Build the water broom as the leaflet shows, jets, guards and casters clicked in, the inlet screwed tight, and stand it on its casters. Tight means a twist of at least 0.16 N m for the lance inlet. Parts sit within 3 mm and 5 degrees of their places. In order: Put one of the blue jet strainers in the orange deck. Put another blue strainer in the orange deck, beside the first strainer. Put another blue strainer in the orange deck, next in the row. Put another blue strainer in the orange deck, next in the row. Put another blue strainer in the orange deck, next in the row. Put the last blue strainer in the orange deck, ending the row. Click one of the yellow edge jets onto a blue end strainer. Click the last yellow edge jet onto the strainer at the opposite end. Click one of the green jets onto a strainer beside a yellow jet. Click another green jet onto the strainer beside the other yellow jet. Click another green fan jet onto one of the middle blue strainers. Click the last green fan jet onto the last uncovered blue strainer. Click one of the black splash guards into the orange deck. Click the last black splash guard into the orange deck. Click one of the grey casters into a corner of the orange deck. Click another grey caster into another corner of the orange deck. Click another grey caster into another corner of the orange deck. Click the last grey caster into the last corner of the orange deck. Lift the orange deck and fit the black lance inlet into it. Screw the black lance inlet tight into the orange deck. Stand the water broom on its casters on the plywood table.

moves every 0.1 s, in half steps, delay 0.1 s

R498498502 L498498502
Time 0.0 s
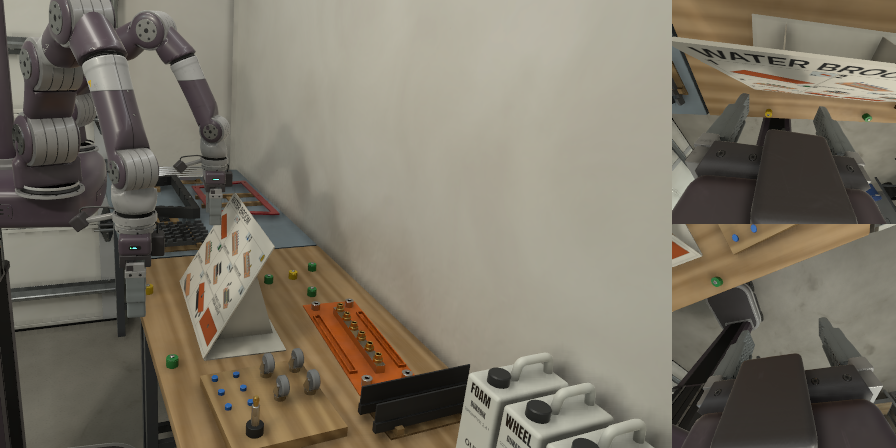C519 R422621483499600500527500404094e394507513 L429630625499600500527501404094e391514630

R498492502 L498492502
R498478500e500482500 L496480500e500482500
R496464500e500466498 L496464500e500466500
R496456500e502458498 L498456502e502458500
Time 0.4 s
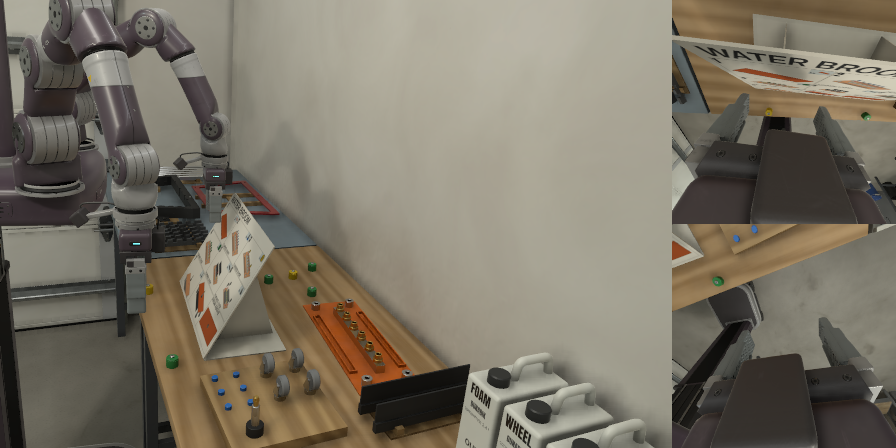C519 R422618483499600500527500404094e394506513 L429627625499600500527501404094e390513630

R496464502e502464498 L498464502e504464500
R498476502e502478498 L498478502e504478500
hold
hold
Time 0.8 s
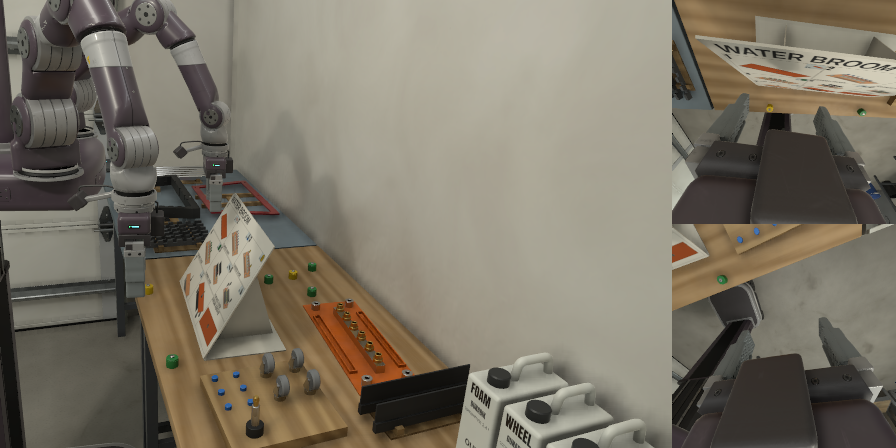C519 R422612483499600500527500404094e394499513 L429621625499600500527501404094e391505630

hold
L496498500
R496498502500500500493
R502506504 L491498509
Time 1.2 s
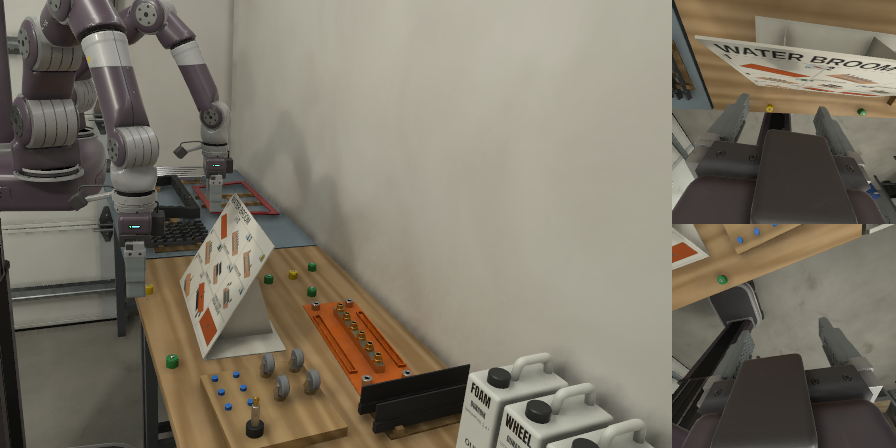C519 R422612483499600500527500404094e394498513 L429621625499600500527501404094e391505630

R513518505500500498478 L482496520500500498500
R529538509 L467492542
R546558513498498498478 L447490568500500498500
R558576518 L432488588
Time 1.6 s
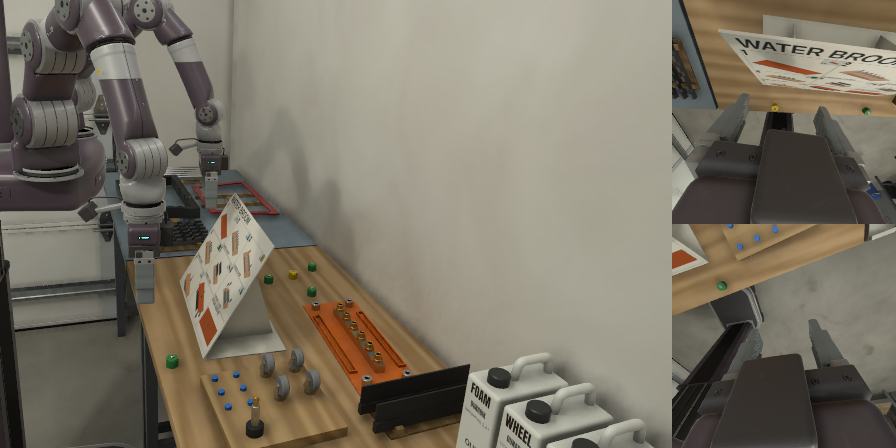C519 R426616484500600500527500404068e397502512 L425620629500600500527500404094e389503633

R565586521500496498484 L421486600
R571592522 L415486604
R575598522500498498500 L414486606
R575598520500498498500 L412486607
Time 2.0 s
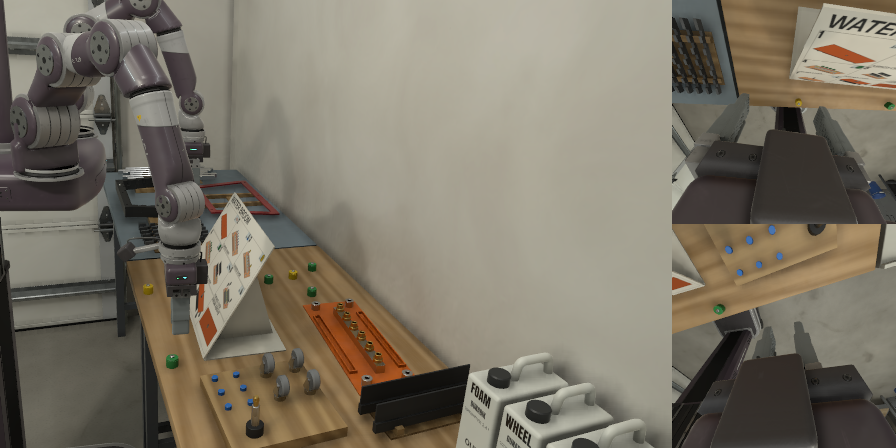C519 R441637488499600500530500404029e411517509 L408617652501600499527499404094e380497645

R571592520500496498500 L412486609
R563588519 L414486608
R554586516498498496500 L414488608
R538580512 L415488602
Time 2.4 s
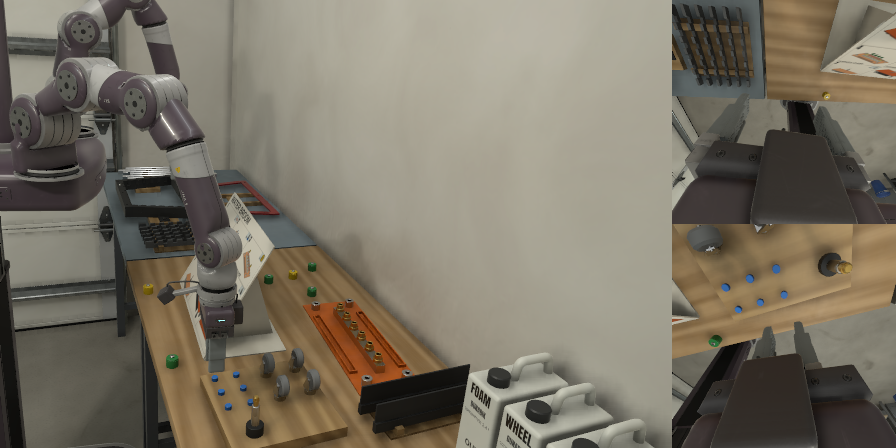C519 R455655491499600501531501405029e424539510 L393615671501600498527498404094e368493658

R521570506 L420488596
R508554501 L434488578504500504500
R502534500 L456492553
R500516500 L473496529
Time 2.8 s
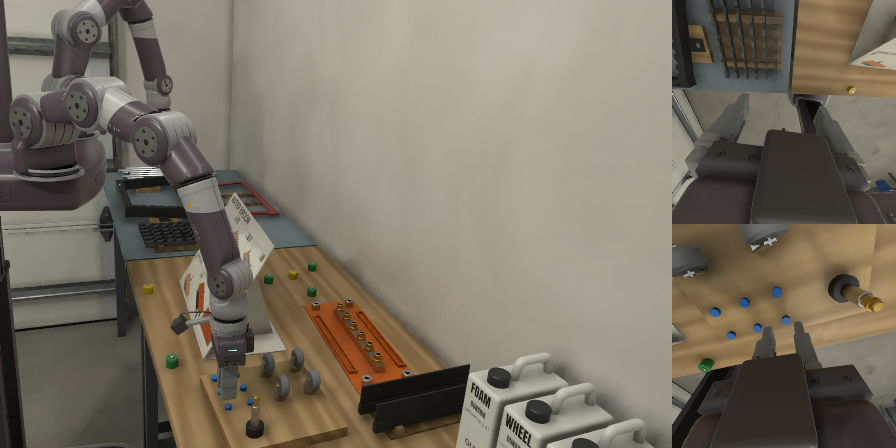C519 R460671492499600500532500405029e428555511 L376612691501600499527499404094e358492668

hold
hold
hold
hold
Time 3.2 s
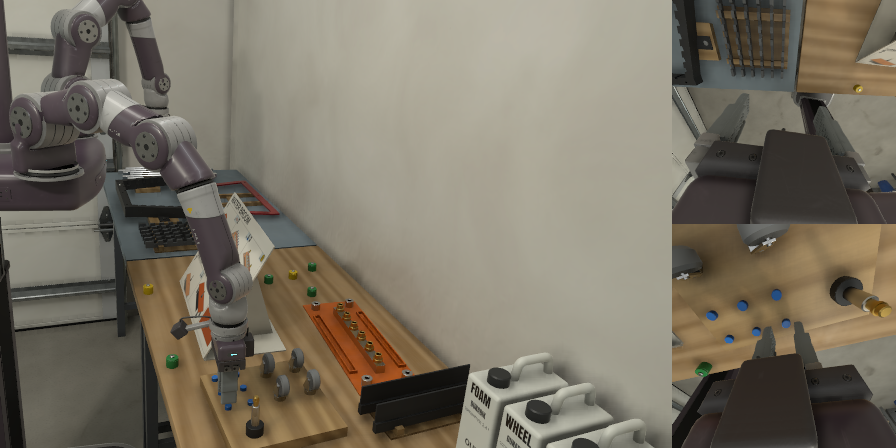C519 R461672492500600500532500405029e428557511 L374612693500600500527500404094e356492669

hold
hold
L496498502
R496496500
L496498502
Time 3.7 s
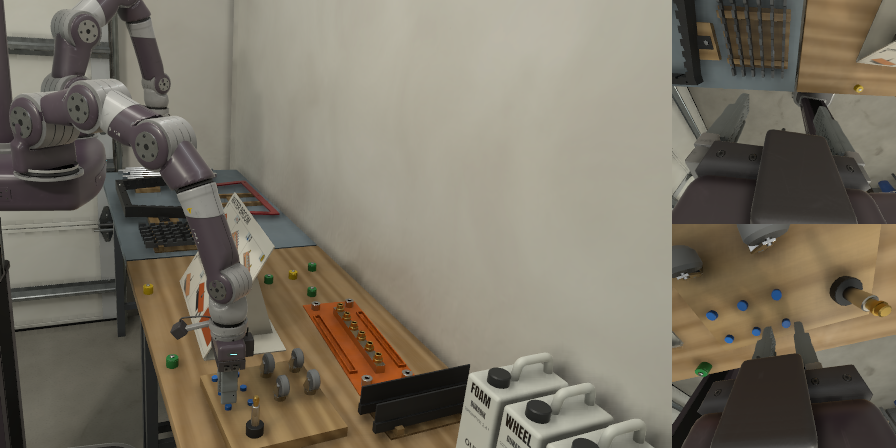C519 R460672492500600500532500405029e428557511 L374612693500600500527500404094e356492669

hold
hold
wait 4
R500500500
R504506498
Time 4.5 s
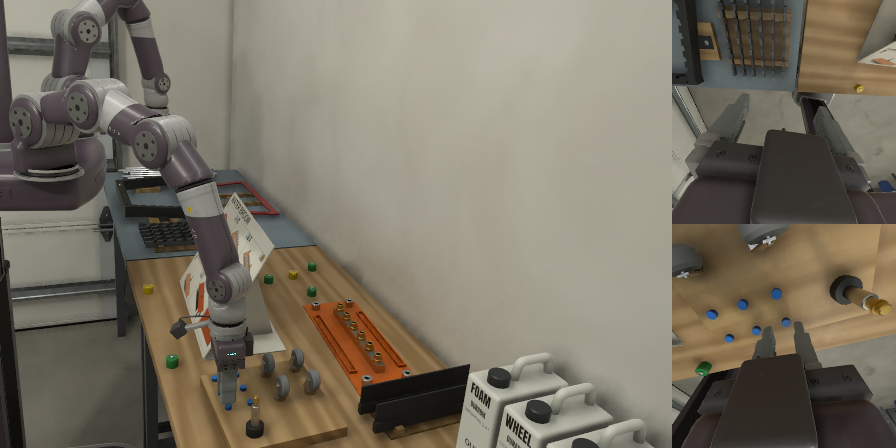C519 R460672492500600500532500405029e428556511 L374612694500600500527500404094e356492669

R504514498502500500500
R504522498
R502522498
R500518500
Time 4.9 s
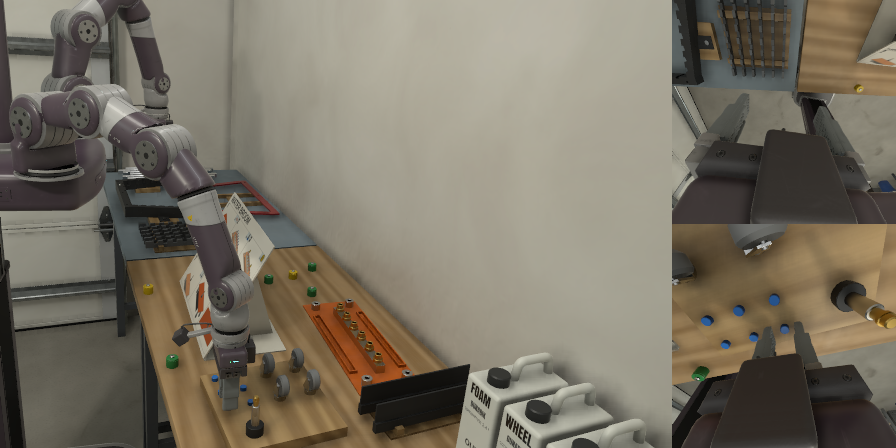C519 R461676492500600501532501405029e428560511 L374612694500600500527500404094e356492669

R498508500
hold
hold
R498498502500498500471
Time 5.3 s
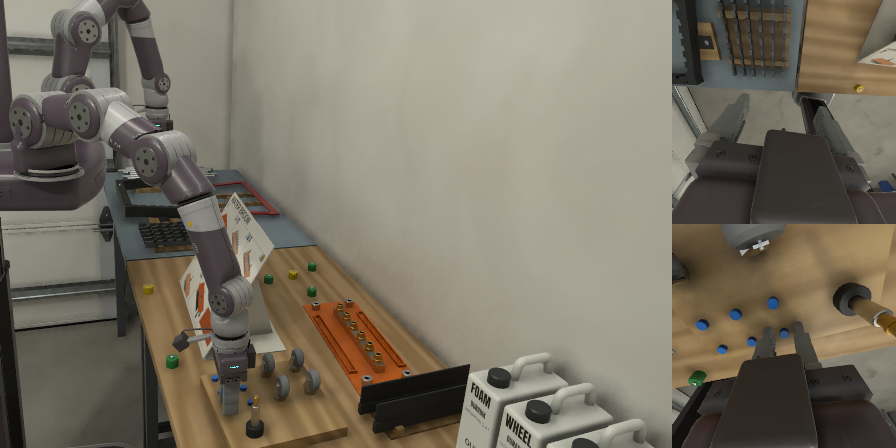C519 R462678492500600500532500405029e428563511 L374612694500600500527500404094e356492669

hold
R498498500500500500500
hold
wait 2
R498490500
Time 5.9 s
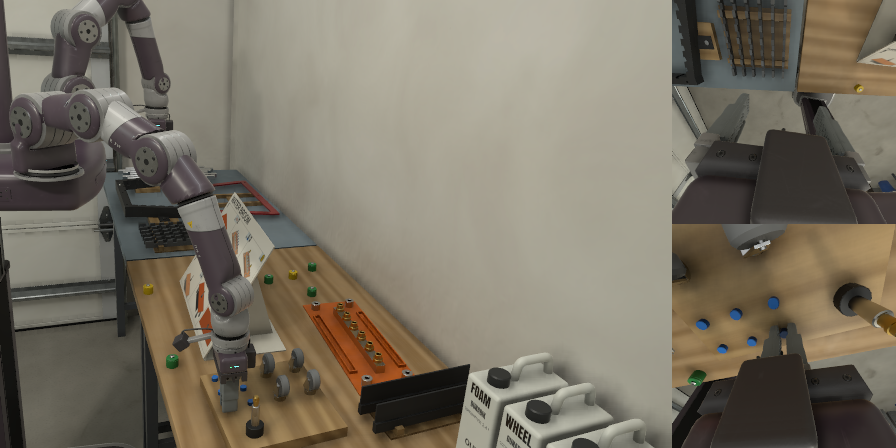C519 R462678492500600501532500405012e428563511 L374612694500600500527500404094e356492669

R498478500 L498500502
R498458500 L500500502
R500438500
R498424500 L498500502
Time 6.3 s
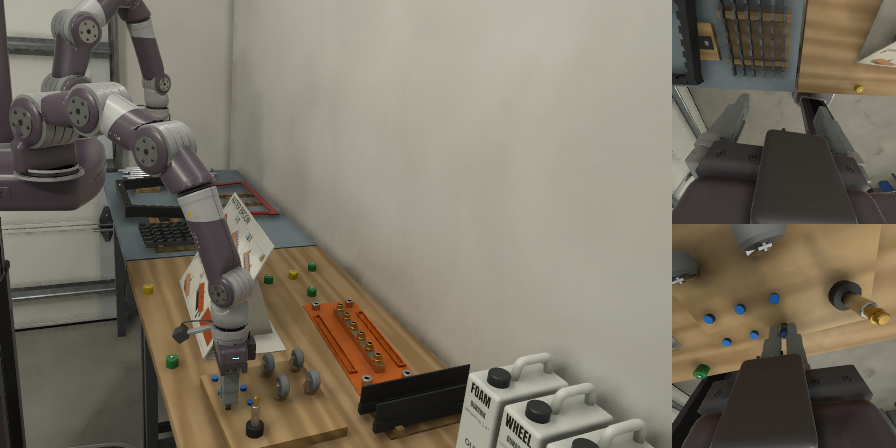C519 R462672492500600500532500405012e428558511 L374612694500600500527500404094e356492669

R498422502
R498436500
R498458500
R498480500
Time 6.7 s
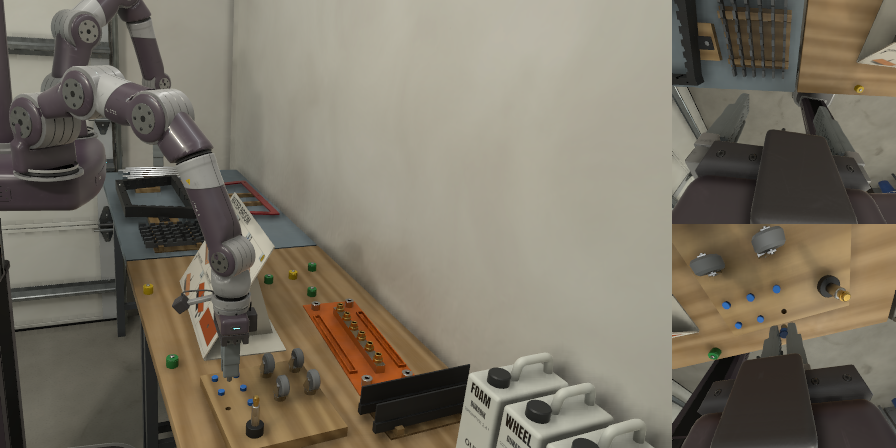C519 R461658492500600500532500405012e427545511 L374612694500600500527500404094e357492669

hold
hold
hold
hold
B507497503
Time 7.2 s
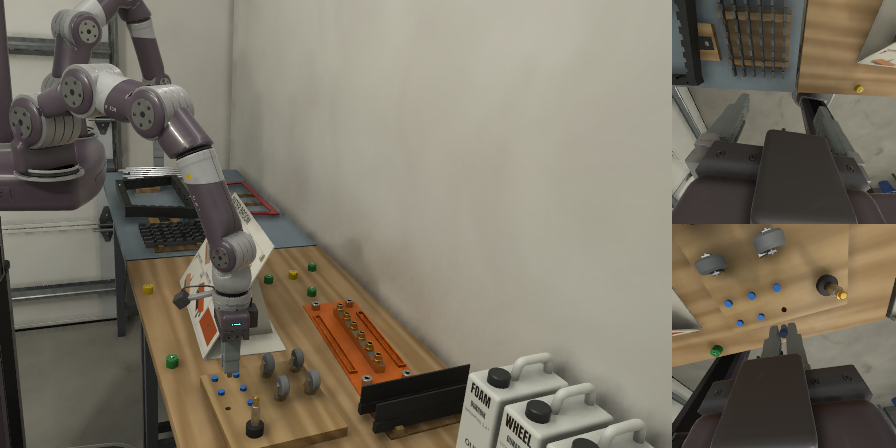C519 R462657492500600501532501405012e426543512 L375612694500600500527500404094e357492669

B519491509
B533485515
B544480519
B552477522
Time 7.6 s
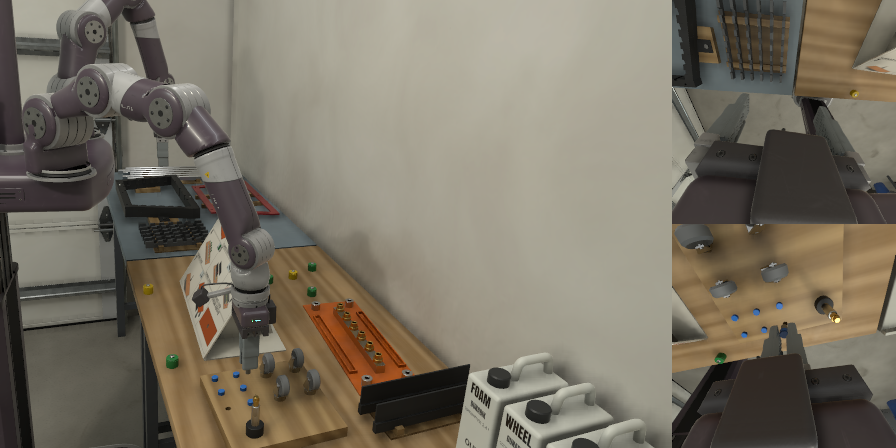C519 R474656494501600500535500406012e436543513 L380612694501600500530500405094e363492669

B555475524
B554476524
B548478522
B540482518
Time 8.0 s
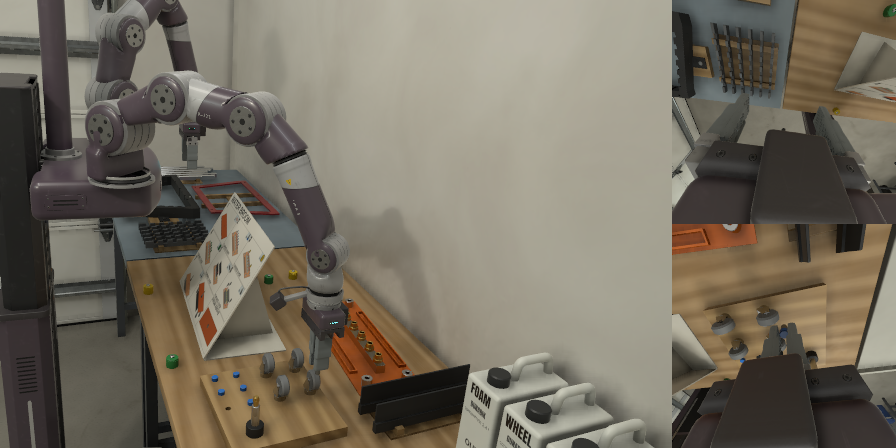C519 R507657501499600501542501409012e465543517 L400612693500600500536500407094e381492667

B528487512
B515494506
hold
hold
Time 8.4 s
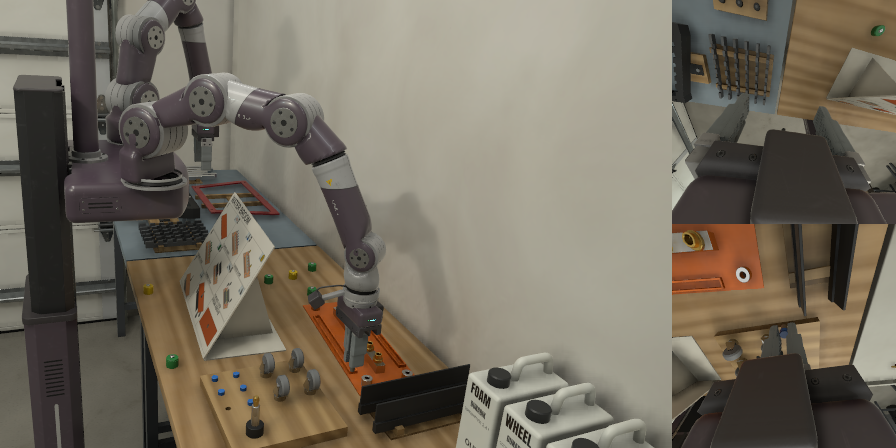C519 R520657505499600501544501410012e481542520 L408612694500600500539500408094e392492667

hold
L502500500
hold
hold
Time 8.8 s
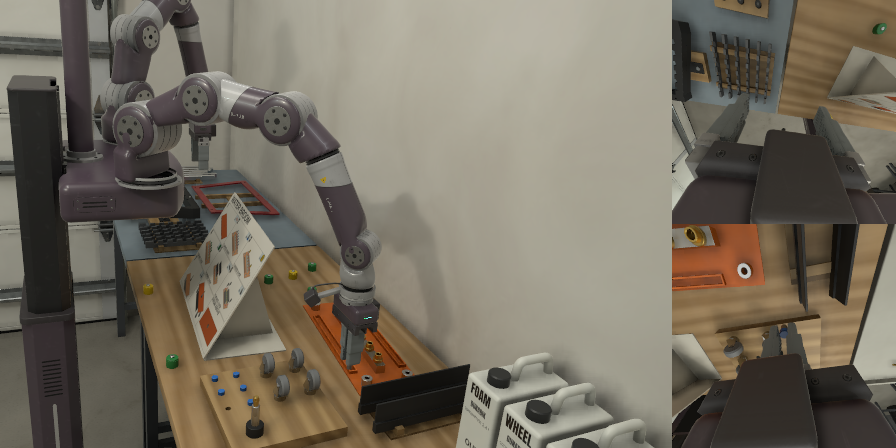C519 R519656505500600501544500410012e482543520 L406612694500600500539500408094e392492667

hold
hold
R500496514
R509500532
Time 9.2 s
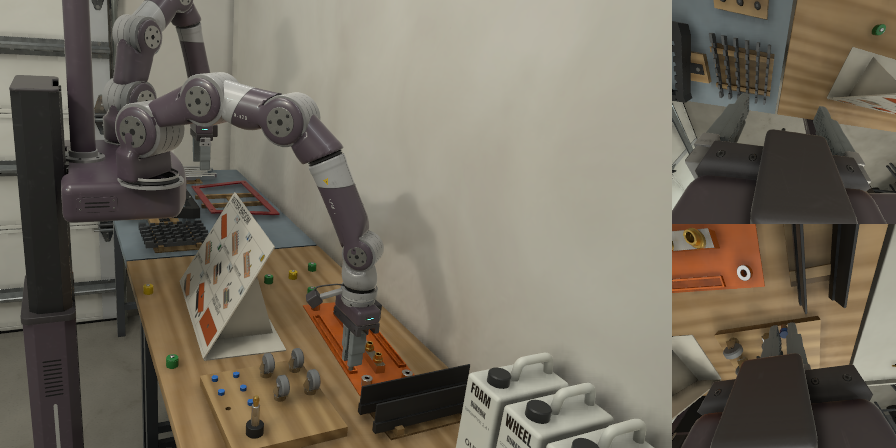C519 R519657505500600501544501410012e482543520 L407612694500600500539500408094e392492667

R523502560500502500500
R533502585
R538502603500504498500
R540502609500504498500
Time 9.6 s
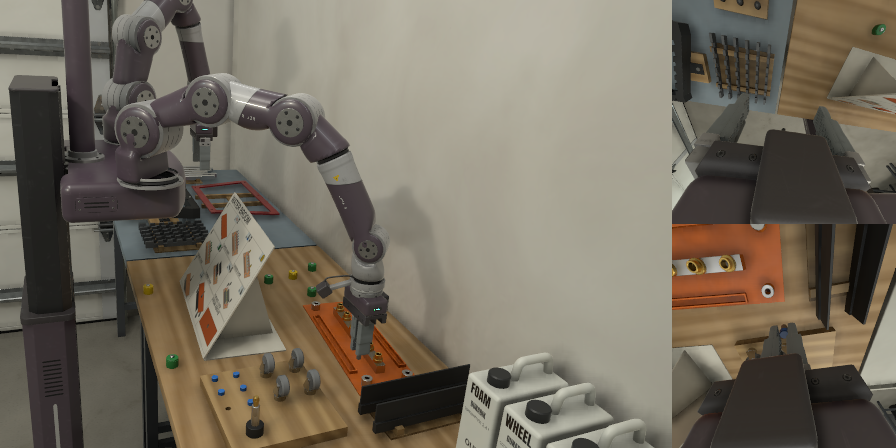C519 R525657519500600500543500410012e484544528 L407612694500600500539500408094e392492667

R538504603
R533506591502502498500
R523512566502504498500
R513516538
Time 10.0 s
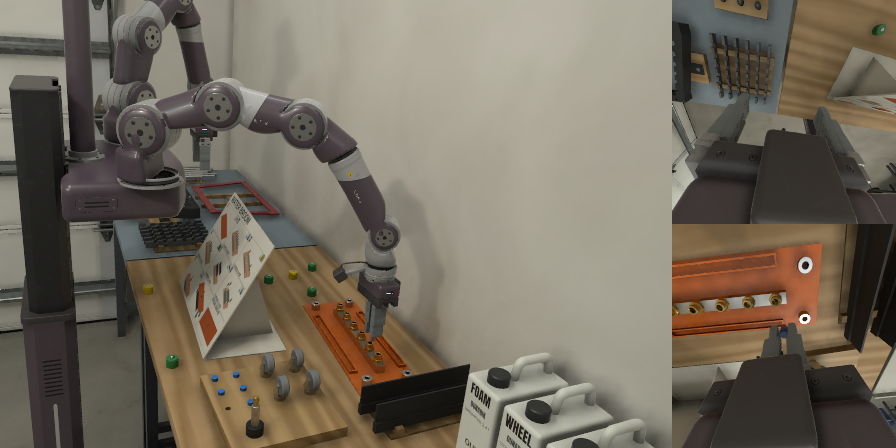C519 R533659540500600499541499409012e488548542 L407612694500600500539500408094e392492667

R506520516
R500520504
R496516500
R498510498
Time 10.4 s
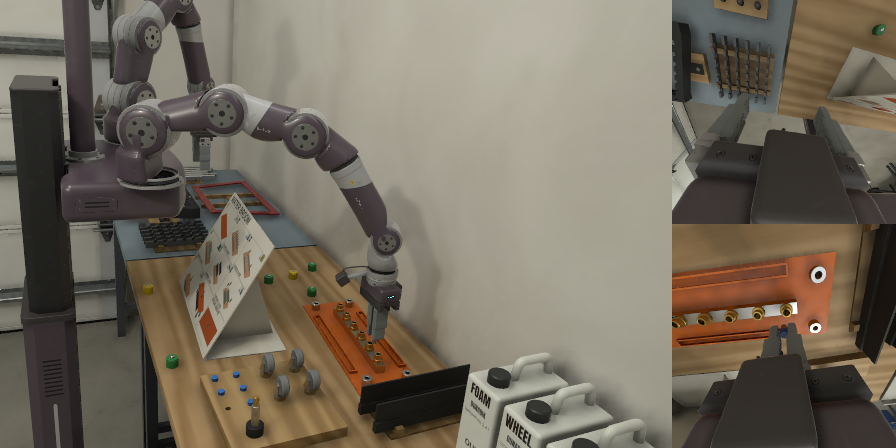C519 R535663543500600500540500408012e489553545 L407612694500600500539500408094e392492667

hold
R498500500
hold
hold
hold
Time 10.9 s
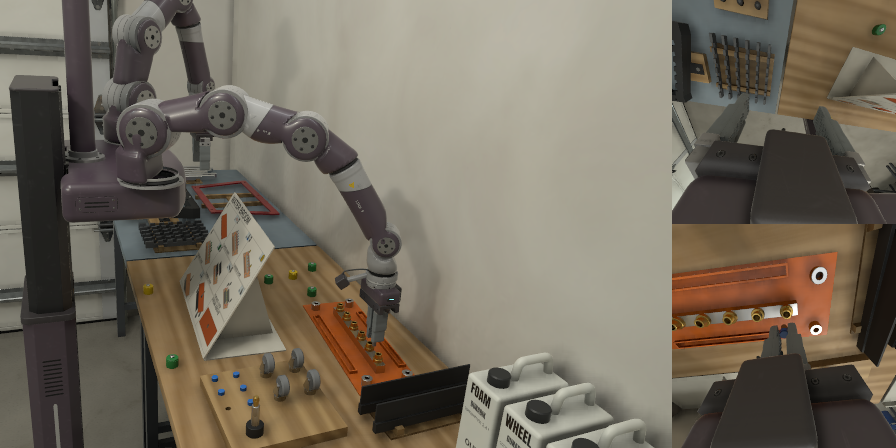C519 R535664543501600500540500408012e489555545 L407612694500600500539500408094e392492667

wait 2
R504502498500500502500
R510508498
R514510498
R512508498
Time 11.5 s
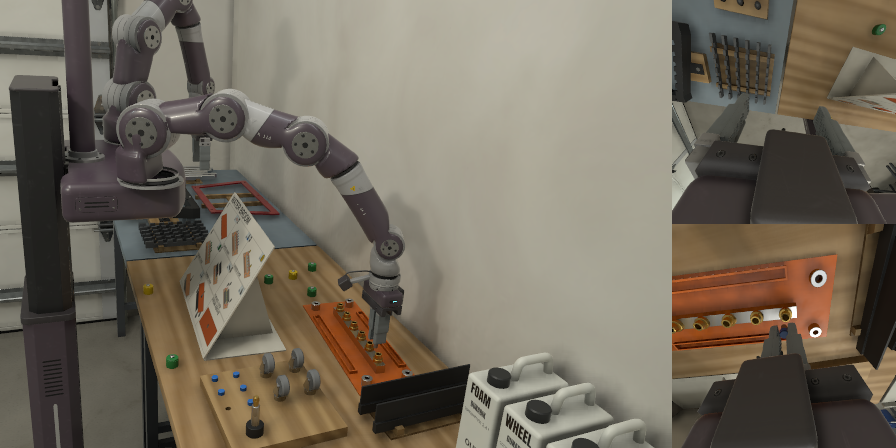C519 R536666543499600500540500408012e489557545 L407612694500600500539500408094e392492667

R506504498
R500500498498500500500
hold
hold
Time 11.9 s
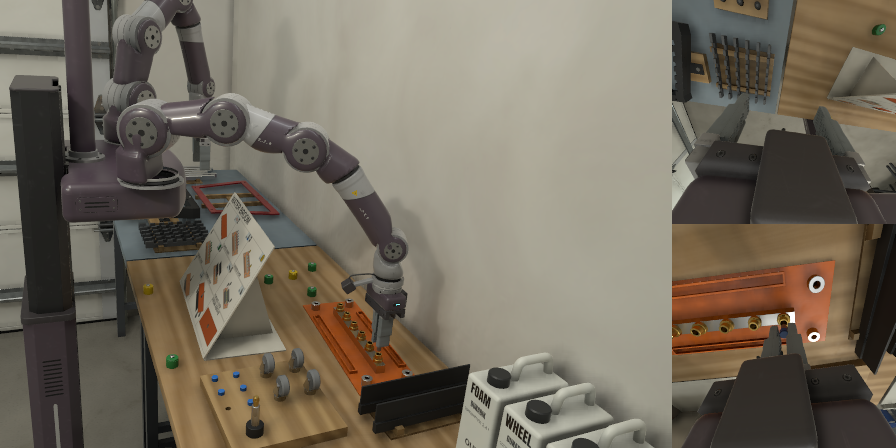C519 R538667542499600499540500408012e489560545 L407612694500600500539500408094e392492667

hold
hold
R498498500
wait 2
R498500500
R500506500
R500510500
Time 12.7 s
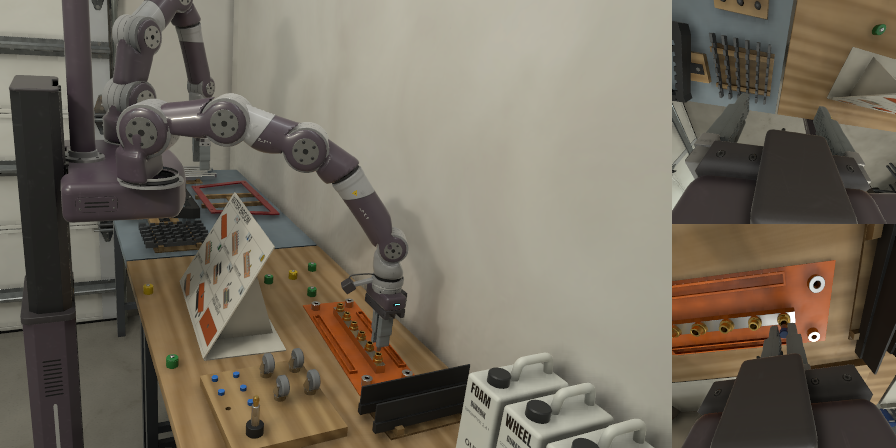C519 R538667543499600499540499408012e489560545 L407612694500600500539500408094e392492667

R498510500
R498510500502500498500
R498508500
R498510500
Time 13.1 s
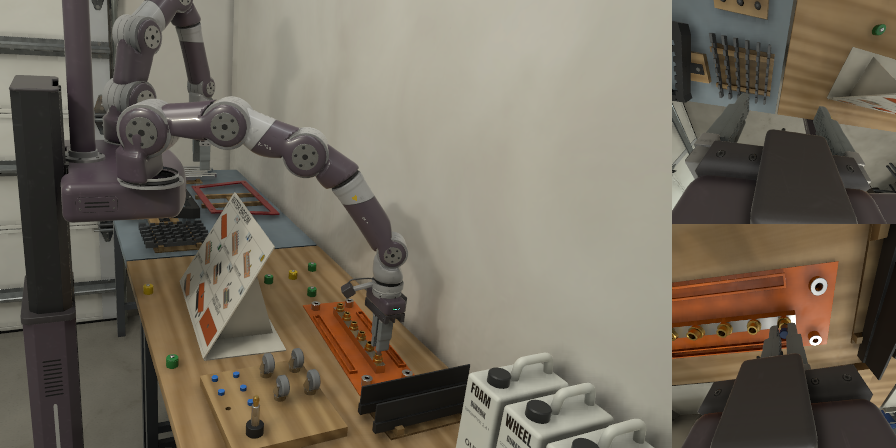C519 R538670543500600500540500408012e489563545 L407612694500600500539500408094e392492667

R498510500
R498510500
R498508500
R498506500
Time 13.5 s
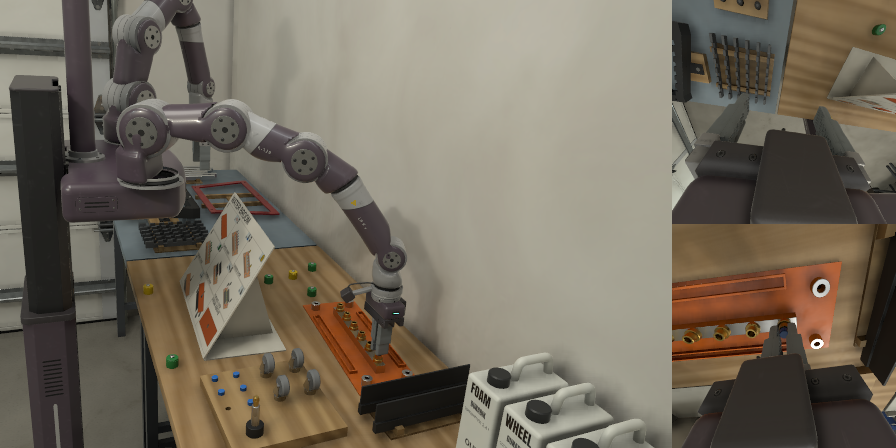C519 R538672543500600500540500408012e489565545 L407612694500600500539500408094e392492667

hold
hold
hold
R498500500500500500510
hold
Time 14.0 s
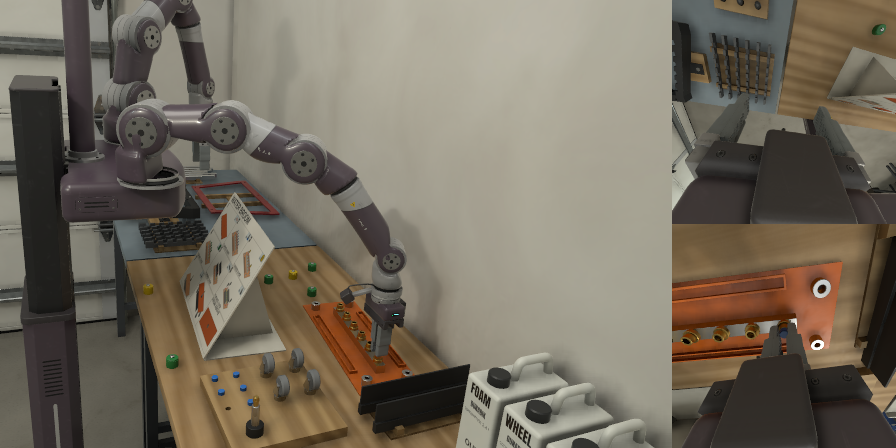C519 R538673543500600500540500408012e489566545 L407612694500600500539500408094e392492667

hold
hold
R498496498
hold
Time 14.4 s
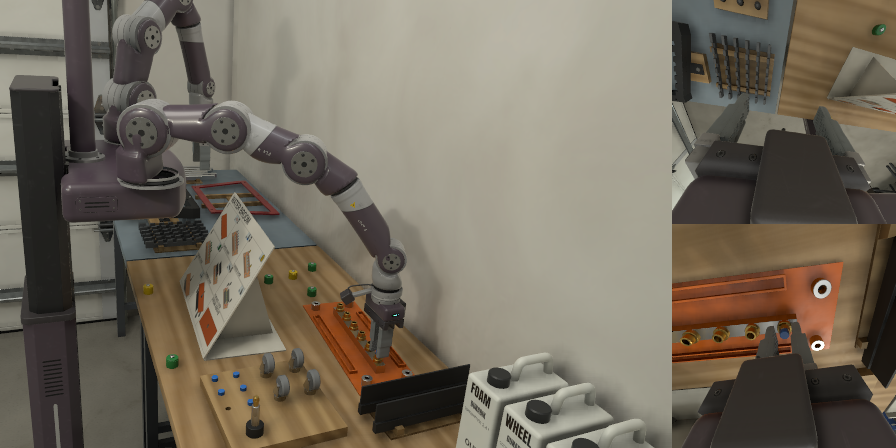C519 R538673543500600500540500408022e489566545 L407612694500600500539500408094e392492667

R496490498
R492482498
R476474490
R450468475
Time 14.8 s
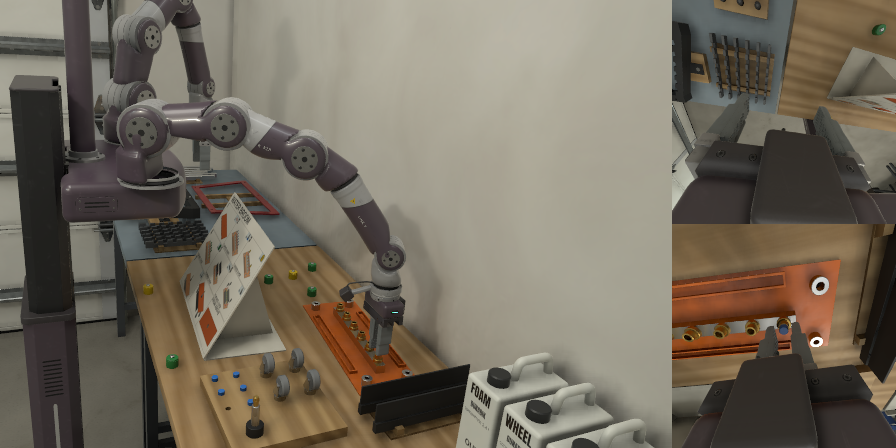C519 R537671542500600500540500408022e489564545 L407612694500600500539500408094e392492667

R425466463500500500503
R405470452
R391476446
R385480444
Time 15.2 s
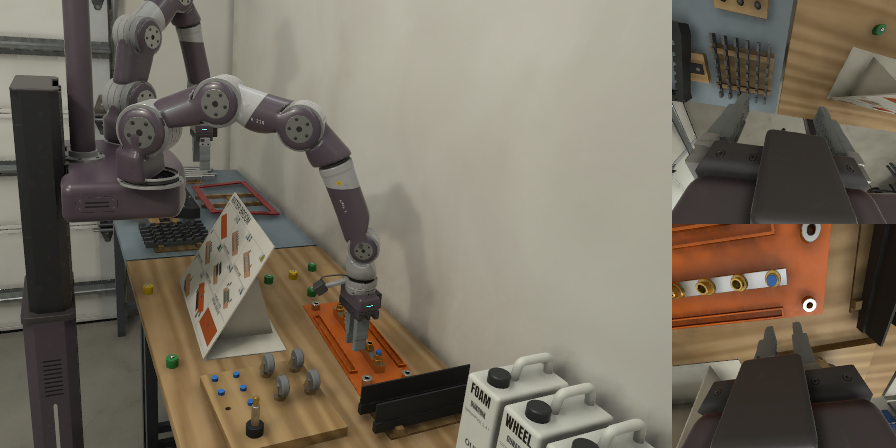C519 R523665535501600500540500408025e487549540 L407612694500600500539500408094e392492667

R385482442
R383488442
R381494442498500502503
R381496442
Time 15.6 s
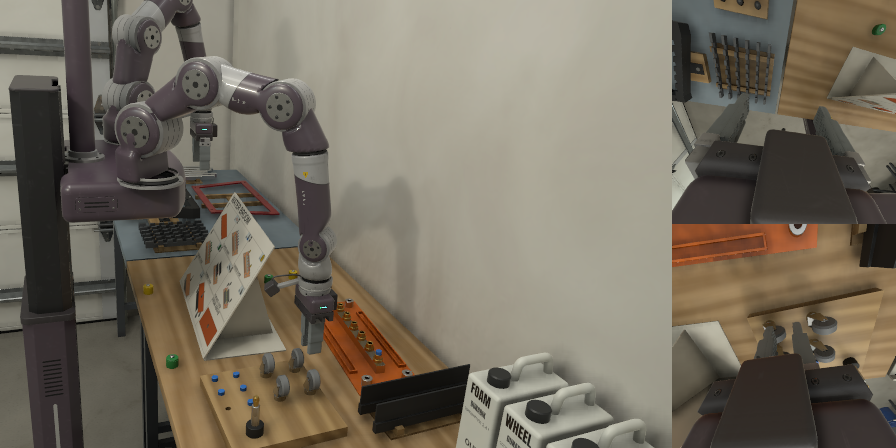C519 R496662522501600500540500408025e480538529 L407612694500600500539500408094e392492667

R391500446500500502500
R409506454
R423508461e449508459
R423514461e457514451
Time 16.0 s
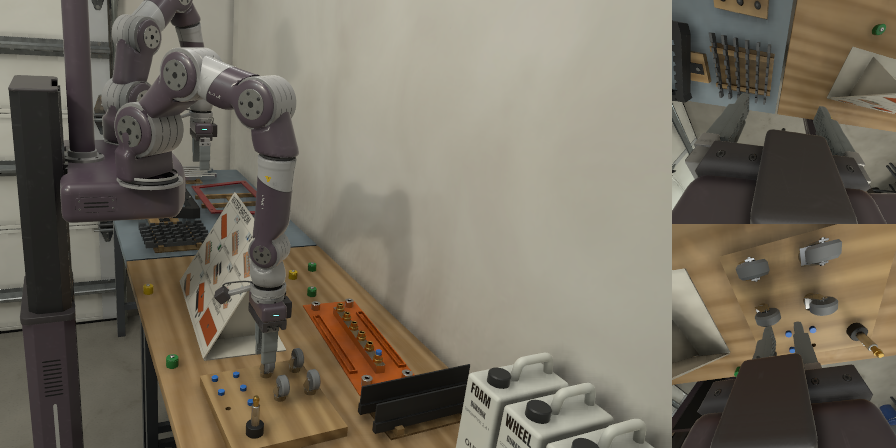C519 R474663512501600500540500408028e471536516 L407612694500600500539500408094e392492667

R417526457e459526439
R423536461e463538437
R444540473
R468536485
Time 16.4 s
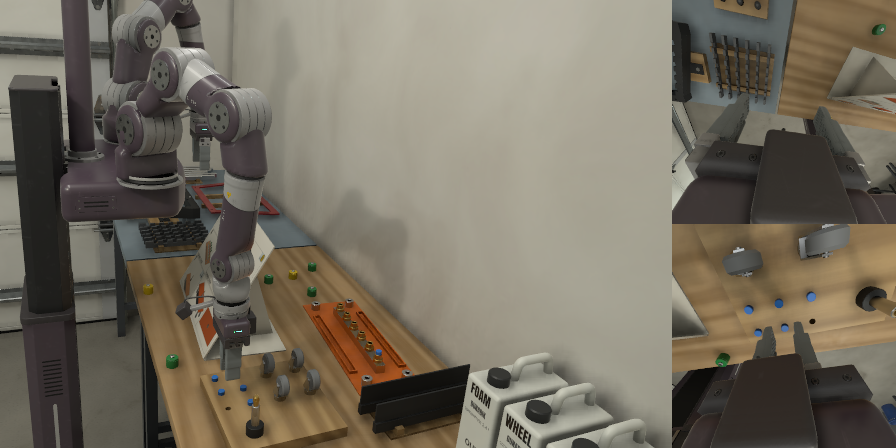C519 R459669504500600501540500408028e461541504 L406612694500600500539500408094e392492668

R486526494
R496516500
hold
hold
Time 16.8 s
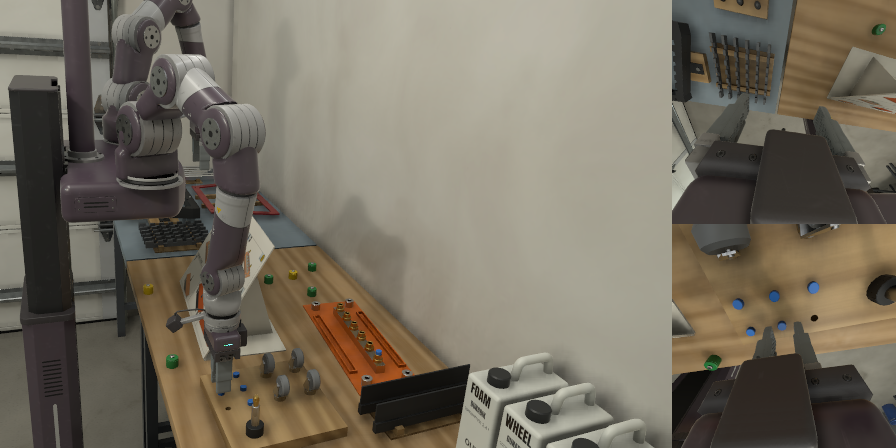C519 R456674503500600500540500408028e459547500 L407612694500600500539500408094e392492667

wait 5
R500500500
hold
hold
hold
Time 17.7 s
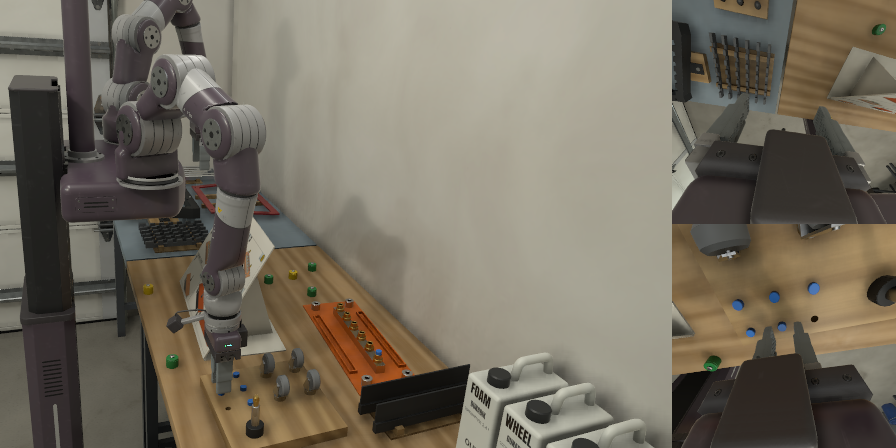C519 R456674503500600500540500408028e460547500 L406612694500600500539500408094e392492667

hold
R500498502
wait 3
R498502500
R498506502
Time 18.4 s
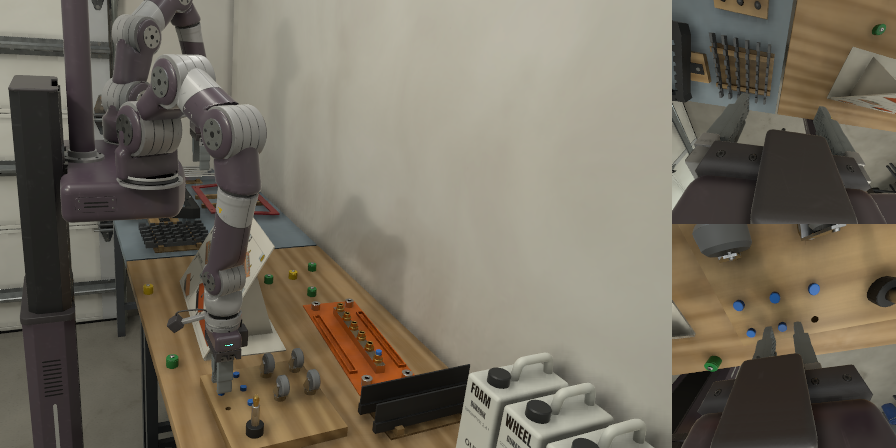C519 R456674503500600500540500408028e460547501 L406612694500600500539500408094e392492667

R500510504500502500500
R500516506
R500516504
R498512502
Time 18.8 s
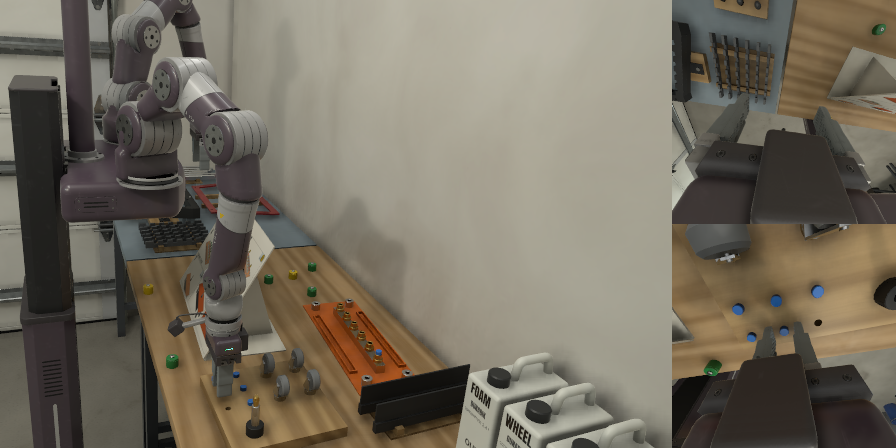C519 R457677504500600500539500408028e460550501 L406612694500600500539500408094e392492667

hold
hold
R500498500
R500498500500500500472
hold
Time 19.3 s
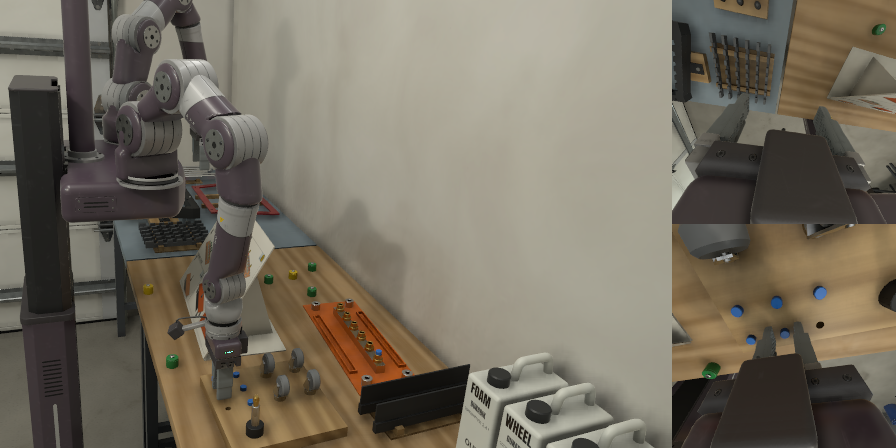C519 R457678504500600500539500408028e461552501 L406612694500600500539500408094e392492667

hold
hold
hold
hold
R498488500
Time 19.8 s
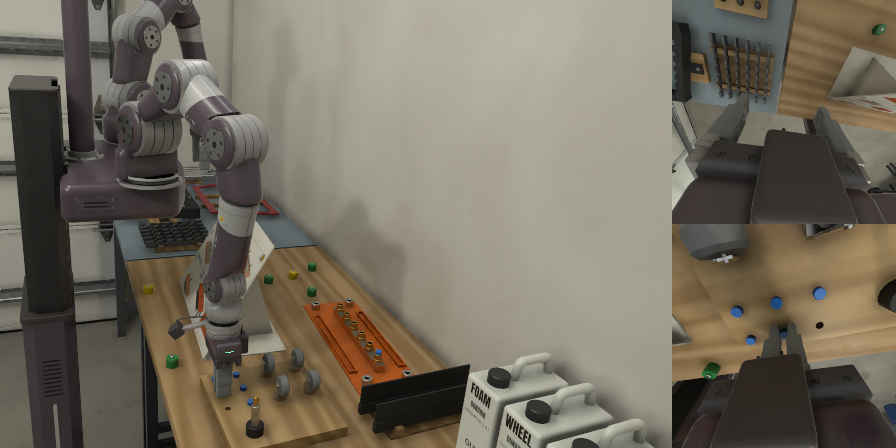C519 R457678504500600500539500408012e461551501 L406612694500600500539500408094e392492667

R498476500
R500458502
R506444506
R522440516
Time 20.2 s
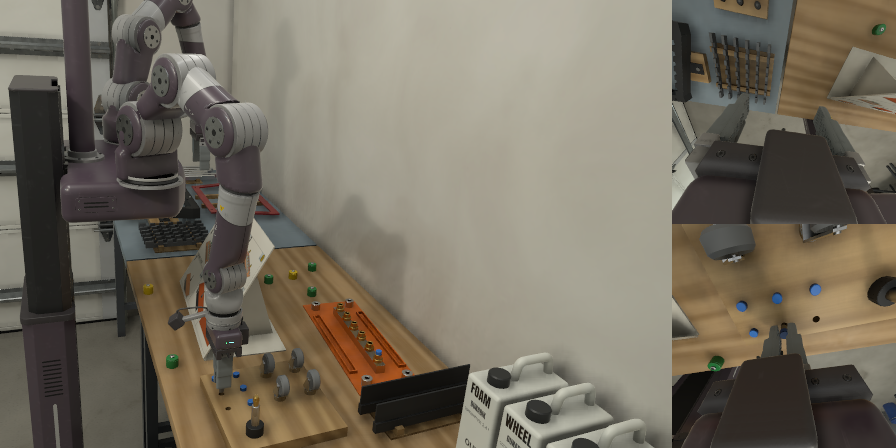C519 R457672504500600500539500408012e460547501 L407612694500600500539500408094e392492667

R542444529
R567452545
R587458559
R595472566
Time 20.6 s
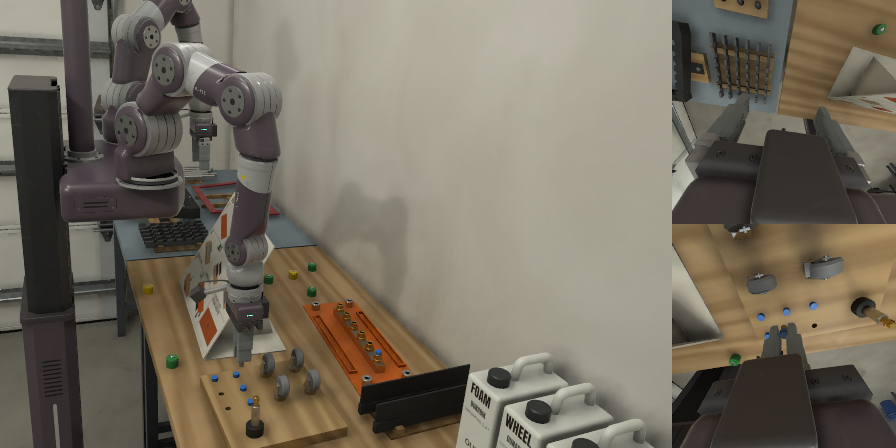C519 R468660511500600499539499408012e465535511 L406612694500600500539500408094e392492667

R597482564e567486567 Le500500498
R579490551
R555496535
R542498523
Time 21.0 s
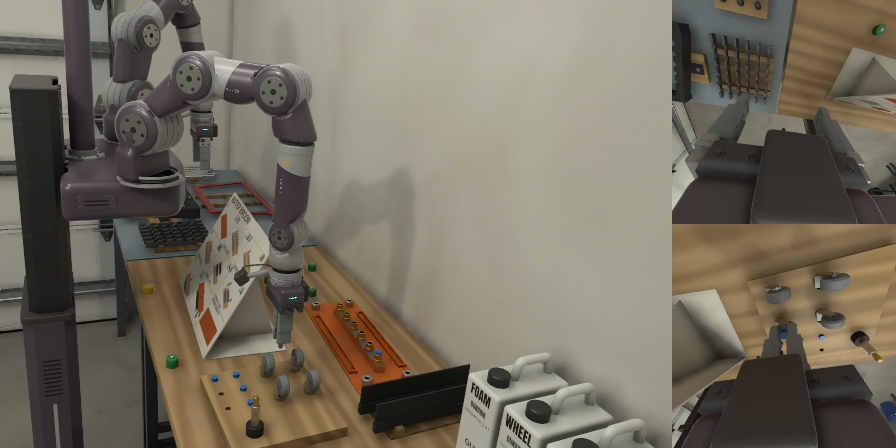C519 R485657523499600500539500408012e477531525 L407612694500600500539500408094e392492667

R536496521
R536496521
R532500525
R538502529
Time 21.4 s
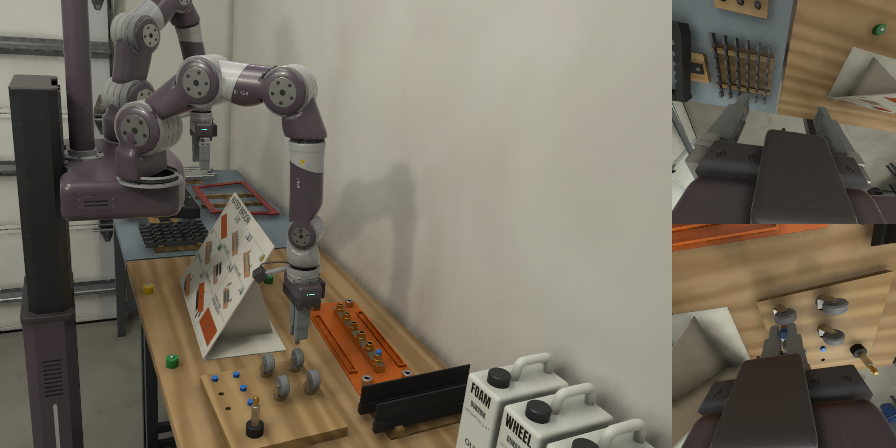C519 R493657528500600500539500408012e480531531 L406612694500600500539500408094e392492667

R567504547
R595506564
R607508574
R605508574
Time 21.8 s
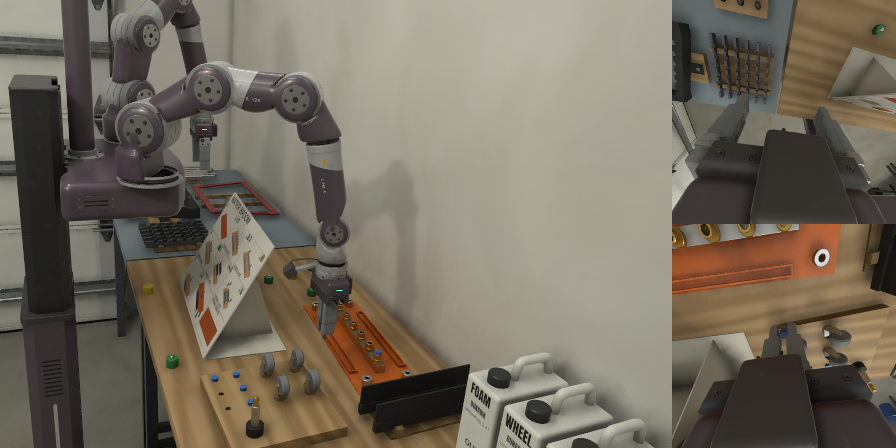C519 R509658538499600499539500408012e484535540 L407612694500600500539500408094e392492667

R601510572
R589512561
R565514545
R542518527
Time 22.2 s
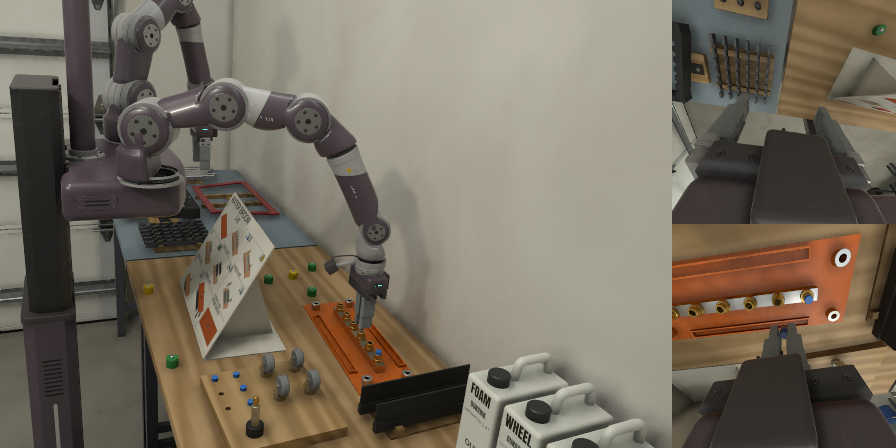C519 R530661552499600499539500408012e489546550 L407612694500600500539500408094e392492667

R518522512
R502522502
R498518500e512510500 Le502500498
R498512498
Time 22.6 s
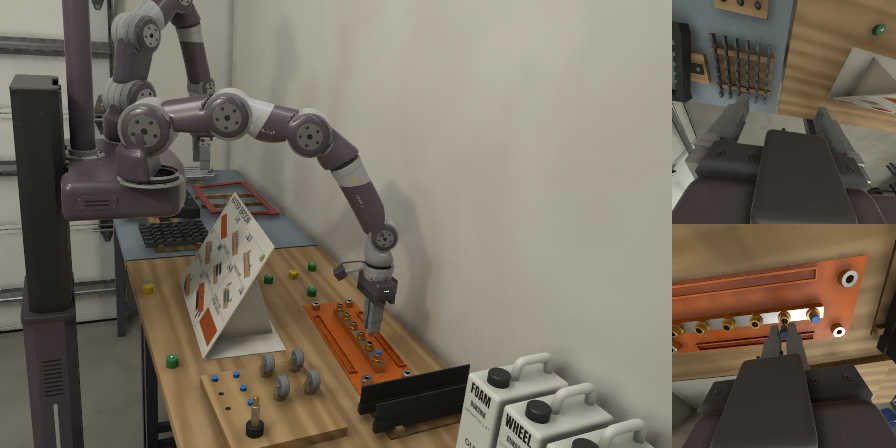C519 R533665555499600499539500408012e490554553 L407612694500600500539500408094e392492667

hold
hold
hold
hold
hold
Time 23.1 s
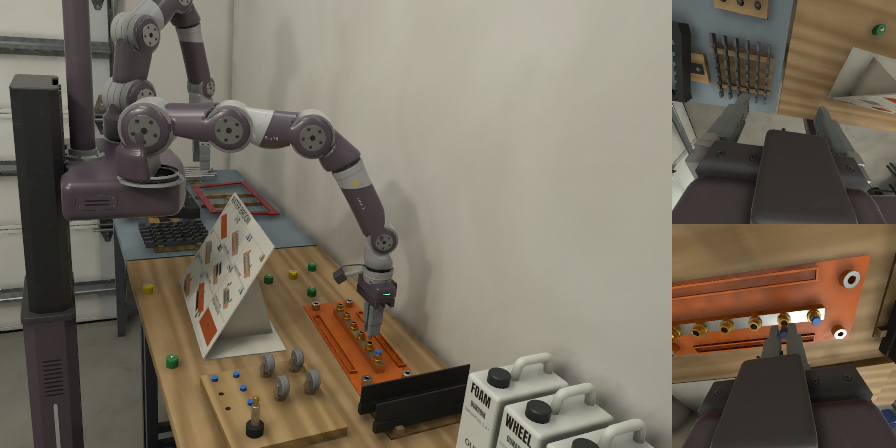C519 R533667554500600499539500408012e491555553 L407612694500600500539500408094e392492667

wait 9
R498500498
R498502500
R500506500
R500508500
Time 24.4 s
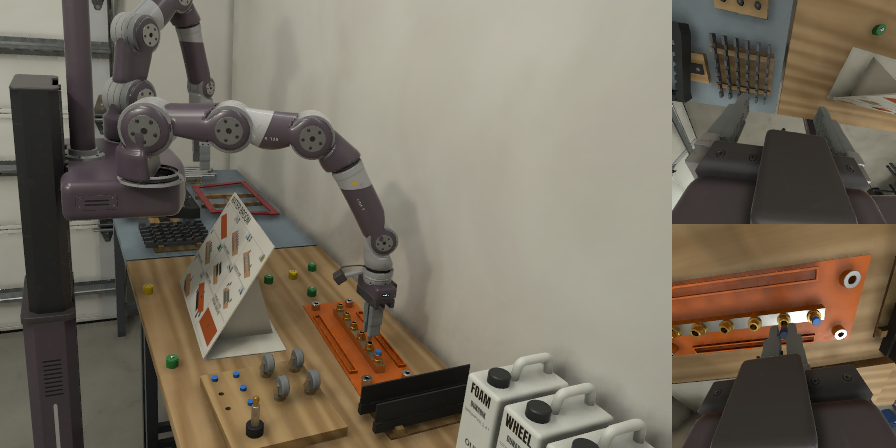C519 R533668554500600499539500408012e491555553 L407612694500600500539500408094e392492667

R500508498
R498508500
R498508500
R498508500
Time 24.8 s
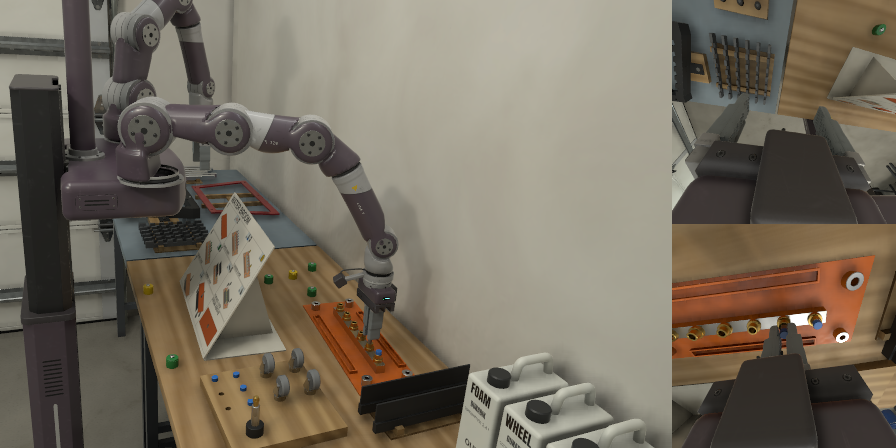C519 R534670554500600499539500408012e491558553 L407612694500600500539500408094e392492667

R498508498
R498508498
R498508500
R498508500
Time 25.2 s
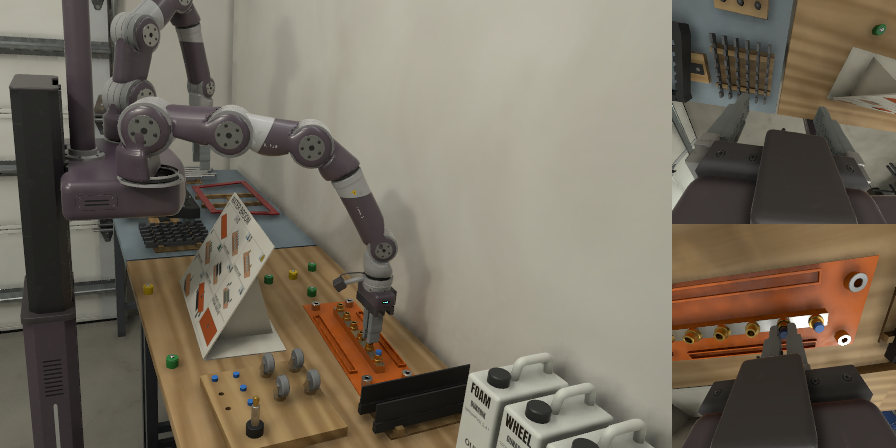C519 R534672554500600500539500408012e491560553 L407612694500600500539500408094e392492667

R498506500
hold
hold
R498500498500500500510
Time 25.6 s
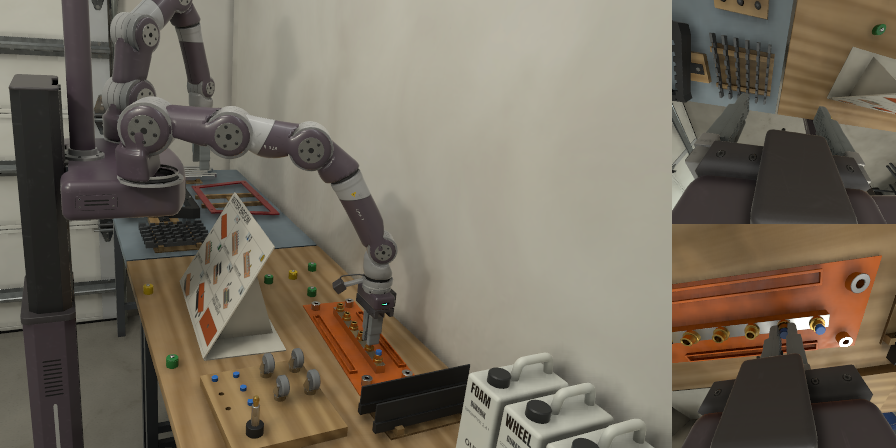C519 R534673554500600499539500408012e491561553 L406612694500600500539500408094e392492667

hold
hold
R498496500
hold
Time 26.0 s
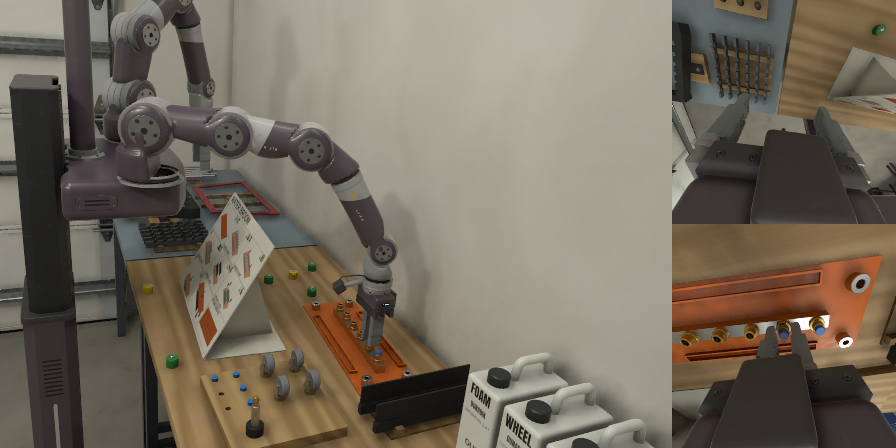C519 R534673554500600499539500408022e491561553 L407612694500600500539500408094e392492667

hold
R496492498
R492482496
R476472488502500498500
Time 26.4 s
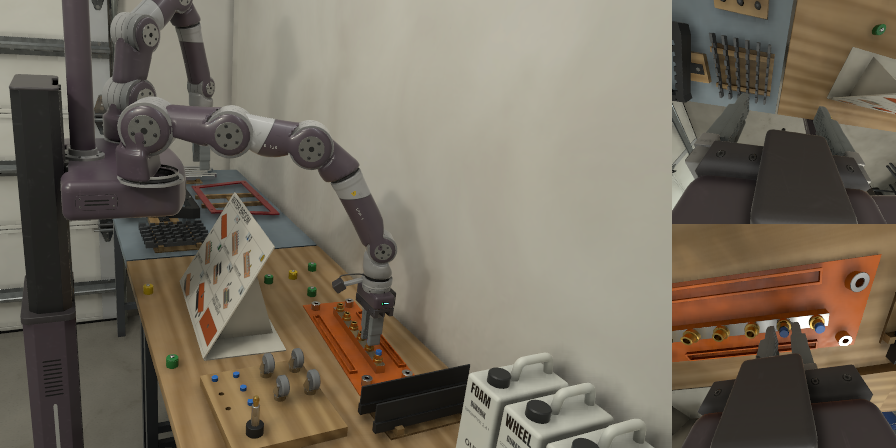C519 R533672554500600499539500408022e491560553 L407612694500600500539500408094e392492667

R448466475
R425466463500500500503
R403472452
R389476446
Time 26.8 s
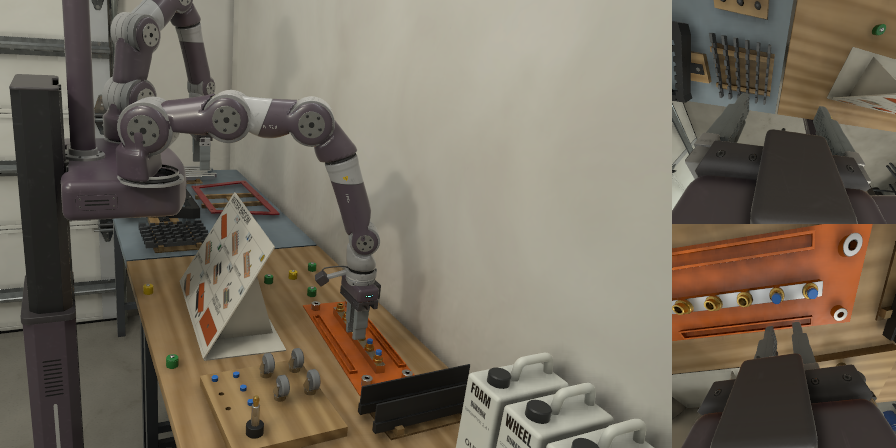C519 R522666549501600500539500408025e491548549 L407612694500600500539500408094e392492667

R383478444
R383480442500498502503
R381482442
R381484442
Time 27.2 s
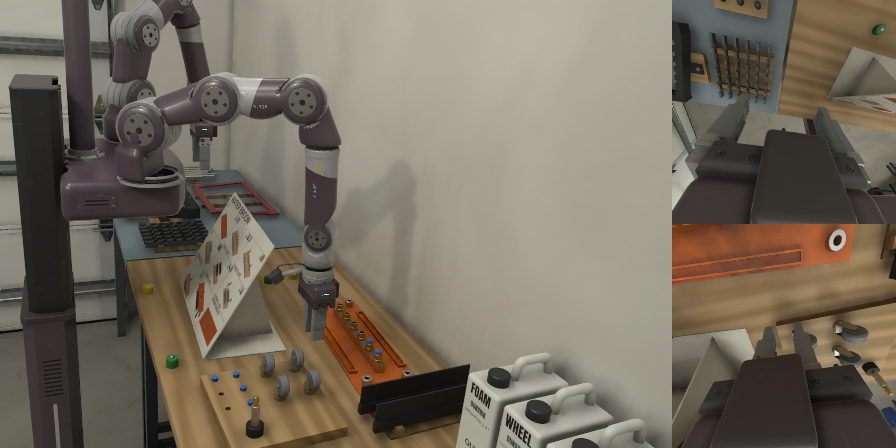C519 R500662538501600500540500408028e487536540 L407612694500600500539500408094e392492667

R379484444
R385486444
R393488448
R411498457
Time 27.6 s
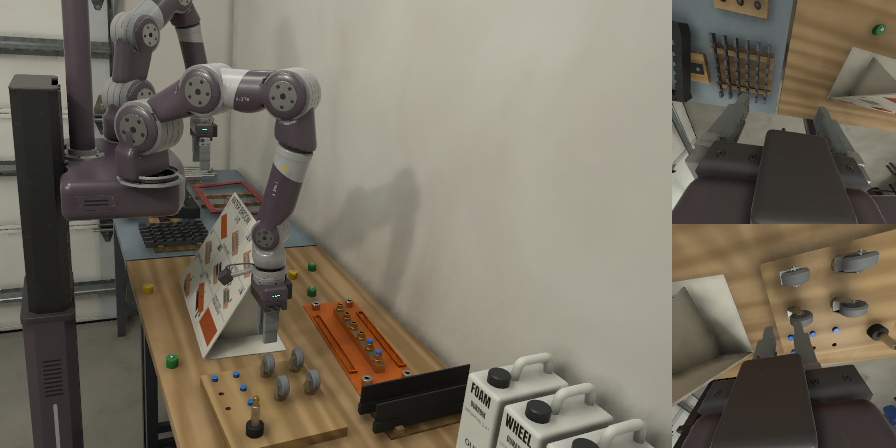C519 R473658525501600501540501408028e482532525 L406612694500600500539500408094e392492667

R436512469498500502500
R462520483
R484520494
R494516498
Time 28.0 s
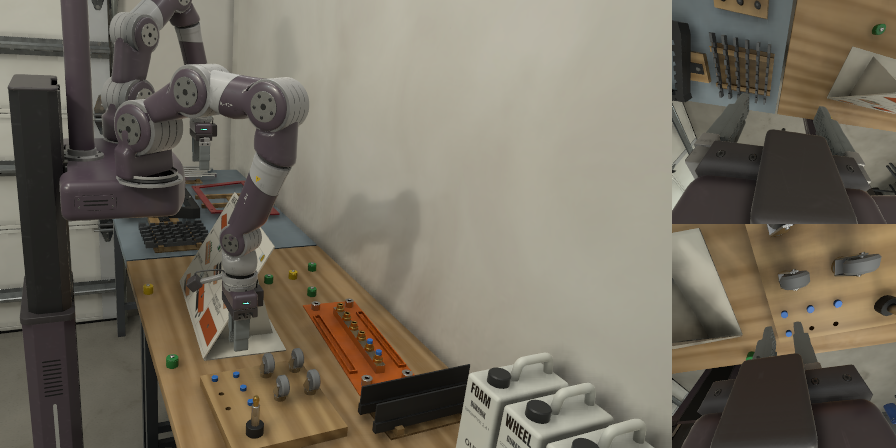C519 R461661520501600501540501408028e477536512 L406612694500600500539500408094e392492667

hold
hold
hold
hold
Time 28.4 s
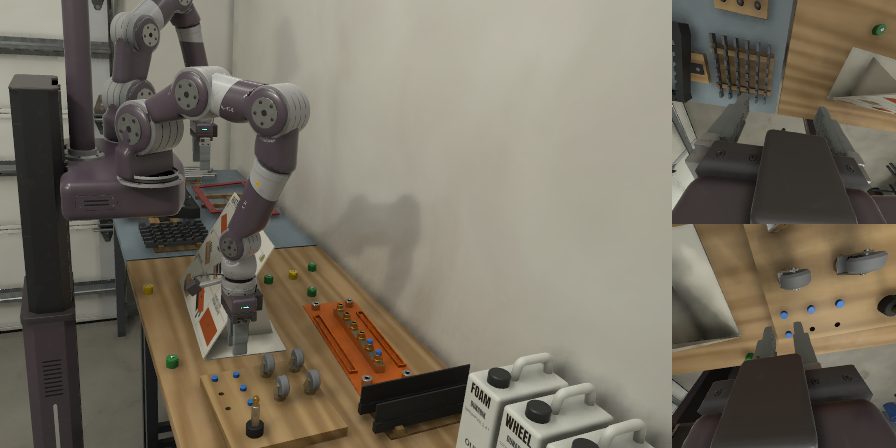C519 R461663520500600500540500408028e477538512 L407612694500600500539500408094e392492667

hold
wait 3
R500506500
R500514500
R500532502
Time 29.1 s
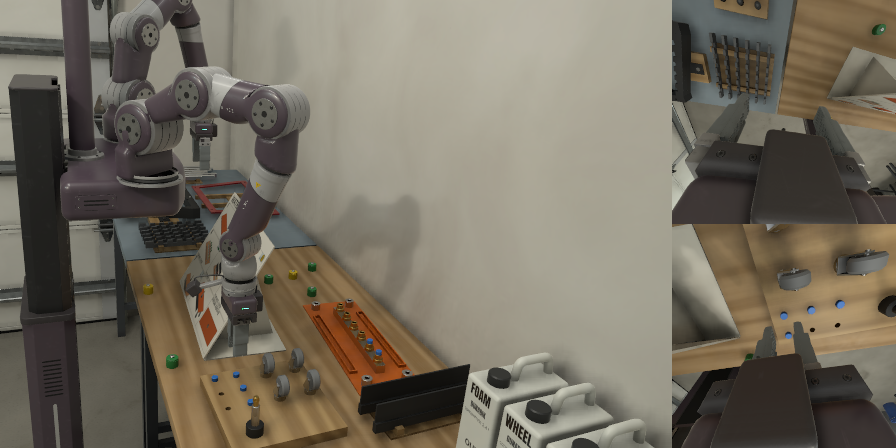C519 R462664520500600500540500408028e477539512 L406612694500600500539500408094e392492667

R500550500
R498554500
R498546500
R498534500
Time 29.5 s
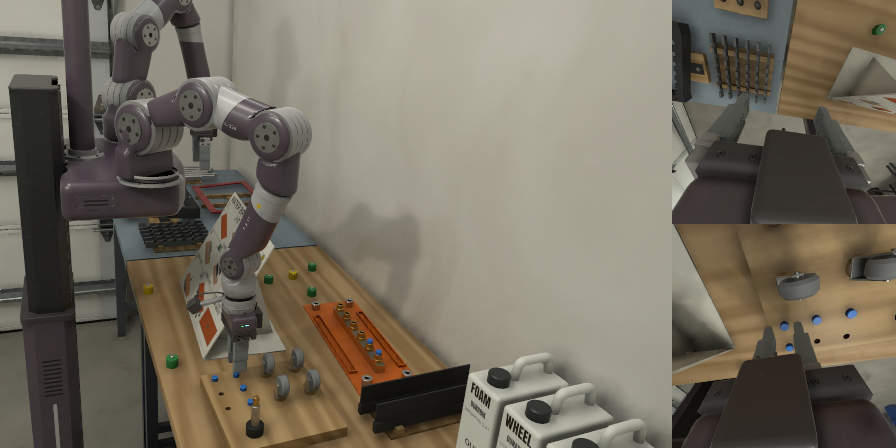C519 R462674520500600500540500408028e479549511 L407612694500600500539500408094e392492667

R498522500
R498510500
hold
hold
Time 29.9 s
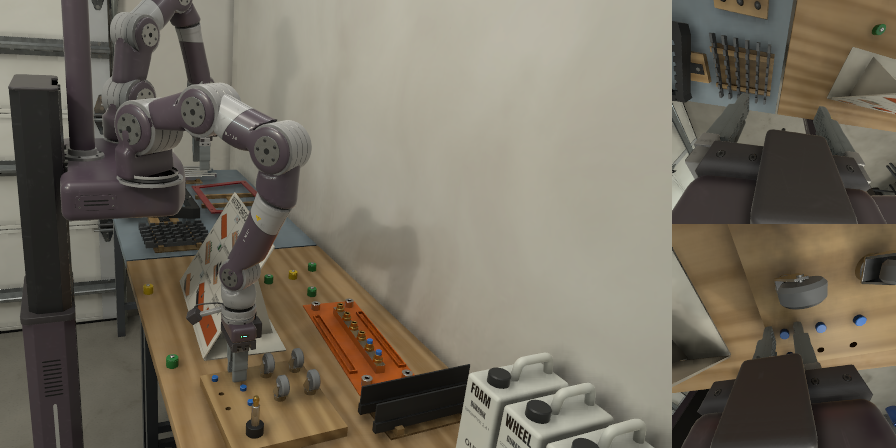C519 R462678520500600500540500408028e479554511 L407612694500600500539500408094e392492667

R498498500498500500472
hold
hold
hold
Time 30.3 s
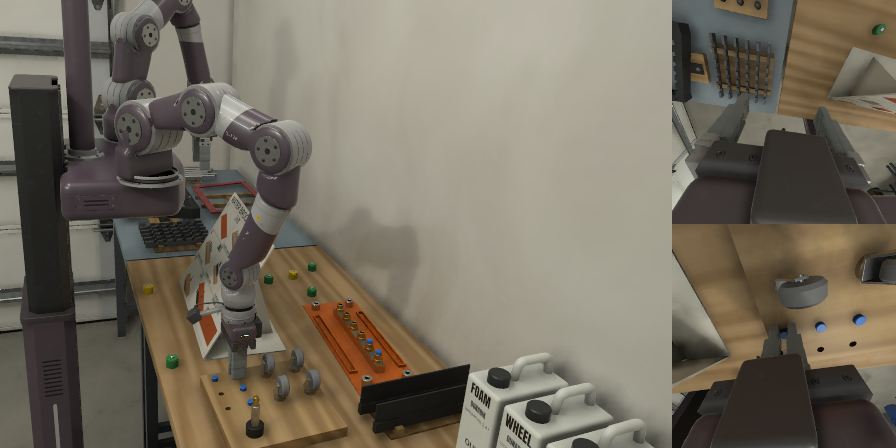C519 R462678520500600499540500408012e479554512 L407612694500600500539500408094e392492667

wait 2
R498488500
R498476500
R500460502
R502444504
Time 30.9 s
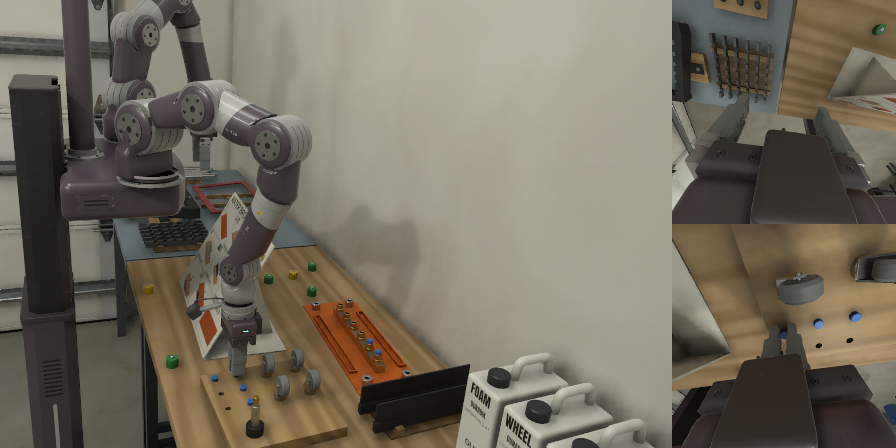C519 R462675520500600499540499408012e479552512 L407612694500600500539500408094e392492667

R512436510502500500500
R526436520
R549444535
R569456549
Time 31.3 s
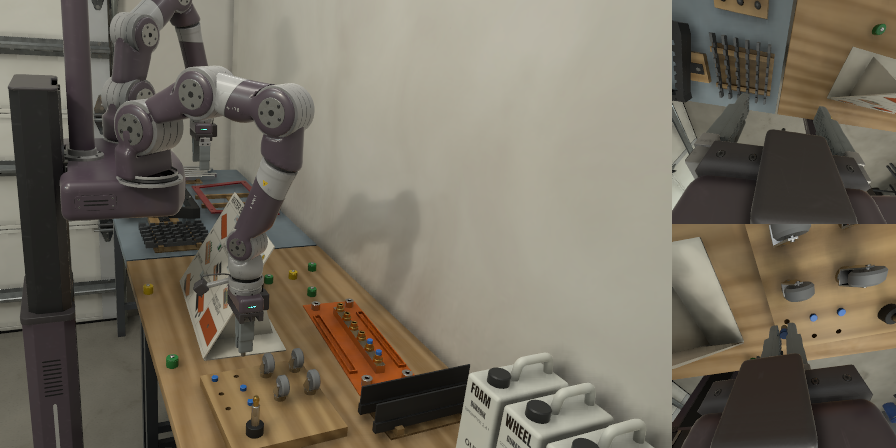C519 R466662523500600500540500408012e479539516 L406612694500600500539500408094e392492667

R587474561
R597490568
R593502566
R585504559
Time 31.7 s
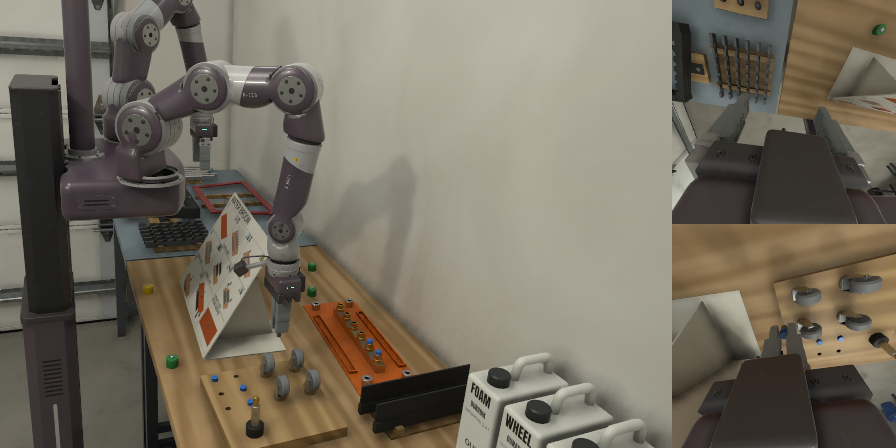C519 R484658536500600499540500408012e483531535 L407612694500600500539500408094e392492667

R585504557
R595504564502502498500
R603506572
R605506576
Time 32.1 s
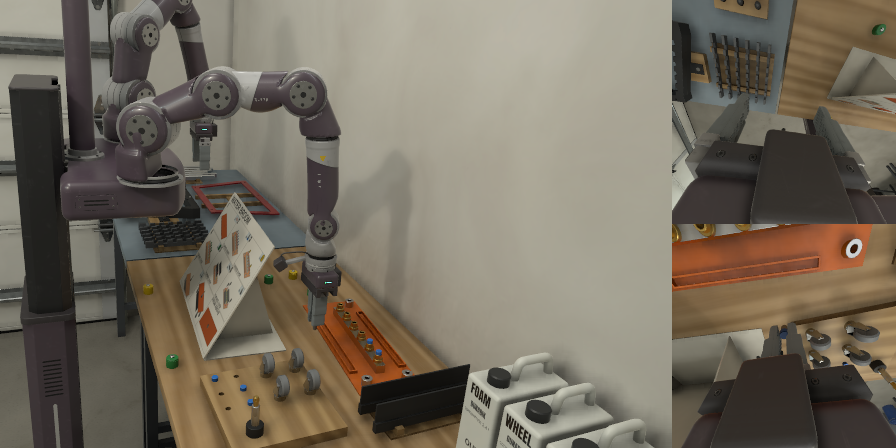C519 R504659548500600500539500408012e486534547 L406612694500600500539500408094e392492667

R599506574
R591508565
R573510553
R549514535
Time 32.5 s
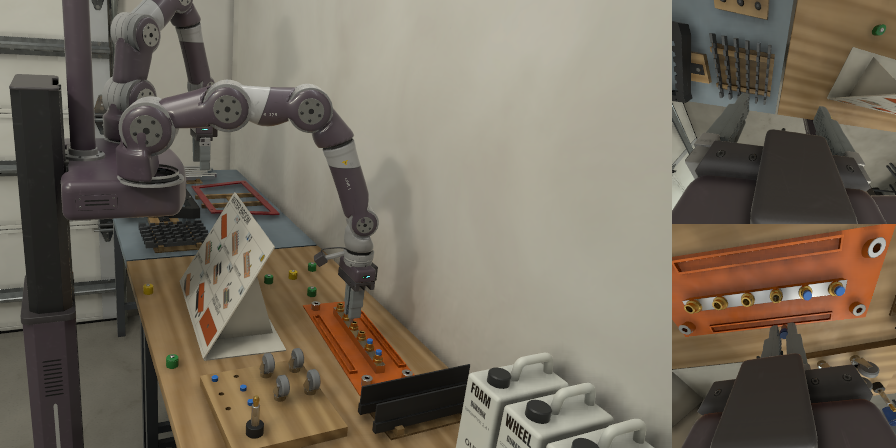C519 R524661563499600500539500408012e489543558 L407612694500600500539500408094e392492667

R528518520
R510522508
R500520502
R498514498
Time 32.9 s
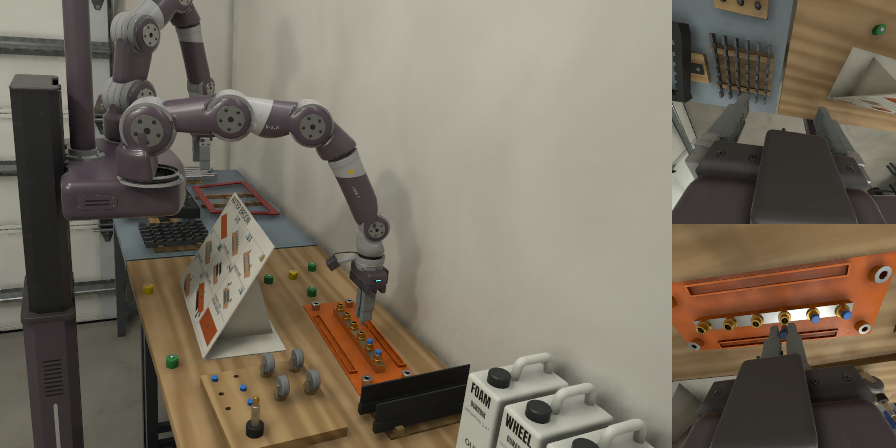C519 R530665567500600500539500408012e489551560 L407612694500600500539500408094e392492667

R498508498
hold
hold
hold
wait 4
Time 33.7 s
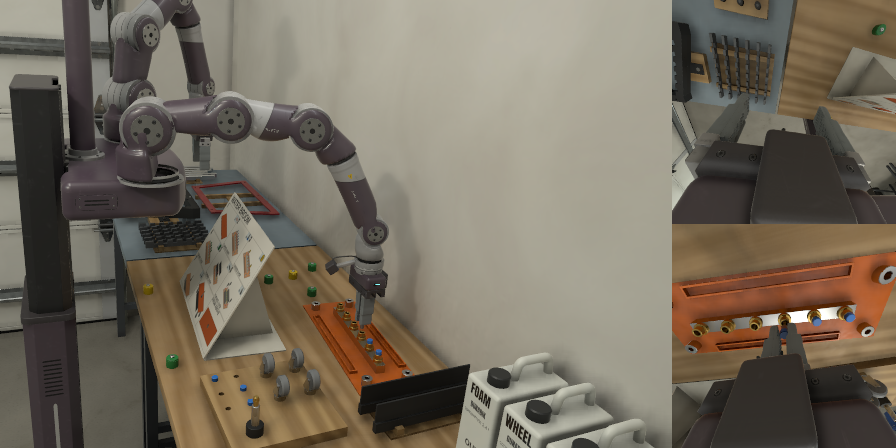C519 R530667566500600500539500408012e490553560 L407612694500600500539500408094e392492667

R500500500
R500504500500500502500
R500506498
R498508498
R498510498
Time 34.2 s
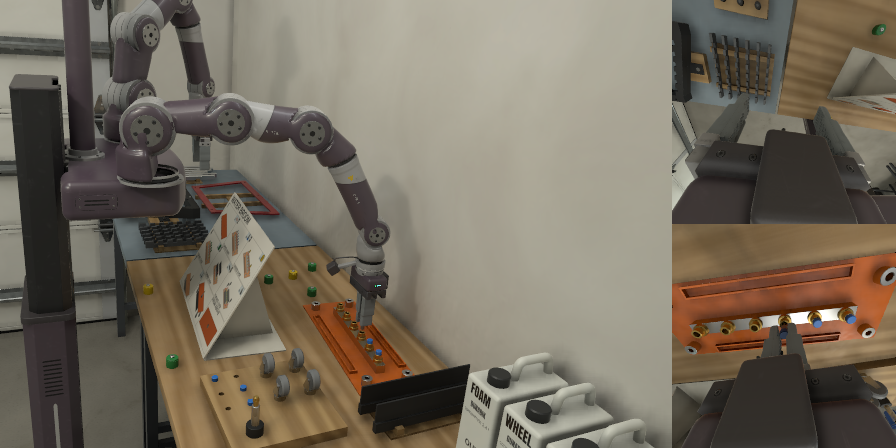C519 R530668566499600500539500408012e490554560 L407612694500600500539500408094e392492667

R498508500
R498508500
R498508500
R498510498
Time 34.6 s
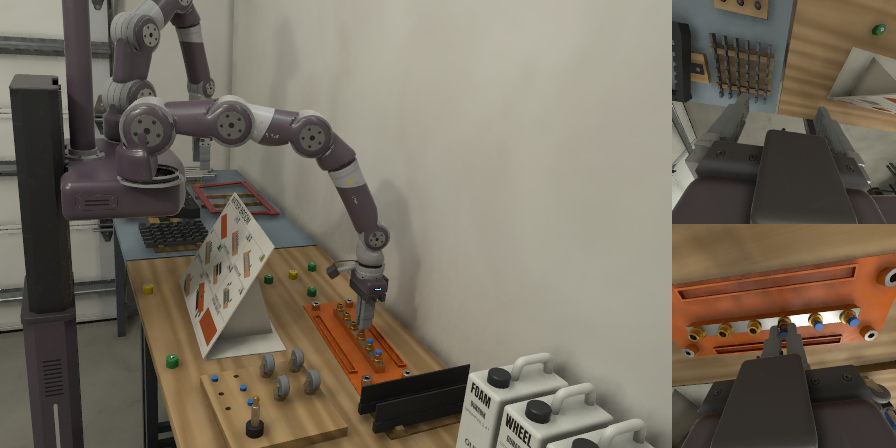C519 R530670566499600500539500408012e490556560 L407612694500600500539500408094e392492667

R498510498
R498508498
R498508500
R498506500
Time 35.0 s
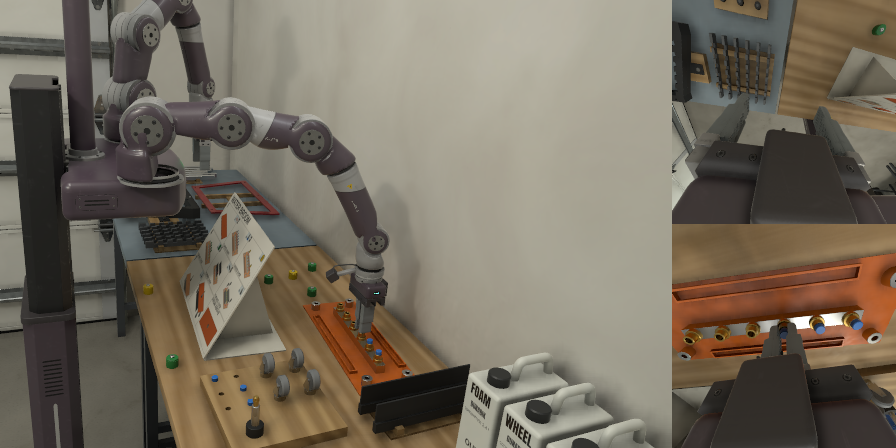C519 R530672566499600500539500408012e490559560 L407612694500600500539500408094e392492667

hold
hold
R498500498498500500510
hold
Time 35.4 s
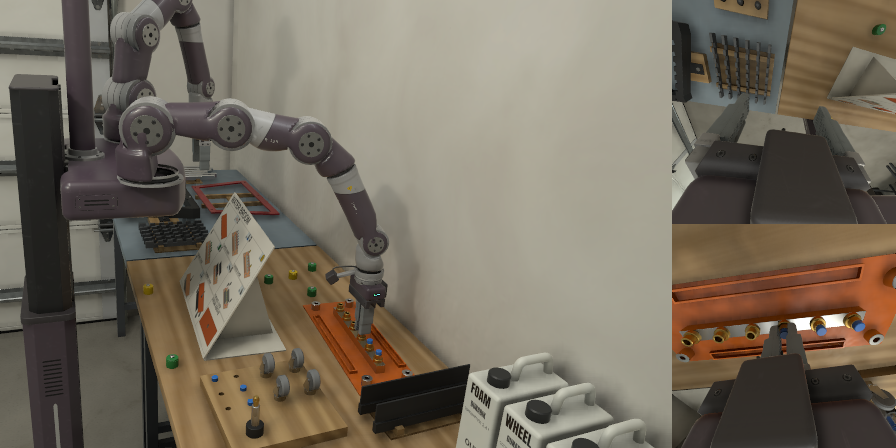C519 R530673566499600500539500408012e490560560 L406612694500600500539500408094e392492667

R498498500500500500500
hold
hold
hold
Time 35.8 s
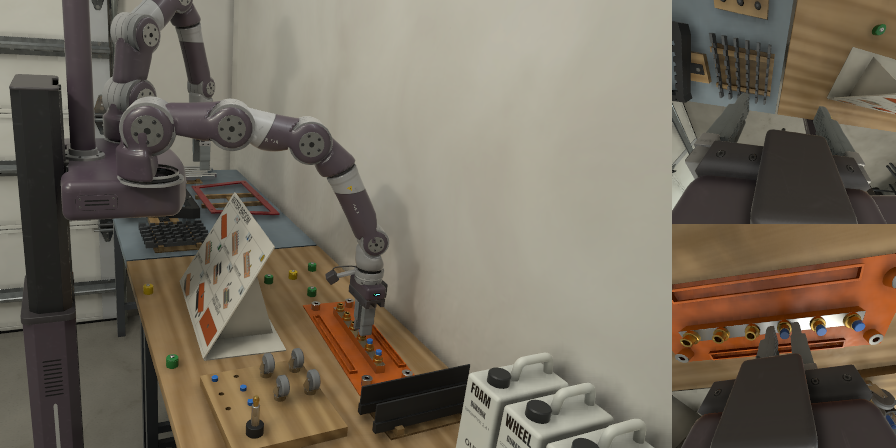C519 R530673566499600499539500408022e490560561 L407612694500600500539500408094e392492667

R498496498
R496488496
R492480492
R476472478
R459466461500500498503
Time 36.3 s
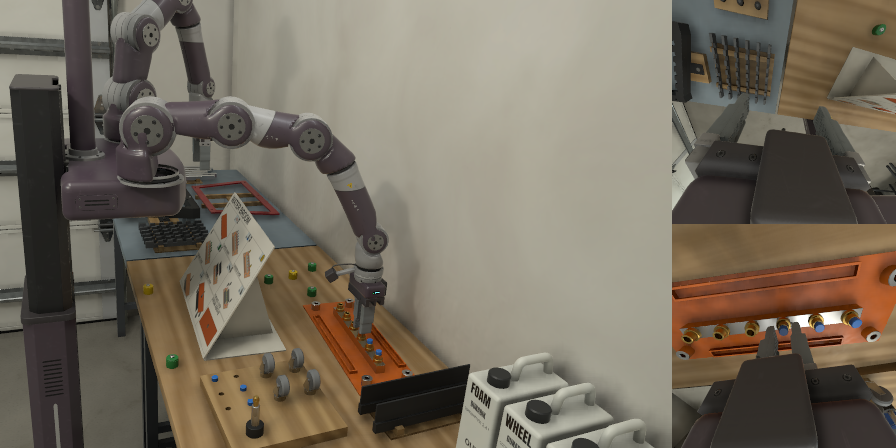C519 R529671566499600500539500408022e490557560 L407612694500600500539500408094e392492667

R439468443
R423476429
R413480419
R409482415
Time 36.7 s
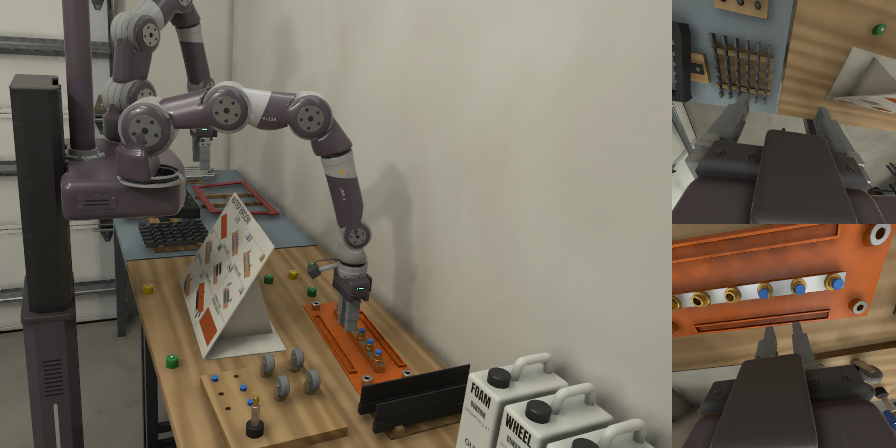C519 R517665555501600500539499408025e489544553 L406612694500600500539500408094e392492667

R407482414
R409482415498500502503
R411484419e467478429 Le500500502
R415486423500500502500
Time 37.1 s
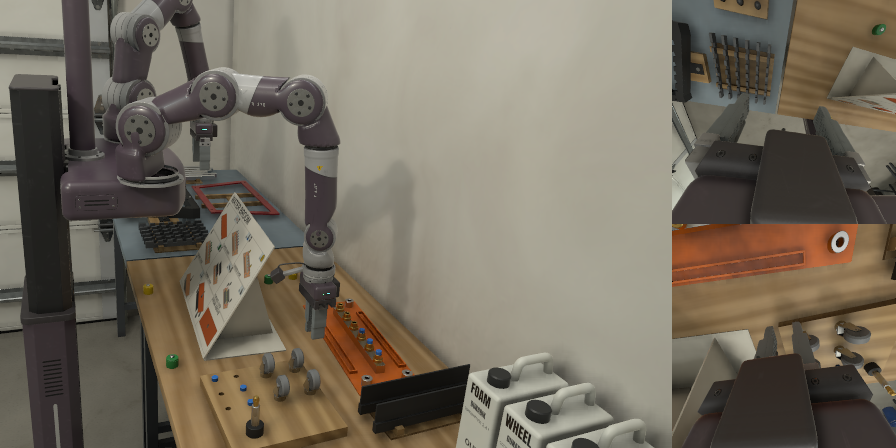C519 R498662537501600500539499408028e486536539 L407612694500600500539500408094e392492667

R417486423
R415484419
R419488421
R425492429
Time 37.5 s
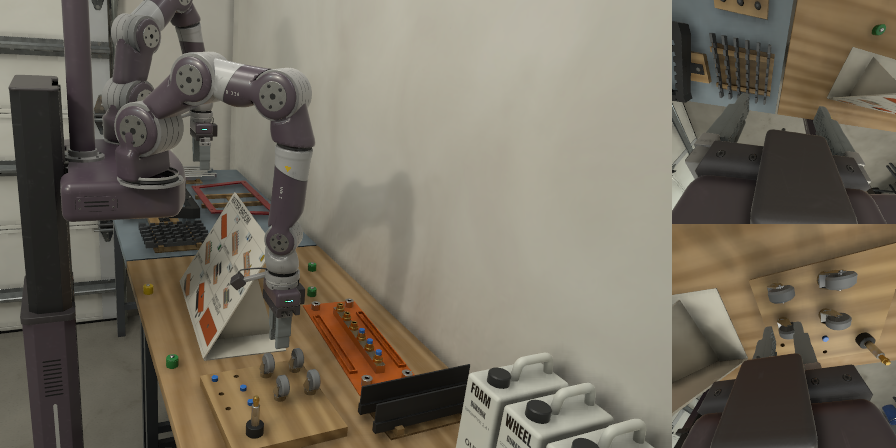C519 R480659521501600501539500408028e476532523 L407612694500600500539500408094e392492667

R441504445
R461516465
R480520484
R492518494
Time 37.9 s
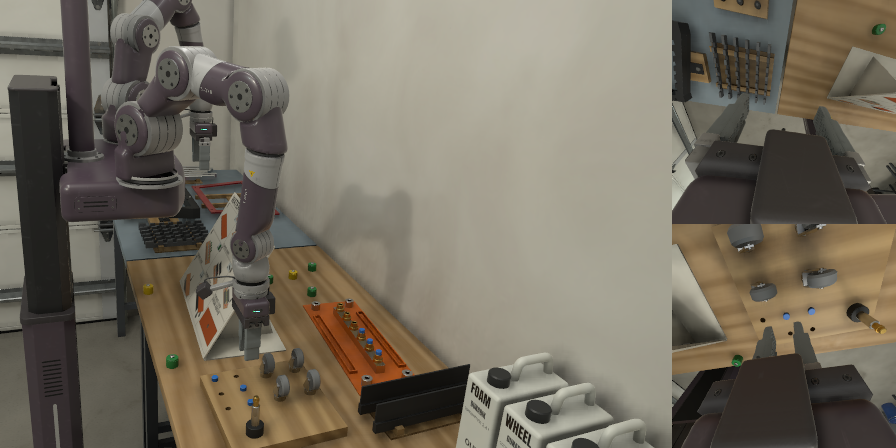C519 R468660509501600501539500408028e467533510 L406612694500600500539500408094e392492667

R498512498
hold
hold
hold
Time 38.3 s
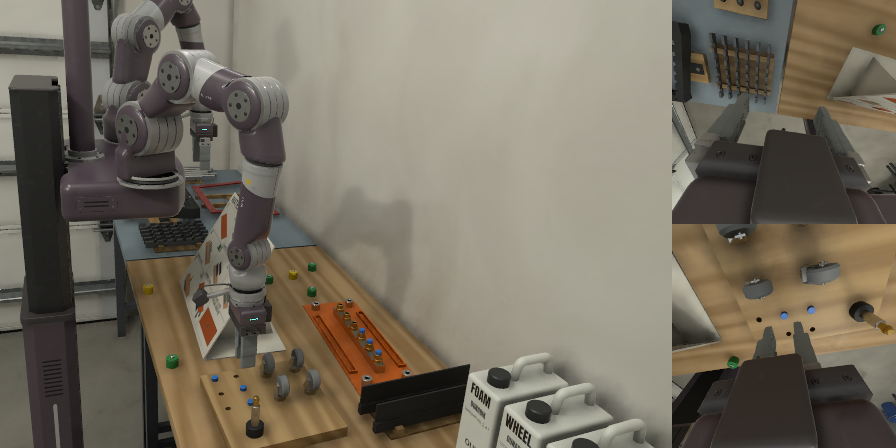C519 R467663509500600500539500408028e468536509 L407612694500600500539500408094e392492667

hold
R498506500
R498516500500498500500
R498532500
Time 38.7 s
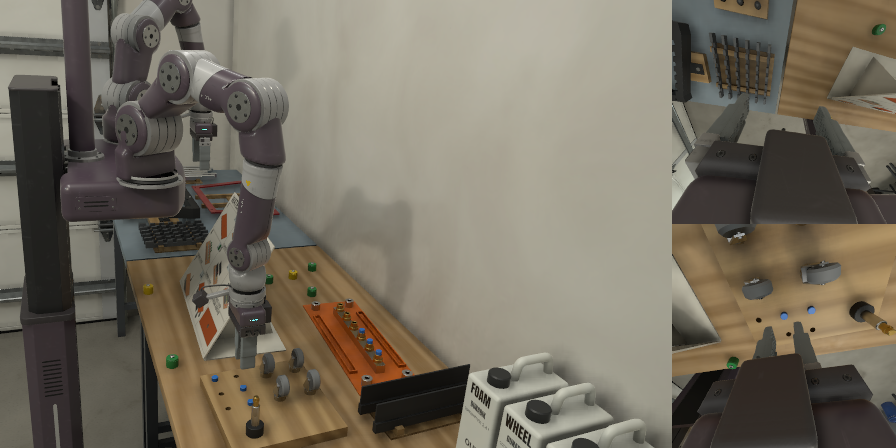C519 R467663509500600500539500408028e468536509 L406612694500600500539500408094e392492667

R498548500
R498554500
R498548500
R498534500
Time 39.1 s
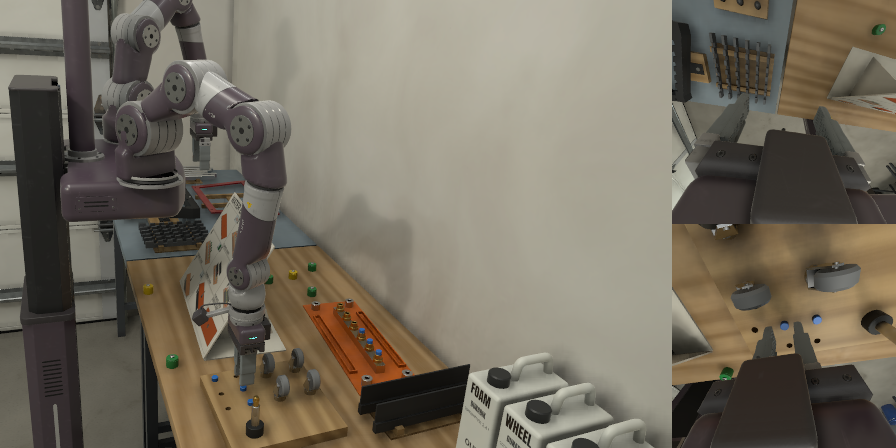C519 R467674509500600500540500408028e469546507 L407612694500600500539500408094e392492667

R498520500
R498510500
hold
hold
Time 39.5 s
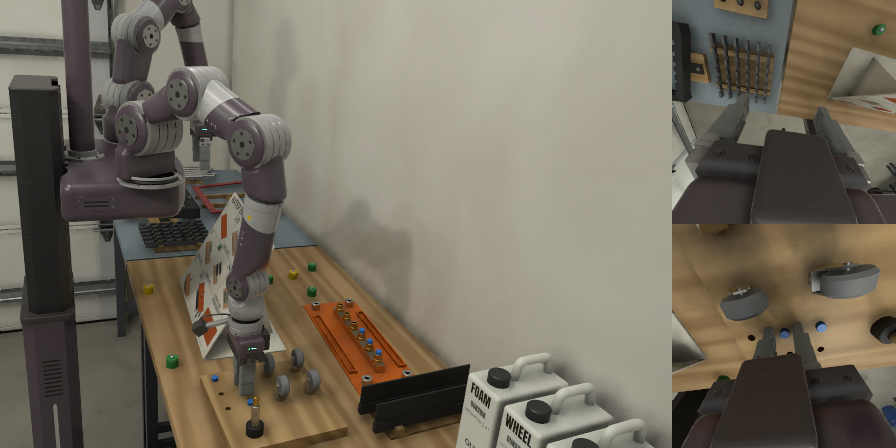C519 R467678508500600500540500408028e470552507 L407612694500600500539500408094e392492667

R500498500500500498472
hold
R498498500500500500500
hold
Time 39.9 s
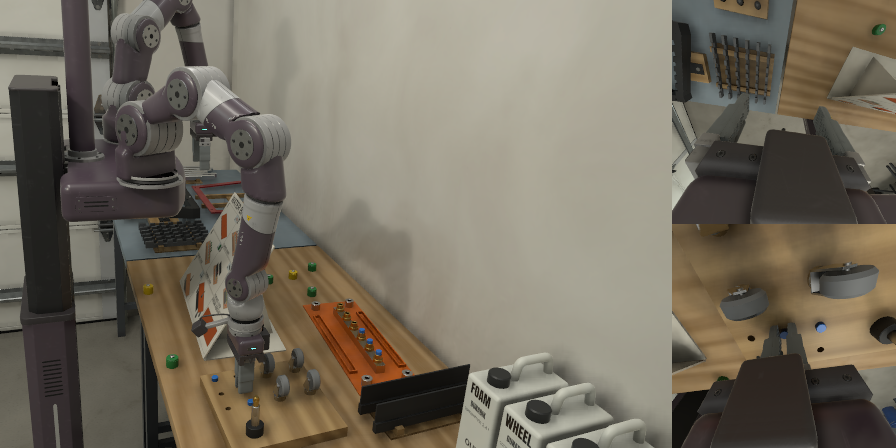C519 R467678508501600500540500408012e470552507 L407612694500600500539500408094e392492667

hold
hold
R498488500
R498476500
R500460502
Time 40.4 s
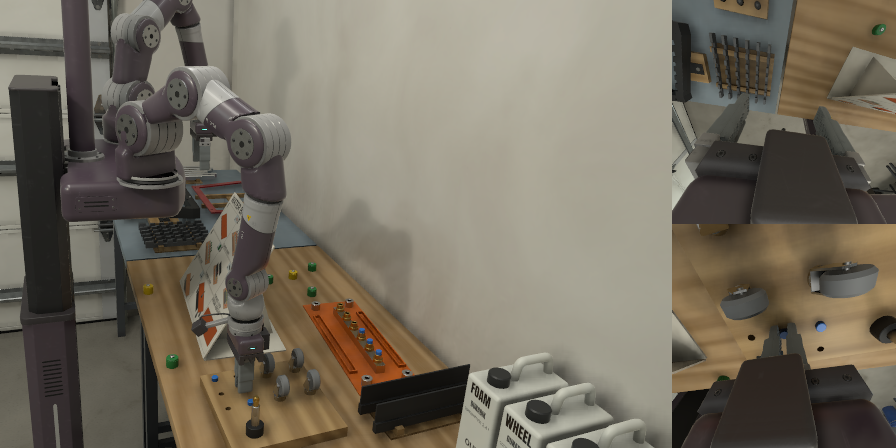C519 R467677508500600500540500408012e470551507 L407612694500600500539500408094e392492667

R502446504
R510438510
R524436520
R543442539
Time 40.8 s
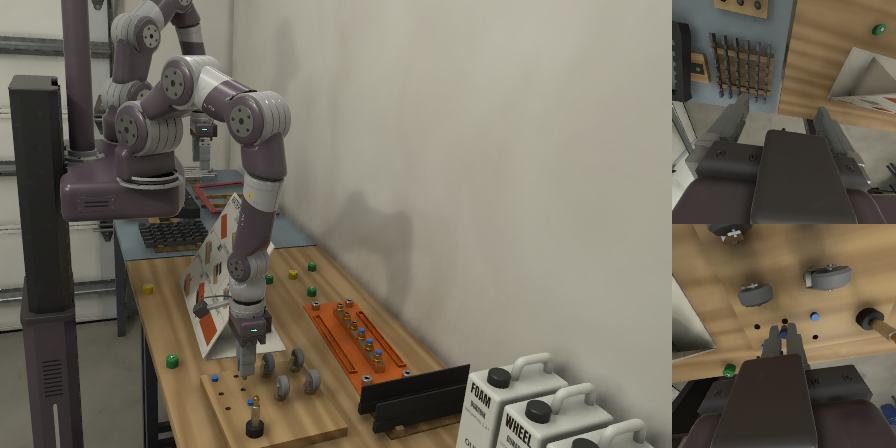C519 R468667509501600500540500408012e469540509 L407612694500600500539500408094e392492667

R561454555
R575472569
R581488571500500500500e553492573 Le500500498
R561498555
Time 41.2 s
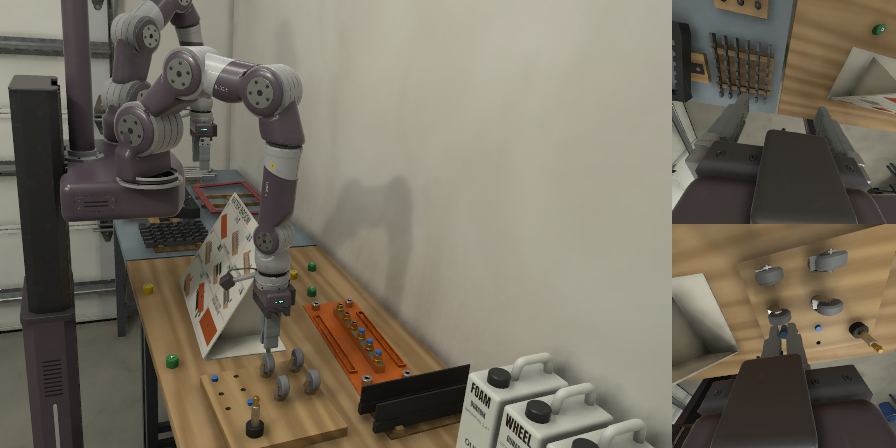C519 R480657520500600500540500408012e474531523 L406612694500600500539500408094e392492667

R539500535
R530498522
R526498520
R526498522
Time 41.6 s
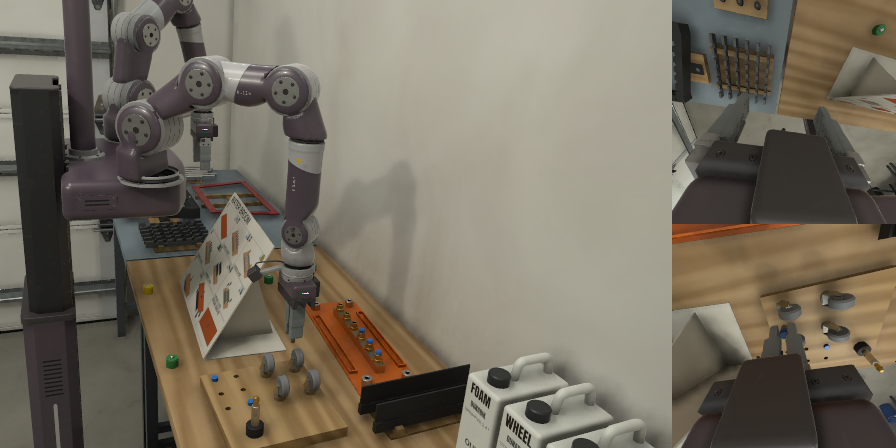C519 R490657529500600500540500408012e481531531 L407612694500600500539500408094e392492667

R526500524
R526500524500500500500
R537500535
R563502555
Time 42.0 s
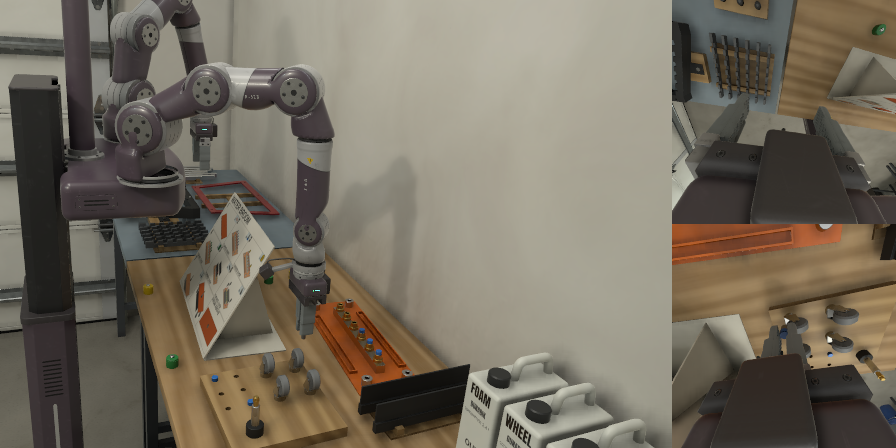C519 R496658534500600500540500408012e484532536 L407612694500600500539500408094e392492667

R579504577
R582506591
R574506601
R560506607
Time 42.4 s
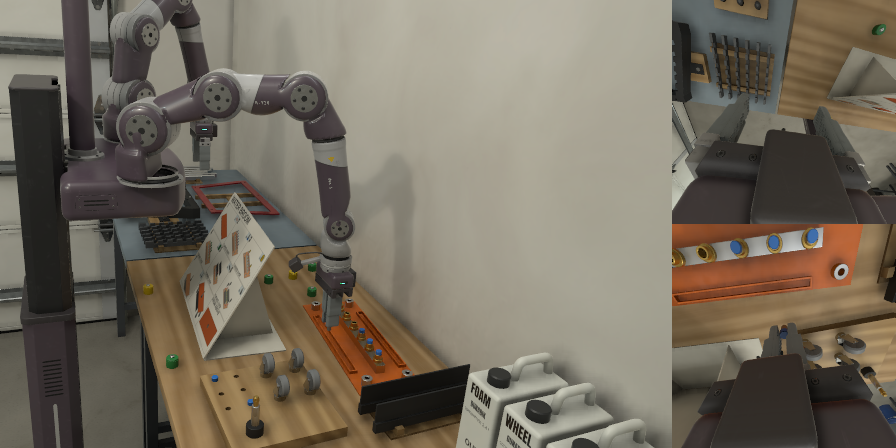C519 R511659548499600499540499408012e487536549 L407612694500600500539500408094e392492667

R546506607
R536508601
R529510582
R517516554
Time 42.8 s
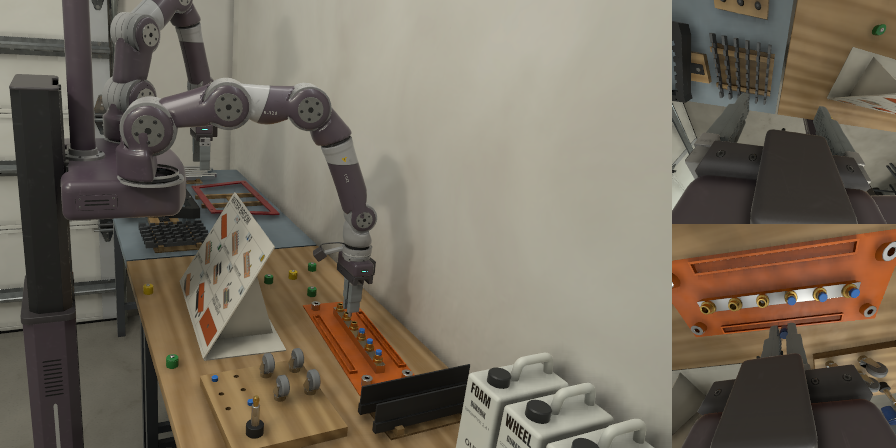C519 R523660570500600499540499408012e487544564 L407612694500600500539500408094e392492667

R510520528
R502522510
R500518500
R498512498
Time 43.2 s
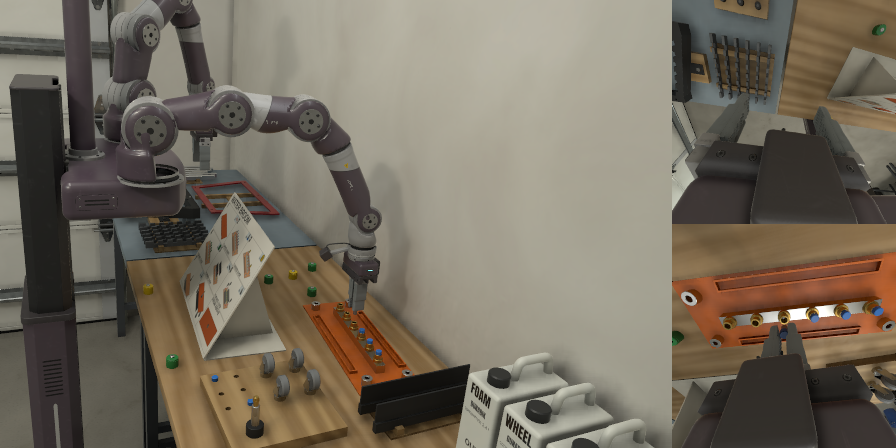C519 R526665578500600499540499408012e487550569 L407612694500600500539500408094e392492667

R498508498
hold
hold
hold
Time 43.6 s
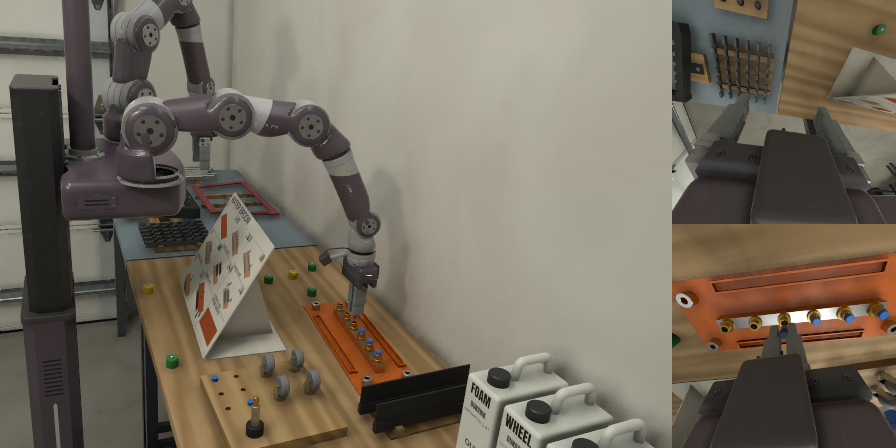C519 R526667578500600500540500408012e487552569 L406612694500600500539500408094e392492667

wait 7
R498500500
R498504500
R498508498
R500508498
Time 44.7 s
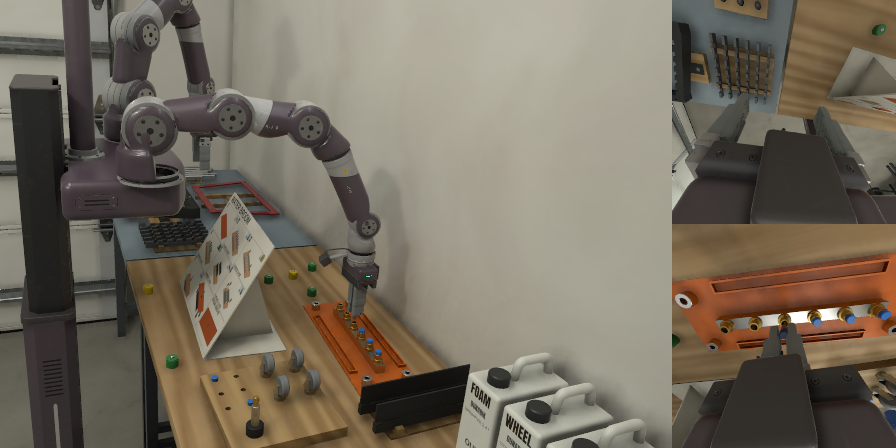C519 R526668578500600500540500408012e487553569 L407612694500600500539500408094e392492667

R500508498
R498508500
R498510500
R498508498
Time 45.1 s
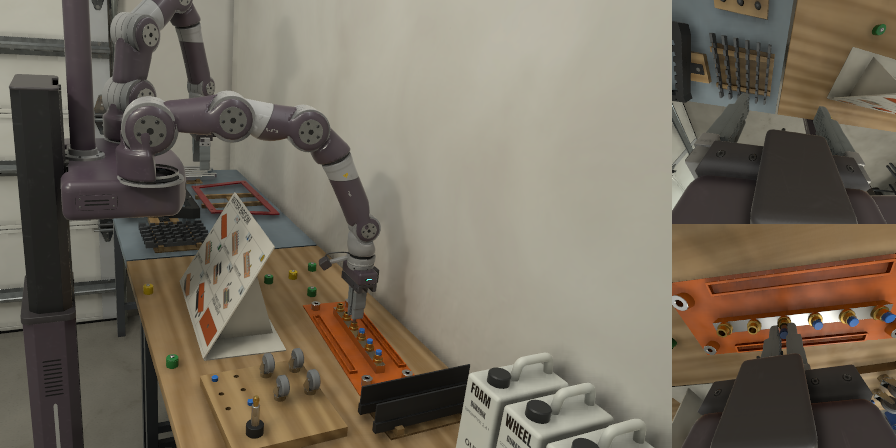C519 R526670578500600500540500408012e488555569 L407612694500600500539500408094e392492667

R498508498
R498510498
R498510500
R498508500
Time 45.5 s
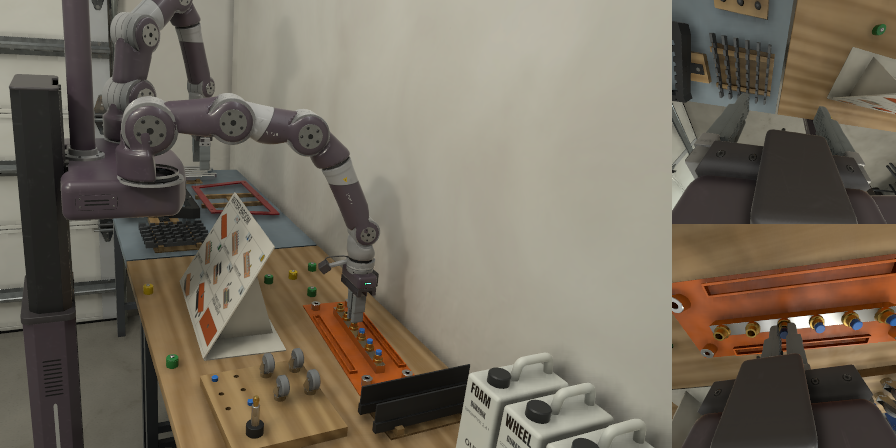C519 R526672578500600500540500408012e488557569 L407612694500600500539500408094e392492667

hold
R498502498
R498500498
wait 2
R498500498500500500510
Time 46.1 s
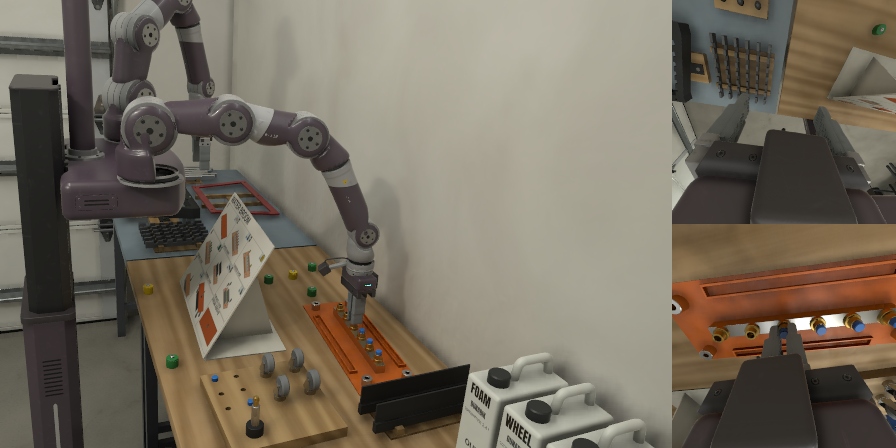C519 R526673578500600500540500408012e488558569 L406612694500600500539500408094e392492667

hold
hold
hold
R498496500
hold
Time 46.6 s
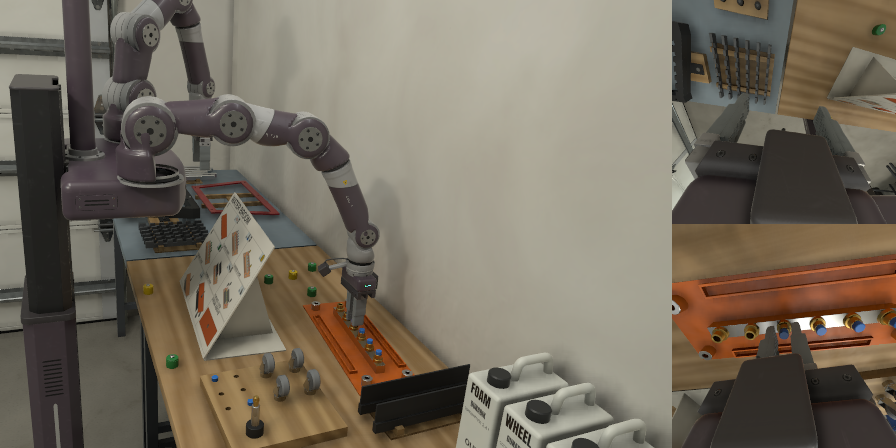C519 R526673578500600500540500408022e488559569 L407612694500600500539500408094e392492667

R498490496
R494482492
R484472476
R467468451
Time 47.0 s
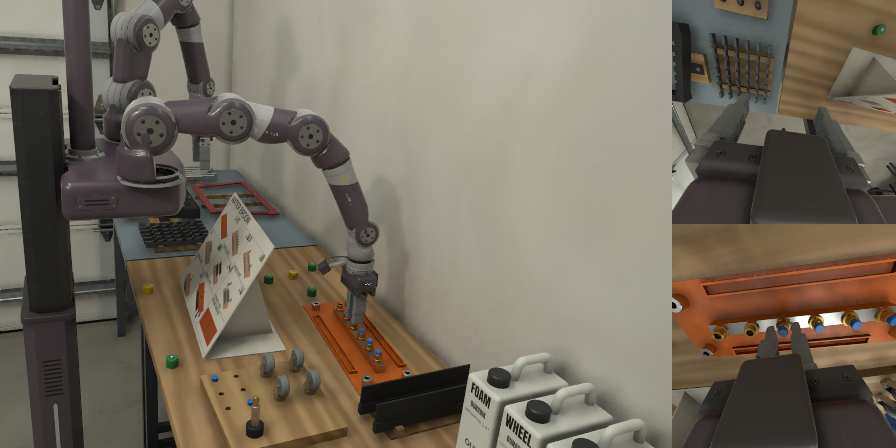C519 R525671578500600500540500408022e488556568 L407612694500600500539500408094e392492667

R451470425500502502503
R438476405
R430480393
R428482387
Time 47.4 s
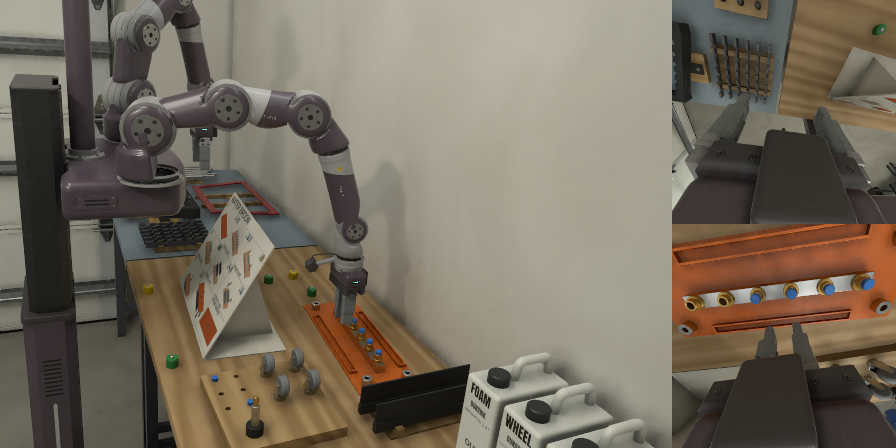C519 R516666564500600500539500408025e488545560 L406612694500600500539500408094e392492667

R426482385
R426484387
R424484387498500500503
R424484387
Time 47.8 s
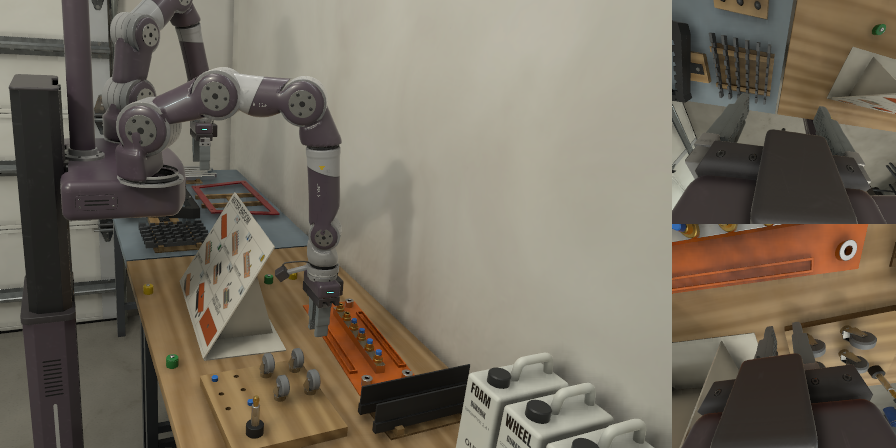C519 R501662540500600500539500408025e486537542 L407612694500600500539500408094e392492667

R426486387500500502500e456484397 Le500500502
R430486387e438488401 Le502500502
R432486389e430490407 Le502500504
R436486395
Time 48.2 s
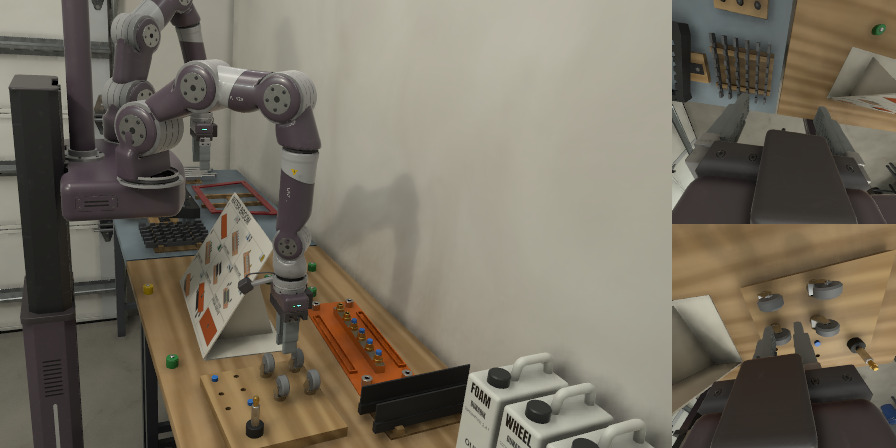C519 R484660517500600500539500408028e478533520 L407612694500600500539500408094e392492667

R447496411
R465510435
R481518460
R494518482
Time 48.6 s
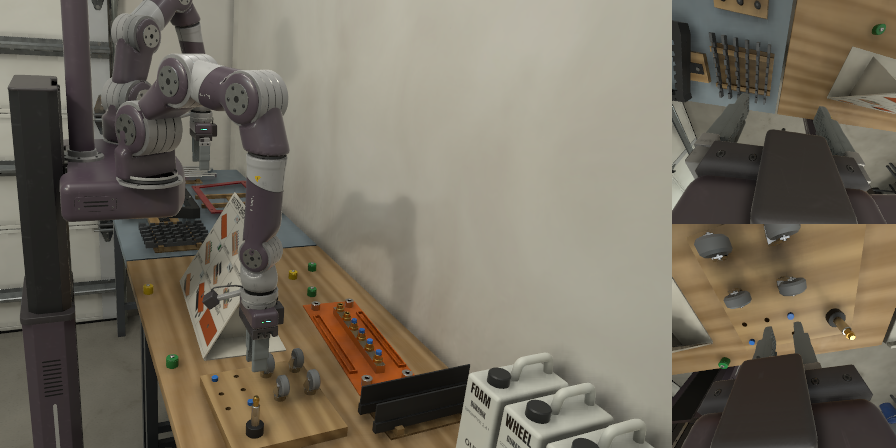C519 R472660499500600501539501408028e467533504 L406612694500600500539500408094e392492668

R500512494
R502504498
hold
hold
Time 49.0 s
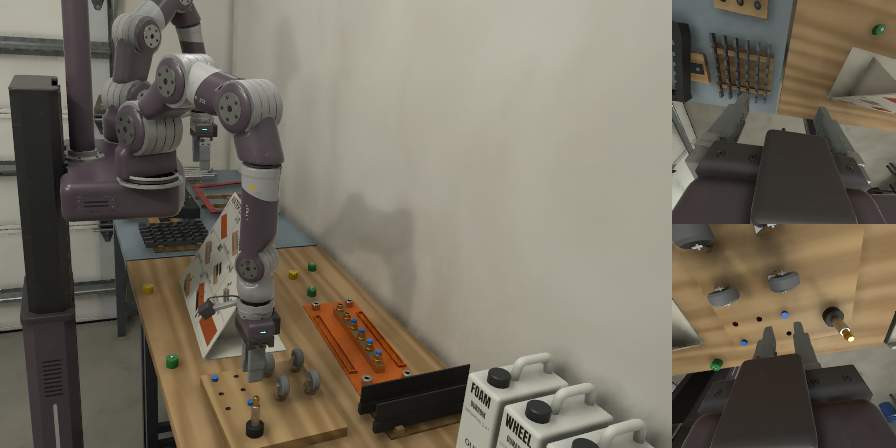C519 R472663497499600500539500408028e466537503 L407612694500600500539500408094e392492668

hold
hold
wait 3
R498504500
R498514500500500498500
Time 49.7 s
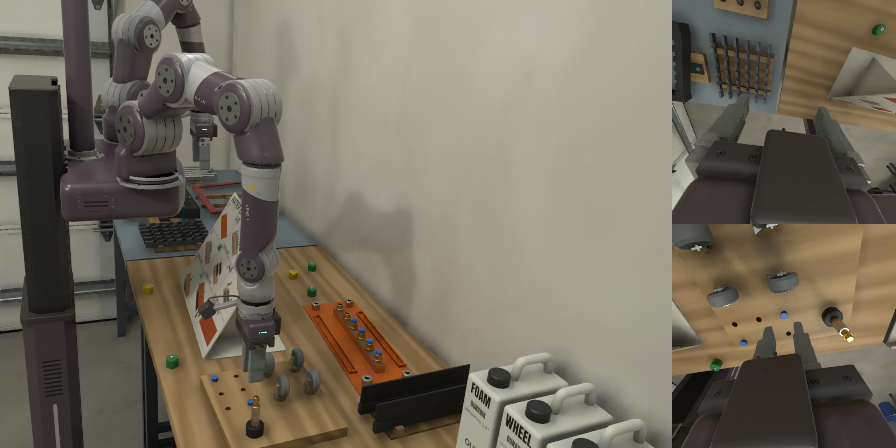C519 R472663497499600500539500408028e465537503 L407612694500600500539500408094e392492668

R498532500
R498548500
R498554500
R500546500
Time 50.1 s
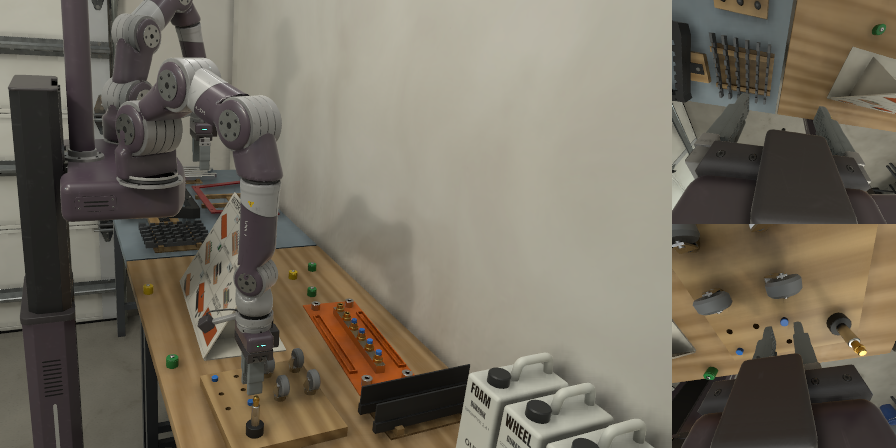C519 R472671497500600500539500408028e466543503 L406612694500600500539500408094e392492668

R500532500
R498520500
R500510500
hold
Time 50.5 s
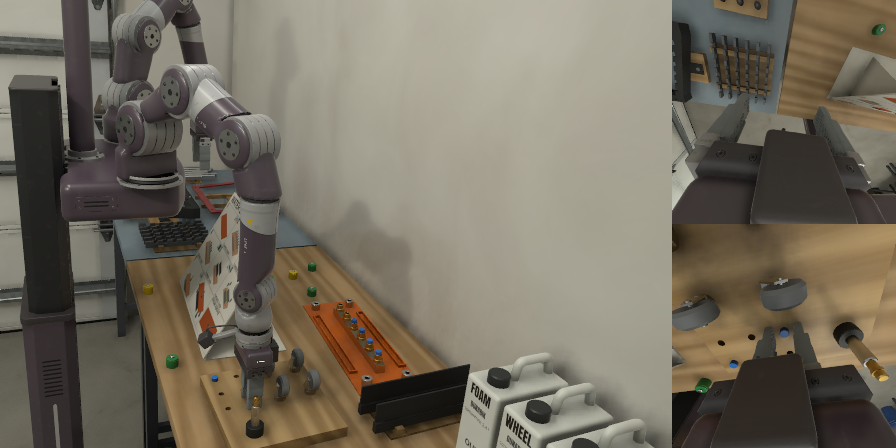C519 R472678497500600500539500408028e466551503 L407612694500600500539500408094e392492668

hold
R498498500500500500472
hold
hold
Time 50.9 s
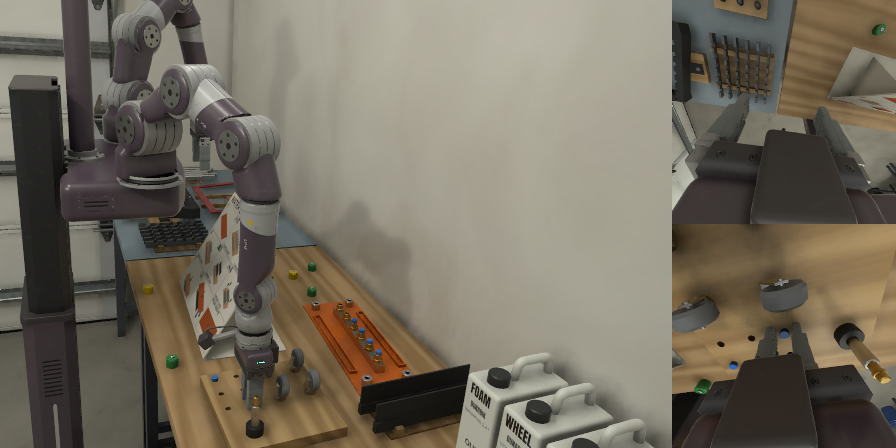C519 R472678497500600500539500408013e466552503 L407612694500600500539500408094e392492668

hold
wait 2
R498488500
R498476500
R500458502
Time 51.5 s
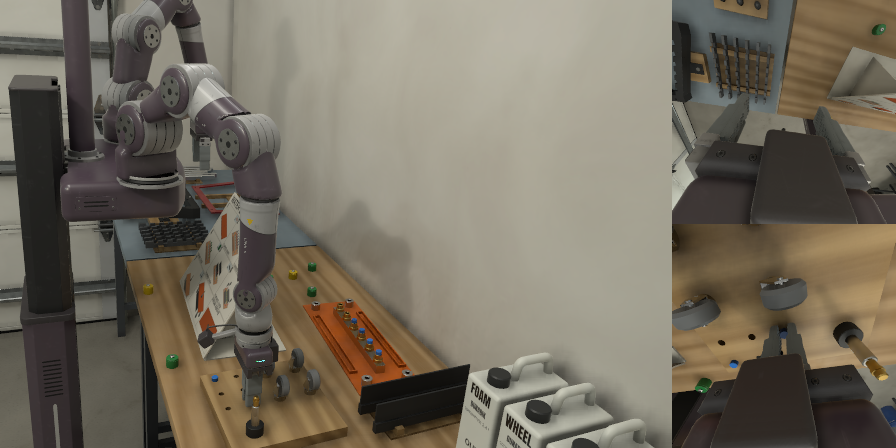C519 R472677497500600500539500408012e465551503 L407612694500600500539500408094e392492668

R500446504
R510436514
R522434526500500500500
R539444547
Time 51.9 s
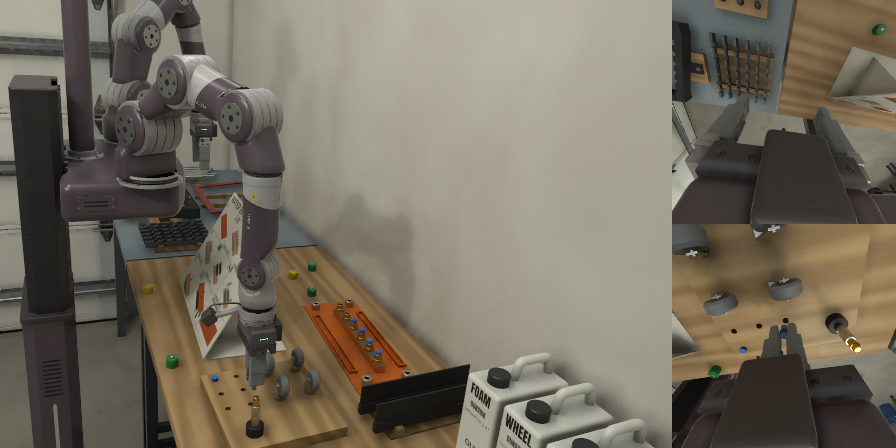C519 R474665499500600500539500408012e466541504 L406612694500600500539500408094e392492668

R553458565
R567474581e565474567 Le500500498
R575490591e573490573 Le500500496
R576500597
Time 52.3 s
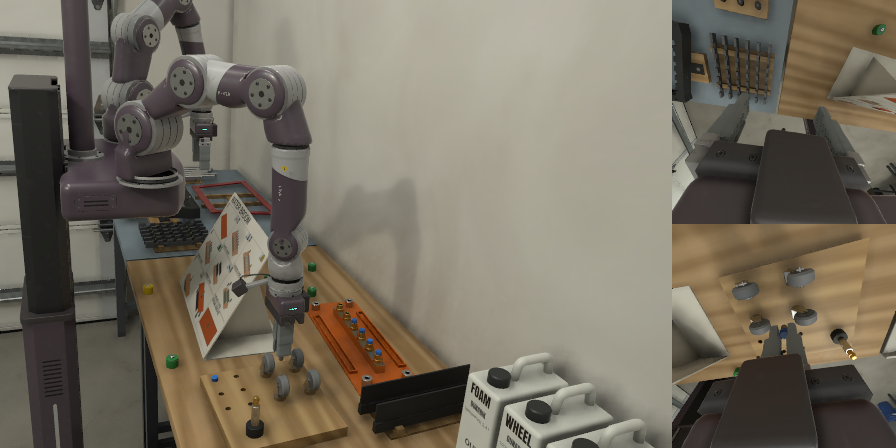C519 R487657512500600499539499408012e475531516 L406612694500600500539500408094e392492667

R576504599
R574504603
R572504605
R558504611
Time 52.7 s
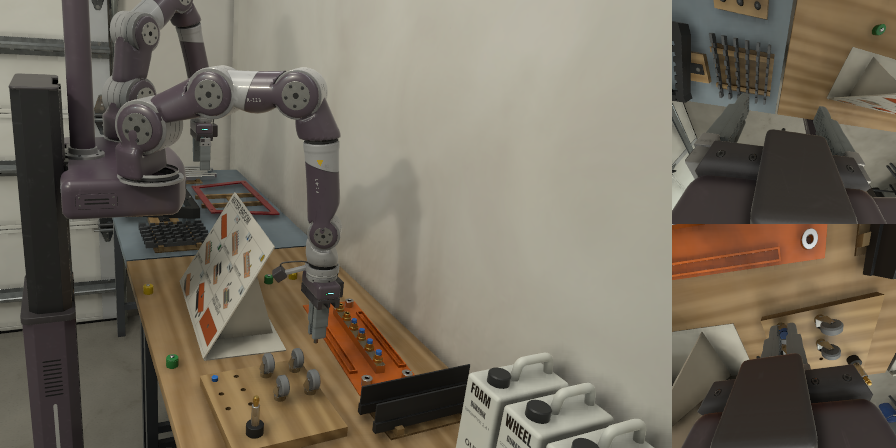C519 R504658533500600499539499408012e485533534 L407612694500600500539500408094e392492667

R546506619
R536506625502498498500
R530506627
R528506626
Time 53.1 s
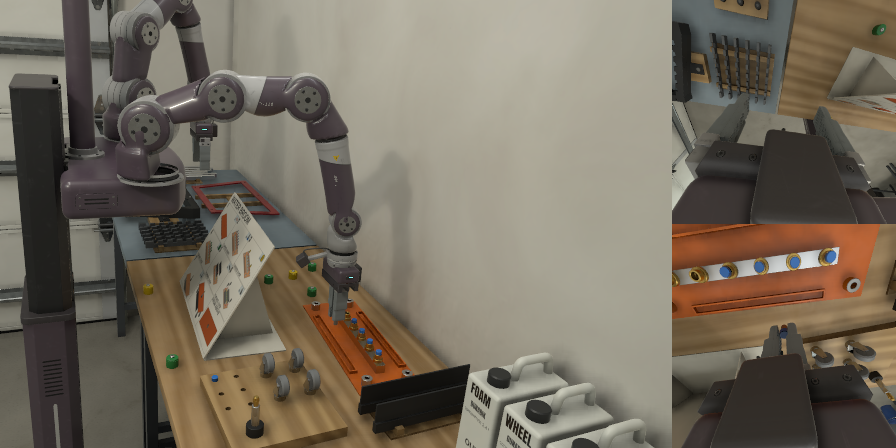C519 R514659557500600499540499408012e487537553 L407612694500600500539500408094e392492667

R526506622
R524506612
R522508598
R515512572
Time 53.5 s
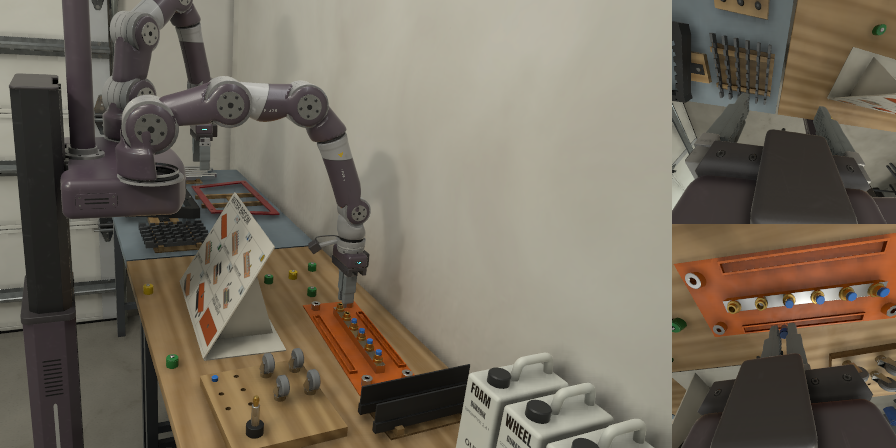C519 R519660579500600499540499408012e486543570 L407612694500600500539500408094e392492667

R507518544
R502522518
R500522504
R500516498
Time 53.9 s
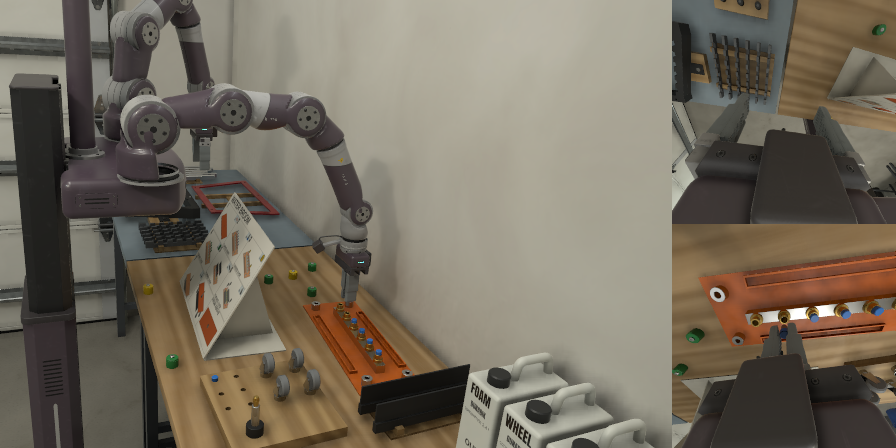C519 R521665590500600499540499408012e485549577 L406612694500600500539500408094e392492667

R500510498
hold
R498500500
hold
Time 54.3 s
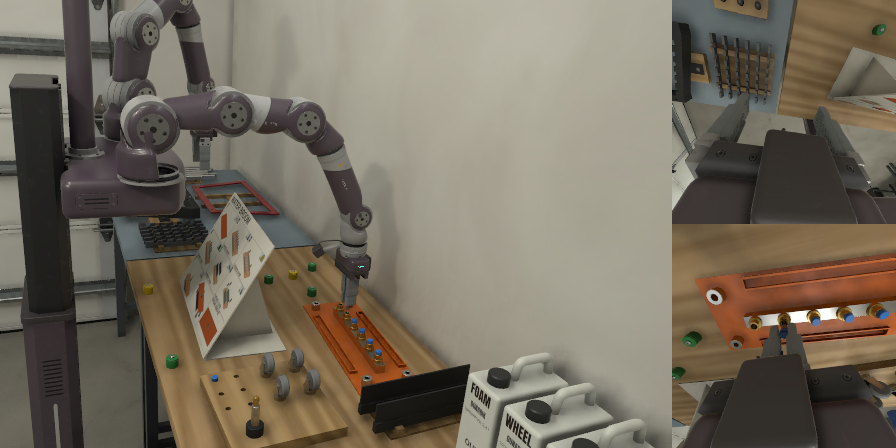C519 R522667590501600499540499408012e485552577 L407612694500600500539500408094e392492667

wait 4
R500500498
R500504498
R500508498500500502500
R498508498
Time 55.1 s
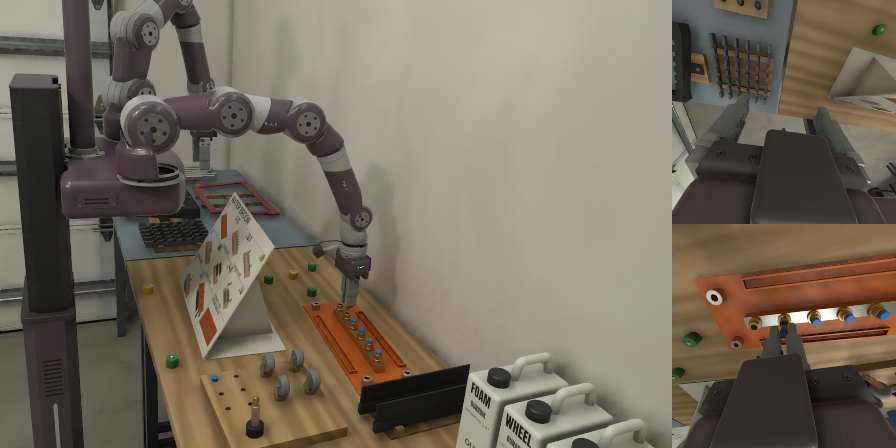C519 R522667590500600499540499408012e485553577 L406612694500600500539500408094e392492667

R498508498
R498508498
R498508498
R498508498
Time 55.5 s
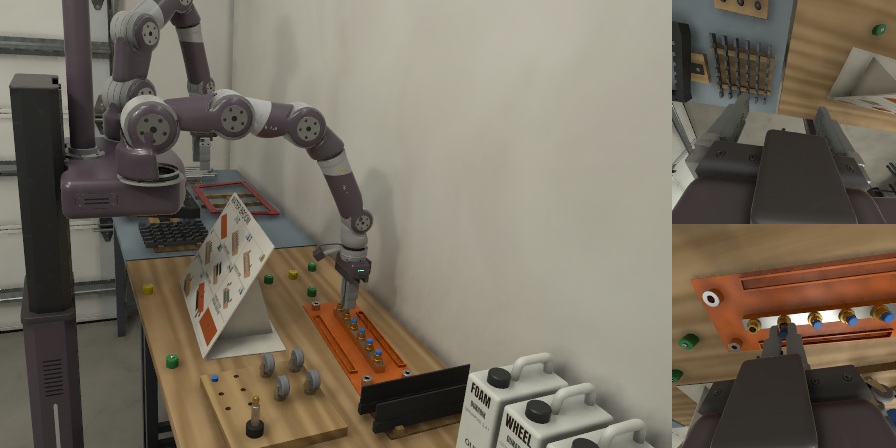C519 R522669590499600499540500408012e485555576 L407612694500600500539500408094e392492667

R500508498
R500508498
R498508498
R498510498
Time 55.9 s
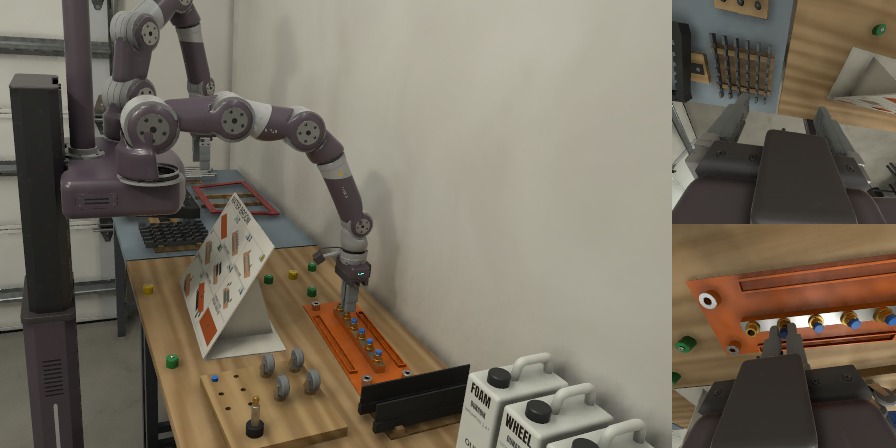C519 R522672590499600499540500408012e485557576 L407612694500600500539500408094e392492667

hold
R498502498
hold
hold
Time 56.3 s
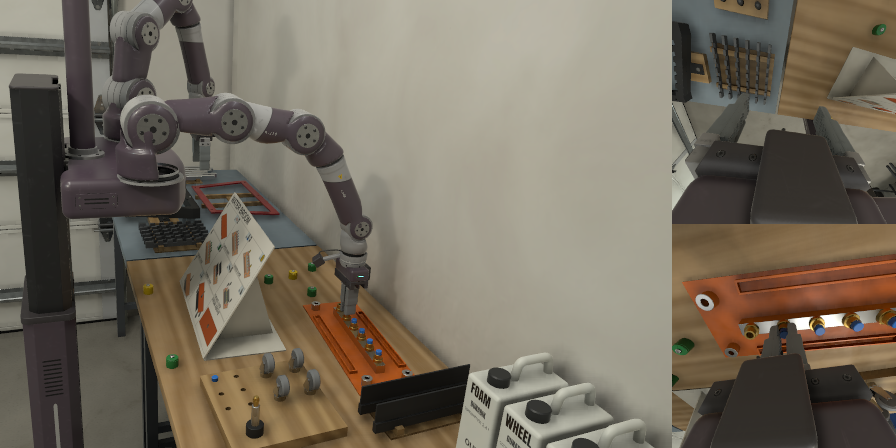C519 R522673590500600499540500408012e485559576 L406612694500600500539500408094e392492667

R498500500500500500510
hold
hold
R498496498
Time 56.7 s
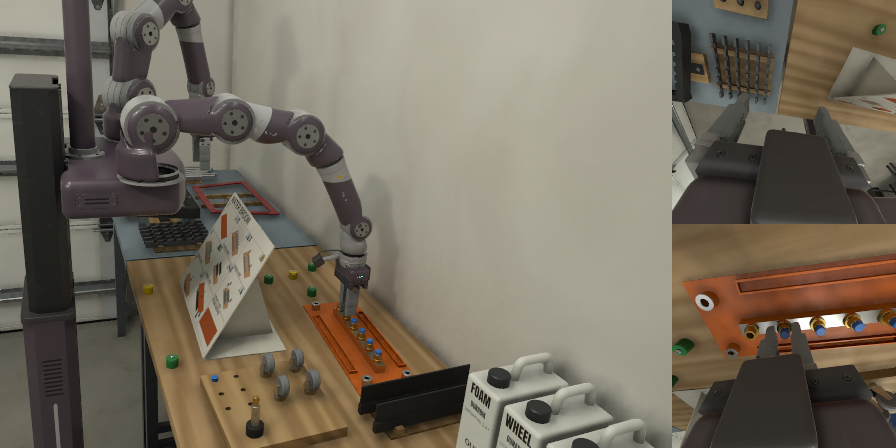C519 R522673590500600499540500408022e485559577 L407612694500600500539500408094e392492667

hold
hold
R500492496
R498484492
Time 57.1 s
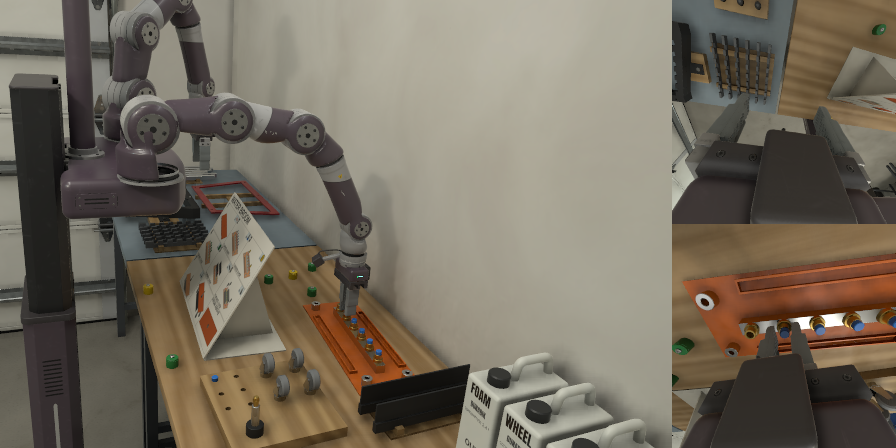C519 R522673590500600499540500408022e485558576 L406612694500600500539500408094e392492667

R494476476502500500500
R491470452
R487472424500500500503
R482478400500500500500
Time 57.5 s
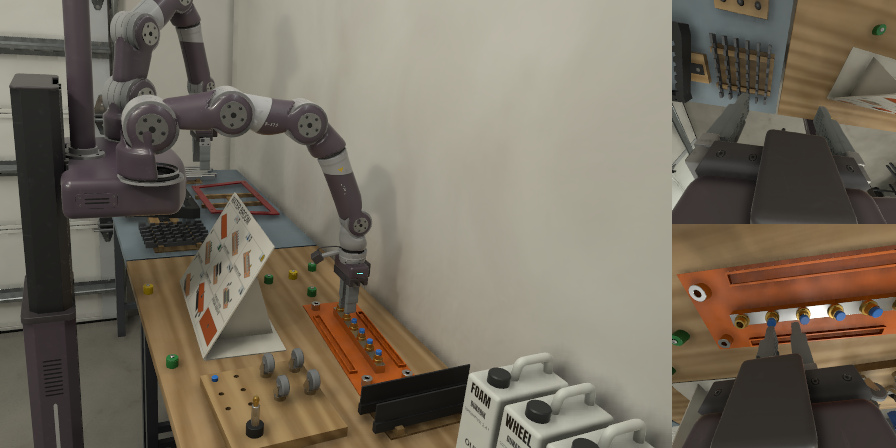C519 R521668583500600500540500408022e486552573 L407613694500600500539500408094e392492667

R478484388
R476486382
R464486383
R448486397
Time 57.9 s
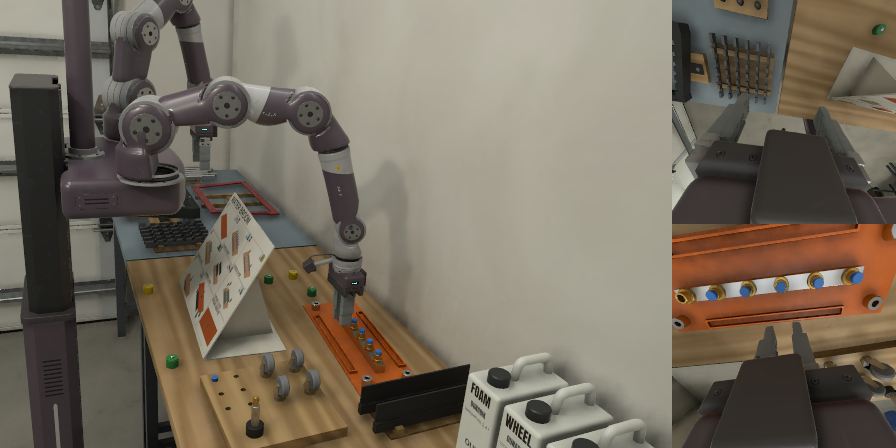C519 R516665559500600501540501408025e488544558 L407612694500600500539500408094e392492667

R425486411
R405488424498502500503
R407490440
R421494455498500502500e473488462 Le502500500
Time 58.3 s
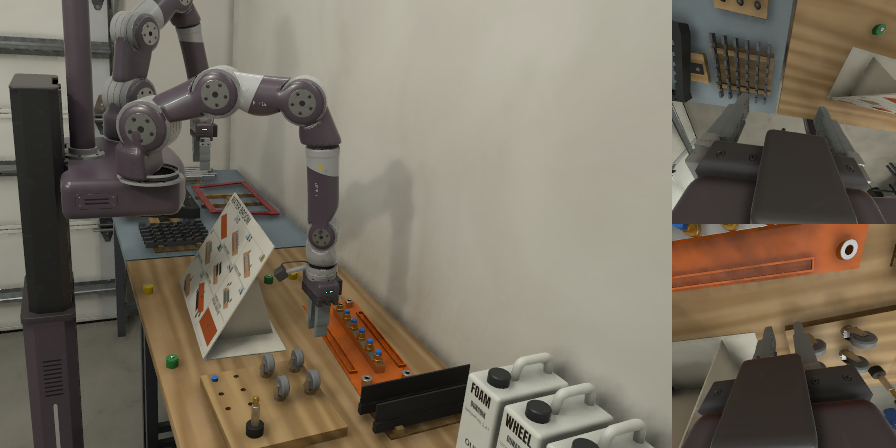C519 R500662542501600501539500408028e486537544 L407612694500600500539500408094e392492667

R433498463e459496467 Le500500502
R437498467e446500471 Le500500502
R423498459
R405498446
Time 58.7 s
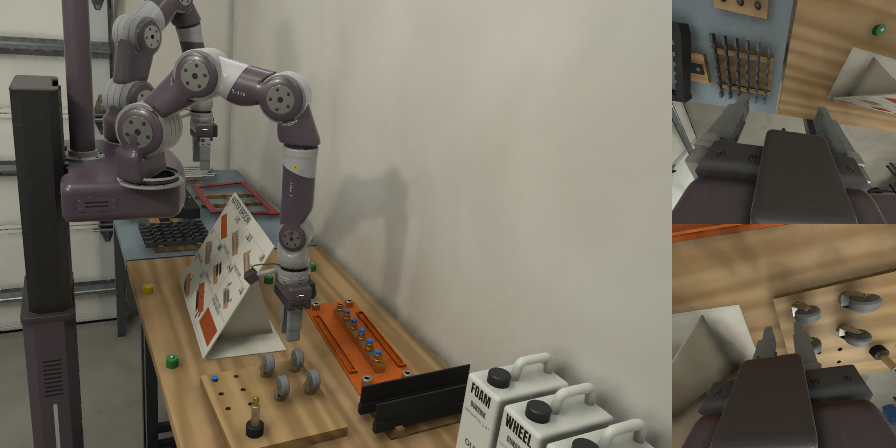C519 R486662534500600500540500408028e478535537 L407612694500600500539500408094e392492667

R395504440
R395514440
R411518451
R433520465
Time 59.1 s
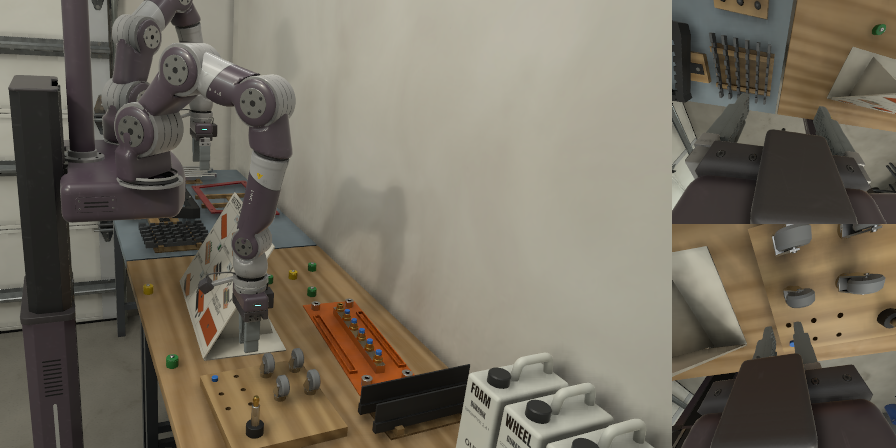C519 R464663522500600501540501408028e470536522 L407612694500600500539500408094e392492667

R448520473
R456522477
R462530479
R470534486
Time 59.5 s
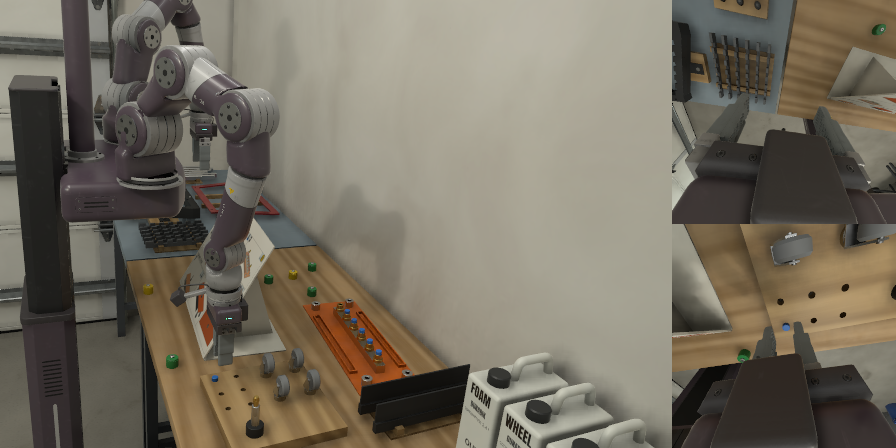C519 R454668516500600501540501408028e464541510 L406612694500600500539500408094e392492667

R484528492
R494518498
R500508500
R500502500
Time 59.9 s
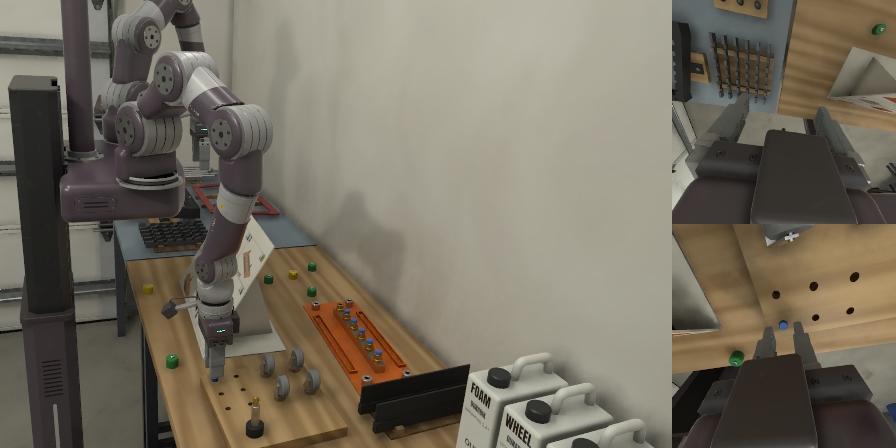C519 R451674515500600501540501408028e462548506 L406612694500600500539500408094e392492667

hold
hold
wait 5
R500502502
R500506502
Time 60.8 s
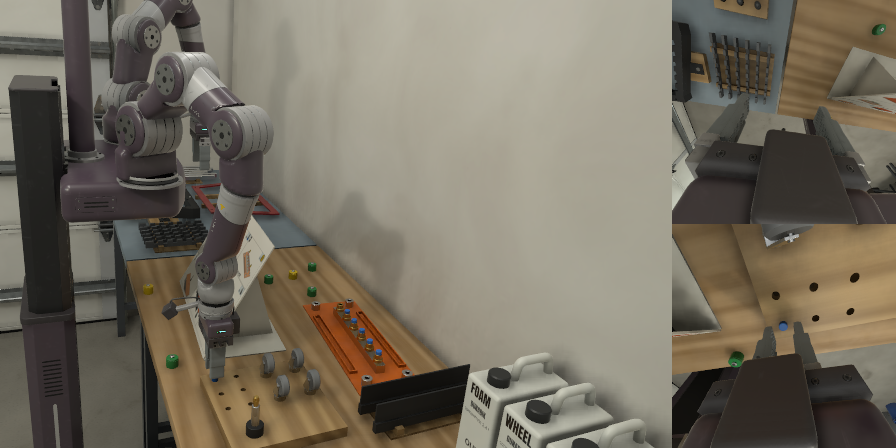C519 R451674515500600500540500408028e462548506 L406612694500600500539500408094e392492667

R500512502
R500518502
R500516502
R500512502
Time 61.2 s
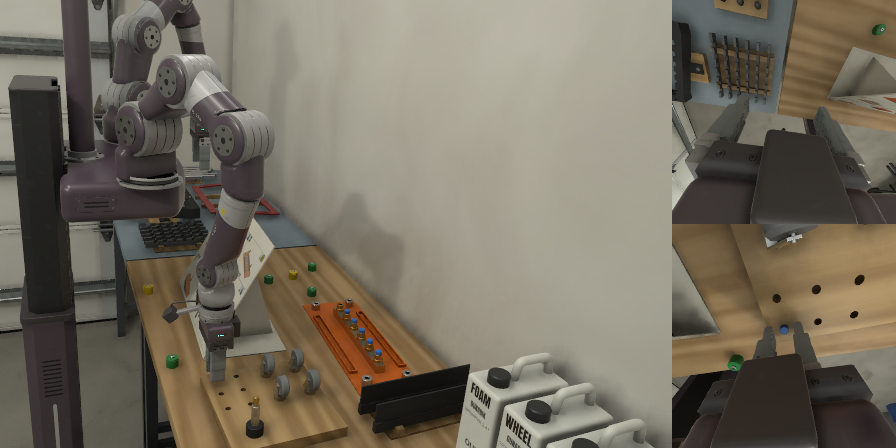C519 R451677515500600500540500408028e463551507 L406612694500600500539500408094e392492667

R498506500
hold
R498498500
R498498500500500498472
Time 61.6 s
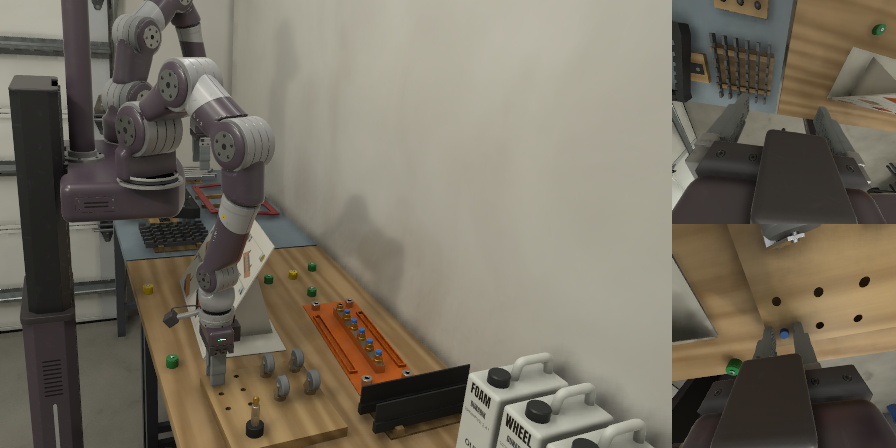C519 R451678515500600500540500408028e463553507 L407612694500600500539500408094e392492667

hold
R500498500500500500500
hold
hold
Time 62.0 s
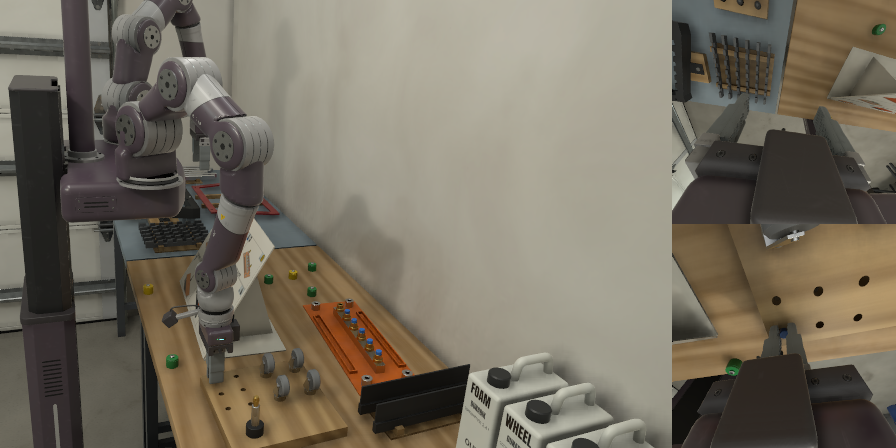C519 R451678515500600500539500408012e463553506 L406612694500600500539500408094e392492667

hold
hold
R498490500
R498478500
R498460502
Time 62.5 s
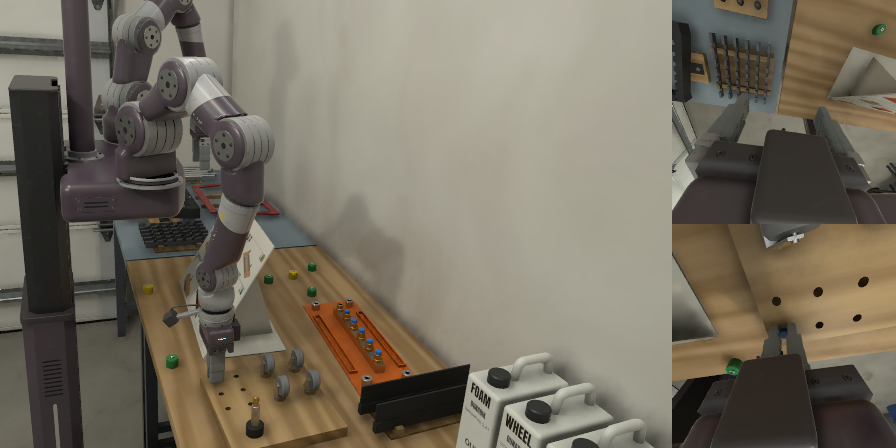C519 R451677515500600500540500408012e463552507 L407612694500600500539500408094e392492667

R502448504
R516444510
R534446519
R557450535
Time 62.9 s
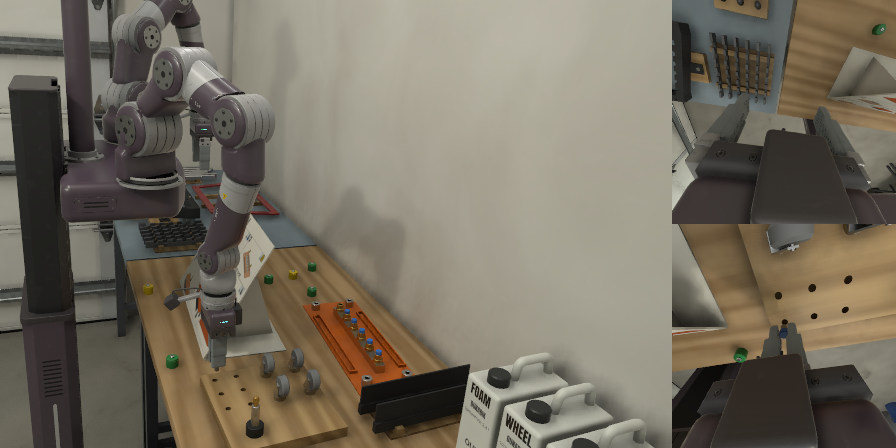C519 R453668516500600500539500408012e463542509 L406612694500600500539500408094e392492667

R579452545500500500500
R591452556
R595452558
R597452560e529456570 Le500500498
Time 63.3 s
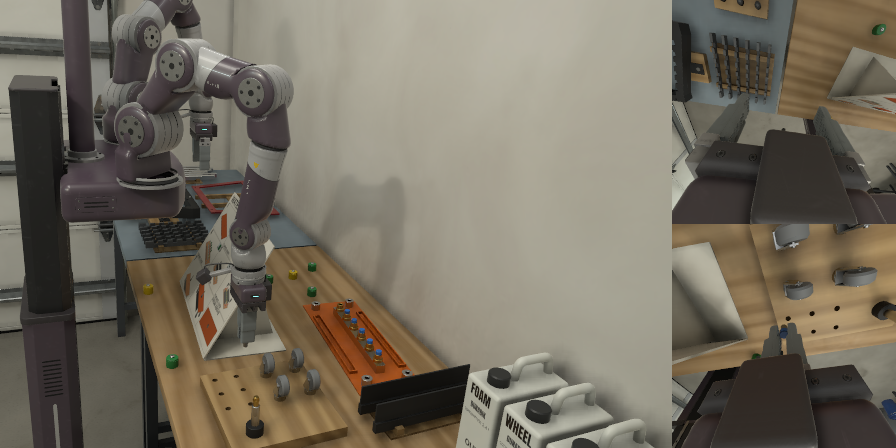C519 R465659523500600499539499408012e470531525 L406612694500600500539500408094e392492667

R593454562e527462564 Le500500496
R585454569e511470568
R577454583e495472576
R562464599
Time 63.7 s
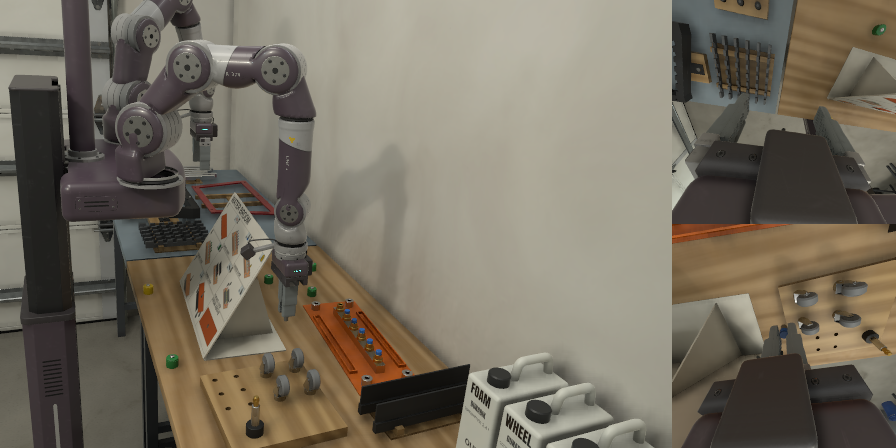C519 R487648538500600500539500408012e475522540 L407612694500600500539500408094e392492667

R552478613
R548494615
R546508615
R544526613
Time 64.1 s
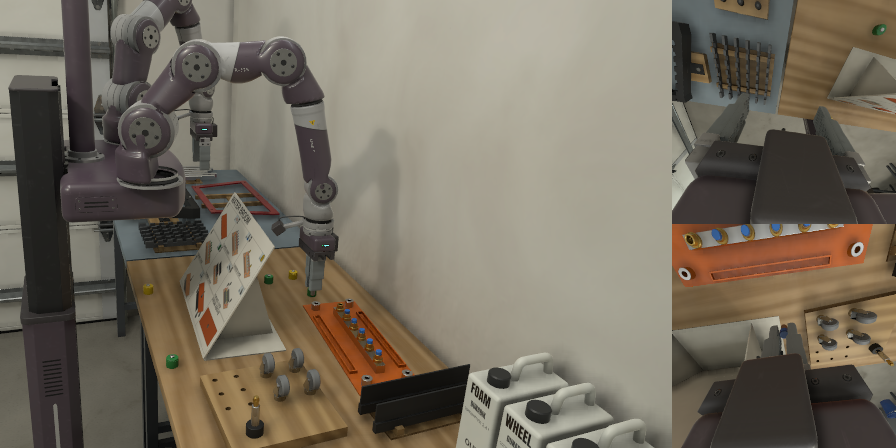C519 R500643560500600498539498408012e475521557 L406612694500600500539500408094e392492667

R542540609
R542550605
R542552603504500498500
R538550595
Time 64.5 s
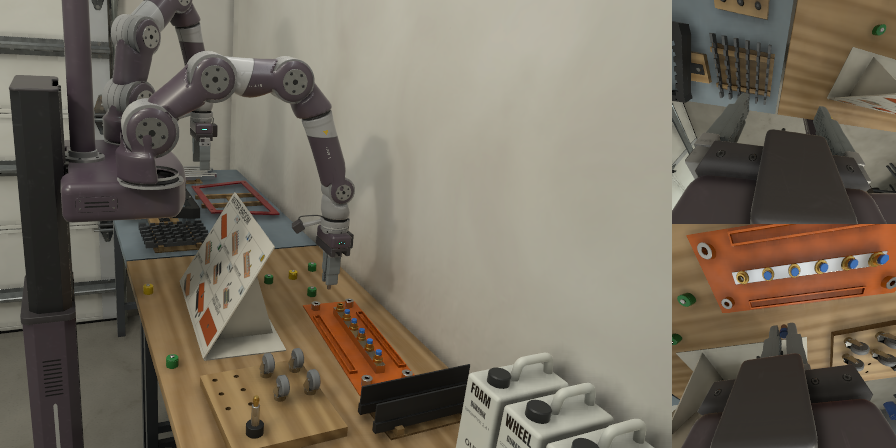C519 R509651583499600498539499408012e478533572 L407612694500600500539500408094e392492667

R533546583
R521540558
R511534534
R506528516
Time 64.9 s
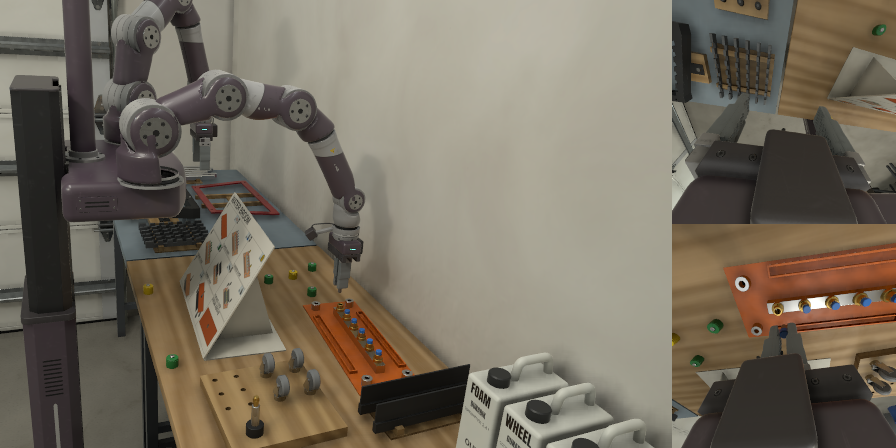C519 R516660599499600499539499408012e479548582 L407612694500600500539500408094e392492667

R502526504
R500518500
R500510498
R498504498
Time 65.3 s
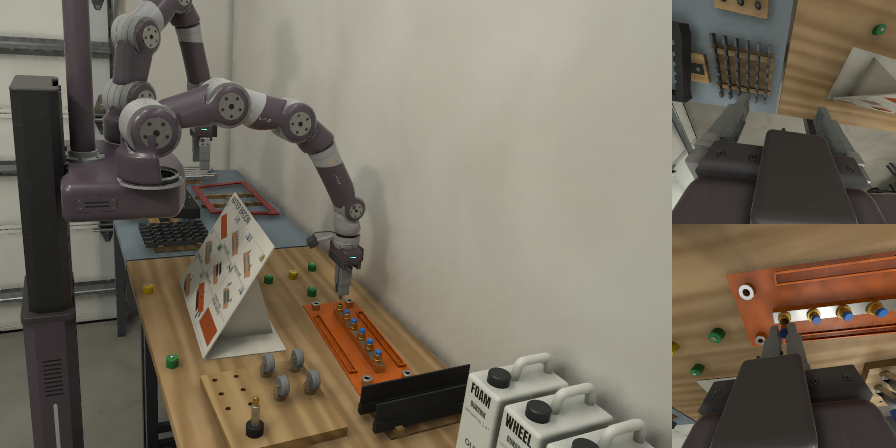C519 R518666602500600500539500408012e479554583 L406612694500600500539500408094e392492667

hold
hold
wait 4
R498500498
R498504498
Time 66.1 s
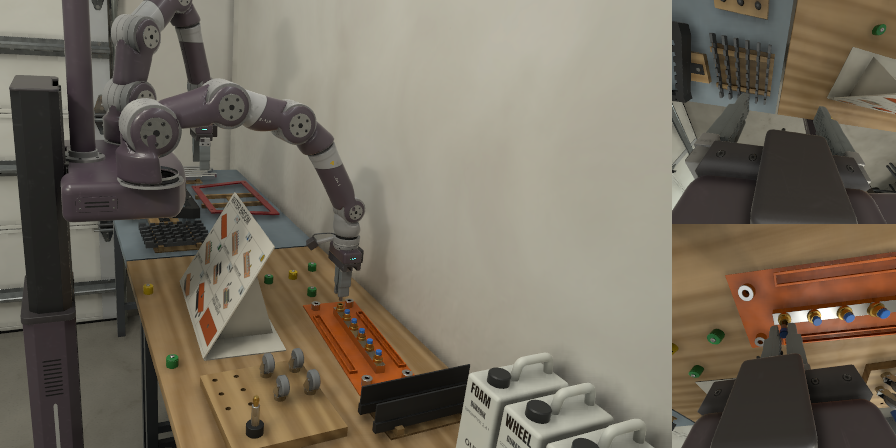C519 R518667602500600500539500408012e479555583 L407612694500600500539500408094e392492667

R500508498
R500508498
R500508496
R498508496
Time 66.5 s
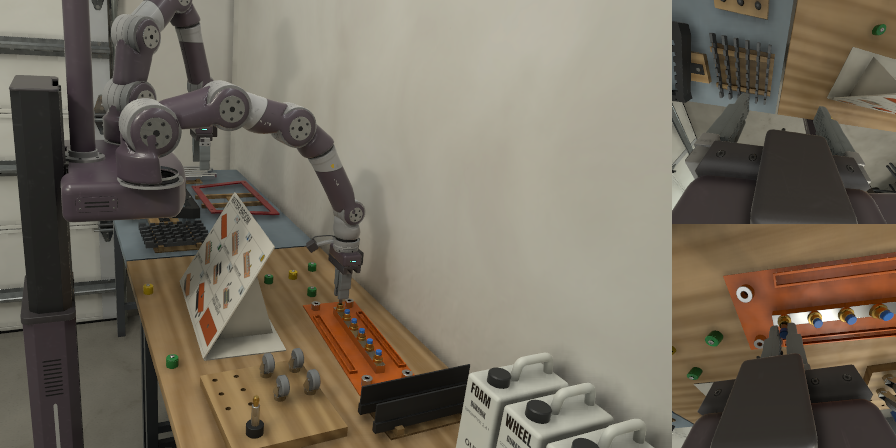C519 R518669602500600500539500408012e479556583 L407612694500600500539500408094e392492667

R498508498
R498508500
R498508498
R498510498
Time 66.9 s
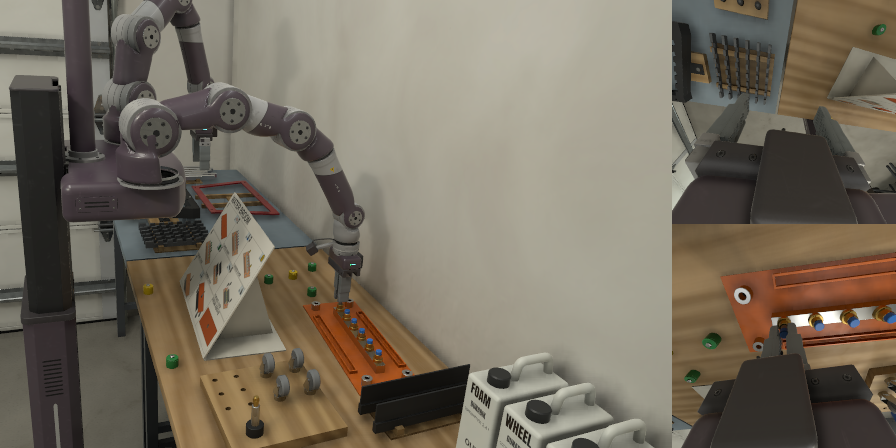C519 R518671602500600500539500408012e479558583 L406612694500600500539500408094e392492667

R500508498
R500508498
R498506498
hold
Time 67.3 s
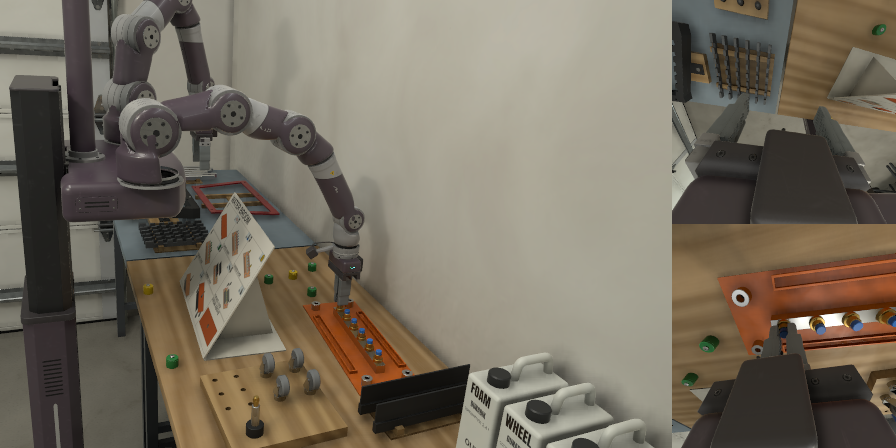C519 R518673602500600500539500408012e479560583 L406612694500600500539500408094e392492667

R498500498
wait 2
R498500498500500500510
hold
R498498498
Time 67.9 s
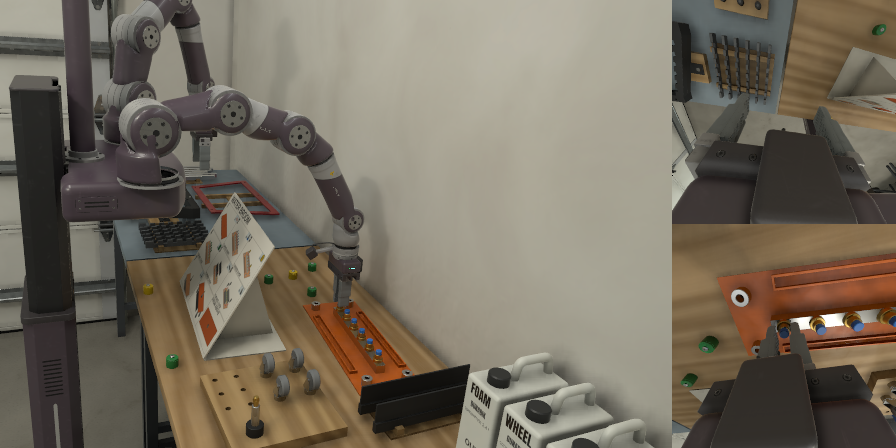C519 R518673602500600500539500408022e479561583 L406612694500600500539500408094e392492667

hold
hold
hold
R498492498
R496482494
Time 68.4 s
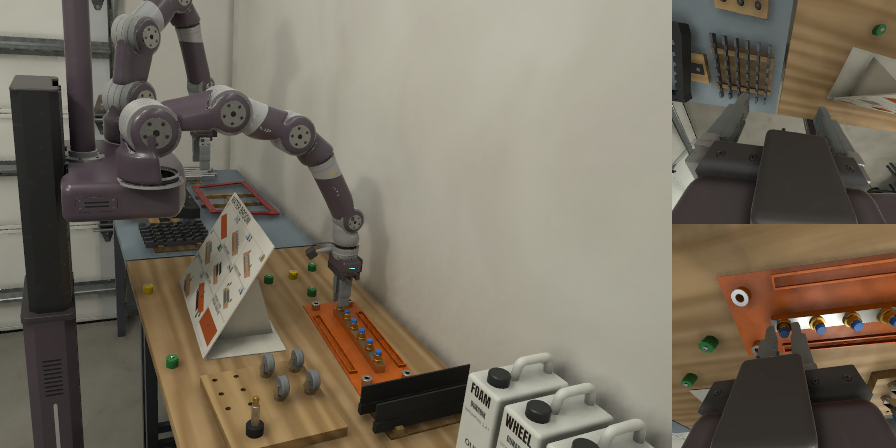C519 R518673602500600500539500408022e479561583 L406612694500600500539500408094e392492667

R490466484
R485446468
R473434450
R465430433
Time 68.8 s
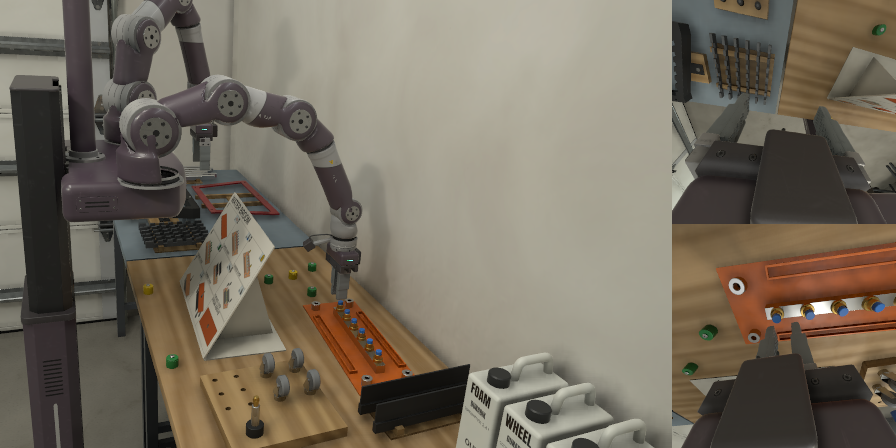C519 R515665597501600500539500408022e479552581 L407613694500600500539500408094e392492667

R459428421
R455424415
R451424411
R451426411
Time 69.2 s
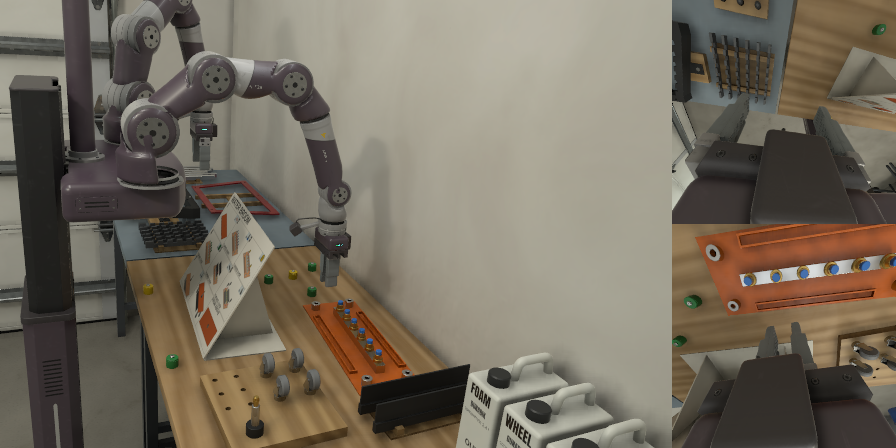C519 R508651583501600501539500408022e477532572 L406612694500600500539500408094e392492667

R450428407
R450432405
R448436405
R448436403
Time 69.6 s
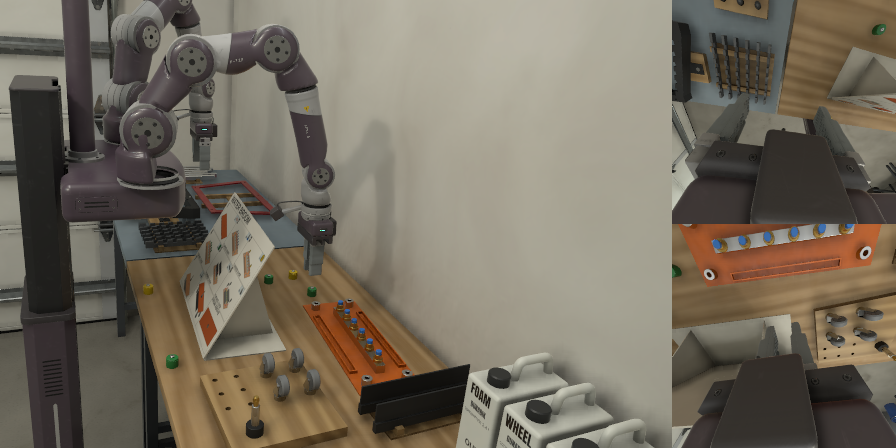C519 R496635562501600501539500408022e470515559 L406612694500600500539500408094e392492667

R450436405
R450438405
R449440409
R453444415
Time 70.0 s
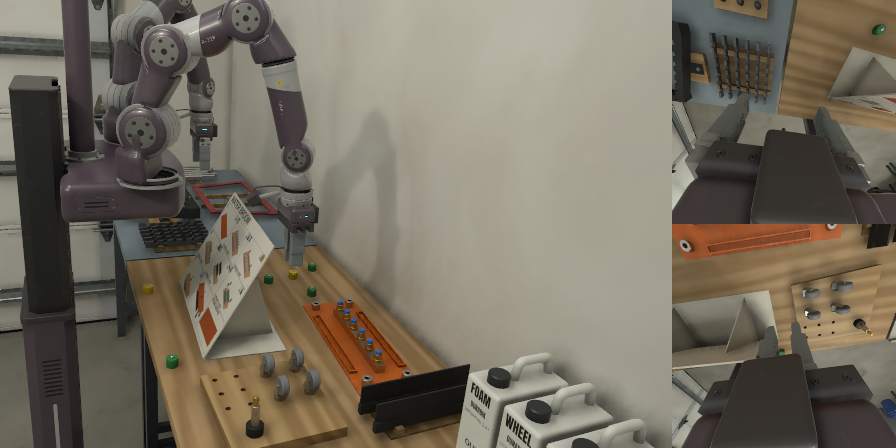C519 R485621542501600501539501408022e459502545 L407612694500600500539500408094e392492667

R461454429
R475468452
R484480472
hold
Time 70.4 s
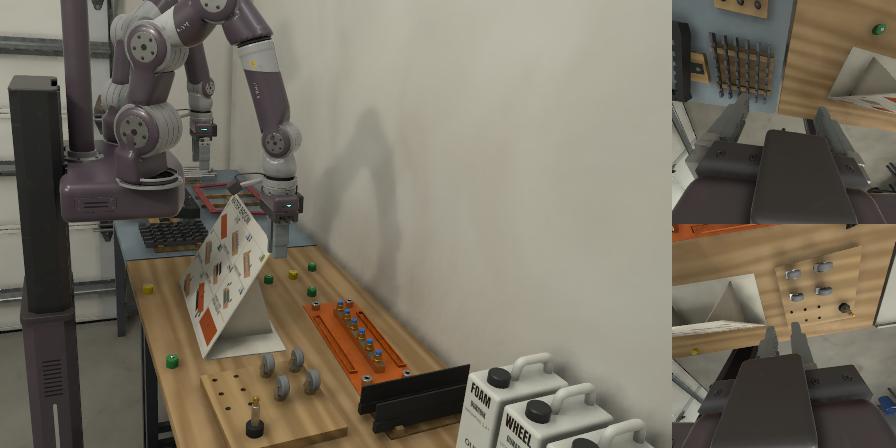C519 R478613530501600501539500408022e448494538 L406612694500600500539500408094e392492667

R498498496498500502500
hold
hold
B501498500
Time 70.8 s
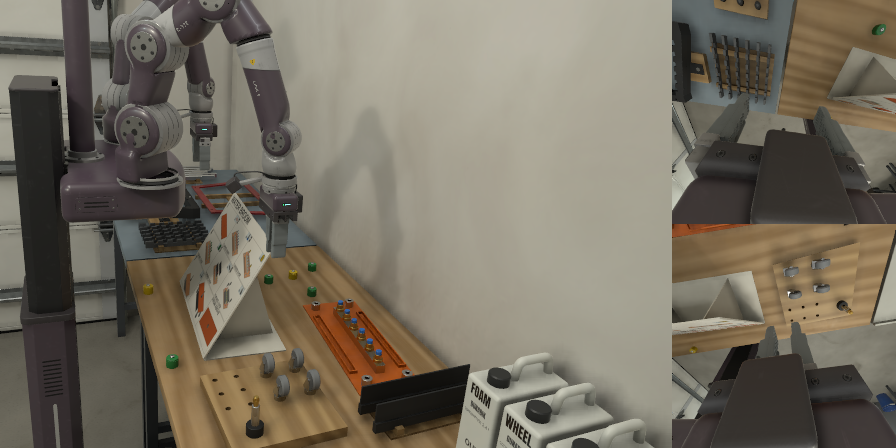C519 R478613529500600500539500408022e447494537 L407612694500600500539500408094e392492667

R498498498 B502490500
B503479500
B505467500
B507457500
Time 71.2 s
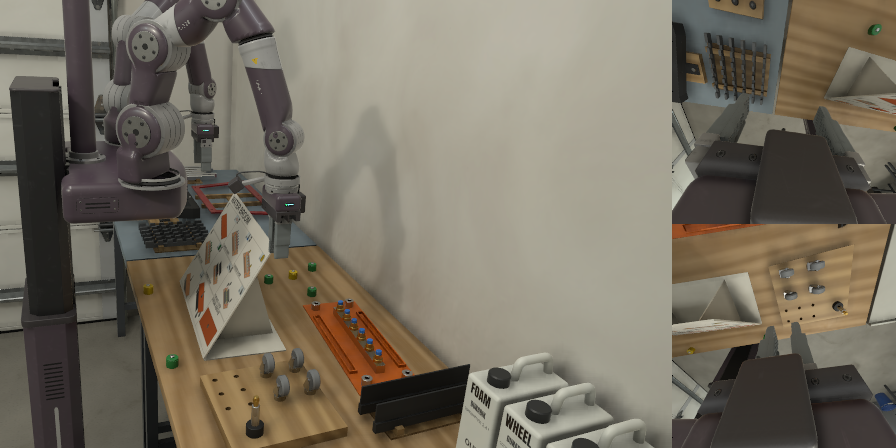C519 R480612525500600499539499408022e450493534 L409613690500600499539499408094e394492663

B509448501
B510441501
B511437500
B511435500
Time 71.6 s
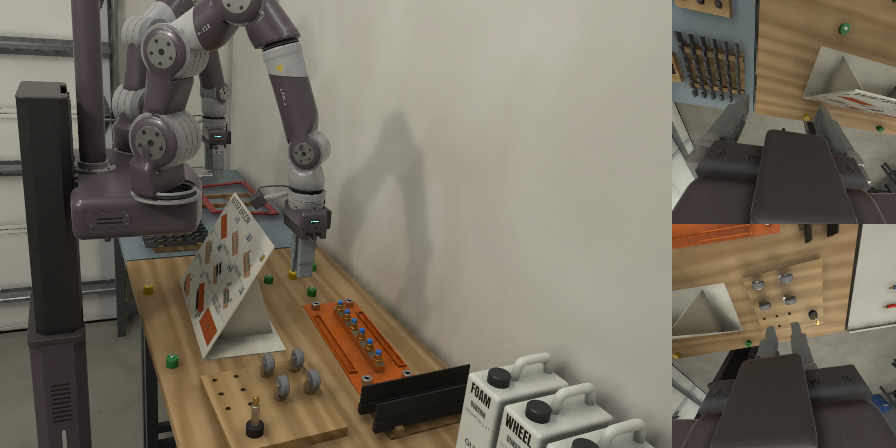C519 R493613504500600500540500408022e461494516 L422612669500600500539500408094e406492645

B512434500
B511436500
B510441500
B509448501
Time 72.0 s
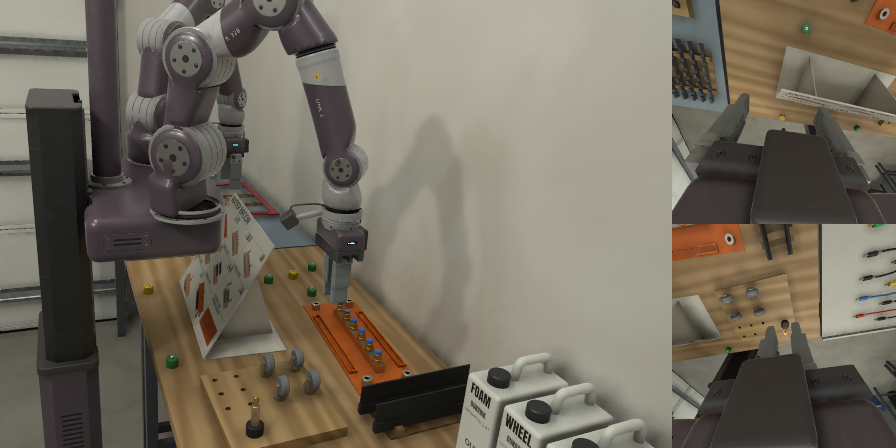C519 R509613481500600500540500408022e477493492 L438612646500600500539500408094e421492622

B508456501
B506466500
B504477500
B502489500
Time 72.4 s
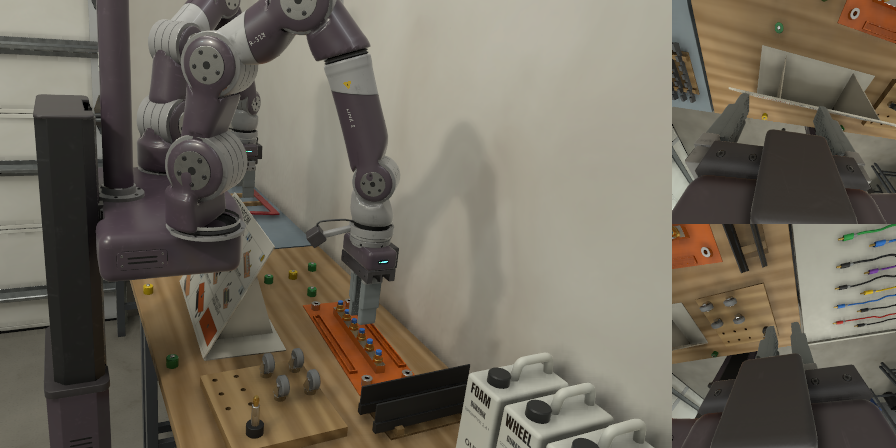C519 R519613466500600500540500408022e487493476 L447612631500600500539500408094e432492606

hold
hold
hold
hold
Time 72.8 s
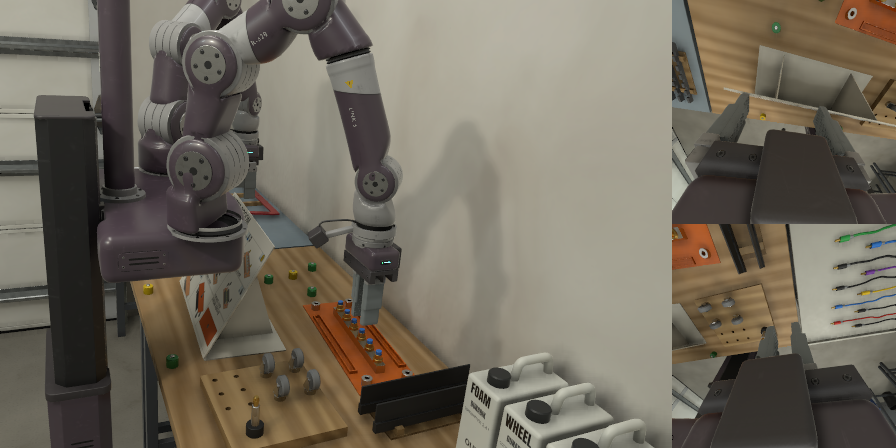C519 R519612466500600500540500408022e489493474 L447613631500600500539500408094e433492603

hold
hold
hold
hold
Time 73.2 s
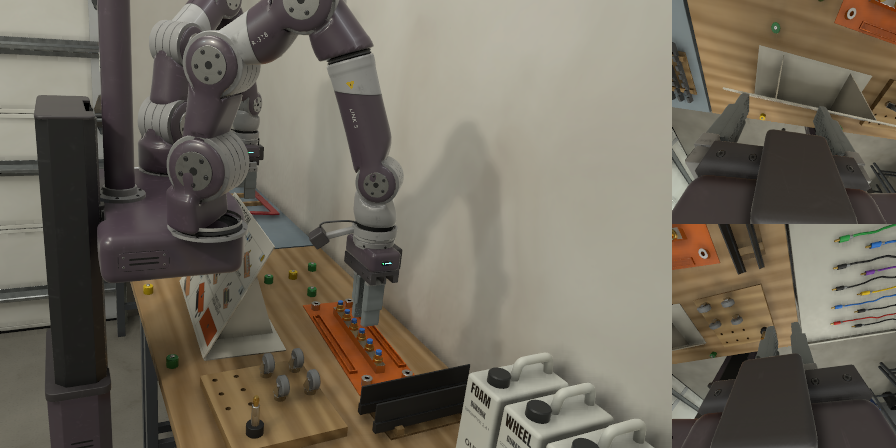C519 R519613465500600500540500408022e489493474 L448612630500600500539500408094e433492603

L482502498500500500494
L464508493500500500480
L440524491
L422542488500500500487
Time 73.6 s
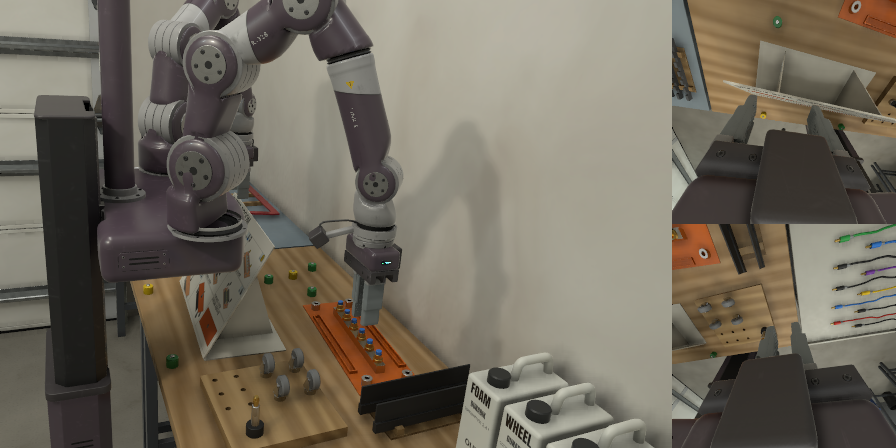C519 R519613466500600500540500408022e489493474 L444613630500600500539500408074e432492604

L410564484
L410578484502500502487
Re502500500 L410588486e449572555
L408592484500500502494
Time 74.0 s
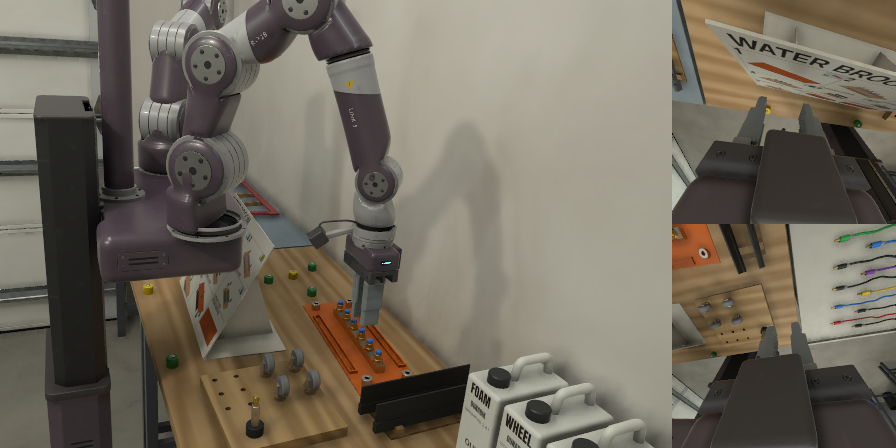C519 R519612466500600500540500408022e489493474 L425628626500600500539500408048e424500614

L408592484
L410588486
L412590484
L416588484
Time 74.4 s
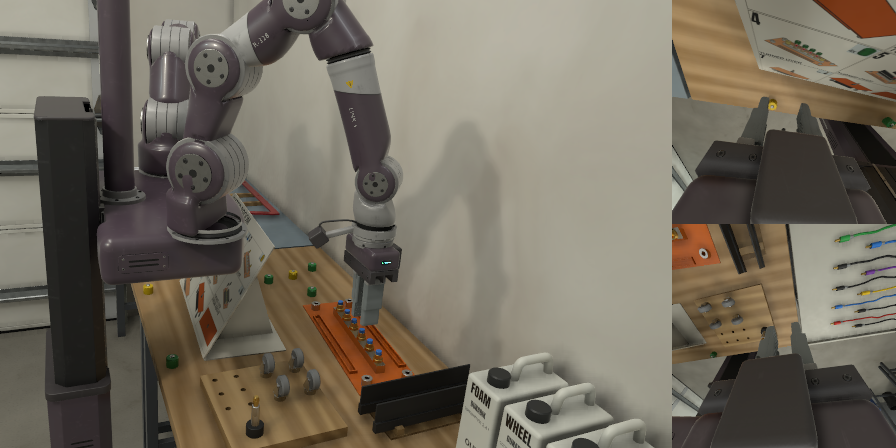C519 R519612466500600500540500408022e489493474 L406648623501600499539498408042e408518625

L422582485
L432576487
L450566491
L468556493
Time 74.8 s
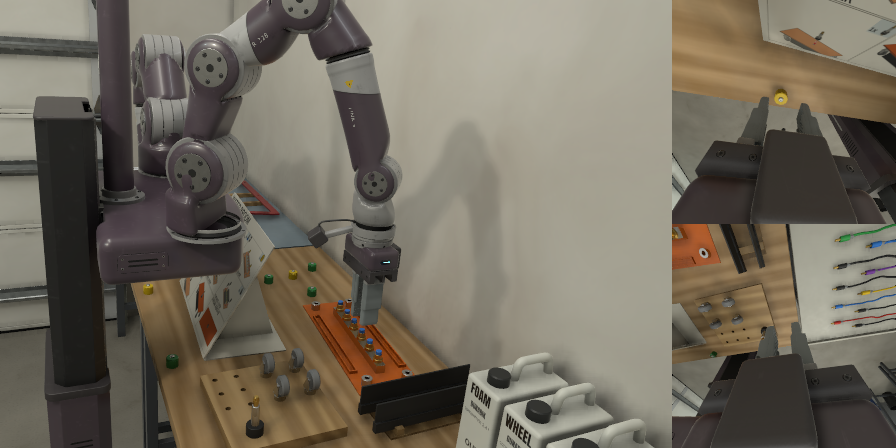C519 R519612466500600500540500408022e489493474 L391666620501600499539499408042e389537627

L484540496
L494524498
L500510500
hold
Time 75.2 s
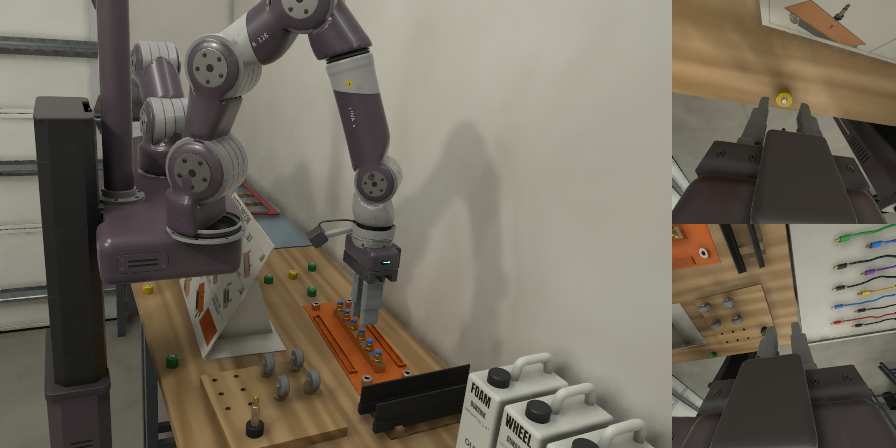C519 R519612466500600500540500408022e489493474 L388673619501600499539499408042e384546627

hold
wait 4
L502500498
hold
hold
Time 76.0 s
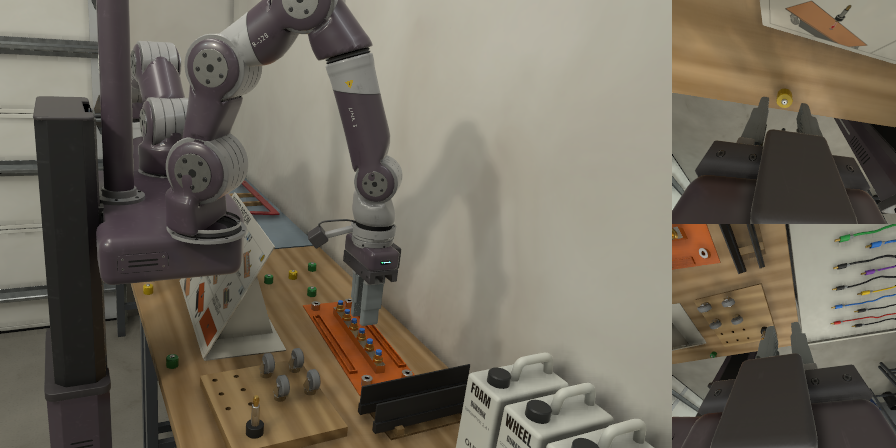C519 R519612466500600500540500408022e489493474 L388673620500600500539500408042e384547627

hold
L500504498500498500500
L500512496
L500528496
L500540498
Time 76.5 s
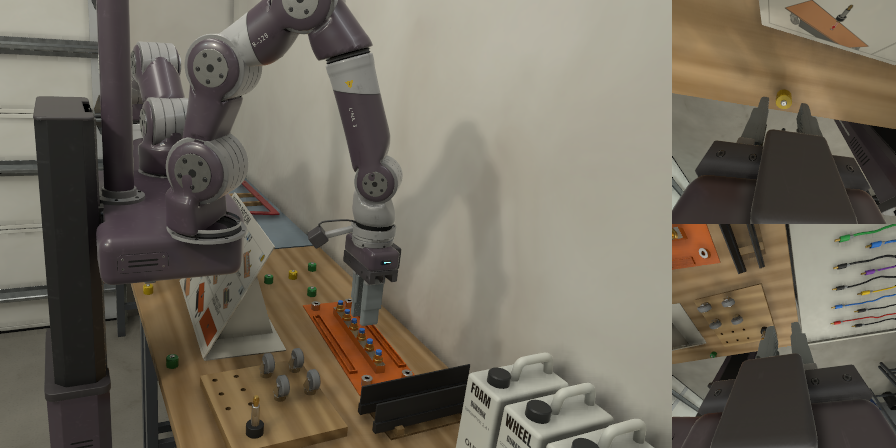C519 R519612466500600500540500408022e489493474 L388674619500600500540500408042e384548628

Re502500500 L500540498502500502500e504540496
L500528498
L502514498
L502502500500500500500
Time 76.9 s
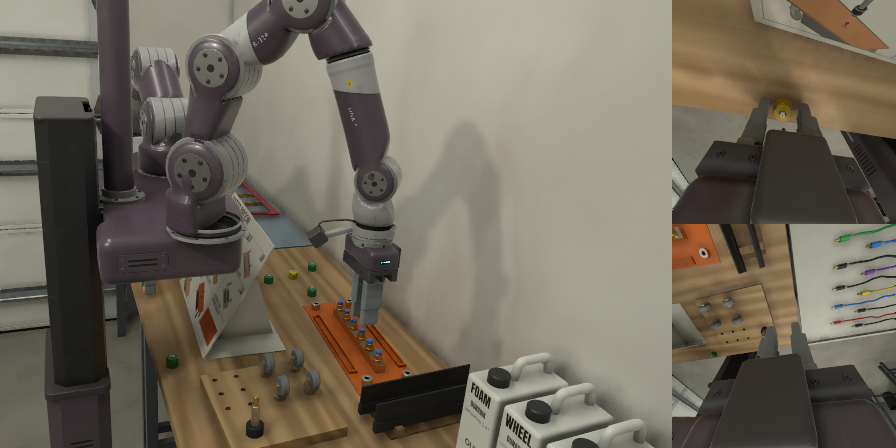C519 R519612466500600500540500408022e489493474 L388683619500600500540500408042e384556627

L500498500
L500498498500500500460
L500500498500500500460
L500500500500500500472
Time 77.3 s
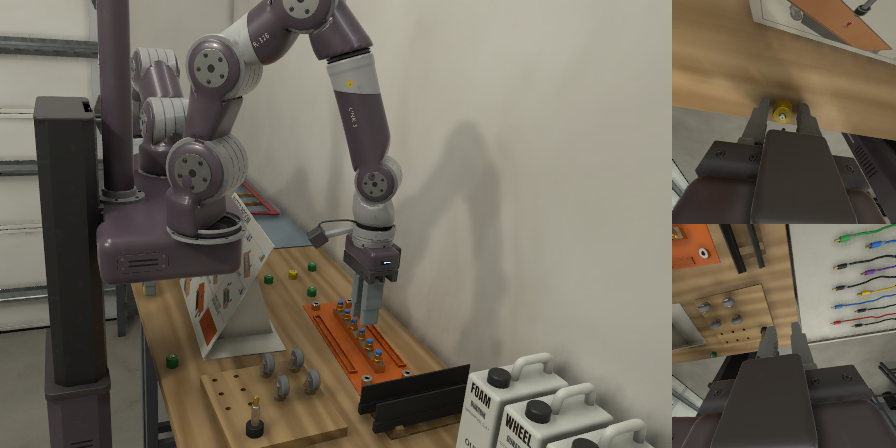C519 R519612466500600500540500408022e489493474 L389683619500600500540500408028e384557627

hold
hold
hold
L504484498
L510466498
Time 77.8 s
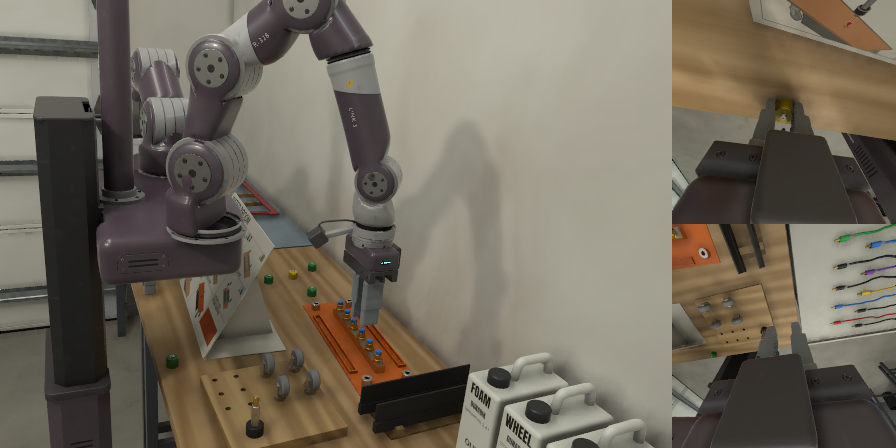C519 R519612466500600500540500408022e489493474 L389683619500600500540500408025e384557627

L528444497
L548428493
L566418489500500498500
L578414487
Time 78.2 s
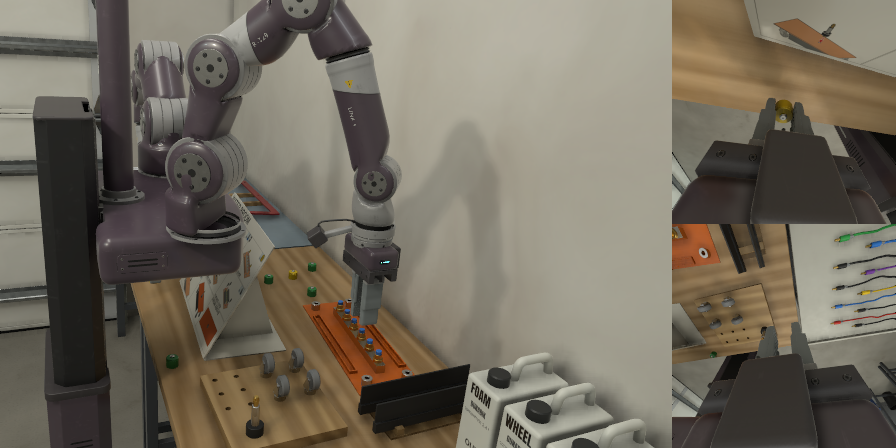C519 R519612466500600500540500408022e489493474 L394672619499600500540501408025e390546628

L584410488
L588406488
L590402486
L592402484
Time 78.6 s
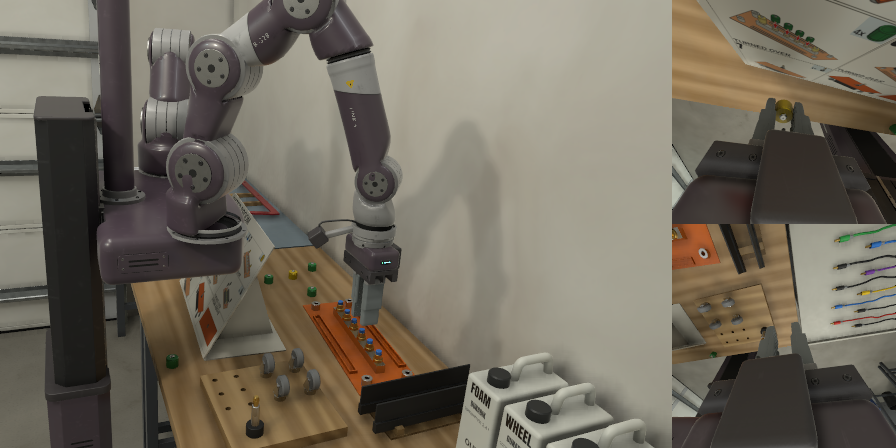C519 R519612466500600500540500408022e489493474 L411653616499600501540501408025e411527626

L590402486498500496500
Re502500500 L588402486e565404423
Re500500500 L588402486e553406423
L588406486e532418411
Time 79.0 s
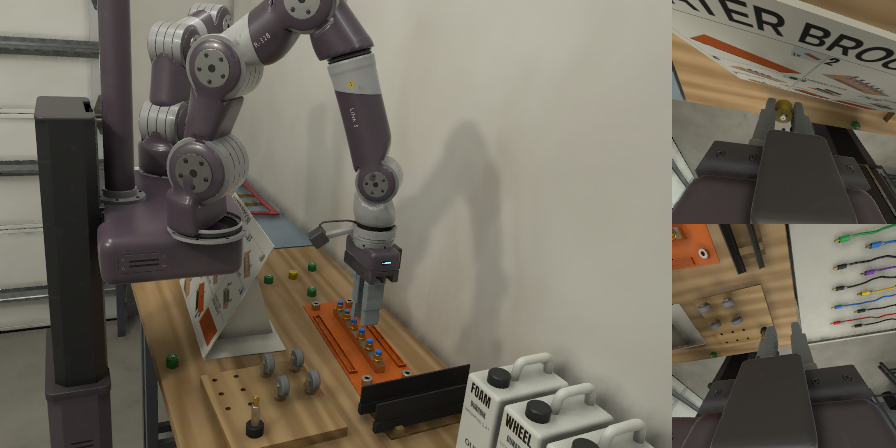C519 R519613465500600500540500408022e489493474 L430632613499600501540501408025e430505611

L596420486
L606436486500502500500
L614474478
L620506480496500496500
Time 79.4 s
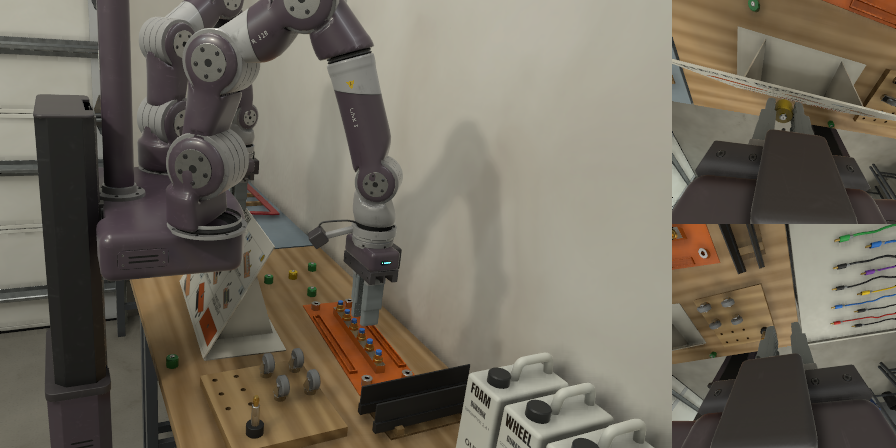C519 R519613465500600500540500408022e489493474 L449616611499600501540502408025e436492594

L614542484
L608566486
L602578484
L598582484
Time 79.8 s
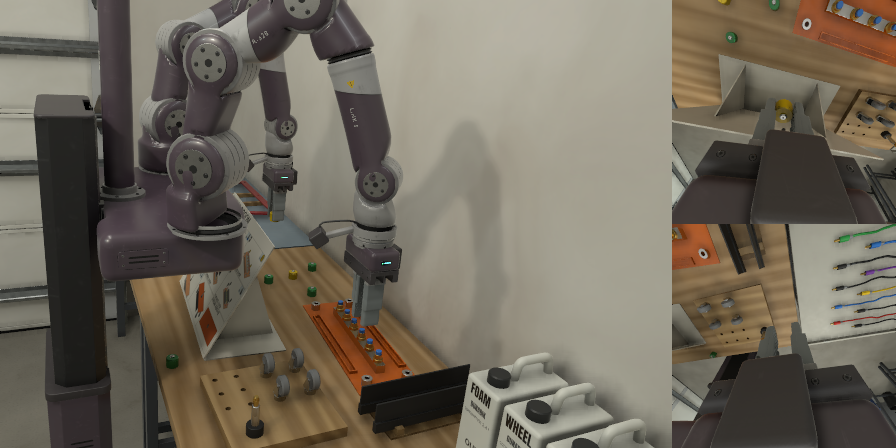C519 R519613466500600500540500408022e489493474 L473623608498600500540501408025e454500594

L598586484
L598586484
L596582484
L594582486
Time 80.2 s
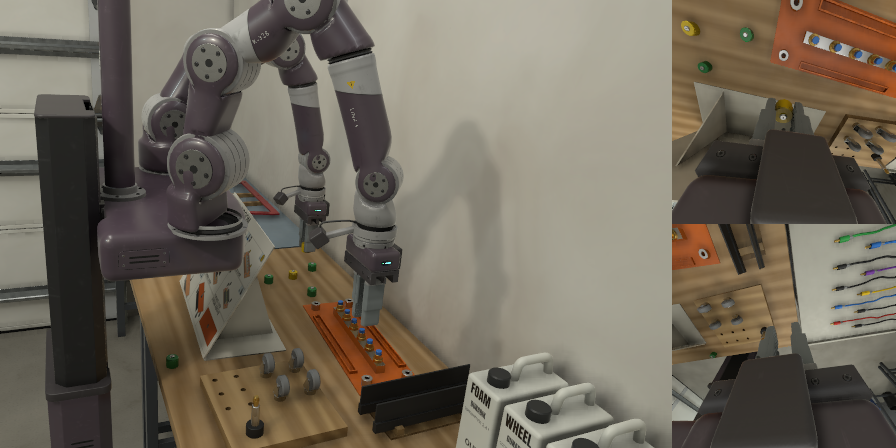C519 R519613465500600500540500408022e489493474 L494641605499600500540501408025e472518595

L588578488
L576570487
L556558491
L536546495
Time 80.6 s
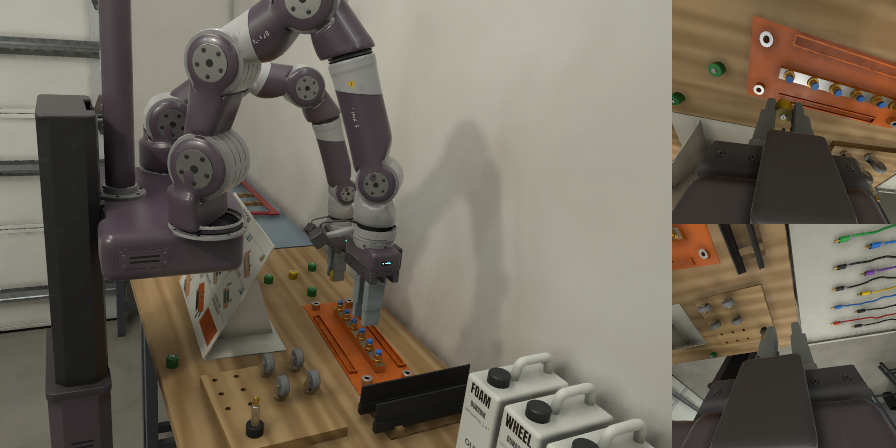C519 R519613465500600500540500408022e489493474 L513658602499600500540501408025e484538592

L516534498
L502526498
L498518500
L500512500
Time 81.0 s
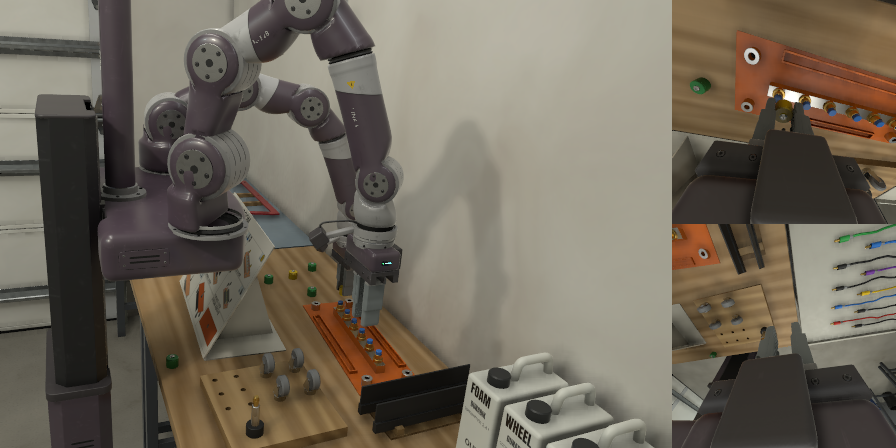C519 R519613465500600500540500408022e489493474 L518666601500600500540500408025e486547591

hold
hold
hold
hold
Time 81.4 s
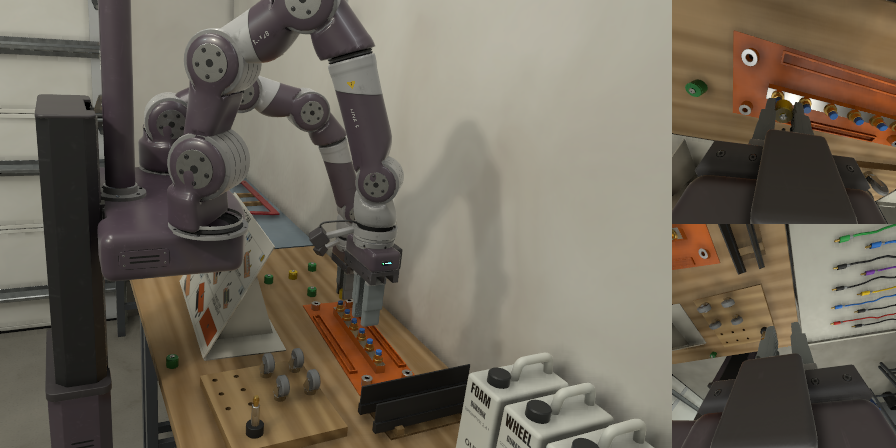C519 R519613465500600500540500408022e489493474 L518668601500600500540500408025e487548591

hold
hold
hold
hold
hold
L496498502
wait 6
L494500504
L490502508
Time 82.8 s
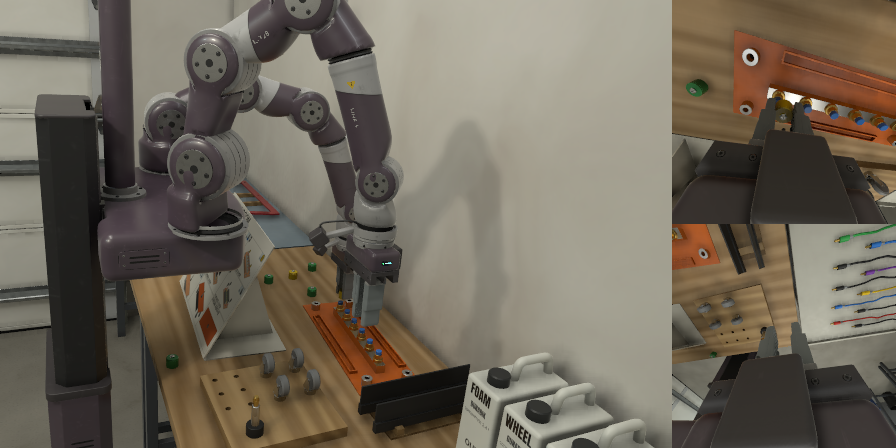C519 R519613465500600500540500408022e489493474 L518668601500600500540500408025e487548592

L490504508
L490504508
hold
hold
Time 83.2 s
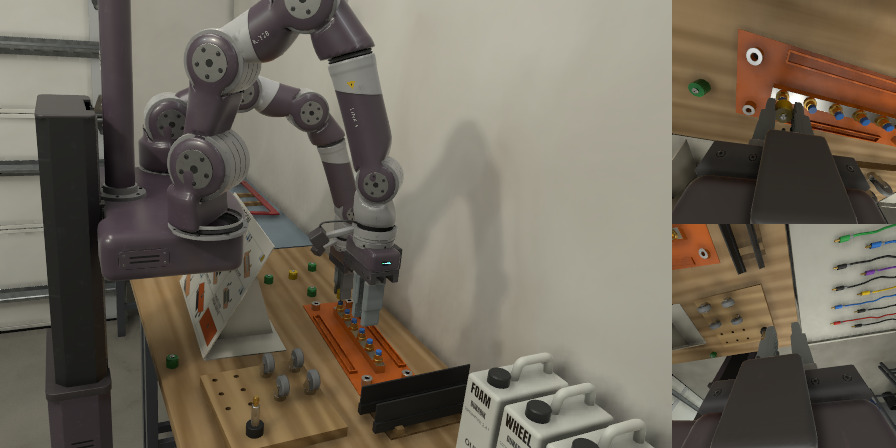C519 R519613465500600500540500408022e489493474 L516669603500600500540500408025e486549593

hold
hold
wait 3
L498502500
L498506500
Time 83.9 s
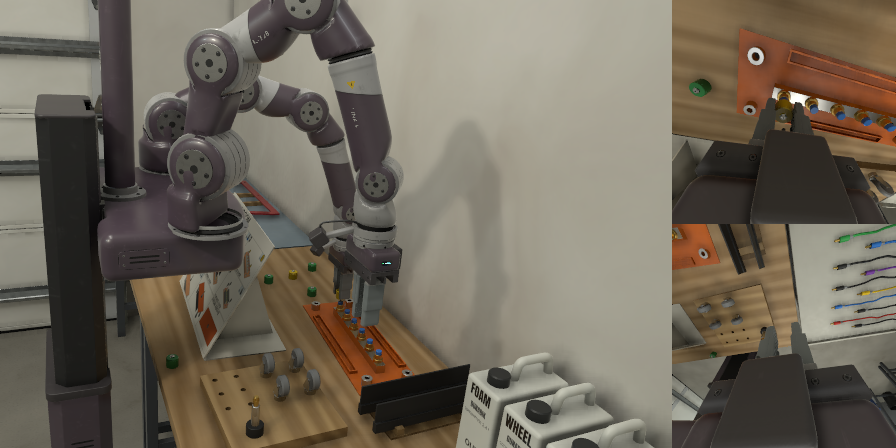C519 R519613465500600500540500408022e489493474 L516669603500600500540500408025e486549593

L498508500502500502500
L498510500
L498510500
L498510500500500498500
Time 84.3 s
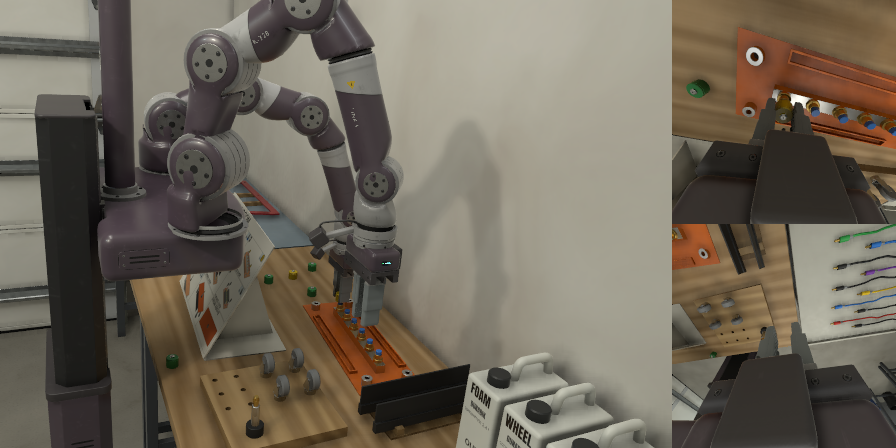C519 R519613465500600500540500408022e489493474 L516671603499600501540501408025e487551592

L498510502
L498510502
L498510500
L498508500
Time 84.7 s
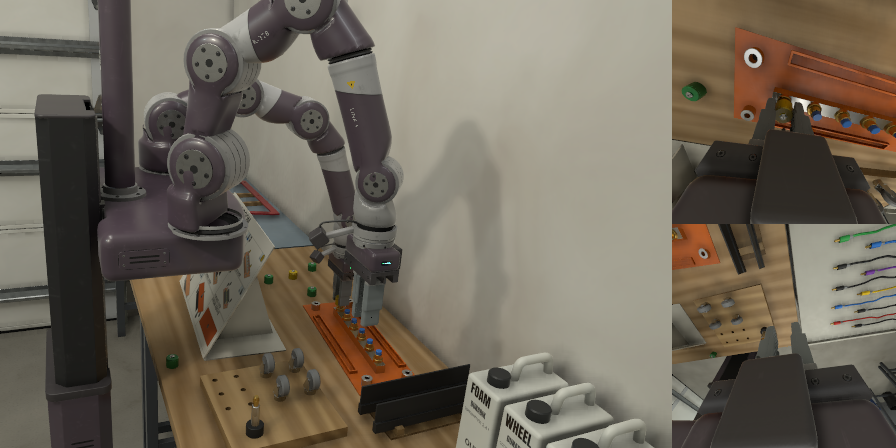C519 R519613465500600500540500408022e489493474 L516674603499600501540501408025e487553593

L498506500
L498502500
L498500500
hold
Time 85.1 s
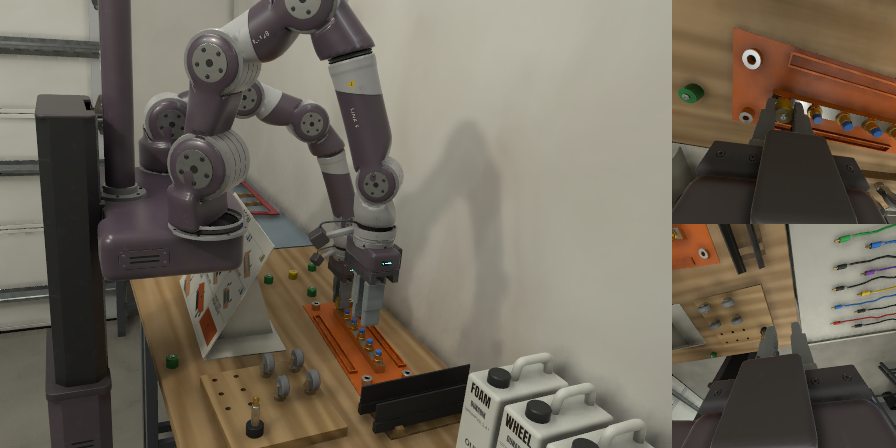C519 R519613465500600500540500408022e489493474 L516675603499600501540501408025e487555593

hold
L498504500
L498508500
L498512500
L498514500498500498500
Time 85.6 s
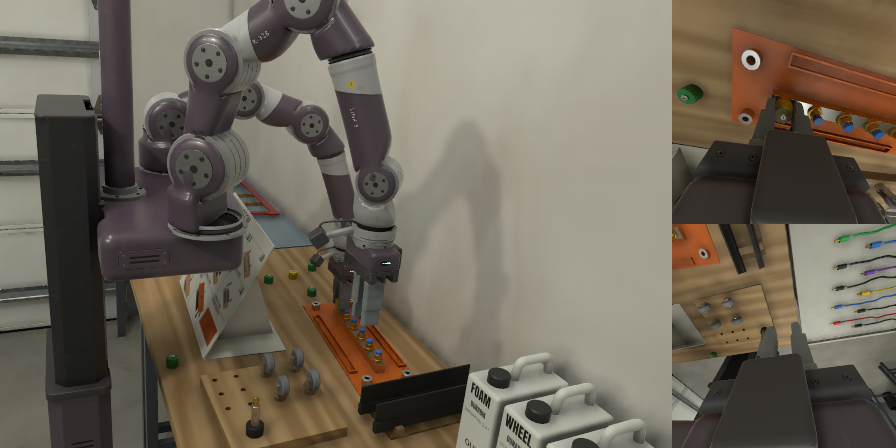C519 R519613465500600500540500408022e489493474 L516676603499600501540501408025e487556593

hold
hold
L498506500
L496498500
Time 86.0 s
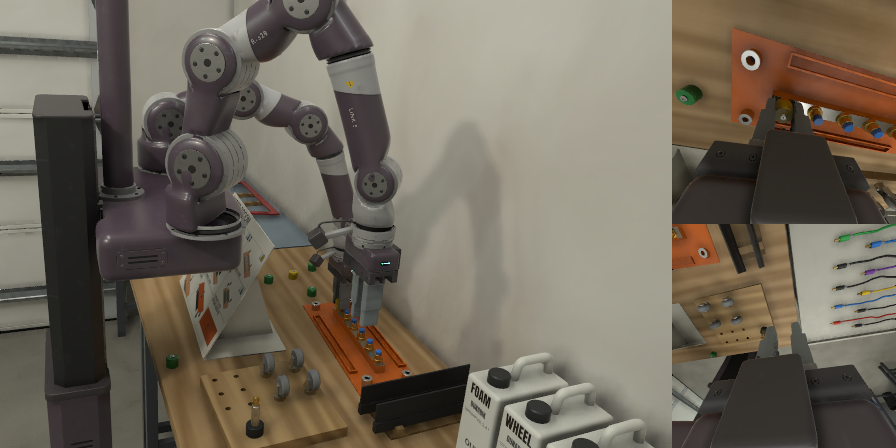C519 R519613465500600500540500408022e489493474 L516676603500600500540500408025e487556593

L496496500
hold
L498496500500500500500
hold
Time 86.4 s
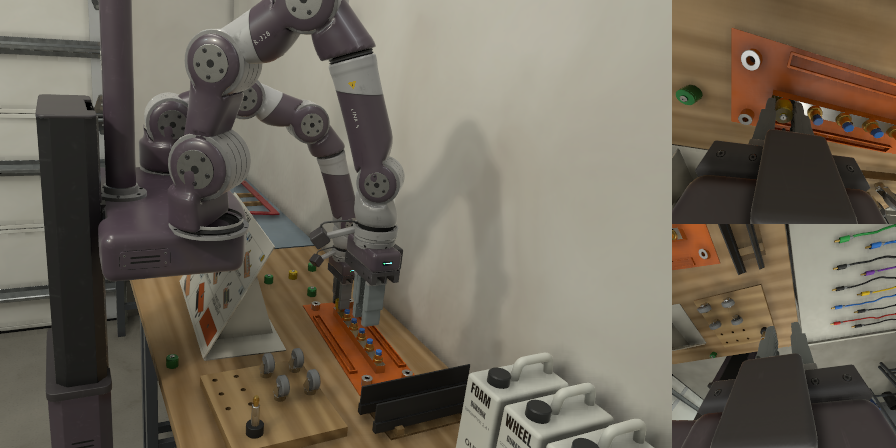C519 R520613465500600500540500408022e489493474 L516676603500600500540500408025e487555593

hold
L498496500500500500510
hold
hold
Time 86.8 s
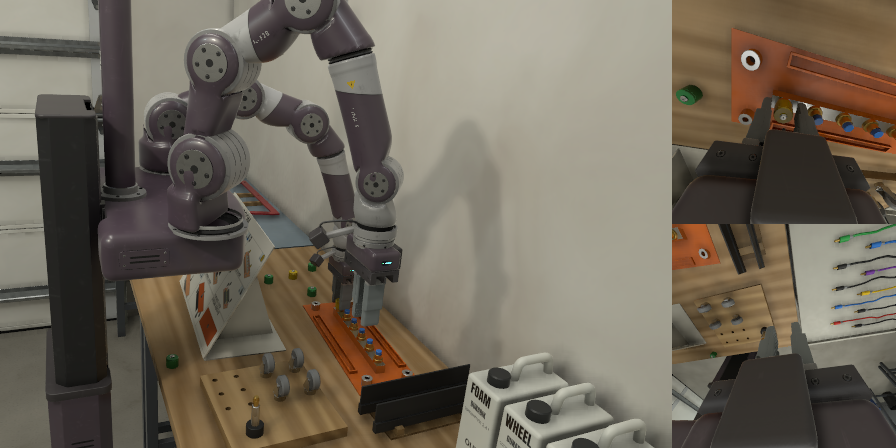C519 R519613465500600500540500408022e489493474 L516676603500600500540500408035e487555593

hold
L498498500
hold
L498494500
L496484500
L496472504
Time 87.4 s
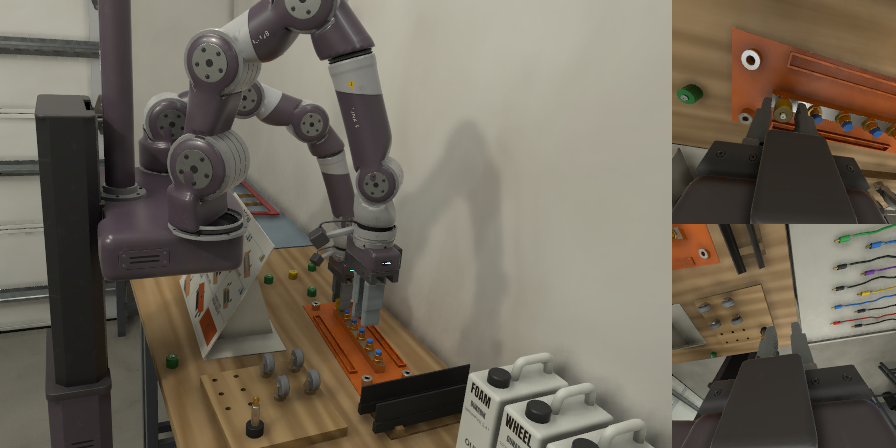C519 R519613465500600500540500408022e489493474 L516675603500600500540500408035e487555593

L490460516
L479454530500500500503
L467468555
L454486579500500500504
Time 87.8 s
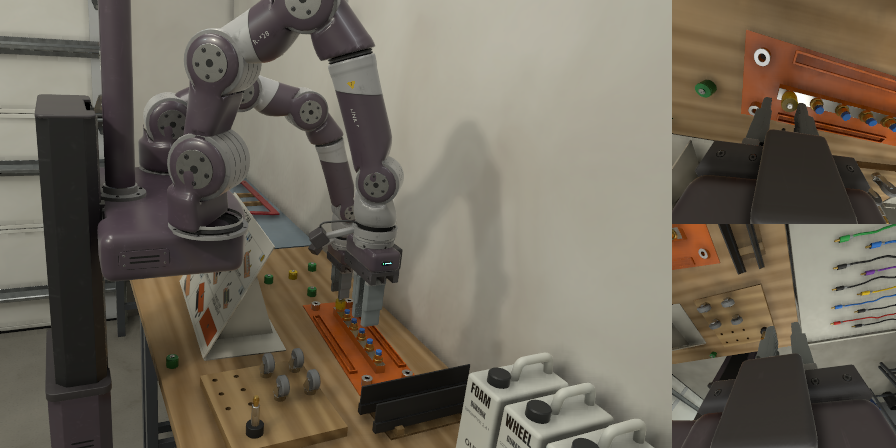C519 R519613465500600500540500408022e489493474 L514668606500600500540500408036e485547595

L444498595
L440500605
L436502609
L436502609
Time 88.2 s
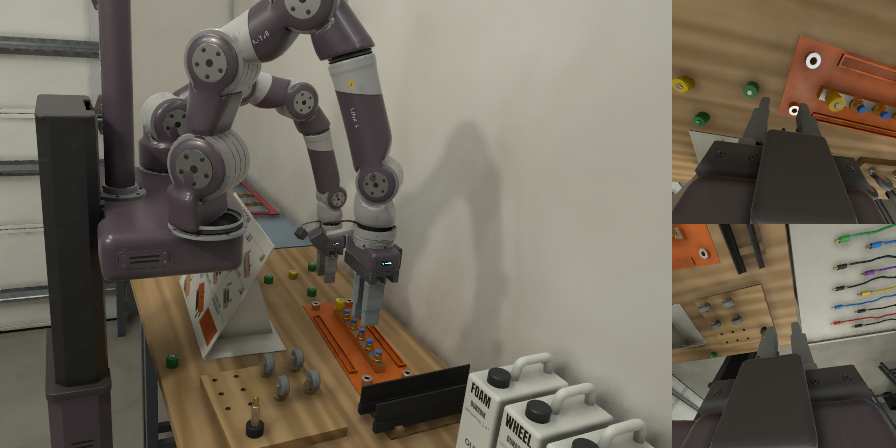C519 R519613466500600500540500408022e489493474 L504666624500600500540500408040e478545609

L438502607
L440502603502500502500
L444506595
L452514581
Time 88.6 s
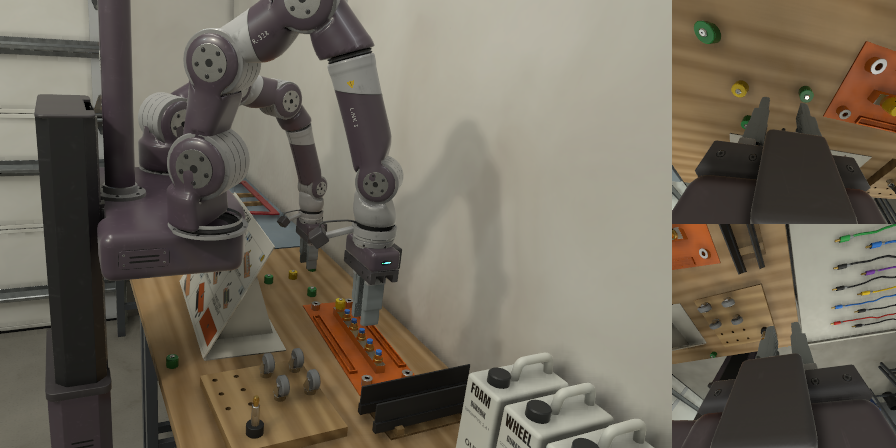C519 R519613466500600500540500408022e489493474 L493667644501600499540499408040e468548623

L467524555
L481530532
L490526512
L496518504
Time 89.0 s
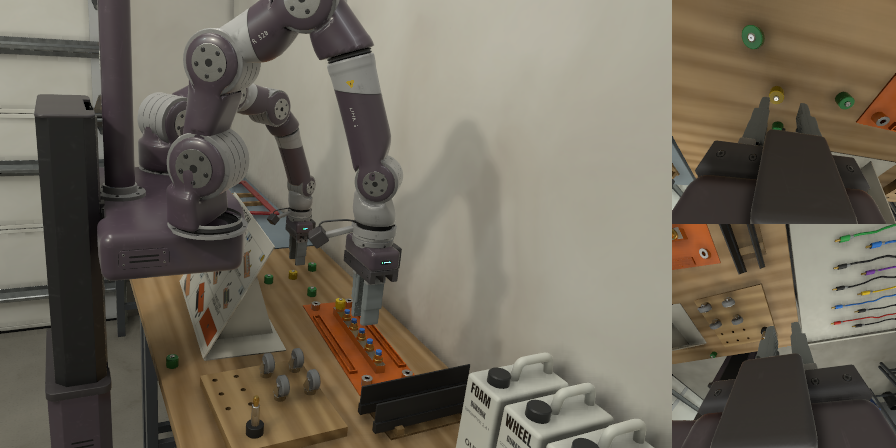C519 R519612466500600500540500408022e489493474 L484672659500600499540499408040e462555630

L500508500
hold
hold
L498498498
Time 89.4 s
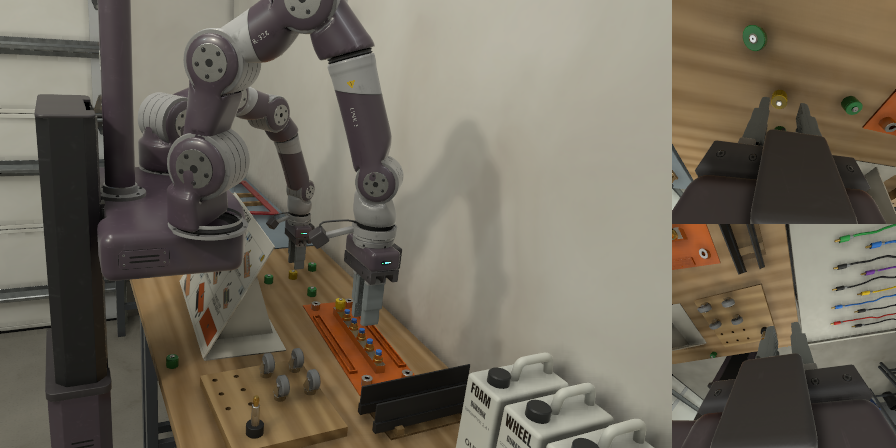C519 R519613466500600500540500408022e489493474 L484674660500600500540500408040e461558630

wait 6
L500498498
hold
hold
hold
L496500500
L494504502
L492510504
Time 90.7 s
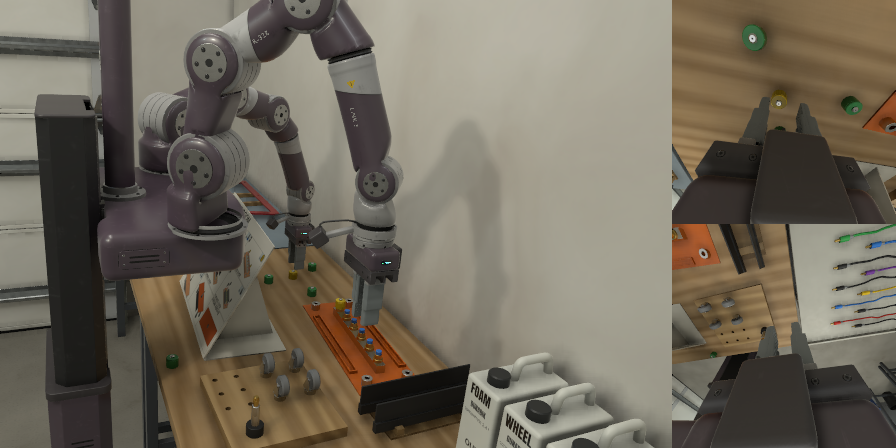C519 R519613466500600500540500408022e489493474 L484675660500600500540500408040e461558630

L490518504
L492530502
L496534502
L498530500
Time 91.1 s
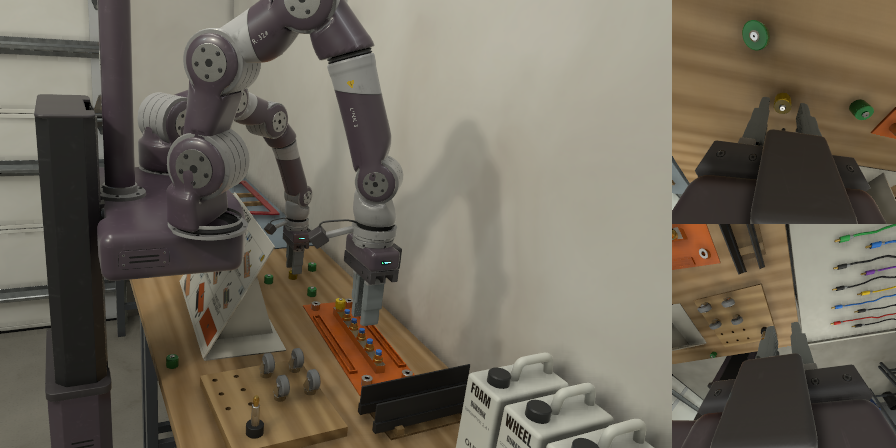C519 R519613466500600500540500408022e489493474 L482680661500600500540500408040e461562631

L498518500
L498508498
hold
hold
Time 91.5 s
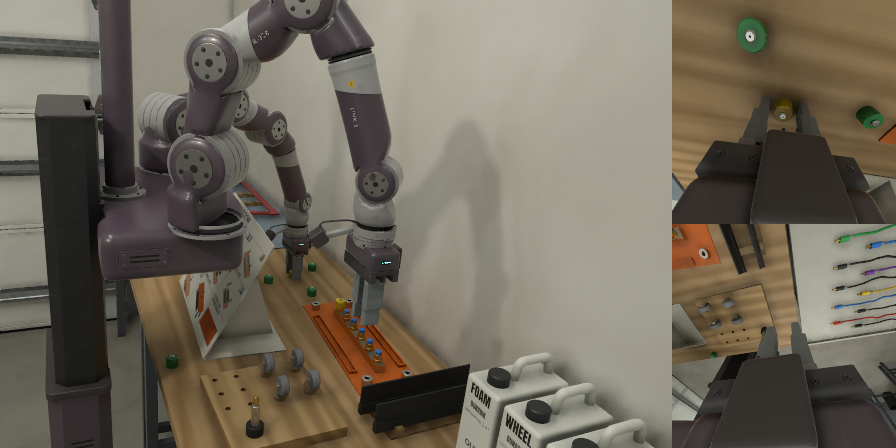C519 R519613466500600500540500408022e489493474 L482684661500600500540500408040e460567631

L498498498500502500460
hold
hold
hold
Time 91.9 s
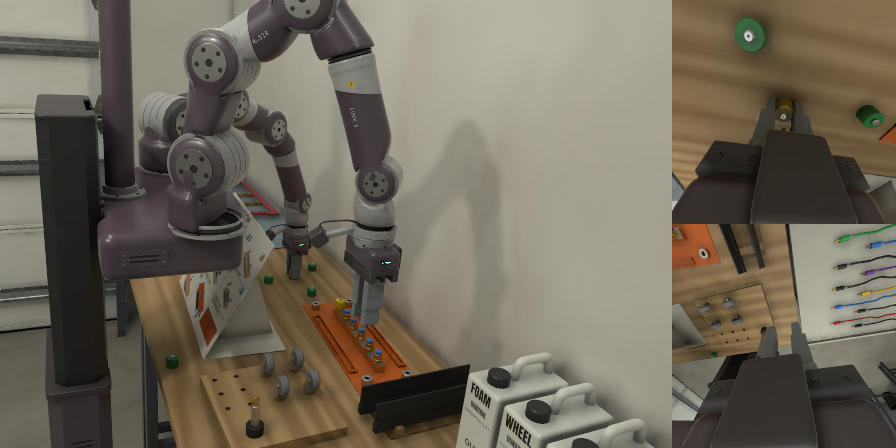C519 R519613466500600500540500408022e489493474 L482684661500600500539500408025e460567631

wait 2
L500488494
L504476486500500498500
L515464466
L527462441
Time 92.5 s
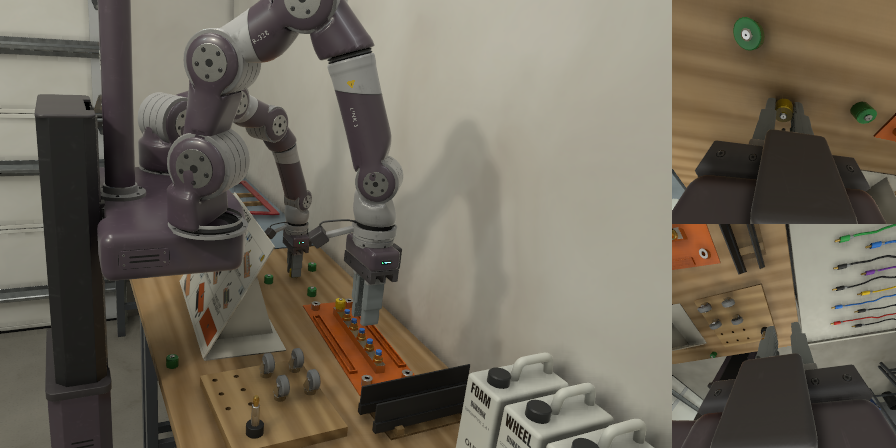C519 R519613466500600500540500408022e489493474 L483681659501600500539500408025e461564630

L540466415
L546470397
L550472389
L550474385
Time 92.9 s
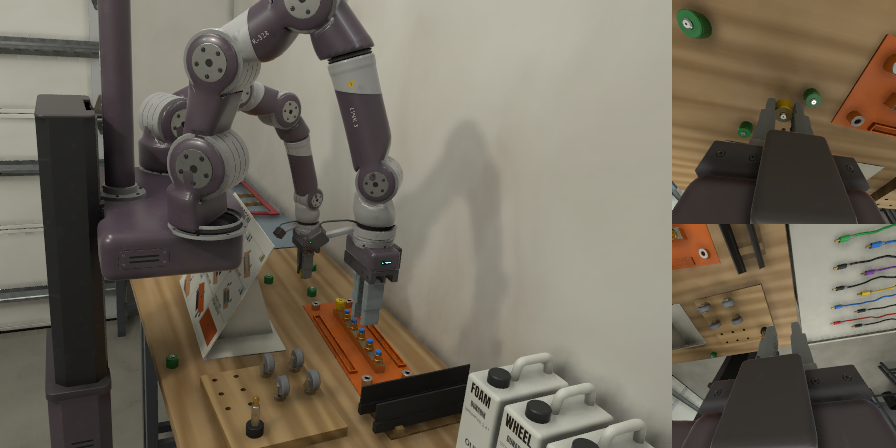C519 R519613466500600500540500408022e489493474 L492674641500600501539501408025e469554622

L552474383
L552472383
L552474381498498500500
L550478383
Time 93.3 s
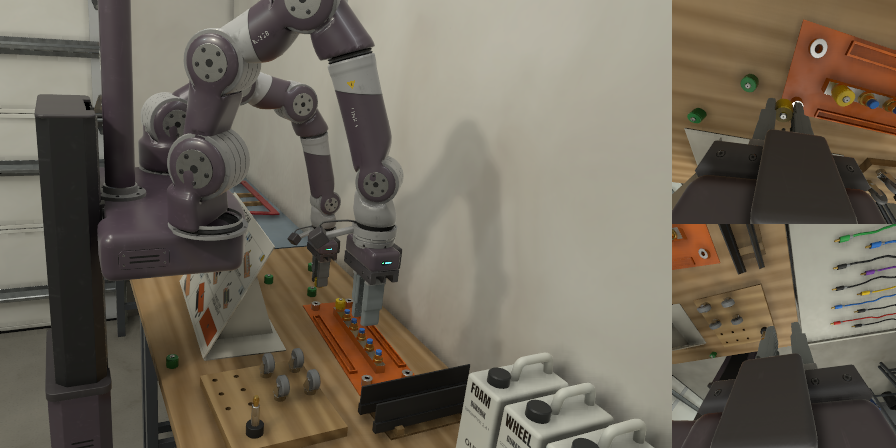C519 R519613466500600500540500408022e489493474 L501669620500600501539501408025e479546606

L550484383
L552488381
L554490383496500498500
L552492383
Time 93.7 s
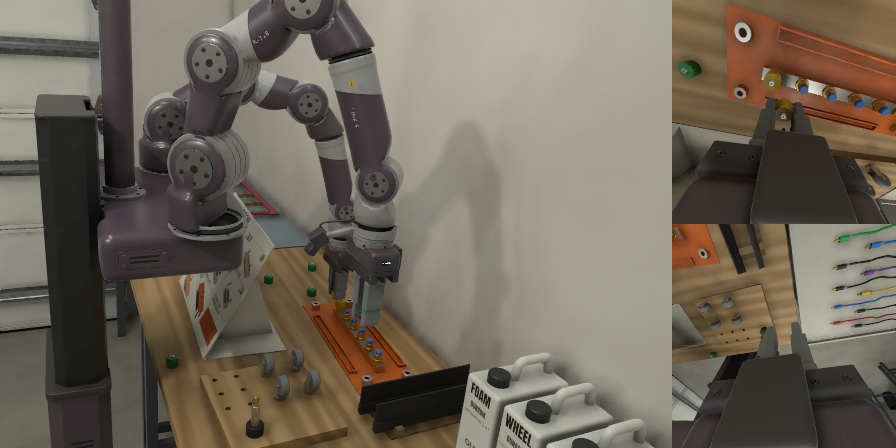C519 R519613465500600500540500408022e489493474 L514665592500600501540501408025e486544587

L552494383
L552492381
L550492381
L550492385
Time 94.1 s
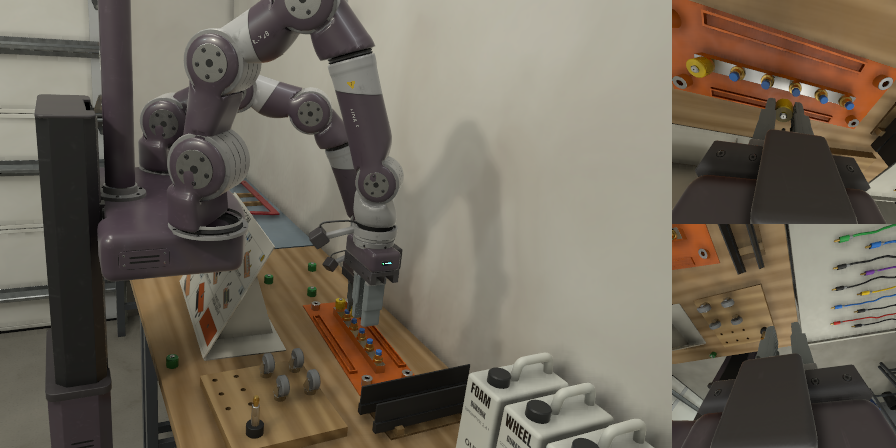C519 R519613465500600500540500408022e489493474 L525664568500600501540501408025e489546570

L548494395
L540496409
L527504435
L517512460
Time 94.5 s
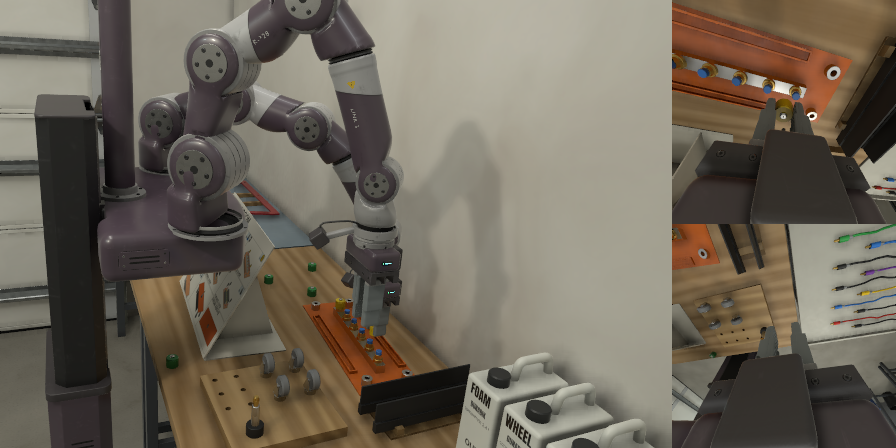C519 R519613465500600500540500408022e489493474 L535663547500600501540501408025e491551556

L508518482
L500520496
L498516500
L498512500
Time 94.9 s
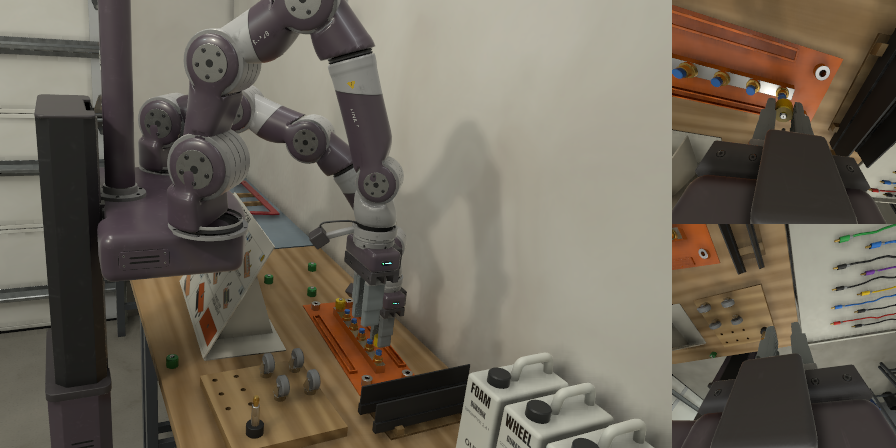C519 R519613465500600500540500408022e489493474 L536668544500600500540500408025e491557553

hold
hold
hold
hold
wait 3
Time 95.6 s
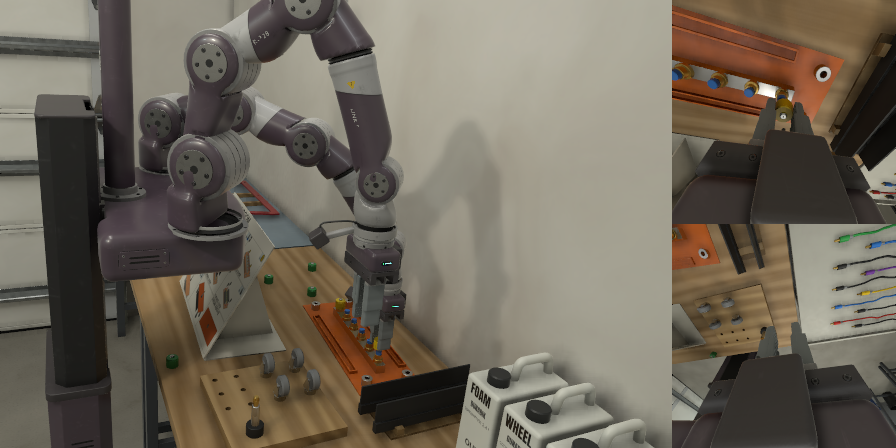C519 R519613465500600500540500408022e489493474 L537669543500600500540500408025e491559553

hold
hold
L496498504
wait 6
L498500502
L500504504500500502500
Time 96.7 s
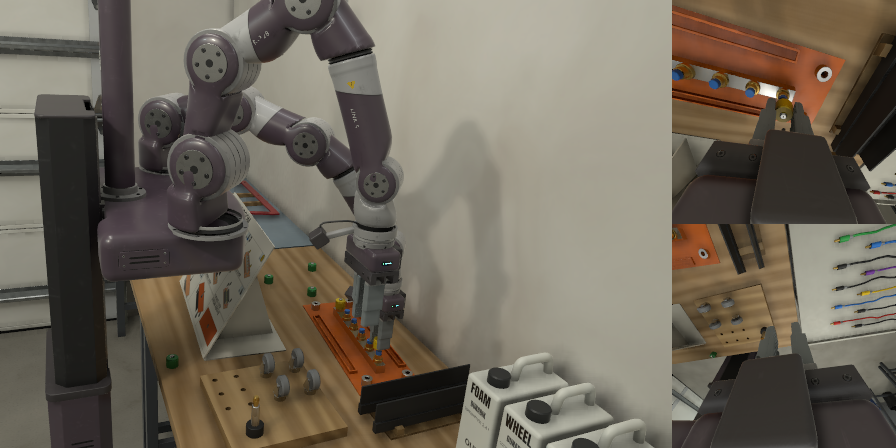C519 R519613465500600500540500408022e489493474 L536669544500600500540500408025e491559553

L500506504
L498508504
L500506502
L498508502
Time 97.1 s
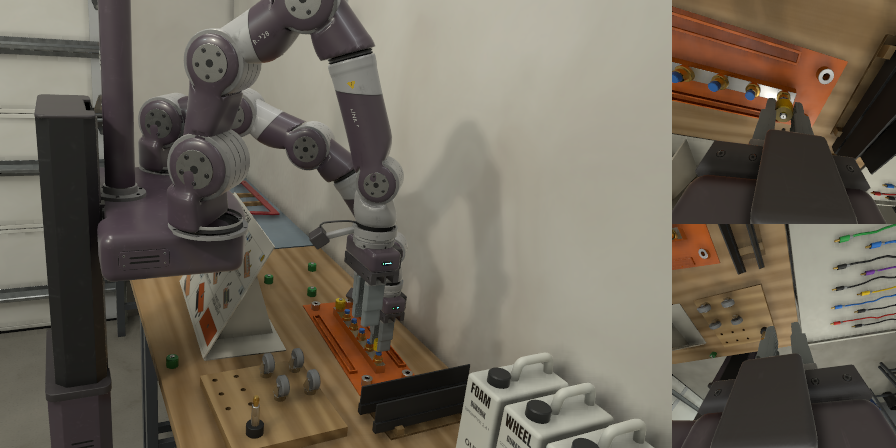C519 R519613465500600500540500408022e489493474 L537670544499600500540501408025e491561554

L496508502
L498508502
L498508500
L498510500
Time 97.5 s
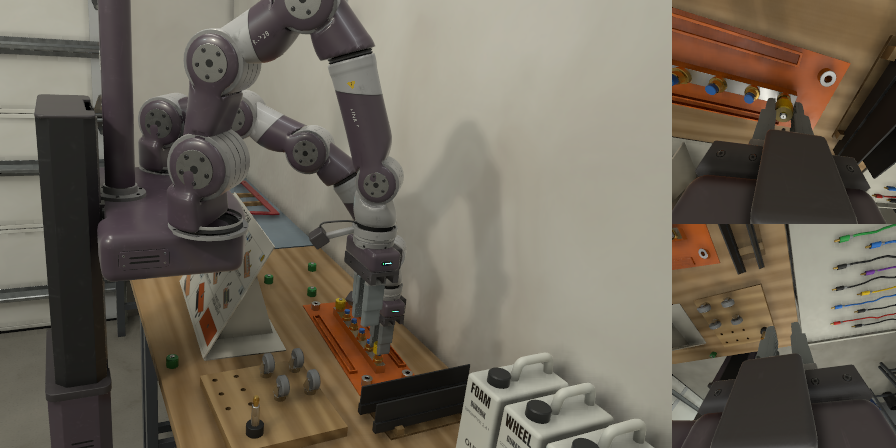C519 R519613465500600500540500408022e489493474 L537672544499600500540501408025e491563554

L496510500
L496510502
hold
L500502500
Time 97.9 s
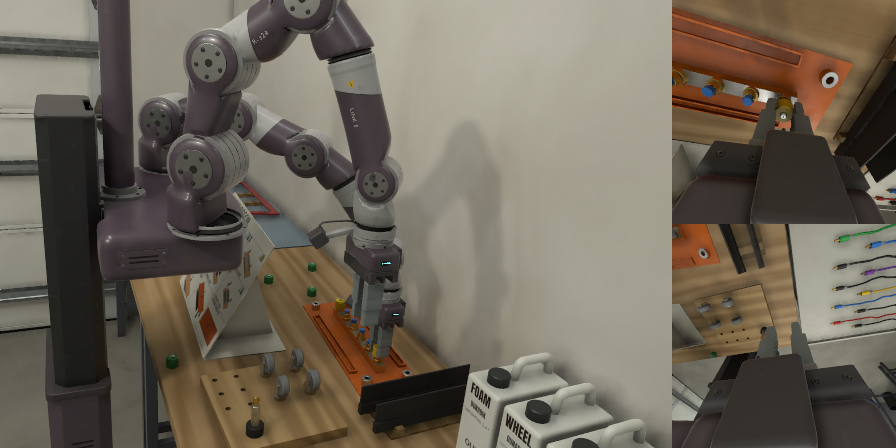C519 R519613465500600500540500408022e489493474 L536675544499600501540501408025e491566554

L498498500
hold
hold
L498504502502500500500
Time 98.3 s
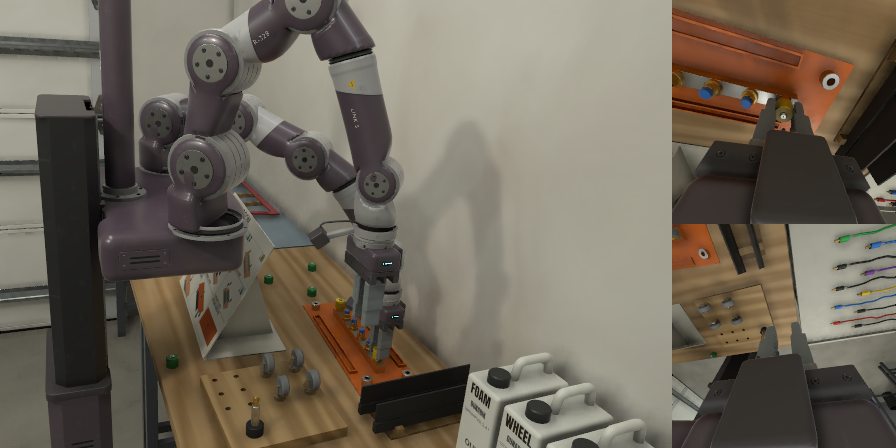C519 R519613465500600500540500408022e489493474 L537675544499600500540501408025e491566554

L498510502
L498512502
L498514502
L498516502
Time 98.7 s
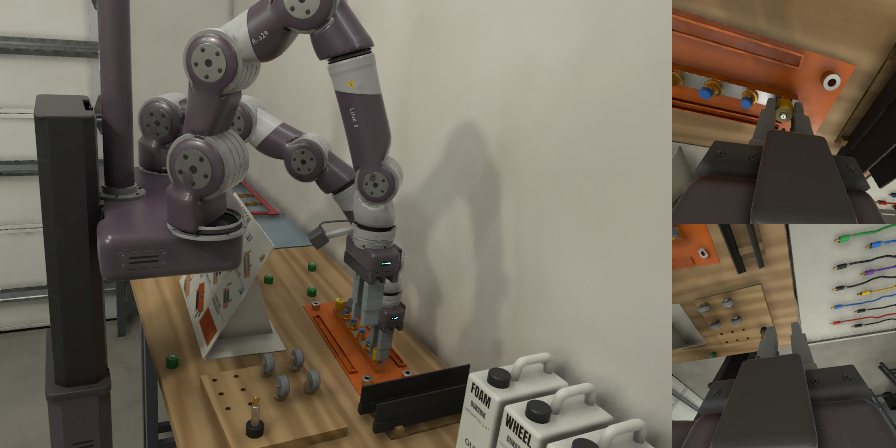C519 R519613465500600500540500408022e489493474 L537676544499600502540502408025e491567553

L498514502
L498506502
L498498502
hold
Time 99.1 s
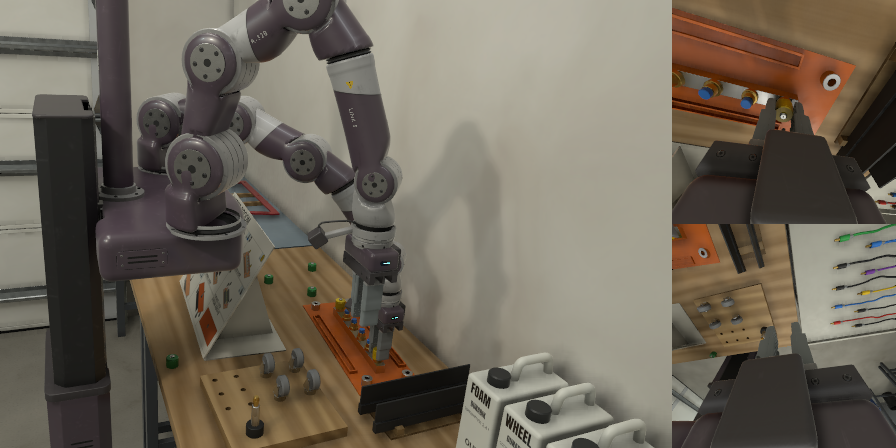C519 R519613465500600500540500408022e489493474 L537676544499600501540502408025e491568554

hold
hold
L498496502500500500510
hold
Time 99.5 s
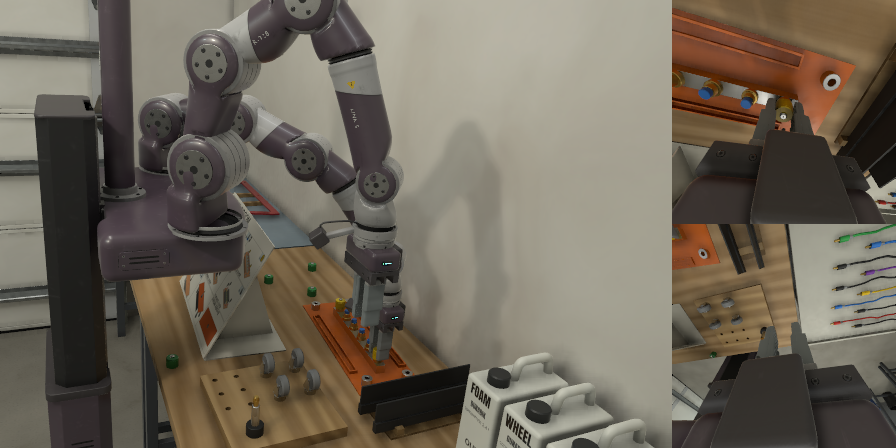C519 R519613465500600500540500408022e489493474 L537676544499600501540502408024e491567554

L498496500
hold
hold
hold
L498490502
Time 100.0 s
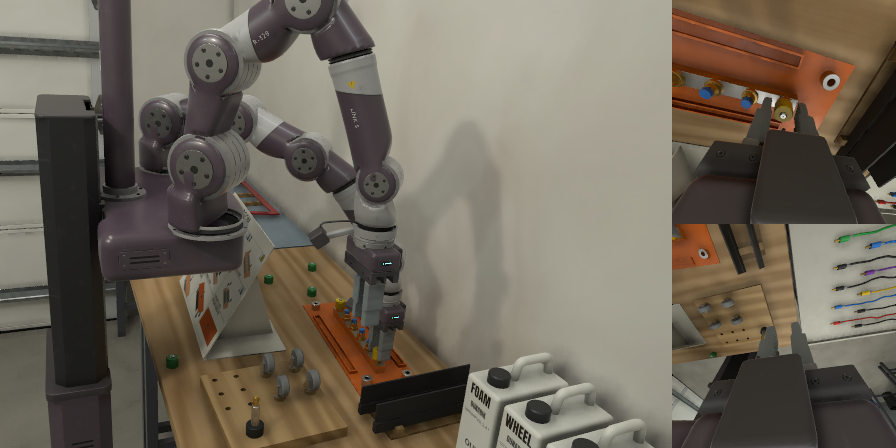C519 R519613465500600500540500408022e489493474 L537675544499600502540502408034e491567553

L498476502498500498500
L492462510498498498500
L482454524498492500500
L467458545498484500503
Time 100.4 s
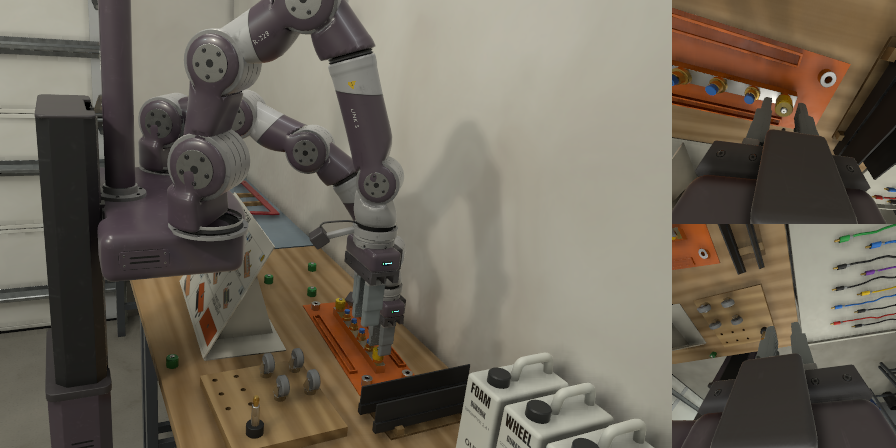C519 R519613465500600500540500408022e489493474 L537672545500600501540501408034e491561554

L451476573500478500500
L438492593500472500500
L430500603500468500500
L426502609500464502500
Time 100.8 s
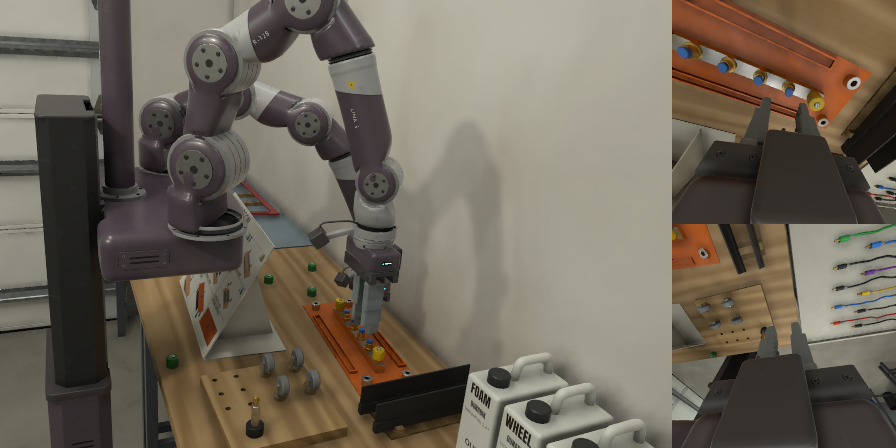C519 R519613465500600500540500408022e489493474 L527666559501600500554499416037e490549562

L426502609500464502500
L426502609502466502503
L424502611502466502500
Re498500500 L426502611502464500500e480488588
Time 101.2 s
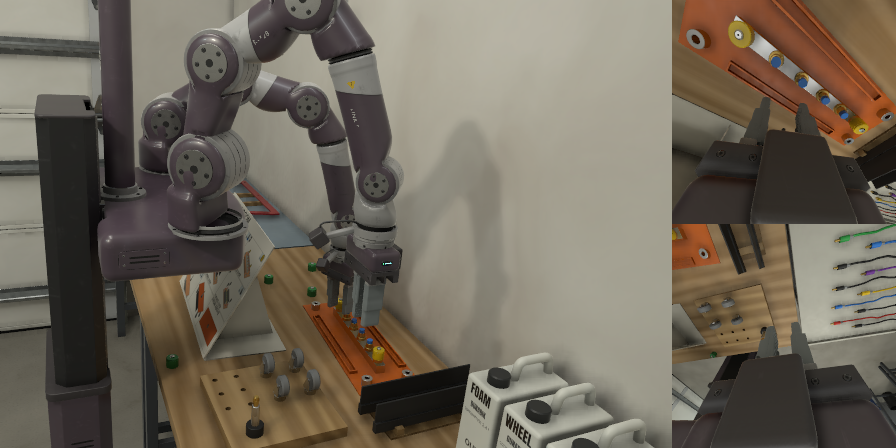C519 R519613465500600500540500408022e489493474 L512666581501600500573499432041e487543578

L426502611502464500500
L424502613500464502500
L424502611500466502500
L424502611502466500500
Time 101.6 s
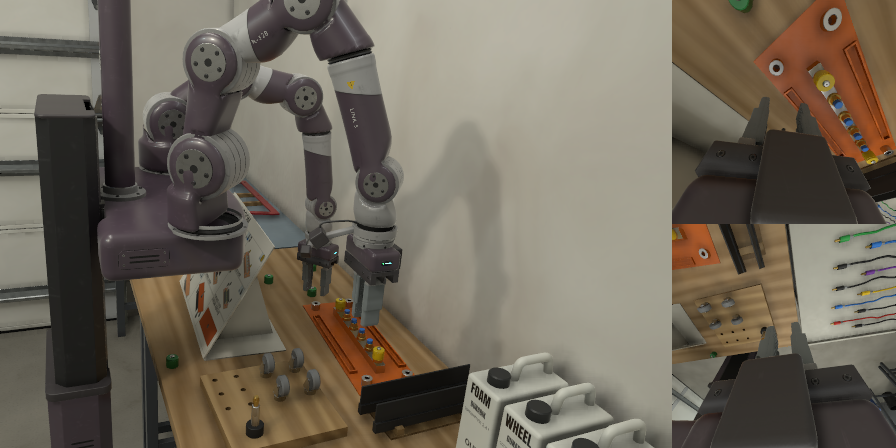C519 R519613465500600500540500408022e489493474 L497666604501600499588499453040e481541597

L426502611502464500500
L424502609502464502500
L424502609502466502500
L430502603502468500500
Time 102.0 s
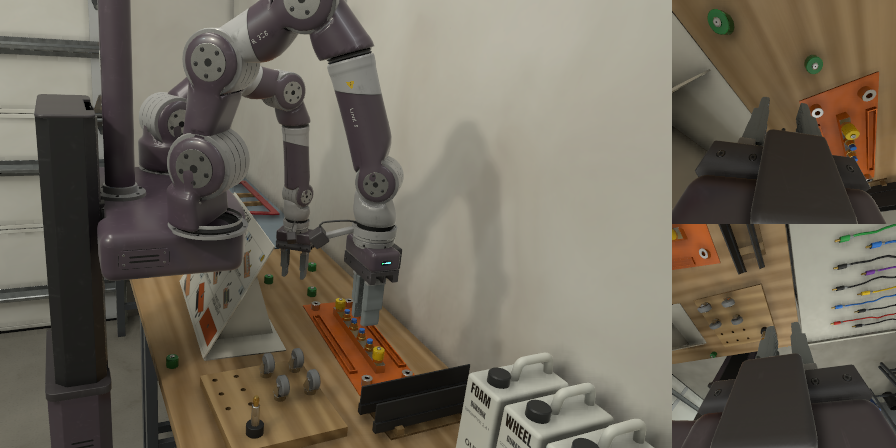C519 R519613466500600500540500408022e489493474 L482667626501600500597499477040e469541616

L436506595502470500500
L449516575502476502500
L465526549502484502500
L482530526502492500500
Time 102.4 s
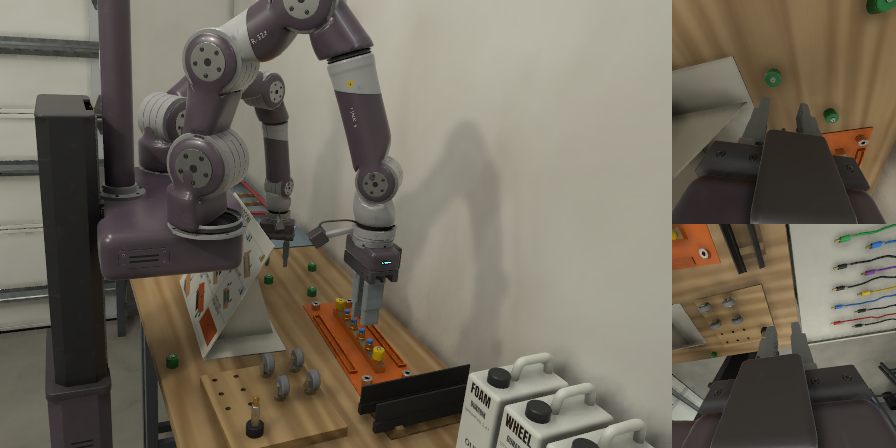C519 R519612466500600500540500408022e489493474 L469669645501600500600499498040e457544629

L492524510
L498514502
L498506498
hold
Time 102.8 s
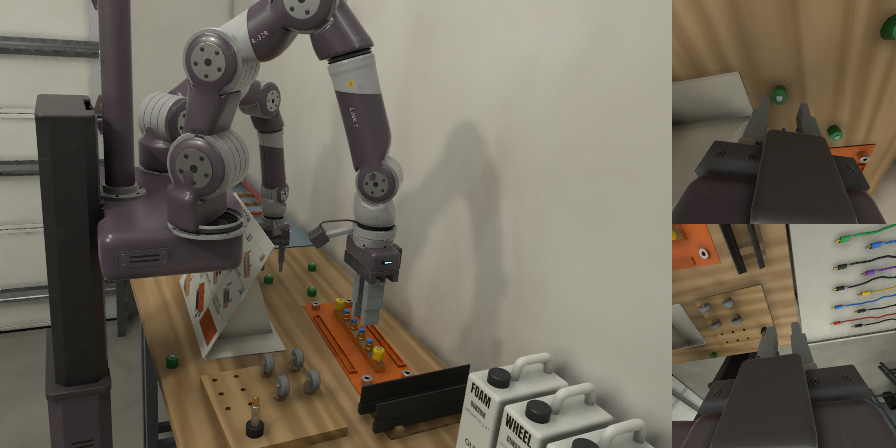C519 R519613466500600500540500408022e489493474 L467674649501600500600499501040e455550631

L498498500500500500500
hold
hold
hold
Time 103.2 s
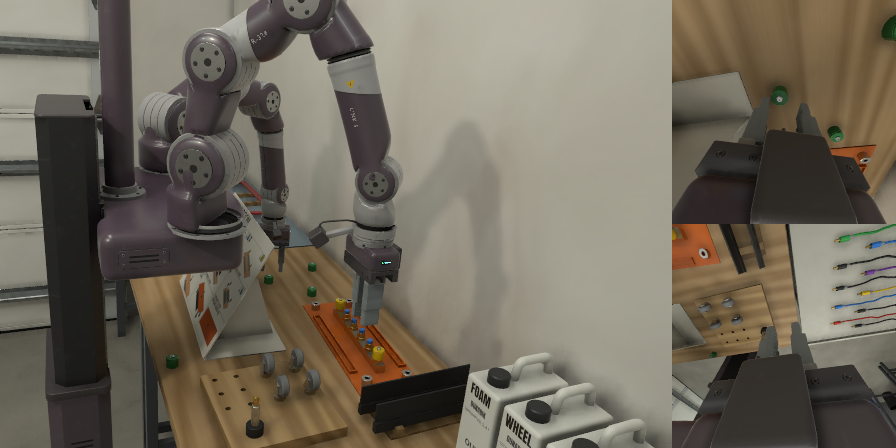C519 R519613466500600500540500408022e489493474 L467674649500600500600500501040e455550631

hold
hold
L500498498
hold
L500498498
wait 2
L494506500
L488516504
L488528504
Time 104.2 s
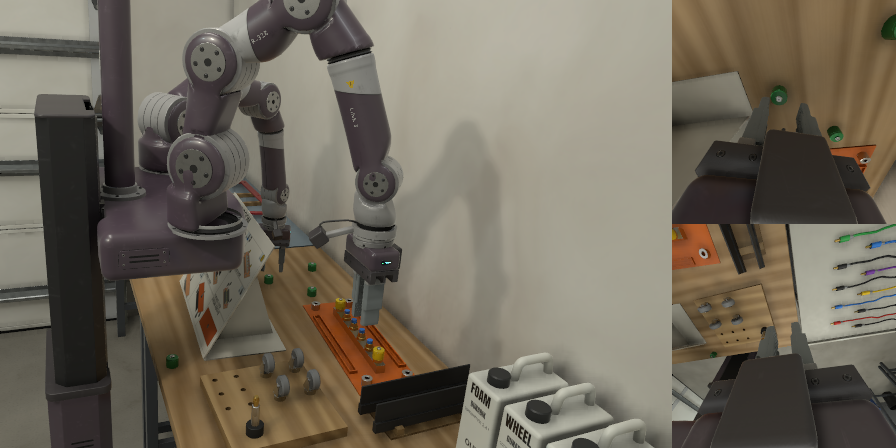C519 R519613466500600500540500408022e489493474 L467675649500600500600500501040e455551631

L490536502
L494534500
L498524500
L500510500500500500500
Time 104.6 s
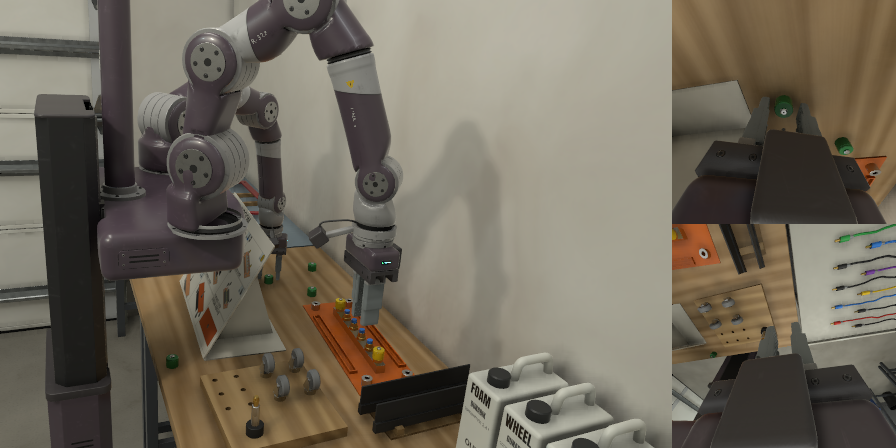C519 R519612466500600500540500408022e489493474 L465682650500600500600500501040e454557633

hold
L498498498
L498498498500500500460
L498498498
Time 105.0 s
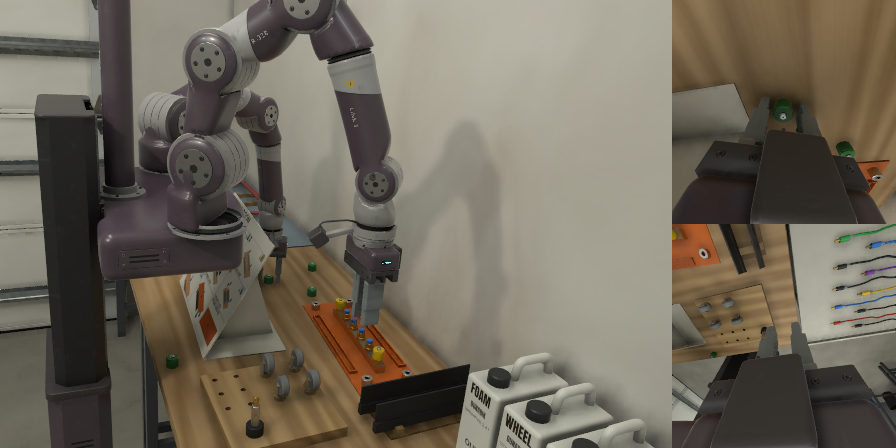C519 R519613466500600500540500408022e489493474 L465684650500600500600500501040e454559633

hold
hold
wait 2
L502488496500502500500
L506476488500504500500
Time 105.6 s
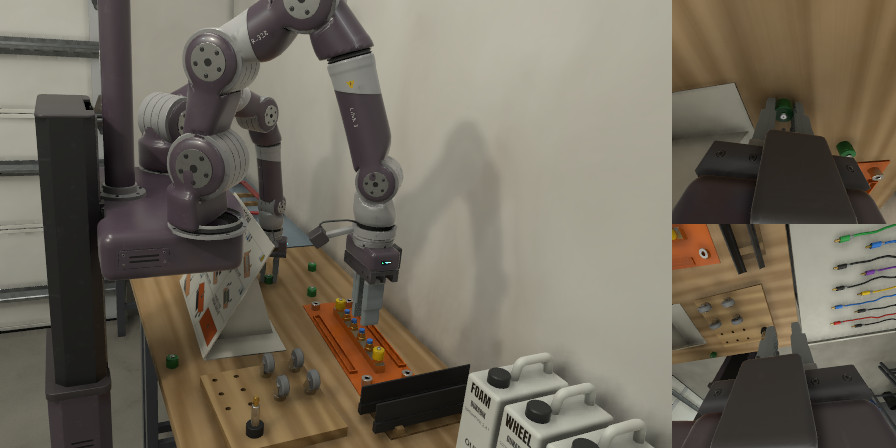C519 R519613466500600500540500408022e489493474 L465684650500600500600500501025e454559633

L521468468500510500500
L537466445500518502500
L553470423500528502500
L564478407500532500500
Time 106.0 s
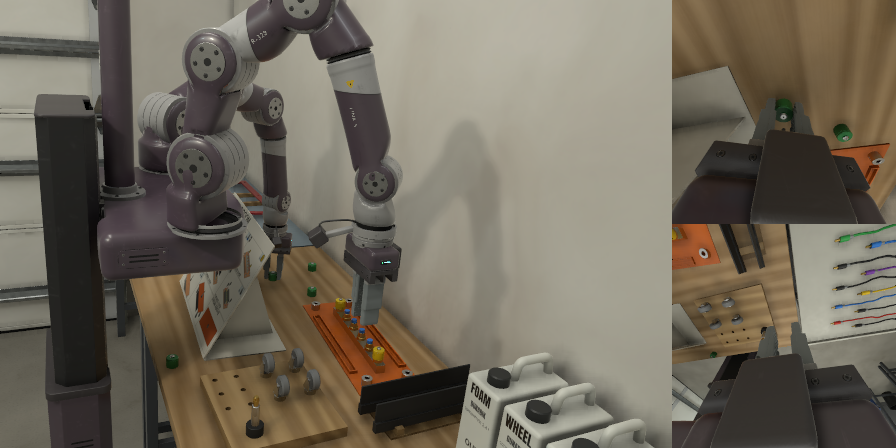C519 R519612466500600500540500408022e489493474 L470678644500600500600500494025e459553629

L570482399498536498500
L572482393498538500500
L572482395498536500500
L574482393498536500500
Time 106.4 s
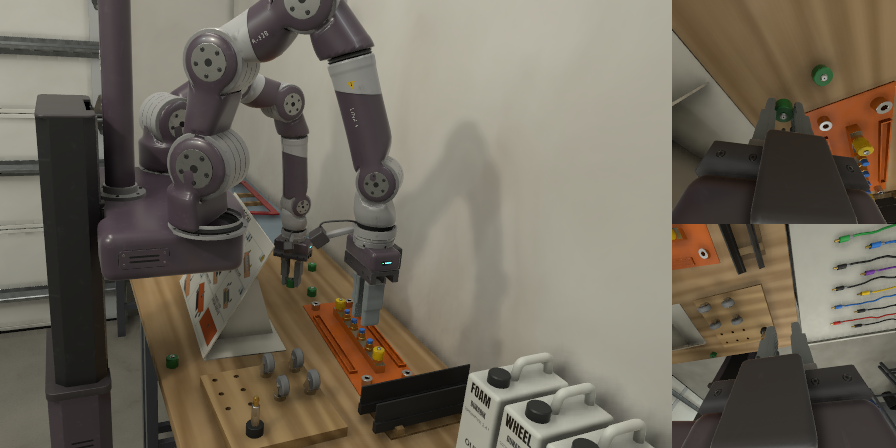C519 R519613466500600500540500408022e489493474 L484674623499600501595501468025e472548614

L572482393498538498500
L572482395498538498500
L572482395498536500500
L572482393498536500500
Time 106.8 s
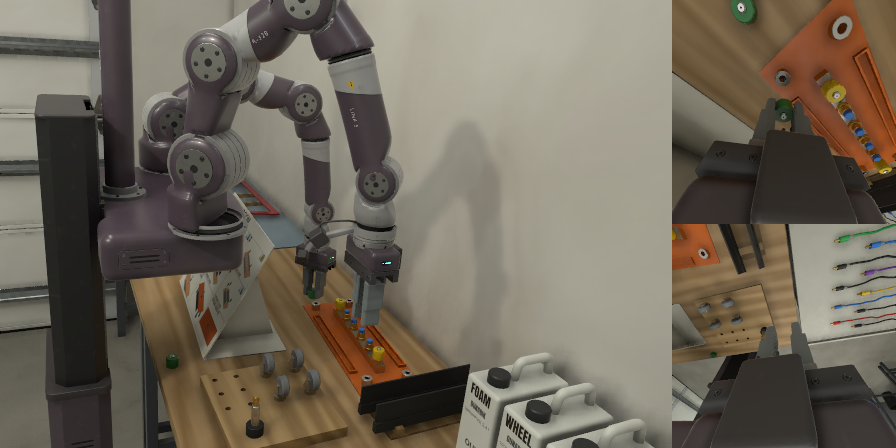C519 R519613465500600500540500408022e489493474 L500670602500600501583501444025e483545595

L572482395498538498500
L572482395498538498500
L572482395498536500500
L572482399498536500500
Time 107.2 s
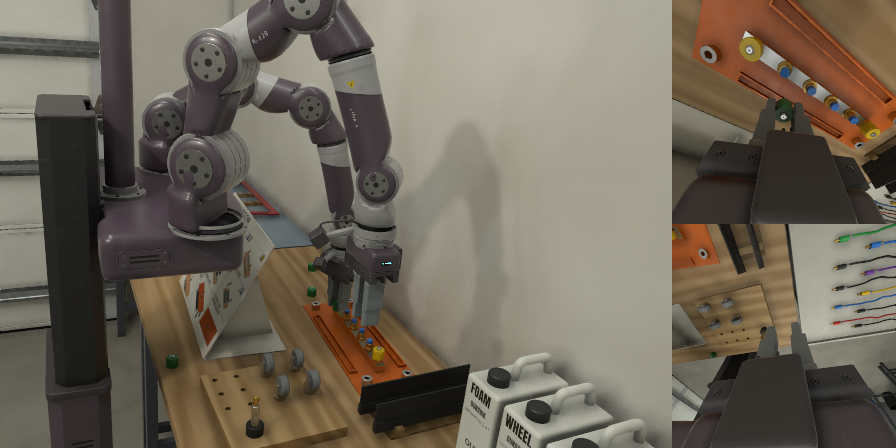C519 R519613465500600500540500408022e489493474 L515667580500600501565501424025e488544577

L566484407498534500500
L554488419498528498500
L539500443498520498500
L523510466498512500500
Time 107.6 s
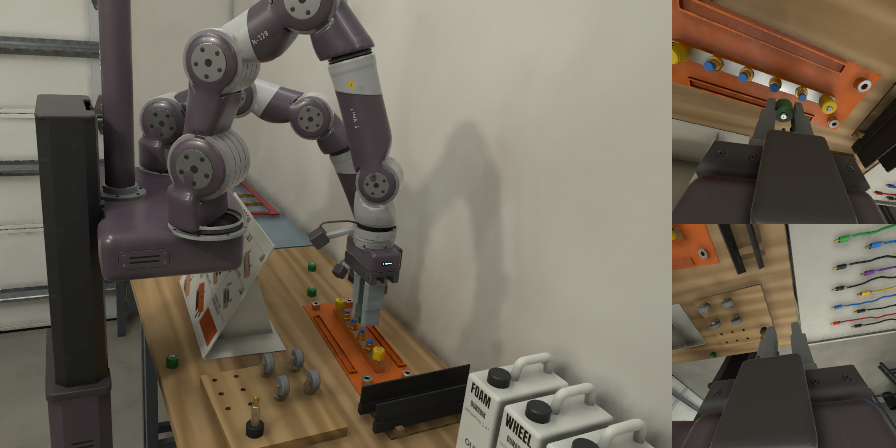C519 R519613465500600500540500408022e489493474 L529664560500600501545501411025e491548563

L510516486498506500500
L502520496
L498516500
L498510502500500498500
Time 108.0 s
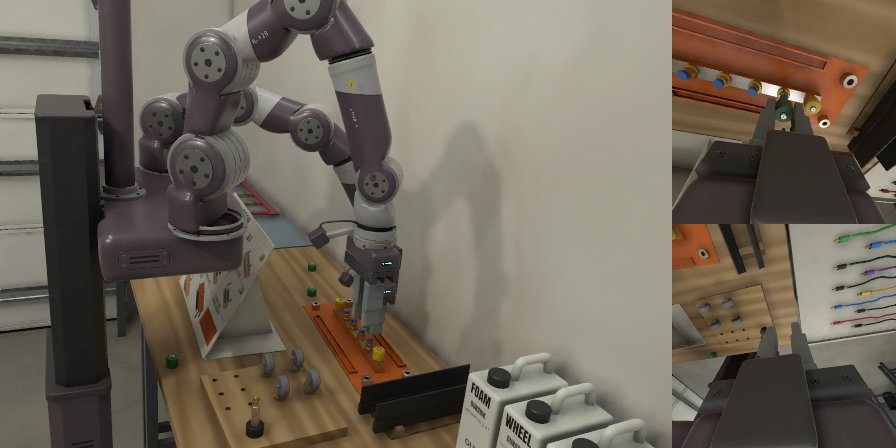C519 R519613465500600500540500408022e489493474 L533667556499600500540501408025e492553561

hold
L498500500
hold
hold
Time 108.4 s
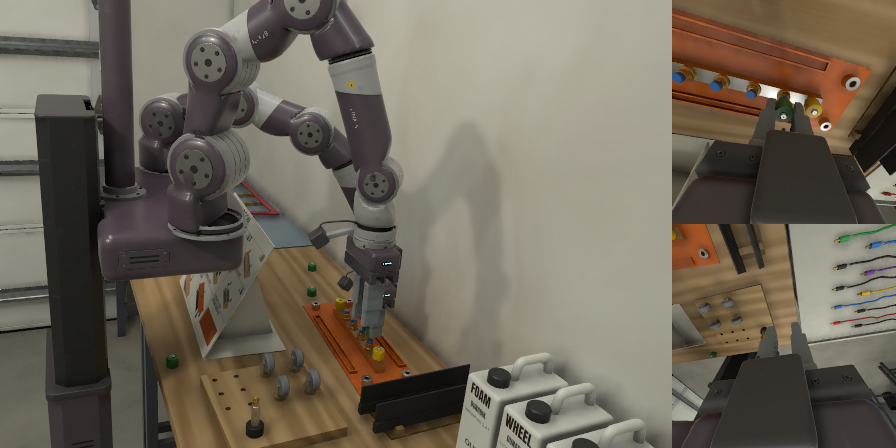C519 R519613465500600500540500408022e489493474 L533669556500600500540500408025e492555561

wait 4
L496498502
L496498504
hold
hold
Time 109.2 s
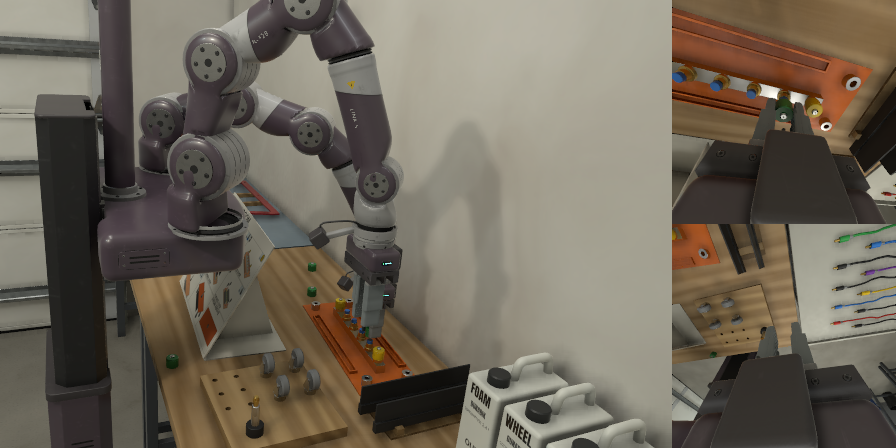C519 R519613465500600500540500408022e489493474 L532669556500600500540500408025e492555561

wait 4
L496500500
L496504500
L498508500
L498508500
L498508500
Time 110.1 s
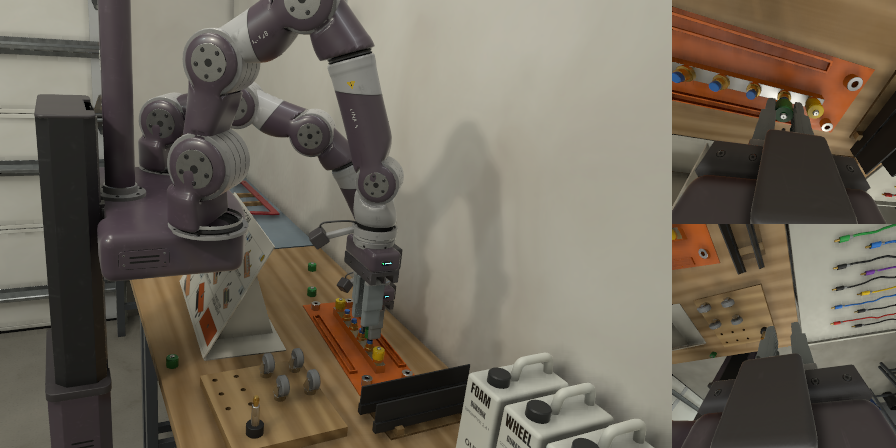C519 R519613465500600500540500408022e489493474 L532670556500600500540500408025e492556561

L496508500
L496508500
L498508502
L498508502
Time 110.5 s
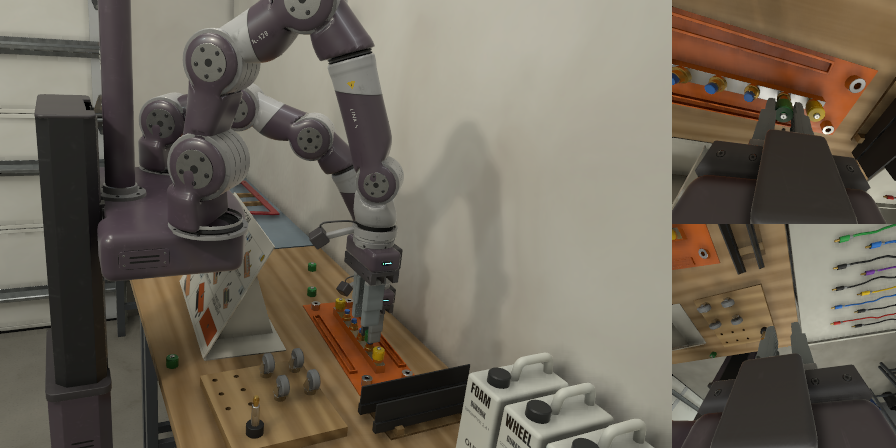C519 R519613465500600500540500408022e489493474 L532672556500600500540500408025e492558560

L498508502
L498508500
L498508500
L498506500
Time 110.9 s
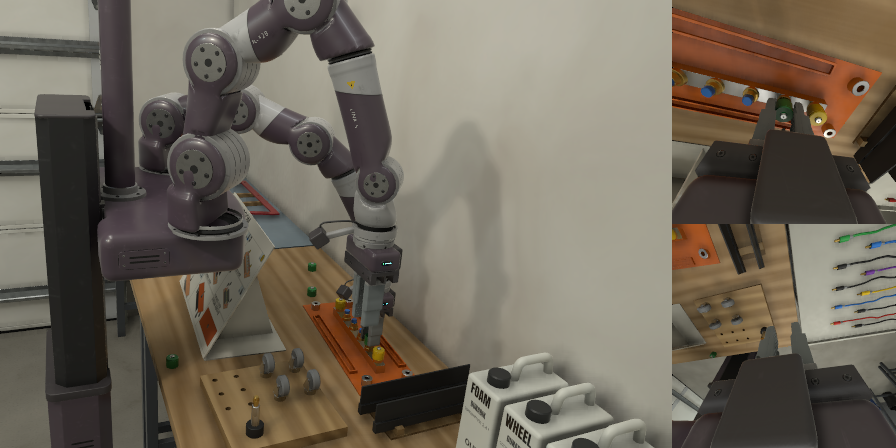C519 R519613465500600500540500408022e489493474 L532674556500600500540500408025e492560561

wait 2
L496498502
hold
L498500502
L498506500
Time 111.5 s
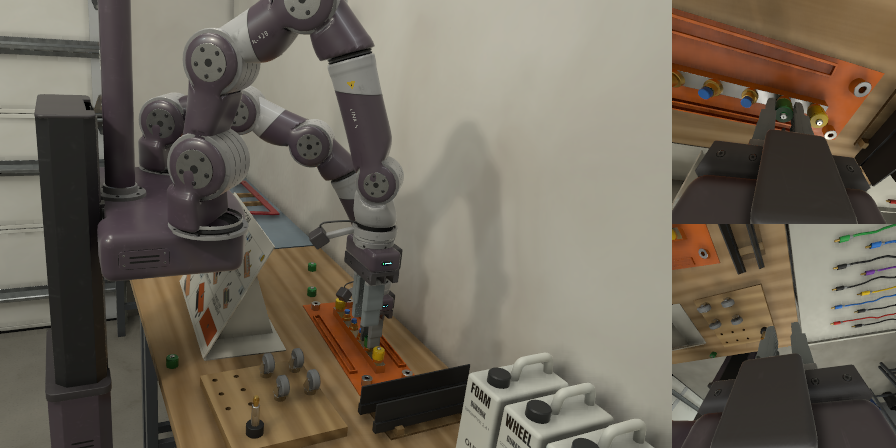C519 R519613465500600500540500408022e489493474 L532675556500600500540500408025e492561561

L496510500
L496514502
L496516502
L496516502
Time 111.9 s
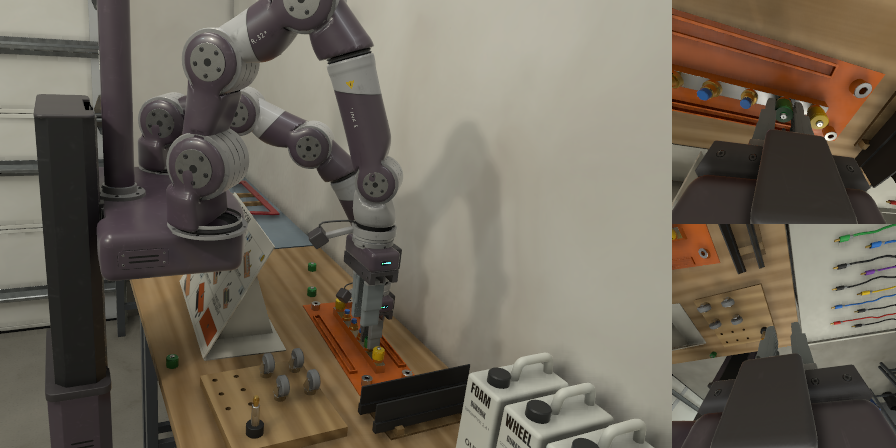C519 R519613465500600500540500408022e489493474 L532676556500600500540500408025e492562561

L496512502
L496502502
L496498502
hold
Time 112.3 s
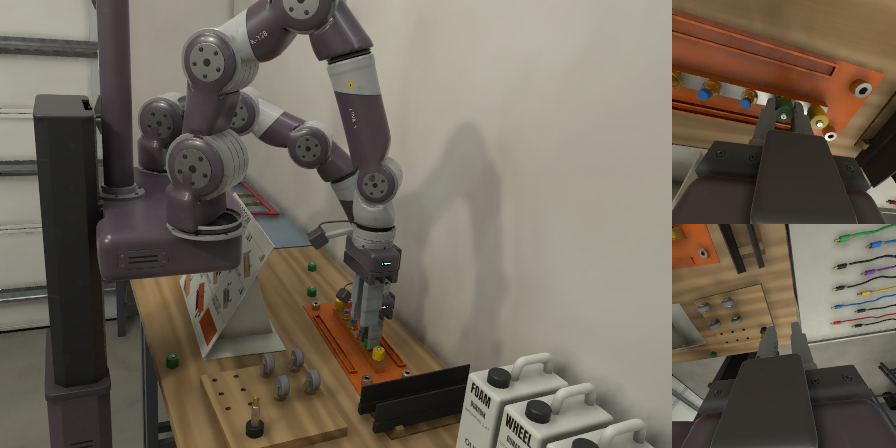C519 R519613465500600500540500408022e489493474 L532676556500600500540500408025e492562561

hold
hold
hold
L496496502500500502510
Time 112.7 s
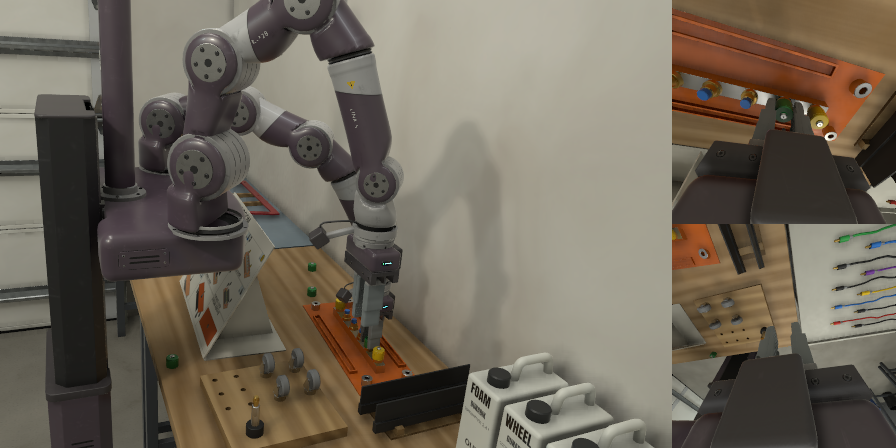C519 R519613465500600500540500408022e489493474 L532676556500600500540500408025e492562561

hold
hold
hold
hold
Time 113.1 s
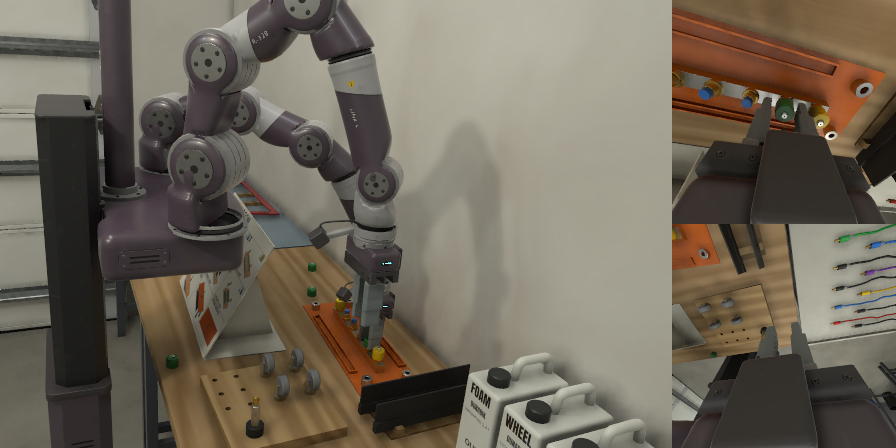C519 R519613465500600500540500408022e489493474 L532676556499600500540501408035e492561561

hold
L498492500
L498482500
L498464500
L498438502
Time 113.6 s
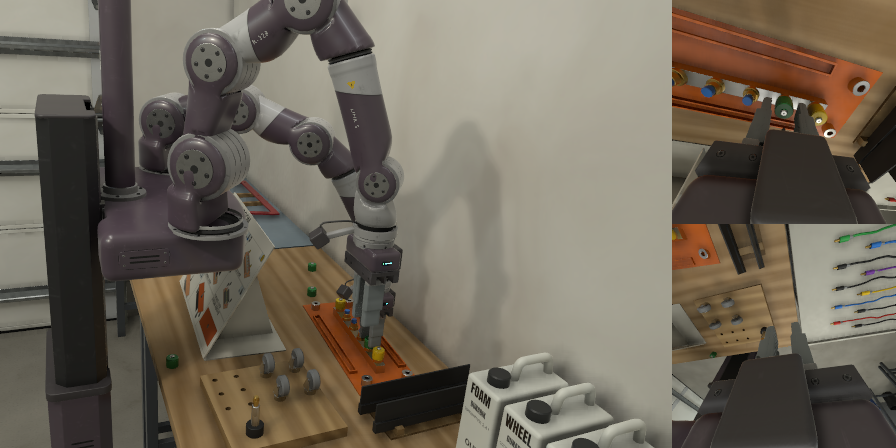C519 R519613465500600500540500408022e489493474 L532673556499600500540501408035e492560561

L496414502
L498398500
L496394500500500500500
L496390502
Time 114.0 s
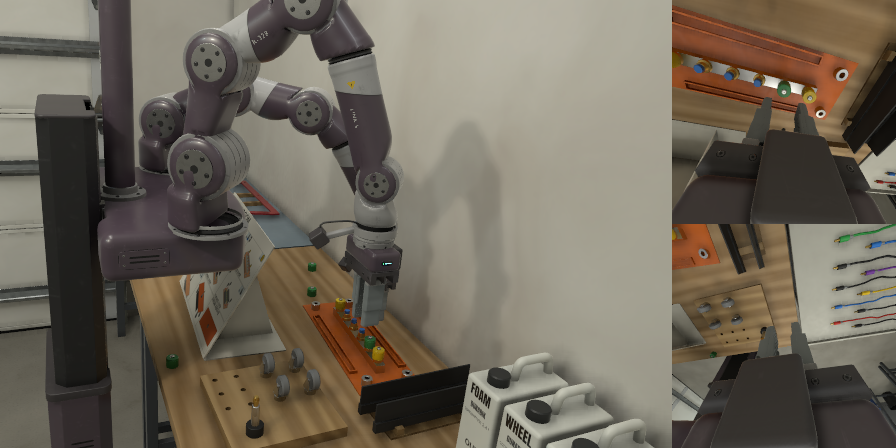C519 R519613465500600500540500408022e489493474 L532655556500600500540500408035e490544561

L496388502
L498388502
L498390500
L498394500
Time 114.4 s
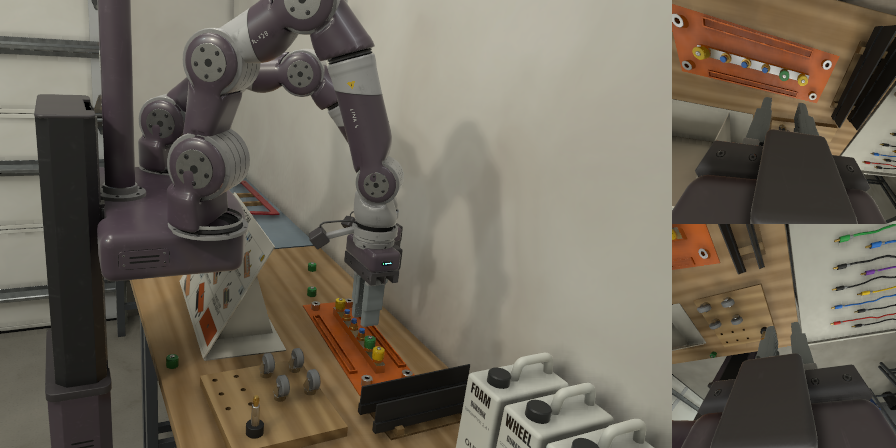C519 R519613465500600500540500408022e489493474 L532632556501600500540500408035e485526561

L496412502
L496436502
L498460502
hold
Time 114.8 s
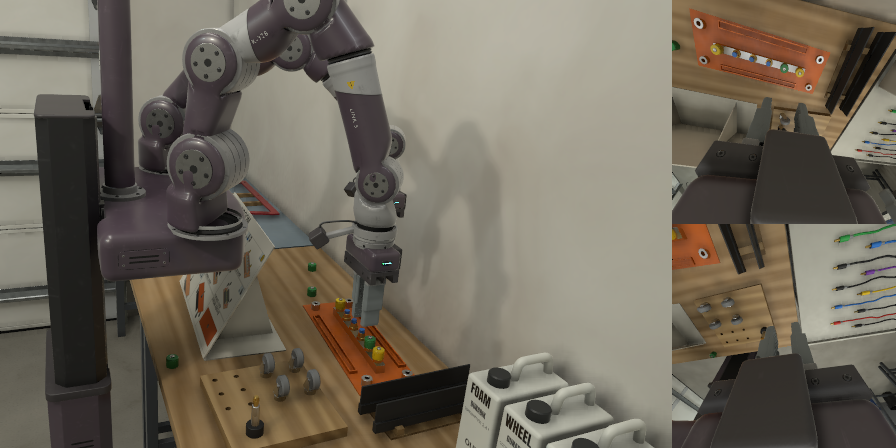C519 R519613465500600500540500408022e489493474 L532615556501600500540500408035e479514562

hold
hold
B497501500
B488503500
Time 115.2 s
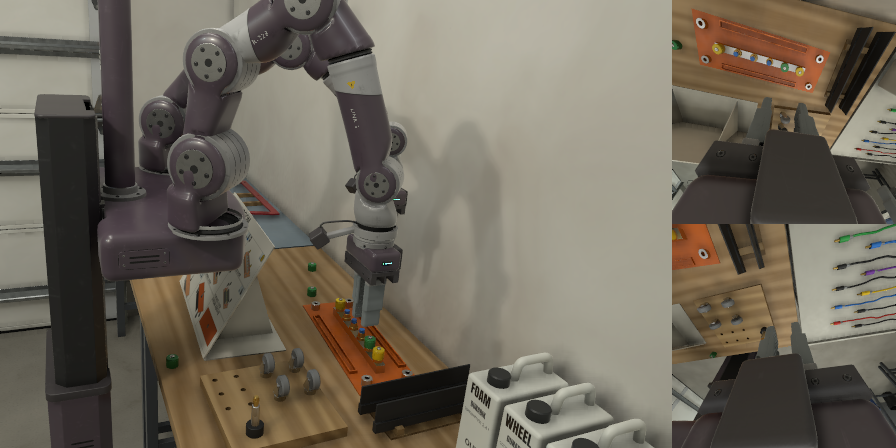C519 R519613465500600500540500408022e489493474 L532615556500600500540500408035e479513562

L494496500 B476506500
B464508500
B453511500
B445513500
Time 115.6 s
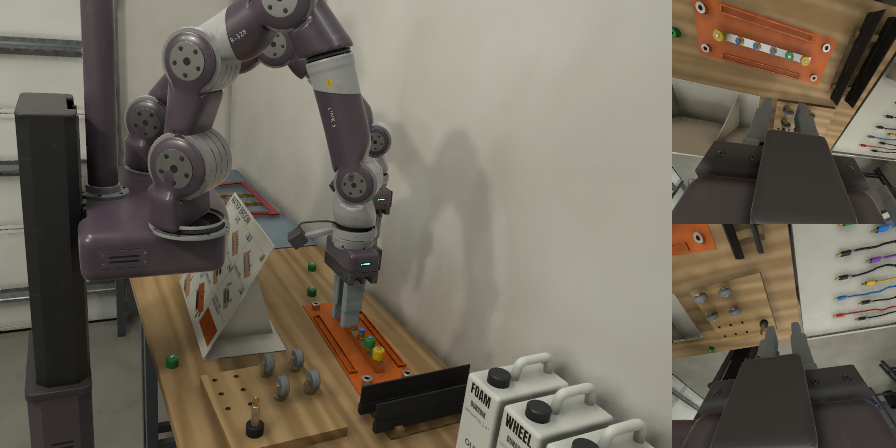C519 R508613463499600500540500408022e479493472 L521615554499600500540500408035e469512561

B439515500
B437515500
B437515500
B441514500
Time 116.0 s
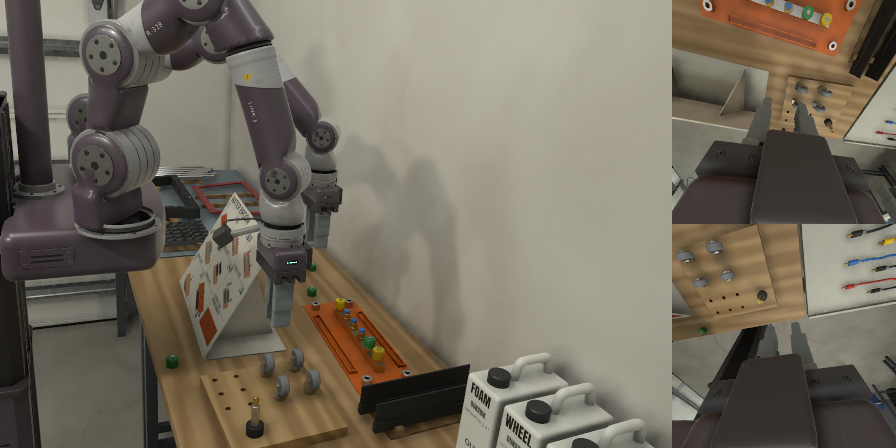C519 R481613459500600500540500408022e454493468 L494614549500600500540500408035e444513556

B447512500
B455510500
B465508500
B478506500
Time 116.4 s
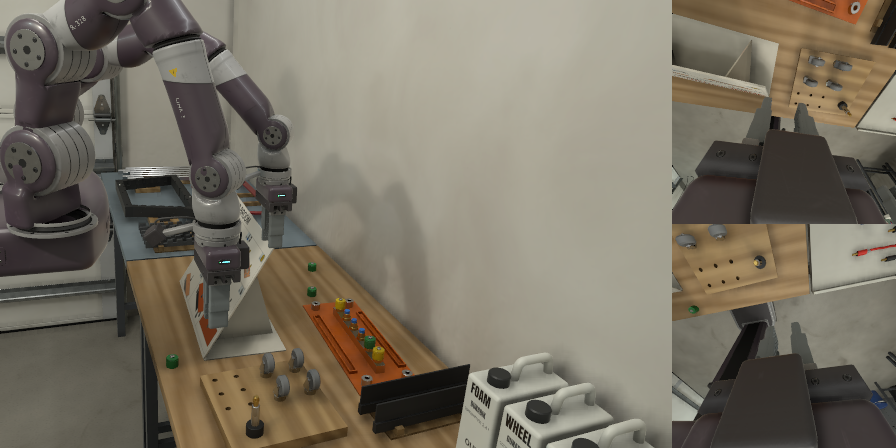C519 R459612455500600500540500408022e432493464 L472614545500600500540500408035e421513552

B490503500
hold
hold
hold
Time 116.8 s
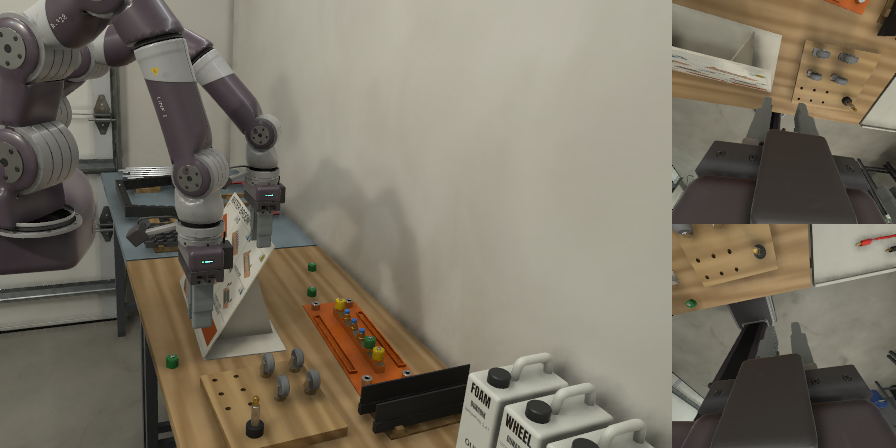C519 R456613454500600500540500408022e426493463 L469614545500600500540500408035e415513551

hold
hold
hold
hold
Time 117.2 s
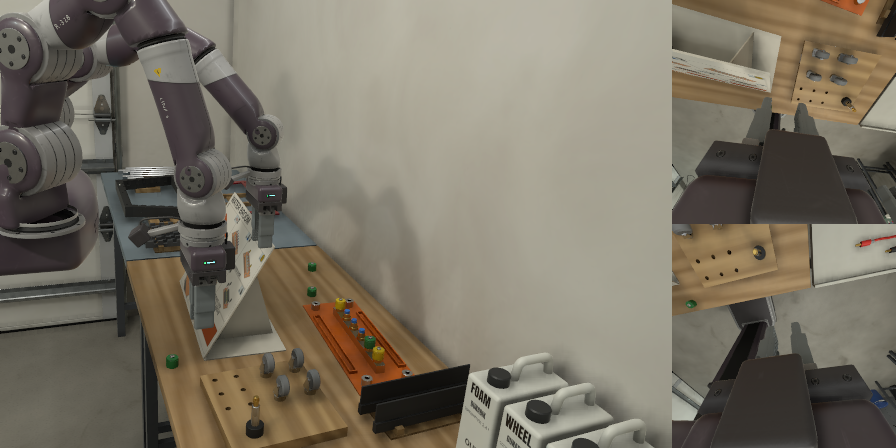C519 R456613454500600500540500408022e425493463 L469614545500600500540500408035e415513551

hold
hold
hold
L486510498
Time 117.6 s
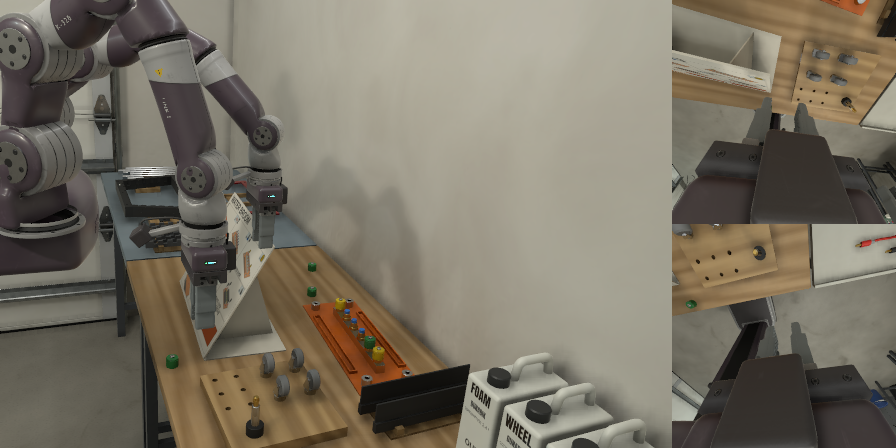C519 R456613454500600500540500408022e426493463 L469615545500600500540500408035e415513551

L472526495500500500503
L456548491
L442568487
L430584483
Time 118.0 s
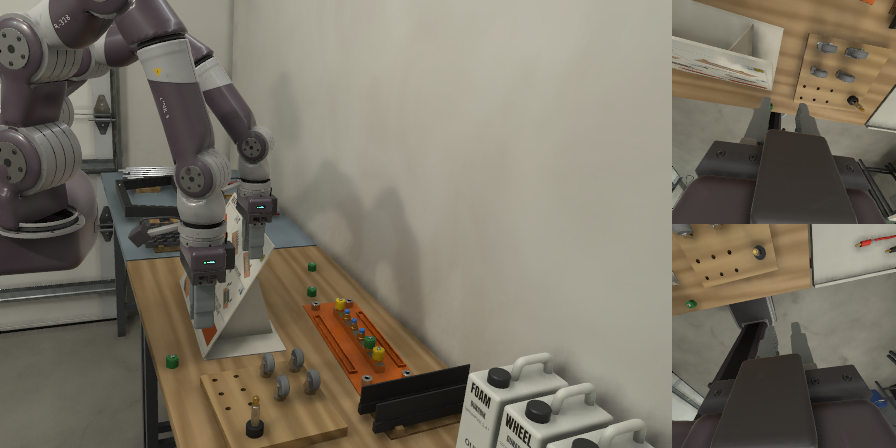C519 R456613454500600500540500408022e426493463 L462622543500600500540501408038e415514550

L424588481498500498504
L420594480
L416598480
L416598480500500500500
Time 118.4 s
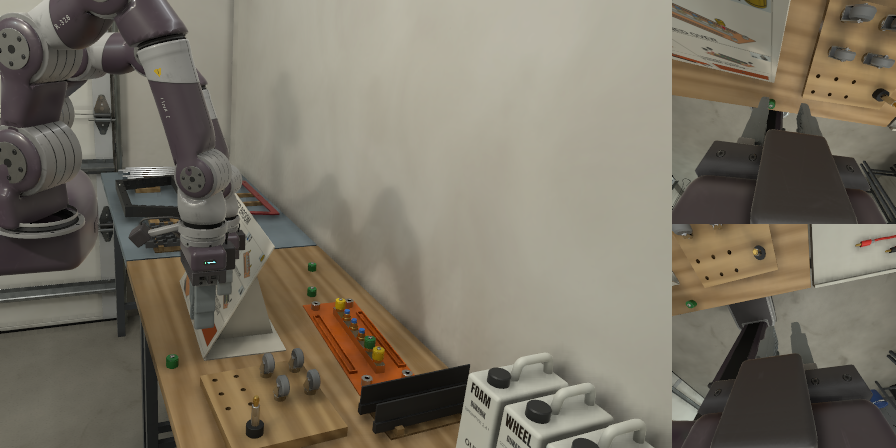C519 R456613454500600500540500408022e426493463 L447642539500600500540500408042e416521546

L420594480
L426588483
L432582485
L448572487
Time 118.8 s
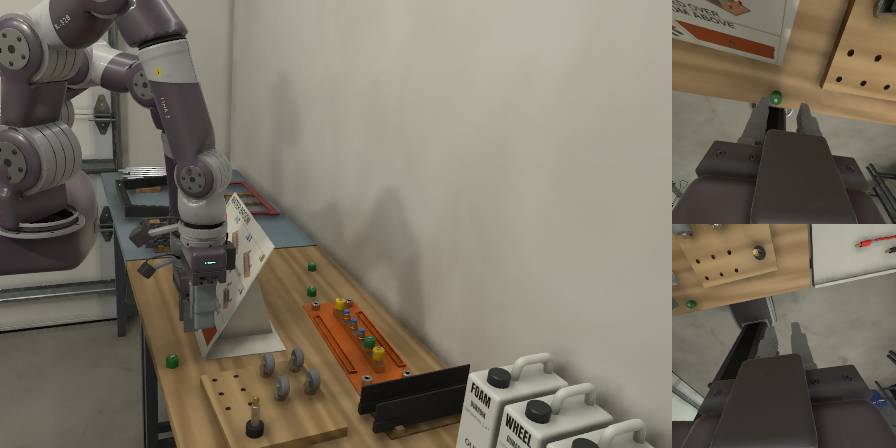C519 R456613454500600500540500408022e426493463 L431662535500600500540500408042e417534540

Re502500500 L466560491e488558488
Re504500500 L482542498e484544496
L494524500e492526498
Re500502500 Le498512500
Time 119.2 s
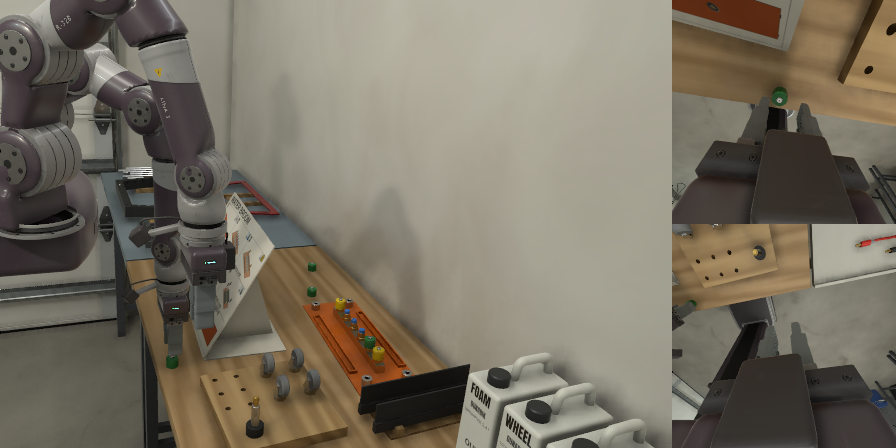C519 R456613454500600500540500408022e426493463 L425674533500600500540500408042e416546536

hold
hold
hold
hold
Re500502500 L496504504e512504498
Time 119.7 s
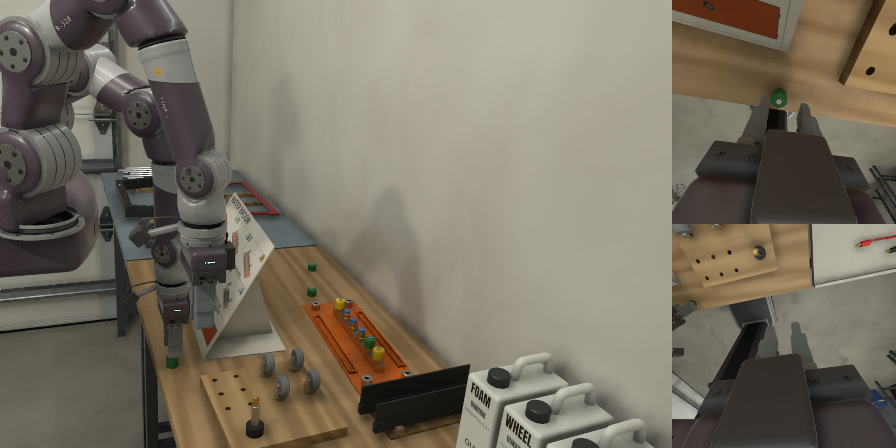C519 R456613454500600500540500408022e426493463 L425674533500600500540500408042e416548536

L494510508e516510498
L494524510e516522498
L496534508
L496536504
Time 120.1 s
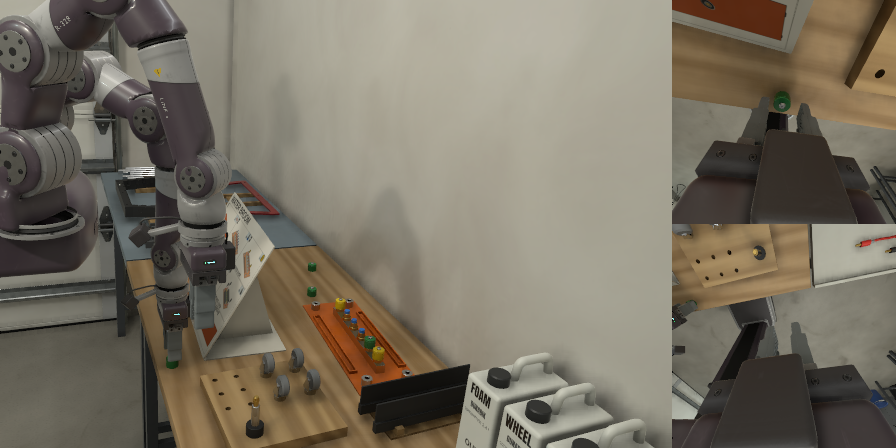C519 R456613454500600500540500408022e426493463 L424678535500600500539500408042e418550536

L498526502
L498514502
hold
hold
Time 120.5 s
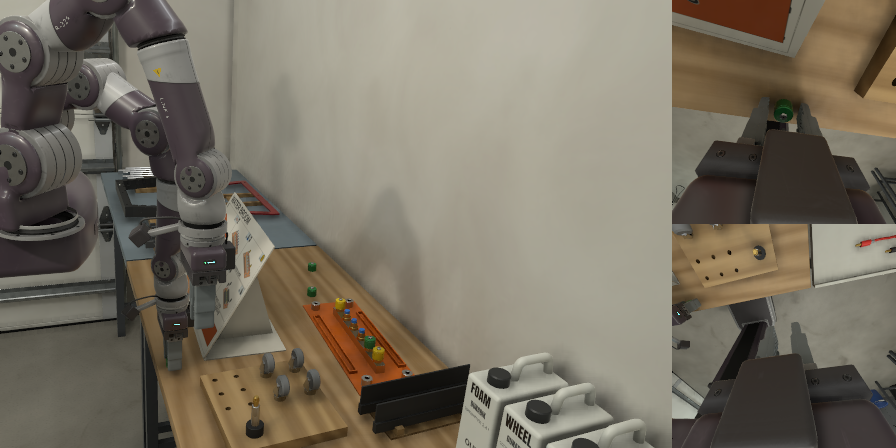C519 R456613454500600500540500408022e425493463 L424683535500600500540500408042e419556536

L498498500500500500460
L498498500500500500460
L498500500500500500460
hold
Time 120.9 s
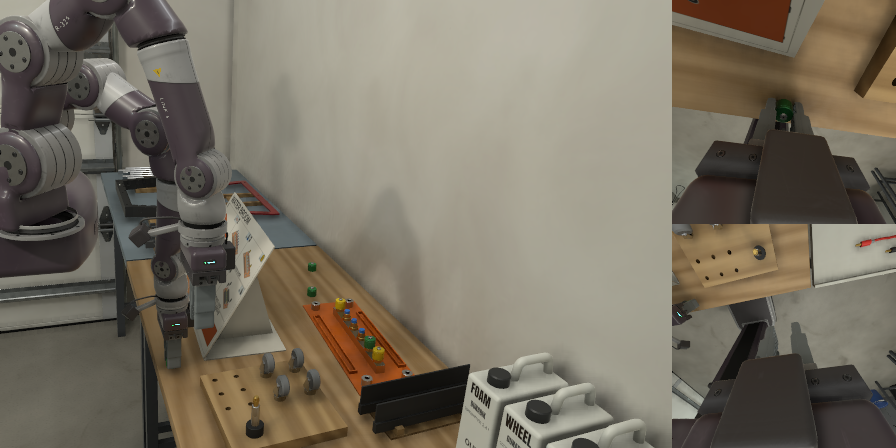C519 R456613454500600500540500408022e425493463 L424683535500600500540500408025e419556536

hold
hold
L498488502
L498474502
L498452500
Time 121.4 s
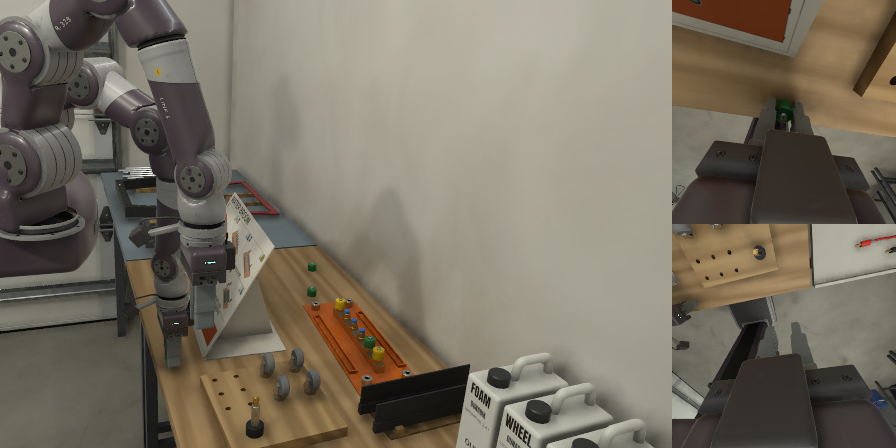C519 R456613454500600500540500408022e425493463 L424682535500600500540500408025e419555536

L496430500
Re498500500 L496410500500500500500e496414500
Re496500500 L496400502e498402500
L498396502
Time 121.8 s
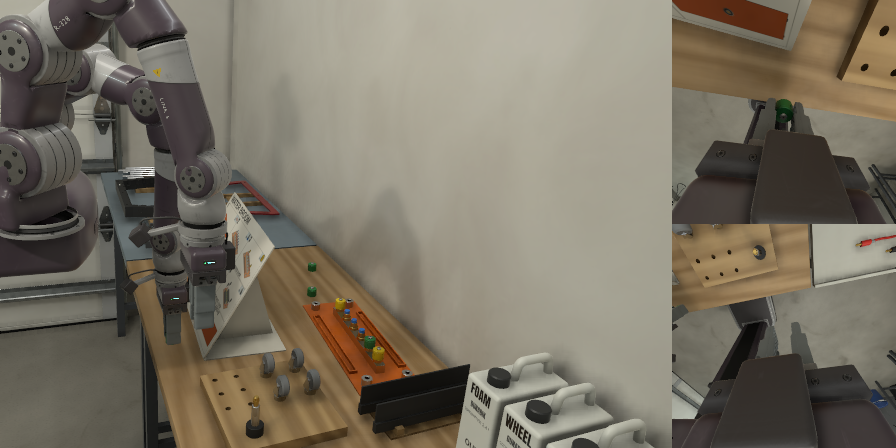C519 R456613454500600500540500408022e425494463 L424669535501600500540500408025e418541537

L498394502
L496394502
L496392500
L498392500
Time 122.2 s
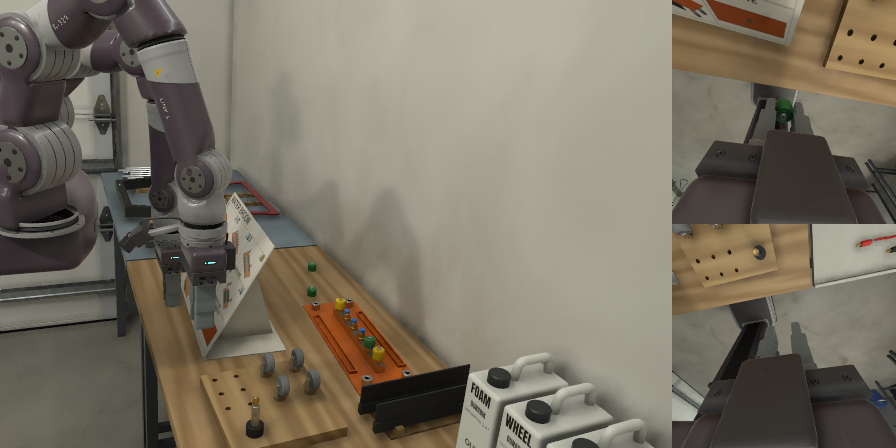C519 R456613454499600500540500408022e425494463 L424647535501600500540499408025e412520539

L498394502
L496398502
L496406502
L498428502
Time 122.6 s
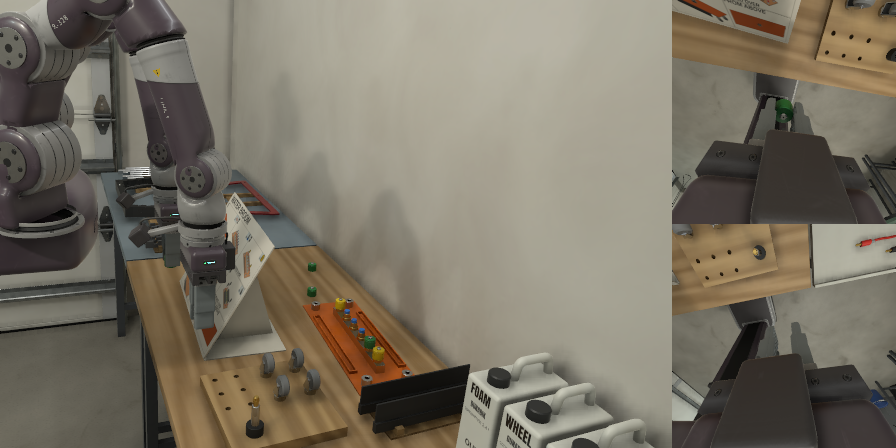C519 R456613454500600500540500408022e425494463 L424624535501600500540499408025e400501543

L498452502
L498476500
hold
L498498502
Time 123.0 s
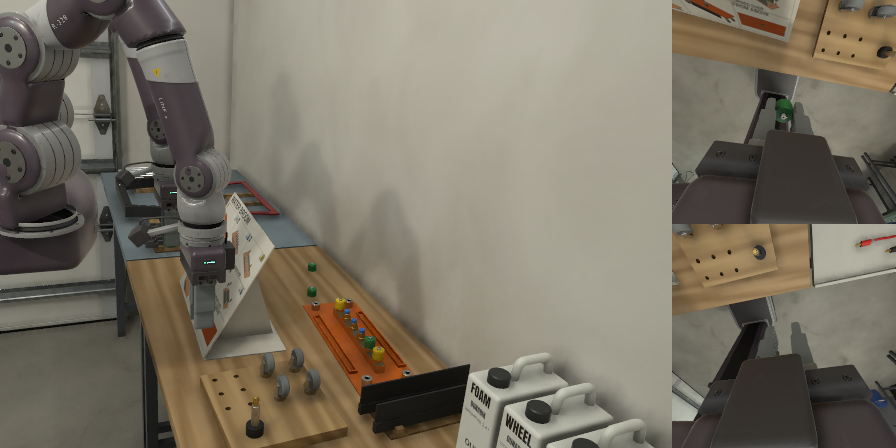C519 R456613454500600500540500408022e425494463 L424613535500600500540500408025e393494545

hold
hold
B506501500
B516504500
B528507500
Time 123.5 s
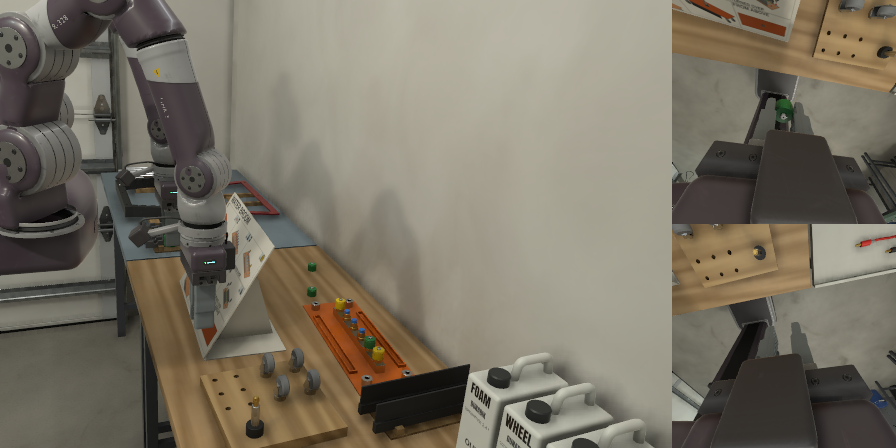C519 R456613454500600500540500408022e426494463 L424613535500600500540500408025e393494546

B539509500
B548510501
B555512501
B560514501
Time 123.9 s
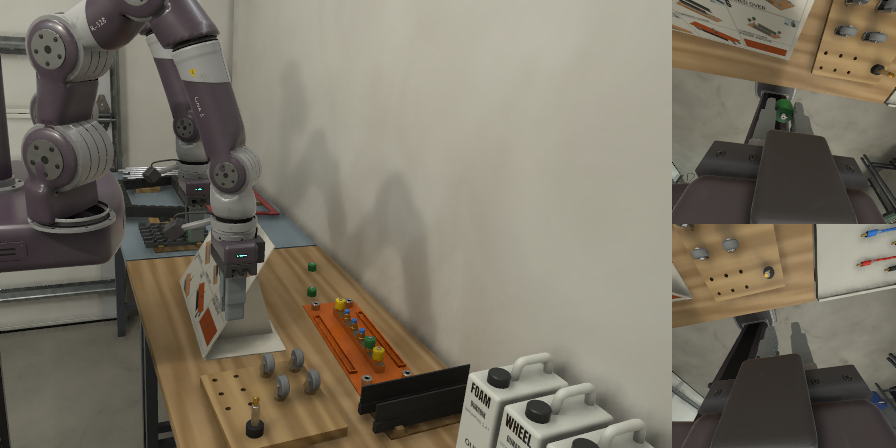C519 R469612464500600500540500408022e439494473 L437613545500600500540500408025e406494555

B562514500
B562514500
B560514501
B556513501
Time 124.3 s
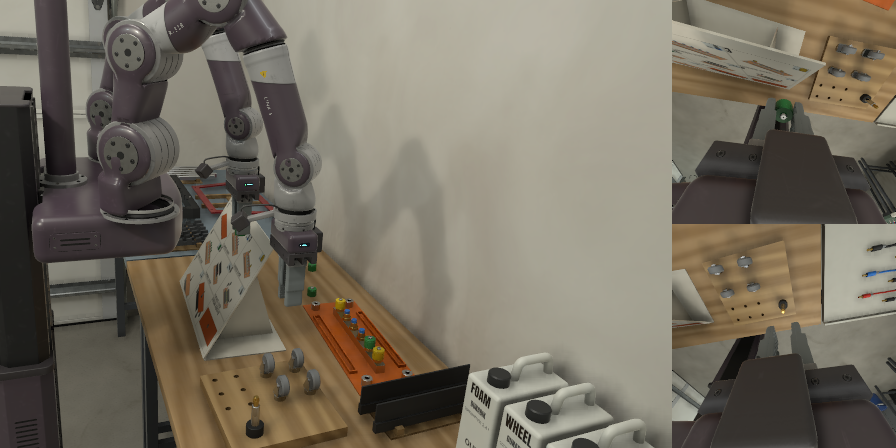C519 R491613480500600500540500408022e460494488 L459613561500600500540500408025e427494571

B549511501
B539509500
B529506500
B517503500
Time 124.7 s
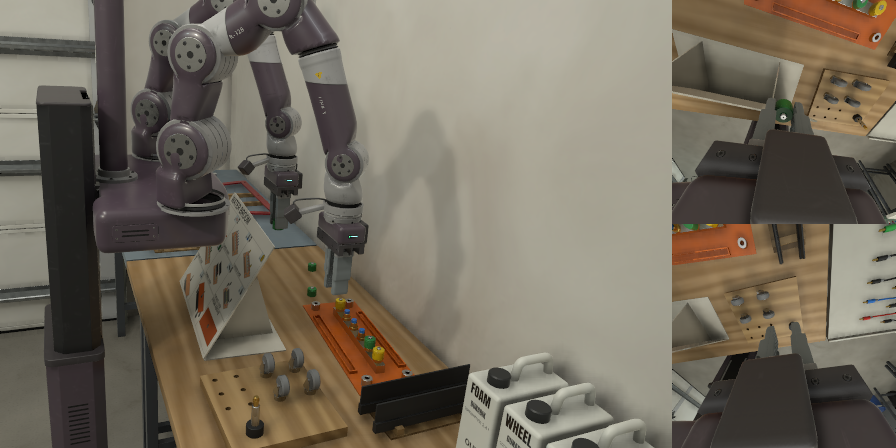C519 R509613494499600500540500408022e477494501 L477613574500600500540500408025e444494583

hold
hold
hold
hold
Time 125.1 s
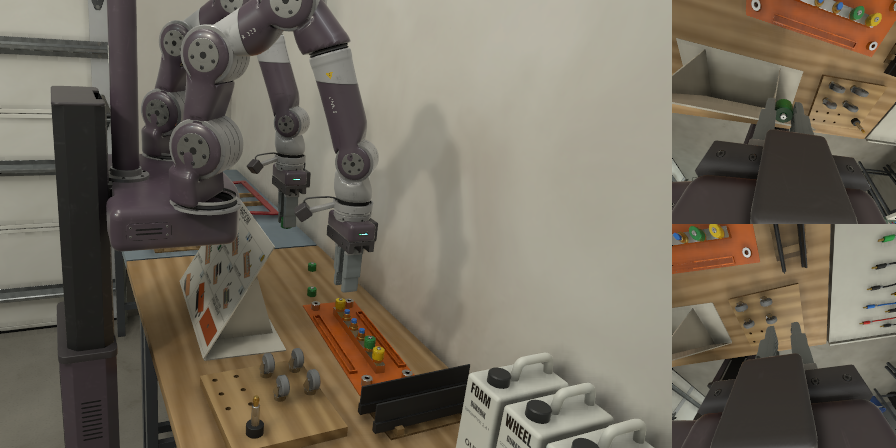C519 R512613495500600500540500408022e481493504 L479613576500600500540500408025e448494586

hold
hold
hold
hold
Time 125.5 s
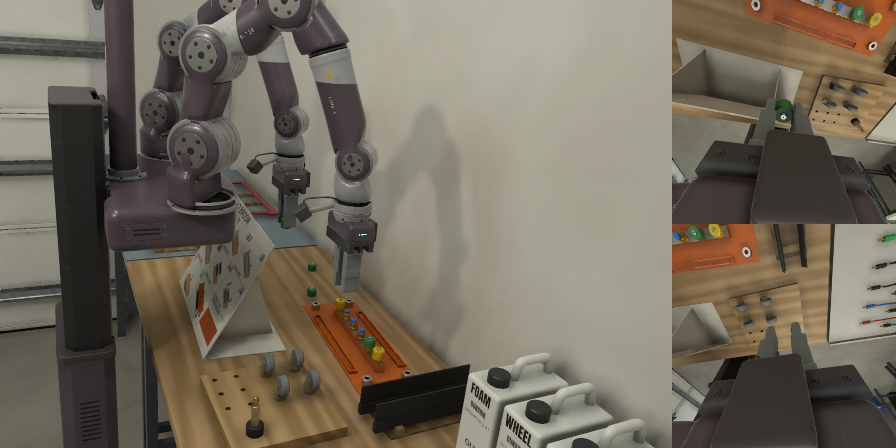C519 R512613495500600500540500408022e481494504 L480613576500600500540500408025e448494586

hold
L506510504
L520524510
L538546517
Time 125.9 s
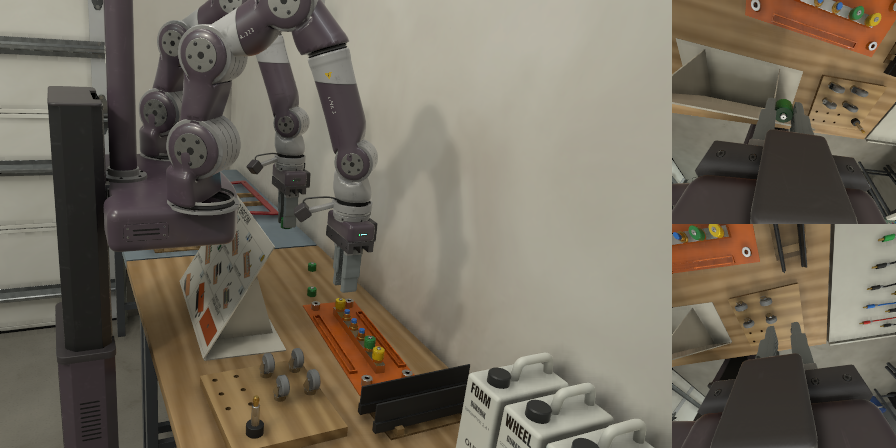C519 R512613495500600500540500408022e481494504 L480614576500600500540500408025e449495586

L552564521
L563576526
L569584530
L573588532
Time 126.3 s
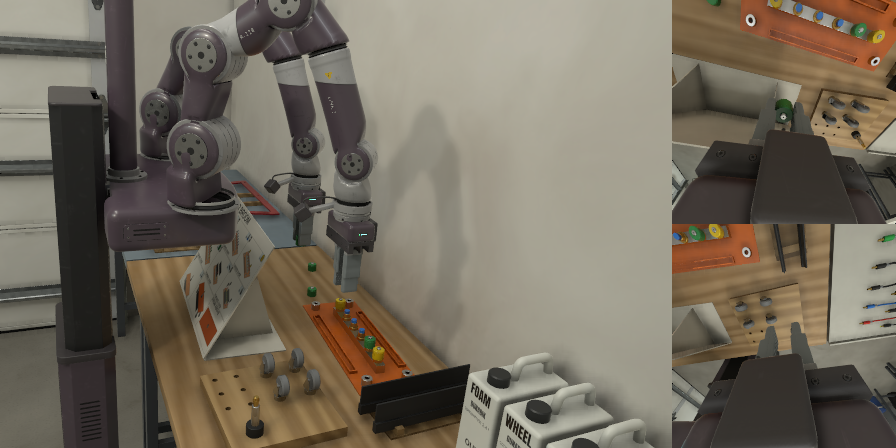C519 R512613495500600500540500408022e481494504 L491627580499600500540500408025e462506587

L575592532
L573590530
L569586530
L563578528
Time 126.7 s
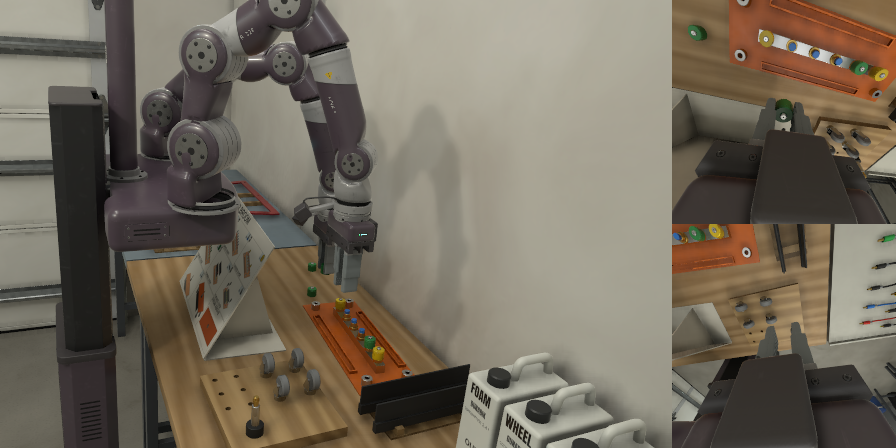C519 R512613495500600500540500408022e481494504 L506647586498600500540500408025e476526590

L555570523
L542556517
L524544511
L510532504
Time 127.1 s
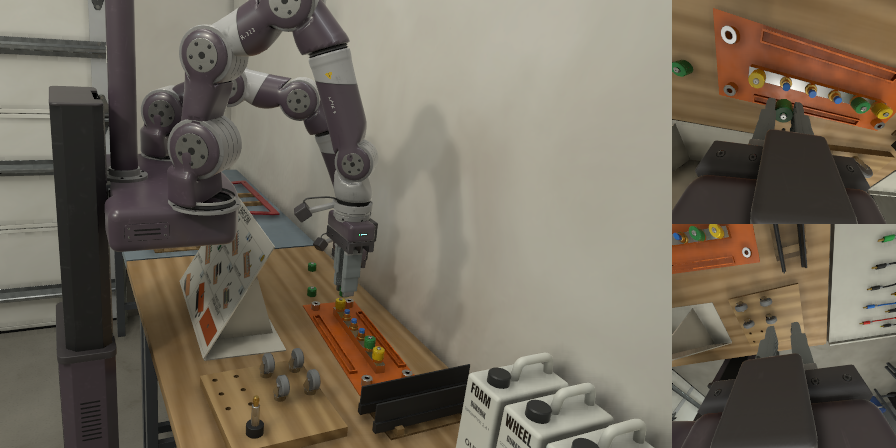C519 R512613495500600500540500408022e481494504 L518662591499600500540500408025e483544594

L502524502
L500514500
L498508500
L498504500
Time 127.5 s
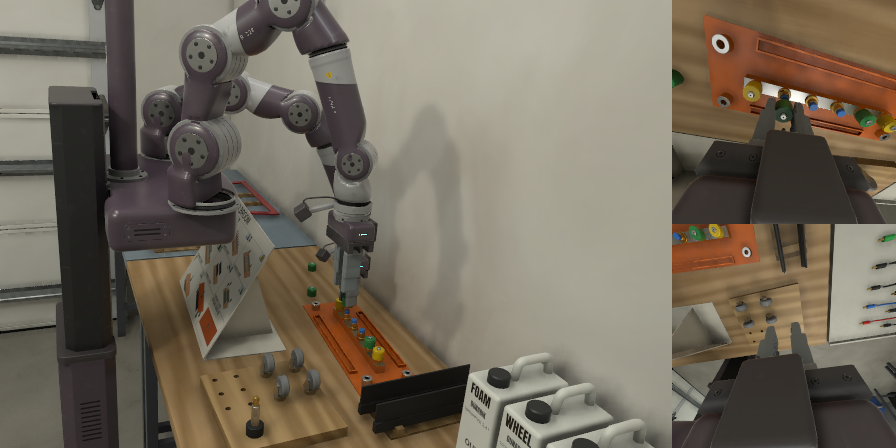C519 R512613495500600500540500408022e481494504 L520668591500600500540500408025e484550594

hold
hold
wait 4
L498500502
L500504502
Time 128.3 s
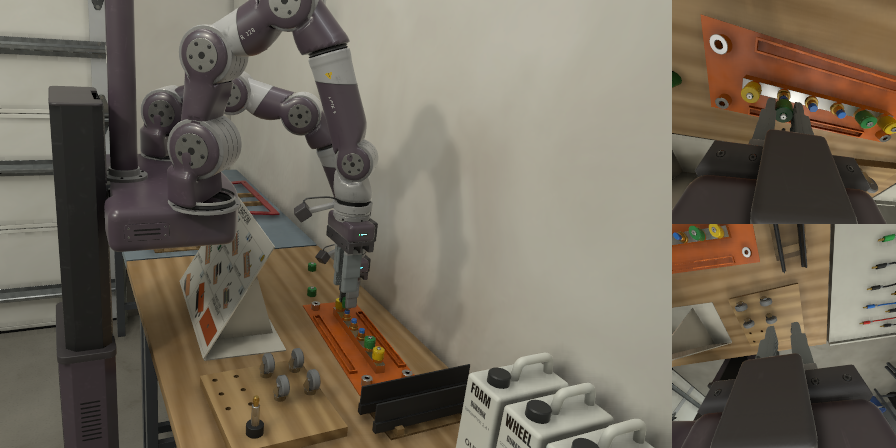C519 R512613495500600500540500408022e481494504 L520669591500600500540500408025e484551594

L500506502
L500508502502500500500
L498508502
L498508502
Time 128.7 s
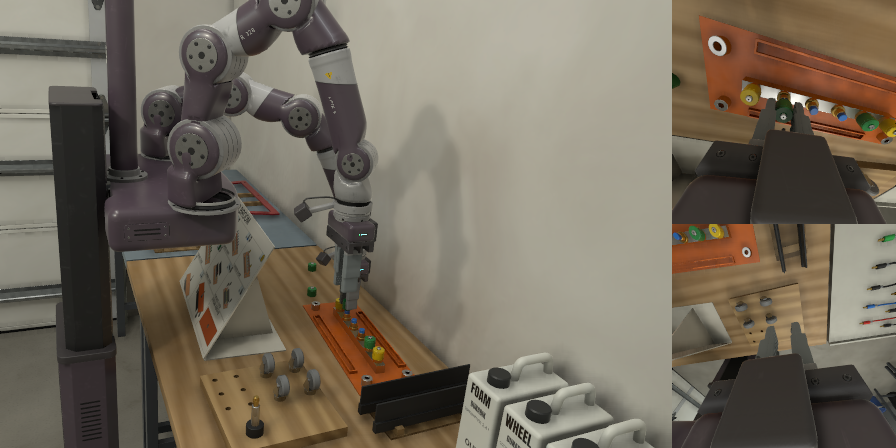C519 R512613495500600500540500408022e481494504 L520670591500600500540500408025e484553594

L498508502
L498508500
L496510500
L496510500
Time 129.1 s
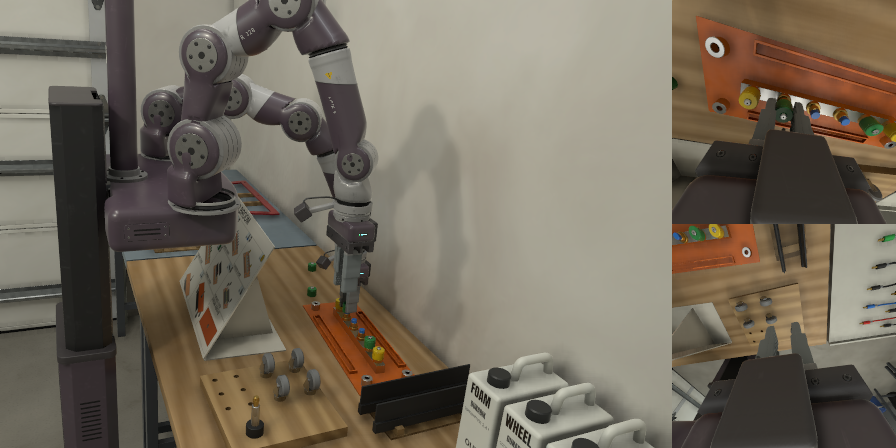C519 R512613495500600500540500408022e481494504 L520672592500600501540501408025e484555594

L498508502
L498508502
L498506502
hold
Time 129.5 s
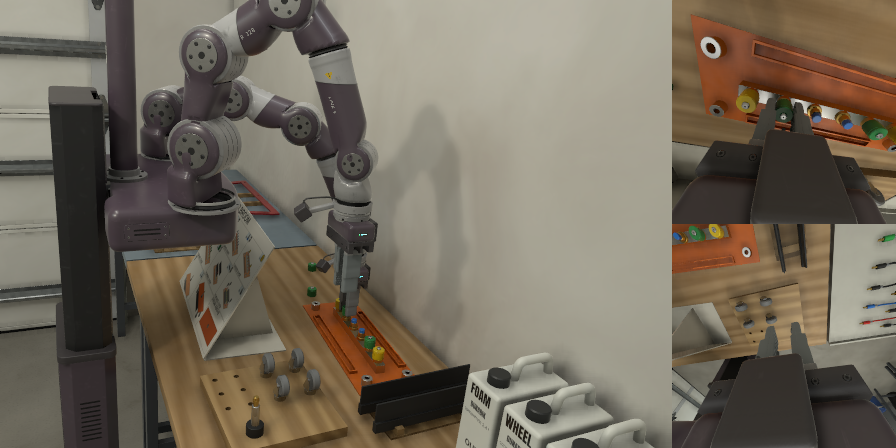C519 R512613495500600500540500408022e481494504 L520675592500600501540501408025e484557594

hold
hold
L498504502
L498510500
L498512500
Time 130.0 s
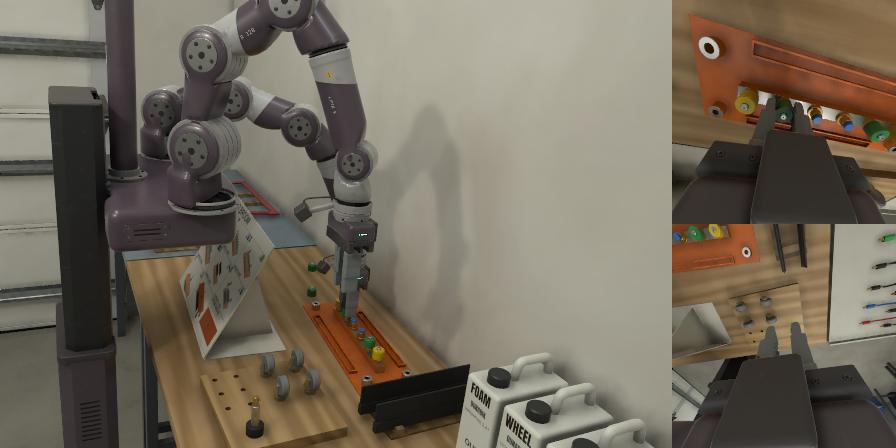C519 R512613495500600500540500408022e481494504 L520676592500600501540501408025e484558594

L498516502
hold
hold
L496508502
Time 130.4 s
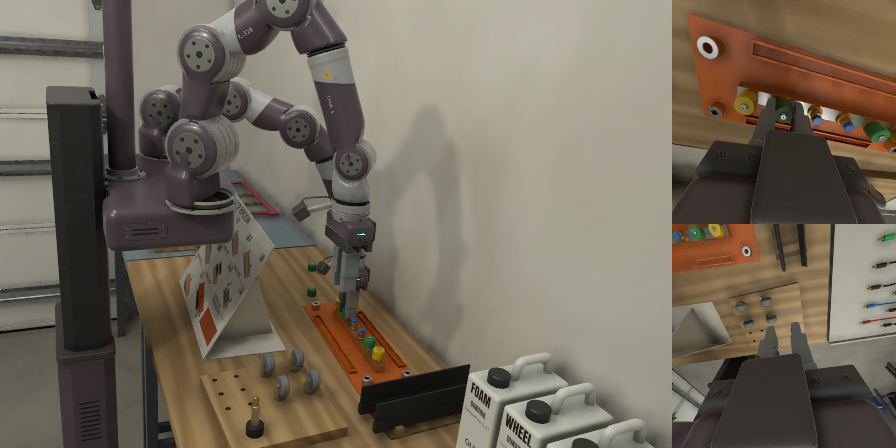C519 R511612495500600500540500408022e481494504 L520676591500600501540501408025e484559594

L496500502
L496498502
hold
hold
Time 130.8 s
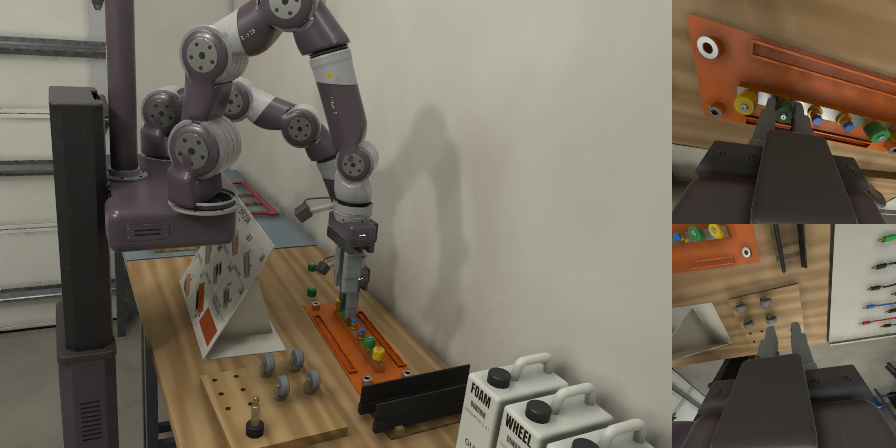C519 R512613495500600500540500408022e481494504 L520676591500600501540501408025e484558594

hold
L498498502498502500510
hold
L498496502500500500500
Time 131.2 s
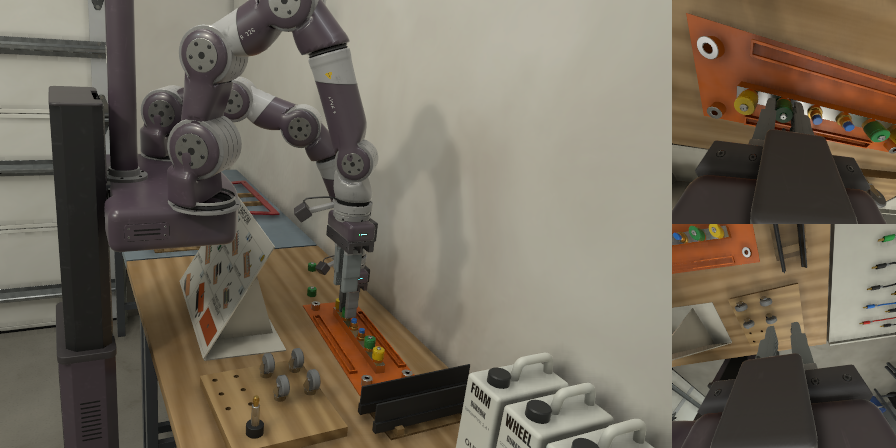C519 R512613495500600500540500408022e481494504 L520676591500600500540500408025e484558594

hold
hold
hold
L498496500
L498486500
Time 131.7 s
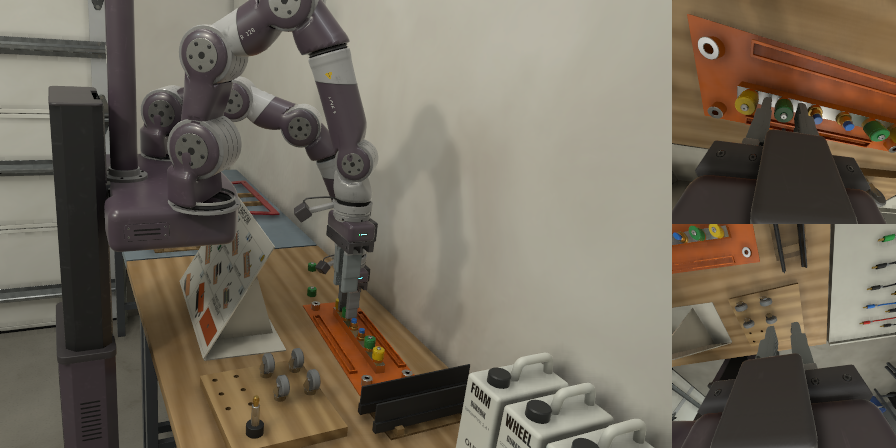C519 R512613495500600500540500408022e481494504 L520675592500600500540500408035e484558594

L496472502
L492456512
L485446524498500500503
L473458547
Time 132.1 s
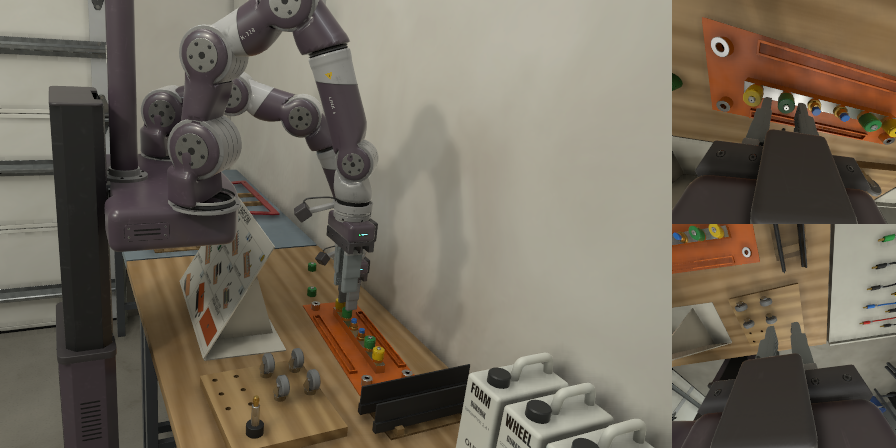C519 R512613495500600500540500408022e481494504 L520669593500600500540500408035e484552594

L462478571500500500503
L454492591
L448500601
L443506605
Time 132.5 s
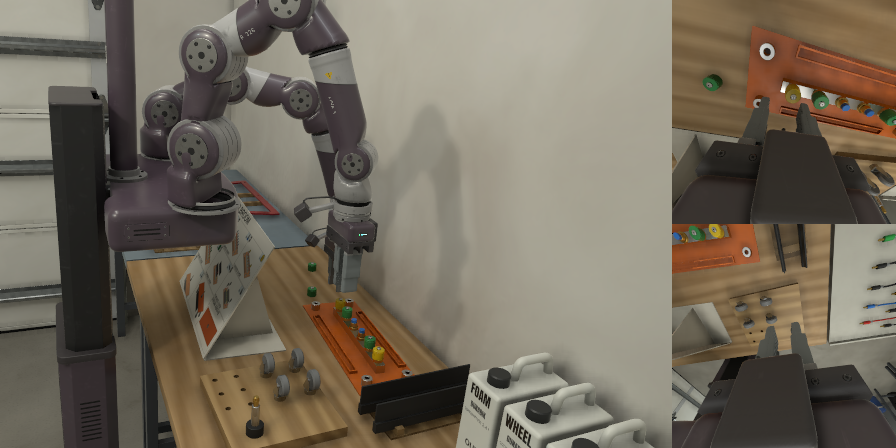C519 R512613495500600500540500408022e481494504 L511664608501600499540499408040e482544604

L446508603
L452512589
L458520571
L473532547
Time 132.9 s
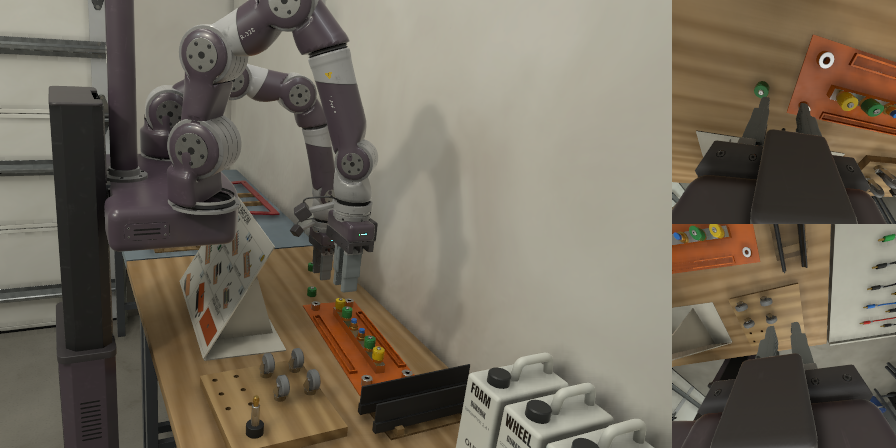C519 R512613495500600500540500408022e481494504 L502666626500600499540498408040e478543620

L485538528
L494532512
L496520502502502500500
L498508500
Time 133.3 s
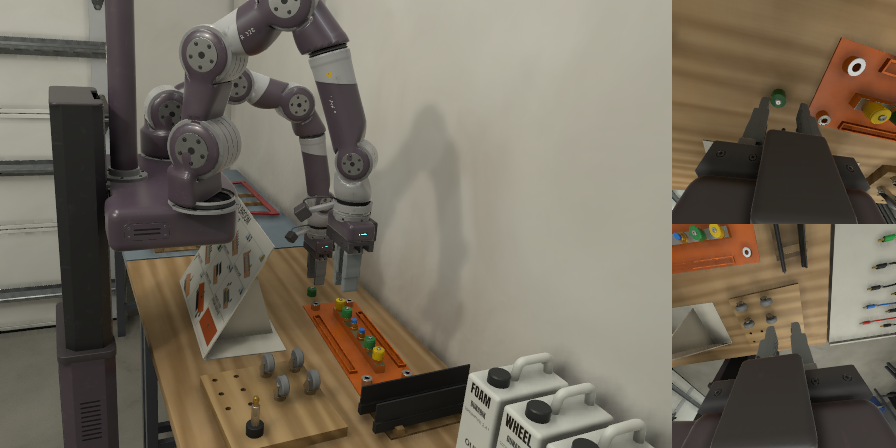C519 R512613495500600500540500408022e481494504 L499674633500600499540499408040e477550626

hold
hold
hold
hold
L494508504500498500500
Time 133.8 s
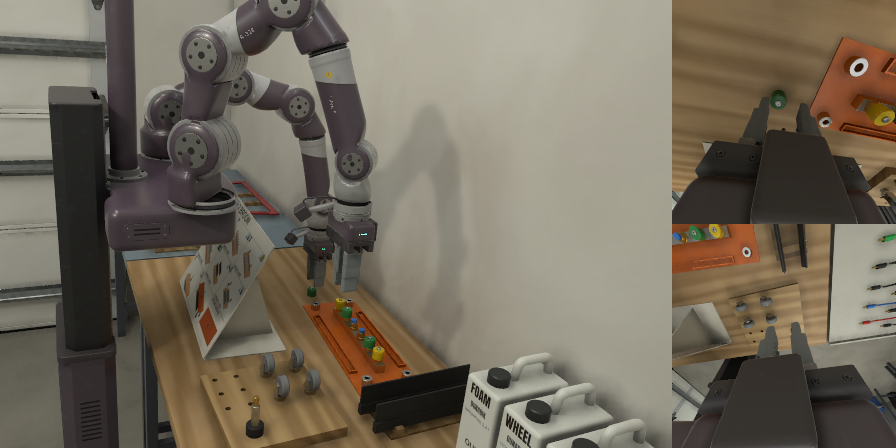C519 R512613495500600500540500408022e481494504 L499674633500600499539500408040e477551626

L490516506
L490528506
L492536506
L494534504
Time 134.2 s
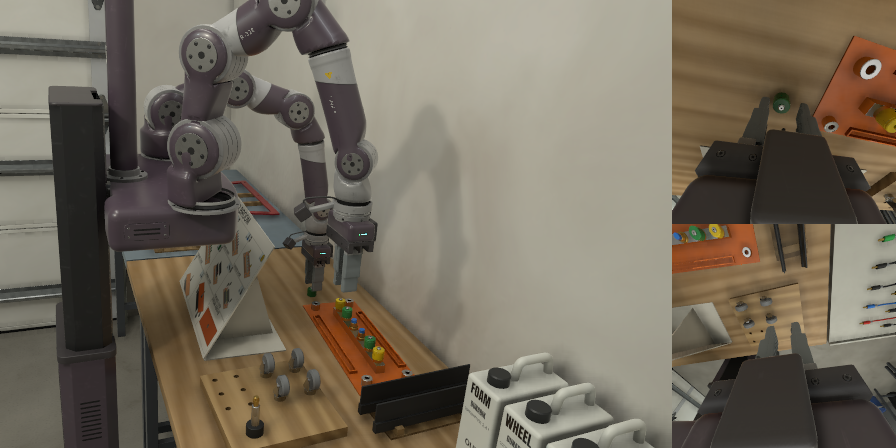C519 R512613495500600500540500408022e481494504 L497679634500600499540500408040e477554626

L496522502
L498510500
hold
hold
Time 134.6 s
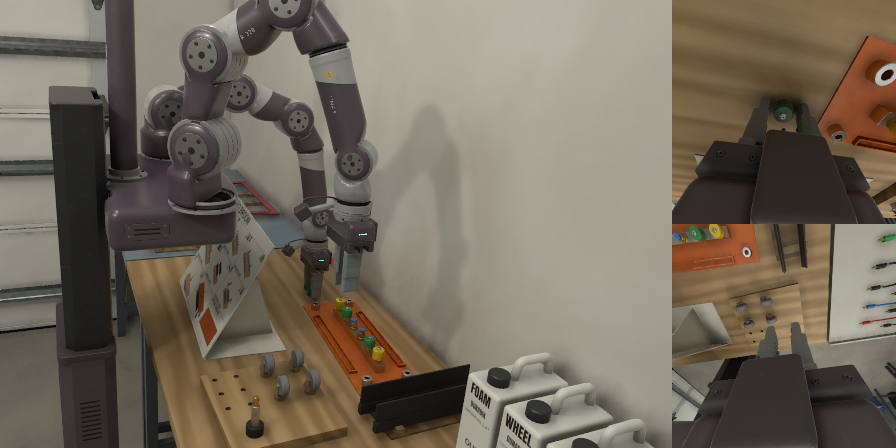C519 R512613495500600500540500408022e481494504 L497684634500600499540500408040e477559627

L498498500502500500460
hold
hold
hold
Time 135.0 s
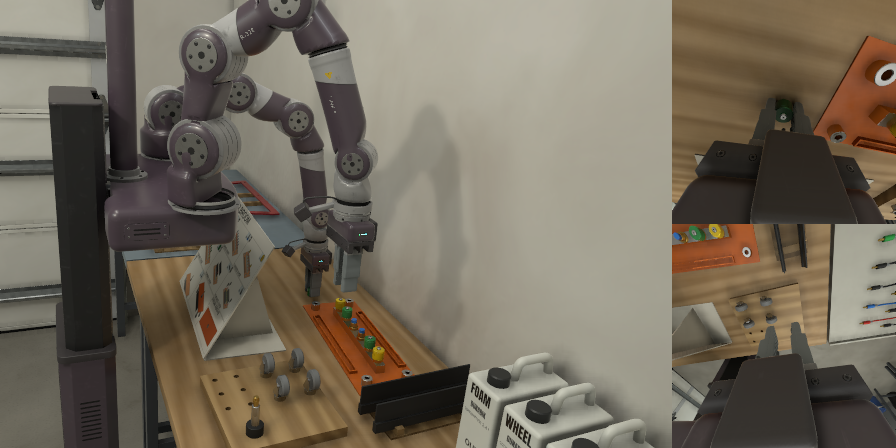C519 R512613495500600500540500408022e481494504 L497684634500600500540500408025e477559627

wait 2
L500486496
L504472488
L513458466
L525450445498500498500
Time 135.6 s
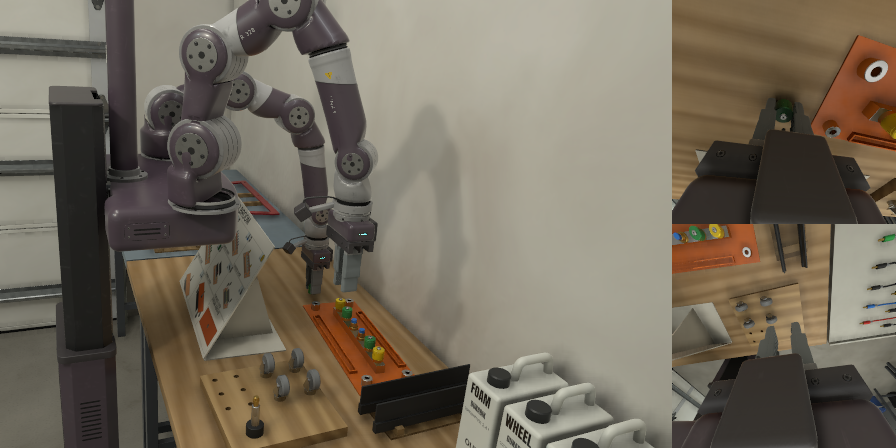C519 R512613496500600500540500408022e481494504 L498680633500600500540500408025e478557626

L538448423
L544450405
L551456393
L553464391
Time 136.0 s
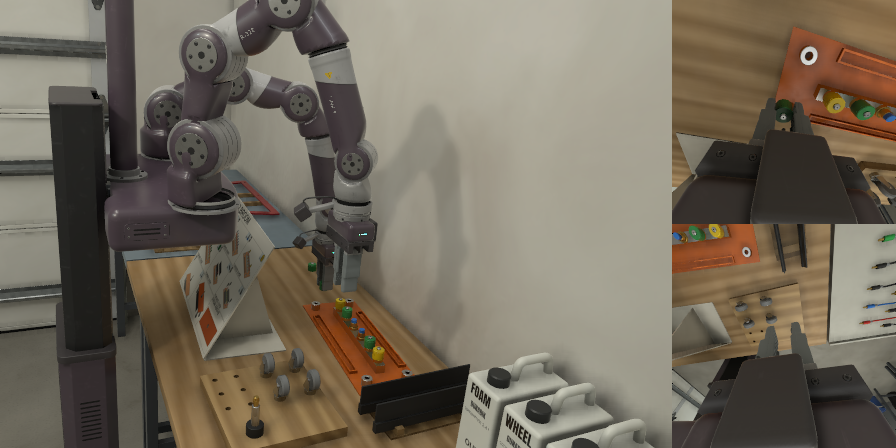C519 R512613495500600500540500408022e481494504 L505671618501600501540500408025e481547613

L553472387
L553480387
L549486395
L542492409
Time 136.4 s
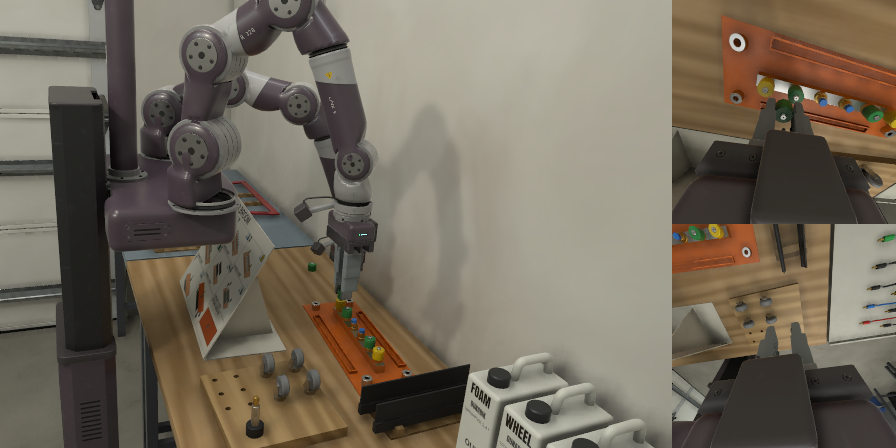C519 R512613495500600500540500408022e481494504 L518664592500600501540501408025e483546596

L532500433
L519510458498500500500
L508518482
L500522496
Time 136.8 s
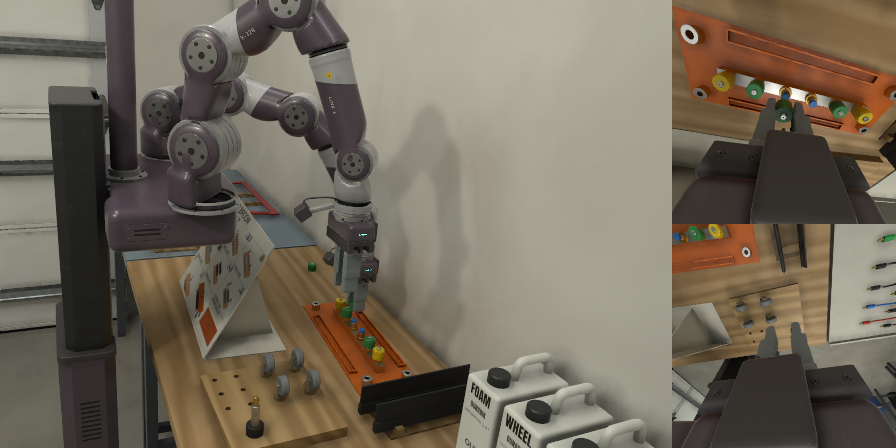C519 R512613495500600500540500408022e481494504 L524665580500600501540501408025e483551587

L498516500
L498508500
L498504500
hold
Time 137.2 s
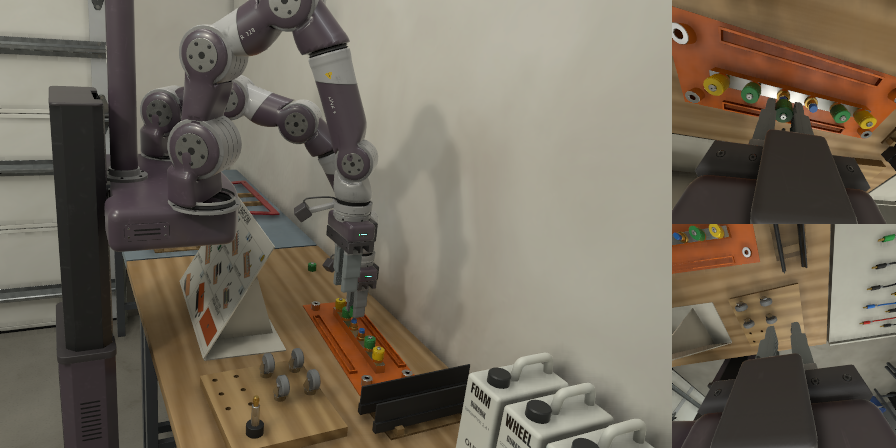C519 R512613495500600500540500408022e481494504 L524669580500600500540500408025e484554586

L498498502
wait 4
L498500502
L498504502
L498506502
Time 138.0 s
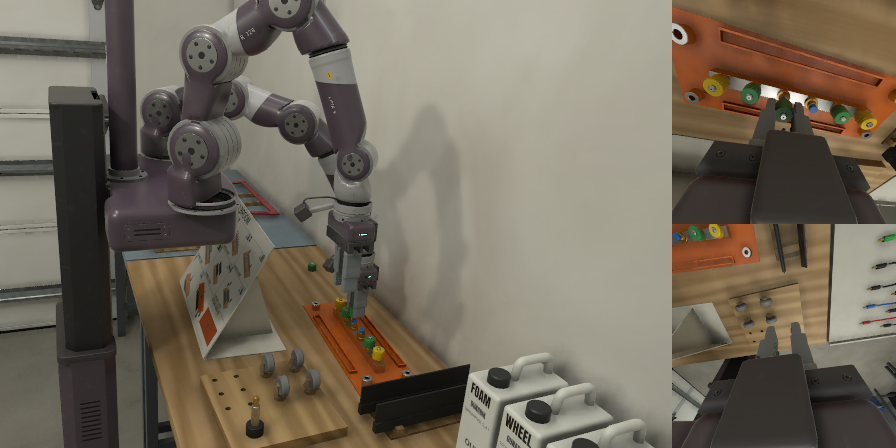C519 R512613495500600500540500408022e481494504 L524669580500600500540500408025e484555586

L498508502
L498508502
L498508502
L498508502
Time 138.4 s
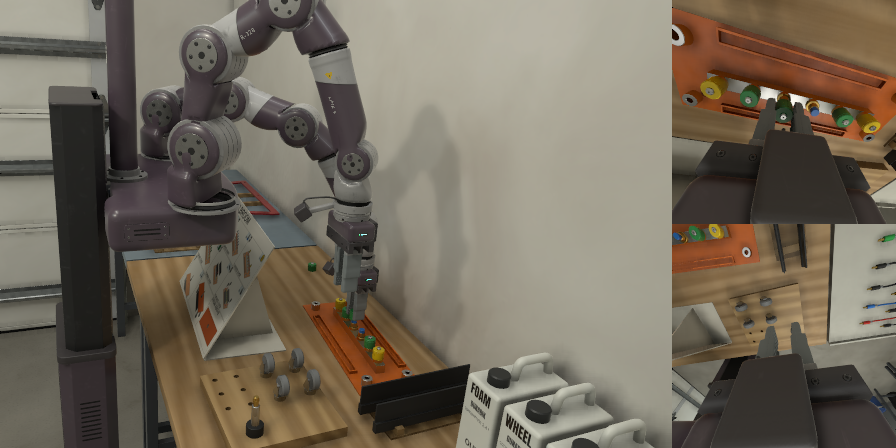C519 R512613495500600500540500408022e481494504 L524671580500600500540500408025e484557586

L498508500
L496508500
L496508502
L498508502
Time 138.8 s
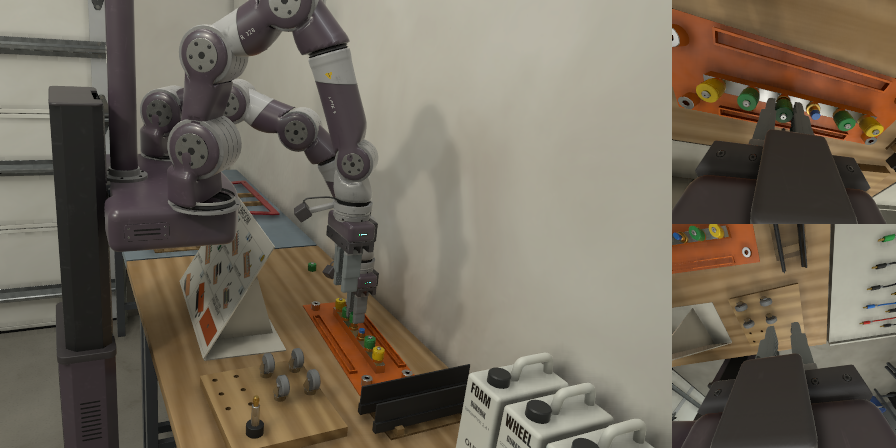C519 R512613495500600500540500408022e481494504 L524673580500600500540500408025e484559586

L498508502
L498506502
hold
hold
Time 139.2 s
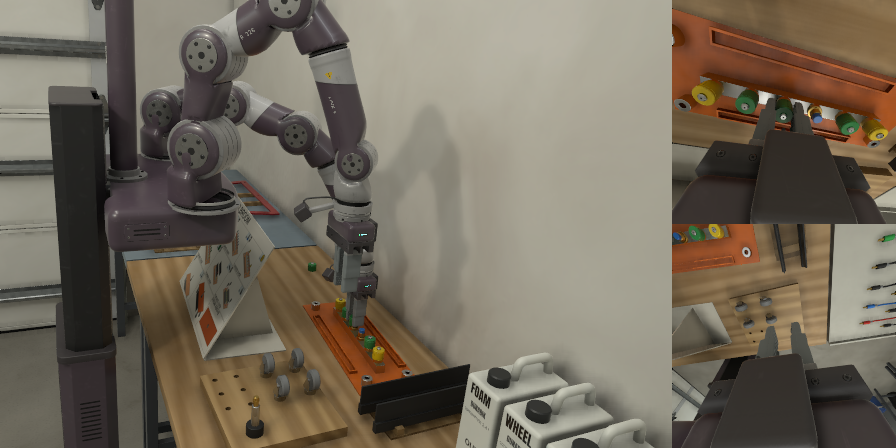C519 R512613495500600500540500408022e481494504 L524675580500600500540500408025e484561587

hold
L498504502502500500500
L498510502
L498512502
L498514502
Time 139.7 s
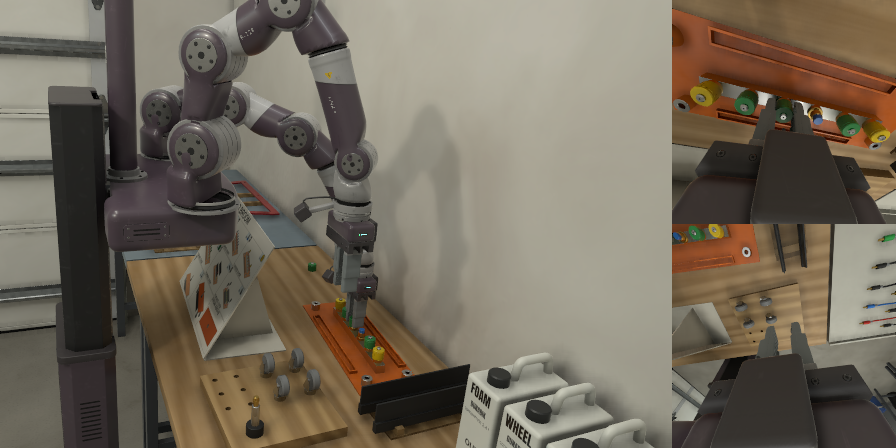C519 R512613495500600500540500408022e481494504 L524676580500600501540501408025e484562586

L498516502
L498514502
L498508502
L498500502
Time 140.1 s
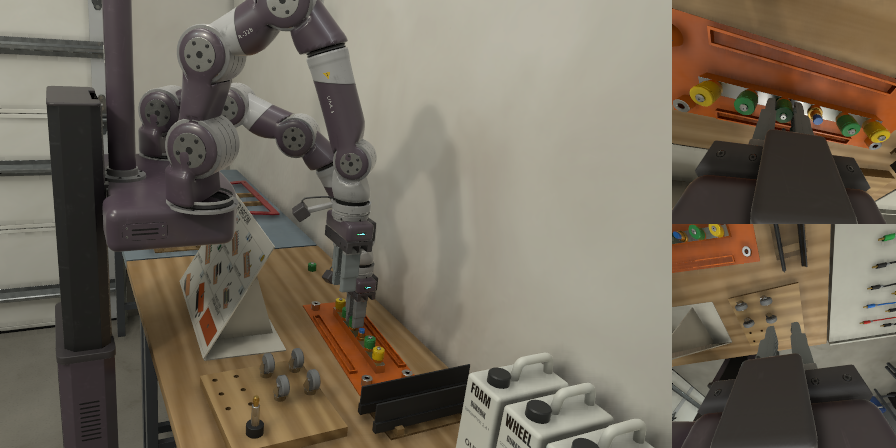C519 R511613495500600500540500408022e481494504 L524676580500600501540501408025e484563586

L498498502
hold
hold
L498498502500500500510
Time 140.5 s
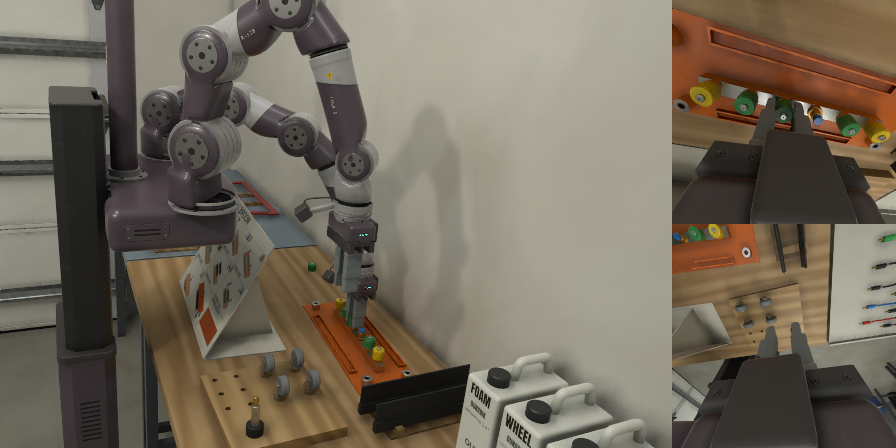C519 R512613495500600500540500408022e481494504 L524676580500600501540501408025e484562586

L498496502
hold
hold
hold
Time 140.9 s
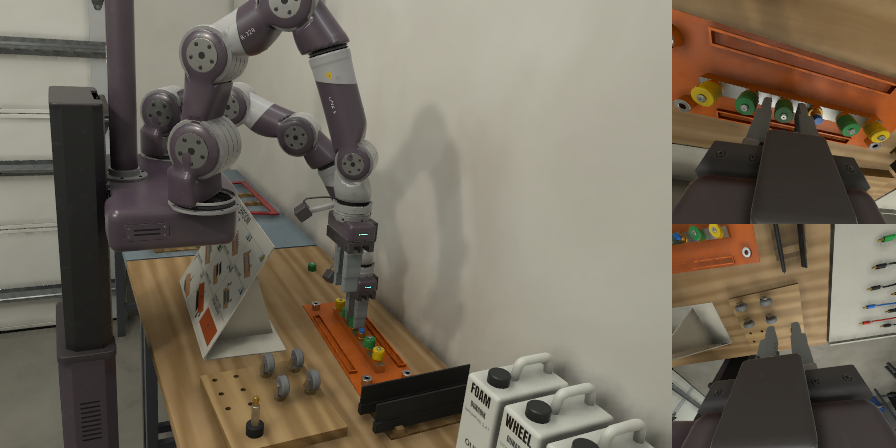C519 R512613495500600500540500408022e481494504 L524676580500600501540501408035e484562586

hold
L498494500
L498482502
L496470504
L492458520
L487452542498500500503
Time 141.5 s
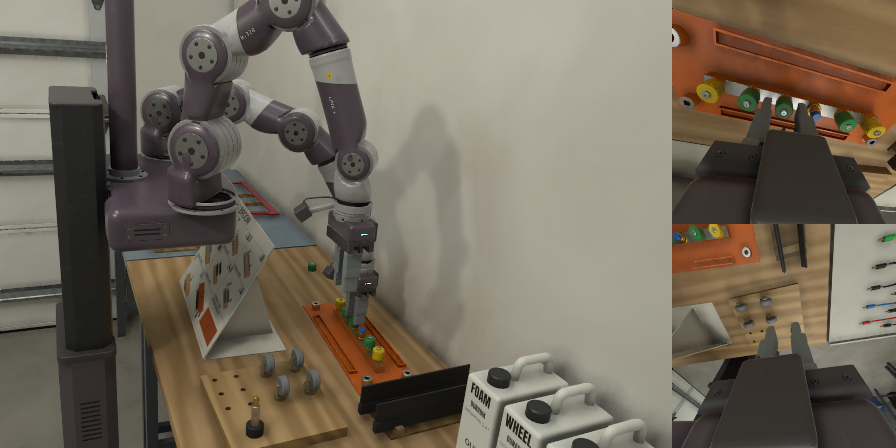C519 R512613495500600500540500408022e481494504 L524672580500600501540501408035e484558586

L478466572
L470486597
L465498617
L463502625502500500500
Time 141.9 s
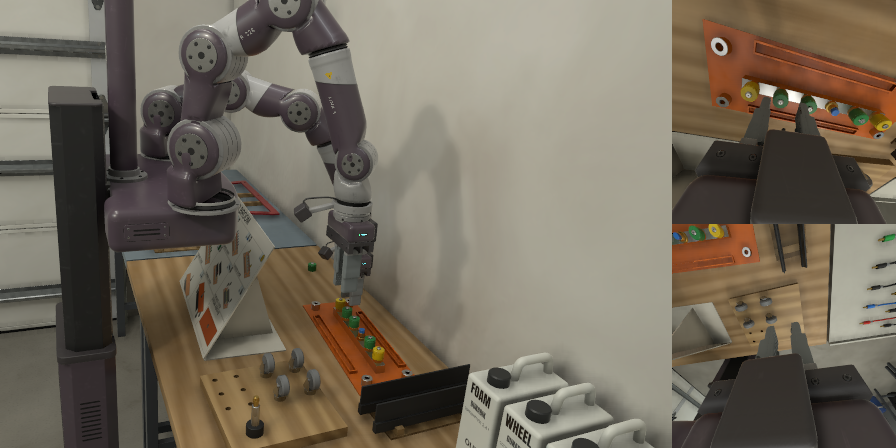C519 R512613495500600500540500408022e481494504 L520666594500600499540499408038e484549596

L463502629
L463500629502500500504
L461502629
L461502631
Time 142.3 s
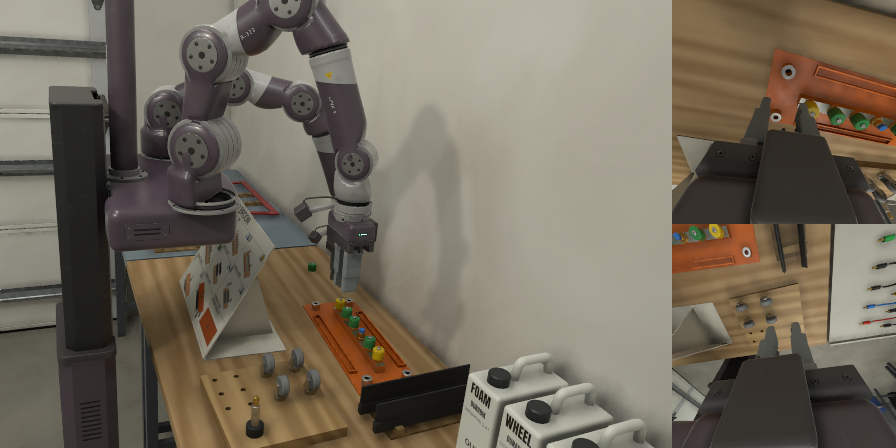C519 R512613495500600500540500408022e481494504 L513666620500600499540499408039e481547614

L463502629
L463502629
L461502629
L463502627
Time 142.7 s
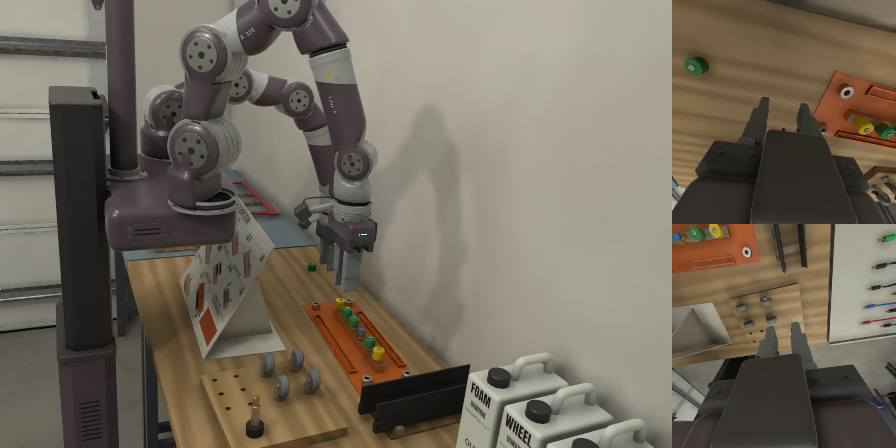C519 R512613495500600500540500408022e481494504 L506667647500600499540499408042e475548632

L465506617
L470510601
L476520573
L485530544
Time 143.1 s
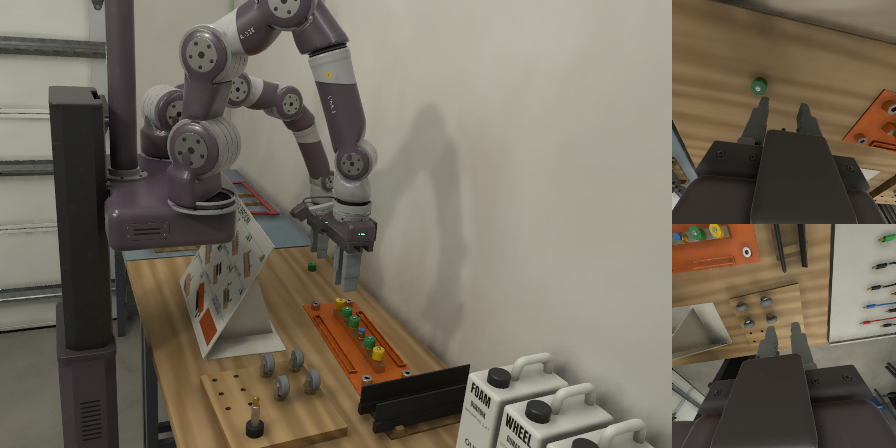C519 R512613496500600500540500408022e481494504 L499668671500600499540499408042e468553647

L494528520
L498520506
L500510500502500500500
hold
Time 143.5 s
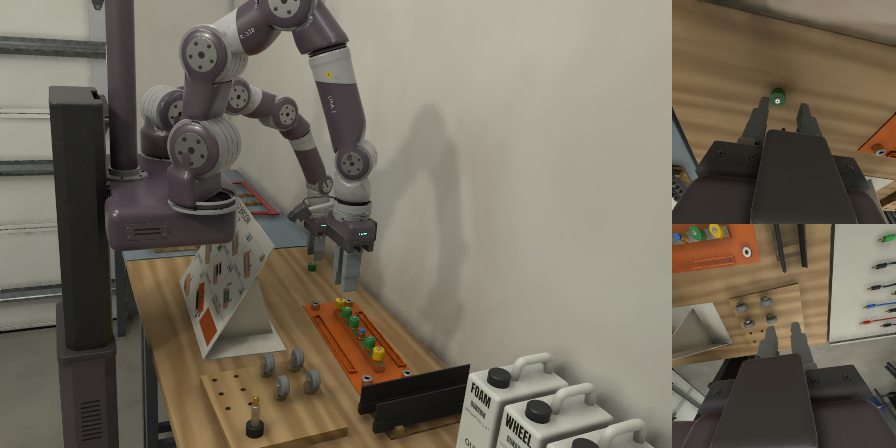C519 R512613496500600500540500408022e481494504 L497674677500600499540499408042e466560650

hold
hold
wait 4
L500498498
hold
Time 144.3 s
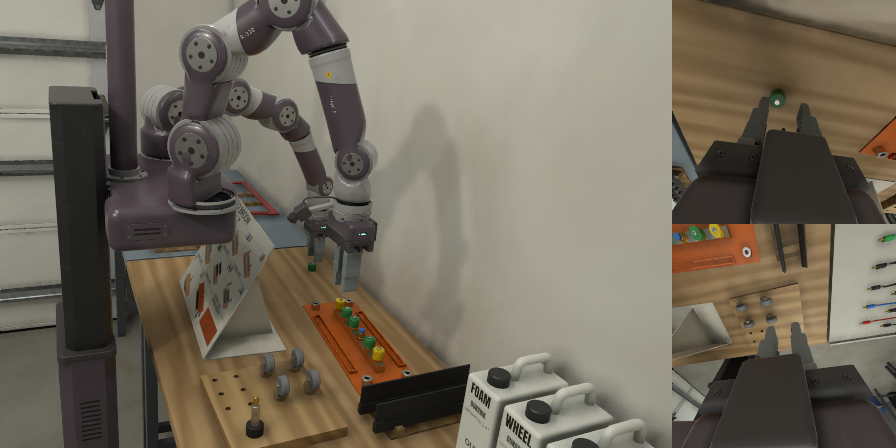C519 R512613496500600500540500408022e481494504 L497675677500600500540500408042e466561650

hold
hold
L494506504
L490516510502502500500
L490530510
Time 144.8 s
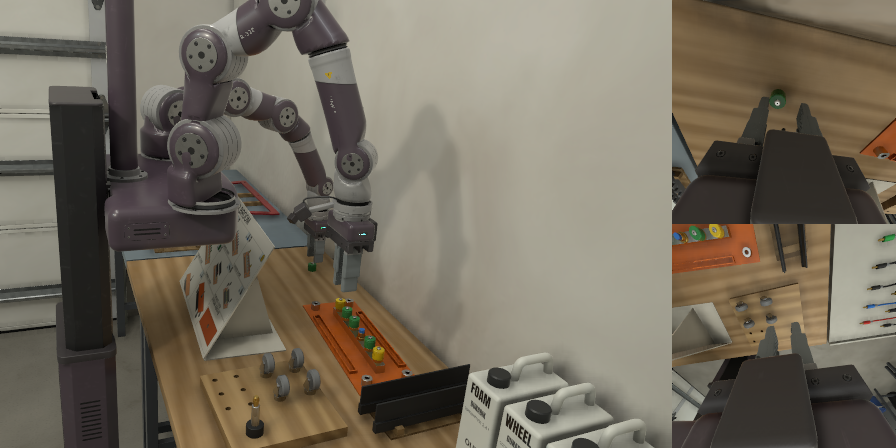C519 R512613496500600500540500408022e481494504 L497676677500600500540500408042e466561650

L492536508
L494532504
L498522500
L500510498
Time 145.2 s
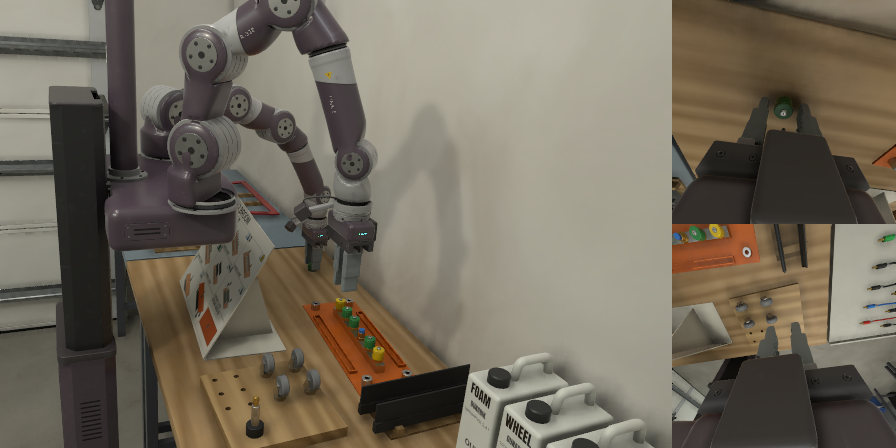C519 R512613496500600500540500408022e481494504 L496683679500600500539500408042e465569650

L498504498
hold
L498498500500500500460
L498496500500500500460
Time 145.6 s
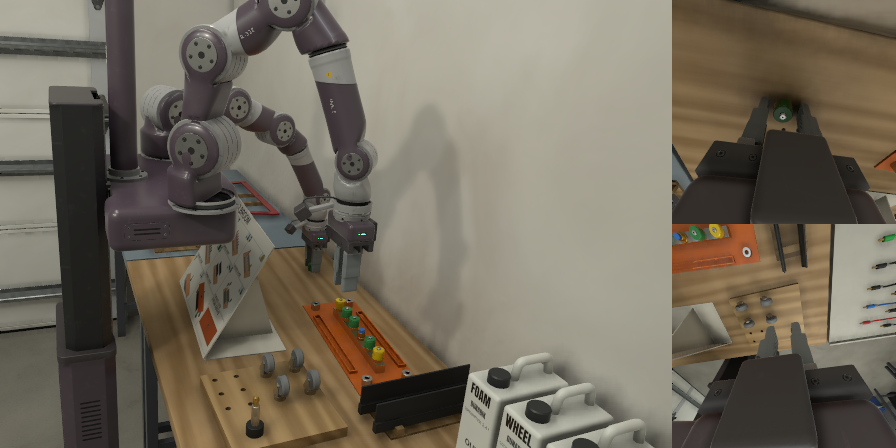C519 R512613496500600500540500408022e481494504 L496684679500600500539501408042e464571650

L498498500500500500463
hold
hold
hold
L500486494
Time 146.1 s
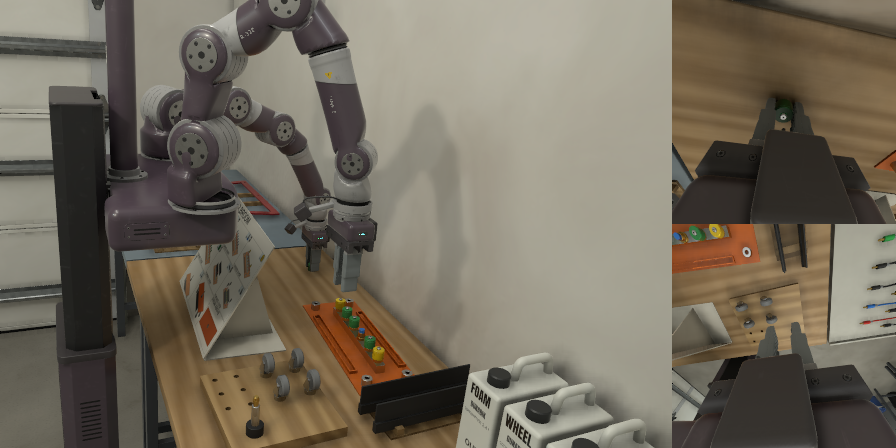C519 R512613496500600500540500408022e481494504 L496684679500600500539500408025e464571650

L502474484
L509468462
L518466436498500498500
L526468409
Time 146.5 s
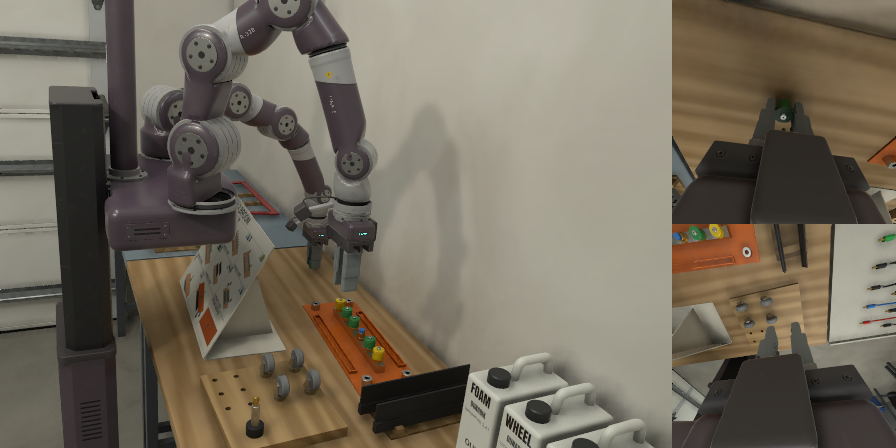C519 R512613496500600500540500408022e481494504 L497680675500600501539501408025e466565649

L531474391
L533478383
L533478379
L533476379
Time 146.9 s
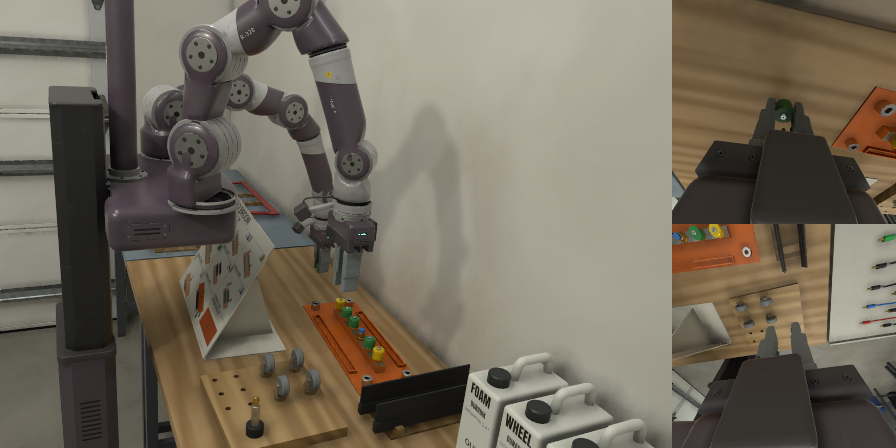C519 R512613495500600500540500408022e481494504 L503674654501600501539501408025e474555637

L533476377
L533478377
L533478377
L535478375498498500500
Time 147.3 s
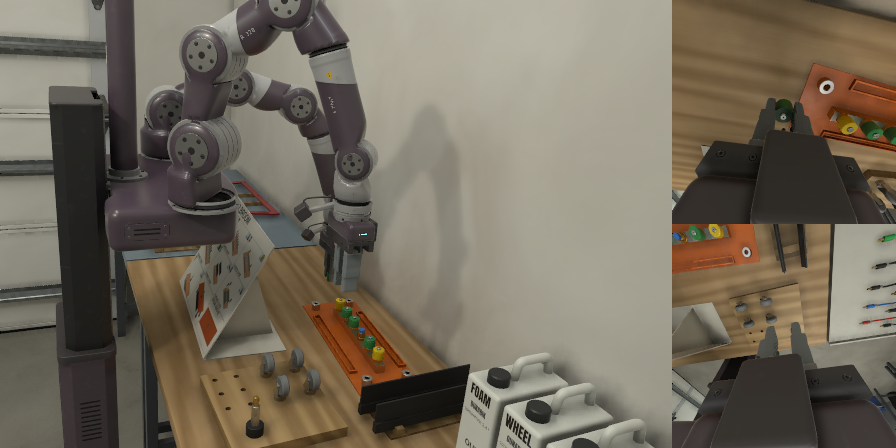C519 R512613495500600500540500408022e481494504 L511669629501600501539501408025e480550619

L535480377
L535484377496500500500
L533488377
L533488379
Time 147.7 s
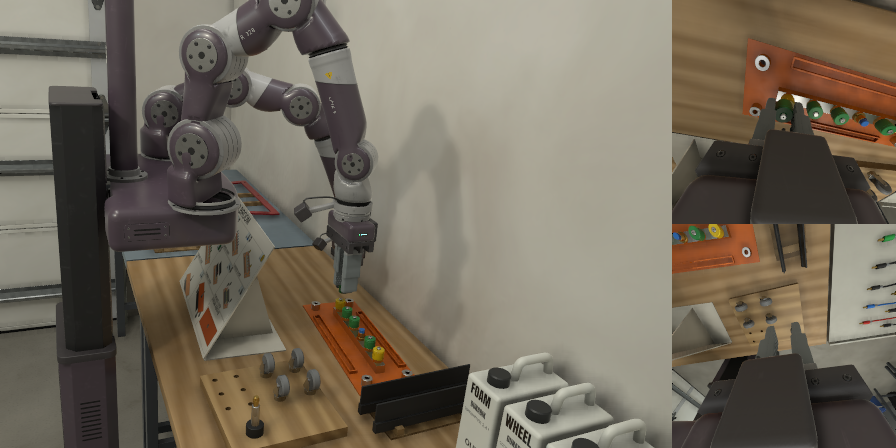C519 R512613495500600500540500408022e481494504 L518666603500600501540501408025e483548601

L531490381
L529492389
L526494403
L518502430
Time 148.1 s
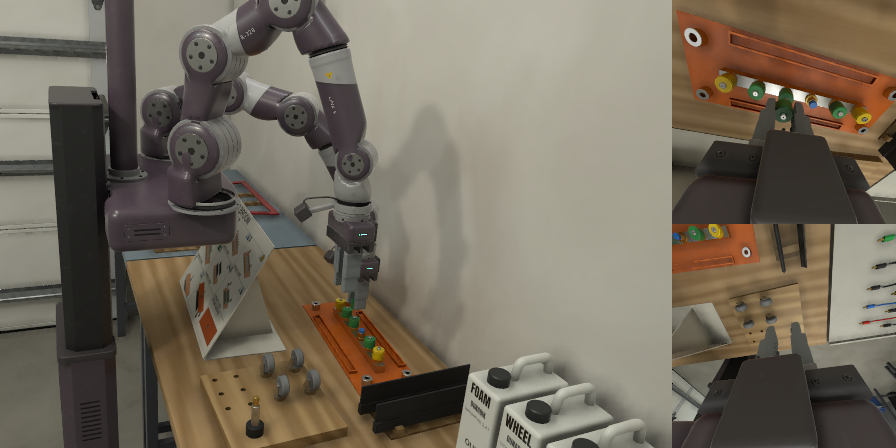C519 R512613495500600500540500408022e481494504 L525664578500600501540501408025e483551585

L509512458
L504518482
L500520496
L498516500
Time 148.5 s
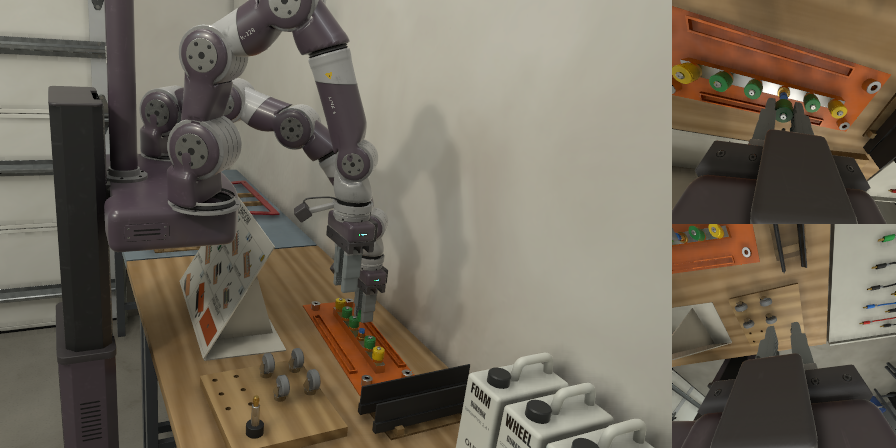C519 R512613495500600500540500408022e481494504 L528666568500600500540500408025e483557580

L498510500
L500502500
hold
hold
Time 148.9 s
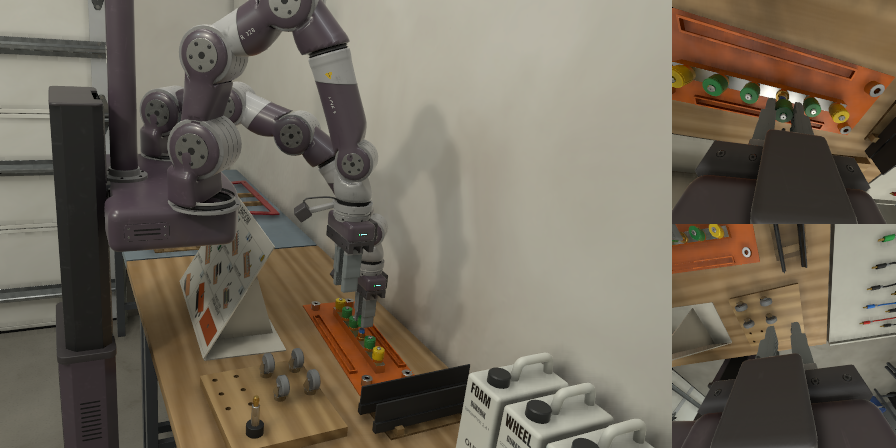C519 R512613495500600500540500408022e481494504 L529669568500600500540500408025e483560579

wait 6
L496498502
hold
L496498502
hold
hold
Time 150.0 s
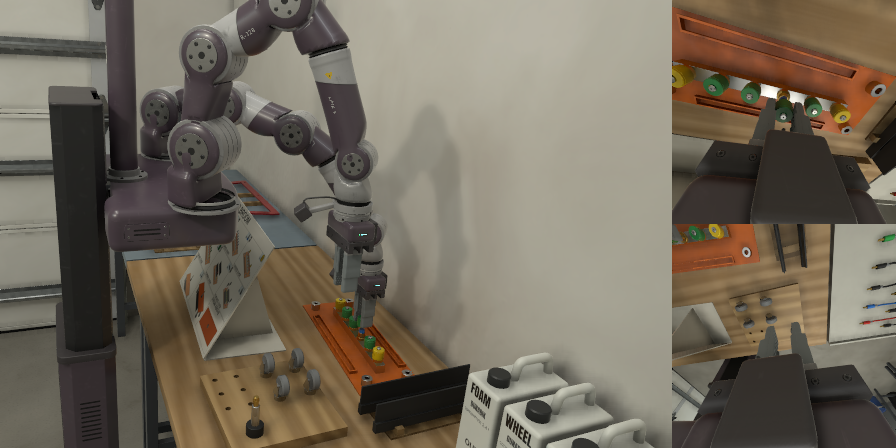C519 R512613495500600500540500408022e481494504 L528669568500600500540500408025e483560580

L498498502
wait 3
L498500500
L498504502
L498508502502500500500
L498508502
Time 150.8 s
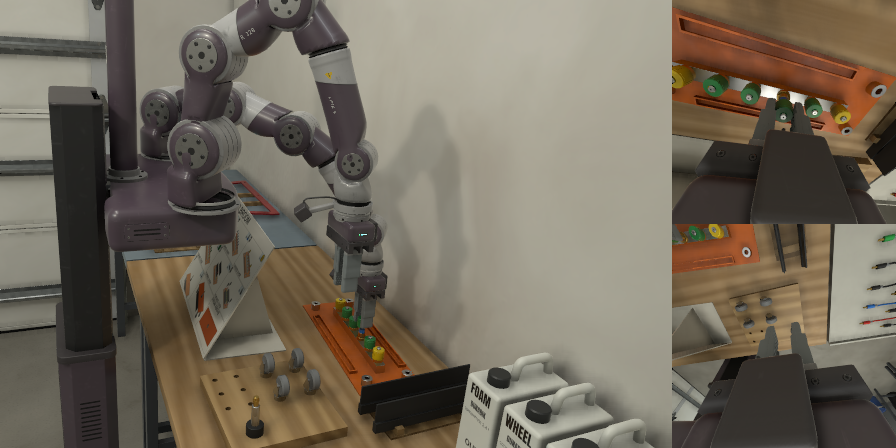C519 R512613495500600500540500408022e481494504 L528669568500600500540500408025e483560580

L498508502
L498508502500500500500
L498508502
L498508500
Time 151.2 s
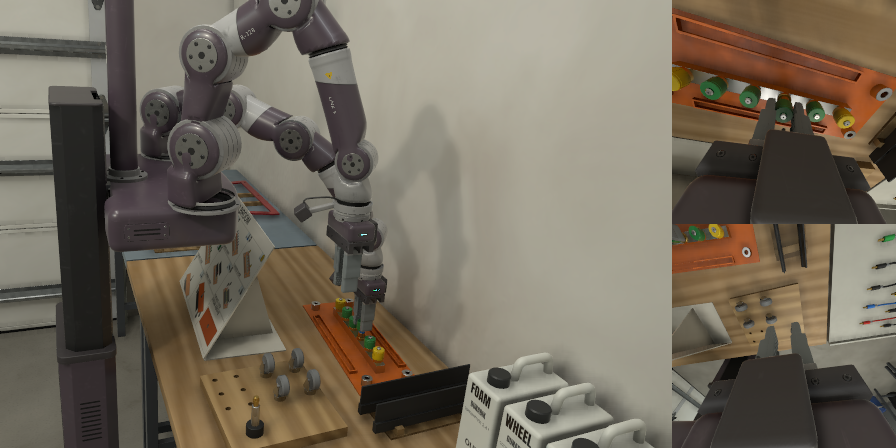C519 R512613495500600500540500408022e481494504 L528672568500600501540501408025e483563580

L498508500
L498508500
L498508502
L496508502
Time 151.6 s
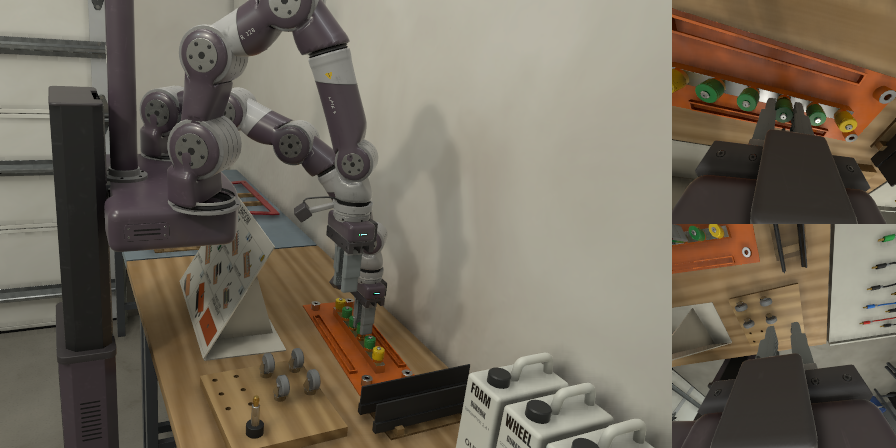C519 R512613495500600500540500408022e481494504 L529674568500600501540501408025e482565580

L496506502
hold
hold
hold
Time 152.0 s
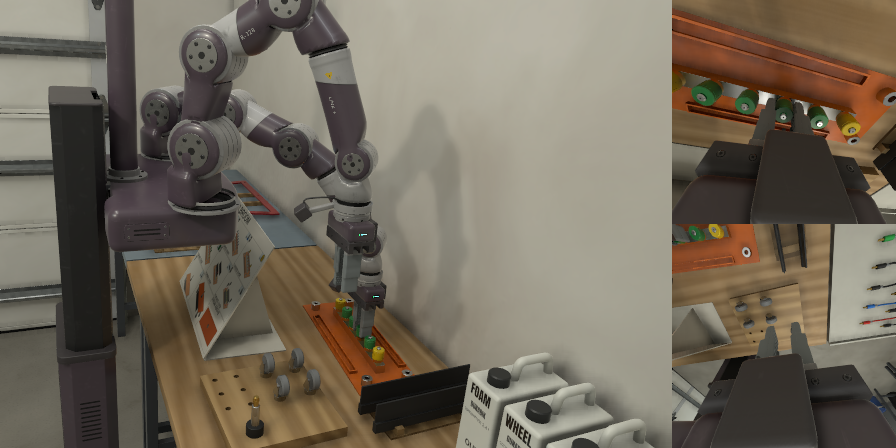C519 R512613495500600500540500408022e481494504 L528676568500600501540501408025e482567580

L498502500
L498508500
L498512502
L498516502
L498516502
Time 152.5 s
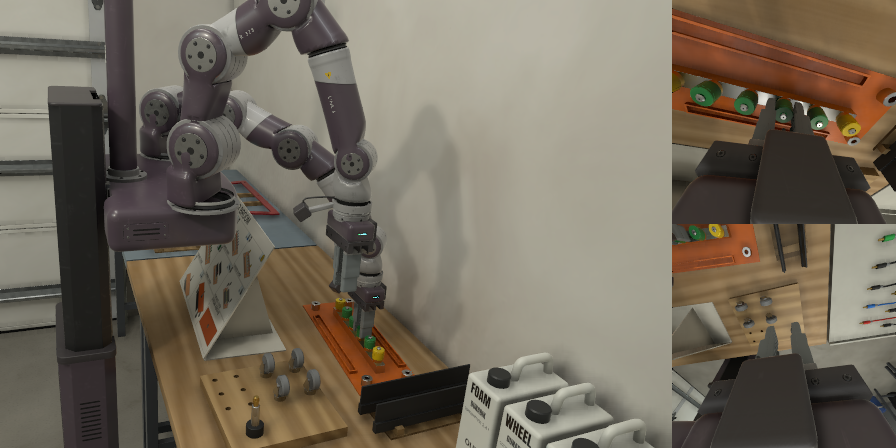C519 R512613495500600500540500408022e481494504 L528676568500600501540501408025e482568580

L498514502
L498506502
L498498502
hold
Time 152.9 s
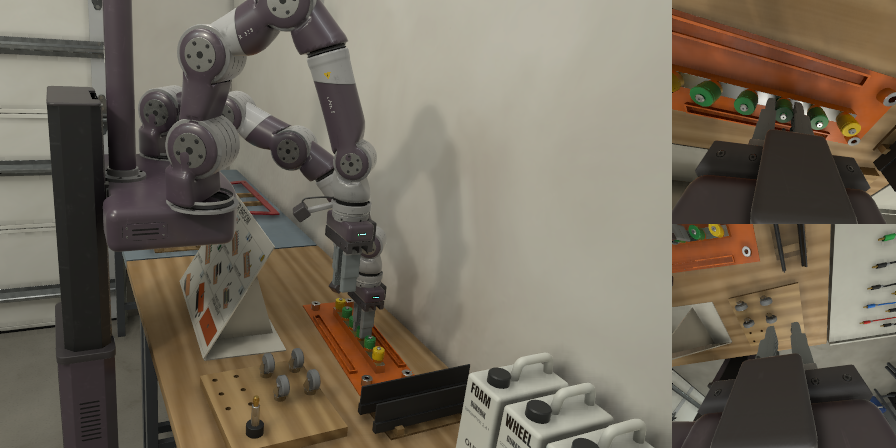C519 R512613495500600500540500408022e481494504 L528676568500600501540501408025e482568580

L498496502
hold
hold
L498496502500500500510
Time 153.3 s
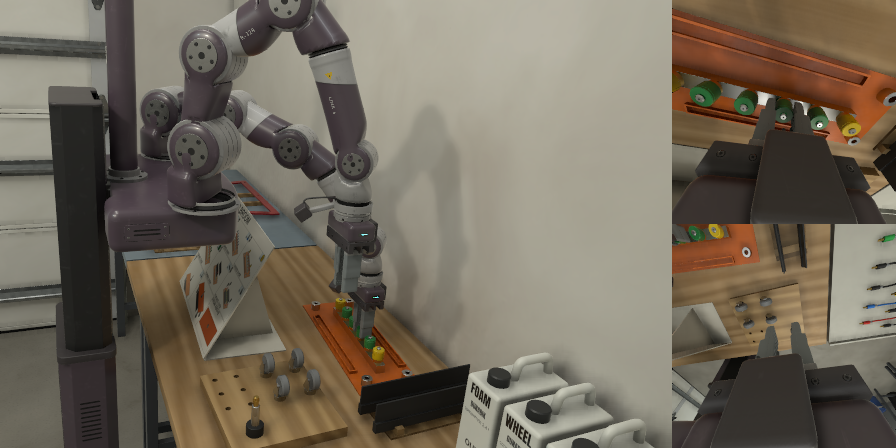C519 R512613495500600500540500408022e481494504 L528676568500600501540501408025e482567580

hold
hold
hold
hold
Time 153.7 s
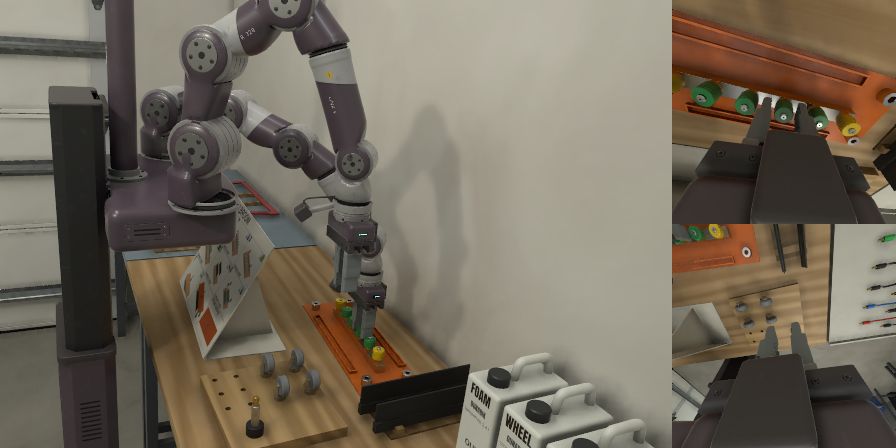C519 R512613495500600500540500408022e481494504 L529676568500600501540501408035e482567580

hold
R498500502 L498494500
R506510500 L498482500
R518524498 L496468502
R534548495 L492446506498500500500
R548568491 L486428514
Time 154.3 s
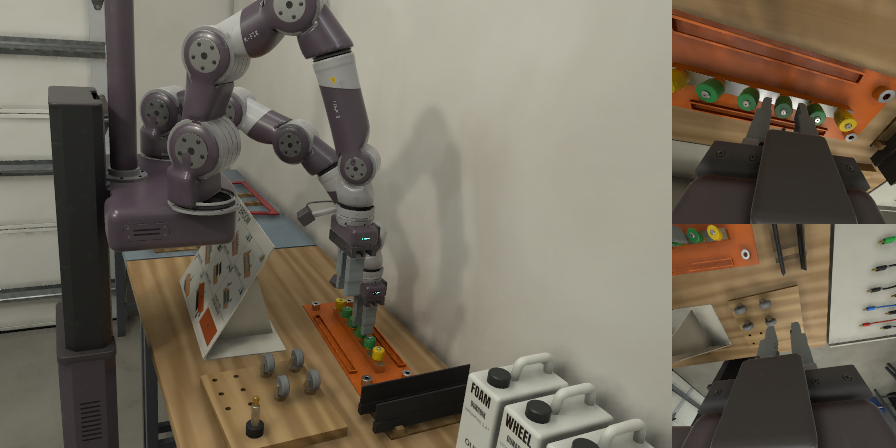C519 R514615495500600500540500408022e484496503 L528672568500600501540501408035e483564580

R560582489 L469426531
R564588490500498498500e548548491 L453434549e495404524
R566590492e570592486 L436444565e502446516
R566592492e542554491 L424446574e483414544
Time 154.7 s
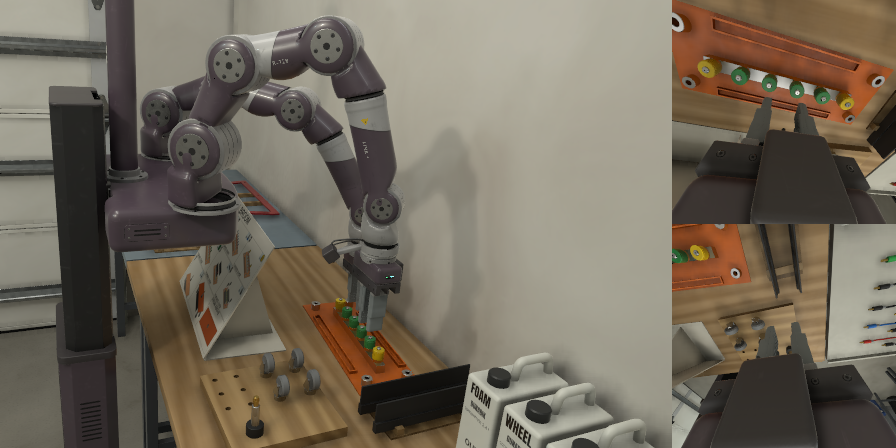C519 R527632493499600500541501409022e499511500 L523658574501600500539499408035e482544583

R564590490e560594489 L418444582e489446526
R556582491 L416446584e471422553
R540572493 L416446584
R526558497 L416446584
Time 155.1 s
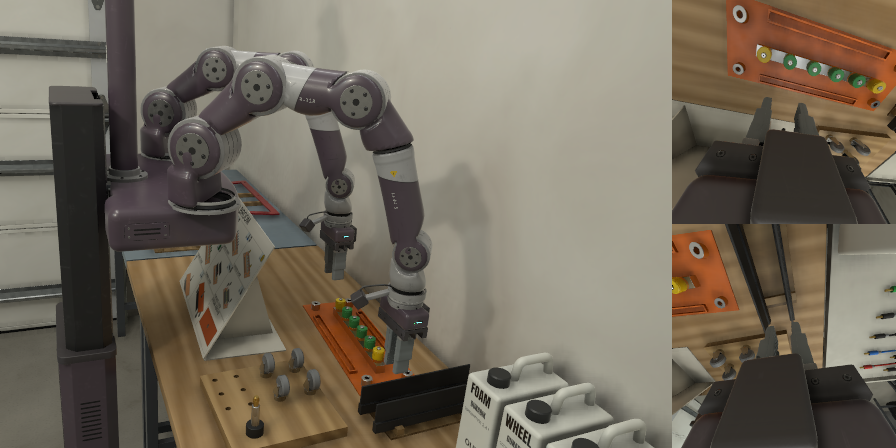C519 R540651490498600501541501409022e512531498 L507647590501600500540499408035e476526593

R512540498 L414446586
R502522500 L416446586
R498510502 L416446584
L416446584
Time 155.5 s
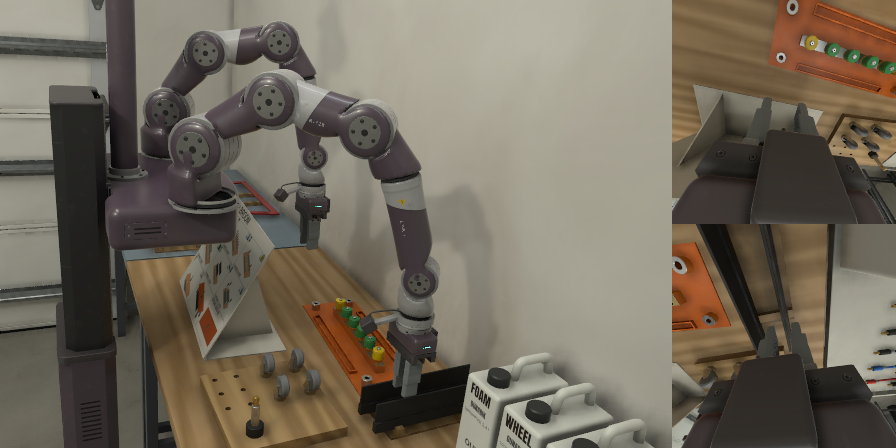C519 R544661490499600500541501409022e515541497 L491635608501600499539499408035e466512606

L416446586
L416446586
L414448584
L414446586
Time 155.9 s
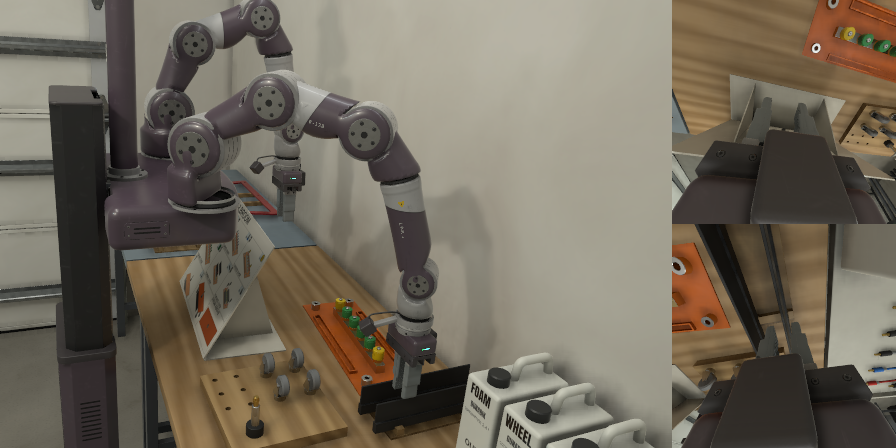C519 R544662490500600500541500409022e516541497 L474624625501600499540498408035e452500617

L414446586
L416450586504500504500
L416456584
L416466582
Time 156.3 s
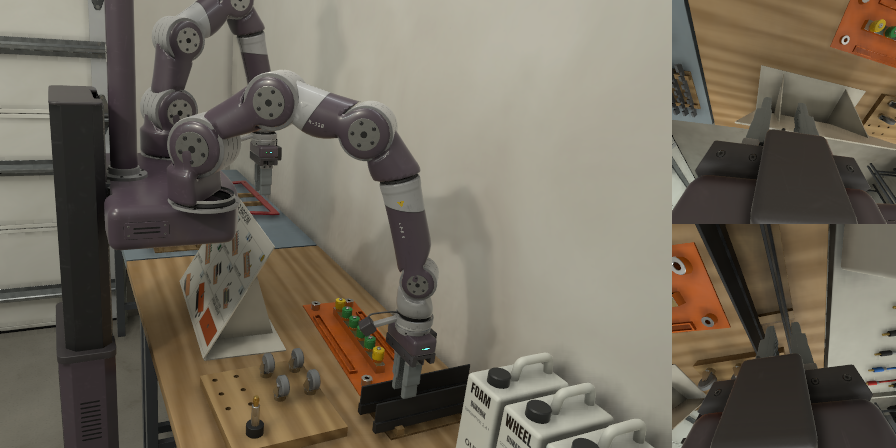C519 R544661490500600500541500409022e516541497 L457613642501600499539498408035e435492624

L426486572
L441502561
L461514539
L480518520
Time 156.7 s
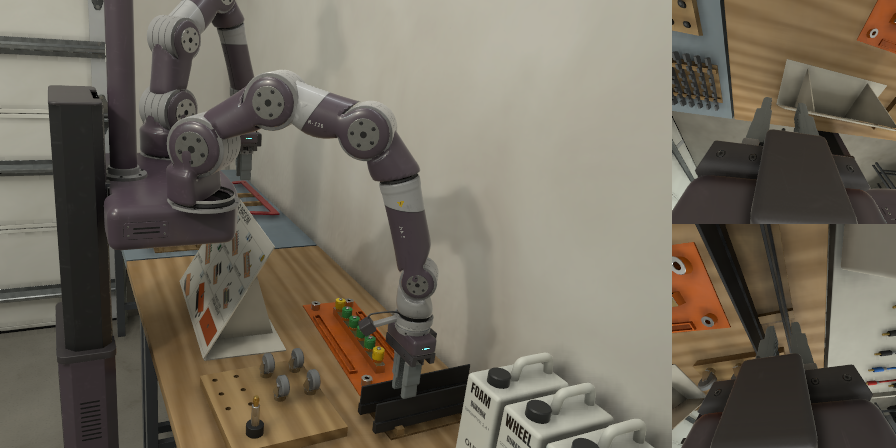C519 R544661490500600500541500409022e516541497 L442609657501600499539499408035e425490630

R498498498 L492512506
hold
L496500500
R498498500
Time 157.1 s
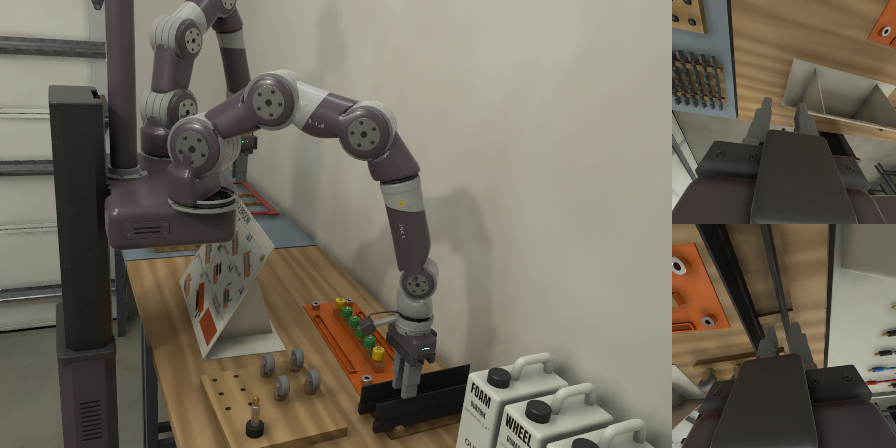C519 R544661490500600500541500409022e515541497 L440612660500600499539500408035e425492633

hold
hold
hold
R498498502
hold
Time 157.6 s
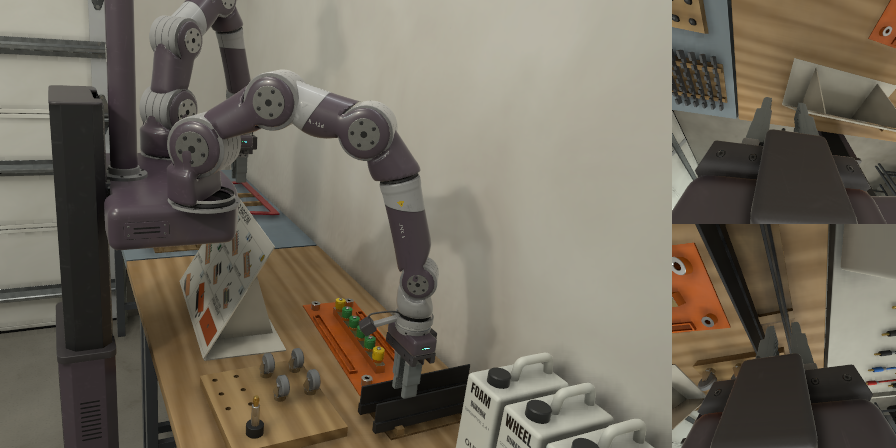C519 R544661490500600500541500409022e516541497 L440612660500600500539500408035e426492633

R498498500
hold
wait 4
R512500506
R530500515
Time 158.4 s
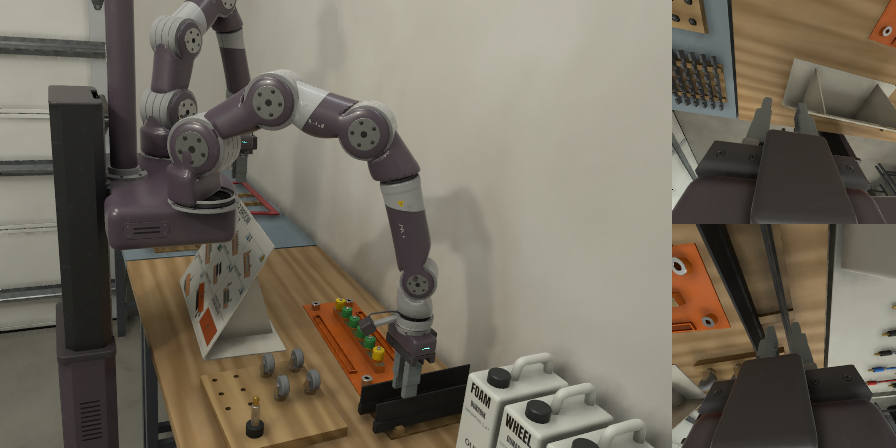C519 R544661490500600500541500409022e516541497 L440612660500600500539500408035e426492633

R551500523500498500500
R565502530
R561512527500498498500
R546524521
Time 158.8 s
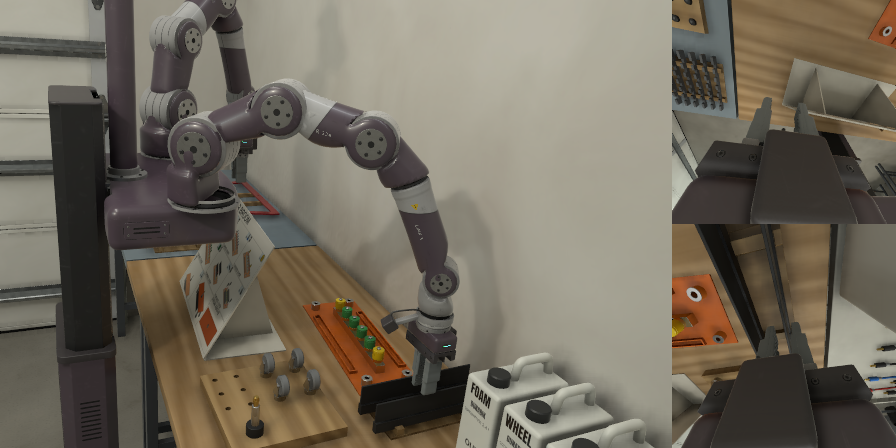C519 R556662495499600500542500409022e519546501 L440612660500600500539500408035e426492633

R524536511
R508544504
R498538500
R498526500
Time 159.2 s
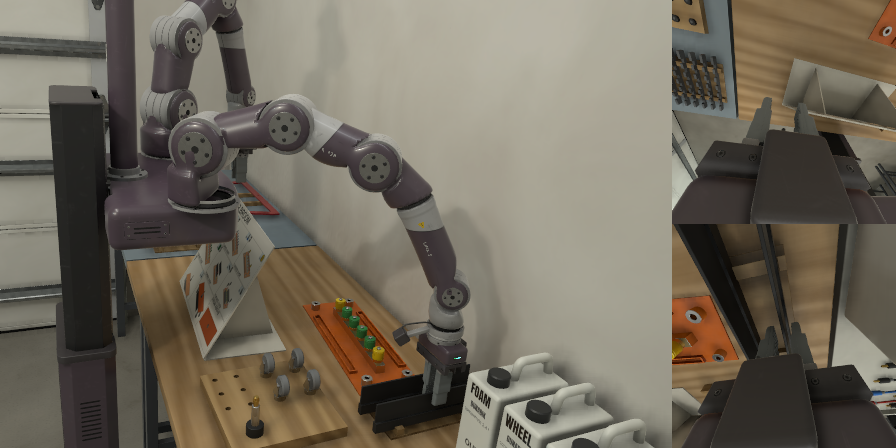C519 R561671497499600500542500409022e521556503 L440612660500600500539500408035e425492633

R498512500
hold
hold
R498498500500500500478
hold
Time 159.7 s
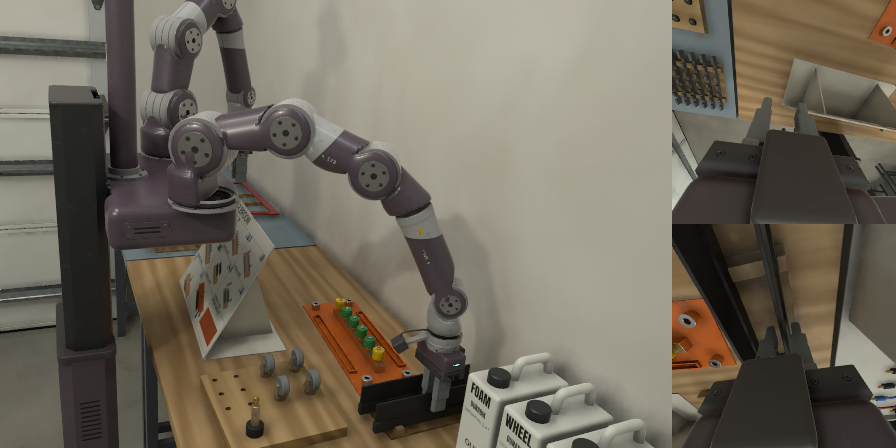C519 R561673497500600500542500409022e521559503 L440612660500600500539500408035e425492633

hold
hold
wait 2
R498490500
R498476500
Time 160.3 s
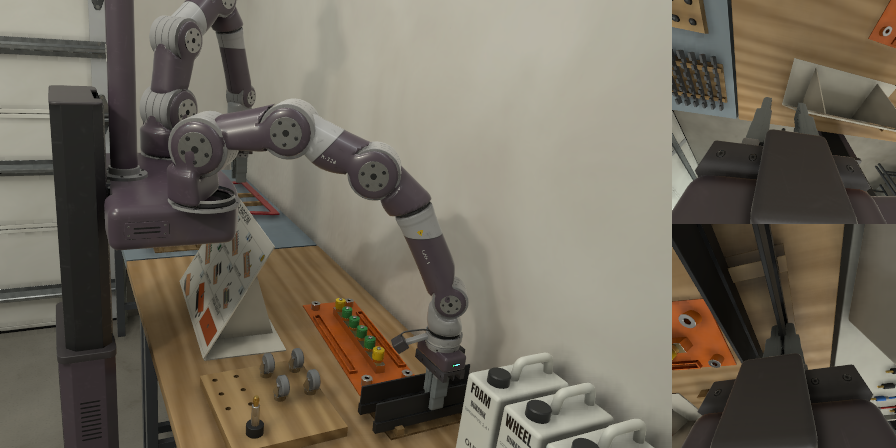C519 R561673497500600500542500409008e521559503 L440612660500600500539500408035e425492633

R498458502500498500500
R496442508500496500500
R493434524500488500500
R489434544500478500500
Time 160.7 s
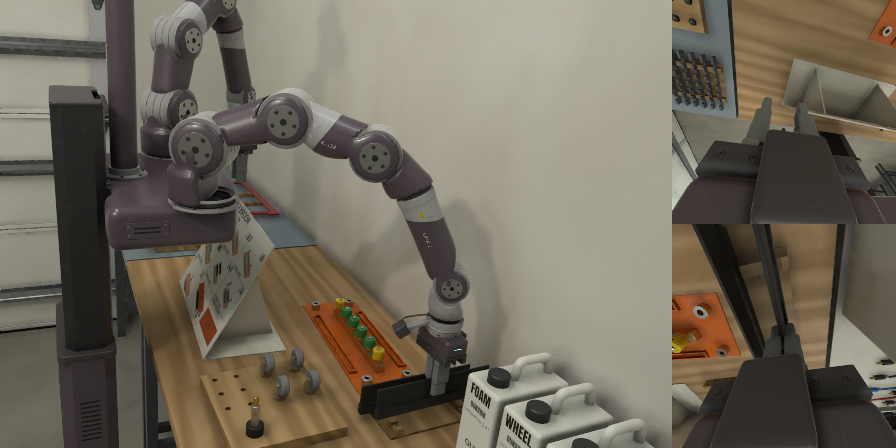C519 R561664498501600500544500410008e520552504 L440612660500600500539500408035e425492633

R482450570500464500500
R474468593500452502500
R471482609500442502500
R469492619500438500500
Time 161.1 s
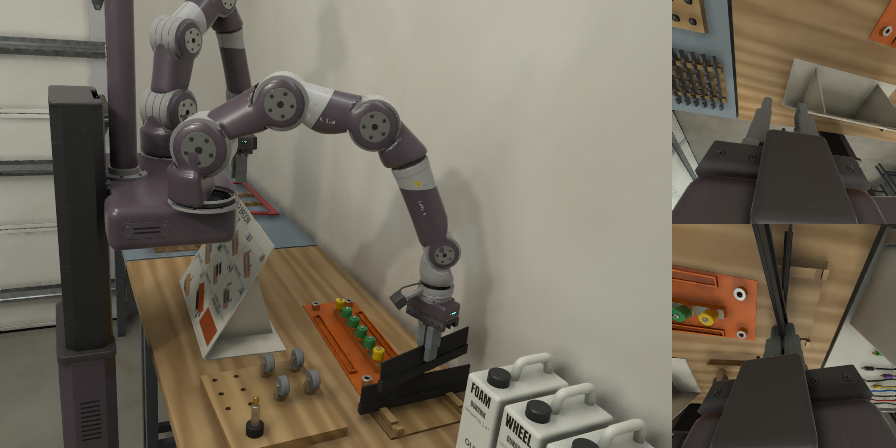C519 R557655515500600499568499427008e518540513 L440612660500600500539500408035e425492633

R469500623502436500500
R467504623502434502500
R467510621502434500500
R467516621502436500500 L498498498
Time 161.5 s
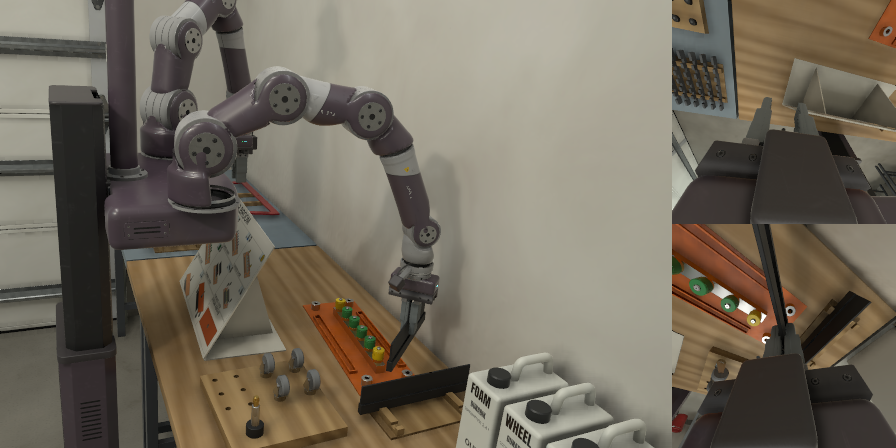C519 R551655541500600499594500466008e516539530 L440612660500600500539500408035e425492633

R467522619502438500500
R469526617502438500500
R471530605502444500500
R476530591502452500500
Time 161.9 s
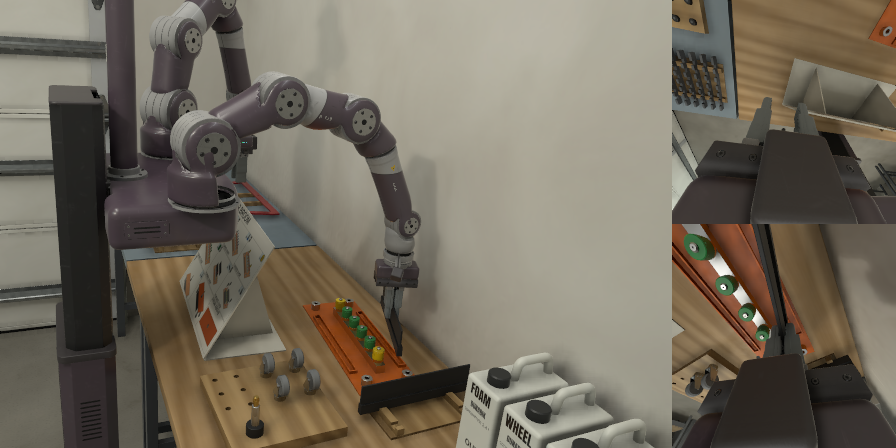C519 R545661565500600499599500511008e511544546 L440612660500600500539500408035e425492633

R482530566502466500500
R489528538502480500500
R496526516502490498500
R498522504
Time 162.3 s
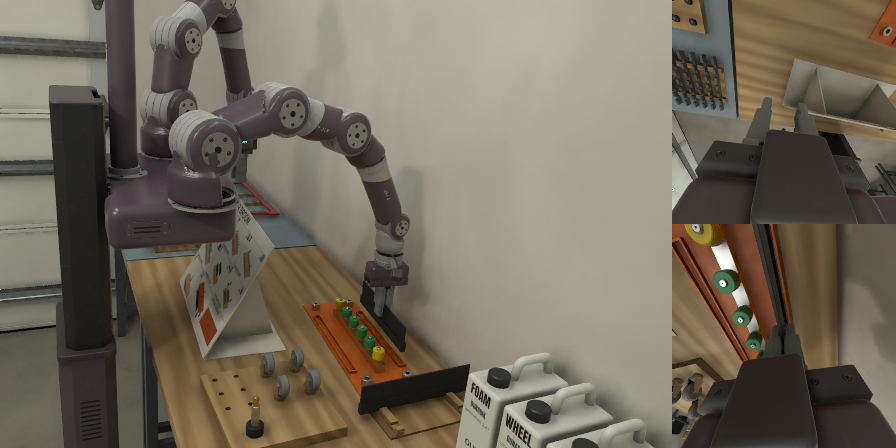C519 R542667578500600500595501532008e508553555 L440612660500600500539500408035e425492633

R498518498
R500510498
hold
hold
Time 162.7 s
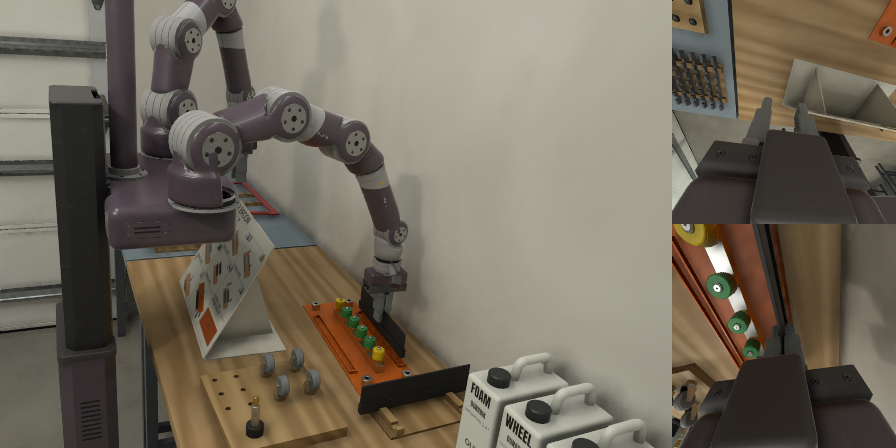C519 R542671578500600500594500533008e508557556 L440612660500600500539500408035e425492633

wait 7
R498498496
hold
hold
hold
hold
hold
hold
R500500496498500502500
R500502492494500504500
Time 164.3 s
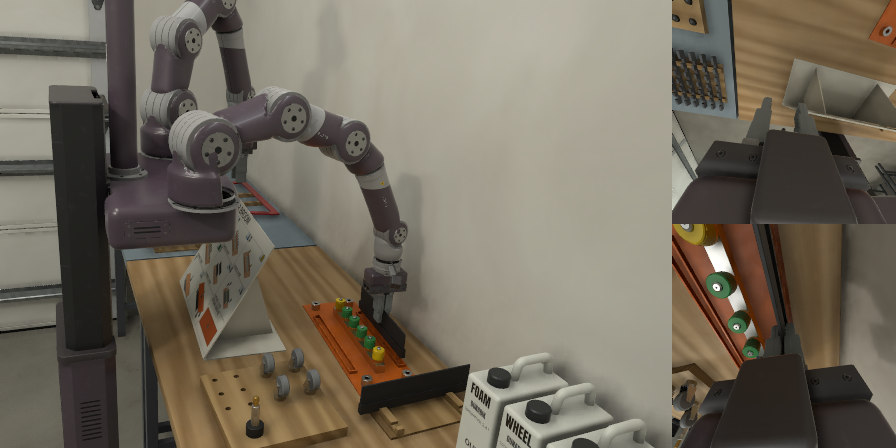C519 R542671578500600500594500533008e508557556 L440612660500600500539500408035e425492633

R500506492
R498508496498500500500
R498506498
R498506498
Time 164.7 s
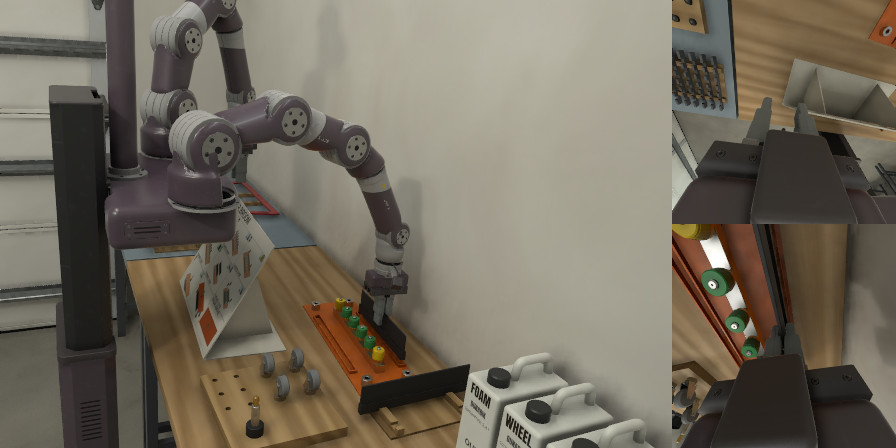C519 R542672577499600497594502533008e508559556 L440612660500600500539500408035e425492633

R498506500
R498502504
R498500504
R498500500502500500500
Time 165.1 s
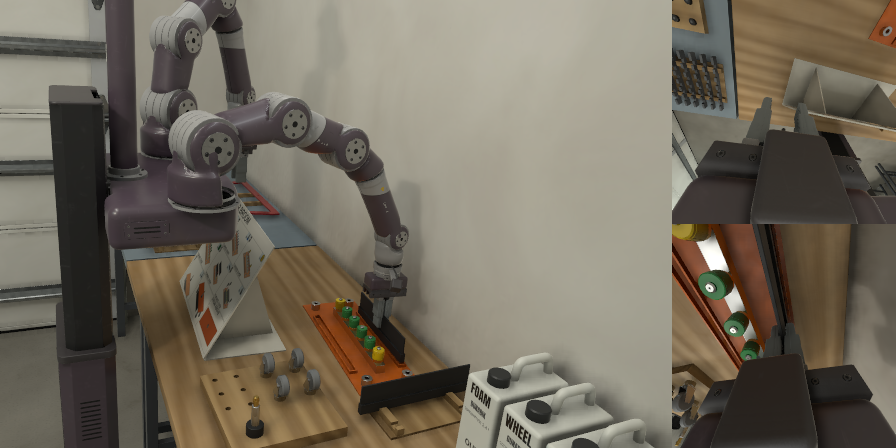C519 R542674577499600497594502533008e508561556 L440612660500600500539500408035e425492633

R498502498504500502500
R498502498506500502500
R498502496
R500502496
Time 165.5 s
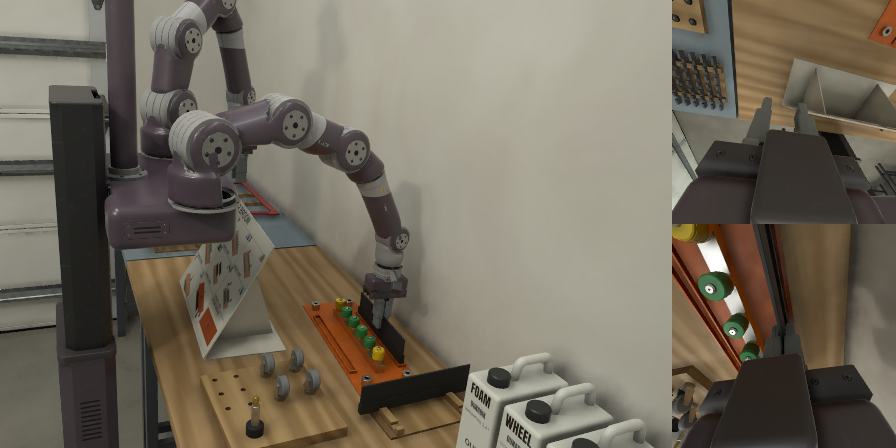C519 R542675578498600499594502533008e508561555 L440612660500600500539500408035e425492633

hold
hold
R498498498
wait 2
R498506498
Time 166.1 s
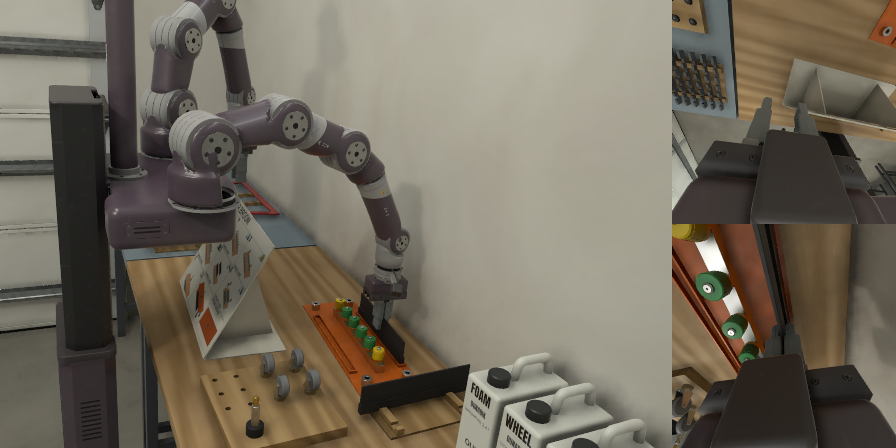C519 R542675577498600500594502533008e508562555 L440612660500600500539500408035e425492633

R498512498
R498520498
R496526498
R496526498
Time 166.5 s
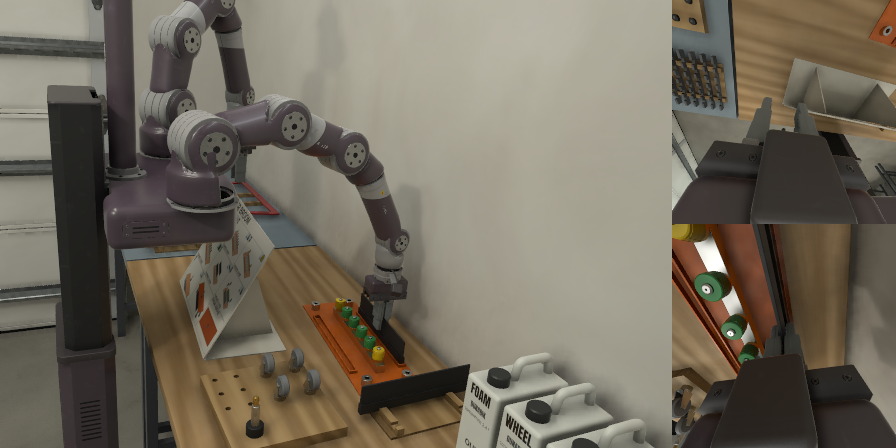C519 R542675577498600500594502533008e508563555 L439612660500600500539500408035e426492633

R498524498
R498512498
R498502498
R498500498
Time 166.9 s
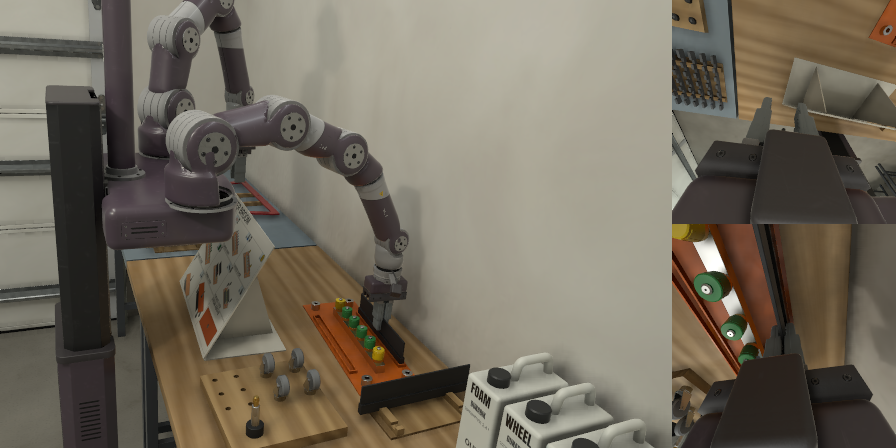C519 R542676577499600500594501533008e508563555 L439612659500600500539500408035e426492633

hold
R498500498
hold
R498500498500500500512
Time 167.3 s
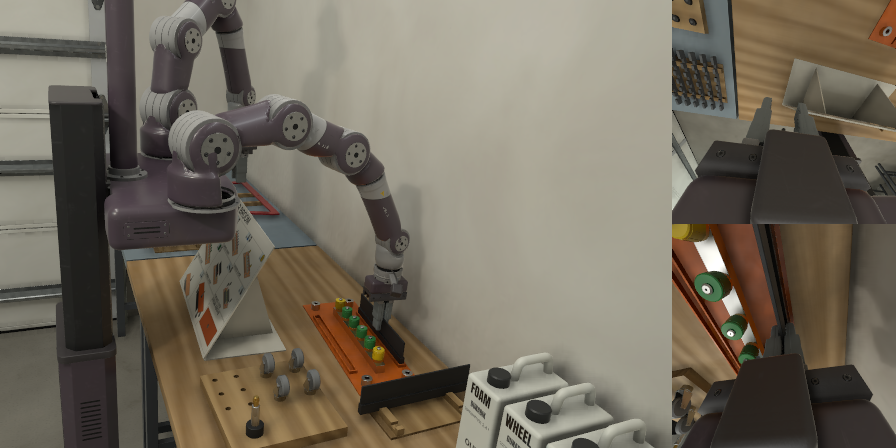C519 R542676577498600500594502533008e508563555 L440612660500600500539500408035e425492633

hold
hold
R500496498
hold
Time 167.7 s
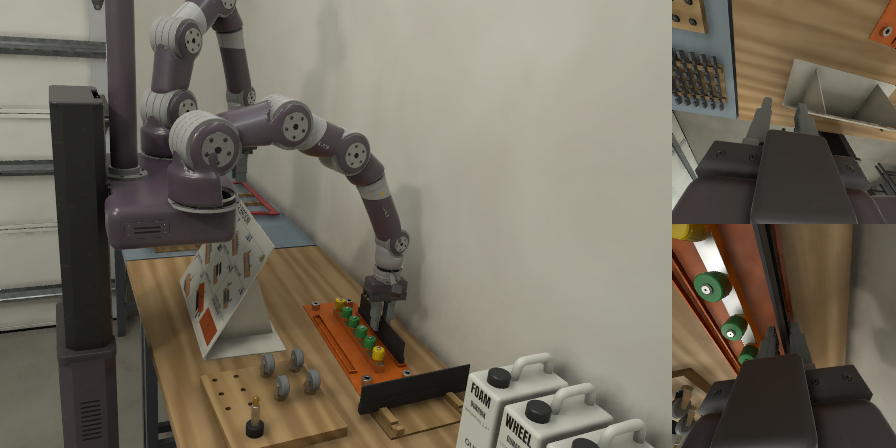C519 R542676577498600500594502533020e508563555 L440612660500600500539500408035e425492633

hold
R498494498
R498482498
R498468496500502498500
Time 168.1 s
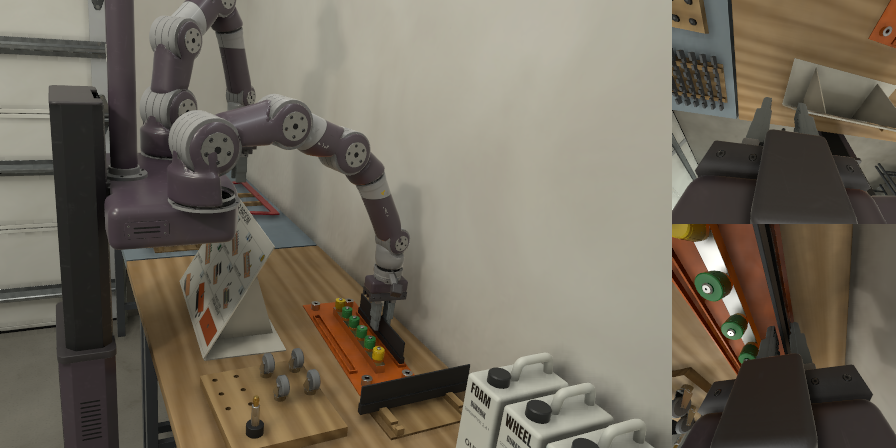C519 R542675577498600500594502533020e508562555 L440612660500600500539500408035e425492633

R498452482500510496500
R499442462500520496500
R498452430500538498500
R496470402500556500503
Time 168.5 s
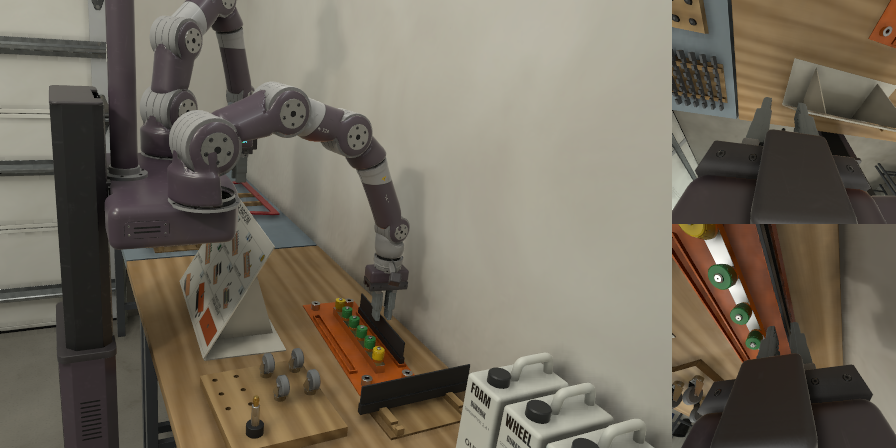C519 R542666574500600500597500526020e508551553 L440612660500600500539500408035e425492633

R495482380500568502500
R495486370500574502503
R495488366500576502500
R493486366498576500500
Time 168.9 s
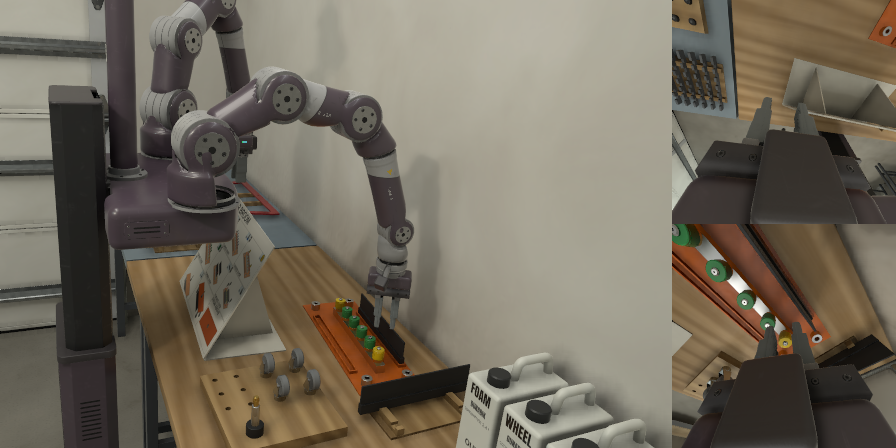C519 R541661551500600501598500480024e512542540 L440612660500600500539500408035e425492633

R493486364498576500500
R493486368498574500500
R493490374498572502500
R495494386498566502500
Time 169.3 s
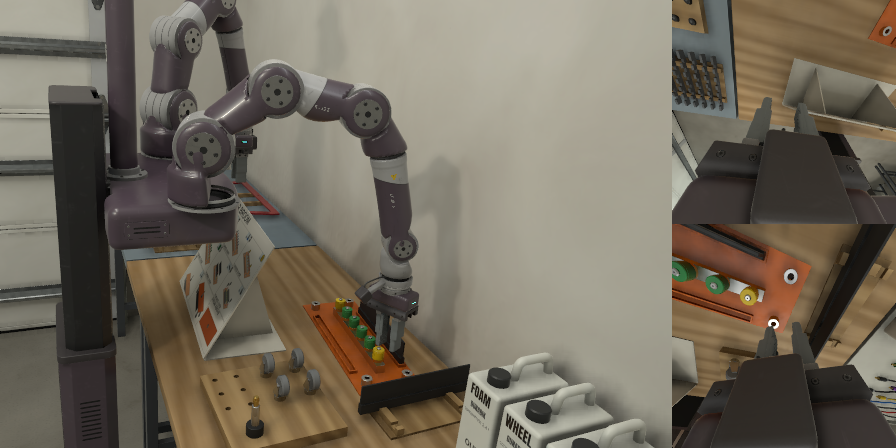C519 R539659523501600501573500432024e514536520 L440612660500600500539500408035e425492633

R496506414498550500500
R497516444498532500500
R497520472498516500500
R498518490
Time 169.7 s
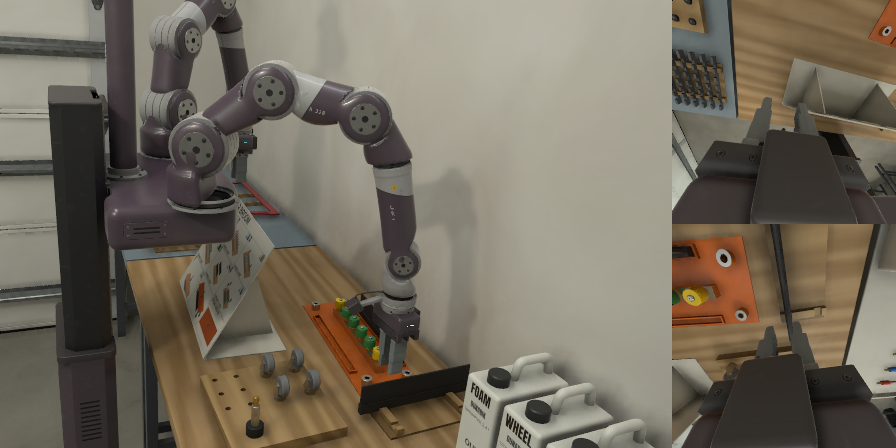C519 R539660505500600500543500410024e515537507 L440612659500600500539500408035e425492633

hold
R498502500500500500500
hold
hold
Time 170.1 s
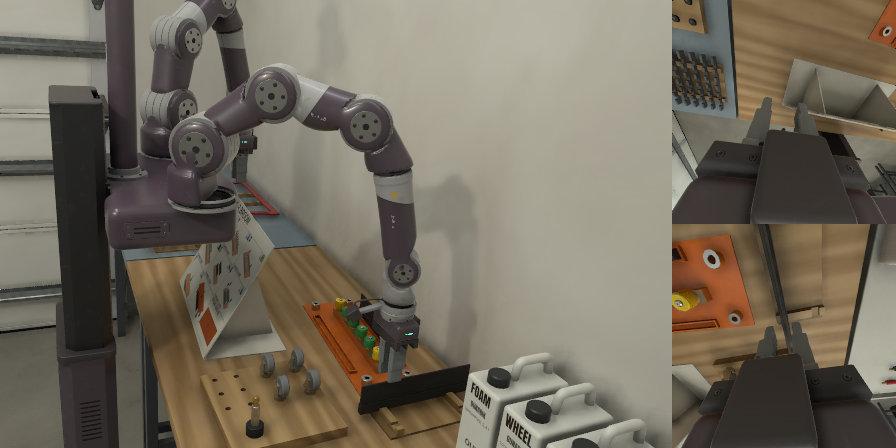C519 R539662504500600500541500409024e515540506 L440612660500600500539500408035e425492633

R498498498
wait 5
R498498502
hold
hold
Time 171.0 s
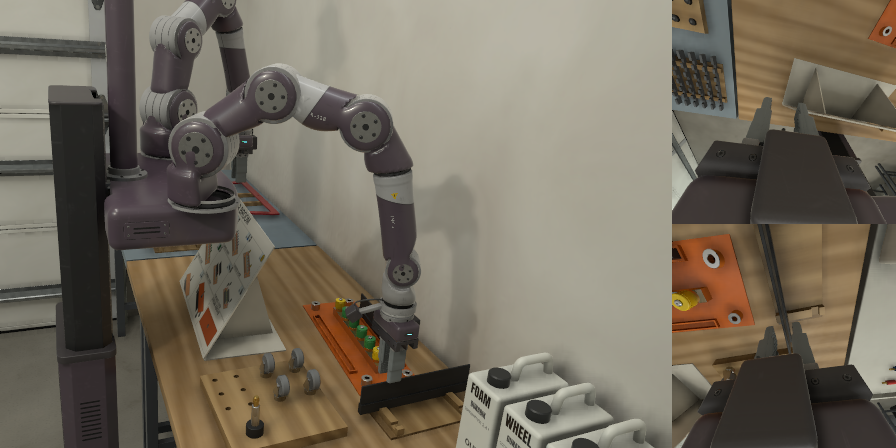C519 R539662504500600500541500409024e515540506 L440612660500600500539500408035e425492633

hold
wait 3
R512498506
R528498513
R549500523
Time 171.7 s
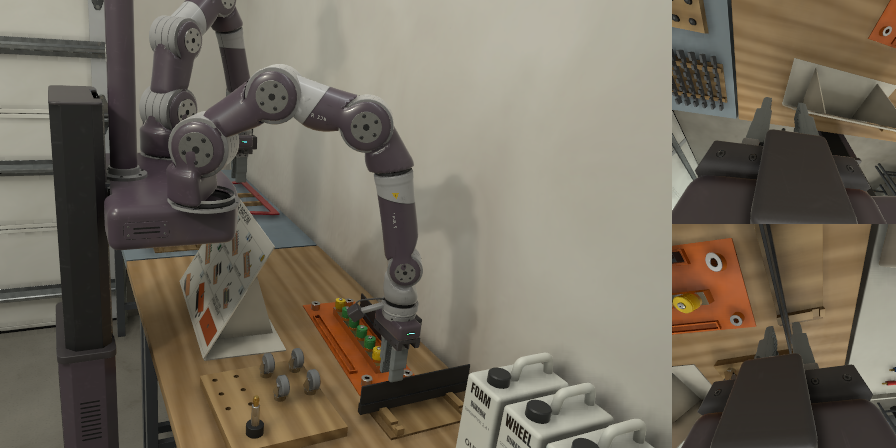C519 R541662505500600500541500409024e515540507 L440612660500600500539500408035e425492633

R561502529500498500500
R557510527
R544520521
R522534511
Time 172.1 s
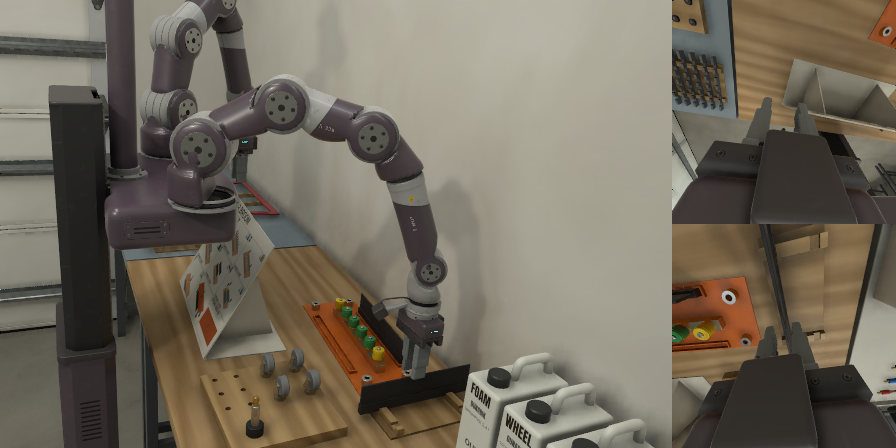C519 R553664510499600500542500409024e519545511 L440612660500600500539500408035e426492633

R506542502
R498538500
R498526500
R498512500
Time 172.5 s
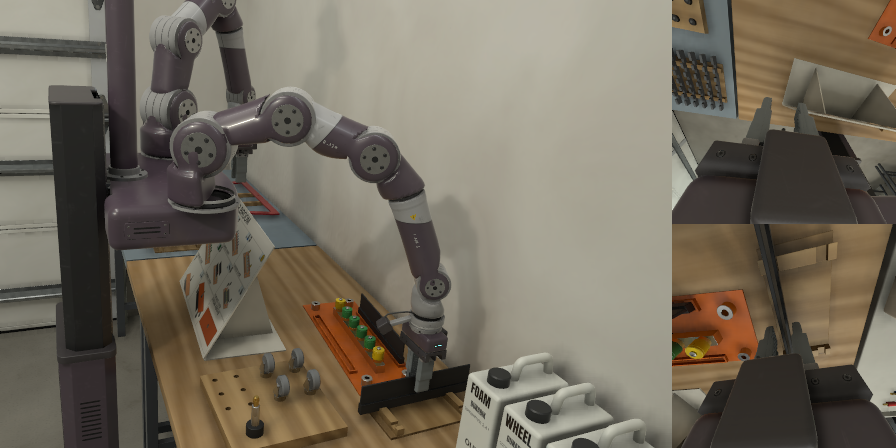C519 R555672511500600500542500409024e520554512 L440612660500600500539500408035e425492633

hold
hold
R498498500500500498476
hold
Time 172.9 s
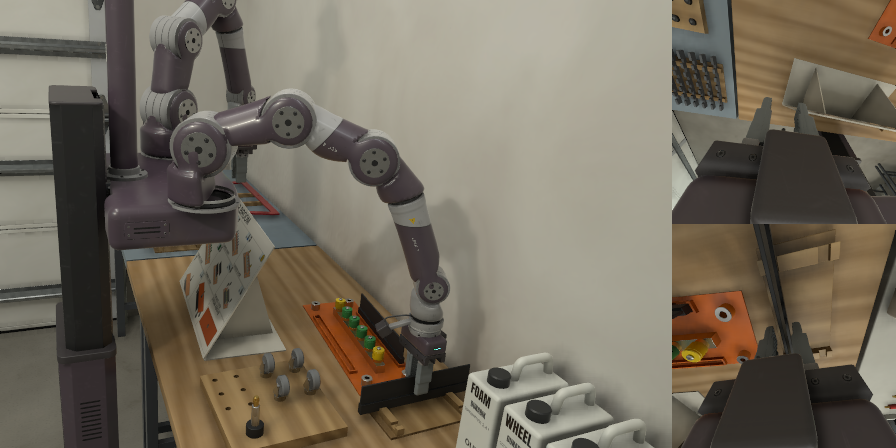C519 R555673511500600500542500409019e520556512 L440612660500600500539500408035e425492633

hold
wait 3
R498490498
R498478500502498500500
R498460502
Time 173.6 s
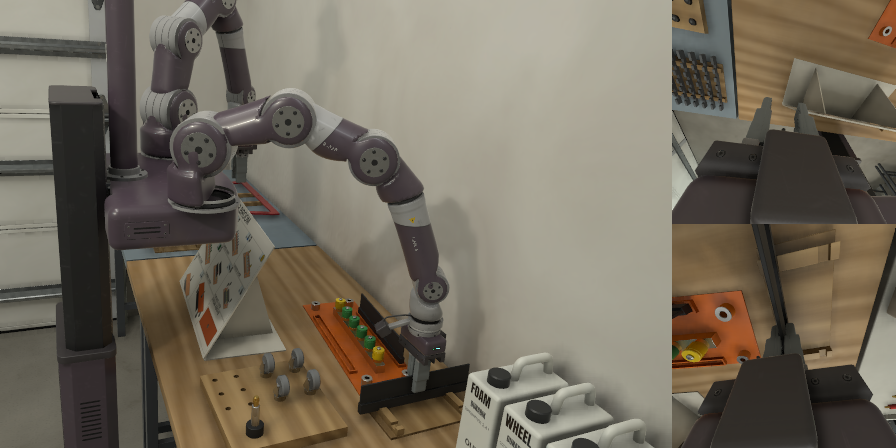C519 R554673511500600500542499409008e520555512 L440612660500600500539500408035e425492633

R492448508500494500500
R479448526500480502500
R465456545500466502500
R448464567500450502500
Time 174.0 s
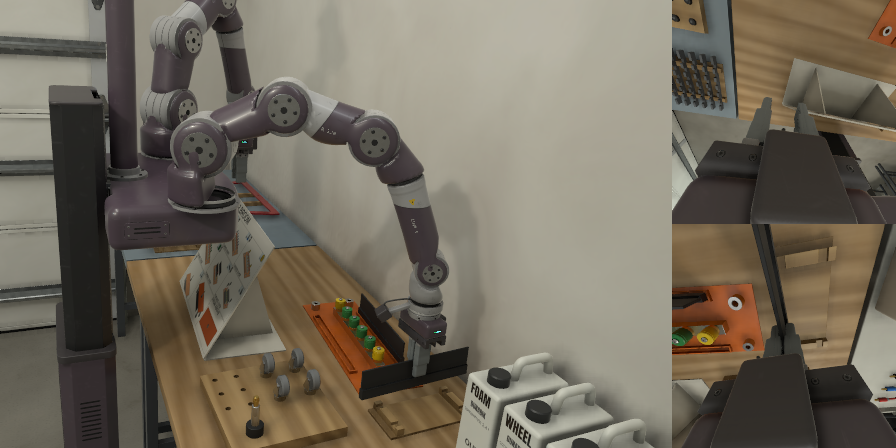C519 R553664513501600500548500412008e519546514 L440612659500600500539500408035e425492633

R436470584500438502500
R428480594500430502500
R426488598502426500500
R424496598502424500500
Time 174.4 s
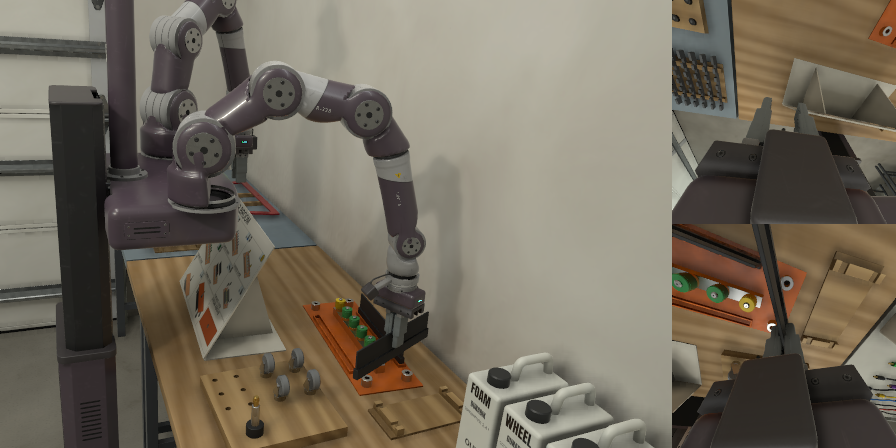C519 R541658530500600500580500440008e514536526 L440612660500600500539500408035e425492633

R424502598500424502500
R426510596500426502500
R428516594502430502500
R436526583502438502500
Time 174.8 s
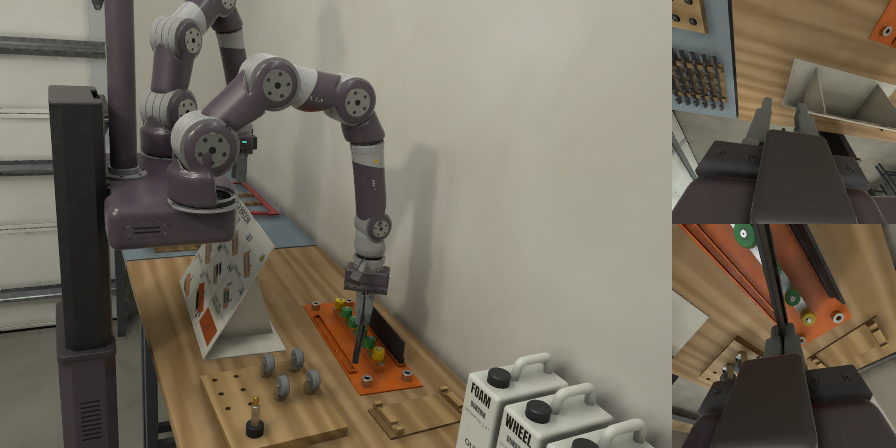C519 R526658551500600499600500491008e506535543 L440612660500600500539500408035e425492633

R446534569502446500500
R463536547502464500500
R477534525502480500500
R490528510502490500500
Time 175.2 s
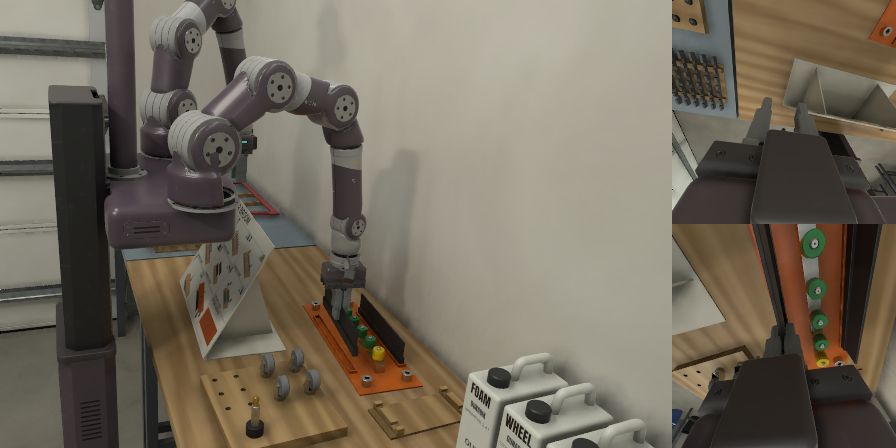C519 R515665566500600499596501529008e500541555 L440612660500600500539500408035e425492633

R496524502
R498516498
R498510498
hold
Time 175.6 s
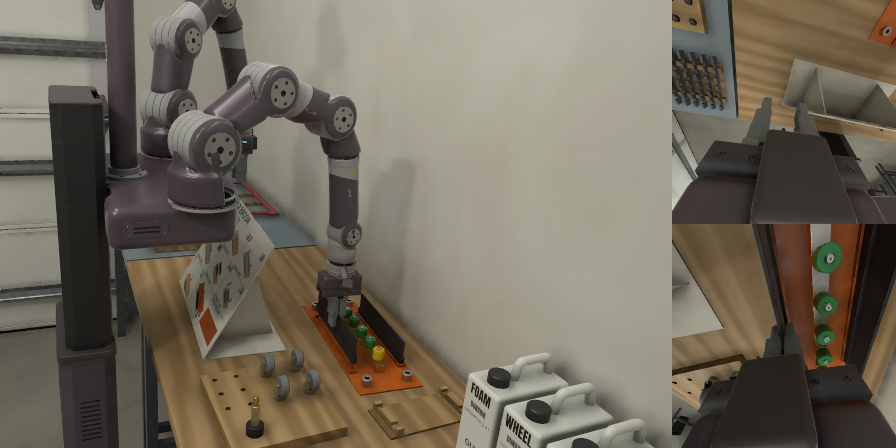C519 R514670568499600500594501533008e500546557 L440612660500600500539500408035e425492633

hold
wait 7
R500498496
hold
hold
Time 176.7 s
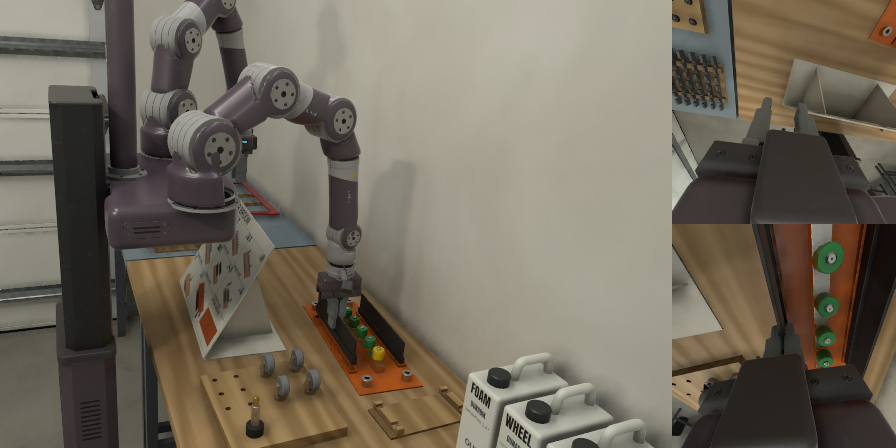C519 R514671567499600500594500533008e500546557 L440612660500600500539500408035e425492633

hold
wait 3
R498500498498500500500
R496500498494500502500
R496502498492500500500
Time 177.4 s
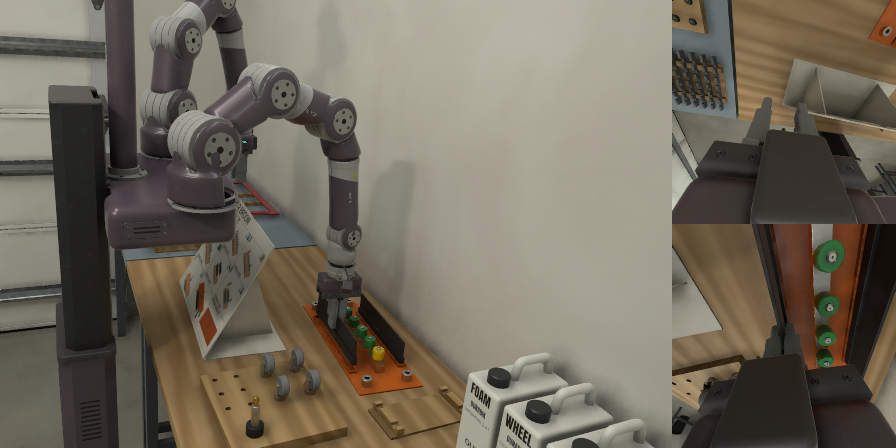C519 R514671567499600499594501533008e500547557 L440612660500600500539500408035e425492633

R498506498
R498508498
R500506498
R498504500
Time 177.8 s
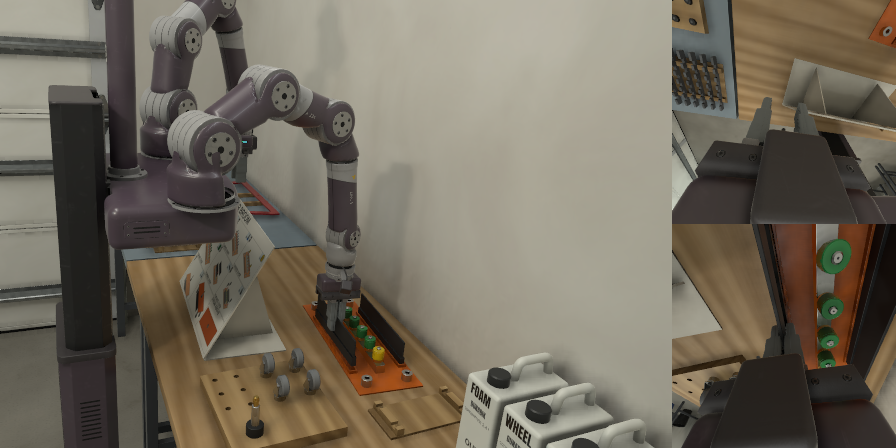C519 R513673567499600496594502533008e499548558 L440612660500600500539500408035e425492633

R498502504
R498502504502500500500
R498502500504500502500
R498502496
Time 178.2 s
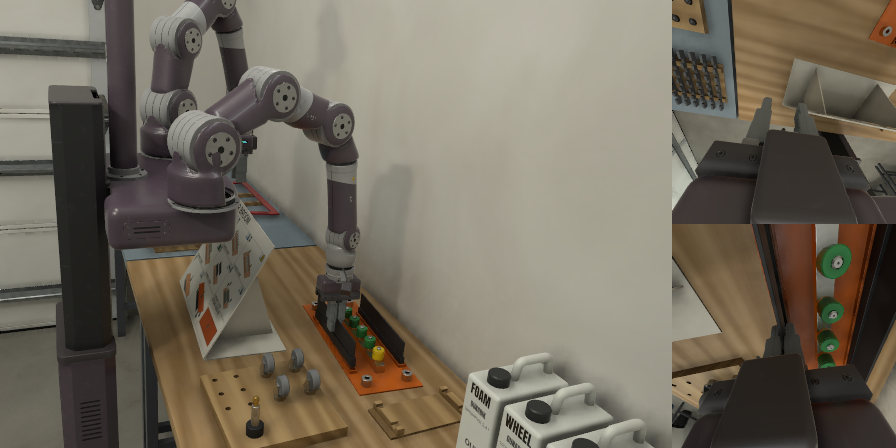C519 R513674568499600497594502533008e499549559 L440612660500600500539500408035e425492633

R500502496504500500500
R500504496504498500500
hold
R498502496
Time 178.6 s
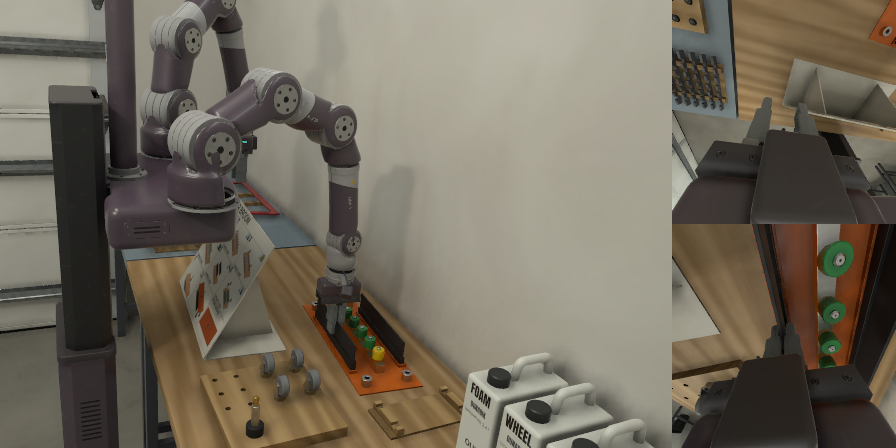C519 R513675568498600499594502534008e501550558 L440612660500600500539500408035e425492633

R498500498
hold
hold
R500504498500500502500
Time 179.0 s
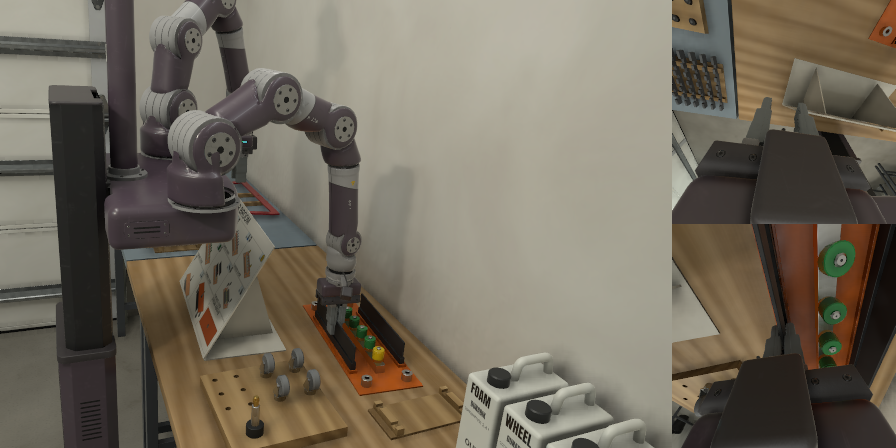C519 R513675568498600499594502533008e501551558 L440612660500600500539500408035e425492633

R500512498
R498516496
R498522496
R498524496
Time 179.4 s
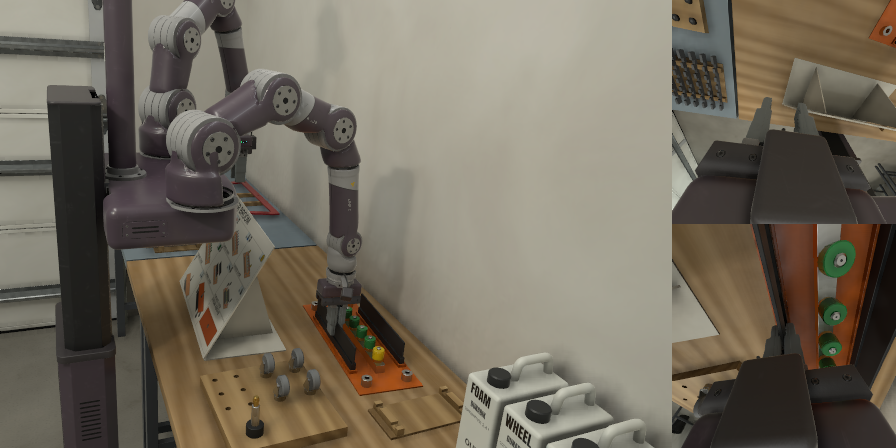C519 R513676568498600500594502533008e501551558 L439612660500600500539500408035e426492633

R498520496
R498510496
R498498496
R498496496
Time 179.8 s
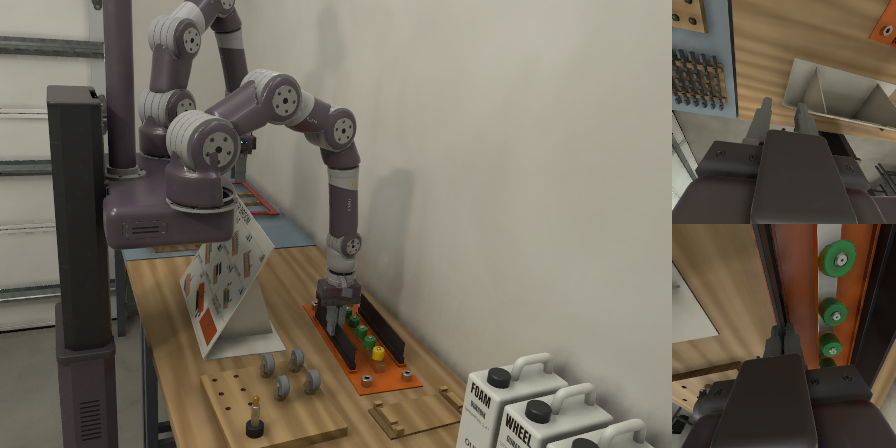C519 R513676568498600500594502533008e501552558 L439612660500600500539500408035e426492633

hold
hold
hold
R498498498
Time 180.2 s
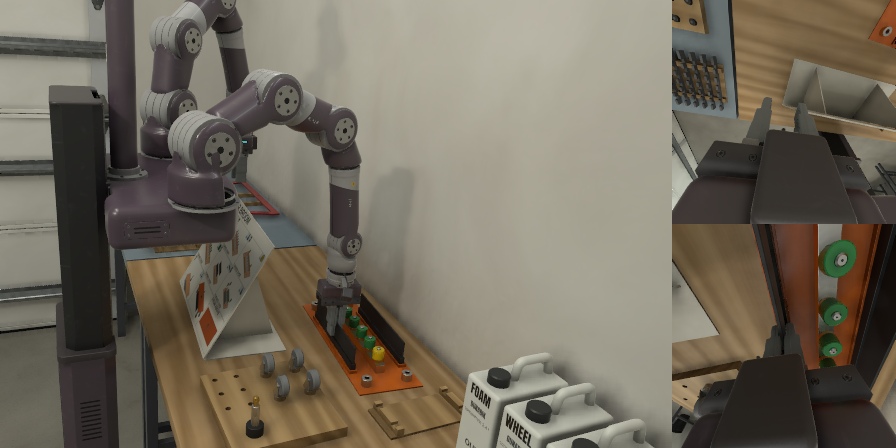C519 R513676568497600499594503533008e501551558 L440612660500600500539500408035e425492633

hold
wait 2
R498498498500500500512
hold
R500496498
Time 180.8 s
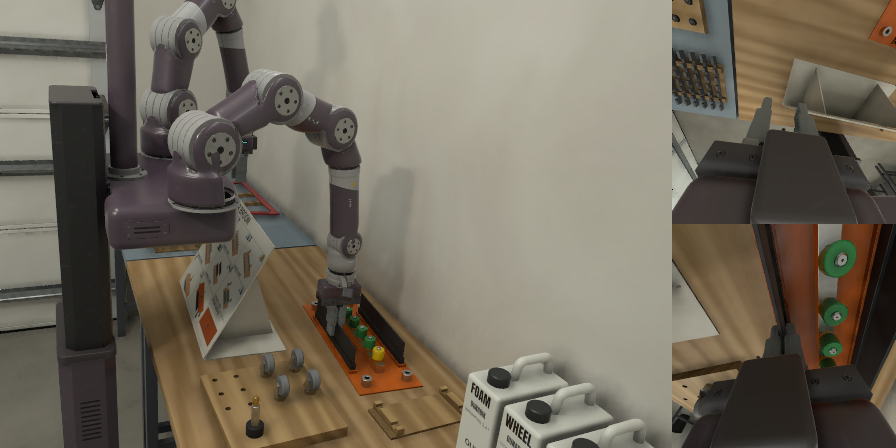C519 R513676568497600499594503533020e501551558 L440612660500600500539500408035e425492633

R500496498
hold
hold
R500496498
R500484498
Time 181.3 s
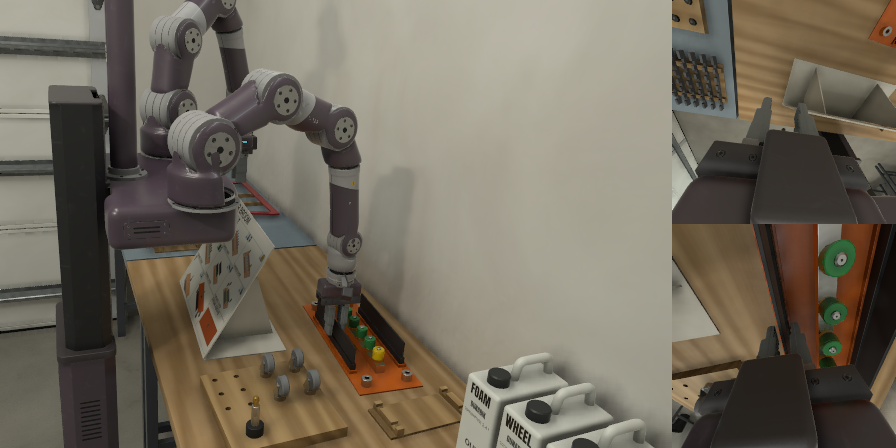C519 R513676568497600499594503533020e501551558 L440612660500600500539500408035e425492633

R498470496502500498503
R492454486502500496500
R487440472500498496504
R473446443500496498500
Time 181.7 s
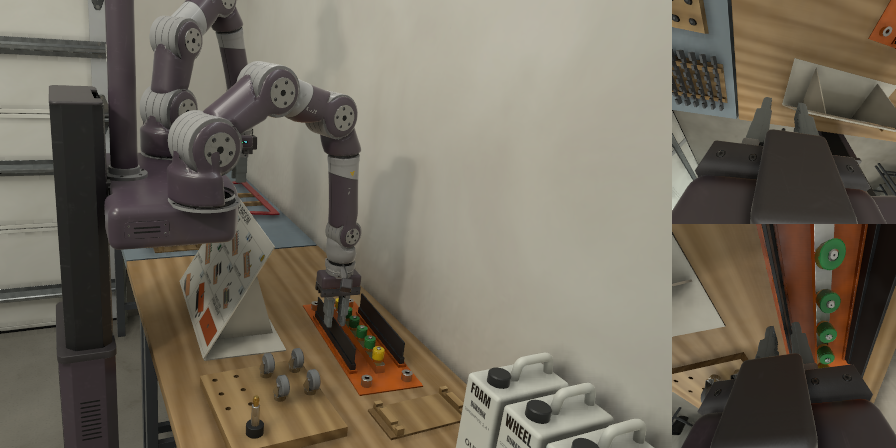C519 R513668566499600500594500534027e500545557 L440612660500600500539500408035e425492633

R458460415500496500504e491456450
R448472397500494500500e468468421 Le500502500
R443476387500492500500e446476403 Le500500502
R443478387500492502500e440480399 Le502500504
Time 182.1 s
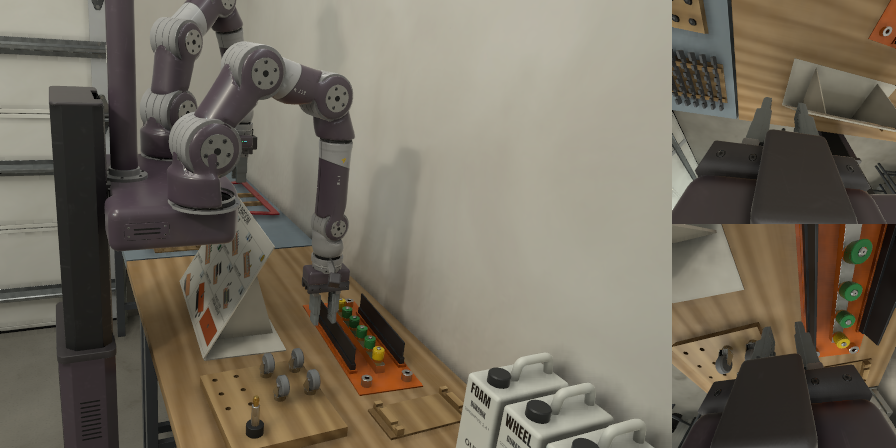C519 R504660549501600501593499537031e496534546 L440612660500600500539500408035e425492633

R447482393498494502500e440484405 Le502500504
R458496417498496502500e450498425 Le502500504
R471512443498496502500e469512453 Le502500504
R487518472e493518478
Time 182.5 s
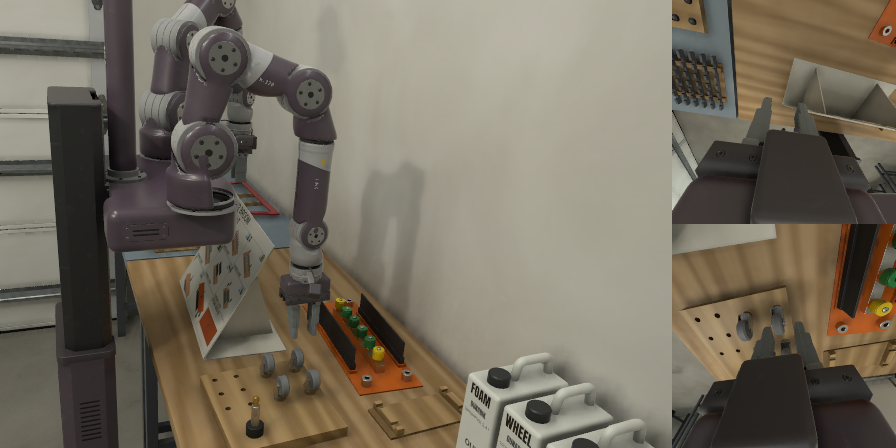C519 R494658529501600501591499541031e487531528 L440612660500600500539500408035e426492633

R496518490e504518496
R502510498500500500500
R498504500
hold
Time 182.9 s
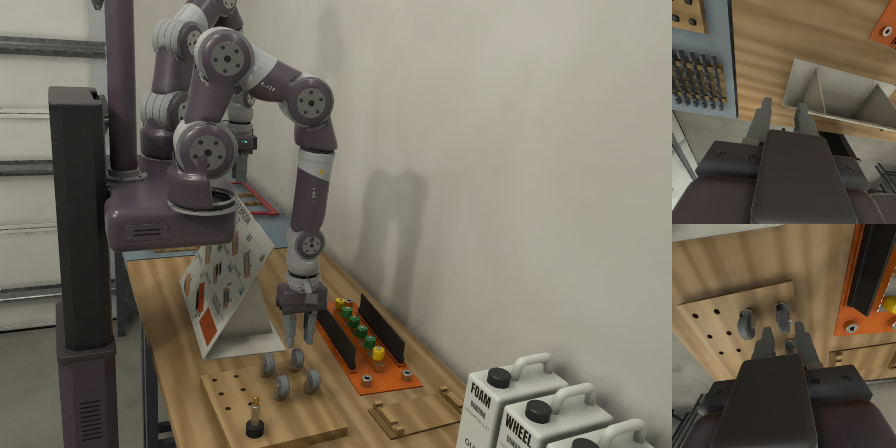C519 R493661527500600501591500542031e488534525 L440612660500600500539500408035e426492634

hold
hold
hold
hold
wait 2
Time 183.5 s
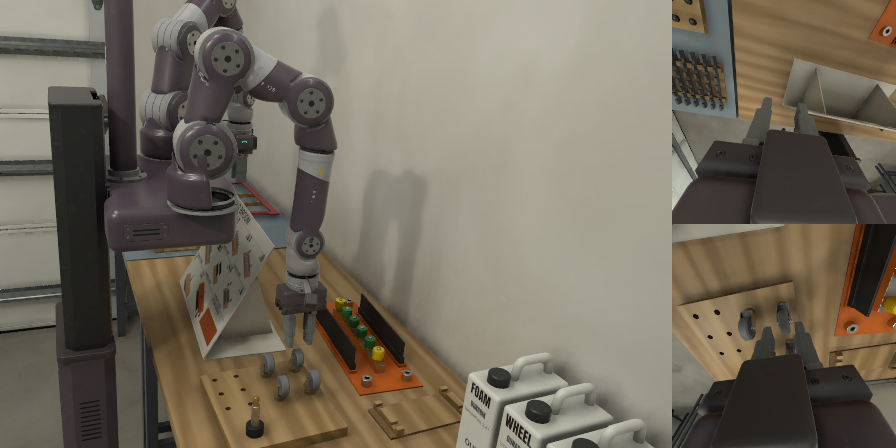C519 R493661527500600501591500542031e488535525 L440612660500600500539500408035e426492634

R500502498
R500508498
R500518498498498500500e508518504 Le500500502
R500526498e518526508 Le500500504
R500524498
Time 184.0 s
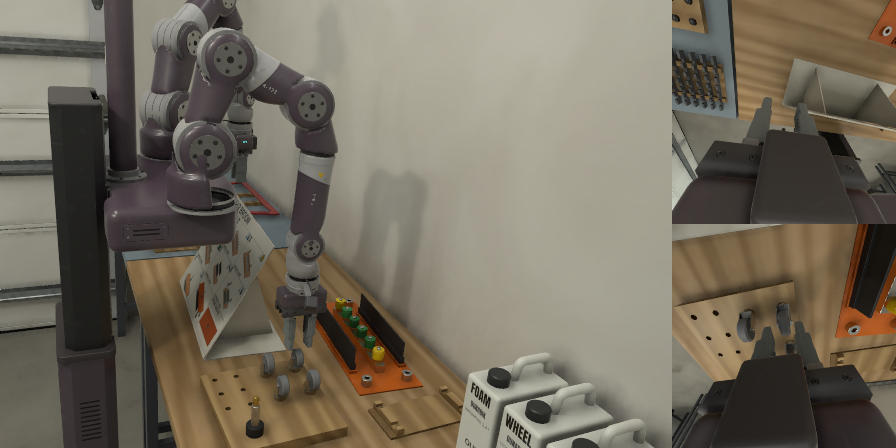C519 R493663527500600500591500542031e489537526 L440612660500600500539500408035e426491634

R500518498e516518504
R498510498
hold
hold
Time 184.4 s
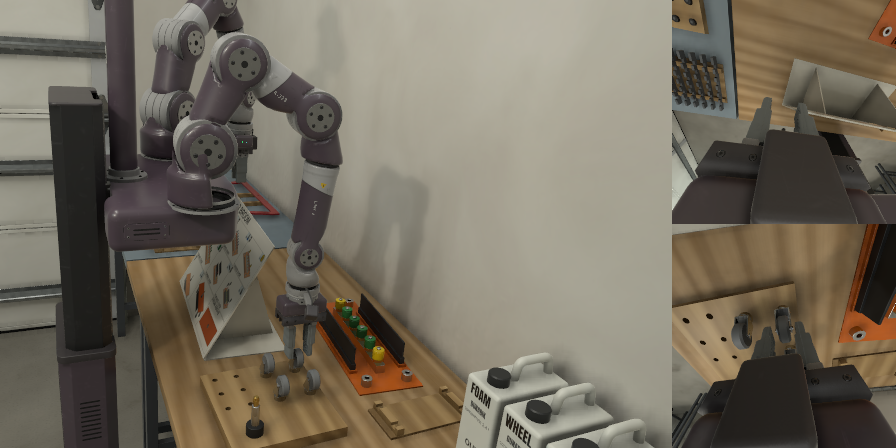C519 R493668527499600500591501542031e492541527 L440612660500600500539500408035e426491634

R498498498500500498469
hold
hold
R500498500
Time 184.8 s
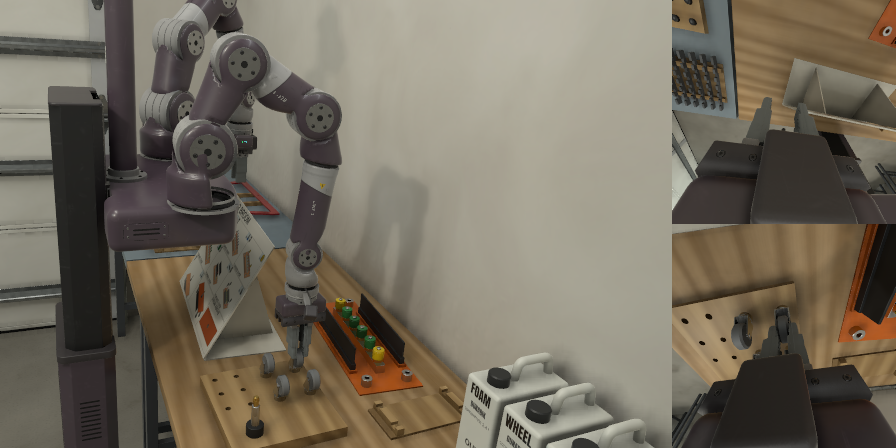C519 R493668527500600500591500542015e492541527 L440612660500600500539500408035e426491634

hold
hold
hold
R498488498
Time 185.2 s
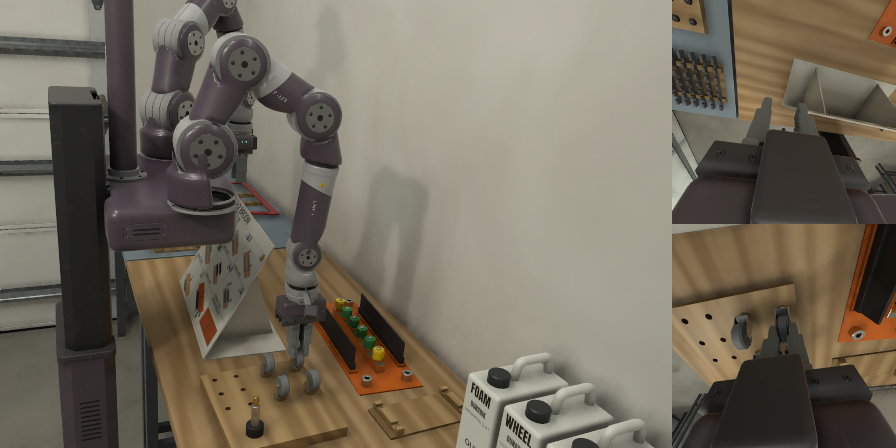C519 R493668527500600500591500542015e492541527 L440612660500600500539500408035e426491634

R500476498e504476500
R500458498
R504448500
R524450503
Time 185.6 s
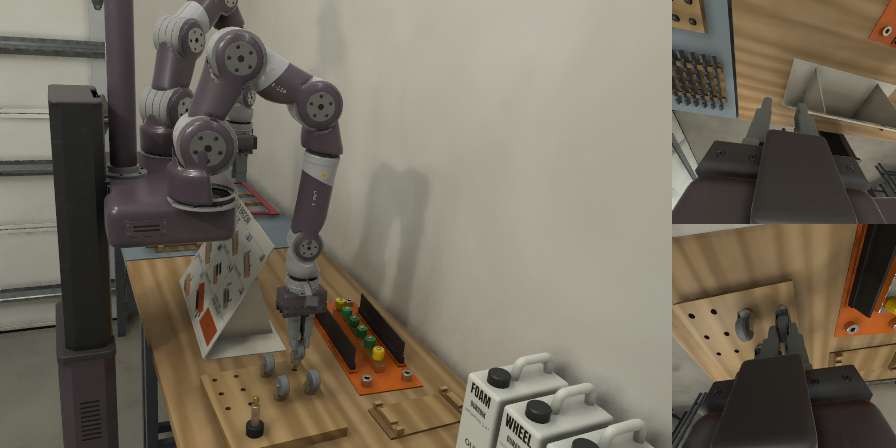C519 R493661527501600500591500542015e492536527 L440612660500600500539500408035e427491635

R548460503502502502500
R580474504500504502500
R606488507500506500500
R622496509500506500500
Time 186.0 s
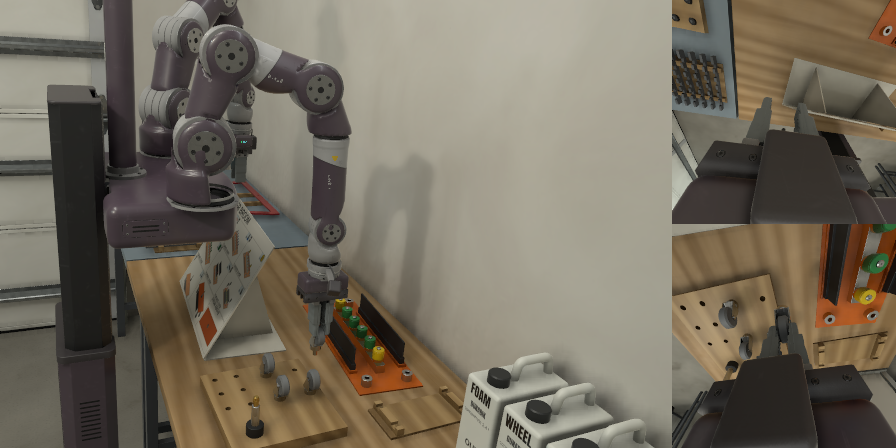C519 R503654527500600500591500541015e492528525 L440612660500600500539500408035e427491635

R630496511500506500500
R630498511500506498500
R626500511502506498500
R616504509502506498500
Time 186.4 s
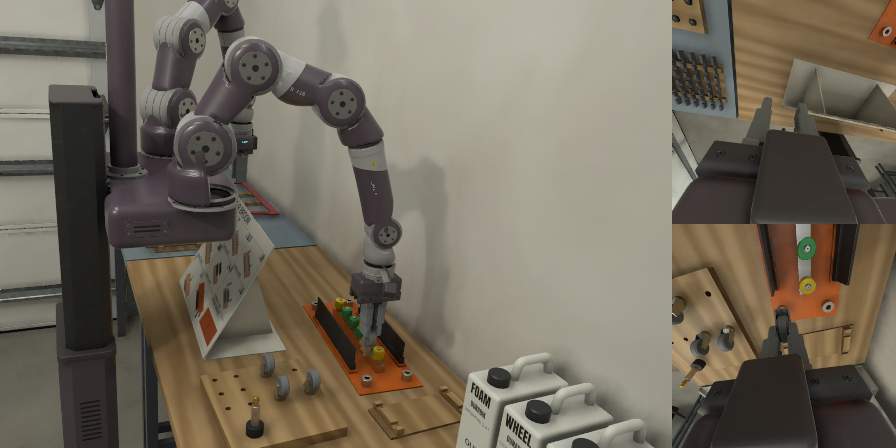C519 R534654530499600500593501537015e502534524 L440612660500600500539500408035e427491635

R604506508500504496500
R578512506500504496500
R548516503
R520520500
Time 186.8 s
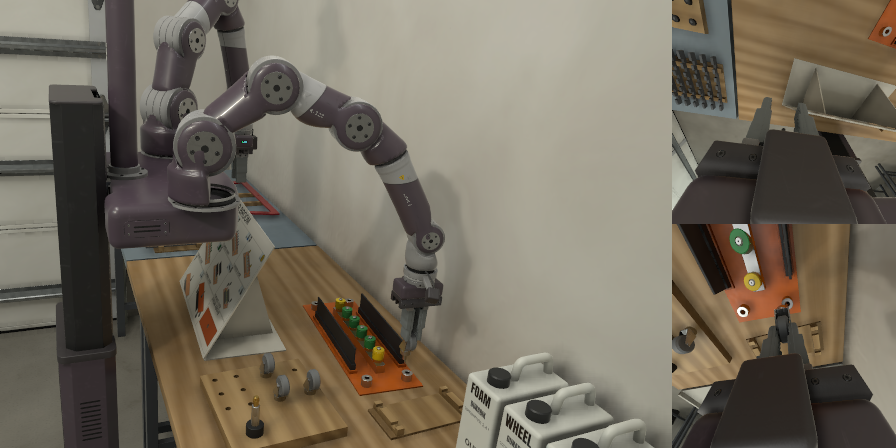C519 R553656531499600500594501533015e511543524 L440612660500600500539500408035e426491635

R504520500
R498516500
R498510500
hold
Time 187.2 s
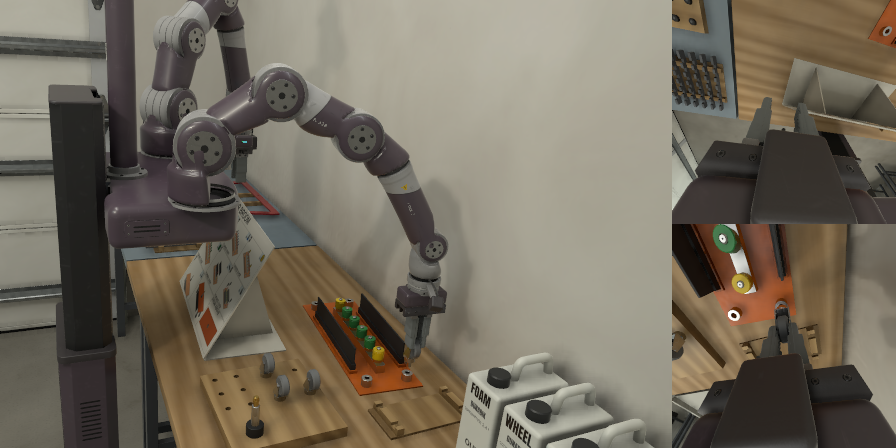C519 R555660531500600500594500533015e513548525 L440612660500600500539500408035e426491635

Re512498504 Le494508486
hold
hold
R498498498
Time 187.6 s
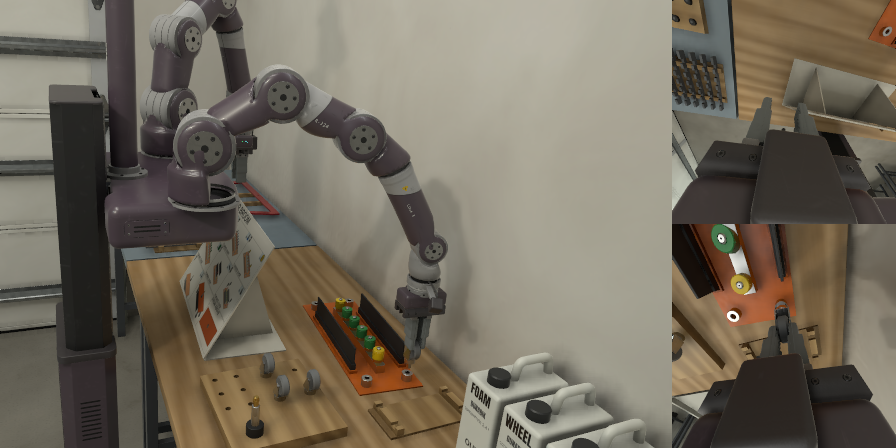C519 R555661531500600500594500533015e513549525 L440612660500600500539500408035e425492633

hold
hold
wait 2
R498500498
R496504498498500502500
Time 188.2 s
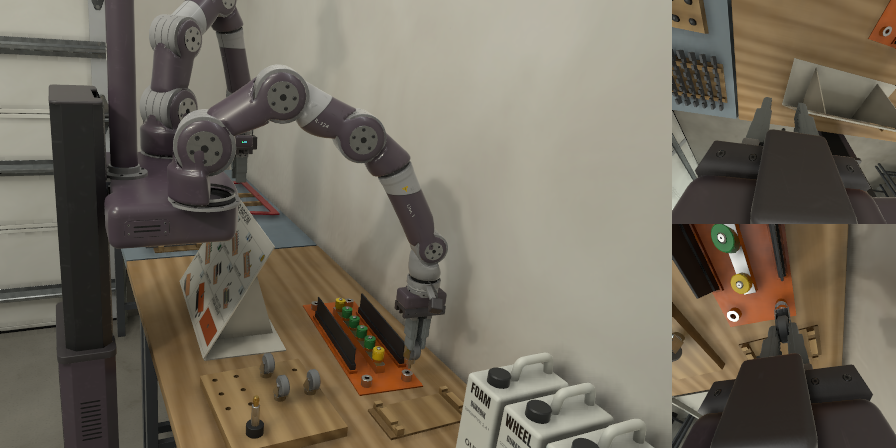C519 R555661531500600500594500533015e513549525 L440612660500600500539500408035e425492633

R496508498
R496510498498502502500
R498510498
R498508500
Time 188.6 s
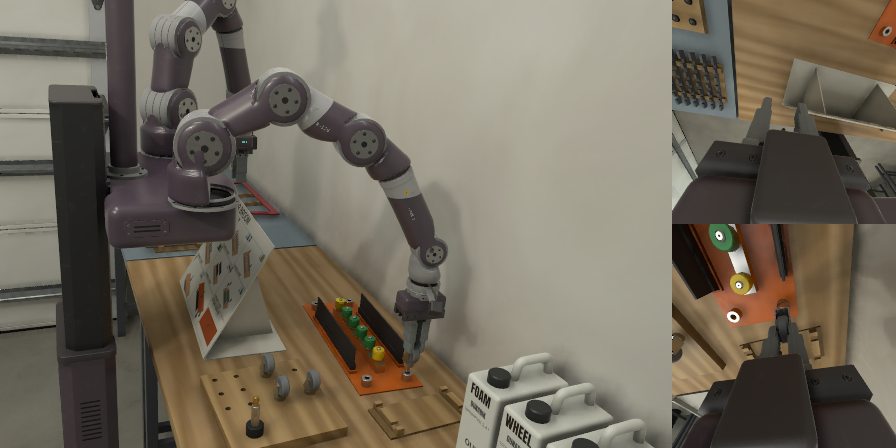C519 R555663531498600499595502533015e514551525 L440612660500600500539500408035e425492633

R498508500
R498510500
R498510500
R498508500
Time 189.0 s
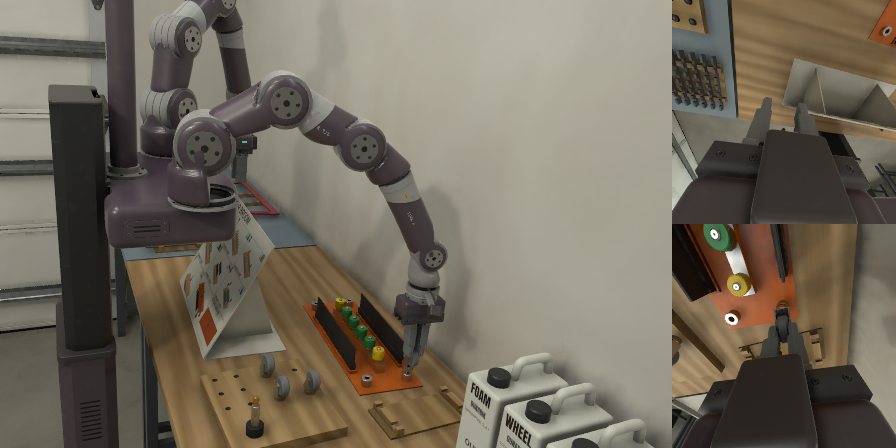C519 R555666531498600499595502533015e514553525 L440612660500600500539500408035e425492633

R498506500
hold
hold
hold
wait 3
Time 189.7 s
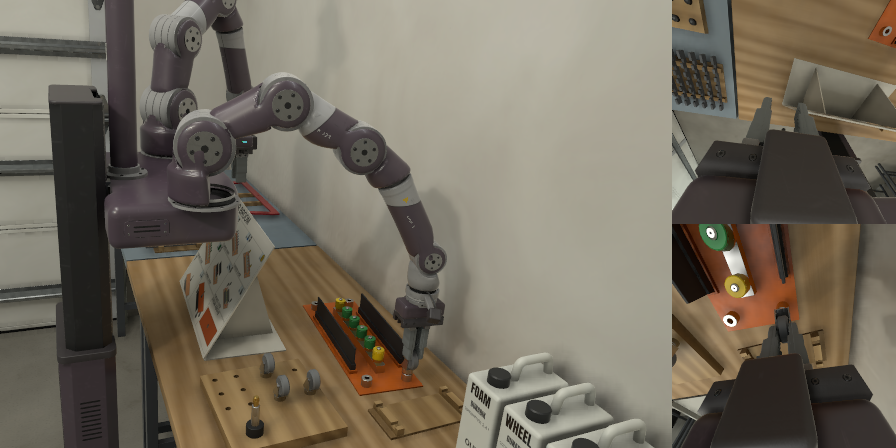C519 R555667531499600499595502533015e514554525 L440612660500600500539500408035e425492633

hold
R498504502
R498512502502498498500
R498518500
R496524500
R496526500
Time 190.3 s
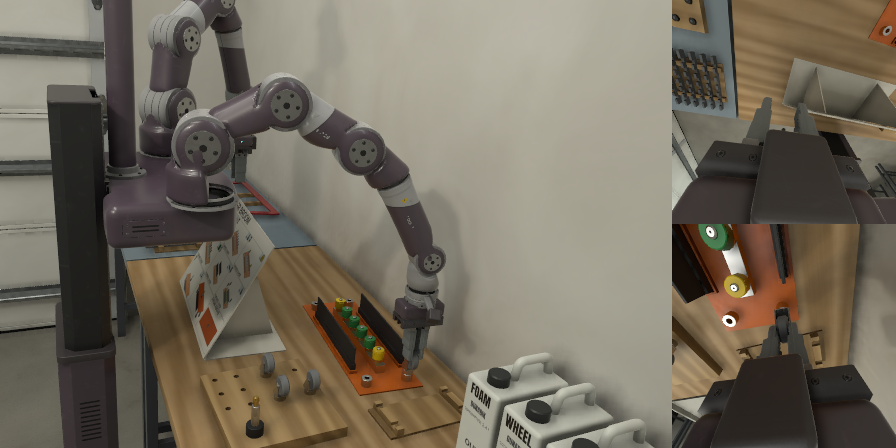C519 R555667531500600499594501533015e514555525 L439612659500600500539500408035e426492633

R498522502
R498512502
R498502502
R498500502
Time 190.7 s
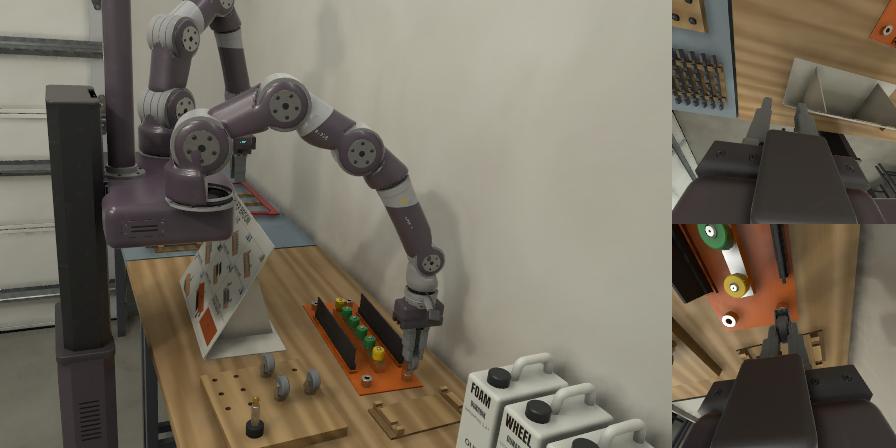C519 R555668531500600499594500533015e514555525 L439612659500600500539500408035e426492633

hold
hold
R498498500500500500500
hold
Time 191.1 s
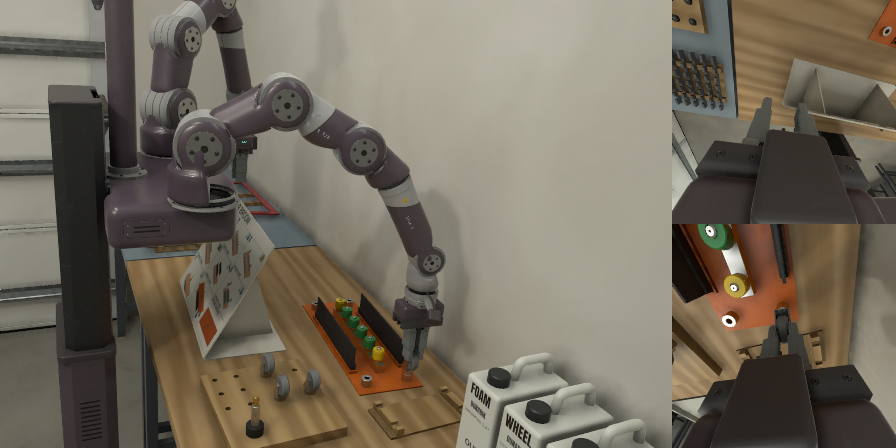C519 R555668531500600499594501533015e514554525 L440612660500600500539500408035e426492633

hold
hold
hold
hold
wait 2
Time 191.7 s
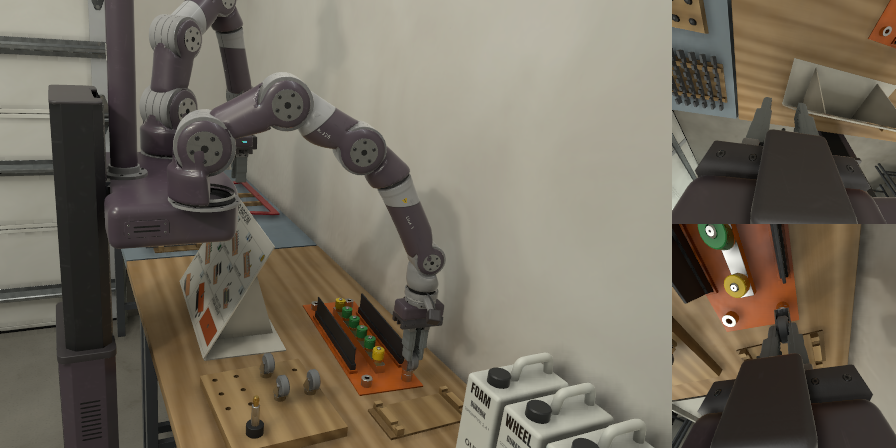C519 R555668531500600499594501533015e514554525 L440612660500600500539500408035e425492633

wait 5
R498498500500500500512
R498498502
hold
hold
hold
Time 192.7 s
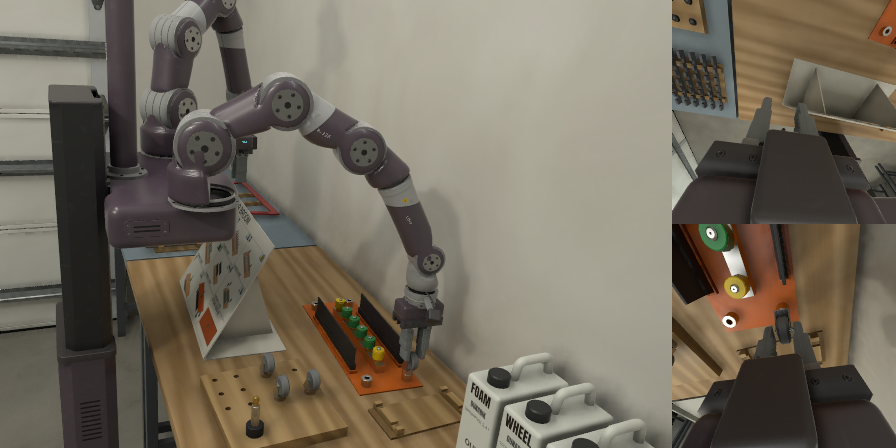C519 R555668531500600499594501533027e514554525 L440612660500600500539500408035e425492633

hold
R498492498
R496480498502500500500
R488468496
R468458487502498500500
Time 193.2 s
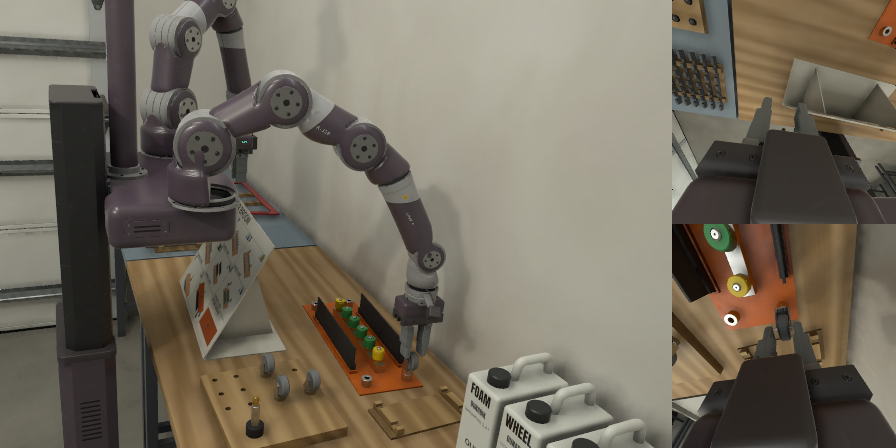C519 R554665531500600500594500533027e514552525 L440612660500600500539500408035e425492633

R443460475500496500503
R417472460
R399484452500496502504
R389488449500494502500
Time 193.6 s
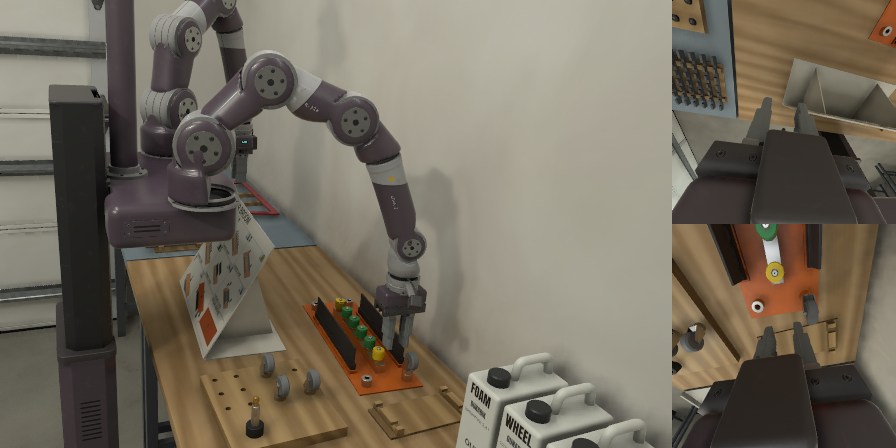C519 R541658525500600500594500535027e509541522 L440612660500600500539500408035e426492633

R383490447500494502505
R383490447500494502500
R389492449500494502500
R399496454498494502500e457484467
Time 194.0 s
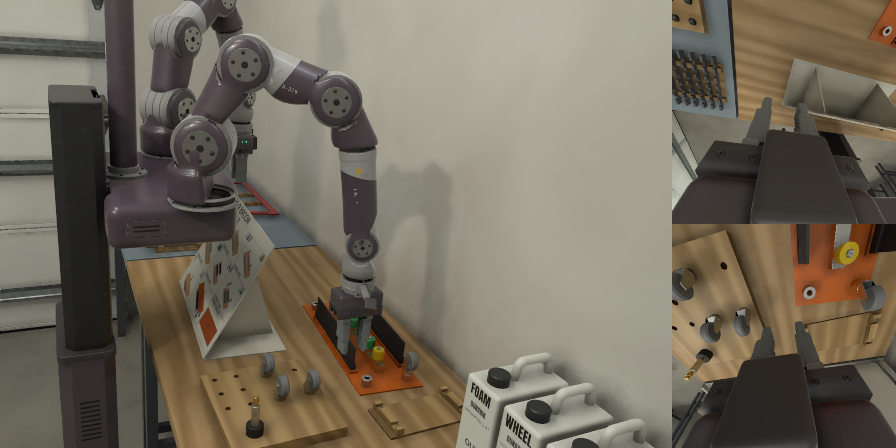C519 R517656515500600501592499540032e501532515 L440612660500600500539500408035e426492633

R419506462498496502500e455502473 Le498502500
R445522475e474518481 Le500500502
R468528487e504526488
R488526496e520522494
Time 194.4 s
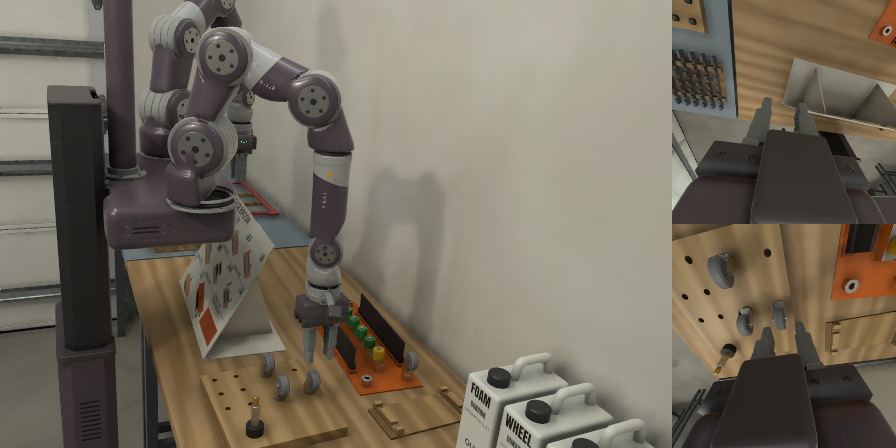C519 R502659508500600500591500542032e493532510 L440612660500600500539500408035e426492633

R498516498e516516496
R500506498
hold
hold
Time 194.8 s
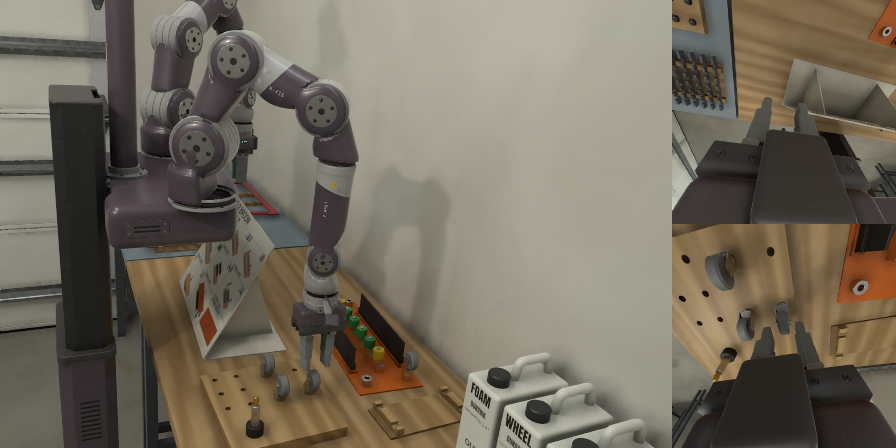C519 R502662508499600500591501542032e496535509 L440612660500600500539500408035e426492633

hold
hold
hold
hold
hold
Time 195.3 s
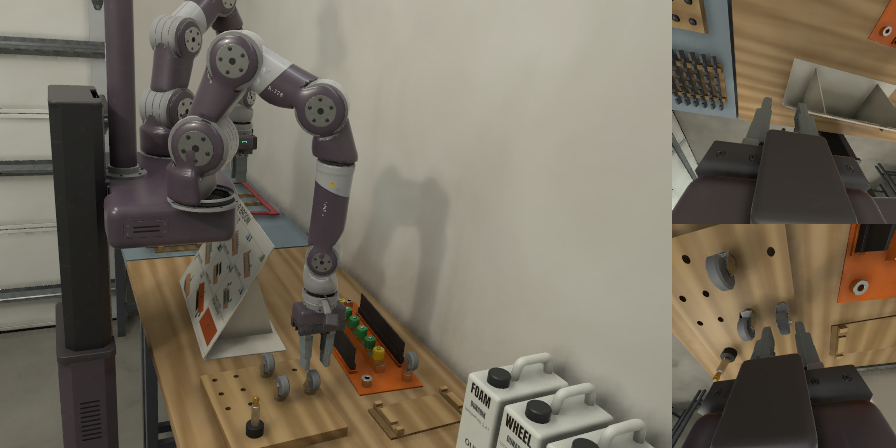C519 R502662508499600500591501542032e496535509 L440612660500600500539500408035e426492633

R500500498
hold
hold
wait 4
R498502500500498500500
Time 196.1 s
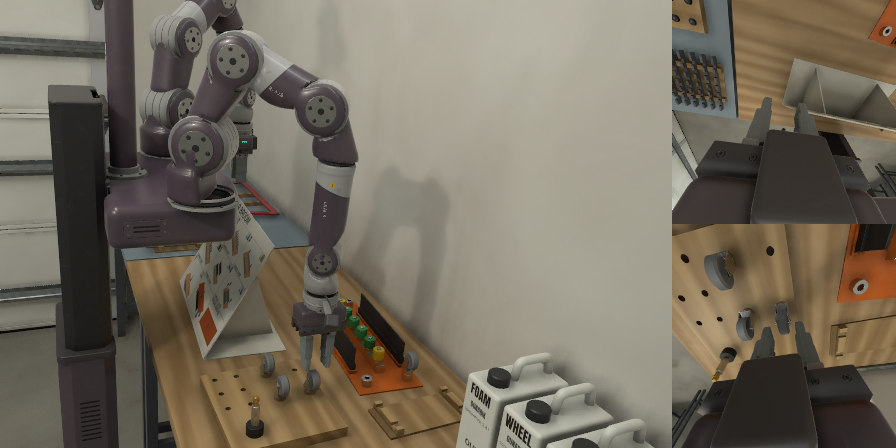C519 R502662508499600500591501542032e496535509 L440612660500600500539500408035e426492633

R496508498
R496516498500500498500e514516496
R496524498500500498500e520524496
R498522500
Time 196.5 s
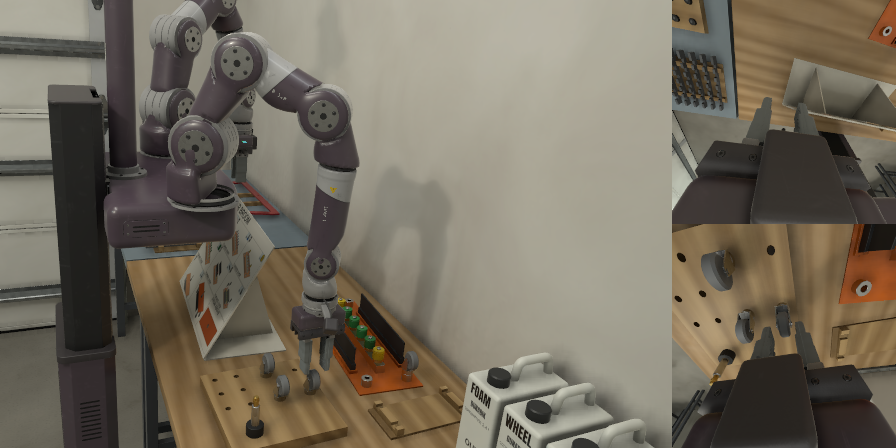C519 R501664508500600500591500542032e498537508 L440612660500600500539500408035e426491633

R498516500
R498508500
hold
hold
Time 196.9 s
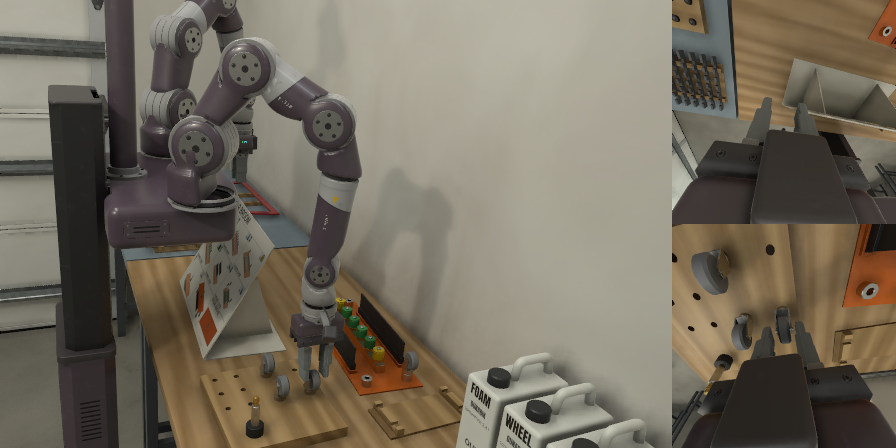C519 R502668508500600500590500543032e500541508 L440612660500600500539500408035e426492633

R498498498500500500468
hold
hold
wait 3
R498490500
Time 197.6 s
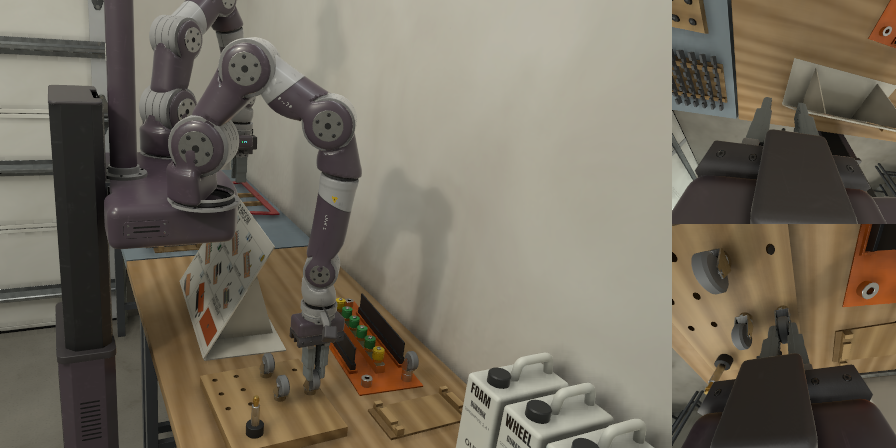C519 R502668507500600500590500543015e500541508 L440612660500600500539500408035e426492633

R498478500
R498460500
R500446504
R504446520e500448518 Le500500498
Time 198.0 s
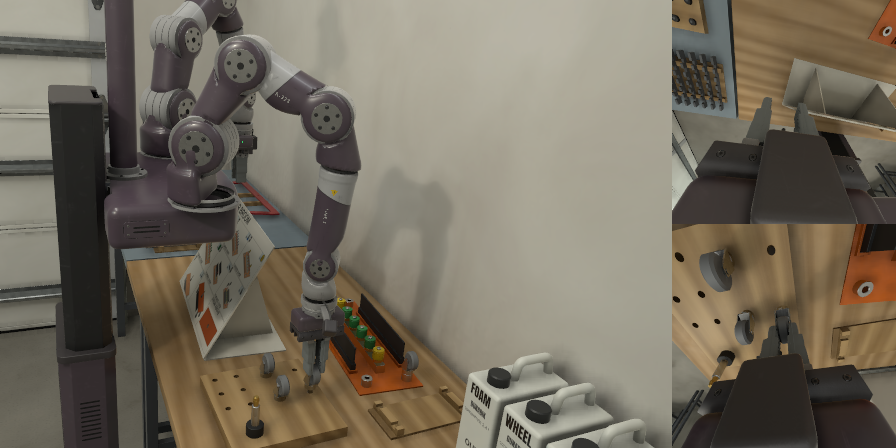C519 R502663508500600500590500543015e499536508 L440612660500600500539500408035e426492633

R507456542e505458538 Le500500496
R514470572502502500500e502474564
R520482596502504500500e502484584 Le502498500
R523486613e508490596 Le500500498
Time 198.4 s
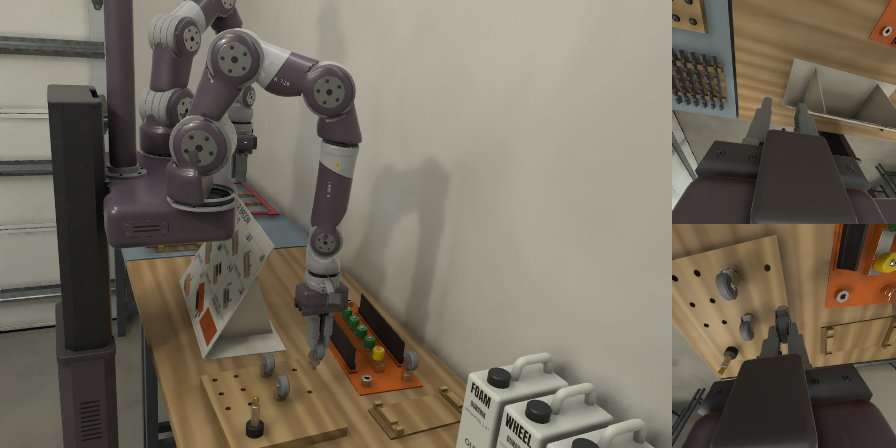C519 R503654516500600500591500542015e498527517 L440612659500600500539500408035e426492633

R523488621502502500500e518490604 Le498502496
R523488623502504500500
R525488625
R525488627500504500500
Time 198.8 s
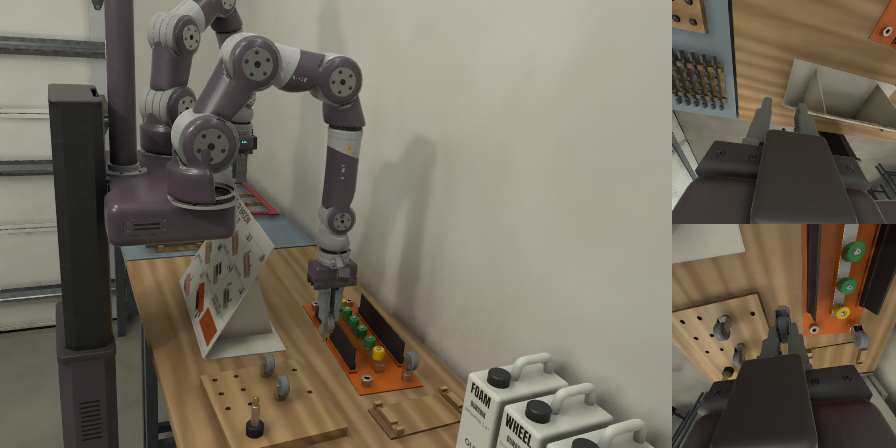C519 R509651541500600500592500540015e500525538 L440612660500600500539500408035e426492633

R525490629
R523496629502504500500
R523500627504504500500
R525504627
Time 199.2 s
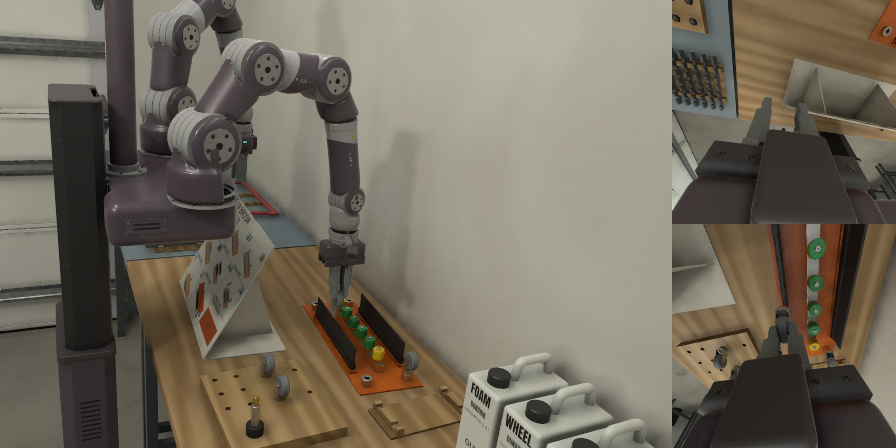C519 R514650567500600499593500537015e495527553 L440612660500600500539500408035e425492633

R525506627504502500500
R523508625502504500500
R523510621
R521516609504504498500
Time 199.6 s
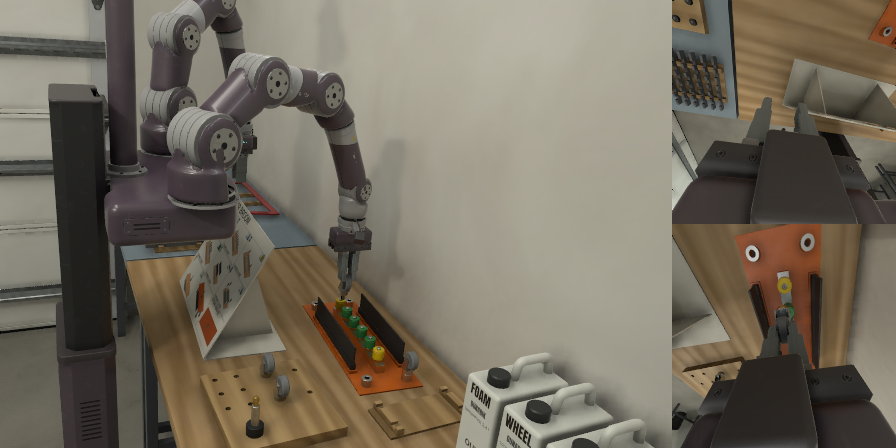C519 R520651594500600499594501535015e493537566 L440612660500600500539500408035e425492633

R518520594
R510524568e503558534 Le500500500
R507526540e503544526
R502528516
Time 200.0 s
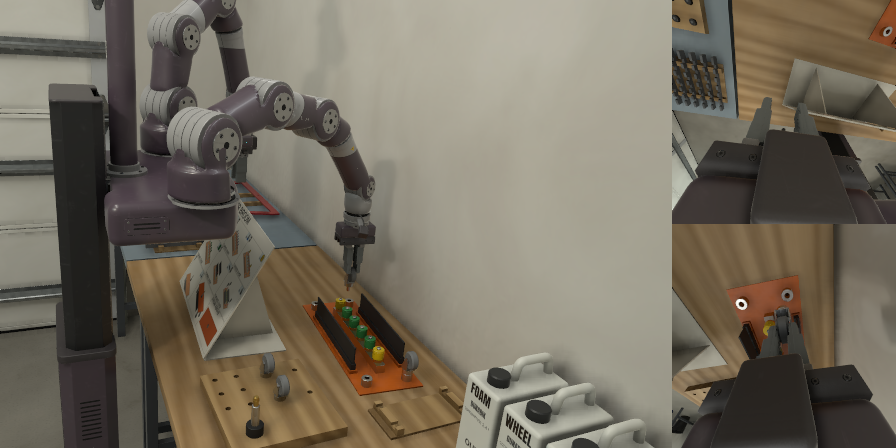C519 R524655614500600499594500534015e492551574 L440612660500600500539500408035e425492633

R500524504 Le504498506
R500516500
R500510498
hold
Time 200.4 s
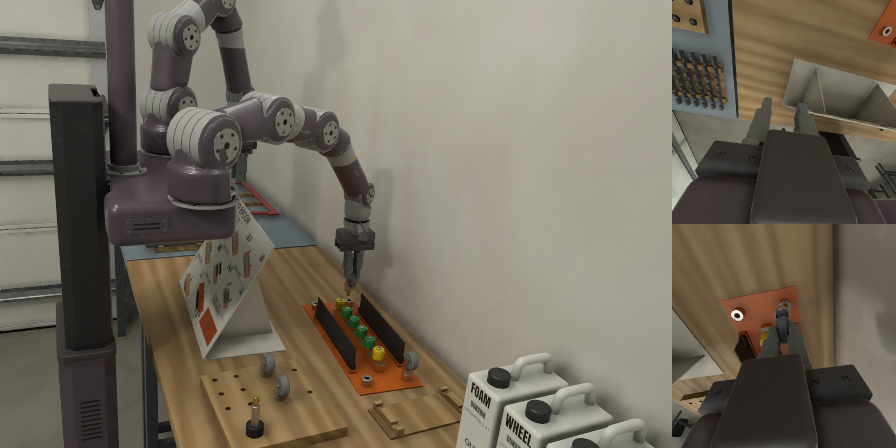C519 R525661616500600500594499534015e492557576 L440612660500600500539500408035e425492633

R498498498
hold
hold
hold
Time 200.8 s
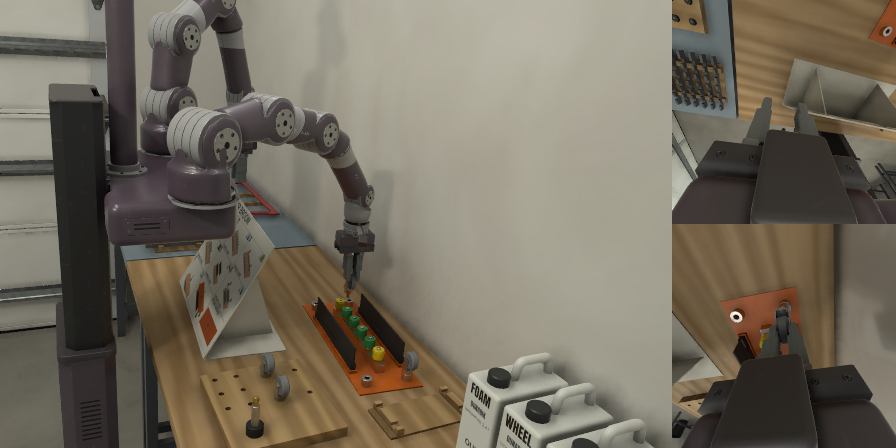C519 R525662616501600500594499534015e492558576 L440612660500600500539500408035e425492633

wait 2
R502500496500502500500
R504502496498502502500
R504504496
R504506496
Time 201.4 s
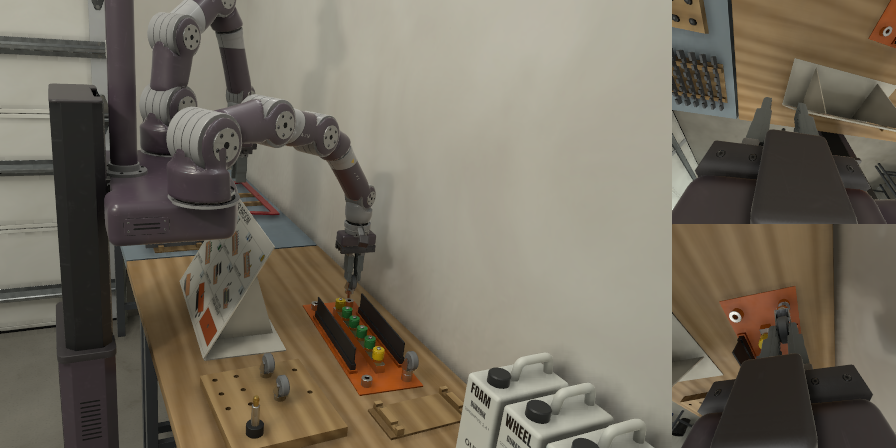C519 R525662616500600499594501533015e493559575 L440612660500600500539500408035e425492633

R502506496
R500508498
R498508498500500500500
R498508498
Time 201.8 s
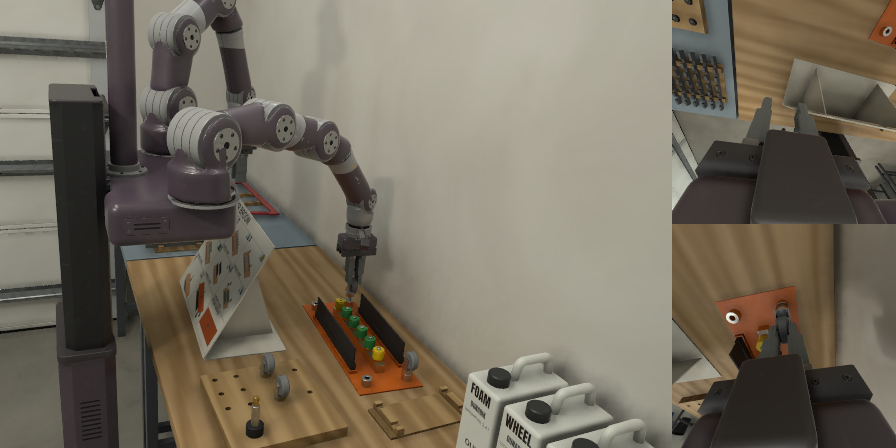C519 R526664616499600499594501533015e493562575 L440612660500600500539500408035e425492633

R498510498
R500508498
R500506496
hold
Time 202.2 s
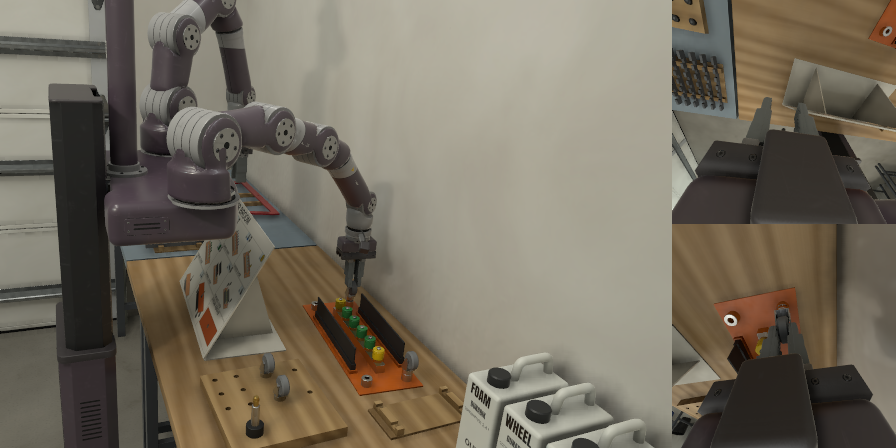C519 R526666616499600499594501533015e493564575 L440612660500600500539500408035e425492633

hold
R498498498
hold
R498502498
R498508498
R498512498
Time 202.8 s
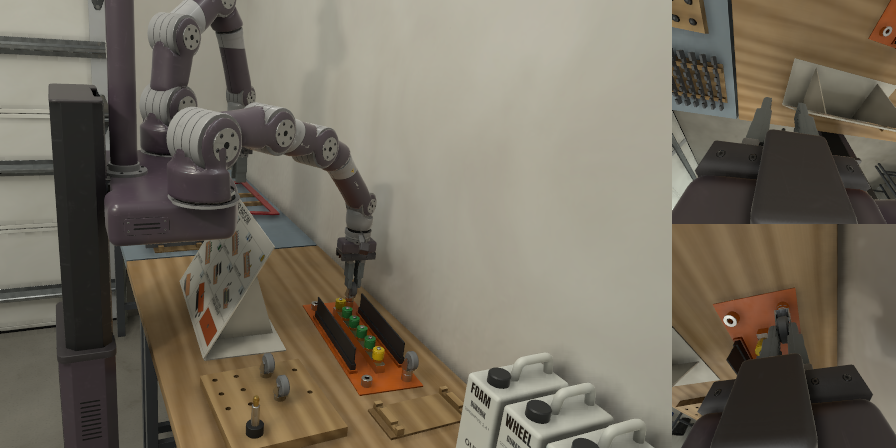C519 R526667616499600499594501533015e493565575 L440612660500600500539500408035e425492633

R498520498
R498524496502500502500
hold
R498516496
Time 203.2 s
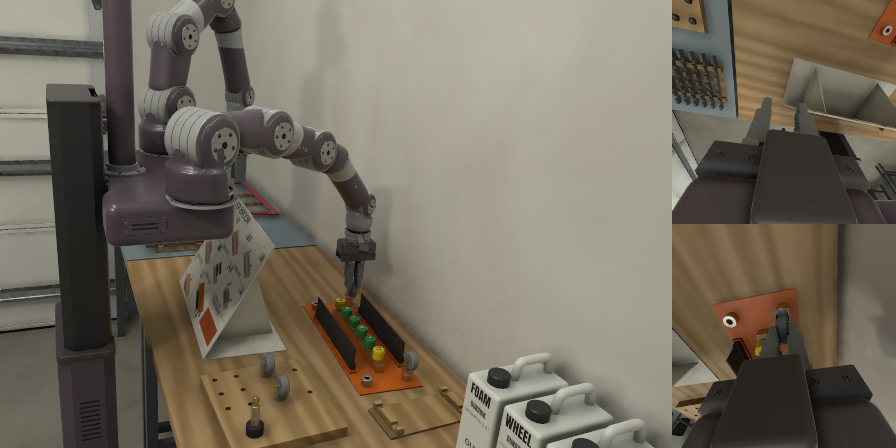C519 R526667616499600499594501533015e493568575 L439612659500600500539500408035e426492633

R498504496
R498498496
hold
hold
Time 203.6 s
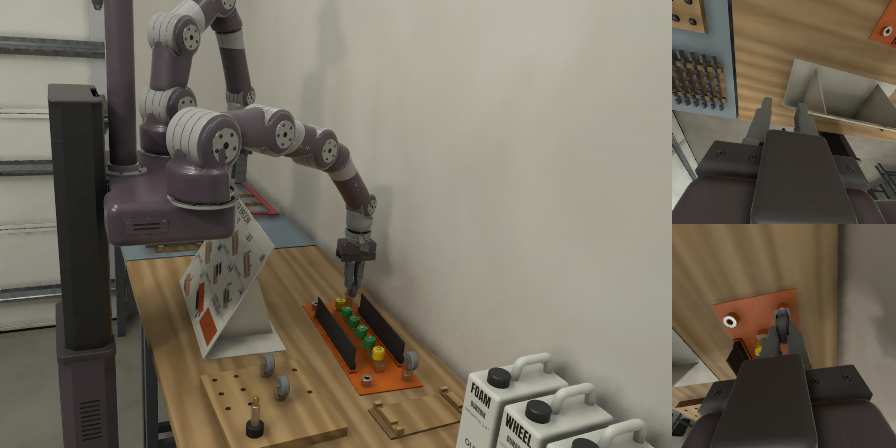C519 R526667616499600500594501533015e493566575 L440612660500600500539500408035e426492633

hold
R498498498500500500512
hold
hold
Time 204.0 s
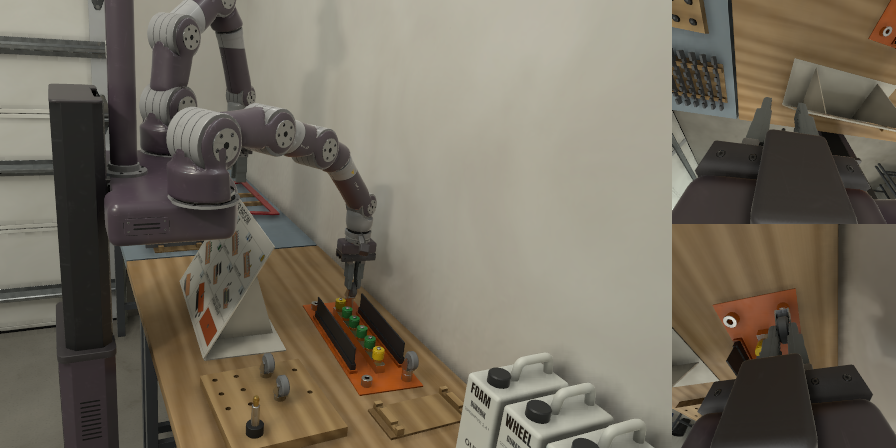C519 R526667616499600500594501533016e493566575 L440612660500600500539500408035e425492633

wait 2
R500496496
R500492496
R498490498
R498482498
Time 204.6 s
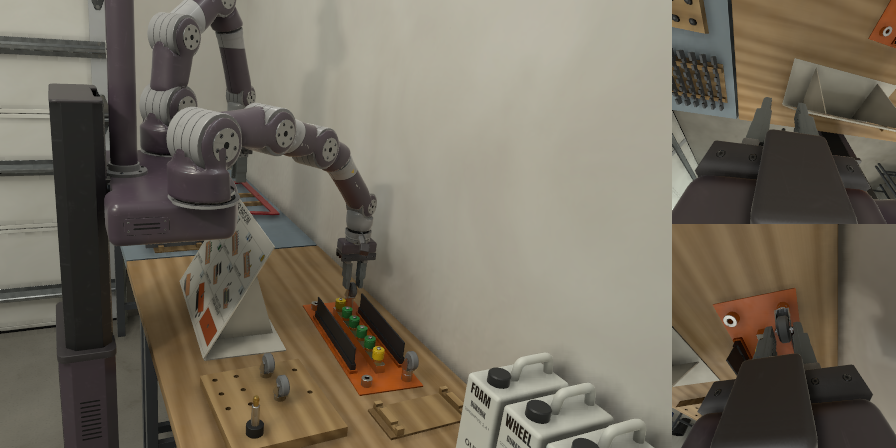C519 R526667616499600500594501533027e493565575 L440612660500600500539500408035e425492633

R498474496
R498472496
R498476498
R498484498
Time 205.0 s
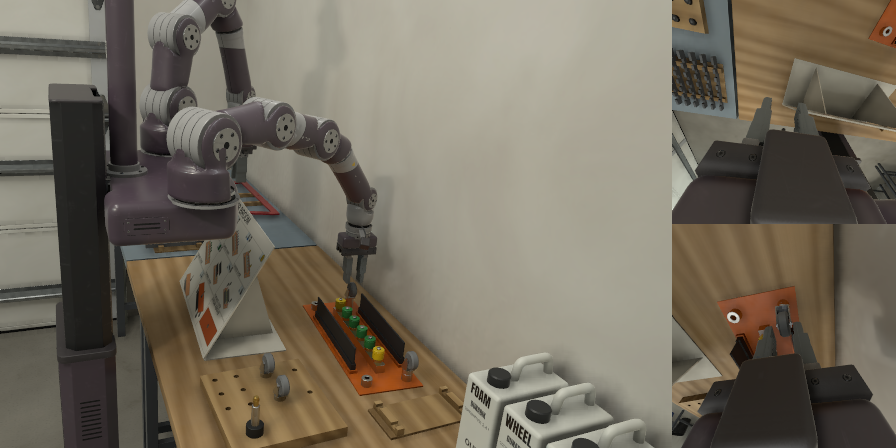C519 R526663616499600500594501533027e493560575 L440612660500600500539500408035e425492633

hold
hold
R500498498
hold
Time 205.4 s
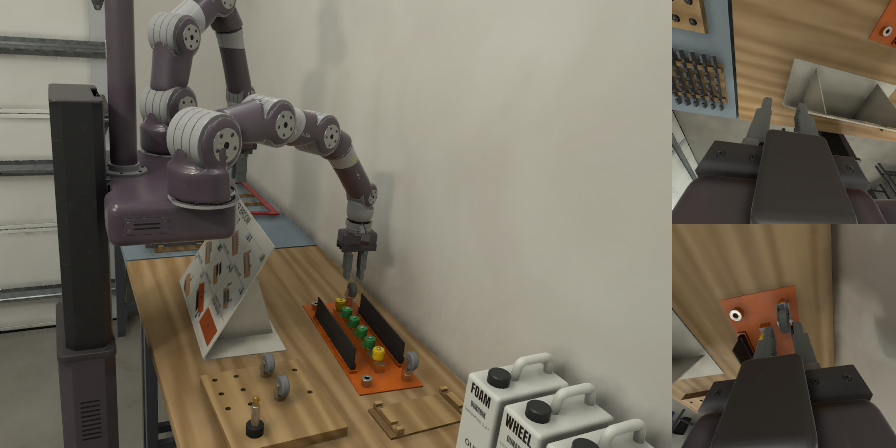C519 R526661616499600500594501533027e493558575 L440612660500600500539500408035e425492633

hold
hold
R498498496
R498496496
hold
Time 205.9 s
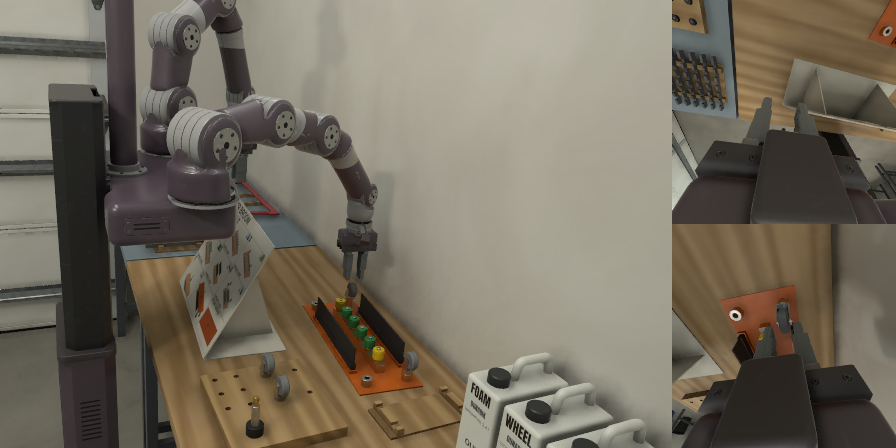C519 R526661616499600500594501533027e493558575 L440612660500600500539500408035e425492633

hold
hold
B496498500
B485493499
B472486498
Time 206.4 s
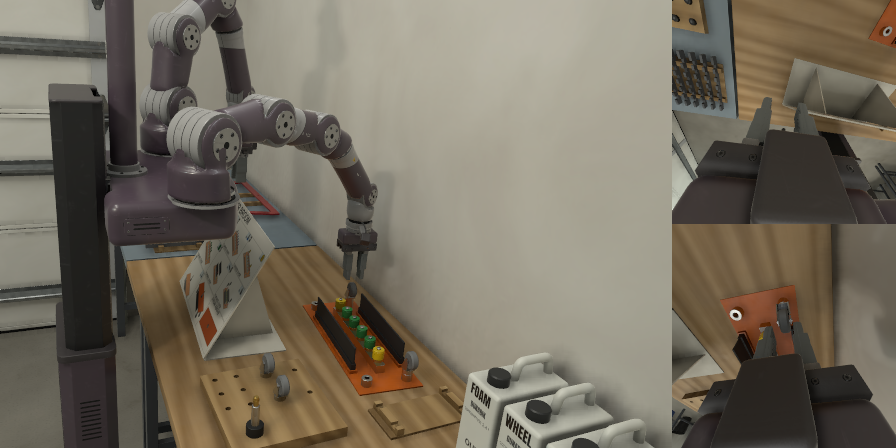C519 R526661616499600499594501533027e493558575 L440612660500600500539500408035e425492632

B464482497
B465483497
B475488498
hold
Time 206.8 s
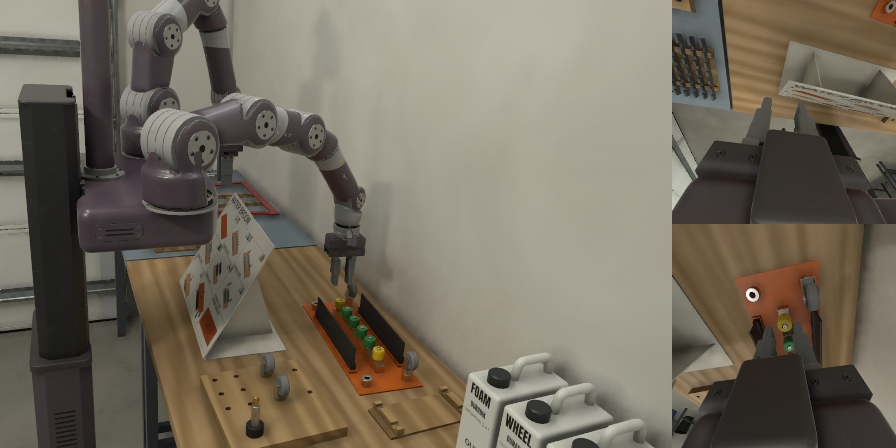C519 R516660603499600500595501532027e483557563 L430612647500600500539500408035e416491621

hold
hold
hold
hold
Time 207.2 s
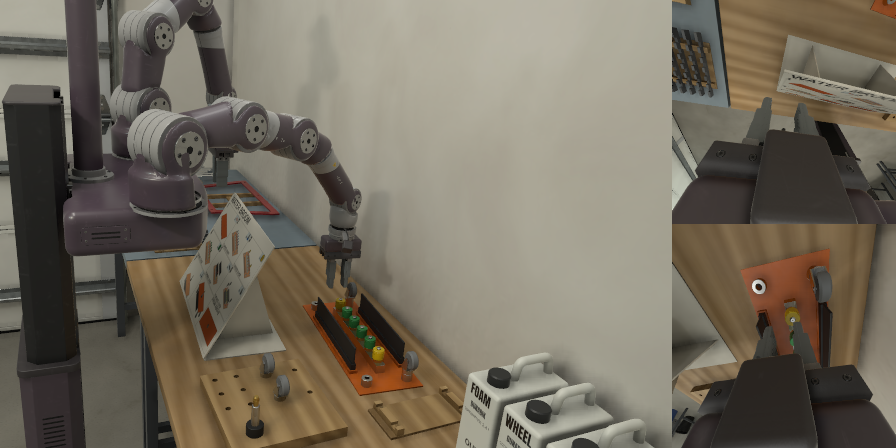C519 R515661602499600499595501532027e482559561 L430613647499600499539500408035e415492619

hold
hold
hold
hold
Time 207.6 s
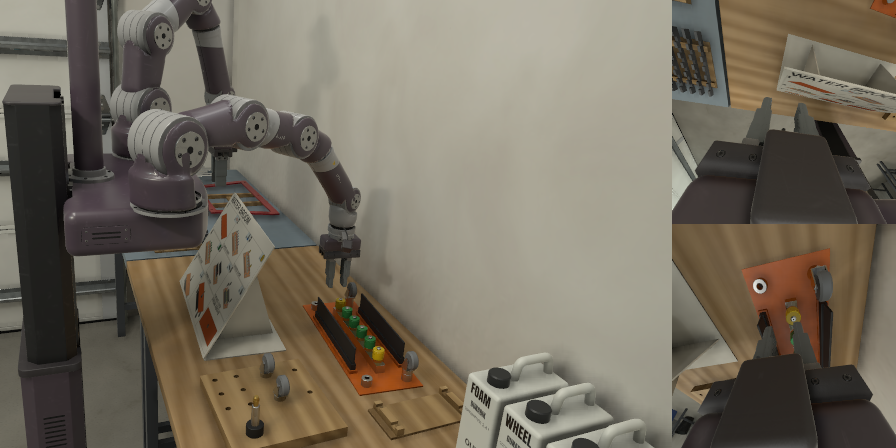C519 R514660601499600500595501532027e482558561 L428612645500600500539500408035e414492619

hold
R494496482
R489494460
R481492430502498498500
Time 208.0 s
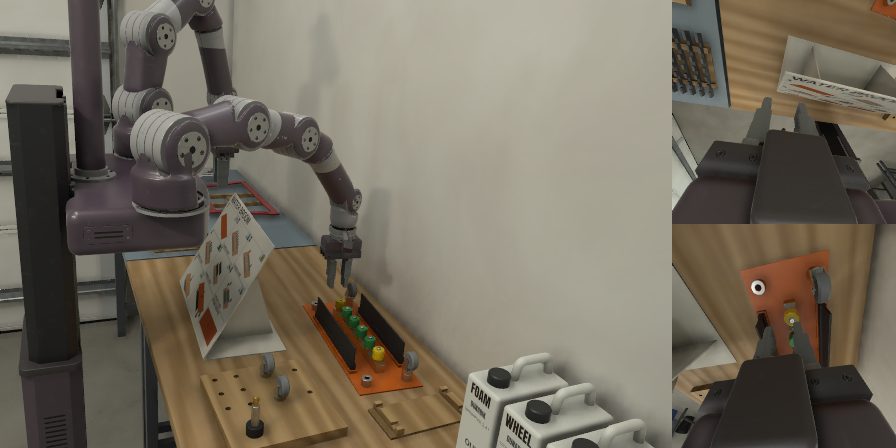C519 R515661602499600499595501532027e482557561 L429613646500600499539500408035e415492619

R473494402500496498503
R470494384
R468492373498496500500
R466492367
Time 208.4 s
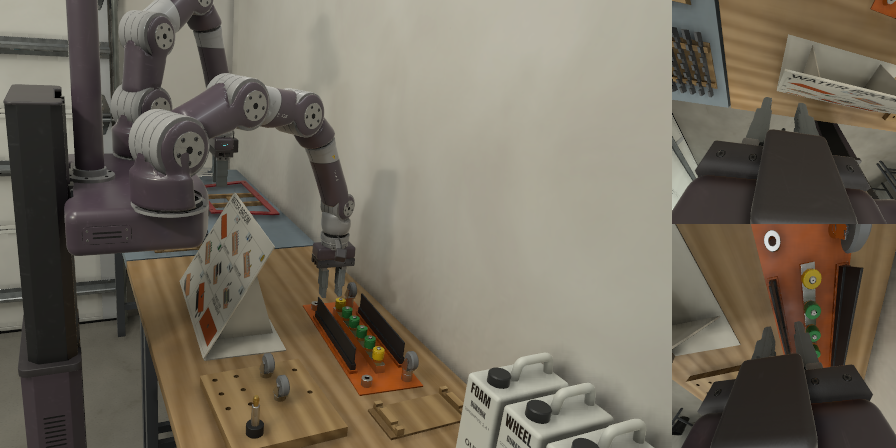C519 R509660582500600500594500534030e484544555 L429612646500600500539500408035e415492619

R464492365500496500500
R462494365498496500500
R464494367498496500500
R464494367498496502500
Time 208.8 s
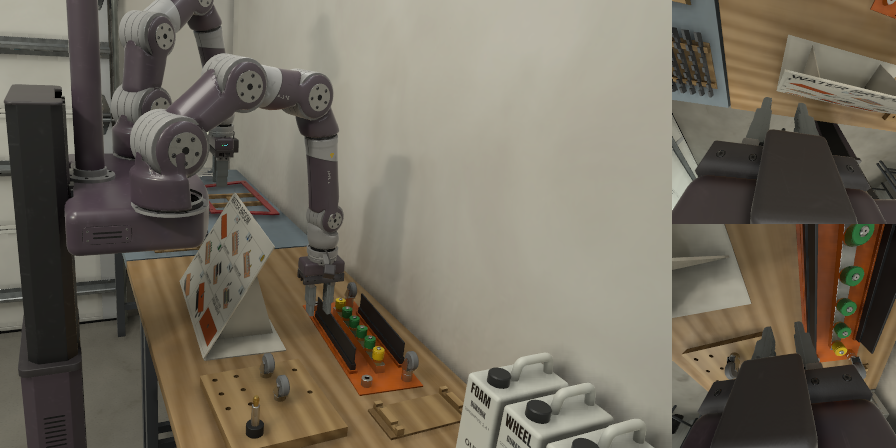C519 R502658555501600501593499537030e487534544 L429612646500600500539500408035e415492619

R466494367498496502500e539486425 Le500500498
R466494367498496502500
R468494367498496500500
R466496373
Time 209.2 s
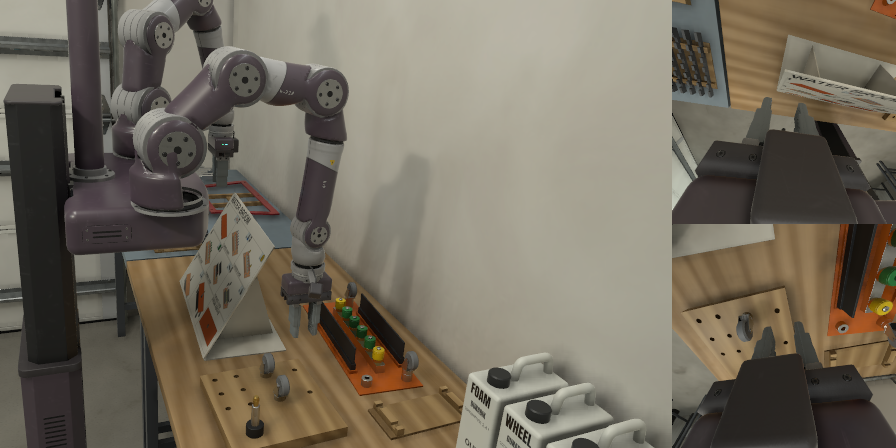C519 R494657527500600501592500540030e495530527 L429612646500600500539500408035e414492619

R470498386498496498500
R477510414
R485520444
R492522470
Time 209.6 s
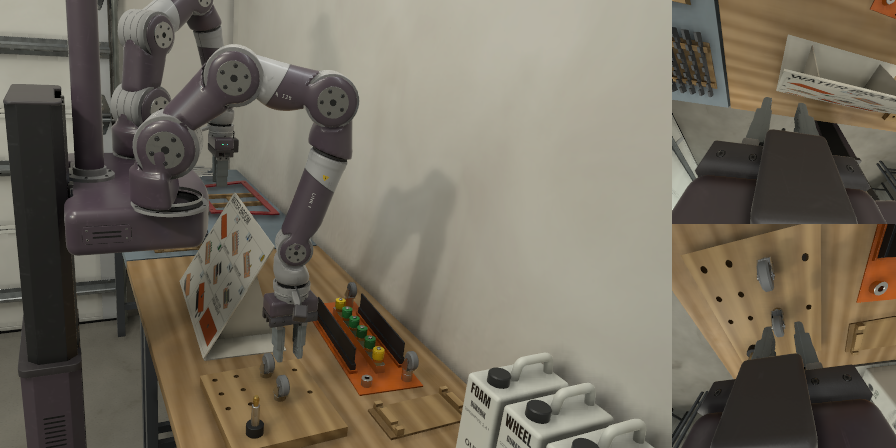C519 R488657504500600502591499542030e499532505 L429612646500600500539500408035e414492619

R496520490
R500512498498500500500
hold
hold
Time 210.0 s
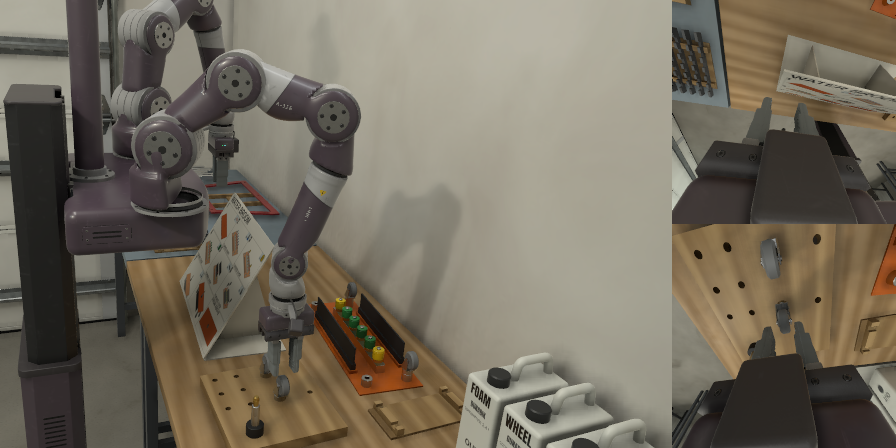C519 R487661501500600501591500542030e500536501 L429612646500600500539500408035e415492619

hold
hold
R498502500
R498508500
R498518500
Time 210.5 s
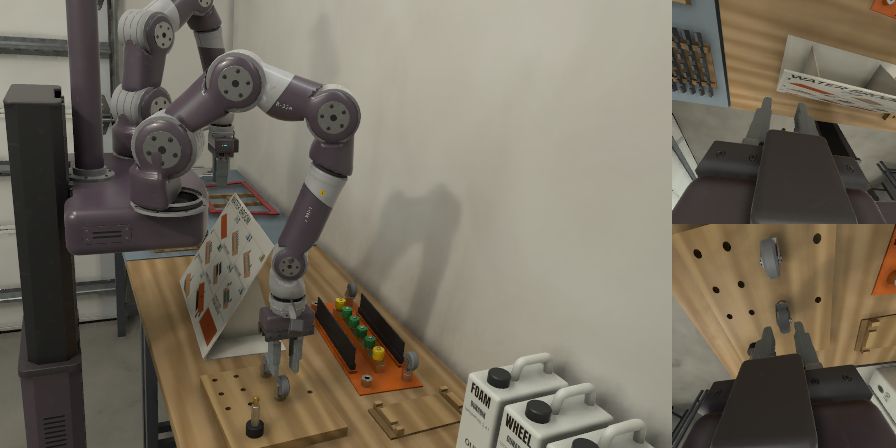C519 R487662501500600500591500542030e500536501 L429612646500600500539500408035e415492619

R500524500
R498522500500498500500
R498518498
hold
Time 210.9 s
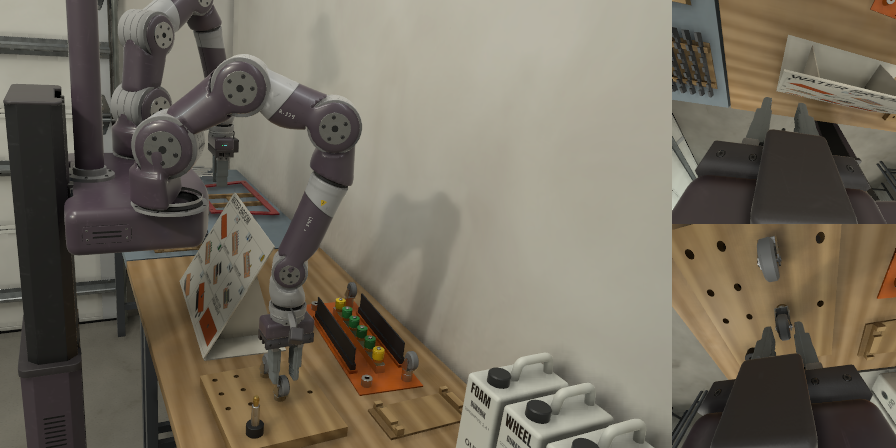C519 R487666501500600500591500542030e501541502 L429612646500600500539500408035e415492619

hold
hold
R498498500500500500470
hold
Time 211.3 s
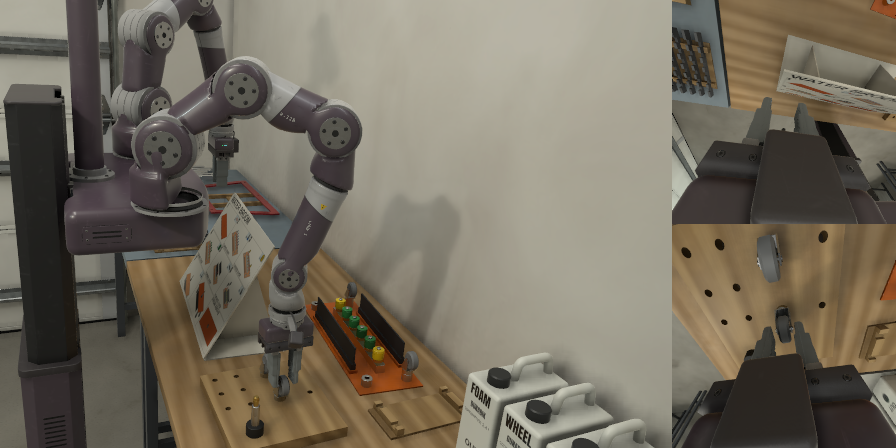C519 R487668501500600500590500543030e502542501 L429612646500600500539500408035e415492619

hold
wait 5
R498500500
hold
hold
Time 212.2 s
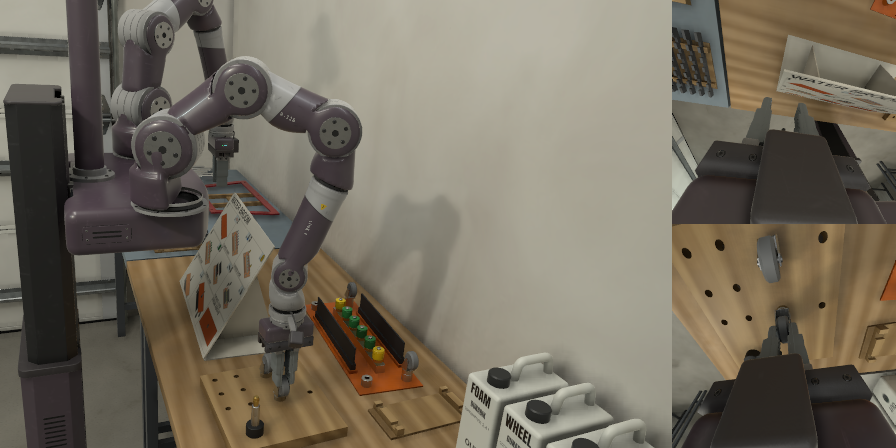C519 R487668501500600500590500543015e502542502 L429612646500600500539500408035e415492619

R498490500
R498476500
R500456500
R504444502
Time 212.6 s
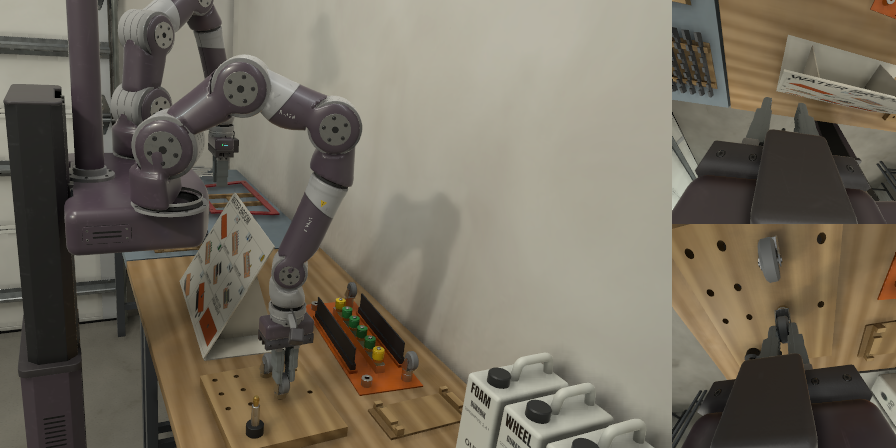C519 R487665501500600500590500543015e501540502 L429612646500600500539500408035e415492619

R524450512500502500500
R546464525500504500500
R575480539500506500500
R599492550500506500500
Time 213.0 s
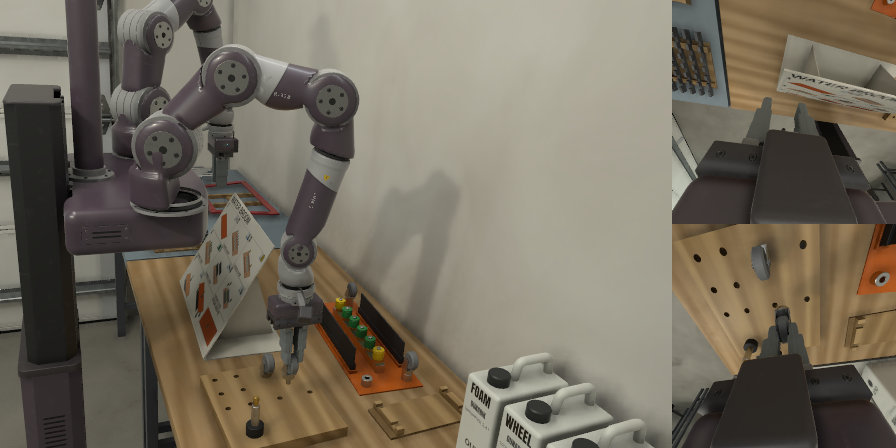C519 R492656503500600500591500541015e499529505 L429612646500600500539500408035e415492619

R613498558502508500500
R617498560502508500500
R609498554500506498500
R599500550500506498500
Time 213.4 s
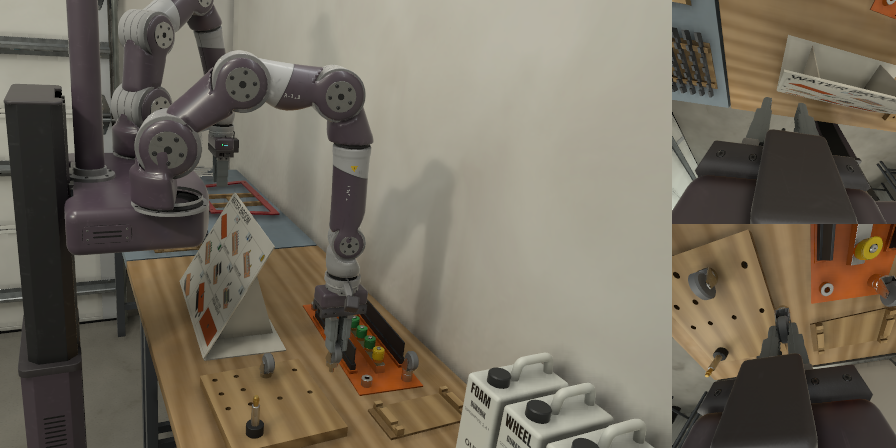C519 R515655515499600500593501536015e502530513 L429612646500600500539500408035e415492619

R573506537502506498500
R546512525
R522520510
R506522502
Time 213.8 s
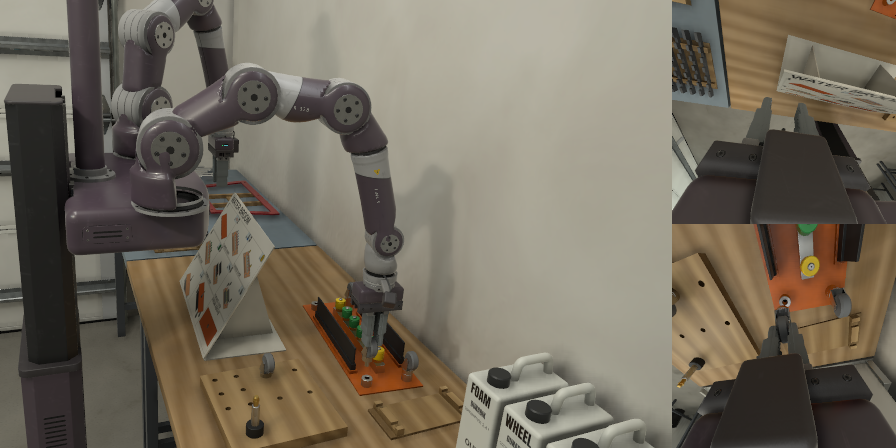C519 R532656523499600500594501533015e504536517 L429612646500600500539500408035e414492619

R498518498
R498512498
hold
hold
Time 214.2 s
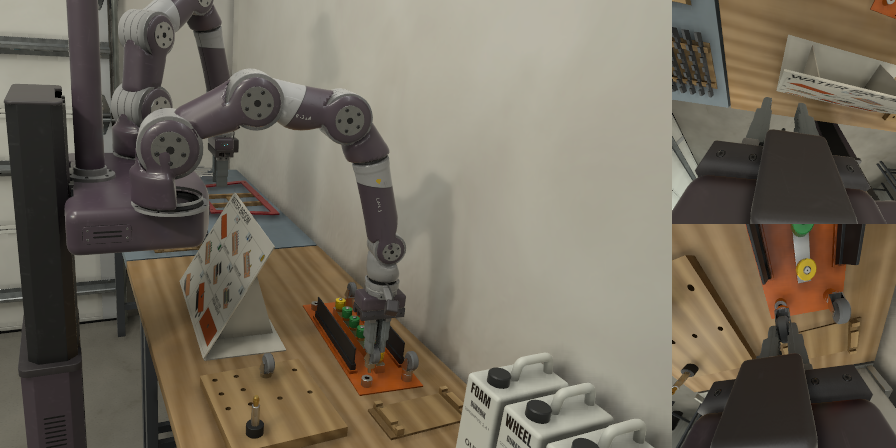C519 R533661524500600500594500533015e505540517 L429612646500600500539500408035e414492619

hold
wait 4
R496500498
R494502498
R494506496
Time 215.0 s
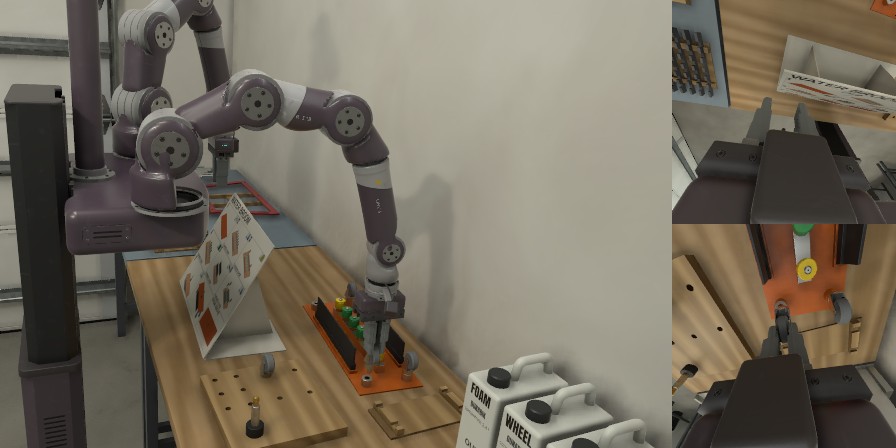C519 R532661524500600500594500533015e505540517 L429612646500600500539500408035e414492619

R494506496
R494506498
R496508498
R498508498
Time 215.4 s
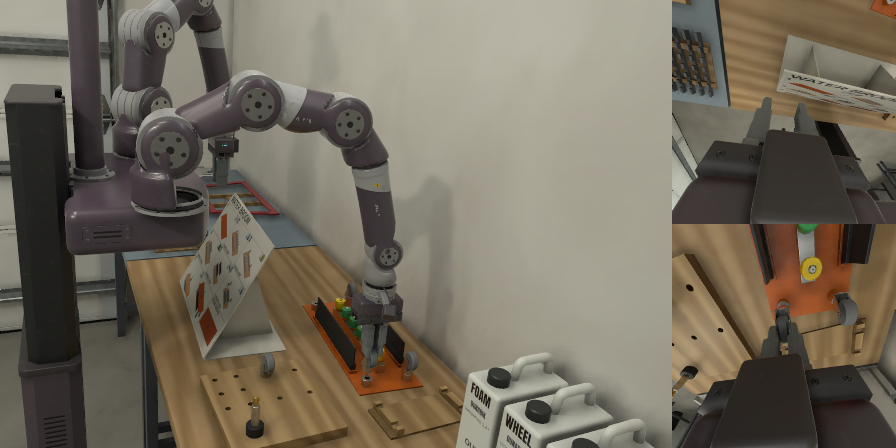C519 R531663523500600500594500533015e505541517 L429612646500600500539500408035e414492619

R500508500500500498500
R500508500
R498508500
R498508498
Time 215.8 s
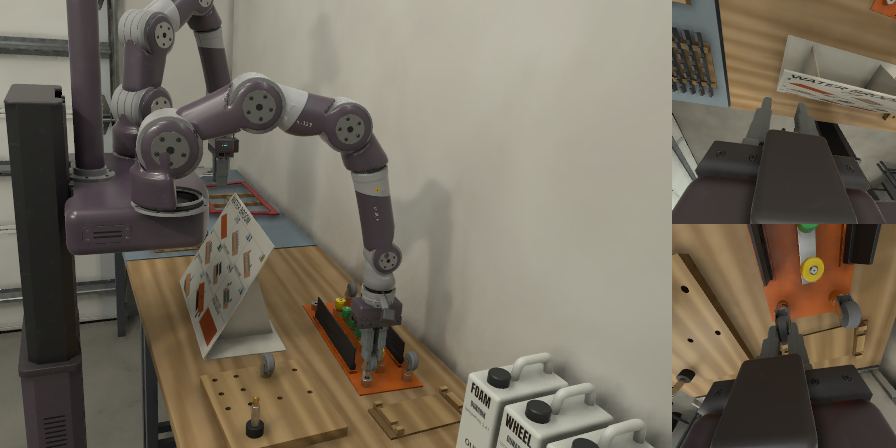C519 R532665523501600500594500533015e506543517 L429612646500600500539500408035e414492619

R498508498
R498506498
hold
hold
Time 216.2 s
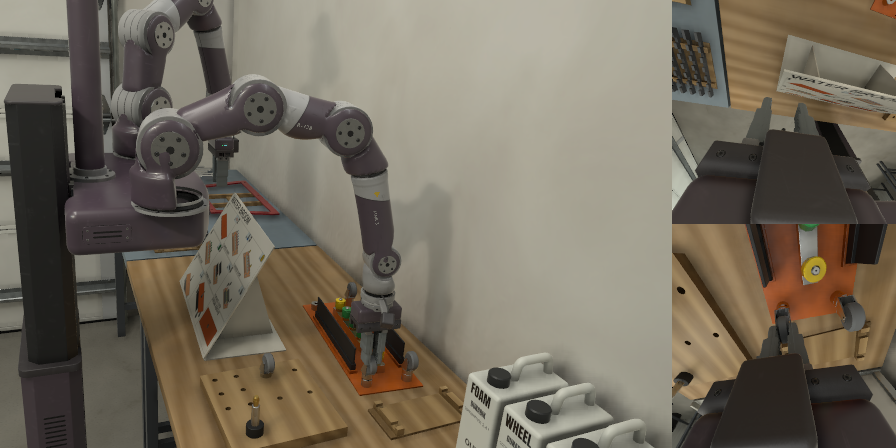C519 R532667523501600500594499533015e506545517 L429612646500600500539500408035e414492619

hold
R498506500
R498512500500500502500
R498518500
R498524498
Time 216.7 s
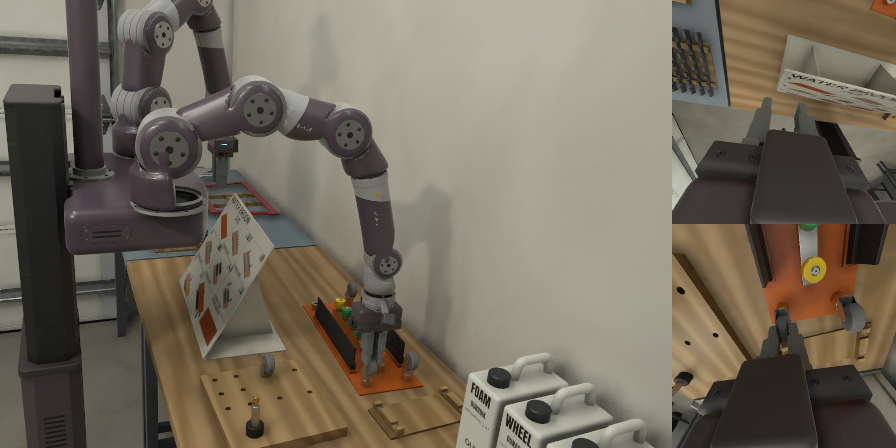C519 R532667523500600500594500533015e506546518 L429612646500600500539500408035e414492619

R496524498
R496522498
R496512498
R496502498
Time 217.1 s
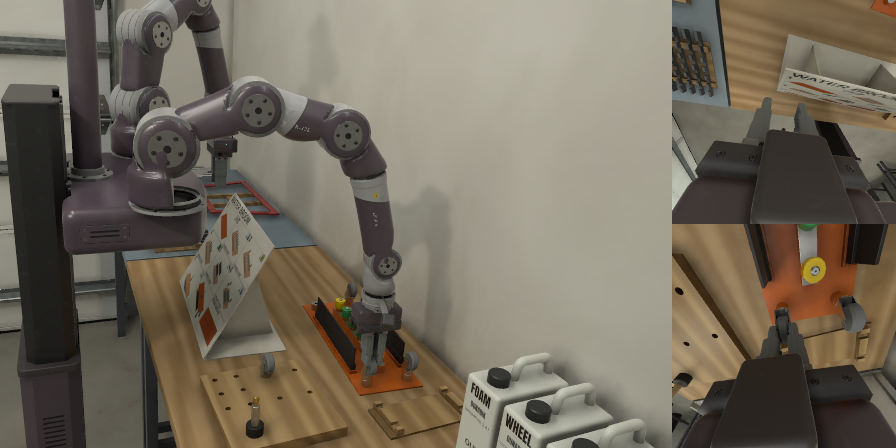C519 R532667523500600500594500533015e506546517 L429612646500600500539500408035e415492619

R496500498
hold
hold
R496498498500500500500
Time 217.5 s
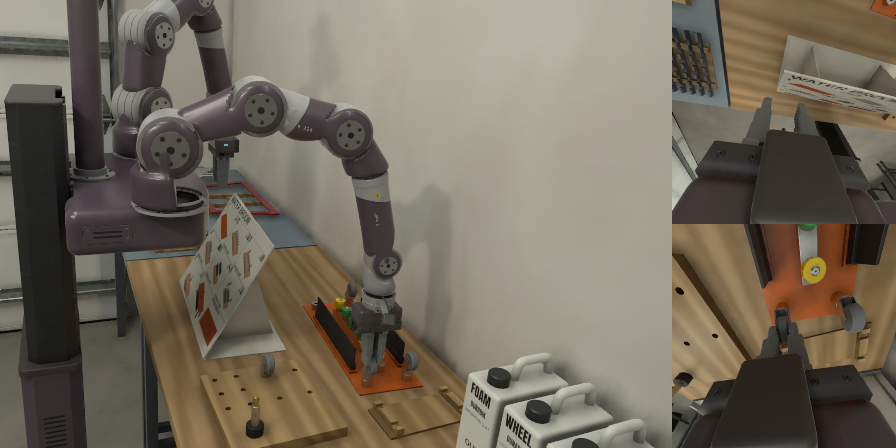C519 R532667523500600500594500533015e506546518 L429612646500600500539500408035e414492619

hold
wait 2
R498498498
hold
hold
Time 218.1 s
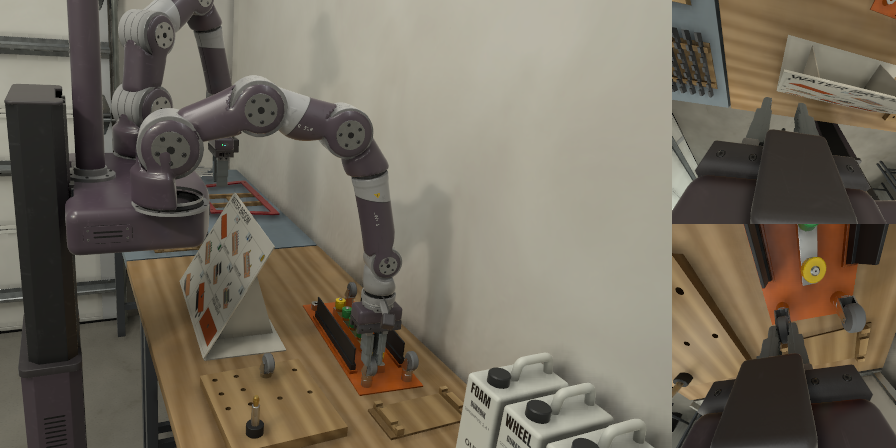C519 R532667523500600500594500533015e506546518 L429612646500600500539500408035e414492619

hold
R498498498500500500512
hold
R496498498
hold
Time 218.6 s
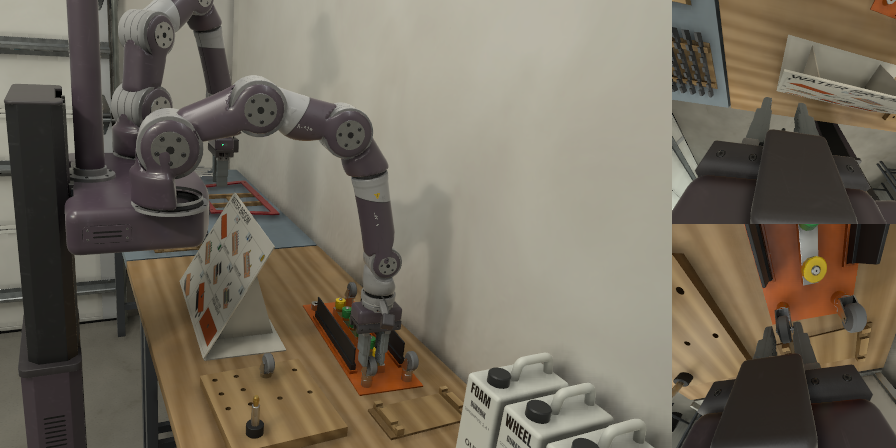C519 R532667523500600500594500533027e506546517 L429612646500600500539500408035e414492619

hold
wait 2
R498490500
R498476500
R486462498
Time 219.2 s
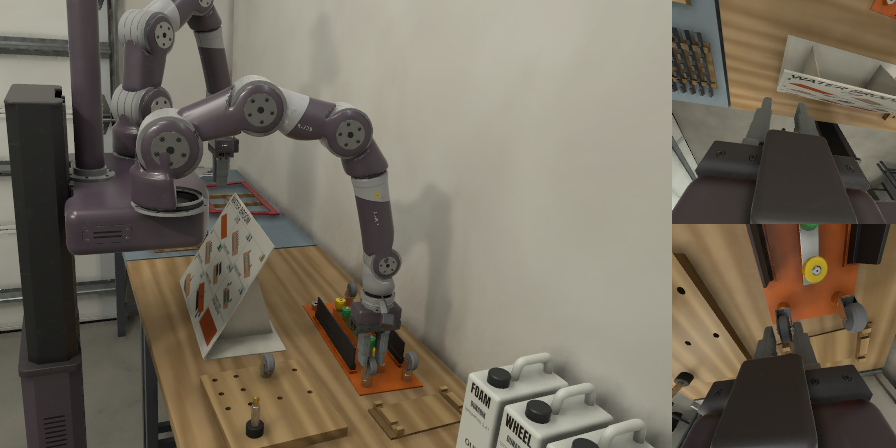C519 R531667523500600500594500533027e506545518 L429612646500600500539500408035e414492619

R470450496500498500503
R442456495500496500500
R412470493500496502500
R388482490500494502500
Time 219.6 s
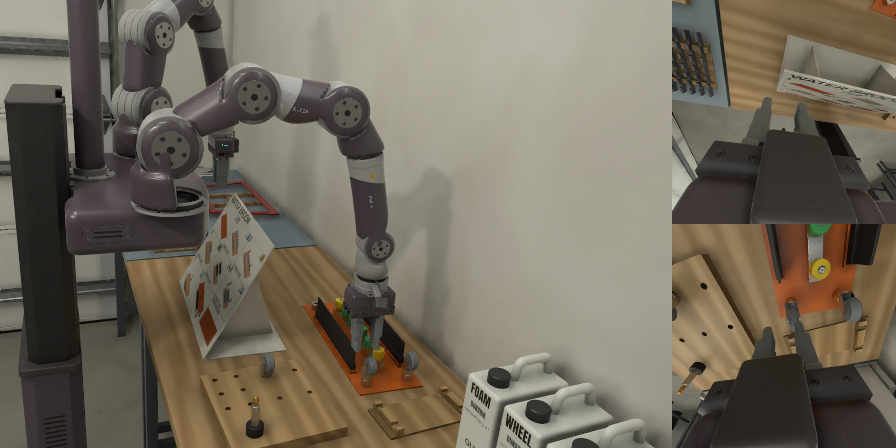C519 R525658523501600500594499534030e503535518 L429612646500600500539500408035e414492619

R378488490500494500500
R376490490500494500500
R376488490500494502503
R386492490500494502500
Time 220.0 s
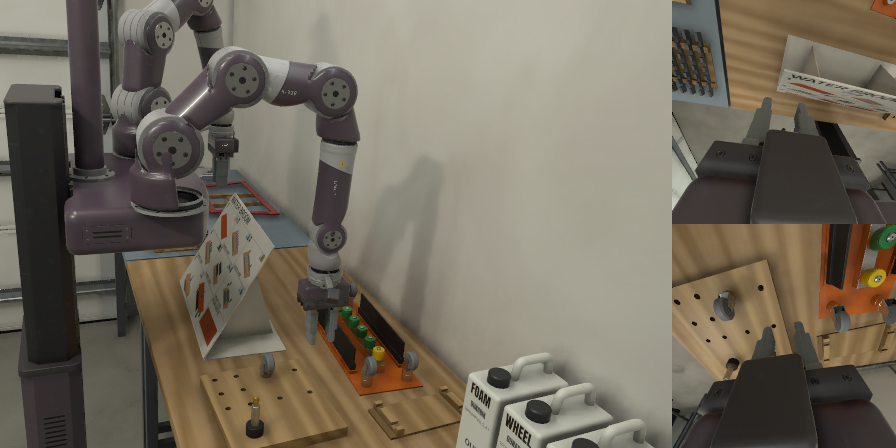C519 R501655521501600500593499538030e497528521 L429612646500600500539500408035e414492619

R400502490500494502500
R428516493
R456532495500498502500
R478534498
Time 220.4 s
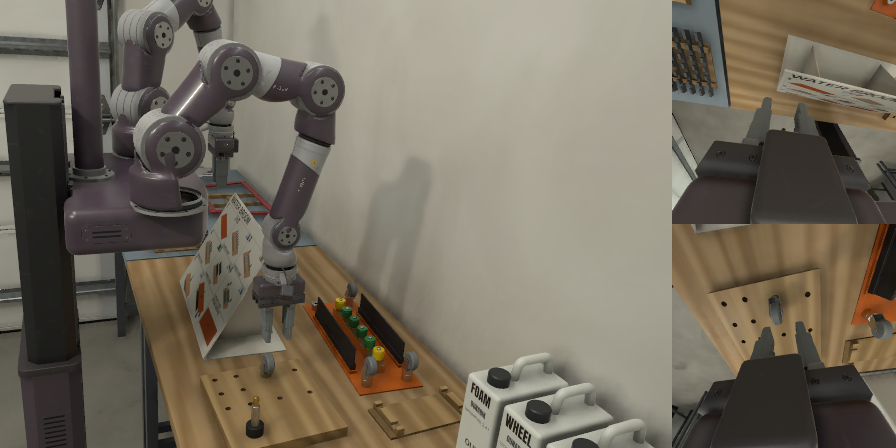C519 R480656520500600500591500541033e492530526 L429612646500600500539500408035e415492619

R492526498
R498514498
hold
hold
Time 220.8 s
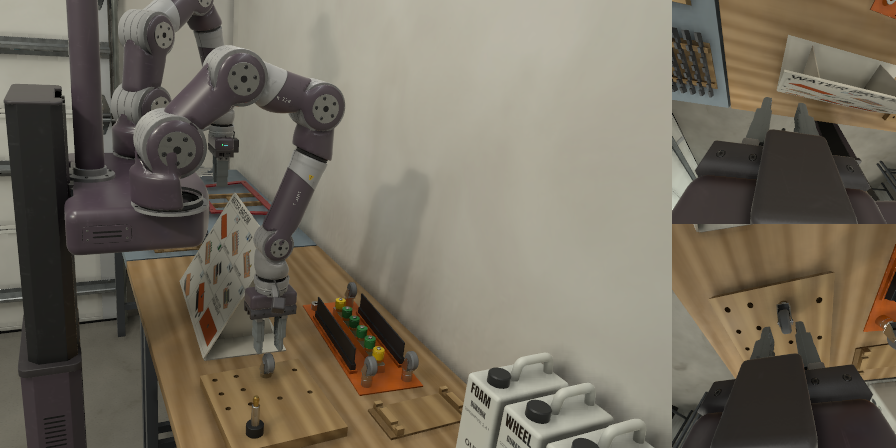C519 R478662520500600500591500542033e493537528 L429612646500600500539500408035e415492619

hold
hold
hold
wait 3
R498502498500498500500
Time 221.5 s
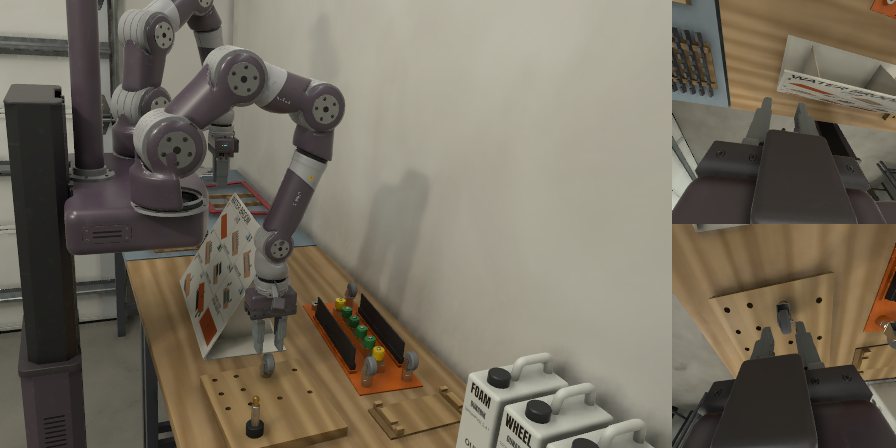C519 R478662520500600500591500542033e493537528 L429612646500600500539500408035e415492619

R500508498
R500518498
R500524498502500498500
R500522498
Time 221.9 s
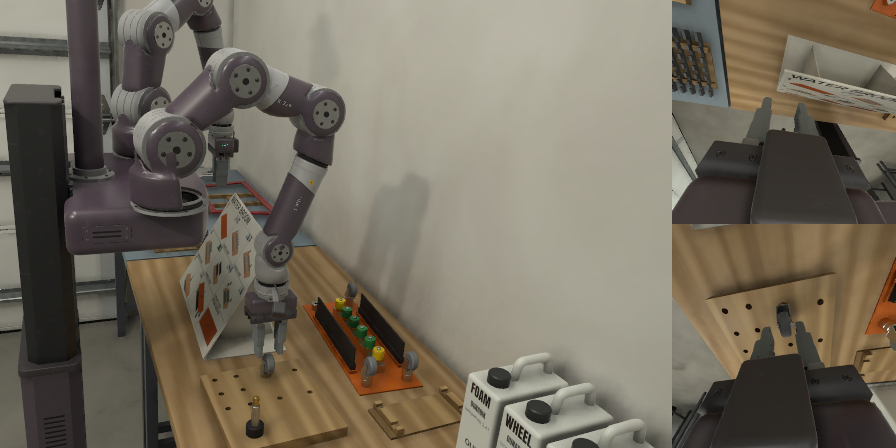C519 R478665520500600500591500542033e493539528 L429612646500600500539500408035e415492619

R500516498
R500508498
hold
hold
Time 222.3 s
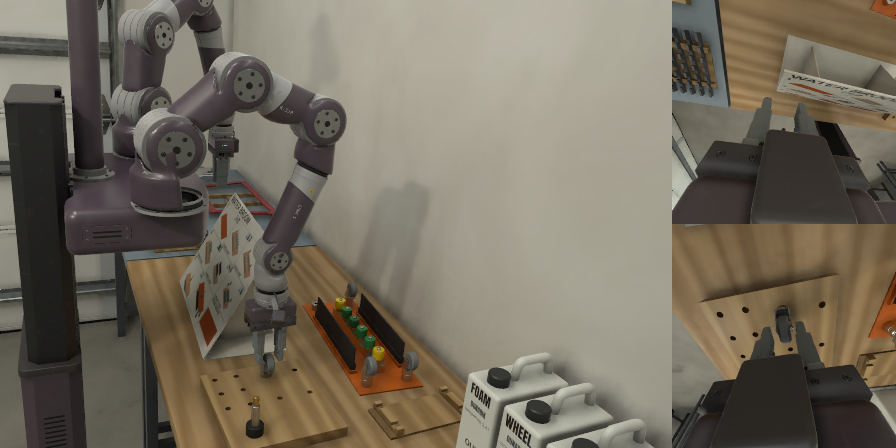C519 R478668520500600500591500542033e494543528 L429612646500600500539500408035e415492619

R498498500500498500467
hold
R498500498500500500500
hold
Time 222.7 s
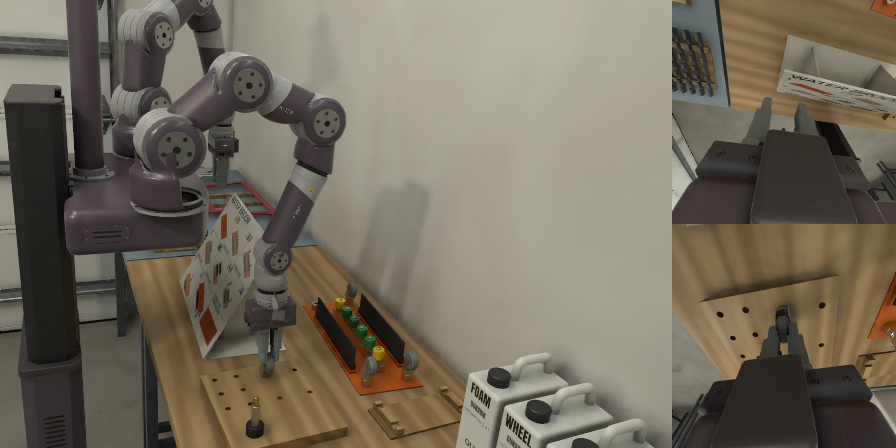C519 R478668520500600500590500543015e494543528 L429612646500600500539500408035e415492619

hold
hold
R500490498
R500478498
R500460500
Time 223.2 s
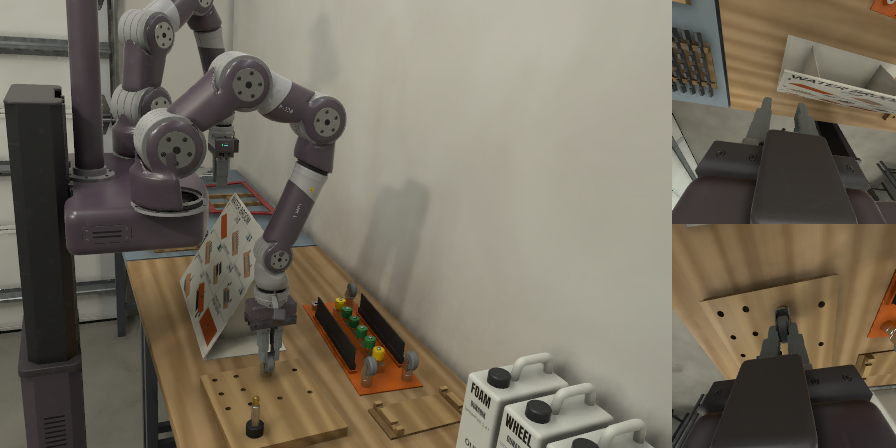C519 R478666520500600500590500543015e494543528 L429612646500600500539500408035e415492619

R500448502
R510448514
R526458530500502502500
R547472555
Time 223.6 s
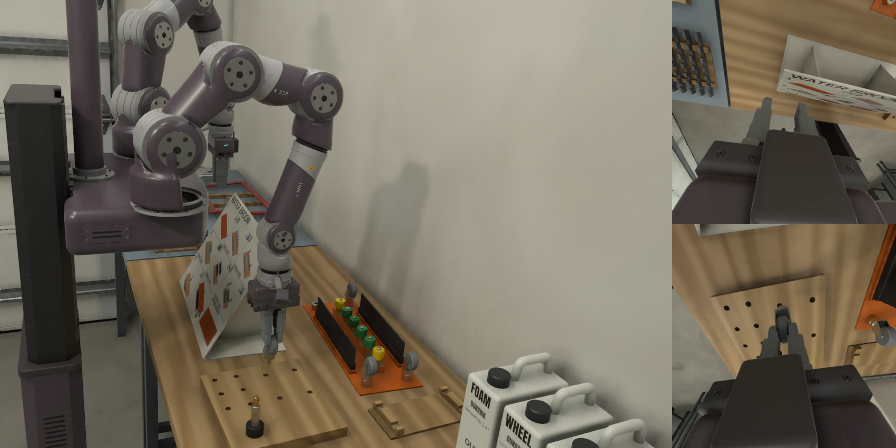C519 R480656522500600500590500543015e491532528 L429612646500600500539500408035e415492619

R563484575500504500500
R569490591500504500500
R564490599
R548490607502504500500
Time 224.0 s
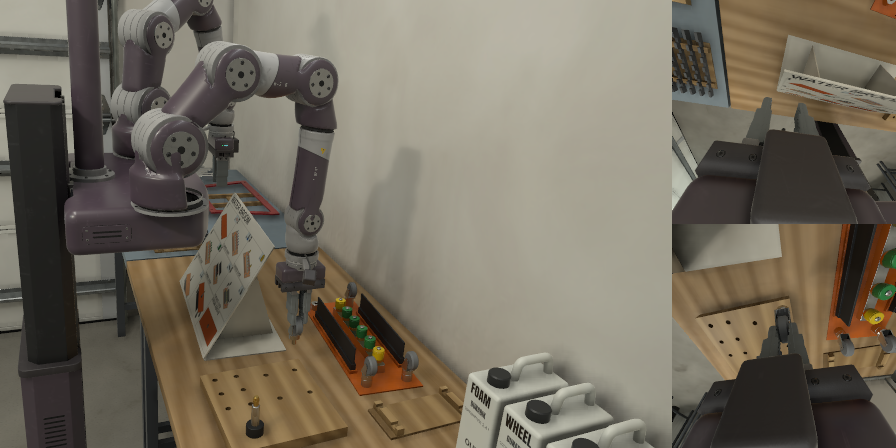C519 R493653539500600499592501540015e489527535 L429612646500600500539500408035e415492619

R530490614
R514490624502504498500
R506490626502504500500
R504490626502504500500
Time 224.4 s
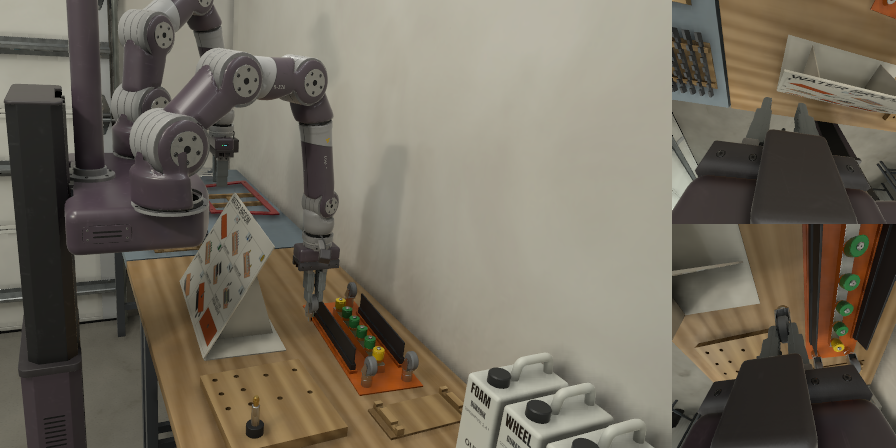C519 R500651564500600499593500538015e484528547 L429612646500600500539500408035e414492619

R504490624502504500500
R504496622502504500500
R504502618
R504514604504502500500
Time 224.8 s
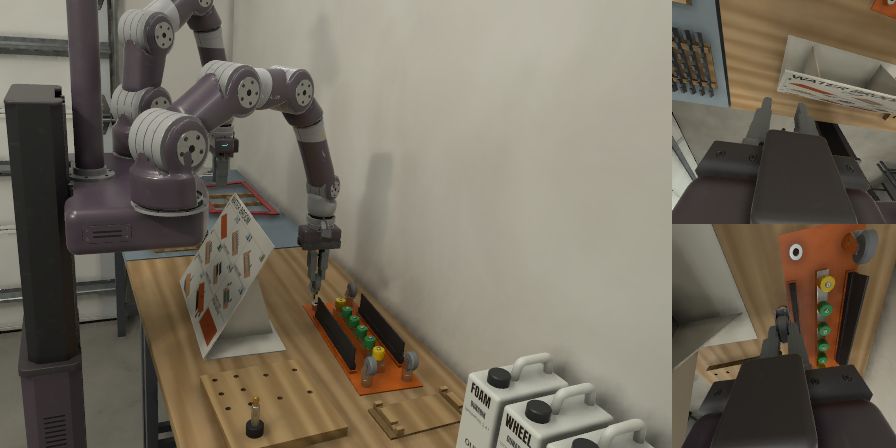C519 R501650590500600499594501535015e477534558 L429612646500600500539500408035e414492619

R505526588504504500500
R503534560
R501534534
R500530512
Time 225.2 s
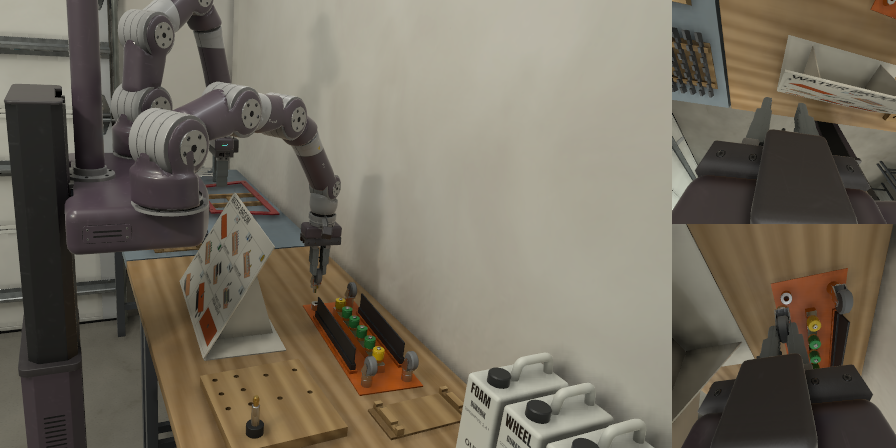C519 R502656607499600499594501533015e475549565 L429612646500600500539500408035e414492619

R500526502
R500518496
R500510496
hold
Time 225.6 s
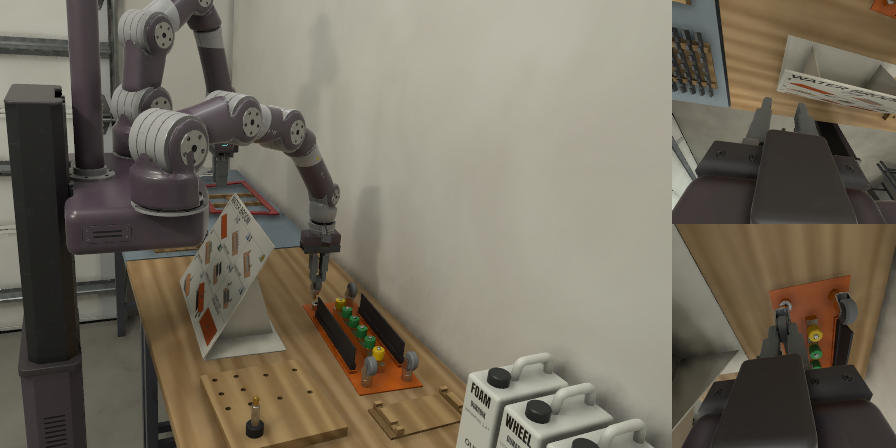C519 R502661609500600500594500533015e474556566 L429612646500600500539500408035e414492619

hold
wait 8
R500498496
hold
hold
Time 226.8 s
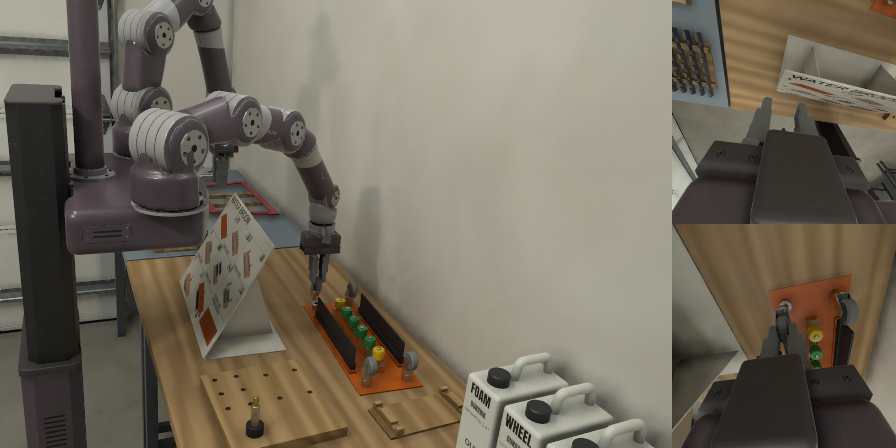C519 R502661608500600500594500533015e474556566 L429612646500600500539500408035e414492619

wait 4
R500498498
R504502498
R506504498
R504506498
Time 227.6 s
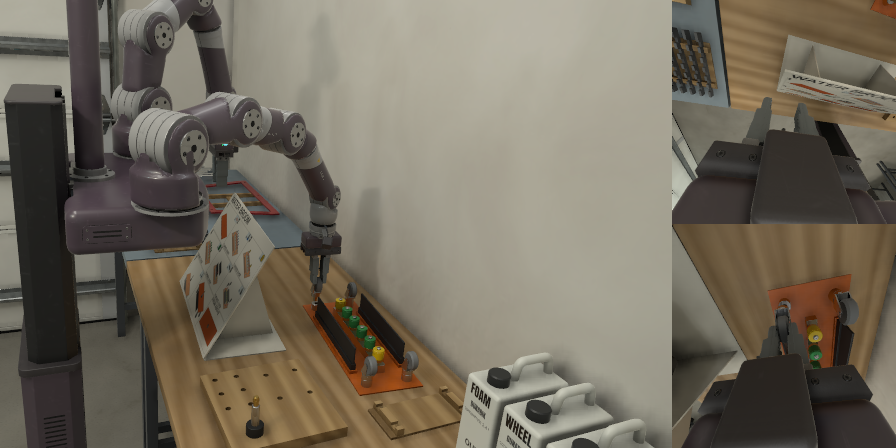C519 R503662608499600500594501533015e475557565 L429612646500600500539500408035e414492619

R502508498
R500510498
R500508498
R498508496
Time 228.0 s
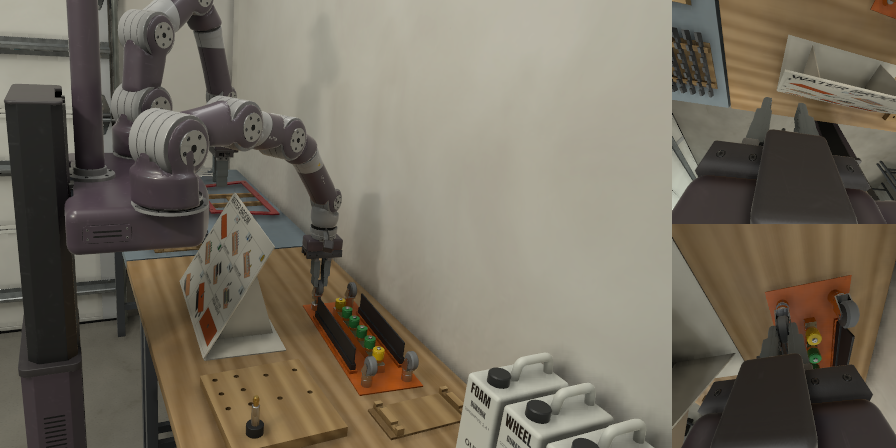C519 R503664608499600500594501533015e475560565 L429612646500600500539500408035e414492619

R498510498
R498508498
R498506498
hold
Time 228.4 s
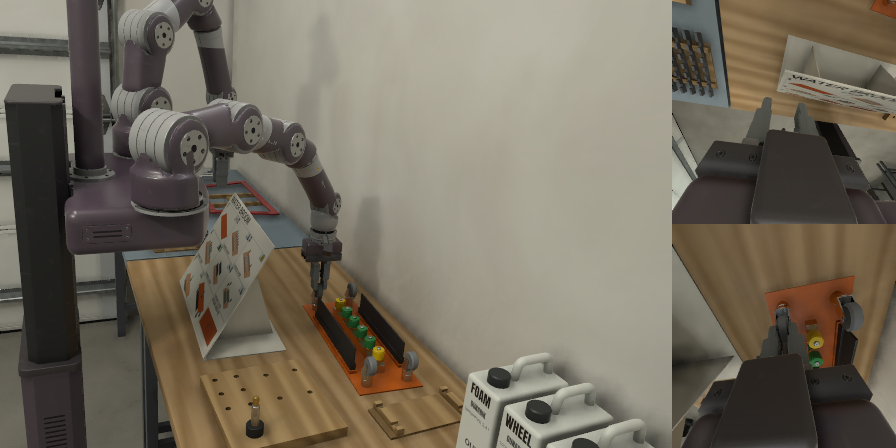C519 R503666608500600500594500533015e475562565 L429612646500600500539500408035e414492619

hold
hold
R500504498500502500500
R500512498
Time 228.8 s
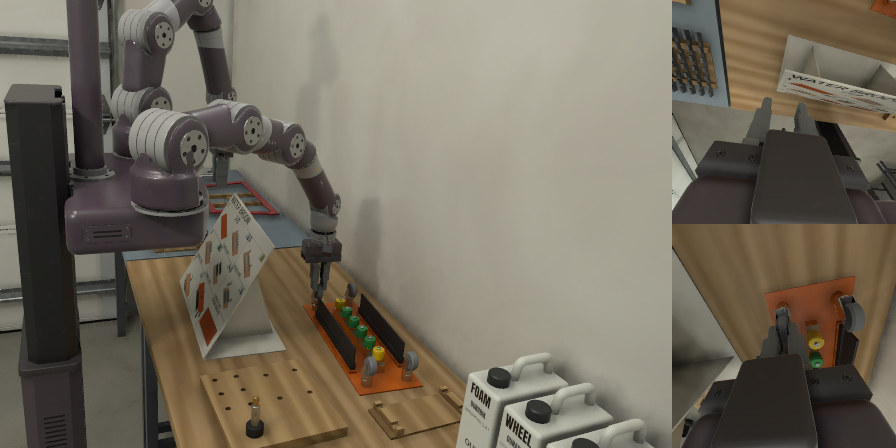C519 R503667608500600500594500533015e475563565 L429612646500600500539500408035e414492619

R500516496
R498522496
R498524496
R500520496
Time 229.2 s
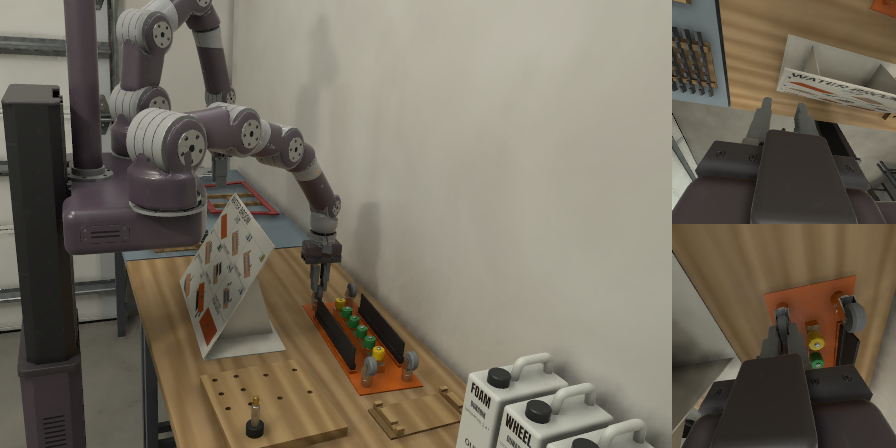C519 R503667608500600500595500532015e475565565 L429612646500600500539500408035e415492619

R500510496
R498500496
R498498496
hold
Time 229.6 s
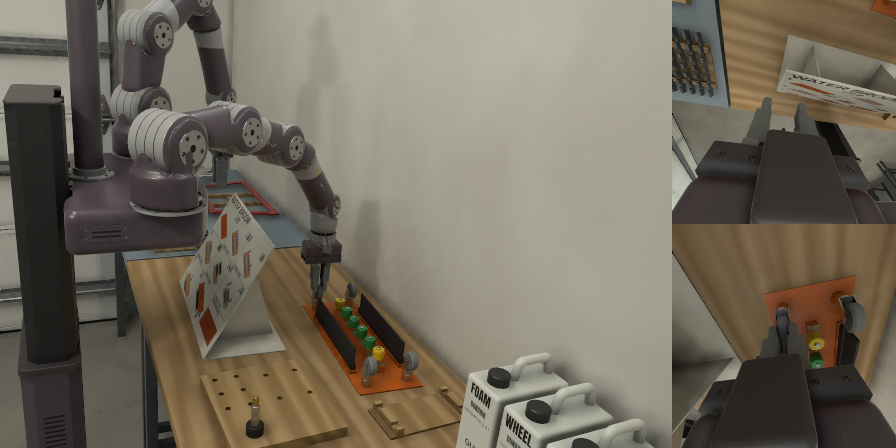C519 R503667608500600500595500532015e475564565 L429612646500600500539500408035e415492619

hold
hold
R500498496500500502512
hold
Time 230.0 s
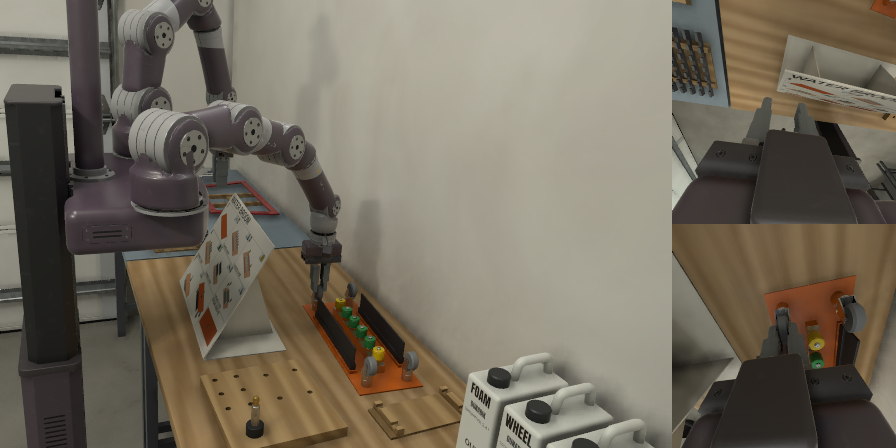C519 R503667608500600500595500532017e475564565 L429612646500600500539500408035e414492619

R500496498
hold
hold
hold
R498496498
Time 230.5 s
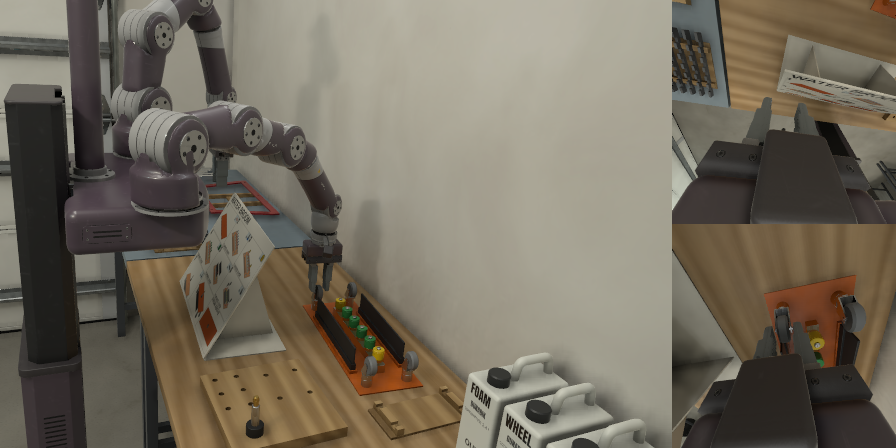C519 R503667608499600500595501532027e475564565 L429612646500600500539500408035e414492619

R498484494
R498472488500500500503
R497466464500498500500
R495466436500496500500
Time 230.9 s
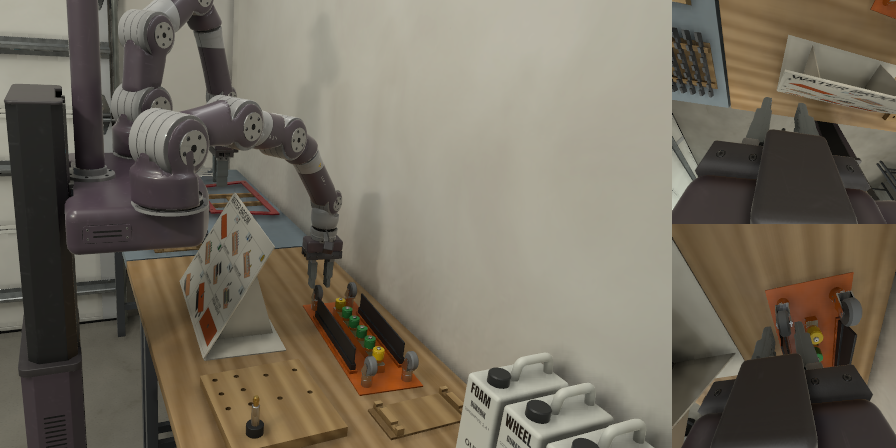C519 R503664607499600500595501533030e475560565 L429612646500600500539500408035e414492619

R493472406500494500500
R492482382498494500505
R490488368498494500500
R488488364498494500504
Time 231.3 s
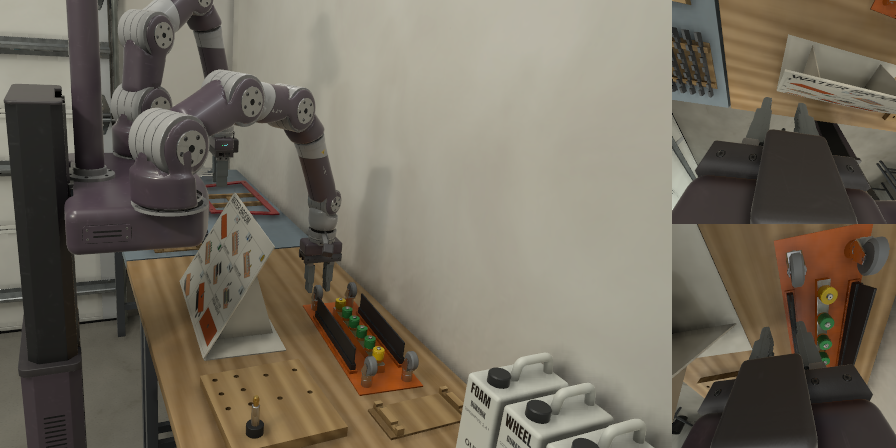C519 R502659586500600501593500536035e479544560 L429612646500600500539500408035e414492619

R488488366498494500500
R488490364498492500503
R488490364498492500500
R486490368498494500503
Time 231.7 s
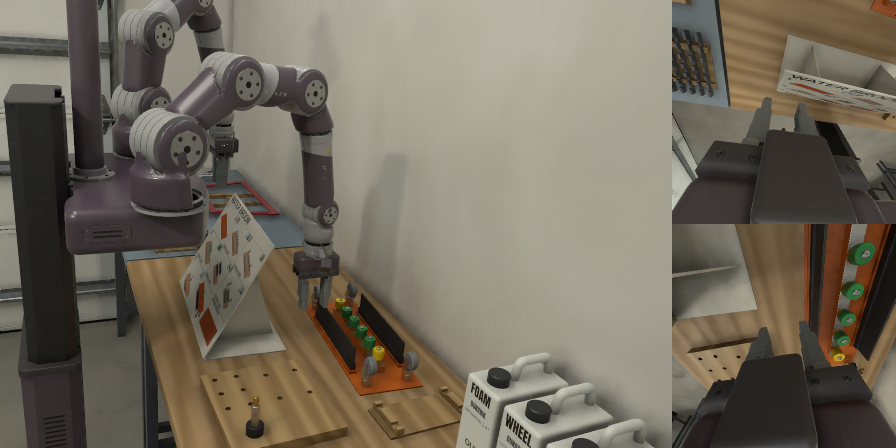C519 R499657558500600501591500541042e484533548 L429612646500600500539500408035e414492619

R482490382498494500500
R478492398498494502500
R475492404500494502500
R472492394500494500500e525490426 Le500500498
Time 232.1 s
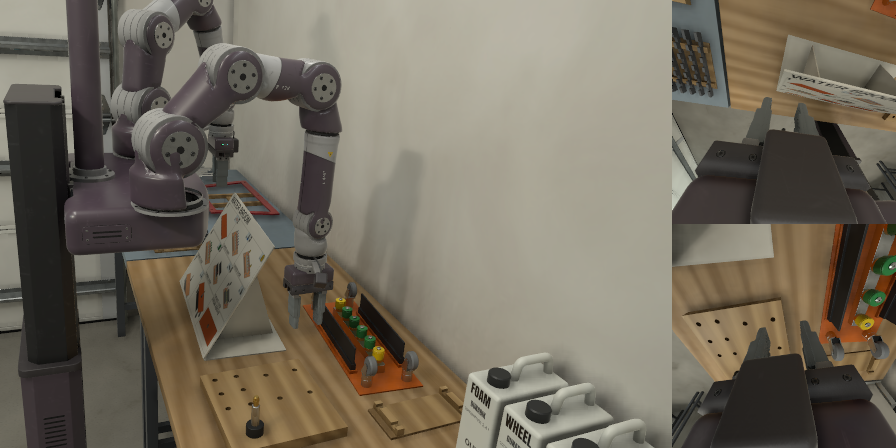C519 R495655535500600500589500545045e490528534 L429612646500600500539500408035e414492619

R464490377498494500500
R460490371496494500500
R460490369498494500500
R458490369498494500500
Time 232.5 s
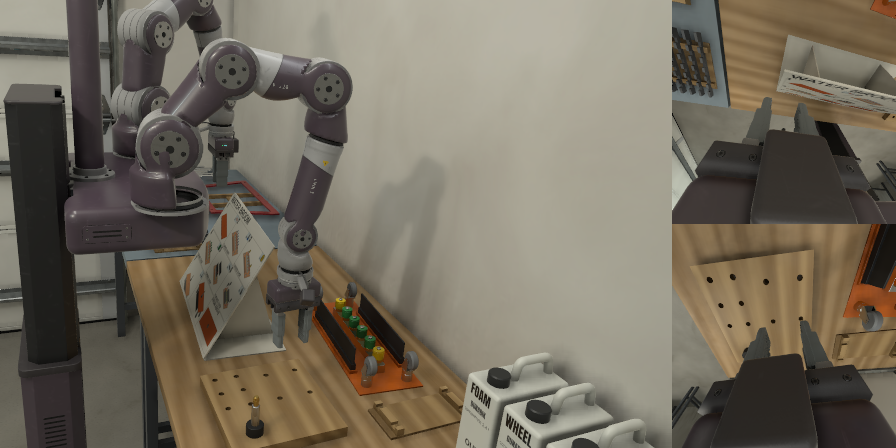C519 R488653510499600501587500550045e495527515 L429612646500600500539500408035e414492619

R460490373496494500500
R460492379496494500500
R466496393496494500500
R471508422
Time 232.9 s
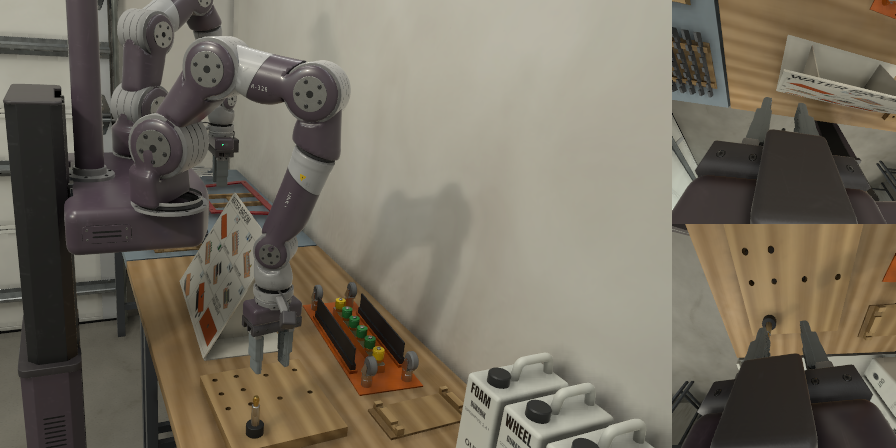C519 R480651485500600501584499554045e494526484 L429612646500600500539500408035e414492619

R483520450496498502500
R492522476
R498520492
hold
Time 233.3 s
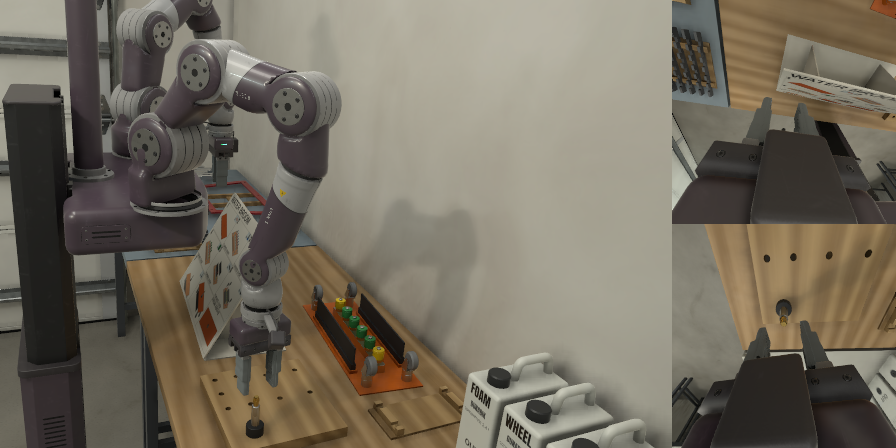C519 R477654475499600501584500555045e490529469 L429612645500600500539500408035e414492619

hold
hold
hold
hold
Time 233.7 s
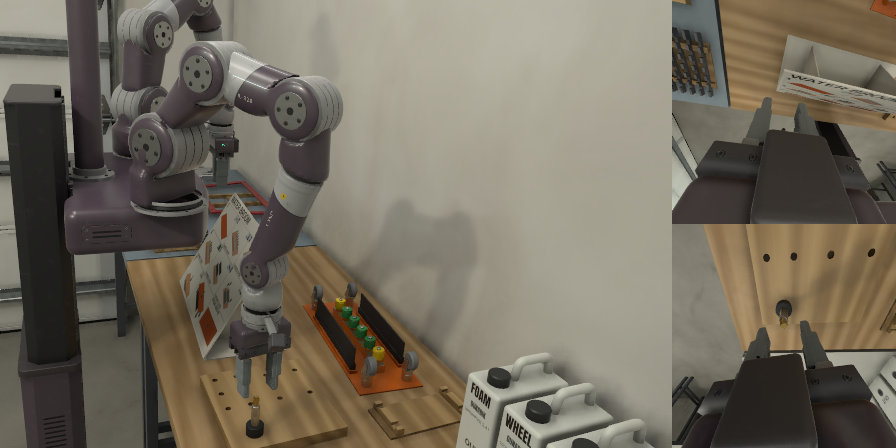C519 R477656475499600500584501555045e490530469 L429612646500600500539500408035e414492619

hold
hold
hold
R498500502
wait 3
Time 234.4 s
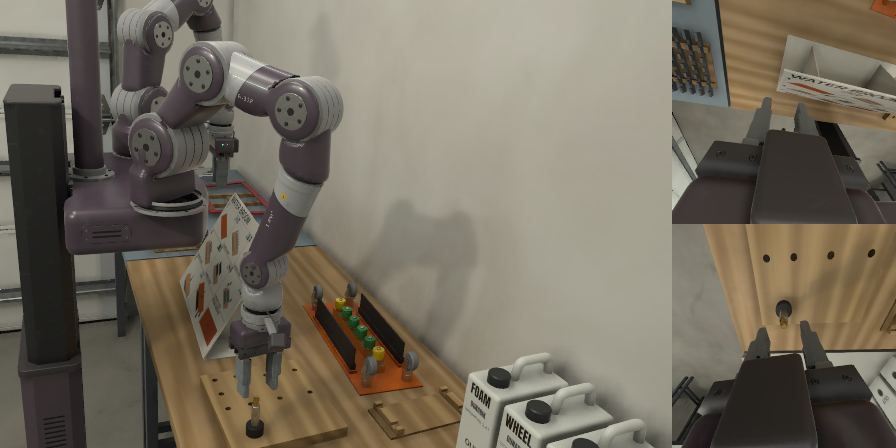C519 R477656476499600500584501555045e490531470 L429612646500600500539500408035e414492619

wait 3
R498508502500498498500
R496520502
R496544502502500498500
R498566500
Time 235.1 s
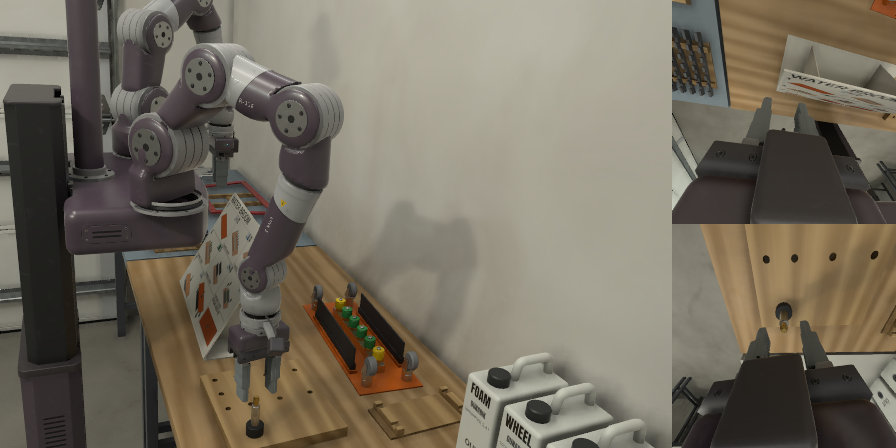C519 R476659476500600500583500555045e491533469 L429612646500600500539500408035e414492619

R498574500
R498570500
R498552500
R498532502
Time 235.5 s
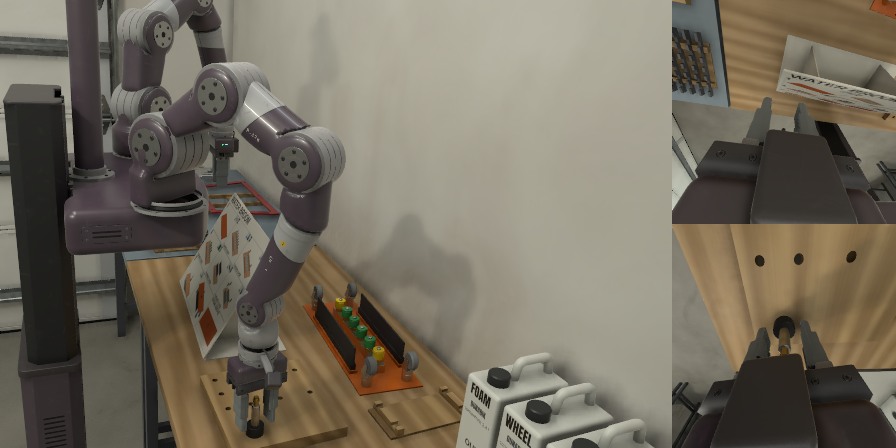C519 R476675476500600501583500555045e493549467 L429612645500600500539500408035e414492619

R498514502
R498504500
hold
R498498500500500500460
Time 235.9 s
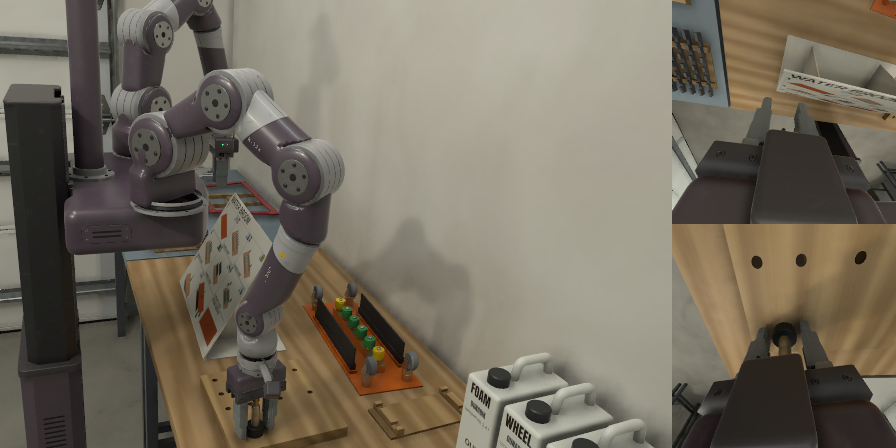C519 R476678476500600500583500555045e493554467 L429612646500600500539500408035e414492619

R498498500500500500460
R498498500500500500466
hold
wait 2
R500488500
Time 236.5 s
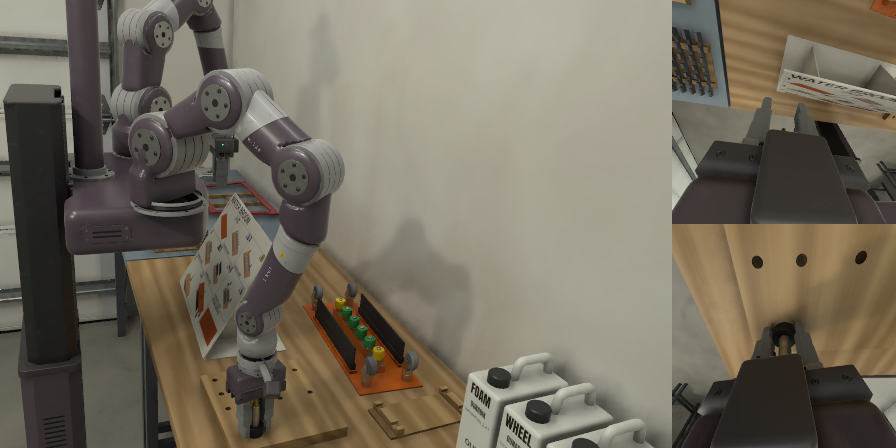C519 R476678476500600500583500555031e493554467 L429612646500600500539500408035e414492619

R500476500
R502456500
R504438502500498500500
R514422504500494500500
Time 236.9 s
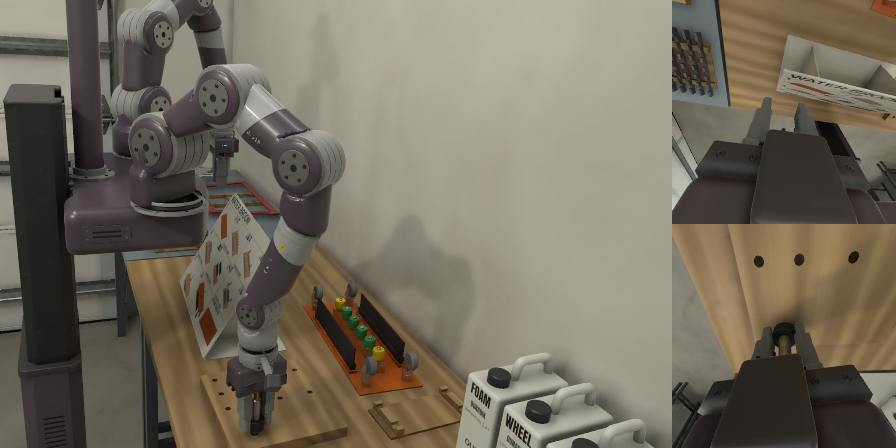C519 R477673476500600500583500555031e493549468 L429612646500600500539500408035e414492619

R524414504500490500500
R534408507500486500500
R540404509500484500500
R544402511500484502500
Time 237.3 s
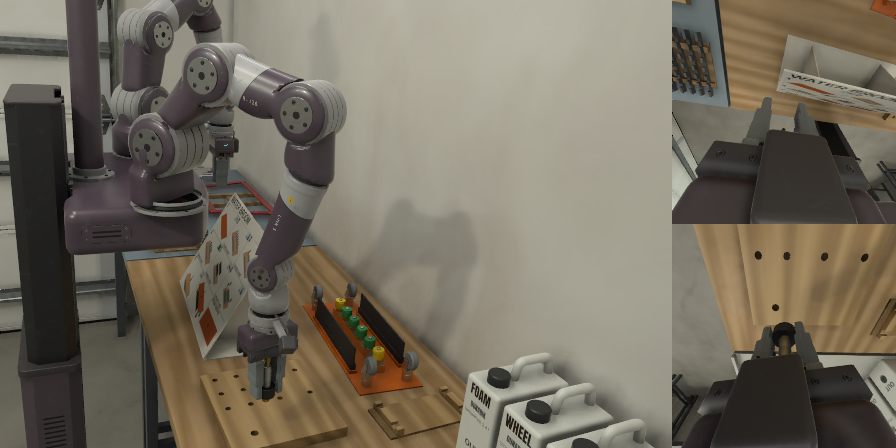C519 R481655477501600500579500561031e492529473 L429612646500600500539500408035e414492619

R544400509500484502500
R542400509502484500500
R542402509502484500500
R542404507502484500500
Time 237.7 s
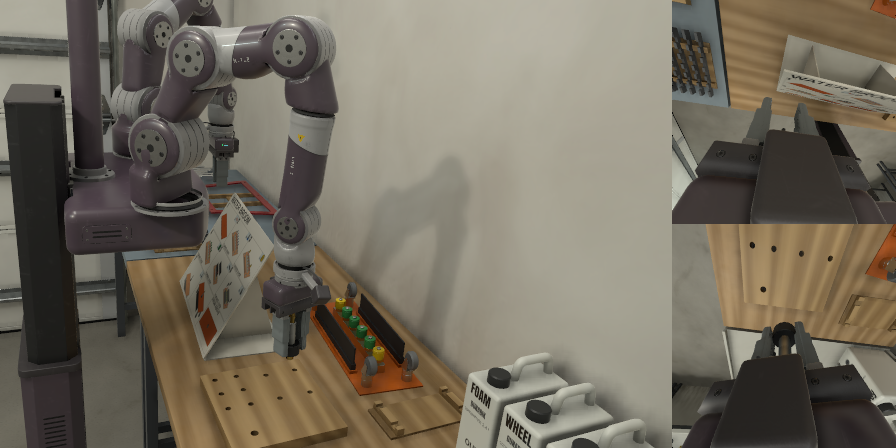C519 R491634479501600499572500570031e485507482 L429612646500600500539500408035e414492619

R538408507500484502500
R530428506500488500500
R520454504500492500500
R510478502
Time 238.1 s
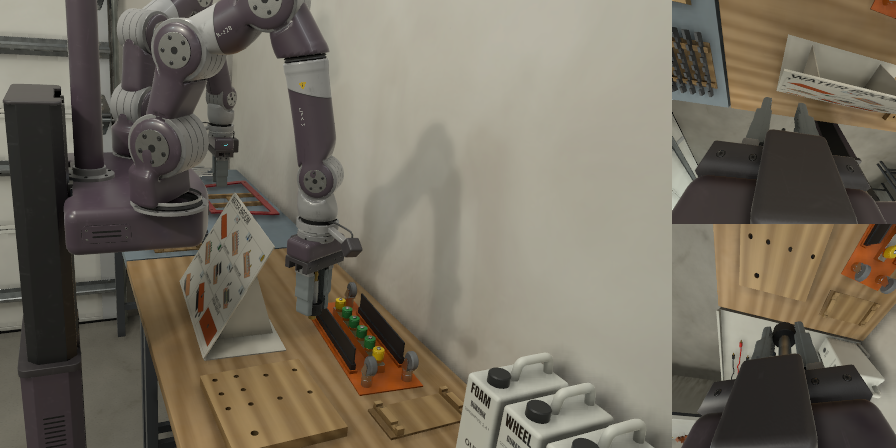C519 R498616480501600499564500577031e475493487 L429612646500600500539500408035e414492619

hold
hold
hold
B500499500
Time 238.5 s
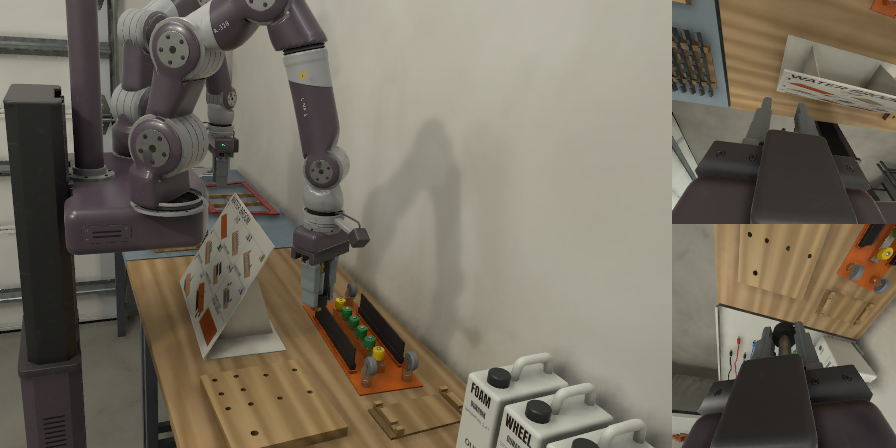C519 R500613481500600500563500578031e474492488 L429612646500600500539500408035e414492619

B502491500
B506476501
R502500494 B510462501
B512455501
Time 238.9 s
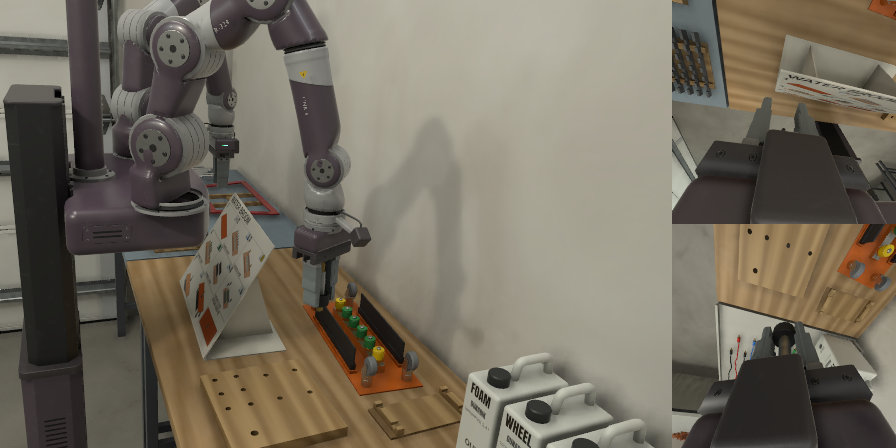C519 R501612479501600499562500578031e476492485 L430613644500600499539499408035e417492615

B511457501
B508468501
R492494510500500500500 B504484501
hold
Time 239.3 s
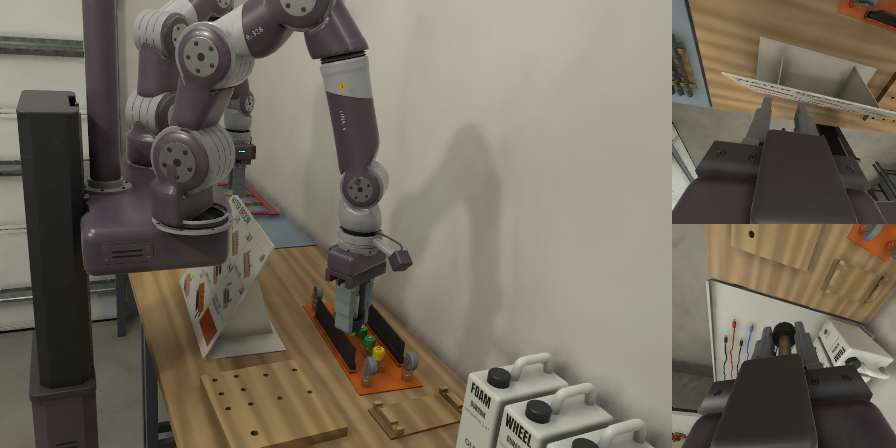C519 R515614462500600500562500578031e487492471 L444612626499600501539501408035e428492601

hold
hold
hold
hold
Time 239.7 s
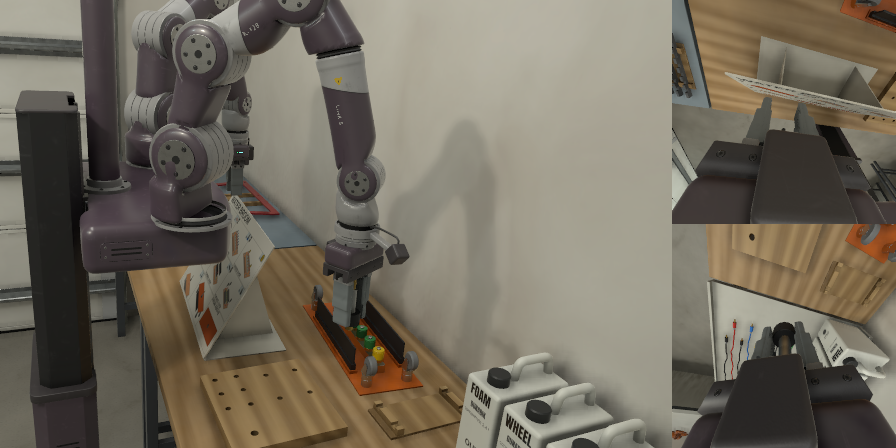C519 R513612465501600499562500578031e488492471 L441613629500600499539499408035e428492601

hold
hold
hold
hold
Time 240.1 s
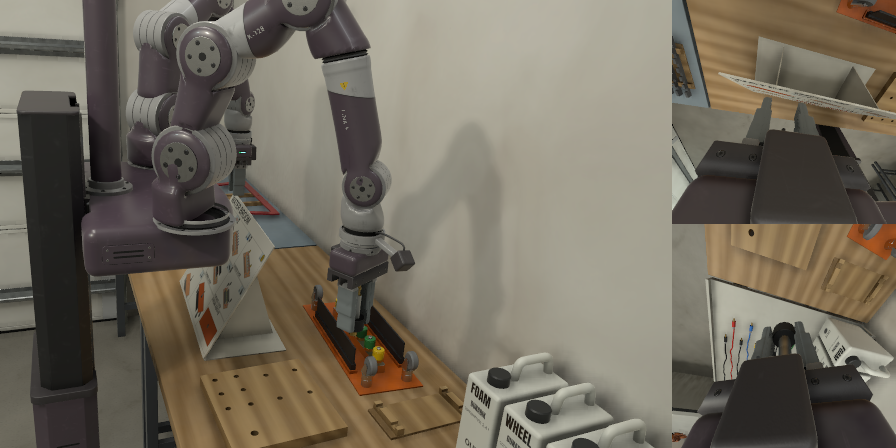C519 R515614462500600500562500578031e488492470 L443612627499600500539500408035e428492601

hold
L512500490500506500500
L528502479500516500500
L553506465500528498500
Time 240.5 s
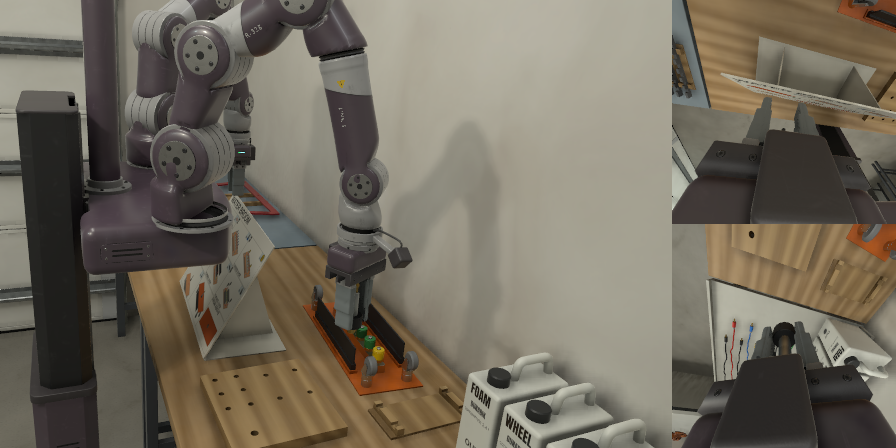C519 R514613463500600500562500578031e488492470 L443612627500600500538500407035e429492601

L573510451500540498500
L587518442500548498500
L595526438500554498500
L597538436500554498500
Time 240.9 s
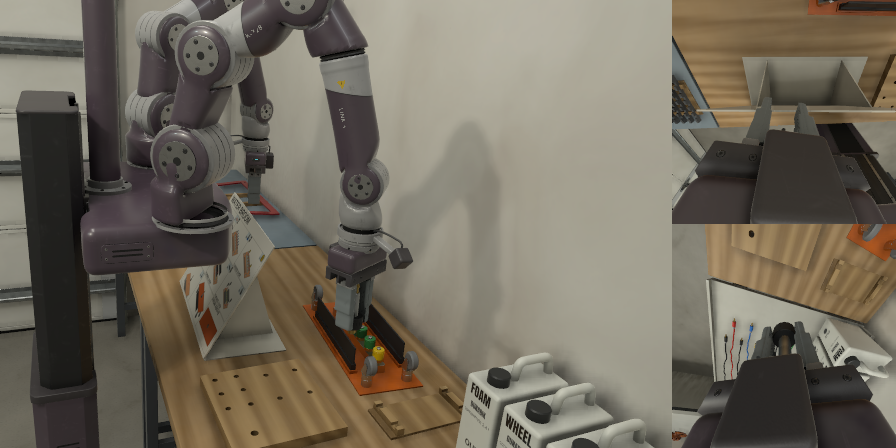C519 R514613463500600500562500578031e488492470 L458615618500600500512500401035e438494597

L595550436498552498500
L593558436498552498500
L591558438498552498500
L591558438498552498500
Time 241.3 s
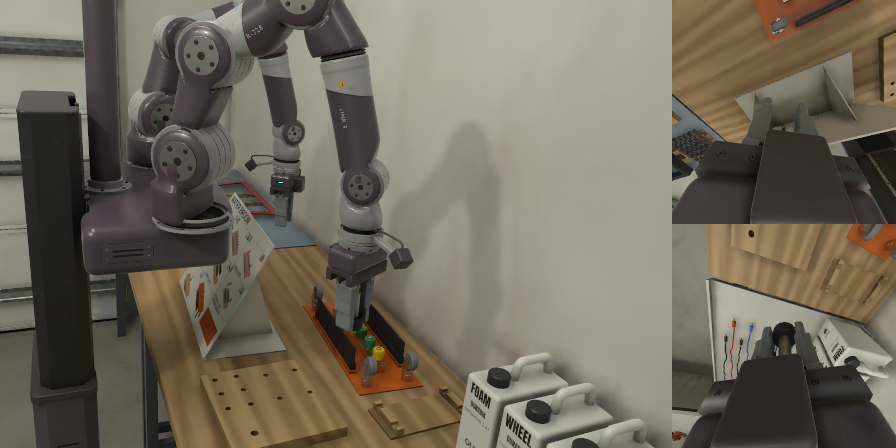C519 R514613463500600500562500578031e488492470 L476623606499600500478500403035e455503592

L591560436498552496500
L591560438498552496500
L591560440500550498500
L591560440500550498500
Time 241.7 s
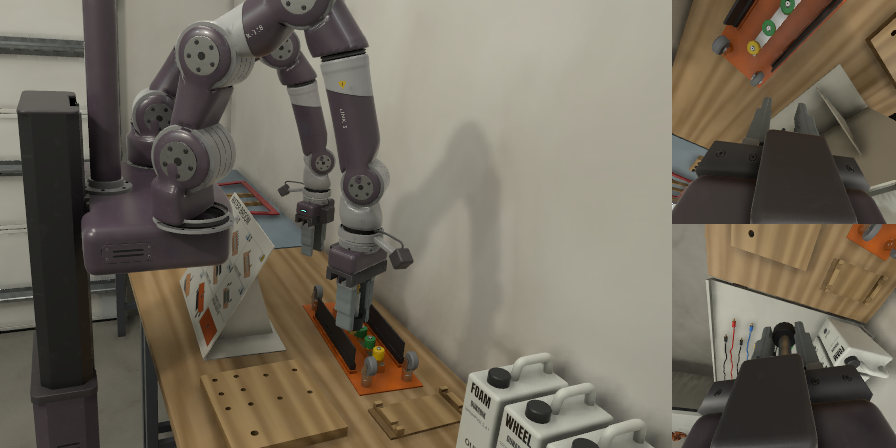C519 R514613463500600500562500578031e488492470 L498638592499600500439499421035e470517584

L591558440498550496500
L587556442498550496500
L579554446498546496500
L563548457498538498500
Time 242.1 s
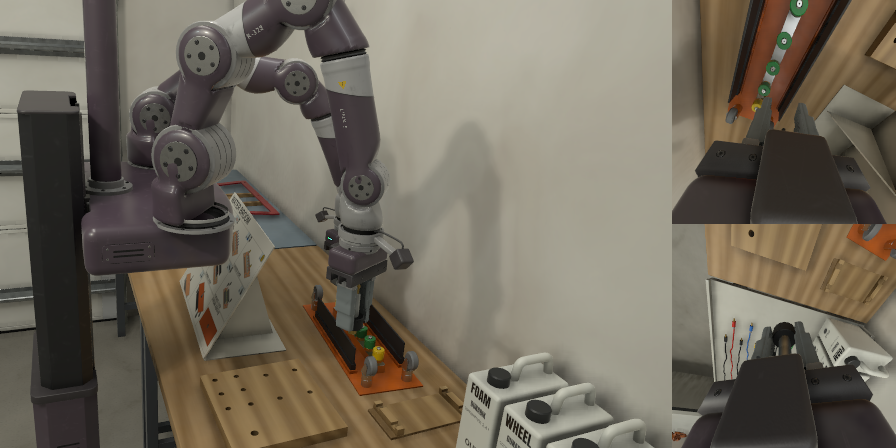C519 R514613463500600500562500578031e488492470 L517651580499600500415499448035e481534575

L547542469500526498500
L526536483500516496500
L510530494
L502520500
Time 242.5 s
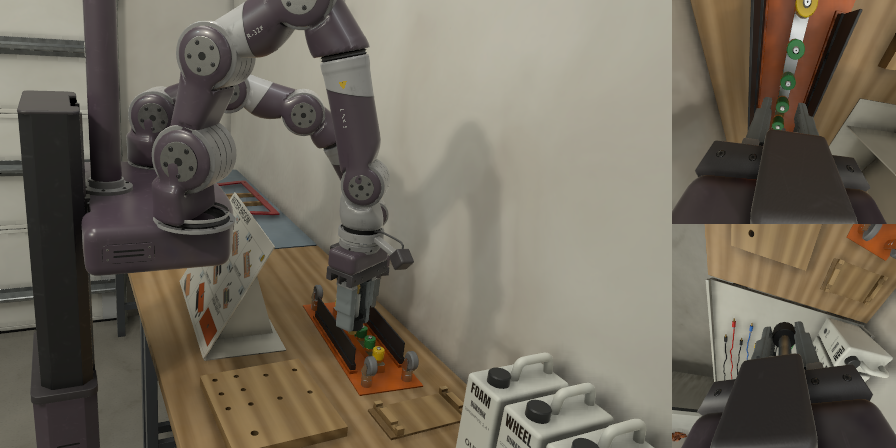C519 R514613463500600500562500578031e488492470 L528661572499600500406499467035e485548570

L500512502
hold
hold
hold
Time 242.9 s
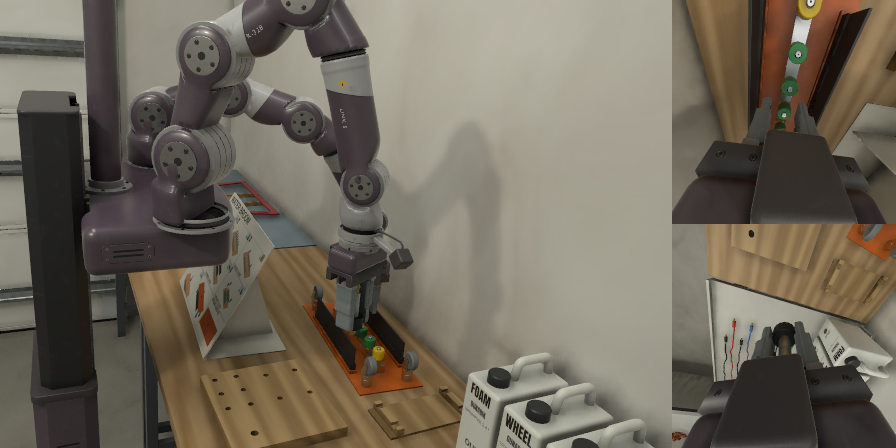C519 R514613463500600500562500578031e488492470 L528664572500600500406500467035e486551570

hold
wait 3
L494502502
L490508504
L488514506
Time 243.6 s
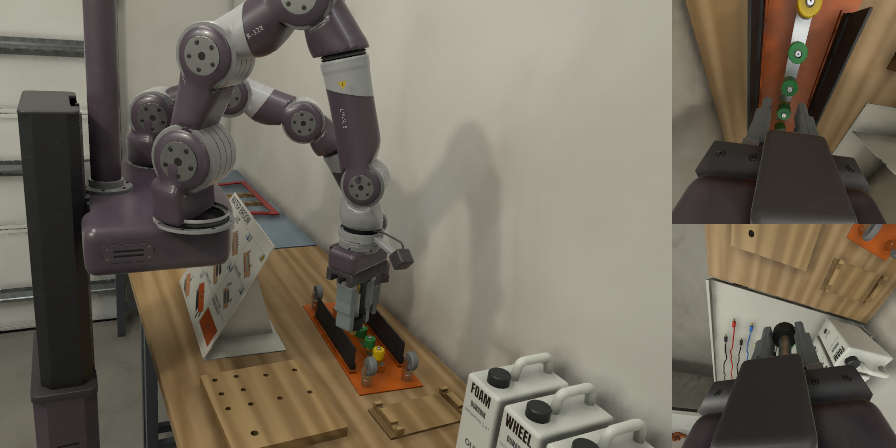C519 R514613463500600500562500578031e488492470 L528664572500600500406500467035e486551571

L488522508
L490532506
L494540504
L496544502
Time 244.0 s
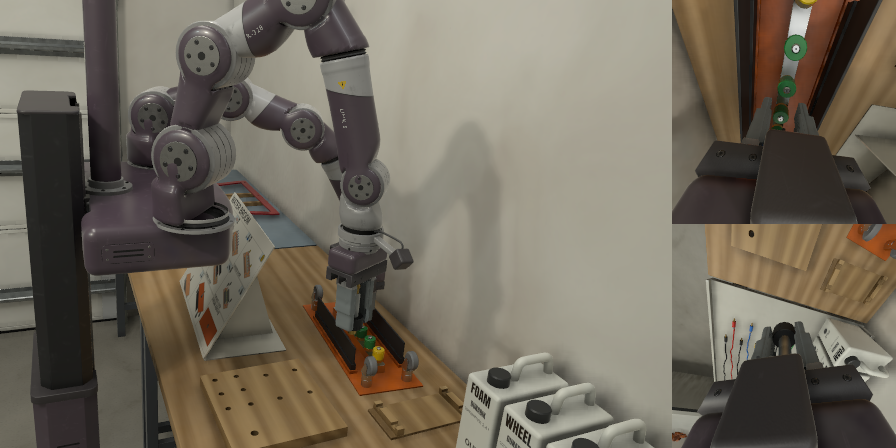C519 R514613463500600500562500578031e488492470 L526670573500600500406500467035e486555571

L496542500
L496538500
L498534500
L498528502
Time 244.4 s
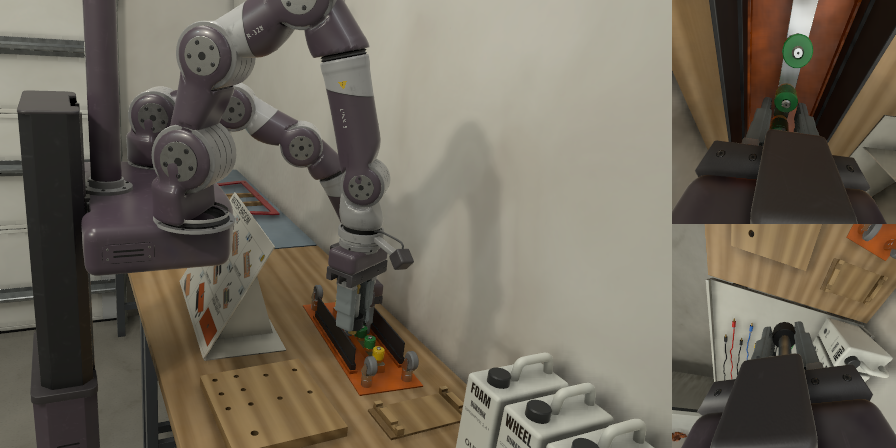C519 R514613463500600500562500578031e488492470 L526679573500600500406500467035e485564571

L498520502
L498510502
L498502500
hold
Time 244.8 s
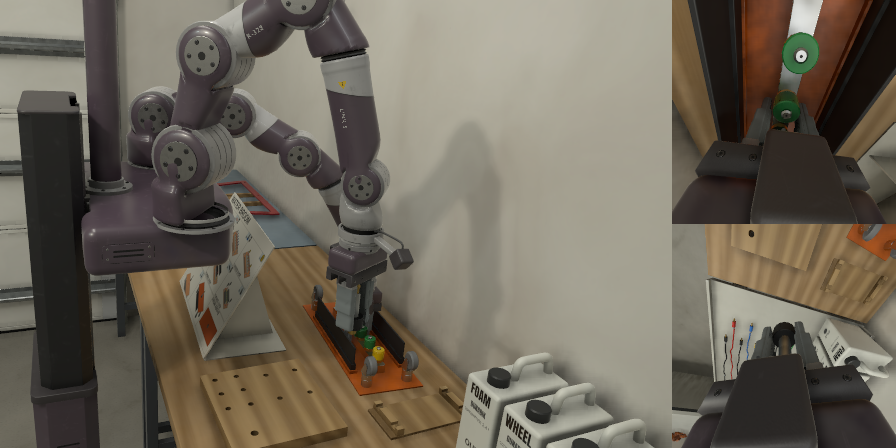C519 R514613463500600500562500578031e488492470 L526684573500600500406500467035e485569571

L498496500500500500465
hold
hold
hold
hold
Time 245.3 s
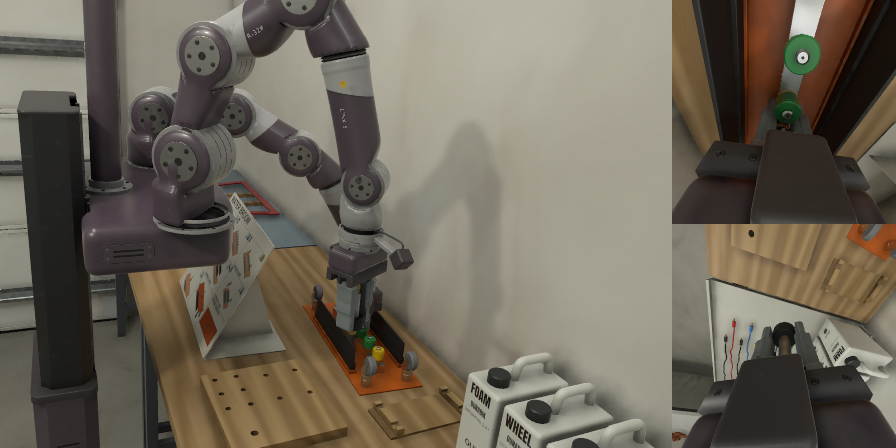C519 R514613463500600500562500578031e488492470 L526683573500600500406500467022e485569571

hold
R508486510500498496500 L496494502
R520474520498494492500 L496486502
R535454531496488484500 L496468502
R549438541496484478500 L500444500
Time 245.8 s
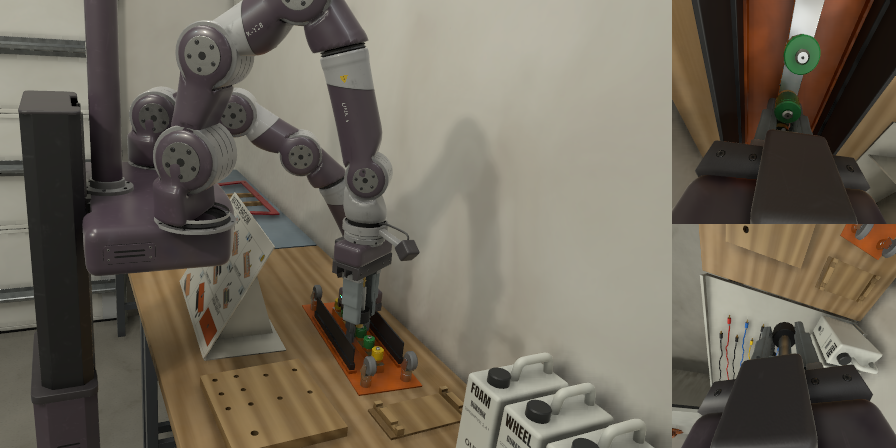C519 R518610465504600499560499580031e486490472 L525683573499600500406499467022e485569571

R559428549498480476500 L504414500
R563426553499480474500 L502384500
R567424557501480472500 L502372500
R567424561501478472500 L504374500
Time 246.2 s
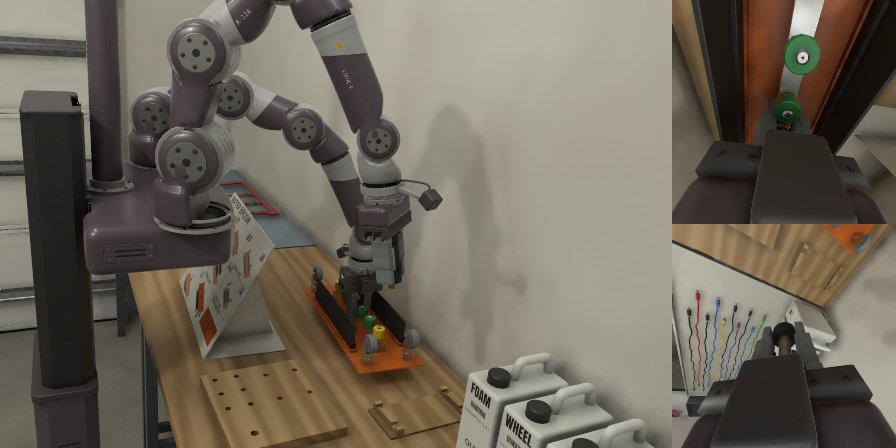C519 R531596476521598498547492588031e478484479 L525667574500600500406500467022e485554571

R563426561501478474500 L502380500
R559430557502480476500 L504376500
R545446545502486480500 L502376500
R527462531502490486500 L502376500
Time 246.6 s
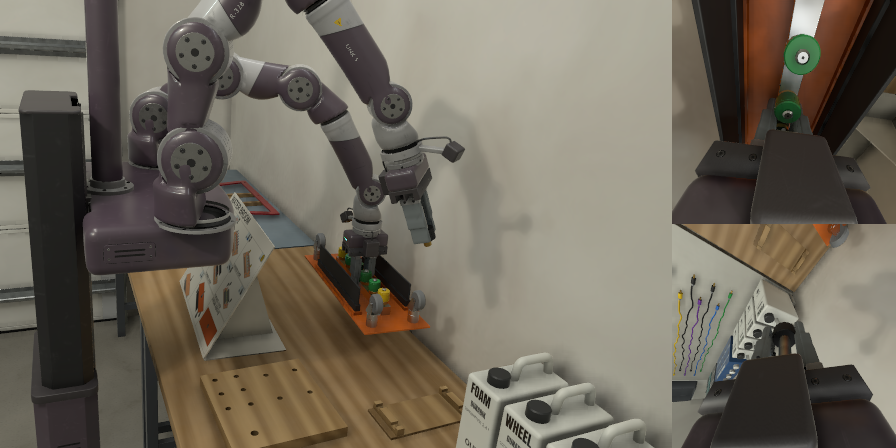C519 R545581488538592502532485593031e472481482 L525644573499600500406499467022e482534571

R512480514 L500376500
R502492504500498496500 L502378500
L502388500
L502404500
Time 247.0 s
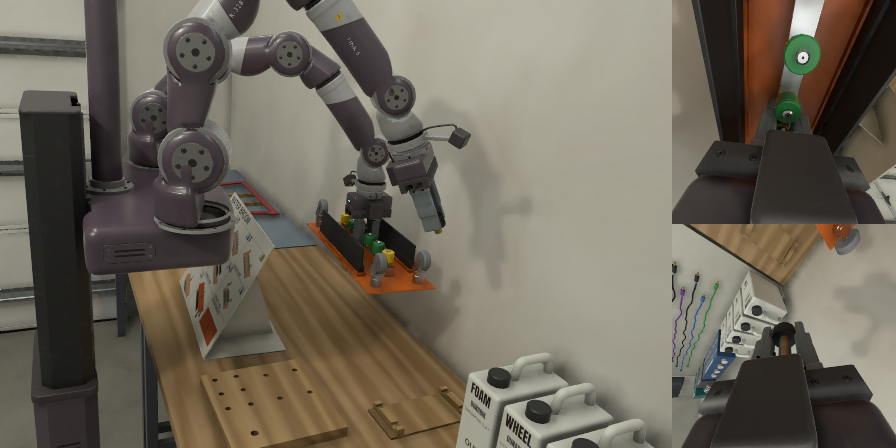C519 R548578491542591504528483594031e471480483 L525622573499600500406499467022e476517571

L500428500
L500450500
L500466500
hold
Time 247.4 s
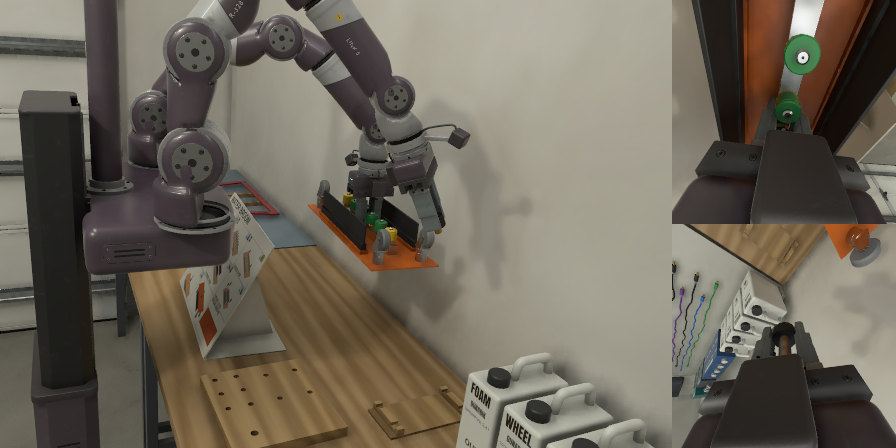C519 R548578491542591504528483594031e471480483 L525612574499600500406499467022e472510570

hold
hold
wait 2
R492494500
R492494498 L496484498
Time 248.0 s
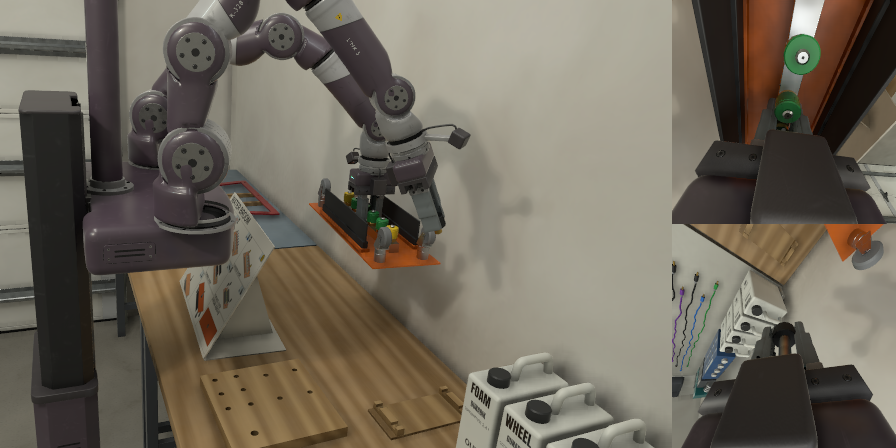C519 R548578491542591504528483594031e471480483 L526611573500600500406500467022e472509570

hold
hold
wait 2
Le510494502
Le514490502
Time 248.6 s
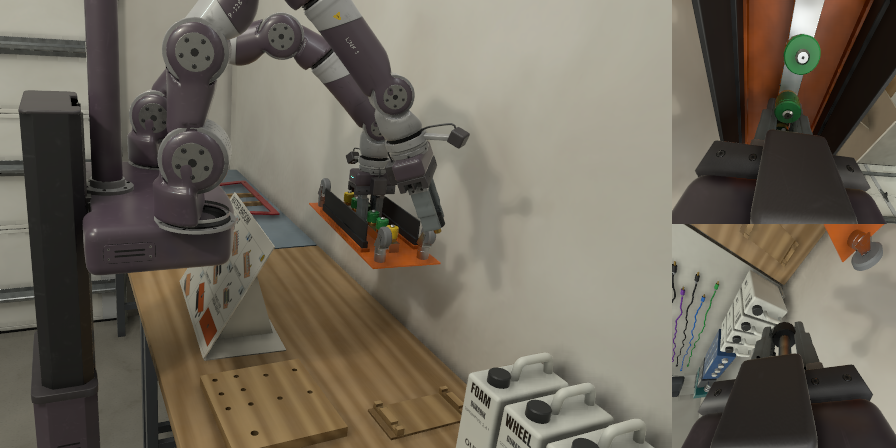C519 R548578490542591504528483594031e470480483 L526611573500600500406500467022e471509570

Le516486502
Le518484502
Le520480502
Le522480502
R496496502500500498500 L494484502500500498500
R498496504500500494500 L494478506500502494500
R498496508502498484500 L490470512502502490500
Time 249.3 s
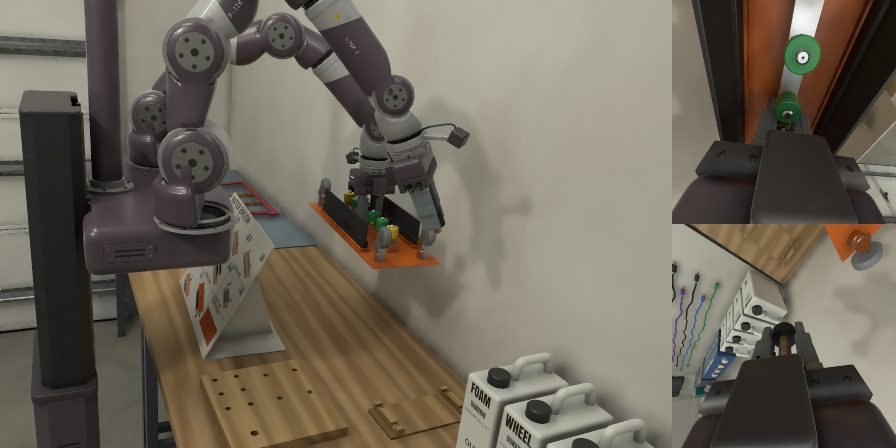C519 R548578490543590504528483594031e470480483 L526611573500600500406500467022e471508570

R500496512502496476500 L488460516502502484500
R500496518505494468500 L484448520502504478500
R500494522505494464500 L481436528503506474500
R498494524505494462500e504504506 L479430538507506470500
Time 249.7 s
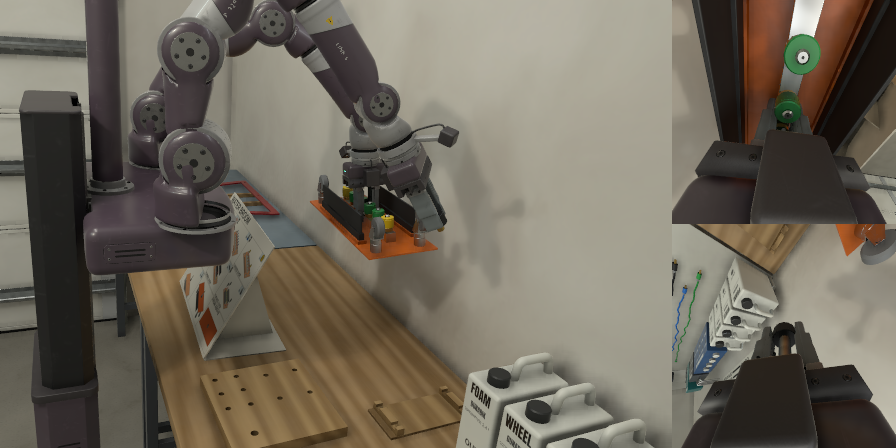C519 R549578493556582507523477595031e468480483 L525606576513599500405512470022e465502572

R499494526507494462500 L479426548511506466500
R500496524507492464500 L479428548513504464500
R498496514503494466500 L479434544513502464500
R494496510503494474500 L483448538515500470500
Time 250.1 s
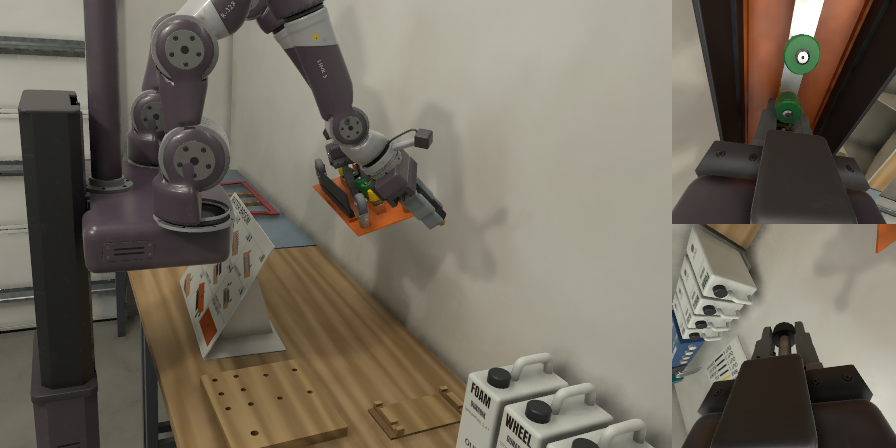C519 R550578498575564513511469594031e469482485 L521593586537593505410537477022e450491574

R490496510504492486500 L488462524510500476500
R490498510504490494500 L494470508504500480500
R490500510504490496500 L494472508504500482500
R488500514504488494500 L492474512506500476500
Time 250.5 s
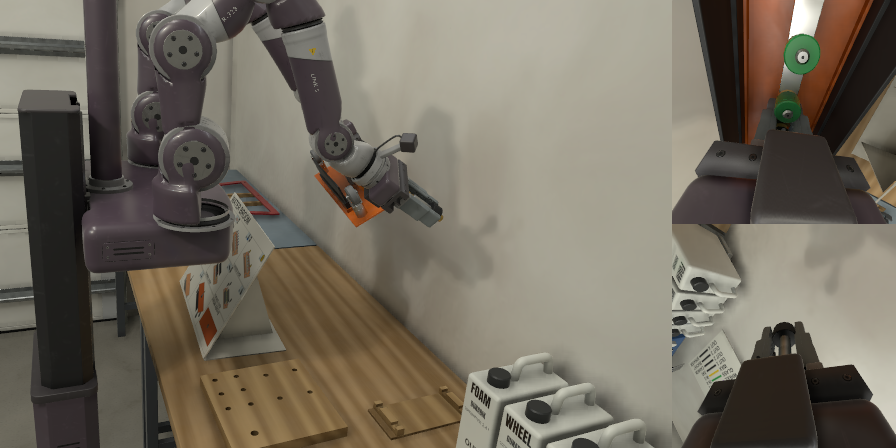C519 R549577501582554518501466594031e471484485 L519587591554583511419555481022e442487574

R484498520506484494500 L490478506509500468500
R476498524508478492500 L488478504509500464500
R467500525508470490500 L484480512513500466500
R461504527510466490500 L486486500507504472500
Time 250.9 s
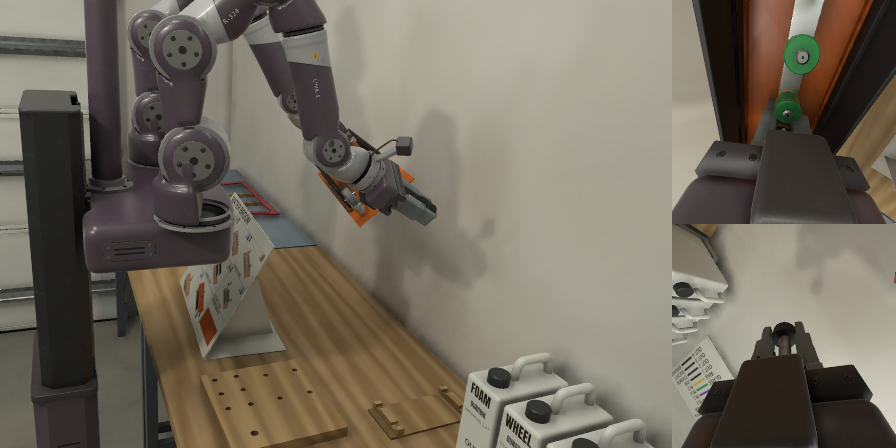C519 R546578505582549530489462592031e472485484 L518585594570569517432572485022e437488574

R459504529510464490500 L490488492504510480500
R459504529510462490500 L494488480498514484500
R459502527510462490500 L494486480498512484500
R459502525510462490500 L490488478500516482500
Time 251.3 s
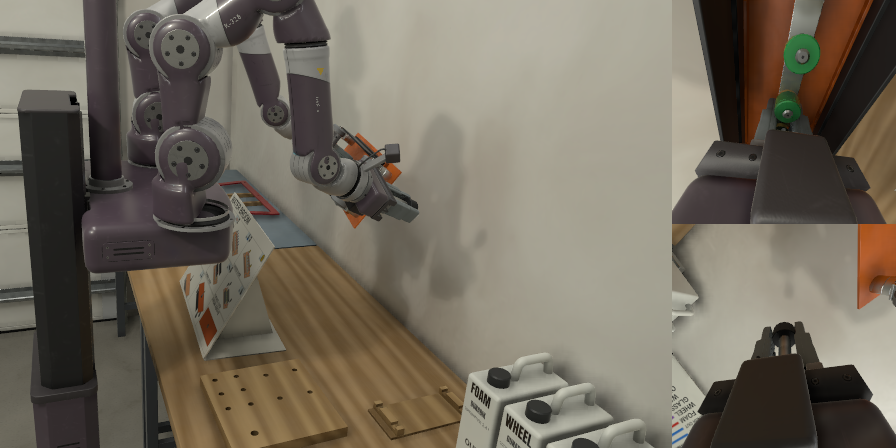C519 R539579512574541553463459583031e477489481 L517584592581557511444582491022e437490576

R457502525510464488500 L484490476502524478500
R457504527510464488500 L481492472500528478500
R455504527510464490500 L481492472498528478500
R457502525510462490500 L481492472496528478500
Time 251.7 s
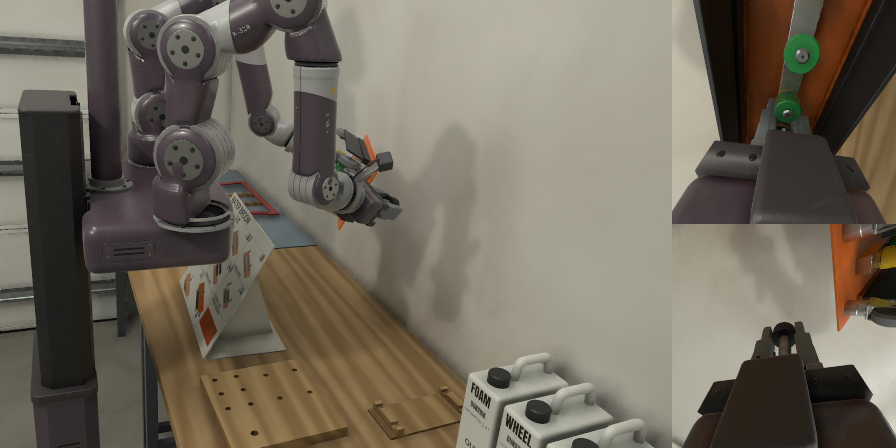C519 R530580518560532573440457567031e483494476 L515584586589545495455589499022e439493579

R457502525510462488500 L481494472496528478500
R457504525510464490500 L479494470498530478500
R459504525510464490500 L479494470498530478500
R463504525510462492500 L479492470496530480500
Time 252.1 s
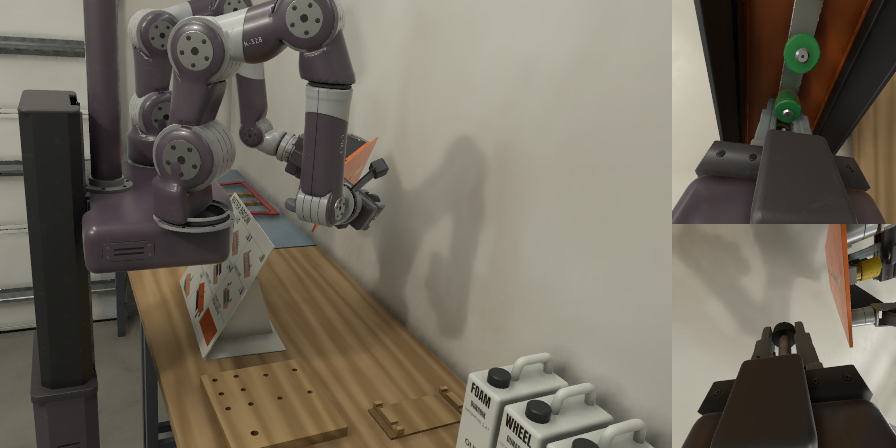C519 R522581524540522589422458546031e490500473 L511584580591531472469595506022e442499587

R471504527510462494500 L481492470494530482500
R479506530510462498500 L485494470494532484500
R483506530510464498500 L489494470492532484500
R485504530510464500500 L491494472492532486500
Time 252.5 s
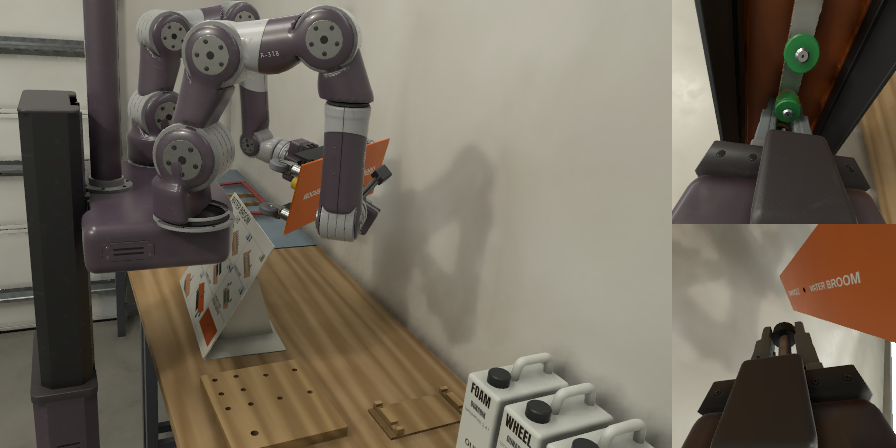C519 R517582530514514598411458519031e497507474 L508584573583519448483598509022e445506594

R487504528508464500500 L491494472492534490500
R485504528508464500500 L491492472490534492500
R485504528510464500500 L491492470490534492500
R485504526510466500500 L493492472492532490500
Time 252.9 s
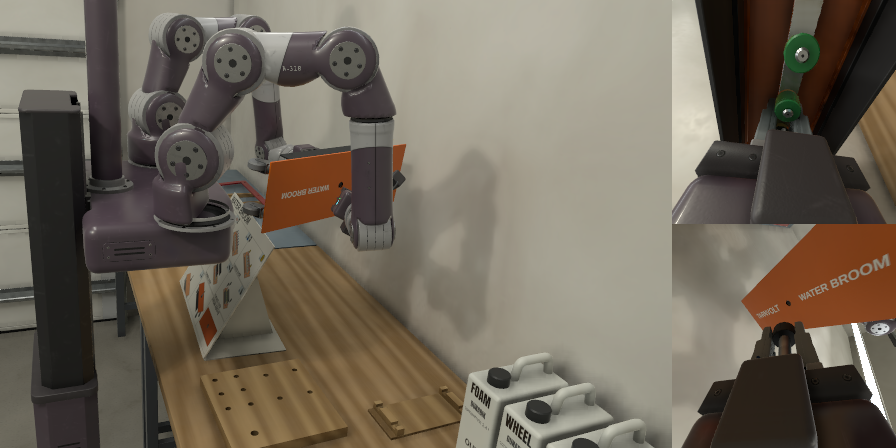C519 R514584537487508599410458492031e504513479 L507585567567510426492599506022e451512598

R488504524510468500500 L493492474492530492500
R490502518508474500500 L492492480492524494500
R492500512506482500500 L492490482492520494500
R492500506502490500500 L492490486494514494500
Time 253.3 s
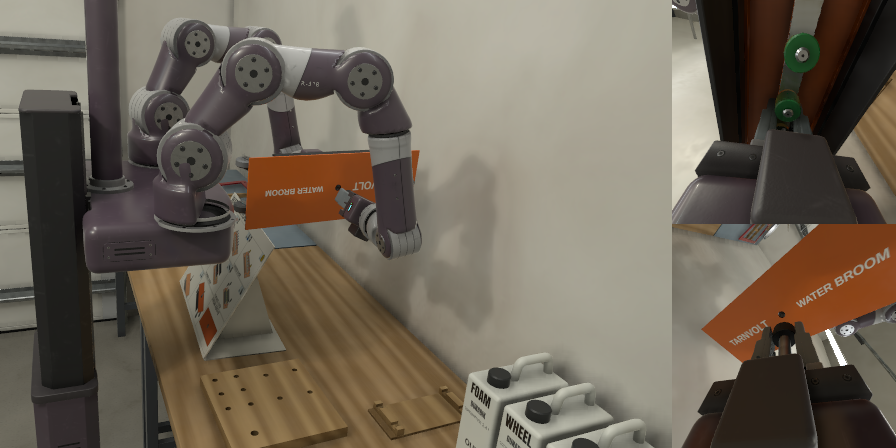C519 R513585542464501593415458468031e510520486 L506585562547504412497600503022e457518599

L494490490494506496500
L496490494494502496500
R496496498 Le561486537
L496492500
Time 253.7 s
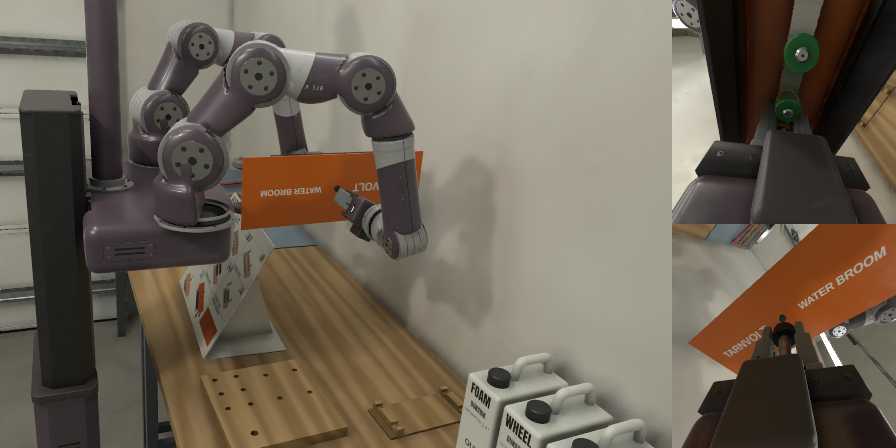C519 R512585543460500592417459464031e511521487 L505585560541501409500600501022e459520599

Le530484521
L496490500496500498500
L496490498e530484521
Le530484517
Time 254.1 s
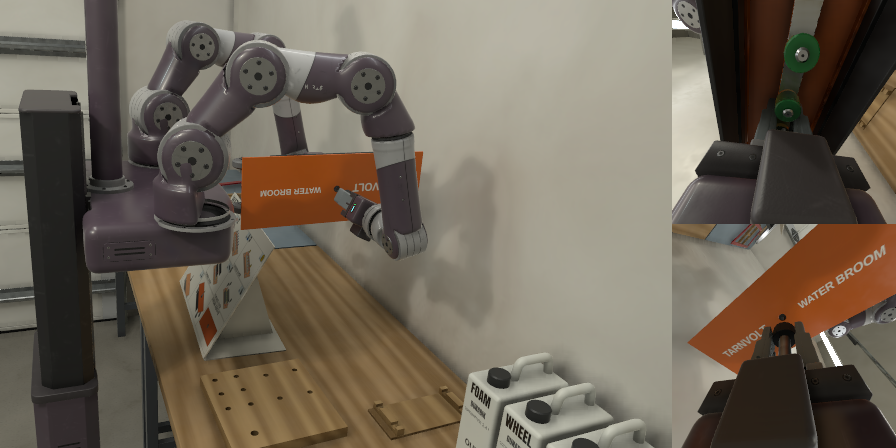C519 R512585543460500592416459464031e511521487 L505585560540500408500600500022e459521599

Le530482519
Le530482519
Le530482519
Le530482519
R498498498 Le530482519
Le530482519
Le530482519
Le530482519
Le530482519
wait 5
R494496510500498498500
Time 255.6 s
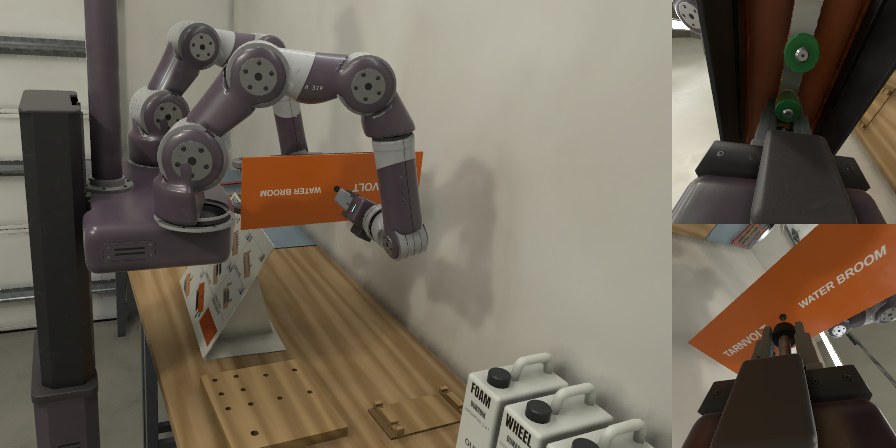C519 R512585543460500592416459464031e511521487 L505585560540500408500600500022e459521599

R490496522500496498500
R487496530498496498500
R487496532498496500500
R487496528498496500500
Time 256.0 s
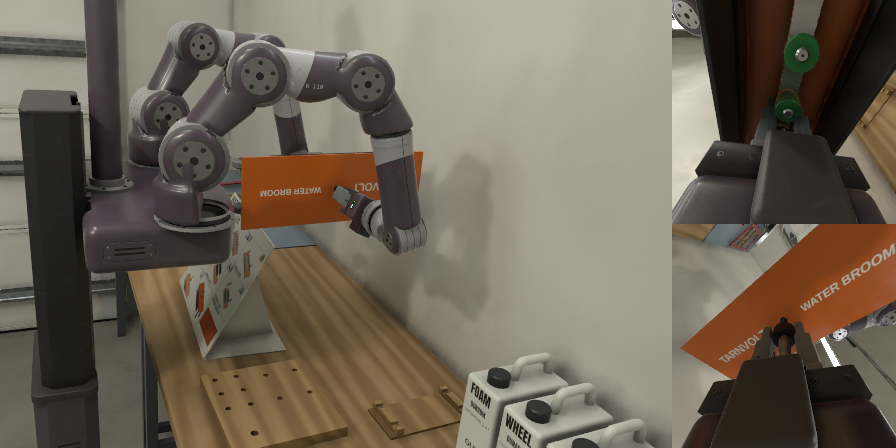C519 R511585548458502591417459462031e510521490 L505585559540500408500600500022e459521599

R488496520
R488496514
R490498512
R490498510
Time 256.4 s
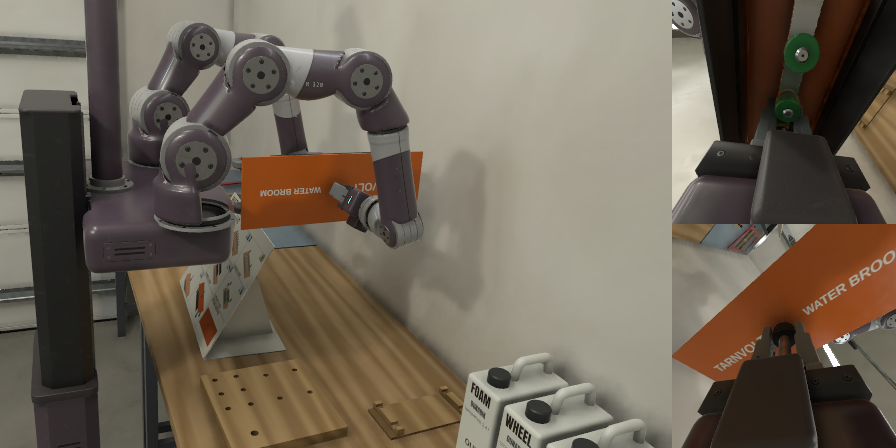C519 R509585552457502590418459461031e509520494 L505585560540500408500600500022e459521599

R492498508
R494498506
R494498504498500506500
R494496504481500540500
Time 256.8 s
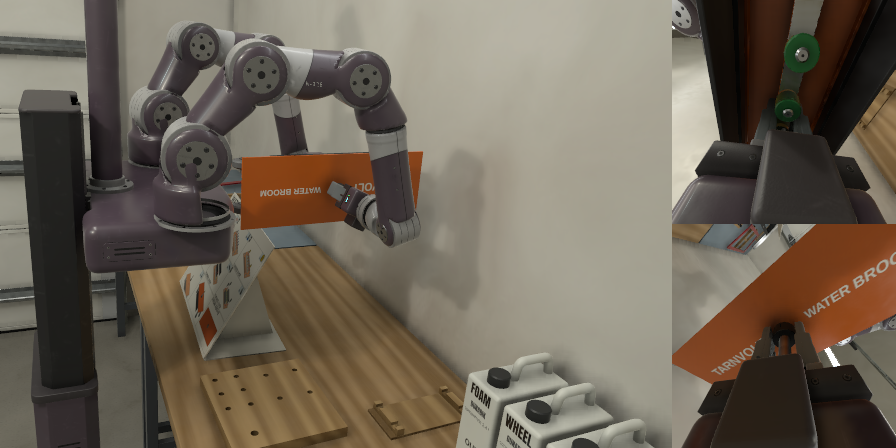C519 R509585554457502590418458461031e509520496 L505585560540500408500600500022e459521599

R492496504462500577500
R492498504452500597500
R492498504450500601500
R492496504450500601500
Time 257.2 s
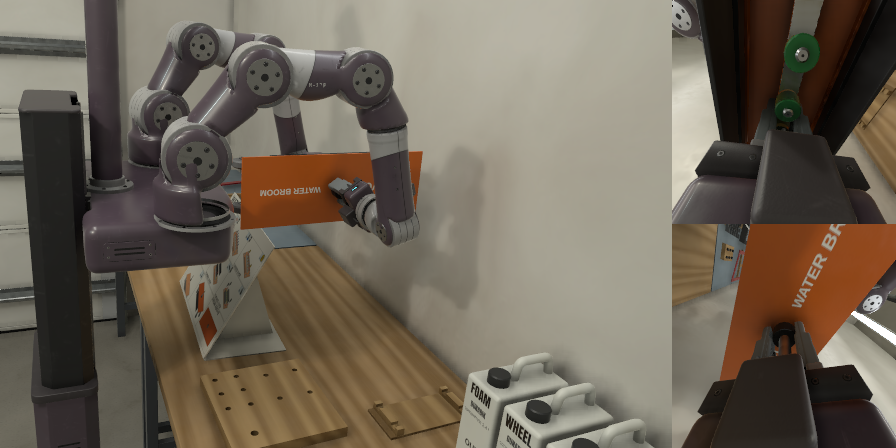C519 R508585555456501590456413479031e510520497 L505585560540500408500600500022e459521599

R494496502452500601500
R494496502450500603500
R494498502450500601500
R494498504452500599500
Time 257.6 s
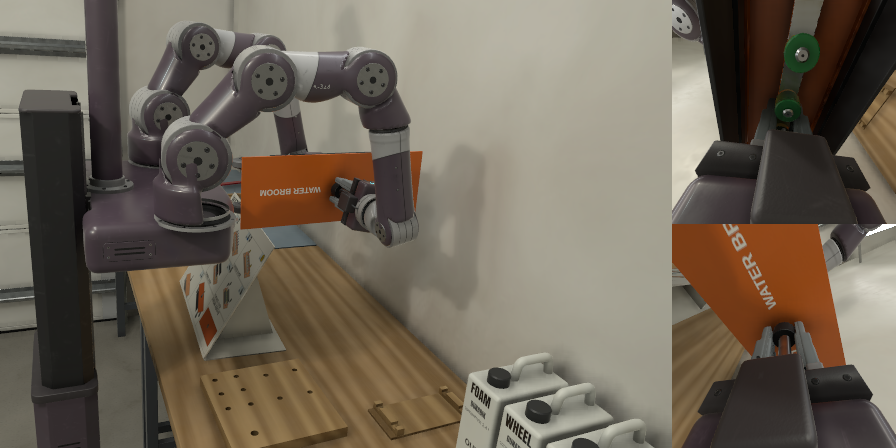C519 R508584555456500590528405513031e511520497 L505585560540500408500600500022e459521599

R496498504450500601500
R496498504450500601500
R496498502450500603500
R496498502450502603500
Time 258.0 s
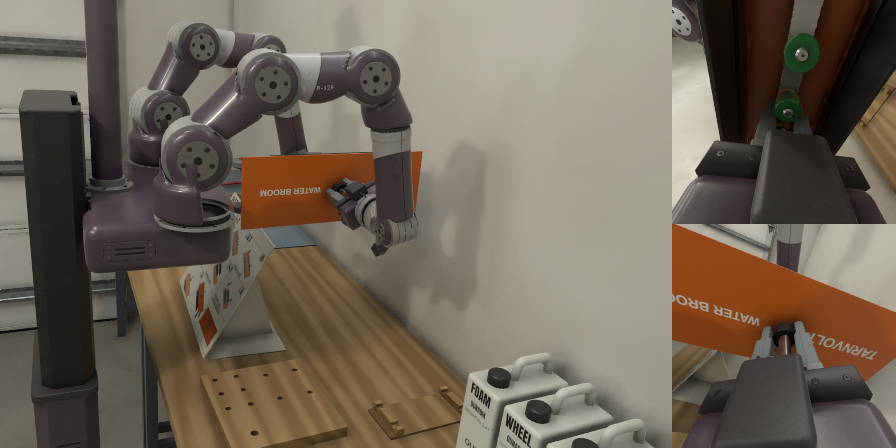C519 R508584556457500590582459539031e512519498 L505585560540500408500600500022e459521599

R496498502452502601500 L498490494496502498500
R496500504452500601500
R494500504452500601500
R494500502452500601500
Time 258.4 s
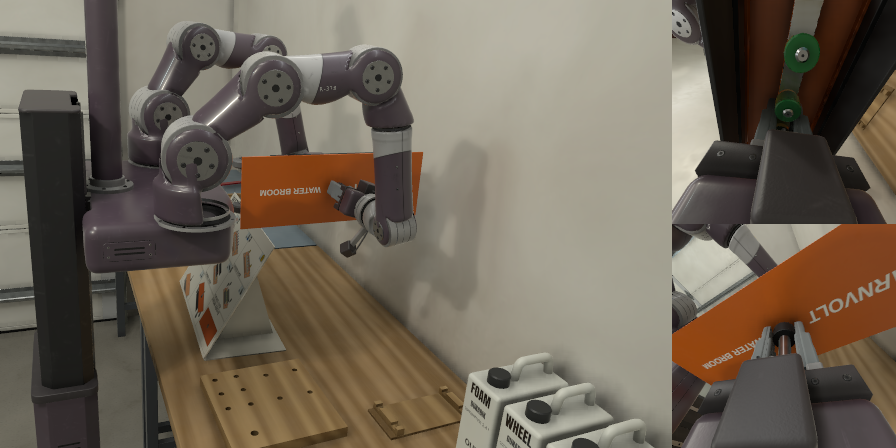C519 R509584556459500591584539538031e513519498 L505585560540500408500600500022e459521600

R494500502452500601500
R494500502452500601500
R494500502450500603500
R494500502450500603500
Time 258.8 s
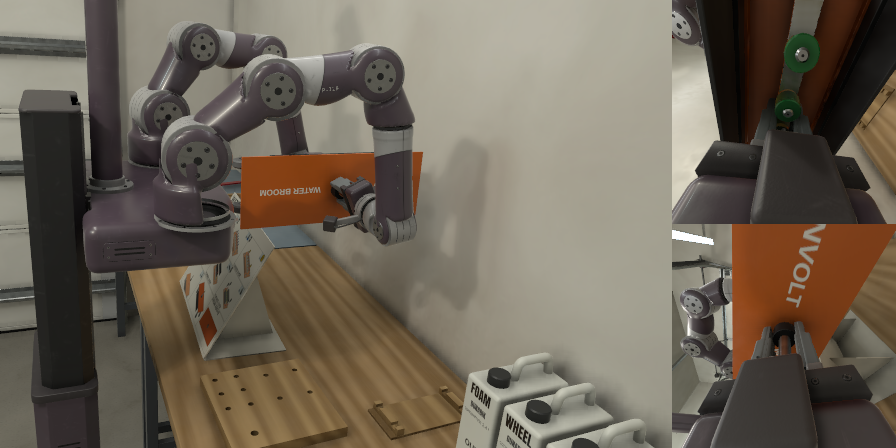C519 R509584556459501591531594513031e514518498 L505585560539500408500600500022e459521600

R494500502452500601500
R492500502452500601500
R492500502450500601500
R492500502450498599500
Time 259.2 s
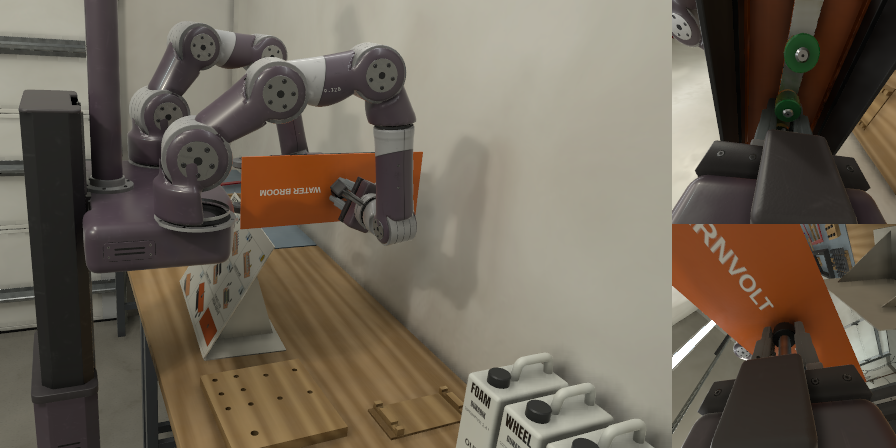C519 R509585556459502591458588479031e515518498 L505585560539499408500600499022e459521600

R492500502454498595500
R492500502471500559500
R492498502488500522500
hold
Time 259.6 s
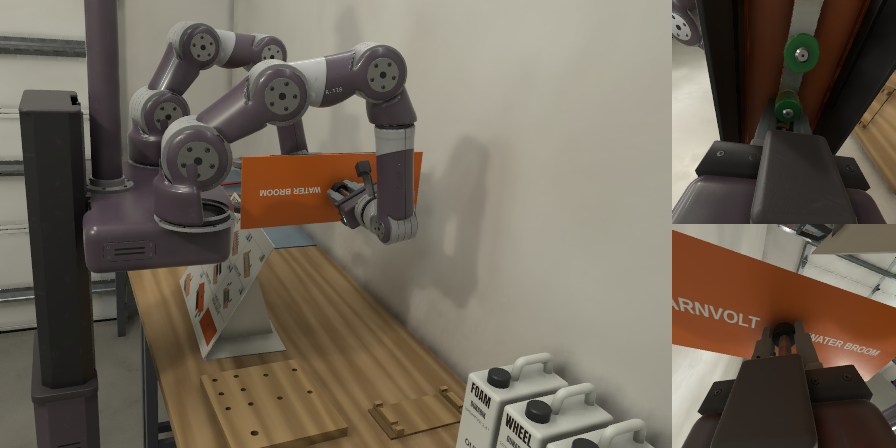C519 R508585556458502591420546462031e515518499 L505585560540500408500600499022e459521600

R494498502500498500500
hold
hold
R492498502500500500510
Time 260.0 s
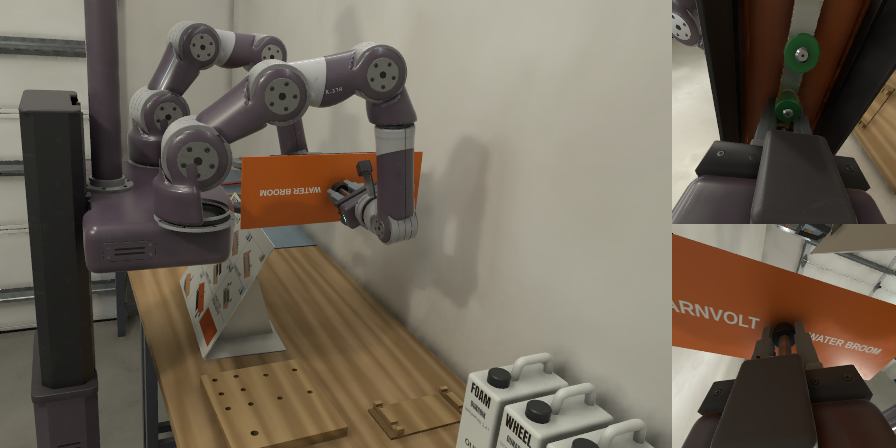C519 R509585556458502591420545461031e515518499 L505585560540500408500600500022e459521600

R492498502500500500507
hold
hold
R498498498504498492500
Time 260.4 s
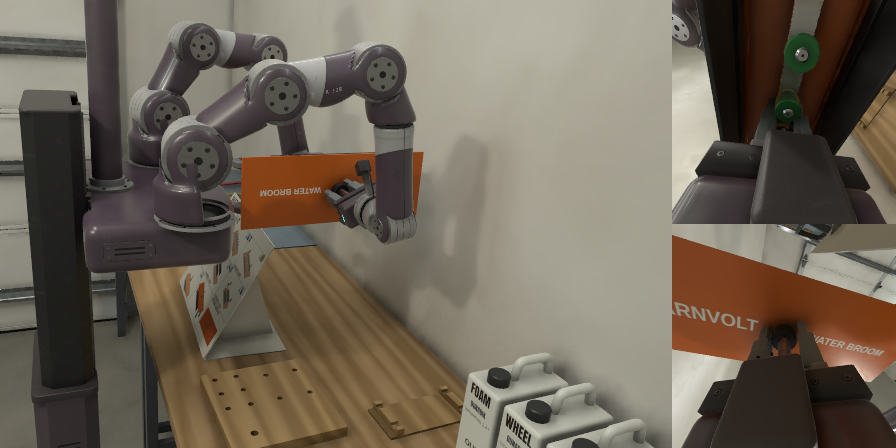C519 R508585556458502591420545461038e515517499 L505585560539500408500600500022e459521599

R496498498521498454500
R494498498542500417500
R494496500552500397500
R496496500550498393500
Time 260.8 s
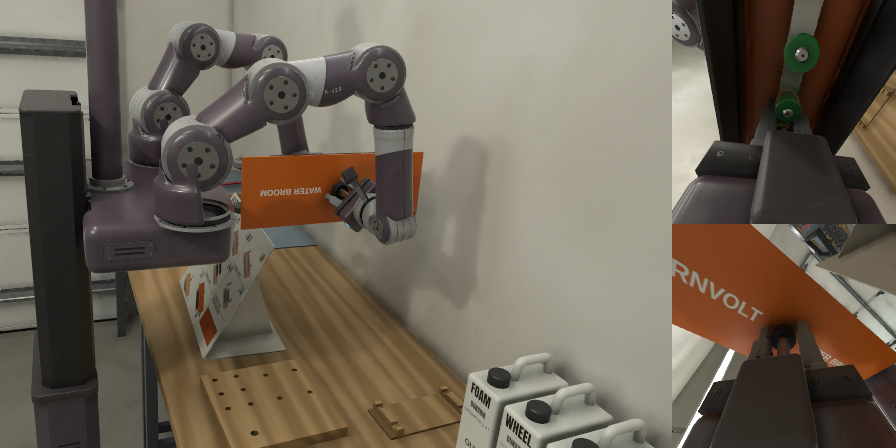C519 R508585556458502591439573470038e515518499 L505585560539500408500600500022e459521599

R496498500550498393500
R494498500550498393500 L496490498
R496498500552500391500
R496496498552500393500
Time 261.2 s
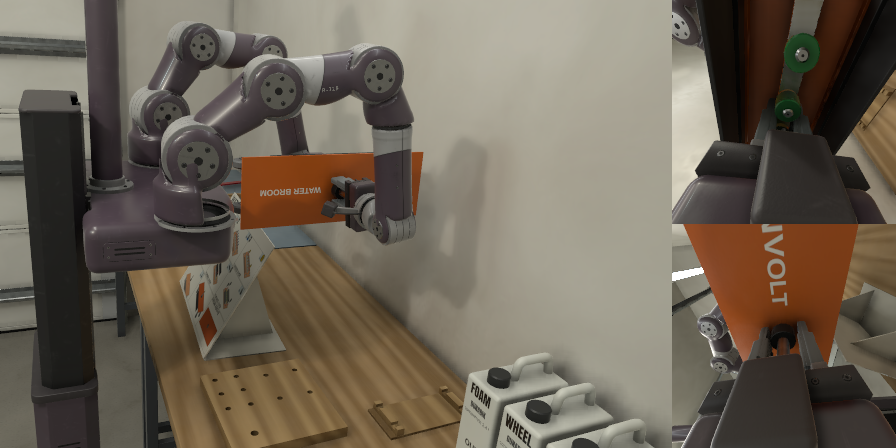C519 R508585557458502591522597508038e514518499 L505585560539500408500600500022e459521599

R496498498550500393500
R496498498550500393500e502500502 Le500502500
R496498498550500393500
R496498498550500393500
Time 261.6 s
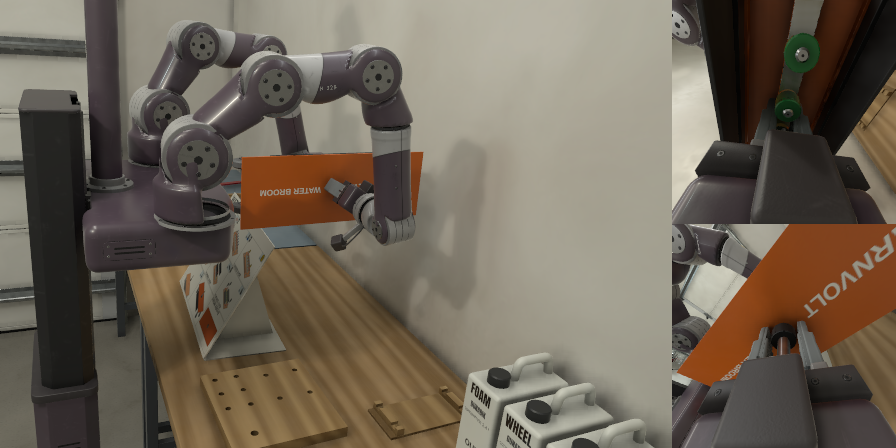C519 R508585557458501591581544537038e513518499 L505585560539500408500600500022e459521599

R496498498550500391500
R496496498550500391500
R496498498550500391500
R496498498550498393500
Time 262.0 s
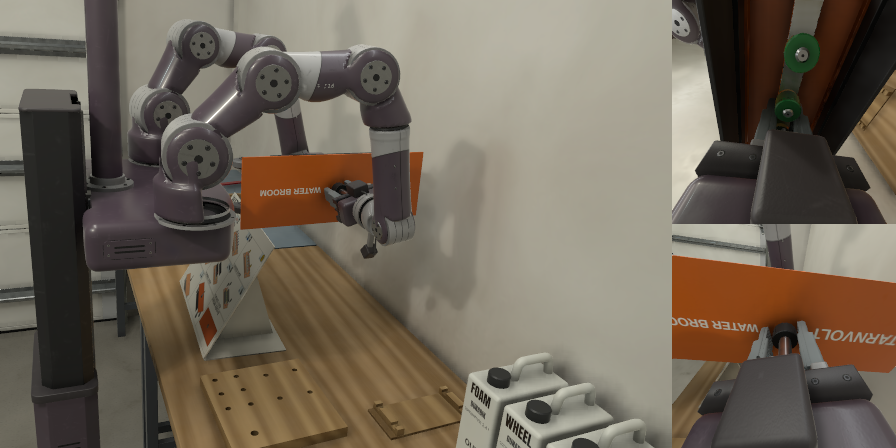C519 R508585557458501591586469540038e512519499 L505585560539500408500600500022e459521599

R496498498550498393500
R496496498552500393500
R496498498552500393500
R496498498550500393500
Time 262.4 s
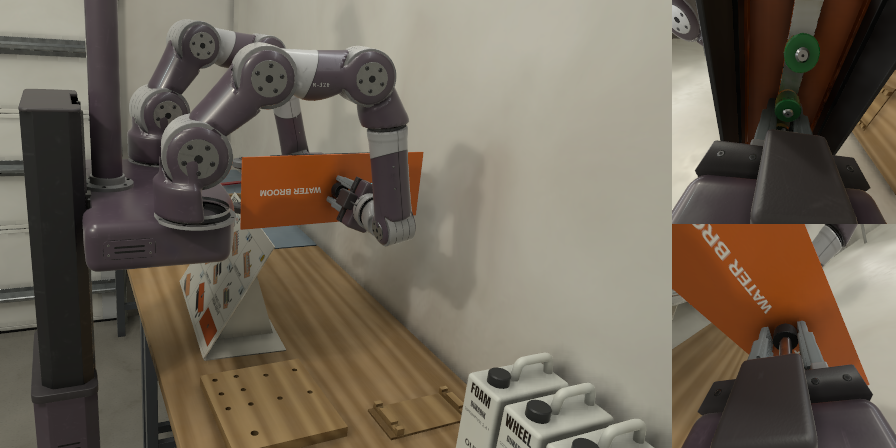C519 R508585557458501591525404512038e511519498 L505585560539500408500600500022e459521599

R496498500550500393500
R496498500550500393500
R496498498552500391500
R496496498552498393500
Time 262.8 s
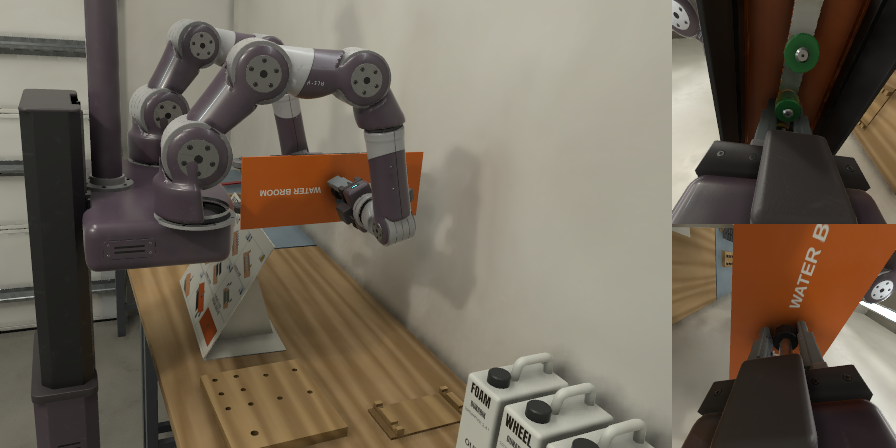C519 R508585557458501591457412481038e509520498 L505585560539500408500600500022e459521599

R496498498550498393500
R496498498548500399500
R496498498529500437500
hold
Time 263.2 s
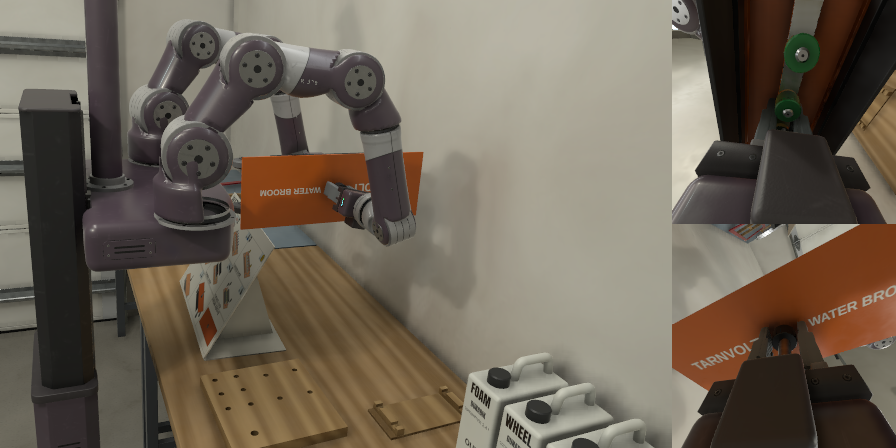C519 R508585557458501591410485458038e506521497 L505585560539500408500600500022e459521599

R496498498502500498500
hold
R496498498500500500500
R496498498500500500462
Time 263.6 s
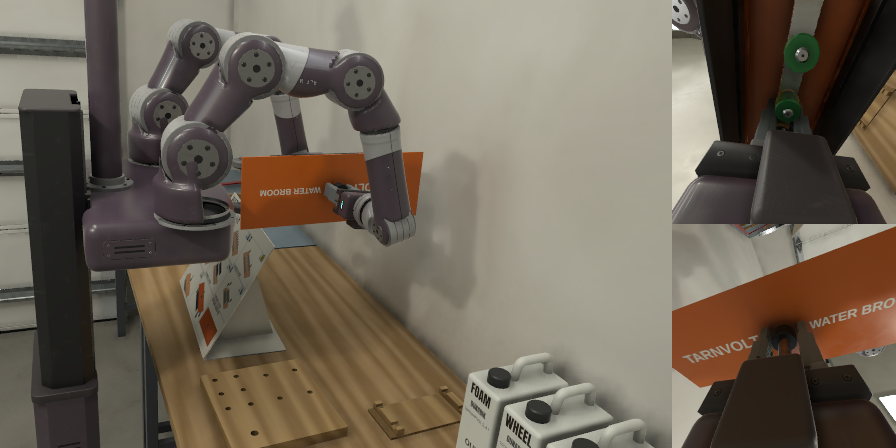C519 R508585557458501591410489458038e506521497 L505585560539500408500600500022e459521599

hold
hold
hold
R496496498496500506500
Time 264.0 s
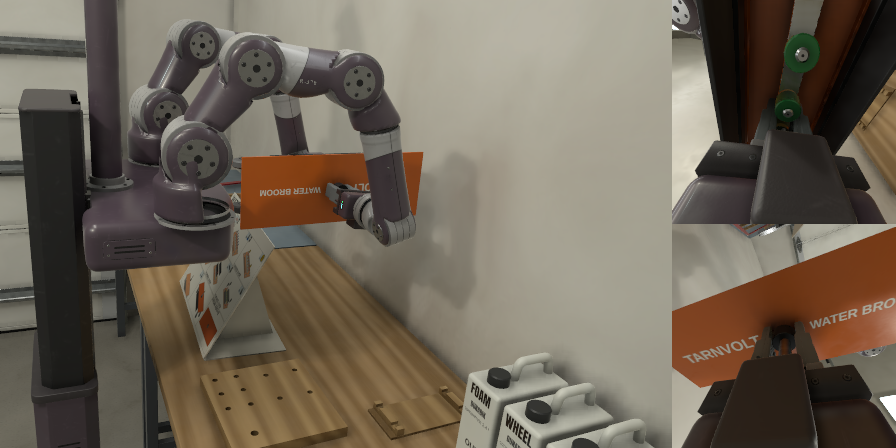C519 R508585557458501591410489458031e506521497 L505585560539500408500600500022e459521599

R496496498479500544500
R496496498460502583500
R498496500452502603500
R498496500450502605500
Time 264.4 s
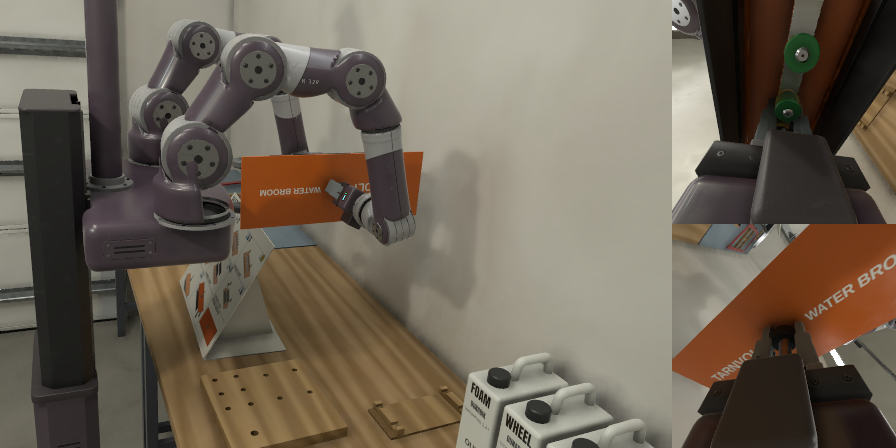C519 R508585557458501591423446465031e507521497 L505585560539499408500600499022e459521599

R498498498450502605500
R496498498450502605500
R496498498450502605500
R498498500448500605500
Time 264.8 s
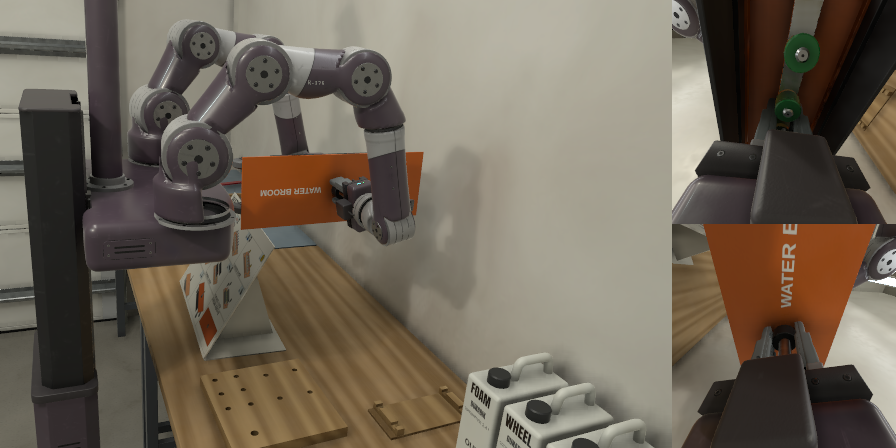C519 R507584557458501591487401495031e509520498 L505585560539499408500600499022e459521599

R498498500448500607500
R498498500448500607500
R498500498448502605500
R496500498448500605500
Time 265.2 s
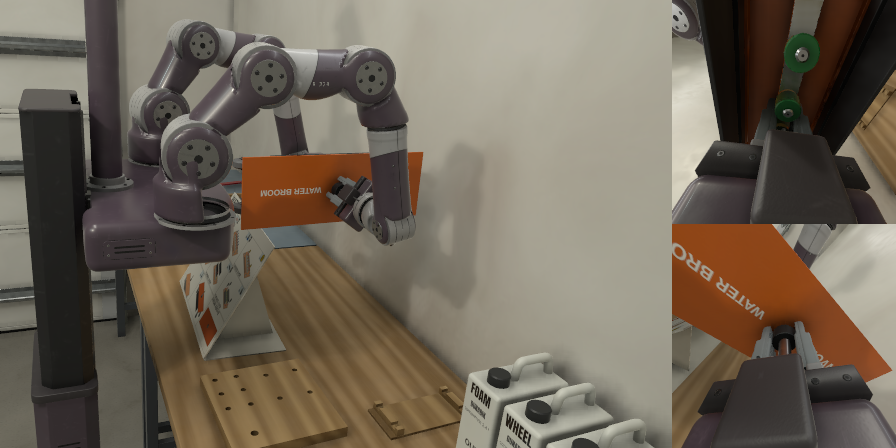C519 R508584557458501591561426529031e511519498 L505585560540500408500600499022e459521599

R496500498448500607500
R496500498448500607500
R496500500450500607500
R496500500450500607500
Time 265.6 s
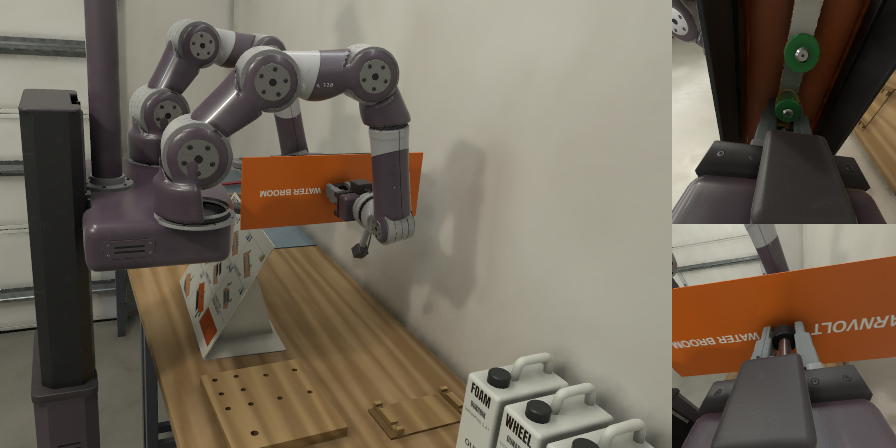C519 R508584557458501591591503542031e512518499 L505585560540500408500600500022e459521599

R496500498450500607500
R496500498450500607500
R494500498450500605500
R494498498450500605500
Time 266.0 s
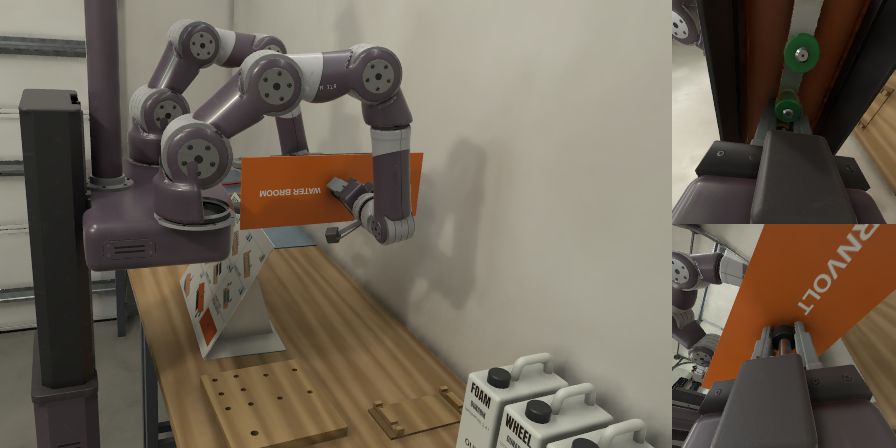C519 R508584557459501591557579525031e513518499 L505585560539500408500600500022e459521599

R494498498450500607500
R494498498450500607500
R494498498450500607500
R494500498450500607500
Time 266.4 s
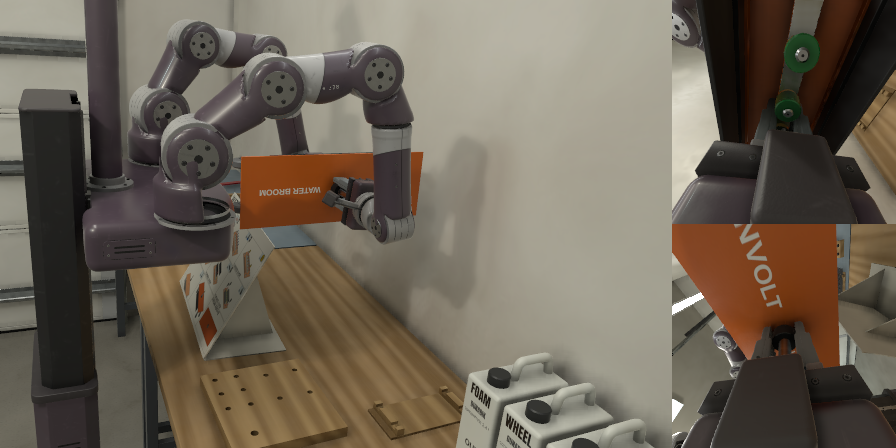C519 R508584557459501591482598490031e514518499 L505585560539499408500600499022e459521599

R494498498450500607500
R494498498452500601500
R494498498471500563500
R496498498490500522500
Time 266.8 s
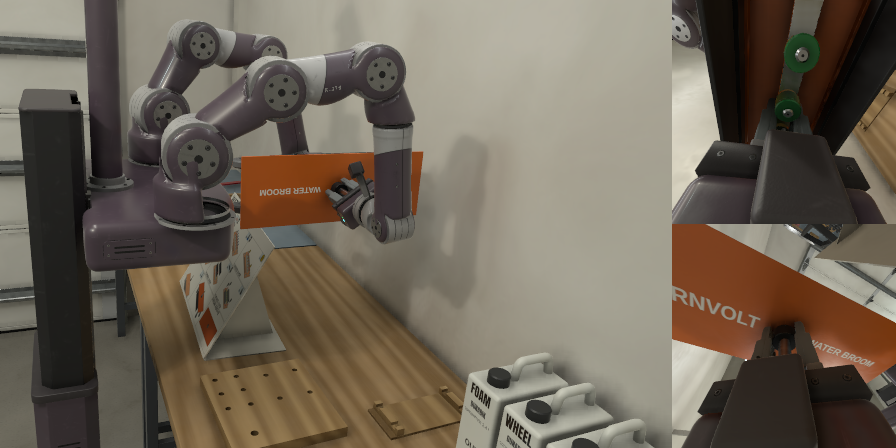C519 R508585557459501591423552464031e515517499 L505585560539499408500600499022e459521599

hold
hold
R494498498500500500510
R494498498500500500507
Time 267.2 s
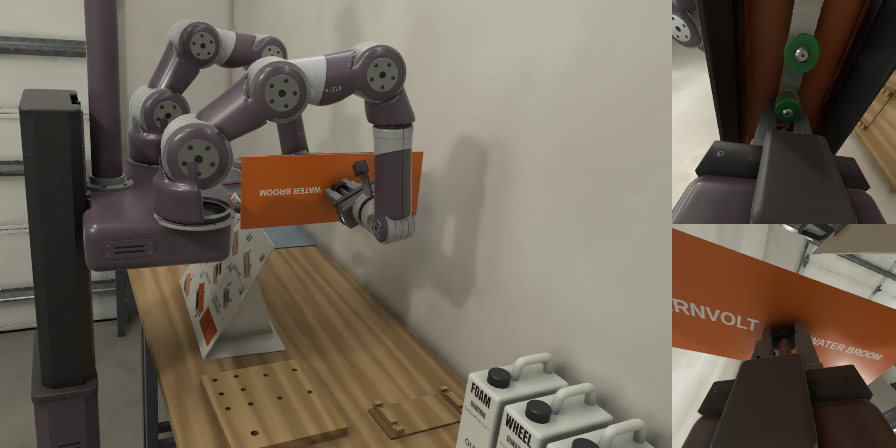C519 R508585557459501591421549463031e515518500 L505585560539499408500600499022e459521599

hold
hold
R498496498502500492500
R498496498519498454500
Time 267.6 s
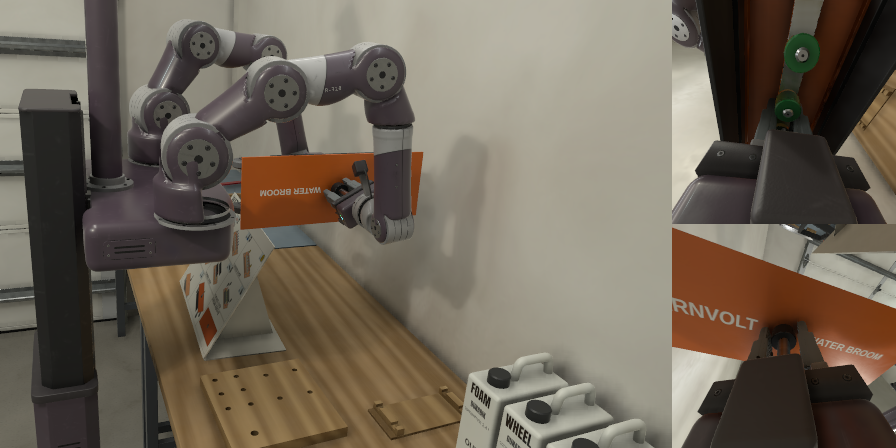C519 R507585557459501591421549463038e515518500 L505585560539500408500600500022e459521599

R498498496538498415500
R496498494548498397500
R496498494550498393500
R498498494550498393500
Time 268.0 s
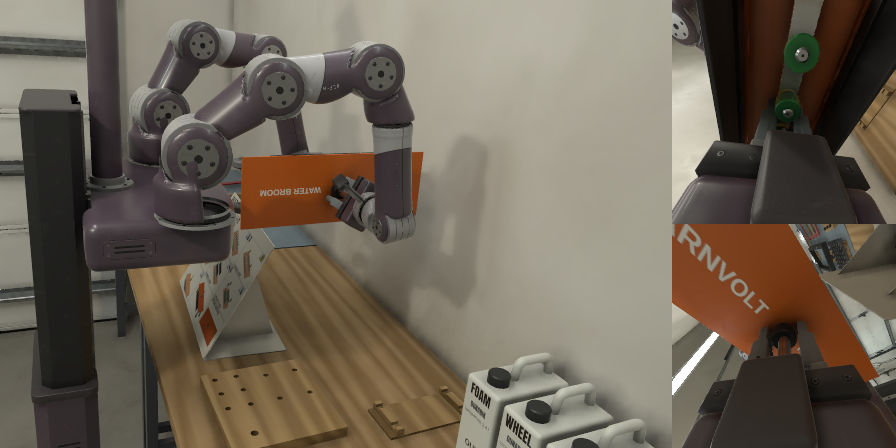C519 R508584557458502591466592482038e514517499 L505585560539500408500600500022e459521599

R498498494550498393500
R498496496550500393500
R496496498548500393500
R496498498548498393500
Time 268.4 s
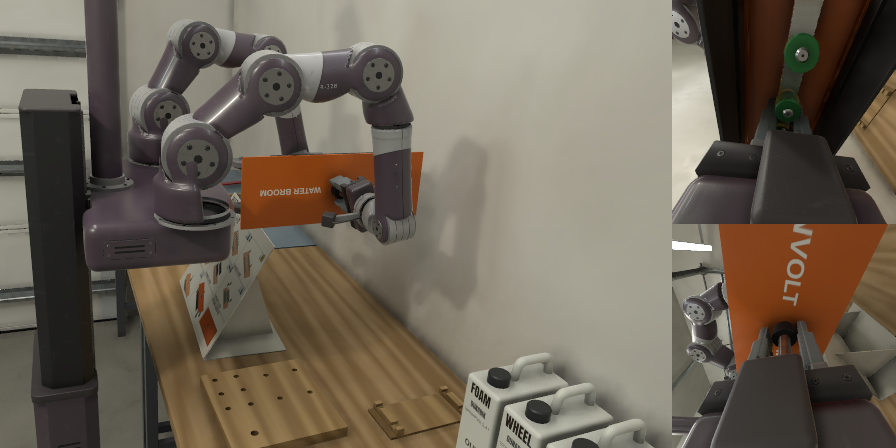C519 R508584556459502591542589517038e513518498 L505585560539500408500600500022e459521599

R496498498548498393500
R496498498550498393500
R496496498550498393500
R496498498550500393500
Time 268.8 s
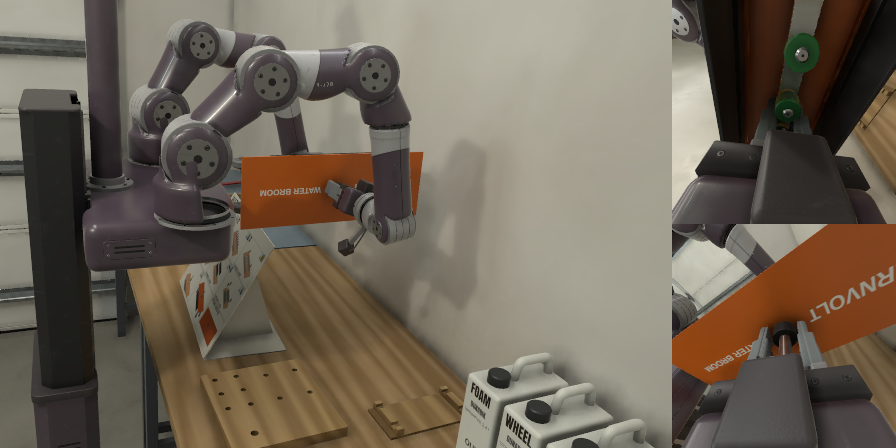C519 R508584556458502591589523540038e512518498 L505585560539500408500600500022e459521599

R496498498550500393500
R496498498548500393500
R496496498548498393500
R496498498548498393500
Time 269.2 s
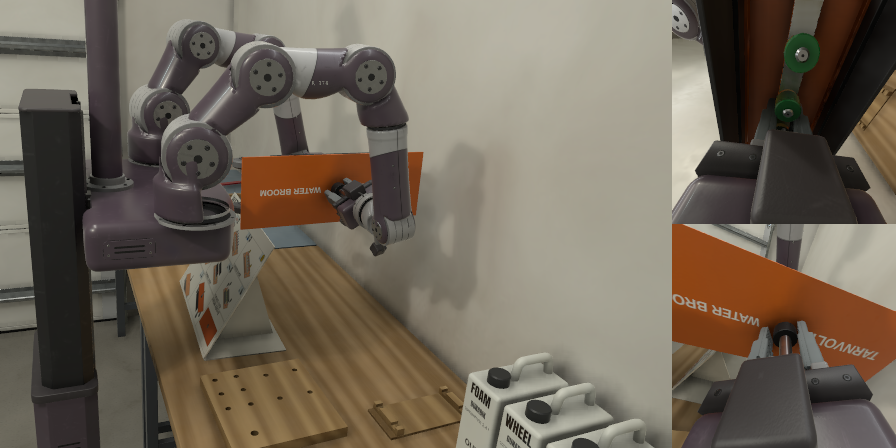C519 R508584556459502591572440534038e510519497 L505585560539500408500600500022e459521599

R496498498550498395500
R496498500550500393500
R496498500550500393500
R496498498550498393500
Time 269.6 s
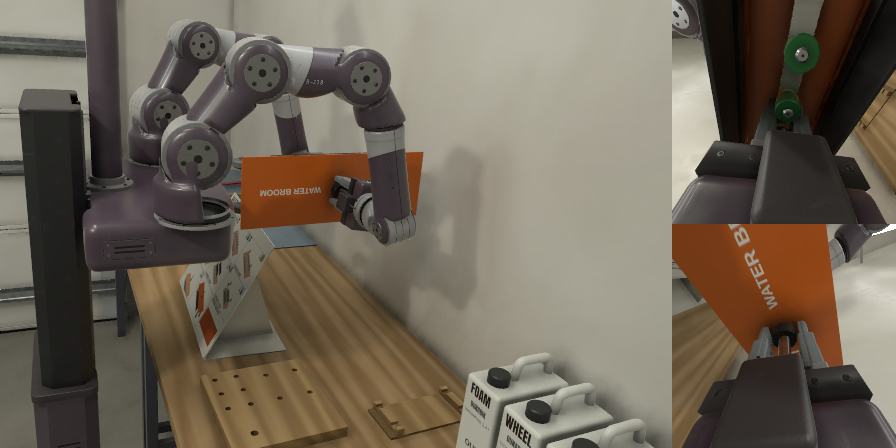C519 R508584556459501591505400504038e509519497 L505585560539500408500600500022e459521599

R496496498550498393500
R496498498550500393500
R496498498548500395500
R496498498548498393500
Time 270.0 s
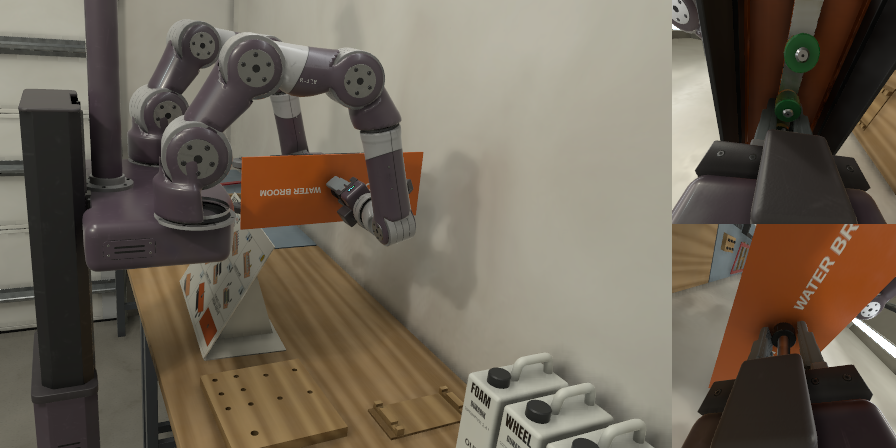C519 R508584556458501591434431471038e506520496 L505585560539500408500600500022e459521599

R496498498546498399500
R496498498529498439500
R496498498510500478500
R496496498502500496500
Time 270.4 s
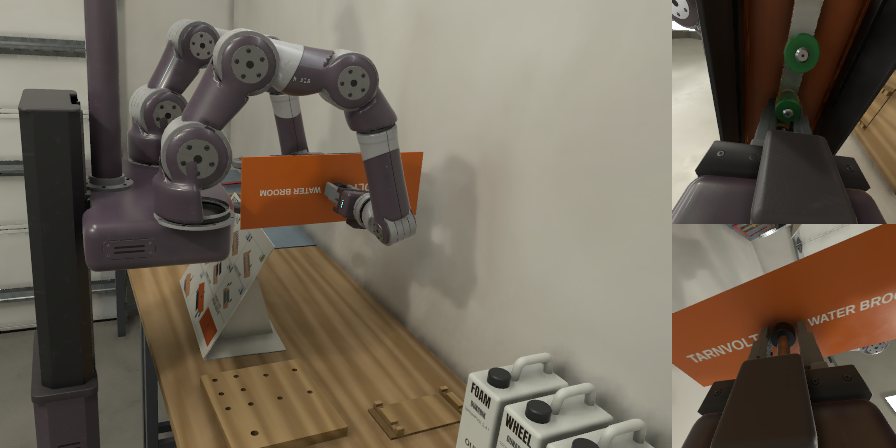C519 R508584556458502591410487459038e504521496 L505585560539500408500600500022e459521599

hold
R498498498500500500462
hold
hold
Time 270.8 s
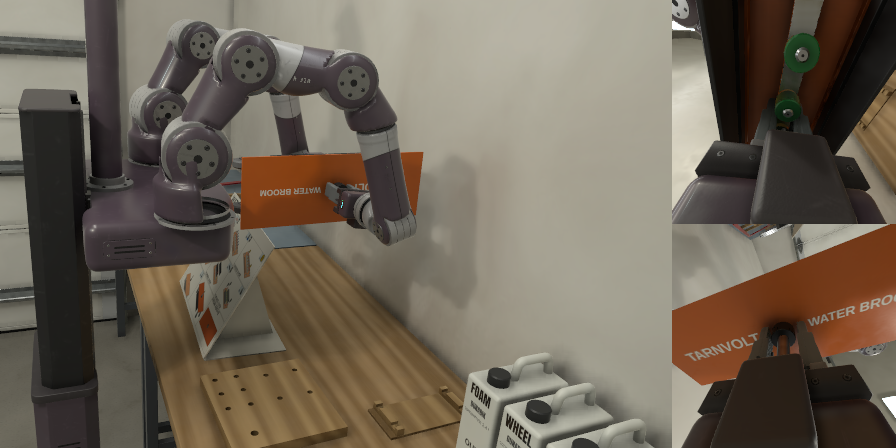C519 R508584556458502591410488459031e504521496 L505585560539500408500600500022e459521599

hold
R494498498498500508500
R496498500481500544500
R498498500462500583500
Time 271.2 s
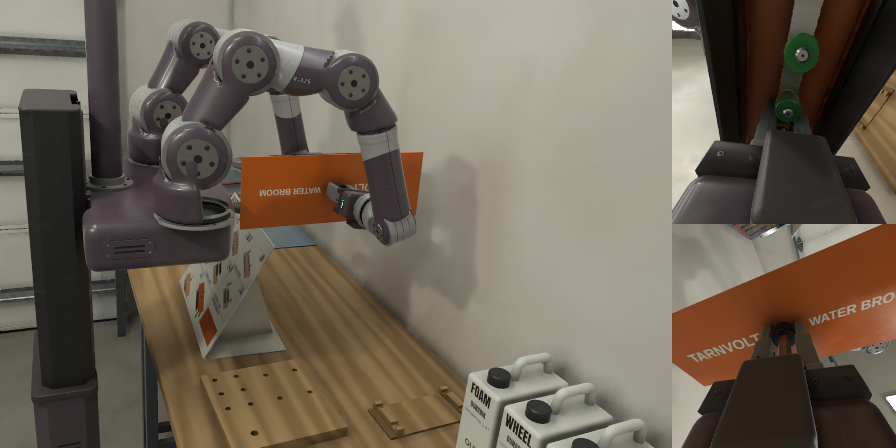C519 R508585556459502591410482459031e504521496 L505585560539500408500600500022e459521599

R498498500454500603500
R496498498452502605500
R496498498450502605500
R496498498450502605500
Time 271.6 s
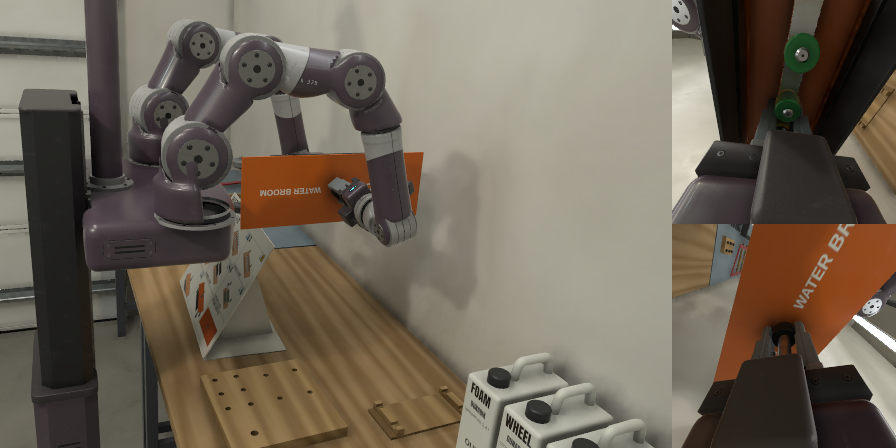C519 R508584556458501591451416478031e506521496 L505585560539500408500600500022e459521599

R496498500450502605500
R496498500450502605500
R498498500450500605500
R498498498450500605500
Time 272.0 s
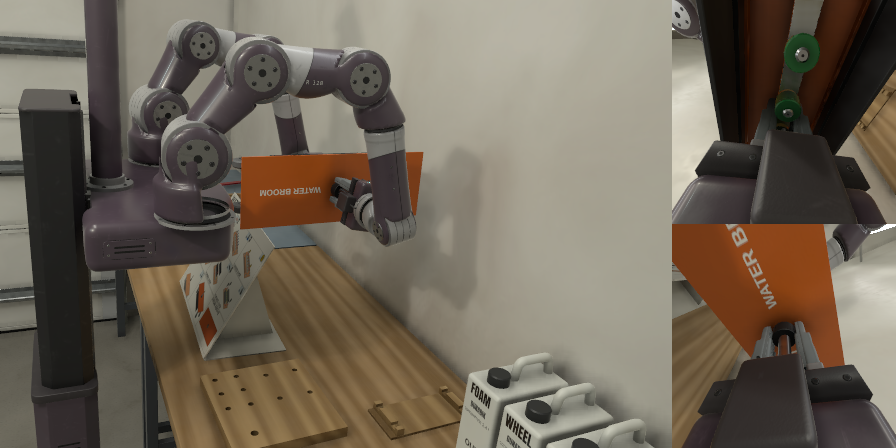C519 R508584556458501591527404513031e509520497 L505585560539499408500600499022e459521599

R496498498450502605500
R496498498448502605500
R496498500450500605500
R496498500450500605500
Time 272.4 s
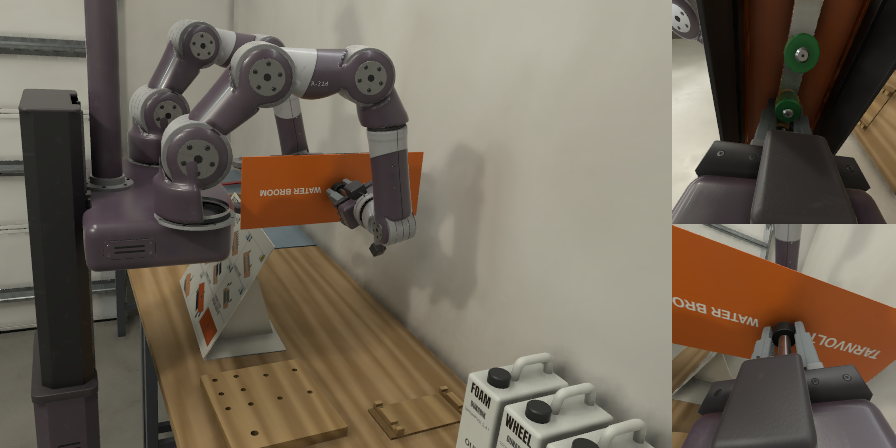C519 R508584556459501591583460539031e510519497 L505585560539499408500600499022e459521599

R496498500450500605500
R496498498450500605500
R496498498450500605500
R496498498450500605500
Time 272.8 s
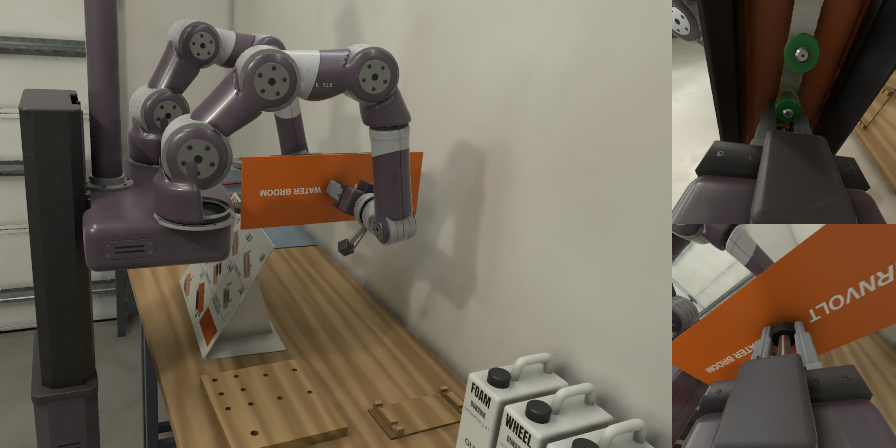C519 R508584556458501591582544537031e512519498 L505585560540499408500600499022e459521599

R496498498450500605500
R496498500450500605500
R496498500450500605500
R496500500450500607500
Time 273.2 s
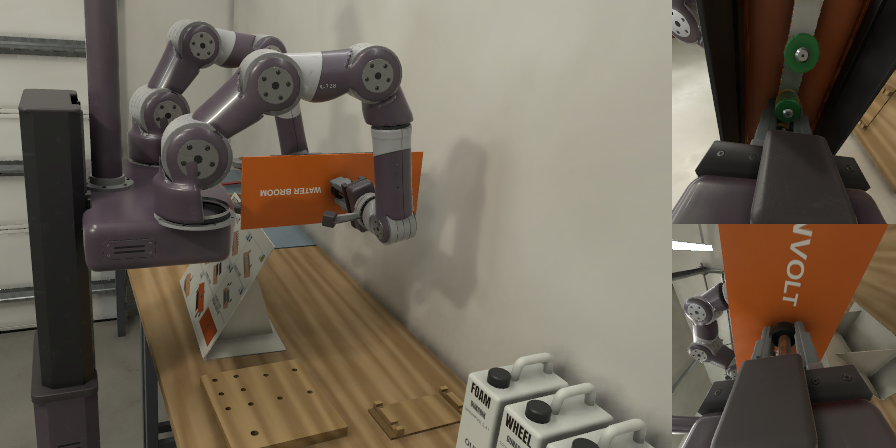C519 R508584556458501591523597509031e513518498 L505585560540499408500600499022e459521599

R496498498450500605500
R496498498450500605500
R496498498450500605500
R496498498454500599500
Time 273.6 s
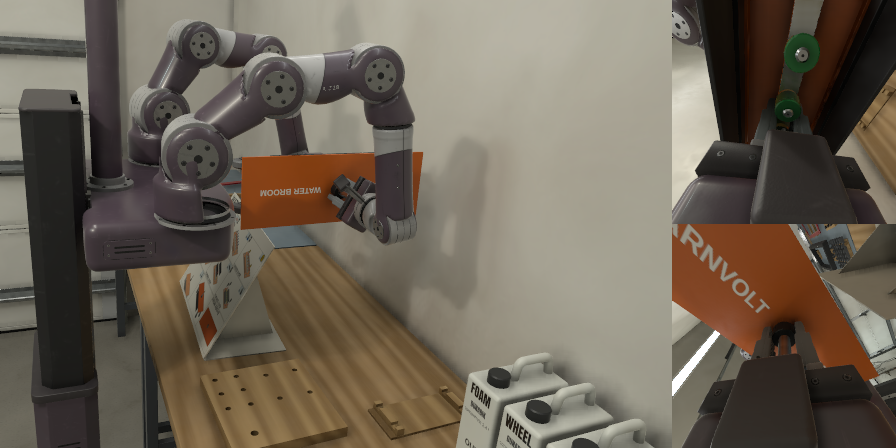C519 R508584556458501591448581475031e514518499 L505585560540499408500600499022e459521599

R496498498471500561500
hold
R496498500498500502500
hold
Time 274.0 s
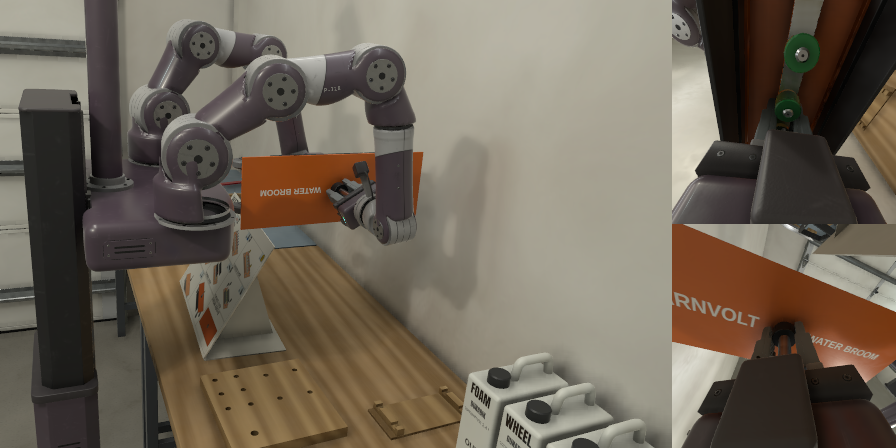C519 R508584556458501591422551464031e515518499 L505585560540500408500600500022e459521599

R496498498500500500510
R496498498500500500507
hold
hold
R496498498502500492500
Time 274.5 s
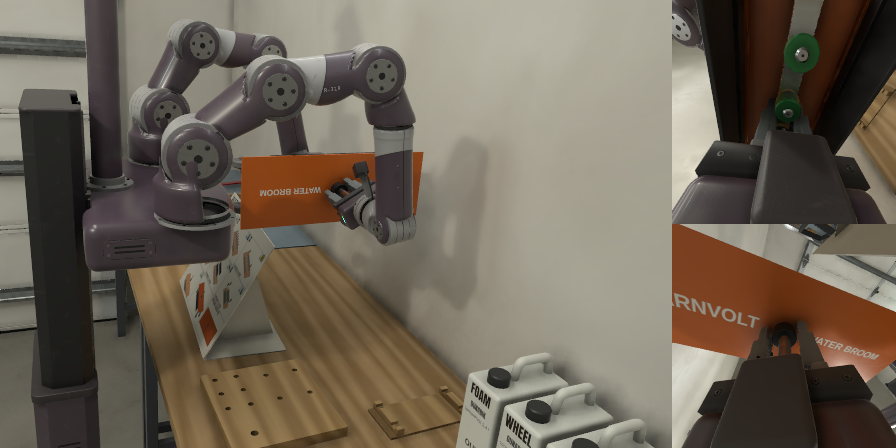C519 R508584556458501591422551464038e515518499 L505585560539500408500600500022e459521599

R496498498519500456500
R496498498538498417500
R498498498548498397500
R498498498550500393500
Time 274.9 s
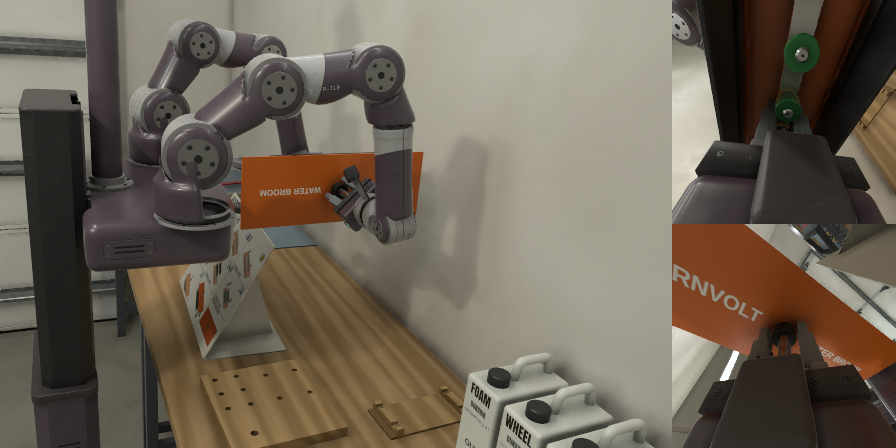C519 R508585556458502591443577472038e514518499 L505585560539500408500600500022e459521599

R496498498550500393500
R496498498550498395500
R496498498550498395500
R496498498550500393500
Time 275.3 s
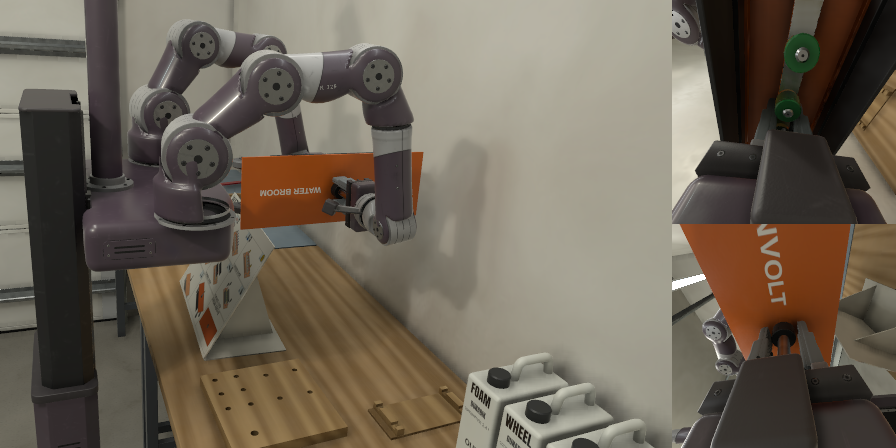C519 R508585556458501591516598506038e513518498 L505585560539500408500600500022e459521599

R496498498550500393500
R496498498548500395500
R496498498548500393500
R496498498550500393500
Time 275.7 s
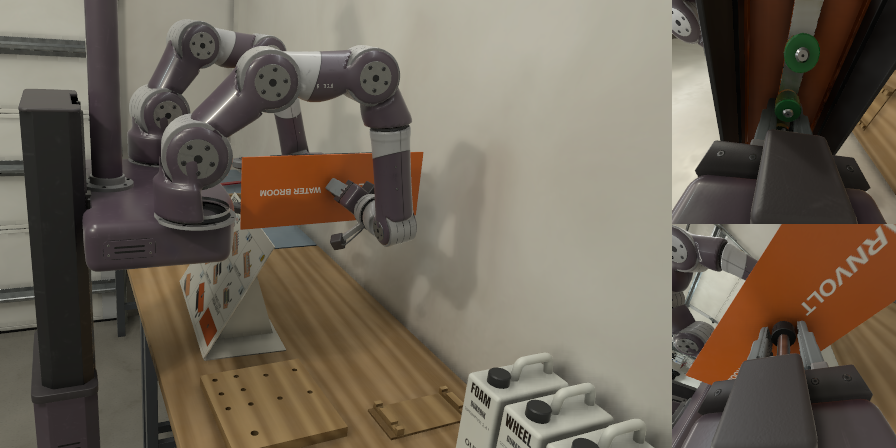C519 R508585556458501591579551536038e512519498 L505585560539500408500600500022e459521599

R496496498550498393500
R496498498550498395500
R496498498550500395500
R496498498550500395500
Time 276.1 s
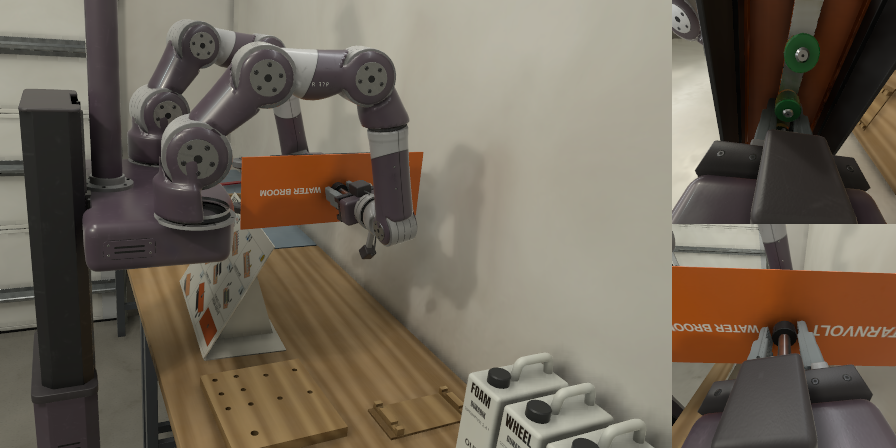C519 R508585556458501591585467540038e510520497 L505585560539500408500600500022e459521599

R496498498550500393500
R496498498550500395500
R498496500550500393500
R496496500550500395500
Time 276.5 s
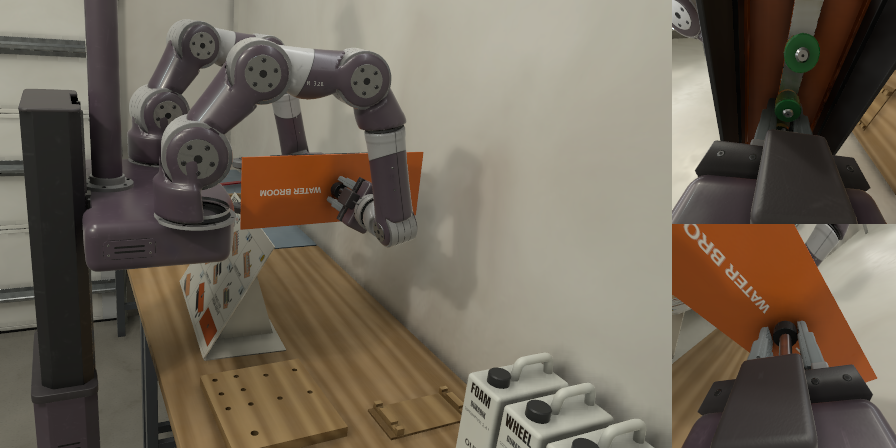C519 R508585556458501591532407516038e509520497 L505585560539500408500600500022e459521599

R496498498550500393500
R496498498550500395500
R496498498550500395500
R496498498550498395500
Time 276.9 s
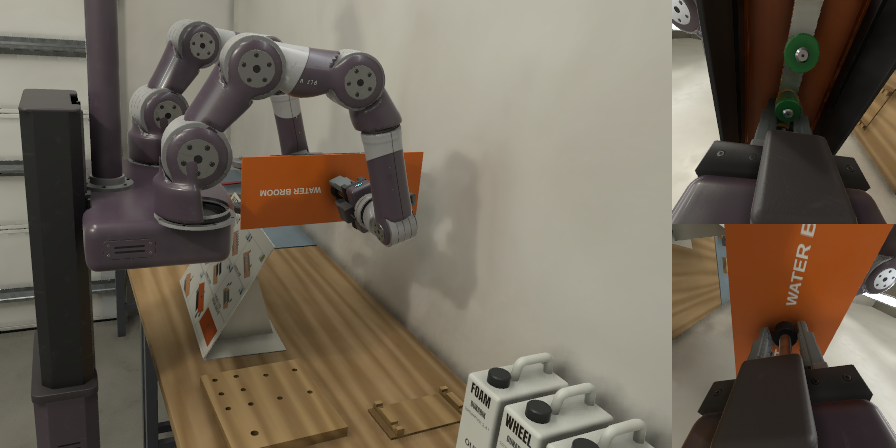C519 R508585556458501591456412481038e506521496 L505585560539500408500600500022e459521599

R496498498550498393500
R496498498546500401500
R496498498529500439500
R496496498512500476500
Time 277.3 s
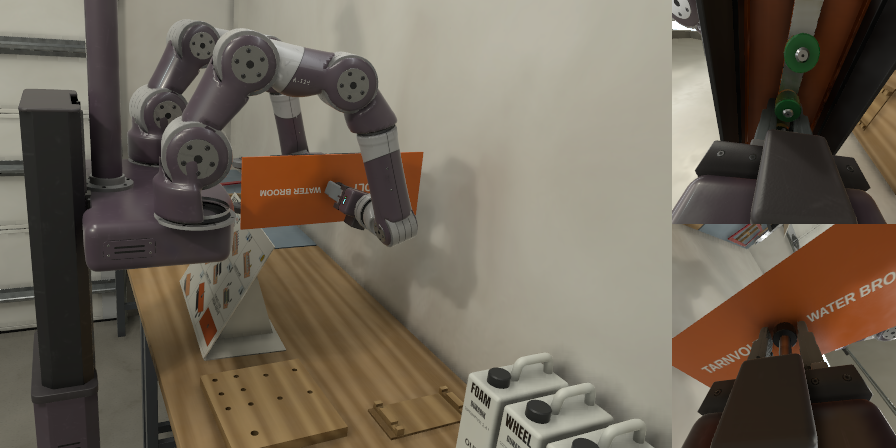C519 R508585556458502591412477459038e503522496 L505585560539500408500600500022e459521599

hold
hold
R496498498500500500462
hold
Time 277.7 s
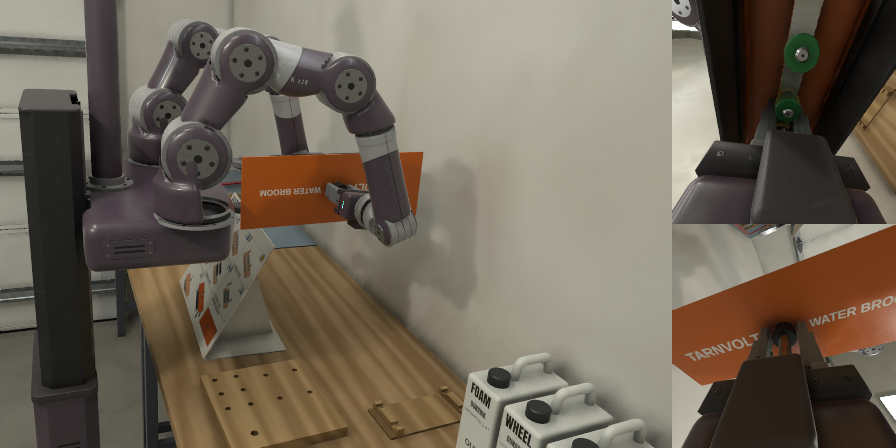C519 R508585556458501591410489458038e503523495 L505585560539500408500600500022e459521599

hold
hold
R496498498496500508500
R496498498479500544500
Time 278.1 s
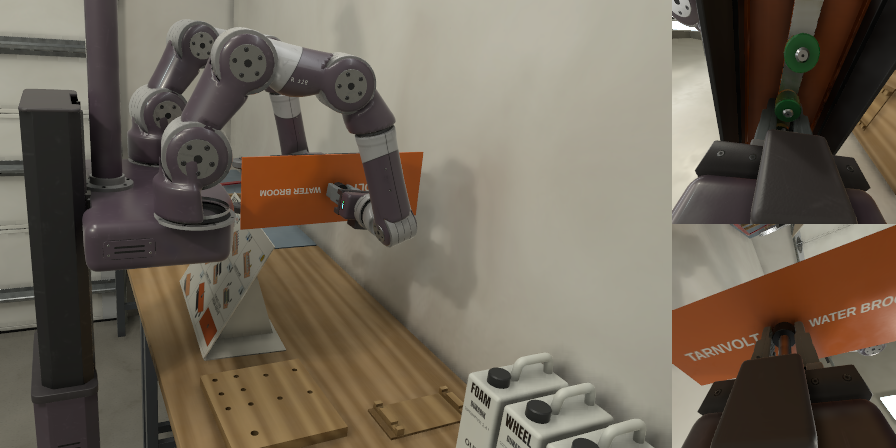C519 R508585556458501591410489458031e503523495 L505585560539500408500600500022e459521599

R496498498460500581500
R496498498452500601500
R496498498450502605500
R496498498450502605500
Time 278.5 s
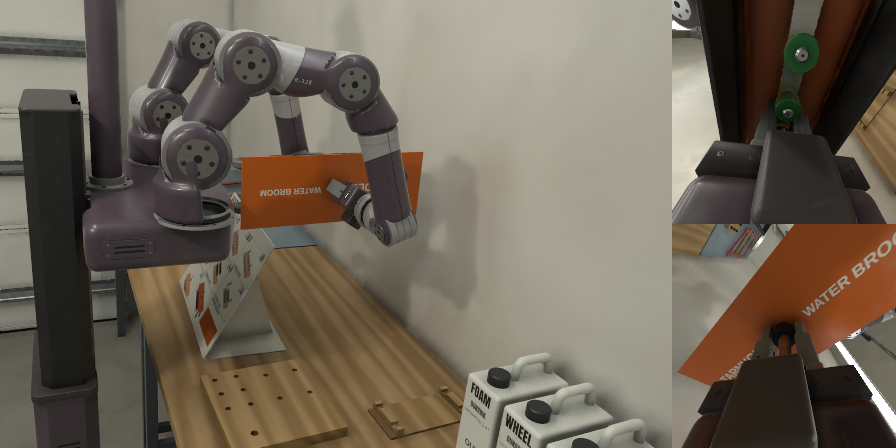C519 R508585556458501591429438467031e505522496 L505585560540500408500600500022e459521599

R496498498450500603500
R496498500450500605500
R496498500450500605500
R496498498448500605500
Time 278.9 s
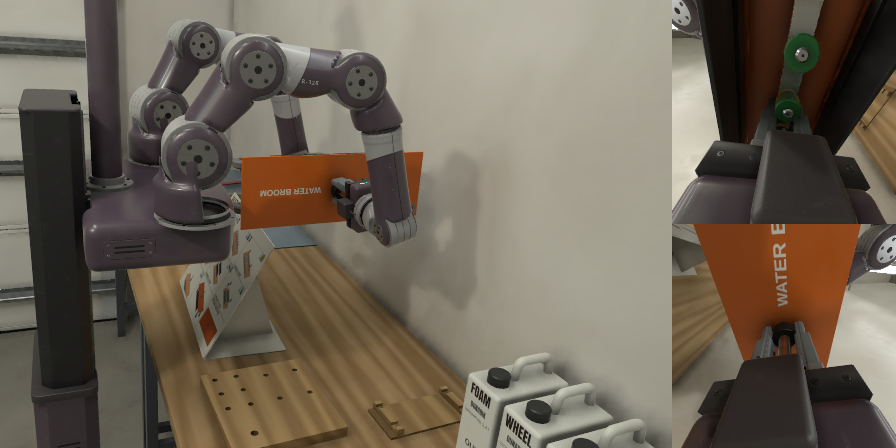C519 R508584556458501591486401494031e507521497 L505585560540499408500600499022e459521599

R496500498448500605500
R496500498450500605500
R496500498450500603500
R496500498450500603500
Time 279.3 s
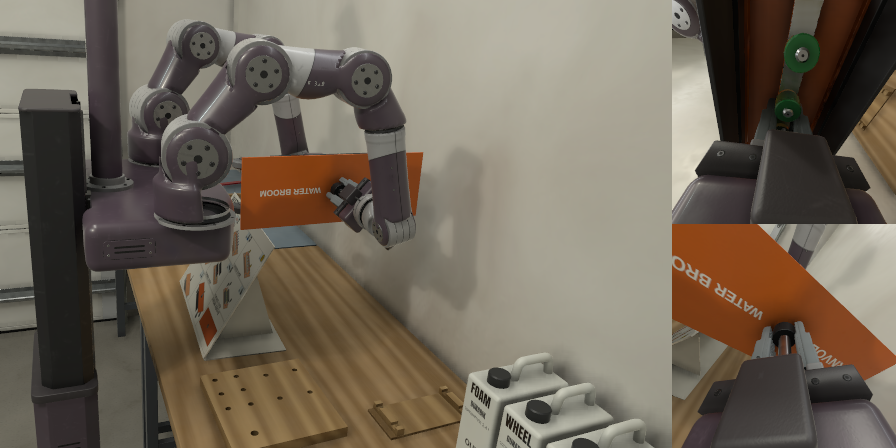C519 R508584556458500591560425528031e509520497 L505585560539500408500600500022e459521599

R496500500450500603500
R496500500448500605500
R496500498448500605500
R496500498450500607500
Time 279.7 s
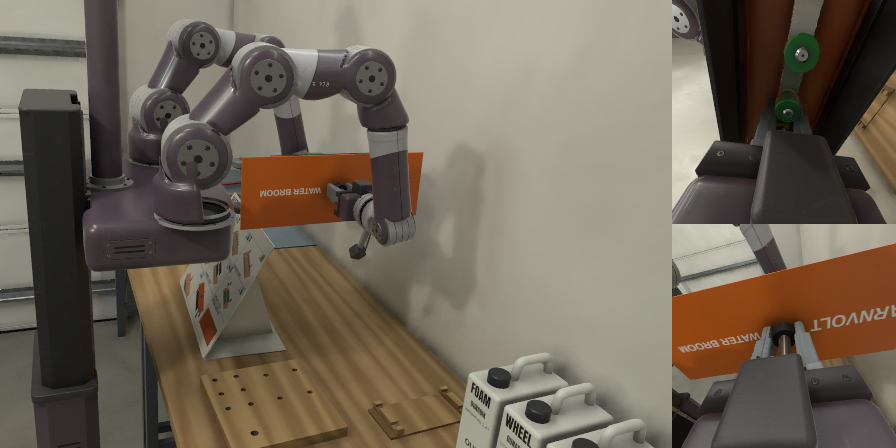C519 R508584556459501591591511541031e511519498 L505585560539500408500600500022e459521599

R496500498450500605500
R496500498450500605500
R496500498450500605500
R494500498450500605500
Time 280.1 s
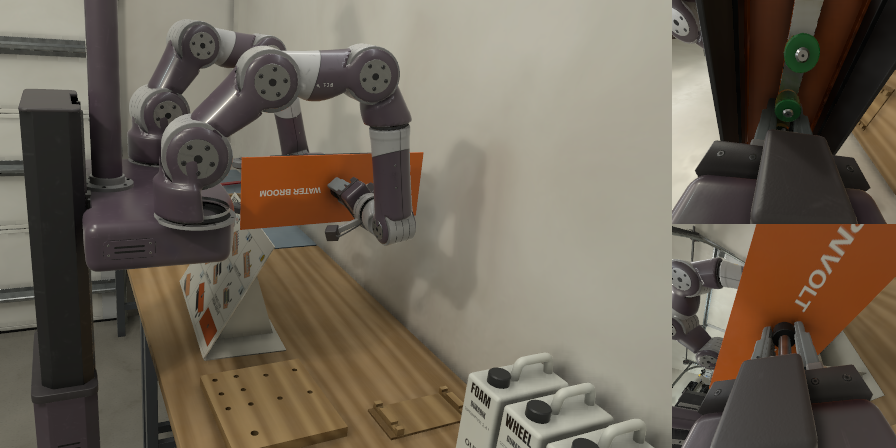C519 R508584556459501591551583522031e512518498 L505585560539500408500600500022e459521599

R494498498450500605500
R494500498450500605500
R496500498450500605500
R496500498450500603500
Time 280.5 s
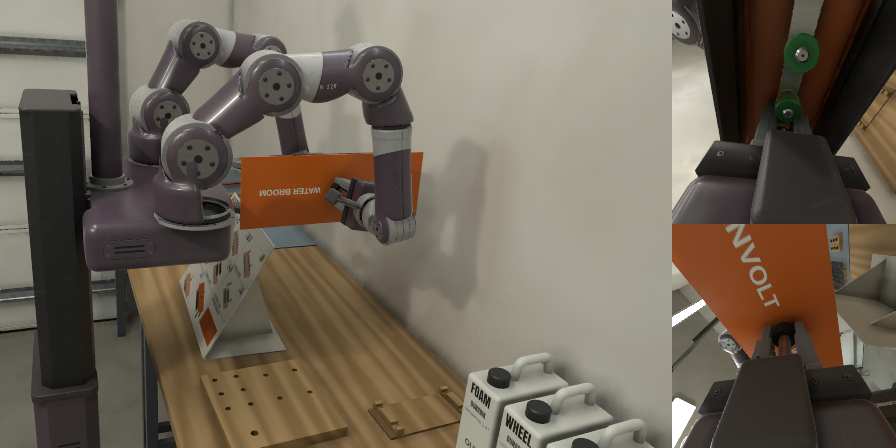C519 R508585556458501591476596487031e513518498 L505585560539500408500600500022e459521599

R496498498454500597500
R494498498469500561500
R494498498488500524500
hold
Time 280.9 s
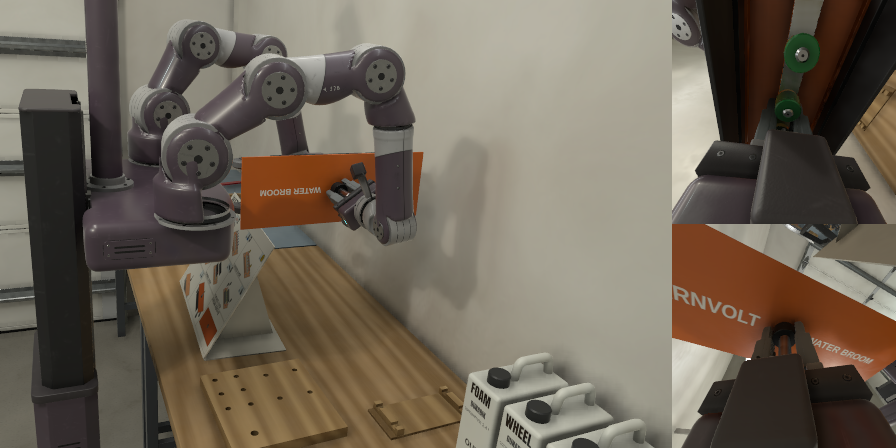C519 R508585556458501591424555464031e514518499 L505585560539499408500600499022e459521599

hold
R496498498500500498510
R496498498500500498507
hold
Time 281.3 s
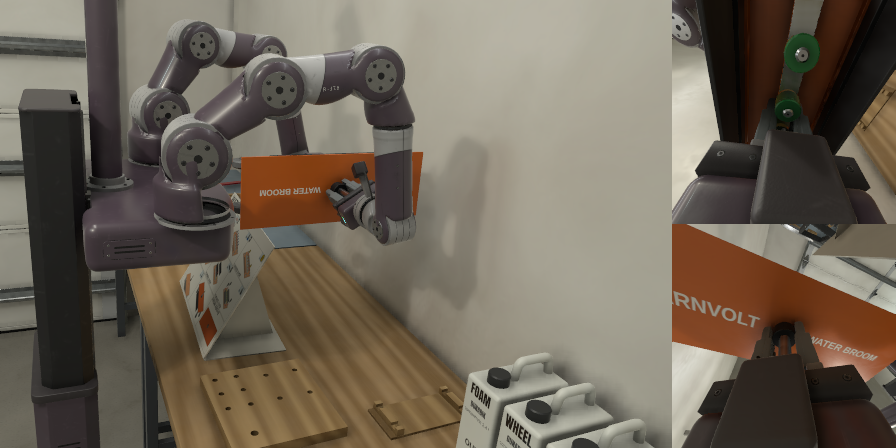C519 R508585556458501591423553464041e514518499 L505585560539499408500600500022e459521599

hold
R496498498502500492500
R496498498519500456500
R496498498538500417500
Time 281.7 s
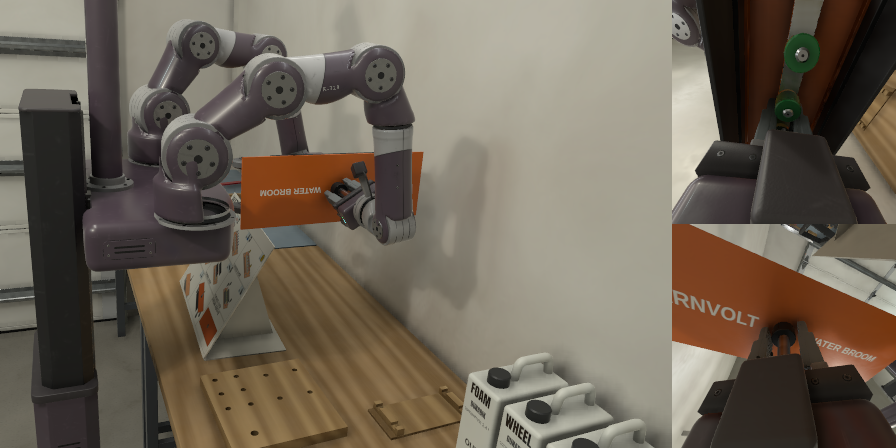C519 R508585556458502591424555464038e514518499 L505585560539500408500600500022e459521599

R498498498548498397500
R498498498548498395500
R496498496550500395500
R496498496550500393500
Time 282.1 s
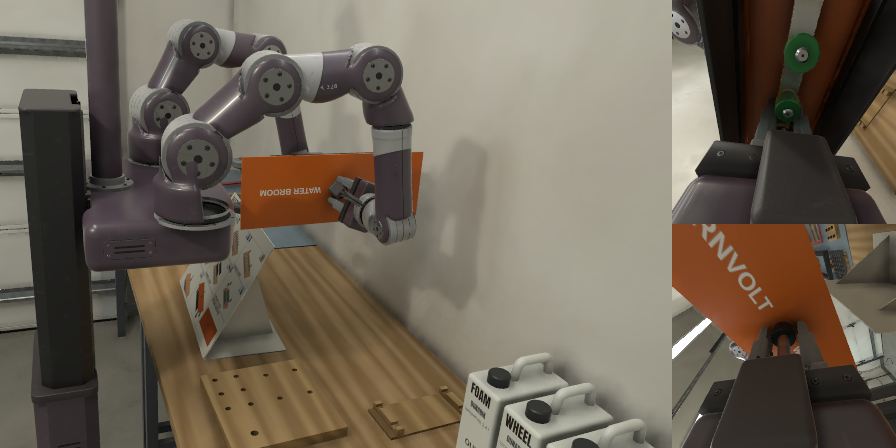C519 R508585556458502591479597488038e513518498 L505585560539500408500600500022e459521599

R496496498550498391500
R496496498548498393500
R496498498548500395500
R496498498548500395500
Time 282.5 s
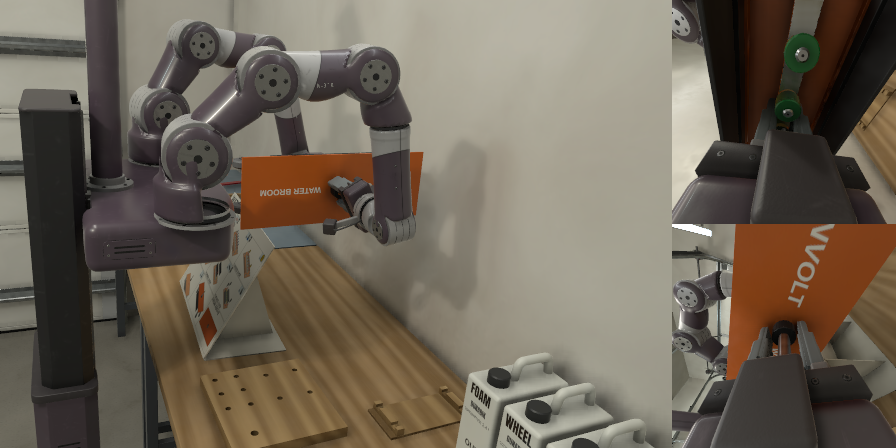C519 R508585556459502591554581523038e512518498 L505585560539500408500600500022e459521599

R496498498550498393500
R496498498548498393500
R496498500548500393500
R496496500550500395500
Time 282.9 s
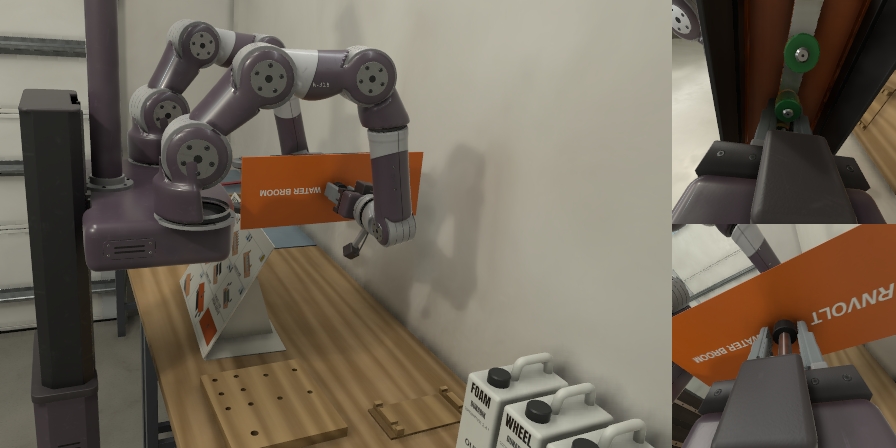C519 R508585556458501591591508541038e511519497 L505585560539500408500600500022e459521599

R496496498550498395500
R496498498548498393500
R496498498548500393500
R496498498550500395500
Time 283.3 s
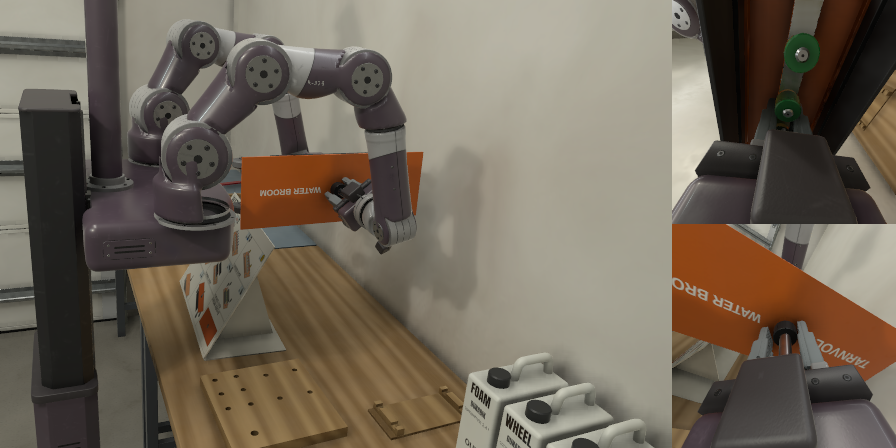C519 R508585556458501591564429531038e509520497 L505585560539500408500600500022e459521599

R496498498550500395500
R496498498550500395500
R496498498550498393500
R496498498548498393500
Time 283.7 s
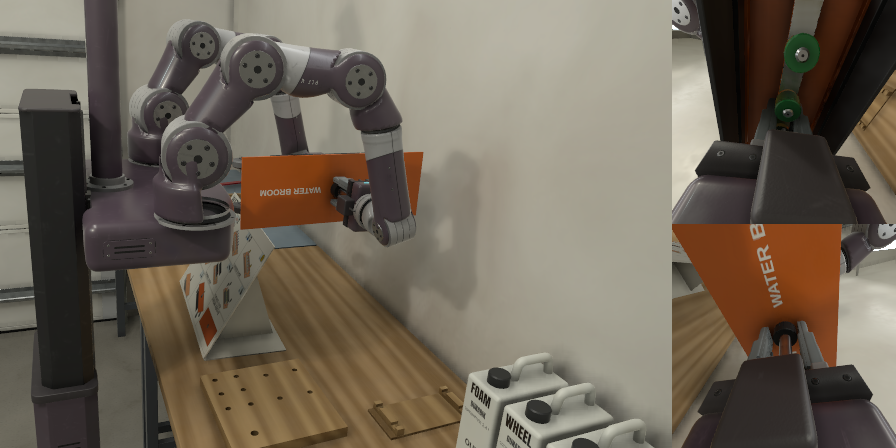C519 R508585556458501591493400498038e506521496 L505585560539500408500600500022e459521599

R496498498550500393500
R496498498550500395500
R496498498548498395500
R496498498546498401500
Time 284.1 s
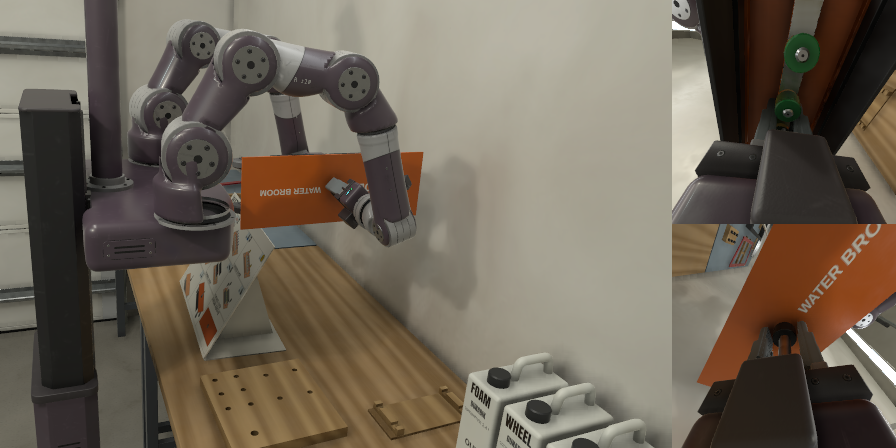C519 R508585556458502591426441467038e504522496 L505585560539500408500600500022e459521599

R496498498529500437500
R498496498512500476500
hold
hold
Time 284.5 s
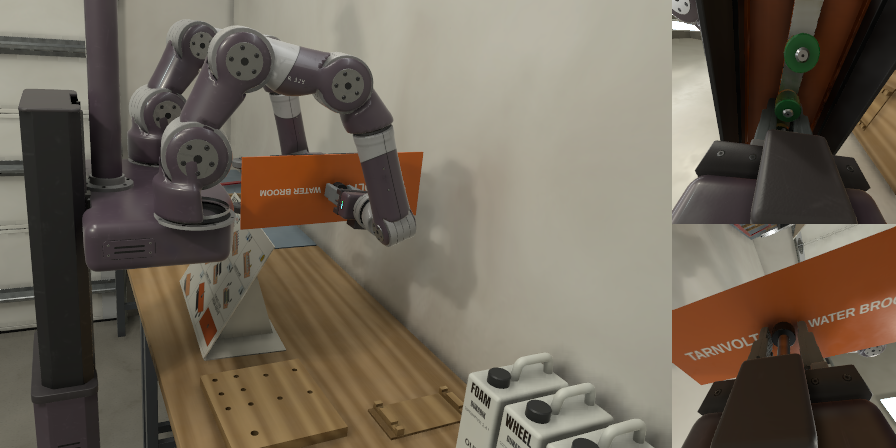C519 R508585556458502591410490459038e502523495 L505585560539500408500600500022e459521599

R496498500498500500462
hold
R494498498500500500500
hold
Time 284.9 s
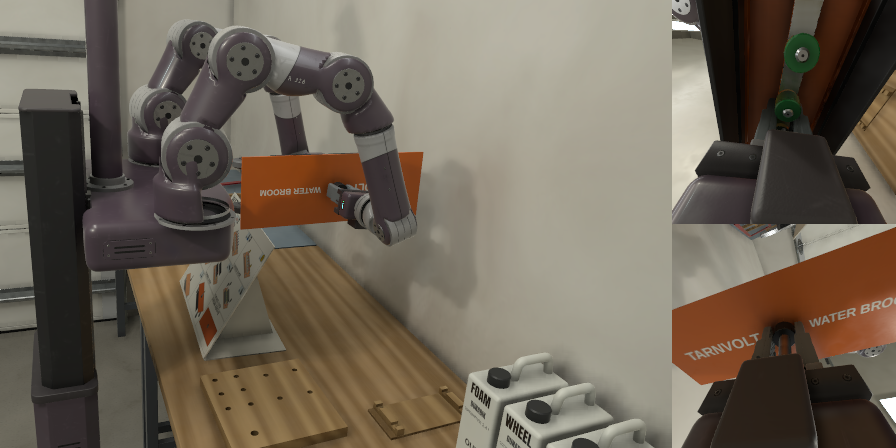C519 R508585556458502591410490459030e502522495 L505585560539499408500600499022e459521599

R496498498498500508500
R496496498481500544500
R496496498462500583500
R496496500452500603500
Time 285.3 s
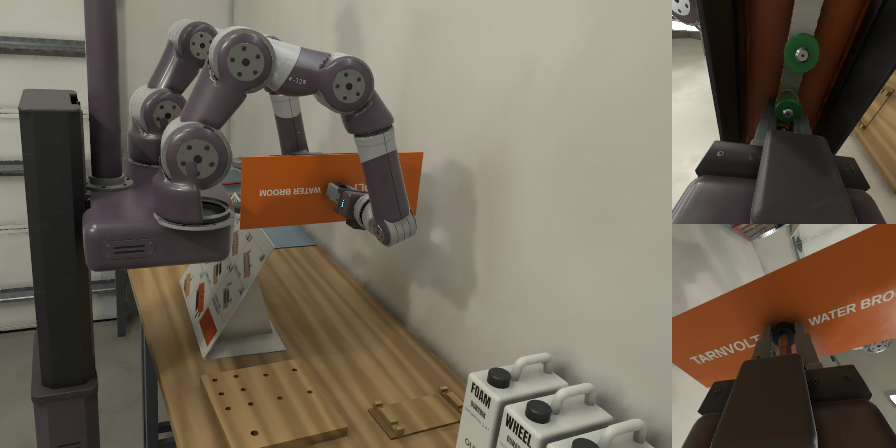C519 R508585556458502591412476460030e502522495 L505585560539500408500600500022e459521599

R496498500450502605500
R496498498450502605500
R496498498450502605500
R498498498450502605500
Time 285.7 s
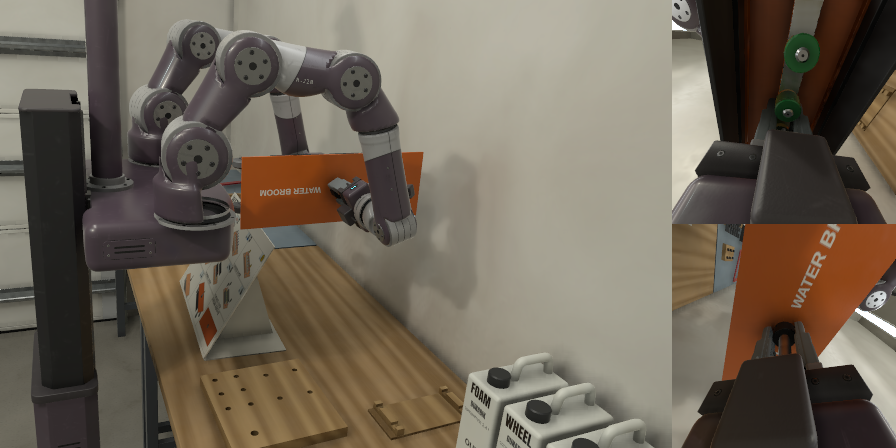C519 R508585556458501591458411482030e505521496 L505585560539499408500600499022e459521599

R498498500450502605500
R498498500450502603500
R496498500448502603500
R496500498448500605500
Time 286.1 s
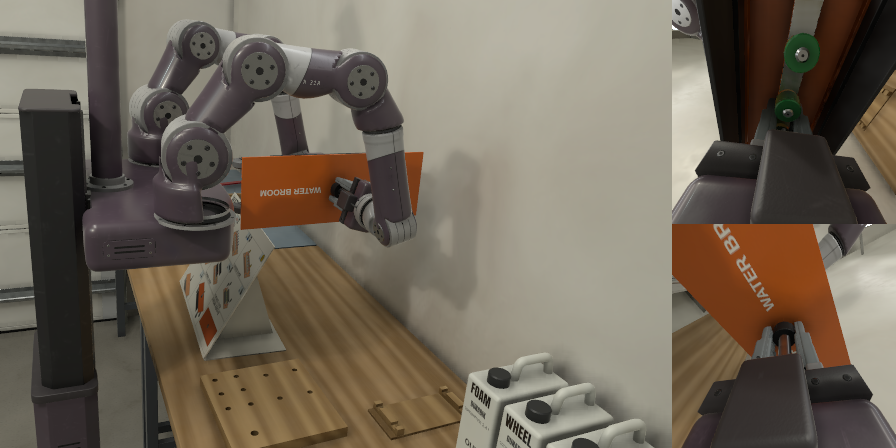C519 R508584556458500591534407516030e508521497 L505585560539499408500600499022e459521599

R496500498450500605500
R496500498450500605500
R496500500448500605500
R496500500448500605500
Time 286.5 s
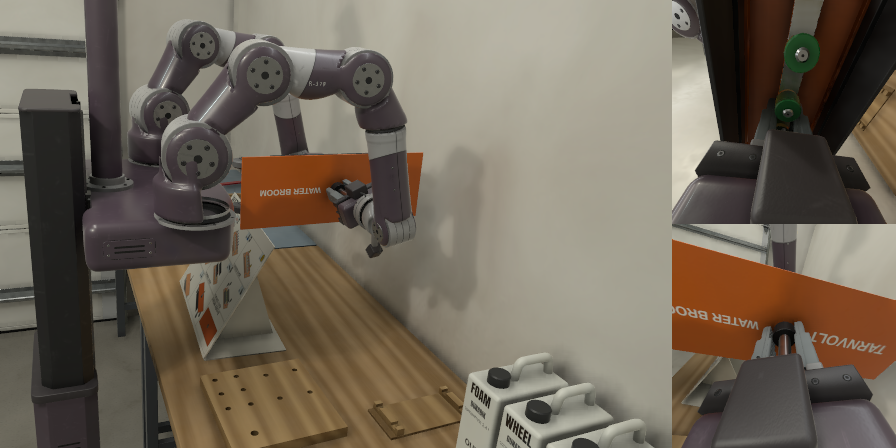C519 R508584556458500591586468539030e510520497 L505585560539500408499600499022e459521599

R496498498510500478500 L496492498498500498500
hold
hold
hold
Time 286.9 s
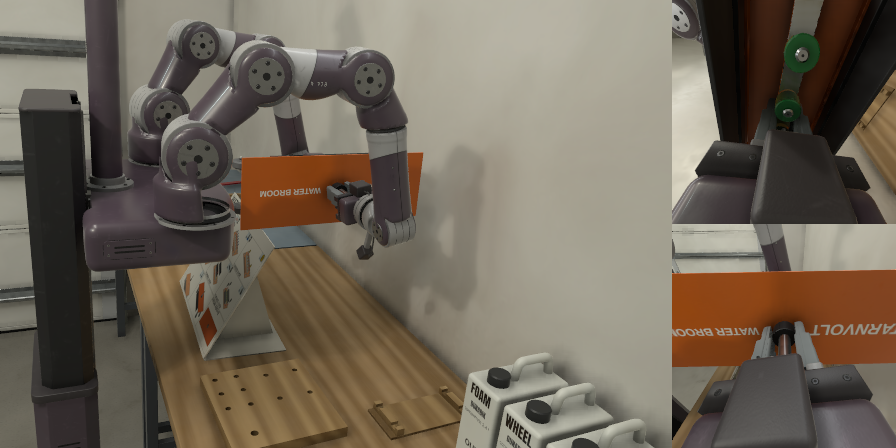C519 R508585556459500591589479541030e510520497 L505585560539500408500600500022e459521599

L496492498494500502500
R496496498500500502500
R496496498496500510500
R496498498492500522500 L496490498498500500500
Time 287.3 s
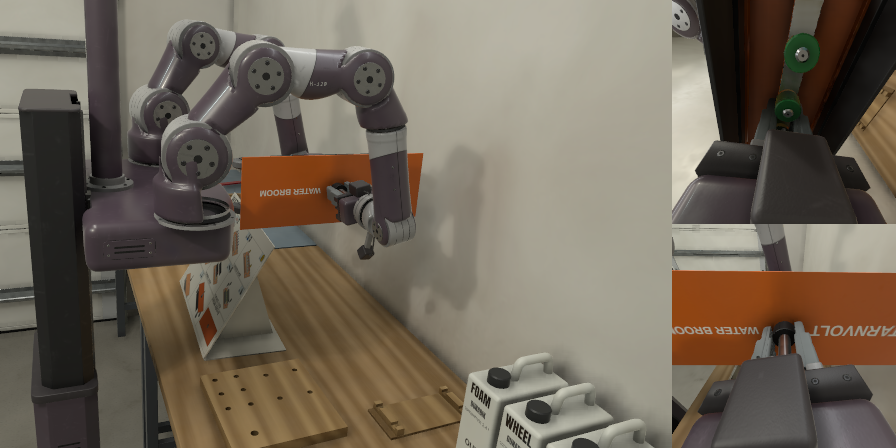C519 R508585556458501591589480541030e510520497 L505585560539499408499600499022e459522599

R496498498487500530500
R496498498485500532500
R496500498479500544500 L496490500500500492500
R496500500475500554500
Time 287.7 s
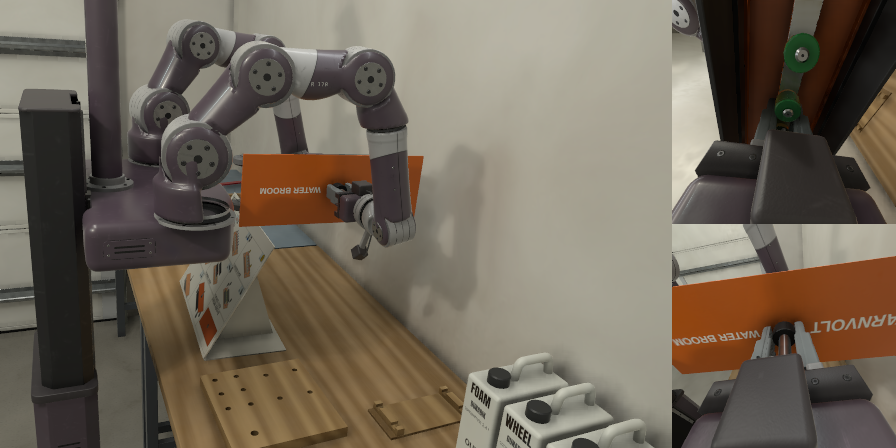C519 R508585556458500591591498542031e510520497 L505585559540500408497600498022e459521599

R496498498473500559500
R496498498475500554500
R496498498485500532500
R496498498494500512500
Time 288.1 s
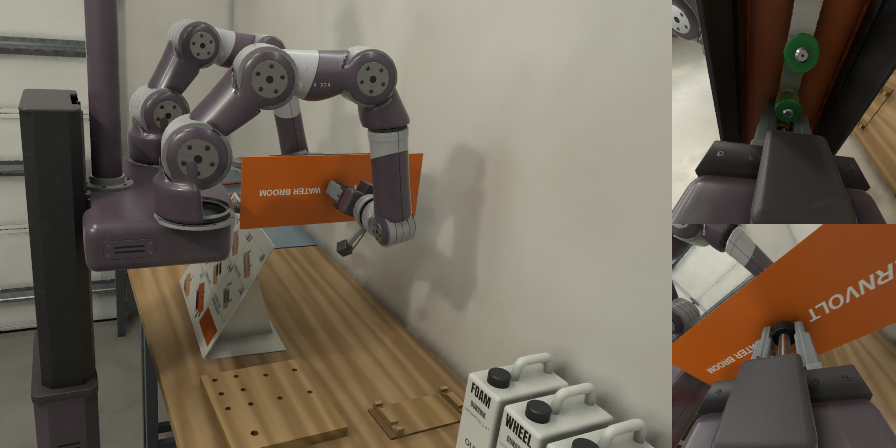C519 R508585556459501591583541538031e511519498 L505585560539500408499600500022e459521599

L498490498
L498490498498500494500
hold
hold
R496498498500498502510
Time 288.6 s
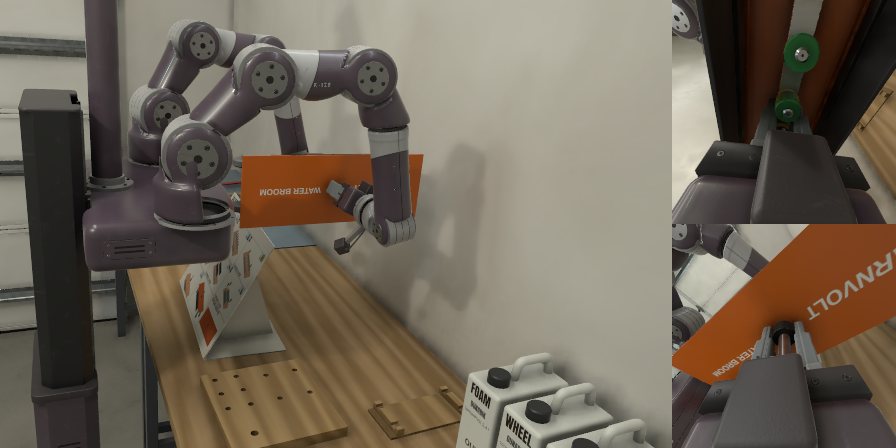C519 R508585556459501591582545537030e511519498 L505585560539500408498600499022e459521599

R496498498500498502507
L496490498
hold
R496496498496500508500
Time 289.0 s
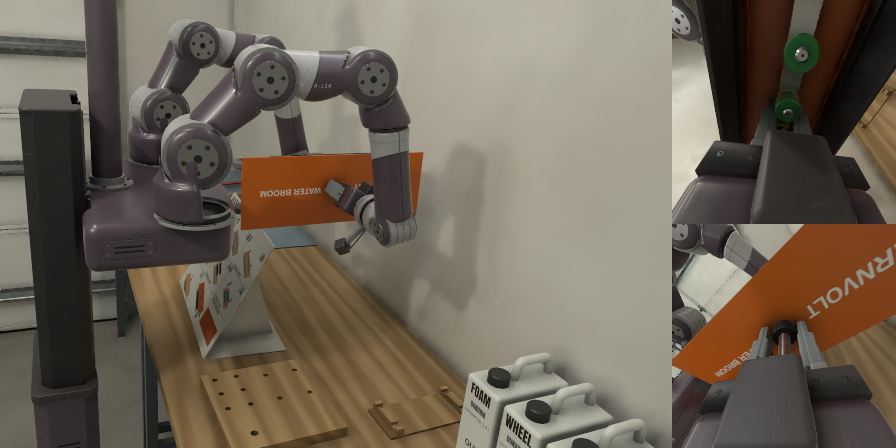C519 R508585556458501591581545537037e511520498 L505585560540500408500600500022e459521599

R500498490485500532500
R502498484475500554500
R504498482469500565500 L496490498496500500500
R504498482469500567500
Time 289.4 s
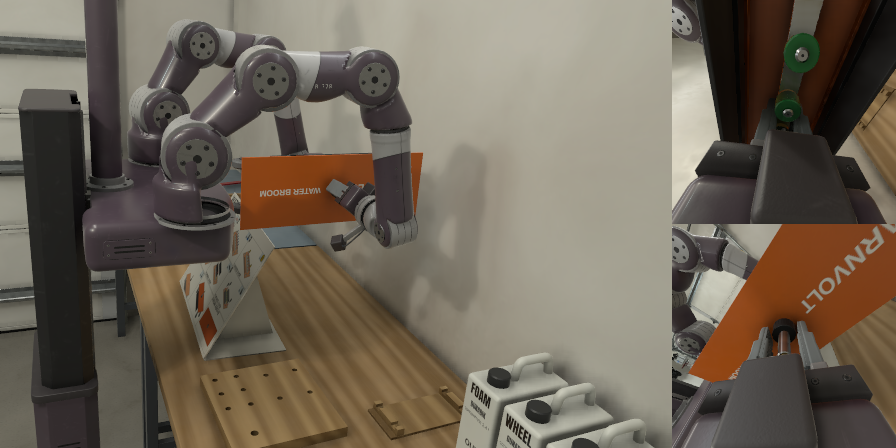C519 R508585555458501591573560533037e512519497 L505585560540500408500600500022e459521599

R500498488469500567500
R498498496469500567500
R496498500469500567500
R496498500473500559500
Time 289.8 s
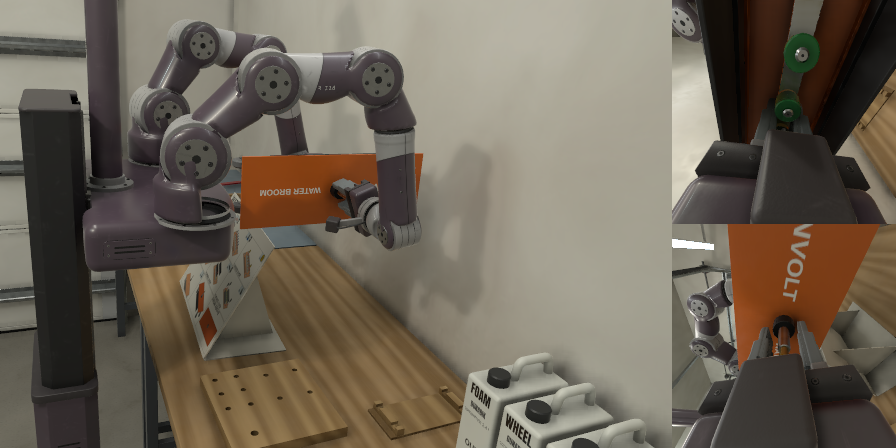C519 R510585552458501591527595512037e514519495 L505585560540500408499600499022e459521599

R496498500483500536500
R496498498494500512462
R496498498500500502500
hold
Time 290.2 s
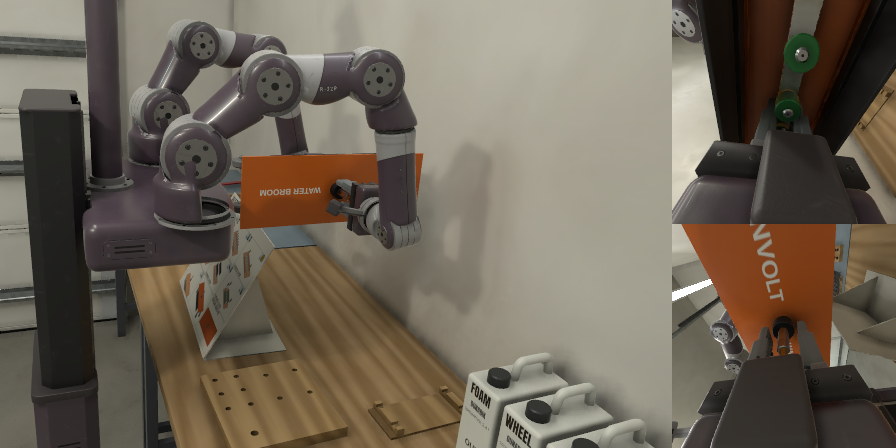C519 R510585552458501591499600499026e514519495 L505585560540500408499600499022e459521599

hold
hold
hold
L496496498500500500522
hold
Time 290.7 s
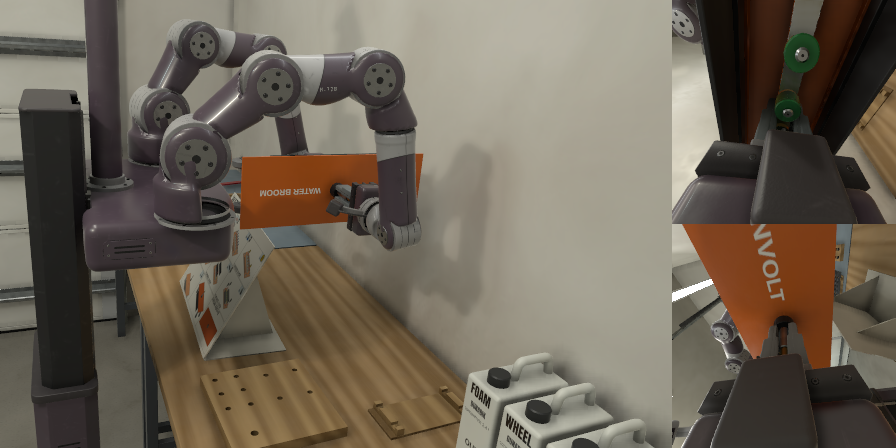C519 R510585552458500591499600499014e514519495 L505585560540500408499600500022e459521599

L496498498498500500500
hold
hold
hold
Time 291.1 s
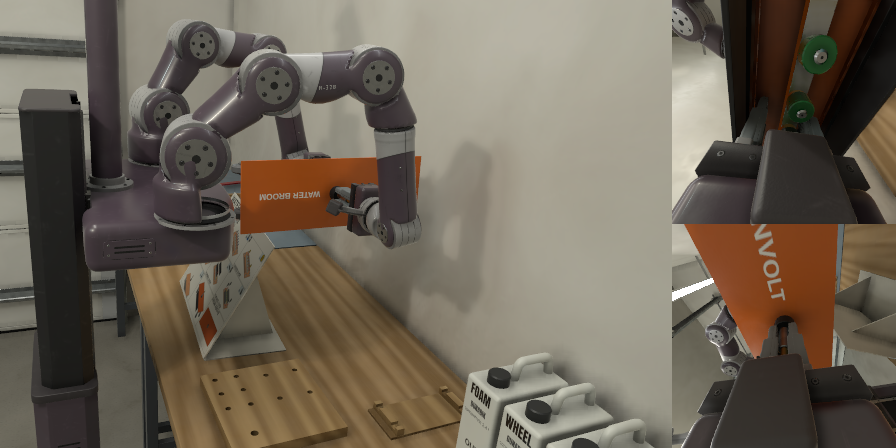C519 R510586552458504591500600495014e514518495 L505585560540500408499600499044e459521599

hold
hold
L494500496
hold
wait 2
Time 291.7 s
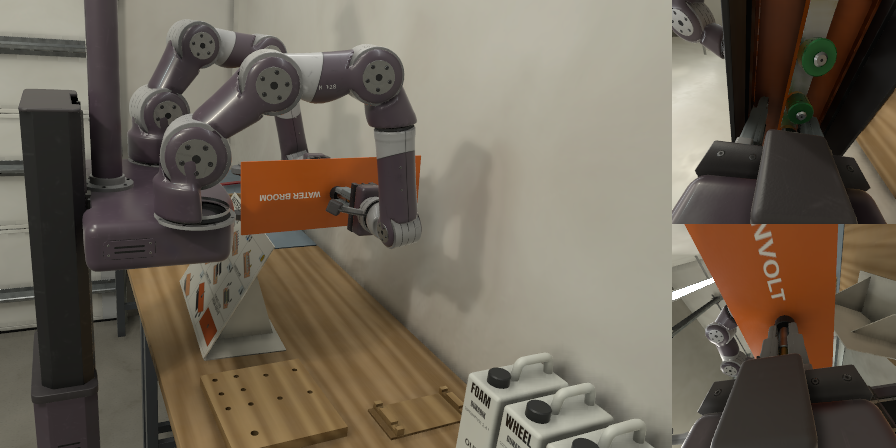C519 R510586552458505591501600495015e514518495 L505585559540500408499600499044e459521599

L496498500
L492498506
L490500514
L483500528
L477500542
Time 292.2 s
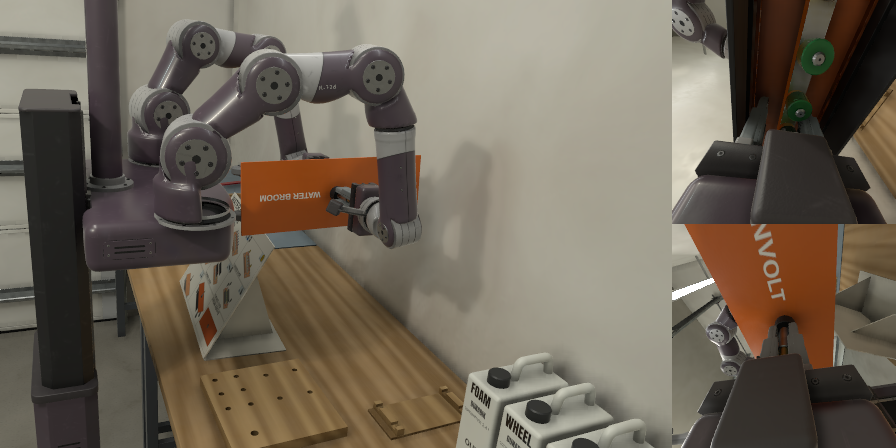C519 R510586552458504591501600495015e514518495 L504585561540500408499600499044e459522600

L473500553
L469500563
L462498575
L458498583
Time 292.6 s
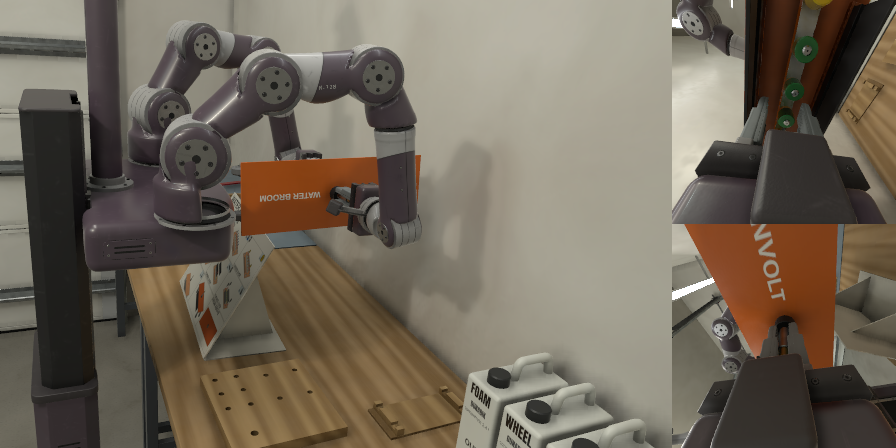C519 R510586552458505591501600495015e514518495 L499586572540500408499600499044e455523607

L456496589
L456498591
L456498591
L456498589
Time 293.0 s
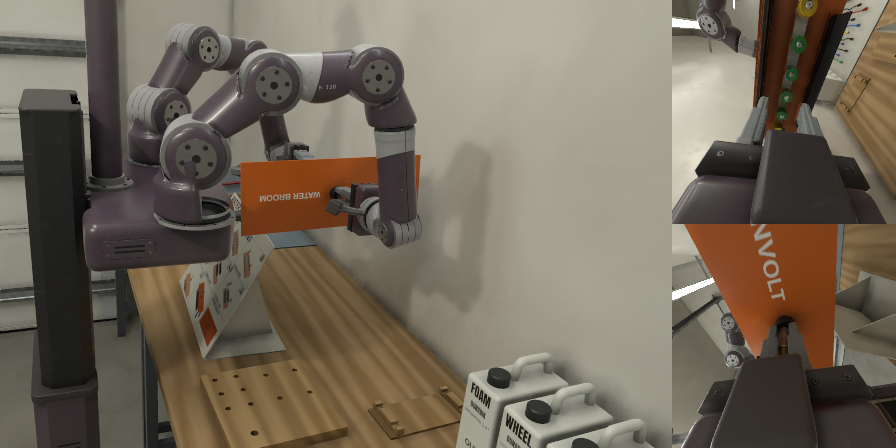C519 R510586552458505591501600495015e514518495 L491586591540499408499600499044e447525618

L458496587
L462496579
L469498559
L479498538
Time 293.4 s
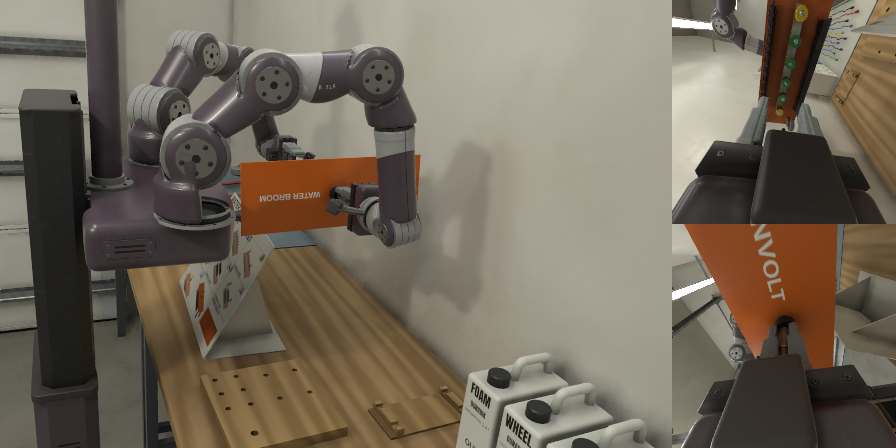C519 R510586552458505591501600495015e514518495 L483585610540499408499600499044e440530627

L490496516502500500500
hold
hold
hold
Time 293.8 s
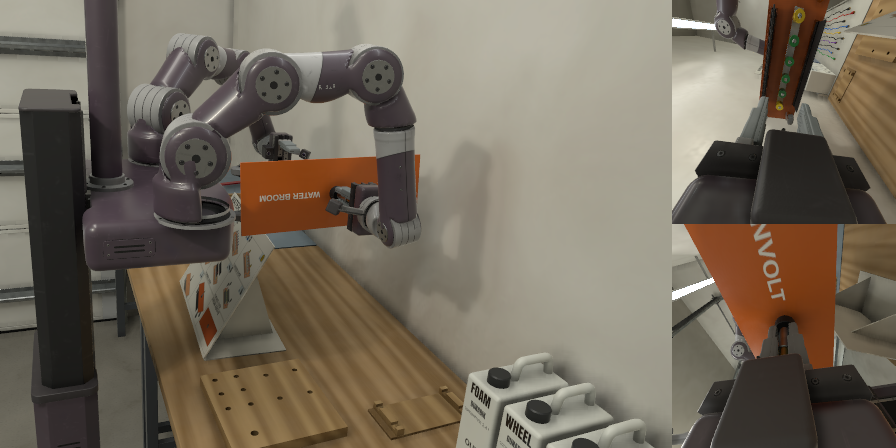C519 R510586552458505591501600495015e514518495 L480585616540500408499600500044e438532630

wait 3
L498496496
hold
hold
L498498496
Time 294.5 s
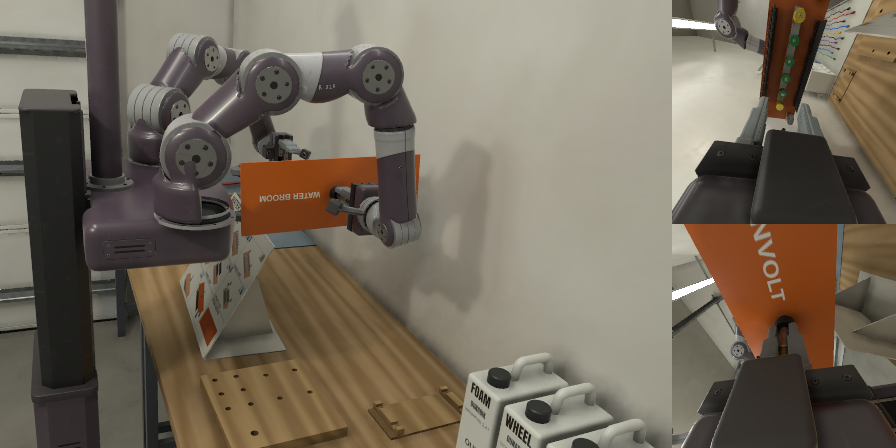C519 R510586552458505591501600495015e514518495 L481585616540500408499600500044e438532630

hold
R496486496508502504500
R496486494506502502500
R498486492502504500500
R498484490498508500500
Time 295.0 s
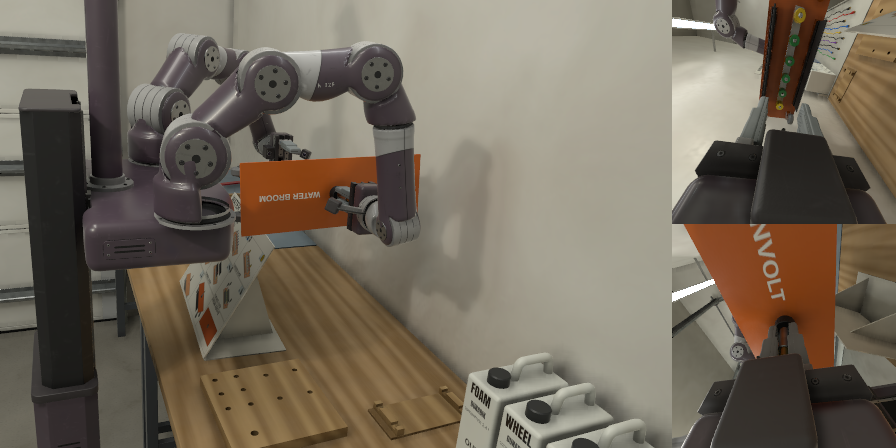C519 R510586552459507591502600493015e513517495 L481585616540500408499600500044e439532630

R498482488492512498500
R498478484486514496500
R498478480484516496500
R498470476482520494500
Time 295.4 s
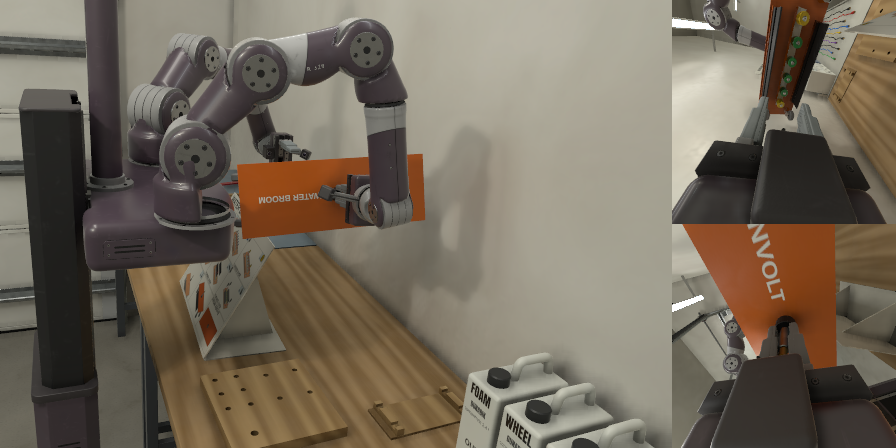C519 R510585550469521593505598479016e508509492 L481585616540500408499600500044e439532630

R498470476480522496500
R500474478482522496500
R502478480484524498500
R504480482486526498500
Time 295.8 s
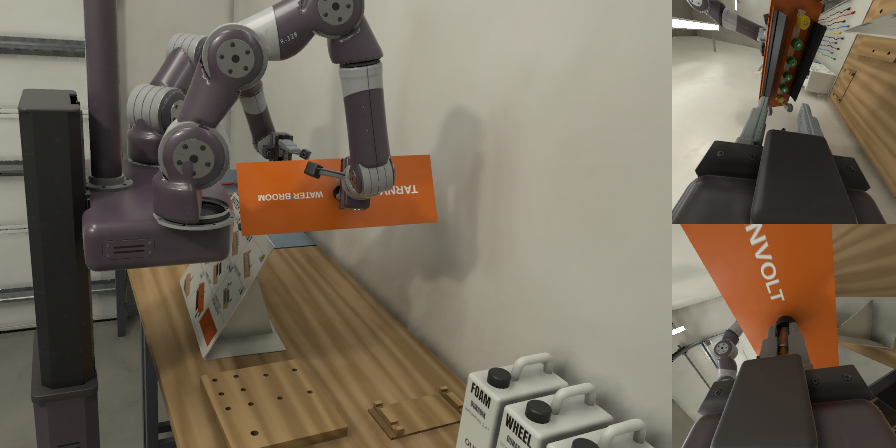C519 R510582545487542590505591459016e496494489 L481585616540500408499600500044e439532630

R504482482490528500500
R502484482494530502500
R504484482494534502500
R504484484494534502500
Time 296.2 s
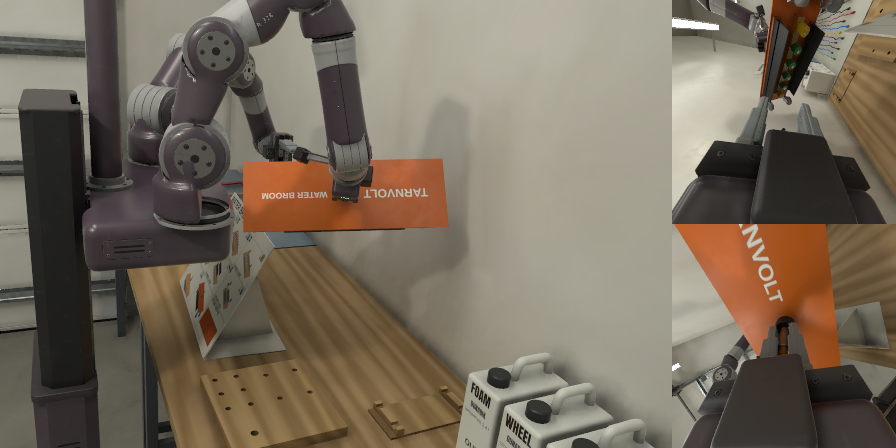C519 R512580542508553584494585447015e484486488 L481585616540500408499600500044e439532630

R504486484496534504500
R506486488496534504500
R512488494496534502500
R516488500498534500500
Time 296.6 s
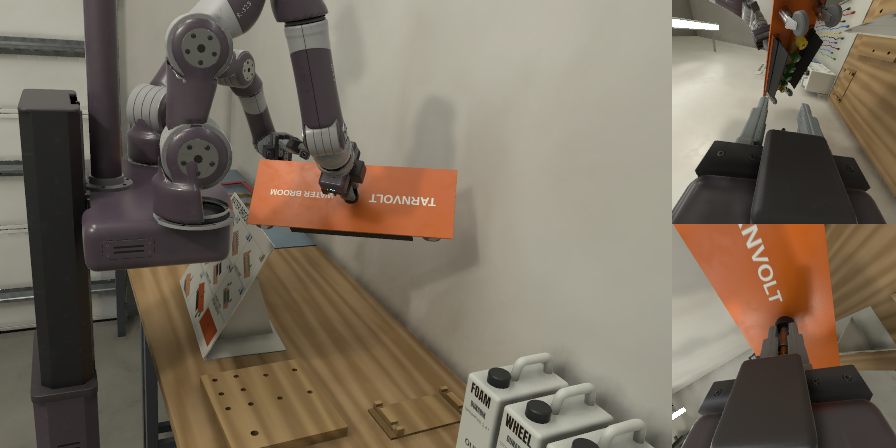C519 R514580539528562573477578442015e473481488 L481585616540500408499600500044e439532630

R520488506500536502500
R524490510500536502500
R526492515500534502500
R526492515500532502500
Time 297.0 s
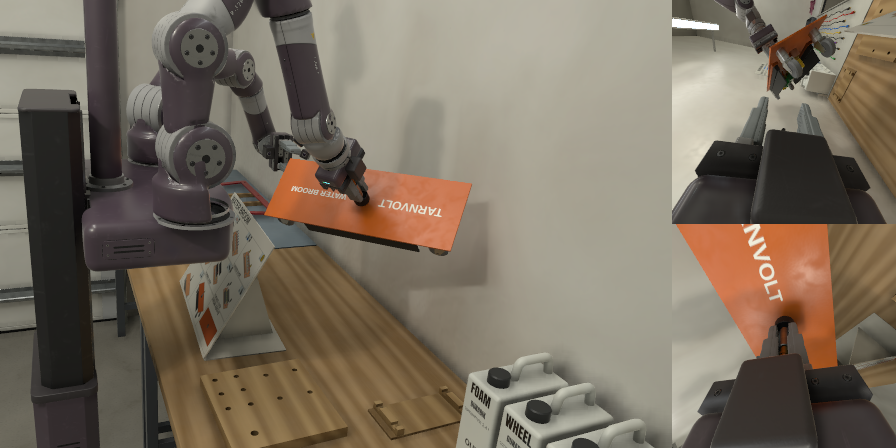C519 R518581541543567560462574445014e467480491 L481585616540500408499600500044e439532630

R526494513496530504500
R526496505490526506500
R518500506488518510500
R508504514490508516500
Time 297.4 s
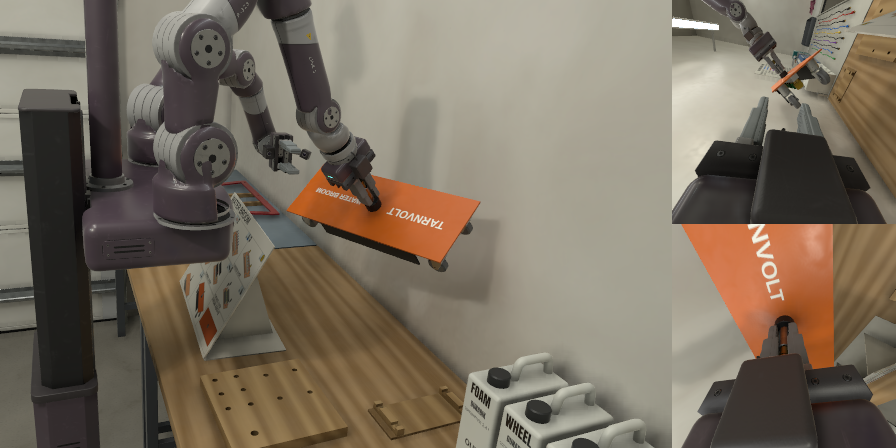C519 R524584543550576542444565449014e466481496 L481585616540500408499600500044e439532630

R500504516492502518500
R502498510494500512500
R502494502494500508500
R500494502494500508500
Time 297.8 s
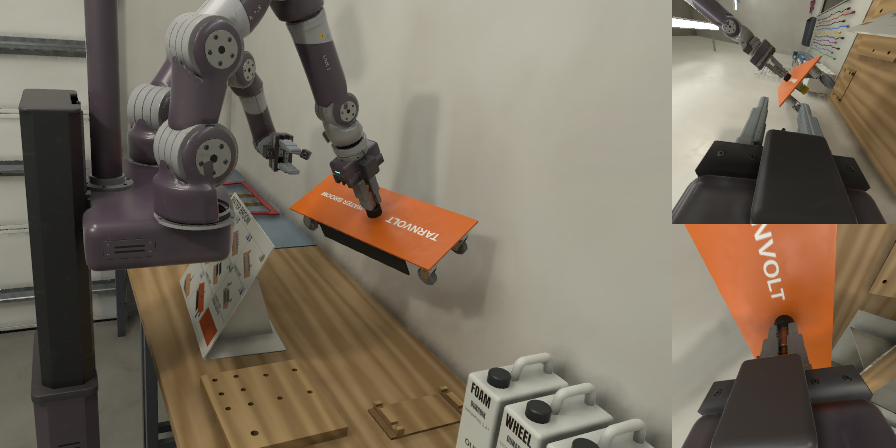C519 R526588546538587531432549445014e470482500 L481585616540500408499600500044e439532630

R498498504494500508500
R498510514490504514500
R496520524488508520500
R495530538490512522500
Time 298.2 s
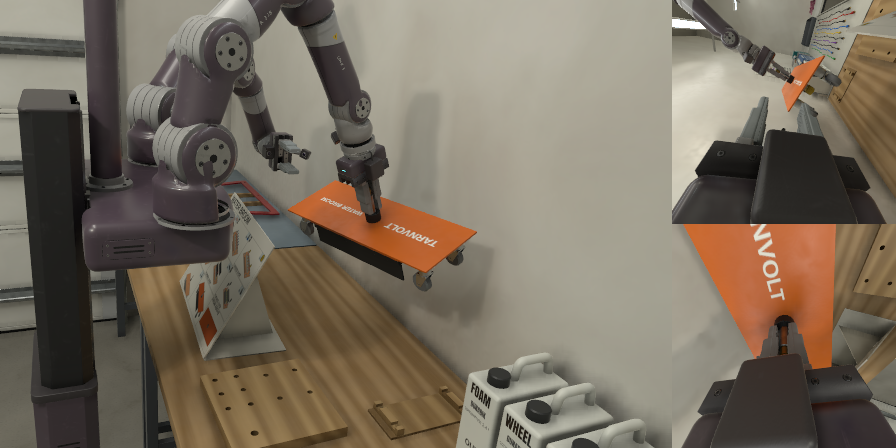C519 R526592548526594521426534442014e475485505 L481585616540500408499600500044e439532630

R495536550492516520500
R495540558492522518500
R495542564494526516500
R499544562494528512500
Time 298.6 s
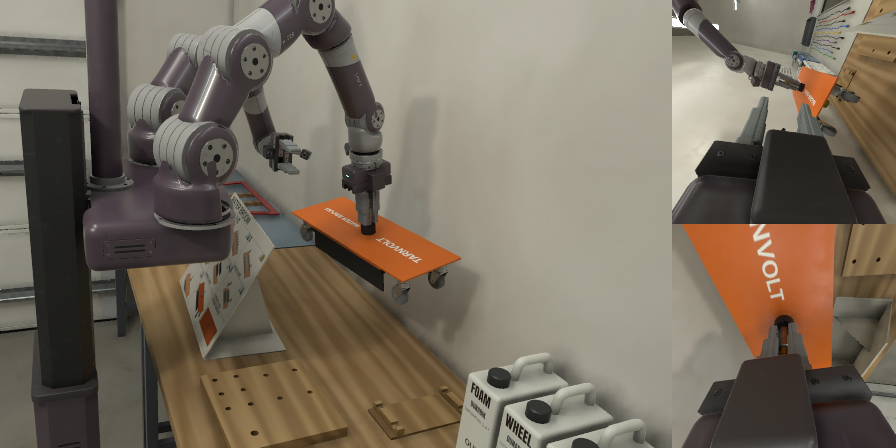C519 R526603559512599509414515451014e483494517 L481585616540500408499600500044e439532630

R501540554492526508500
R501530542494520506500
R499518534496514506500
R498508522498510504500
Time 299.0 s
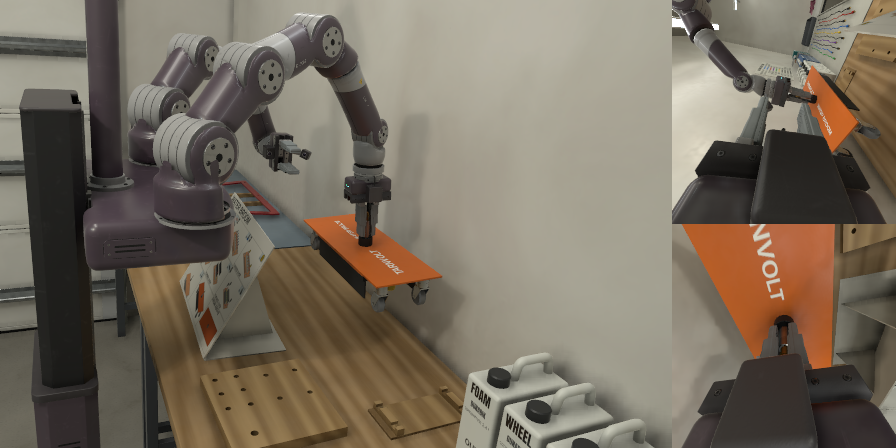C519 R527614571505600501406505467014e489508530 L481585616540500408499600500044e439532630

R496498512500506502500
R496490504
hold
hold
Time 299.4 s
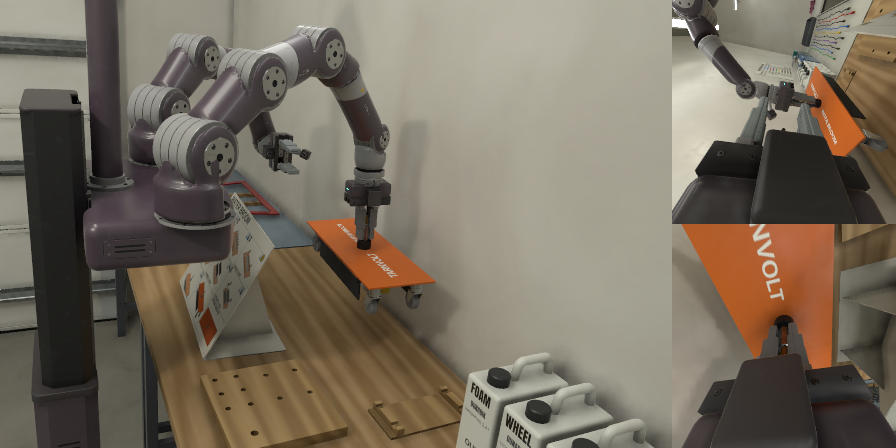C519 R527616574503600500404503471014e490513533 L481585616540500408499600500044e439532629

hold
hold
hold
R498484494
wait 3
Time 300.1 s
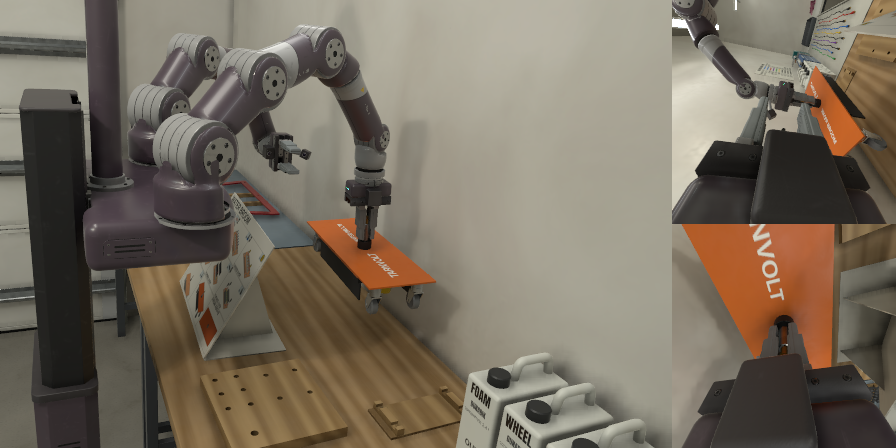C519 R527616574503600500405503470014e490513533 L481585616540500408499600500044e439532630

R496496496
R496510496502502502500
R494532496
R494552496500500504500
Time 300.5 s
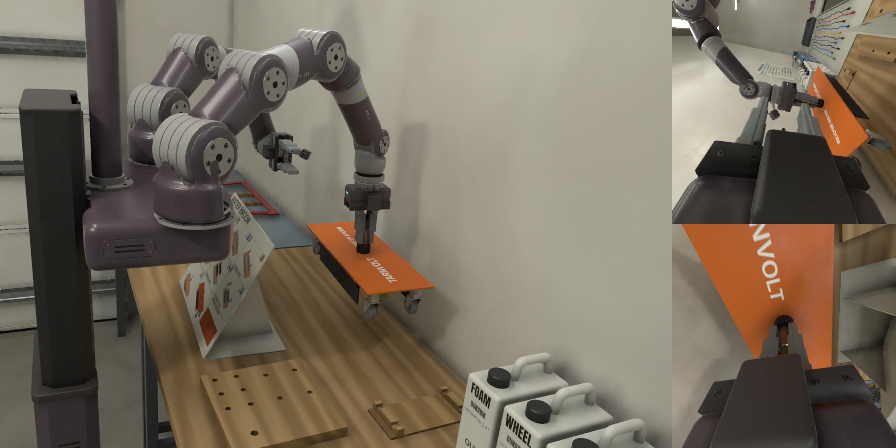C519 R526620574502600501404502471014e491515534 L481585616540500408499600500044e439532630

R494572496
R494582494500500502500
R496582496
R494576494
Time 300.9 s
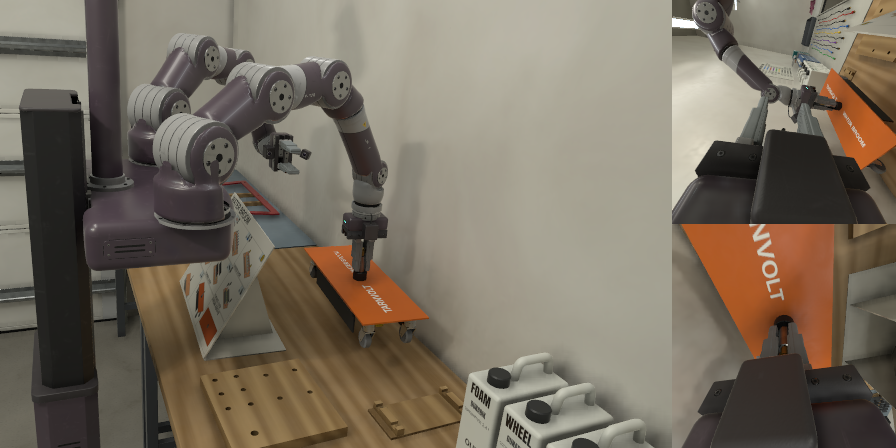C519 R526636574500600501404500471014e495527537 L481585616540500408499600500044e439532630

R496560496
R496544496
R498528498
R498516496
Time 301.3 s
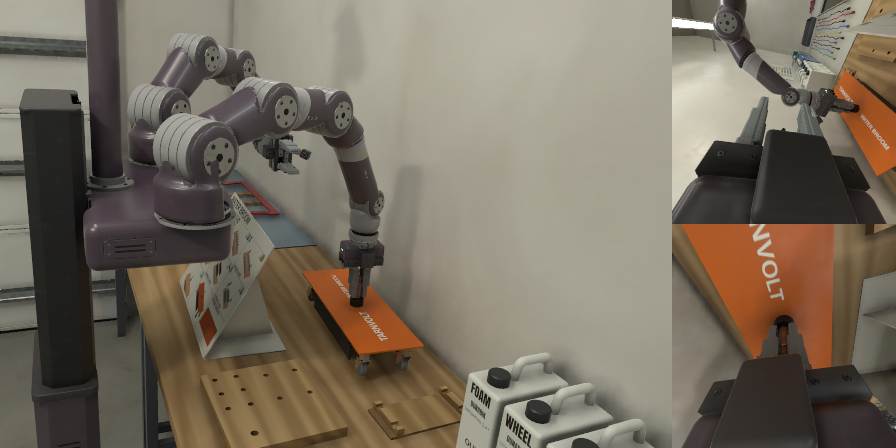C519 R526654573500600500404500471014e497541540 L481585616540500408499600500044e439532629

R498506498
R498502496
R498500498
R498502496
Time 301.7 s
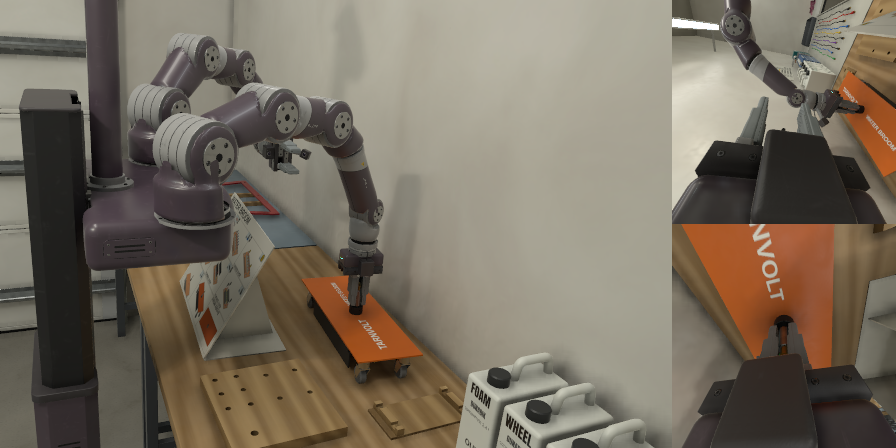C519 R526658573500600500404500471014e497546540 L481585616540500408499600500044e439532629

R498504496
R498506496
hold
hold
hold
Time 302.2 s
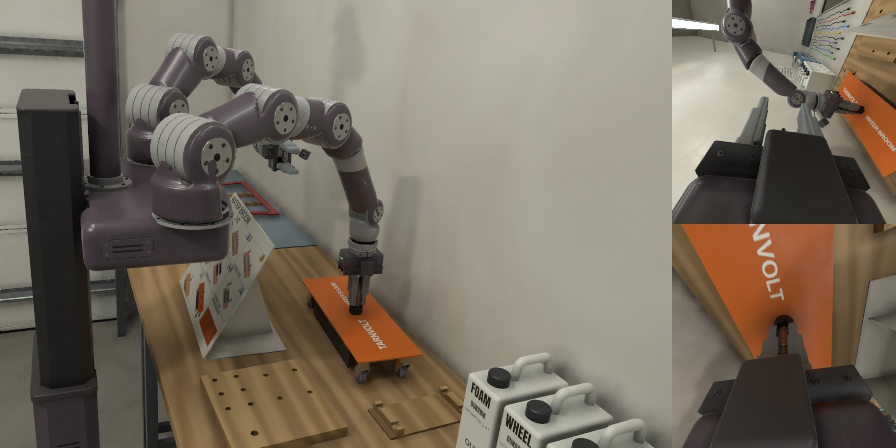C519 R526658573500600500404500471014e497547540 L480585616540500408499600500044e439532630

R500486498
hold
hold
hold
hold
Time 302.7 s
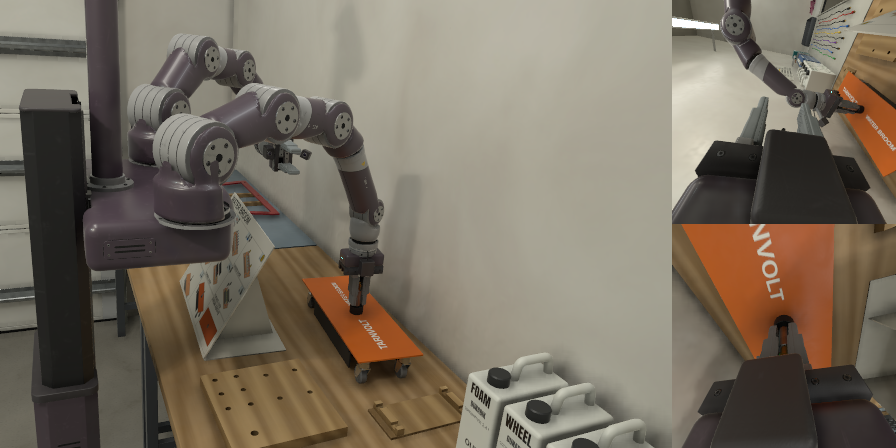C519 R526658574500600500404500471014e497546540 L481586616540500408499600500044e439532630

R496484496
hold
hold
hold
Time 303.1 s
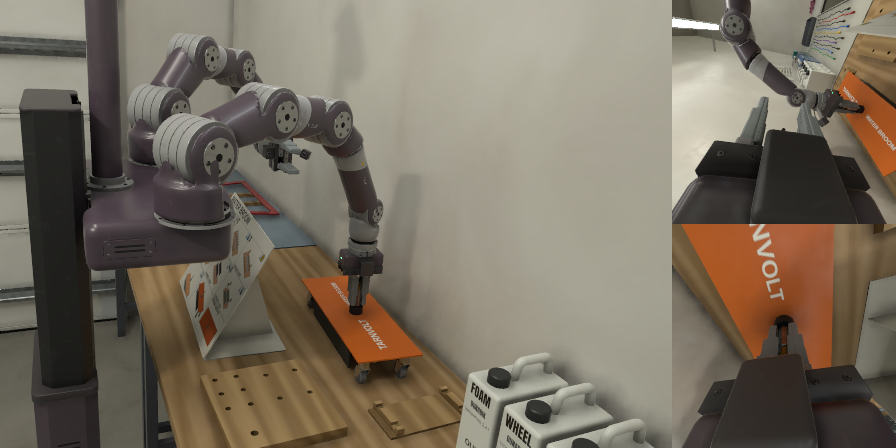C519 R526658573500600500404500471014e497546540 L481585616540500408499600500044e439532629

R500496498500500500526
hold
hold
hold
R498504496
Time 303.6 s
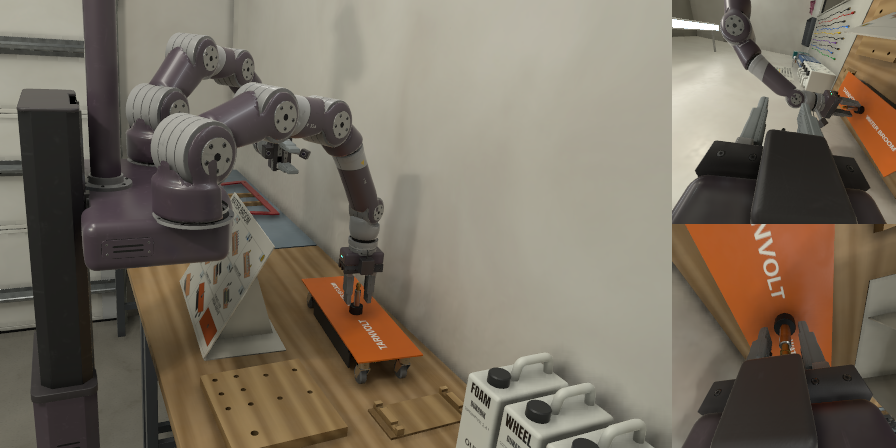C519 R526657574500600501404500471040e497546540 L480585616540500408499600500044e439532630

R498504496
R496500496
R496478496
R496452498
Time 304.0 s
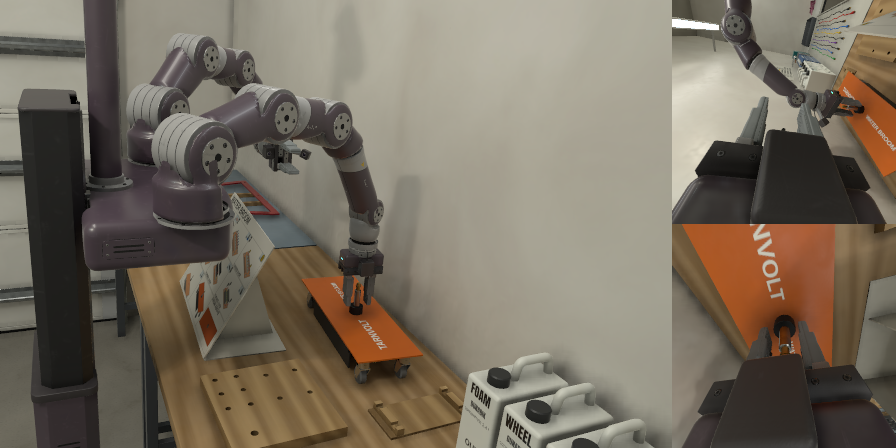C519 R526658573500600500404500471040e497547540 L481585616540500408499600500044e439532630

R498430498
R498418496
R498414496
R498416496
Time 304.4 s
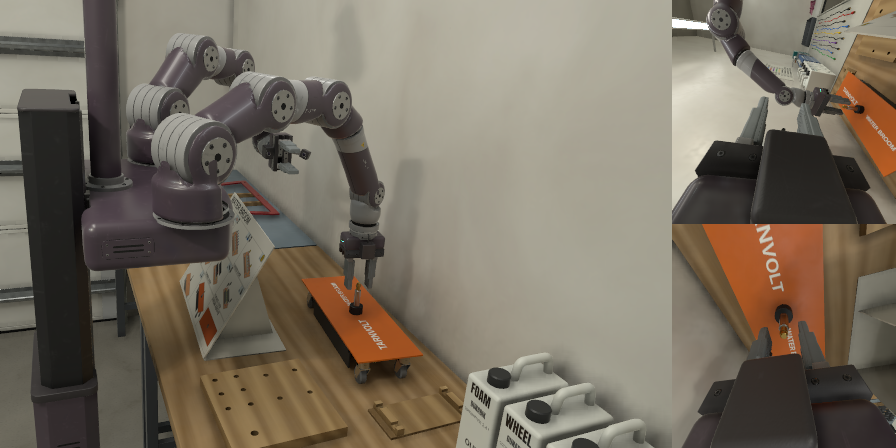C519 R526645573500600501404501471040e496535539 L481585616540500408499600500044e439532630

R500434498500500502500
R500456498
R500476496
R498492496
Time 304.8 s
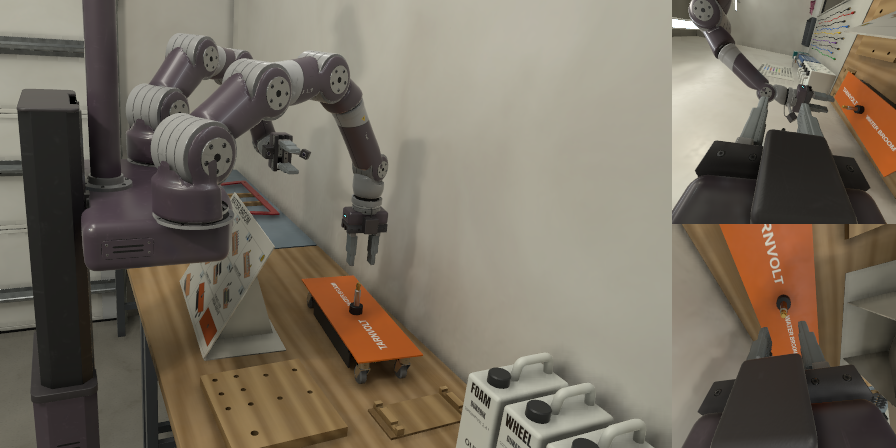C519 R526631574500600501404500471040e494524536 L481585616540500408499600500044e439532630

hold
R498498498
hold
hold
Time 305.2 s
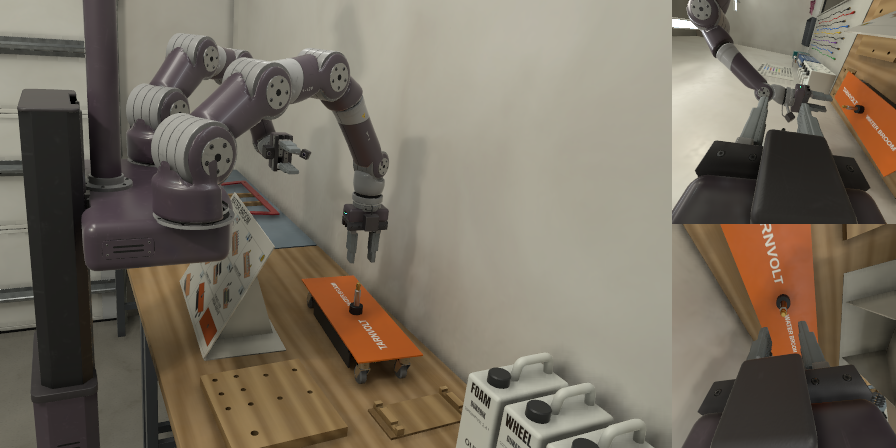C519 R526631573500600501404500471040e494524536 L481585616540500408499600500044e439532630

hold
hold
hold
hold
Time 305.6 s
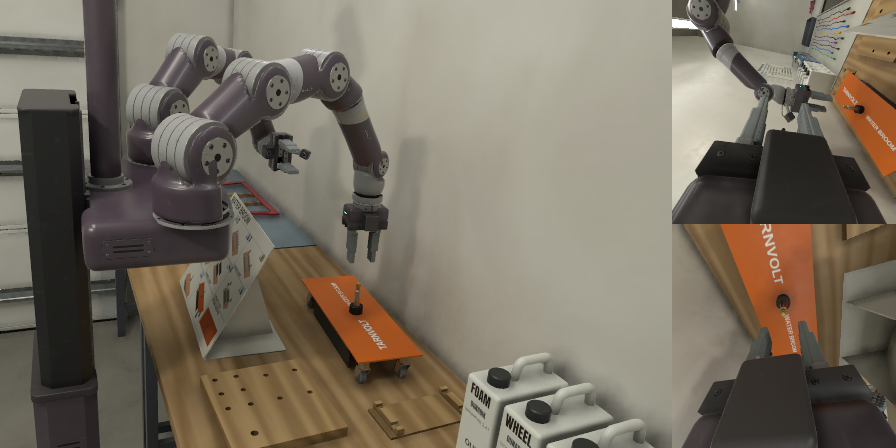C519 R526631573500600501404500471040e494524536 L481585616540500408499600500044e439532630

done
